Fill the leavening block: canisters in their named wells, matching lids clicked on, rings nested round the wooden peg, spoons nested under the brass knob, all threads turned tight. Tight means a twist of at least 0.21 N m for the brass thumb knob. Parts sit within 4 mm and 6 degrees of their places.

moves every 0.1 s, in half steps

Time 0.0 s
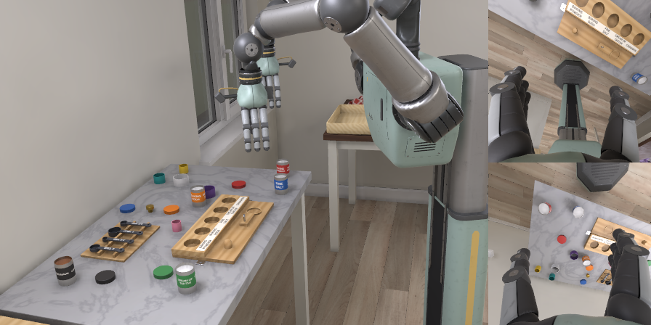C520 R515608697501600499505499400126t500425645i523574647m500574647r477574647e583528728 L500608586501600500495500600126t500576645i523426647m500426647r477426647e551524530

R503498498 L503498498
R503492498 L503494498
R503480498e496482498 L503482498e497484502
R503464498e494464499 L503466498e497466502
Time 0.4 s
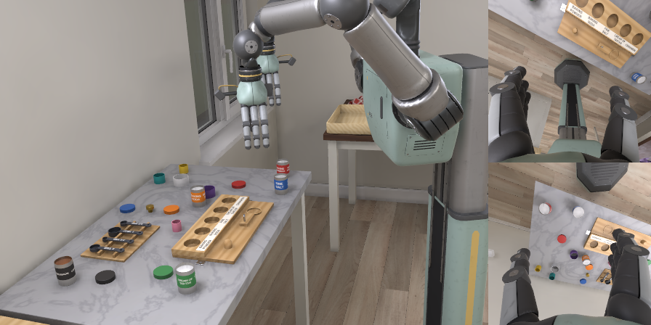C520 R515605697501600499505499400126t500425645i523574647m500574647r477574647e584527728 L500605586501600500495500600126t500576645i523426647m500426647r477426647e551523530

R503452498e496454498 L503452498e499456503
R503446498e498452494 L503446498e502456503
R501448497e497454495 L503448498e501456504
R501456497e493456497 L501456497e498458504
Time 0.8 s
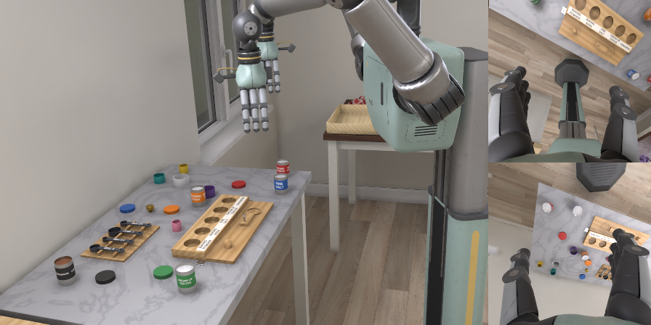C520 R515594697501600499505499400126t500425645i523574647m500574647r477574647e584517727 L501594586501600500495500600126t500576645i523426647m500426647r477426647e551513530

R503458498e494458499 L501460497e497460502
R503458498e497458499 L502460499e496460501
R503468498e492462503 L503468498e493464497
R503484498e492478503 L505484497e494480499
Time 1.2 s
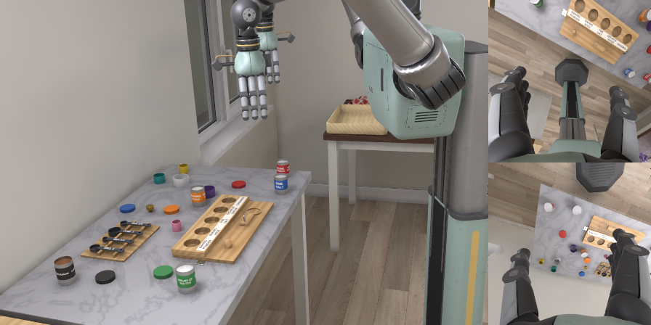C520 R515587697501600499505499400126t500425645i523574647m500574647r477574647e584508728 L500587586501600500495500600126t500576645i523426647m500426647r477426647e551504530

hold
hold
hold
hold
L503498498
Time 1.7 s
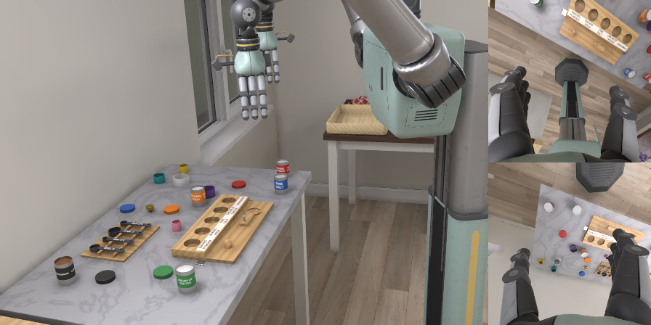C520 R515587697501600499505499400126t500425645i523574647m500574647r477574647e583507728 L500587586501600500495500600126t500576645i523426647m500426647r477426647e551503530

B502500495
B505501487
B509501477
B512502466
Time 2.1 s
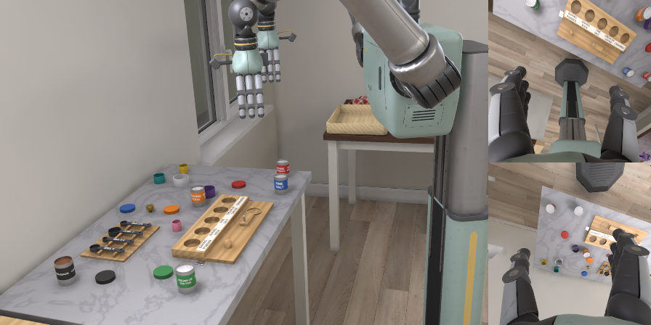C520 R517587700501600499502499400126t500425645i523574647m500574647r477574647e586507729 L498587590501600500499500600126t500576645i523426647m500426647r477426647e546503532

B516502456
B519502449
B522502441
B524502434
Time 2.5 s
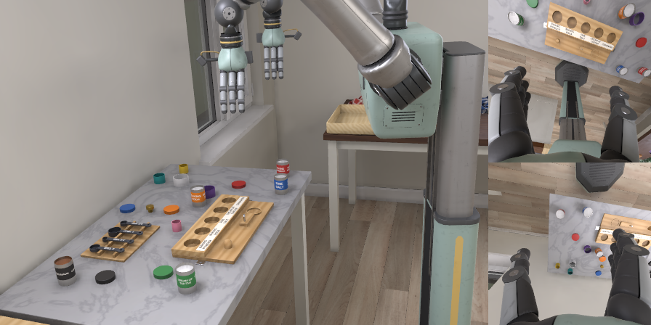C520 R523587714501600499486499401126t500425645i523574647m500574647r477574647e596507731 L488587608501600500514500599126t500576645i523426647m500426647r477426647e527503543

B526502430
B528503424
B528503423
B529502422
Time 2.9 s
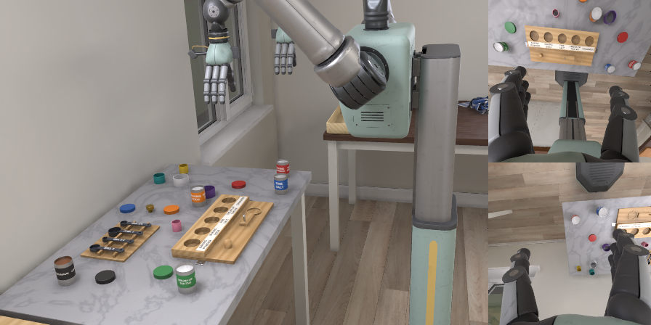C520 R537587731501600499464499407126t500425645i523574647m500574647r477574647e612507732 L479587636501600499536500593126t500576645i523426647m500426647r477426647e502503564

B530502421
B529503421
B527503424
B526502429
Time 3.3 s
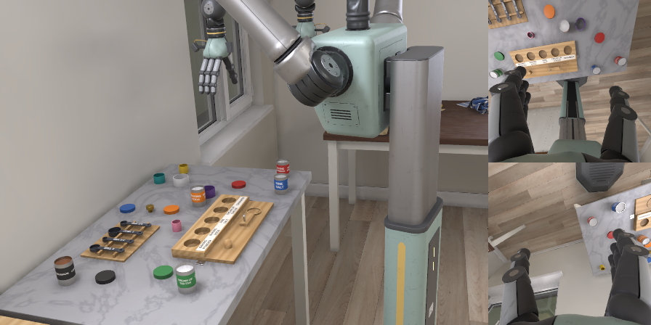C520 R555587746500600499443499418126t500425645i523574647m500574647r477574647e629507729 L476587667501600499557500582126t500576645i523426647m500426647r477426647e482503592

B525502434
B522502440
B519502449
B516502457
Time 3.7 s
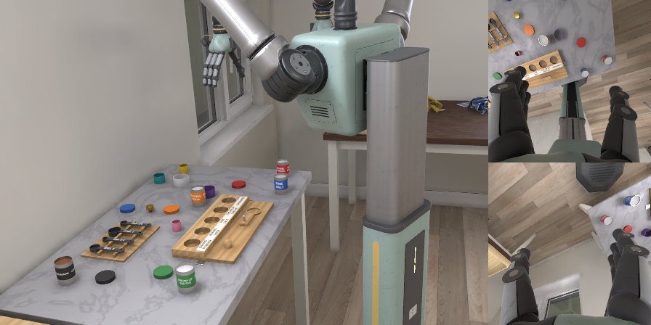C520 R572587754500600499429499429126t500425645i523574647m500574647r477574647e641507724 L479587691501600499571500571126t500576645i523426647m500426647r477426647e472503616

B512502466
B508501476
B505500487
hold
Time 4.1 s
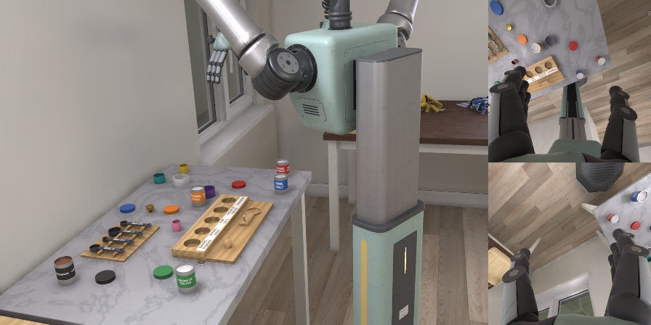C520 R579587757500600499424499435126t500425645i523574647m500574647r477574647e646507721 L482587701501600499576500565126t500576645i523426647m500426647r477426647e468503626

hold
hold
hold
hold
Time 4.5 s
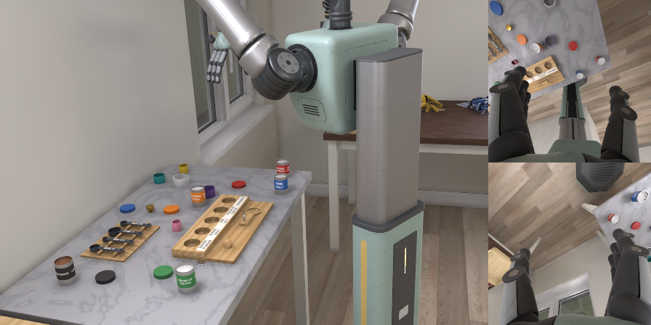C520 R579587757500600499424499435126t500425645i523574647m500574647r477574647e645507721 L482587701501600499576500565126t500576645i523426647m500426647r477426647e468503627

hold
hold
hold
hold
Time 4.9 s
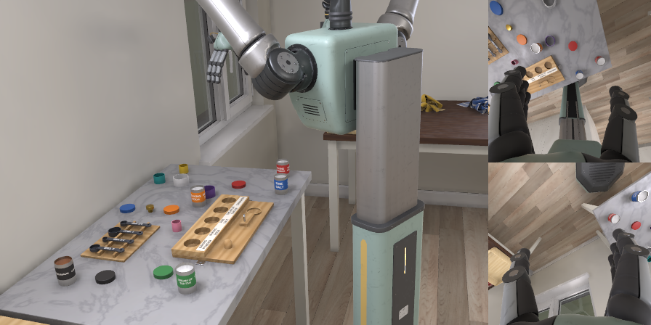C520 R579587757500600499424499435126t500425645i523574647m500574647r477574647e645507721 L482587701501600499576500565126t500576645i523426647m500426647r477426647e469503627

R499508498500492500500t500502500i500498500m500498500r500498500 L511510502t500497500i500503500m500503500r500503500
R499526503500482500500t500506500i500494500m500494500r500494500 L525524510t500494500i500506500m500506500r500506500
R500558507500468500500t500509500i500491500m500491500r500491500 L537552517t500491500i500509500m500509500r500509500
R501584509500454500500t500511500i500490500m500490500r500490500 L544574524500498500500t500489500i500510500m500510500r500510500
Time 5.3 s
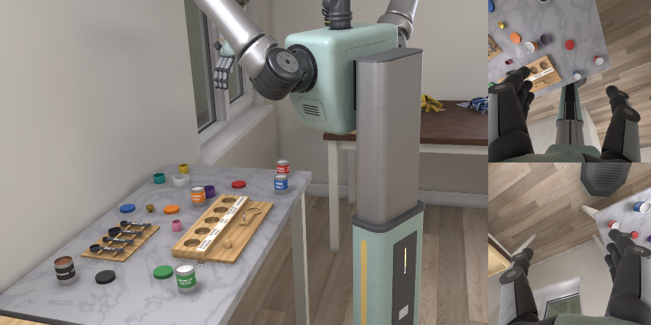C520 R579596758500600499437499422117t500432645i523566647m500566647r477566647e645509724 L488595704500600499576500565117t500569645i523434647m500434647r477434647e468506631

R499596510501448502500t500510500i500489500m500489500r500489500 L548586526t500490500i500511500m500511500r500511500
R499598510501448502500t500508500i500489500m500489500r500489500 L549588523501498502500t500492500i500511500m500511500r500511500
R500598507503448501500t500506499i500489499m500489499r500489499 L549586521t500494500i500511500m500511500r500511500
R502598506503448501500t500506499i500489499m500489499r500489499 L549586521t500494500i500511500m500511500r500511500
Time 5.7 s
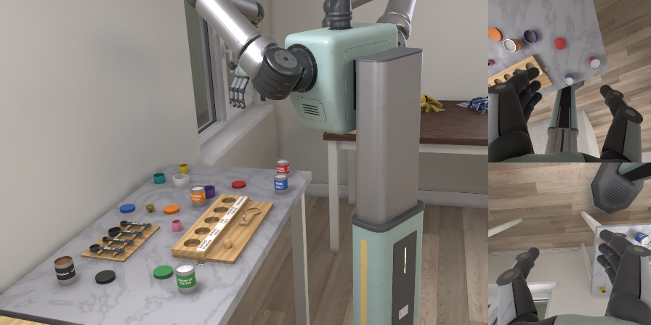C520 R579619761500600499473499404094t500441645i523553647m500553647r477553647e643516733 L499615710500600498575501566095t500559646i523447647m500447647r477447647e469515645

R502598506501448502500t500506500i500489500m500489500r500489500 L549586521t500494500i500511500m500511500r500511500
R501596509501448502500t500507499i500494500m500494500r500494500 L547586522500498500500t500493500i500511500m500511500r500511500
R499598510503446501500t500509499i500494500m500494500r500494500 L547588522t500492499i500510500m500510500r500510500e530550561
R501596509502448499500t500510500i500495500m500495500r500495500 L549588523t500491499i500505500m500505500r500505500
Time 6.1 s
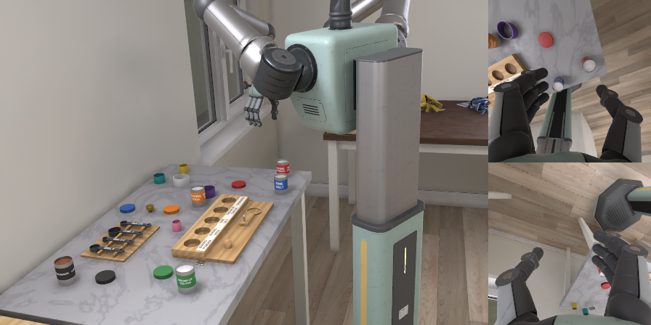C520 R579641764500600499513499401078t500449645i523544646m500544646r477544646e637524741 L509634715499600498575502567075t500552645i523459647m500459647r477459647e473526658

R501590509502452499500t500510500 L549586521501498502500t500490500i500504500m500504500r500504500
R500580507501456502500t500504500i500496500m500496500r500496500 L549586521t500490500
R501560504501466502500t500498500i500499500m500499500r500499500 L546584520t500499500
R500538500503478501500t500501500 L544580519t500492499i500507499m500507499r500507499
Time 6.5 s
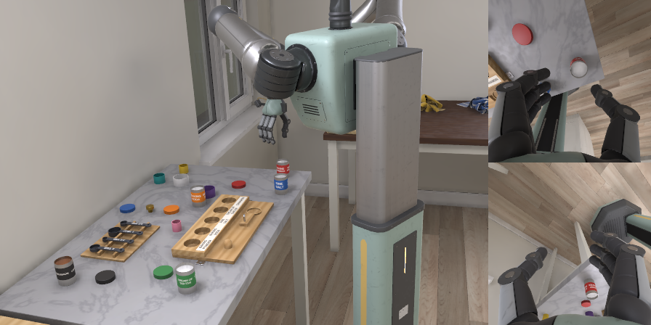C520 R579657766500600500541499409069t500453645i523540646m500540646r477540646e630531748 L520654721499600498574503567065t500544645i523462647m500462647r477462647e482539670

R501516497503490501500t500501500 L539570515503498501500t500499500i500501500m500501500r500501500
R499502496t500510500i500496500m500496500r500496500 L531556511t500496500e519564526
Rt500501500i500501500m500501500r500501500 L520542506t500498500i500497500m500497500r500497500e509556518
Rt500501500i500501500m500501500r500500501 L511528502e505544511
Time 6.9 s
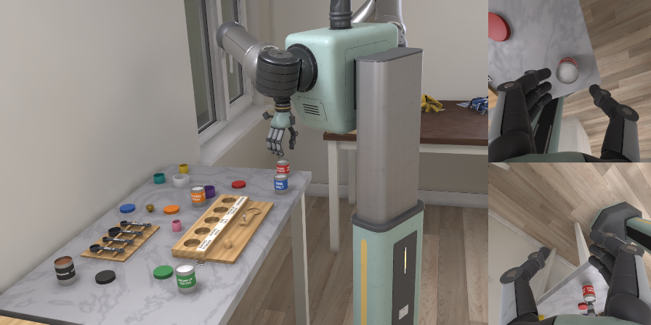C520 R579658766500600500544500410064t500458645i523539646m500539646r477539646e628532749 L526665724498600498573502568061t500541645i523463647m500463647r477463647e487552676

R501498497t500499500r500502500 L503516501e499532506
L501508497e497522502
L498502497e498512501
L499500496500500500500
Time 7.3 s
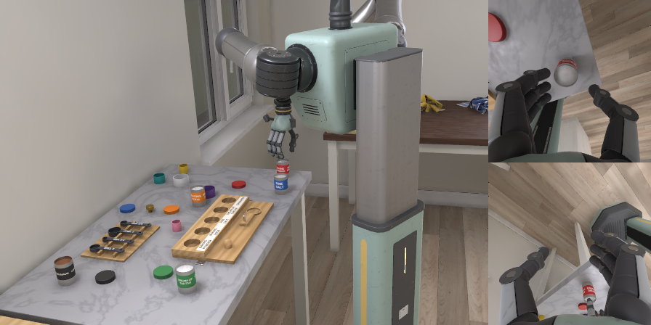C520 R579658766500600500543500410066t500457645i523541646m500541646r477541647e629532749 L526667724498600499573502568061t500540645i523462646m500462646r477462646e486557677

hold
L501498497
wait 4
R499496496 L499496496
R498494494 L500496493
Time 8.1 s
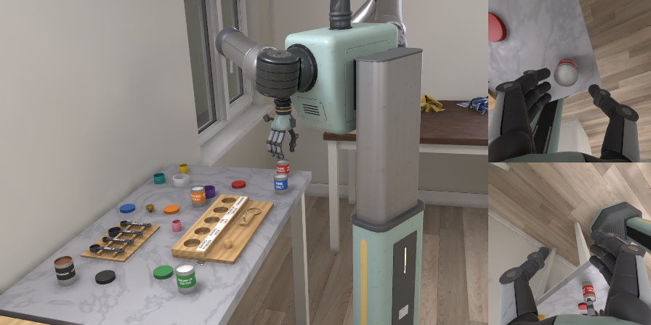C520 R579658766500600500543500410066t500457645i523541646m500541646r477541647e629532749 L526667724498600498573502568061t500540645i523462646m500462646r477462646e486557677

hold
hold
hold
L493512497
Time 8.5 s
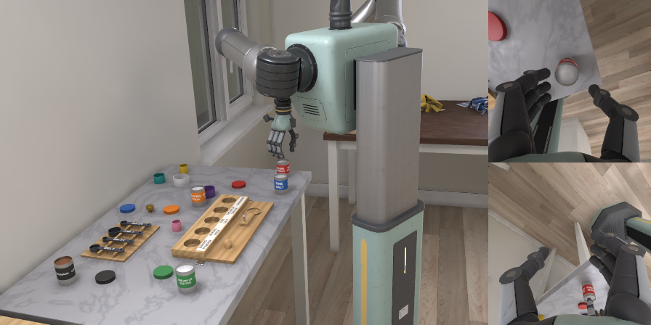C520 R579658766500600500543500410066t500457645i523541646m500541646r477541647e629532749 L526667724498600498573502568061t500540645i523462646m500462646r477462646e486556677

L489526498
L491534497
R501498497 L492538495
L495538496
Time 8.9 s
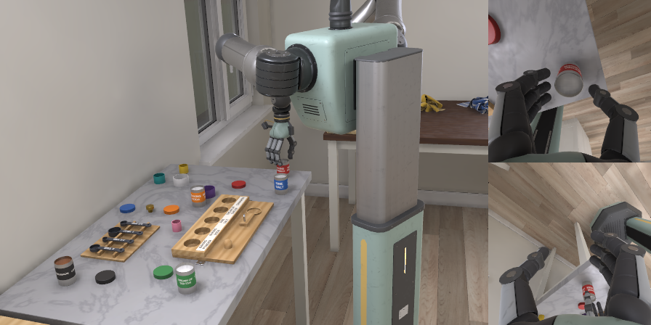C520 R579658766500600500543500410066t500457645i523541646m500541646r477541647e629532749 L524675724498600498573503568061t500540645i523462646m500462646r477462646e486561677

L498532497e502532503
L501516497e501522502
Le500514500
hold
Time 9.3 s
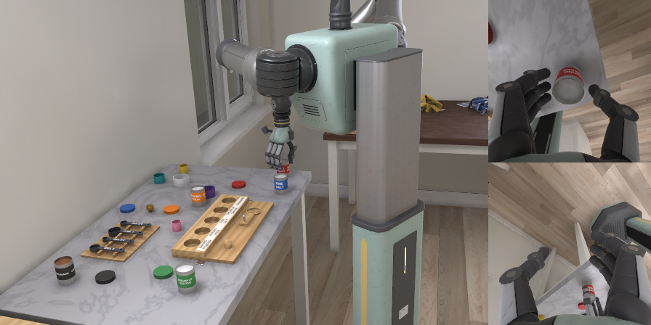C520 R579658766500600500543500410066t500457645i523541646m500541646r477541647e629532749 L524679724498600498573502568061t500540645i523462646m500462646r477462646e485566677

Lt500496500i500503500m500503500r500503500
Lt500493500i500507500m500507500r500507500
Lt500490500i500510500m500510500r500510500
Lt500488500i500512500m500512500r500512500
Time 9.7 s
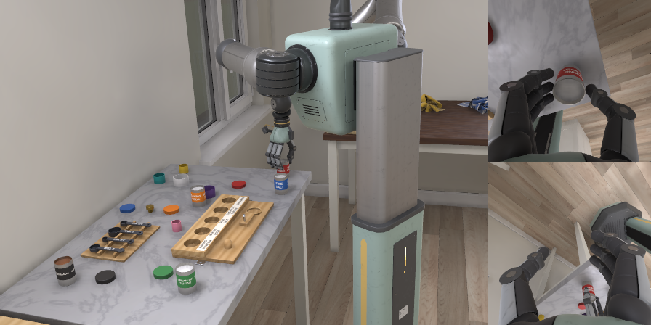C520 R579658766500600500543500410066t500457645i523541646m500541646r477541647e629532749 L524679724498600498573502568048t500534645i523469647m500469647r477469647e485566677

Lt500488500i500512500m500512500r500512500
Lt500498500i500500499m500501500r500500499
Lt500495498i500498499m500503498r500498499
Lt500491497i500499499m500506498r500499499
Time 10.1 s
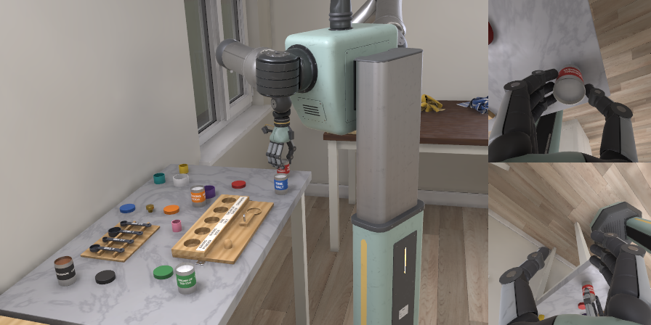C520 R579658766500600500543500410066t500457645i523541646m500541646r477541647e629532749 L524679724498600498573502568044t500531645i523473646m500469647r477473646e485566677

hold
Lt500490498i500504500m500510499r500504500
Lm500511498
Li500503500r500503500
Lt500491498i500503500m500513498r500503500
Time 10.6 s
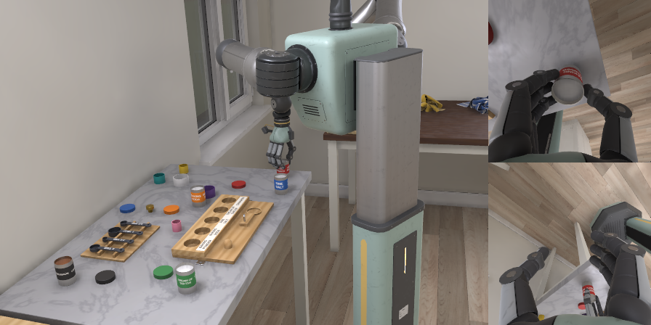C520 R579658766500600500543500410066t500457645i523541646m500541646r477541647e629532749 L524679724498600498573502568043t500528645i523476646m500468647r477477646e485566677

L496488493500498500500
L491466487500496500500
L479454468502488499500
L460458438502472499500
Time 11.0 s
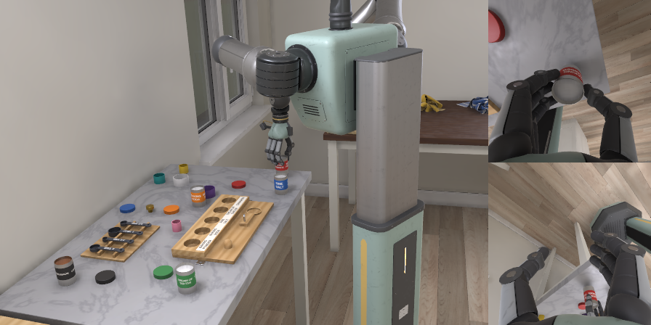C520 R579658766500600500543500410066t500457645i523541646m500541646r477541647e629532749 L522673721498600499570502571043t500529645i523477646m500468647r477478646e481562675

L442470418500462500500
L438484412500460500500e417488446
L436490408500458500500t500490498i500503499m500514497e420492440
L438494409500458500500e425494436
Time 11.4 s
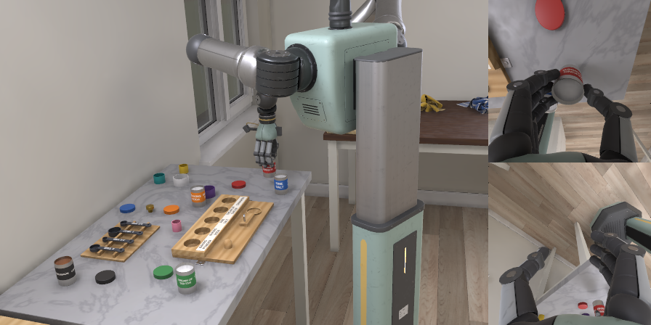C520 R579658766500600500543500410066t500457645i523541646m500541646r477541647e629532749 L509669702499600499546501589043t500529645i523477646m500468647r477478646e462559663

L438494409500458500500
L438492409500458500500
L436494406500458500500
L437494410500460500500
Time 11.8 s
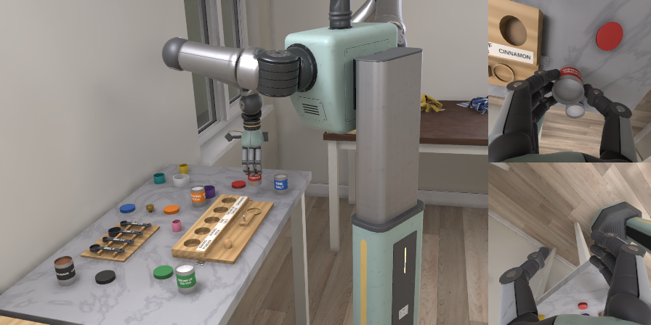C520 R579658766500600500543500410066t500457645i523541646m500541646r477541647e629532749 L496667682499600499515501599043t500529645i523477646m500469647r477478646e446558645

L437494410500460500500
L437494410499460498500e452494397
L436494406499458498500e457490387
L437492407500460500500e465496380
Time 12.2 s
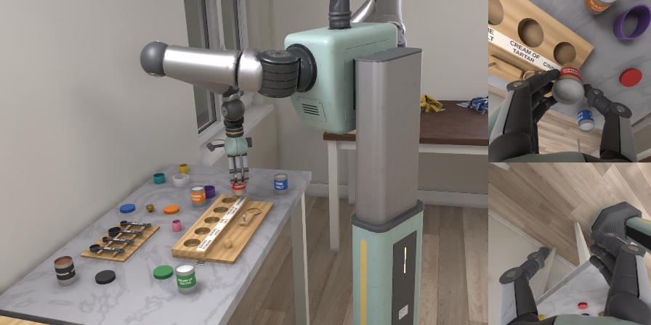C520 R579658766500600500543500410066t500457645i523541646m500541646r477541647e629532749 L482666663501600499484501599043t500529645i523477646m500469647r477478646e435557622

L437492407498460501500
L436492408498458501500
L435494407498458501500
L439492406500460500500
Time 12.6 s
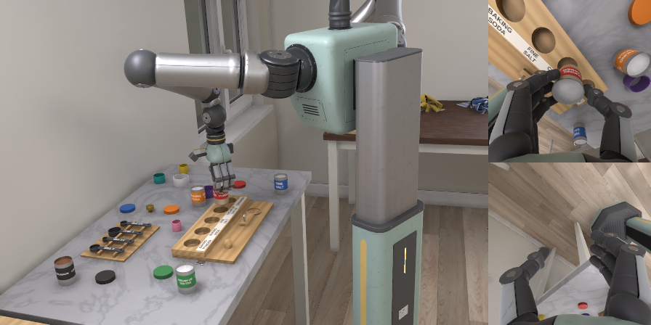C520 R579658766500600500543500410066t500457645i523541646m500541646r477541647e629532749 L468665643501600499454501589043t500529645i523477646m500469647r477478646e431559591

L444492403500460500500
L452494400498458501500
L460494397497458499500
L467492398499460498500
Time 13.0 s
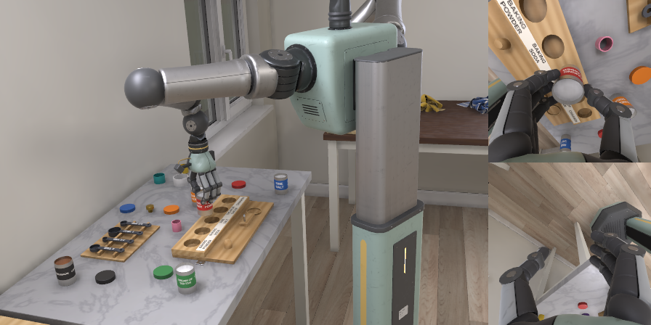C520 R579658766500600500543500410066t500457645i523541646m500541646r477541647e629532749 L458664622502600499429502571043t500529645i523477646m500469647r477478646e439566558

L472494394500458500500
Re496498501 L475494392498458501500e591536386
L476500397498460501500e584508412
L477512405496464501500e569486434
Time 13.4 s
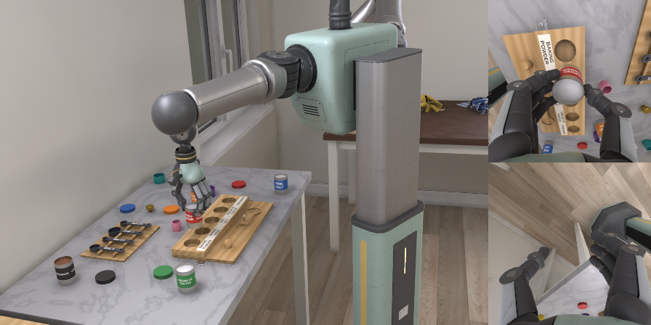C520 R579658765500600500543500410066t500457645i523541646m500541646r477541647e629532749 L452663600502600500411502545043t500529645i523477646m500469647r477478646e459573532

L483522437498474501500e540482467
L491528468498486501500e512484490
L497524488e497488499
L501512497
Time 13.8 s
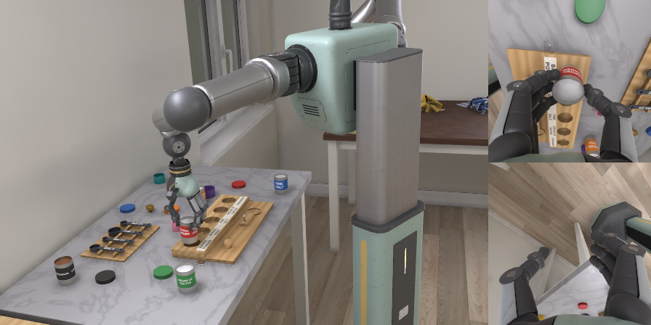C520 R579658766500600500543500410066t500457645i523541646m500541646r477541647e628532749 L449669591503600499406503534043t500529645i523477646m500469647r477478646e464570527

hold
hold
hold
hold
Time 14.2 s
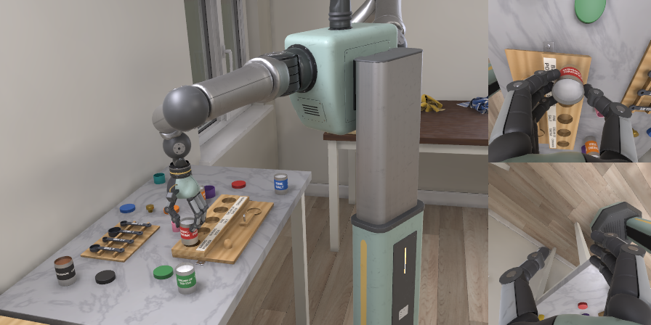C520 R579658766500600500543500410066t500457645i523541646m500541646r477541647e628532749 L449669591502600499406503534043t500529645i523477646m500469647r477478646e464570527

hold
L502498503
hold
hold
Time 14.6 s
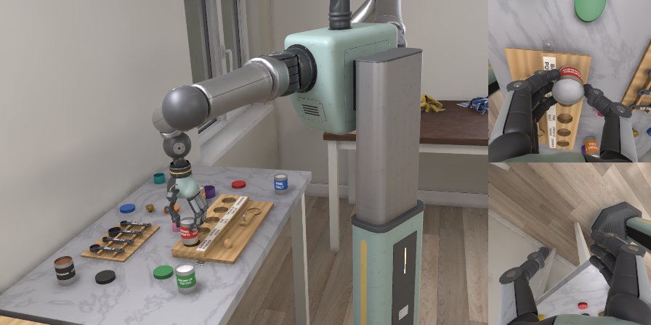C520 R579658766500600500543500410066t500457645i523541646m500541646r477541647e628532749 L449669591502600499406503534043t500529645i523477646m500469647r477478646e464570527

hold
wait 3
L504500499
L507502503501500497500
L508504505502500496500
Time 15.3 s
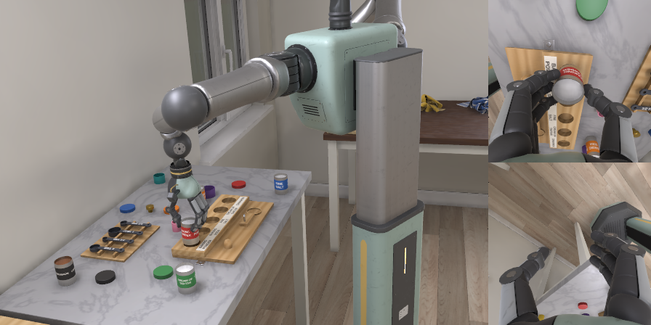C520 R579658766500600500543500410066t500457645i523541646m500541646r477541647e628532749 L450670592504600499406504534043t500529645i523477646m500469647r477478646e464570528

L507506503
L503508501
L502508499
L502508499
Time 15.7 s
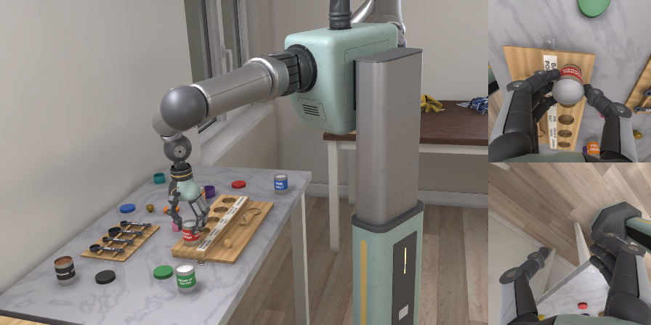C520 R579658766500600500543500410066t500457645i523541646m500541646r477541647e628532749 L450672592504600500406504534043t500529645i523477646m500469647r477478646e463570528

L502506499
L502506499
L502508499
L502508499
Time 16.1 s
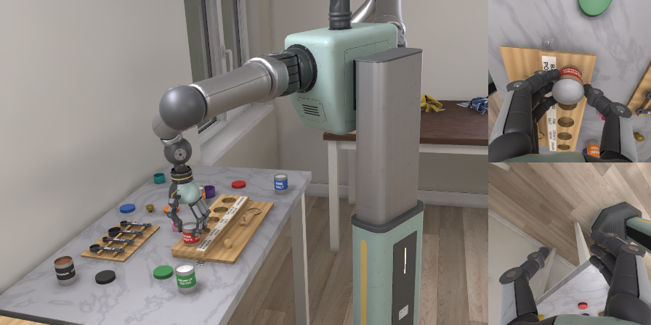C520 R579658766500600500543500410066t500457645i523541646m500541646r477541647e628532749 L450674592504600500406504534043t500529645i523477646m500469647r477478646e462570529

L502508499
L502506499
L502504499
hold
L502498499
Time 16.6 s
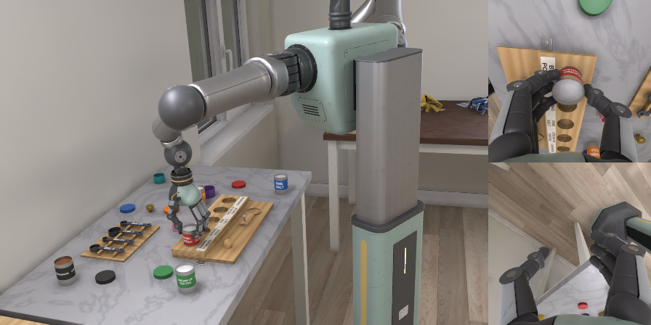C520 R579658766500600500543500410066t500457645i523541646m500541646r477541647e628532749 L450675592504600500406504534043t500529645i523477646m500469647r477478646e462570529

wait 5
Lt500491498i500501500
L504500499t500496499m500506499
Lt500501500i500500499m500500501r500499500
Li500499500m500499500
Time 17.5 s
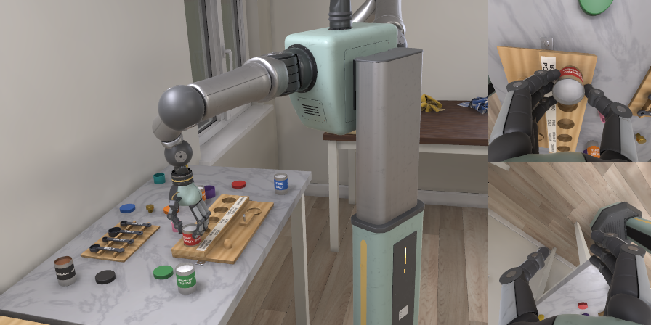C520 R579658766500600500543500410066t500457645i523541646m500541646r477541647e628532749 L450675592504600500406504534045t500530645i523477645m500468648r477478646e462570529

Lm500499500
Lt500501500i500498500m500499499r500498500
L502498499i500498500m500498500r500498500
Lt500505500i500493500m500495500r500494500
Lt500508500i500490501m500494500r500489501
Lt500506500i500491501m500496500
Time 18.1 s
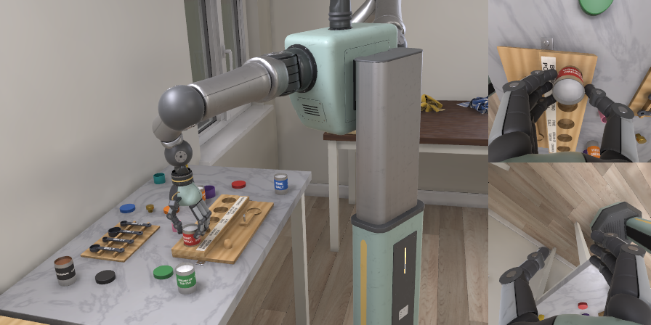C520 R579658766500600500543500410066t500457645i523541646m500541646r477541647e628532749 L450675592504600500406504534053t500534645i523471646m500464647r477472646e462570529

Lm500500499
Lt500501500i500497500r500496500
Lm500502500
Lm500501500
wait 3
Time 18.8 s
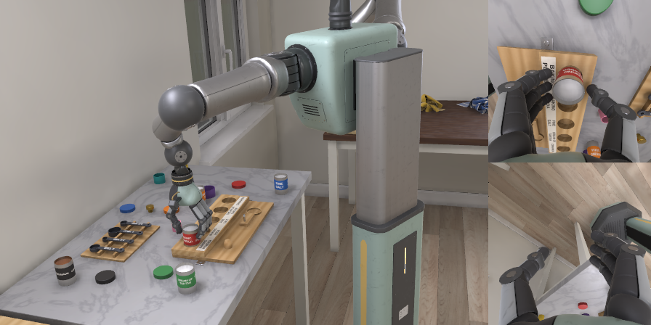C520 R579658766500600500543500410066t500457645i523541646m500541646r477541647e628532749 L450675592504600500406504534056t500537645i523465646m500464647r477464647e462570529

L502484503
L502464511
L501454538t500503500i500497500m500498500r500498500
L501460571
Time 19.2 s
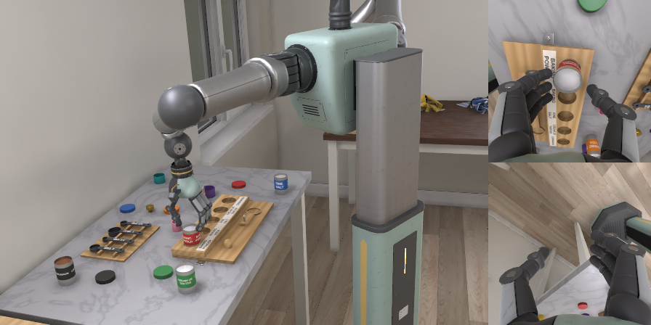C520 R579658765500600500543500410066t500457645i523541646m500541646r477541647e628532749 L450669596504600500406504534056t500537645i523464646m500464647r477464647e460570531

L500474595t500502500r500498500
L499490608
L501498612
L502498609
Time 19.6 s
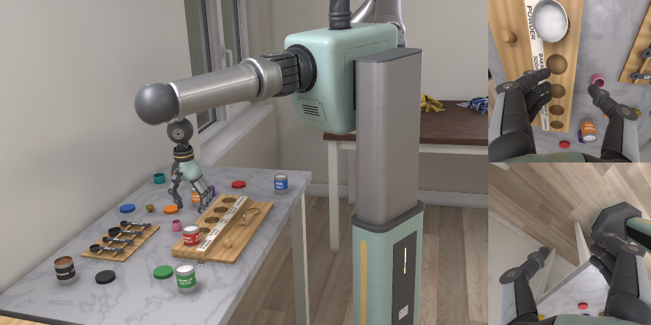C520 R579658766500600500543500410066t500457645i523541646m500541646r477541647e628532749 L450666618504600499406504534059t500539645i523462646m500462647r477463647e443571550

L502496606501498502500
L503498603e454500613
L502498606e462488618
Re498500501 L502498609e471472624
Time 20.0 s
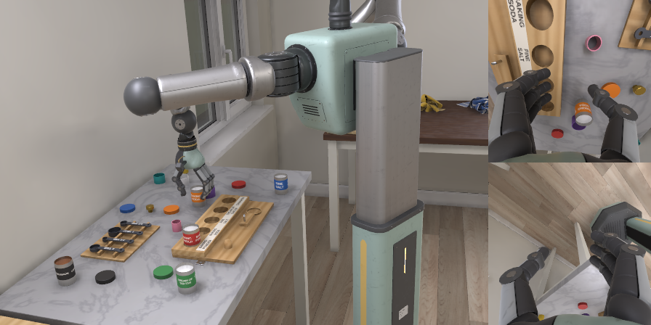C520 R579658766500600500543500410066t500457645i523541646m500541646r477541647e629531749 L449666642504600499406504533059t500539645i523462646m500462647r477462647e433571576

L500498603501502502500e481472615
L500496603e491482611
L501500590e497494595
L501502575
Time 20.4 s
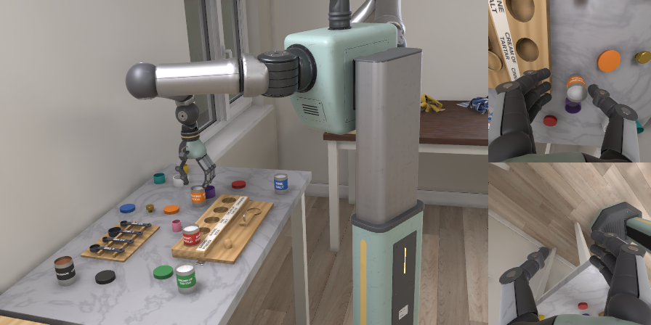C520 R579658766500600500543500410066t500457645i523541646m500541646r477541647e629532749 L449666663503600499406503534059t500539645i523462646m500462647r477462647e430567599

L501504557
L502508537
L502510518
L501508504
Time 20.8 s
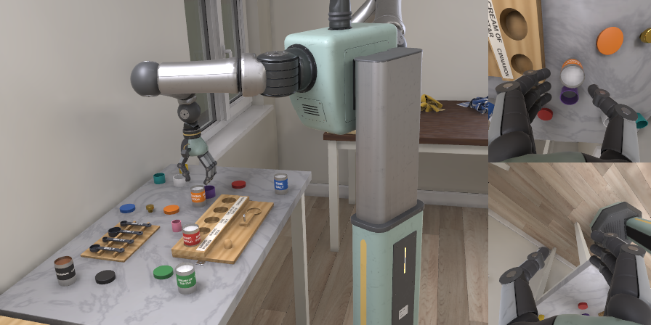C520 R579658766500600500543500410066t500457645i523541646m500541646r477541647e629532749 L449668673503600499406503534059t500539645i523462646m500462647r477462647e431568609

hold
hold
hold
hold
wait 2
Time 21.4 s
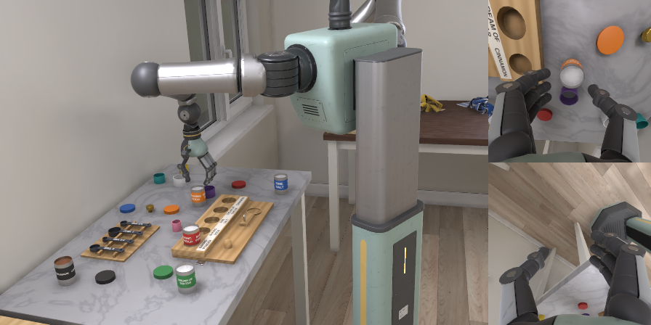C520 R579658766500600500543500410066t500457645i523541646m500541646r477541647e629532749 L449669673503600499406503534059t500539645i523462646m500462647r477462647e431568609

L499498496
hold
hold
hold
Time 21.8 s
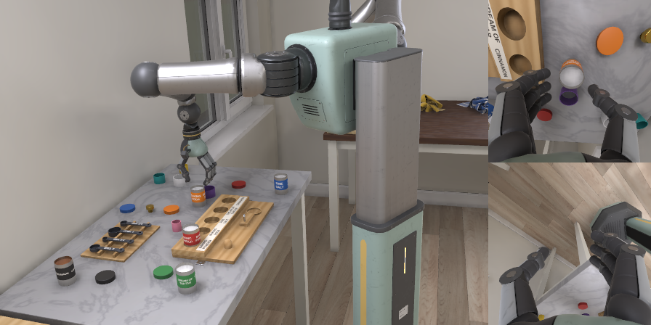C520 R579658766500600500543500410066t500457645i523541646m500541646r477541647e629532749 L449669673503600499406503534059t500539645i523462646m500462647r477462647e431568608

L494518494
L489538490499500503500
L493548490
L498542494
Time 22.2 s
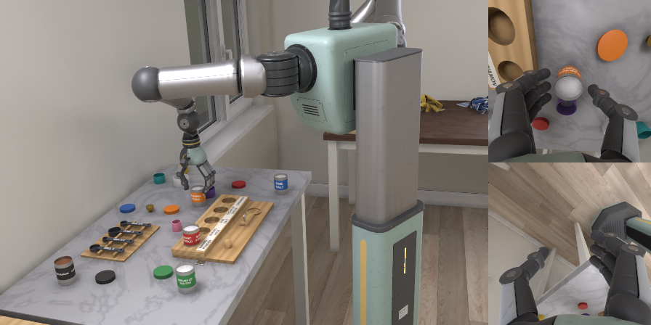C520 R579658766500600500543500410066t500457645i523541646m500541646r477541647e629532749 L447677671502600499406502534059t500539645i523462646m500462647r477462647e431572609

L501526497
hold
hold
Lt500498500i500502500m500502500r500502500
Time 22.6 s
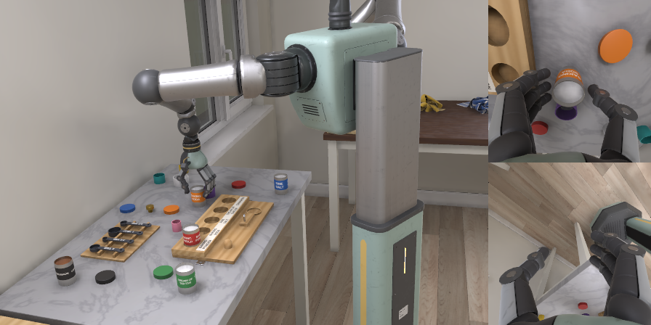C520 R579658766500600500543500410066t500457645i523541646m500541646r477541647e629532749 L447679671502600499406502534059t500539645i523462646m500462647r477462647e431574609

Lt500495500i500505500m500505500r500505500
Lt500491500i500509500m500509500r500509500
Lt500489500i500511500m500511500r500511500
Lt500488500i500512500m500512500r500512500
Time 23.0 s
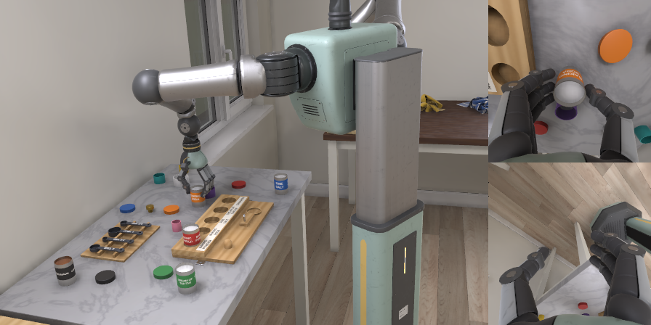C520 R579658766500600500543500410066t500457645i523541646m500541646r477541647e629532749 L447679671502600499406502534045t500532645i523471646m500470647r477472647e431574609

Lt500498500i500500499m500501500r500501500
Lt500496499i500499500m500503499r500499500
Lt500492497i500499499m500505498r500499499
Lt500490497i500502500m500507498r500502499
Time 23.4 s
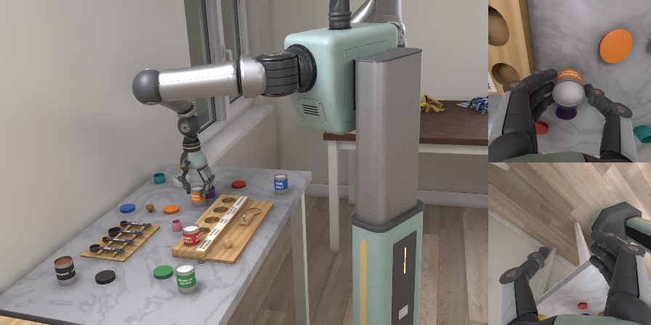C520 R579658766500600500543500410066t500457645i523541646m500541646r477541647e629532749 L447679671502600499406502534044t500530645i523472646m500469647r477473646e431574609

Lt500488497i500505499m500510498r500505499
Lt500490498m500511498
Lm500512498r500504499
Lm500513498
L501496497
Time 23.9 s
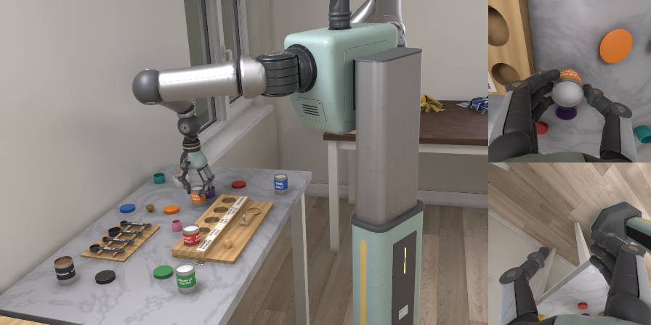C520 R579658766500600500543500410066t500457645i523541646m500541646r477541647e629532749 L447679671502600499406502534043t500529645i523477645m500468647r477475646e431574609

L501478494
L502456489
L505444463
L508446435e494472435
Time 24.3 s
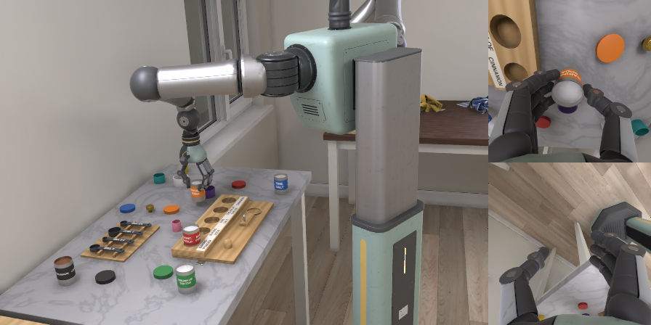C520 R579658766500600500543500410066t500457645i523541646m500541646r477541647e629532749 L448671668502600499406502534043t500529645i523477645m500468647r477476646e431570604

L512464411e497480418
L514484400e501492409
L513496399
L511500400
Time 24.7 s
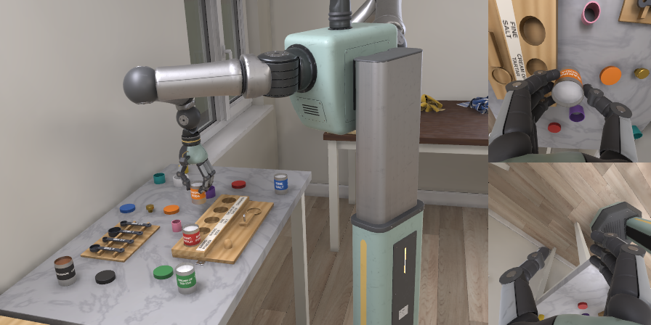C520 R579658766500600500543500410066t500457645i523541646m500541646r477541647e629532749 L451667648502600499406502534043t500529645i523477645m500469647r477476646e431568584

L514498400
L516498399
L515498398499500498500
L514498400
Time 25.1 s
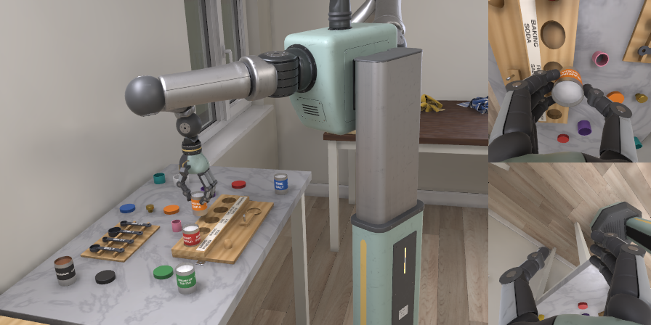C520 R579658766500600500543500410066t500457645i523541646m500541646r477541647e629532749 L454666626502600500406502534043t500529645i523477645m500469647r477476646e438570560

L513502410
L511508426
L507514452
L504518473
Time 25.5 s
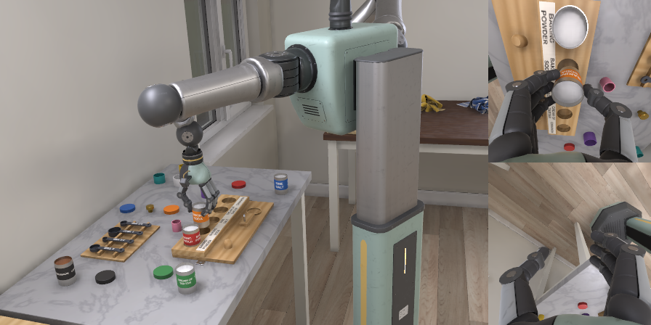C520 R579658765500600500543500410066t500457645i523541646m500541646r477541647e629532749 L456668611502600500406502534043t500529645i523477645m500469647r477476646e448572544

L502512489
hold
L502498499
hold
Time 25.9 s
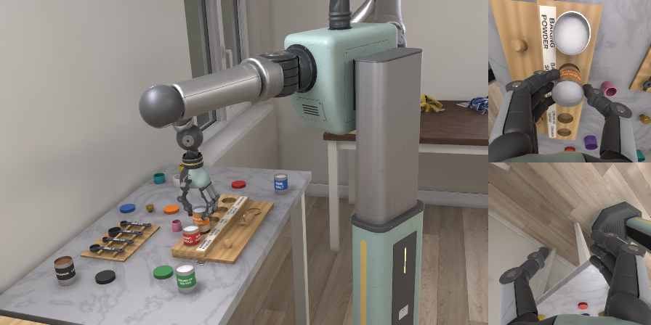C520 R579658766500600500543500410066t500457645i523541646m500541646r477541647e628532749 L456670609503600499406503534043t500529645i523477645m500469647r477476646e449572543

hold
hold
hold
L501498502
hold
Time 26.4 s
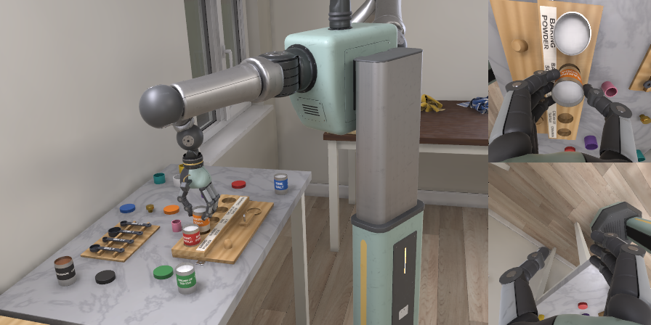C520 R579658766500600500543500410066t500457645i523541646m500541646r477541647e628532749 L456670609503600499406503534043t500529645i523477645m500469647r477476646e448572543

hold
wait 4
L503500498
L504504495497500499500
L503508493496500501500
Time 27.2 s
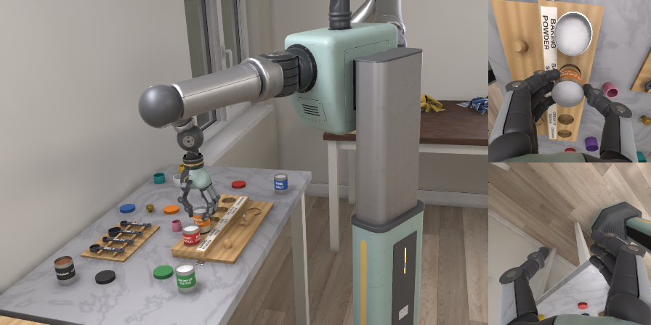C520 R579658766500600500543500410066t500457645i523541646m500541646r477541647e628532749 L456671609503600498406503534043t500529645i523477645m500469647r477476646e448572544

L501508497
L502508499
L502510499
L502510499
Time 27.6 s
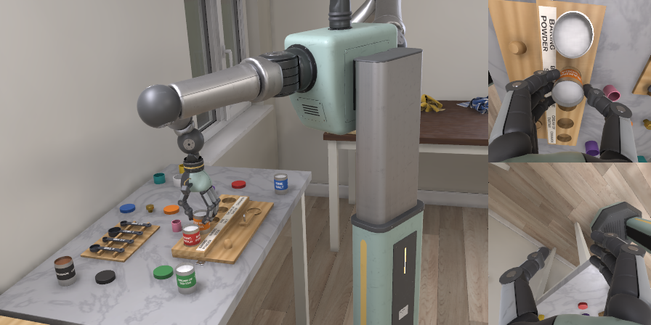C520 R579658766500600500543500410066t500457645i523541646m500541646r477541647e628532749 L456673609502600497406503533043t500529645i523477645m500469647r477476646e447572545

L502508499
L502508499
L502510499
L502506499
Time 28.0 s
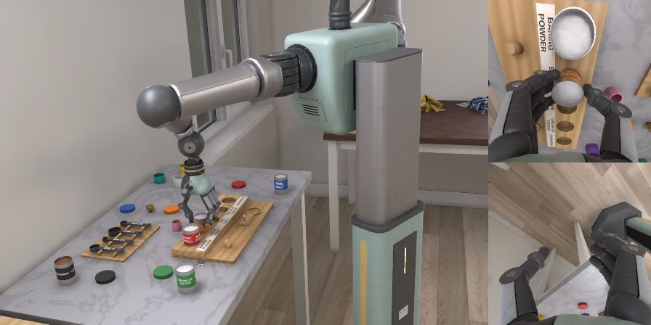C520 R579658766500600500543500410066t500457645i523541646m500541646r477541647e629532749 L456676609502600497406503534043t500529645i523477645m500469647r477476646e446572546

hold
L503500498
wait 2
Lt500495499m500507499r500501500
Lt500499500m500500501r500500501
Lt500501500i500499500m500499500r500499500
hold
Lt500501500i500498500m500499500r500499500
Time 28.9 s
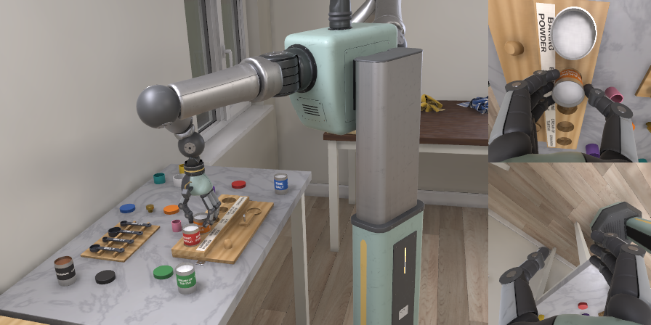C520 R579658766500600500543500410066t500457645i523541646m500541646r477541647e628532749 L456676609502600497406503533046t500531645i523476645m500467648r477475646e446572546

Lt500501500i500498500m500499500r500498500
Lt500505500i500494500m500495500r500494500
Lt500508500i500491501m500495499r500491500
Li500491501m500497499
Lt500503500m500500499r500495500
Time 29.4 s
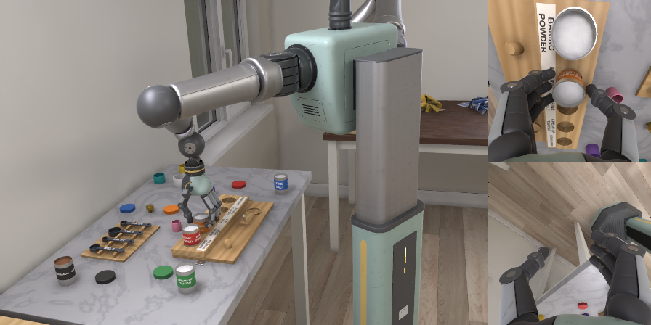C520 R579658766500600500543500410066t500457645i523541646m500541646r477541647e629532749 L456676609502600497406503534056t500537645i523468646m500463647r477468646e446572546

hold
Lm500501500r500498501
hold
Li500499500
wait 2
L504494507t500502500i500497501m500498500r500498500
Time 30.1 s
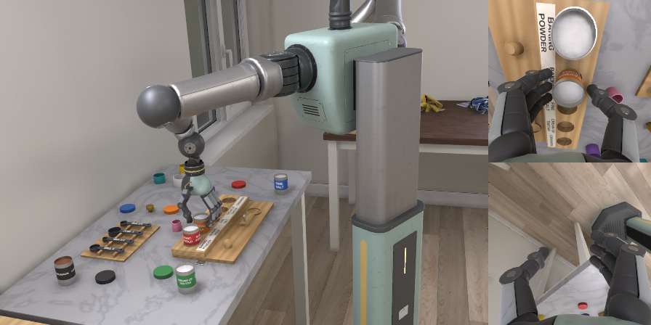C520 R579658766500600500543500410066t500457645i523541646m500541646r477541647e628532749 L456676609502600497406503533056t500537645i523465646m500464647r477464647e446572546

L512484523
L524478549
L536482574i500499500e446494593
L544488590502500499500e443490618
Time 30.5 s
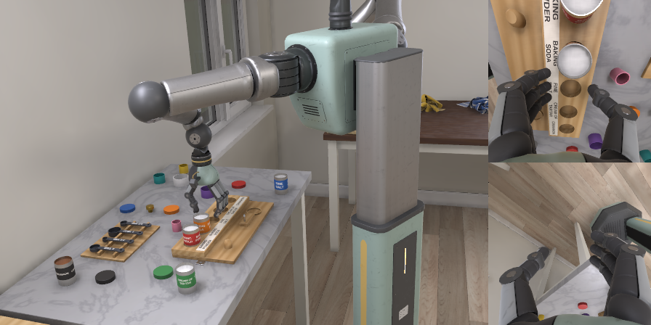C520 R579658765500600500543500410066t500457645i523541646m500541646r477541647e628532749 L462672621502600497406503534059t500539645i523462647m500463647r477463647e439572558

L546490592e452492624
L554492587e462494632
L562492581
L568492580503500501500
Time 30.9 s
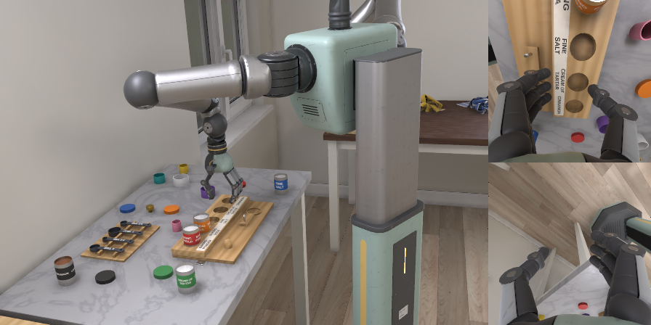C520 R579658766500600500543500410066t500457645i523541646m500541646r477541647e629532749 L474671640503600497406503533059t500539645i523462647m500463647r477463647e431570586

L573492576
L576492572502500499500e507488636
L575492571e520478637
L574492569502500499500e530488626
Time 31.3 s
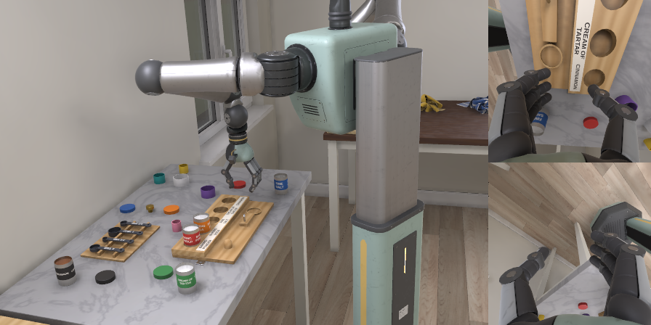C520 R579658766500600500543500410066t500457645i523541646m500541646r477541647e629531749 L487669654502600498406503533059t500539645i523462647m500463647r477463647e433569616

L578492569e537498616
Re494500502 L578490569e549484612
L577492567502500499500e555474607
L573492565e558484593
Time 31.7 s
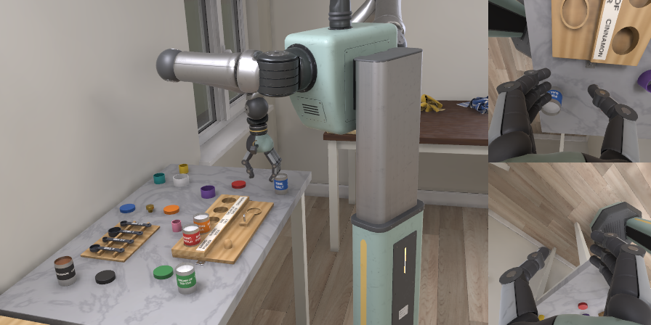C520 R579658766500600500543500410066t500457645i523541646m500541646r477541647e628531749 L506668672502600498406503533059t500539645i523462647m500463647r477463647e443565642

L570492564e560498581
L564494558502500499500e555504567
L554496546
L542500535
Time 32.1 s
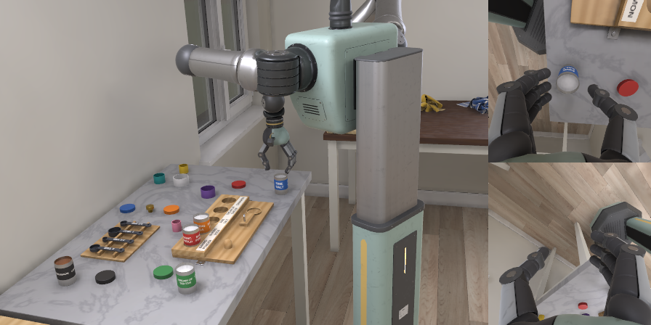C520 R579658766500600500543500410066t500457645i523541646m500541646r477541647e628531749 L518667683502600499406503533059t500539645i523462647m500462647r477463647e456565658

L526506521
L515508512
L505506504
L499504498
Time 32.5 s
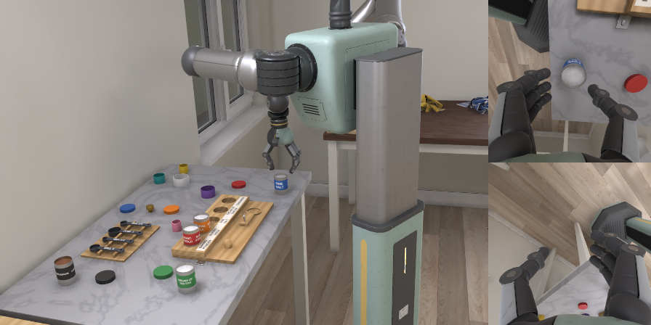C520 R579658766500600500543500410066t500457645i523541646m500541646r477541647e628531749 L522669687503600499406503533059t500539645i523462647m500462647r477463647e460567661

hold
hold
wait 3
L499498496
hold
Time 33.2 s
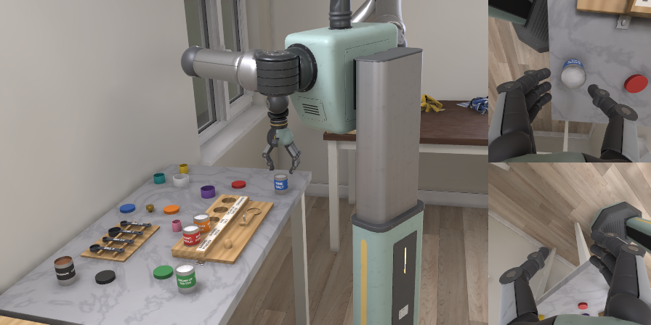C520 R579658766500600500543500410066t500457645i523541646m500541646r477541647e628531749 L522669687503600499406503533059t500539645i523462647m500462647r477463647e459567661

hold
hold
L490518492
L482536488
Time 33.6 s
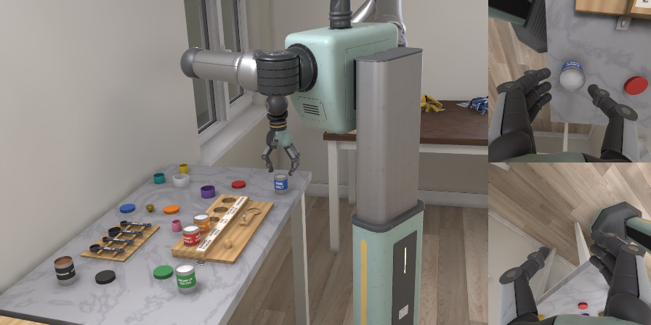C520 R579658766500600500543500410066t500457645i523541646m500541646r477541647e628531749 L520672686503600499406503533059t500539645i523462647m500462647r477463647e459568661

L486544490
L494542494
L499526496
L501508497
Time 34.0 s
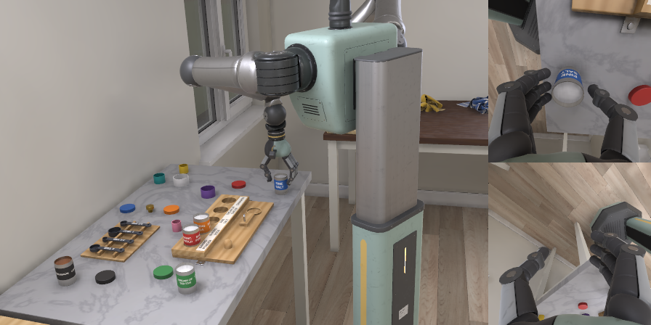C520 R579658766500600500543500410066t500457645i523541646m500541646r477541647e628531749 L519679685503600499406503533059t500539645i523462647m500462647r477463647e458574660

hold
Lt500498500i500502500m500502500r500502500
Lt500495500i500506500m500505500r500505500
Lt500491500i500509500m500509500r500509500
Lt500489500i500511500m500511500r500511500
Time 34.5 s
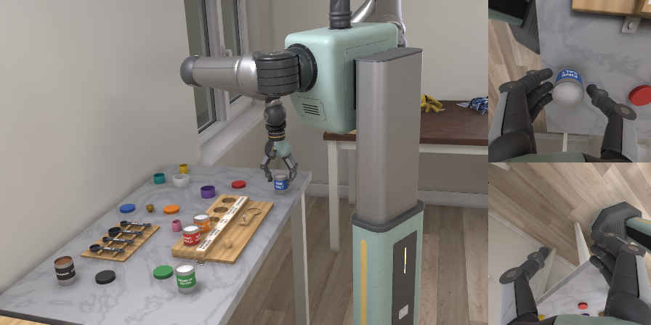C520 R579658766500600500543500410066t500457645i523541646m500541646r477541647e628531749 L519679685503600499406503533052t500536645i523467647m500466647r477467647e458574660

Lt500488500i500512500m500512500r500512500
Lt500498499i500502499m500501499r500501499
Lt500495498i500500499m500503499r500500499
Lt500491497i500500499m500506498r500500499
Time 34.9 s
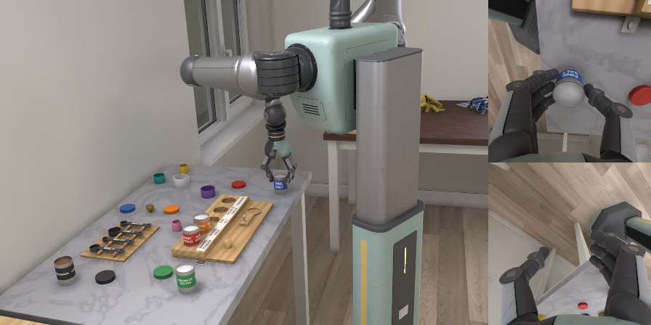C520 R579658766500600500543500410066t500457645i523541646m500541646r477541647e628531749 L519679685503600499406503533044t500531645i523474646m500469647r477474646e458574660

Li500502499r500502499
Lt500490498i500504499m500509498r500504499
Lm500511498
Lt500491498i500503500r500504500
Lt500491498m500512498
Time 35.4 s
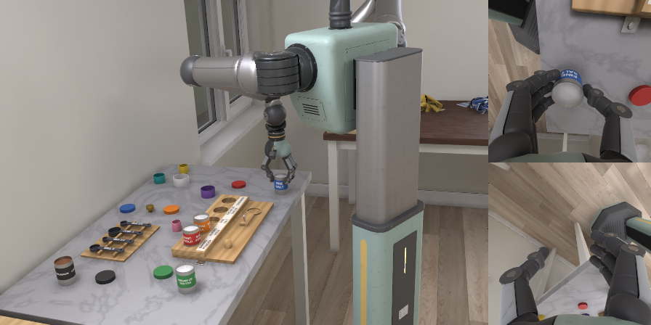C520 R579658766500600500543500410066t500457645i523541646m500541646r477541647e628531749 L519679685503600499406503533043t500529644i523477645m500469647r477475646e458574660

L501494497
L497474495
L490452488
Re498502501 L470444465e468454469
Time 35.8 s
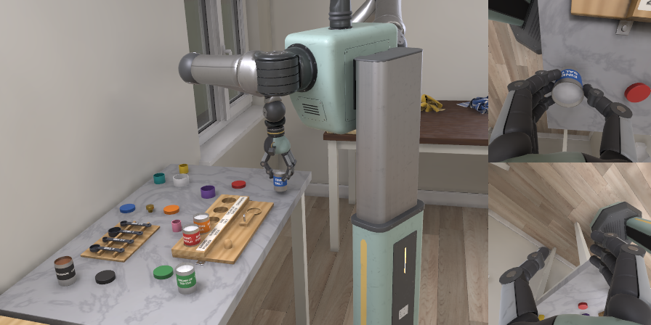C520 R579658766500600500543500410066t500457645i523541646m500541646r477541647e628531749 L518674685503600499406503533042t500529644i523479646m500469647r477476646e456571659

L446448442501502502500e450452444
L432470428e439472425
L425488422e434486409
L422496420e440492401
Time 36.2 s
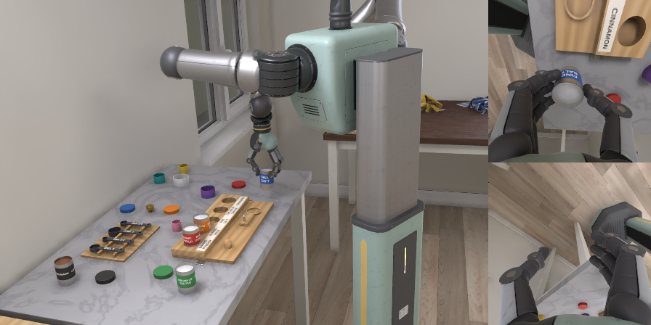C520 R579658766500600500543500410066t500457645i523541646m500541646r477541647e629531749 L505667670502600500406502534042t500529644i523479646m500469647r477476646e444564643

L422498420e442490389
L426500419
L424498420
L423496419
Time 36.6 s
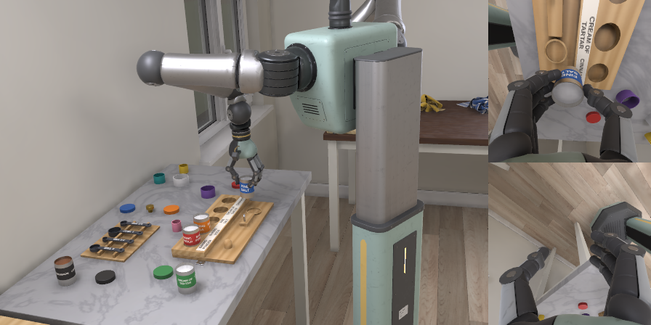C520 R579658766500600500543500410066t500457645i523541646m500541646r477541647e629531749 L488666653503600500406503534042t500529644i523479646m500469647r477476646e433563616

L423496419
L422498417499500503500
L423500419
L432502425e520504373
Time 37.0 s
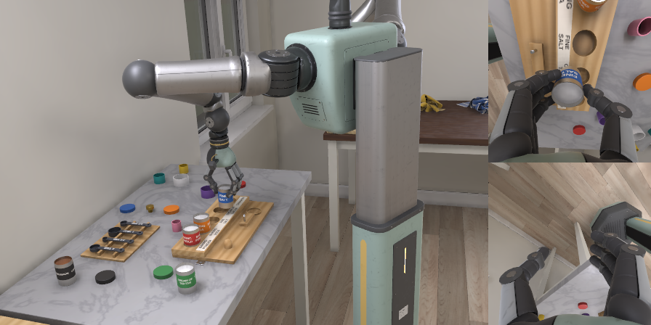C520 R579658766500600500543500410066t500457645i523541646m500541646r477541647e629531749 L472666636502600500406502534042t500529644i523479646m500469647r477476646e431564583

L442506437e525508395
L460514457498500501500
L479520475
L492512491
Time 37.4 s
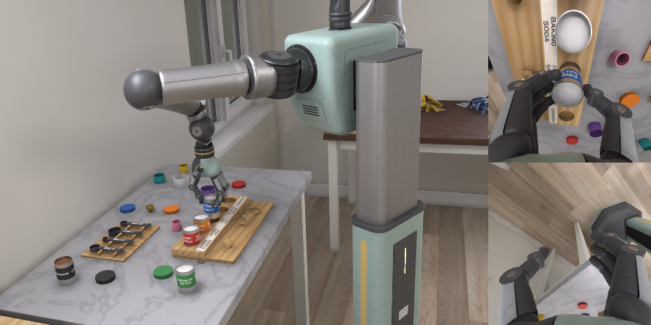C520 R579658765500600500543500410066t500457645i523541646m500541646r477541647e629532749 L463669627502600500406502534042t500529644i523479646m500469647r477476646e436566566

hold
L503498498
hold
hold
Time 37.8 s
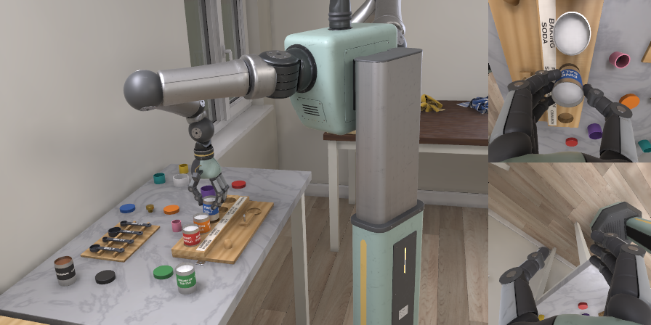C520 R579658766500600500543500410066t500457645i523541646m500541646r477541647e629532749 L462670627502600500406502534042t500529644i523479646m500469647r477476646e436567566

hold
hold
L503498501
hold
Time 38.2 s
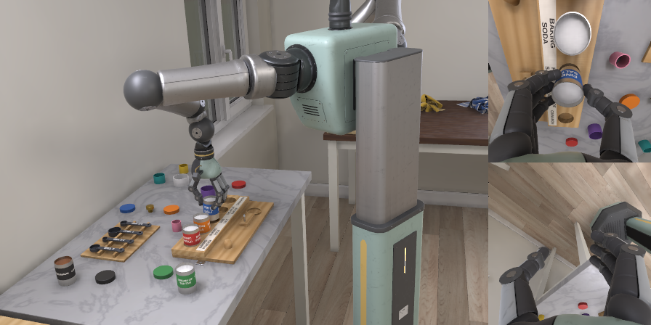C520 R579658766500600500543500410066t500457645i523541646m500541646r477541647e629532749 L463670627502600500406502534042t500529644i523479646m500469647r477476646e436567566

hold
hold
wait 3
L499500498501500497500
L497504495501500494500
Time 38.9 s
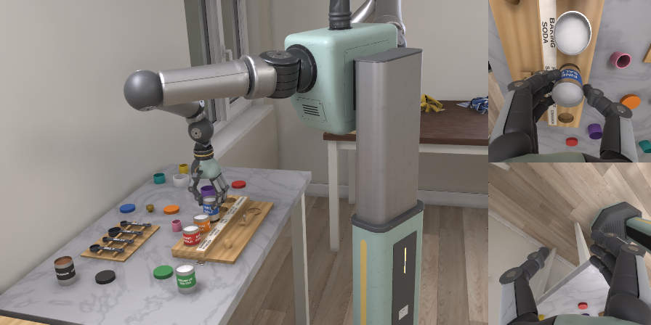C520 R579658766500600500543500410066t500457645i523541646m500541646r477541647e629532749 L462670627503600500406503534042t500529644i523479646m500469647r477476646e436567566

L498508494501500494500
L501508494e502512492
L501506497e501510497
L502506499e498506501
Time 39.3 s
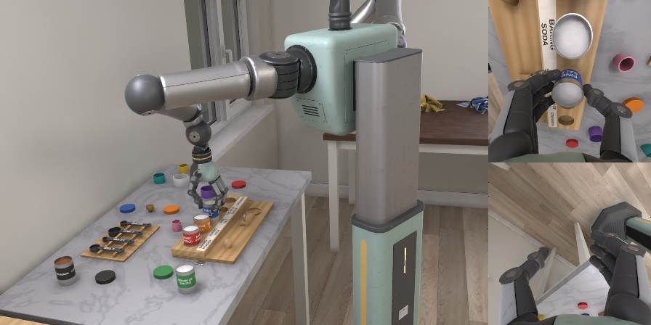C520 R579658766500600500543500410066t500457645i523541646m500541646r477541647e629532749 L462672626505600500406505534042t500529644i523479646m500469647r477476646e436569564

L502508499500500500500
L502508499
L502508499
L502508499
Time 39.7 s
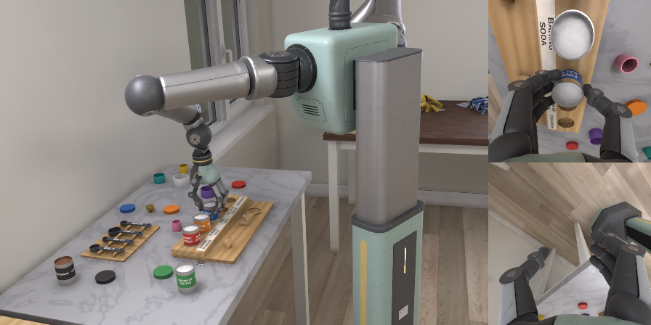C520 R579658766500600500543500410066t500457645i523541646m500541646r477541647e628532749 L462674626505600500406505534042t500529644i523479646m500469647r477476646e436570565

L501508497r500504499
L502506499
L502504499
hold
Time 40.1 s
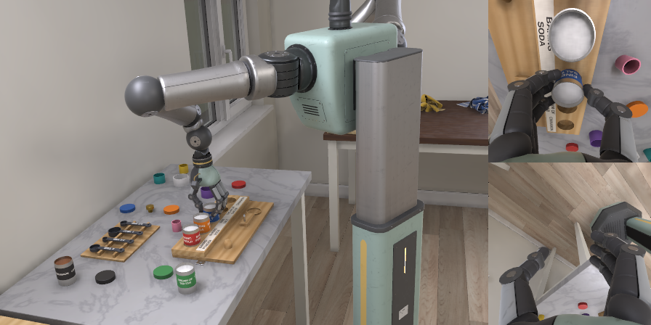C520 R579658766500600500543500410066t500457645i523541646m500541646r477541647e629531749 L462676626505600500406505534042t500529644i523479646m500469647r477476646e436570565

hold
L502502499t500495499m500507499r500502499
Lt500499500m500501500r500501500
Lt500501500i500499500m500499500r500499500
Lr500499500
Lt500501500i500498500m500499500r500498500
Lt500501500i500498500m500499500r500498500
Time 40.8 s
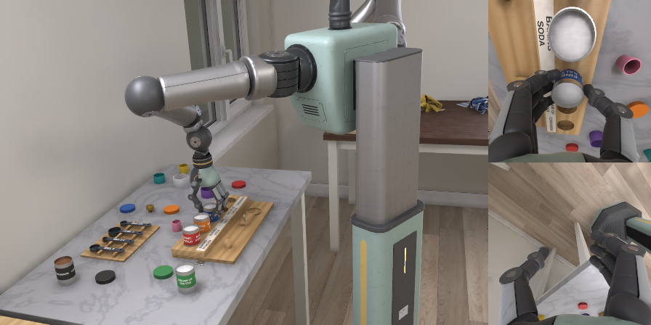C520 R579658766500600500543500410066t500457645i523541646m500541646r477541647e628532749 L462676626505600500406505534046t500530645i523477646m500467647r477474646e436570565

Lt500505500i500495500m500495500r500495500
Lt500509500i500489501m500494500r500491501
Lt500507500i500489500r500492500
Lt500504500i500492500m500499499r500494500
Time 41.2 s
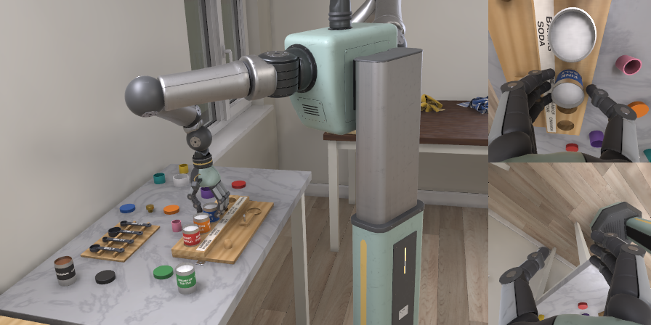C520 R579658766500600500543500410066t500457645i523541646m500541646r477541647e629531749 L462676626505600500406505534058t500537645i523468646m500462647r477467647e436570565

Lt500501500i500496500m500501499
Lm500503499
Lm500502500
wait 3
L499488496
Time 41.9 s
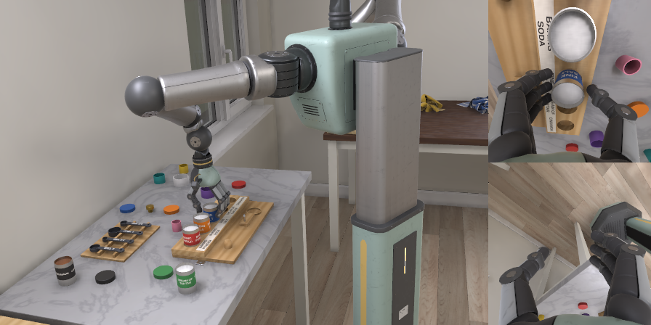C520 R579658766500600500543500410066t500457645i523541646m500541646r477541647e629531749 L462676626505600500406505534055t500537645i523465646m500464646r477465646e436570565

L499468491
L491456475t500502500i500497500m500498500r500497500
L476454444
L467466419
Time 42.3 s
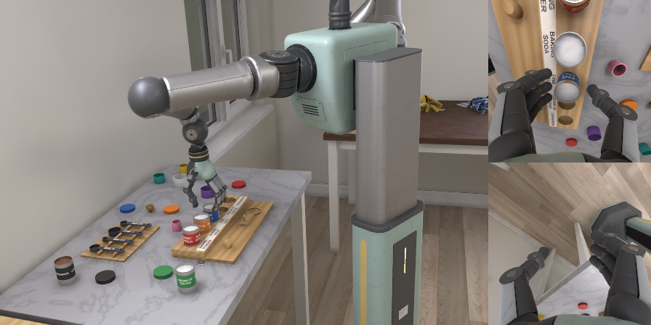C520 R579658766500600500543500410066t500457645i523541646m500541646r477541647e629531749 L459668620505600501406505534057t500538645i523464646m500463646r477463646e441570554

L467482405498500501500
L471494400t500501500m500499500
L478496397e584502412
L488496398e584480424
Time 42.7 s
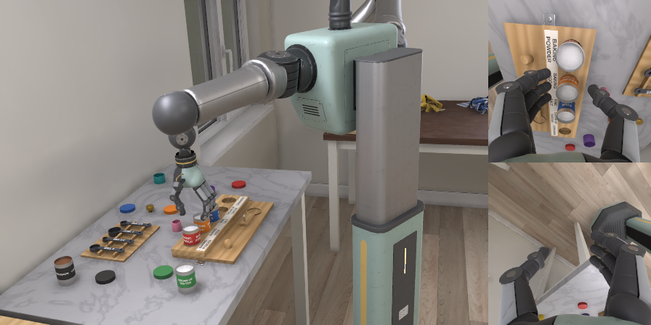C520 R579658765500600500543500410066t500457645i523541646m500541646r477541647e628532749 L453666599505600501406504534059t500539645i523463646m500463646r477462646e460573531

L496496398e582464435
Re494498502 L497494397e582448447
L498494394498500501500e584442453
L500494393
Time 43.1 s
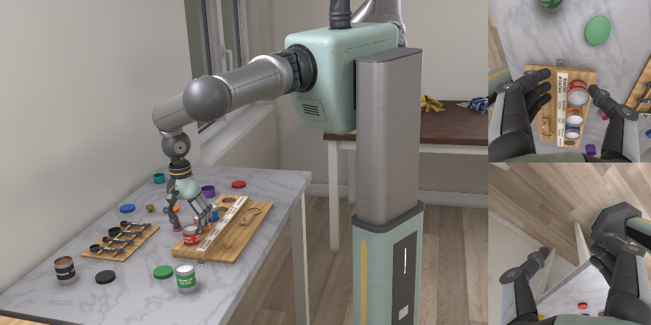C520 R579658766500600500543500410066t500457645i523541646m500541646r477541647e628531749 L451665577504600500406504534059t500539645i523463646m500462646r477462646e479563518

L500494397499500503500
L501494399
L501496399498500501500e569480481
L499500407e558490486
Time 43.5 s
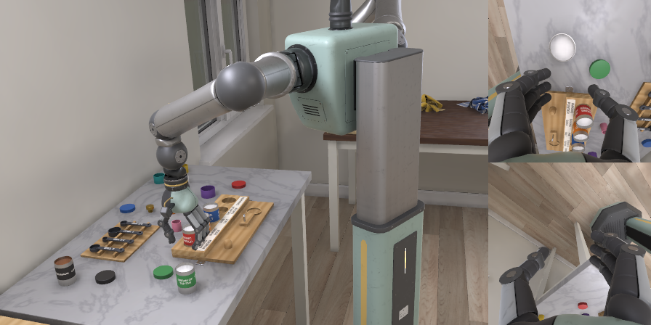C520 R579658766500600500543500410066t500457645i523541646m500541646r477541647e628531749 L451664554503600499406503534059t500539645i523463646m500462646r477462646e496557512

L500508426
L502514444
L503520467
L502520484
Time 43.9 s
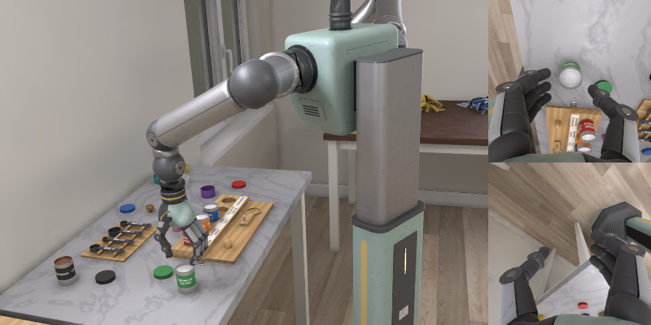C520 R579658766500600500543500410066t500457645i523541646m500541646r477541647e628532749 L451667542503600499406503534059t500539645i523463646m500462646r477462646e502556511

L501512494
L502504499
L503502501
hold
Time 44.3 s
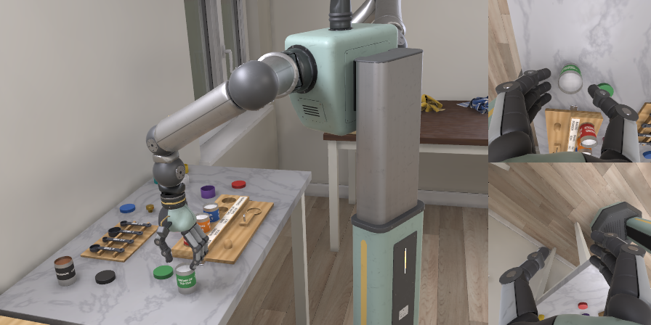C520 R579658766500600500543500410066t500457645i523541646m500541646r477541647e628532749 L451669542503600499406503534059t500539645i523463646m500462646r477462646e501557511

hold
L502516506
L500536512499498503500e486522500
L498544508e486528500
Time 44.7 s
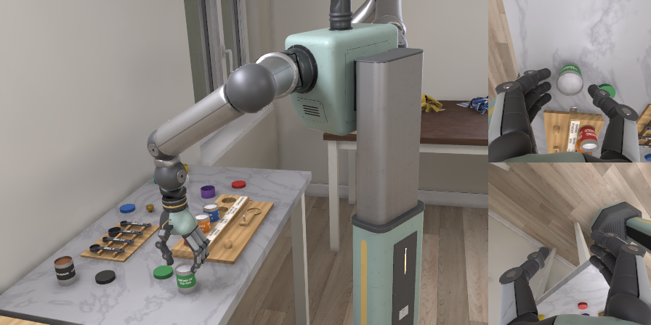C520 R579658766500600500543500410066t500457645i523541646m500541646r477541647e628532749 L451673543502600499406502534059t500539645i523463646m500462646r477462646e500559511

L501542502
L503524498
L502506499
hold
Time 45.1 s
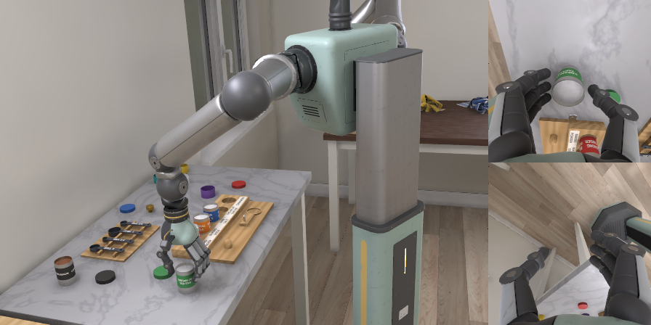C520 R579658766500600500543500410066t500457645i523541646m500541646r477541647e628532749 L451679543502600499406502533059t500539645i523463646m500462646r477462646e497562512

Lt500498500i500501500m500502500r500502500
Lt500495500i500505500m500505500r500505500
Lt500491500i500508500m500508500r500509500
Lt500489500i500511500m500511500r500511500
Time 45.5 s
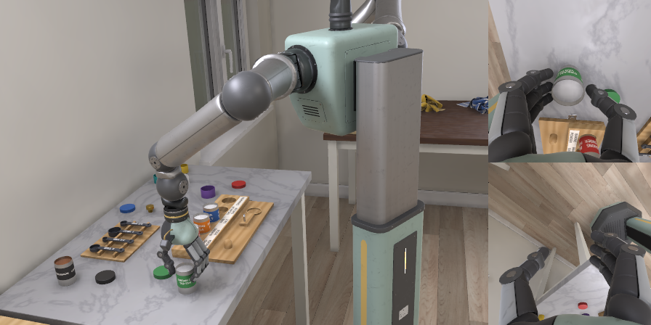C520 R579658766500600500543500410066t500457645i523541646m500541646r477541647e628532749 L450679544502600499406502533049t500534645i523468646m500467646r477468646e497562512

Lt500488500i500512500m500512500r500512500
Lt500499500i500499500m500500501r500499500
Lt500497499i500498500m500501499r500498500
Lt500493497i500499499m500504498r500499499
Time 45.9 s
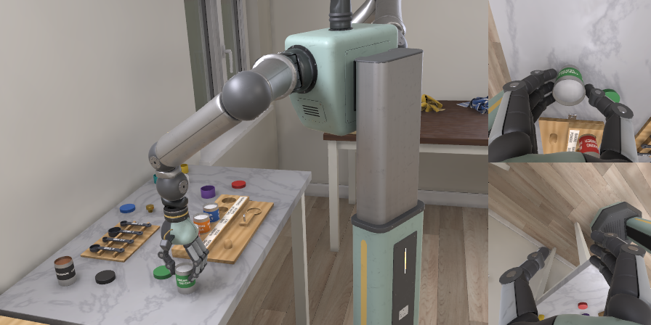C520 R579658766500600500543500410066t500457645i523541646m500541646r477541647e628532749 L450679544502600499406502533045t500531645i523471646m500469647r477471646e497562512

Lt500490497m500506498r500503499
Lt500490497i500505499m500509498r500505499
Lt500492499
Lt500492499m500511498
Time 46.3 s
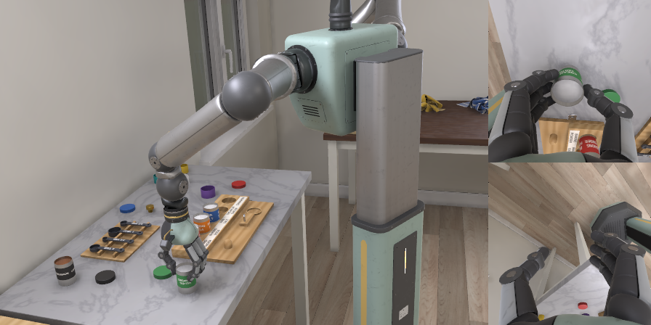C520 R579658766500600500543500410066t500457645i523541646m500541646r477541647e628532749 L450679543502600499406502533043t500528644i523475645m500468647r477476645e497562512

Li500503500m500512498r500502500
L502494499t500491498r500502500
L502476499
L503452501
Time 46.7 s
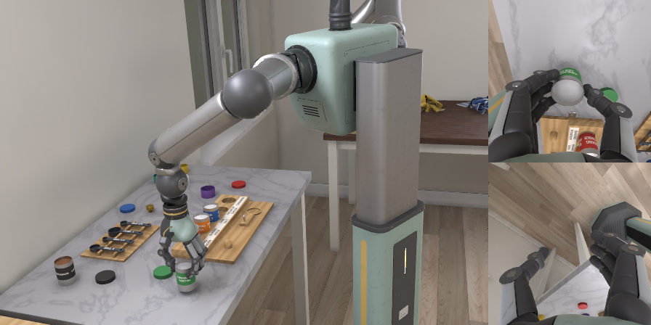C520 R579658766500600500543500410066t500457645i523541646m500541646r477541647e628532749 L450676543502600499406502533043t500528644i523476646m500468647r477477645e498561512

L503424505e527474497
L503406512
L498412537e497458507
L495430565e468456513
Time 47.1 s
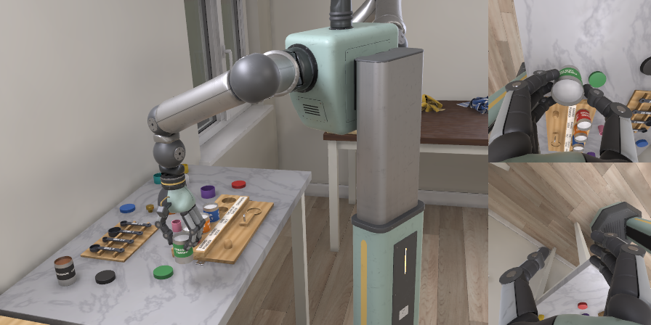C520 R579658765500600500543500410066t500457645i523541646m500541646r477541647e628531749 L450657549501600499406502533043t500528644i523476646m500468647r477477645e502553512

L491456589e443474518
L491480599502500499500e424484526
L491490604e414498530
L493492603e410504534
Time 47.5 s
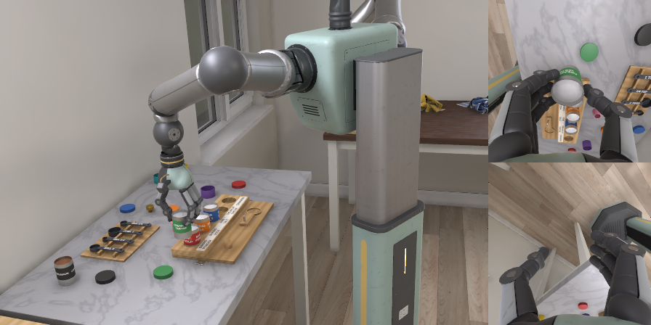C520 R579658766500600500543500410066t500457645i523541646m500541646r477541647e628531749 L448653571502600499406502534043t500528644i523476646m500468647r477477645e487549517

L492492605e404506543
L494492604e402506554
L494492604e406512557
L497492605e409526562
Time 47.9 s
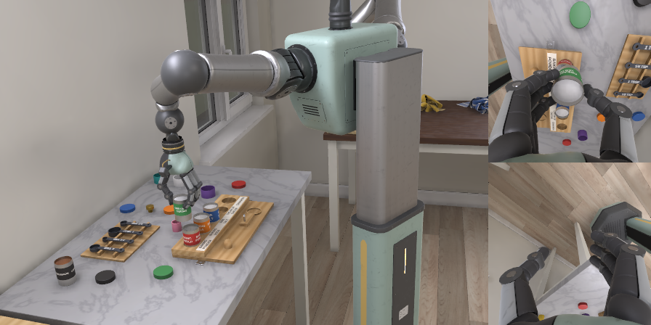C520 R579658766500600500543500410066t500457645i523541646m500541646r477541647e628531749 L446651593502600499406502534043t500528644i523476646m500468647r477477645e466551528

L505490604502500499500e415542567
L514490598e422564567
L513494563e450550544
L508496531
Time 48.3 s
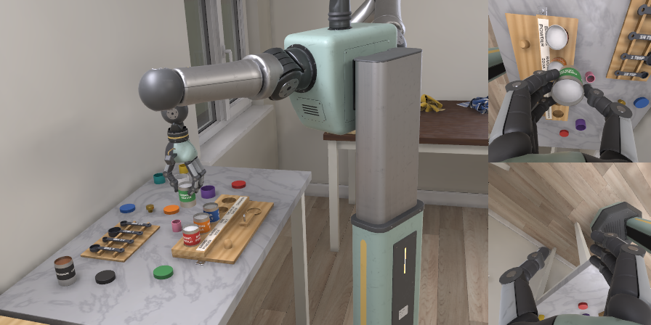C520 R579658766500600500543500410066t500457645i523541646m500541646r477541647e628531749 L447650611503600499406503534043t500528644i523476646m500468647r477477645e450562541

L509498511
L509496511e492508513
L508496512e489502512
L508498512e489504512
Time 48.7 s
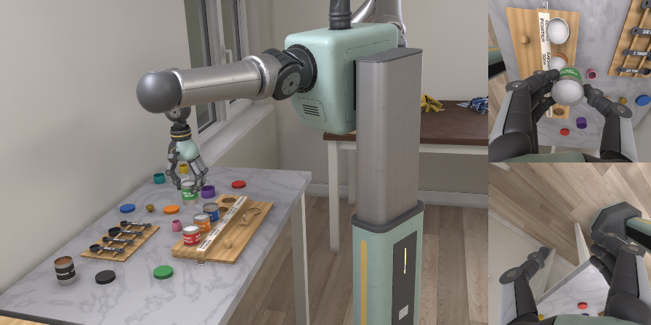C520 R579658765500600500543500410066t500457645i523541646m500541646r477541647e628531749 L449650613502600499406502534043t500528644i523476646m500468647r477477645e448563544

L508498512e489504509
L508496509502498499500e495500510
L505494508e495492510
L507496510501500502500e491490515
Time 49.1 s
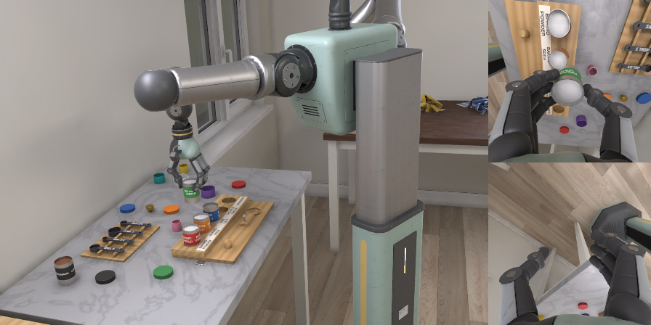C520 R579658766500600500543500410066t500457645i523541646m500541646r477541647e628531749 L450649616503600499406503534043t500528644i523476646m500468647r477477645e446563546

L509498511e489482517
L509498513e490464521
L507496515e490452525
L511496517e490444535
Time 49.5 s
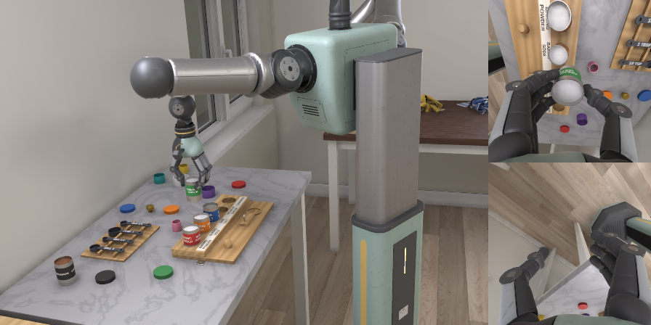C520 R579658766500600500543500410066t500457645i523541646m500541646r477541647e628531749 L452649620502600499406502534043t500528644i523476646m500468647r477477645e444556550

L527492542e479418571
L546490568e473402613
L559494583
L561502587502500499500
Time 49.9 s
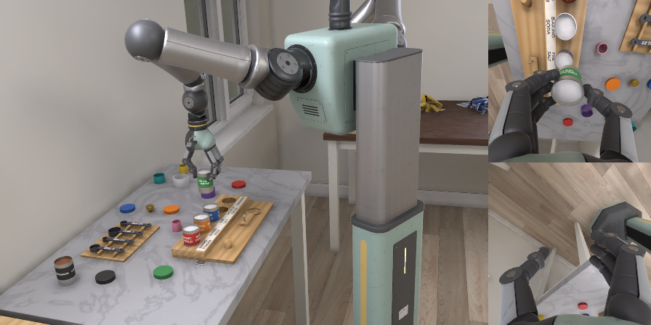C520 R579658766500600500543500410066t500457645i523541646m500541646r477541647e628531749 L462649634502600498406502534043t500528644i523476646m500468647r477477645e439538572

L553530575
L540562555
L523576528
L507574507
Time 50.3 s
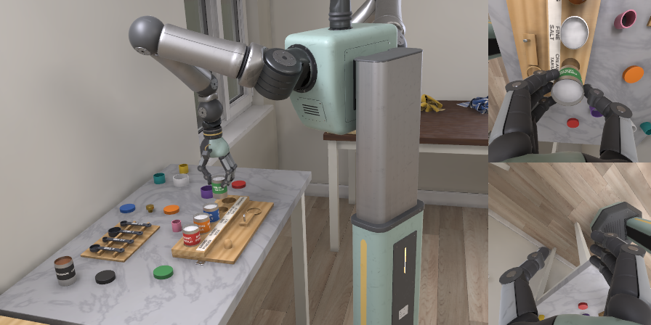C520 R579658766500600500543500410066t500457645i523541646m500541646r477541647e628531749 L469662644503600498406503534043t500528644i523476646m500468647r477477645e436538599

L498560497503500501500e485546521
L497542495
L498520497
hold
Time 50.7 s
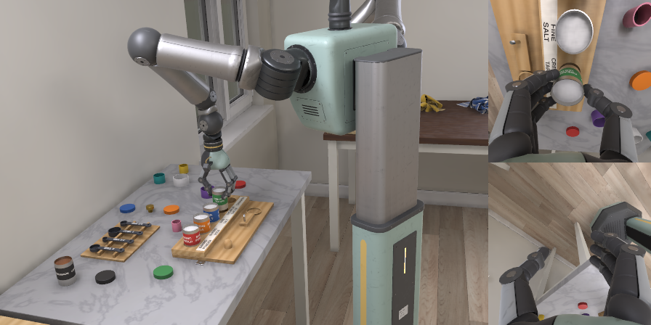C520 R579658766500600500543500410066t500457645i523541646m500541646r477541647e629531749 L469670644503600499406503534043t500528644i523476646m500468647r477477645e434545603

hold
hold
hold
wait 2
L501500497497500499500
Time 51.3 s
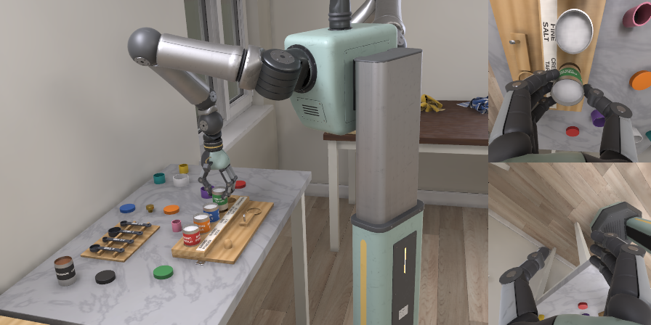C520 R579658766500600500543500410066t500457645i523541646m500541646r477541647e629531749 L469670644503600499406503534043t500528644i523476646m500468647r477477645e434545603

L499504498494500499500
L500508500494500499500
L500508500
L499508498
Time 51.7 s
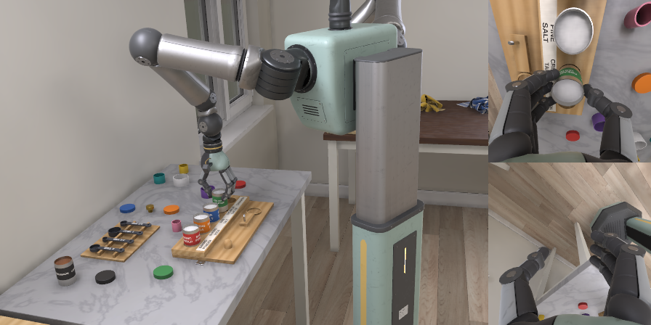C520 R579658766500600500543500410066t500457645i523541646m500541646r477541647e629531749 L469672644503600496406504534043t500528644i523476646m500468647r477477645e434546606

L501508497
L502508496
L501506497
L501506497
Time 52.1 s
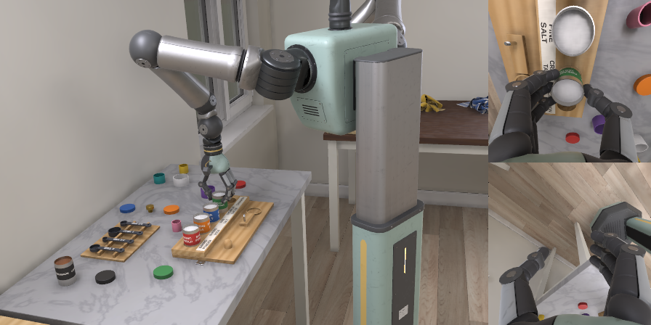C520 R579658766500600500543500410066t500457645i523541646m500541646r477541647e629531749 L469674644503600496406504534043t500528644i523476646m500468647r477477645e434547607

L501508497
L502508499
L502508499e502500513
L501506497e503498515
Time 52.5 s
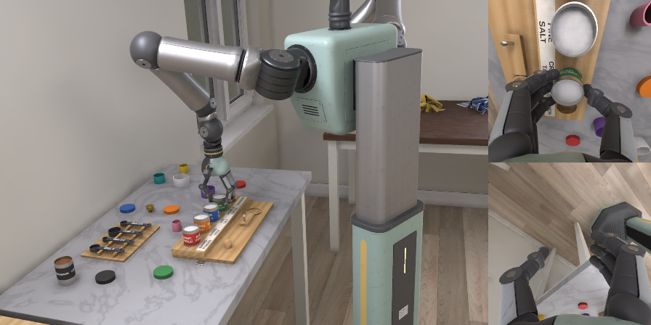C520 R579658766500600500543500410066t500457645i523541646m500541646r477541647e629531749 L469676644503600496406504534043t500528644i523476646m500468647r477478645e434548608

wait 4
Lt500496499m500507499
Lt500501500i500501500m500501500
Li500499500m500499500r500499500
hold
Lt500501500i500498500m500499500r500498500
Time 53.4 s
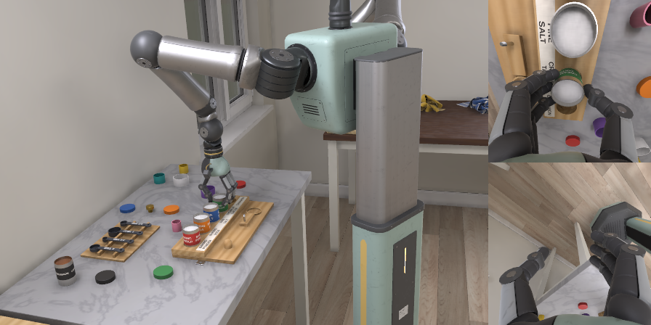C520 R579658766500600500543500410066t500457645i523541646m500541646r477541647e628531749 L469676644503600496406504534047t500530644i523475646m500466647r477476646e434548609

Li500498500m500499500r500498500
Lt500505500i500494500m500495500r500494500
Lt500507501i500491501m500493500r500490501
Lm500495500r500490501
Lm500499500
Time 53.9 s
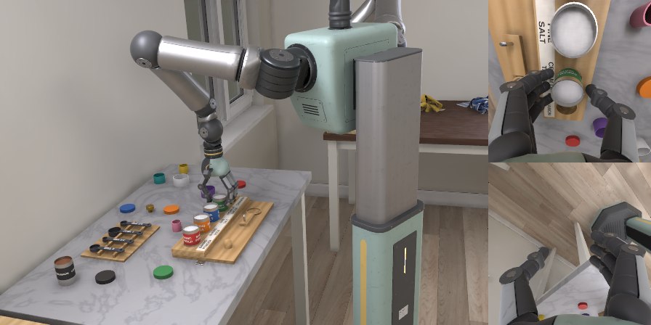C520 R579658766500600500543500410066t500457645i523541646m500541646r477541647e628531749 L469676644503600496406504534058t500536645i523467647m500461647r477467646e434548609

Lt500502500i500497500m500502500
Lm500503500
Lm500503500
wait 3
L500490500t500503500i500498500m500498500r500497500
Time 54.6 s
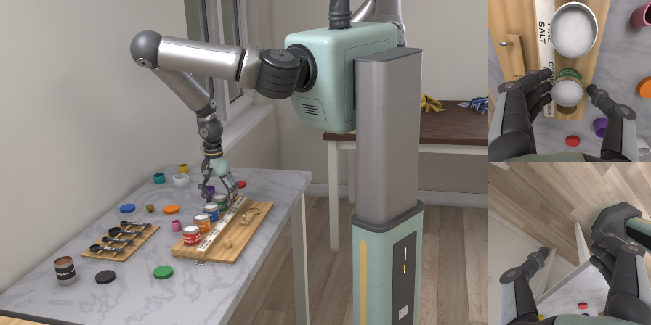C520 R579658766500600500543500410066t500457645i523541646m500541646r477541647e628531749 L469676644503600496406504534056t500537645i523464647m500464647r477465647e434548609

L502472499
L502452499t500502500i500498500
L502432499
L501430497
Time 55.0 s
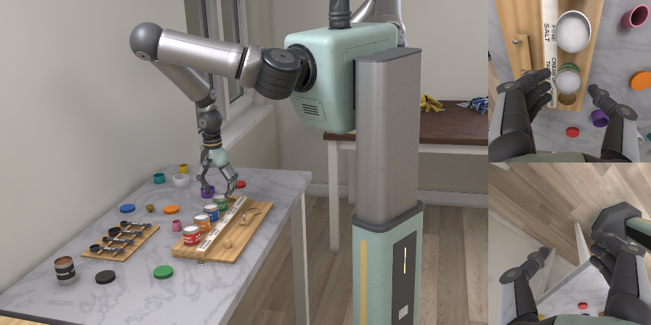C520 R579658766500600500543500410066t500457645i523541646m500541646r477541647e628531749 L469666644503600496406504534060t500539645i523463647m500462647r477463646e435541605

L502442496
L501464497
L500486500
hold
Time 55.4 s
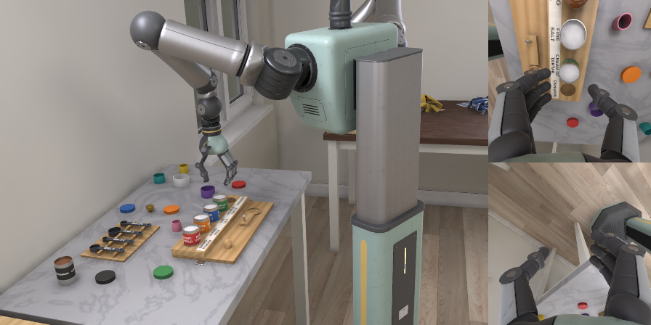C520 R579658766500600500543500410066t500457645i523541646m500541646r477541647e628531749 L469658644503600496406504534060t500539645i523463647m500462647r477463646e437535601

hold
hold
L501498497
L497498495
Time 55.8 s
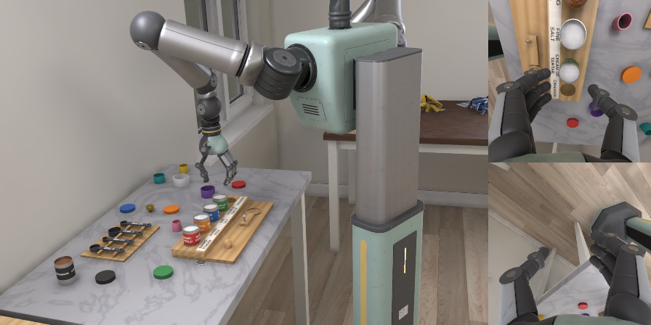C520 R579658766500600500543500410066t500457645i523541646m500541646r477541647e628531749 L469658644503600496406504534060t500539645i523463647m500462647r477463646e437535601

L490496495501498502500
L479494497501498504500
L471492495501498504500
L462490493502496506500
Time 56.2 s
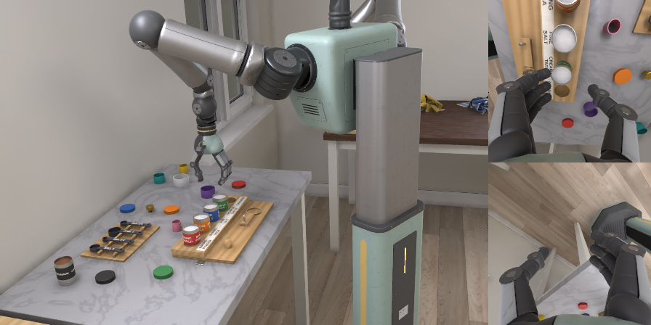C520 R579658766500600500543500410066t500457645i523541646m500541646r477541647e628531749 L463657644500600496405502532060t500539645i523463647m500462647r477463646e437534598

L456488491501496509500e506486484
L447486489499496510500e509482485
L441482486499494510500e510482479
L434478483500492512500e509482473
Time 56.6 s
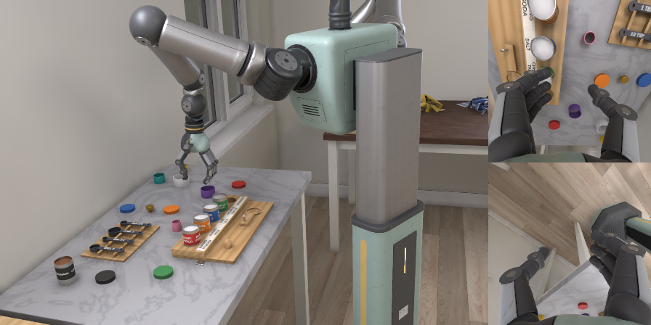C520 R579658766500600500543500410066t500457645i523541646m500541646r477541647e629531749 L451654642493600497404495528060t500539645i523463647m500462647r477463646e439531593

L428476478502492513500e511482469
L425474472500492514500e511484466
L422472467499492513500e513486465
L418468462499490513500e514482460
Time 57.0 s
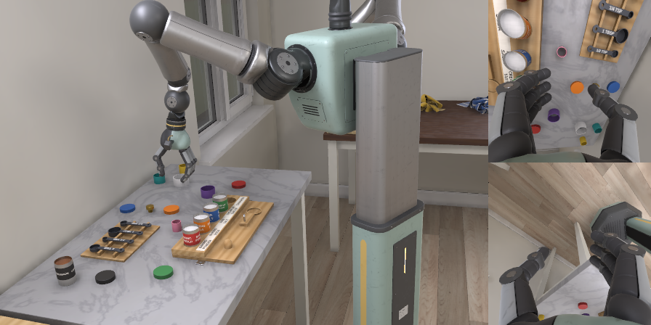C520 R579658766500600500543500410066t500457645i523541646m500541646r477541647e628531749 L433648636484599496404485523060t500539645i523463647m500462647r477463646e441528584

L418466455499490513500e515486457
L420464450499490513500e517488456
L419464445500488512500e519492452
L422464439500486512500e519496452
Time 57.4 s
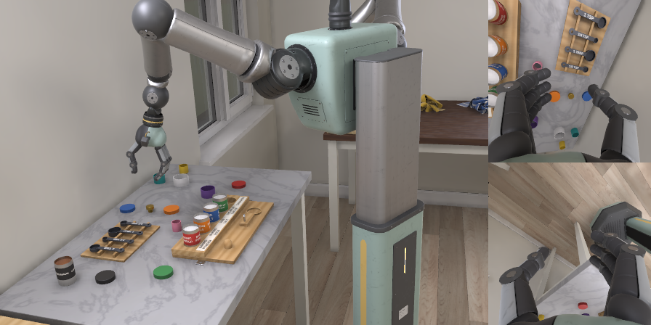C520 R579658766500600500543500410066t500457645i523541646m500541646r477541647e628531749 L415640625476597495404477514060t500539645i523463647m500462647r477463646e445525573

L425466429499486510500e519500449
L433470427500488507500
L437472422500488507500
L445478419499488506500e518512450
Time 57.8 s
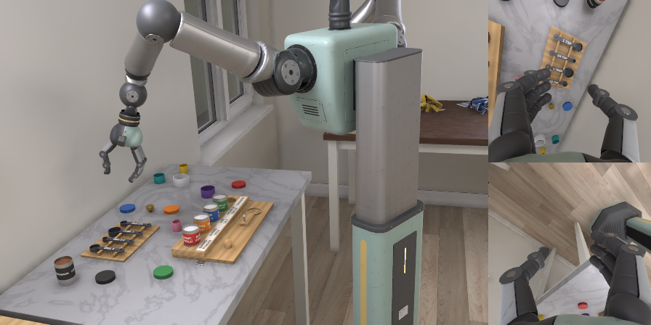C520 R579658766500600500543500410066t500457645i523541646m500541646r477541647e628531749 L400634609472596493404472505060t500539645i523463647m500462647r477463646e450526560

L450484416501488504500e517520449
L458490417501488502500e516524451
L465496417500490500500e516530454
L475504421501492497500e513534458
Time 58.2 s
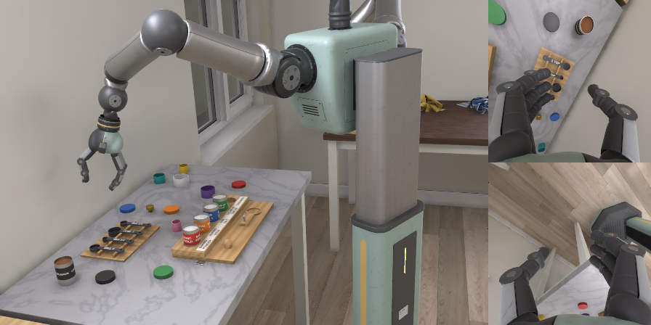C520 R579658766500600500543500410066t500457645i523541646m500541646r477541647e628531749 L390633591472596492404472497060t500539645i523463647m500462647r477463646e455532548

L480512425502492496500e512538459
L485520429502492496500e509542463
L491528434503496493500e507548467
L495532441502498492500e503550472
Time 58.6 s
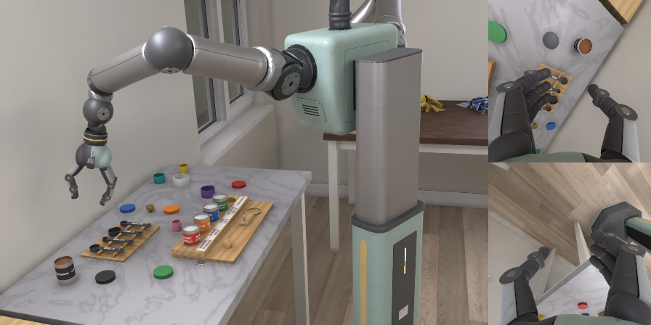C520 R579658766500600500543500410066t500457645i523541646m500541646r477541647e628531749 L387638576477597493403476492060t500539645i523463647m500462647r477463646e457540540

L498534449503500491500e500548478
L500538460503502491500e498550482
L504540469503502491500e496554486
L505542475503504491500e493550493
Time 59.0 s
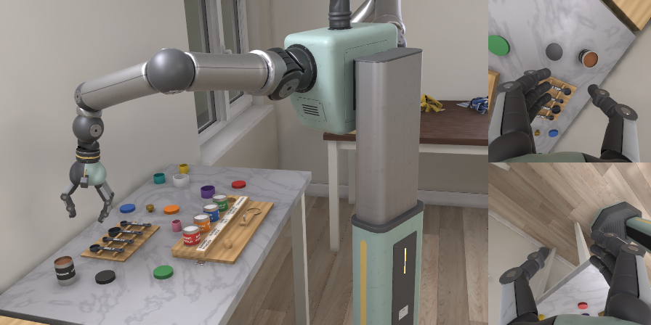C520 R579658766500600500543500410066t500457645i523541646m500541646r477541647e628531749 L387647568484599496402484492060t500539645i523463647m500462647r477463646e458551535

L504542481503508491500e490544499
L504538488503510491500e488544503
L506536494503510491500e485542507
L503534498502510492500e485536510
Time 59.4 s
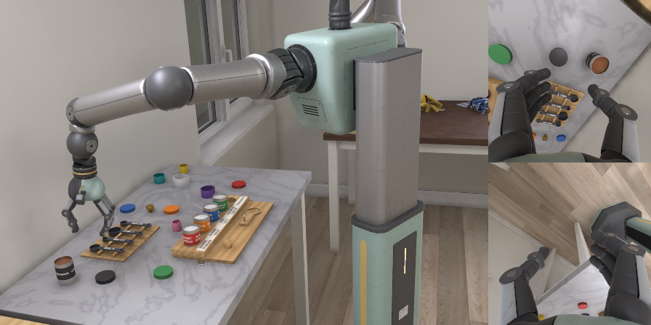C520 R579658766500600500543500410066t500457645i523541646m500541646r477541647e628531749 L387656566492600500400492499060t500539645i523463647m500462647r477463646e456560535

L503530501502512492500e483538511
L502526506502512492500e483532514
L498520508501512494500e480524518
L497518507501512494500e481520519
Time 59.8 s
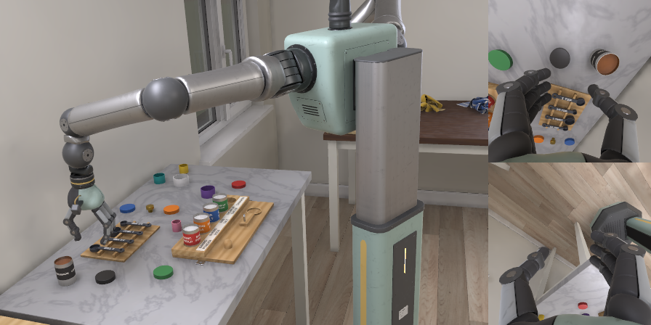C520 R579658766500600500543500410066t500457645i523541646m500541646r477541647e628531749 L387662567497600502400497509060t500539645i523463647m500462647r477463646e452567538

L495512510501514494500e481516522
L494510509499514496500e481514522
L493506507499512498500e483512521
L493500507499512498500
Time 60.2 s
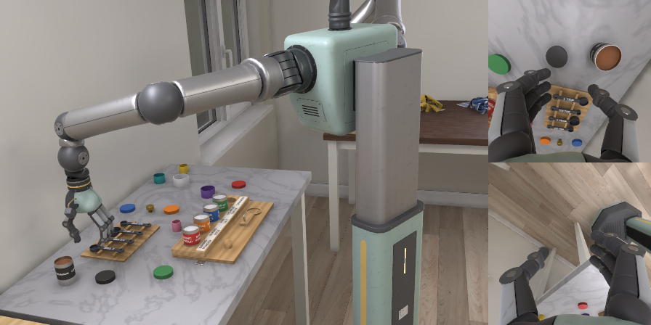C520 R579658766500600500543500410066t500457645i523541646m500541646r477541647e628532749 L385664569501600502402500518060t500539645i523463647m500462647r477463646e449569542

L493496507499512498500
L492496505499510498500
L491494504499510498500
L491492504499510498500e488500518
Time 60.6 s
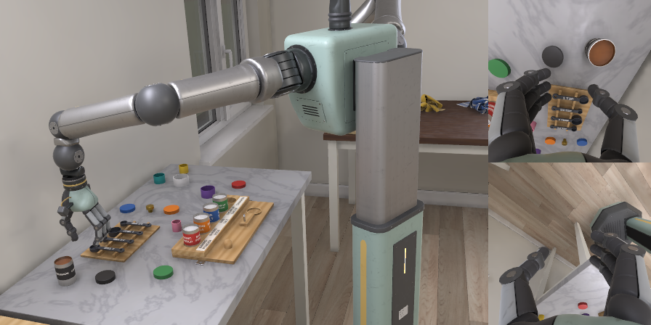C520 R579658766500600500543500410066t500457645i523541646m500541646r477541647e628531749 L382664570502600501404502527060t500539645i523463647m500462647r477463646e446571546

L492492505498508501500e488500515
L492490503498508501500e492500513
L494490502e492504513
L494490502498504501500e492500510
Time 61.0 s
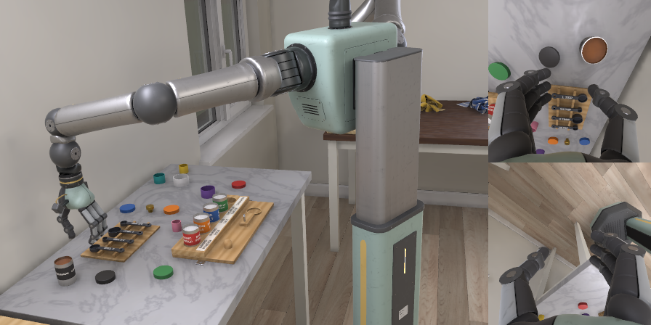C520 R579658766500600500543500410066t500457645i523541646m500541646r477541647e628531749 L380662570502600500405502531060t500539645i523463647m500462647r477463646e444571549

L496492501498506501500e492500510
Re496500501 L497492499e493490512
L499492498500502500500
L498492501500502500500
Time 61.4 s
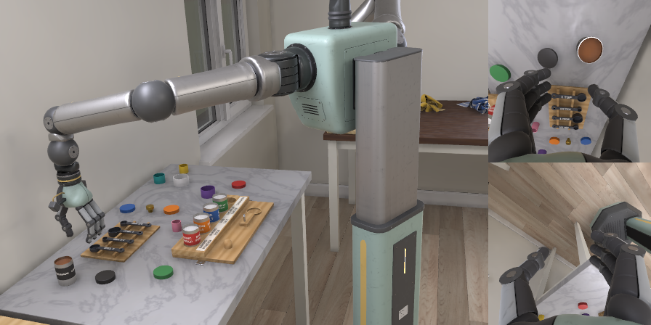C520 R579658766500600500543500410066t500457645i523541646m500541646r477541647e628531749 L379661570502600499406502534060t500539645i523463647m500462647r477463646e444570550

hold
hold
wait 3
L504496499
L506496501
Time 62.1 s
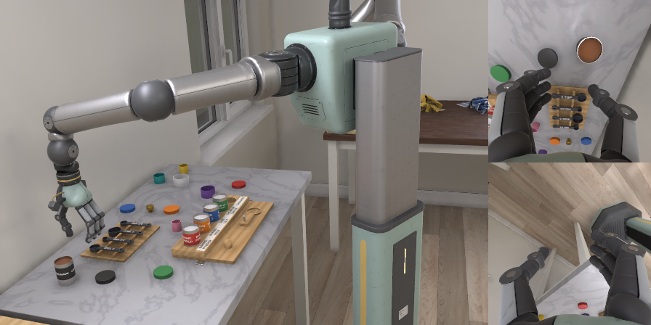C520 R579658766500600500543500410066t500457645i523541646m500541646r477541647e628531749 L379662570503600499406503534060t500539645i523463647m500462647r477463646e443570550

hold
hold
L502496499
L495492492
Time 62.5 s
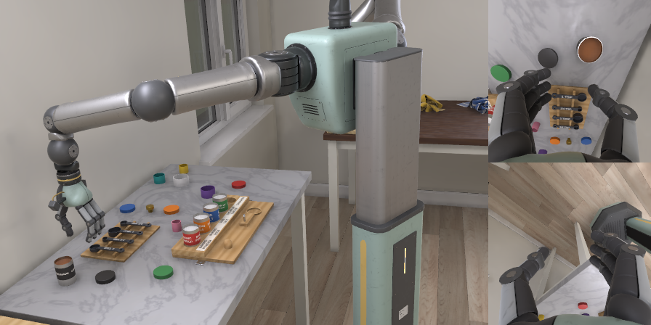C520 R579658766500600500543500410066t500457645i523541646m500541646r477541647e628531749 L379661570502600499406503534060t500539645i523463647m500462647r477463646e443570550

L485490484
L471502474
L461518466
L459526467
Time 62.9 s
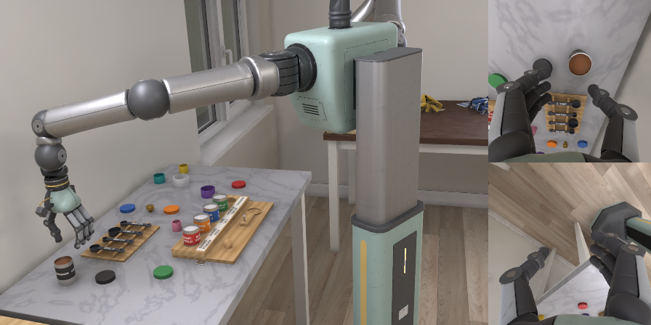C520 R579658765500600500543500410066t500457645i523541646m500541646r477541647e628531749 L372662565503600499406503534060t500539645i523463647m500462647r477463646e440570557

L468524473
L482518483
L491514489
L499510496
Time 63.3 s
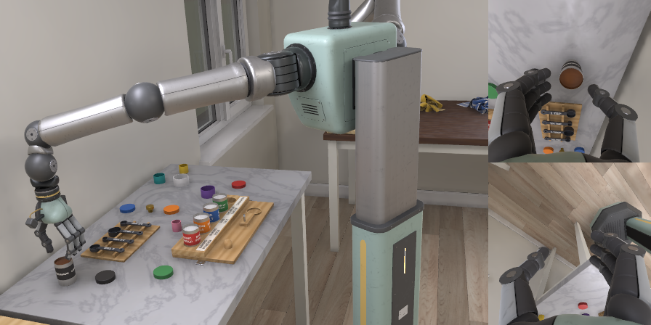C520 R579658766500600500543500410066t500457645i523541646m500541646r477541647e628531749 L367668561503600499406503534060t500539645i523463647m500462647r477463646e435574567

L502506499
hold
L504498499
hold
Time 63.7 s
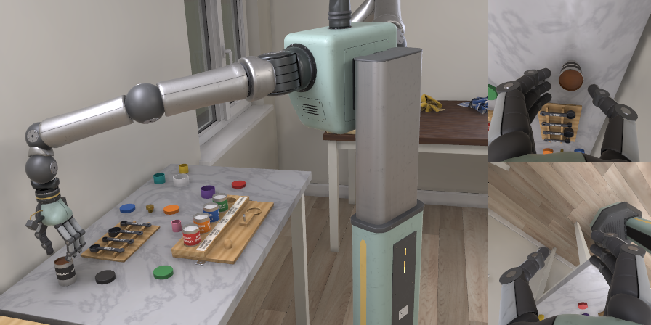C520 R579658766500600500543500410066t500457645i523541646m500541646r477541647e628531749 L367669560502600499406503534060t500539645i523463647m500462647r477463646e435575568

hold
hold
hold
L501510502
L499522503
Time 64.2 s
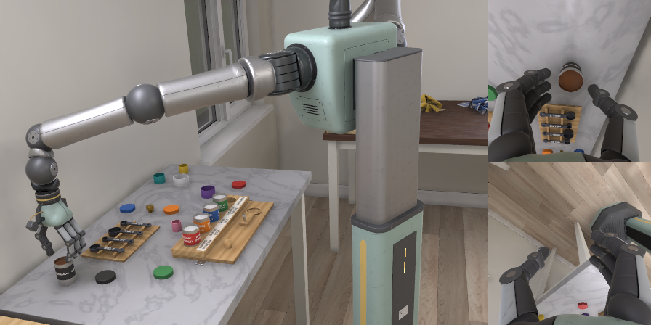C520 R579658765500600500543500410066t500457645i523541646m500541646r477541647e628531749 L366670561502600499406503534060t500539645i523463647m500462647r477463646e435576569

L499532503
L500536500
L501534502501500502500
L503526501
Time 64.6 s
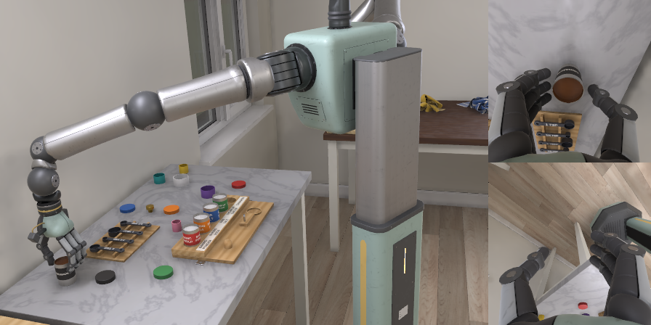C520 R578658766500600500543500410066t500457645i523541646m500541646r477541647e628531749 L366678561502600499406502534060t500539645i523463647m500462647r477462646e434581574

L504514499
hold
hold
Lt500498500i500502500m500502500r500502500
Lt500495500i500505500m500505500r500505500
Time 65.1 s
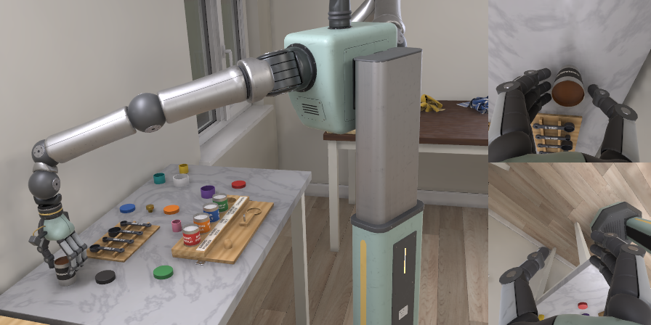C520 R579658766500600500543500410066t500457645i523541646m500541646r477541647e628531749 L366680561502600499406502534059t500539645i523463647m500463647r477463646e434582574

Lt500491500i500509500m500509500r500509500
Lt500489500i500511500m500511500r500511500
Lt500488500i500512500m500512500r500512500
Lt500498500i500501500m500501500r500501500
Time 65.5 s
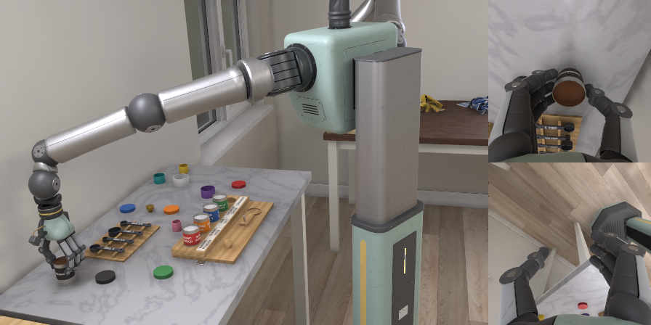C520 R579658766500600500543500410066t500457645i523541646m500541646r477541647e628531749 L366679561502600499406502534044t500531646i523475647m500470648r477475647e434582574

Lt500495498i500499499m500503498r500499499
Lt500491497i500499499m500506498r500499499
Lt500490497i500502499r500502499
Lt500489497i500504499m500510498r500504499
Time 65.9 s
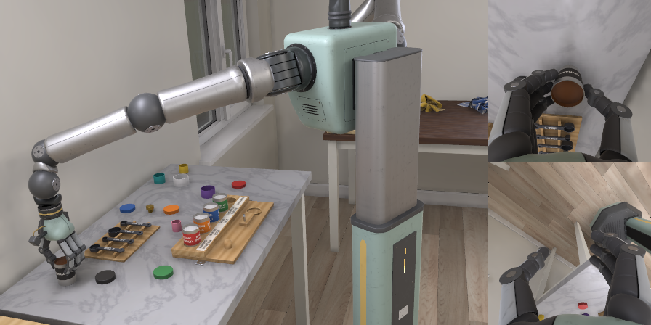C520 R579658766500600500543500410066t500457645i523541646m500541646r477541647e628531749 L366680561502600499406502534043t500529645i523474646m500468647r477474646e434582574

L504496499t500491498m500511498r500504500
Li500503500
Lt500491498i500503500m500513498
Lr500501500
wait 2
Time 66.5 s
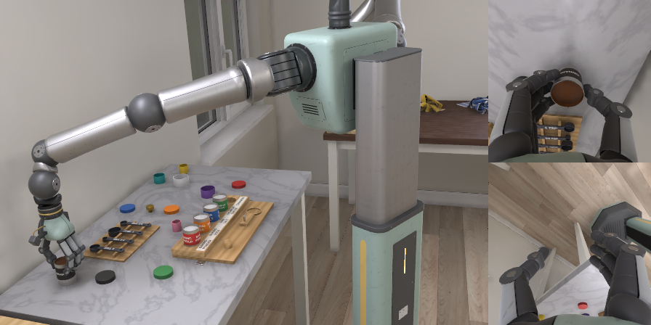C520 R579658766500600500543500410066t500457645i523541646m500541646r477541647e628531749 L366680561502600499406502534043t500528645i523476646m500468647r477477646e434582574

L504494499
hold
hold
hold
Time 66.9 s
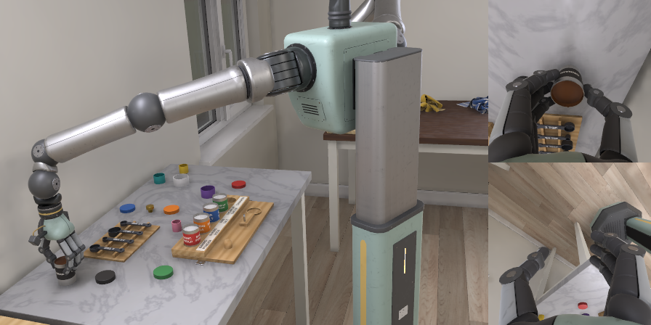C520 R579658766500600500543500410066t500457645i523541646m500541646r477541647e628531749 L366679561502600499406502534043t500528645i523476646m500468647r477477646e434582574

L513480508500498500500
L525462520
L543460534500500500500
L557466547
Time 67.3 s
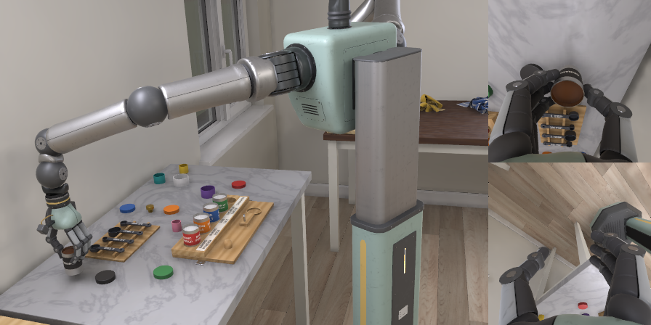C520 R579658765500600500543500410066t500457645i523541646m500541646r477541647e628531749 L372673566502600499406502533043t500528645i523476646m500468647r477478646e438575561

L566470557
L572474567
L578478573
L578478573
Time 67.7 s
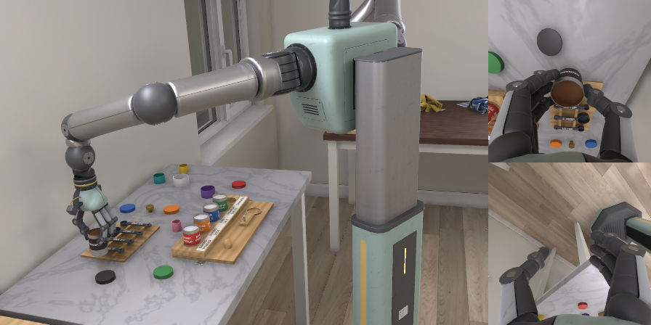C520 R579658766500600500543500410066t500457645i523541646m500541646r477541647e628531749 L388668581502600499406502533043t500528645i523476646m500468647r477478646e445571548

L579478570
L579478570
L579480570
L579480570
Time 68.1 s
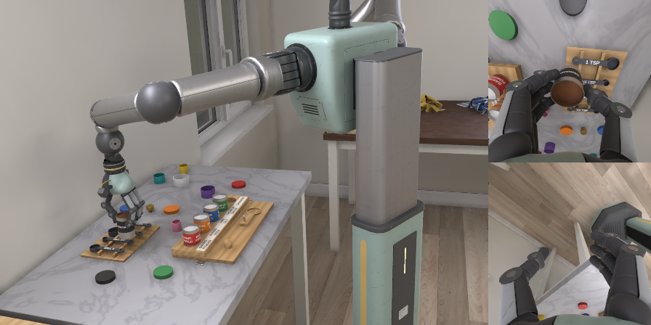C520 R579658766500600500543500410066t500457645i523541646m500541646r477541647e628531749 L405664597502600499406502533043t500528645i523476646m500468647r477478646e447570545

L579480570500500500500
L580478572
L577478571
L579480570
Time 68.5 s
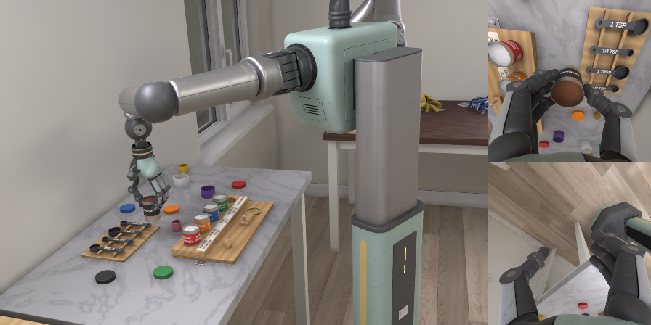C520 R579658766500600500543500410066t500457645i523541646m500541646r477541647e628531749 L422660612502600499406502533043t500528645i523476646m500468647r477478646e445570547

L576480570
Re498502501 L577480571e471498550
L578478573e466490558
L577476571e467484567
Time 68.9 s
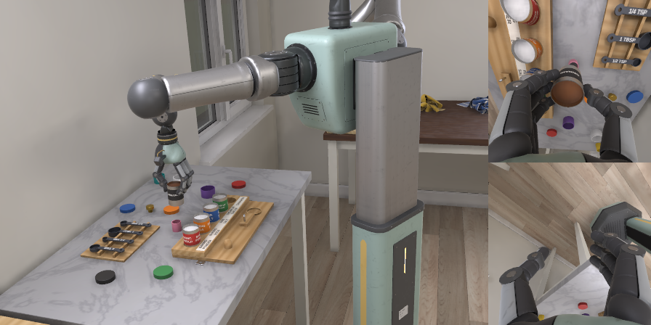C520 R579658766500600500543500410066t500457645i523541646m500541646r477541647e628531749 L438656628502600499406502533043t500528645i523476646m500468647r477478646e439569557

Re492498503 L580480567e468482576
Re493500500 L583480573e468472587
L577480571e472460597
L577478571e479446607
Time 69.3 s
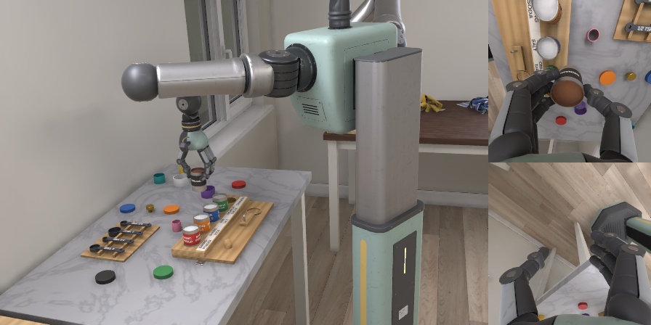C520 R579658766500600500543500410066t500457645i523541646m500541646r477541647e628531749 L455652644502600499406503533043t500528645i523476646m500468647r477478646e433563576

L579480570e489438615
L582484571502500499500e500432621
L574504566e508448619
L561540553
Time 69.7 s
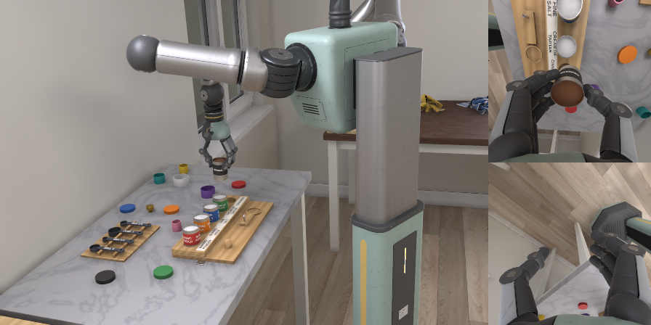C520 R579658766500600500543500410066t500457645i523541646m500541646r477541647e628531749 L472652658502600499406502533043t500528645i523476646m500468647r477478646e432550602

L542566535
L520576516
L503568501
L499552496
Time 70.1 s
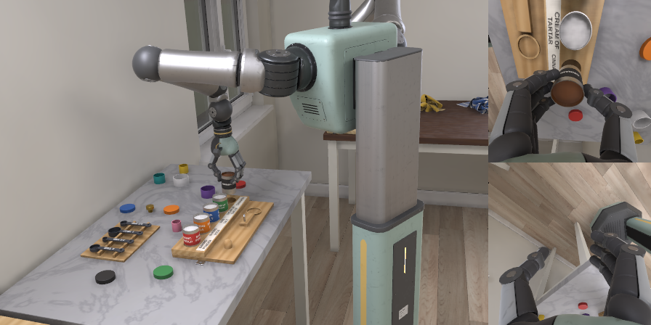C520 R579658766500600500543500410066t500457645i523541646m500541646r477541647e628531749 L475667662503600498406503533043t500528645i523476646m500468647r477478646e433559614

L502530496
L501512497
hold
hold
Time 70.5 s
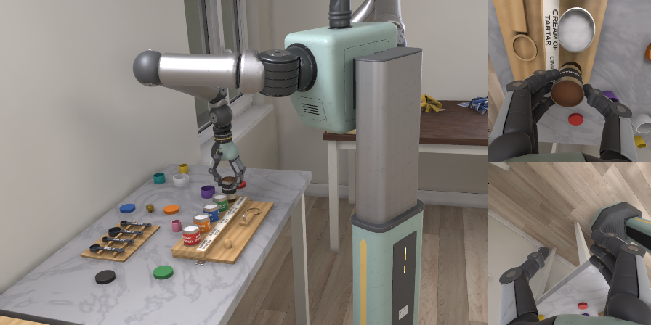C520 R579658766500600500543500410066t500457645i523541646m500541646r477541647e628531749 L475670662503600499406503533043t500528645i523476646m500468647r477478646e432562614

hold
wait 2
L498498497i500503499m500513497
hold
hold
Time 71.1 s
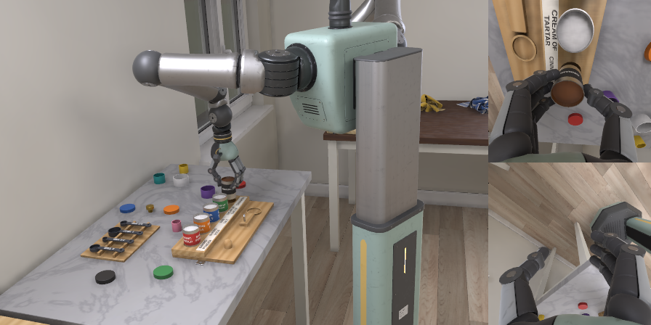C520 R579658766500600500543500410066t500457645i523541646m500541646r477541647e628531749 L475670662503600499406503533043t500529645i523477646m500469647r477478646e432562614

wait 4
L499500496
L496504493501500497500
L494508494501500494500
L498510497
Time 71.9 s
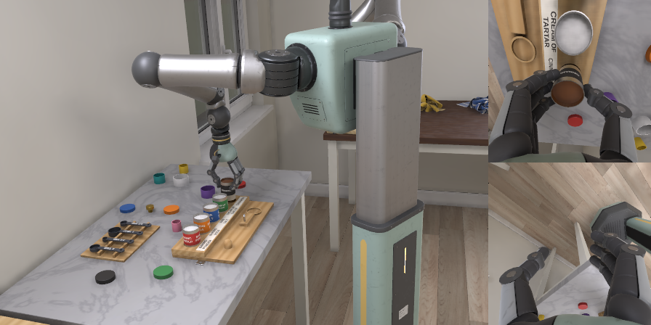C520 R579658766500600500543500410066t500457645i523541646m500541646r477541647e628531749 L474671661505600499406505533043t500529645i523477646m500469647r477478646e432563612

L501510497
L501508497
L502508499
L502508499
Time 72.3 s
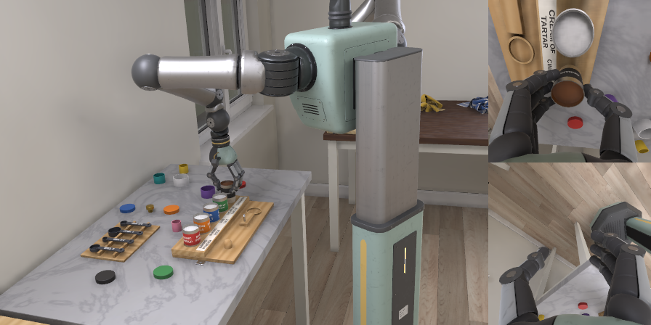C520 R579658766500600500543500410066t500457645i523541646m500541646r477541647e628531749 L474673661505600499406505533042t500529645i523477646m500469647r477478646e432564612

L501508497
L501508497
L501510497
L501510497
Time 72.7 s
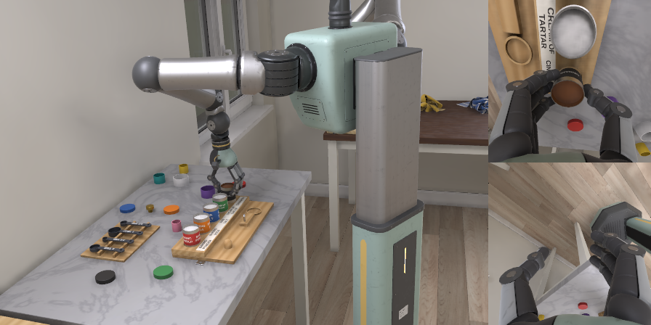C520 R579658766500600500543500410066t500457645i523541646m500541646r477541647e628531749 L474675661505600499406505533043t500529645i523477646m500469647r477478646e432566612

L501506497
hold
hold
hold
Lt500495500i500501500m500507499
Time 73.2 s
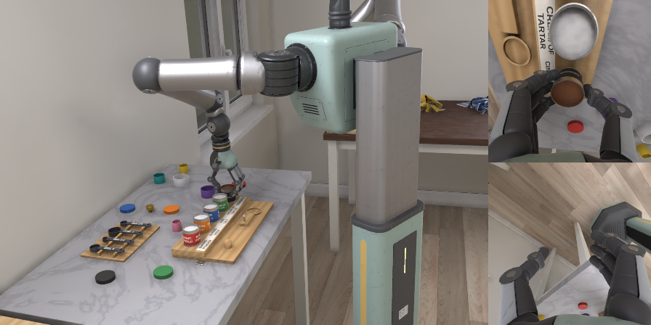C520 R579658766500600500543500410066t500457645i523541646m500541646r477541647e628531749 L474676661505600500406505533043t500529645i523477646m500469647r477478646e432566612

Lt500499500i500501500m500501500
Lt500501500i500499500m500499500r500499500
Li500499500m500499500
Lt500501500i500498500m500499500r500498500
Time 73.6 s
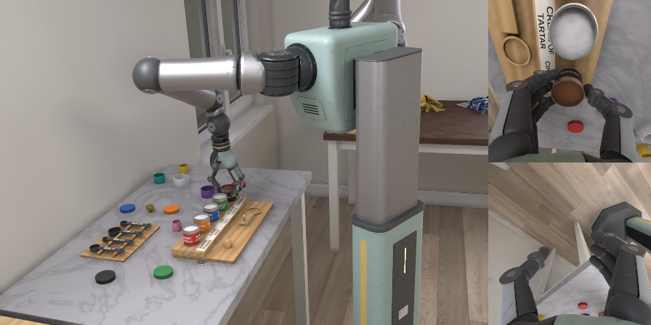C520 R579658766500600500543500410066t500457645i523541646m500541646r477541647e628531749 L474676661505600500406505533046t500530645i523476646m500467647r477477646e432566612

Li500498500m500499500r500498500
Lt500505500i500494500m500495500r500494500
Lt500507499i500491500m500494499r500490500
Lt500506500i500492501m500496500r500490501
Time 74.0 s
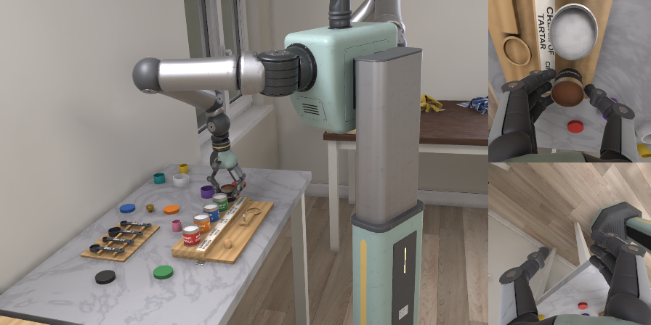C520 R579658766500600500543500410066t500457645i523541646m500541646r477541647e628531749 L474676661505600499406505533055t500535645i523469646m500462647r477470646e432566612

Li500494501m500499500
Lm500502500
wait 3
Lm500501500
hold
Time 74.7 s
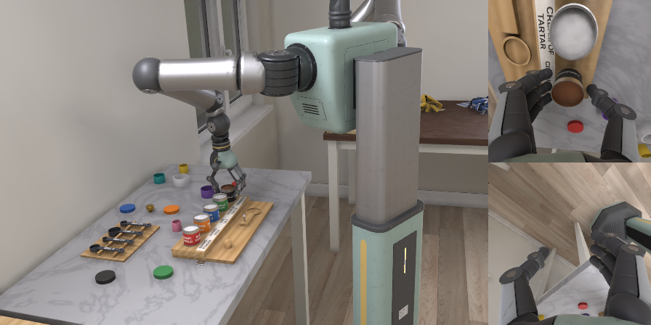C520 R579658766500600500543500410066t500457645i523541646m500541646r477541647e628531749 L474676661505600500406505533056t500537645i523465647m500464647r477465647e432566612

L501488497
L500466500
L504452517t500503500i500496500m500498500r500496500
L511452546t500506500i500494500m500495500r500494500
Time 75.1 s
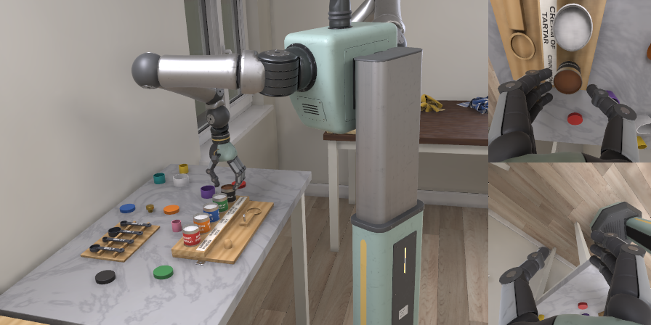C520 R579658766500600500543500410066t500457645i523541646m500541646r477541647e628531749 L475669664505600500406505533057t500538645i523464647m500463647r477464647e432563612

L515474571499500503500
L518506586
L519526592
L519532595501502502500
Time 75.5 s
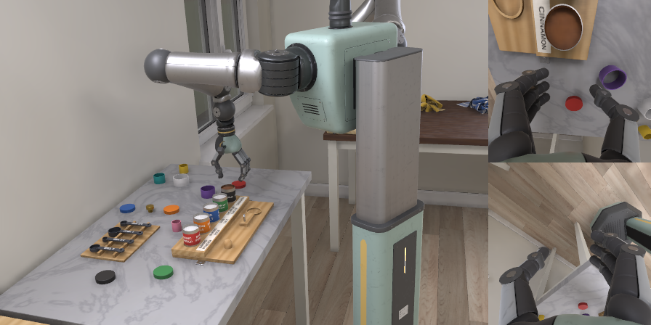C520 R579658766500600500543500410066t500457645i523541646m500541646r477541647e628531749 L478671683504600499406504533065t500542645i523460647m500459647r477460647e437563630

L518530591
L518528586e544518579
L516526576501500502500
L514522565
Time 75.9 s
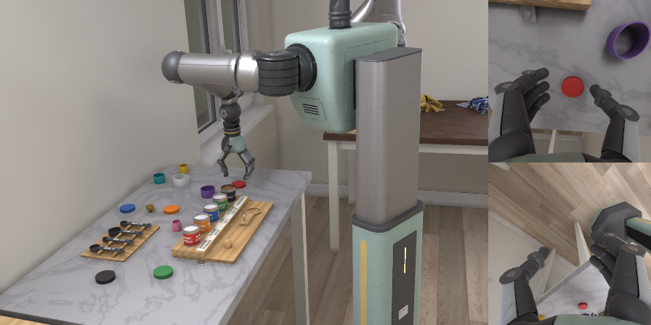C520 R579658766500600500543500410066t500457645i523541646m500541646r477541647e628531749 L481678702502600499406503534066t500542645i523459647m500459647r477460647e446568647

L512522547
L507520529
L502514513
L499510503
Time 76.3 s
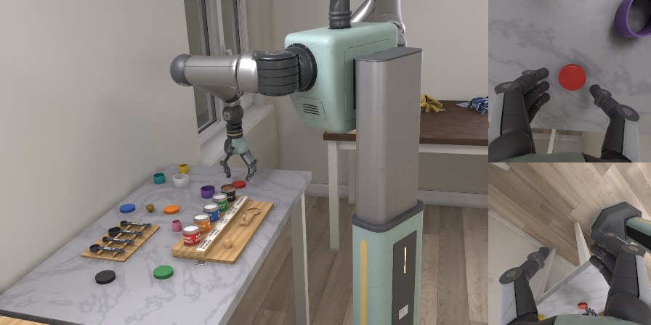C520 R579658766500600500543500410066t500457645i523541646m500541646r477541647e628531749 L482682708502600499406503534066t500542645i523459647m500459647r477460647e451571653

hold
hold
hold
hold
L495512496
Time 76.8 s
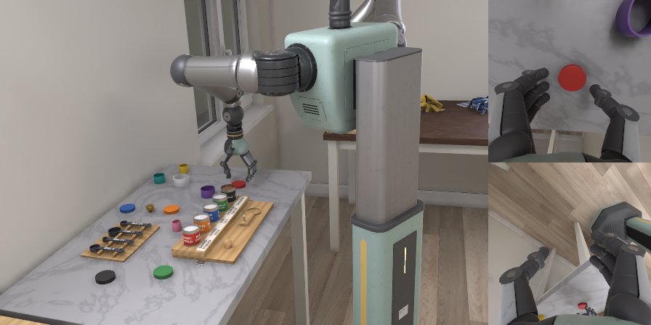C520 R579658766500600500543500410066t500457645i523541646m500541646r477541647e628531749 L483682708502600499406502534066t500542645i523459647m500459647r477460647e452572653

L492524495501498502500
L492530495
L498528497
L501520497
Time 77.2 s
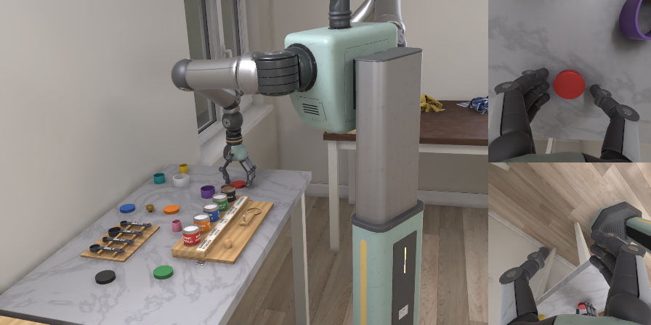C520 R579658766500600500543500410066t500457645i523541646m500541646r477541647e628531749 L481688708502600499406502533066t500542645i523459647m500459647r477460647e452576654

L501510497
L499506498t500498500i500502500m500502500r500502500
Lt500495500i500505500m500505500r500505500
Lt500491500i500509500m500509500r500509500
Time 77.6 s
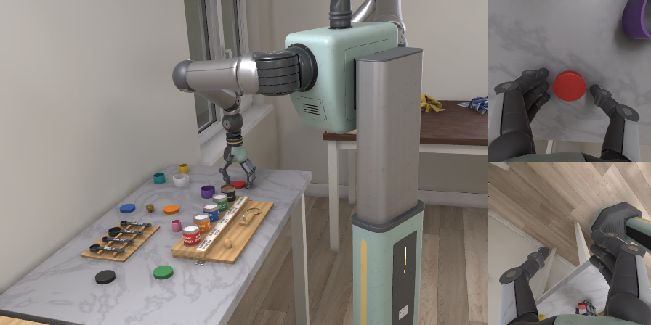C520 R579658766500600500543500410066t500457645i523541646m500541646r477541647e628531749 L481689708502600499406502533065t500542645i523460647m500459647r477461647e452576654

Lt500488500i500512500m500512500r500511500
Lt500488500i500512500m500512500r500512500
Lt500488500i500512500m500512500r500512500
Lt500500499i500505500m500500499r500505500
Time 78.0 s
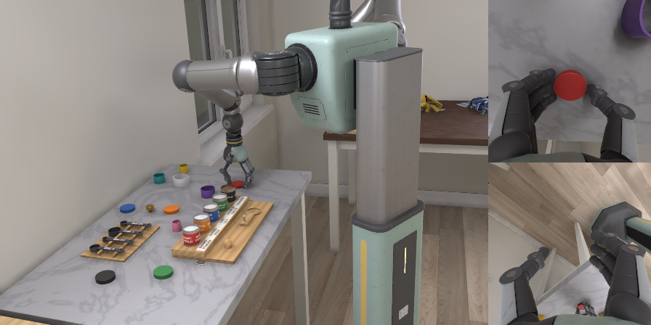C520 R579658766500600500543500410066t500457645i523541646m500541646r477541647e628531749 L481689709501600500406501533050t500535645i523472647m500468647r477473647e452576654

Li500505500r500505500
Lt500494498i500502499m500504499r500502499
Lt500484497i500505499m500509499r500506499
Lt500475494i500509498m500513498r500509497
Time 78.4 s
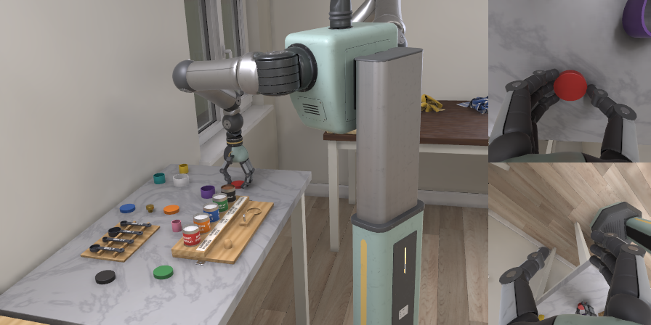C520 R579658766500600500543500410066t500457645i523541646m500541646r477541647e628531749 L481689709501600500406502533050t500535644i523475646m500468646r477477646e452576654

Lt500474493i500511497m500515497r500511497
hold
Li500511497m500516497
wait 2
L501482494
L500456493
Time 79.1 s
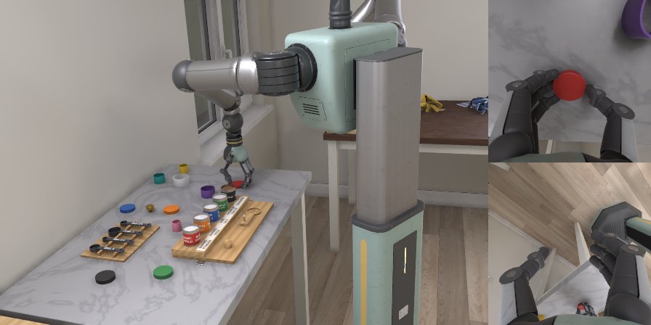C520 R579658766500600500543500410066t500457645i523541646m500541646r477541647e628531749 L481688708501600499406502533048t500532644i523475646m500467646r477478646e452576654

L498426494
L497408485e485438484
L489412462
L482432435
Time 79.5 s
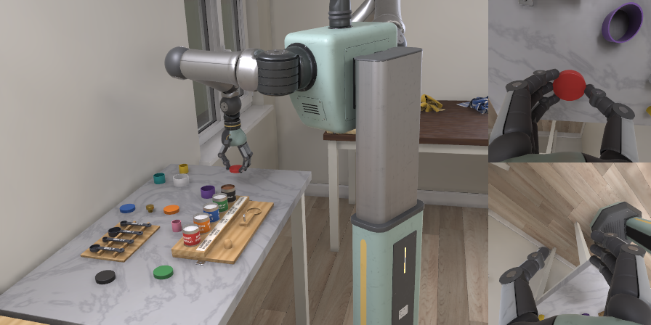C520 R579658766500600500543500410066t500457645i523541646m500541646r477541647e628530749 L480671705501600500406501533048t500532644i523475646m500467646r477478646e448564648

L477460413
L473482403
L470494398
L471498397
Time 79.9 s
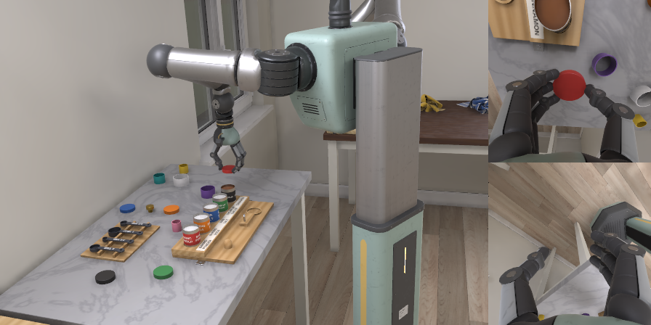C520 R579658766500600500543500410066t500457645i523541646m500541646r477541647e628531749 L475665685502600500406501533048t500532644i523475646m500467646r477478646e438560630

L472498399e469492413
L472498399
L472498399
L471500397497500499500
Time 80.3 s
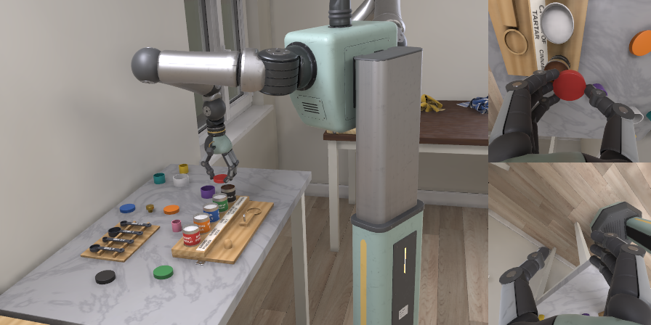C520 R579658766500600500543500410066t500457645i523541646m500541646r477541647e628530749 L469665663502600500406502533048t500532644i523475646m500467646r477478646e431559609

L470498398
L471496400
L471498397
L473498396
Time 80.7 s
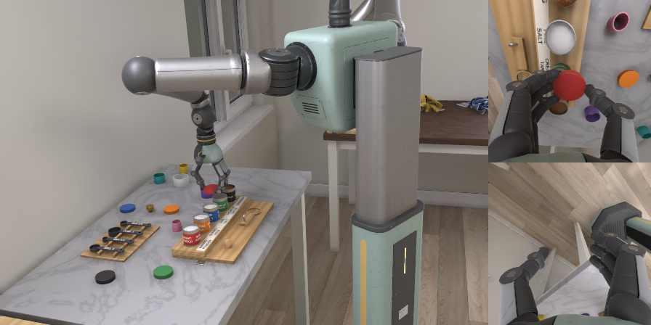C520 R579658766500600500543500410066t500457645i523541646m500541646r477541647e628530749 L463664641502600500406502533048t500532644i523475646m500467646r477478646e431562583

L473496396498500501500
L473496396
L474498398
L474498398
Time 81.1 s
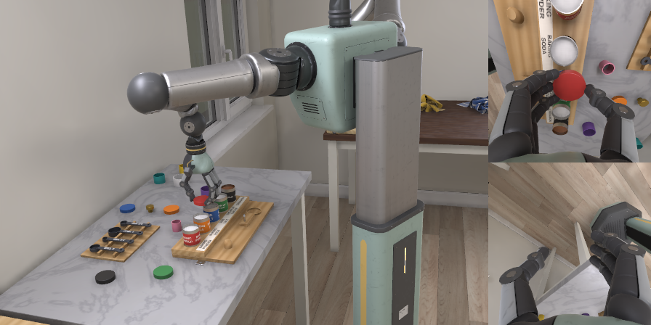C520 R579658766500600500543500410066t500457645i523541646m500541646r477541647e627530749 L458664622502600500406502533048t500532644i523475646m500467646r477478646e442567553

L475498399
L477500398497500499500e583526403
Re494500499 L479504409e572504427
Re502506499 L483508425e556486450
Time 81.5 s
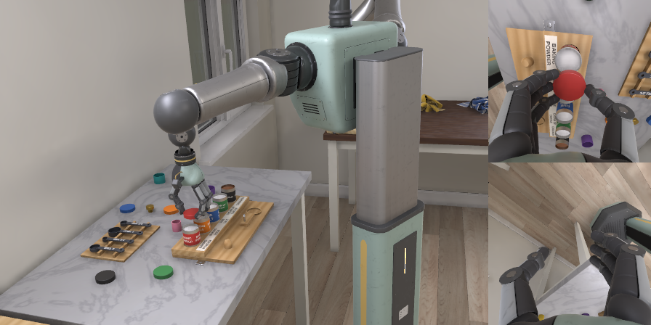C520 R579658765500600500543500410066t500457645i523541646m500541646r477541647e627530749 L451664598503600500406503533048t500532644i523475646m500467646r477478646e460572531

L487514451e530480473
L493518474e509482492
L497512488
hold
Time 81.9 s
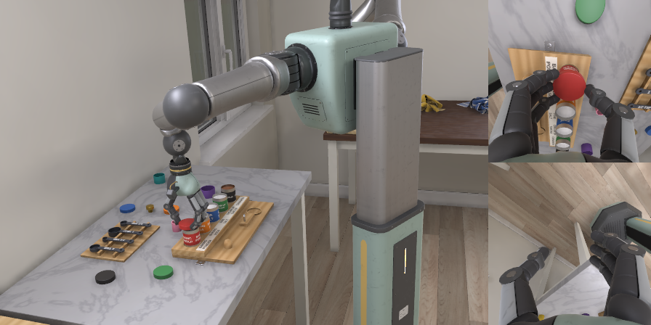C520 R579658766500600500543500410066t500457645i523541646m500541646r477541647e628531749 L449667591502600499406503533048t500532644i523475646m500467646r477478646e465569527

hold
hold
hold
hold
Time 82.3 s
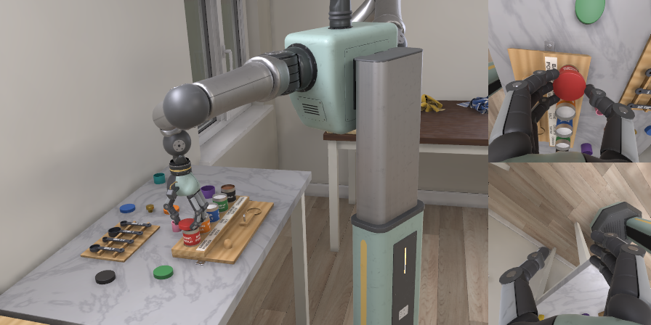C520 R579658766500600500543500410066t500457645i523541646m500541646r477541647e628531749 L449667591502600499406502533048t500532644i523475646m500467646r477478646e465569527

L503500501
L504500502
hold
hold
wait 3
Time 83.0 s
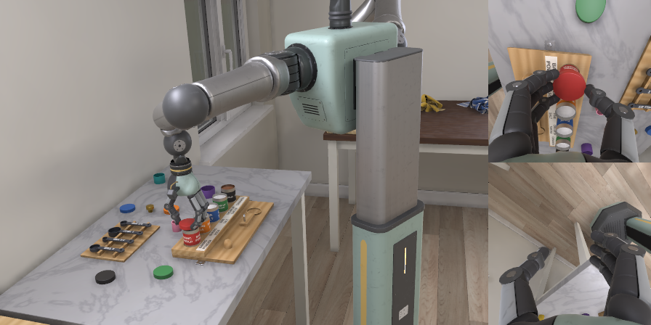C520 R579658766500600500543500410066t500457645i523541646m500541646r477541647e628531749 L450668591502600499406502533048t500532644i523475646m500467646r477478646e464569527

hold
L504500499
L507502503502500499500
L508504505
L506506501503500501500
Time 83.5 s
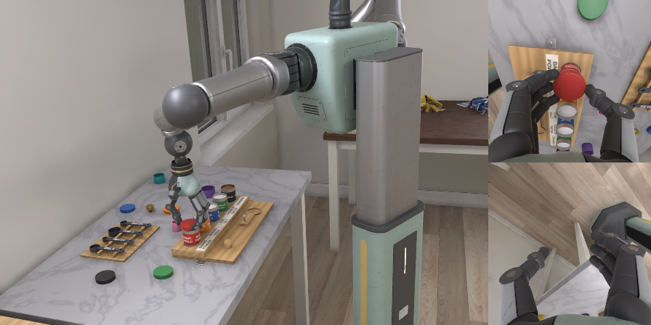C520 R579658766500600500543500410066t500457645i523541646m500541646r477541647e628531749 L450668592503600500406503533048t500532644i523475646m500467646r477478646e464569527

L504508499
L503508498
L502508499
L502506499
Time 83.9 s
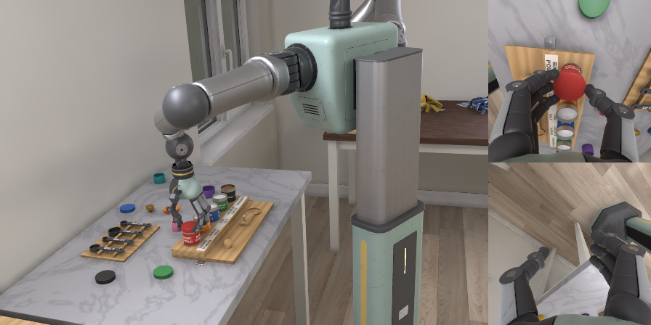C520 R579658766500600500543500410066t500457645i523541646m500541646r477541647e628531749 L451670592502600500406502533048t500532644i523475646m500467646r477478646e464569527

hold
hold
hold
L502502499
L502506499
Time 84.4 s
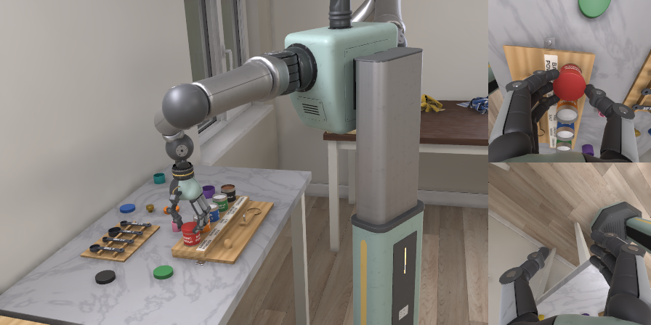C520 R579658766500600500543500410066t500457645i523541646m500541646r477541647e628531749 L451671592502600501406502533048t500532644i523475646m500467646r477478646e464569527

L502508499
L502510499
L502512499
L503514498
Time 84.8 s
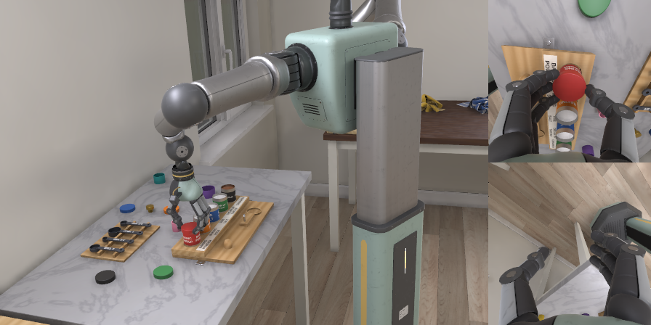C520 R579658766500600500543500410066t500457645i523541646m500541646r477541647e628531749 L451672592502600500406502533048t500532644i523476646m500467646r477478646e464569528

L501500497
L502498499
L502502499
hold
hold
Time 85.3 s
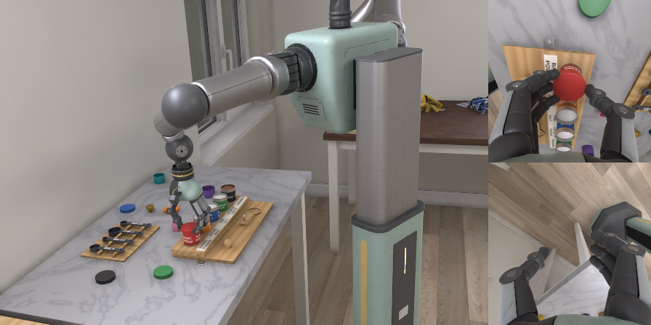C520 R579658766500600500543500410066t500457645i523541646m500541646r477541647e628531749 L451671592502600500406502533048t500532644i523476646m500467646r477478646e464569528

hold
L502498499
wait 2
L502500499
hold
Lt500487497i500506499m500508499r500506499
Lt500499500i500501500m500501500r500501500
Lt500501500i500499500m500499500r500499500
hold
Lt500500499i500499500m500499500r500499500
Lt500501500i500499500m500499500r500499500
Lt500504500i500495500m500495500r500495500
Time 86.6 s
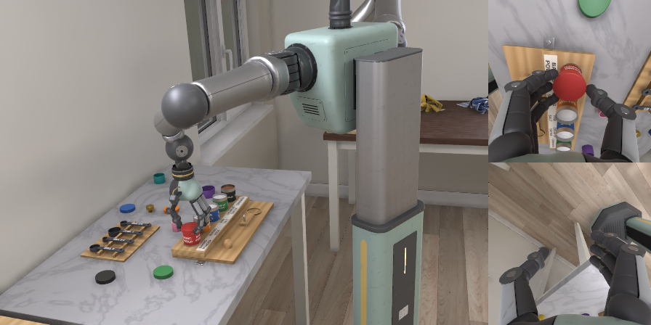C520 R579658766500600500543500410066t500457645i523541646m500541646r477541647e628531749 L451671592502600500406502533052t500535644i523474646m500465647r477476646e464569528

Lt500508500i500487500m500493500r500487500
Lm500494500r500484500
Lt500504500i500492500m500498500r500490500
Lt500500501m500501500
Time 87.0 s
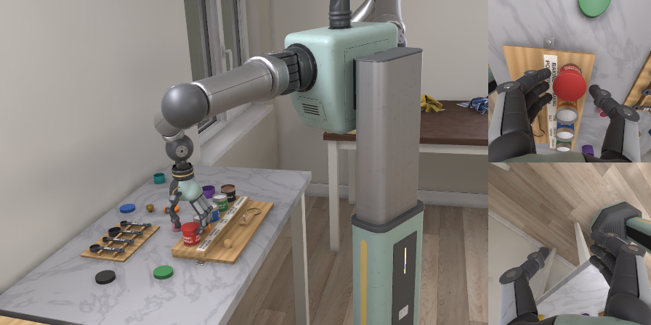C520 R579658766500600500543500410066t500457645i523541646m500541646r477541647e628531749 L450671592502600500406502533065t500541644i523462646m500459647r477462646e464569528

Lm500502500
Lt500498500m500502500
hold
hold
Lm500501500
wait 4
L498494494t500503500i500497500m500497500r500497500
L492486481
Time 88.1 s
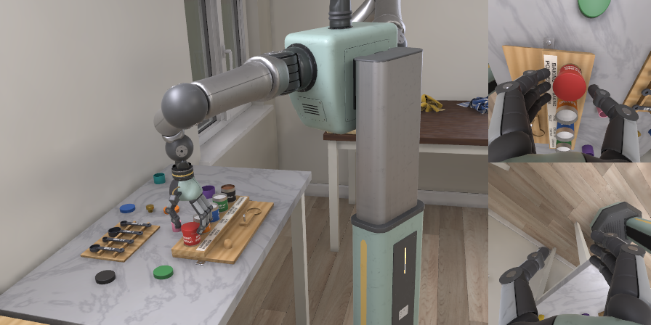C520 R579658766500600500543500410066t500457645i523541646m500541646r477541647e628531749 L450671592502600500406502533061t500540645i523461646m500461647r477462646e464569527

L481484460
L466492436m500499500
L456498421
L453502416497500499500e532478479
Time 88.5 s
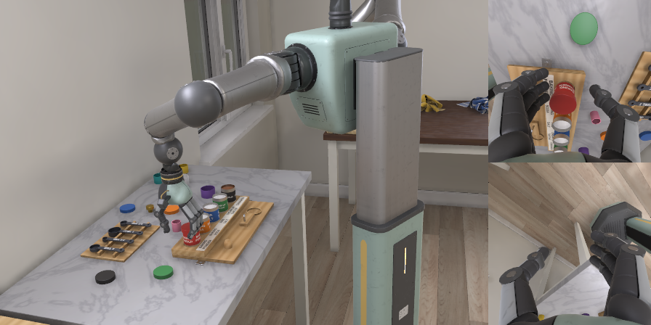C520 R579658766500600500543500410066t500457645i523541646m500541646r477541647e628531749 L443669580502600501406502533065t500542645i523459646m500459647r477459646e473567521

L453506421
L456518428
L467532442
L484544468
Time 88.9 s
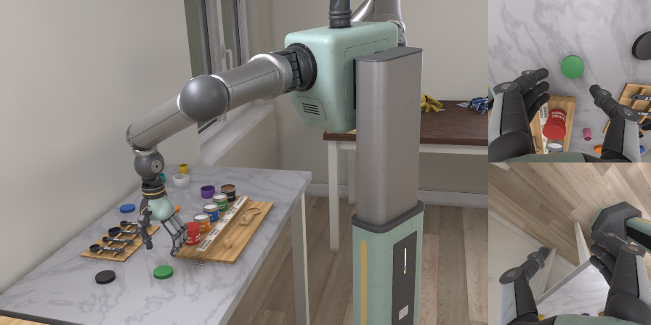C520 R579658766500600500543500410066t500457645i523541646m500541646r477541647e628531749 L434673565503600500406503533065t500542645i523459646m500459647r477459646e475564520

L494546487e485510507
L501536497e487510506
L502522499e488508508
L501512502
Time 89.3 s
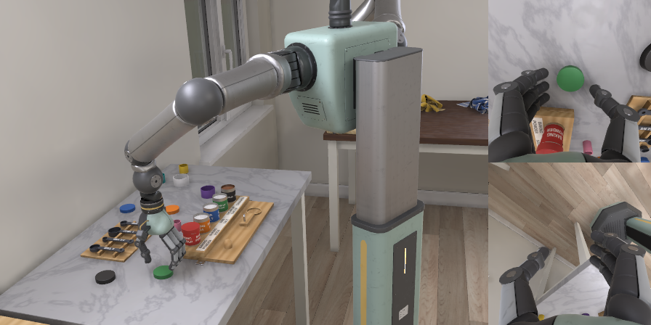C520 R579658766500600500543500410066t500457645i523541646m500541646r477541647e628531749 L433681563503600500406503533065t500542645i523459646m500459647r477459646e472566522

L503506501
hold
hold
hold
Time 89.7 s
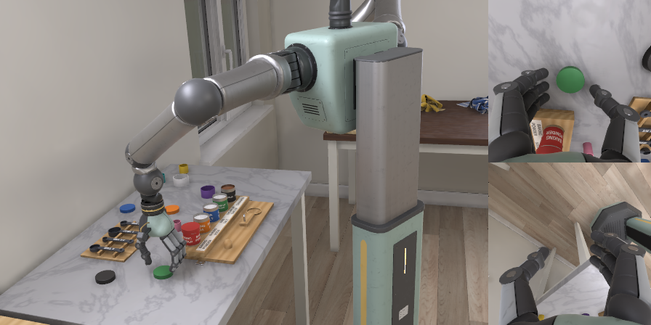C520 R579658766500600500543500410066t500457645i523541646m500541646r477541647e628531749 L433683563502600499406503533065t500542645i523459646m500459647r477459646e472566522

L502508499498502501500
L500520500
L501526502
L500524500
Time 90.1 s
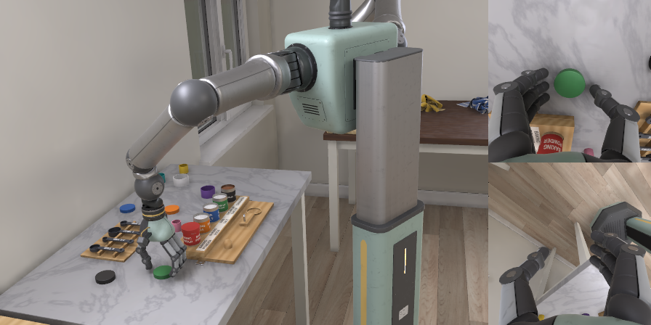C520 R579658766500600500543500410066t500457645i523541646m500541646r477541647e628531749 L432687563502600499406503534065t500542645i523459646m500459647r477459646e469566524

L502518499
L503510501501500502500
L504506499
hold
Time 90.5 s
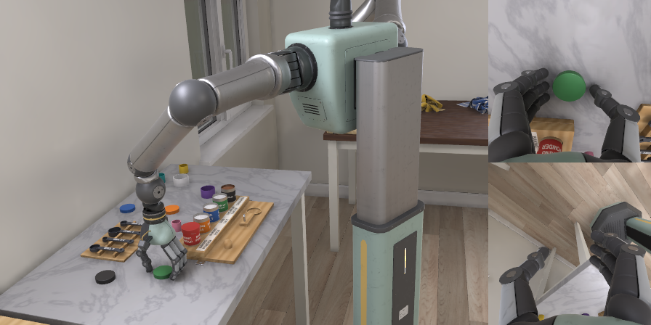C520 R579658766500600500543500410066t500457645i523541646m500541646r477541647e628531749 L432689563501600499406501534065t500542644i523459646m500460646r477460646e468567524

Lt500496500i500504500m500503500r500503500
L502504499t500492500i500507500m500506500r500507500
Lt500489500i500510500m500510500r500510500
Lt500488500i500511500m500512500r500512500
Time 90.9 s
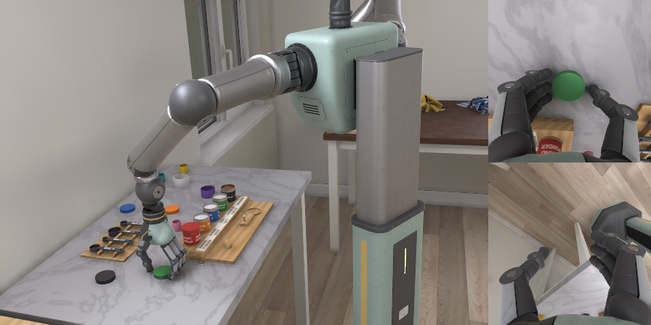C520 R579658766500600500543500410066t500457645i523541646m500541646r477541647e628531749 L432689564501600499406501534055t500538645i523466646m500465646r477465646e468567524

Lt500488500i500512500m500512500r500512500
Lt500492500i500510500m500508500r500511500
Lt500492499i500501500m500504500r500501500
Lt500484496i500502499m500509498r500502499
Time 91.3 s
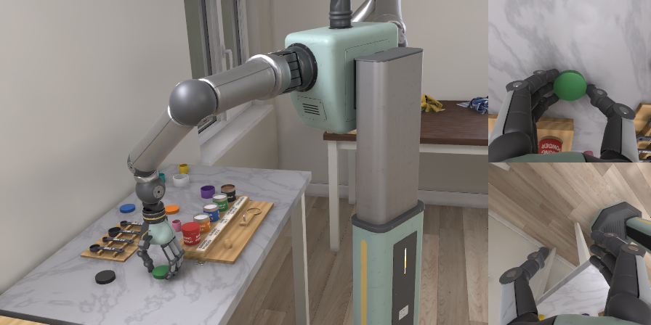C520 R579658766500600500543500410066t500457645i523541646m500541646r477541647e628531749 L432689564501600499406501534050t500535645i523474647m500468647r477475646e468567524

Lt500476493i500506498m500513497r500505498
Li500507497
Lt500476493i500510497m500518496r500508498
Lm500519496
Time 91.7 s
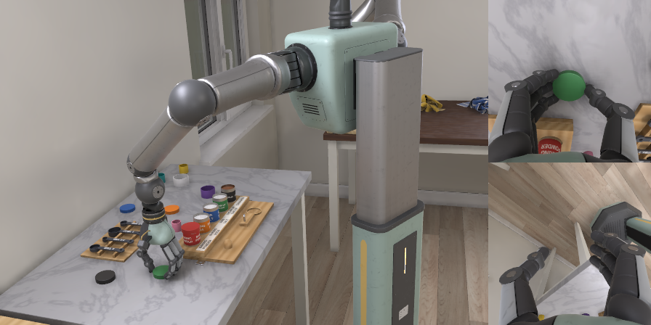C520 R579658766500600500543500410066t500457645i523541646m500541646r477541647e628531749 L432689564501600499406501534048t500532644i523475646m500467646r477476645e468567524

hold
hold
L505480497
L506452498e525496484
L505420504e536492479
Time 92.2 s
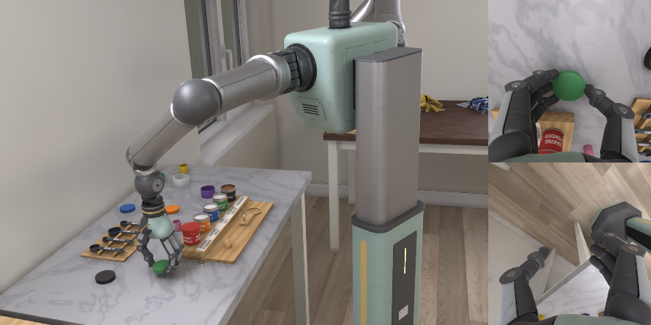C520 R578658766500600500543500410066t500457645i523541646m500541646r477541647e628531749 L433682564502600499406502534048t500532644i523475646m500467646r477476645e471566522

L509404513e535486480
L521412536e516492492
L531430566e488486508
L538460585
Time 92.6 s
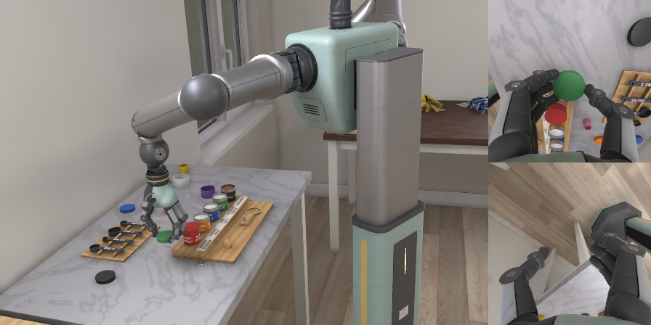C520 R579658765500600500543500410066t500457645i523541646m500541646r477541647e628531749 L437665574501600499406501534048t500532644i523475646m500467646r477476645e475563520

L543482596
L544492598
L546494597
L547492598502498499500
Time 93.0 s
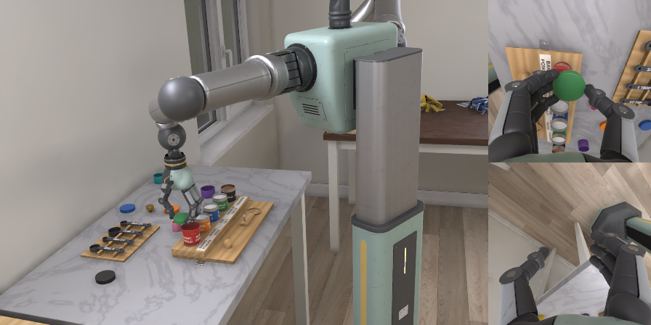C520 R579658766500600500543500410066t500457645i523541646m500541646r477541647e628531749 L447663595502600499406502534048t500532644i523475646m500467646r477476645e462565529

L546492597
L545494599
L545494599
L547492598
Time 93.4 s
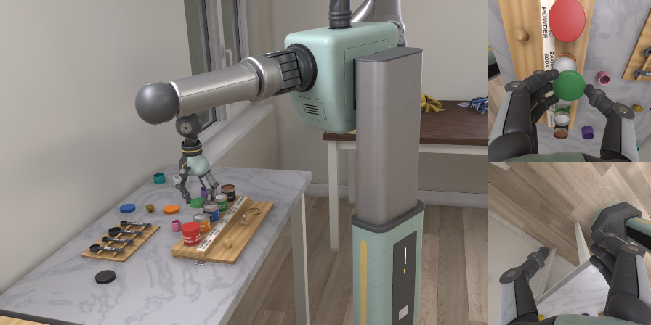C520 R579658766500600500543500410066t500457645i523541646m500541646r477541647e628531749 L456662617502600499406502533048t500532644i523475646m500467646r477476645e446571547

L546492597e435518616
L547494598502500499500e442500628
L545496595e453482633
L543506584e466482624
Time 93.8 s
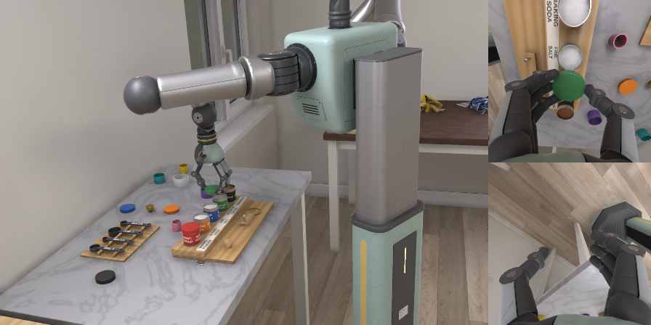C520 R579658766500600500543500410066t500457645i523541646m500541646r477541647e628531749 L466661638502600499406503533048t500532644i523475646m500467646r477476645e433571574

L534516571e479482611
L520526542e490486573
L508528516e498494537
L503518501e500498514
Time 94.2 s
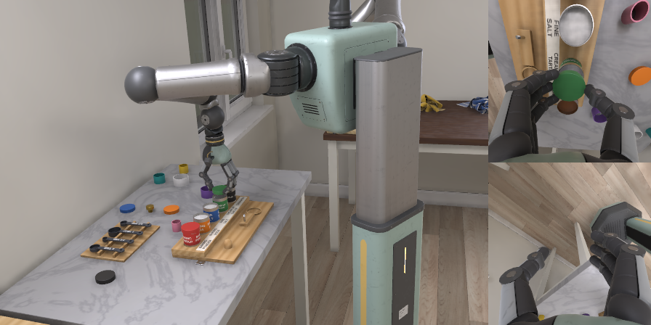C520 R579658766500600500543500410066t500457645i523541646m500541646r477541647e628531749 L470667646503600498406503533048t500532644i523475646m500467646r477476645e430568591

hold
hold
hold
hold
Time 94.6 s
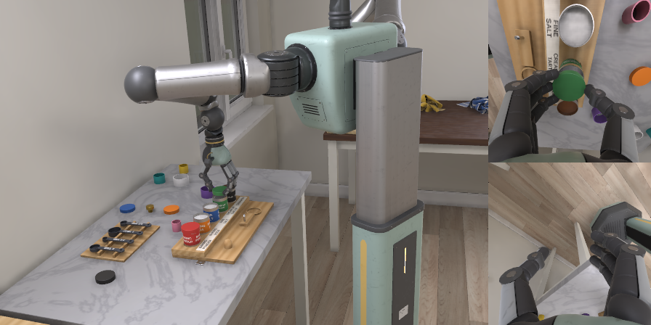C520 R579658766500600500543500410066t500457645i523541646m500541646r477541647e628531749 L470667646503600499406503533048t500532644i523475646m500467646r477476645e430568591

hold
hold
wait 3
L499498496
hold
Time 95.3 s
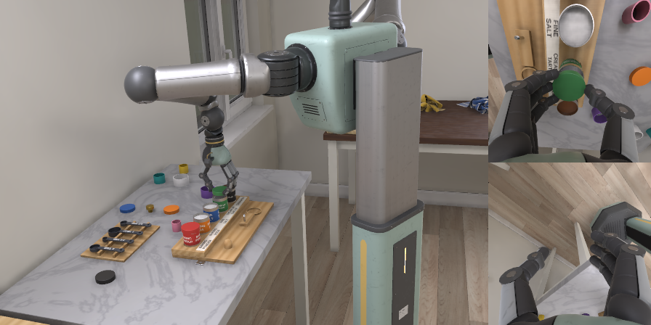C520 R579658766500600500543500410066t500457645i523541646m500541646r477541647e628531749 L470667646503600499406503533048t500532644i523475646m500467646r477476645e430568591

hold
hold
L502500499
hold
hold
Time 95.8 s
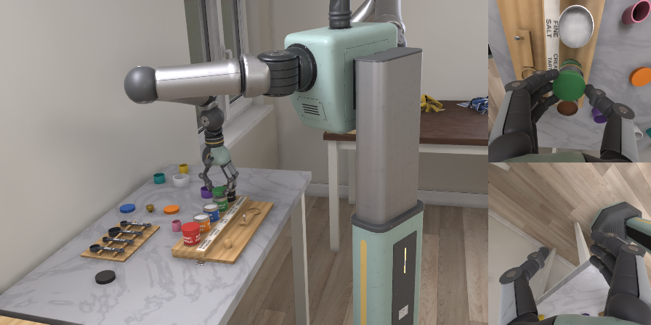C520 R579658766500600500543500410066t500457645i523541646m500541646r477541647e628531749 L470667645503600499406503533048t500532644i523475646m500467646r477476645e430568591

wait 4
L499500496
L497502492
L496504491498500501500
L496504491i500509498m500520495
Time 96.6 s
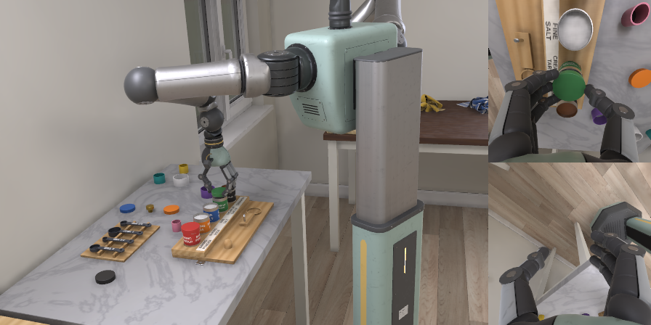C520 R579658766500600500543500410066t500457645i523541646m500541646r477541647e628531749 L469668644502600498406503533048t500532644i523475646m500467646r477476645e430568590

L498506494
L499510496
L501510497
L501508497
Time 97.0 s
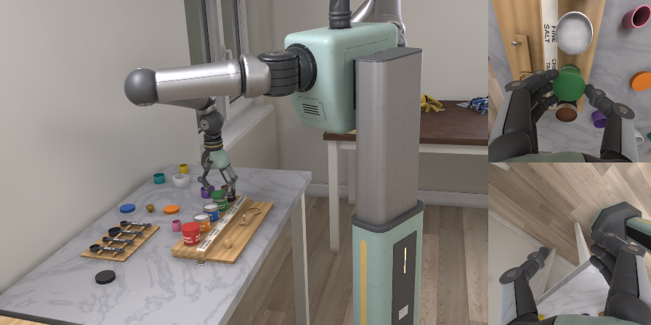C520 R579658766500600500543500410066t500457645i523541646m500541646r477541647e628531749 L469670644502600498406503533047t500532644i523475646m500467646r477476645e430570590

L502506499
hold
hold
L501498497
L501500497
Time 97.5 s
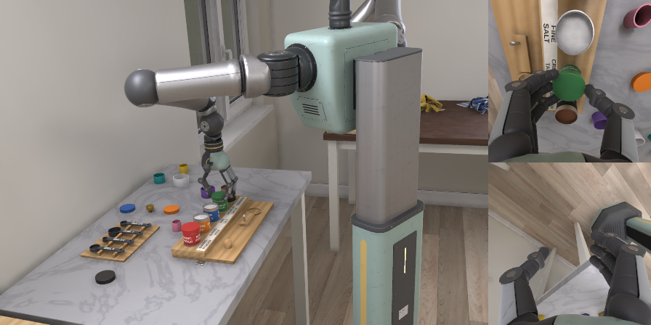C520 R579658766500600500543500410066t500457645i523541646m500541646r477541647e628531749 L469671644502600498406503533047t500532644i523475646m500467646r477476645e430570590

L501504497
L502508499
L502510499
L501512497
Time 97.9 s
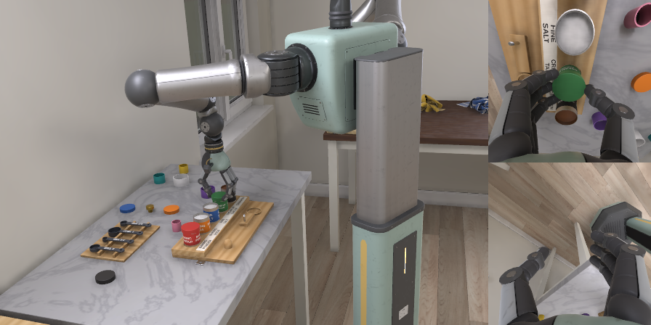C520 R579658766500600500543500410066t500457645i523541646m500541646r477541647e628531749 L469672644502600498406503533047t500532644i523475646m500467646r477477645e430570590

L501514497
hold
L501498497
hold
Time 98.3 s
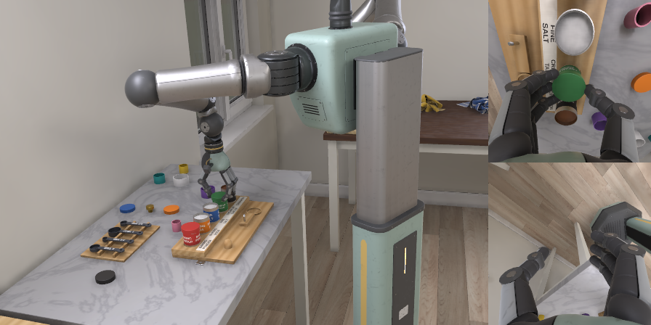C520 R579658766500600500543500410066t500457645i523541646m500541646r477541647e628531749 L468672644502600498406503533047t500532644i523475646m500467646r477477645e430571590

hold
hold
hold
hold
Lt500487497i500505499m500511498r500503499
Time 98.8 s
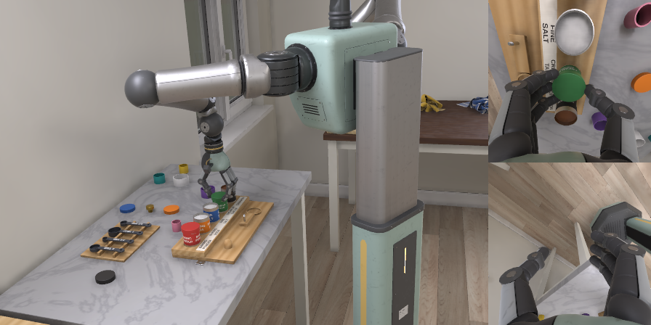C520 R579658766500600500543500410066t500457645i523541646m500541646r477541647e628531749 L468672644502600498406503533048t500532644i523475646m500466646r477476645e430571590

Lt500499500i500501500m500501500r500501500
Lt500501500i500499500m500499500r500499500
hold
Lt500500499i500499500m500499500r500499500
Lt500501500i500499500m500499500r500498500
Lt500504500i500495500m500496500r500495500
Lt500507500i500487500m500494500r500487500
Lt500507500i500489500r500487500
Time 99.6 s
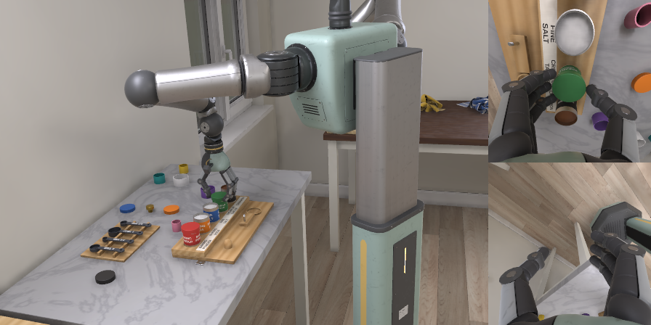C520 R579658766500600500543500410066t500457645i523541646m500541646r477541647e628531749 L469672644502600498406503533057t500537644i523469646m500462646r477471646e430571590

Lt500504500m500498500r500491501
Lt500501500i500498500
Lt500499501m500502501
Lm500502500
Lm500502500
hold
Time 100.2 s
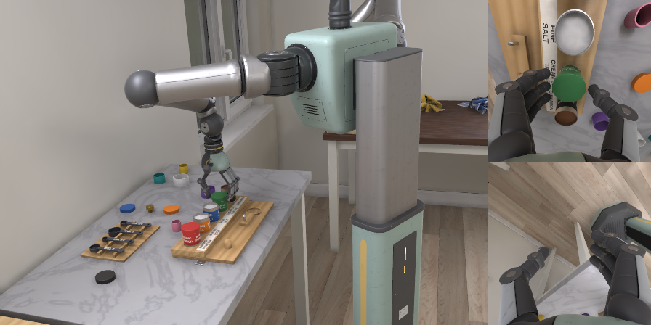C520 R579658766500600500543500410066t500457645i523541646m500541646r477541647e628531749 L469672644502600498406503533060t500539645i523462646m500462647r477461646e430571590

hold
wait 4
L501490497
L499468496
L487452484t500503500i500497501m500497500r500498500
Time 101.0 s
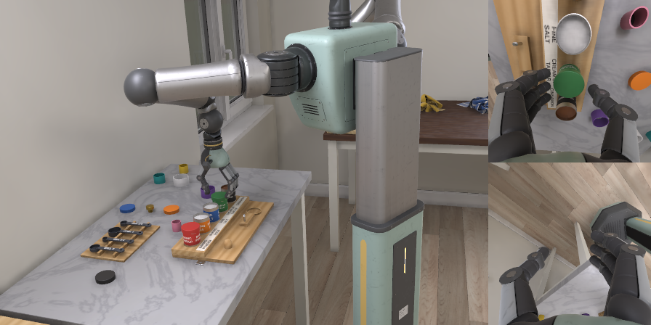C520 R579658766500600500543500410066t500457645i523541646m500541646r477541647e628531749 L468667643502600498406503533060t500539645i523462646m500462647r477461646e431569589

L468448461
L449458440e518472407
L438482426i500499500m500499500e527484394
L433502422r500499500
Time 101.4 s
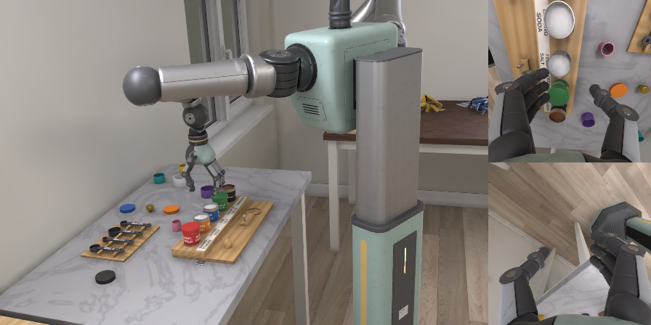C520 R579658766500600500543500410066t500457645i523541646m500541646r477541647e628531749 L457661631503600499406503533065t500542645i523459647m500459647r477460646e435565569

L433512422
L431512423
L433512422
L433512422
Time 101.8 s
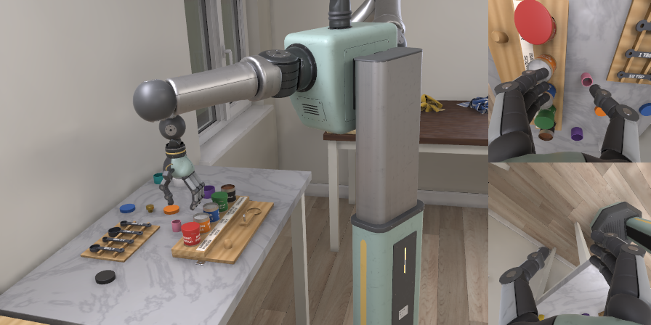C520 R579658766500600500543500410066t500457645i523541646m500541646r477541647e628531749 L442664614503600499406503533065t500542645i523459647m500459647r477459646e444569549

L435512423
L435510423
L435510425
L434512424
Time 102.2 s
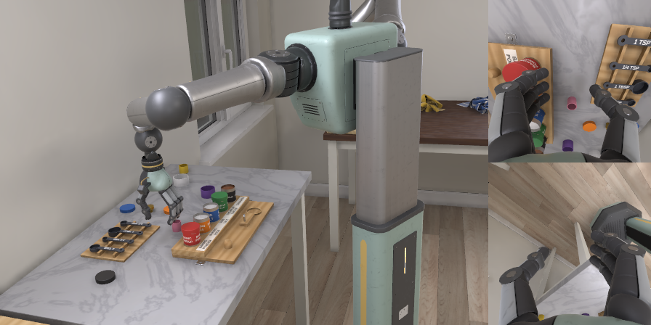C520 R579658766500600500543500410066t500457645i523541646m500541646r477541647e628531749 L427667598502600499406503533065t500542645i523459647m500459647r477459646e453572538

L435512425
L435512425
L435510425
L435510425500500500500
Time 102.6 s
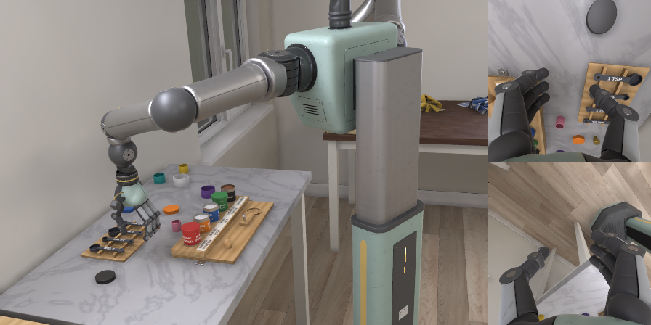C520 R579658766500600500543500410066t500457645i523541646m500541646r477541647e628531749 L412670581502600499406503533065t500542645i523459647m500459647r477459646e457572534

L436510427e496504505
L436512427e491502508
L440516429e485498514
L448524438e484498520
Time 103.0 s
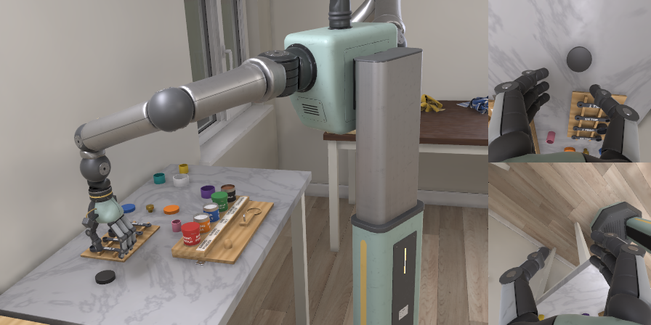C520 R579658766500600500543500410066t500457645i523541646m500541646r477541647e628531749 L398674566503600500406503533065t500542645i523459647m500459647r477459646e455572535

L462532456
L476534470
L489530486
L498522497
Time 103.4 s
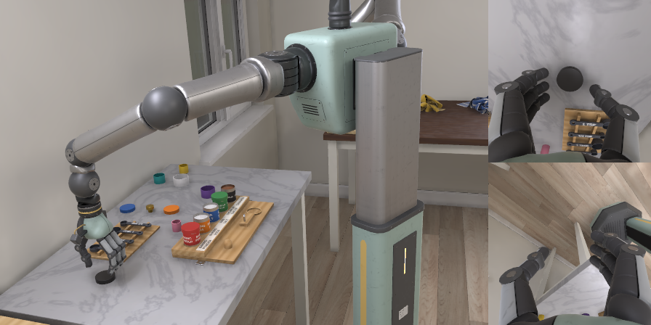C520 R579658766500600500543500410066t500457645i523541646m500541646r477541647e628531749 L392681560503600499406503534065t500542645i523459647m500459647r477459646e451572540

L503512501
L503504501
hold
hold
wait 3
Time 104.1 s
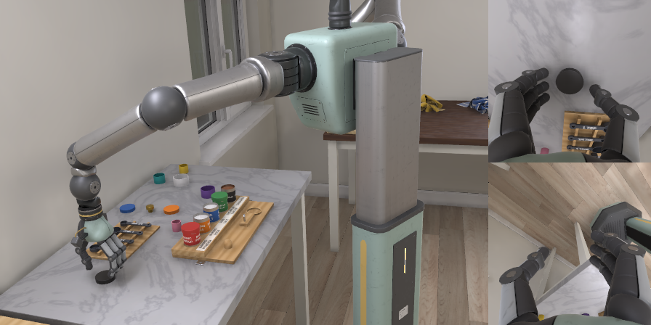C520 R579658766500600500543500410066t500457645i523541646m500541646r477541647e628531749 L392683560502600499406503533065t500542645i523459647m500459647r477459646e450572541

L504496502
hold
hold
L503498501
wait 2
L504508502
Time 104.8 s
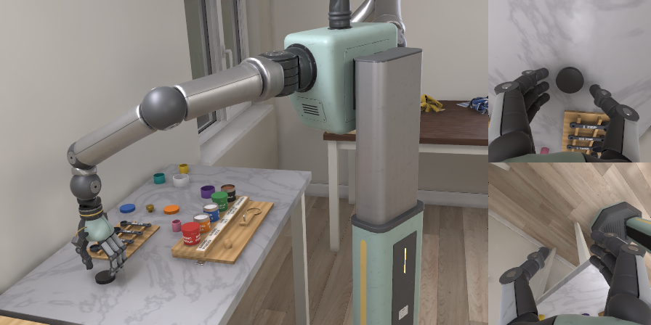C520 R579658766500600500543500410066t500457645i523541646m500541646r477541647e628531749 L393682561502600499406503533065t500542645i523459647m500459647r477459646e451572540

L503520505
L502526503
L503528501501498502500
L504520502
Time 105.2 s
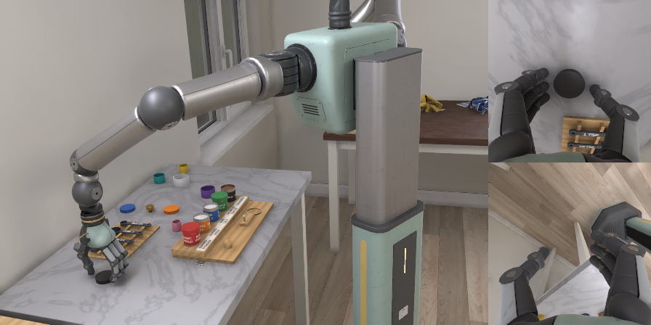C520 R579658766500600500543500410066t500457645i523541646m500541646r477541647e628531749 L393688562502600499406502533065t500542645i523459647m500459647r477459646e449573543

L504512499
hold
Lt500499500i500501500m500501500r500501500
Lt500495500i500504500m500505500r500505500
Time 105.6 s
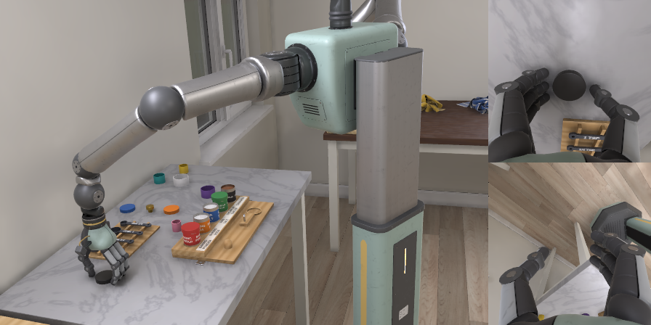C520 R579658766500600500543500410066t500457645i523541646m500541646r477541647e628531749 L393689562501600500405501533065t500542645i523460647m500459647r477459646e448573543

Lt500491500i500508500m500508500r500508500
Lt500488500i500511500m500511500r500511500
Lt500488500i500512500m500512500r500512500
Lt500488500i500512500m500512500r500512500
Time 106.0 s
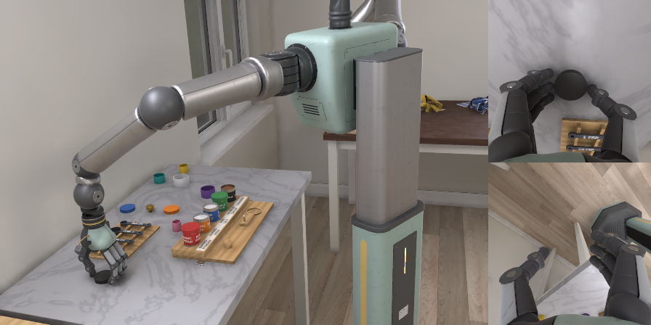C520 R579658766500600500543500410066t500457645i523541646m500541646r477541647e628531749 L393689562501600500405501533051t500537645i523469647m500468647r477469646e448573543

Lt500497500i500501500m500501500r500501500
Lt500488497i500502499m500506499r500501499
Lt500479494i500505498m500510497r500504498
Lt500476493i500508498m500513497r500508498
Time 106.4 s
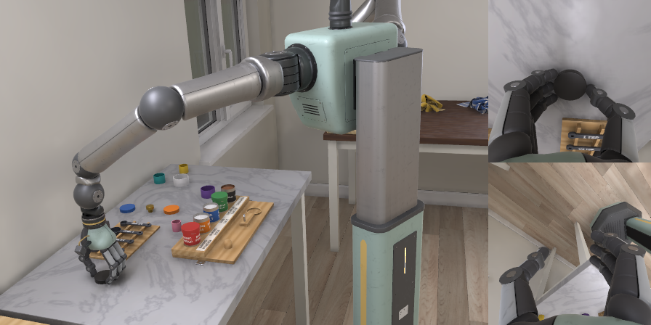C520 R579658766500600500543500410066t500457645i523541646m500541646r477541647e628531749 L393689562501600500405501533049t500535645i523473646m500468647r477473646e448573543

Lt500475493i500510498m500517497r500510498
Li500511497m500519496
Lm500520496r500506499
hold
hold
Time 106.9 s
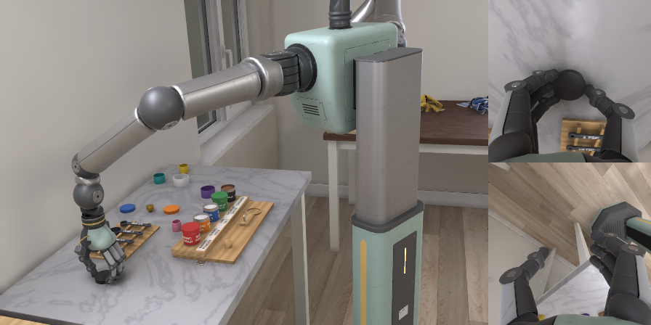C520 R579658766500600500543500410066t500457645i523541646m500541646r477541647e628531749 L393689562501600500406501533048t500532644i523474646m500467646r477478645e448573543

L510482501
L517460511
L533450536
L551452557
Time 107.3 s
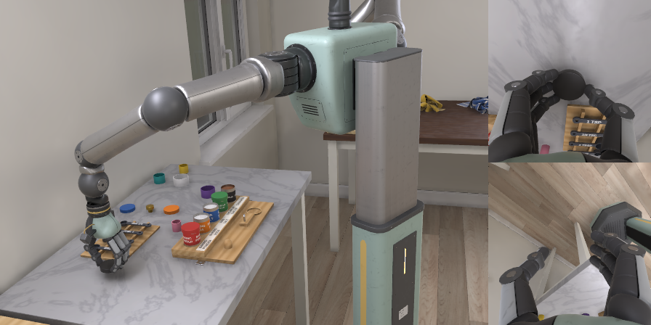C520 R578658765500600500543500410066t500457645i523541646m500541646r477541647e628531749 L397682567502600500405501533048t500532644i523474646m500467647r477478645e452572539

L560462571
L566472579
L566480579499502498500
L566480579
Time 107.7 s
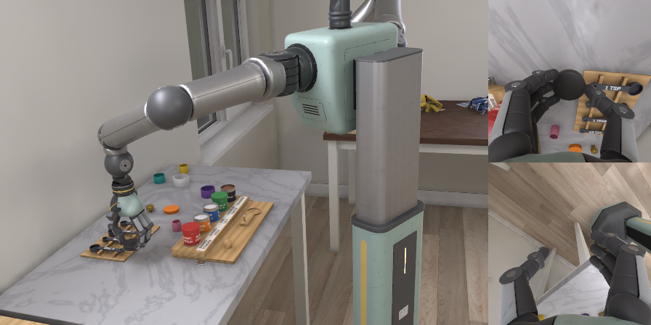C520 R579658766500600500543500410066t500457645i523541646m500541646r477541647e628531749 L411676584502600499406502533048t500532644i523474646m500467647r477478645e454571536

L565480577
L567480578
L567480578
L566480579
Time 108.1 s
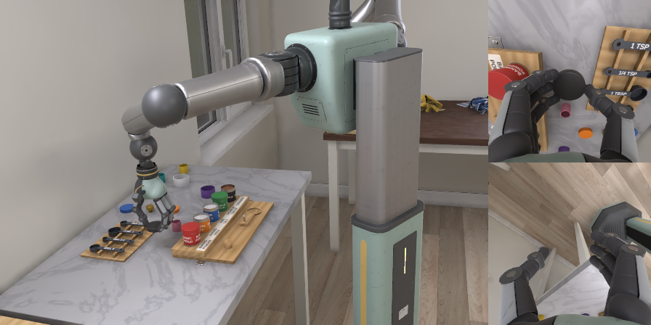C520 R579658766500600500543500410066t500457645i523541646m500541646r477541647e628531749 L425672601502600499406502533048t500532644i523474646m500467647r477478645e451571540

L565480577
L567480581
L567480578
Re498500501 L567480581e458490568
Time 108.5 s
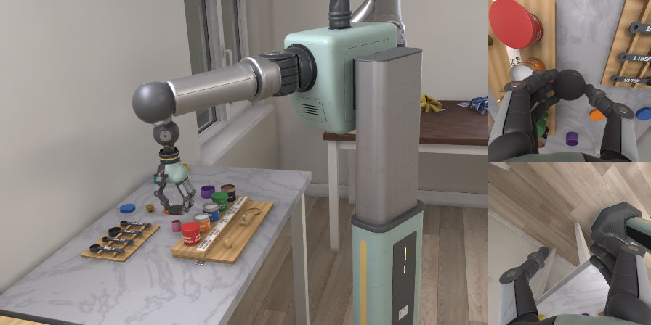C520 R579658766500600500543500410066t500457645i523541646m500541646r477541647e628531749 L440667619502600499406502533048t500532644i523474646m500467647r477478645e443571550

L566480579e459486577
L566478579e460486586
L569482577e461488594
L567480578e467484603
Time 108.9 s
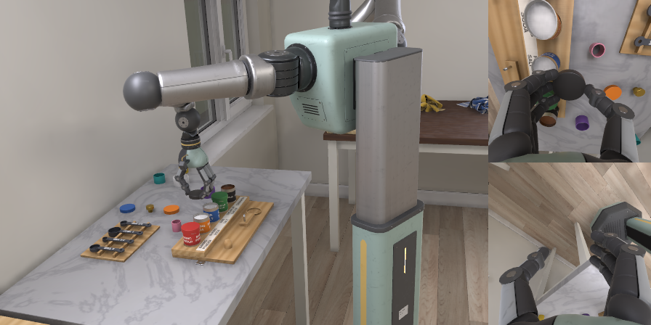C520 R579658766500600500543500410066t500457645i523541646m500541646r477541647e628531749 L454663636502600498406503533048t500532644i523474646m500467647r477478645e434568569

L566480579502500499500e474476607
L567480581e481472615
L568482580e492462627
L566488576e500468621
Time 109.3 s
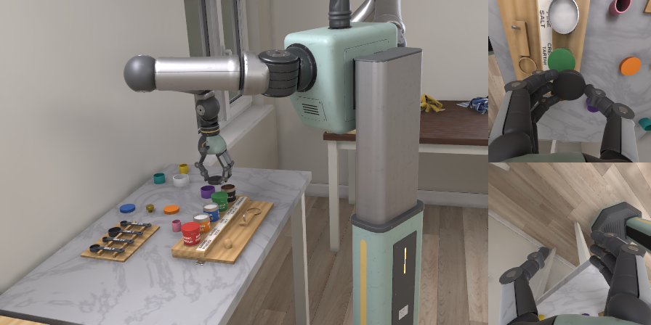C520 R579658766500600500543500410066t500457645i523541646m500541646r477541647e628531749 L468660653502600499406503533048t500532644i523474646m500467647r477478645e430561595

L556510564e505490604
L542530547e508516578
L524536525502502499500
L508532505
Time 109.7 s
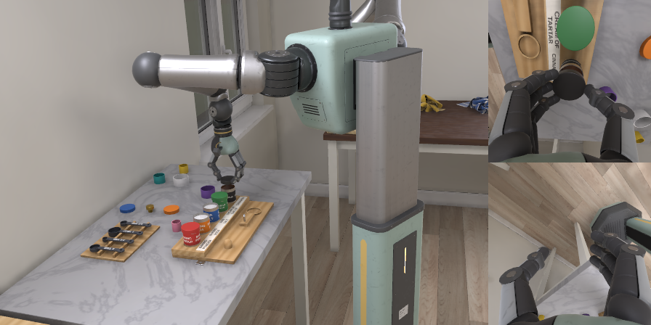C520 R579658766500600500543500410066t500457645i523541646m500541646r477541647e628531749 L476666663503600498406503534048t500532644i523474646m500467647r477478645e432563612

L501518497
Lt500478494i500510498r500507498
hold
hold
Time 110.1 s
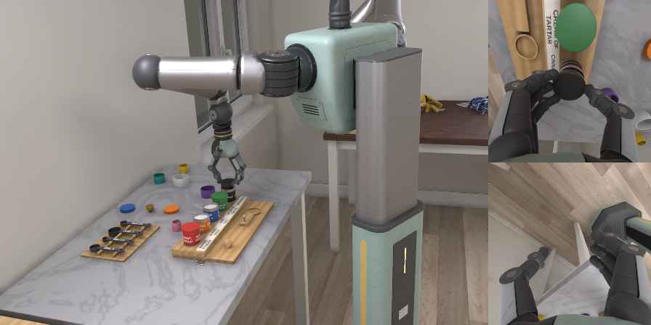C520 R579658766500600500543500410066t500457645i523541646m500541646r477541647e628531749 L476667662503600499406503534048t500532644i523474646m500467647r477478645e432564613

hold
hold
L498498497
L497500495
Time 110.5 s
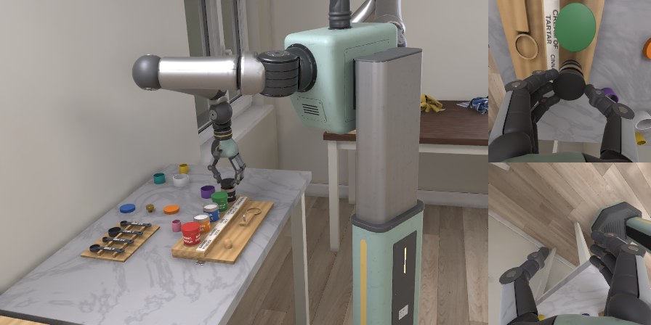C520 R579658766500600500543500410066t500457645i523541646m500541646r477541647e628531749 L475667662503600499406503534048t500532644i523474646m500467647r477478645e432564613

L499500496
hold
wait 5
L498500497
L497504495497500499500
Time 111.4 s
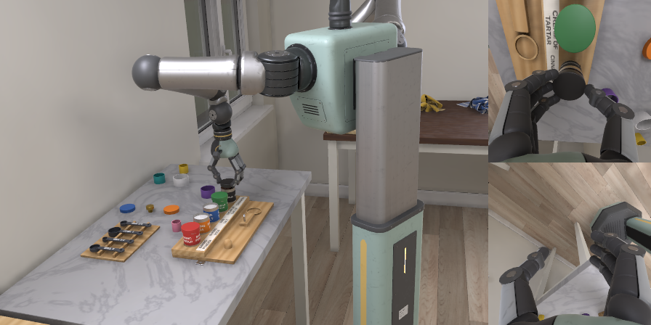C520 R579658766500600500543500410066t500457645i523541646m500541646r477541647e628531749 L475668662503600499406503534048t500532644i523474646m500467647r477478645e432564612

L496508493
L499510496499500498500
L501510497
L501508497
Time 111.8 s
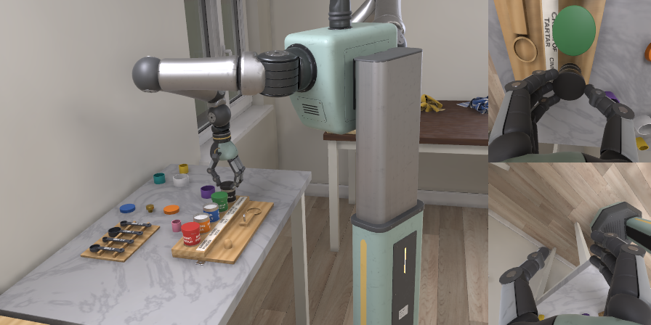C520 R579658766500600500543500410066t500457645i523541646m500541646r477541647e628531749 L475670661504600497406505534048t500532644i523474646m500467647r477478645e432566612

L501506497
hold
hold
hold
L501500497
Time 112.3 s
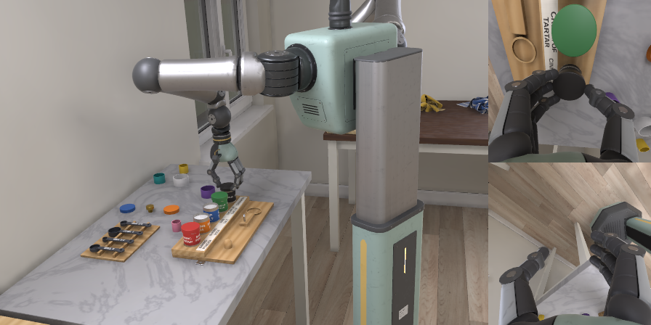C520 R579658766500600500543500410066t500457645i523541646m500541646r477541647e628531749 L475671661504600497406504534048t500532644i523474646m500467647r477478645e432566612

L501504497
L501508497
L501510497
L501512497
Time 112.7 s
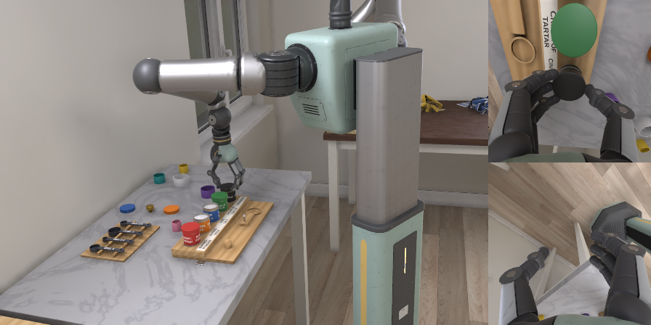C520 R579658766500600500543500410066t500457645i523541646m500541646r477541647e628531749 L475672661504600498406504534048t500532644i523474646m500467647r477478645e432567612

L501514497
L501514497
L499500498
L501498497
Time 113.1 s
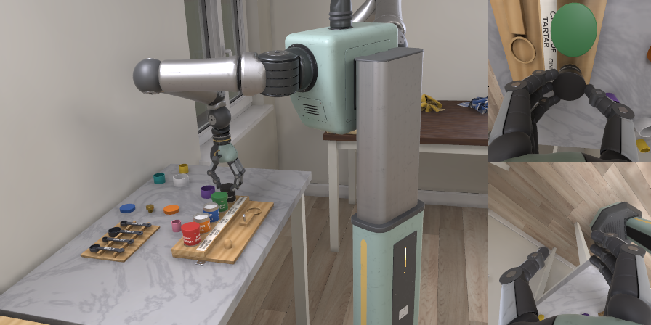C520 R579658766500600500543500410066t500457645i523541646m500541646r477541647e628531749 L474671662504600497406504534048t500532644i523474646m500467647r477478645e432567612

L501502497
hold
hold
hold
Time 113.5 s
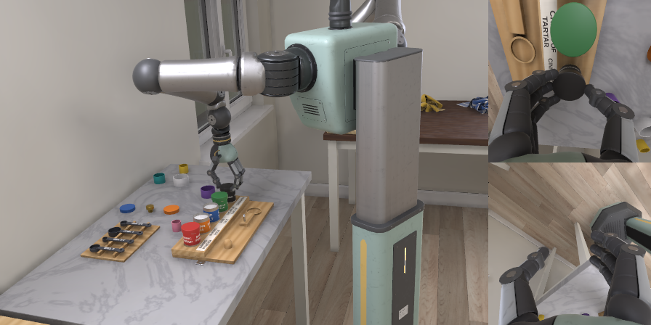C520 R579658766500600500543500410066t500457645i523541646m500541646r477541647e628531749 L474671662504600498406504534048t500532644i523474646m500467647r477478645e432567612

Lt500486498i500506499m500513498r500504499
Lt500498500i500501500m500502500r500501500
Lt500501500i500499500m500499500r500499500
hold
Li500499500m500499500r500499500
Lt500500499i500499500m500499500r500498500
Lt500503500i500496500m500496500r500495500
Lt500508500i500488500m500493500r500487501
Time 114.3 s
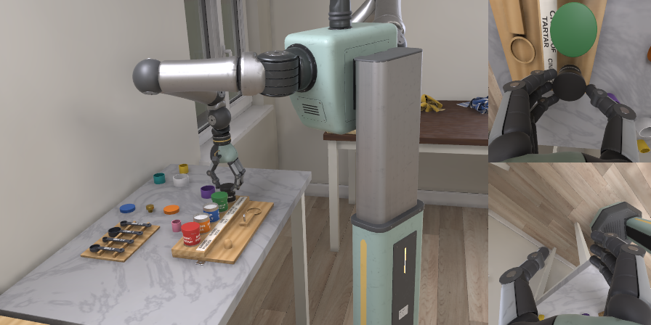C520 R579658766500600500543500410066t500457645i523541646m500541646r477541647e628531749 L474672662504600497406504534053t500535644i523472646m500464647r477475645e432567612

Lt500509500m500495500r500486501
Lt500505500i500493500m500498500r500490501
Lt500501500m500501499
Lt500498500m500502499
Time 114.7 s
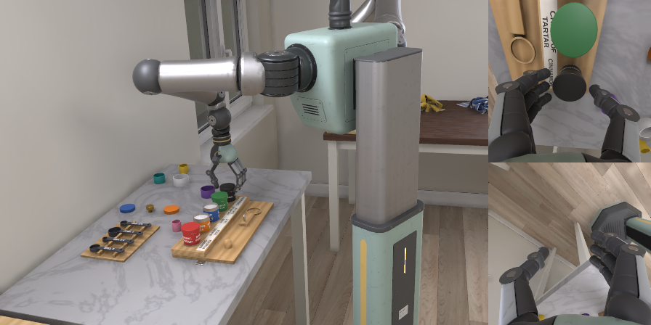C520 R579658766500600500543500410066t500457645i523541646m500541646r477541647e628531749 L475672661504600497406504534062t500541645i523462646m500461646r477463646e432567612

Lm500502500
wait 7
L498492497500498500500
L490476495500496500500
L472464490500490500500
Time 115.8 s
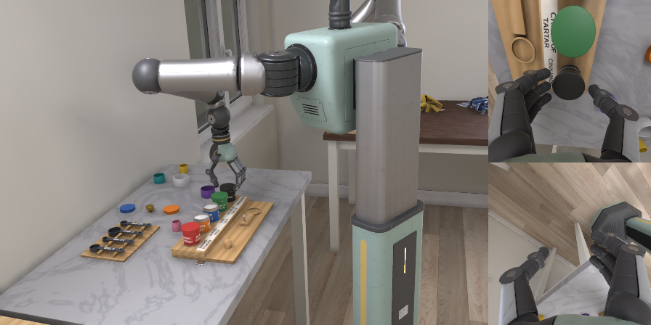C520 R579658766500600500543500410066t500457645i523541646m500541646r477541647e628531749 L474670661504600497406505533061t500540645i523462646m500462647r477463646e431566611

L440464482499476503500
L417472475499464503500
L406478473501460502500
L407486475501460502500e501488442
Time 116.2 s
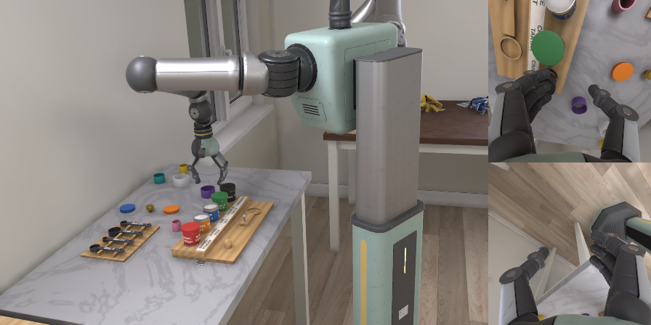C520 R579658766500600500543500410066t500457645i523541646m500541646r477541647e628531749 L458663657503600498401503510061t500540645i523462646m500462647r477463646e430563597

L404486474501460504500e502490448
L406486473501460504500
L409486473499460503500
L411486477499462503500
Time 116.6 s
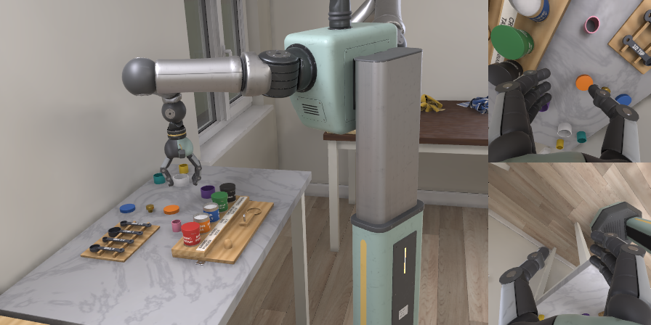C520 R579658766500600500543500410066t500457645i523541646m500541646r477541647e628531749 L437661652502600499402501480061t500540645i523462646m500462647r477463646e431562586

L416486478502466503500
L429488479501470502500
L449492483499478503500
L467494490499486503500
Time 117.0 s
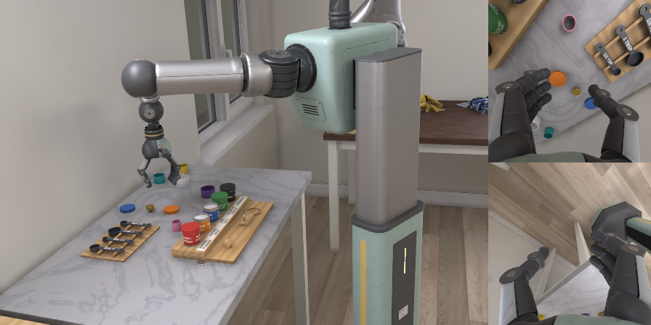C520 R579658766500600500543500410066t500457645i523541646m500541646r477541647e628531749 L421659648501600500409500458060t500540645i523462646m500462647r477463646e432562581

L488496496501494502500
hold
hold
hold
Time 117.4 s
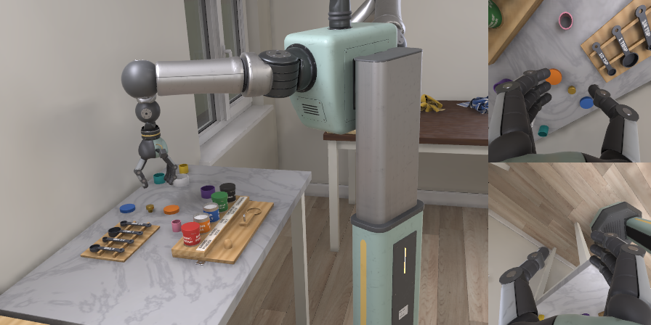C520 R579658766500600500543500410066t500457645i523541646m500541646r477541647e628531749 L419659648500600500410500456060t500540645i523462646m500462647r477463646e432562580

hold
L503498501
hold
hold
L503500498
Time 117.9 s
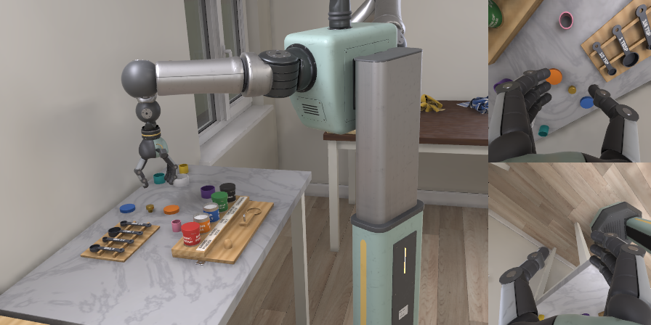C520 R579658766500600500543500410066t500457645i523541646m500541646r477541647e628531749 L419658648500600500410500456060t500540645i523462646m500462647r477463646e432562581

hold
hold
B501501504
B502503514
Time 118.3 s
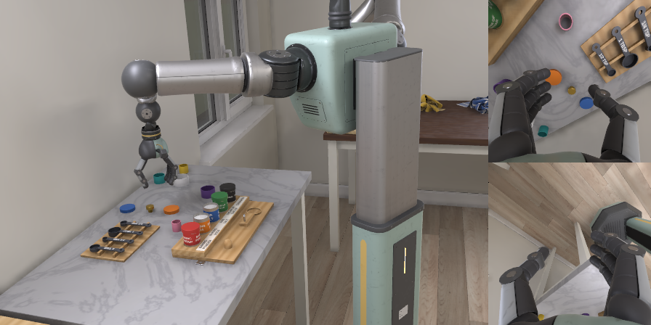C520 R577658766500600500544500410066t500457645i523541646m500541646r477541647e628531749 L419658647500600500411500455060t500540645i523462646m500462647r477463646e432562580

B504505526
L498500497 B507507537
B509509547
B510510555
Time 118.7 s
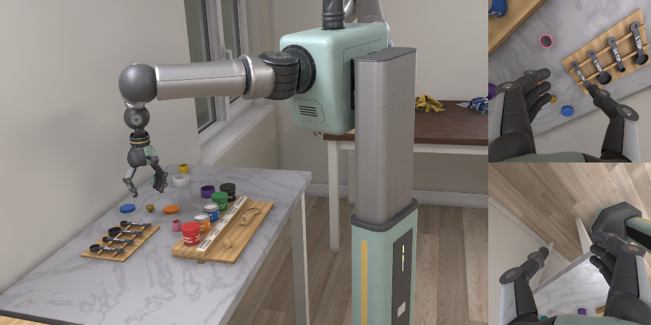C520 R555658765500600500555500416066t500457645i523541646m500541646r477541647e610531754 L413659628500600500417500445060t500540645i523462646m500462647r477463646e433562566

B511512563
B512514570
B512515573
B513515576
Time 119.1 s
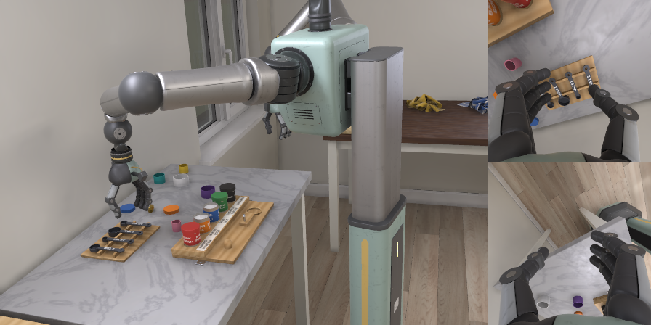C520 R517658758500600500571500430066t500457645i523541646m500541646r477541647e574531759 L407659593500600500430500428060t500540645i523462646m500462647r477463646e440562538

B513515579
B513515578
B512515574
B512514569
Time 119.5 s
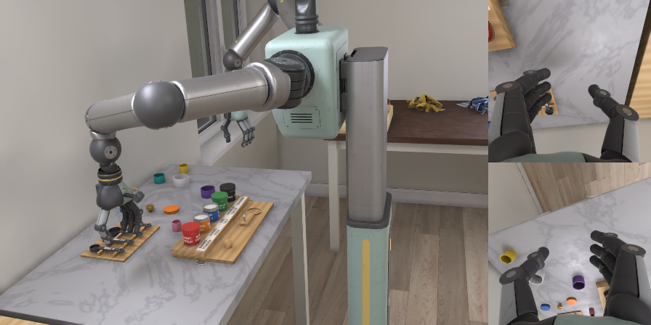C520 R478658741500600500586500448066t500457645i523541646m500541646r477541647e534531755 L409659555500600500449500414060t500540645i523462646m500462647r477463646e454562508

B511512564
B510510556
B508509546
B506507537
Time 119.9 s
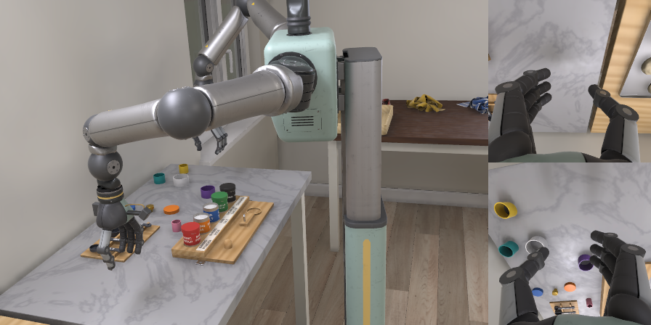C520 R454658723500600500593500463066t500457645i523541646m500541646r477541647e505531746 L416659529500600500463500407060t500540645i523462646m500462647r477463646e469562489

B504505526
B503503514
hold
hold
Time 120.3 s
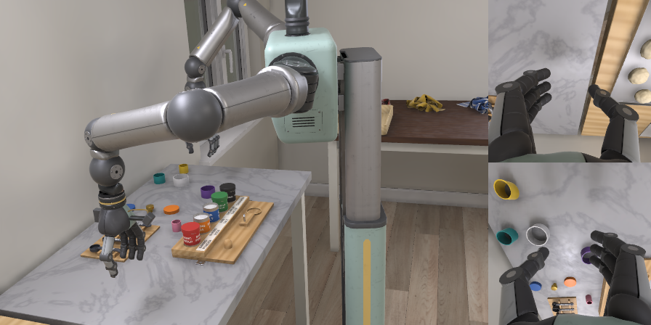C520 R449658719500600501594500466066t500457645i523541646m500541646r477541647e496531742 L418659523500600500467500406060t500540645i523462646m500462647r477463646e474562484

hold
hold
hold
hold
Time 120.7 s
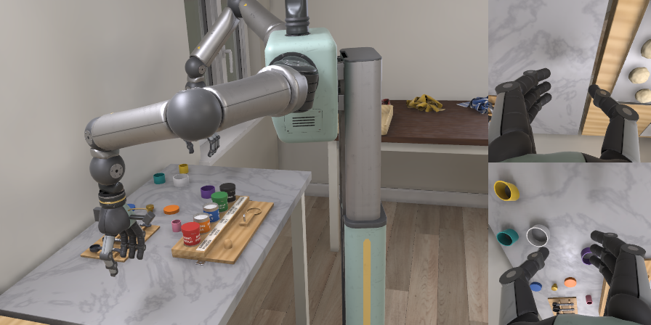C520 R449658719500600500594500466066t500457645i523541646m500541646r477541647e497531742 L418659524500600500467500406060t500540645i523462646m500462647r477463646e474562484

Lt500501501i500497501m500499500r500497501
Lt500509503i500487501m500491502r500487501
Lt500522503i500465499m500478502r500461497
Lt500532500i500452492m500471500r500448489
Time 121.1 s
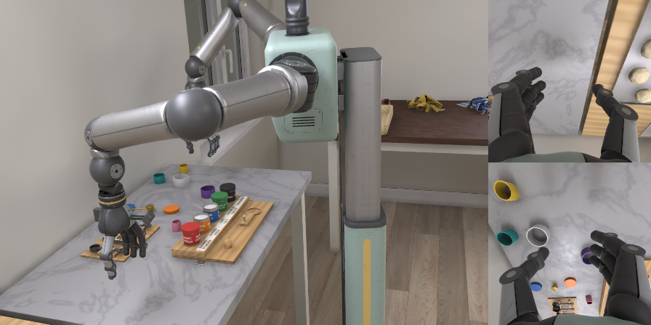C520 R449658719500600500594500466066t500457645i523541646m500541646r477541647e497531742 L418659524500600500467500406086t500552648i523440648m500448649r477439648e474562484

Lt500528498i500451483m500473498r500451483
Lt500519497i500472487r500473487
Lt500508498i500487491r500488492
Lt500504499i500492493r500493494
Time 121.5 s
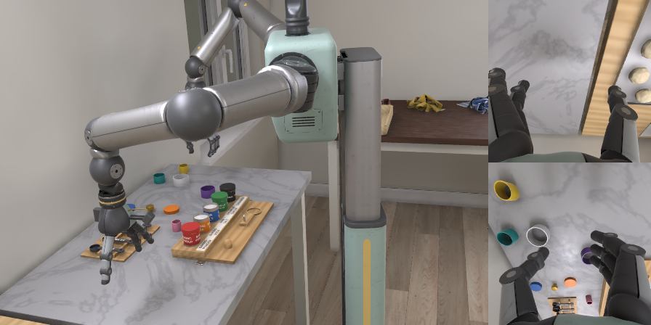C520 R449658719500600500594500466066t500457645i523541646m500541646r477541647e497531742 L418659524500600500467500406126t500574646i523403634m500427647r477402633e474562484

Lr500495496
hold
R502498503 Li500498499
R504496507500502500500
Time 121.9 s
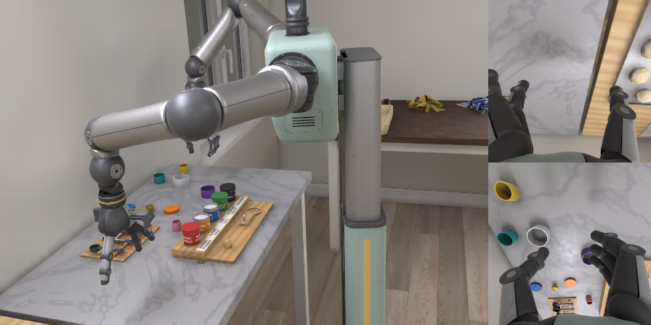C520 R449658720500600500594500466066t500457645i523541646m500541646r477541647e497531742 L418659524500600500467500406126t500576645i523397629m500427647r477397629e474562484

R505494511501506502500 Lt500499500
R505492516501508502500
R507490522501508502500
R507488526501510502500
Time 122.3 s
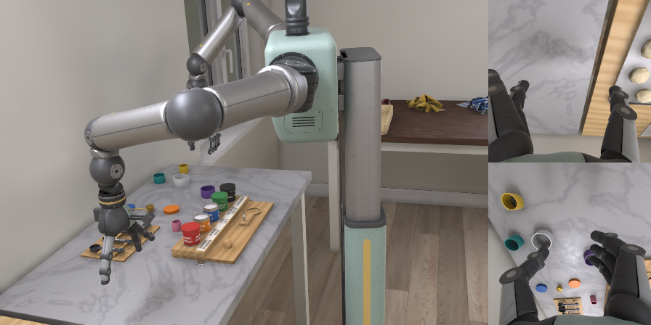C520 R450656723499600501592501461066t500457645i523541646m500541646r477541647e500531744 L418659524500600500467500406126t500575645i523397629m500427647r477397629e474562484

R510488530501512504500
R511486531501514504500
R513486532499514503500e527496509
R515486533499516503500
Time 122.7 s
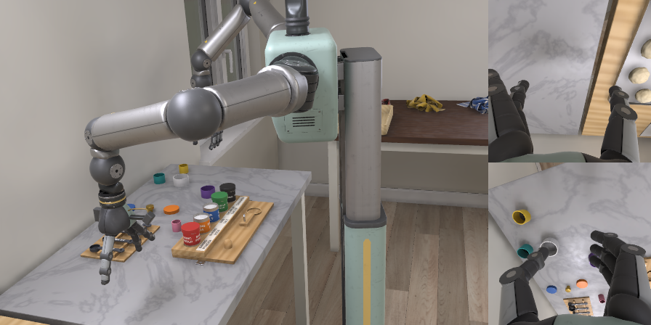C520 R452653731496600501587504451066t500457645i523541646m500541646r477541647e507531747 L418659524500600500467500406126t500575645i523398629m500427647r477397629e474562484

R517488534499518503500
R521490532498520504500
R522492531496520505500
R522494526495520503500
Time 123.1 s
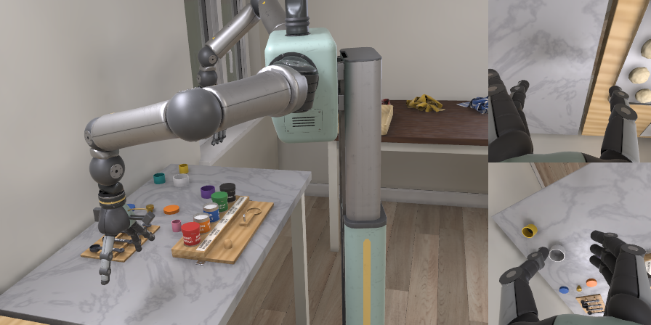C520 R456652737493600499579505438066t500457645i523541646m500541646r477541647e517532750 L418659524500600500467500406126t500575645i523398629m500427647r477397629e474562484

R522496524495520503500
R524500518493520504500e541526516
R524506511491522504500e546536520
R521510503489522502500e541540519
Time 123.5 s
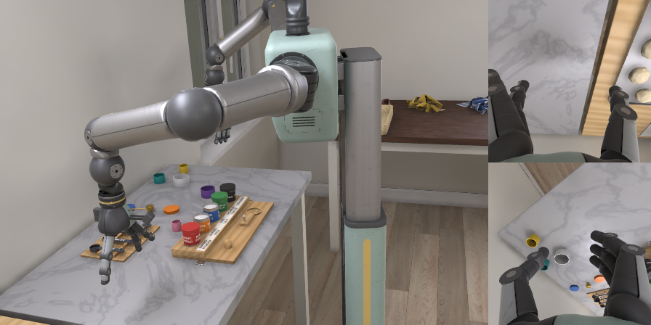C520 R460652741490599494567502426066t500457645i523541646m500541646r477541647e528537754 L418659524500600500467500406126t500575645i523398629m500427647r477397629e474562484

R519512497487518502500e534542516
R515516490487516502500e534546516
R510518479485516503500e529554515
R506520470484514501500e524560515
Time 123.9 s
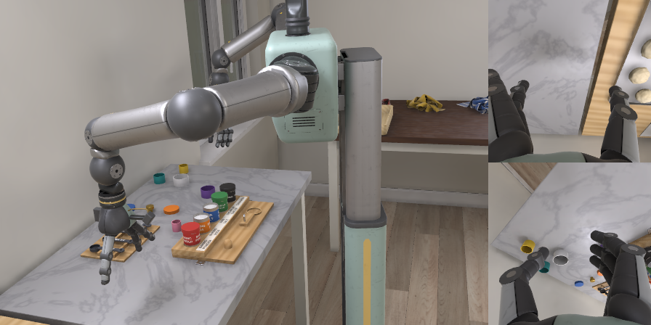C520 R463656737487598484558494418066t500457645i523541646m500541646r477541647e536547757 L418659524500600500467500406126t500575645i523398629m500427647r477397629e474562484

R504520462483512499500e519562514
R498522453481510500500e512564511
R491520446481508500500e500564507
R487518439483504499500e490562507
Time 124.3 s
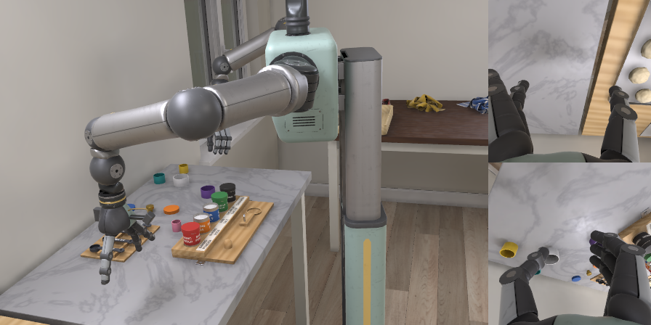C520 R461661727486595472552483416066t500457645i523541646m500541646r477541647e538559759 L418659524500600500467500406126t500575645i523398629m500427647r477397629e474562485

R484516434483502499500e482566505
R479512430483500499500
R475508425484496498500
R477504424486494497500e458552498
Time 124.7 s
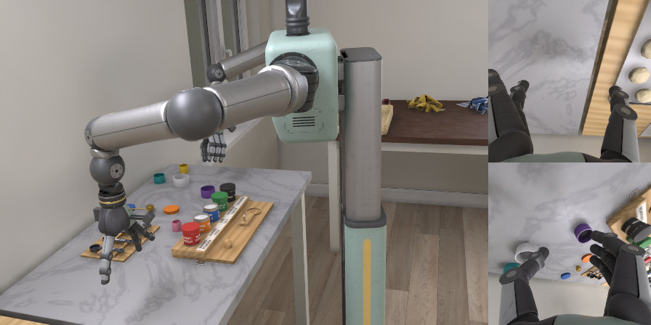C520 R456663711488591460553472420066t500457645i523541646m500541646r477541647e533572760 L418659524500600500467500406126t500575645i523398629m500427647r477397629e474562484

R474500424487492499500e452540496
R471494426490488499500e445532493
R475492428493486497500e439530490
R477488431496486498500e439526487
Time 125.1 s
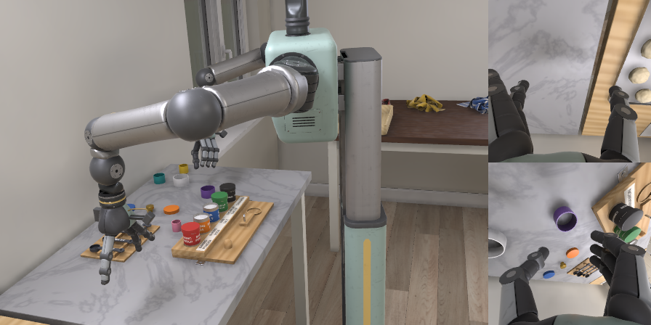C520 R450662695493588454559466427066t500457645i523541646m500541646r477541647e522580758 L418659524500600500467500406126t500575645i523398629m500427647r477397629e474562484

R476484434497486499500e435518485
R479482442499486498500e435504485
R481480448503486498500e434494483
R482478454506484498500e432490480
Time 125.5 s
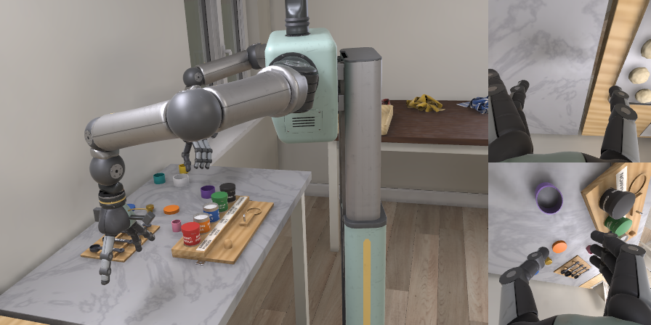C520 R445659683500589454566466433066t500457645i523541646m500541646r477541647e509581755 L418659524500600500467500406126t500575645i523398629m500427647r477397629e474563484

R484478460507484500500e436482479
R485480467510486501500e441476479
R485478474513486501500e439472475
R486476483514488500500e443468475
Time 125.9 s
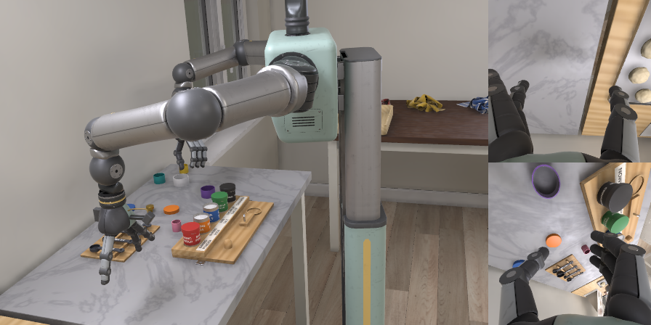C520 R442654676504592462573471438066t500457645i523541646m500541646r477541647e496576751 L418658524500600500467500406126t500575645i523398629m500427647r477397629e474562484

R488476489514488500500e453462476
R488476493516490502500e456460476
R487476499516492502500e460458476
R488478503516492502500e464460474
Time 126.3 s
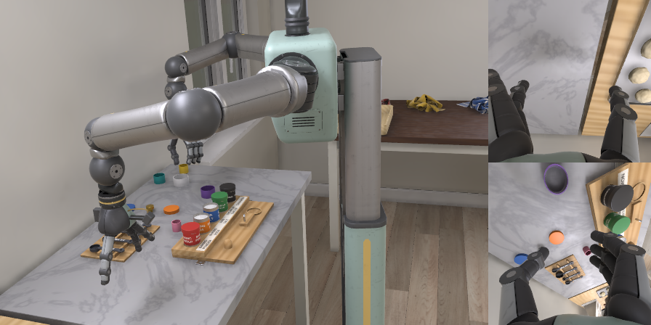C520 R439650676506596473578479441066t500457645i523541646m500541646r477541647e487567746 L418659524500600500467500406126t500575645i523398629m500427647r477397629e474562484

R488476508518492502500e466458477
R489476509517494504500e471458474
R490478511516496502500e475458476
R492478513516496502500e479462478
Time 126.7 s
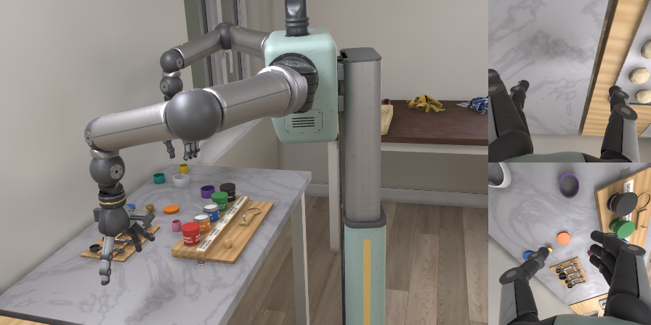C520 R436645678505599486580488442066t500457645i523541646m500541646r477541647e481558741 L418659524500600500467500406126t500575645i523398629m500427647r477397629e474563484

R492478513514498503500e482466480
R493480514512498504500e486472483
R494482513511498502500e487474484
R496486512508500502500e490476485
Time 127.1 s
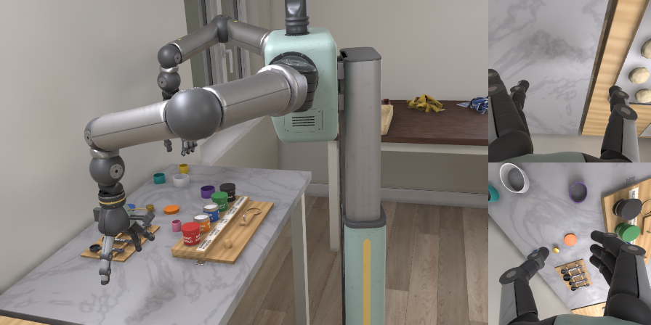C520 R434641681503600494581494442066t500457645i523541646m500541646r477541647e479551738 L418659524500600500467500406126t500575645i523398629m500427647r477397629e474562484

R495486510508500502500e491480487
R497488509507498503500e492488488
R499492506504500502500e495490492
R502496503503500501500
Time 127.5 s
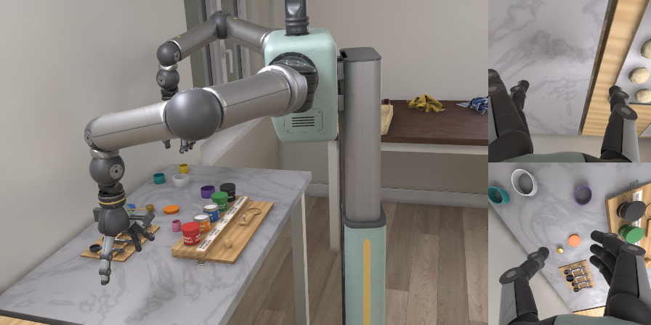C520 R433639683502600498582498442066t500457645i523541646m500541646r477541647e478548736 L418659524500600500467500406126t500575645i523398629m500427647r477397629e474562484

hold
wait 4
R502500503
hold
hold
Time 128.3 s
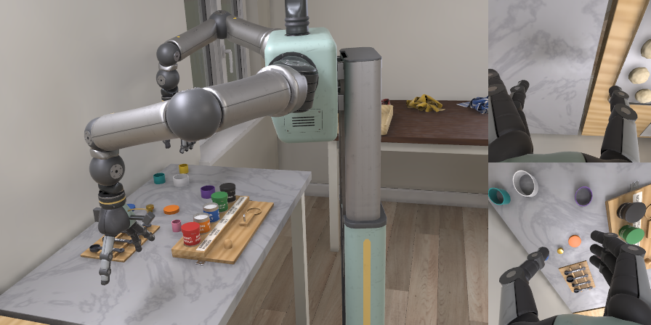C520 R433640683502600499582498442066t500457645i523541646m500541646r477541647e478548736 L418659524500600500467500406126t500575645i523398629m500427647r477397629e474562484

hold
R499506491e490492488 Lt500497500m500503500
R494518480e480486477 Lt500493500m500507500
R491546468e466508470 Lt500490500m500510500
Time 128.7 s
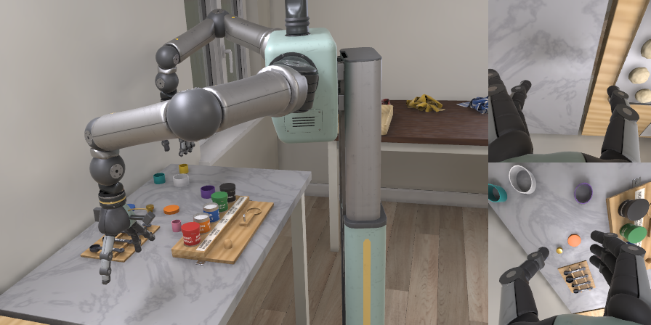C520 R432643680502600499582498442066t500457645i523541646m500541646r477541647e476546734 L418659524500600500467500406121t500571645i523398629m500432647r477397629e474562484

R487572458e453534464 Lt500489500m500510500
R486586457 Lt500491499m500510499
R484586458 Lt500492500m500511500
R487586458 Lt500494500m500511500
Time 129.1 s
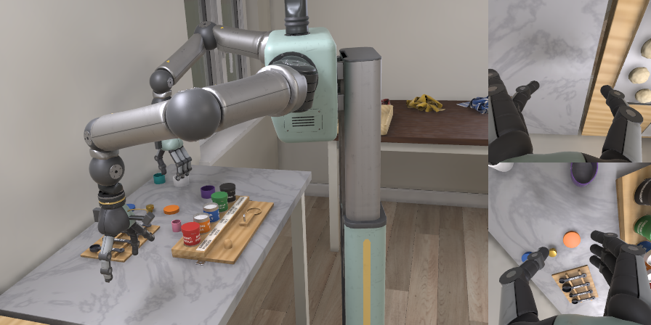C520 R428662671503600499582497442066t500457645i523541646m500541646r477541647e466555725 L418659524500600500467500406098t500560645i523398629m500445647r477397629e474562484

R488578460 Lt500494500m500511500
R492568465 Lt500493500m500511500
R494556473 Lt500493500m500511500
R497542485 Lt500492499m500512500
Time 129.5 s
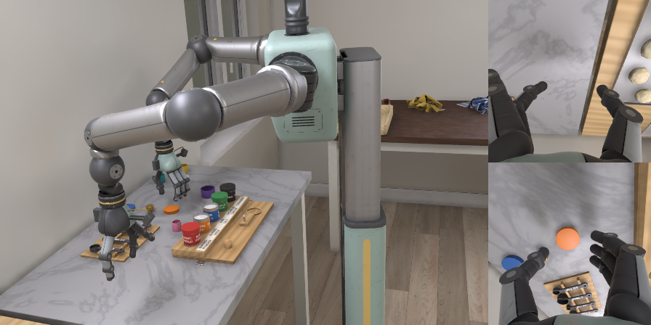C520 R426676663502600499582498442066t500457645i523541646m500541646r477541647e459565717 L418659524500600500467500406078t500553646i523398629m500458647r477397629e474562484

R500530493 Lt500491500m500512500
R502516499 Lt500491500m500512500
R503506501498500501500 Lt500491500m500512500
R501500502 Lt500491500m500512500
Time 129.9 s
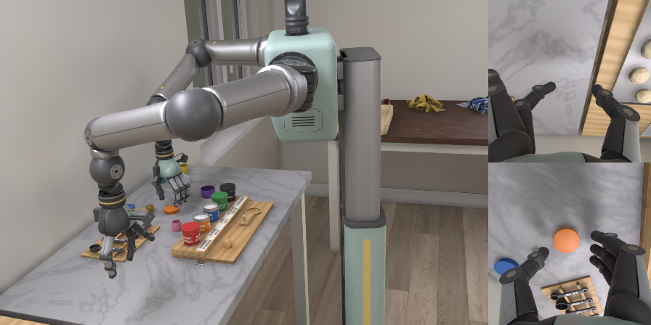C520 R425679663502600499582498442066t500457645i523541646m500541646r477541647e458568716 L418659524500600500467500406055t500544645i523398629m500472647r477397629e474562484

R501500502 Lt500491500m500507500
Lt500490500m500505500
Lt500489500m500504500
Lt500488500
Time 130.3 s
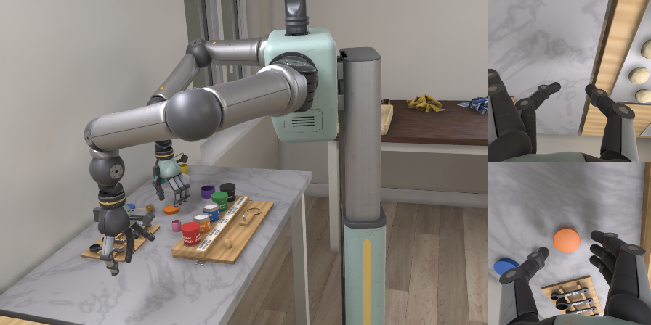C520 R425679663502600499582498442066t500457645i523541646m500541646r477541647e458568716 L418659524500600500467500406037t500533645i523398629m500478647r477397629e474562484

Lt500488500
Lt500497499m500505499
Lt500491497i500502502m500515495r500503503
Lt500497500i500500499m500499500r500500499
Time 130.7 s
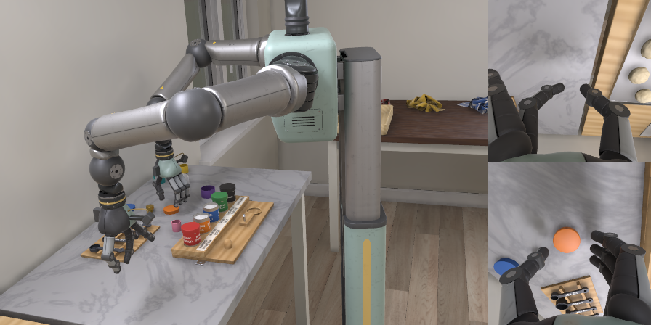C520 R425679663502600499582498442066t500457645i523541646m500541646r477541647e458568716 L418659524500600500467500406020t500524644i523398630m500487645r477398630e474562484

R501510504 Lt500496499m500501499r500500499
R497524507 Lt500498501m500492502
R497534507 Li500496496r500498499
R501534504 Li500496496r500500501
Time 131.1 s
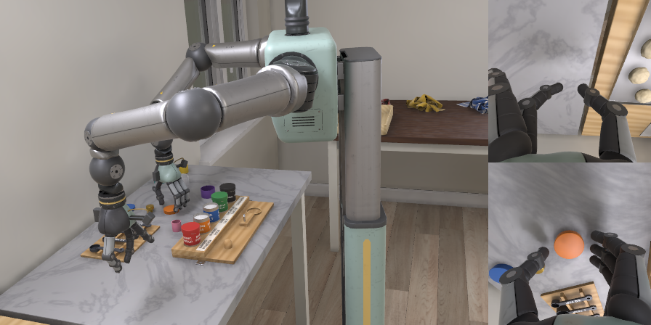C520 R424685664502600499582498442066t500457645i523541646m500541646r477541647e458571715 L418659524500600500467500406023t500522645i523401632m500481646r477397628e474562484

R502524503 Li500496496r500500501
R504514502
R501506502
Lr500499499
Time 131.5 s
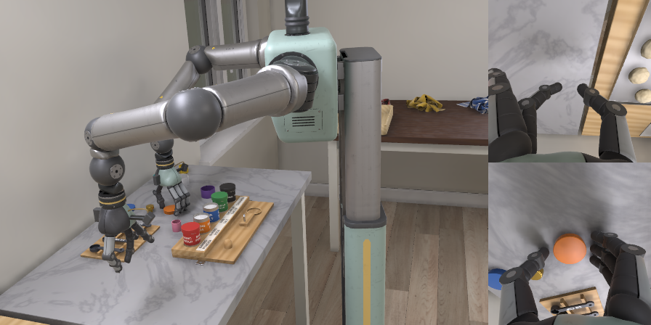C520 R424688664502600499582498442066t500457645i523541646m500541646r477541647e458574714 L418659524500600500467500406024t500522645i523401633m500480646r477399630e474562484

R503502501500500500500 Li500496496
Rt500501500i500499500m500499500r500499500
Rt500505500i500495500m500495500r500495500
Rt500508500i500492500m500492500r500492500 Li500496496
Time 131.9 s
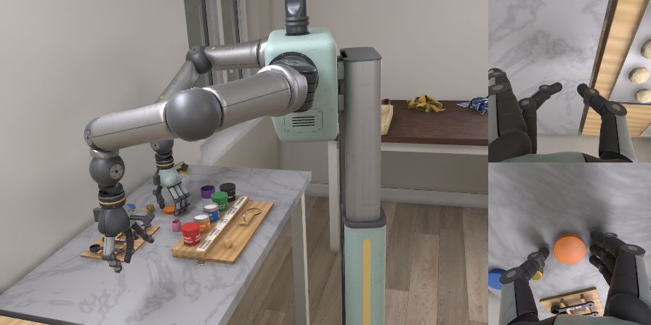C520 R424688664501600499582498442063t500458645i523539646m500539646r477539646e458574714 L418659524500600500467500406024t500522645i523402633m500480646r477399630e474562484

Rt500511500i500489500m500489500r500489500
Rt500512500i500488500m500488500r500488500
Rt500512500i500488500m500488500r500488500
Rt500502500i500501500m500499500r500499500 Li500496496
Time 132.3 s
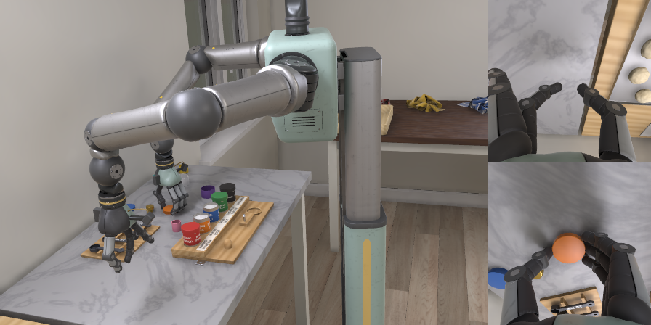C520 R424688664501600499582498442049t500464645i523526646m500531647r477526647e458574714 L418659524500600500467500406024t500522645i523402633m500480646r477399630e474562484

Rt500511498i500499499m500495499r500499499
Rt500520494i500496498m500490497r500496498
Rt500524493i500491498m500486497r500492498
Rr500493498 Li500496496
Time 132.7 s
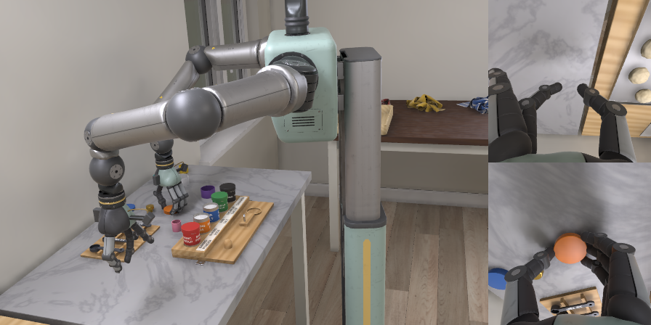C520 R424688664502600499582498442047t500468644i523525646m500533647r477525645e458574714 L418659524500600500467500406024t500522645i523402633m500480646r477399630e474562484

Rt500523494i500490498m500480496r500490498
Rr500491498
hold
Li500496496
hold
R506484498
R509462492
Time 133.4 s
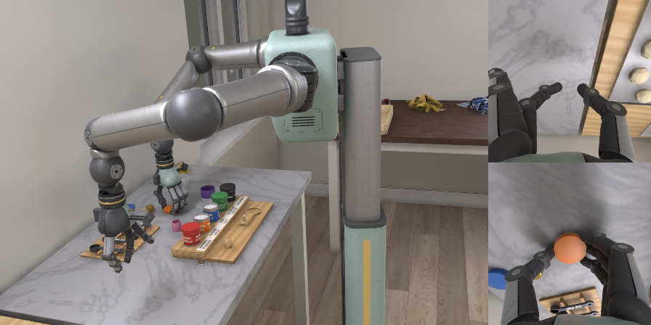C520 R424687663502600499582498442047t500468645i523524646m500533647r477524645e458573715 L418659524500600500467500406024t500522645i523403634m500480646r477399630e474562484

R520446468500496500500
R536442441500490500500e486468478 Li500496497
R545448423500488500500e480472463
R551458414500488500500e477480450
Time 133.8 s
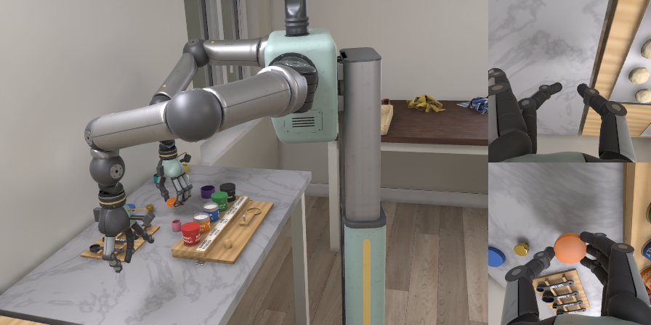C520 R431675652501600499585498447047t500468645i523525646m500533647r477524645e456567711 L418659524500600500467500406024t500522645i523402633m500480646r477399630e474563484

R550464412500488500500 Li500496496
R550466412499488498500
R550464412499488498500 Li500496497
R551464414500488500500
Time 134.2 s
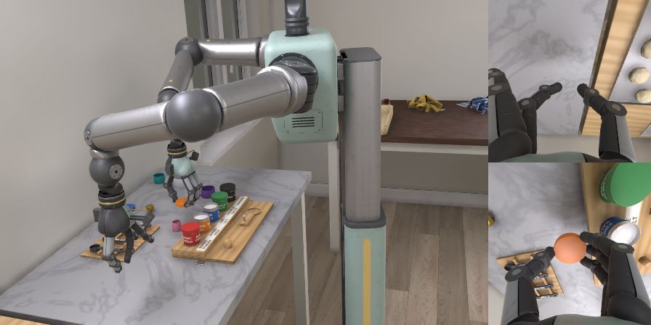C520 R441668633502600499589498455047t500468645i523525646m500533647r477524645e451564698 L418659524500600500467500406024t500522645i523401632m500480646r477399630e474562484

R551466414500488500500
R553468413499488498500e487484421 Li500499499
R549478421499488498500
R542492429497490499500
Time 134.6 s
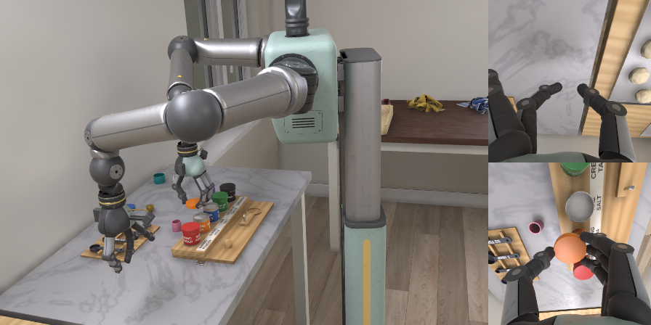C520 R451662616502600500593498462047t500468645i523525646m500533647r477524645e448561681 L418659524500600500467500406024t500522645i523397629m500480646r477399630e474563484

R530510454497494499500
R516522480
R505518497
hold
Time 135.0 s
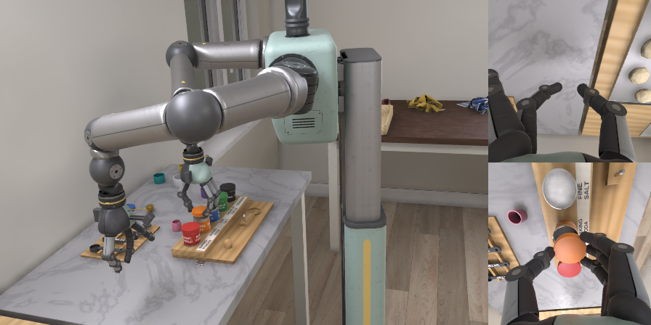C520 R456665607503600499594497466047t500468645i523525646m500533647r477524645e447564675 L418659524500600500467500406024t500522645i523398629m500480646r477399630e474563484

hold
hold
hold
hold
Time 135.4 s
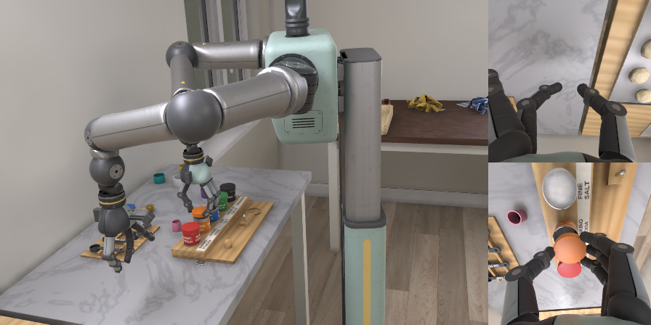C520 R456665607502600499594497466047t500468645i523525646m500533647r477524645e447564675 L418659524500600500467500406024t500522645i523398629m500480646r477399630e474563484

hold
R502500503501500502500
hold
R503498501
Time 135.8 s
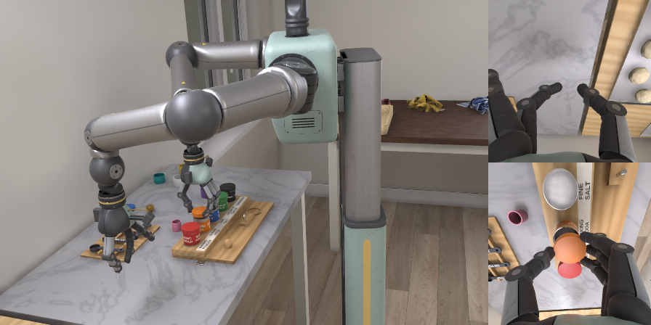C520 R456665608502600499594498466047t500468645i523525646m500533647r477524645e447564674 L418659524500600500467500406024t500522645i523398629m500480646r477399630e474563484

hold
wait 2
R502500503
R501502509
R500502512502500499500
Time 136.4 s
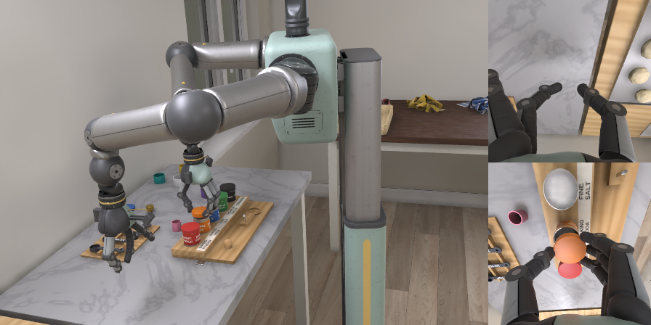C520 R456665608502600499594498466047t500468645i523525646m500533647r477524645e447564675 L418659524500600500467500406024t500522645i523398629m500480646r477399630e474563484

R502502513
R500504512
R500506507
R502508503
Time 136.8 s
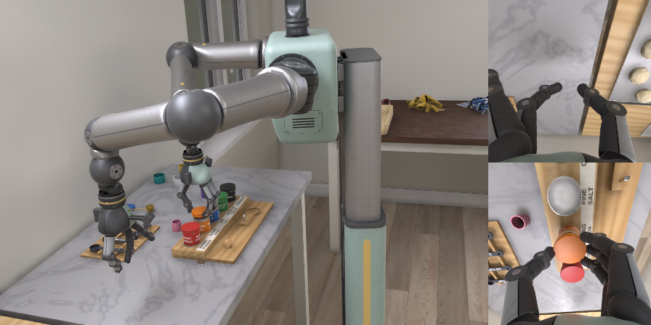C520 R455667610502600500594498466047t500468645i523525646m500533647r477524645e447565676 L418659524500600500467500406024t500522645i523398629m500480646r477399630e474563484

R504510502
R503510501
R501510502
R502510503
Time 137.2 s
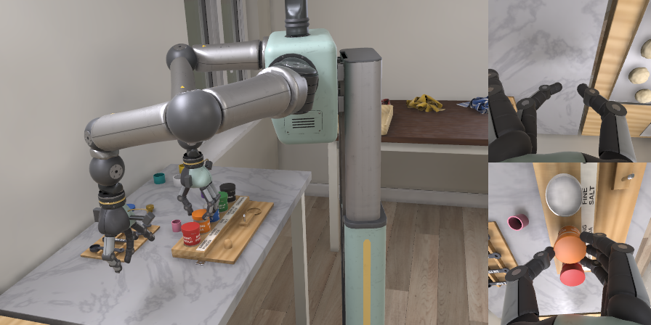C520 R455669610502600500594498466047t500468645i523525646m500533647r477524645e447567675 L418659524500600500467500406024t500522645i523398629m500480646r477399630e474563484

hold
R503500501501500502500
hold
hold
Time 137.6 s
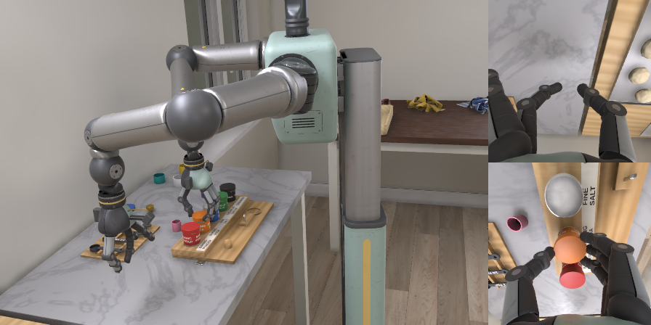C520 R455670610502600501594498466047t500468645i523525646m500533647r477524645e447567675 L418659524500600500467500406024t500522645i523398629m500480646r477399630e474563484

hold
R502502503
R502506503
R501508502
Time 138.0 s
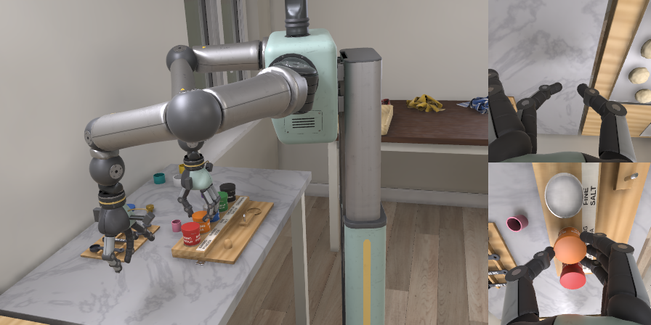C520 R455670610502600501594499466047t500468645i523525646m500533647r477524645e447567675 L418659524500600500467500406024t500522645i523398629m500480646r477399630e474563484

R503510501
R504512502
R504514502
hold
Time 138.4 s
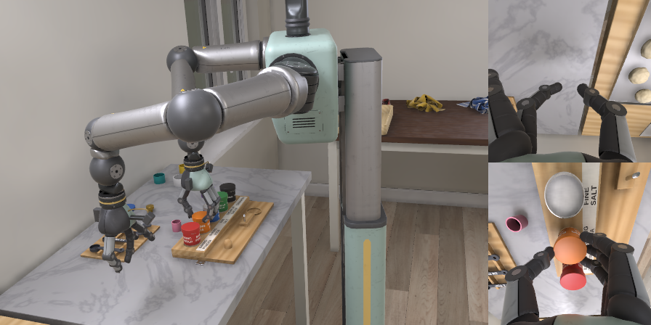C520 R455671610502600501594499466047t500468645i523524645m500533647r477524645e447568675 L418659524500600500467500406024t500522645i523398629m500480646r477399630e474563484

R503498501t500524493m500483497
hold
hold
hold
hold
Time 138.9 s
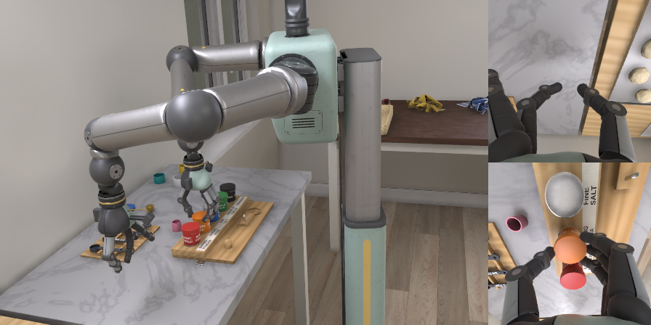C520 R455670610502600501594499466047t500468645i523525646m500533647r477524645e447568675 L418659524500600500467500406024t500522645i523398629m500480646r477399630e474563484

hold
R501498502
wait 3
Rt500514497i500494499m500489499r500495499
Rt500502500i500499500m500498500r500499500
Rt500499500i500501500m500501500r500501500
hold
Rt500500499i500501500m500501500r500501500
Rt500499500i500501500m500501500r500501500
Rt500496500i500504500m500504500r500504500
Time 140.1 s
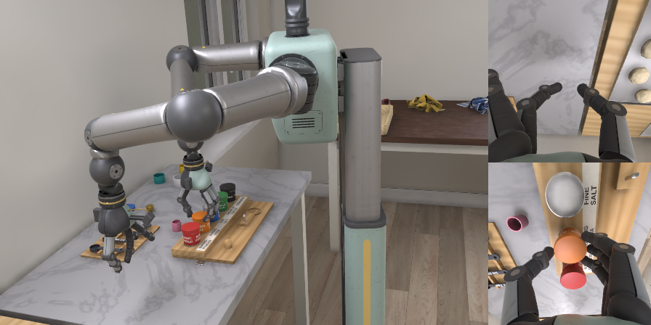C520 R455670610502600501594498466052t500466645i523527646m500535647r477526646e447567675 L418659524500600500467500406024t500522645i523398629m500480646r477399630e474563484

Rt500492500i500512500m500507499r500513500
Rt500493500i500512500m500505499r500512500
Rt500497500i500508500m500502499r500508500
Rm500499500
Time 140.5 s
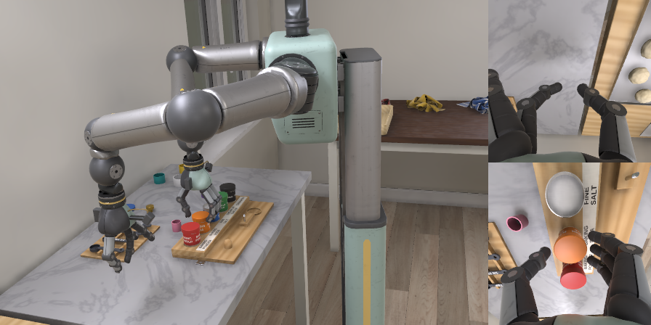C520 R455670610502600501594498466063t500460645i523538646m500541646r477537646e447567675 L418659524500600500467500406024t500522645i523398629m500480646r477399630e474563484

Rm500498500
Rm500498500
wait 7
R502492503
R498474508
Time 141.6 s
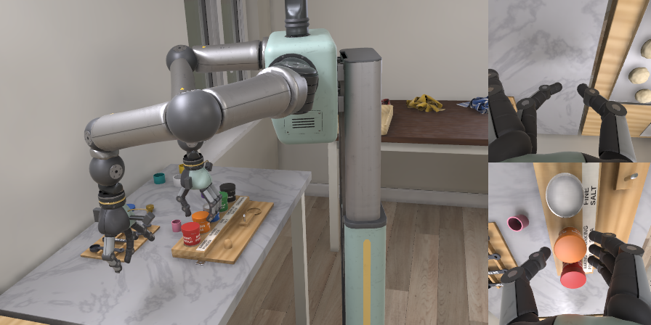C520 R455669610502600501594498466061t500460645i523538646m500539646r477537646e447567675 L418659524500600500467500406024t500522645i523398629m500480646r477399630e474563484

R486464519500502500500t500497500i500503500m500502500r500504500
R460470541500510500500
R438486559500518500500
R432502568500522500500
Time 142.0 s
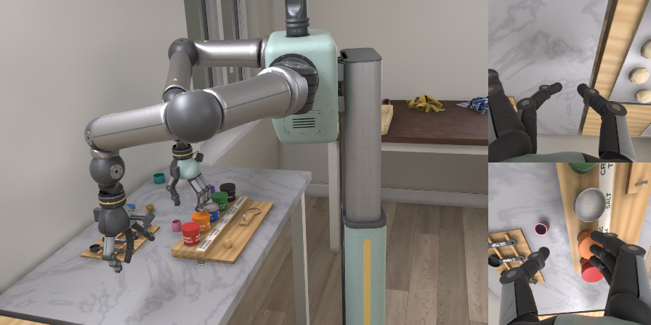C520 R445664619502600501590499457065t500458645i523540646m500540646r477541646e448563684 L418659524500600500467500406024t500522645i523398629m500480646r477399630e474563484

R427514571500522500500
R429518567500522500500
R431516566498522501500
R432516568499520503500e510506537
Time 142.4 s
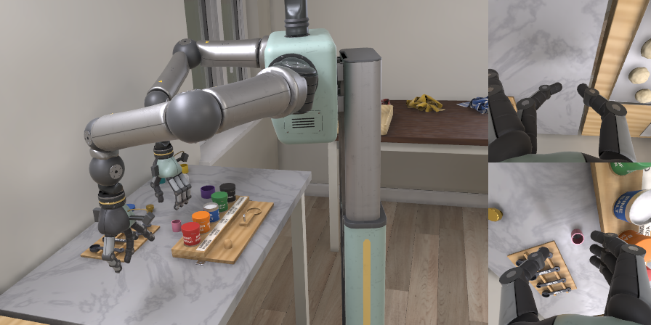C520 R429668634502600499582498443065t500457645i523541646m500540646r477541646e450565695 L418659524500600500467500406024t500522645i523398629m500480646r477399630e474563484

R430518569501520502500e506502524
R429516570500522500500
R430516569500522500500
R430518569499522503500
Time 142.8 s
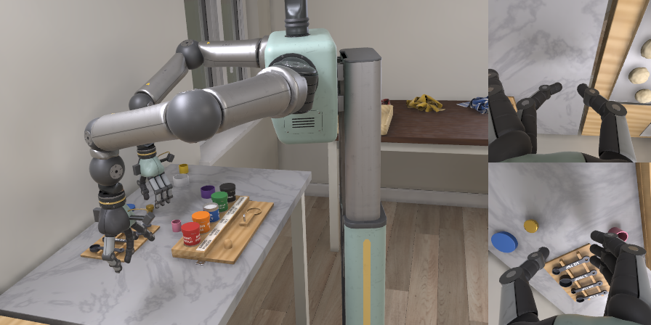C520 R413672649502600499572498430065t500457645i523541646m500540646r477541646e452566701 L418659524500600500467500406024t500522645i523398629m500480646r477399630e474563484

R432518568499522503500
R430518569500522500500
R431516566500520500500
R436516563501520502500
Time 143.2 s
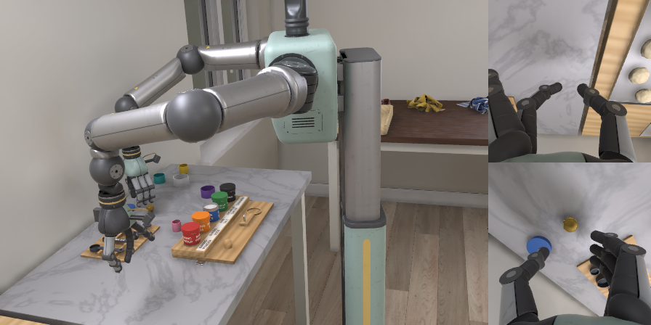C520 R397676663502600498559497420065t500457645i523541646m500540646r477541646e452571701 L418659524500600500467500406024t500522645i523398629m500480646r477399630e474563484

R440514558501518502500
R449514550499516503500
R461514539499512503500
R475514528501508502500
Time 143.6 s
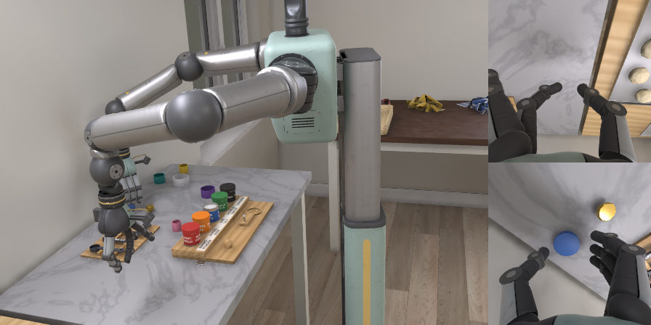C520 R386680673501600498550497414065t500457645i523541646m500540646r477541646e450575695 L418659524500600500467500406024t500522645i523398629m500480646r477399630e474563484

R489512517
R497508507500502500500
R502504503
R504502502
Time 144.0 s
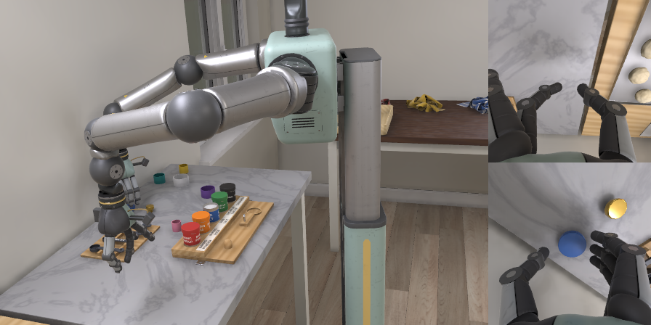C520 R385681674502600498549497413065t500457645i523541646m500540646r477541646e450578692 L418659524500600500467500406024t500522645i523398629m500480646r477399630e474563484

hold
hold
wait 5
R503506498
R503516493501502502500
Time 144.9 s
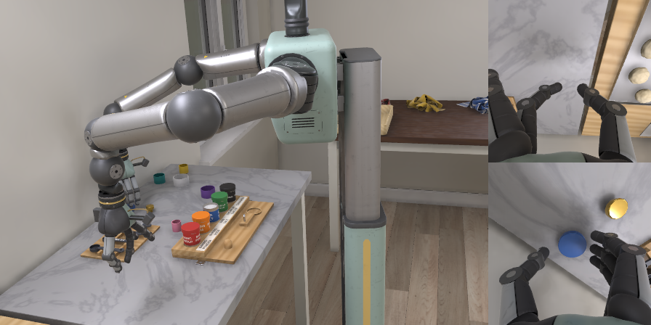C520 R384682674501600498549497413065t500457645i523541646m500540646r477541646e450579692 L418659524500600500467500406024t500522645i523398629m500480646r477399630e474563484

R503522493
R502522496
R504518499
R506512501
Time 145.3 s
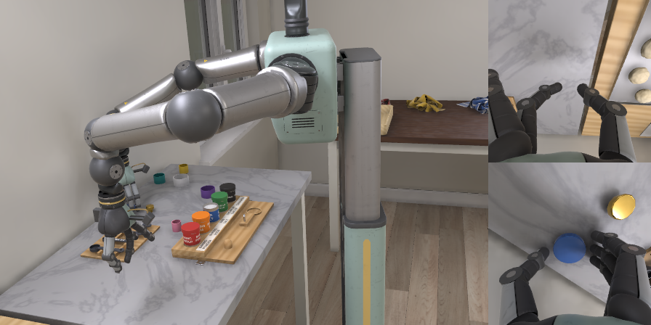C520 R384687672501600498548498413065t500457645i523541646m500540646r477541646e450582689 L418659524500600500467500406024t500522645i523398629m500480646r477399630e474563484

hold
hold
Rt500502500i500498500m500498500r500498500
Rt500505500i500495500m500495500r500495500
Rt500509500i500491500m500491500r500491500
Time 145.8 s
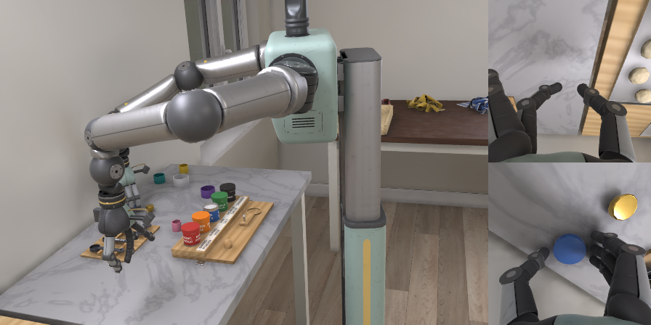C520 R384687672501600498548498413064t500458645i523540646m500540646r477540646e450582689 L418659524500600500467500406024t500522645i523398629m500480646r477399630e474563484

Rt500512500i500489500m500488500r500489500
Rt500512500i500488500m500488500r500488500
Rt500512500i500488500m500488500r500489500
Rt500504499i500501500m500498500r500501500
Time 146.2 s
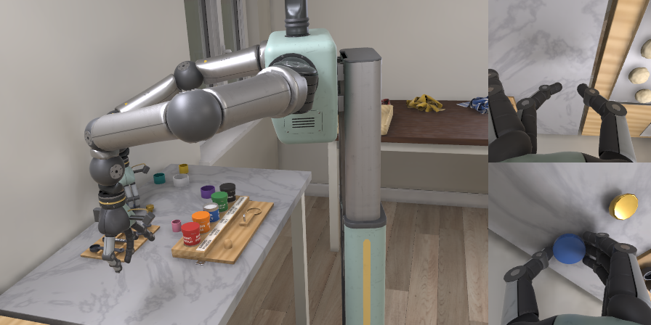C520 R384687672500600499548499412049t500465645i523527646m500532647r477527646e450582689 L418659524500600500467500406024t500522645i523398629m500480646r477399630e474563484

Rt500512497i500499500m500493499r500499500
Rt500521493i500496498m500489497r500496498
Rt500523493i500492498m500487497r500492498
R506502501t500524493i500490498m500482497r500490498
Ri500492498m500480496
hold
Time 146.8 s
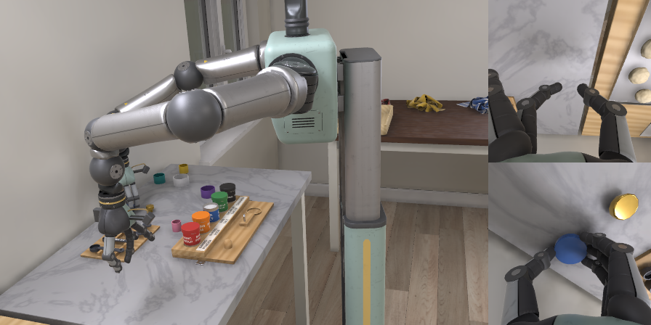C520 R384687673501600498548498413047t500469644i523524645m500534646r477526646e450582689 L418659524500600500467500406024t500522645i523398629m500480646r477399630e474563484

hold
R511480498500498500500
R521460491500496500500
R544448479500490500500e509450547
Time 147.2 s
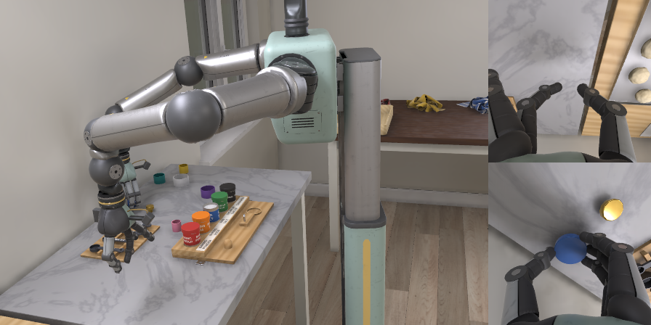C520 R387682671501600498550498414047t500469644i523524645m500534646r477526646e450579693 L418659524500600500467500406024t500522645i523398629m500480646r477399630e474563484

R569452463500482500500
R583460455500476500500
R587472451500476500500
R590478448499476498500
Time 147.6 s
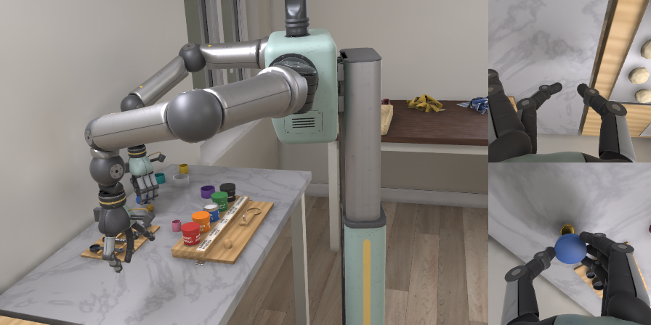C520 R405675661500600499565499424047t500469644i523524645m500534646r477526646e453570705 L418659524500600500467500406024t500522645i523398629m500480646r477399630e474563484

R589480449499476498500
R589480449499476498500e503480508
R590478448499476498500
R590478448499478498500
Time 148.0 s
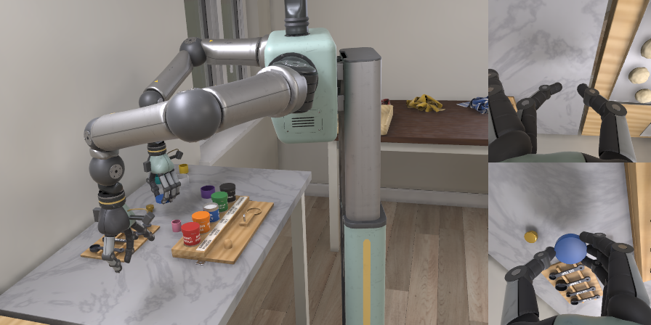C520 R424671649501600499577499437047t500469644i523524645m500534646r477526646e454566708 L418659524500600500467500406024t500522645i523398629m500480646r477399630e474562484

R590480448499478498500
R589478449499476498500
R589480449500476500500
R590480448499476498500e488488467
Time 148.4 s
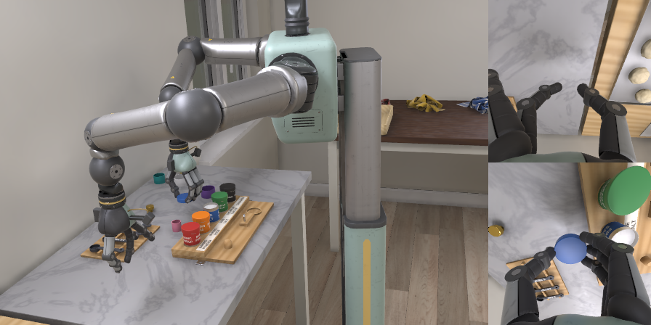C520 R443666638501600499587499451047t500469644i523524645m500534646r477526646e453564705 L418659524500600500467500406024t500522645i523398629m500480646r477399630e474562484

R589480449499476498500
R582486454499478498500
R570492461499482498500
R547506477500490500500
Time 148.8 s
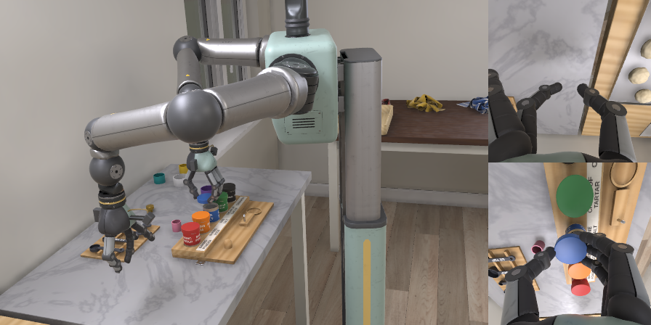C520 R459664629502600499594498465047t500469644i523524645m500534646r477526646e450563696 L418659524500600500467500406024t500522645i523398629m500480646r477399630e474563484

R527514487500494500500
R514512496
hold
hold
R503498501
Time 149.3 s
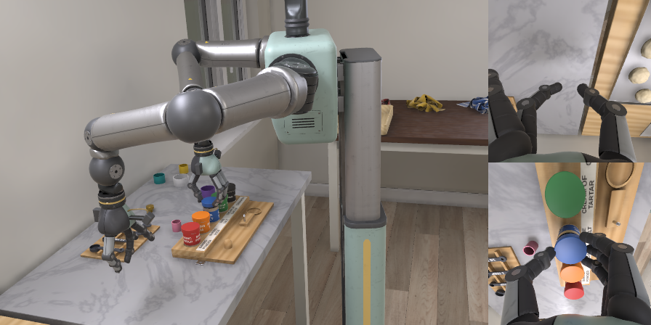C520 R461666627502600500594498467047t500469644i523524645m500534646r477526646e450565693 L418659524500600500467500406024t500522645i523398629m500480646r477399630e474563484

hold
hold
hold
hold
hold
hold
R501498502
hold
hold
R502500503
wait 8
R502500503
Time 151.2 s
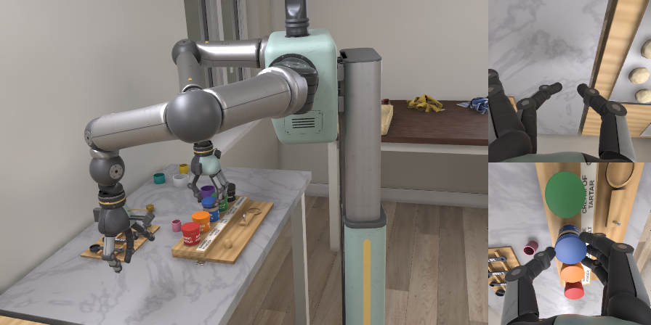C520 R461666627502600500594498466047t500469644i523524645m500534646r477526646e450565693 L418659524500600500467500406024t500522645i523398629m500480646r477399630e474563484

R501504504
R502508506t500522494i500494499m500479495r500490497
R503510505
R504510502
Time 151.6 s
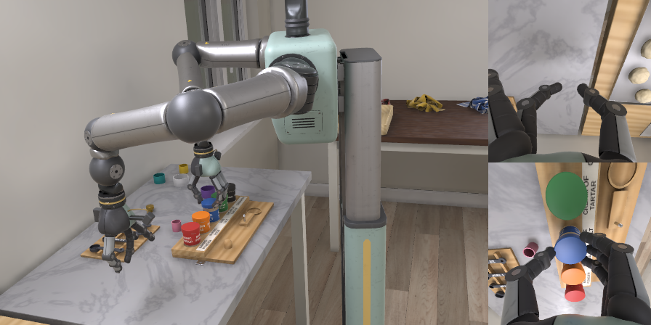C520 R461668628502600500594498466047t500469644i523524646m500534646r477526646e450566694 L418659524500600500467500406024t500522645i523398629m500480646r477399630e474563484

R503510501
R503508501
hold
hold
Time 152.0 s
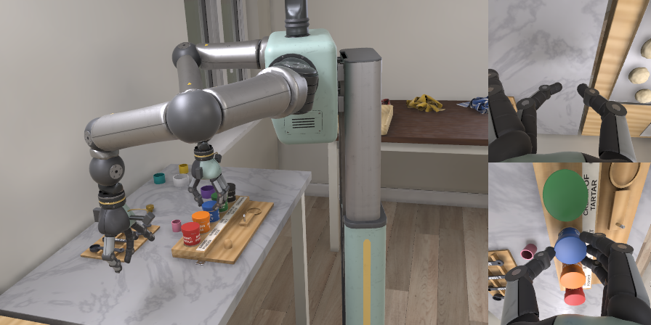C520 R461670628502600500594498466047t500468644i523524646m500533646r477525646e449568693 L418659524500600500467500406024t500522645i523398629m500480646r477399630e474563484

hold
R502500503
R502504503
R501506502
R501510502
R501512502
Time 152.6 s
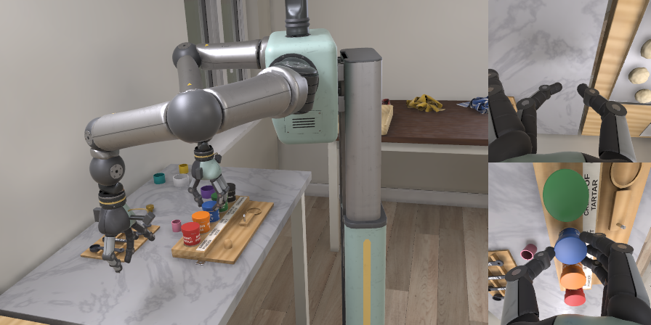C520 R461671628502600500594498467047t500468644i523524646m500533646r477525646e449568693 L418659524500600500467500406024t500522645i523398629m500480646r477399630e474563484

R501514502
hold
R501498502t500524493i500493498m500483497r500492498
R501498502500500500500
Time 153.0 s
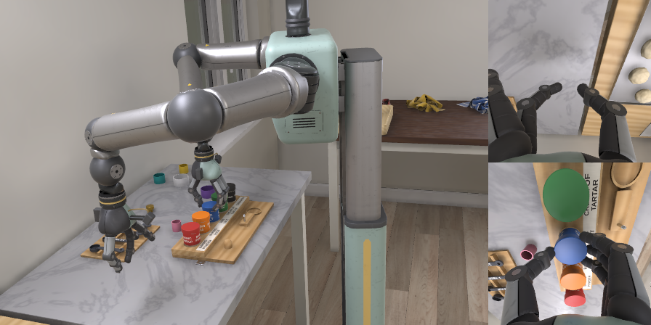C520 R461670628502600500594498467047t500469644i523524646m500533646r477525645e450568693 L418659524500600500467500406024t500522645i523398629m500480646r477399630e474563484

hold
hold
hold
hold
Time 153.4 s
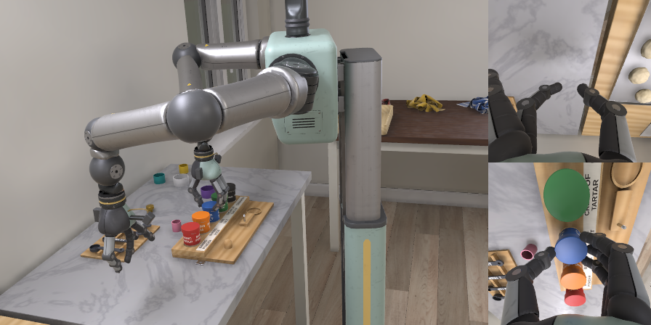C520 R461670628502600500594498467047t500469644i523524646m500534647r477526646e449568693 L418659524500600500467500406024t500522645i523398629m500480646r477399630e474563484

R501498502
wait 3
Rt500515496i500495499m500488498r500493499
Rt500504500i500499500m500497500r500498500
Rt500499500i500501500m500501500r500501500
hold
Rt500499500i500501500m500501500r500501500
Rr500501500
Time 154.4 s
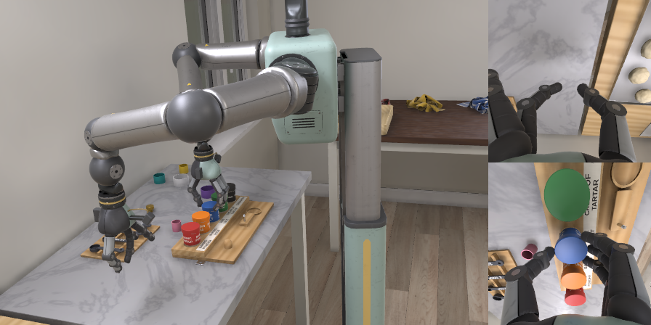C520 R461670628502600500594498467052t500467645i523526646m500536647r477528646e450568693 L418659524500600500467500406024t500522645i523398629m500480646r477399630e474563484

Rt500497500i500504500m500503500r500504500
Rt500492500i500511500m500507500r500510500
Ri500514500r500510500
Rt500495500i500509500m500503500r500507500
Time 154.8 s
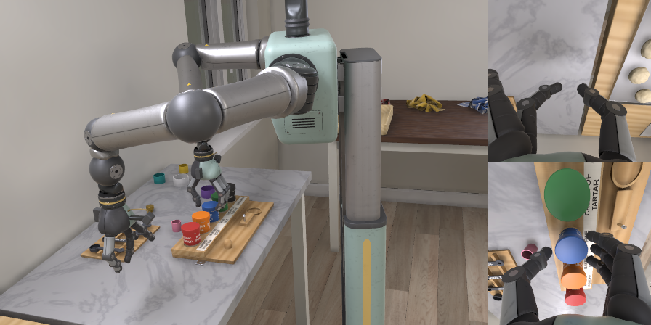C520 R461670628502600500594498467063t500461645i523537646m500542647r477537646e450568693 L418659524500600500467500406024t500522645i523398629m500480646r477399630e474563484

Ri500504500m500499499
hold
Rm500497500
Rm500497500
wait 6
R501494502t500502500i500498500m500498500r500498500
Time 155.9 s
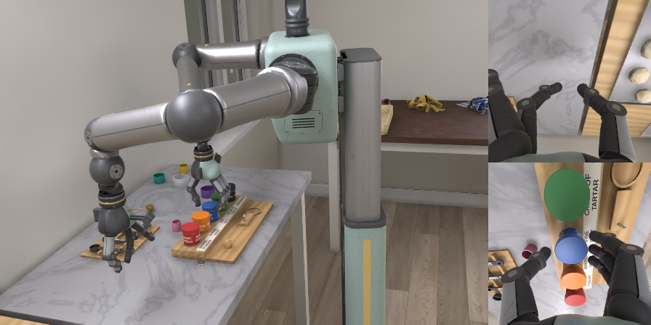C520 R461670628502600500594498467060t500460645i523538646m500538646r477538646e450568693 L418659524500600500467500406024t500522645i523398629m500480646r477399630e474563484

R498480501t500505500i500495500m500495500r500495500
R485470503500502500500
R453474504500506500500t500505500i500495500m500495500r500495500
R426484503500508500500t500505500i500495500m500495500r500495500
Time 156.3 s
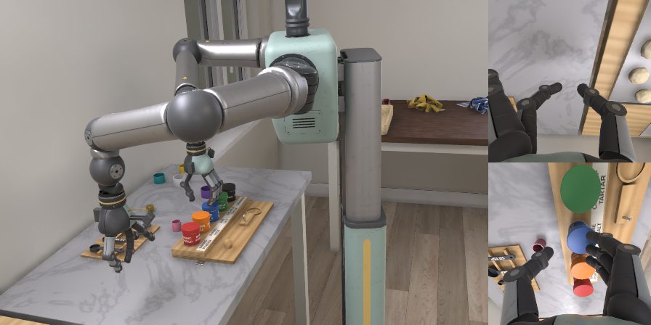C520 R453665628502600500593498464050t500465645i523533646m500533646r477533646e450565695 L418659524500600500467500406024t500522645i523398629m500480646r477399630e474563484

R414492503499508498500t500505500i500495500m500495500r500495500
R414500503499508498500i500498500m500498500r500498500
R424514504500508500500t500501500
R443530504500506500500t500502500i500499500m500499500r500499500
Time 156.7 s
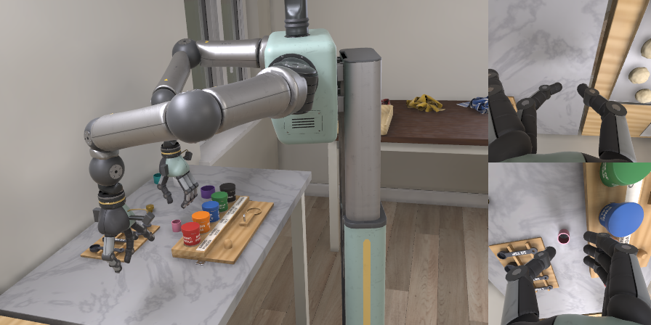C520 R436667628503600499591496458044t500468645i523530646m500530647r477530646e450565694 L418659524500600500467500406024t500522645i523398629m500480646r477399630e474563484

R471542502498506501500t500508498i500496499m500496499r500496499e495522489
R494544502t500501500i500499500m500499500r500499500
R502536503
R504524502
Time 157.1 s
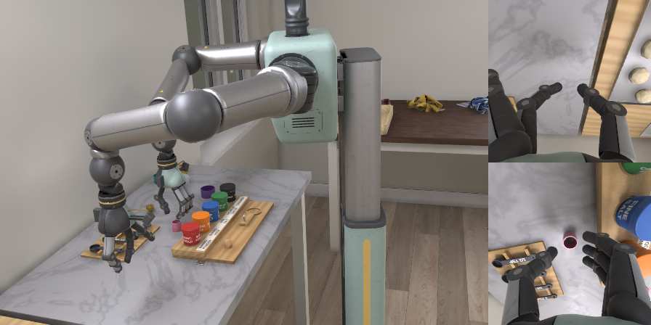C520 R433676628503600498590496457040t500471645i523529646m500529646r477529646e449570692 L418659524500600500467500406024t500522645i523398629m500480646r477399630e474563484

R503514501
R503506501
hold
hold
hold
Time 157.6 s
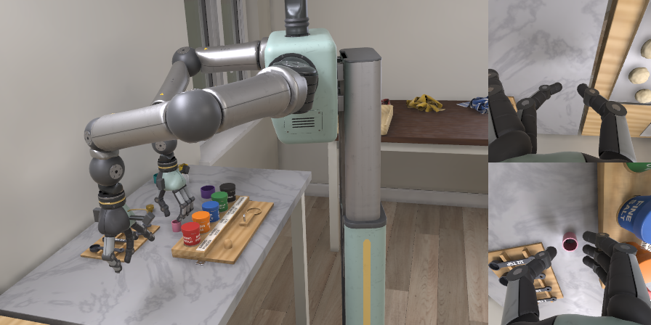C520 R433677628503600498590497457041t500470645i523529646m500529646r477529646e449571692 L418659524500600500467500406024t500522645i523398629m500480646r477399630e474563484

R503512501
R502526499502500499500
R502532499
R500528500
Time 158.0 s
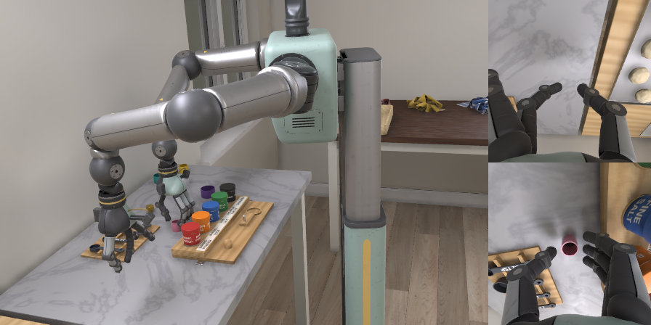C520 R433682628504600499590496457041t500470645i523529646m500529646r477529646e449574690 L418659524500600500467500406024t500522645i523398629m500480646r477399630e474563484

R504516502
hold
R502498503
Rt500502500i500499500m500499500r500499500
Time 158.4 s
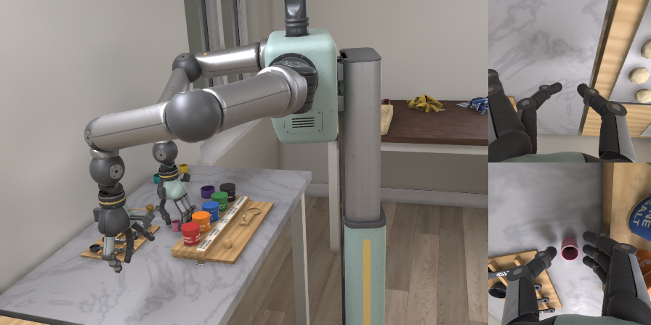C520 R433684628504600499590496457041t500470645i523529646m500529646r477529646e449576690 L418659524500600500467500406024t500522645i523398629m500480646r477399630e474563484

Rt500505500i500495500m500495500r500496500
Rt500508500i500492500m500492500r500492500
Rt500505500i500491500m500495500r500491500
Rt500505500i500496500m500495500r500496500
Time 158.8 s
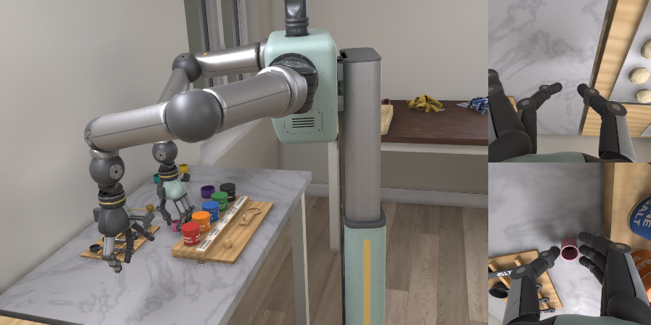C520 R433684628504600499590496457029t500476645i523521646m500523646r477521646e449576690 L418659524500600500467500406024t500522645i523398629m500480646r477399630e474563484

Rt500504500i500496500m500496500r500496500
Rt500503499i500499500m500498500r500499500
Rt500506498i500498499m500497499
Rr500499500
Rt500506499i500498500m500495499r500498500
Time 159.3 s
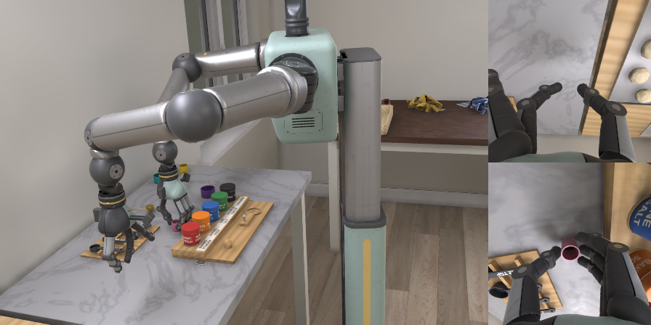C520 R433684628504600499590496457026t500478644i523519646m500522647r477520646e449576690 L418659524500600500467500406024t500522645i523398629m500480646r477399630e474563484

Rt500505499i500499500
Rm500493498
Ri500499500m500492498r500499500
R503496501
R503476501i500499500
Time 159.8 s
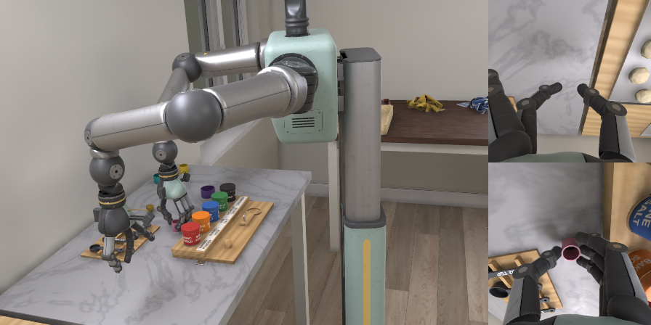C520 R433684628504600499590496457025t500479644i523517646m500523647r477518646e449576690 L418659524500600500467500406024t500522645i523398629m500480646r477399630e474563484

R501450502
R503424501
R509408496e501440509
R526414478
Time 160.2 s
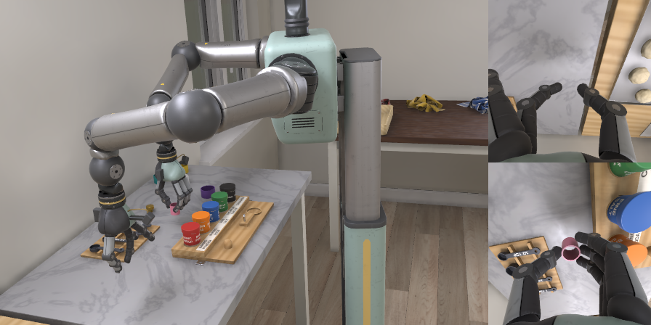C520 R434667627503600499590497456025t500479644i523517646m500523647r477518646e449566692 L418659524500600500467500406024t500522645i523398629m500480646r477399630e474563484

R548430460500500500500e498448475
R566458443e495458456
R575482435e492482441
R578494433500502500500e492502436
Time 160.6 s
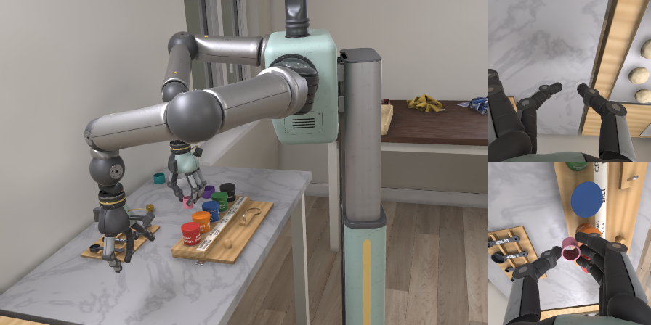C520 R448659614503600499590497456025t500479644i523517646m500523647r477518646e448558683 L418659523500600500467500406024t500522645i523398629m500480646r477399630e474563484

R580496432e493510431
R580496432497500499500e497508430
R580498432e502498422
R579506434e507502415
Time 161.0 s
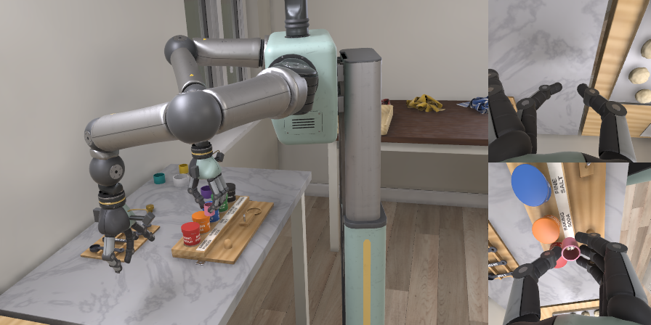C520 R465659599502600499590497456025t500479644i523517646m500523647r477518646e448559668 L418659524500600500467500406024t500522645i523398629m500480646r477399630e474563484

R574516438
R553540456
R530556476
R515552493
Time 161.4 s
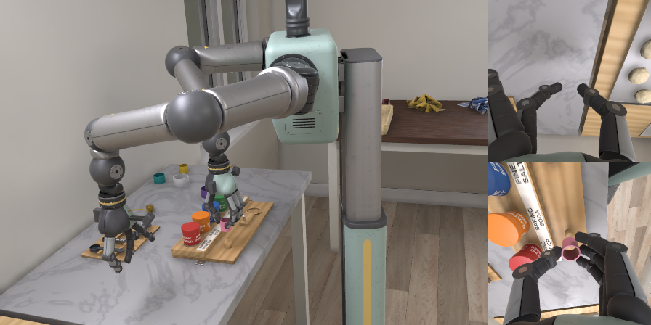C520 R475669590503600499590497456025t500479644i523517646m500523647r477518646e449565653 L418659523500600500467500406024t500522645i523398629m500480646r477399630e474563484

R506536501
R502520503
hold
hold
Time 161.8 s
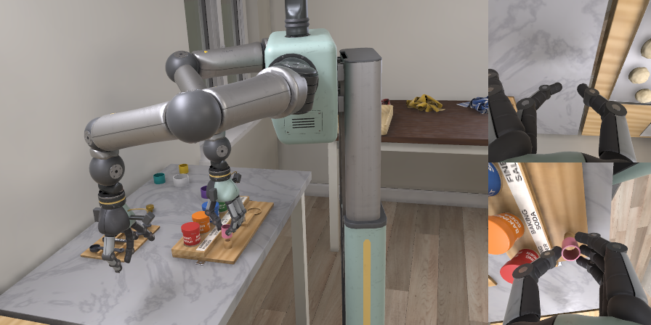C520 R475673590503600499590497456025t500479644i523517646m500523647r477518646e450569652 L418659524500600500467500406024t500522645i523398629m500480646r477399630e474563484

hold
R503498501
hold
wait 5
R499500503501502497500
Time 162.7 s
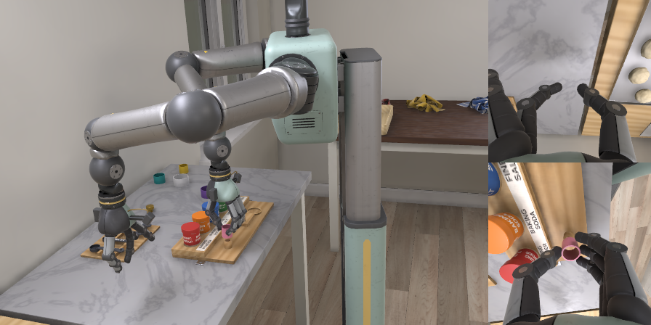C520 R475672590503600499590497456025t500479644i523517646m500523647r477518646e450569652 L418659524500600500467500406024t500522645i523398629m500480646r477399630e474563484

R498504504500502493500
R501508504500500493500
R501510504
R501510502
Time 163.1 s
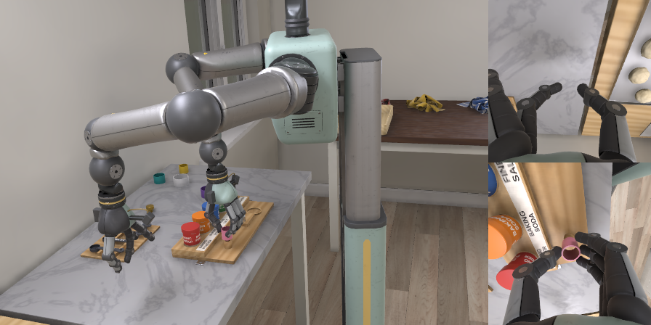C520 R474674591507600499589493456025t500479644i523517646m500523647r477518646e449570654 L418659524500600500467500406024t500522645i523398629m500480646r477399630e474563484

R503510501
R504510502
R502510503
R501510502
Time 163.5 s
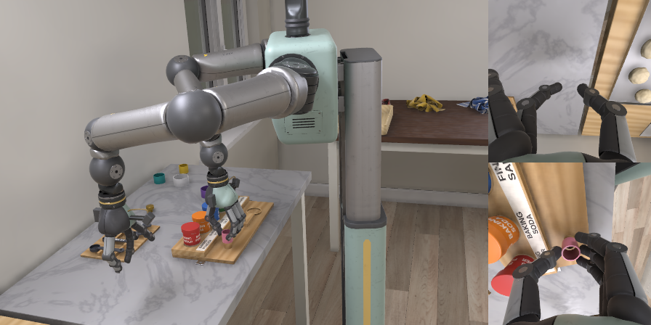C520 R474677591507600499589493456025t500479644i523517646m500523647r477518646e449572653 L418659524500600500467500406024t500522645i523398629m500480646r477399630e474563484

R501510502
R503510501
R504508502
R504508502m500491497r500499499
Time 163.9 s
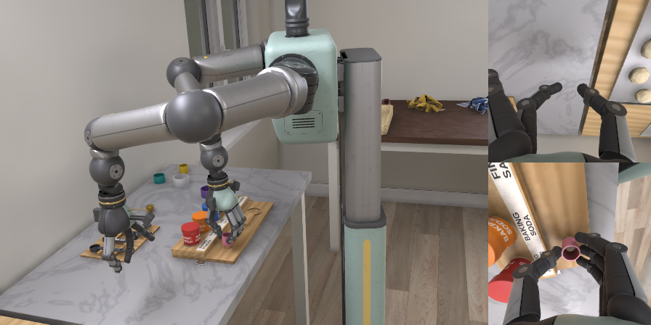C520 R474679591507600499589493456025t500479644i523517646m500523647r477518646e450574653 L418659524500600500467500406024t500522645i523398629m500480646r477399630e474563484

R502510503
R501510502
R501510502
R501508502
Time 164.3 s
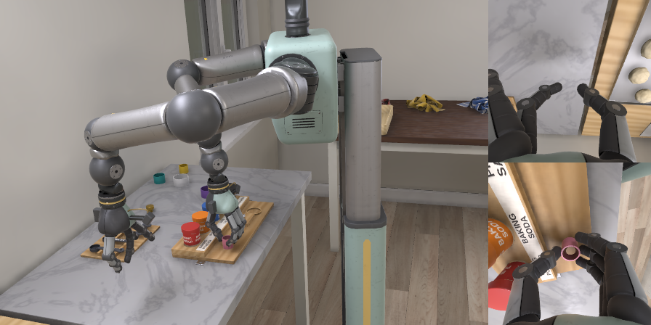C520 R474682591507600499589493456025t500479645i523517646m500522647r477516645e450575653 L418659524500600500467500406024t500522645i523398629m500480646r477399630e474563484

hold
R501498502
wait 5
Rt500504499m500492498
Rt500502500m500496499
R504500502t500499500m500500501
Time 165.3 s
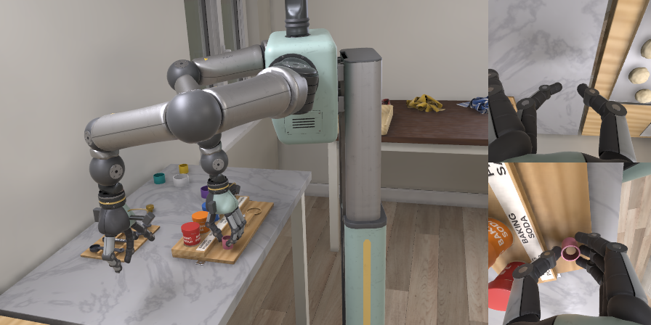C520 R474682590507600499589493456025t500479645i523517646m500522647r477516645e450575653 L418659524500600500467500406024t500522645i523398629m500480646r477399630e474563484

Ri500501500m500501500r500501500
Rt500499500
Rt500499500i500502500m500501499r500502500
Rt500498500i500503500m500502500r500503500
Rt500495500i500505500m500505500r500505500
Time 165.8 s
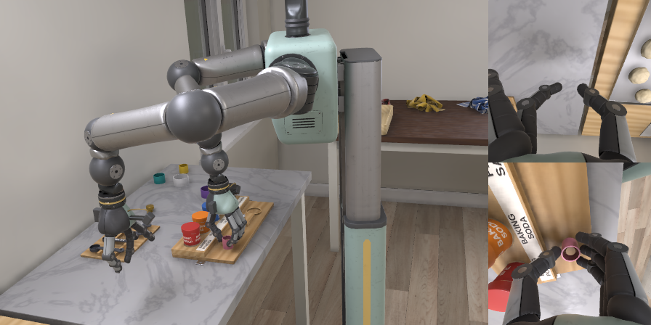C520 R474682591507600499589493456029t500477645i523519646m500524647r477518645e450576653 L418659524500600500467500406024t500522645i523398629m500480646r477399630e474563484

R501498502m500504500
Ri500505501m500502500r500505501
Rm500499500r500504501
Ri500503501
Ri500502500r500502501
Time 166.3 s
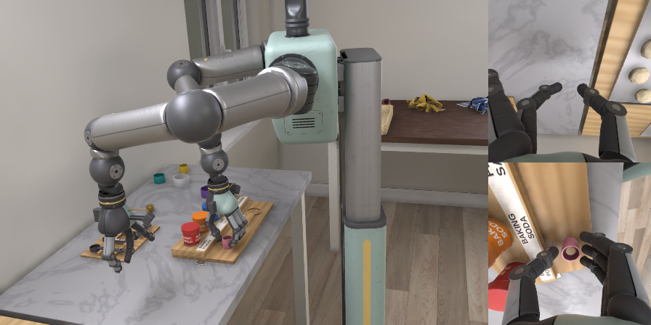C520 R474682591507600499589493456036t500473645i523525647m500526647r477525646e450575653 L418659524500600500467500406024t500522645i523398629m500480646r477399630e474563484

hold
Rr500501500
R501484502
R501460502
R501432509t500496500i500504500m500503500r500504500
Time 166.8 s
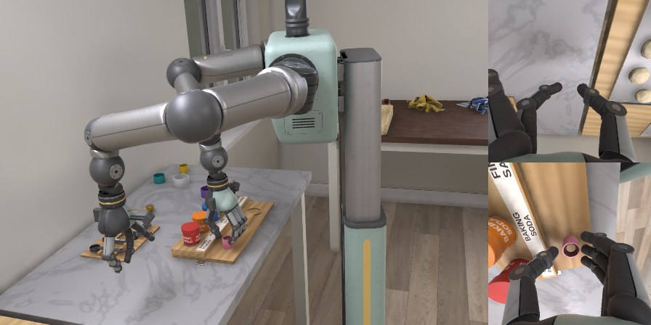C520 R474678591507600499589494456036t500473645i523526646m500526647r477525646e449573653 L418659524500600500467500406024t500522645i523398629m500480646r477399630e474563484

R500412519t500493500i500507500m500507500r500507500
R490420543500502500500m500506500
R480444575500504500500
R474472596500504500500r500502500
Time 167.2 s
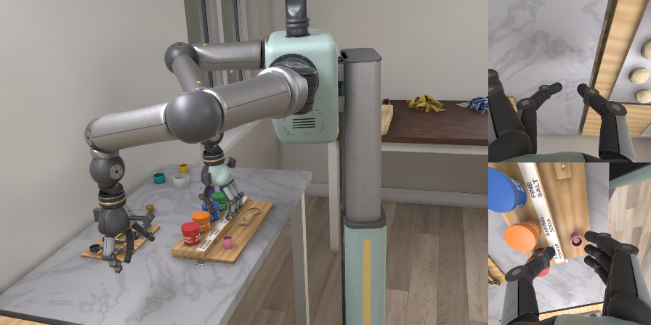C520 R472662599506600498589494454047t500467645i523532647m500532647r477532646e448563665 L418659523500600500467500406024t500522645i523398629m500480646r477399630e474563484

R472494604502504499500e499480601
R472506604503504501500
R473508601501504502500
R472508604
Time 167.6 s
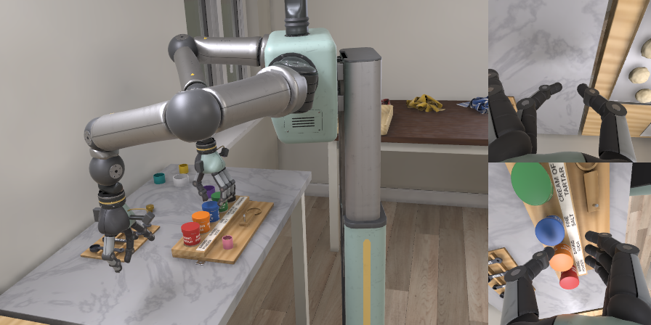C520 R465662622506600498587494451048t500466645i523533647m500532647r477532646e449560688 L418659524500600500467500406024t500522645i523398629m500480646r477399630e474562484

R472506607501504502500
R472506604
R470506605503504501500
R472506607503504501500e546490592
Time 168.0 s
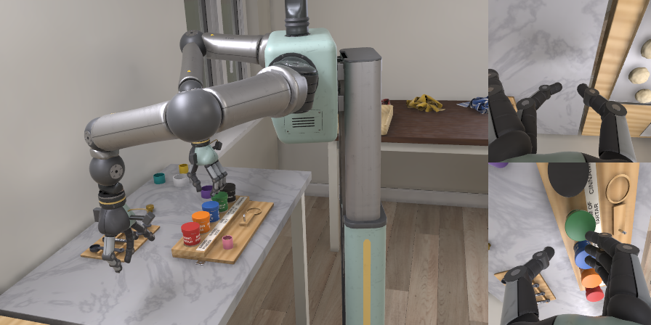C520 R458664645505600499586495449048t500466645i523533647m500532647r477532646e456560711 L418659524500600500467500406024t500522645i523398629m500480646r477399630e474563484

R472506604501504502500e551490586
R474506603500504500500e555496581
R470506605500504500500
R472506607501504502500
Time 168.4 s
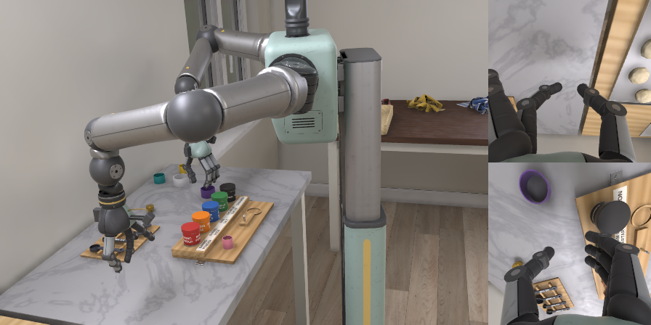C520 R452665667505600498584494447048t500466645i523533647m500532647r477532646e469558729 L418659524500600500467500406024t500522645i523398629m500480646r477399630e474563484

R472506607503504501500
R470506605503504501500
R472506604501504502500
R472506607501504502500e554516543
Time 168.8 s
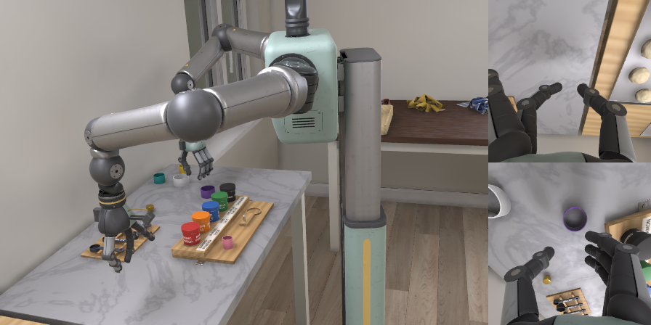C520 R445667689505600498583495444048t500466645i523533647m500532647r477532646e482560742 L418659524500600500467500406024t500522645i523398629m500480646r477399630e474563484

R473506606501504502500
R473506606503504501500
R471506602503504501500
R473506601501504502500
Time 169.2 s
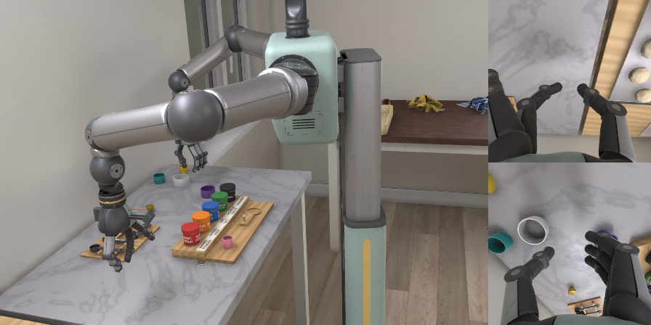C520 R438668712504600498581496442049t500466645i523533647m500532647r477532646e491563748 L418658524500600500467500406024t500522645i523398629m500480646r477399630e474563484

R473506601501504502500
R472506604501504502500e504500502
R473506601501504502500e497506499
R473506601503504501500e491518497
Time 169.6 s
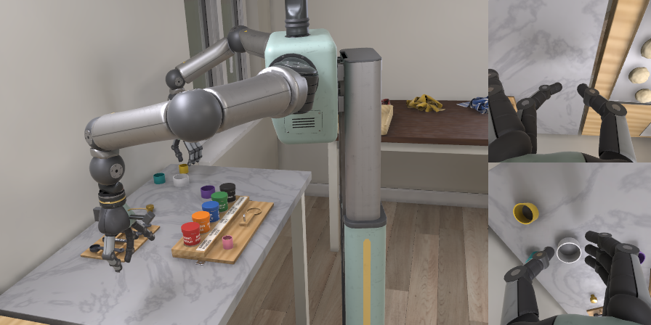C520 R432670735503600497579496439049t500466645i523533647m500532647r477532646e494564750 L418658524500600500467500406024t500522645i523398629m500480646r477399630e474563484

R476508599503504501500
R476510585501504502500
R480514572
R488520551
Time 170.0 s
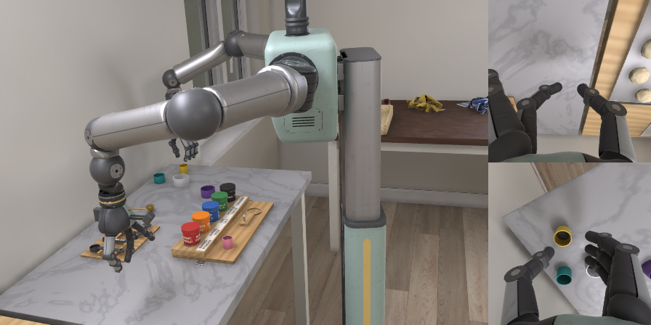C520 R426673754503600498578496437049t500466645i523533647m500532647r477532646e490567748 L418659524500600500467500406024t500522645i523398629m500480646r477399630e474562484

R495522525501502502500
R499520510e491522494
R501510502e493516497
R504504499e494510499
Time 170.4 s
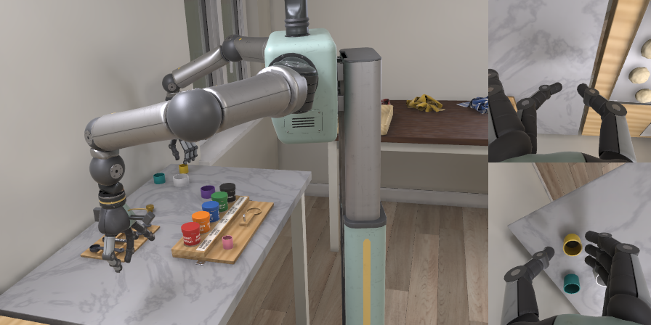C520 R425677758502600498577497437049t500466645i523533647m500532647r477532646e488571747 L418659524500600500467500406024t500522645i523398629m500480646r477399630e474563484

hold
hold
hold
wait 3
R502498496
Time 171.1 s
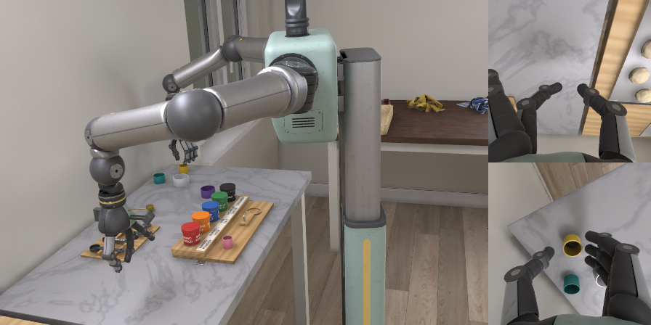C520 R425677758502600498577497437049t500466645i523533647m500532647r477532646e489571747 L418659524500600500467500406024t500522645i523398629m500480646r477399630e474563484

hold
hold
hold
R501508490
R498520482
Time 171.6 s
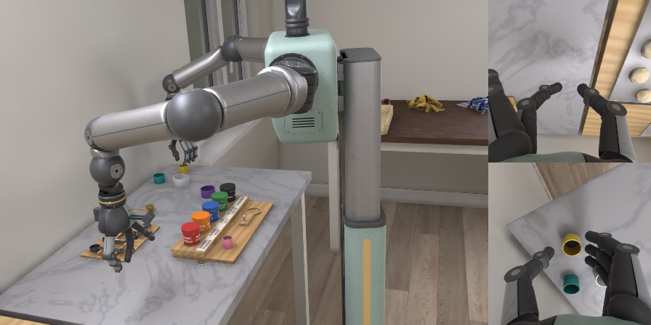C520 R425678757502600498577497437049t500466645i523533647m500532647r477532646e488571747 L418659524500600500467500406024t500522645i523398629m500480646r477399630e474563484

R497528485
R500528493
R502518496
hold
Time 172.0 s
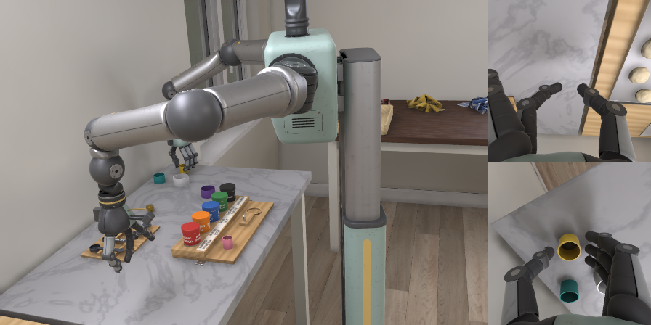C520 R424684755502600498577497437049t500466645i523533647m500532647r477532646e487574746 L418659524500600500467500406024t500522645i523398629m500480646r477399630e474563484

R503498501
Rt500502500i500498500m500498500r500499500
Rt500505500i500495500m500495500r500495500
Rt500509500i500491500r500492500
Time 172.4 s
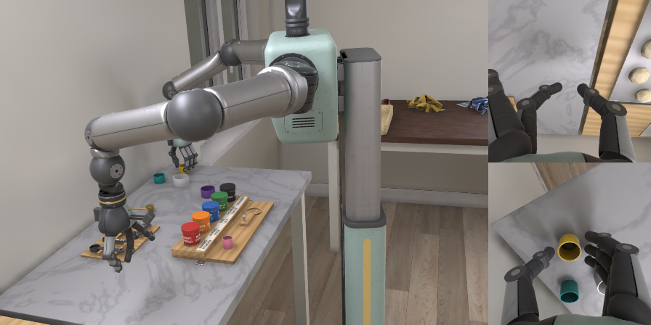C520 R424684755502600498577497437046t500467645i523531647m500531647r477531646e487574746 L418659524500600500467500406024t500522645i523398629m500480646r477399630e474563484

R502498499t500505500i500495500m500495500r500495500
Rt500505500i500495500m500495500r500495500
Rt500504500i500496500m500495500r500496500
Rt500502500i500499500m500499500r500499500
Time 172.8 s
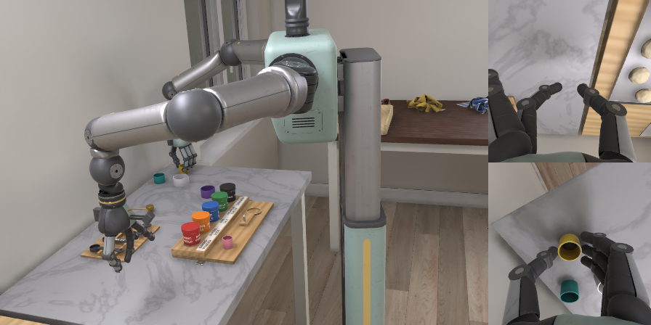C520 R424684755502600498577497437035t500473645i523524647m500526647r477525646e487574746 L418659524500600500467500406024t500522645i523398629m500480646r477399630e474563484

Rt500505498i500498499m500498499r500499499
Rt500506498m500497499r500499499
Rt500507499i500497500m500495499r500497500
Rt500505499i500498500r500498500
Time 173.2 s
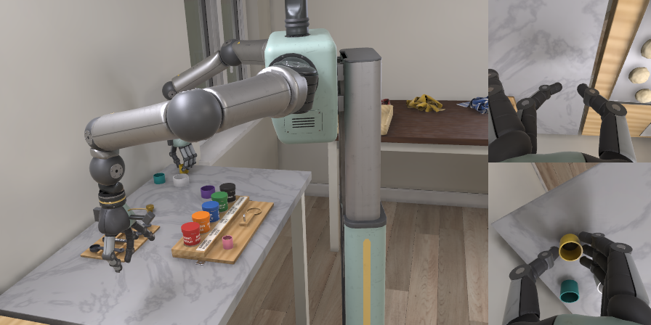C520 R424684755502600498577497437033t500476644i523522646m500527647r477523646e487574746 L418659524500600500467500406024t500522645i523398629m500480646r477399630e474563484

Rm500494499
Rt500505499i500498500m500493499r500498500
R503494498
R505476492m500492498
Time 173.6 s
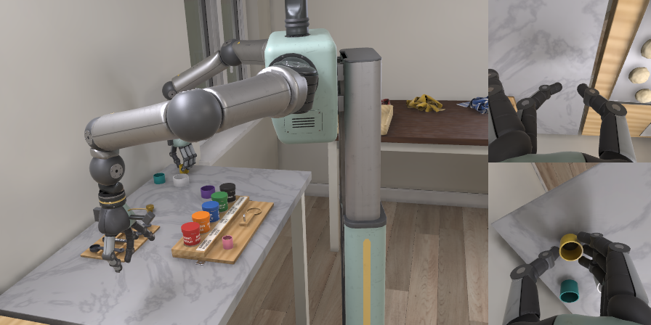C520 R424684755502600498577497437033t500476644i523520646m500527647r477521646e487574746 L418659524500600500467500406024t500522645i523398629m500480646r477399630e474563484

R507456481
R516450451t500504499m500493499
R526454419m500494499
R531468404t500503499r500501500
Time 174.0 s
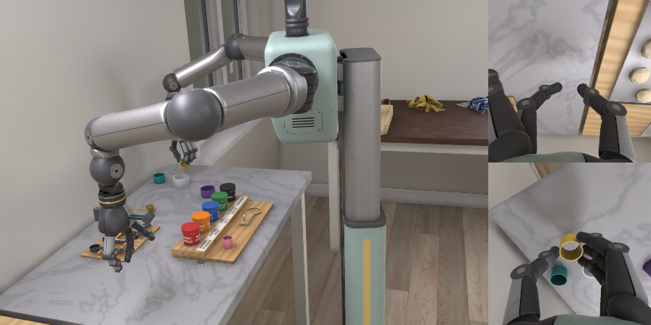C520 R428674745502600498577497437033t500476645i523520646m500527647r477520646e492570749 L418659524500600500467500406024t500522645i523398629m500480646r477399630e474563484

R530478399i500501500e505486504
R531482397
R531482397t500502500m500494499
R533484397499502498500m500493498
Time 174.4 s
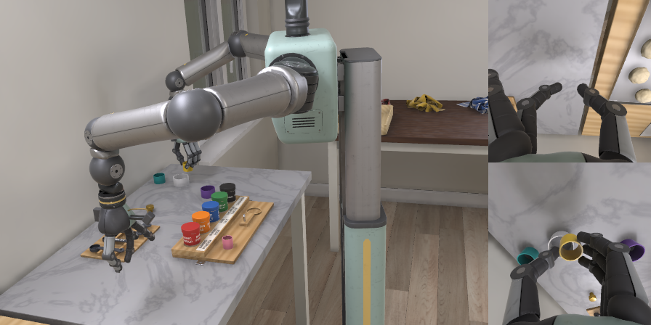C520 R434670722502600499577497437033t500476645i523520646m500527647r477521646e493567750 L418659524500600500467500406024t500522645i523398629m500480646r477399630e474563484

R533482397t500503499
R533482397498500501500t500504499
R532484396498500501500e466492481
R532484396
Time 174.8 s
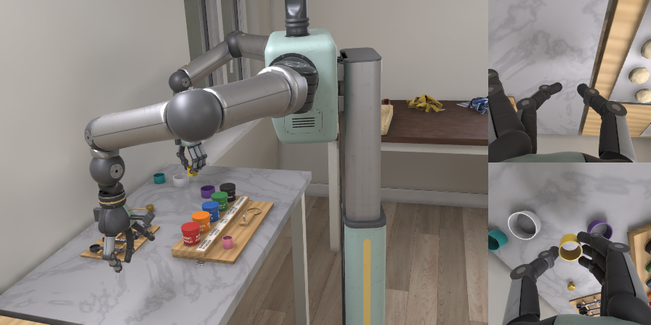C520 R441667700502600499577498436033t500475645i523520646m500526647r477521646e489567747 L418659524500600500467500406024t500522645i523398629m500480646r477399630e474563484

R531482397
R533482397497502499500
R532484398e441484450
R533484397e434472438
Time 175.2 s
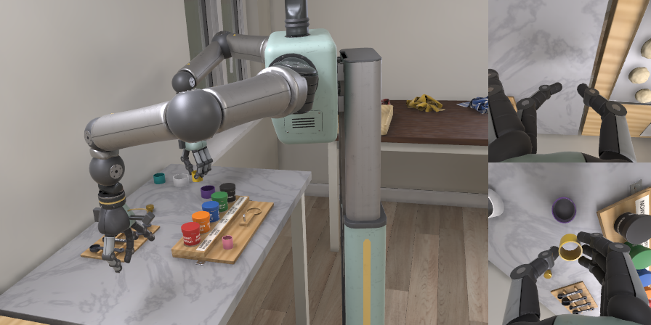C520 R448663678502600499576497435033t500475645i523520646m500526647r477521646e477565738 L418659524500600500467500406024t500522645i523398629m500480646r477399630e474563484

R533482400e436480434
R533482400e438484430
R532482398497500499500e439472418
R532482398e443472413
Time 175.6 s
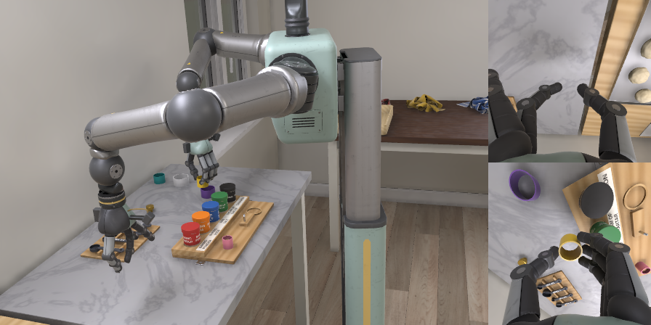C520 R454660656502600499576497435033t500475645i523520646m500526647r477521646e463559722 L418659524500600500467500406024t500522645i523398629m500480646r477399630e474563484

R536482398e447486403
R534482399e453494402
R534484399e459500400
R533482397497502499500e468490399
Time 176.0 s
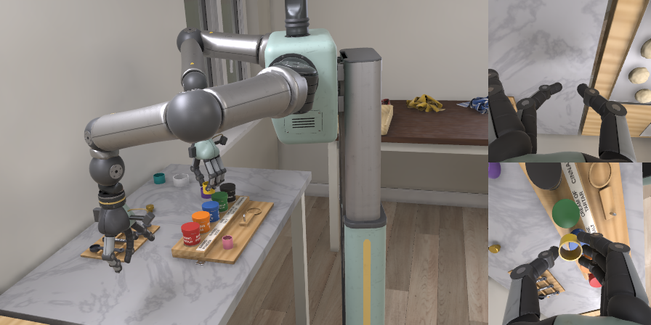C520 R461657636502600499576498435033t500475645i523520646m500526647r477521646e452557700 L418659524500600500467500406024t500522645i523398629m500480646r477399630e474563484

R534482402e479468394
R534482402e486470390
R534484402e491488394
R534486402e497500400
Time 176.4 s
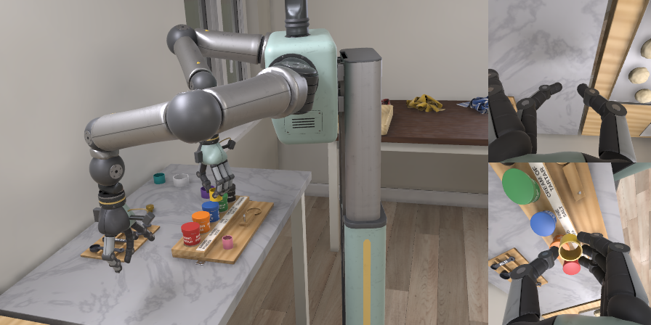C520 R468653611502600499575498434033t500475645i523520646m500526647r477521646e449552676 L418659524500600500467500406024t500522645i523398629m500480646r477399630e474563484

R532494403e502506401
R529524417e505526409
R524556434e505544423
R515572464e502560451
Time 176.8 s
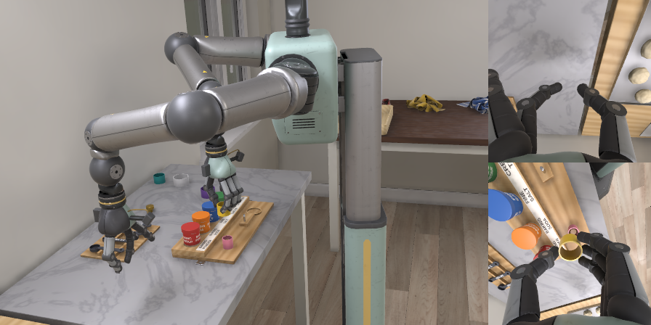C520 R474658592503600499575498434033t500475645i523520646m500526647r477521646e450557655 L418659523500600500467500406024t500522645i523398629m500480646r477399630e474563484

R507574488e499568479
R504562502e498556494
R501542504e499534498
R501520502e499514498
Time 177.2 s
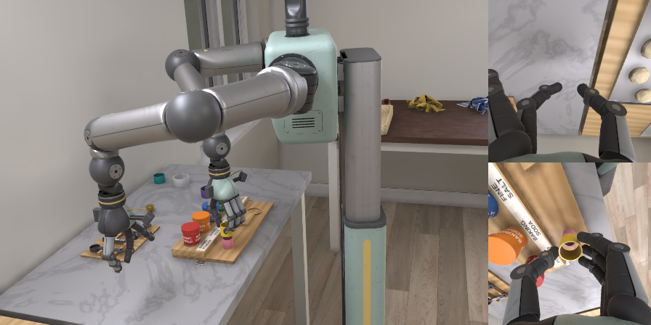C520 R474672590503600499575497434033t500475645i523520646m500526647r477521646e450568652 L418659524500600500467500406024t500522645i523398629m500480646r477399630e474563485

Re499502498
hold
hold
hold
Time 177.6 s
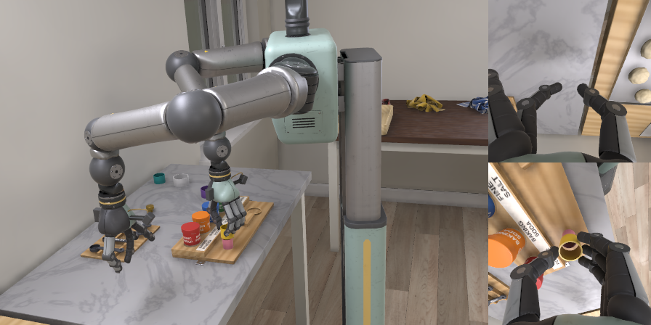C520 R475673590502600499576497435033t500475645i523520646m500526647r477521646e450568652 L418659524500600500467500406024t500522645i523398629m500480646r477399630e474563484

hold
R501498504500502500500
R502498506
hold
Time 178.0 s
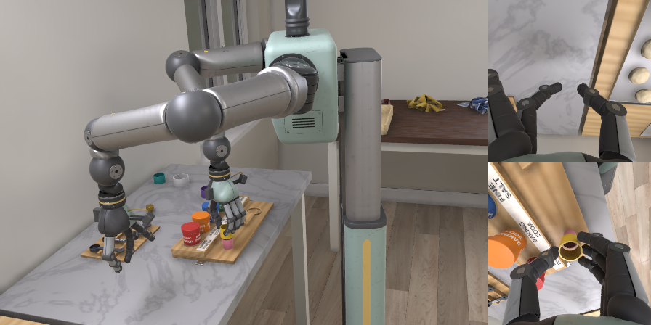C520 R474672591503600499575497434033t500475645i523520646m500526647r477521646e449568652 L418659524500600500467500406024t500522645i523398629m500480646r477399630e474563484

hold
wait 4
R503500501502500499500
R501504497503500498500
R501508497503500498500
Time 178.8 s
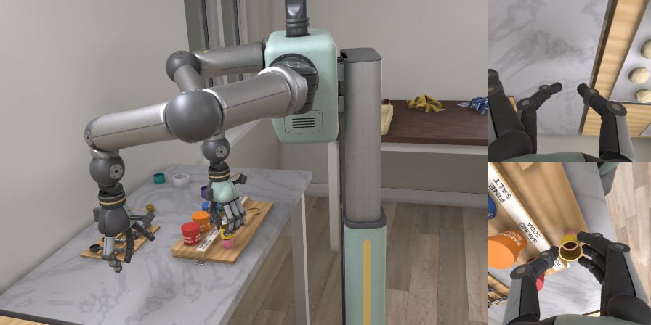C520 R474673590503600500575497434033t500475645i523520646m500526647r477521646e450569652 L418659524500600500467500406024t500522645i523398629m500480646r477399630e474563484

R502508499
R501508502
R502510503
R502510503
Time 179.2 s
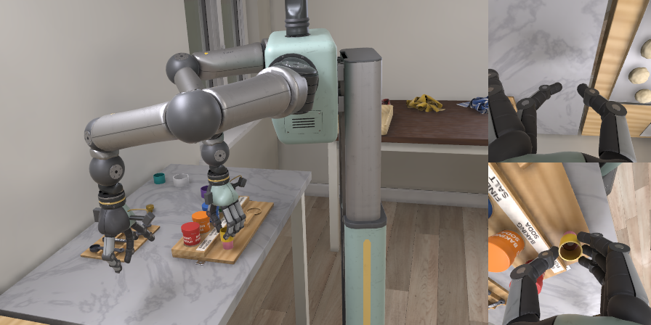C520 R474675590504600501575497434033t500475645i523520646m500526647r477521646e450570651 L418659524500600500467500406024t500522645i523398629m500480646r477399630e474563484

R503510501
R503508501
R503508501
R502510503
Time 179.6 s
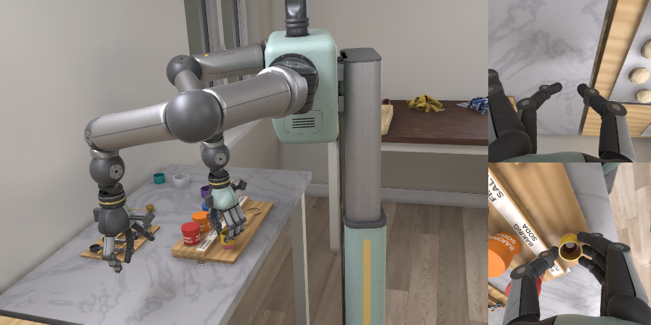C520 R474678590504600501575497434033t500475645i523520646m500526647r477521646e450572650 L418659524500600500467500406024t500522645i523398629m500480646r477399630e474563484

R502510503
R502510503
R501508502
R501508502
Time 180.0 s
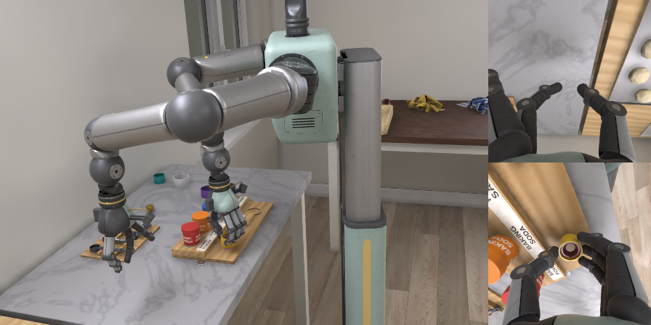C520 R474680590504600501575497434033t500475645i523520646m500526647r477521646e450573650 L418659524500600500467500406024t500522645i523398629m500480646r477399630e474563484

R503510501
R503508501
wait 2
Rt500504499m500496499
Rt500501500m500498500
Rt500499500m500501500
Ri500501500r500501500
Rt500499500i500502500m500501500r500502500
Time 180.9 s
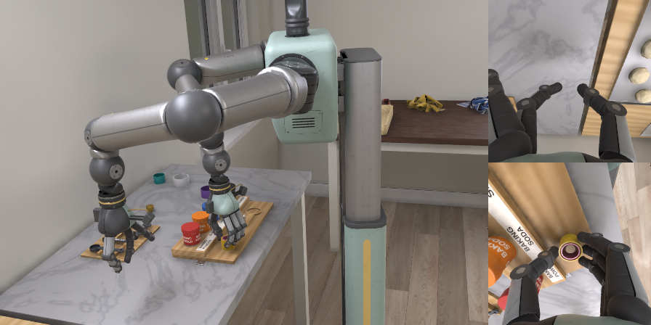C520 R474682590504600501575497434035t500474645i523521646m500527647r477521646e450574650 L418659524500600500467500406024t500522645i523398629m500480646r477399630e474563484

Rt500499500m500501500
Rt500496500i500504500m500503500r500504500
Rt500494500i500507500m500505500r500506500
Rt500495500m500504500
Rm500501500r500504501
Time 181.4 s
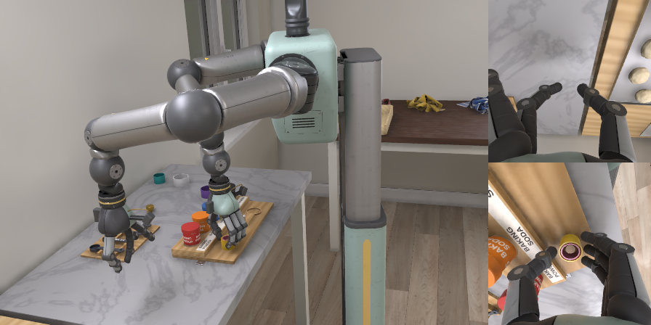C520 R474682590504600501575497434044t500470645i523527646m500531647r477527646e450574650 L418659524500600500467500406024t500522645i523398629m500480646r477399630e474563484

Ri500503501m500499500
hold
Ri500501500r500501500
hold
R502494503
R502476503
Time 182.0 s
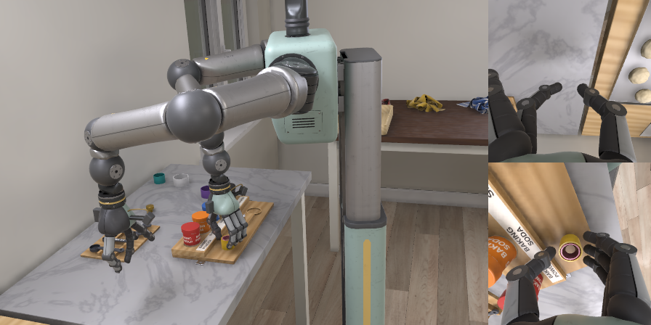C520 R474681590504600501575497434044t500468645i523529646m500530647r477530647e450574650 L418659524500600500467500406024t500522645i523398629m500480646r477399630e474563484

R502450503t500499500i500502500m500501500r500502500
R497424509t500495500i500505500m500504500r500505500
R491412523500502500500t500493500i500507500m500506500r500507500e493438533
R476430551500506500500t500494500
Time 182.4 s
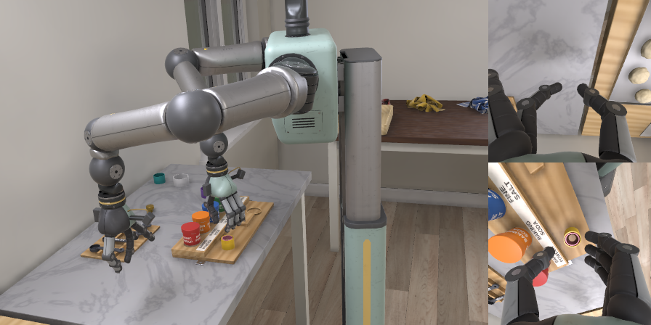C520 R473667592504600500574497433050t500465645i523533646m500533647r477533647e449564655 L418659524500600500467500406024t500522645i523398629m500480646r477399630e474562484

R465458578500508500500r500503500
R458486594502510499500
R456502598502510499500
R456510598500508500500
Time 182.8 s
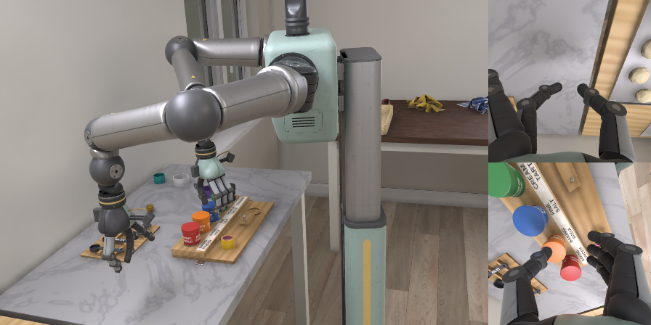C520 R464662611504600500570497428056t500462645i523536646m500536647r477536647e448560675 L418659524500600500467500406024t500522645i523398629m500480646r477399630e474562485

R455510596501508502500
R455508596501508502500e516492594
R457508595500508500500e522492588
R456508600501510502500e527496590
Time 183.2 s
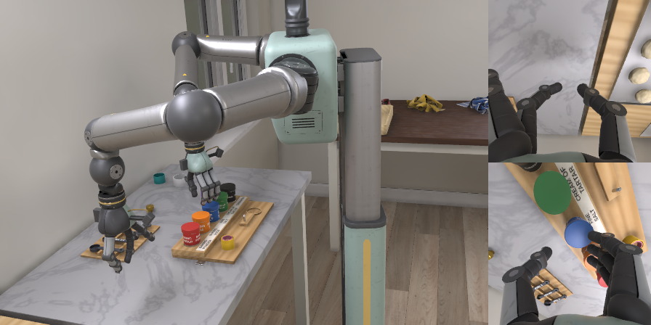C520 R454664631504600500565497424056t500462645i523536646m500536647r477536647e451559696 L418659524500600500467500406024t500522645i523398629m500480646r477399630e474563484

R454510599501510502500e530498586
R454510599500510500500e533500576
R456508598501508502500
R456508598501508502500
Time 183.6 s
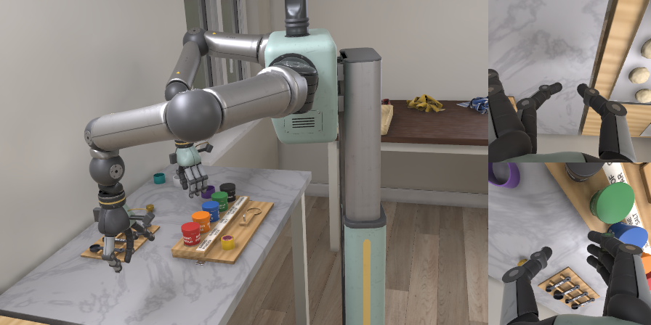C520 R444666652503600499560497420056t500462645i523536646m500536647r477536647e458559715 L418659524500600500467500406024t500522645i523398629m500480646r477399630e474563484

R455508596501510502500
R457510599501510502500
R458508597500508500500
R456508598500508500500e528498536
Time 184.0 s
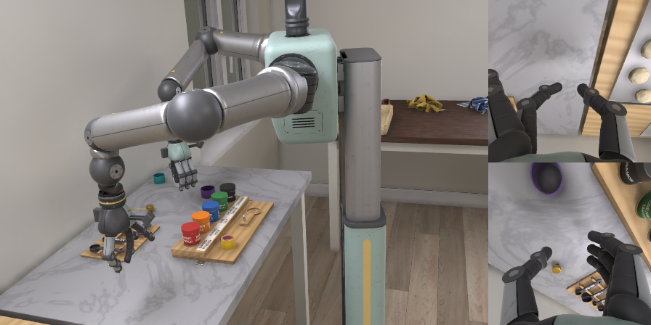C520 R434668673503600499554497416056t500462645i523536646m500536647r477536647e467560727 L418659524500600500467500406024t500522645i523398629m500480646r477399630e474563484

R457508595501510502500
R456510598501510502500
R458510597501510502500
R457508595501508502500
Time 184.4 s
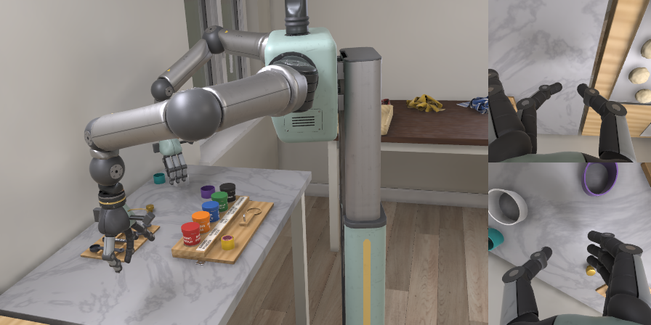C520 R424670694502600498548497412056t500462645i523536646m500536647r477536647e472560734 L418659524500600500467500406024t500522645i523398629m500480646r477399630e474562484

R457508595501508502500e509520511
R456508598500510500500e504522507
R458508594500510500500
R457508592501508502500e491522494
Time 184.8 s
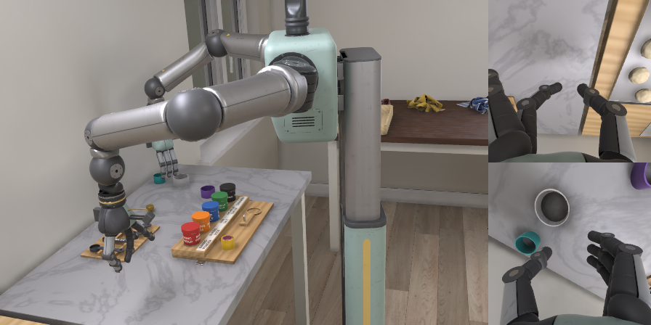C520 R414672715502600497542497409056t500462645i523536646m500536647r477536647e474564736 L418658524500600500467500406024t500522645i523398629m500480646r477399630e474562484

R461508587501508502500e487530492
R467508578501508502500
R473508561501506502500
R482512543
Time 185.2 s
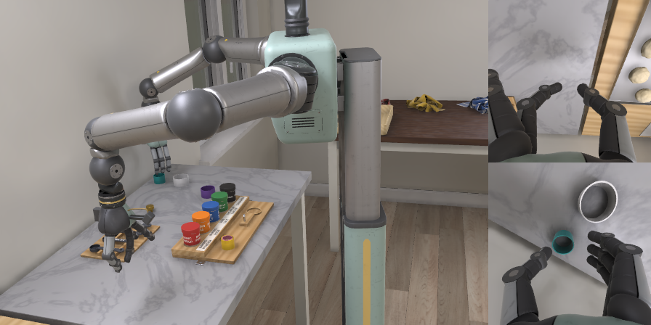C520 R406675732501600497537497407056t500462645i523536646m500536647r477536647e471569733 L418659524500600500467500406024t500522645i523398629m500480646r477399630e474563484

R489512526500502500500
R496508512
R502504503
R503502501
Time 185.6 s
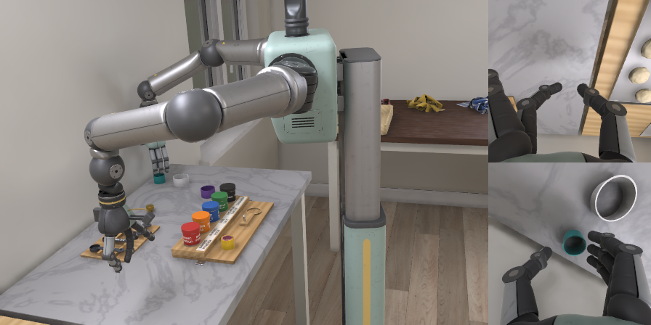C520 R404677735502600497536497407056t500462645i523536646m500536647r477536647e470571731 L418659524500600500467500406024t500522645i523398629m500480646r477399630e474563484

hold
hold
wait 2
R503498498
R505498497
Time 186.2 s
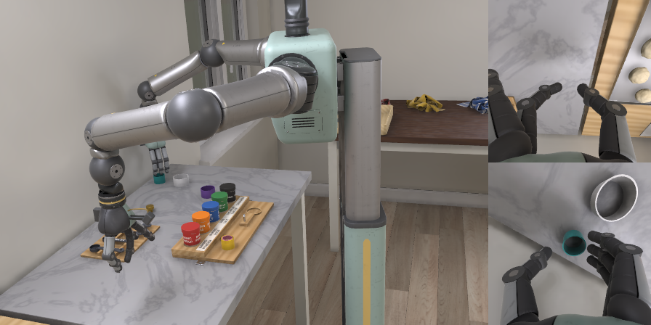C520 R404677735501600497536497407056t500462645i523536646m500536647r477536647e470571731 L418659524500600500467500406024t500522645i523398629m500480646r477399630e474563484

R503498498
hold
hold
hold
R502510492501500502500
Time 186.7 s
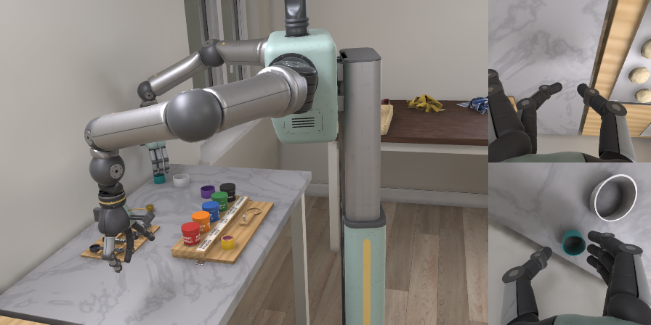C520 R404677735501600497536497407056t500462645i523536646m500536647r477536647e470571731 L418659524500600500467500406024t500522645i523398629m500480646r477399630e474563484

R500522486
R500528488
R501526494500502500500
R504516499
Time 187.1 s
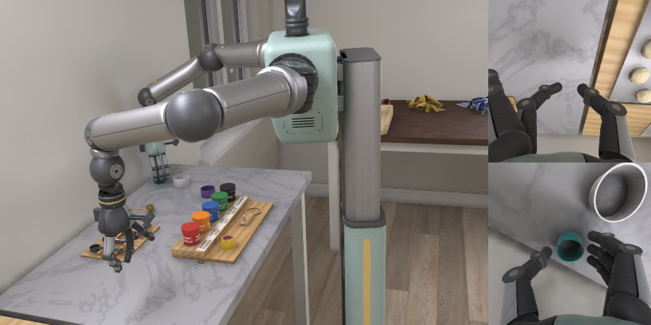C520 R403683733501600498535497406056t500462645i523536646m500536647r477536647e468575730 L418659524500600500467500406024t500522645i523398629m500480646r477399630e474563484

R503504501
hold
Rt500502500i500498500m500498500r500498500
Rt500505500i500495500m500495500r500495500
Rt500509500i500492500
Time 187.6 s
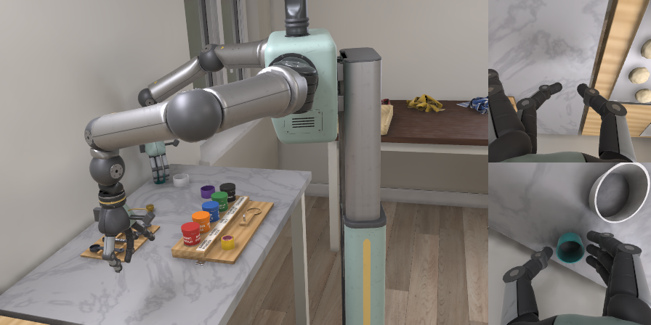C520 R403684733501600498535497406052t500464645i523534646m500534647r477534647e468575729 L418659524500600500467500406024t500522645i523398629m500480646r477399630e474563484

Rt500505500i500495500m500495500r500495500
Rt500505500i500495500m500494500r500495500
Rt500505500i500495500m500494500r500495500
Rt500504499i500499500m500498499r500499499
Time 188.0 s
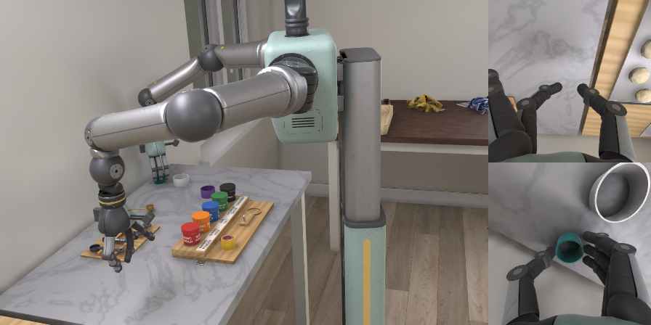C520 R403684733501600498535497406042t500469645i523528646m500529647r477528647e468575729 L418659524500600500467500406024t500522645i523398629m500480646r477399630e474563484

Rt500507498i500498500m500498499r500498499
Rm500497498
Rt500507499i500498500m500494499r500497500
Rt500505499r500498500
Rm500493499
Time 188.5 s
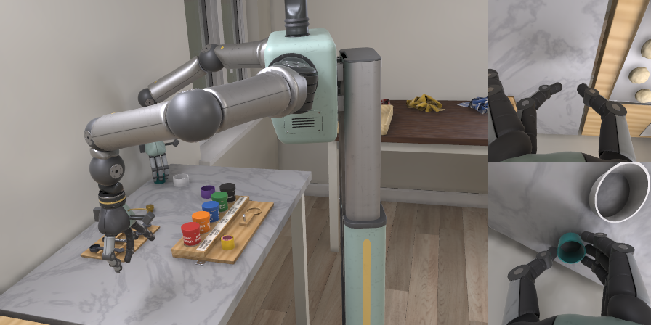C520 R403684733501600498535497406041t500472645i523526646m500531647r477526646e468575729 L418659524500600500467500406024t500522645i523398629m500480646r477399630e474563484

Rt500505499i500498500m500491499r500499500
R503494498
R505476497r500499500
R508454490
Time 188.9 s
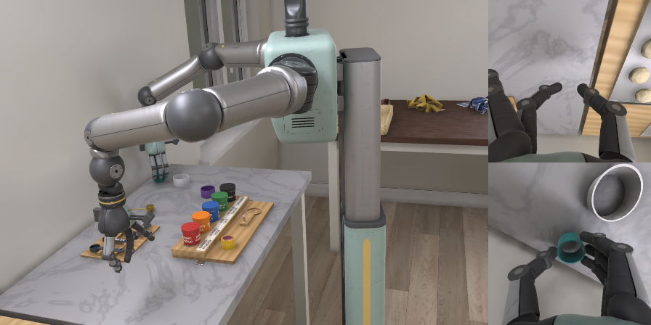C520 R404680732501600498535497406040t500472645i523524646m500531647r477525646e469574730 L418659524500600500467500406024t500522645i523398629m500480646r477399630e474563484

R519440466
R532442439m500493499
R541458421t500504499m500494499
R548476409e512482511
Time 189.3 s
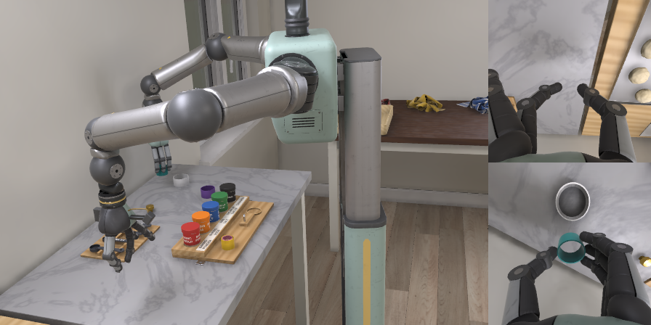C520 R411670718501600498535498406041t500472645i523524646m500531647r477525646e474567736 L418659524500600500467500406024t500522645i523398629m500480646r477399630e474563484

R549486406500502500500i500501500m500493499e506488506
R548488405e499494498
R548486405e493496493
R548486405497500499500e490494492
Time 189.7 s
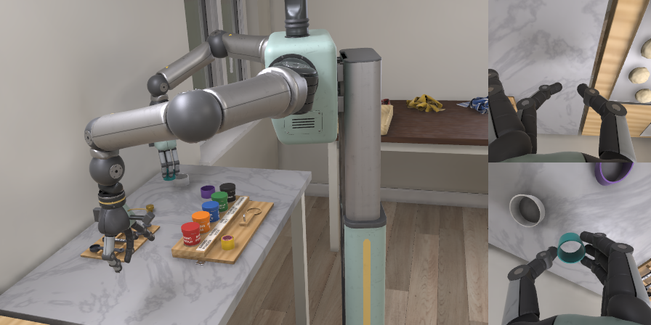C520 R421668698501600499534499406041t500472645i523525646m500531647r477525646e475564737 L418659524500600500467500406024t500522645i523398629m500480646r477399630e474563484

R549488406
R549488406
R550488405m500492498
R549488406498500501500
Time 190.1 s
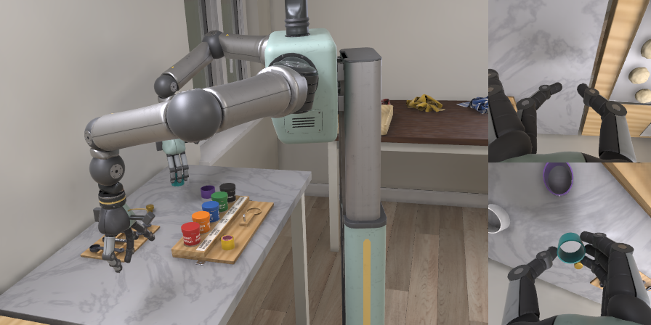C520 R431665677501600498534498406041t500472645i523525646m500531647r477525646e471564733 L418659524500600500467500406024t500522645i523398629m500480646r477399630e474563484

R547488407
R549486406e461498451
R549486406i500499499e458494446
R549486406497502499500t500505499e459496441
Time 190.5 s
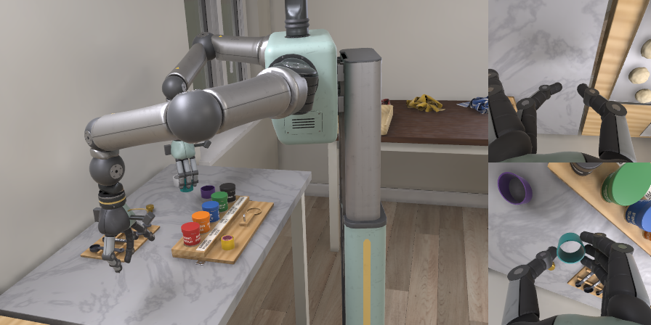C520 R441662657500600498534499406040t500472645i523524646m500530647r477525646e464564723 L418658524500600500467500406024t500522645i523398629m500480646r477399630e474563484

R549486406i500499500e458486427
R552490407m500492498e458478420
R550488408e461484414
R548486409e465496417
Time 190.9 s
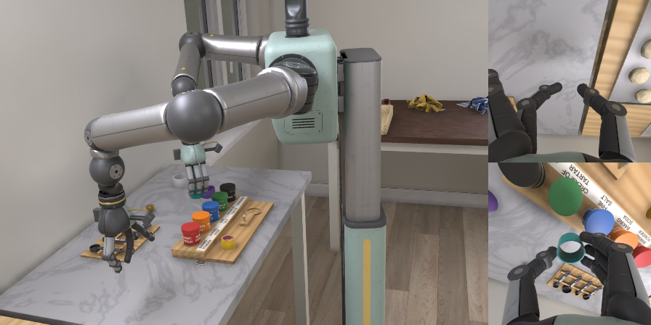C520 R452660636500600498533498406040t500472645i523524646m500530647r477525646e454560707 L418659524500600500467500406024t500522645i523398629m500480646r477399630e474563484

R549486406e468502411
R550488408e475486402
R550488408497500499500e483472397
R552486407e488484398
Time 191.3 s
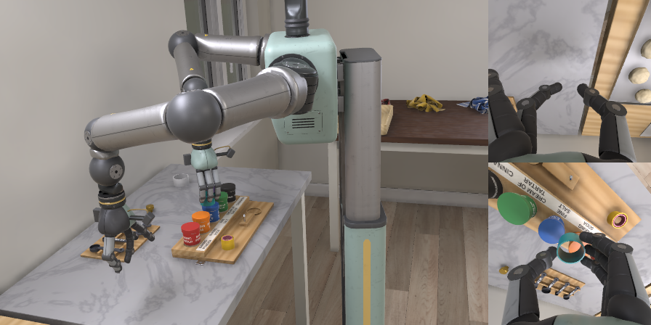C520 R462658616500600498533498406040t500472645i523524646m500530647r477525646e449557685 L418659524500600500467500406024t500522645i523398629m500480646r477399630e474563484

R550486408499502498500e494498399
R549490411e499504403
R549508413
R544530421
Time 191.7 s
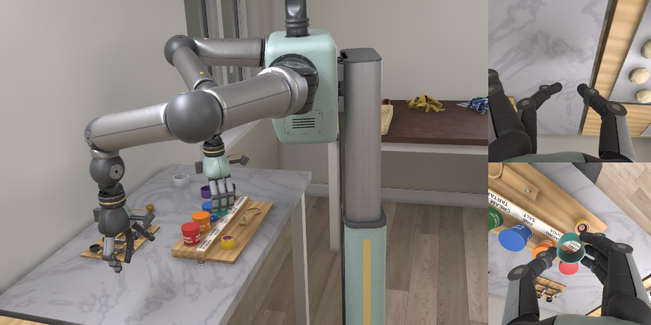C520 R472658596501600498532498405040t500472645i523524646m500530647r477525646e448558663 L418659524500600500467500406024t500522645i523398629m500480646r477399630e474563484

R530552447
R517564475
R507556496e500548488
R502540503e499542496
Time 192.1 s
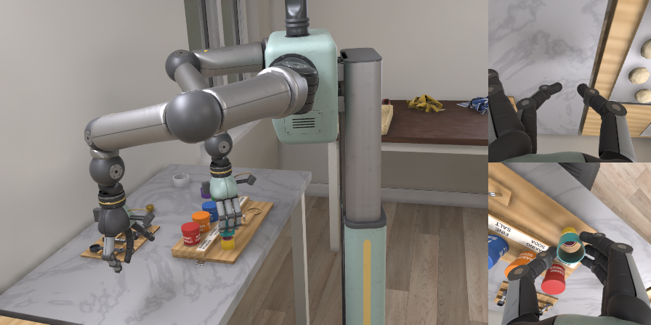C520 R475671590501600498532498405040t500472645i523524646m500530647r477525646e449568653 L418659524500600500467500406024t500522645i523398629m500480646r477399630e474563484

R501520504e499518498
Re500502500
R503498501
hold
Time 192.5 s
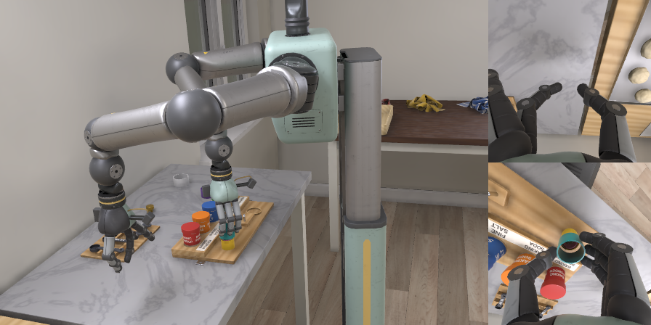C520 R475673590501600498533498405040t500472645i523524646m500530647r477525646e449570653 L418659524500600500467500406024t500522645i523398629m500480646r477399630e474562484

hold
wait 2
R501498504
hold
hold
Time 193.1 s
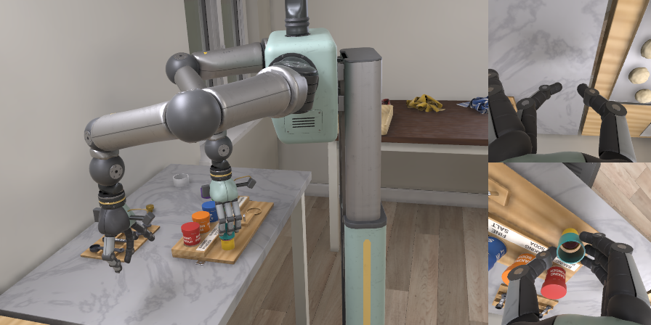C520 R475672591501600498533498405040t500472645i523524646m500530647r477525646e449570653 L418659524500600500467500406024t500522645i523398629m500480646r477399630e474562484

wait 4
R503500501
R503504501502500499500
R503508501502500496500
R503510501
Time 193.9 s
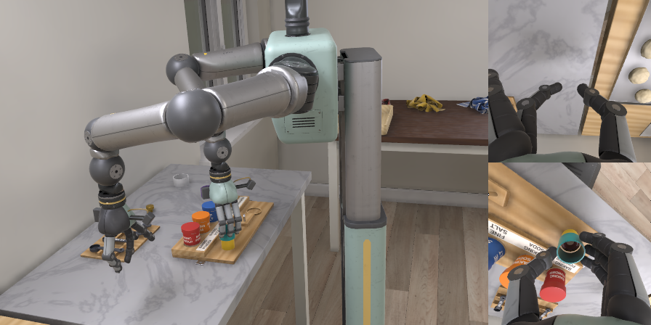C520 R475674590503600499532498405040t500472645i523524646m500530647r477525646e449571653 L418659524500600500467500406024t500522645i523398629m500480646r477399630e474562484

R501510502
R502508503
R502508503
R502510503
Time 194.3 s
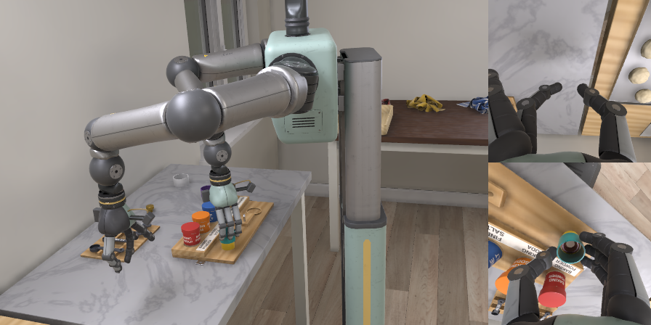C520 R475676591503600499532498405040t500472645i523524646m500530647r477525646e450572653 L418659524500600500467500406024t500522645i523398629m500480646r477399630e474562484

R503510501
R503510501
R503508501
R504508502
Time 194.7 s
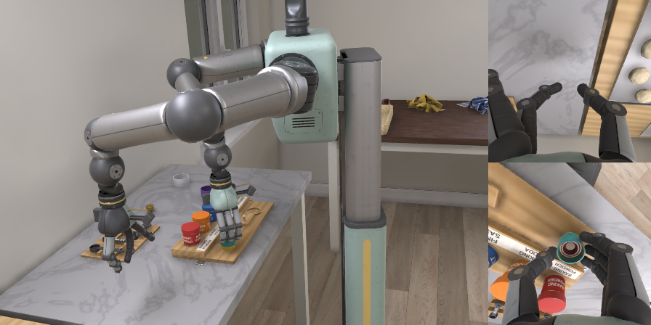C520 R475678590503600499532498405040t500472645i523524646m500530647r477525646e450574652 L418659524500600500467500406024t500522645i523398629m500480646r477399630e474562484

R502510503
R501510502
R501510502
R503510501
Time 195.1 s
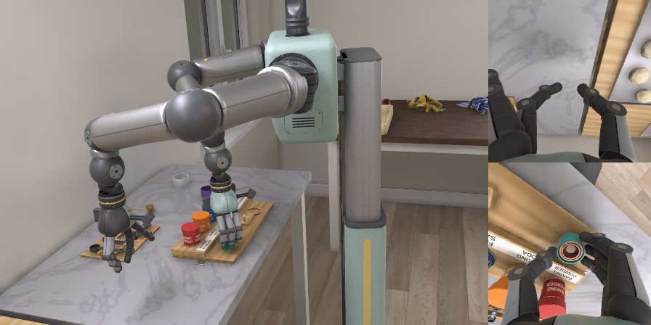C520 R475681591503600499532498405040t500472645i523524646m500530647r477525646e450576652 L418659524500600500467500406024t500522645i523398629m500480646r477399630e474562484

R504506502
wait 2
R501500502
hold
Rt500502500m500496500
Rt500500501m500500501
Rt500499500i500501500m500501500r500501500
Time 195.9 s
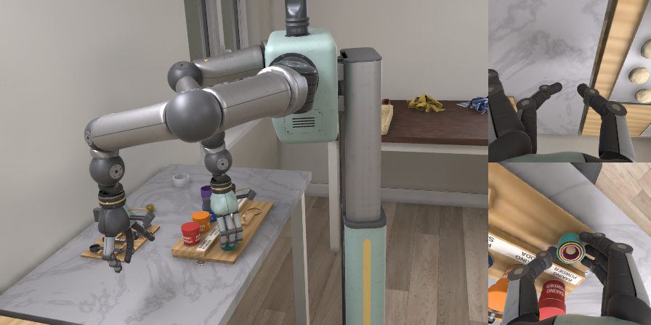C520 R475682591503600499532498405042t500471645i523524646m500531647r477525646e450576652 L418659524500600500467500406024t500522645i523398629m500480646r477399630e474562484

hold
Rt500499499i500502500m500501499r500502500
Rt500498500i500502500r500502500
Rt500494500i500506500m500505500r500506500
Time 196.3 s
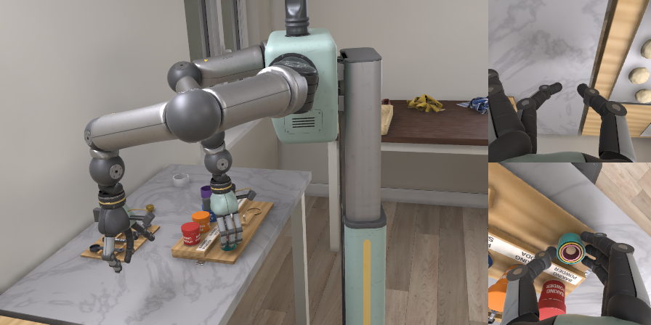C520 R475682591503600499532498405045t500470645i523526646m500532646r477527646e450577652 L418659524500600500467500406024t500522645i523398629m500480646r477399630e474562484

Rt500495500i500507500r500506500
Ri500507500m500503500r500506500
Rm500499500
hold
Rt500499500m500498500
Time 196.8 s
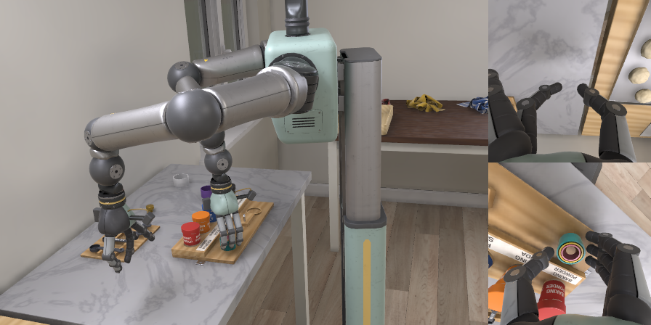C520 R475682591503600499532498405051t500465645i523533646m500535647r477533646e450577652 L418659524500600500467500406024t500522645i523398629m500480646r477399630e474562484

hold
Rm500499500
R502486503
R502466503
R499444513t500496500i500504500m500503500r500504500
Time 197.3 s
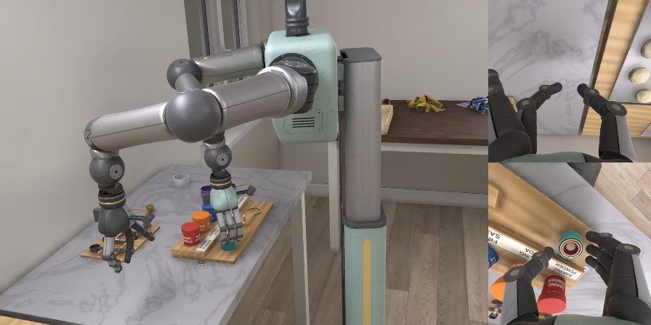C520 R475677591503600499533498405051t500465645i523533646m500534647r477533646e450575652 L418659524500600500467500406024t500522645i523398629m500480646r477399630e474562484

R495426532t500493500i500507500m500506500r500507500
R491432556
R487454583
R482478597e494472594
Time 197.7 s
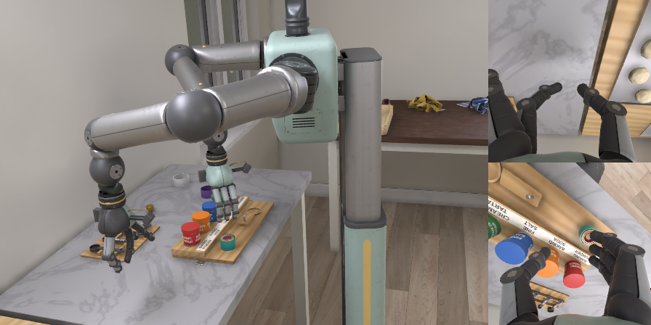C520 R472665605502600499532498405062t500459645i523540646m500539647r477540646e447566666 L418659524500600500467500406024t500522645i523398629m500480646r477399630e474562484

R480488601501500502500
R481494603
R482496600
R482496600500500500500
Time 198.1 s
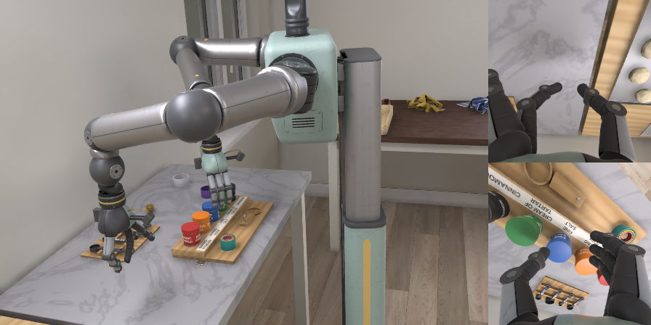C520 R467664626502600499533498405063t500459645i523540646m500540647r477540646e449562688 L418659524500600500467500406024t500522645i523398629m500480646r477399630e474563484

R481496603
R481496603e539484604
R483496602501500502500
R483494602
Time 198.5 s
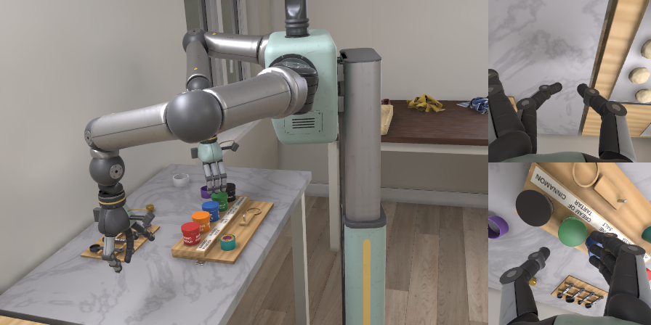C520 R463663648501600498533498405063t500459645i523540646m500540647r477540646e457559712 L418659524500600500467500406024t500522645i523398629m500480646r477399630e474563484

R481494603
R481496603
R482496605e572494582
R482496605e576494577
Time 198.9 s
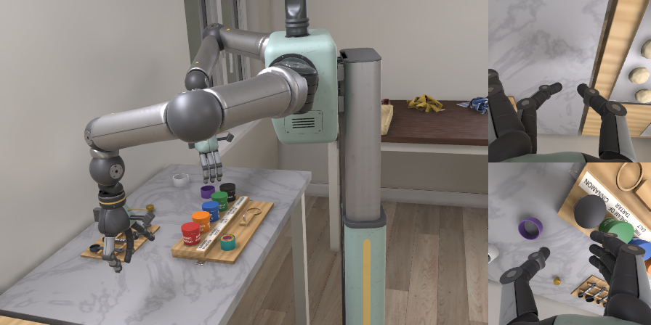C520 R459662671501600497533497406063t500459645i523540646m500540647r477540646e473558733 L418659524500600500467500406024t500522645i523398629m500480646r477399630e474563484

R481496603501500502500e577498567
R482508597
R485528586
R489546564
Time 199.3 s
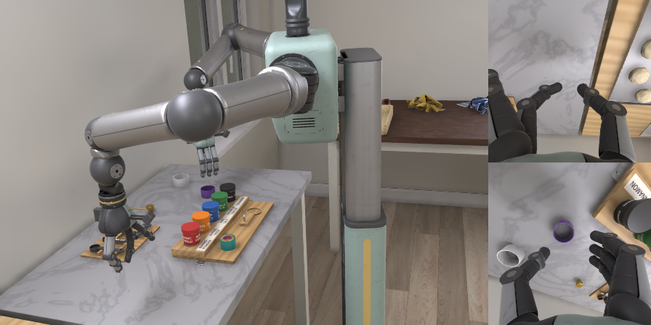C520 R455666690501600497533497406063t500459645i523540646m500540647r477540646e488560746 L418659524500600500467500406024t500522645i523398629m500480646r477399630e474563484

R495556537e511538510
R498552516e499540503
R501540504
R503524501
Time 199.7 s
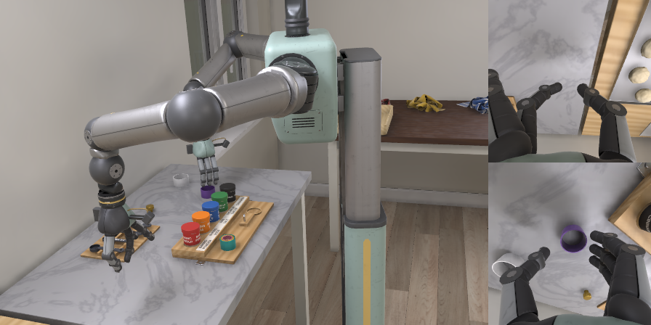C520 R454676693501600497533497406063t500459645i523540646m500540647r477540646e490567748 L418659524500600500467500406024t500522645i523398629m500480646r477399630e474563484

R504512499
R502504499501502502500
hold
hold
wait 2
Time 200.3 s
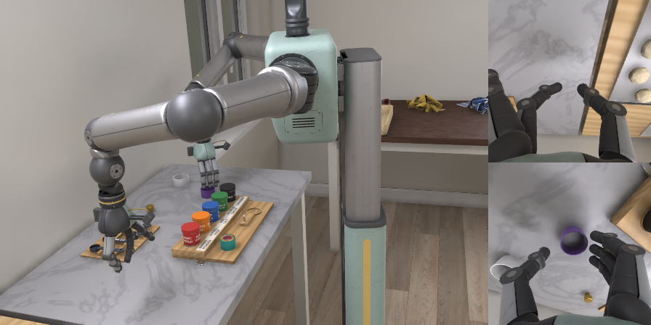C520 R454677693500600498532498405063t500459645i523540646m500540647r477540646e489568747 L418659524500600500467500406024t500522645i523398629m500480646r477399630e474563484

hold
hold
R503498498
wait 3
R504512495500498500500
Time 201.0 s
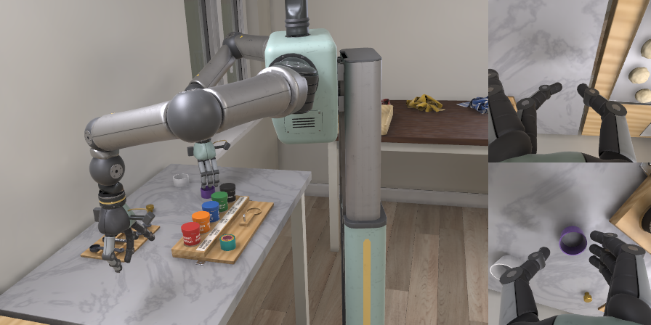C520 R454677693500600498532498405063t500459645i523540646m500540647r477540646e489568747 L418659524500600500467500406024t500522645i523398629m500480646r477399630e474563484

R503526491
R505532492
R504528495
R502518499500500500500
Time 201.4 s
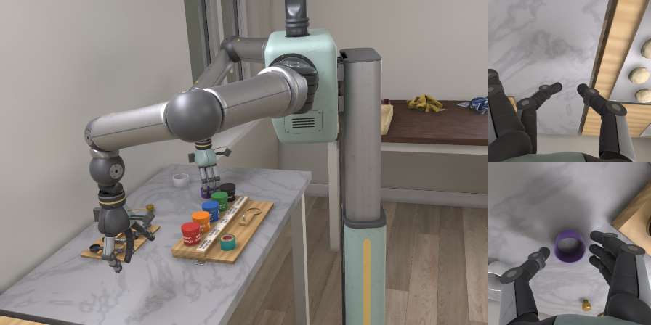C520 R454683691501600498533498406063t500459645i523540646m500540647r477540646e486572746 L418659524500600500467500406024t500522645i523398629m500480646r477399630e474563484

hold
hold
Rt500502500i500498500m500498500r500498500
Rt500505500i500495500m500495500r500495500
Ri500491500r500491500
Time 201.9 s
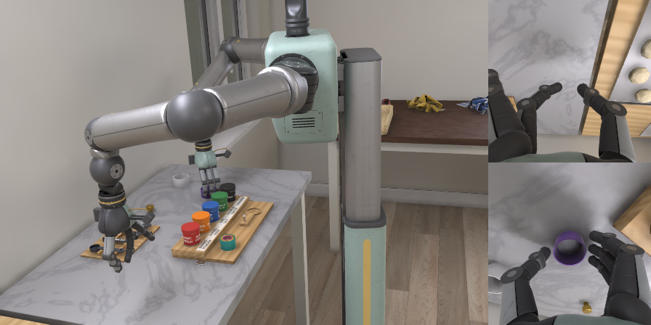C520 R454684691501600498533498406059t500461645i523537646m500537647r477537646e486572745 L418659524500600500467500406024t500522645i523398629m500480646r477399630e474563484

Rt500505500i500495500m500495500r500495500
Rt500505500i500495500m500495500r500495500
Rt500505500i500496500m500495500r500496500
Rt500505500m500496500
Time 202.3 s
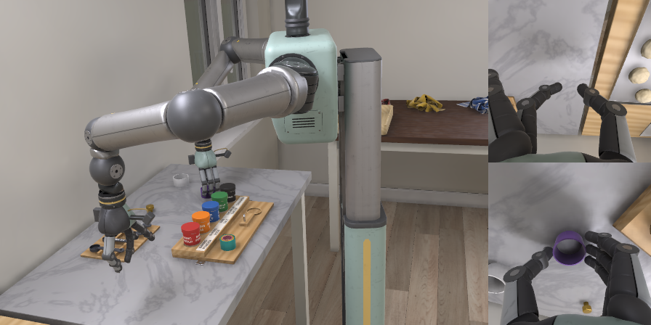C520 R454684691501600498533498406049t500465645i523531646m500532647r477531646e486572745 L418659524500600500467500406024t500522645i523398629m500480646r477399630e474563484

Rt500503500i500499500m500499500r500499500
Rt500505499i500499500m500497499r500499500
Rt500505499i500499500m500496499
Rt500506499i500497500m500494499r500497500
hold
Rt500506499m500493499
Ri500498500
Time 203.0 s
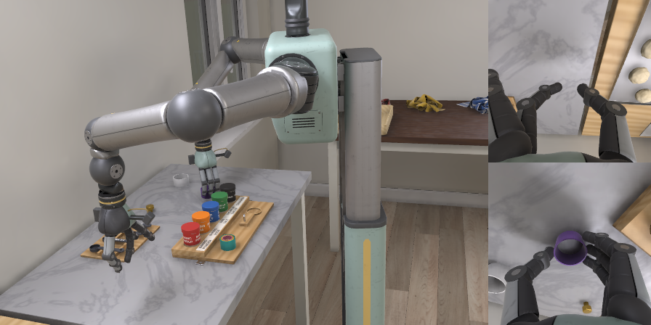C520 R454684691501600498533498406047t500468645i523528646m500533647r477528646e486572745 L418659524500600500467500406024t500522645i523398629m500480646r477399630e474563484

Rm500492499r500499500
R503494501t500505499m500494499
R503476501t500504500
R502452499i500501500
R502426496t500503500r500501500e510462505
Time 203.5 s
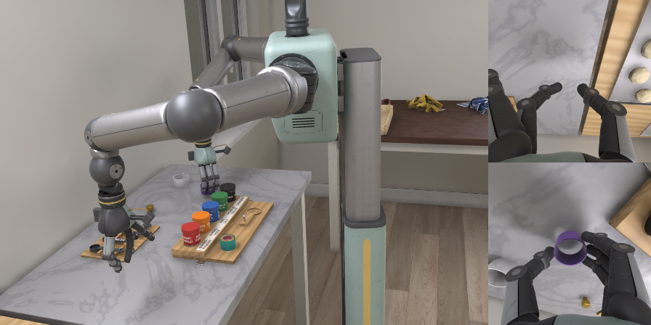C520 R454679691500600498533498406048t500468645i523527646m500533647r477527646e488570746 L418659524500600500467500406024t500522645i523398629m500480646r477399630e474563484

R504410488m500495499e508456505
R508414464t500502499i500501500e488458489
R513430436r500501500e463466472
R518460414499500498500e439478454
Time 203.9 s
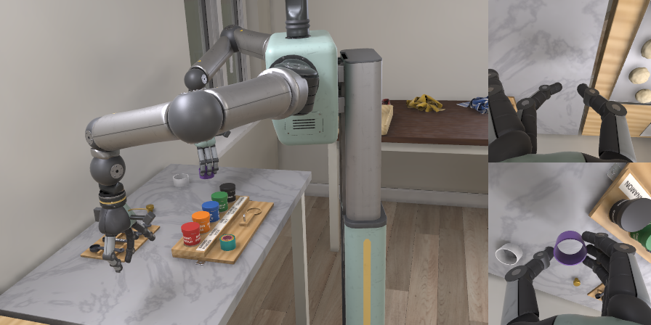C520 R456662684500600498533498406048t500467645i523528646m500533647r477528646e486561745 L418659524500600500467500406024t500522645i523398629m500480646r477399630e474563484

R521484400t500504499m500494499e424484442
R522496395t500506499i500499500m500493499r500499500
R522498398t500507499
R523498397r500498500
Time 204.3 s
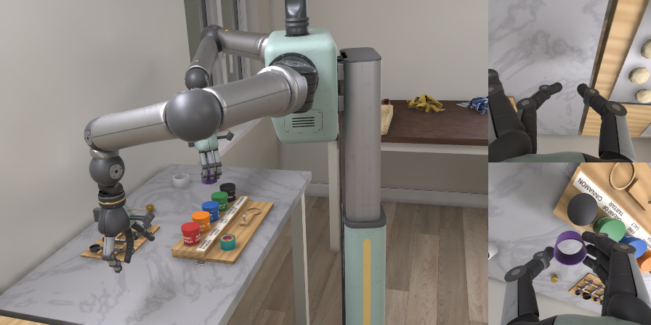C520 R460660662501600498533498406047t500468645i523527646m500533646r477528646e468559729 L418659524500600500467500406024t500522645i523398629m500480646r477399630e474563484

R526496400t500506499r500499500
R524496401497500499500t500505500m500494500e442500404
R524498401t500503500r500501500e449498400
R523498399i500501500m500494499
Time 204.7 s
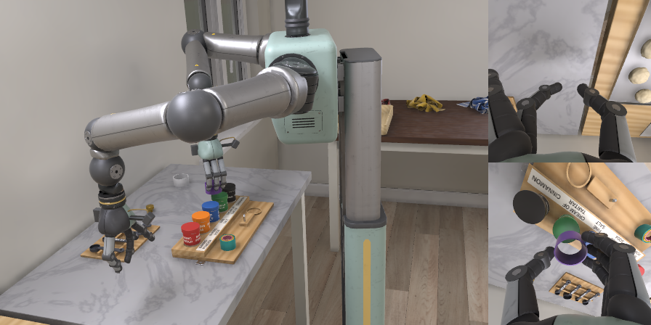C520 R465659640501600498533498406048t500468645i523527646m500534647r477527646e455559707 L418659524500600500467500406024t500522645i523398629m500480646r477399630e474563484

R524496398t500502499m500495499
R524496401t500501499r500502500e474482386
R524498401i500501500e483476382
R523498399t500502500m500494499r500501500e490492389
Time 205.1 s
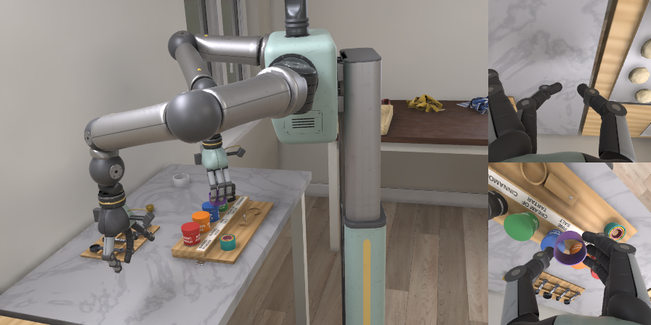C520 R469659618501600499533499405048t500467645i523528646m500533647r477529646e448557681 L418659524500600500467500406024t500522645i523398629m500480646r477399630e474563484

R524498401497502499500t500506499i500499500m500493499r500499500e496508402
R523508404t500507499r500498500
R520520413i500498500
R515540435
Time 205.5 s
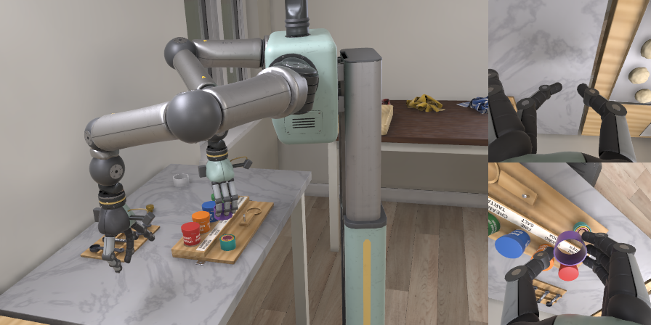C520 R473661596501600498532498405047t500468645i523527646m500533647r477527646e449561659 L418659524500600500467500406024t500522645i523398629m500480646r477399630e474563484

R511554462t500505499m500494499e504554459
R506552484t500504499i500501500
R503536498t500503500m500495499r500501500
R504518502t500502500i500502500
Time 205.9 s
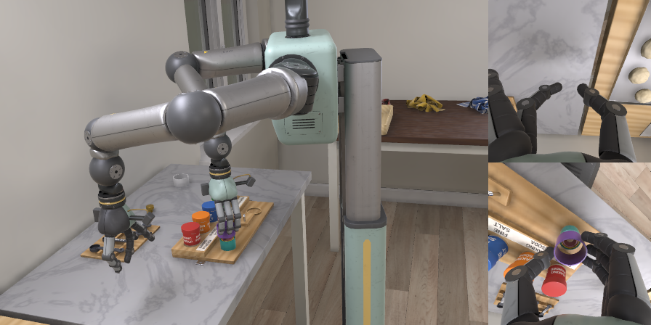C520 R474671591501600498532498405047t500468645i523527646m500533647r477527646e449570653 L418659524500600500467500406024t500522645i523398629m500480646r477399630e474563484

hold
Rr500501500
R501498502m500494499
Rt500504499
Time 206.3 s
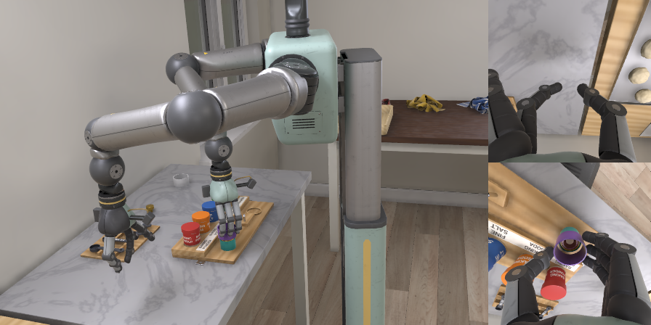C520 R475673591501600498532497405048t500467645i523528646m500533647r477528646e449570653 L418659524500600500467500406024t500522645i523398629m500480646r477399630e474563484

Ri500499500
Rt500505499r500499500
R501498504
hold
Rt500504499
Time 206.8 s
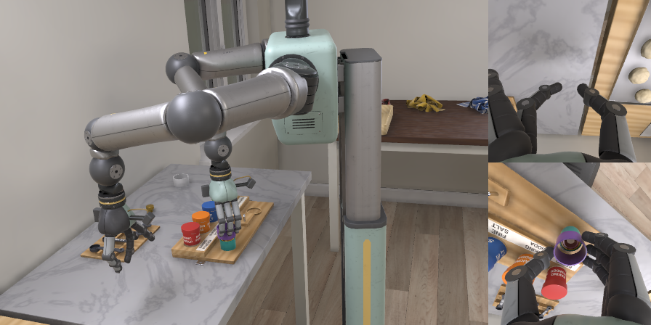C520 R474673591501600498532497405048t500468645i523527646m500533647r477527646e449570654 L418659524500600500467500406024t500522645i523398629m500480646r477399630e474563484

Rm500495499
Rr500501500
Rt500503499i500501500
Rt500503500
Rm500493499
Rt500504500i500499500r500499500
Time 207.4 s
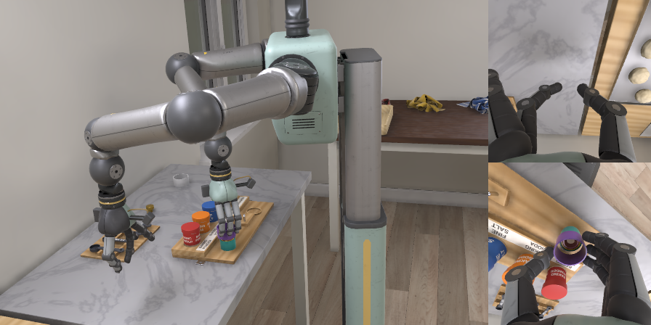C520 R474673591501600498532497405048t500467645i523528646m500533647r477528646e449570654 L418659524500600500467500406024t500522645i523398629m500480646r477399630e474563484

Rt500505499
hold
Rm500495499
R503502501501500502500t500504499
R505504497503500501500t500503499i500501500r500501500
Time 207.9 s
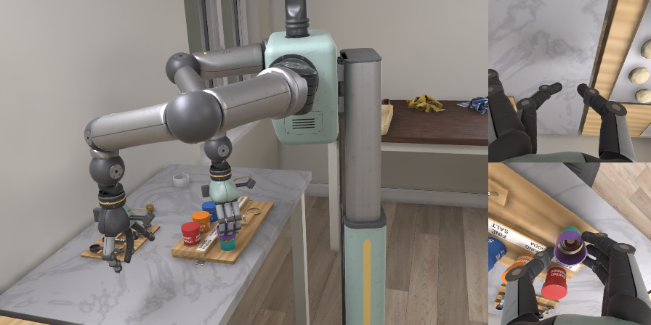C520 R474673591501600498532498405048t500468645i523527646m500533647r477527646e449570653 L418659524500600500467500406024t500522645i523398629m500480646r477399630e474563484

R505506497503500501500t500502500m500495500
R504508499
R504510502t500503500m500493499
R502510503t500504499
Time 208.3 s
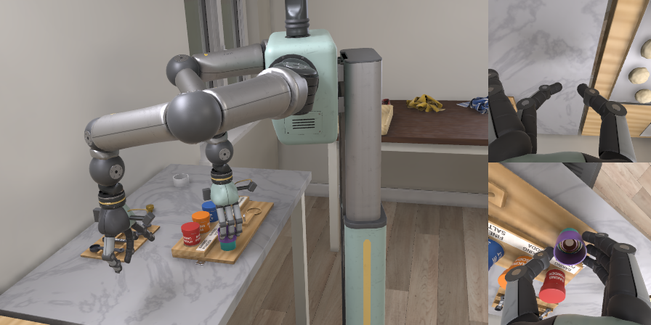C520 R475675590501600500532499405048t500467645i523528646m500533647r477528646e450571651 L418659524500600500467500406024t500522645i523398629m500480646r477399630e474563484

R502510503m500494499
R501510502
R503510501
R503508501
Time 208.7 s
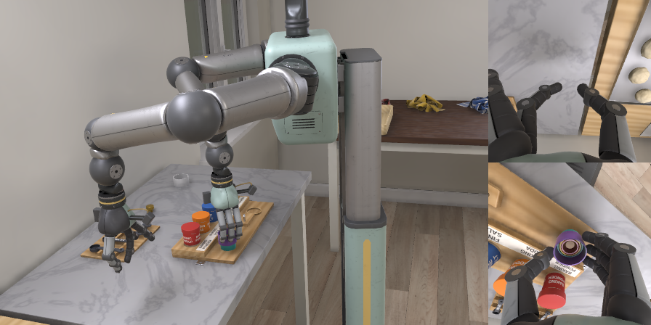C520 R475677590501600499532499405048t500467645i523528646m500533647r477528646e450573651 L418659524500600500467500406024t500522645i523398629m500480646r477399630e474563484

R502508503t500505499i500499500r500499500
R502510503
R501510502m500494499
R503510501
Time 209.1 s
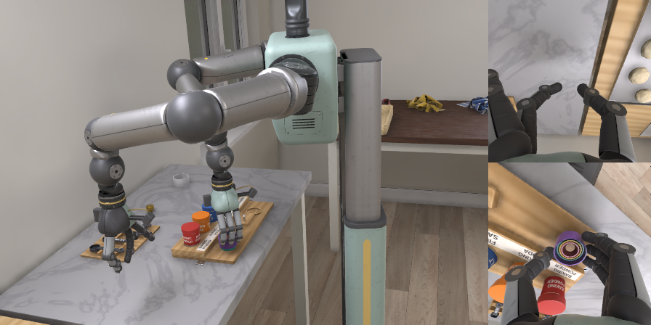C520 R475680590501600499532499405047t500467645i523527646m500533647r477528646e450575651 L418659524500600500467500406024t500522645i523398629m500480646r477399630e474563484

R503510501
R503508501t500504500m500495499
R501506502i500501500r500501500
R502502503t500503500
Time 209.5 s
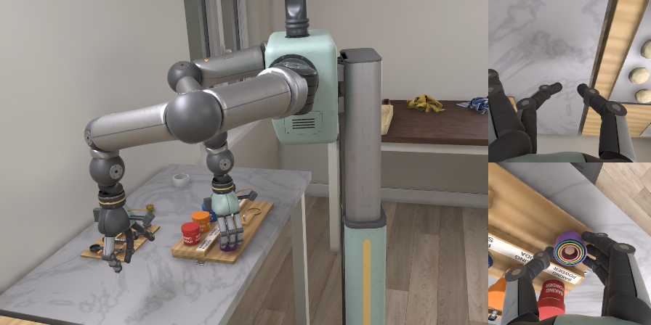C520 R475682590501600499532499405048t500467645i523527646m500533647r477527646e450576650 L418659524500600500467500406024t500522645i523398629m500480646r477399630e474563484

R501498502
R501498502
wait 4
Rm500496499
Rt500501500m500498500
Rt500499500m500501500
Ri500501500r500501500
Rt500499500i500502500m500501500r500502500
Rt500499500m500501500
Rt500497500i500503500m500502500r500503500
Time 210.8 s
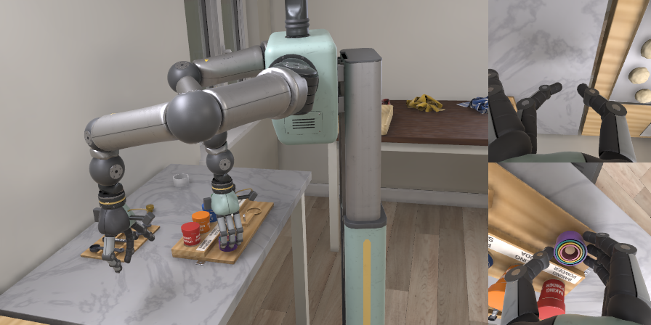C520 R475682590501600499532499405051t500466645i523529646m500535647r477530646e450576650 L418659524500600500467500406024t500522645i523398629m500480646r477399630e474563484

Rt500494500i500507500m500505500r500507500
Rt500495500i500507500
Rm500502500
Rm500499500r500503500
hold
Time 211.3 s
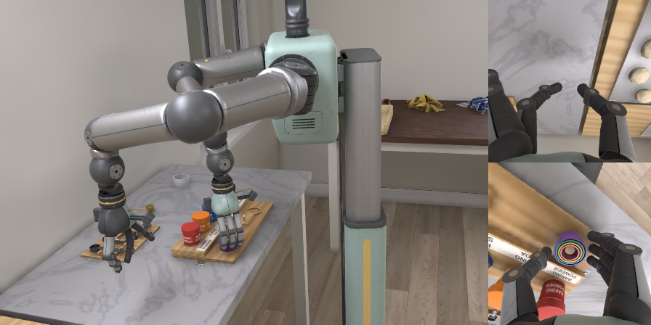C520 R475682590501600499532499405059t500461645i523536646m500538647r477537646e450576650 L418659524500600500467500406024t500522645i523398629m500480646r477399630e474563484

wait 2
R502498503
R502480503
R502456503t500499500i500502501m500501500r500501501
R500428507t500496500i500505501m500504500r500505501
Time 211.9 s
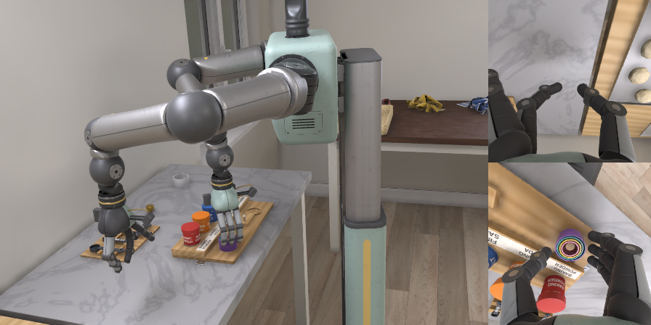C520 R475677590501600499532499405059t500461645i523537646m500537647r477537646e450573651 L418659524500600500467500406024t500522645i523398629m500480646r477399630e474563484

R496412519t500493500i500507500m500507500r500507500
R484424546m500506500
R475448576e493444574
R470476593e496442586
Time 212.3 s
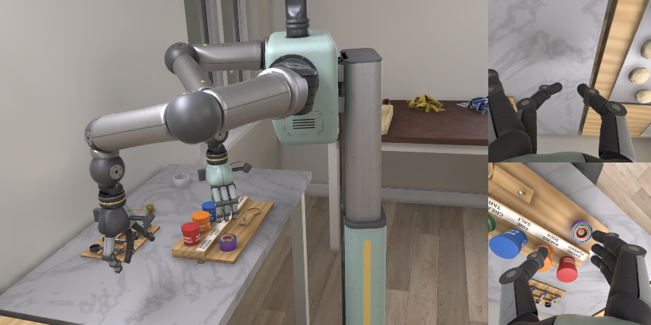C520 R471662600500600499532499405070t500455645i523543647m500543647r477544646e448562663 L418659523500600500467500406024t500522645i523398629m500480646r477399630e474563484

R467494600e501462593
R466504601e503484600
R466506601
R466506601
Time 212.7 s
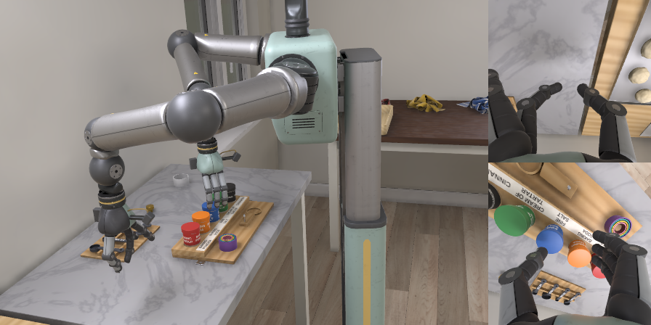C520 R464662621501600499532499405072t500454645i523544647m500544647r477544646e449556685 L418659524500600500467500406024t500522645i523398629m500480646r477399630e474563484

R467506603e524510606
R467506603501500502500
R467506603
R466504601
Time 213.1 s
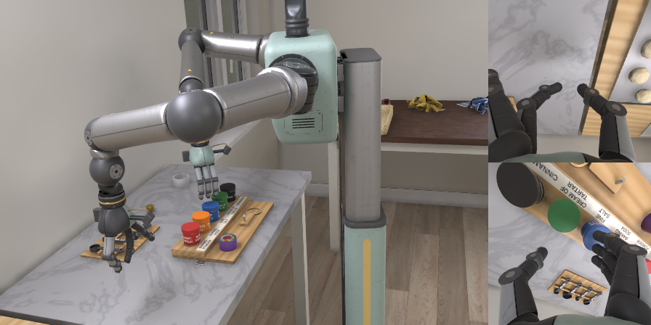C520 R456663643500600499532498405072t500454645i523544647m500544647r477544646e456557708 L418659524500600500467500406024t500522645i523398629m500480646r477399630e474563484

R466506601
R467506600
R467504603e552494569
R467504603503500501500
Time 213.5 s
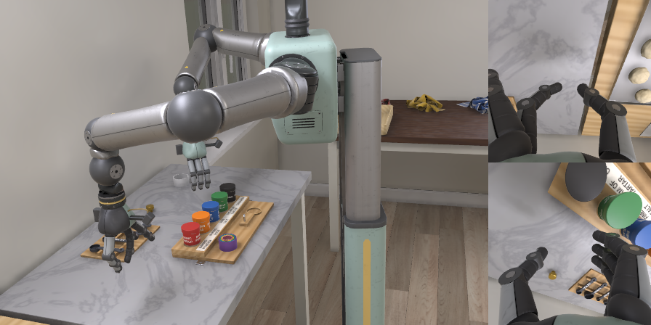C520 R448665664501600498532498405072t500454645i523544647m500544647r477544646e467557727 L418659524500600500467500406024t500522645i523398629m500480646r477399630e474563484

R465506604
R466506601
R466504601
R467504600e546520542
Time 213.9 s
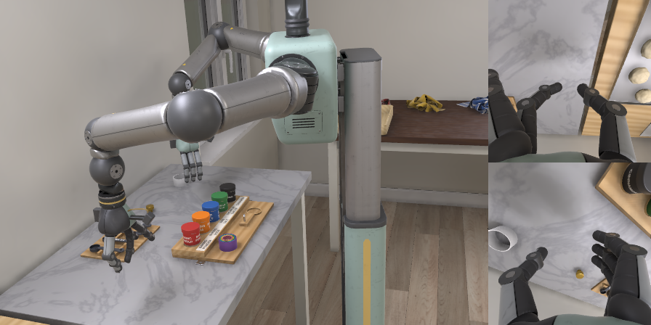C520 R440666686500600498532498405072t500454645i523544647m500544647r477544646e478558739 L418659524500600500467500406024t500522645i523398629m500480646r477399630e474563484

R468506602e544528538
R470506601
R467504600
R468508597502500499500
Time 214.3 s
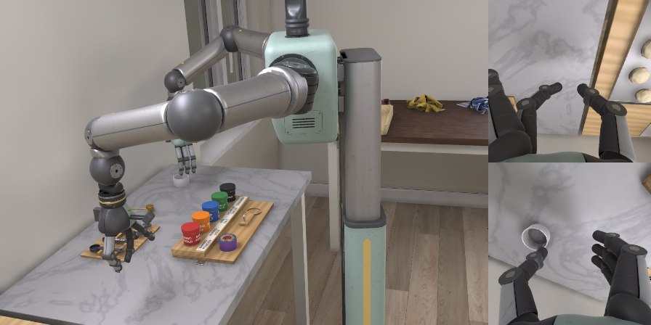C520 R433667708500600498532498405072t500454645i523544647m500544647r477544646e487562746 L418659524500600500467500406024t500522645i523398629m500480646r477399630e474563484

R468512594
R475522576
R482530557
R490534533
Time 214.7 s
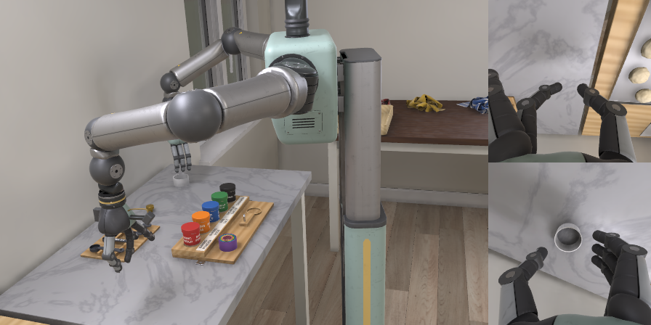C520 R426672725501600498532498405072t500454645i523544647m500544647r477544646e488565746 L418659524500600500467500406024t500522645i523398629m500480646r477399630e474563484

R499530513
R501520502
R503508501
R502502499
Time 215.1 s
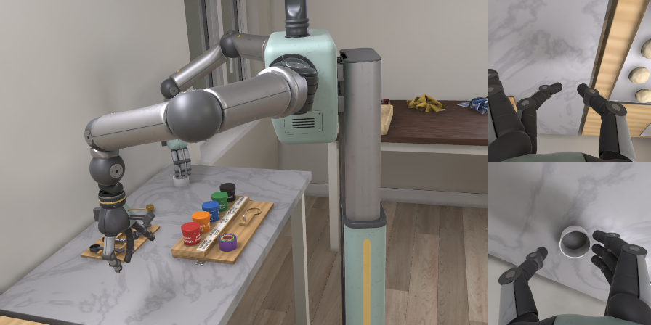C520 R426677727501600498532498405072t500454645i523544647m500544647r477544646e487567746 L418659524500600500467500406024t500522645i523398629m500480646r477399630e474563484

hold
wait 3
R503498498
hold
R503498498
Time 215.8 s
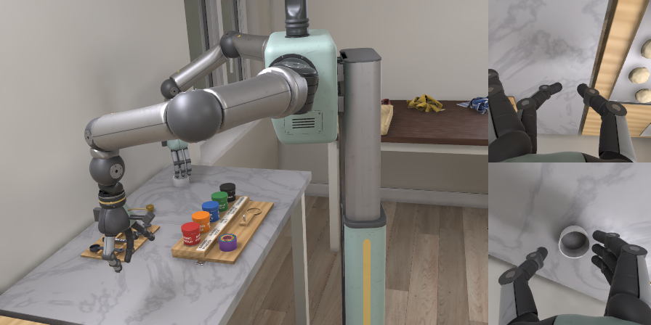C520 R426677727501600498532498405072t500454645i523544647m500544647r477544646e487567746 L418659524500600500467500406024t500522645i523398629m500480646r477399630e474563484

hold
hold
R502510492
R501524487
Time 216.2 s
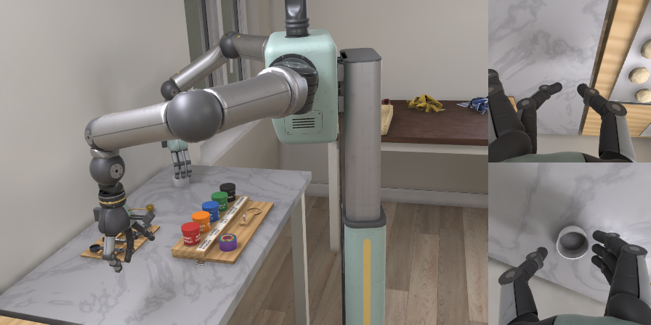C520 R426679725501600498532498405072t500454645i523544647m500544647r477544646e486567746 L418659524500600500467500406024t500522645i523398629m500480646r477399630e474563484

R501530490
R501528494
R502516496
hold
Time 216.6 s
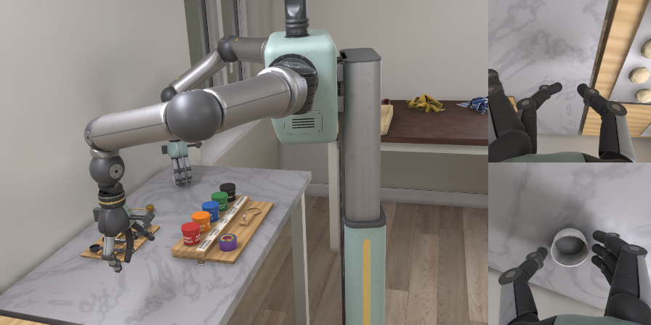C520 R426684724501600498532498405072t500454645i523544647m500544647r477544646e484570744 L418659524500600500467500406024t500522645i523398629m500480646r477399630e474563484

R503500501
Rt500502500i500498500m500499500r500498500
Rt500505500i500495500m500495500r500495500
Rt500508500i500491500m500492500r500491500
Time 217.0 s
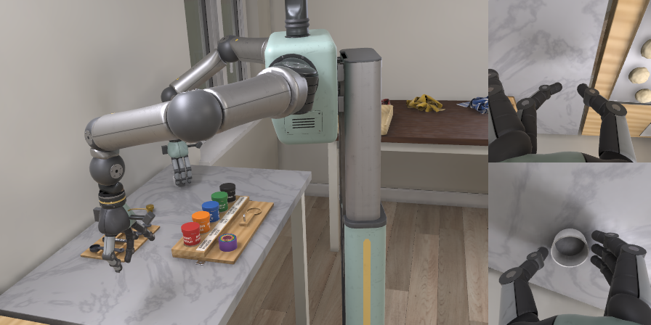C520 R426684724501600498532498405067t500457645i523541647m500542647r477541646e484570744 L418659524500600500467500406024t500522645i523398629m500480646r477399630e474563484

Rt500505500i500495500m500495500r500495500
Rt500505500i500495500m500495500r500495500
Rt500505500i500496500m500495500r500496500
Rt500503500i500498500m500498500r500499500
Rt500506499i500497500m500497499r500497500
Rt500506499m500496499
Rt500507499i500496500m500495499r500496500
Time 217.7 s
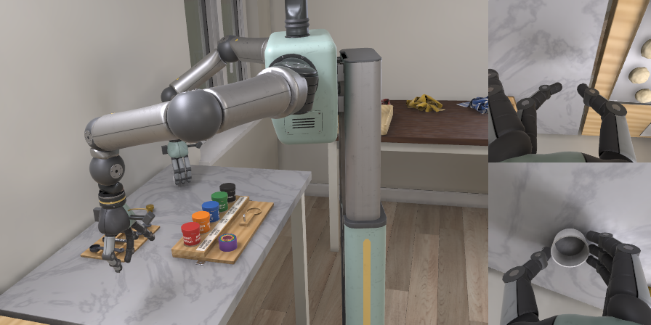C520 R426684724501600498532498405055t500464645i523533647m500537647r477534646e484570744 L418659524500600500467500406024t500522645i523398629m500480646r477399630e474563484

Rm500493499
Rt500506499
Ri500498499r500498499
R502494499t500504500i500499500m500494500r500499500
R503474498t500503500
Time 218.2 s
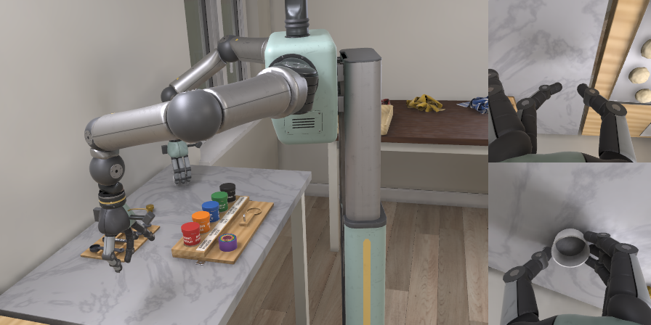C520 R426683724501600498532498405055t500464645i523530646m500537647r477531646e484570744 L418659524500600500467500406024t500522645i523398629m500480646r477399630e474563484

R507452488t500502500i500501500m500495500r500501500
R515440464
R523440437t500502500
R531452415i500501500
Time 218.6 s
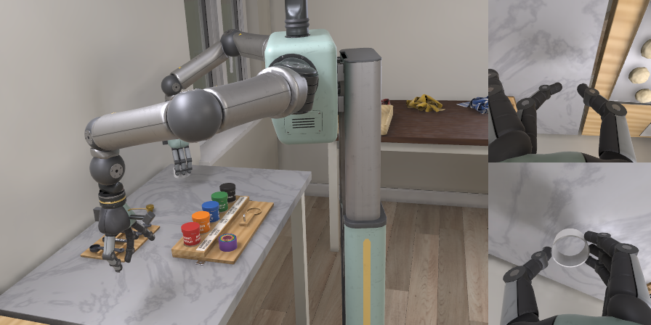C520 R429671715500600498532498405056t500464645i523531646m500537647r477532646e487566746 L418658524500600500467500406024t500522645i523398629m500480646r477399630e474563484

R534472406e483488489
R537480399t500503499m500494499e475490483
R537482399t500504499e468494476
R536482401497500499500r500499500e462490470
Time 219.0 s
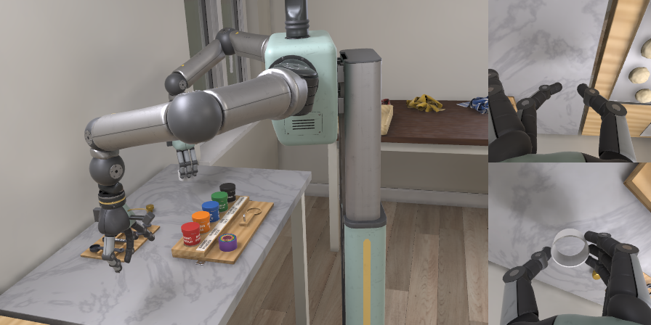C520 R436667696500600499532499405055t500463645i523531646m500536647r477532646e483564743 L418659524500600500467500406024t500522645i523398629m500480646r477399630e474564484

R537482402i500499500
R538482401t500505499
R538484401
R538482401t500504499
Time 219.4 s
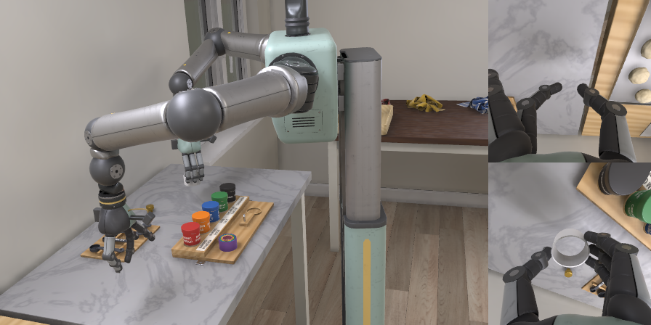C520 R445663672501600499532498405055t500464645i523531646m500537647r477531646e473562735 L418659524500600500467500406024t500522645i523398629m500480646r477399630e474563484

R538482401t500503500m500495500e445494438
R537482402i500501500e445492431
R538482401e445492423
R540482400497500499500t500503500m500495499e449494418
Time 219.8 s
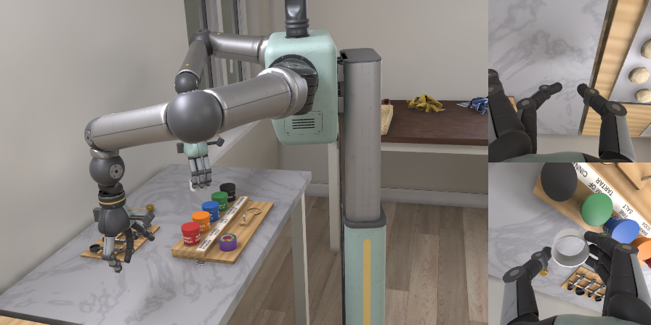C520 R453660650501600499532499405055t500464645i523531646m500537647r477531646e462561720 L418659524500600500467500406024t500522645i523398629m500480646r477399630e474563484

R540482400r500501500e453480409
R538482401e457468401
R538482401e463478395
R538482401t500504499m500494499r500499500e471488400
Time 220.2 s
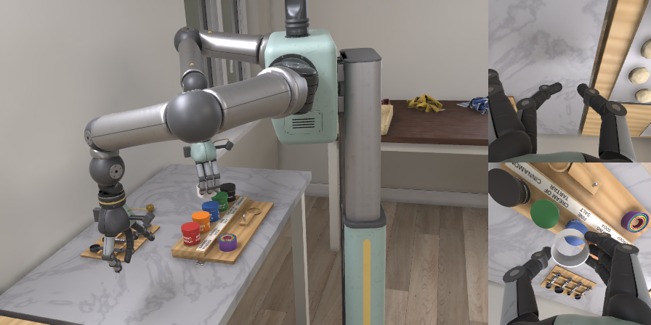C520 R461656629501600499532499405055t500463645i523531646m500537647r477532646e452556698 L418659524500600500467500406024t500522645i523398629m500480646r477399630e474563484

R539482406i500499500r500499500
R538482404497500499500t500505499e487482396
R539482406e498466394
R539486406t500504500m500495500
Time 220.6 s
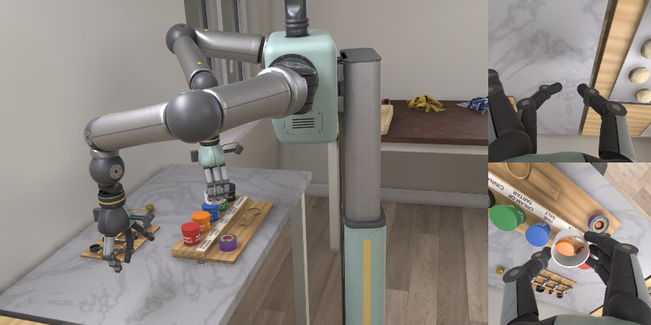C520 R468653607501600499532498405055t500464645i523531646m500537647r477531646e449551675 L418659524500600500467500406024t500522645i523398629m500480646r477399630e474563484

R539496406
R533524422t500503500
R526556440i500501500
R514574467r500501500
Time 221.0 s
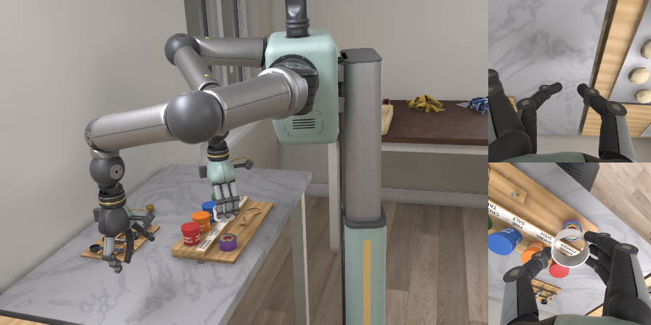C520 R474661591501600499532498405055t500464645i523531646m500537647r477531646e450556655 L418659523500600500467500406024t500522645i523398629m500480646r477399630e474563484

R507574488m500495499e497562481
R504558502
R503538505
R502520503
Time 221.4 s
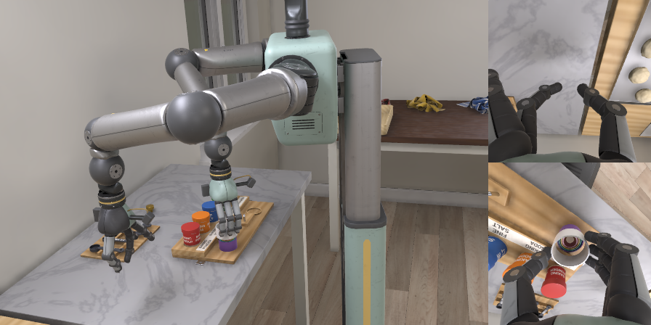C520 R475672591501600498532498405055t500464645i523531646m500537647r477532646e450566652 L418659524500600500467500406024t500522645i523398629m500480646r477399630e474563484

Rm500494499
hold
Rr500499500
hold
Rt500504499
R502498503m500495500
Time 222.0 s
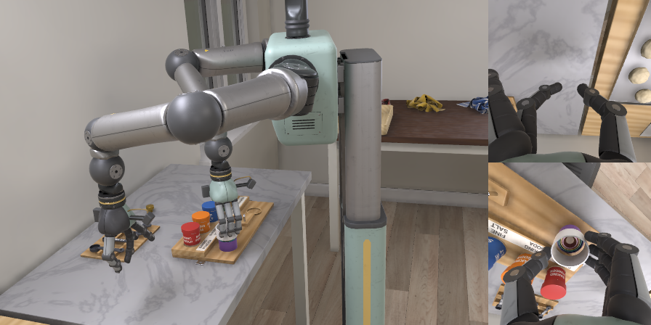C520 R475673591501600498532498405055t500464645i523531646m500537647r477531646e450567652 L418659524500600500467500406024t500522645i523398629m500480646r477399630e474563484

hold
R502498503
hold
Rt500503500
hold
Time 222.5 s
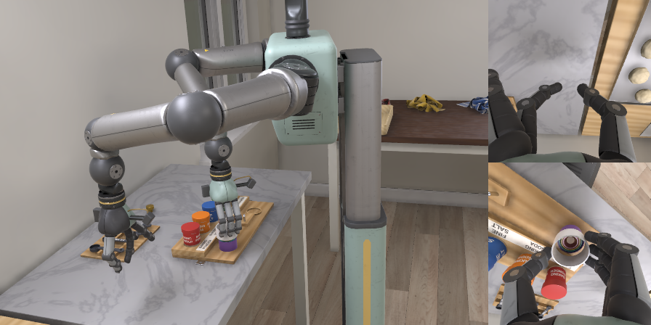C520 R475673591501600498532498405055t500464645i523531646m500537647r477531646e450567652 L418659524500600500467500406024t500522645i523398629m500480646r477399630e474563484

hold
hold
hold
hold
R503502501502500499500
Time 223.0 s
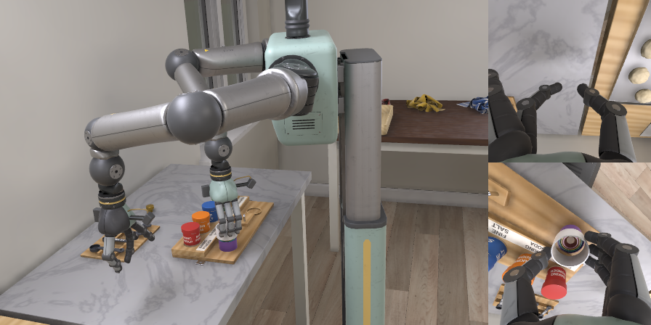C520 R475673591501600498532498405055t500464645i523531646m500537647r477531646e450567652 L418659524500600500467500406024t500522645i523398629m500480646r477399630e474563484

R502506499503500498500
R503508498503500498500
R503508501
R502508503
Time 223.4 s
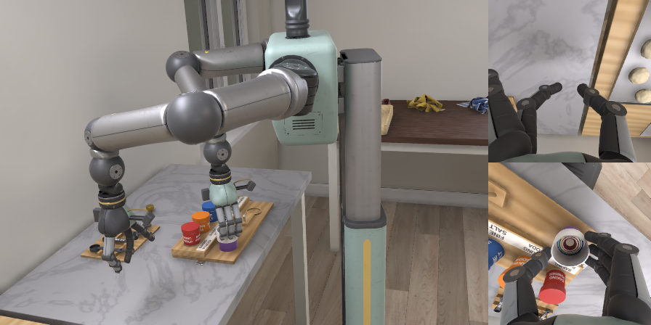C520 R475675590503600500532500405055t500464645i523531646m500537647r477531646e450568650 L418659524500600500467500406024t500522645i523398629m500480646r477399630e474563484

R501508502
R503510501
R503510501
R502510503
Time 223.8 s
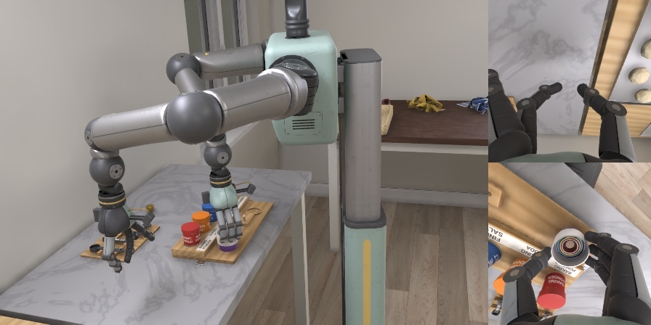C520 R475677590502600500532499405055t500464645i523531646m500537647r477531646e450570650 L418659524500600500467500406024t500522645i523398629m500480646r477399630e474563484

R502510503
R503510501
R503508501e501516497
R501508502e501524504
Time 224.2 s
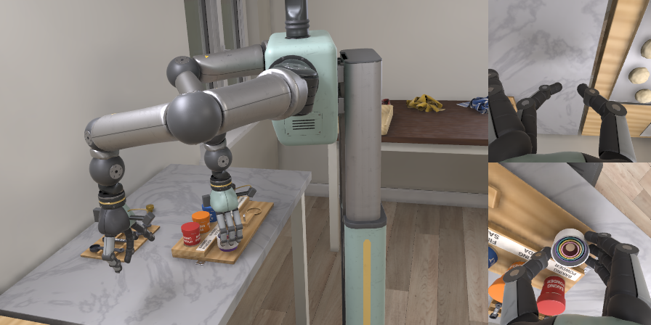C520 R475679590502600500532500405055t500464645i523531646m500537647r477531646e450572650 L418659524500600500467500406024t500522645i523398629m500480646r477399630e474563484

R501508502e500528507
R502510503
R504512502
R503506501
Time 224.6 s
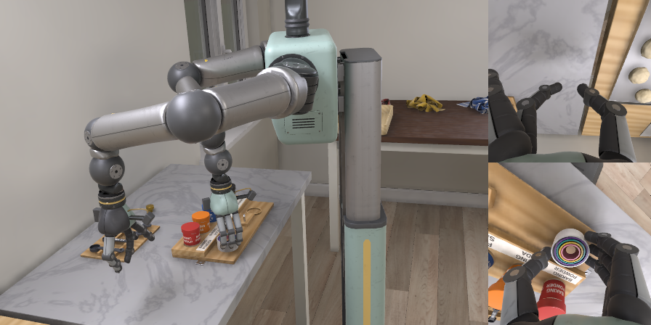C520 R475682590503600500532499405055t500464645i523531646m500537647r477531646e450576651 L418659524500600500467500406024t500522645i523398629m500480646r477399630e474563484

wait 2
Rt500502500m500497500
Rt500499500m500499500
Rm500501500r500501500
Rt500499500i500501500m500501500
Rt500499500i500502500m500501500r500502500
Rt500498500i500503500m500502500r500502500
Rt500495500i500506500m500505500r500506500
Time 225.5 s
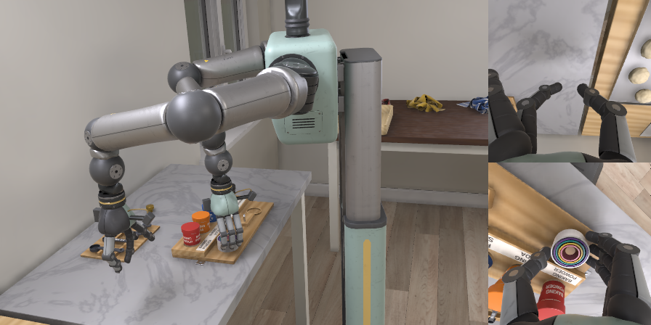C520 R475682590503600500532499405059t500462645i523533646m500539647r477533646e450577651 L418659524500600500467500406024t500522645i523398629m500480646r477399630e474563484

Rt500495500i500508500m500505500r500508500
Rm500503500
Rt500498500m500500499
Rm500499500
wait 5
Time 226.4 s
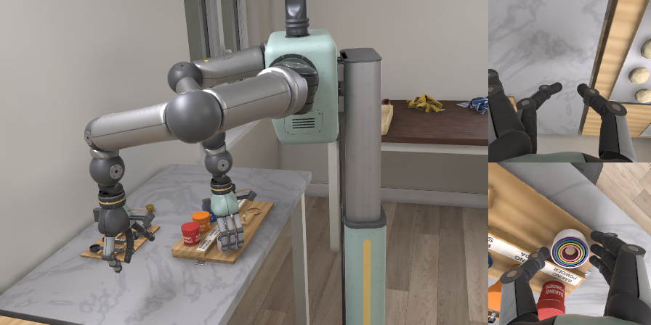C520 R475682590503600500532499405066t500458645i523540646m500541647r477540646e450577651 L418659524500600500467500406024t500522645i523398629m500480646r477399630e474563484

R502486503 L500494514
R501462504 L496490534e479484516
R495438515500496500500t500503500i500496501m500497500r500496501 L490494561e460480533
R488422536500490500500t500507500i500493501m500493500r500493501 L483504587500500500500e443490549
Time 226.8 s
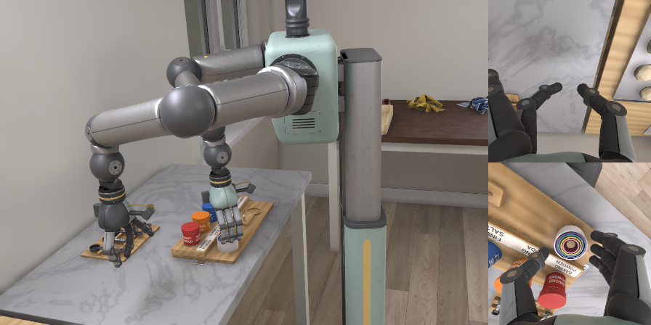C520 R474675591502600500533499406065t500458645i523540646m500541647r477540646e449572653 L417658530500600500467500406024t500522645i523398629m500480646r477399630e469560488

R477432563500486500500t500510499i500490500m500490499r500490500 L479516604502500499500e436502559
R465456585501482502500t500511500i500490500m500488500r500490500 L478520610e434508567
R462480596500480500500t500503500i500498500m500498500r500498500 L482520607503500501500e439510571
R462490599500478500500i500499500m500499500r500499500 L480520606503500501500
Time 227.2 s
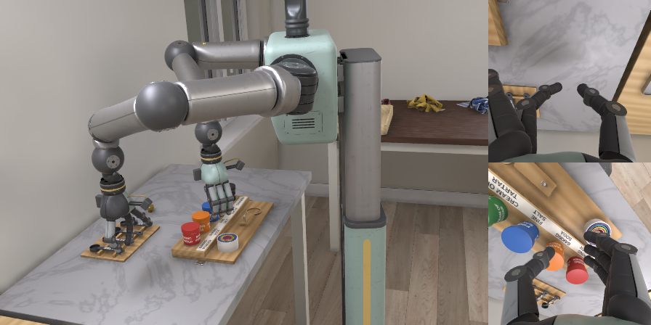C520 R467664608502600500545499411045t500467645i523530647m500530647r477530647e447562671 L412662553501600501467501406024t500522645i523398629m500480646r477399630e456561502

R461492602501478502500t500502500i500497500m500498500r500497500 L480522606503500501500
R461494602501478502500t500502500i500499500m500499500r500499500 L480522606503500501500
R461494602501478502500t500505499i500497499m500497499r500497499 L480520606503500501500
R460494600501478502500t500502500i500498500m500498500r500498500e528478601 L482520605
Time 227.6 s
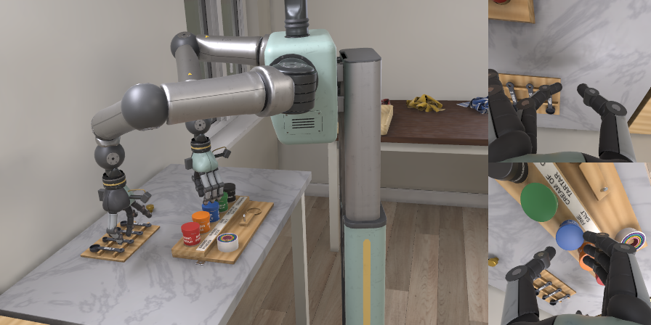C520 R458663629501600500559499420044t500469645i523529647m500530647r477529647e450558694 L406667575501600502467503406024t500522645i523398629m500480646r477399630e445565520

R459494603500478500500t500502500i500498500e536478596 L482522607503500501500
R461492602500478500500t500505499i500497500m500497500r500497500 L482520605
R461492602501478502500t500501500i500499500m500499500r500499500 L481520603503500501500e477518601
R462494599501478502500r500501500 L483520602
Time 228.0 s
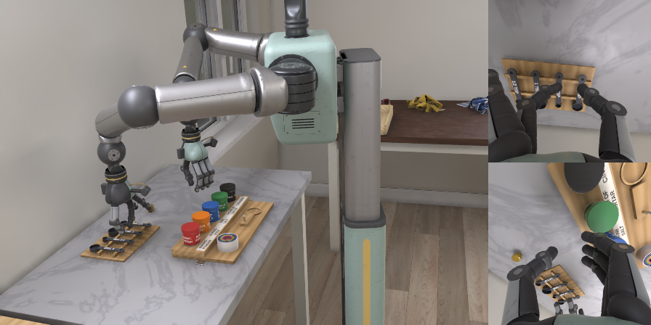C520 R449662652501600499572499431038t500472644i523527647m500527647r477526647e459554715 L402672598501600504467504406024t500522645i523398629m500480646r477399630e438570540

R460494600503478501500i500501500r500501500 L483520592503500501500
R460492600503480501500 L488518577
R460492600501478502500e547490553 L491518556
R460492600501478502500 L493516538
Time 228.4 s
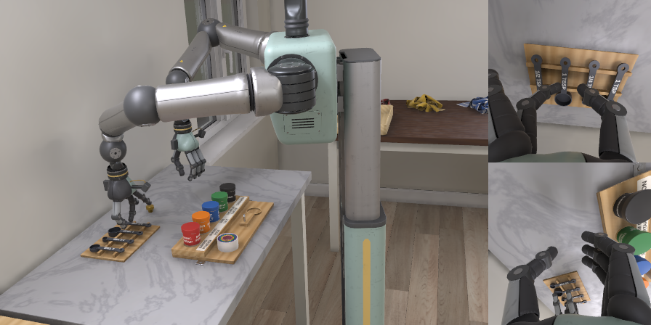C520 R440661673501600499582499443038t500471645i523527647m500527647r477527647e470552730 L398677616502600504467505406024t500522645i523398629m500480646r477399630e437574558

R459492598503478501500 L498514518
R462492596503478501500e539514542 L501508504
R463492593501478502500e535518535 L501504497
R466494587501480502500
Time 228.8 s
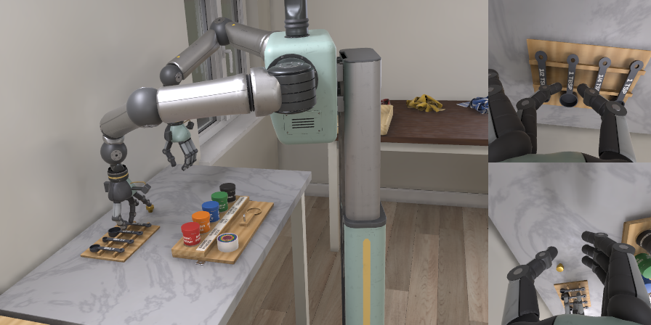C520 R431659695500600499591499458038t500471645i523527647m500527647r477527647e480554739 L397679618501600505467505406024t500522645i523398629m500480646r477399630e437576562

R470494572503484501500 L503498498
R480494554503488501500
R490496528
R497496509501498502500
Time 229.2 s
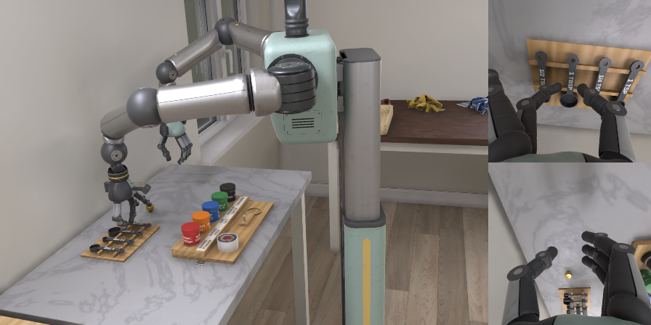C520 R426659707500600500594500466038t500471645i523527647m500527647r477527647e483554742 L397679619501600505467505406024t500522645i523398629m500480646r477399630e437576562

hold
hold
hold
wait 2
R503498493 L502498496
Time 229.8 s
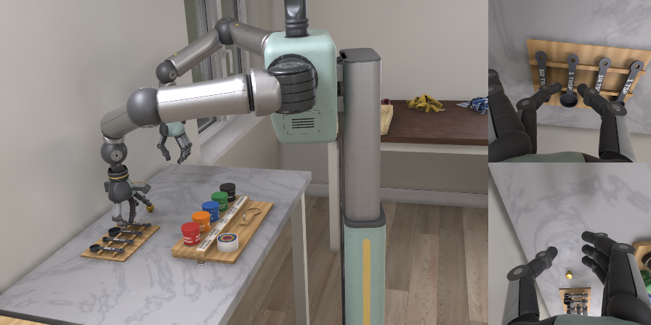C520 R426658708500600500594500466038t500471645i523527647m500527647r477527647e483554742 L397679618501600505467505406024t500522645i523398629m500480646r477399630e437576562

R502498492
hold
hold
hold
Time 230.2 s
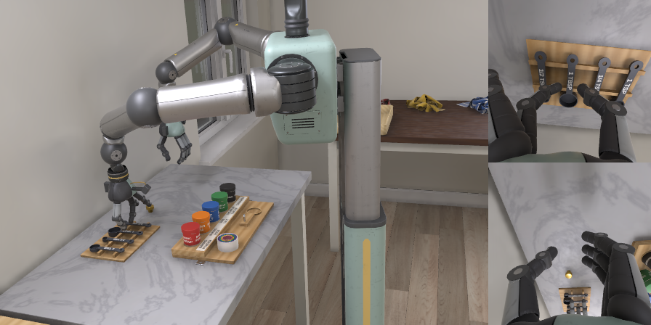C520 R426658707500600500594500466038t500471645i523527647m500527647r477527647e483554741 L397679618501600505467505406024t500522645i523398629m500480646r477399630e437576562

L502512496502502499500
R503498498 L501524497
L501530497
L503528498
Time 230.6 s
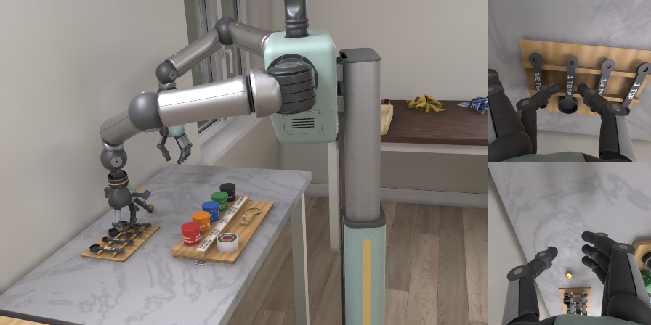C520 R426658707500600500594500466038t500471645i523527647m500527647r477527647e483554741 L397685618502600505466506406024t500522645i523398629m500480646r477399630e438579563

L503516498500500500500
hold
hold
Lt500498500m500501500
Lt500495500m500504500
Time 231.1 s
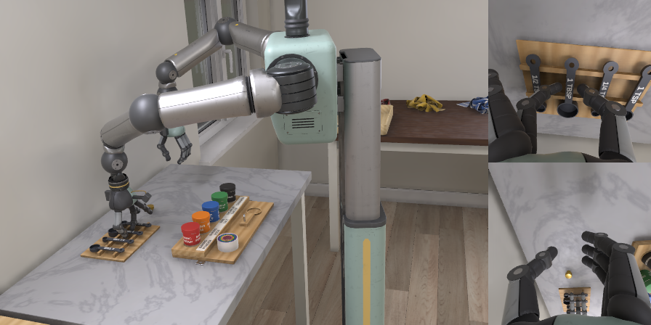C520 R426658707500600500594500466038t500471645i523527647m500527647r477527647e483554741 L397686618502600505466506406023t500521645i523398629m500481646r477399630e438581563

hold
Lt500495500m500504500
Lt500495500m500504500
Lt500495500m500504500
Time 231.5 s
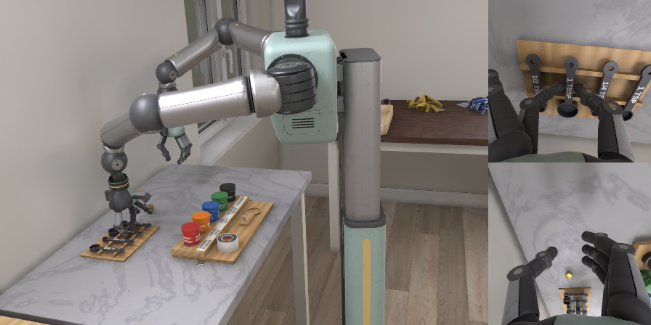C520 R426658707500600500594500466038t500471645i523527647m500527647r477527647e483554741 L397686618502600505466506406014t500516645i523398629m500485646r477399630e438581563

Lt500496500m500504500
Lt500499500m500501500
Lt500496498i500502501m500507497r500500499
Lt500492496i500506505m500513494r500503502
Lt500490495i500506505m500516493r500506505
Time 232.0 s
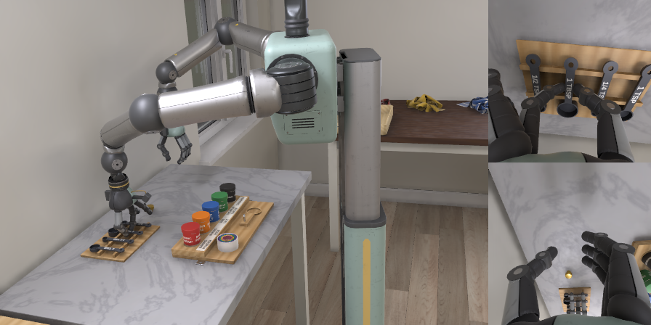C520 R426658707500600500594500466038t500471645i523527647m500527647r477527647e483554741 L397686618502600505466506406009t500513645i523400631m500487646r477401633e438581563

Li500506505r500506505
Lt500490496i500506505r500505504
Li500507505r500504503
Li500507504
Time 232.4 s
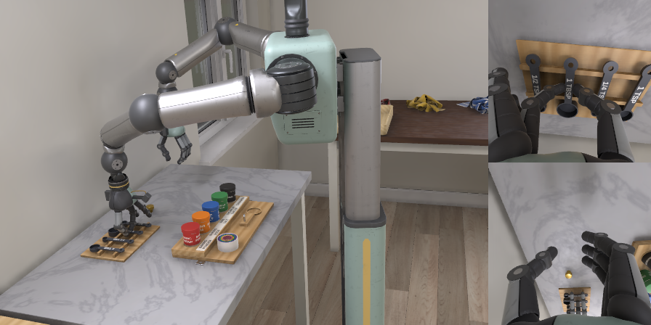C520 R426658707500600500594500466038t500471645i523527647m500527647r477527647e483554741 L397686618502600505466506406008t500513644i523407637m500487646r477408638e438581563

L503494498i500507504
L503474498i500507504r500502501
L503450498500502500500i500507504
L516426499500510500500i500507504
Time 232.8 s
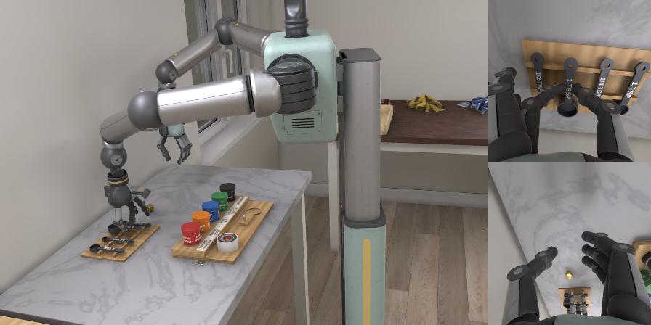C520 R426659707500600500594500466038t500471645i523527647m500527647r477527647e483554741 L397681618502600505465505406008t500513644i523415642m500487646r477412640e438577562

L534412502500520500500i500506503r500503501e493440478
L563426505498532501500r500504502e495444474
L586452511498542501500i500503501r500505503e501460483
L599474512500546500500r500506503
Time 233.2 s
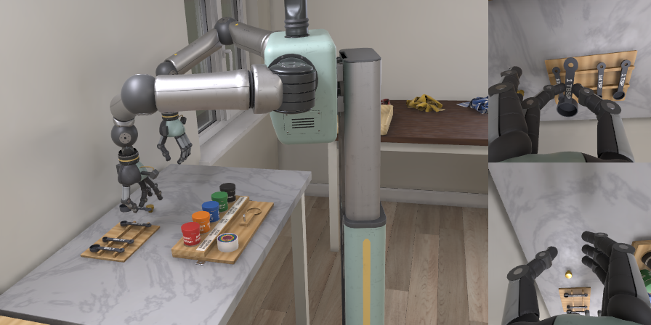C520 R426658707500600500594500466038t500471645i523527647m500527647r477527647e483554741 L410666620502600504445505417008t500513644i523421645m500487646r477415642e437566555

L601486513500546500500
L605490511497546499500
L603488512497546499500r500503501
L604488513500544500500e502486518
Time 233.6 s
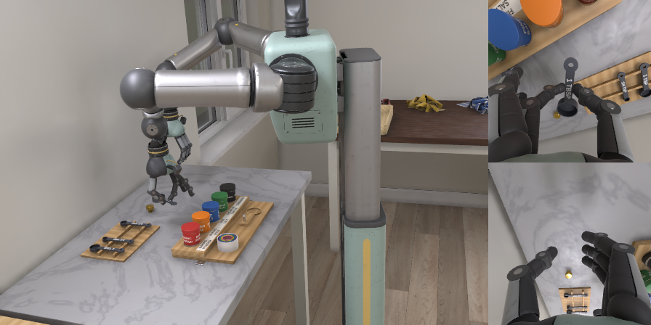C520 R426659707500600500594500466038t500471645i523527647m500527647r477527647e483554741 L432663623503600502420504441008t500513644i523422645m500487646r477421644e437563555

L607490514500546500500
L606490512499546498500
L604490513499546498500
L604490513499544498500
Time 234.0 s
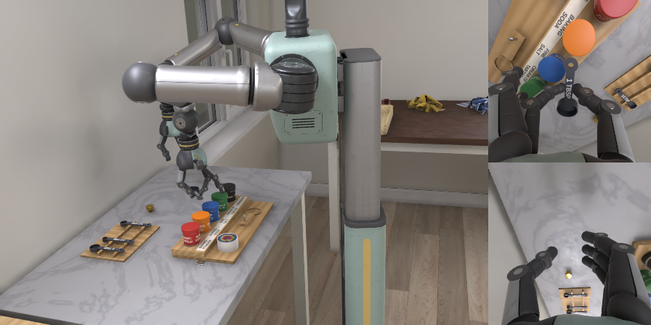C520 R426658707500600500594500466038t500471645i523527647m500527647r477527647e483554741 L455661626503600501404503472008t500513644i523422645m500487646r477422645e438560561

L604490513501544497500e508486552
L607490514501546497500e514464565
L604494513499546498500e516470573
L600510511499546498500e515500571
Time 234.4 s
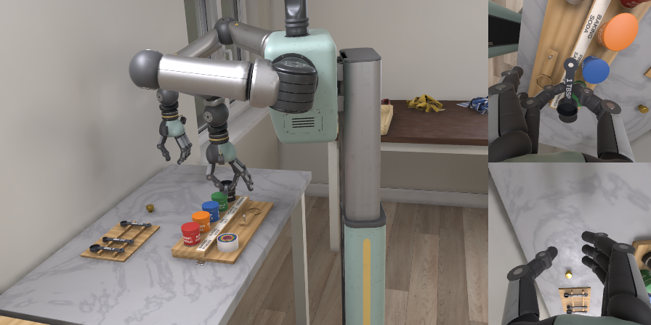C520 R426658707500600500594500466038t500471645i523527647m500527647r477527647e483554741 L478660629504600499400505507008t500513644i523422645m500487646r477422645e440555575

L590532510502542499500e514528565
L561554506501534497500e509556547
L530564502501524497500
L511556498500512500500
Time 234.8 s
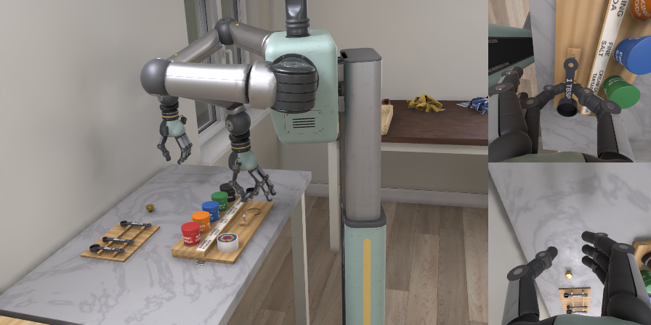C520 R426659707500600500594500466038t500471645i523527647m500527647r477527647e483554741 L491670631505600498405506532008t500513644i523422645m500487646r477422645e443565586

L505540497
L502518499
L502504499
hold
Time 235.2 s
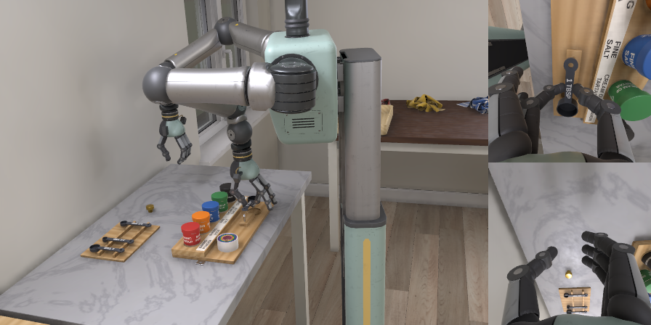C520 R426658707500600500594500466038t500471645i523527647m500527647r477527647e483554741 L491676631505600498406506534008t500513644i523422645m500487646r477422645e443569588

hold
hold
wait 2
L501500497503502498500
L497504495507502496500
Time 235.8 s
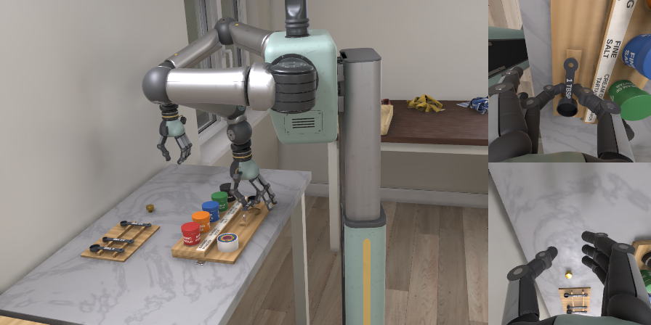C520 R426658707500600500594500466038t500471645i523527647m500527647r477527647e483554741 L491676631506600498406506534008t500513644i523422645m500487646r477422645e443569587

L494508494506500494500
L498508497504500495500
L502508499
L503510501
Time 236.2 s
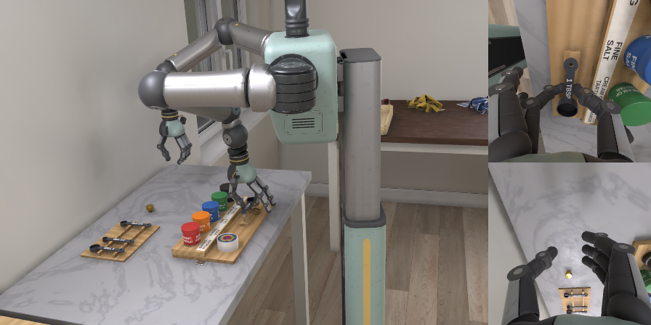C520 R426658707500600500594500466038t500471645i523527647m500527647r477527647e483554741 L490678631509600502406508535008t500513644i523422645m500487646r477422645e441571583

L502510499
L501508497
L501508497
L502510496
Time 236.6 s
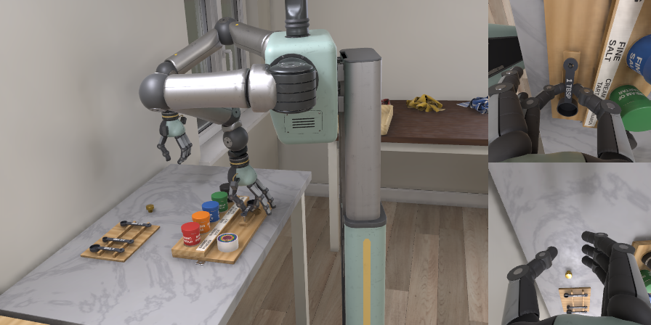C520 R426658707500600500594500466038t500471645i523527647m500527647r477527647e483554741 L490680631509600502407508535008t500513644i523422645m500487646r477422645e441572583

L503510498
L503508498
L502508499
L501508497
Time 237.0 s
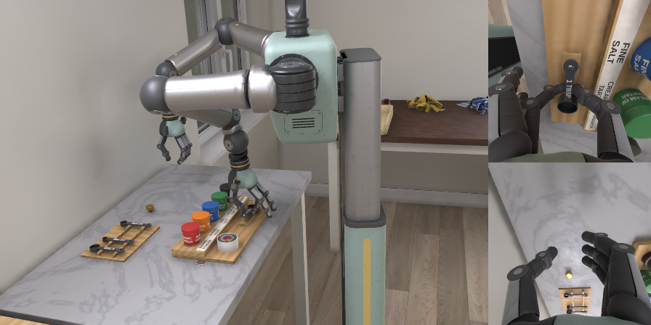C520 R426658707500600500594500466038t500471645i523527647m500527647r477527647e483554741 L490682631509600501406508535008t500513644i523422645m500487646r477422645e442574583

L501508497
hold
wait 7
Lt500494498m500511496
Lt500499499m500503499
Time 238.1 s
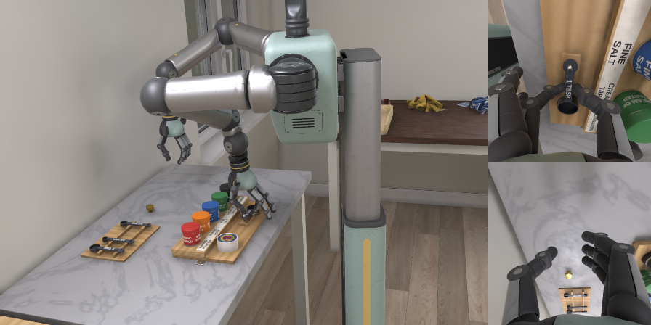C520 R426658707500600500594500466038t500471645i523527647m500527647r477527647e483554741 L490683631509600502406508535008t500513644i523422645m500487646r477422645e442575583

Lt500501500m500499500
hold
Lt500501500m500499500
Lt500501500m500499500
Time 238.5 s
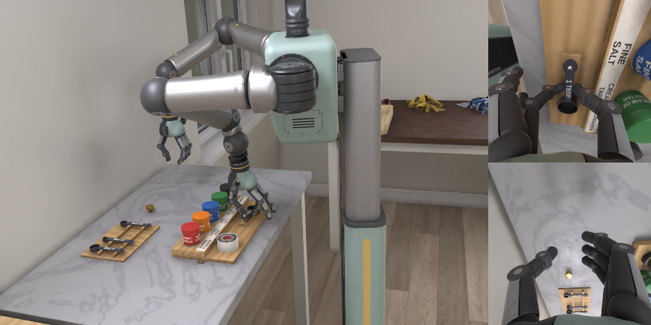C520 R426658707500600500594500466038t500471645i523527647m500527647r477527647e483554741 L490683631509600502406508535011t500514644i523422645m500485646r477422645e442575583

Lt500504500m500497500
Lt500504500m500496500
Lt500504500
Li500495498r500495498
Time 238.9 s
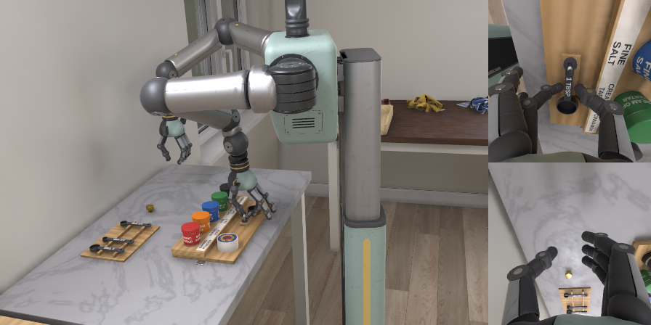C520 R426658707500600500594500466038t500471645i523527647m500527647r477527647e483554741 L490683631509600502406508535018t500517644i523422645m500482646r477422645e442575583

Lt500502500i500487493m500500501r500487493
Li500486492r500484491
Li500487492r500483489
Li500488492r500487491
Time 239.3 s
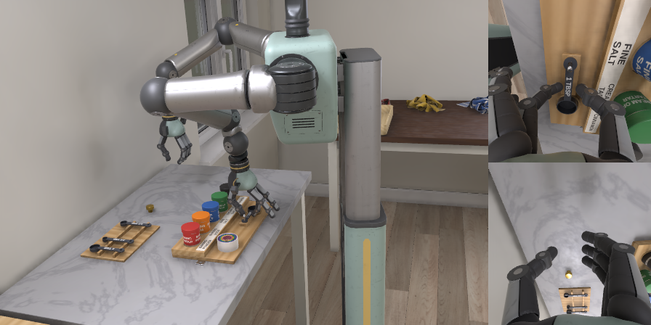C520 R426658707500600500594500466038t500471645i523527647m500527647r477527647e483554741 L490683631509600502406508535020t500519644i523409638m500482647r477407637e442575583

L503492498t500501500i500490493r500492493
R502496499 L503470498i500493494r500496496
L502442499r500496497
L501416497500498500500i500498498r500496496
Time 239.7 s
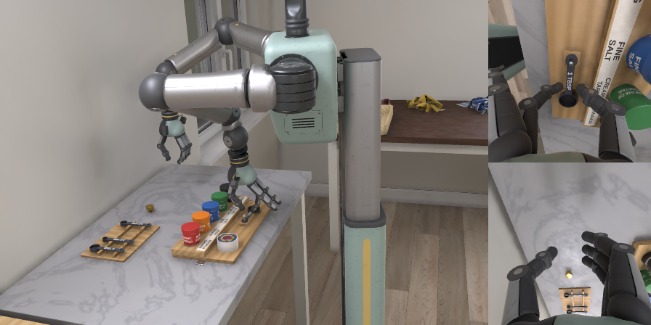C520 R426658707500600500594500466038t500471645i523527647m500527647r477527647e483554741 L490677631509600502406508535020t500520644i523401632m500482647r477401633e441570582

L491404494500492500500t500502500i500496496m500498499
L467412483498476501500i500496496
L442434473497462502500m500498500r500499499
L418470465496458501500i500496496e488472422
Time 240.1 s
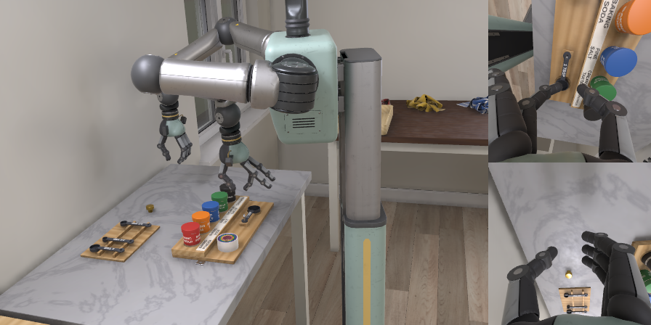C520 R426658707499600500594500466038t500471645i523527647m500527647r477527647e483554741 L483659628507600502402507519023t500521645i523401633m500480646r477398629e439558573

L404502462497458499500i500496496e489492417
L403516461498458501500e493506426
L403518461498458501500e496510431
L403520461498458501500i500496496
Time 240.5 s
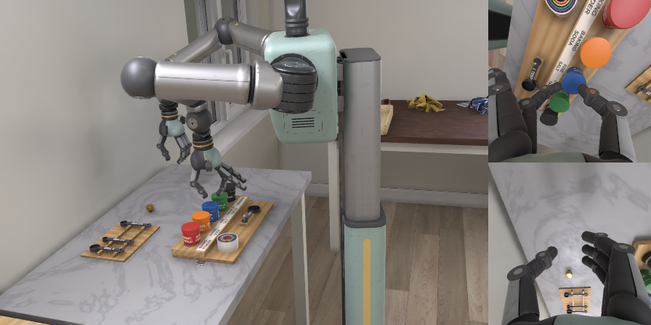C520 R426658707499600500594500466038t500471645i523527647m500527647r477527647e483554741 L462661620507600503401507486024t500522645i523402633m500480647r477397629e438558556

L407520460498460501500
L405518460498458501500
L402520459498458501500i500496496
L403520461499458503500
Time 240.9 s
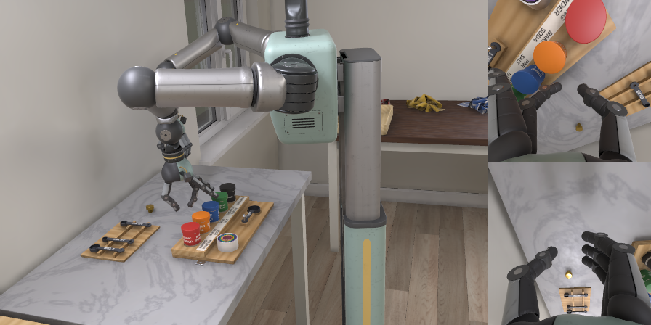C520 R426658707499600500594500466038t500471645i523527647m500527647r477527647e483554741 L441666612506600503410507457025t500522645i523402633m500480647r477397629e438561544

L403520461499458503500e503512475
L403518461498458501500e501510487
L406518461498458501500i500496496
L406518461499460503500
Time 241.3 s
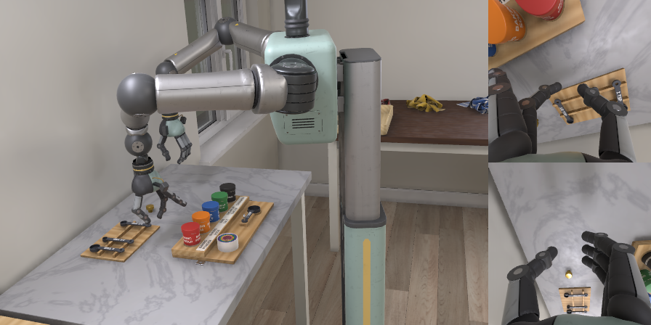C520 R426658707499600500594500466038t500471645i523527647m500527647r477527647e483554742 L419670604505600504429506430025t500522645i523402633m500480647r477397629e438564540

L405520460499460503500
L408518462501460502500
L415518465500462500500i500496496
L427516469498466501500
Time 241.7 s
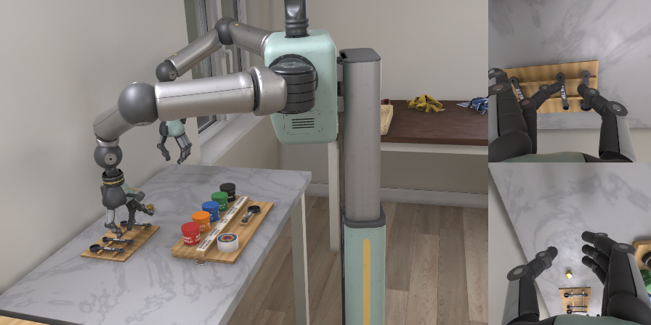C520 R426658707500600500594500466038t500471645i523527647m500527647r477527647e483554742 L398675596503600505452506412025t500522645i523402633m500480647r477397629e438570542

L441516476499472503500
L463516483501482502500
L479514490501490502500i500496496
L492510495
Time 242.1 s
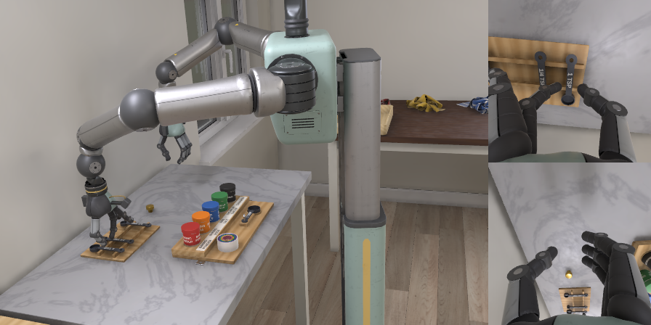C520 R426658707500600500594500466038t500471645i523527647m500527647r477527647e483554742 L388679592502600505467505406025t500522645i523403634m500480647r477397629e438574546

L501504497
hold
Li500496497
hold
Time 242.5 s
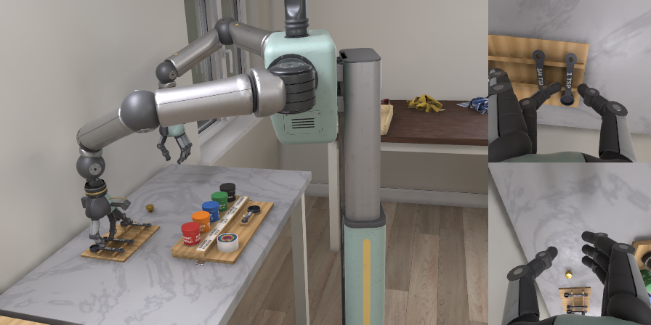C520 R426658707500600500594500466038t500471645i523527647m500527647r477527647e483554742 L388680592502600505467505406025t500522645i523403634m500480647r477397629e438574546

hold
L503512501i500496496
L506524501
L506530501i500496497
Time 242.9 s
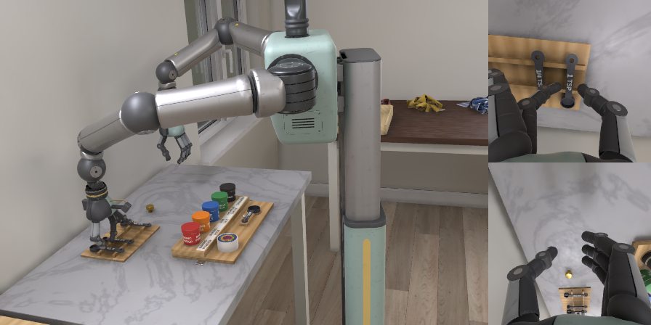C520 R426658707500600500594500466038t500471645i523527647m500527647r477527647e483554742 L388682593502600505467505406025t500522645i523401632m500480647r477397629e438576547

L502524499
L503514498
Li500499499
hold
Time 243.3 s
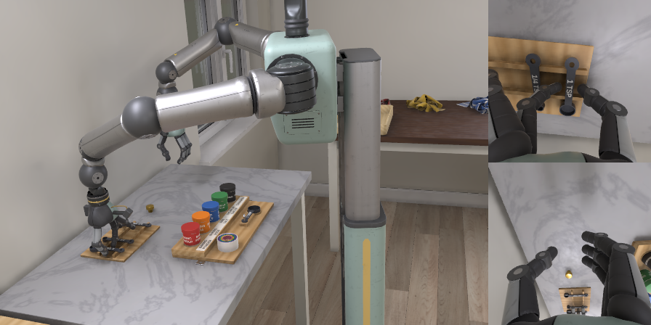C520 R426658707500600500594500466038t500471645i523527647m500527647r477527647e483554742 L388686593502600505466505406025t500522645i523397629m500480647r477397629e438578548

L502498499t500499501m500502500
Lt500496501m500506500
Lt500496500
Lt500495500m500506500
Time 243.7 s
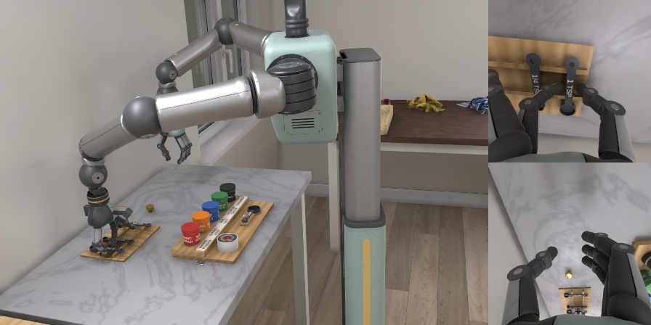C520 R426658707500600500594500466038t500471645i523527647m500527647r477527647e483554742 L388686593502600505466505406018t500519645i523398629m500484647r477397629e438579548

L503498498t500494500m500506500
hold
Lt500495500
Lt500497498i500501501m500507497r500501501
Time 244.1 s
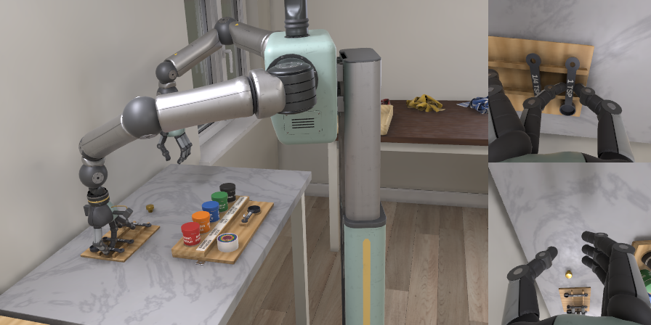C520 R426658707500600500594500466038t500471645i523527647m500527647r477527647e483554742 L388686593502600505467505406011t500515646i523398629m500487648r477397629e438579548

Lt500493497i500505504m500513494r500504504
Lt500492496i500506505m500515493r500506505
Lt500491496i500506505m500515493r500506505
Li500506505m500515493r500506505
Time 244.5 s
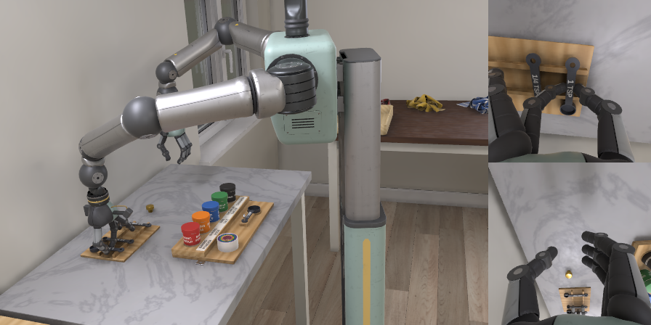C520 R426658707500600500594500466038t500471645i523527647m500527647r477527647e483554742 L388686593502600505467505406008t500515645i523403634m500489646r477402633e438579548

Lt500491496i500506505r500506505
Li500507505r500507505
hold
L503494498r500505503
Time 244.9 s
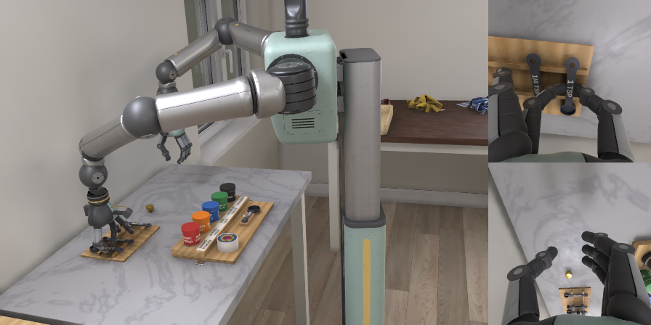C520 R426658707500600500594500466038t500471645i523527647m500527647r477527647e483554742 L388686593502600505466505406008t500514644i523410639m500489646r477410639e438579548

L503474498i500504502r500506503e496478505
L504450499500502500500i500504502r500506504e499462498
L517424504500510500500i500504502r500506503e497454485
L537412509500520500500i500505503r500505503e503446475
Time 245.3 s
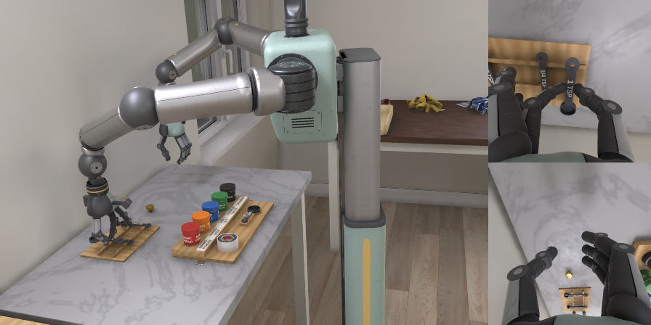C520 R426658707500600500594500466038t500471645i523527647m500527647r477527647e483554742 L390676594502600505463505407008t500514644i523415642m500489646r477416643e438571545

L561430517500530500500i500505502r500502501
L582456528500536500500i500504502r500502501
L596478533497540499500
L601486537497542499500i500503501
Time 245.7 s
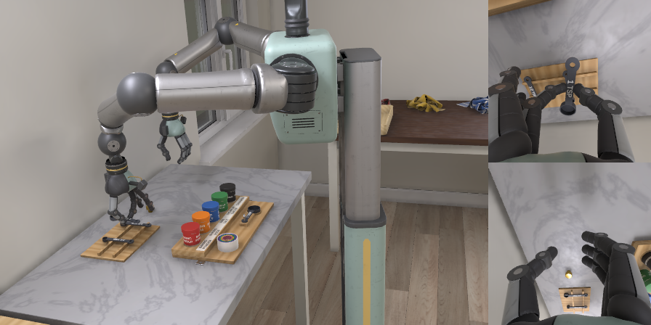C520 R426658707500600500594500466038t500471645i523527647m500527647r477527647e483554742 L406665599502600504441504420008t500514644i523419644m500489646r477419644e439563539

L601492537500540500500
L602492536500540500500e499486510
L601492534499542498500e497484525
L601492534499542498500
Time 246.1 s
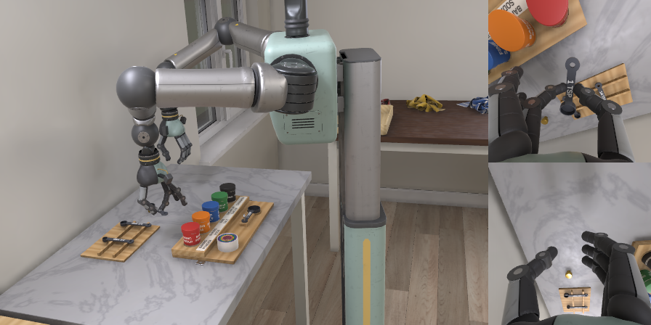C520 R426658707500600500594500466038t500471645i523527647m500527647r477527647e483554741 L428664608503600502419504442008t500514644i523422645m500489646r477419644e439559542

L602490536500542500500
L602490536500540500500
L603492538499540498500
L601492537499540498500e497494557
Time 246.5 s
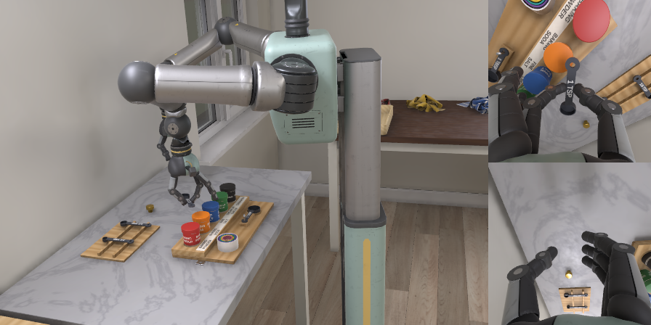C520 R426658707500600500594500466038t500471645i523527647m500527647r477527647e483554741 L450662616503600500405503470008t500514644i523422645m500489646r477419644e438558551

L601492537501540497500e501492564
L602492536501542497500
L604492535501542497500
L604494535502540499500
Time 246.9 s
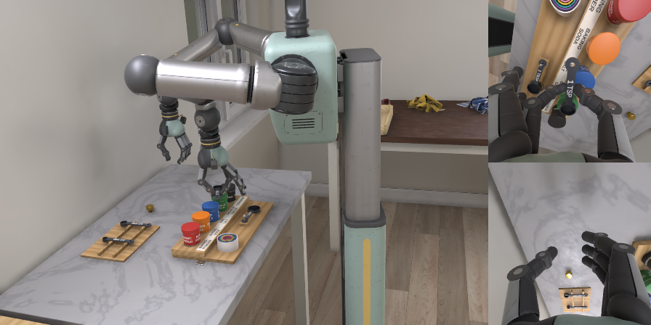C520 R426658707500600500594500466038t500471645i523527647m500527647r477527647e483554741 L472660624505600499400505501008t500514644i523422645m500489646r477419644e439557566

L599510536500540500500
L589532530499540498500
L558554520501532497500
L532566508502522499500
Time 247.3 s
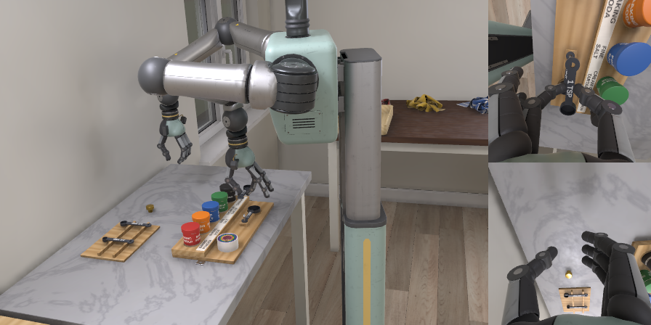C520 R426658707499600500594500466038t500471645i523527647m500527647r477527647e483554741 L489667631505600498404505529008t500514644i523422645m500489646r477419644e442563584

L513558501502512499500
L503540498
L501520497
hold
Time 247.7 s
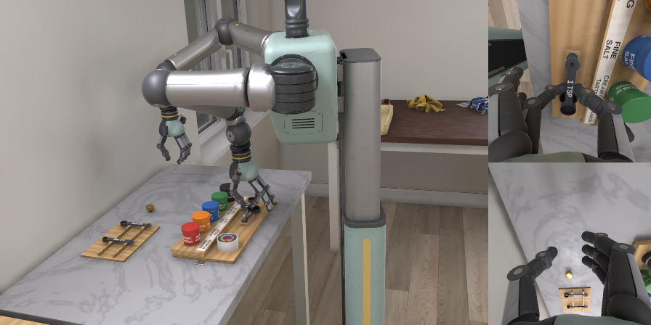C520 R426658707500600500594500466038t500471645i523527647m500527647r477527647e483554741 L491677631506600498406506534008t500514644i523422645m500489646r477419644e443570587

hold
hold
hold
hold
hold
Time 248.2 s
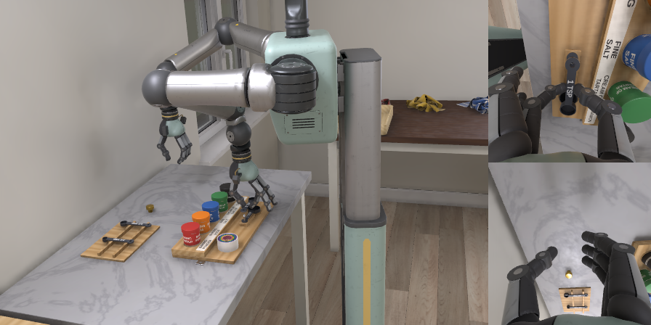C520 R426658707500600500594500466038t500471645i523527647m500527647r477527647e483554741 L491677631506600498406506534008t500514644i523422645m500489646r477419644e443570587

L501500497502500499500e498496497
L501504497505498497500
L502508496506498494500
L502510496
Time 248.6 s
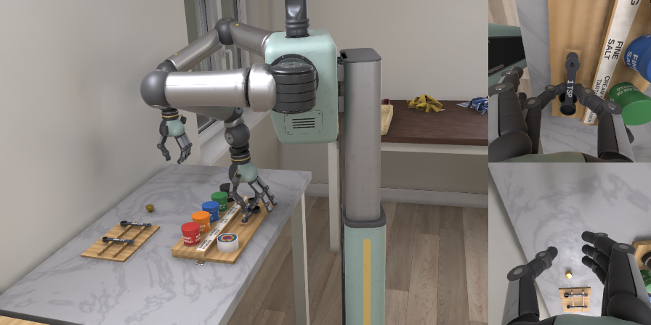C520 R426658707500600500594500466038t500471645i523527647m500527647r477527647e483554741 L491678631508600501406507533008t500514644i523422645m500489646r477419644e442571584

L501510497
L502510499
L503508498
L503508498
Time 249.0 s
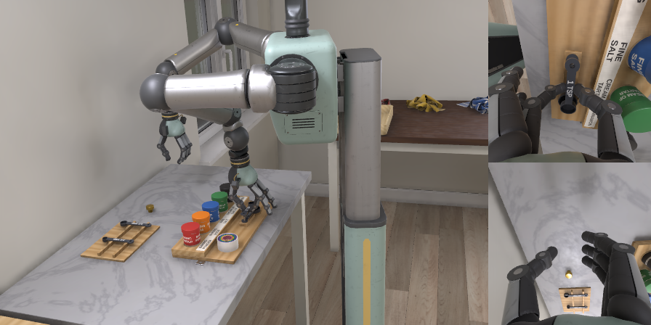C520 R426658707500600500594500466038t500471645i523527647m500527647r477527647e483554741 L491680631509600501406508533008t500514644i523422645m500489646r477419644e442573584

L502510499
L501510497
L501510497
L502508499
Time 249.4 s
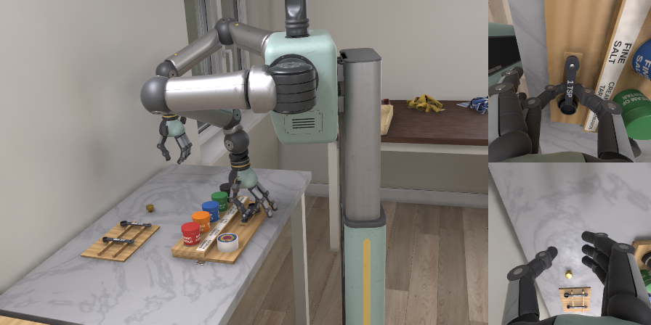C520 R426658707500600500594500466038t500471645i523527647m500527647r477527647e483554741 L491682631509600501406508533008t500514644i523422645m500489646r477419644e442574584

L503506498
hold
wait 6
Lm500514494r500501500
L501498497t500496498m500507497
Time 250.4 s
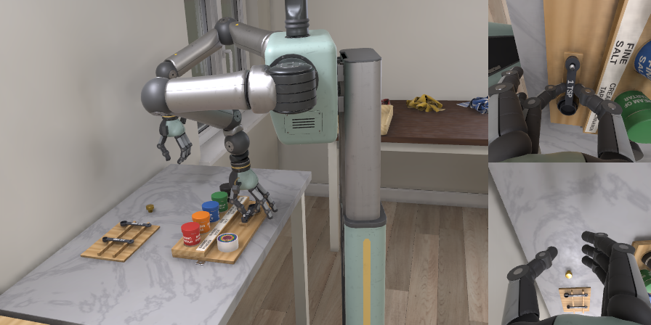C520 R426658707500600500594500466038t500471645i523527647m500527647r477527647e483554741 L491683631509600501406508533008t500514644i523422645m500489646r477420644e442575584

Lt500501500m500501500r500499500
Lm500499500r500499500
hold
Lt500501500m500499500
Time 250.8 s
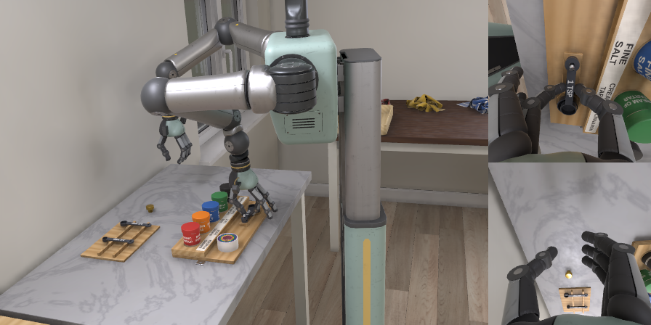C520 R426658707500600500594500466038t500471645i523527647m500527647r477527647e483554741 L491683631509600501406508533011t500516645i523422645m500487647r477419644e442575584

Lt500502500m500499500
Lt500505500m500496500
Lt500504500
Lt500502500i500495498m500496500r500496498
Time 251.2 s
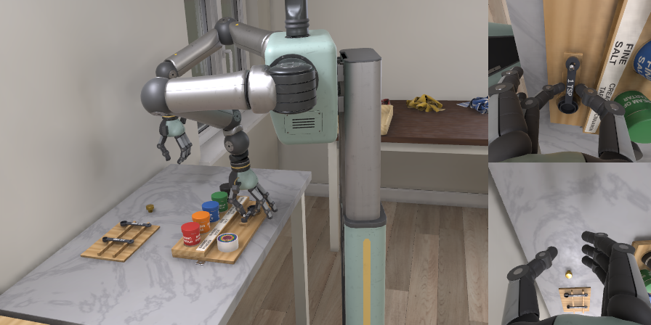C520 R426658707500600500594500466038t500471645i523527647m500527647r477527647e483554741 L491683631509600501406508533017t500519645i523422645m500485647r477419644e442575584

Li500486492m500497500r500489493
Li500483491r500488492
Li500484490r500488492
Li500488491r500488491
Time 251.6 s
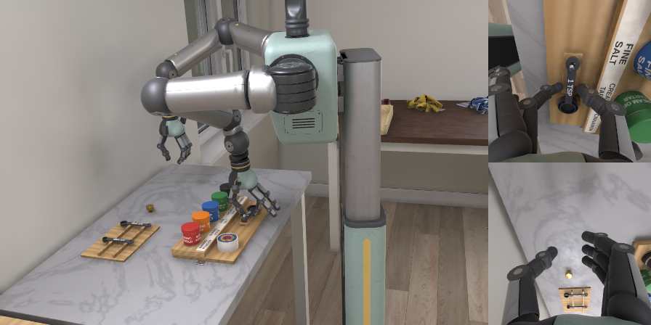C520 R426658707500600500594500466038t500471645i523527647m500527647r477527647e483554741 L491683631509600501406508533021t500520645i523405636m500482647r477408637e442575584

Li500494495r500490493
L503486498i500493494
L503464498i500495495r500496497
L502438499
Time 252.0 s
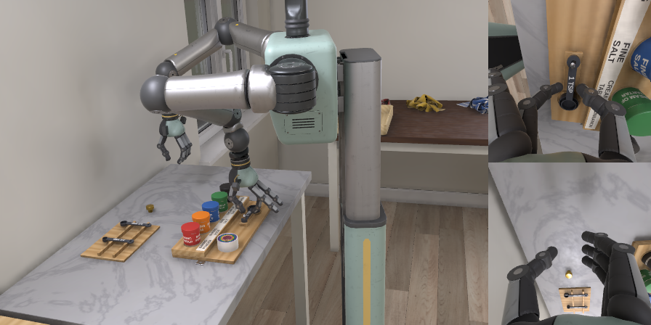C520 R426658707500600500594500466038t500471645i523527647m500527647r477527647e483554741 L491679631509600501406508533021t500520645i523399631m500482647r477398630e442573584

L501416497
L486408497500488500500t500502500m500498500
L465416497498468501500i500499499
L438442497498456501500
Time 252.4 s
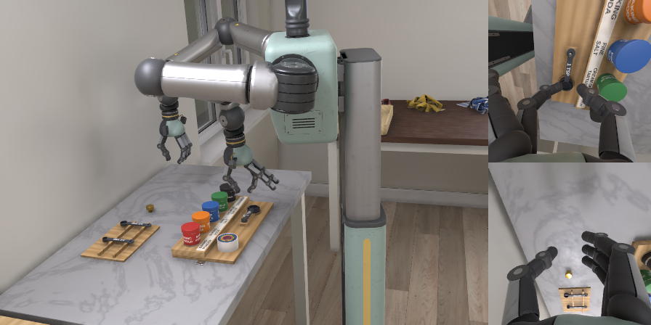C520 R426658707500600500594500466038t500471645i523527647m500527647r477527647e483554741 L487661631508600502403507522023t500521645i523398629m500480647r477398630e440560578

L417482497498454501500e492482451
L405508497498454501500
L402520497498454501500
L402524497498452501500
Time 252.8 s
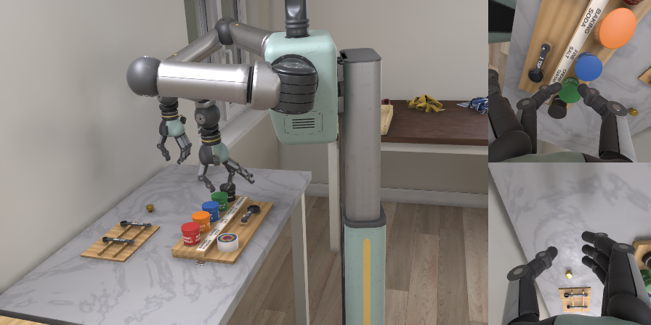C520 R426658707500600500594500466038t500471645i523527647m500527647r477527647e483554741 L467661631507600503401507487025t500522645i523398629m500480647r477398630e438559567

L405522497498454501500
L404522496498452501500
L404522496498452501500
L402522497499452503500e498518494
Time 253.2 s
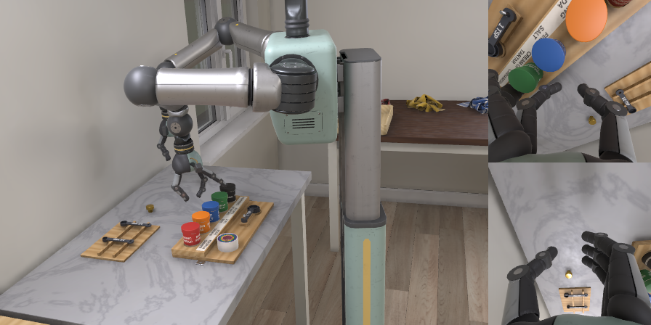C520 R426658707499600500594500466038t500471645i523527647m500527647r477527647e483554741 L446666631506600503412506453025t500522645i523398629m500480647r477398630e437564563

L402522497499454503500e499514503
L405522497499454503500
L405522497501452502500
L410522497500454500500
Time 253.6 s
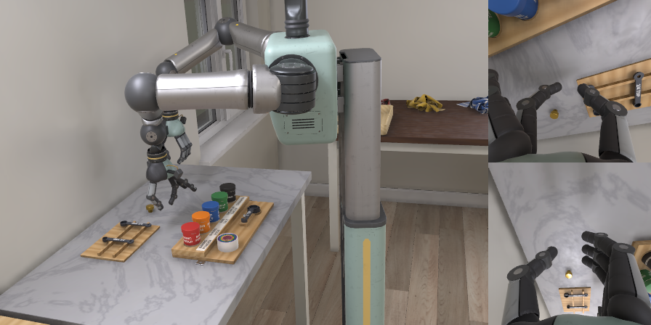C520 R426658707499600500594500466038t500471645i523527647m500527647r477527647e483554741 L424672631504600504434505425025t500522645i523398629m500480647r477398630e437568563

L410520497500456500500
L424520497501462502500
L436518496501466502500
L456516498501476502500
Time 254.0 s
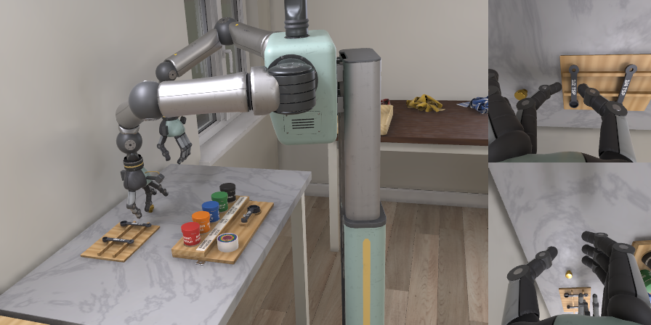C520 R426658707500600500594500466038t500471645i523527647m500527647r477527647e483554741 L406676631503600505459505409025t500522645i523398629m500480647r477398630e438574569

L470516498499484503500
L486512497499492503500
L496506498
L501502497
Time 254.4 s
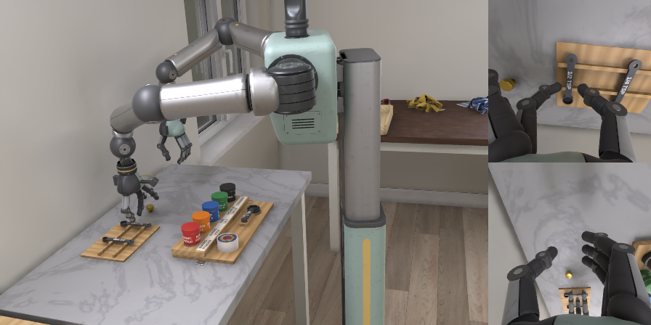C520 R426658707500600500594500466038t500471645i523527647m500527647r477527647e483554742 L401679631502600504466505406025t500522645i523398629m500480647r477398630e439577572

hold
hold
L502512499502500499500
L503526501
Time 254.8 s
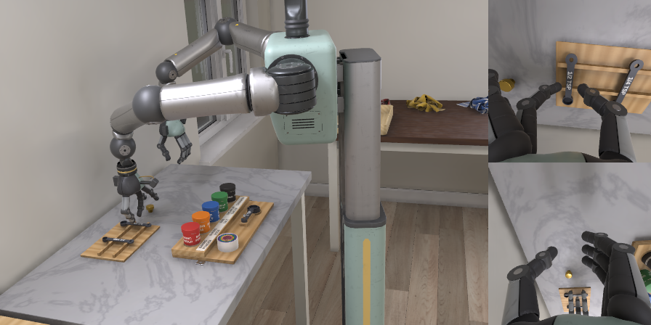C520 R426658707500600500594500466038t500471645i523527647m500527647r477527647e483554741 L401681631502600505466505406025t500522645i523398629m500480647r477398630e439578572

L504530499
L502526499
L503516498
hold
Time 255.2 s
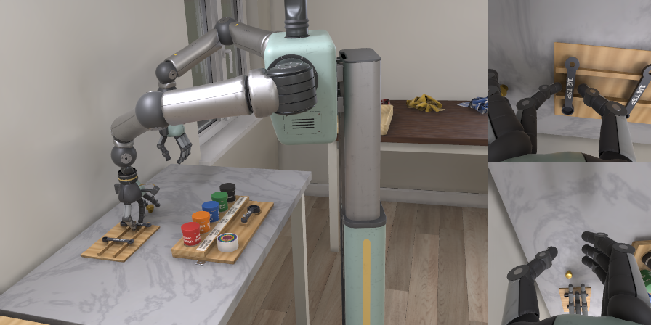C520 R426658707500600500594500466038t500471645i523527647m500527647r477527647e483554741 L401686631502600505466505406025t500522645i523398629m500480647r477398630e440582574

hold
Lt500498500m500502500
Lt500495500m500505500
Lm500505500
Lt500495500m500505500
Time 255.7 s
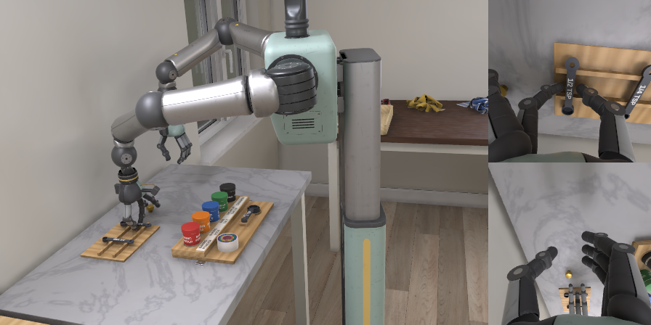C520 R426658707500600500594500466038t500471645i523527647m500527647r477527647e483554741 L401686631502600505466505406018t500519645i523398629m500483647r477398630e440582574

Lt500495500m500505500
Lt500495500m500505500
Lt500495500m500504500
Lt500497499i500500501m500506498
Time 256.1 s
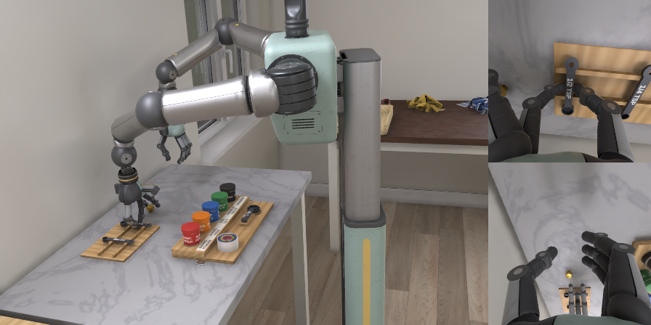C520 R426658707500600500594500466038t500471645i523527647m500527647r477527647e483554741 L401686631502600505466505406010t500514645i523398629m500487647r477398630e440582574

Lt500494497i500502502m500512495r500503502
Lt500491496i500506505m500517492r500507505
Lt500491496i500506505m500516493r500509507
Lt500489496i500506505m500516493r500506505
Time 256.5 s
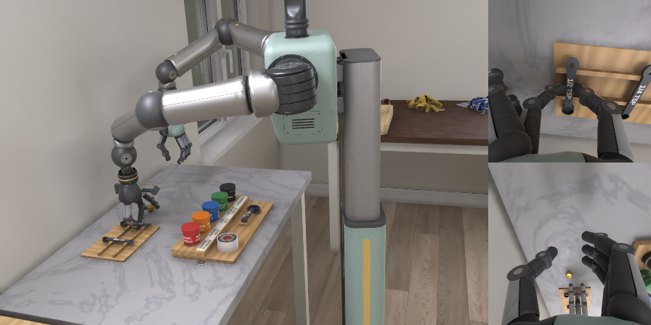C520 R426658707500600500594500466038t500471645i523527647m500527647r477527647e483554741 L401686631502600505466505406008t500514645i523402633m500489646r477409638e440582574

Li500506505r500503502
Li500507505
Li500507504r500501501
L503494498i500507504r500503502
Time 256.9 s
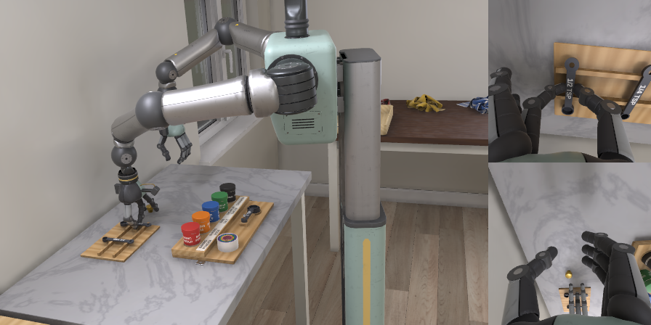C520 R426658707500600500594500466038t500471645i523527647m500527647r477527647e483554741 L401686631502600505466505406008t500514645i523409638m500488646r477410639e440582574

L503474498i500507504r500504502
L508450497500504500500i500507504r500502501e496466493
L529430498500516500500i500507504r500502501e493450478
L556424497500530500500i500507503r500503502e492440469
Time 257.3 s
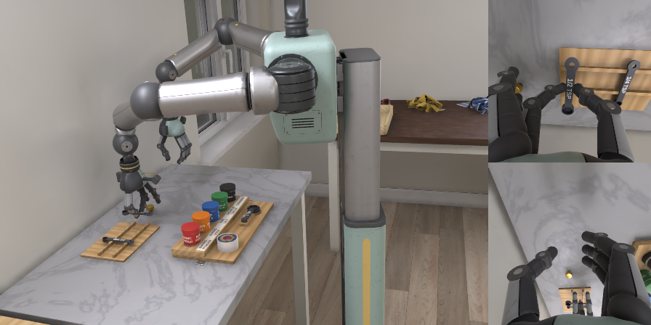C520 R426658707500600500594500466038t500471645i523527647m500527647r477527647e483554741 L405675631502600505459505409008t500514645i523418643m500488646r477414641e438574570

L579442496498542501500e492454469
L599462498498548501500e497470473
L607478500500550500500i500501501r500501500e499476479
L607482500500550500500
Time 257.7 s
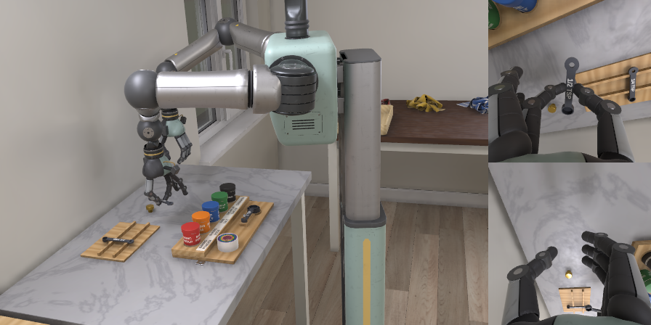C520 R426658707500600500594500466038t500471645i523527647m500527647r477527647e483554742 L427667631502600504429504430008t500514645i523422645m500488646r477417643e437566563

L606486498497550499500
L607486500499550498500r500502501
L607486500499548498500
L609484498499550498500
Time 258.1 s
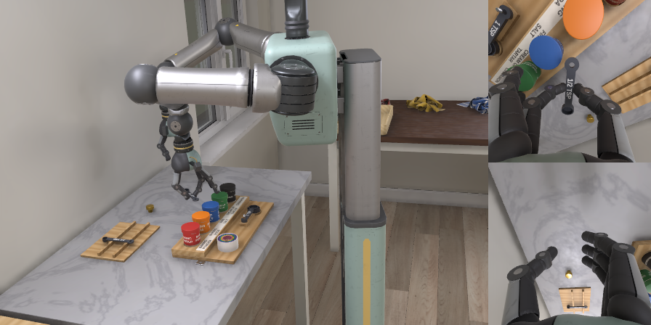C520 R426658707500600500594500466038t500471645i523527647m500527647r477527647e483554742 L447665631504600502410504457008t500514645i523422645m500488646r477418644e438562564

L606484498500550500500e505482530
L609486498500550500500e506482534
L609486498499550498500e508488542
L610488500499550498500e510494553
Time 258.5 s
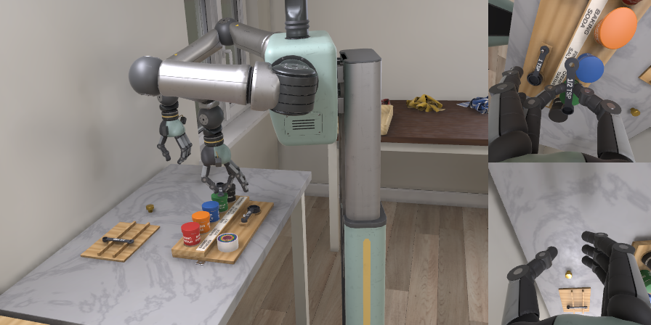C520 R426658707500600500594500466038t500471645i523527647m500527647r477527647e483555741 L473661631504600500400504498008t500514645i523422645m500488646r477419644e439559572

L603504500499548498500e511504557
L594526498501548497500
L567552497501540497500
L533564500499526498500
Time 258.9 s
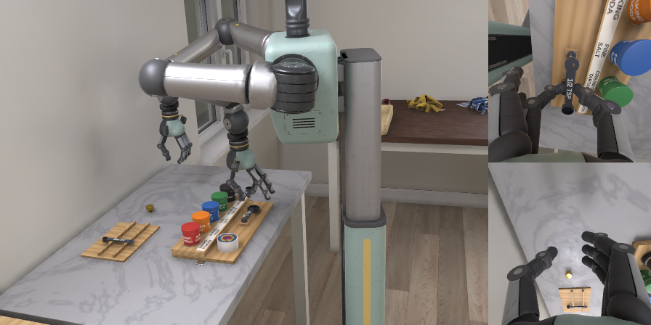C520 R426658707499600500594500466038t500471645i523527647m500527647r477527647e483554741 L490669631505600498405506530008t500514645i523422645m500488646r477419644e442563584

L513558498499514498500
L505540497
L502520496
hold
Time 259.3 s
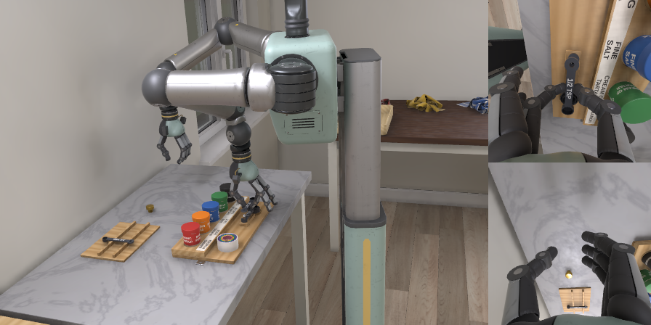C520 R426658707500600500594500466038t500471645i523527647m500527647r477527647e483554741 L491677631506600498406506534008t500514645i523422645m500488646r477419644e443570587

hold
L502498499
hold
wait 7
L501502497502500499500
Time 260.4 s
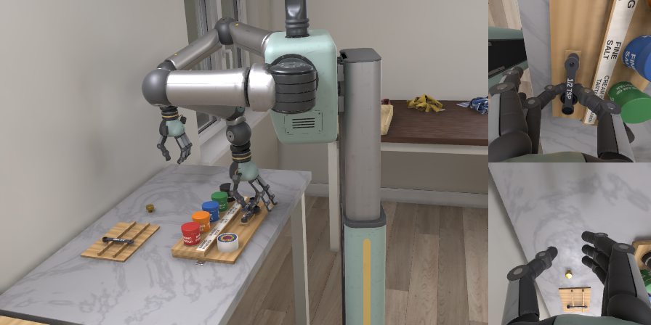C520 R426658707500600500594500466038t500471645i523527647m500527647r477527647e483554741 L491676631506600498406506533008t500514645i523422645m500488646r477419644e443570587

L499506498503500498500
L499508498502500496500
L502508499
L503508498502502499500
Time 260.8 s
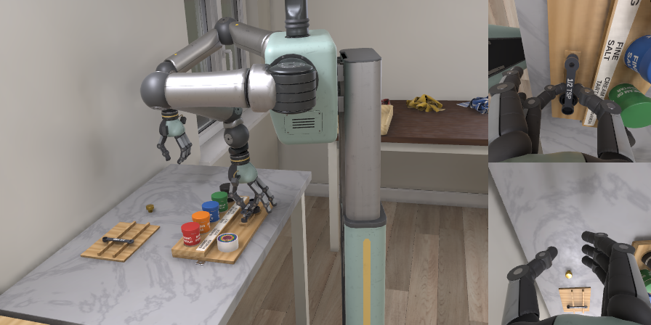C520 R426658707500600500594500466038t500471645i523527647m500527647r477527647e483554741 L491678631508600499406508533008t500514645i523422645m500488646r477419644e442572585

L503510498
L503510498
L503510498
L501510497
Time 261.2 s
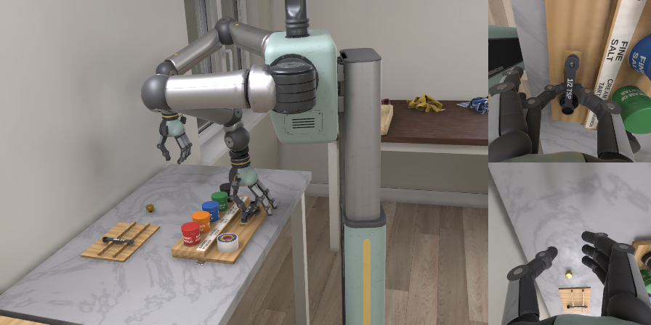C520 R426658707500600500594500466038t500471645i523527647m500527647r477527647e483554741 L491681631508600499406508534008t500514645i523422645m500488646r477419644e442573585

L501510497
L502508499
L502508499
L502508499
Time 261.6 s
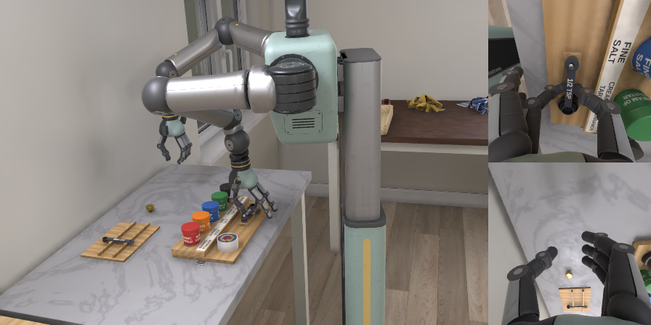C520 R426658707500600500594500466038t500471645i523527647m500527647r477527647e483554741 L491683631508600500406508534008t500514645i523422645m500488646r477419644e442575585

hold
L503498498
hold
hold
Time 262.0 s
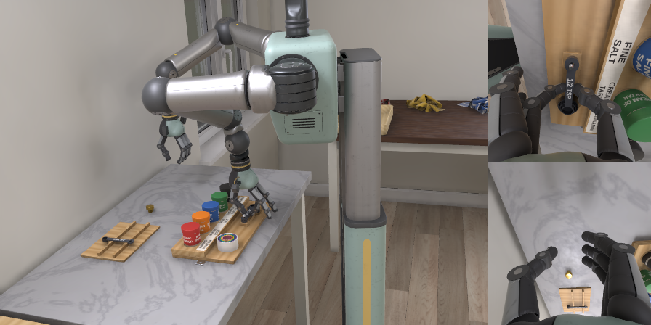C520 R426658707500600500594500466038t500471645i523527647m500527647r477527647e483554741 L491683631508600500406508534008t500513645i523422645m500488646r477419644e442575585

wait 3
Lt500494497m500510496r500501500
Lt500499500m500502500r500501500
Lt500501500m500499500r500499500
Lr500499500
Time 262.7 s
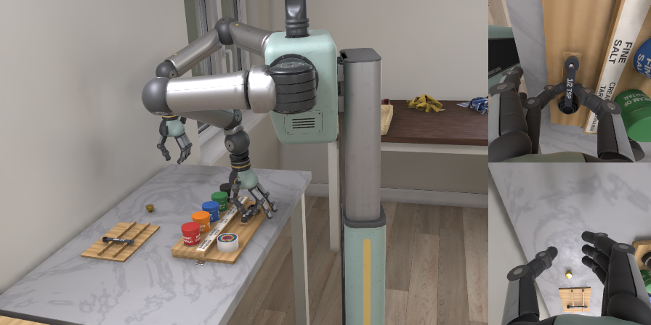C520 R426658707500600500594500466038t500471645i523527647m500527647r477527647e483554741 L491683631508600500406508534010t500515645i523422645m500487647r477420644e442575585

Lt500501500m500499500
Lt500501500
Lt500504500m500496500
Lt500506499i500489494m500494499r500491494
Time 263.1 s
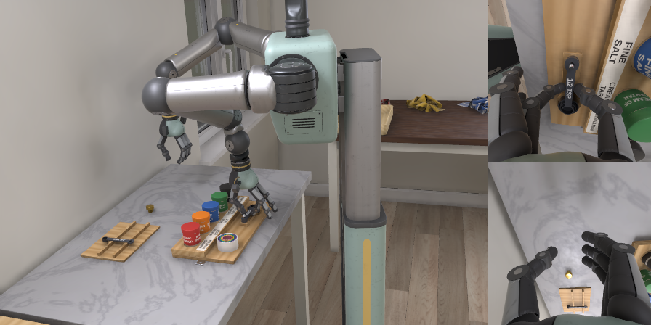C520 R426658707500600500594500466038t500471645i523527647m500527647r477527647e483554741 L491683631508600500406508534013t500516645i523422645m500486647r477419644e442575585

Li500486492r500485490
Lt500503500i500486492m500497500r500484489
Li500487491m500499500r500487491
Li500489492r500491493
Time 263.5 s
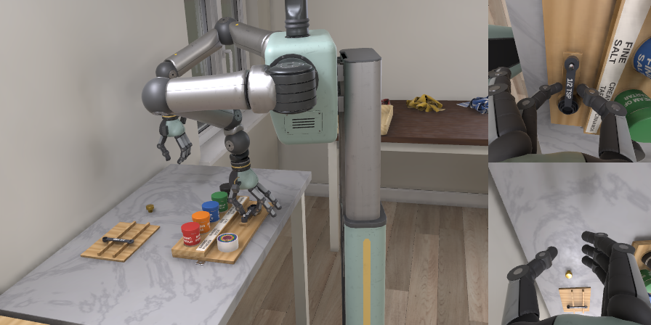C520 R426658707500600500594500466038t500471645i523527647m500527647r477527647e483554741 L491683631508600500406508534022t500521645i523407637m500481646r477403634e442575585

Li500491493m500501500
Li500494495
L501490497t500499500r500497497
L501470497
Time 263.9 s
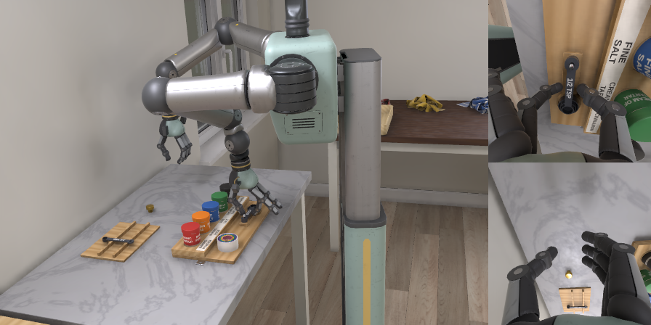C520 R426658707500600500594500466038t500471645i523527647m500527647r477527647e483554741 L491682631508600500406508534022t500521645i523398630m500481646r477400632e442575585

L502446499
L501420497
L494408494500492500500t500502500m500498500
L472410490498476501500
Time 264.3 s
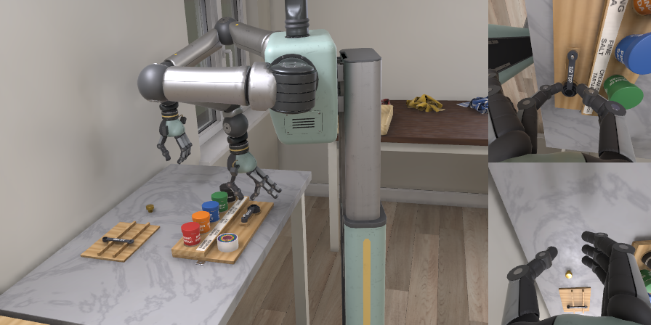C520 R426658707500600500594500466038t500471645i523527647m500527647r477527647e483554741 L490667631508600500406507532021t500520645i523398629m500481646r477400631e441564582

R501496497 L446432483498462501500
L423468476498458501500
L408500472498458501500e490492433
L402516471498456501500
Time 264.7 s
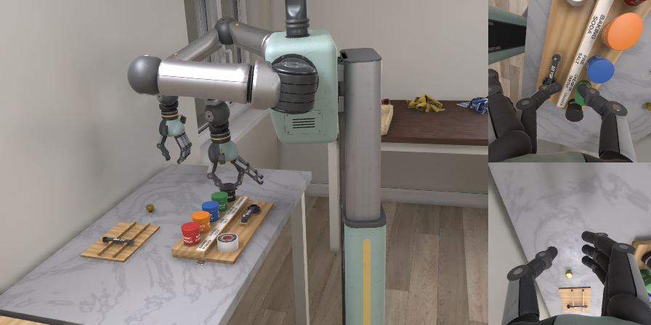C520 R426658707500600500594500466038t500471645i523527647m500527647r477527647e483554741 L475659627507600501400507503025t500522645i523398629m500480646r477400631e439558568

L402520471498456501500
L408520472499458503500
L408518472499458503500
L408520472498458501500
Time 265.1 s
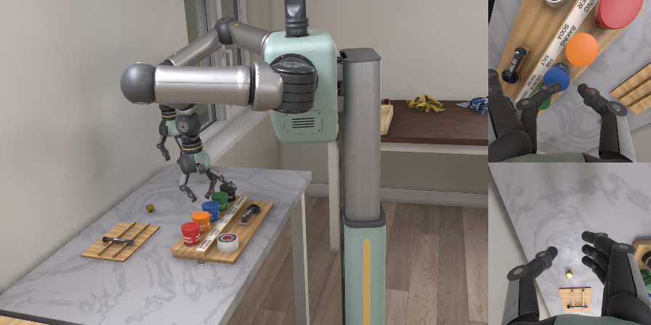C520 R426658707500600500594500466038t500471645i523527647m500527647r477527647e483554741 L453663621506600502405506471025t500522645i523398629m500480646r477400631e437561555

L405520471498458501500
L405520471499458503500e501508476
L405520471499458503500
R503498498 L408518472501458502500
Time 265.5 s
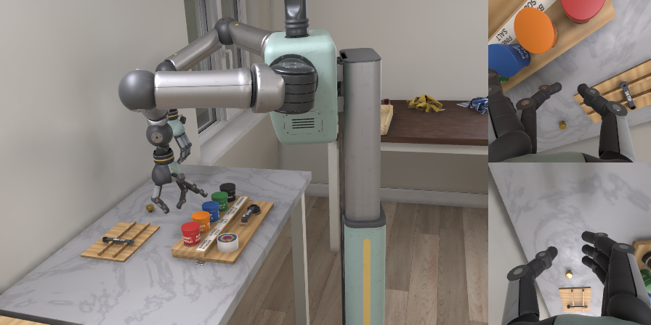C520 R426658707500600500594500466038t500471645i523527647m500527647r477527647e483554741 L432668616504600502419505442025t500522645i523398629m500480646r477400631e437564549

L408518472501458502500
L408520472501458502500
L409520473501458502500
L412520474500460500500
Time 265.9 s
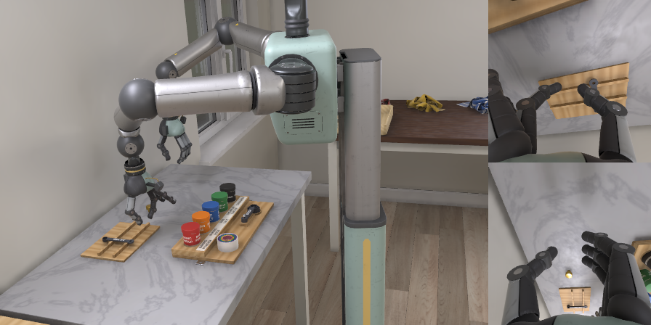C520 R426658707499600500594500466038t500471645i523527647m500527647r477527647e483554741 L411673610503600504442505419025t500522645i523398629m500480646r477400631e437569547

L420516476501464502500
L435516480501468502500
L449516483501474502500
L466516489501484502500
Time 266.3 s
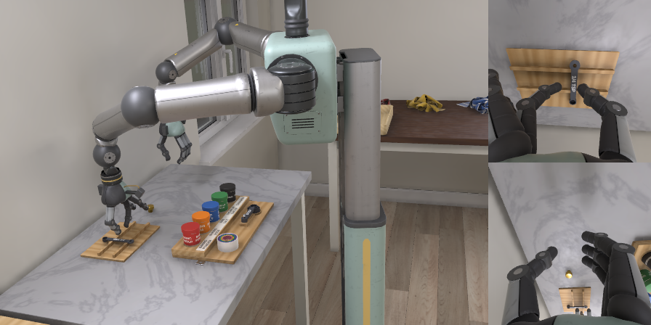C520 R426658707500600500594500466038t500471645i523527647m500527647r477527647e483554742 L395677606503600505463506407025t500522645i523398629m500480646r477400631e437574551

L480512491499490503500
L494508494
L501506497
hold
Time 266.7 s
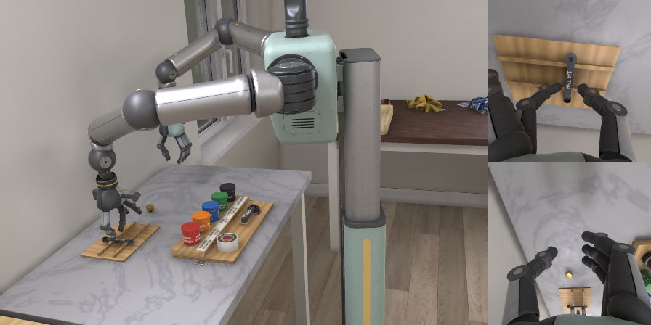C520 R426658707500600500594500466038t500471645i523527647m500527647r477527647e483554742 L392680605501600505467505406025t500522645i523398629m500480646r477400631e437575553

hold
hold
L504510499502502499500
L506524501
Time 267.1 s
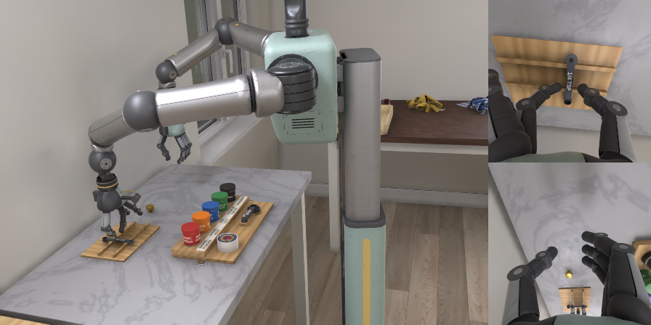C520 R426658707500600500594500466038t500471645i523527647m500527647r477527647e483554742 L393681605502600505466506406025t500522645i523398629m500480646r477400631e437576553

L506530501
L504526499e501512516
L503516498
hold
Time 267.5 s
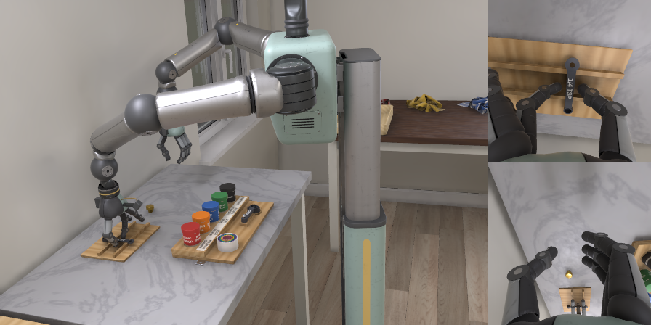C520 R426658707500600500594500466038t500471645i523527647m500527647r477527647e483554741 L393686606502600505466506406025t500522645i523398629m500480646r477400631e437579555

hold
Lt500499500m500501500r500498498
Lt500495500m500505500
hold
Lt500495500
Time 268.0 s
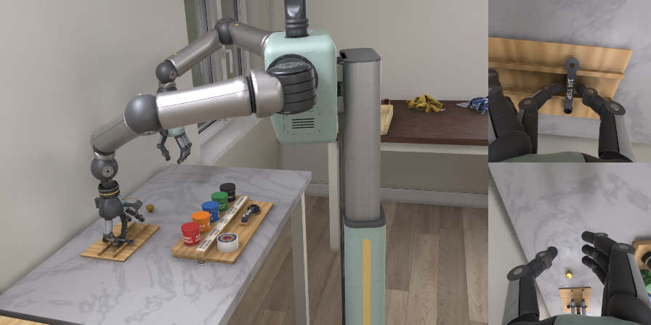C520 R426658707500600500594500466038t500471645i523527647m500527647r477527647e483554742 L393686606502600505466506406017t500518645i523398629m500484646r477400632e437579555

Lt500495500m500505500
Lt500495500m500505500
Lt500495500
Lt500498499m500503499
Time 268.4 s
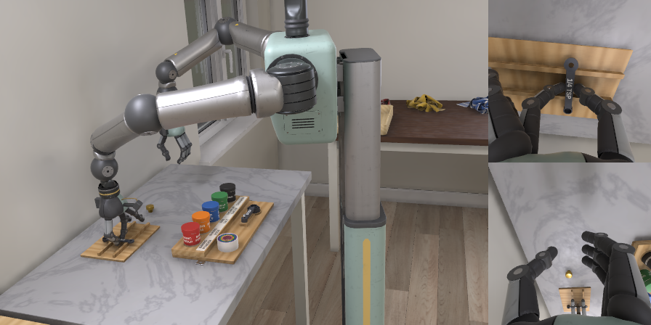C520 R426658707500600500594500466038t500471645i523527647m500527647r477527647e483554742 L393686606502600505466506406011t500514645i523398629m500486647r477400632e437579555

Lt500495498i500503503m500509496r500499499
Lt500492496i500506505m500515493r500503502
Lt500491496m500515493r500506505
Lt500490496i500506505m500515494r500506505
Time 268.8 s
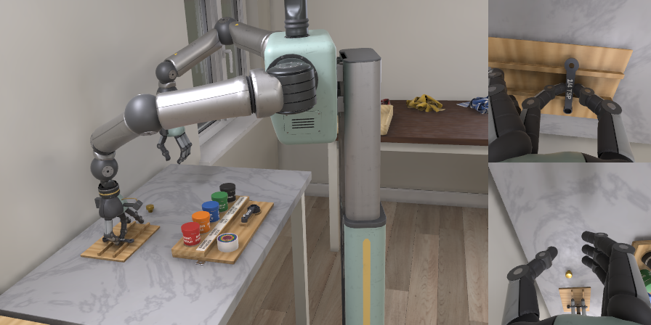C520 R426658707500600500594500466038t500471645i523527647m500527647r477527647e483554742 L393686606502600505466506406008t500514644i523403634m500488646r477406637e437579555

Li500506505r500504503
Li500507505r500503502
Li500507505r500503502
L503494498
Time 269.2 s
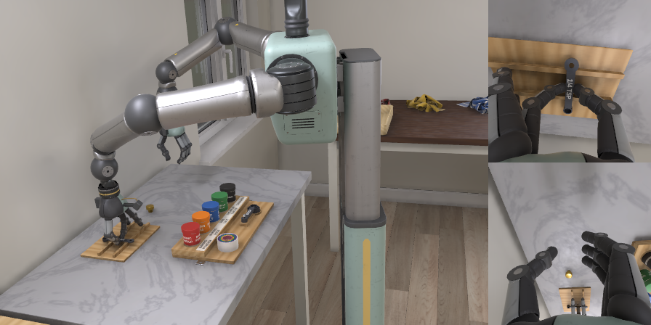C520 R426658707500600500594500466038t500471645i523527647m500527647r477527647e483554742 L393686606502600505466506406008t500514644i523410639m500488646r477410639e437579555

L503476498i500505503r500502501
L503452498500502500500
L514430500500510500500r500503502
L529416505500518500500i500503502r500504502
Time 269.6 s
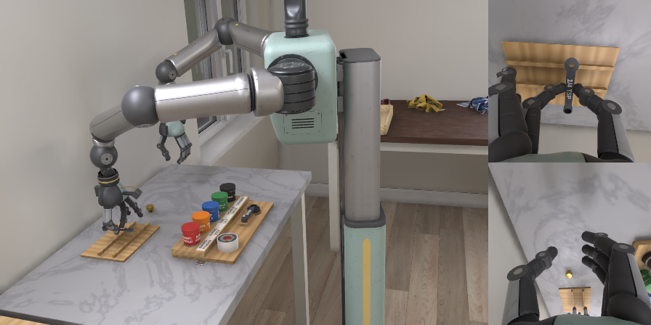C520 R426658707500600500594500466038t500471645i523527647m500527647r477527647e483554742 L395675606502600505461506408008t500514644i523414642m500488646r477412641e437573552

L555428512498528501500
L579452518498536501500
L593470523498542501500i500500499r500503501
L596486523500542500500i500499499r500504502e502478499
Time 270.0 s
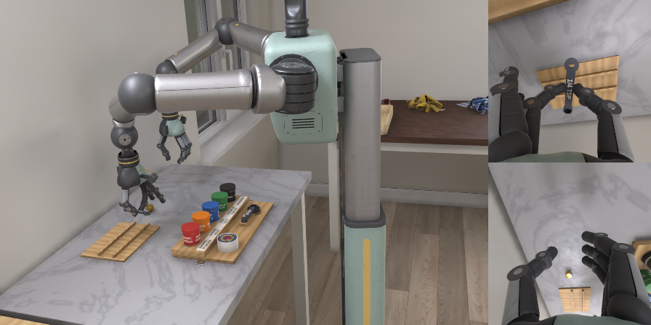C520 R426658707500600500594500466038t500471645i523527647m500527647r477527647e483554742 L412665611502600504437504422008t500514644i523417643m500488646r477417643e438564547

L598490522499542498500i500500499r500504502
L598492522499542498500i500503502r500504502
L599492524500540500500
L599490524500540500500i500504502
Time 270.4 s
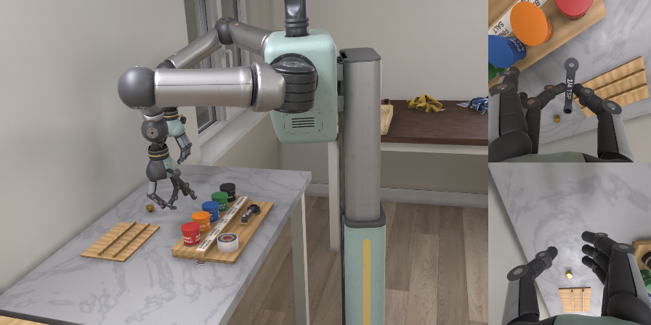C520 R426658707500600500594500466038t500471645i523527647m500527647r477527647e483554741 L433663616503600502417504445008t500514644i523418644m500488646r477421645e438561548

L599490524500542500500i500501500
L600492526499542498500e499490539
L599492524499542498500i500501500r500501500
L601490523499542498500
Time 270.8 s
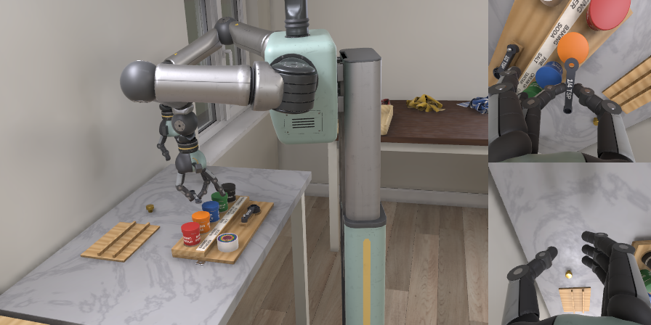C520 R426658707500600500594500466038t500471645i523527647m500527647r477527647e483554741 L455662622504600501403504475008t500514644i523420644m500488646r477422645e438559556

L601490523500540500500i500503501
L599492524500540500500
L599492524499542498500
L599496524501542497500e514498572
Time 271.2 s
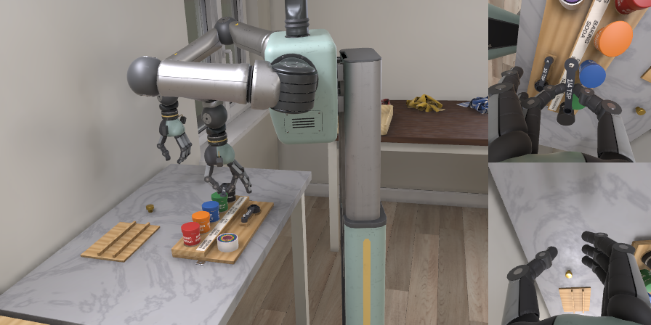C520 R426658707500600500594500466038t500471645i523527647m500527647r477527647e483554741 L476660627504600499400504506008t500514644i523422645m500488646r477423645e439559569

L593516523501542497500
L582538520501540497500
L554554513501530497500
L525562503500520500500
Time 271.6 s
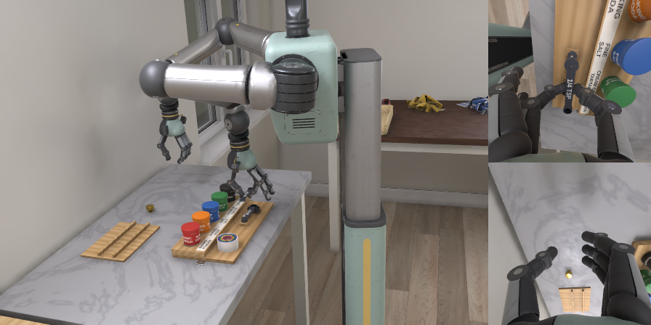C520 R426658707499600500594500466038t500471645i523527647m500527647r477527647e483554741 L491669631505600498405506531008t500514644i523423645m500488646r477423645e442564584

L511554498
L503538498
L501518497
hold
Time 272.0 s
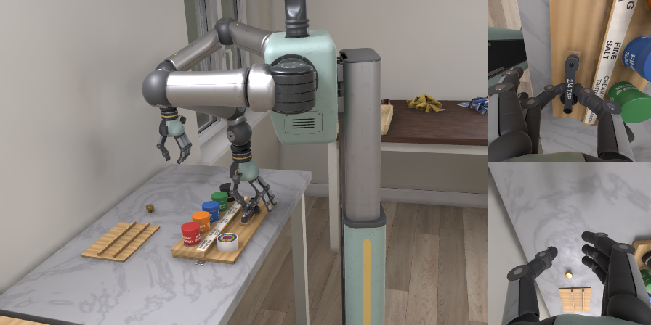C520 R426658707500600500594500466038t500471645i523527647m500527647r477527647e483554741 L491676631505600498406505534008t500514644i523423645m500488646r477423645e443571587

L502498499
hold
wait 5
L501502497502502499500
L501504497502502496500
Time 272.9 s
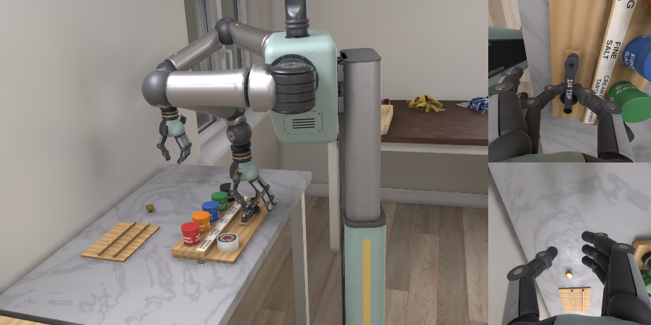C520 R426658707500600500594500466038t500471645i523527647m500527647r477527647e483554741 L491677631505600498406506534008t500514644i523423645m500488646r477423645e443571586

L501508497504502495500
L501508497
L501508497
L502508499
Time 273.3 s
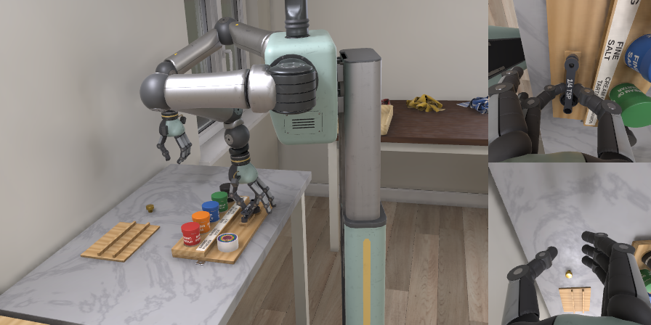C520 R426658707500600500594500466038t500471645i523527647m500527647r477527647e483554741 L491678631508600500407507535008t500514644i523423645m500488646r477423645e442572584

L502508499
L503508498
L502508496
L501508497
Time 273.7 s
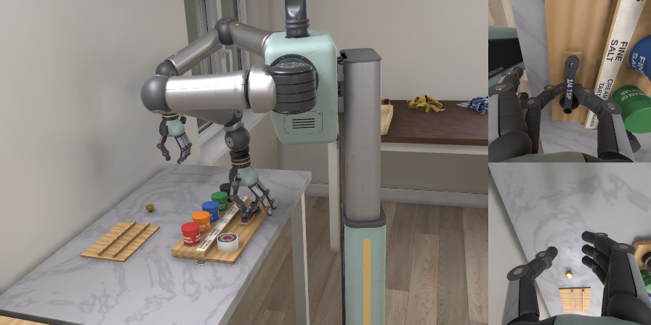C520 R426658707500600500594500466038t500471645i523527647m500527647r477527647e483554741 L491680631508600500407507535008t500514644i523423645m500488646r477423645e442574584

L501508497
L502508499
L502506499
hold
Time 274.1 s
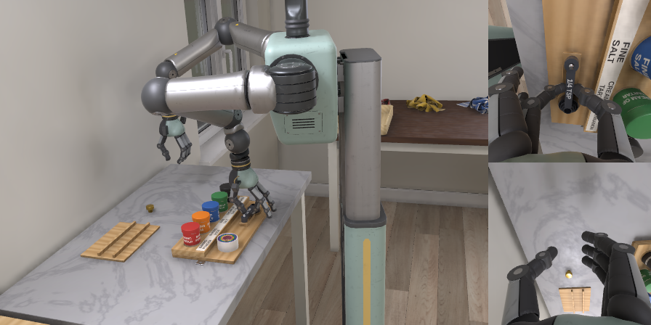C520 R426658707500600500594500466038t500471645i523527647m500527647r477527647e483554741 L491682631508600500407507535008t500513644i523423645m500488646r477423645e442575585

L502498499
hold
L502500496
L502500496
hold
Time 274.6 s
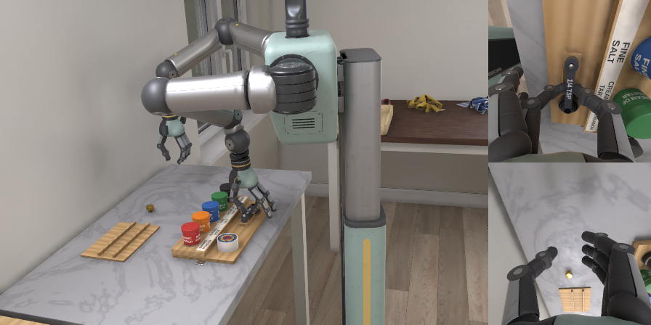C520 R426658707500600500594500466038t500471645i523527647m500527647r477527647e483554741 L491682631508600500407507535009t500514644i523423645m500488646r477423645e442575584

hold
Lt500492497m500512495
Lt500497499m500505498
Lt500501500m500499500
hold
Lt500501500
Lt500501500m500499500
Lt500503500m500498500
Lt500504500m500496500
Lm500497500
Li500488494r500488494
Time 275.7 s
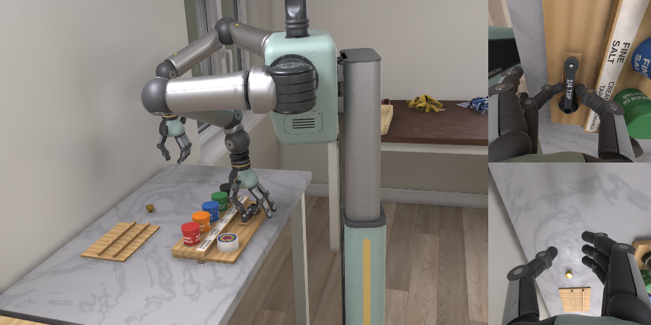C520 R426658707500600500594500466038t500471645i523527647m500527647r477527647e483554741 L491682631508600500407507535017t500518645i523423645m500483646r477423645e442575584

Li500486492m500499500r500483491
Lt500501500i500486492m500499500r500482489
Li500487491r500487491
Lt500501500i500490493r500491493
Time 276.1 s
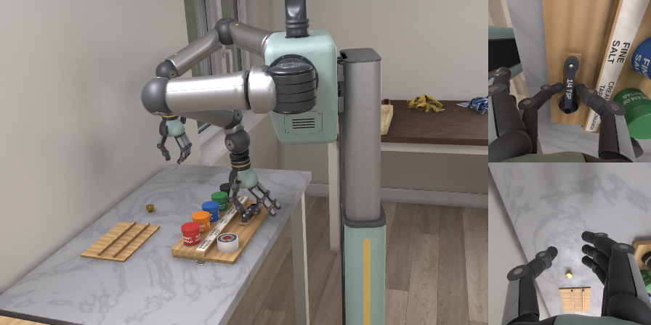C520 R426658707500600500594500466038t500471645i523527647m500527647r477527647e483554741 L491682631508600500407507535020t500519645i523407637m500482646r477404635e442575584

R501498494 L501496497i500491494r500494495
R492496481 L500480493i500494495r500497497
R483496463 L496460486r500498498
R472512439 L480452463r500497497
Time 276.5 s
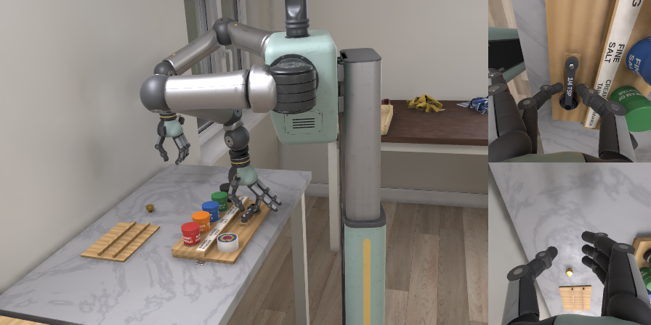C520 R424658703500600500594500466038t500471645i523527647m500527647r477527647e480554739 L490678630507600500407507535020t500520645i523400631m500482646r477400632e441572583

R462532420 L466454436499500503500i500496497
R457542409500498500500 L455466417i500496496
R457542409 L451478410499500503500
R458542413e439528425 L451484410i500499499
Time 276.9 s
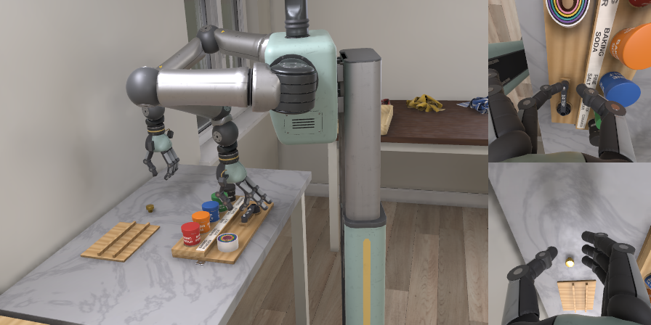C520 R414666685500600500594500467038t500471645i523527647m500527647r477527647e465559725 L481670614506600500406505535021t500520645i523398629m500482646r477400631e438564564

R462540420e444528422 L452486412499500503500e502472394
R468536428 L452486412e510470386
R474532441 L451486410e520474384
R482526457 L452486407499500503500
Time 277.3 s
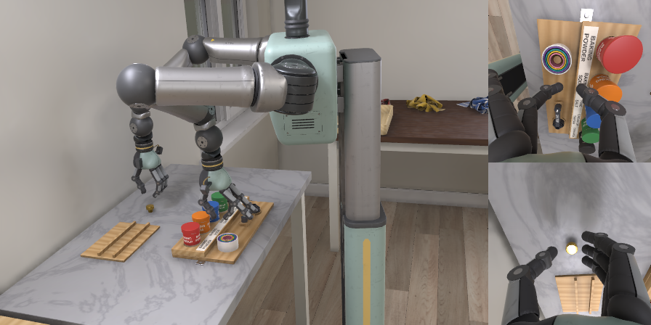C520 R407675670500600500594500467038t500471645i523527647m500527647r477527647e456565710 L470667595505600500406504535021t500520645i523397629m500482646r477400631e439558539

R490520473501498502500 L454486408
R497514488 L461486406497500502500
R502508499 L469486405497500502500
L477484403e567510383
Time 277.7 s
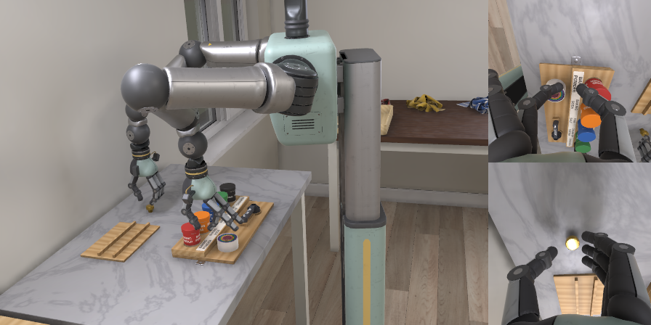C520 R405679666500600501595500468038t500471645i523527647m500527647r477527647e454568706 L461665574503600500406503535021t500520645i523397629m500482646r477400631e449555513

L484484398499500503500
L487486396
L490486397
L493486397497500502500
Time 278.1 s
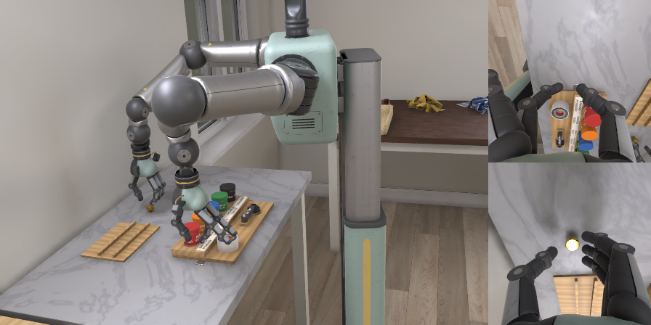C520 R405679666500600501595501468038t500471645i523527647m500527647r477527647e454568706 L458662552502600501406502535021t500520645i523397629m500482646r477400631e470558488

L492486400
L491486406
L495486415499498503500
L497490437
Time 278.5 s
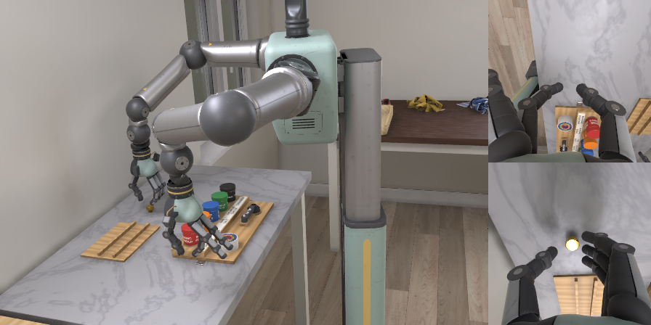C520 R405679666500600501595501468038t500471645i523527647m500527647r477527647e454568706 L456659532500600501406500535021t500520645i523397629m500482646r477400631e493564474

L499492458
L499494479
hold
hold
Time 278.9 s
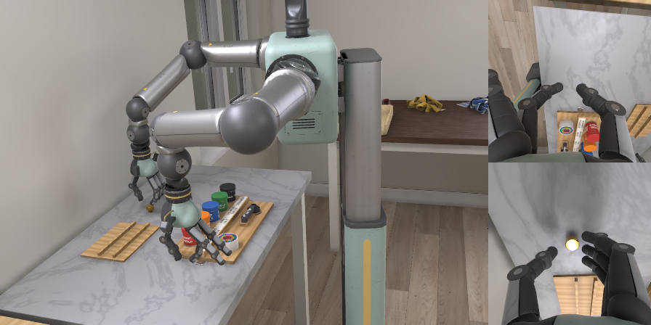C520 R405679666500600501595500468038t500471645i523527647m500527647r477527647e454568706 L455658526500600501406499535021t500520645i523397629m500482646r477400631e499566472

hold
R503498501
hold
R502498503
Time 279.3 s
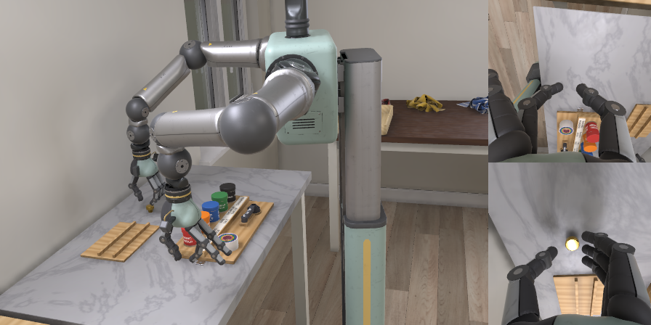C520 R405679666500600501595501468038t500471645i523527647m500527647r477527647e454568706 L455658526500600500406500535021t500520645i523397629m500482646r477400631e498566472

L503498505
hold
R502498503
hold
hold
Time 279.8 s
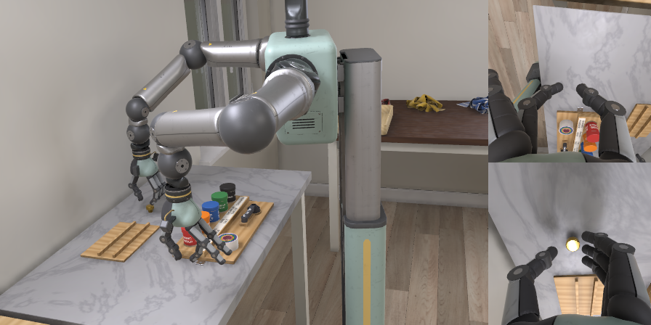C520 R405679667500600501595501468038t500471645i523527647m500527647r477527647e454568707 L455658527500600500406500535021t500520645i523397629m500482646r477400631e498566472

R503512498497500499500
R506526494
R507532496
R503528501
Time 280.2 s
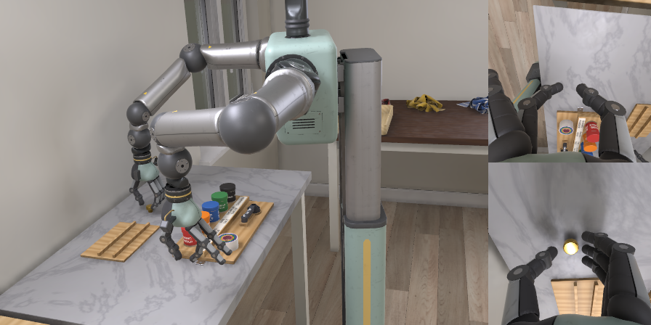C520 R405683666500600500595500468038t500471645i523527647m500527647r477527647e454571706 L455658527500600500406500535021t500520645i523397629m500482646r477400631e498566472

R503518501
R503504501
hold
Rt500501500i500498500m500498500r500498500
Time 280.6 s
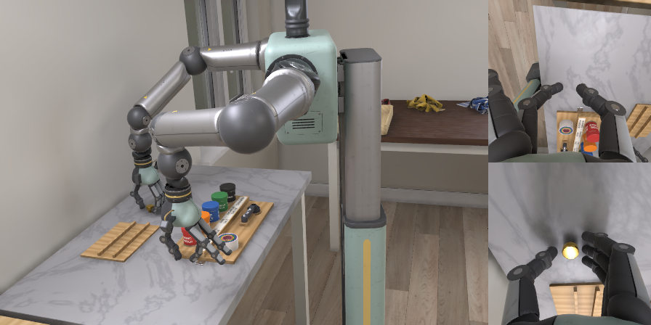C520 R405686666500600500595500468038t500471645i523527647m500527647r477527647e453573705 L455658527500600500406500535021t500520645i523397629m500482646r477400631e498566472

Rt500505500i500495500m500495500r500495500
Rt500508500i500491500m500492500r500492500
Rt500504500i500495500m500495500r500495500
Rt500504500i500495500m500495500r500495500
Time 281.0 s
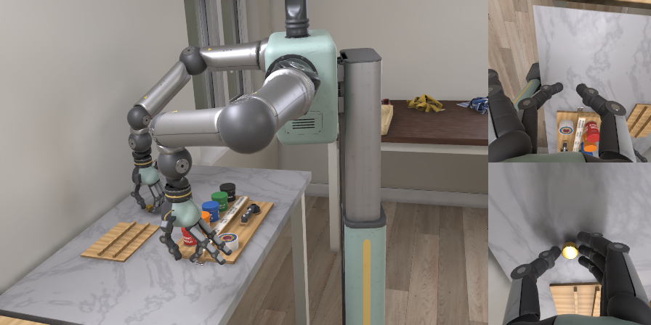C520 R405686666500600500595500468027t500477645i523521647m500522647r477521647e453573705 L455658527500600500406500535021t500520645i523397629m500482646r477400631e498566472

Rt500504500i500496500m500501500r500496500
Rt500504500m500501500
Rt500501500i500499500m500498500r500499500
Rt500504498i500498499m500495499r500499499
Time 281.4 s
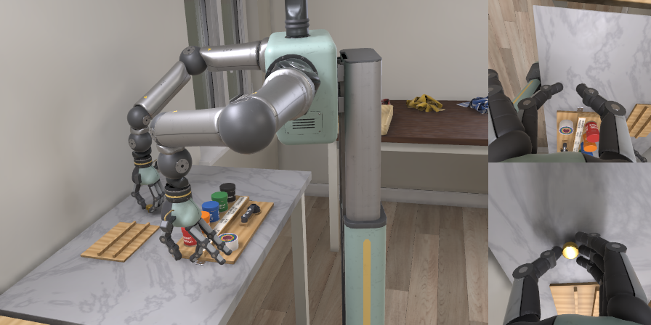C520 R405686666500600500595500468025t500479645i523518647m500522647r477518647e453572705 L455658527500600500406500535021t500520645i523397629m500482646r477400631e498566472

Rt500508496i500497498m500493498r500497498
Rt500509496
Rt500509497i500496499m500492498r500496499
Rt500507499
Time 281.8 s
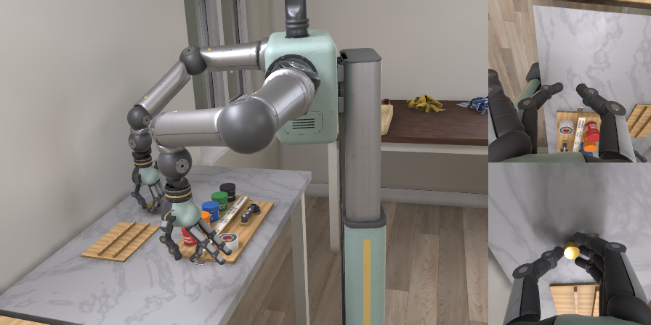C520 R405686666500600500595500468022t500482643i523514645m500522647r477514645e453573705 L455658527500600500406500535021t500520645i523397629m500482646r477400631e498566472

Rt500506499m500490498
Rm500489497
R503496501t500507498i500499500r500499500
R509478499
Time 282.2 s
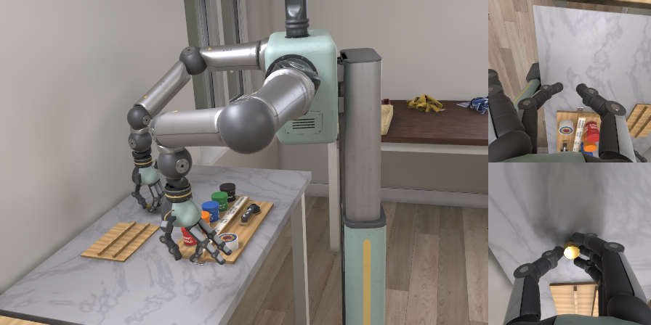C520 R406685665500600500595500468022t500482644i523512645m500522647r477513645e453572705 L455658527500600500406500535021t500520645i523397629m500482646r477400631e498566472

R517456494
R542446480t500506498
R568446465t500505498
R587456458t500504499i500501501r500501501e509470518
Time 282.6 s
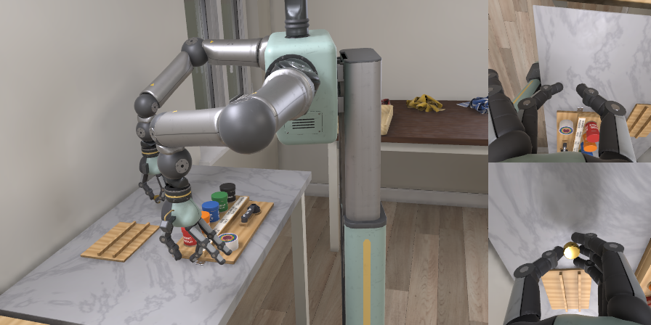C520 R416674660500600500595500468022t500482644i523512645m500522647r477512645e455566710 L455658527500600500406500535021t500520645i523397629m500482646r477400631e498566472

R592466454m500490497e505478508
R592472454e502486503 L501498502
R591472453499498498500e500488500
R591472453t500504499m500491498e496490491
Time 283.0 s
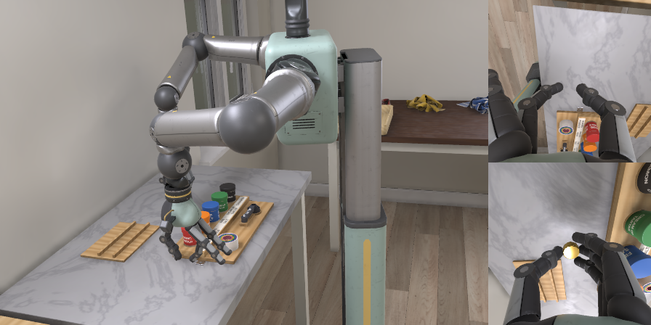C520 R436668649500600500595500469023t500481644i523513646m500522647r477514646e456562711 L455658527500600500406500535021t500520645i523397629m500482646r477400631e498566472

R591472453m500492498e492490481 Le492492503
R591472453t500503499e488490474
R593472452i500501500r500501500e485490467
R595472452499500498500t500503499e484488458
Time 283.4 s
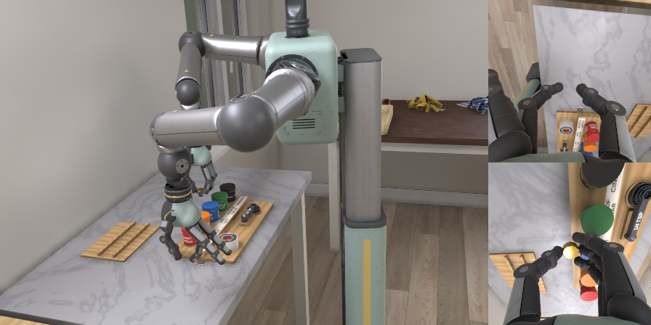C520 R456662639500600500595500469023t500481645i523513646m500521647r477514646e454560706 L455659527500600500406500535021t500520645i523397629m500482646r477400631e498565472

R594472453m500493498
R592472454
R592476454499498498500m500492498
R593492452e481484412
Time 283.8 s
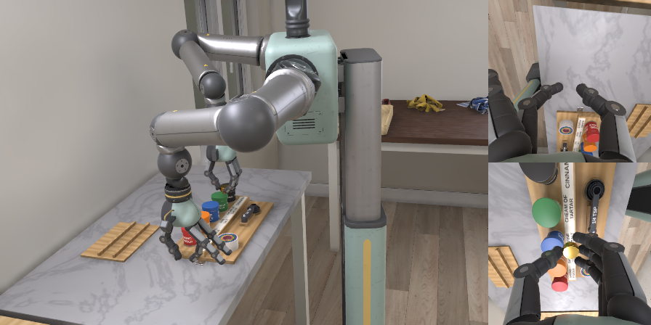C520 R476657629500600500595500469023t500481645i523514646m500521647r477514646e450558692 L455658527500600500406500535021t500520645i523397629m500482646r477400631e498565472

R586514456t500504499e485486400
R561542472e489520421
R533562488e492550455
R511556498
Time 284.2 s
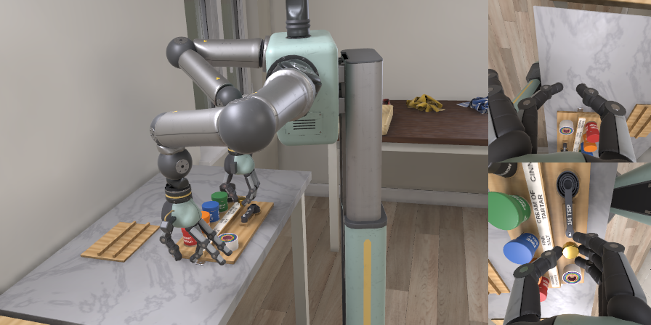C520 R486668623500600501595500469023t500480645i523514646m500521647r477514646e448561674 L455659526500600500406499535021t500520645i523397629m500482646r477400631e498565473

R502538503
R502518503
hold
hold
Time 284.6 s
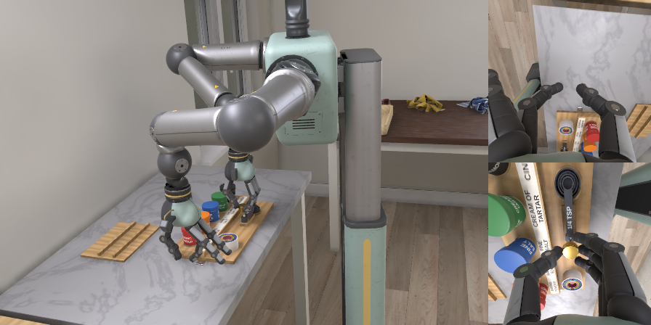C520 R486671623500600500595500469023t500480645i523514646m500521647r477514646e447566674 L455658527500600500406500535021t500520645i523397629m500482646r477400631e498565473

hold
hold
hold
hold
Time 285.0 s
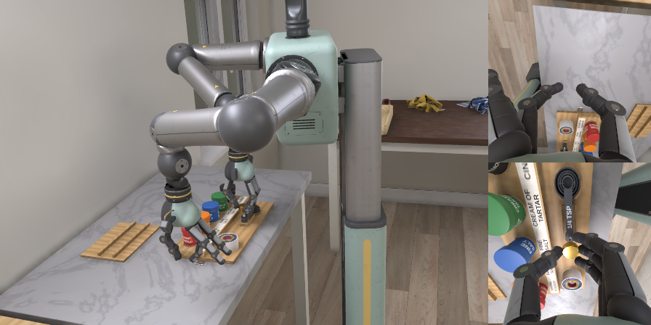C520 R486671623500600500595500469023t500480645i523514646m500521647r477514646e447566674 L455658527500600500406500535021t500520645i523397629m500482646r477400631e498565473

hold
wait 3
R502500503
R504504507
R507506510
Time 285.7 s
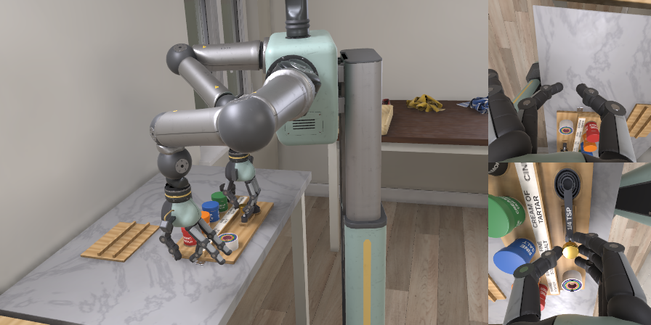C520 R487672624500600500595500470023t500480645i523514646m500521647r477514646e447566674 L455658527500600500406500535021t500520645i523397629m500482646r477400631e498565473

R505506508
R503508505
R502508503
R501508502
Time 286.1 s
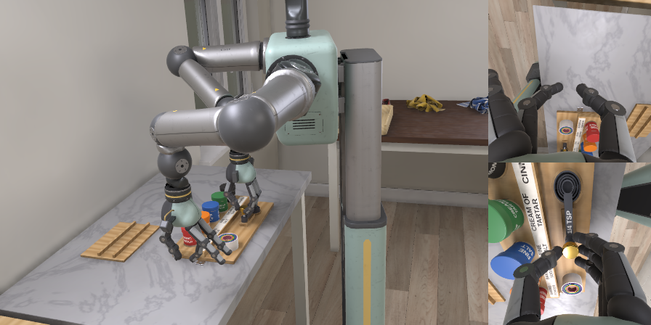C520 R487674625500600500595500470023t500480645i523514646m500521647r477514646e447568675 L455658527500600500406500535021t500520645i523397629m500482646r477400631e498565473

R503510501
R503510501
hold
hold
hold
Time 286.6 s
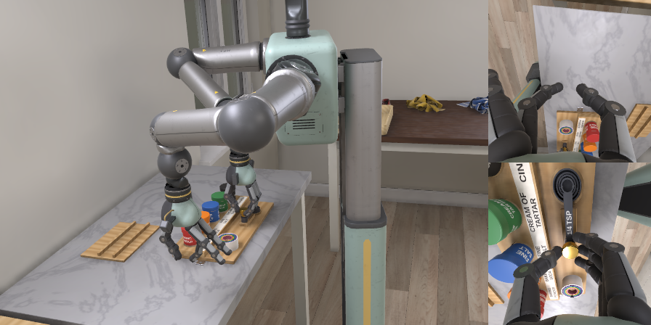C520 R487675624500600500595500469023t500480645i523514646m500520647r477514646e447569675 L455658527500600500406500535021t500520645i523397629m500482646r477400631e498565473

hold
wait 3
R504498502500508500500
R504498502500542500500t500507498i500499500m500492498r500499500
R504500502500580500500t500510497i500497499m500491497r500497499
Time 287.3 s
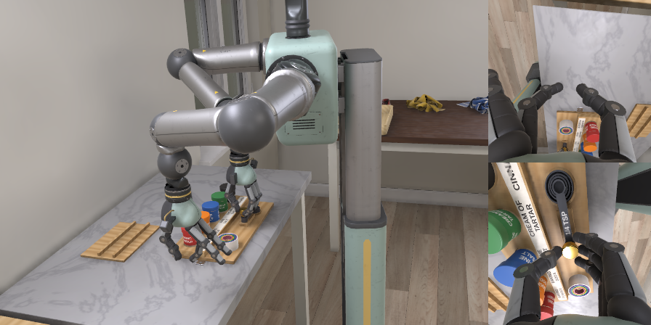C520 R487675625500600500586500449023t500480645i523514646m500520647r477514646e447570675 L455658527500600500406500535021t500520645i523397629m500482646r477400631e498565473

R504500502498598501500
R504500502497600499500m500490497e502514511
R504500502499602498500t500508497r500499500
R504498502499602498500m500490497
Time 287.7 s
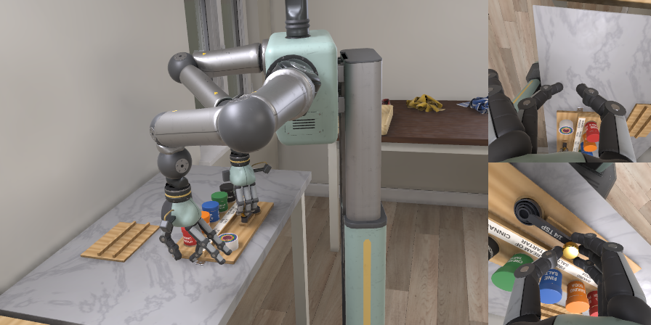C520 R487675625500600500528500404022t500481645i523511645m500521647r477512645e447573677 L455658527500600500406500535021t500520645i523397629m500482646r477400631e498565473

R504498502500600500500t500506498i500501500r500501500
R504500502500602500500t500505499m500493498e499510503
R503500501499604498500t500501499i500501500m500497499r500501500e499480491
R503500501499596498500t500499500m500499500
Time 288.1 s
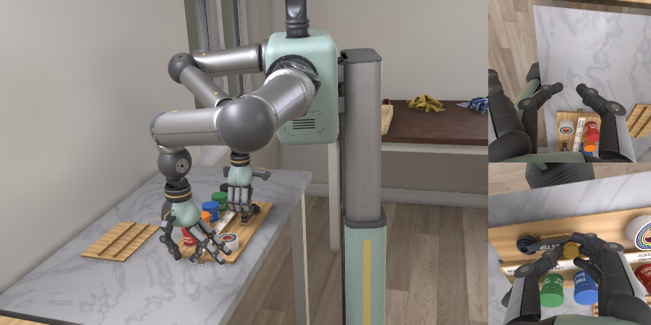C520 R487675625500600500454500411023t500480645i523512645m500522647r477513645e447574677 L455658527500600500406500535021t500520645i523397629m500482646r477400631e498565473

R503498501500558500500m500501500e499496496
R504500502500522500500t500499500i500501500r500501500
Rt500499500i500502500m500501500r500502500
Rt500497500i500504500m500503500r500504500
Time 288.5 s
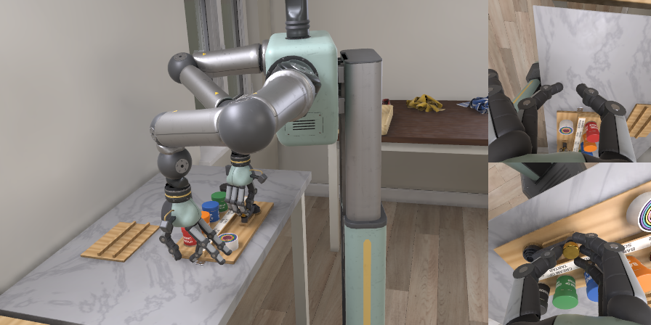C520 R487676625500600500439500421026t500479645i523513645m500523648r477514645e447573676 L455658527500600500406500535021t500520645i523397629m500482646r477400631e498566472

Rt500494500i500509501m500505499r500509501
R501498502t500495500i500509501m500504499r500509501
Ri500508501m500501499r500507501
R501498502500492500500m500498500r500504501
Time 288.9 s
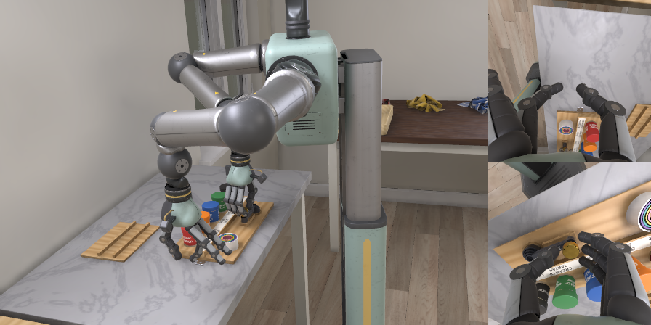C520 R487675625500600500440500420035t500474645i523522646m500527647r477522646e447573676 L455658527500600500406500535021t500520645i523397629m500482646r477400631e498566473

R501500502500452500500r500503501
R501500502501408502500m500498500e498482494 Le498500501
R501498502501390502500
R501498502501388502500
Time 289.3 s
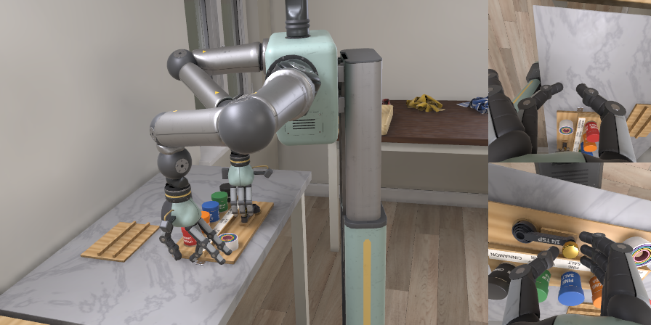C520 R487675625500600501502501400033t500474645i523524646m500525647r477524647e447571675 L455658527500600500406500535021t500520645i523397629m500482646r477400631e498566472

R501500502500388500500e499484496
R501500502500384500500
R501498502499384503500
R503498501498384501500e501480487
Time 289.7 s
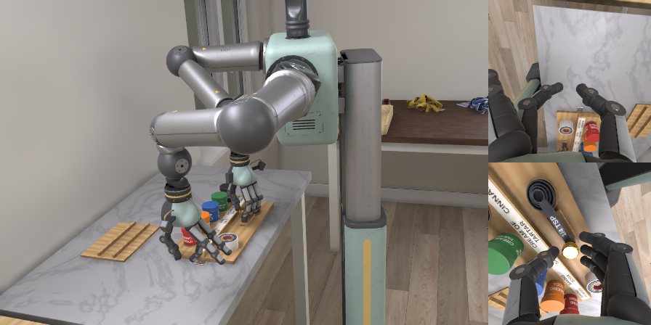C520 R487675625500600500577500436033t500474645i523524646m500525647r477524647e447567673 L455658527500600500406500535021t500520645i523397629m500482646r477400631e498566472

R503498501501386502500
R502498499501384502500
R503500501500388500500
R501500502500388500500
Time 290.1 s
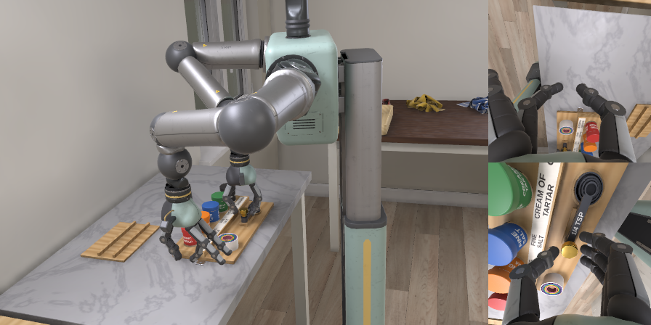C520 R487675624500600500599500517033t500474645i523524646m500525647r477524647e447564671 L455658526500600500406500535021t500520645i523397629m500482646r477400631e498565473

R502498503499384503500e503478486
R504498502499384503500
R503498501501386502500
R503500501500384500500
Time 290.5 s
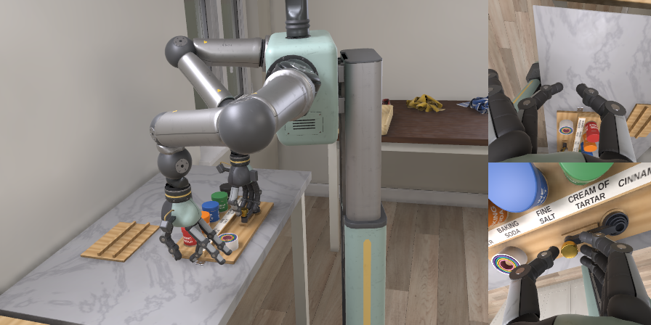C520 R487675624500600500550500587033t500474645i523524646m500525647r477524647e448559668 L455658527500600500406500535021t500520645i523397629m500482646r477400631e498566472

R502500503500388500500e504478488
R502498503499388503500
R501498502499384503500
R501500502501386502500
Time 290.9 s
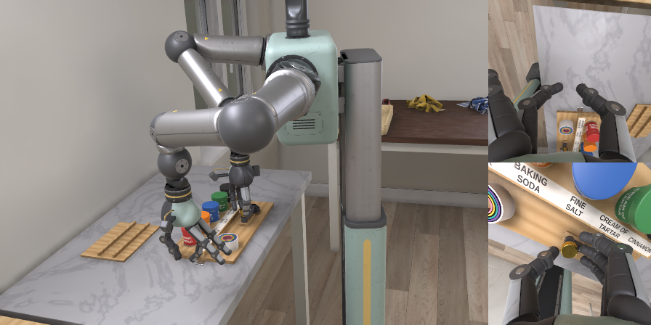C520 R487675624500600500467500594033t500474645i523524646m500525647r477524647e449555665 L455658527500600500406500535021t500520645i523397629m500482646r477400631e498566473

R501500502501386502500
R501498502500386500500
R503498501500384500500e499500506
R503500501499388503500t500502500i500499501m500498500r500498500
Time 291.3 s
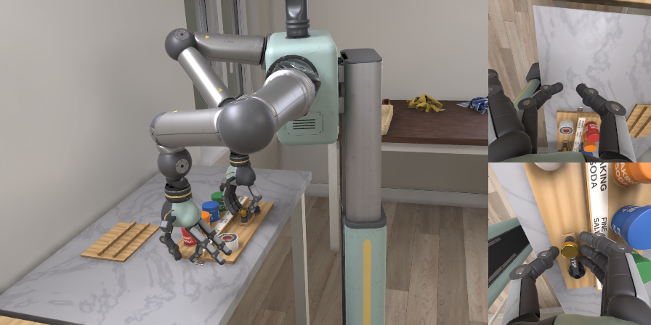C520 R487675624500600500407500536033t500474645i523524646m500525647r477524647e449553663 L455658527500600500406500535021t500520645i523397629m500482646r477400631e498566473

R504500502499388503500t500505500i500496501m500495500r500495500
R501498502501394502500i500496500m500495500r500495500
R501498502500434500500t500505500i500494500m500495500r500495500
Rt500505500i500495500m500495500r500495500
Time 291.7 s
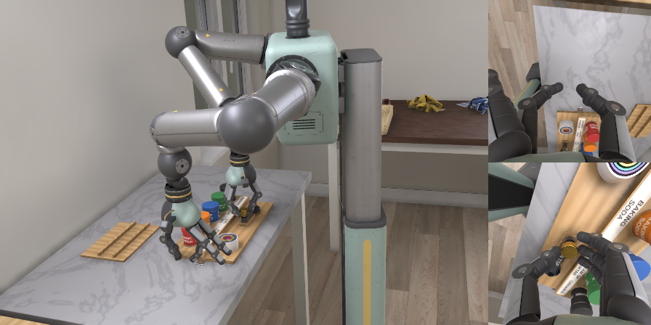C520 R487675624500600500403500475025t500478645i523519647m500521647r477519647e450551661 L455658526500600500406500535021t500520645i523397629m500482646r477400631e498566473

Rt500505498i500497499m500497499r500498499
R501500502500500500500t500511496i500496498m500494498r500496498
Rt500515494i500495498m500492497r500495498
R501498502500508500500i500496498
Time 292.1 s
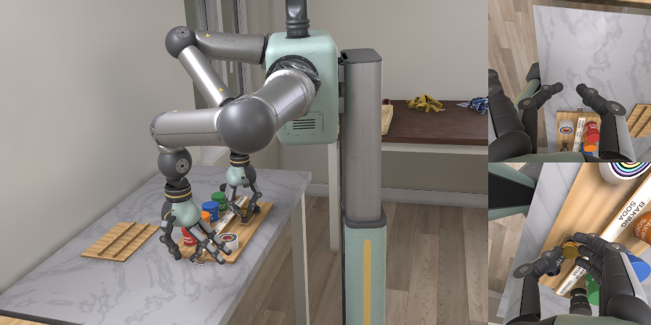C520 R487675624500600500403500476022t500481644i523514645m500520647r477514645e450552662 L455658527500600500406500535021t500520645i523397629m500482646r477400631e498566473

R501498502500548500500t500515495i500495499m500489497r500495499
R498498501500590500500
R498498501500610500500
R499500503500616500500t500512495
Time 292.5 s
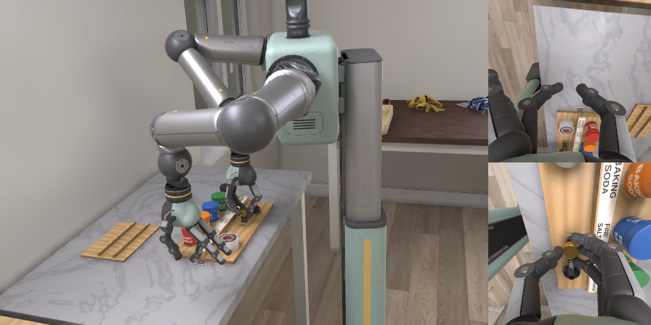C520 R487675624500600500408500540022t500481645i523510644m500521647r477511644e449555664 L455658527500600500406500535021t500520645i523397629m500482646r477400631e498566473

R499500503499616498500t500511496i500501500e496516517
R499500506499614498500t500509496m500490497r500501500
R501500504500616500500t500508497i500502501r500502501
R501500504500616500500
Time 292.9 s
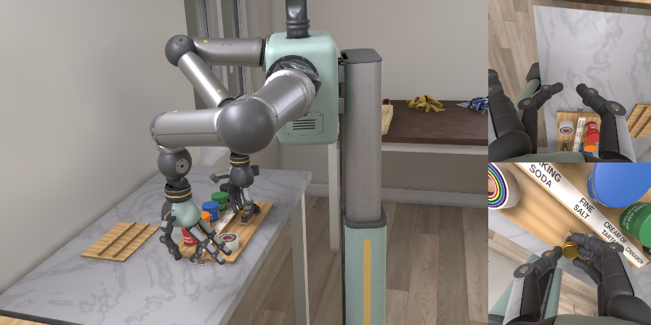C520 R487676624500600500471500596022t500481645i523512645m500520647r477512645e448559667 L455658526500600500406500535021t500520645i523397629m500482646r477400631e498566472

R501500504499614498500
R503500505499612498500e497512514
R503500505499616498500
R502500503501614497500
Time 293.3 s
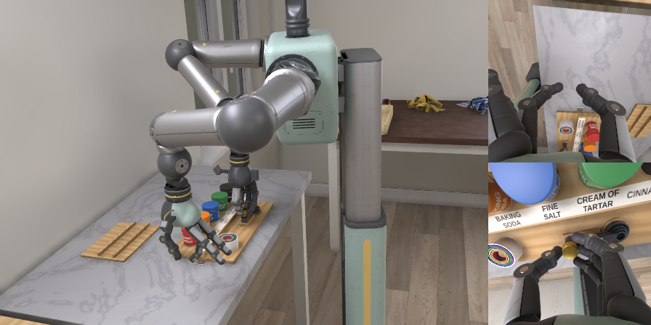C520 R487676624500600500553500585022t500480645i523512645m500520647r477512645e447562670 L455658526500600500406500535021t500520645i523397629m500482646r477400631e497565473

R505500504501612497500
R505500504500614500500e499518506
R504500502500612500500
R504500502499614498500
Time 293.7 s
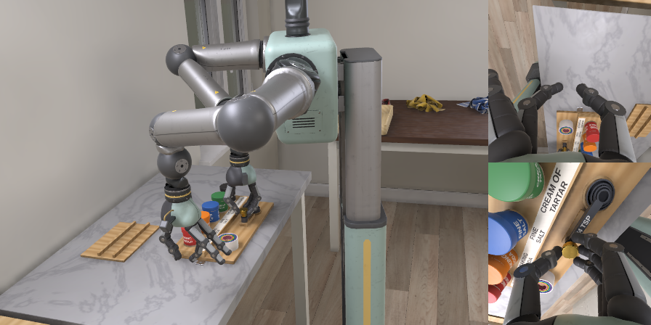C520 R487676624500600500599500515022t500480645i523512645m500520647r477512645e447566672 L455658527500600500406500535021t500520645i523397629m500482646r477400631e497565473

R504500502499614498500e499516510
R506500501499612498500
R506500501499612498500
R504500499499612498500e500516507
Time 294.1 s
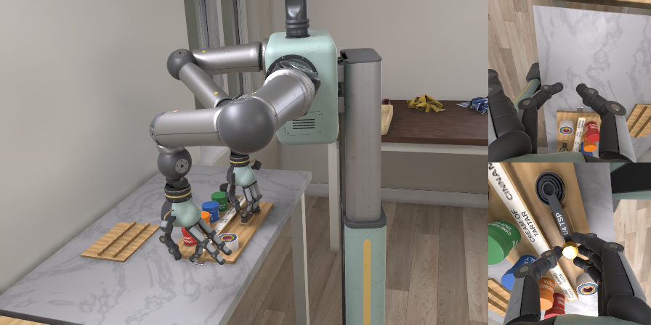C520 R487676624500600500576500435022t500480645i523512645m500520647r477512645e447570675 L455658527500600500406500535021t500520645i523397629m500482646r477400631e498565472

R504500499499612498500
R504500499499612498500
R503500501499614498500
R502500499499612498500t500507498m500493498e502510503
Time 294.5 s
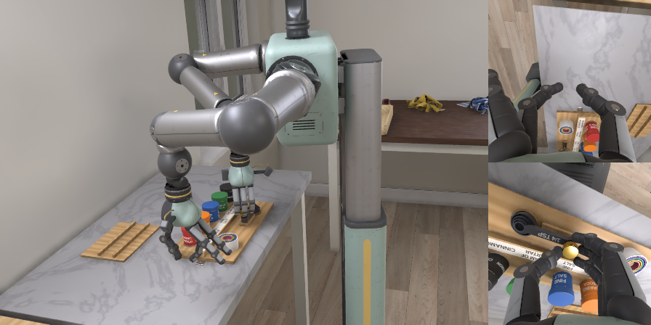C520 R487676625500600500502500400022t500481645i523512645m500520647r477512645e447574677 L455658527500600500406499535021t500520645i523397629m500482646r477400631e498566472

R502500499500612500500t500502499m500498499
R502500499500608500500t500499500m500501500
R502500499499564498500i500501500r500501500
R501500502499524498500t500499500i500502500m500501500r500502500
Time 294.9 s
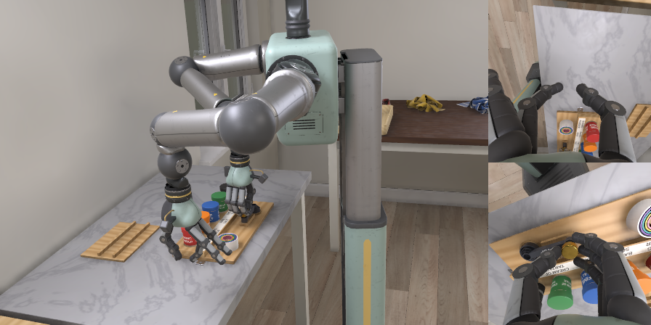C520 R487676624500600500444500417025t500479645i523513645m500521647r477513645e447577678 L455658527500600500406500535021t500520645i523397629m500482646r477400631e498566472

R501498502m500501500
Rt500497500i500504500m500503500r500504500
Rt500494500i500508501m500505500r500508501
Rt500494500i500509501m500503500r500509501
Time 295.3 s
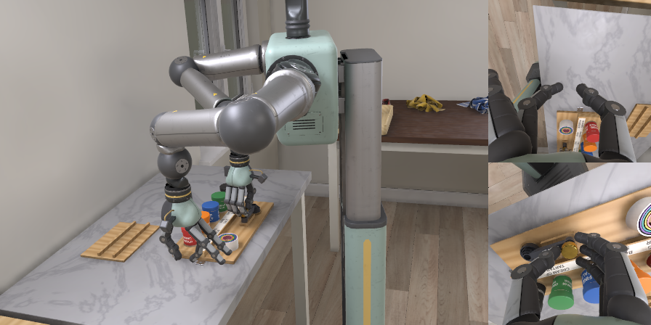C520 R487676624500600500444500417032t500475645i523518646m500525647r477518646e447577678 L455658527500600500406500535021t500520645i523397629m500482646r477400631e498566472

Rt500497500m500501500
R501500502501470502500i500505501r500505501
R503500501499426503500t500501500
R503498501499398503500e497482495
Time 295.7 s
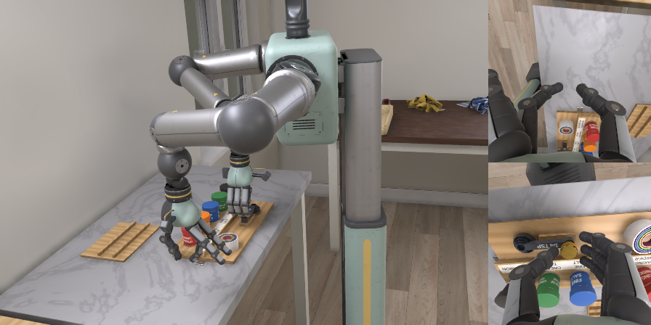C520 R487676624500600500477500403034t500473645i523524647m500525647r477524647e447576677 L455658527500600500406500535021t500520645i523397629m500482646r477400631e498566472

R502498503501388502500
R504498502501386502500
R503500501500388500500
R502500503501386502500e497480492
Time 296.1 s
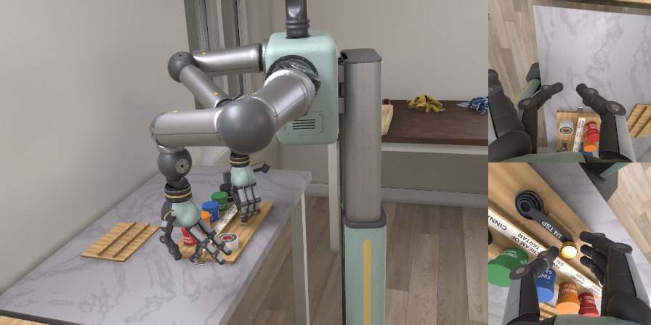C520 R487676624500600500558500419034t500474645i523524647m500525647r477524647e447573676 L455658527500600500406500535021t500520645i523397629m500482646r477400631e498566472

R502498503501388502500
R503498501501388502500
R503500501500388500500
R502498503500388500500e500480493
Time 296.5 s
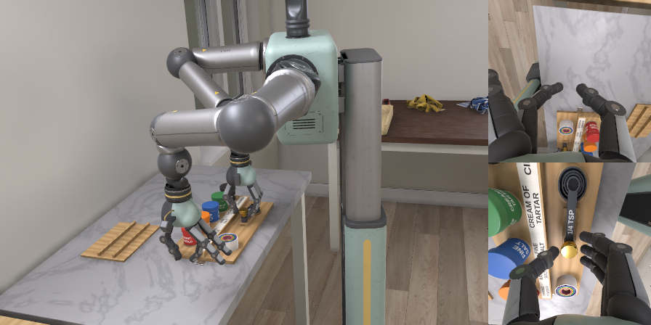C520 R487676624500600500599500489034t500474645i523524647m500525647r477524647e447569674 L455658527500600500406500535021t500520645i523397629m500482646r477400631e498565472

R502498503499388503500
R503498501499386503500
R503500501501388502500
R502500503501388502500e501478490
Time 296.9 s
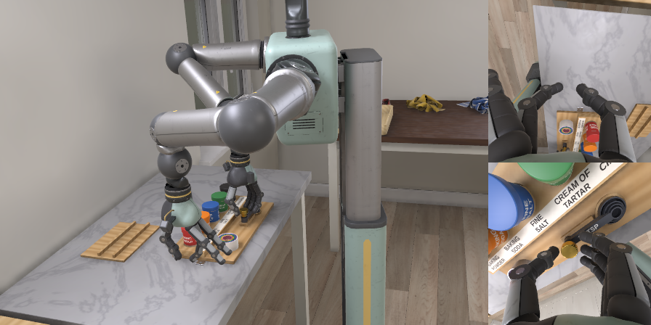C520 R487676624500600500573500568034t500474645i523524647m500525647r477524647e447565671 L455658527500600500406500535021t500520645i523397629m500482646r477400631e498565473

R502498503500388500500
R501498502500386500500
R501500502499388503500
R501498502499388503500
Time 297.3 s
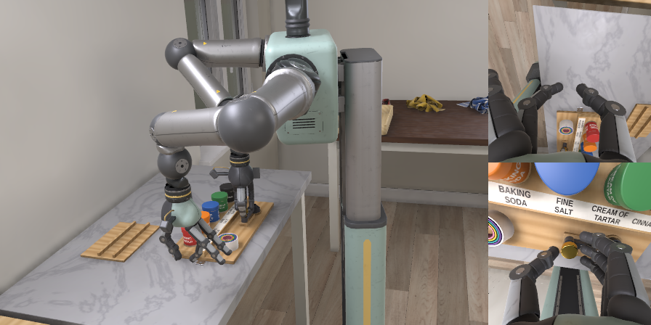C520 R487676624500600500497500600034t500474645i523524647m500525647r477524647e448561669 L455658527500600500406500535021t500520645i523397629m500482646r477400631e498565473

R503498501501388502500e503478486
R504500502501386502500
R504500502500386500500
R501498502500388500500e503480491
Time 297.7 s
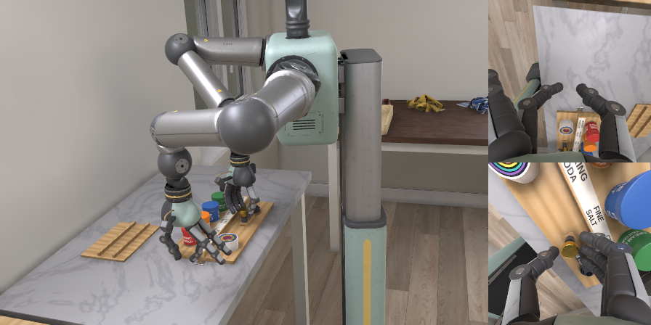C520 R487676624500600500423500564034t500474645i523524647m500525647r477524647e448557666 L455658527500600500406499535021t500520645i523397629m500482646r477400631e498566472

R501498502499388503500i500499500m500499500r500499500
R501498502499386503500t500504500i500496500m500496500r500496500
R503500501500390500500t500505500i500495500m500494500r500495500
R501500502500416500500t500505500i500495500r500495500
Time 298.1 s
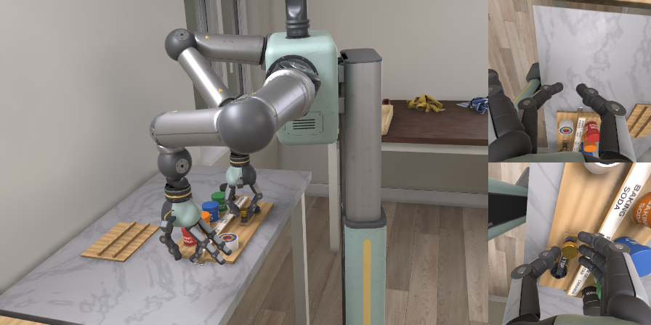C520 R487676624500600500401500487027t500477645i523521647m500521647r477521647e449553663 L455658527500600500406500535021t500520645i523397629m500482646r477400631e498566473

R501498502500460500500t500505500i500495500m500494500r500495500
Rt500501500i500499500m500499500r500499500
Rt500507498i500498499m500496499r500498499
Rt500513495i500495498m500493497r500495498
Rt500516494i500494498m500491497r500494498
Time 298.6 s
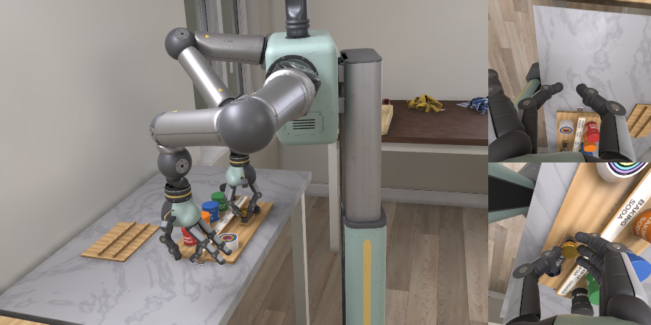C520 R487676624501600500402501478023t500479645i523517646m500520647r477517646e449553663 L455658527500600500406500535021t500520645i523397629m500482646r477400631e498566473

R501500502t500514494i500495498r500495498
R499500503t500515495i500495499m500488497r500495499
Rt500513495m500488496
Ri500498500r500498500
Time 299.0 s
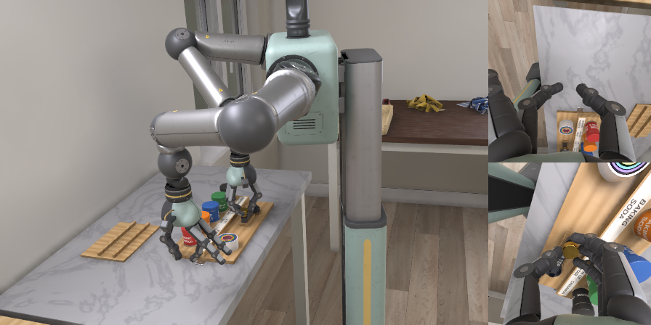C520 R487676624501600500402501478022t500481644i523510644m500521647r477510644e449553663 L455658527500600500406499535021t500520645i523397629m500482646r477400631e498566473

Rt500512496
Rt500510496i500501500m500489497r500501500
R499500503501512502500t500509497i500502501m500490497r500502501e501498494
R499500503500552500500
R498500501500592500500t500508497
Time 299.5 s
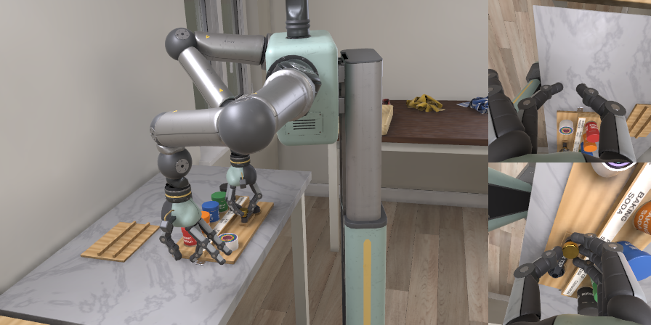C520 R487676624500600500400500495022t500481645i523511645m500521647r477511645e449553663 L455658526500600500406500535021t500520645i523397629m500482646r477400631e498566473

R499500503500610500500i500501500r500501500e494514516
R498500504500612500500i500501500m500491497r500501500
R499500503500614500500m500491498
R499500503500614500500e495516518
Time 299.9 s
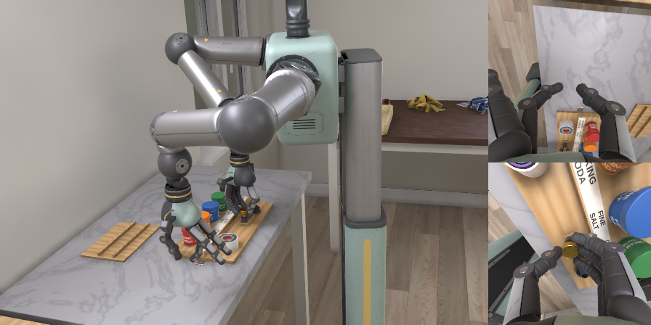C520 R487676624500600500429500570022t500480645i523512645m500520647r477512645e448557666 L455658527500600500406500535021t500520645i523397629m500482646r477400631e498565473

R501500504499616498500t500510497
R501500504499616498500i500499500r500499500
R501500504500614500500e498514511
R501500504500612500500
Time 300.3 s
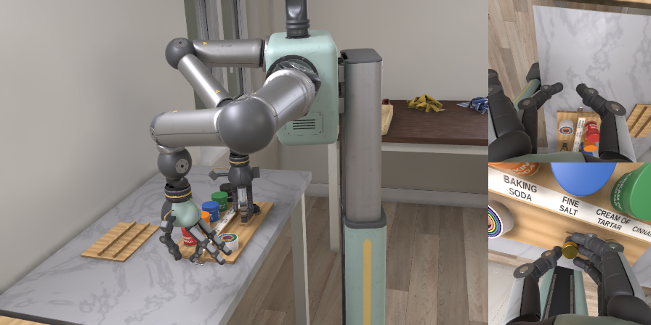C520 R487676624501600500496500600022t500480645i523512645m500520647r477512645e448561669 L455658527500600500406500535021t500520645i523397629m500482646r477400631e498566473

R502500503500614500500
R503500505499612498500
R503500505499614498500t500508497i500501500r500501500e499516513
R503500505499614498500r500502500
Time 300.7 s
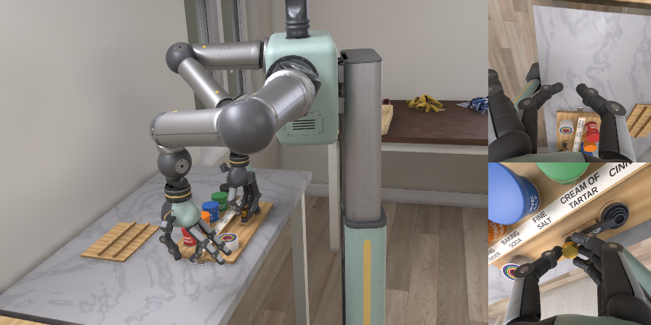C520 R487676624500600500579500561022t500480645i523512645m500520647r477512645e447565672 L455658527500600500406500535021t500520645i523397629m500482646r477400631e498566472

R504500502502614499500t500507497i500502500m500492497
R504500502502614499500e500516507 Le500500500
R504500502499614498500t500508497
R504500502497612499500t500510497i500499500m500491498r500499500
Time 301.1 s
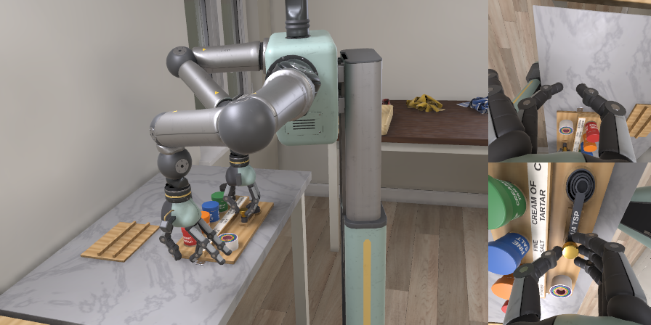C520 R487676624500600500600500491022t500480645i523513645m500520647r477513645e447569674 L455658527500600500406500535021t500520645i523397629m500482646r477400631e498566472

R504500502499614498500t500512496i500498499m500489497r500498499e501514509
R503500501500612500500i500497499r500497499
R504498499500612500500m500488496
R504498499499612498500i500499500r500499500
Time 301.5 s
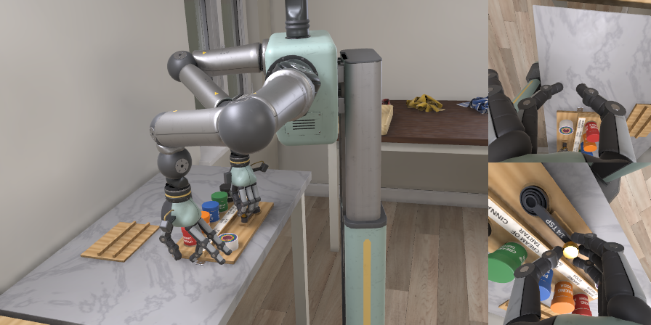C520 R487676625500600500549500413022t500481644i523511644m500521647r477511644e447572676 L455658527500600500406500535021t500520645i523397629m500482646r477400631e498566472

R502500499499612498500t500510496e499512510
R502500499499614498500t500507498m500492498
R502500499500612500500t500502500m500498500
R500498500500602500500t500499500m500501500
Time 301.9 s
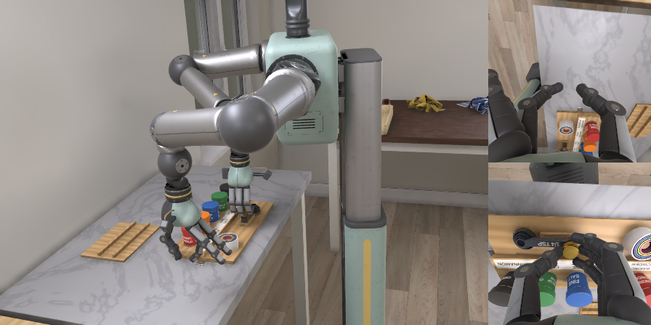C520 R487676625500600500467500406022t500481645i523511644m500521647r477511644e447576677 L455658527500600500406500535021t500520645i523397629m500482646r477400631e498565473

R500500500500562500500i500501500r500501500
R500500500t500499500i500502500m500501500r500502500
R502500499498502501500m500501500
R503498501t500497499i500504500m500504500r500504500
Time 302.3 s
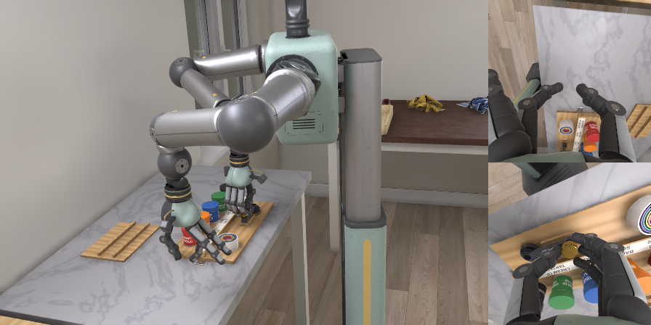C520 R487676624500600500443500418026t500478645i523512644m500522647r477512644e448577678 L455658527500600500406500535021t500520645i523397629m500482646r477400631e498565472

Rt500495499i500509501m500505500r500509501
Rt500494499i500510501m500502499r500510501
R501500502t500497500i500508501r500508501
Ri500505501r500505501
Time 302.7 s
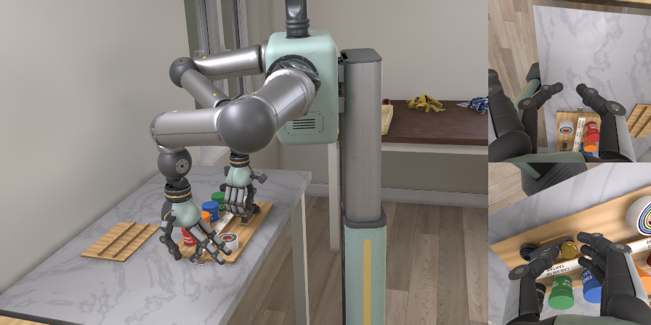C520 R487676624500600500443500418034t500473644i523521645m500525647r477521645e448577678 L455658527500600500406500535021t500520645i523397629m500482646r477400631e498565472

R502500503500466500500i500503501e501490494
R504498502501420502500r500502501
R503498501501396502500
R503500501500390500500
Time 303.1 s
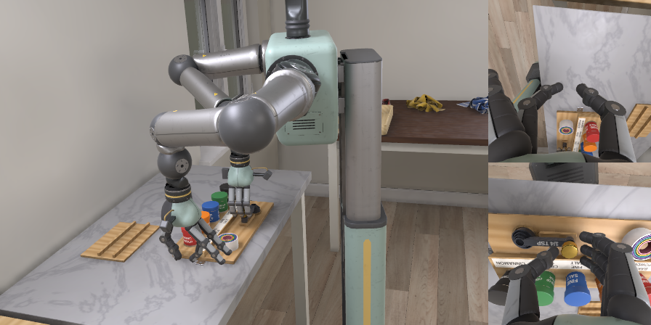C520 R487676624500600500489500401034t500473645i523524646m500525646r477524646e447575677 L455658527500600500406500535021t500520645i523397629m500482646r477400631e498566472

R501500502500388500500e498480497
R501498502499386503500
R504498502499386503500
R504498502501388502500
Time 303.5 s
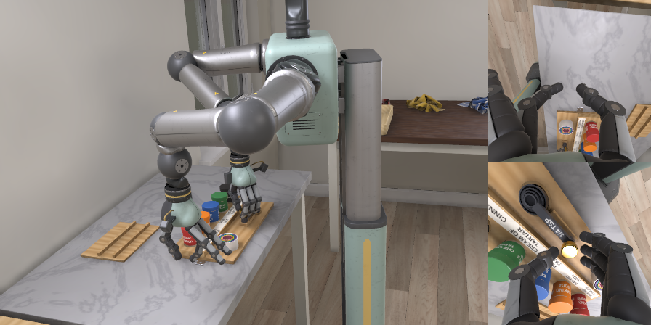C520 R487676624500600500568500426034t500474645i523524646m500525646r477524647e447571675 L455658527500600500406500535021t500520645i523397629m500482646r477400631e498566472

R503498501501388502500
R503500501501386502500e500482488
R504500502501388502500
R502498503500388500500
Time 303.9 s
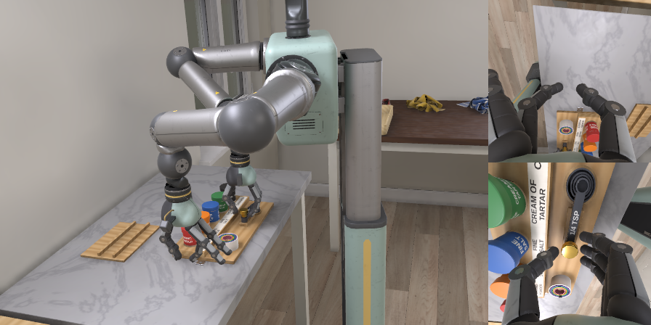C520 R487676624500600500600500502034t500474645i523524646m500525646r477524647e447568673 L455658527500600500406500535021t500520645i523397629m500482646r477400631e498565472

R504498502500388500500e501480490
R502500503499388503500
R501500502499388503500
R504498502501386502500
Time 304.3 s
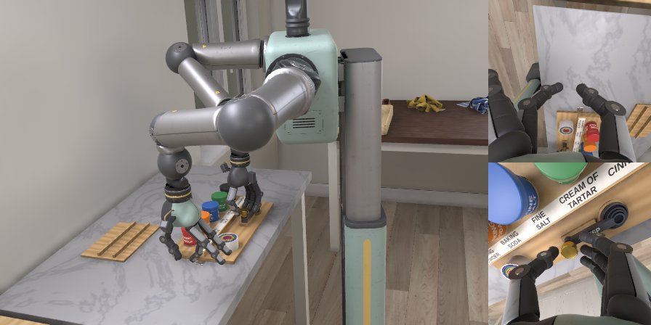C520 R487676624500600500565500576034t500474645i523524646m500525646r477524647e447564671 L455659527500600500406500535021t500520645i523397629m500482646r477400631e497565473

R502498503501386502500
R502500503500388500500e504478488
R501500502500388500500
R501498502501388502500
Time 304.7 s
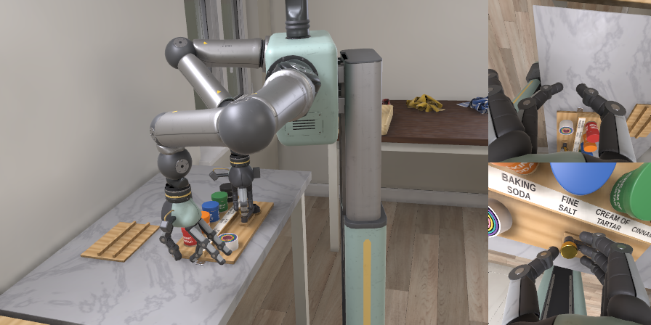C520 R487676624500600500484500599034t500474645i523524646m500525646r477524647e448560668 L455658527500600500406500535021t500520645i523397629m500482646r477400631e498566472

R502498503499388503500
R502498503498388501500
R501498502500386500500
R501500502501388502500e504476483
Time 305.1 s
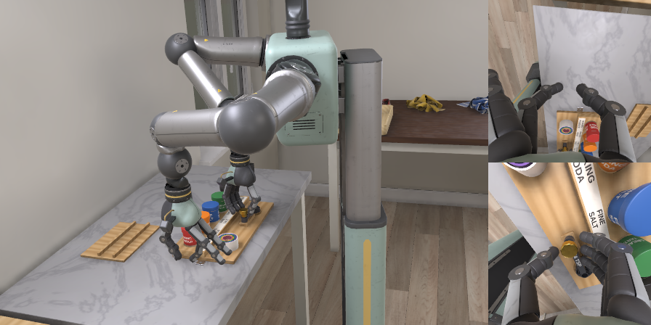C520 R487676625500600500416500554034t500474645i523524646m500525646r477524647e448557666 L455658527500600500406500535021t500520645i523397629m500482646r477400631e498566472

R499500503501386502500t500503500i500496500m500496500r500496500
R501498502501388502500t500504500r500495500
R501498502500420500500t500504500i500496500m500496500
R503500501500466500500t500504500i500496500m500496500r500495500
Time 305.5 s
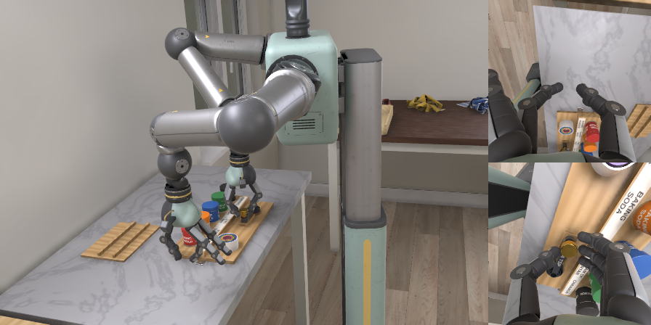C520 R487676625500600501402500481027t500476645i523521646m500521646r477520647e449553662 L455659526500600500406500535021t500520645i523397629m500482646r477400631e498565473

R501500502t500504500i500496500m500496500r500496500
Rt500499500i500496500m500496500
Rt500503499i500499500m500499500
R504498502500534500500t500510497i500497499m500496499r500497499
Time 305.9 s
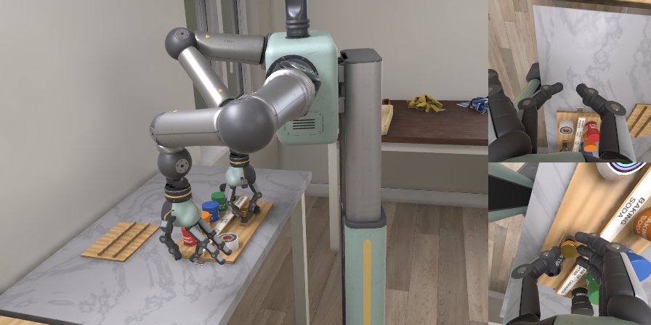C520 R487676625500600501402500478025t500477645i523517646m500519647r477517646e449553662 L455658527500600500406500535021t500520645i523397629m500482646r477400631e498565473

R504500502499580498500t500516494i500495497m500493497r500494497
R504500502497606499500i500495498e495516518
R501498502500612500500t500514495i500495498m500489496r500494498
R501498502500614500500i500497500
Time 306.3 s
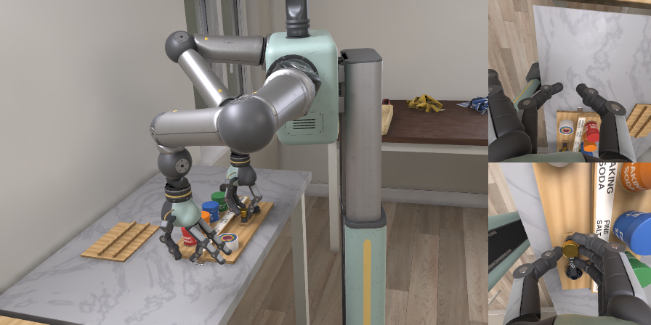C520 R487676624500600500411500546022t500481644i523512644m500521646r477511644e449556665 L455658527500600500406499535021t500520645i523397629m500482646r477400631e498565473

R501500502500614500500r500498500
R499500503500614500500e495512515
R499498503499614498500i500499500m500488497
R502498503499614498500t500512496
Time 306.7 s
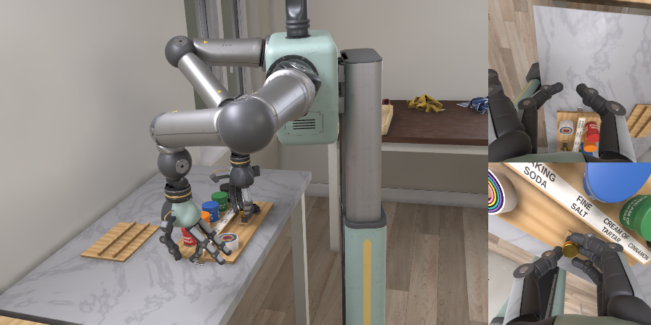C520 R487676624500600500477500597021t500481644i523510644m500521646r477509644e448560668 L455658526500600500406500535021t500520645i523397629m500482646r477400631e498565473

R502500503500612500500t500511496
R502500503502612499500i500501500e498516508
R502498503499612498500t500510496m500489497r500501500 Le498498501
R502498503499614498500t500510497r500501501
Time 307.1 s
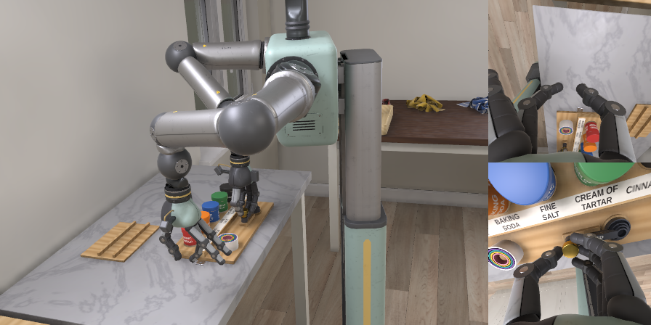C520 R487676624500600500558500582022t500481644i523510644m500521647r477509644e447564670 L455659526500600500406500535021t500520645i523397629m500482646r477400631e498566472

R502500503499614498500
R504500502499614498500t500509497e499518510
R504500502500612500500m500490497
R504500502501612497500i500501501r500501500
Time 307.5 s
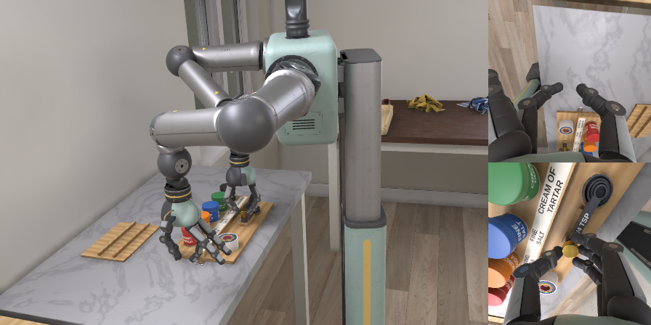C520 R487676624500600500600500509022t500481644i523511644m500521647r477510645e447568673 L455658527500600500406500535021t500520645i523397629m500482646r477400631e498565473

R504500502501612497500t500508497e498518511
R504500502499610498500
R504500502499612498500e501512509
R506500501499612498500
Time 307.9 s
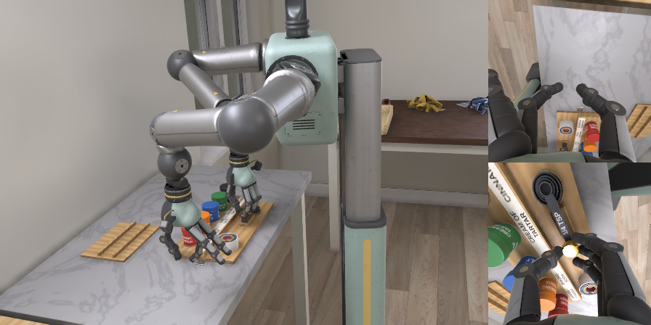C520 R486676624500600500573500432022t500481644i523512645m500521647r477511645e447571675 L455658527500600500406500535021t500520645i523397629m500482646r477400631e498566472

R504498499500614500500
R503500501499612498500
R503500501499614498500t500508498m500491498
R503498501499614498500t500503499m500496499e503510505
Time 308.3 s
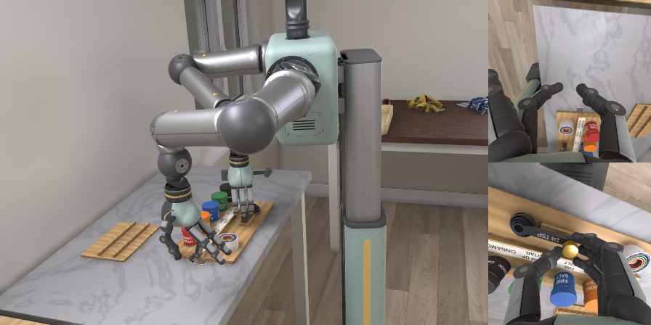C520 R487676624500600500496500400022t500481644i523512645m500520647r477511645e447575677 L455658527500600500406500535021t500520645i523397629m500482646r477400631e498566472

R503500501500610500500t500499500m500501500
R503500501500578500500i500501500r500501500
R503500501500534500500m500501500
Rt500499500i500502500m500501500r500502500
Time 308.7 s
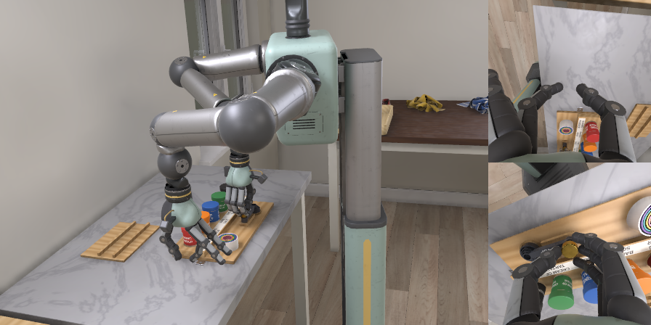C520 R487676624500600501443501418025t500479645i523512645m500522647r477512645e448577678 L455658527500600500406500535021t500520645i523397629m500482646r477400631e498565472

R501498502498500501500t500499500i500503500m500502500r500503500
Rt500495500i500507501m500505500r500507501
Rt500494500i500509501m500503500r500510501
R503500501i500508501r500509501
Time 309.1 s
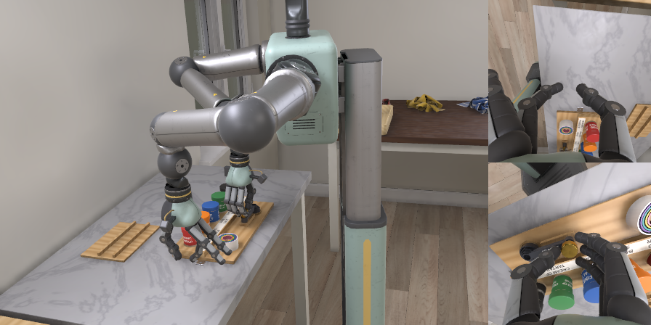C520 R487676624500600500443500418032t500475645i523518646m500525647r477518645e448577678 L455658527500600500406500535021t500520645i523397629m500482646r477400631e498565472

Rt500498500i500506501r500506501
R503500501500474500500r500503501
R501498502500430500500t500501500m500499499
R501498502501398502500r500501500
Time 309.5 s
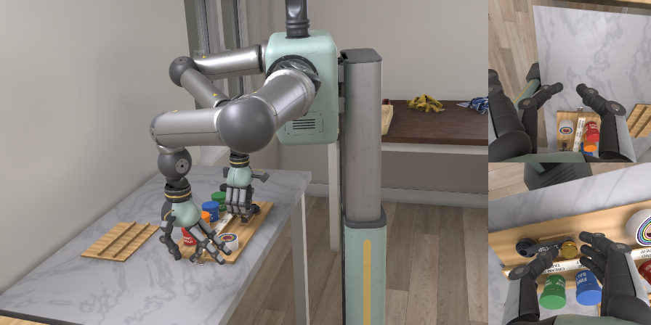C520 R487676624500600500464500407034t500473645i523524647m500525647r477524647e447576678 L455658527500600500406500535021t500520645i523397629m500482646r477400631e498565473

R501500502501388502500i500501500r500501500e496478491
R503500501501386502500
R502498499499388503500
R503498501500388500500
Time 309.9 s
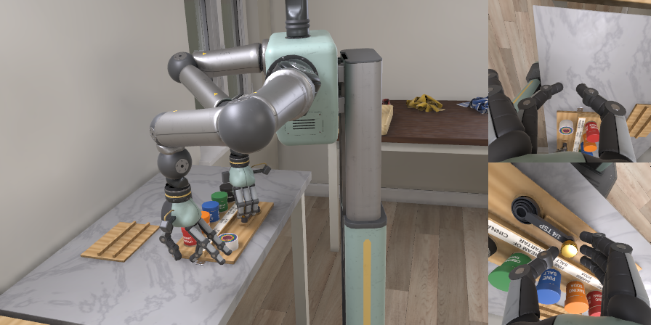C520 R486676624500600500546500411033t500473645i523524647m500524646r477524646e447573676 L455658527500600500406500535021t500520645i523397629m500482646r477400631e498565473

R503500501500386500500
R503500501501388502500e498482487
R503498501499386503500
R504498499501386502500
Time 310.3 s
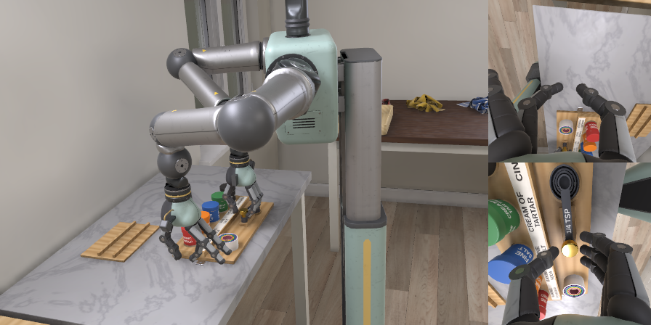C520 R487676624500600500597500476033t500474645i523525647m500524646r477524646e447569674 L455658527500600500406499535021t500520645i523397629m500482646r477400631e497565473

R506500501501386502500e500484486
R504498502500386500500
R504498502500388500500
R504498502499390503500e501480487
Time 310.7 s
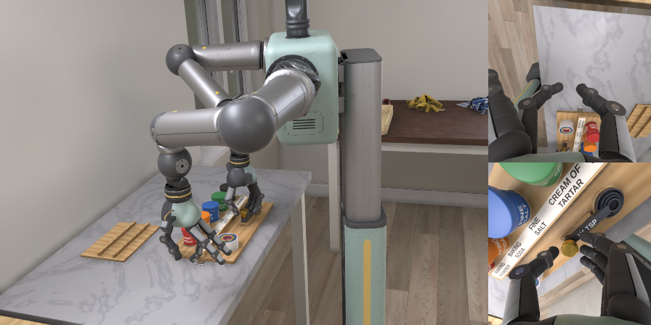C520 R487676624501600500581499558033t500474645i523525647m500524646r477524646e447566671 L455658527500600500406500535021t500520645i523397629m500482646r477400631e498565473

R503500505499388503500
R504500502500388500500
R502498503500388500500e504480488
R503498505501386502500
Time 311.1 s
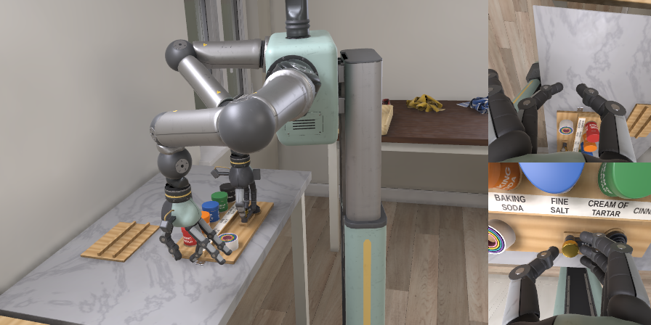C520 R487676624500600500510500599033t500474645i523525647m500524646r477524646e448561668 L455658527500600500406500535021t500520645i523397629m500482646r477400631e498566472

R502498506499386503500
R501500504500388500500
R501500504500388500500
R499500503499386503500e505480485
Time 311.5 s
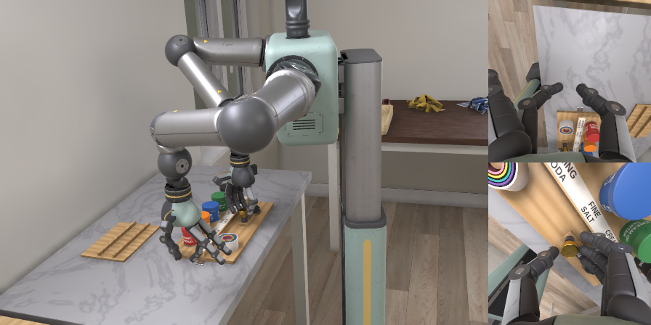C520 R487676625500600500432500573033t500474645i523525647m500524646r477524646e448558666 L455658527500600500406500535021t500520645i523397629m500482646r477400631e498566472

R501498502499386503500
R501498502501386502500t500503500i500496500m500497500r500497500
R501498502500388500500t500505500i500495500m500496500r500495500
R498500501500412500500i500495500
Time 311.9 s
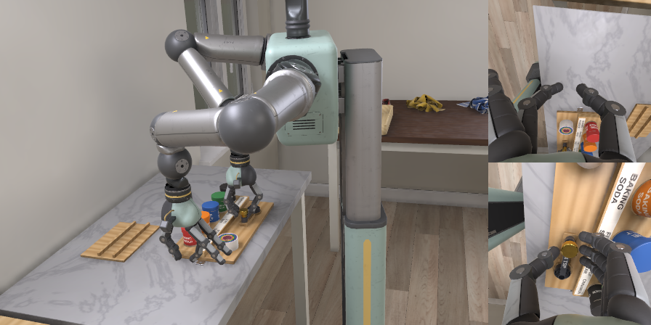C520 R487676625500600500400500496029t500475645i523522647m500522646r477522646e449554663 L455658526500600500406500535021t500520645i523397629m500482646r477400631e498565472

R499500503500460500500t500505500i500495500m500496500r500495500
Rt500502500i500495500m500496500r500495500
Rt500499500m500496500
Rt500506498i500498499m500498499r500499499
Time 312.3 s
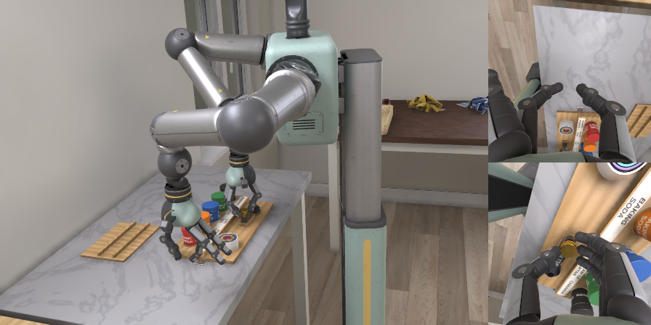C520 R487676625500600500402500478024t500477645i523517647m500519647r477517647e449553663 L455658527500600500406500535021t500520645i523397629m500482646r477400631e498565473

R501498502500526500500t500512496i500496498m500496498r500497498e500498500
R504500502500570500500t500518493i500494497m500494497r500495497
R504500502500602500500t500516494m500493498r500495498
R503498501500614500500i500496499m500491498r500496499
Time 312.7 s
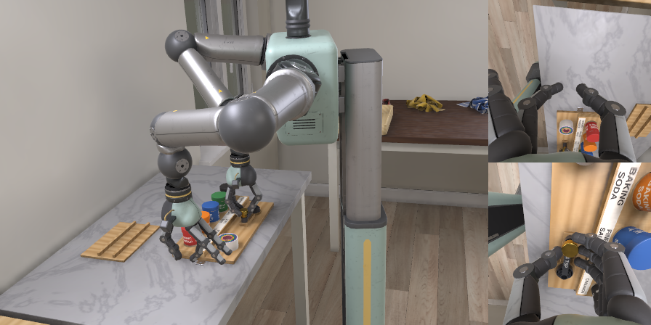C520 R487676625500600500402500522021t500481644i523511644m500520646r477513644e449555664 L455658527500600500406499535021t500520645i523397629m500482646r477400631e498565473

R500498500500616500500t500513495e495514515
R498498501498614501500m500489497
R498498501498612501500i500499500r500499500
R499498503499616498500e499516513
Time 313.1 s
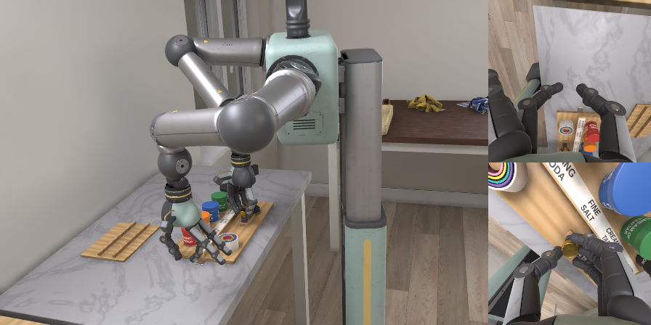C520 R488676624500600500452500588021t500481644i523510644m500520646r477510644e448559667 L455658526500600500406500535021t500520645i523397629m500482646r477400631e498565473

R499498503499616498500m500490497
R499500503500616500500t500512496
R499500503500616500500i500501501r500501501
R499498503499614498500t500511496m500491498e499516513
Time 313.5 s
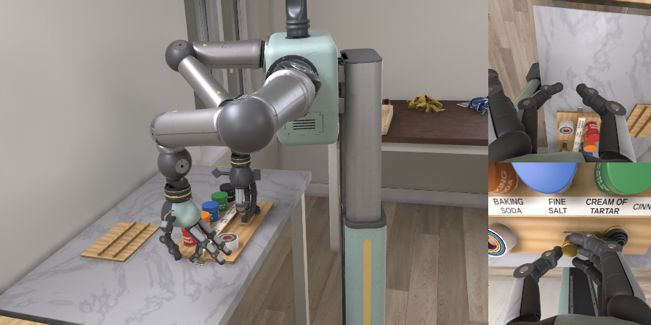C520 R487676624500600500536500593021t500481644i523509644m500520646r477510644e447563669 L455658526500600500406500535021t500520645i523397629m500482646r477400631e497565473

R499500503499612498500
R501500504500614500500t500510496i500501500
R502500503500614500500t500509497m500491498r500501500
R502500503499616498500m500492498e500514512
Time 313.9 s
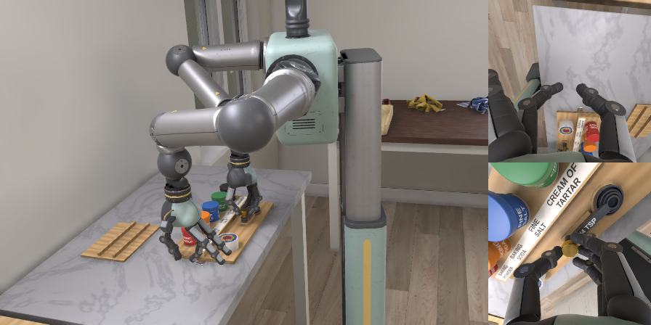C520 R487676623500600500594500535021t500481644i523511645m500520646r477511645e447567672 L455658527500600500406500535021t500520645i523397629m500482646r477400631e497565473

R501500504499614498500i500501500
R502500503499614498500t500508497
R502500503499616498500
R502500503499616498500
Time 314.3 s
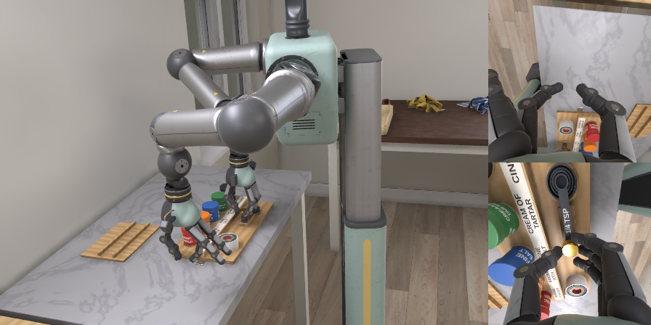C520 R486676624500600499588500452021t500481645i523511645m500520647r477512645e447571675 L455658527500600500406500535021t500520645i523397629m500482646r477400631e498565473

R502500503501614497500t500510497i500499500m500491497e501514509
R502498503502614499500r500499500
R504498502500614500500
R504500502499612498500m500490497e502514511
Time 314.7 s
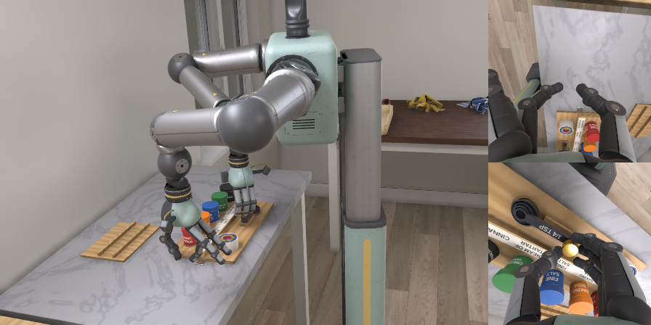C520 R486676624500600500521500402021t500481645i523511645m500520646r477512645e447574677 L455658527500600500406500535021t500520645i523397629m500482646r477400631e498565473

R504500502499612498500t500505498m500495499
R504498502499614498500t500501500m500500501r500501500
R503498501498588501500t500499500i500501500m500501500
R503500501498542501500i500502500m500501500r500502500
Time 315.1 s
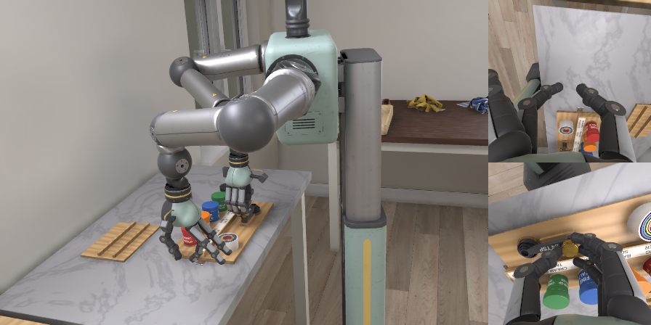C520 R486676625500600500446500416024t500480645i523511645m500521647r477512645e448577679 L455658527500600500406500535021t500520645i523397629m500482646r477400631e498565473

R502500499500510500500t500499499m500501499r500502500
Ri500503500m500502499r500503500
Rt500496500i500506501m500505500r500506501
Rt500494500i500510501r500509501
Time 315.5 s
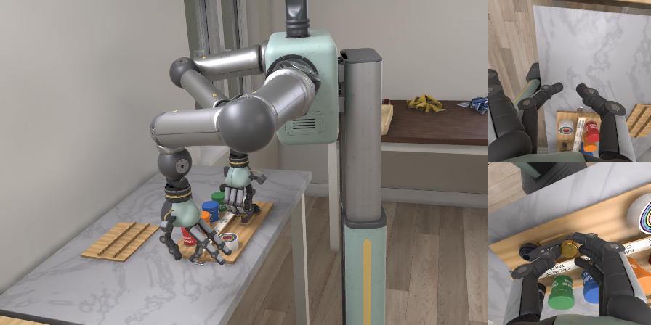C520 R486676625500600500442500418028t500477645i523514645m500523646r477515645e448578679 L455658527500600500406500535021t500520645i523397629m500482646r477400631e498565472

Rt500494500i500509501m500502500r500508501
R504498502500492500500t500497500i500507501r500506501
R503498501500452500500t500499500i500504501m500499500r500504501
R500500500501410502500t500501500e497486492
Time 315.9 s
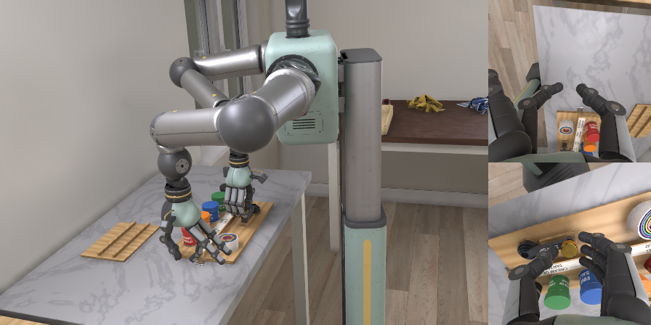C520 R486676624500600500456500410035t500473645i523523646m500525646r477523646e448577678 L455658527500600500406500535021t500520645i523397629m500482646r477400631e498565473

R500500500499392503500
R503498501498390501500i500501500e497480492
R504498499500388500500 Le497500502
R504498499501388502500
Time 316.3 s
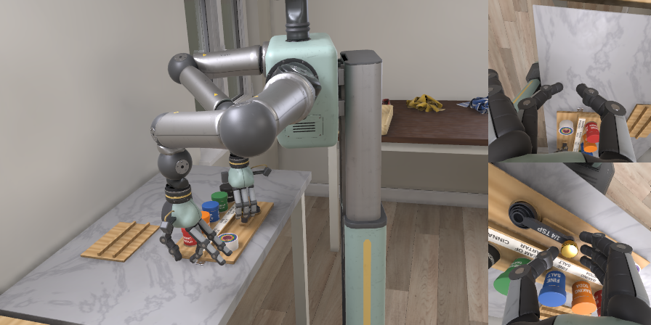C520 R486676624500600500537500407034t500473645i523524647m500525647r477524646e447573676 L455659527500600500406500535021t500520645i523397629m500482646r477400631e498566472

R502498499499388503500
R504502502501386502500
R504498499501388502500
R506498501501388502500
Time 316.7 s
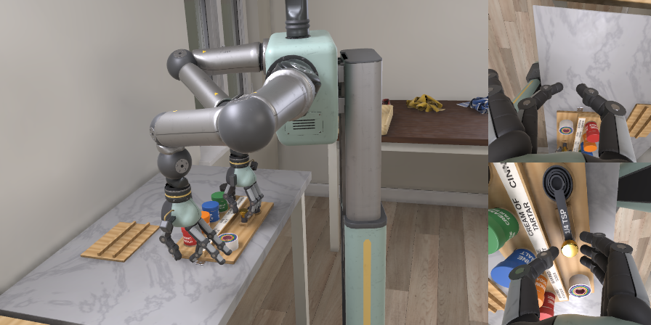C520 R487676623500600500594500466033t500473645i523524647m500525647r477524646e447570674 L455658527500600500406500535021t500520645i523397629m500482646r477400631e498565473

R506498501501386502500e500480486
R506500501500386500500
R506500501500388500500
R503498505499386503500e501478490
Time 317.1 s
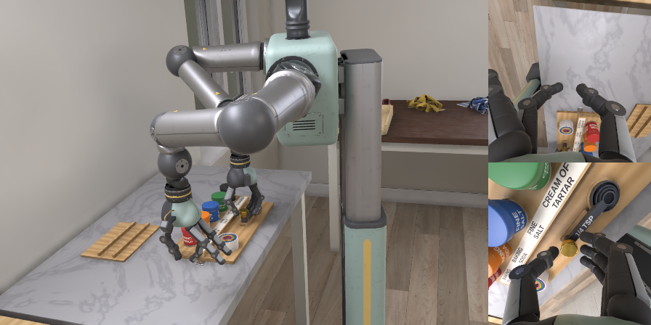C520 R487676623500600500588500547033t500473645i523524647m500525647r477524646e447567671 L455658527500600500406500535021t500520645i523397629m500482646r477400631e498566472

R504498507499386503500
R505500504500388500500
R503500505501388502500
R502498503499386503500
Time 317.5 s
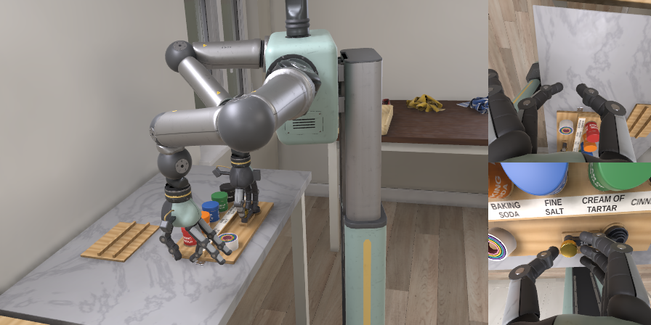C520 R488676624500600500521500598033t500473645i523524647m500525647r477524646e447563669 L455658527500600500406500535021t500520645i523397629m500482646r477400631e497565473

R502498503500388500500e504478488
R502498506500388500500
R499498506501386502500
R501498504499386503500
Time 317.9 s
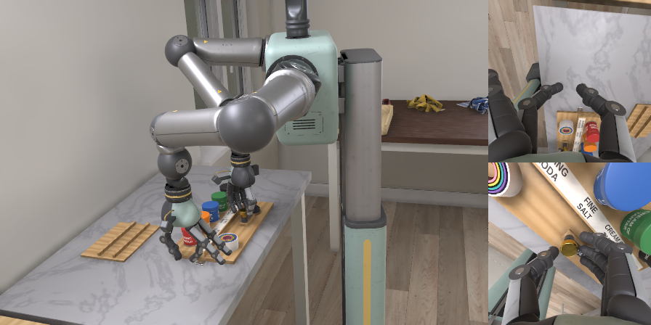C520 R487676625500600500440500580033t500473645i523524647m500525647r477524646e448558666 L455658527500600500406500535021t500520645i523397629m500482646r477400631e498565473

R499500503501388502500
R499500503500390500500t500502500i500498500m500498500r500499500e506480487
R497500502500388500500t500505500i500495500m500495500r500495500
R499498503498396501500
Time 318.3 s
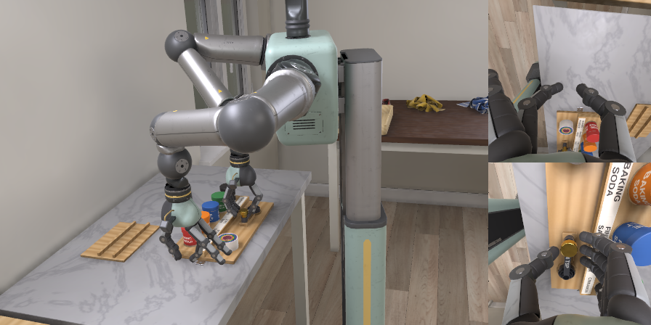C520 R487676625500600500400500508030t500475645i523523647m500523647r477523646e449554664 L455658527500600500406500535021t500520645i523397629m500482646r477400631e498565473

R501498502499436503500t500505500i500495500m500495500r500495500
R501498502500476500500t500505500i500495500m500495500r500495500
Rt500501500i500499500m500499500r500500501
R501500502500500500500t500505498i500498499m500497499r500498499
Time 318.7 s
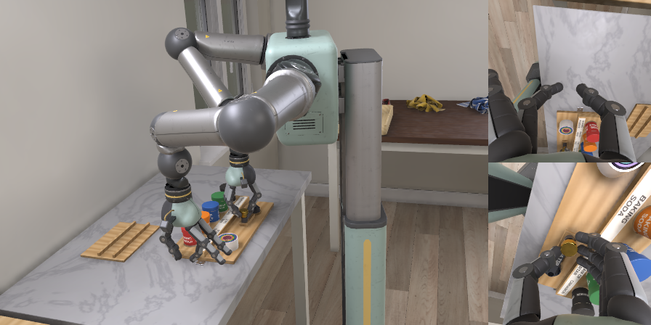C520 R487676625500600500402500479023t500478645i523518647m500519647r477518647e449553663 L455658527500600500406500535021t500520645i523397629m500482646r477400631e498565473

R503500501500508500500t500511496i500497498m500495498r500496498
R504500502500548500500t500514495i500495498m500493498r500494498
R506500501500590500500t500513495m500493497
R504498499500610500500t500513495i500496499m500491497r500497499e497516507
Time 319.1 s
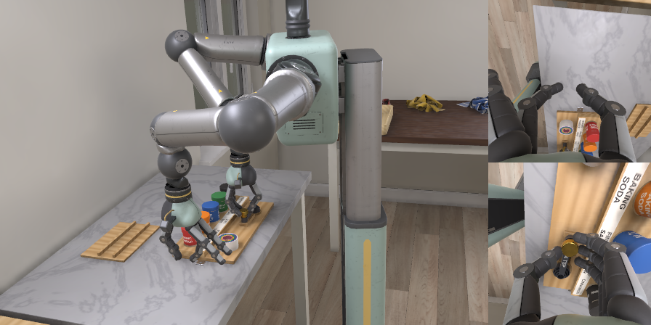C520 R487676625500600500401500514021t500481644i523514645m500520647r477513645e449555664 L455658527500600500406500535021t500520645i523397629m500482646r477400631e498565473

R503498501500614500500t500514495i500496499m500489497r500496499
R503498501499612498500t500513495r500497499
R503498501499614498500m500488497
R501500502500612500500t500512496i500499500e497512509
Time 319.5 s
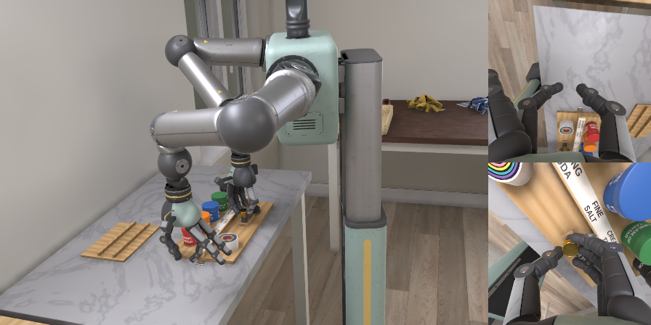C520 R488676624501600500445500583021t500482644i523511644m500520647r477510644e448559667 L455658526500600500406500535021t500520645i523397629m500482646r477400631e498565473

R501500502500614500500t500511496m500488497
R503500501500612500500t500510496i500501500m500489497r500501500
R503500501499612498500i500501501m500490498r500501501
R501500502499614498500t500509497r500502501e499516513
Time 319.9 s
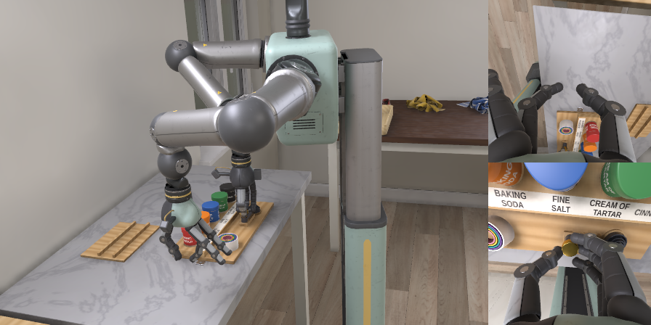C520 R488676624500600500527500596021t500481644i523511644m500520647r477510644e447563669 L455658526500600500406500535021t500520645i523397629m500482646r477400631e497565473

R501500502499612498500i500501501m500491497
R501500502500612500500t500508497m500491497
R501500502502610499500i500501500
R501500502499612498500t500507497r500501500e499514510
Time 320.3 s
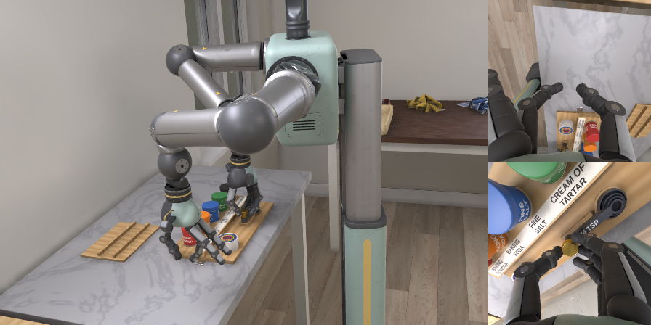C520 R487676623500600500590500544021t500481645i523512645m500520647r477512645e447567671 L455658527500600500406499535021t500520645i523397629m500482646r477400631e498566472

R499500503499614498500t500507498m500492498
R499500506499612498500
R502500506499614498500
R503500508501616497500e499514513
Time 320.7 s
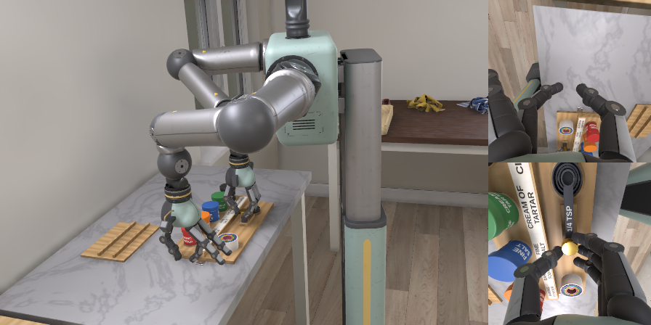C520 R486676623500600499596500470020t500481645i523513645m500519647r477512645e447571674 L455659526500600500406500535021t500520645i523397629m500482646r477400631e498565473

R503500508501612497500t500508497
R503500505500612500500
R506500506499606498500t500507497
R508500505499582498500t500507498
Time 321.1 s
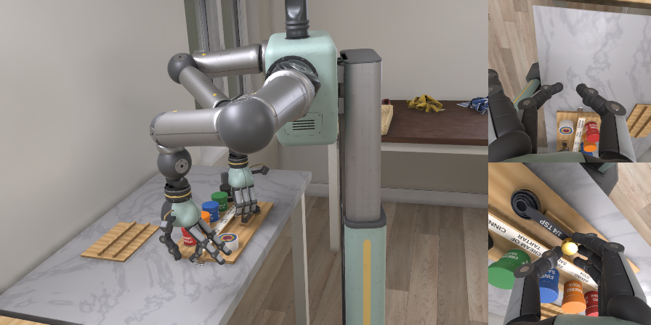C520 R485676624499600500532500405020t500481644i523513645m500519647r477512645e447574677 L455658527500600500406500535021t500520645i523397629m500482646r477400631e498566472

R503498501501474502500
hold
hold
hold
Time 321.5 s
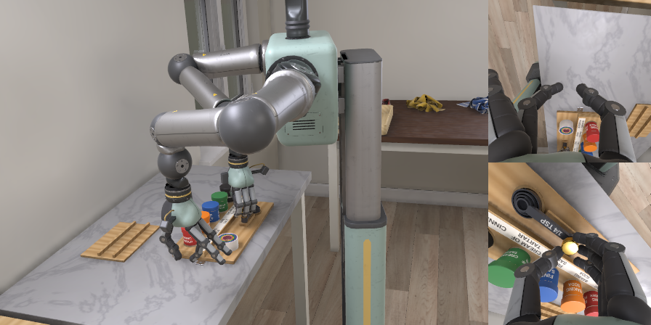C520 R485676624499600500543501410020t500482645i523514645m500519647r477512645e447574676 L455658527500600500406500535021t500520645i523397629m500482646r477400631e498566472

hold
Rt500504498m500495498
Rt500501500i500499500m500499500
Rt500499500i500501500m500501500
Rt500499500r500501500
Rt500499500i500502500m500501500r500502500
Rt500499500i500502500m500501500
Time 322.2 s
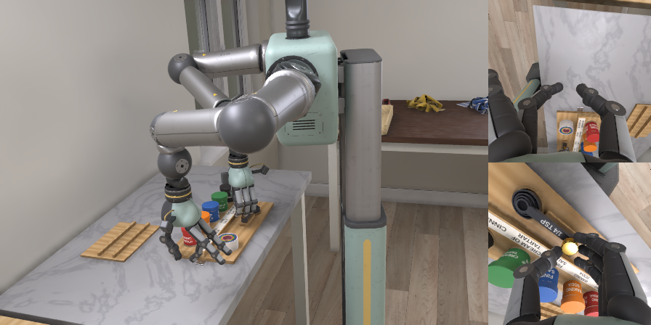C520 R485676624499600500543501410024t500480645i523515645m500521647r477513645e447574676 L455658527500600500406500535021t500520645i523397629m500482646r477400631e498566472

R503500501t500496500i500504500m500504500r500505500
Rt500493500i500507501m500505500r500508501
Rt500493500i500507501m500503499r500509501
Rt500496500i500506501r500507501
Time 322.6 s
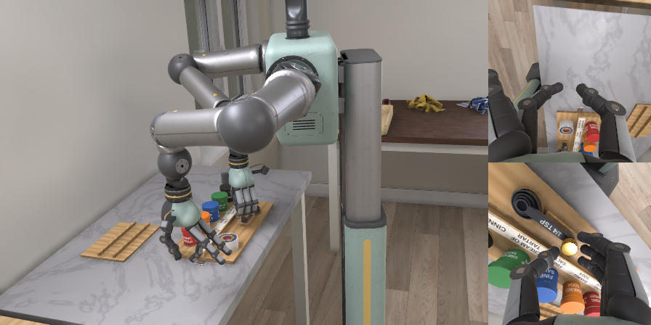C520 R485676624499600500543501410033t500474645i523522646m500525647r477521646e447574676 L455658527500600500406500535021t500520645i523397629m500482646r477400631e498566472

Rt500499500r500504501
hold
R503498501500488500500
R504498499500450500500r500501500e498488497
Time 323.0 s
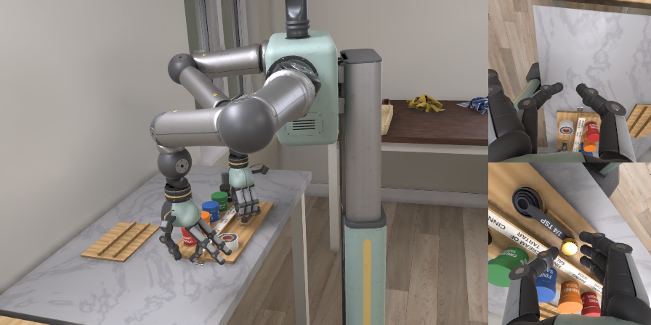C520 R486676623499600500550501414034t500473645i523524647m500525646r477524646e447574676 L455658527500600500406500535021t500520645i523397629m500482646r477400631e498566473

R506500498498414501500
R507500500499400503500
R507498500501398502500
R507498500501400502500e501482490 Le500500500
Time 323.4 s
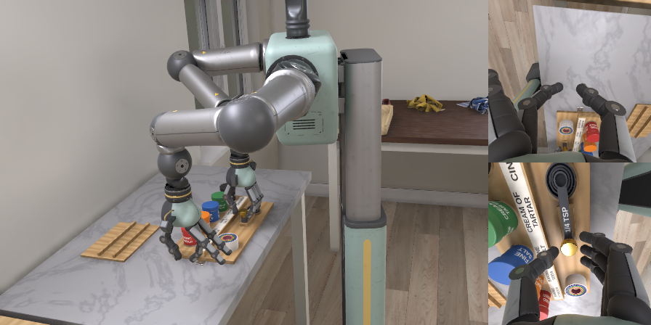C520 R487676623499600499596500470034t500473645i523524647m500525646r477525646e447571674 L455658527500600500406500535021t500520645i523397629m500482646r477400631e498565473

R507500503500400500500
R508500505500398500500
R506498506501398502500
R505498504499400503500e501480490
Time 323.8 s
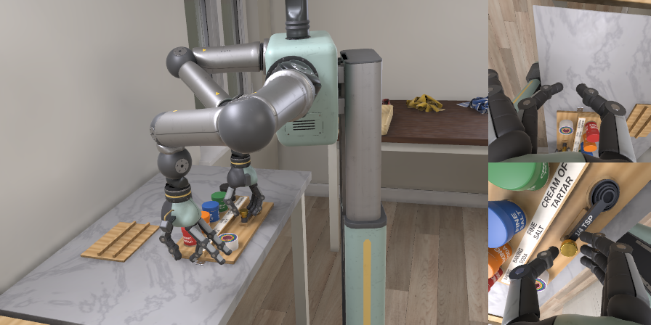C520 R488676623500600499589500545034t500473645i523524647m500525646r477525646e447568672 L455658527500600500406500535021t500520645i523397629m500482646r477400631e498565473

R505498504500400500500t500503500i500498500m500498500r500498500
R505500504500398500500t500505500i500495500m500495500r500496500
R504500502498412501500t500505500r500496500
R502498503499448503500t500505500i500495500m500495500r500496500
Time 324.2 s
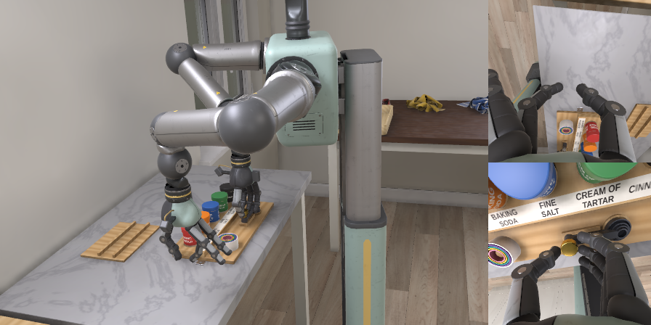C520 R488676624501600499542500591026t500477645i523520647m500521646r477521646e447565671 L455658527500600500406500535021t500520645i523397629m500482646r477400631e498565473

Rt500505500i500495500m500495500r500496500
Rt500501500r500496500
Rt500503499i500499500m500499500r500499500
R501500502500506500500t500509496i500498498m500496498r500498499
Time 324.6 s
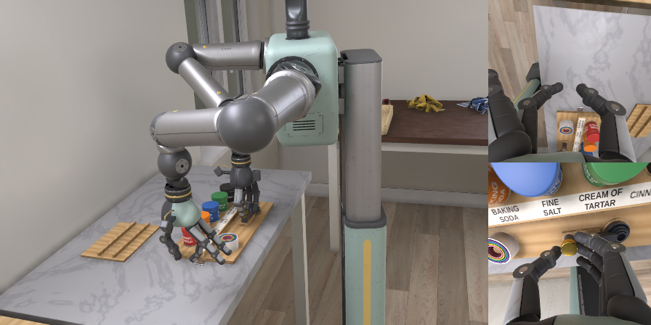C520 R488676624500600499540500592023t500479645i523516646m500520647r477518646e447565670 L455658527500600500406500535021t500520645i523397629m500482646r477400631e498565473

R501500502500520500500t500517493i500494497m500492497r500495498
R501500502499532498500t500521491i500491497m500488496r500492497
R501500502499538498500t500521490i500492497r500492497e501502504
R502498503500540500500t500519491m500486495
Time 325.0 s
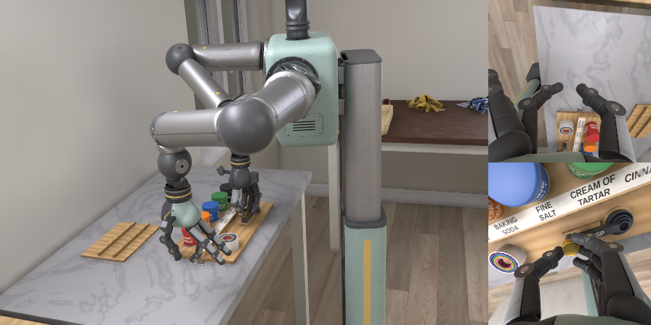C520 R488677623501600499560500580019t500483644i523510644m500520647r477510643e447565671 L455659526500600500406500535021t500520645i523397629m500482646r477400631e498566472

R502498506500538500500t500520492i500495499m500483495r500496499
R502498506500538500500
R502498506500540500500m500483494
R502498506500540500500i500495498
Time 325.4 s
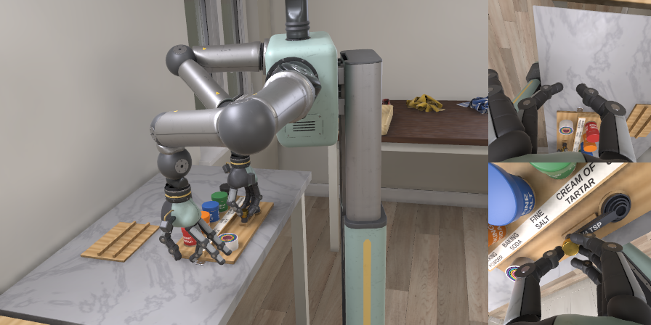C520 R487676623500600499580500559019t500483644i523510644m500520647r477508643e447567672 L455658526500600500406500535021t500520645i523397629m500482646r477400631e498566472

R502500506500538500500
R503500508500536500500
R503498508500528500500
R504500507502518499500
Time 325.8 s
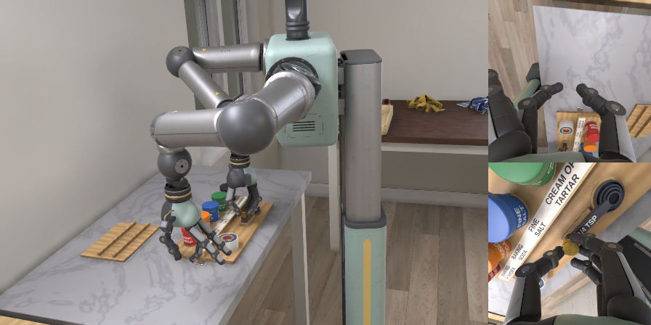C520 R487676623500600498591501542019t500483644i523510644m500520647r477507643e447568673 L455659526500600500406500535021t500520645i523397629m500482646r477400631e498566473

R504500507502514499500
R504498507500514500500
R504498507500514500500
R504500507500514500500
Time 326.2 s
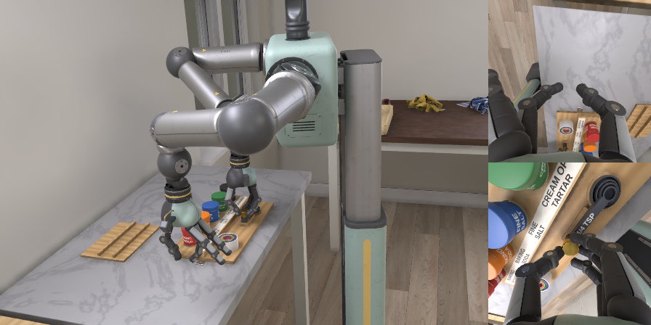C520 R487676623500600499595500532019t500483644i523510644m500520647r477507643e447568673 L455659527500600500406500535021t500520645i523397629m500482646r477400631e498566473

R504500507500516500500
R504498507500516500500
R504498507500514500500
R504500507502514499500
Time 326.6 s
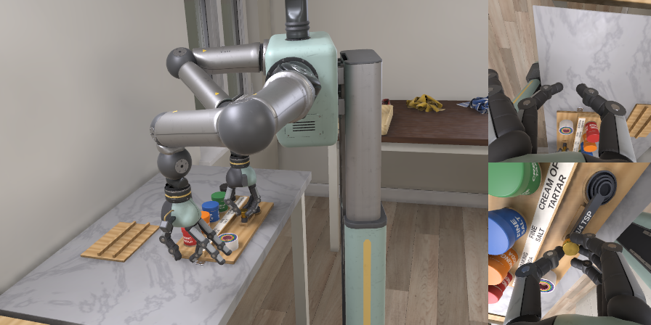C520 R487676623500600499597501522019t500484644i523510644m500520647r477507643e447569673 L455659527500600500406500535021t500520645i523397629m500482646r477400631e498566473

R504500507502514499500
R505498508500514500500
R505500508500516500500
R504500507500516500500e499498498
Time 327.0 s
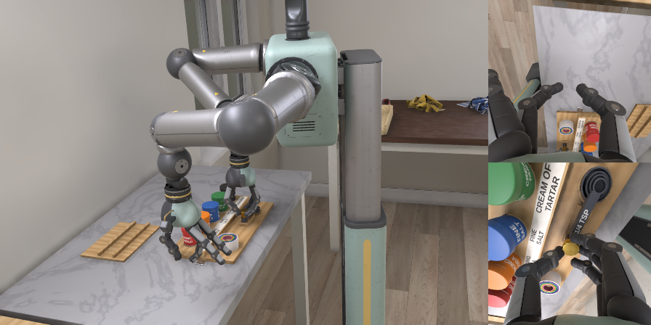C520 R486676623500600499599500513019t500484644i523510644m500520647r477507643e447569674 L455659527500600500406500535021t500520645i523397629m500482646r477400631e498566473

R506500506500514500500
R507500507502514499500
R507500507502514499500
R504500502498496501500
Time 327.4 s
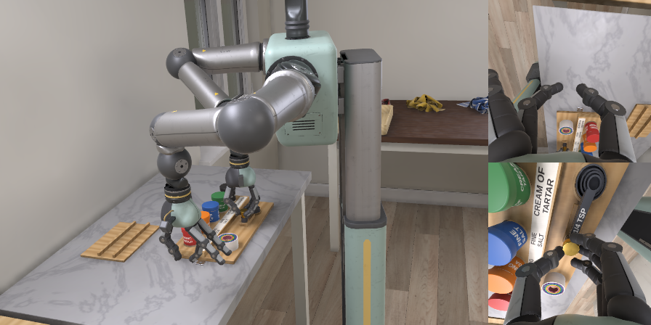C520 R486676623499600499600501506019t500484644i523510644m500521647r477507643e447569673 L455659526500600500406500535021t500520645i523397629m500482646r477400631e498565473

R504498502498490501500t500518492m500481493
hold
hold
hold
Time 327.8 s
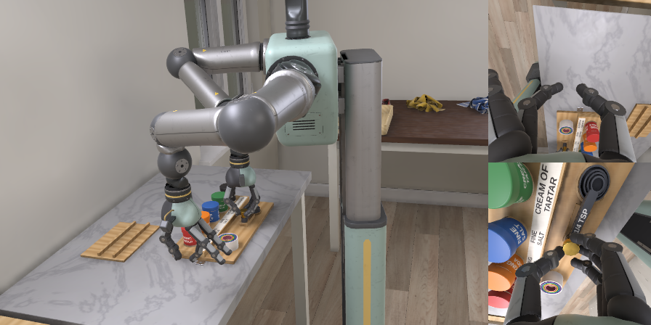C520 R486676623499600498600501510019t500484644i523510644m500521647r477507643e447569673 L455658527500600500406500535021t500520645i523397629m500482646r477400631e498565473

Rt500509496i500497499m500490497
Rt500499500i500499500m500499500
Ri500501500m500501500r500501500
hold
Rt500500499i500502500m500501500r500502500
Ri500502500m500501500r500502500
R503500501t500496500i500507501m500505500r500506501
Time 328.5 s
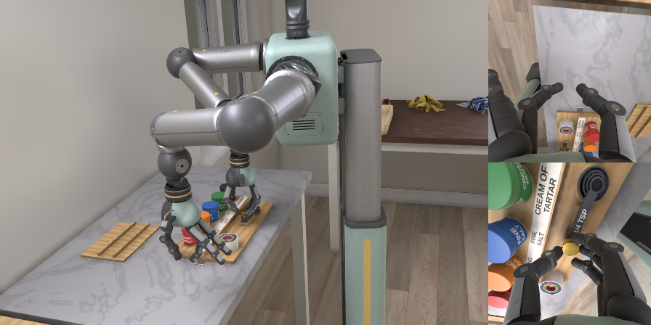C520 R486676623499600498600501509024t500481644i523512644m500523647r477509643e447569673 L455658527500600500406500535021t500520645i523397629m500482646r477400631e498565473

Rt500492500i500513501m500506499r500512502
Rt500491501i500516502m500504500r500513503
Rt500494501i500509502m500501500r500510503
Rt500498500i500503501m500498500r500506502
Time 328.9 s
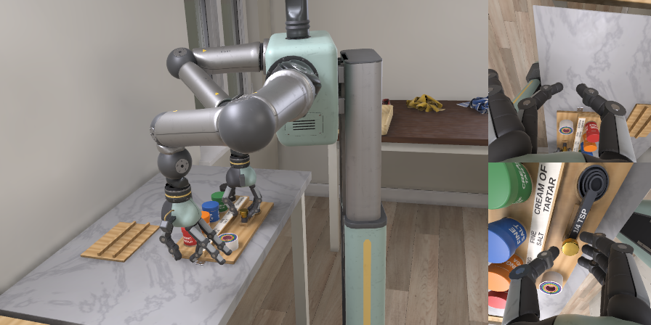C520 R487676623499600498600501509036t500473645i523526646m500527647r477521645e447569673 L455658527500600500406500535021t500520645i523397629m500482646r477400631e498565473

Rr500503501
hold
Rr500502500
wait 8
R501486504
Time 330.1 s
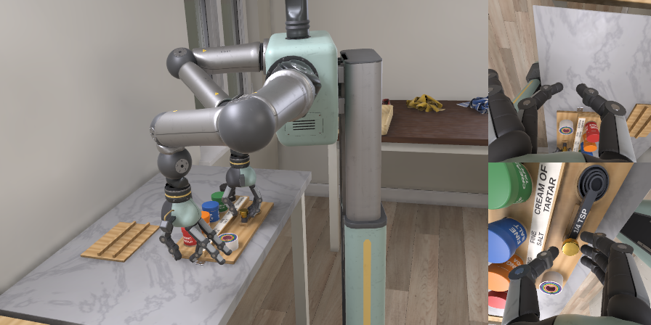C520 R487676623499600498600501509034t500473645i523525647m500526647r477525646e447569673 L455658527500600500406500535021t500520645i523397629m500482646r477400631e498565473

R499462506
R491446523
R477440549
R463448574
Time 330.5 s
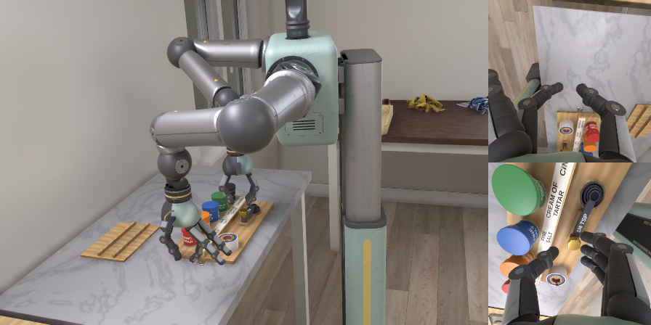C520 R484666628499600498600501509034t500473645i523525647m500526647r477525646e448560682 L455659526500600500406499535021t500520645i523397629m500482646r477400631e498565473

R453470590502500499500
R451488597e541474621
R451494597
R456494598503500501500
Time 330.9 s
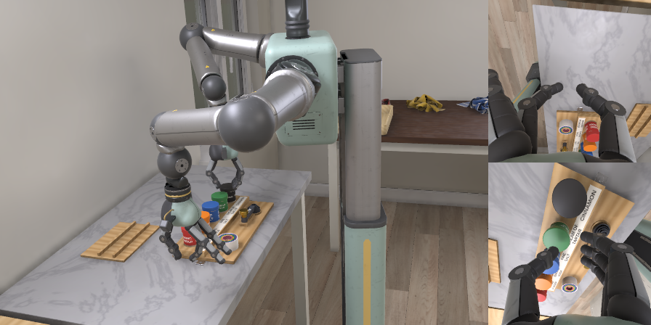C520 R473662648500600498600500509034t500473645i523525647m500526647r477525646e457554710 L455658527500600500406500535021t500520645i523397629m500482646r477400631e498565473

R466494601
R476492606
R490492609
R501494612503500501500e603524603
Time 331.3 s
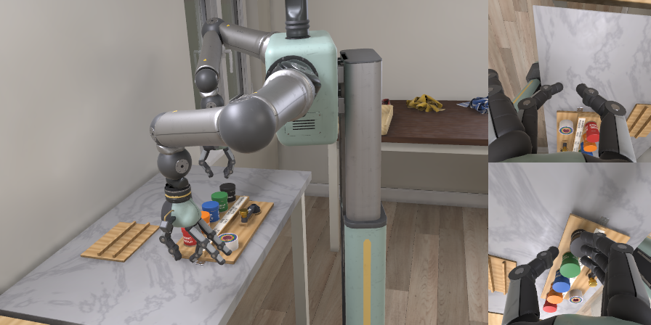C520 R467660670500600499600500509034t500473645i523525647m500526647r477525646e475553735 L455658527500600500406500535021t500520645i523397629m500482646r477400631e498565472

R510494611e610528593
R513494611503500501500e619522580
R513492608e619520561
R517494606
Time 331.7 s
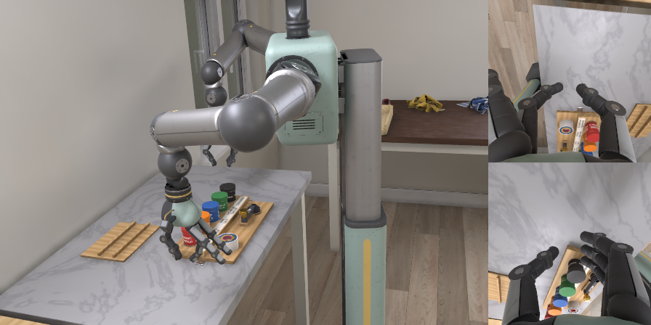C520 R469659694500600499600500509034t500473645i523525647m500526647r477525646e502559753 L455658527500600500406500535021t500520645i523397629m500482646r477400631e498565472

R514494598503500501500
R512496581
R508494559
R506496534
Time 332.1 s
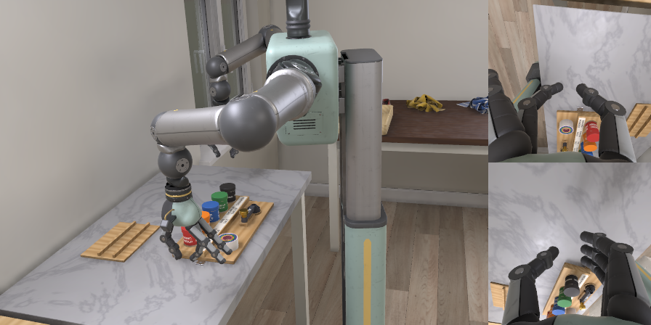C520 R472658711500600499600501509034t500473645i523525647m500526647r477525646e522566759 L455658527500600500406499535021t500520645i523397629m500482646r477400631e498565472

R502498513502500499500
hold
R502498499
hold
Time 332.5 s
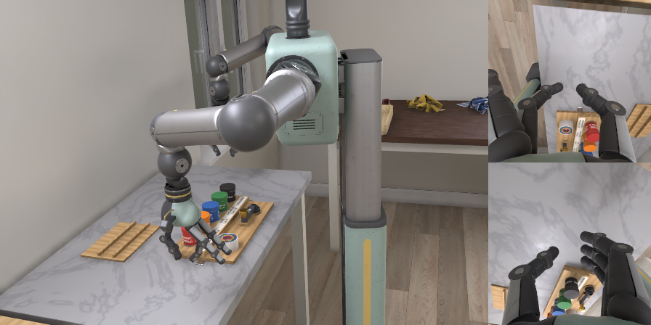C520 R472658713500600500600500509034t500473645i523525647m500526647r477525646e524567759 L455658527500600500406500535021t500520645i523397629m500482646r477400631e498565473

hold
hold
hold
hold
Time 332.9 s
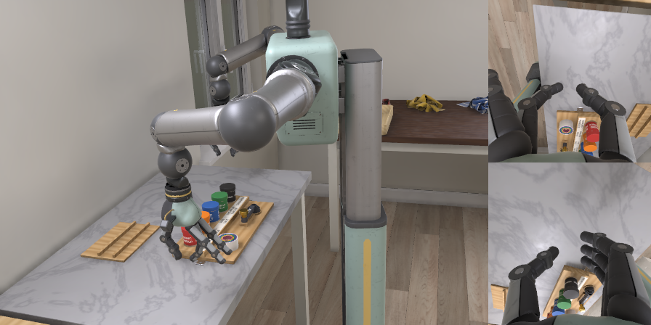C520 R472658713500600500600500509034t500473645i523525647m500526647r477525646e524567759 L455658527500600500406500535021t500520645i523397629m500482646r477400631e498565473

hold
hold
hold
hold
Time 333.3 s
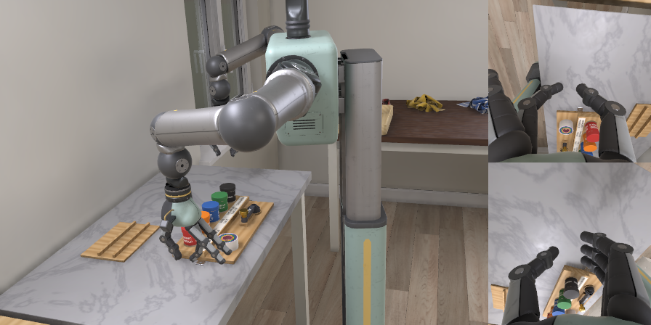C520 R472658713500600500600500509034t500473645i523525647m500526647r477525646e524567759 L455658527500600500406500535021t500520645i523397629m500482646r477400631e498565473

done
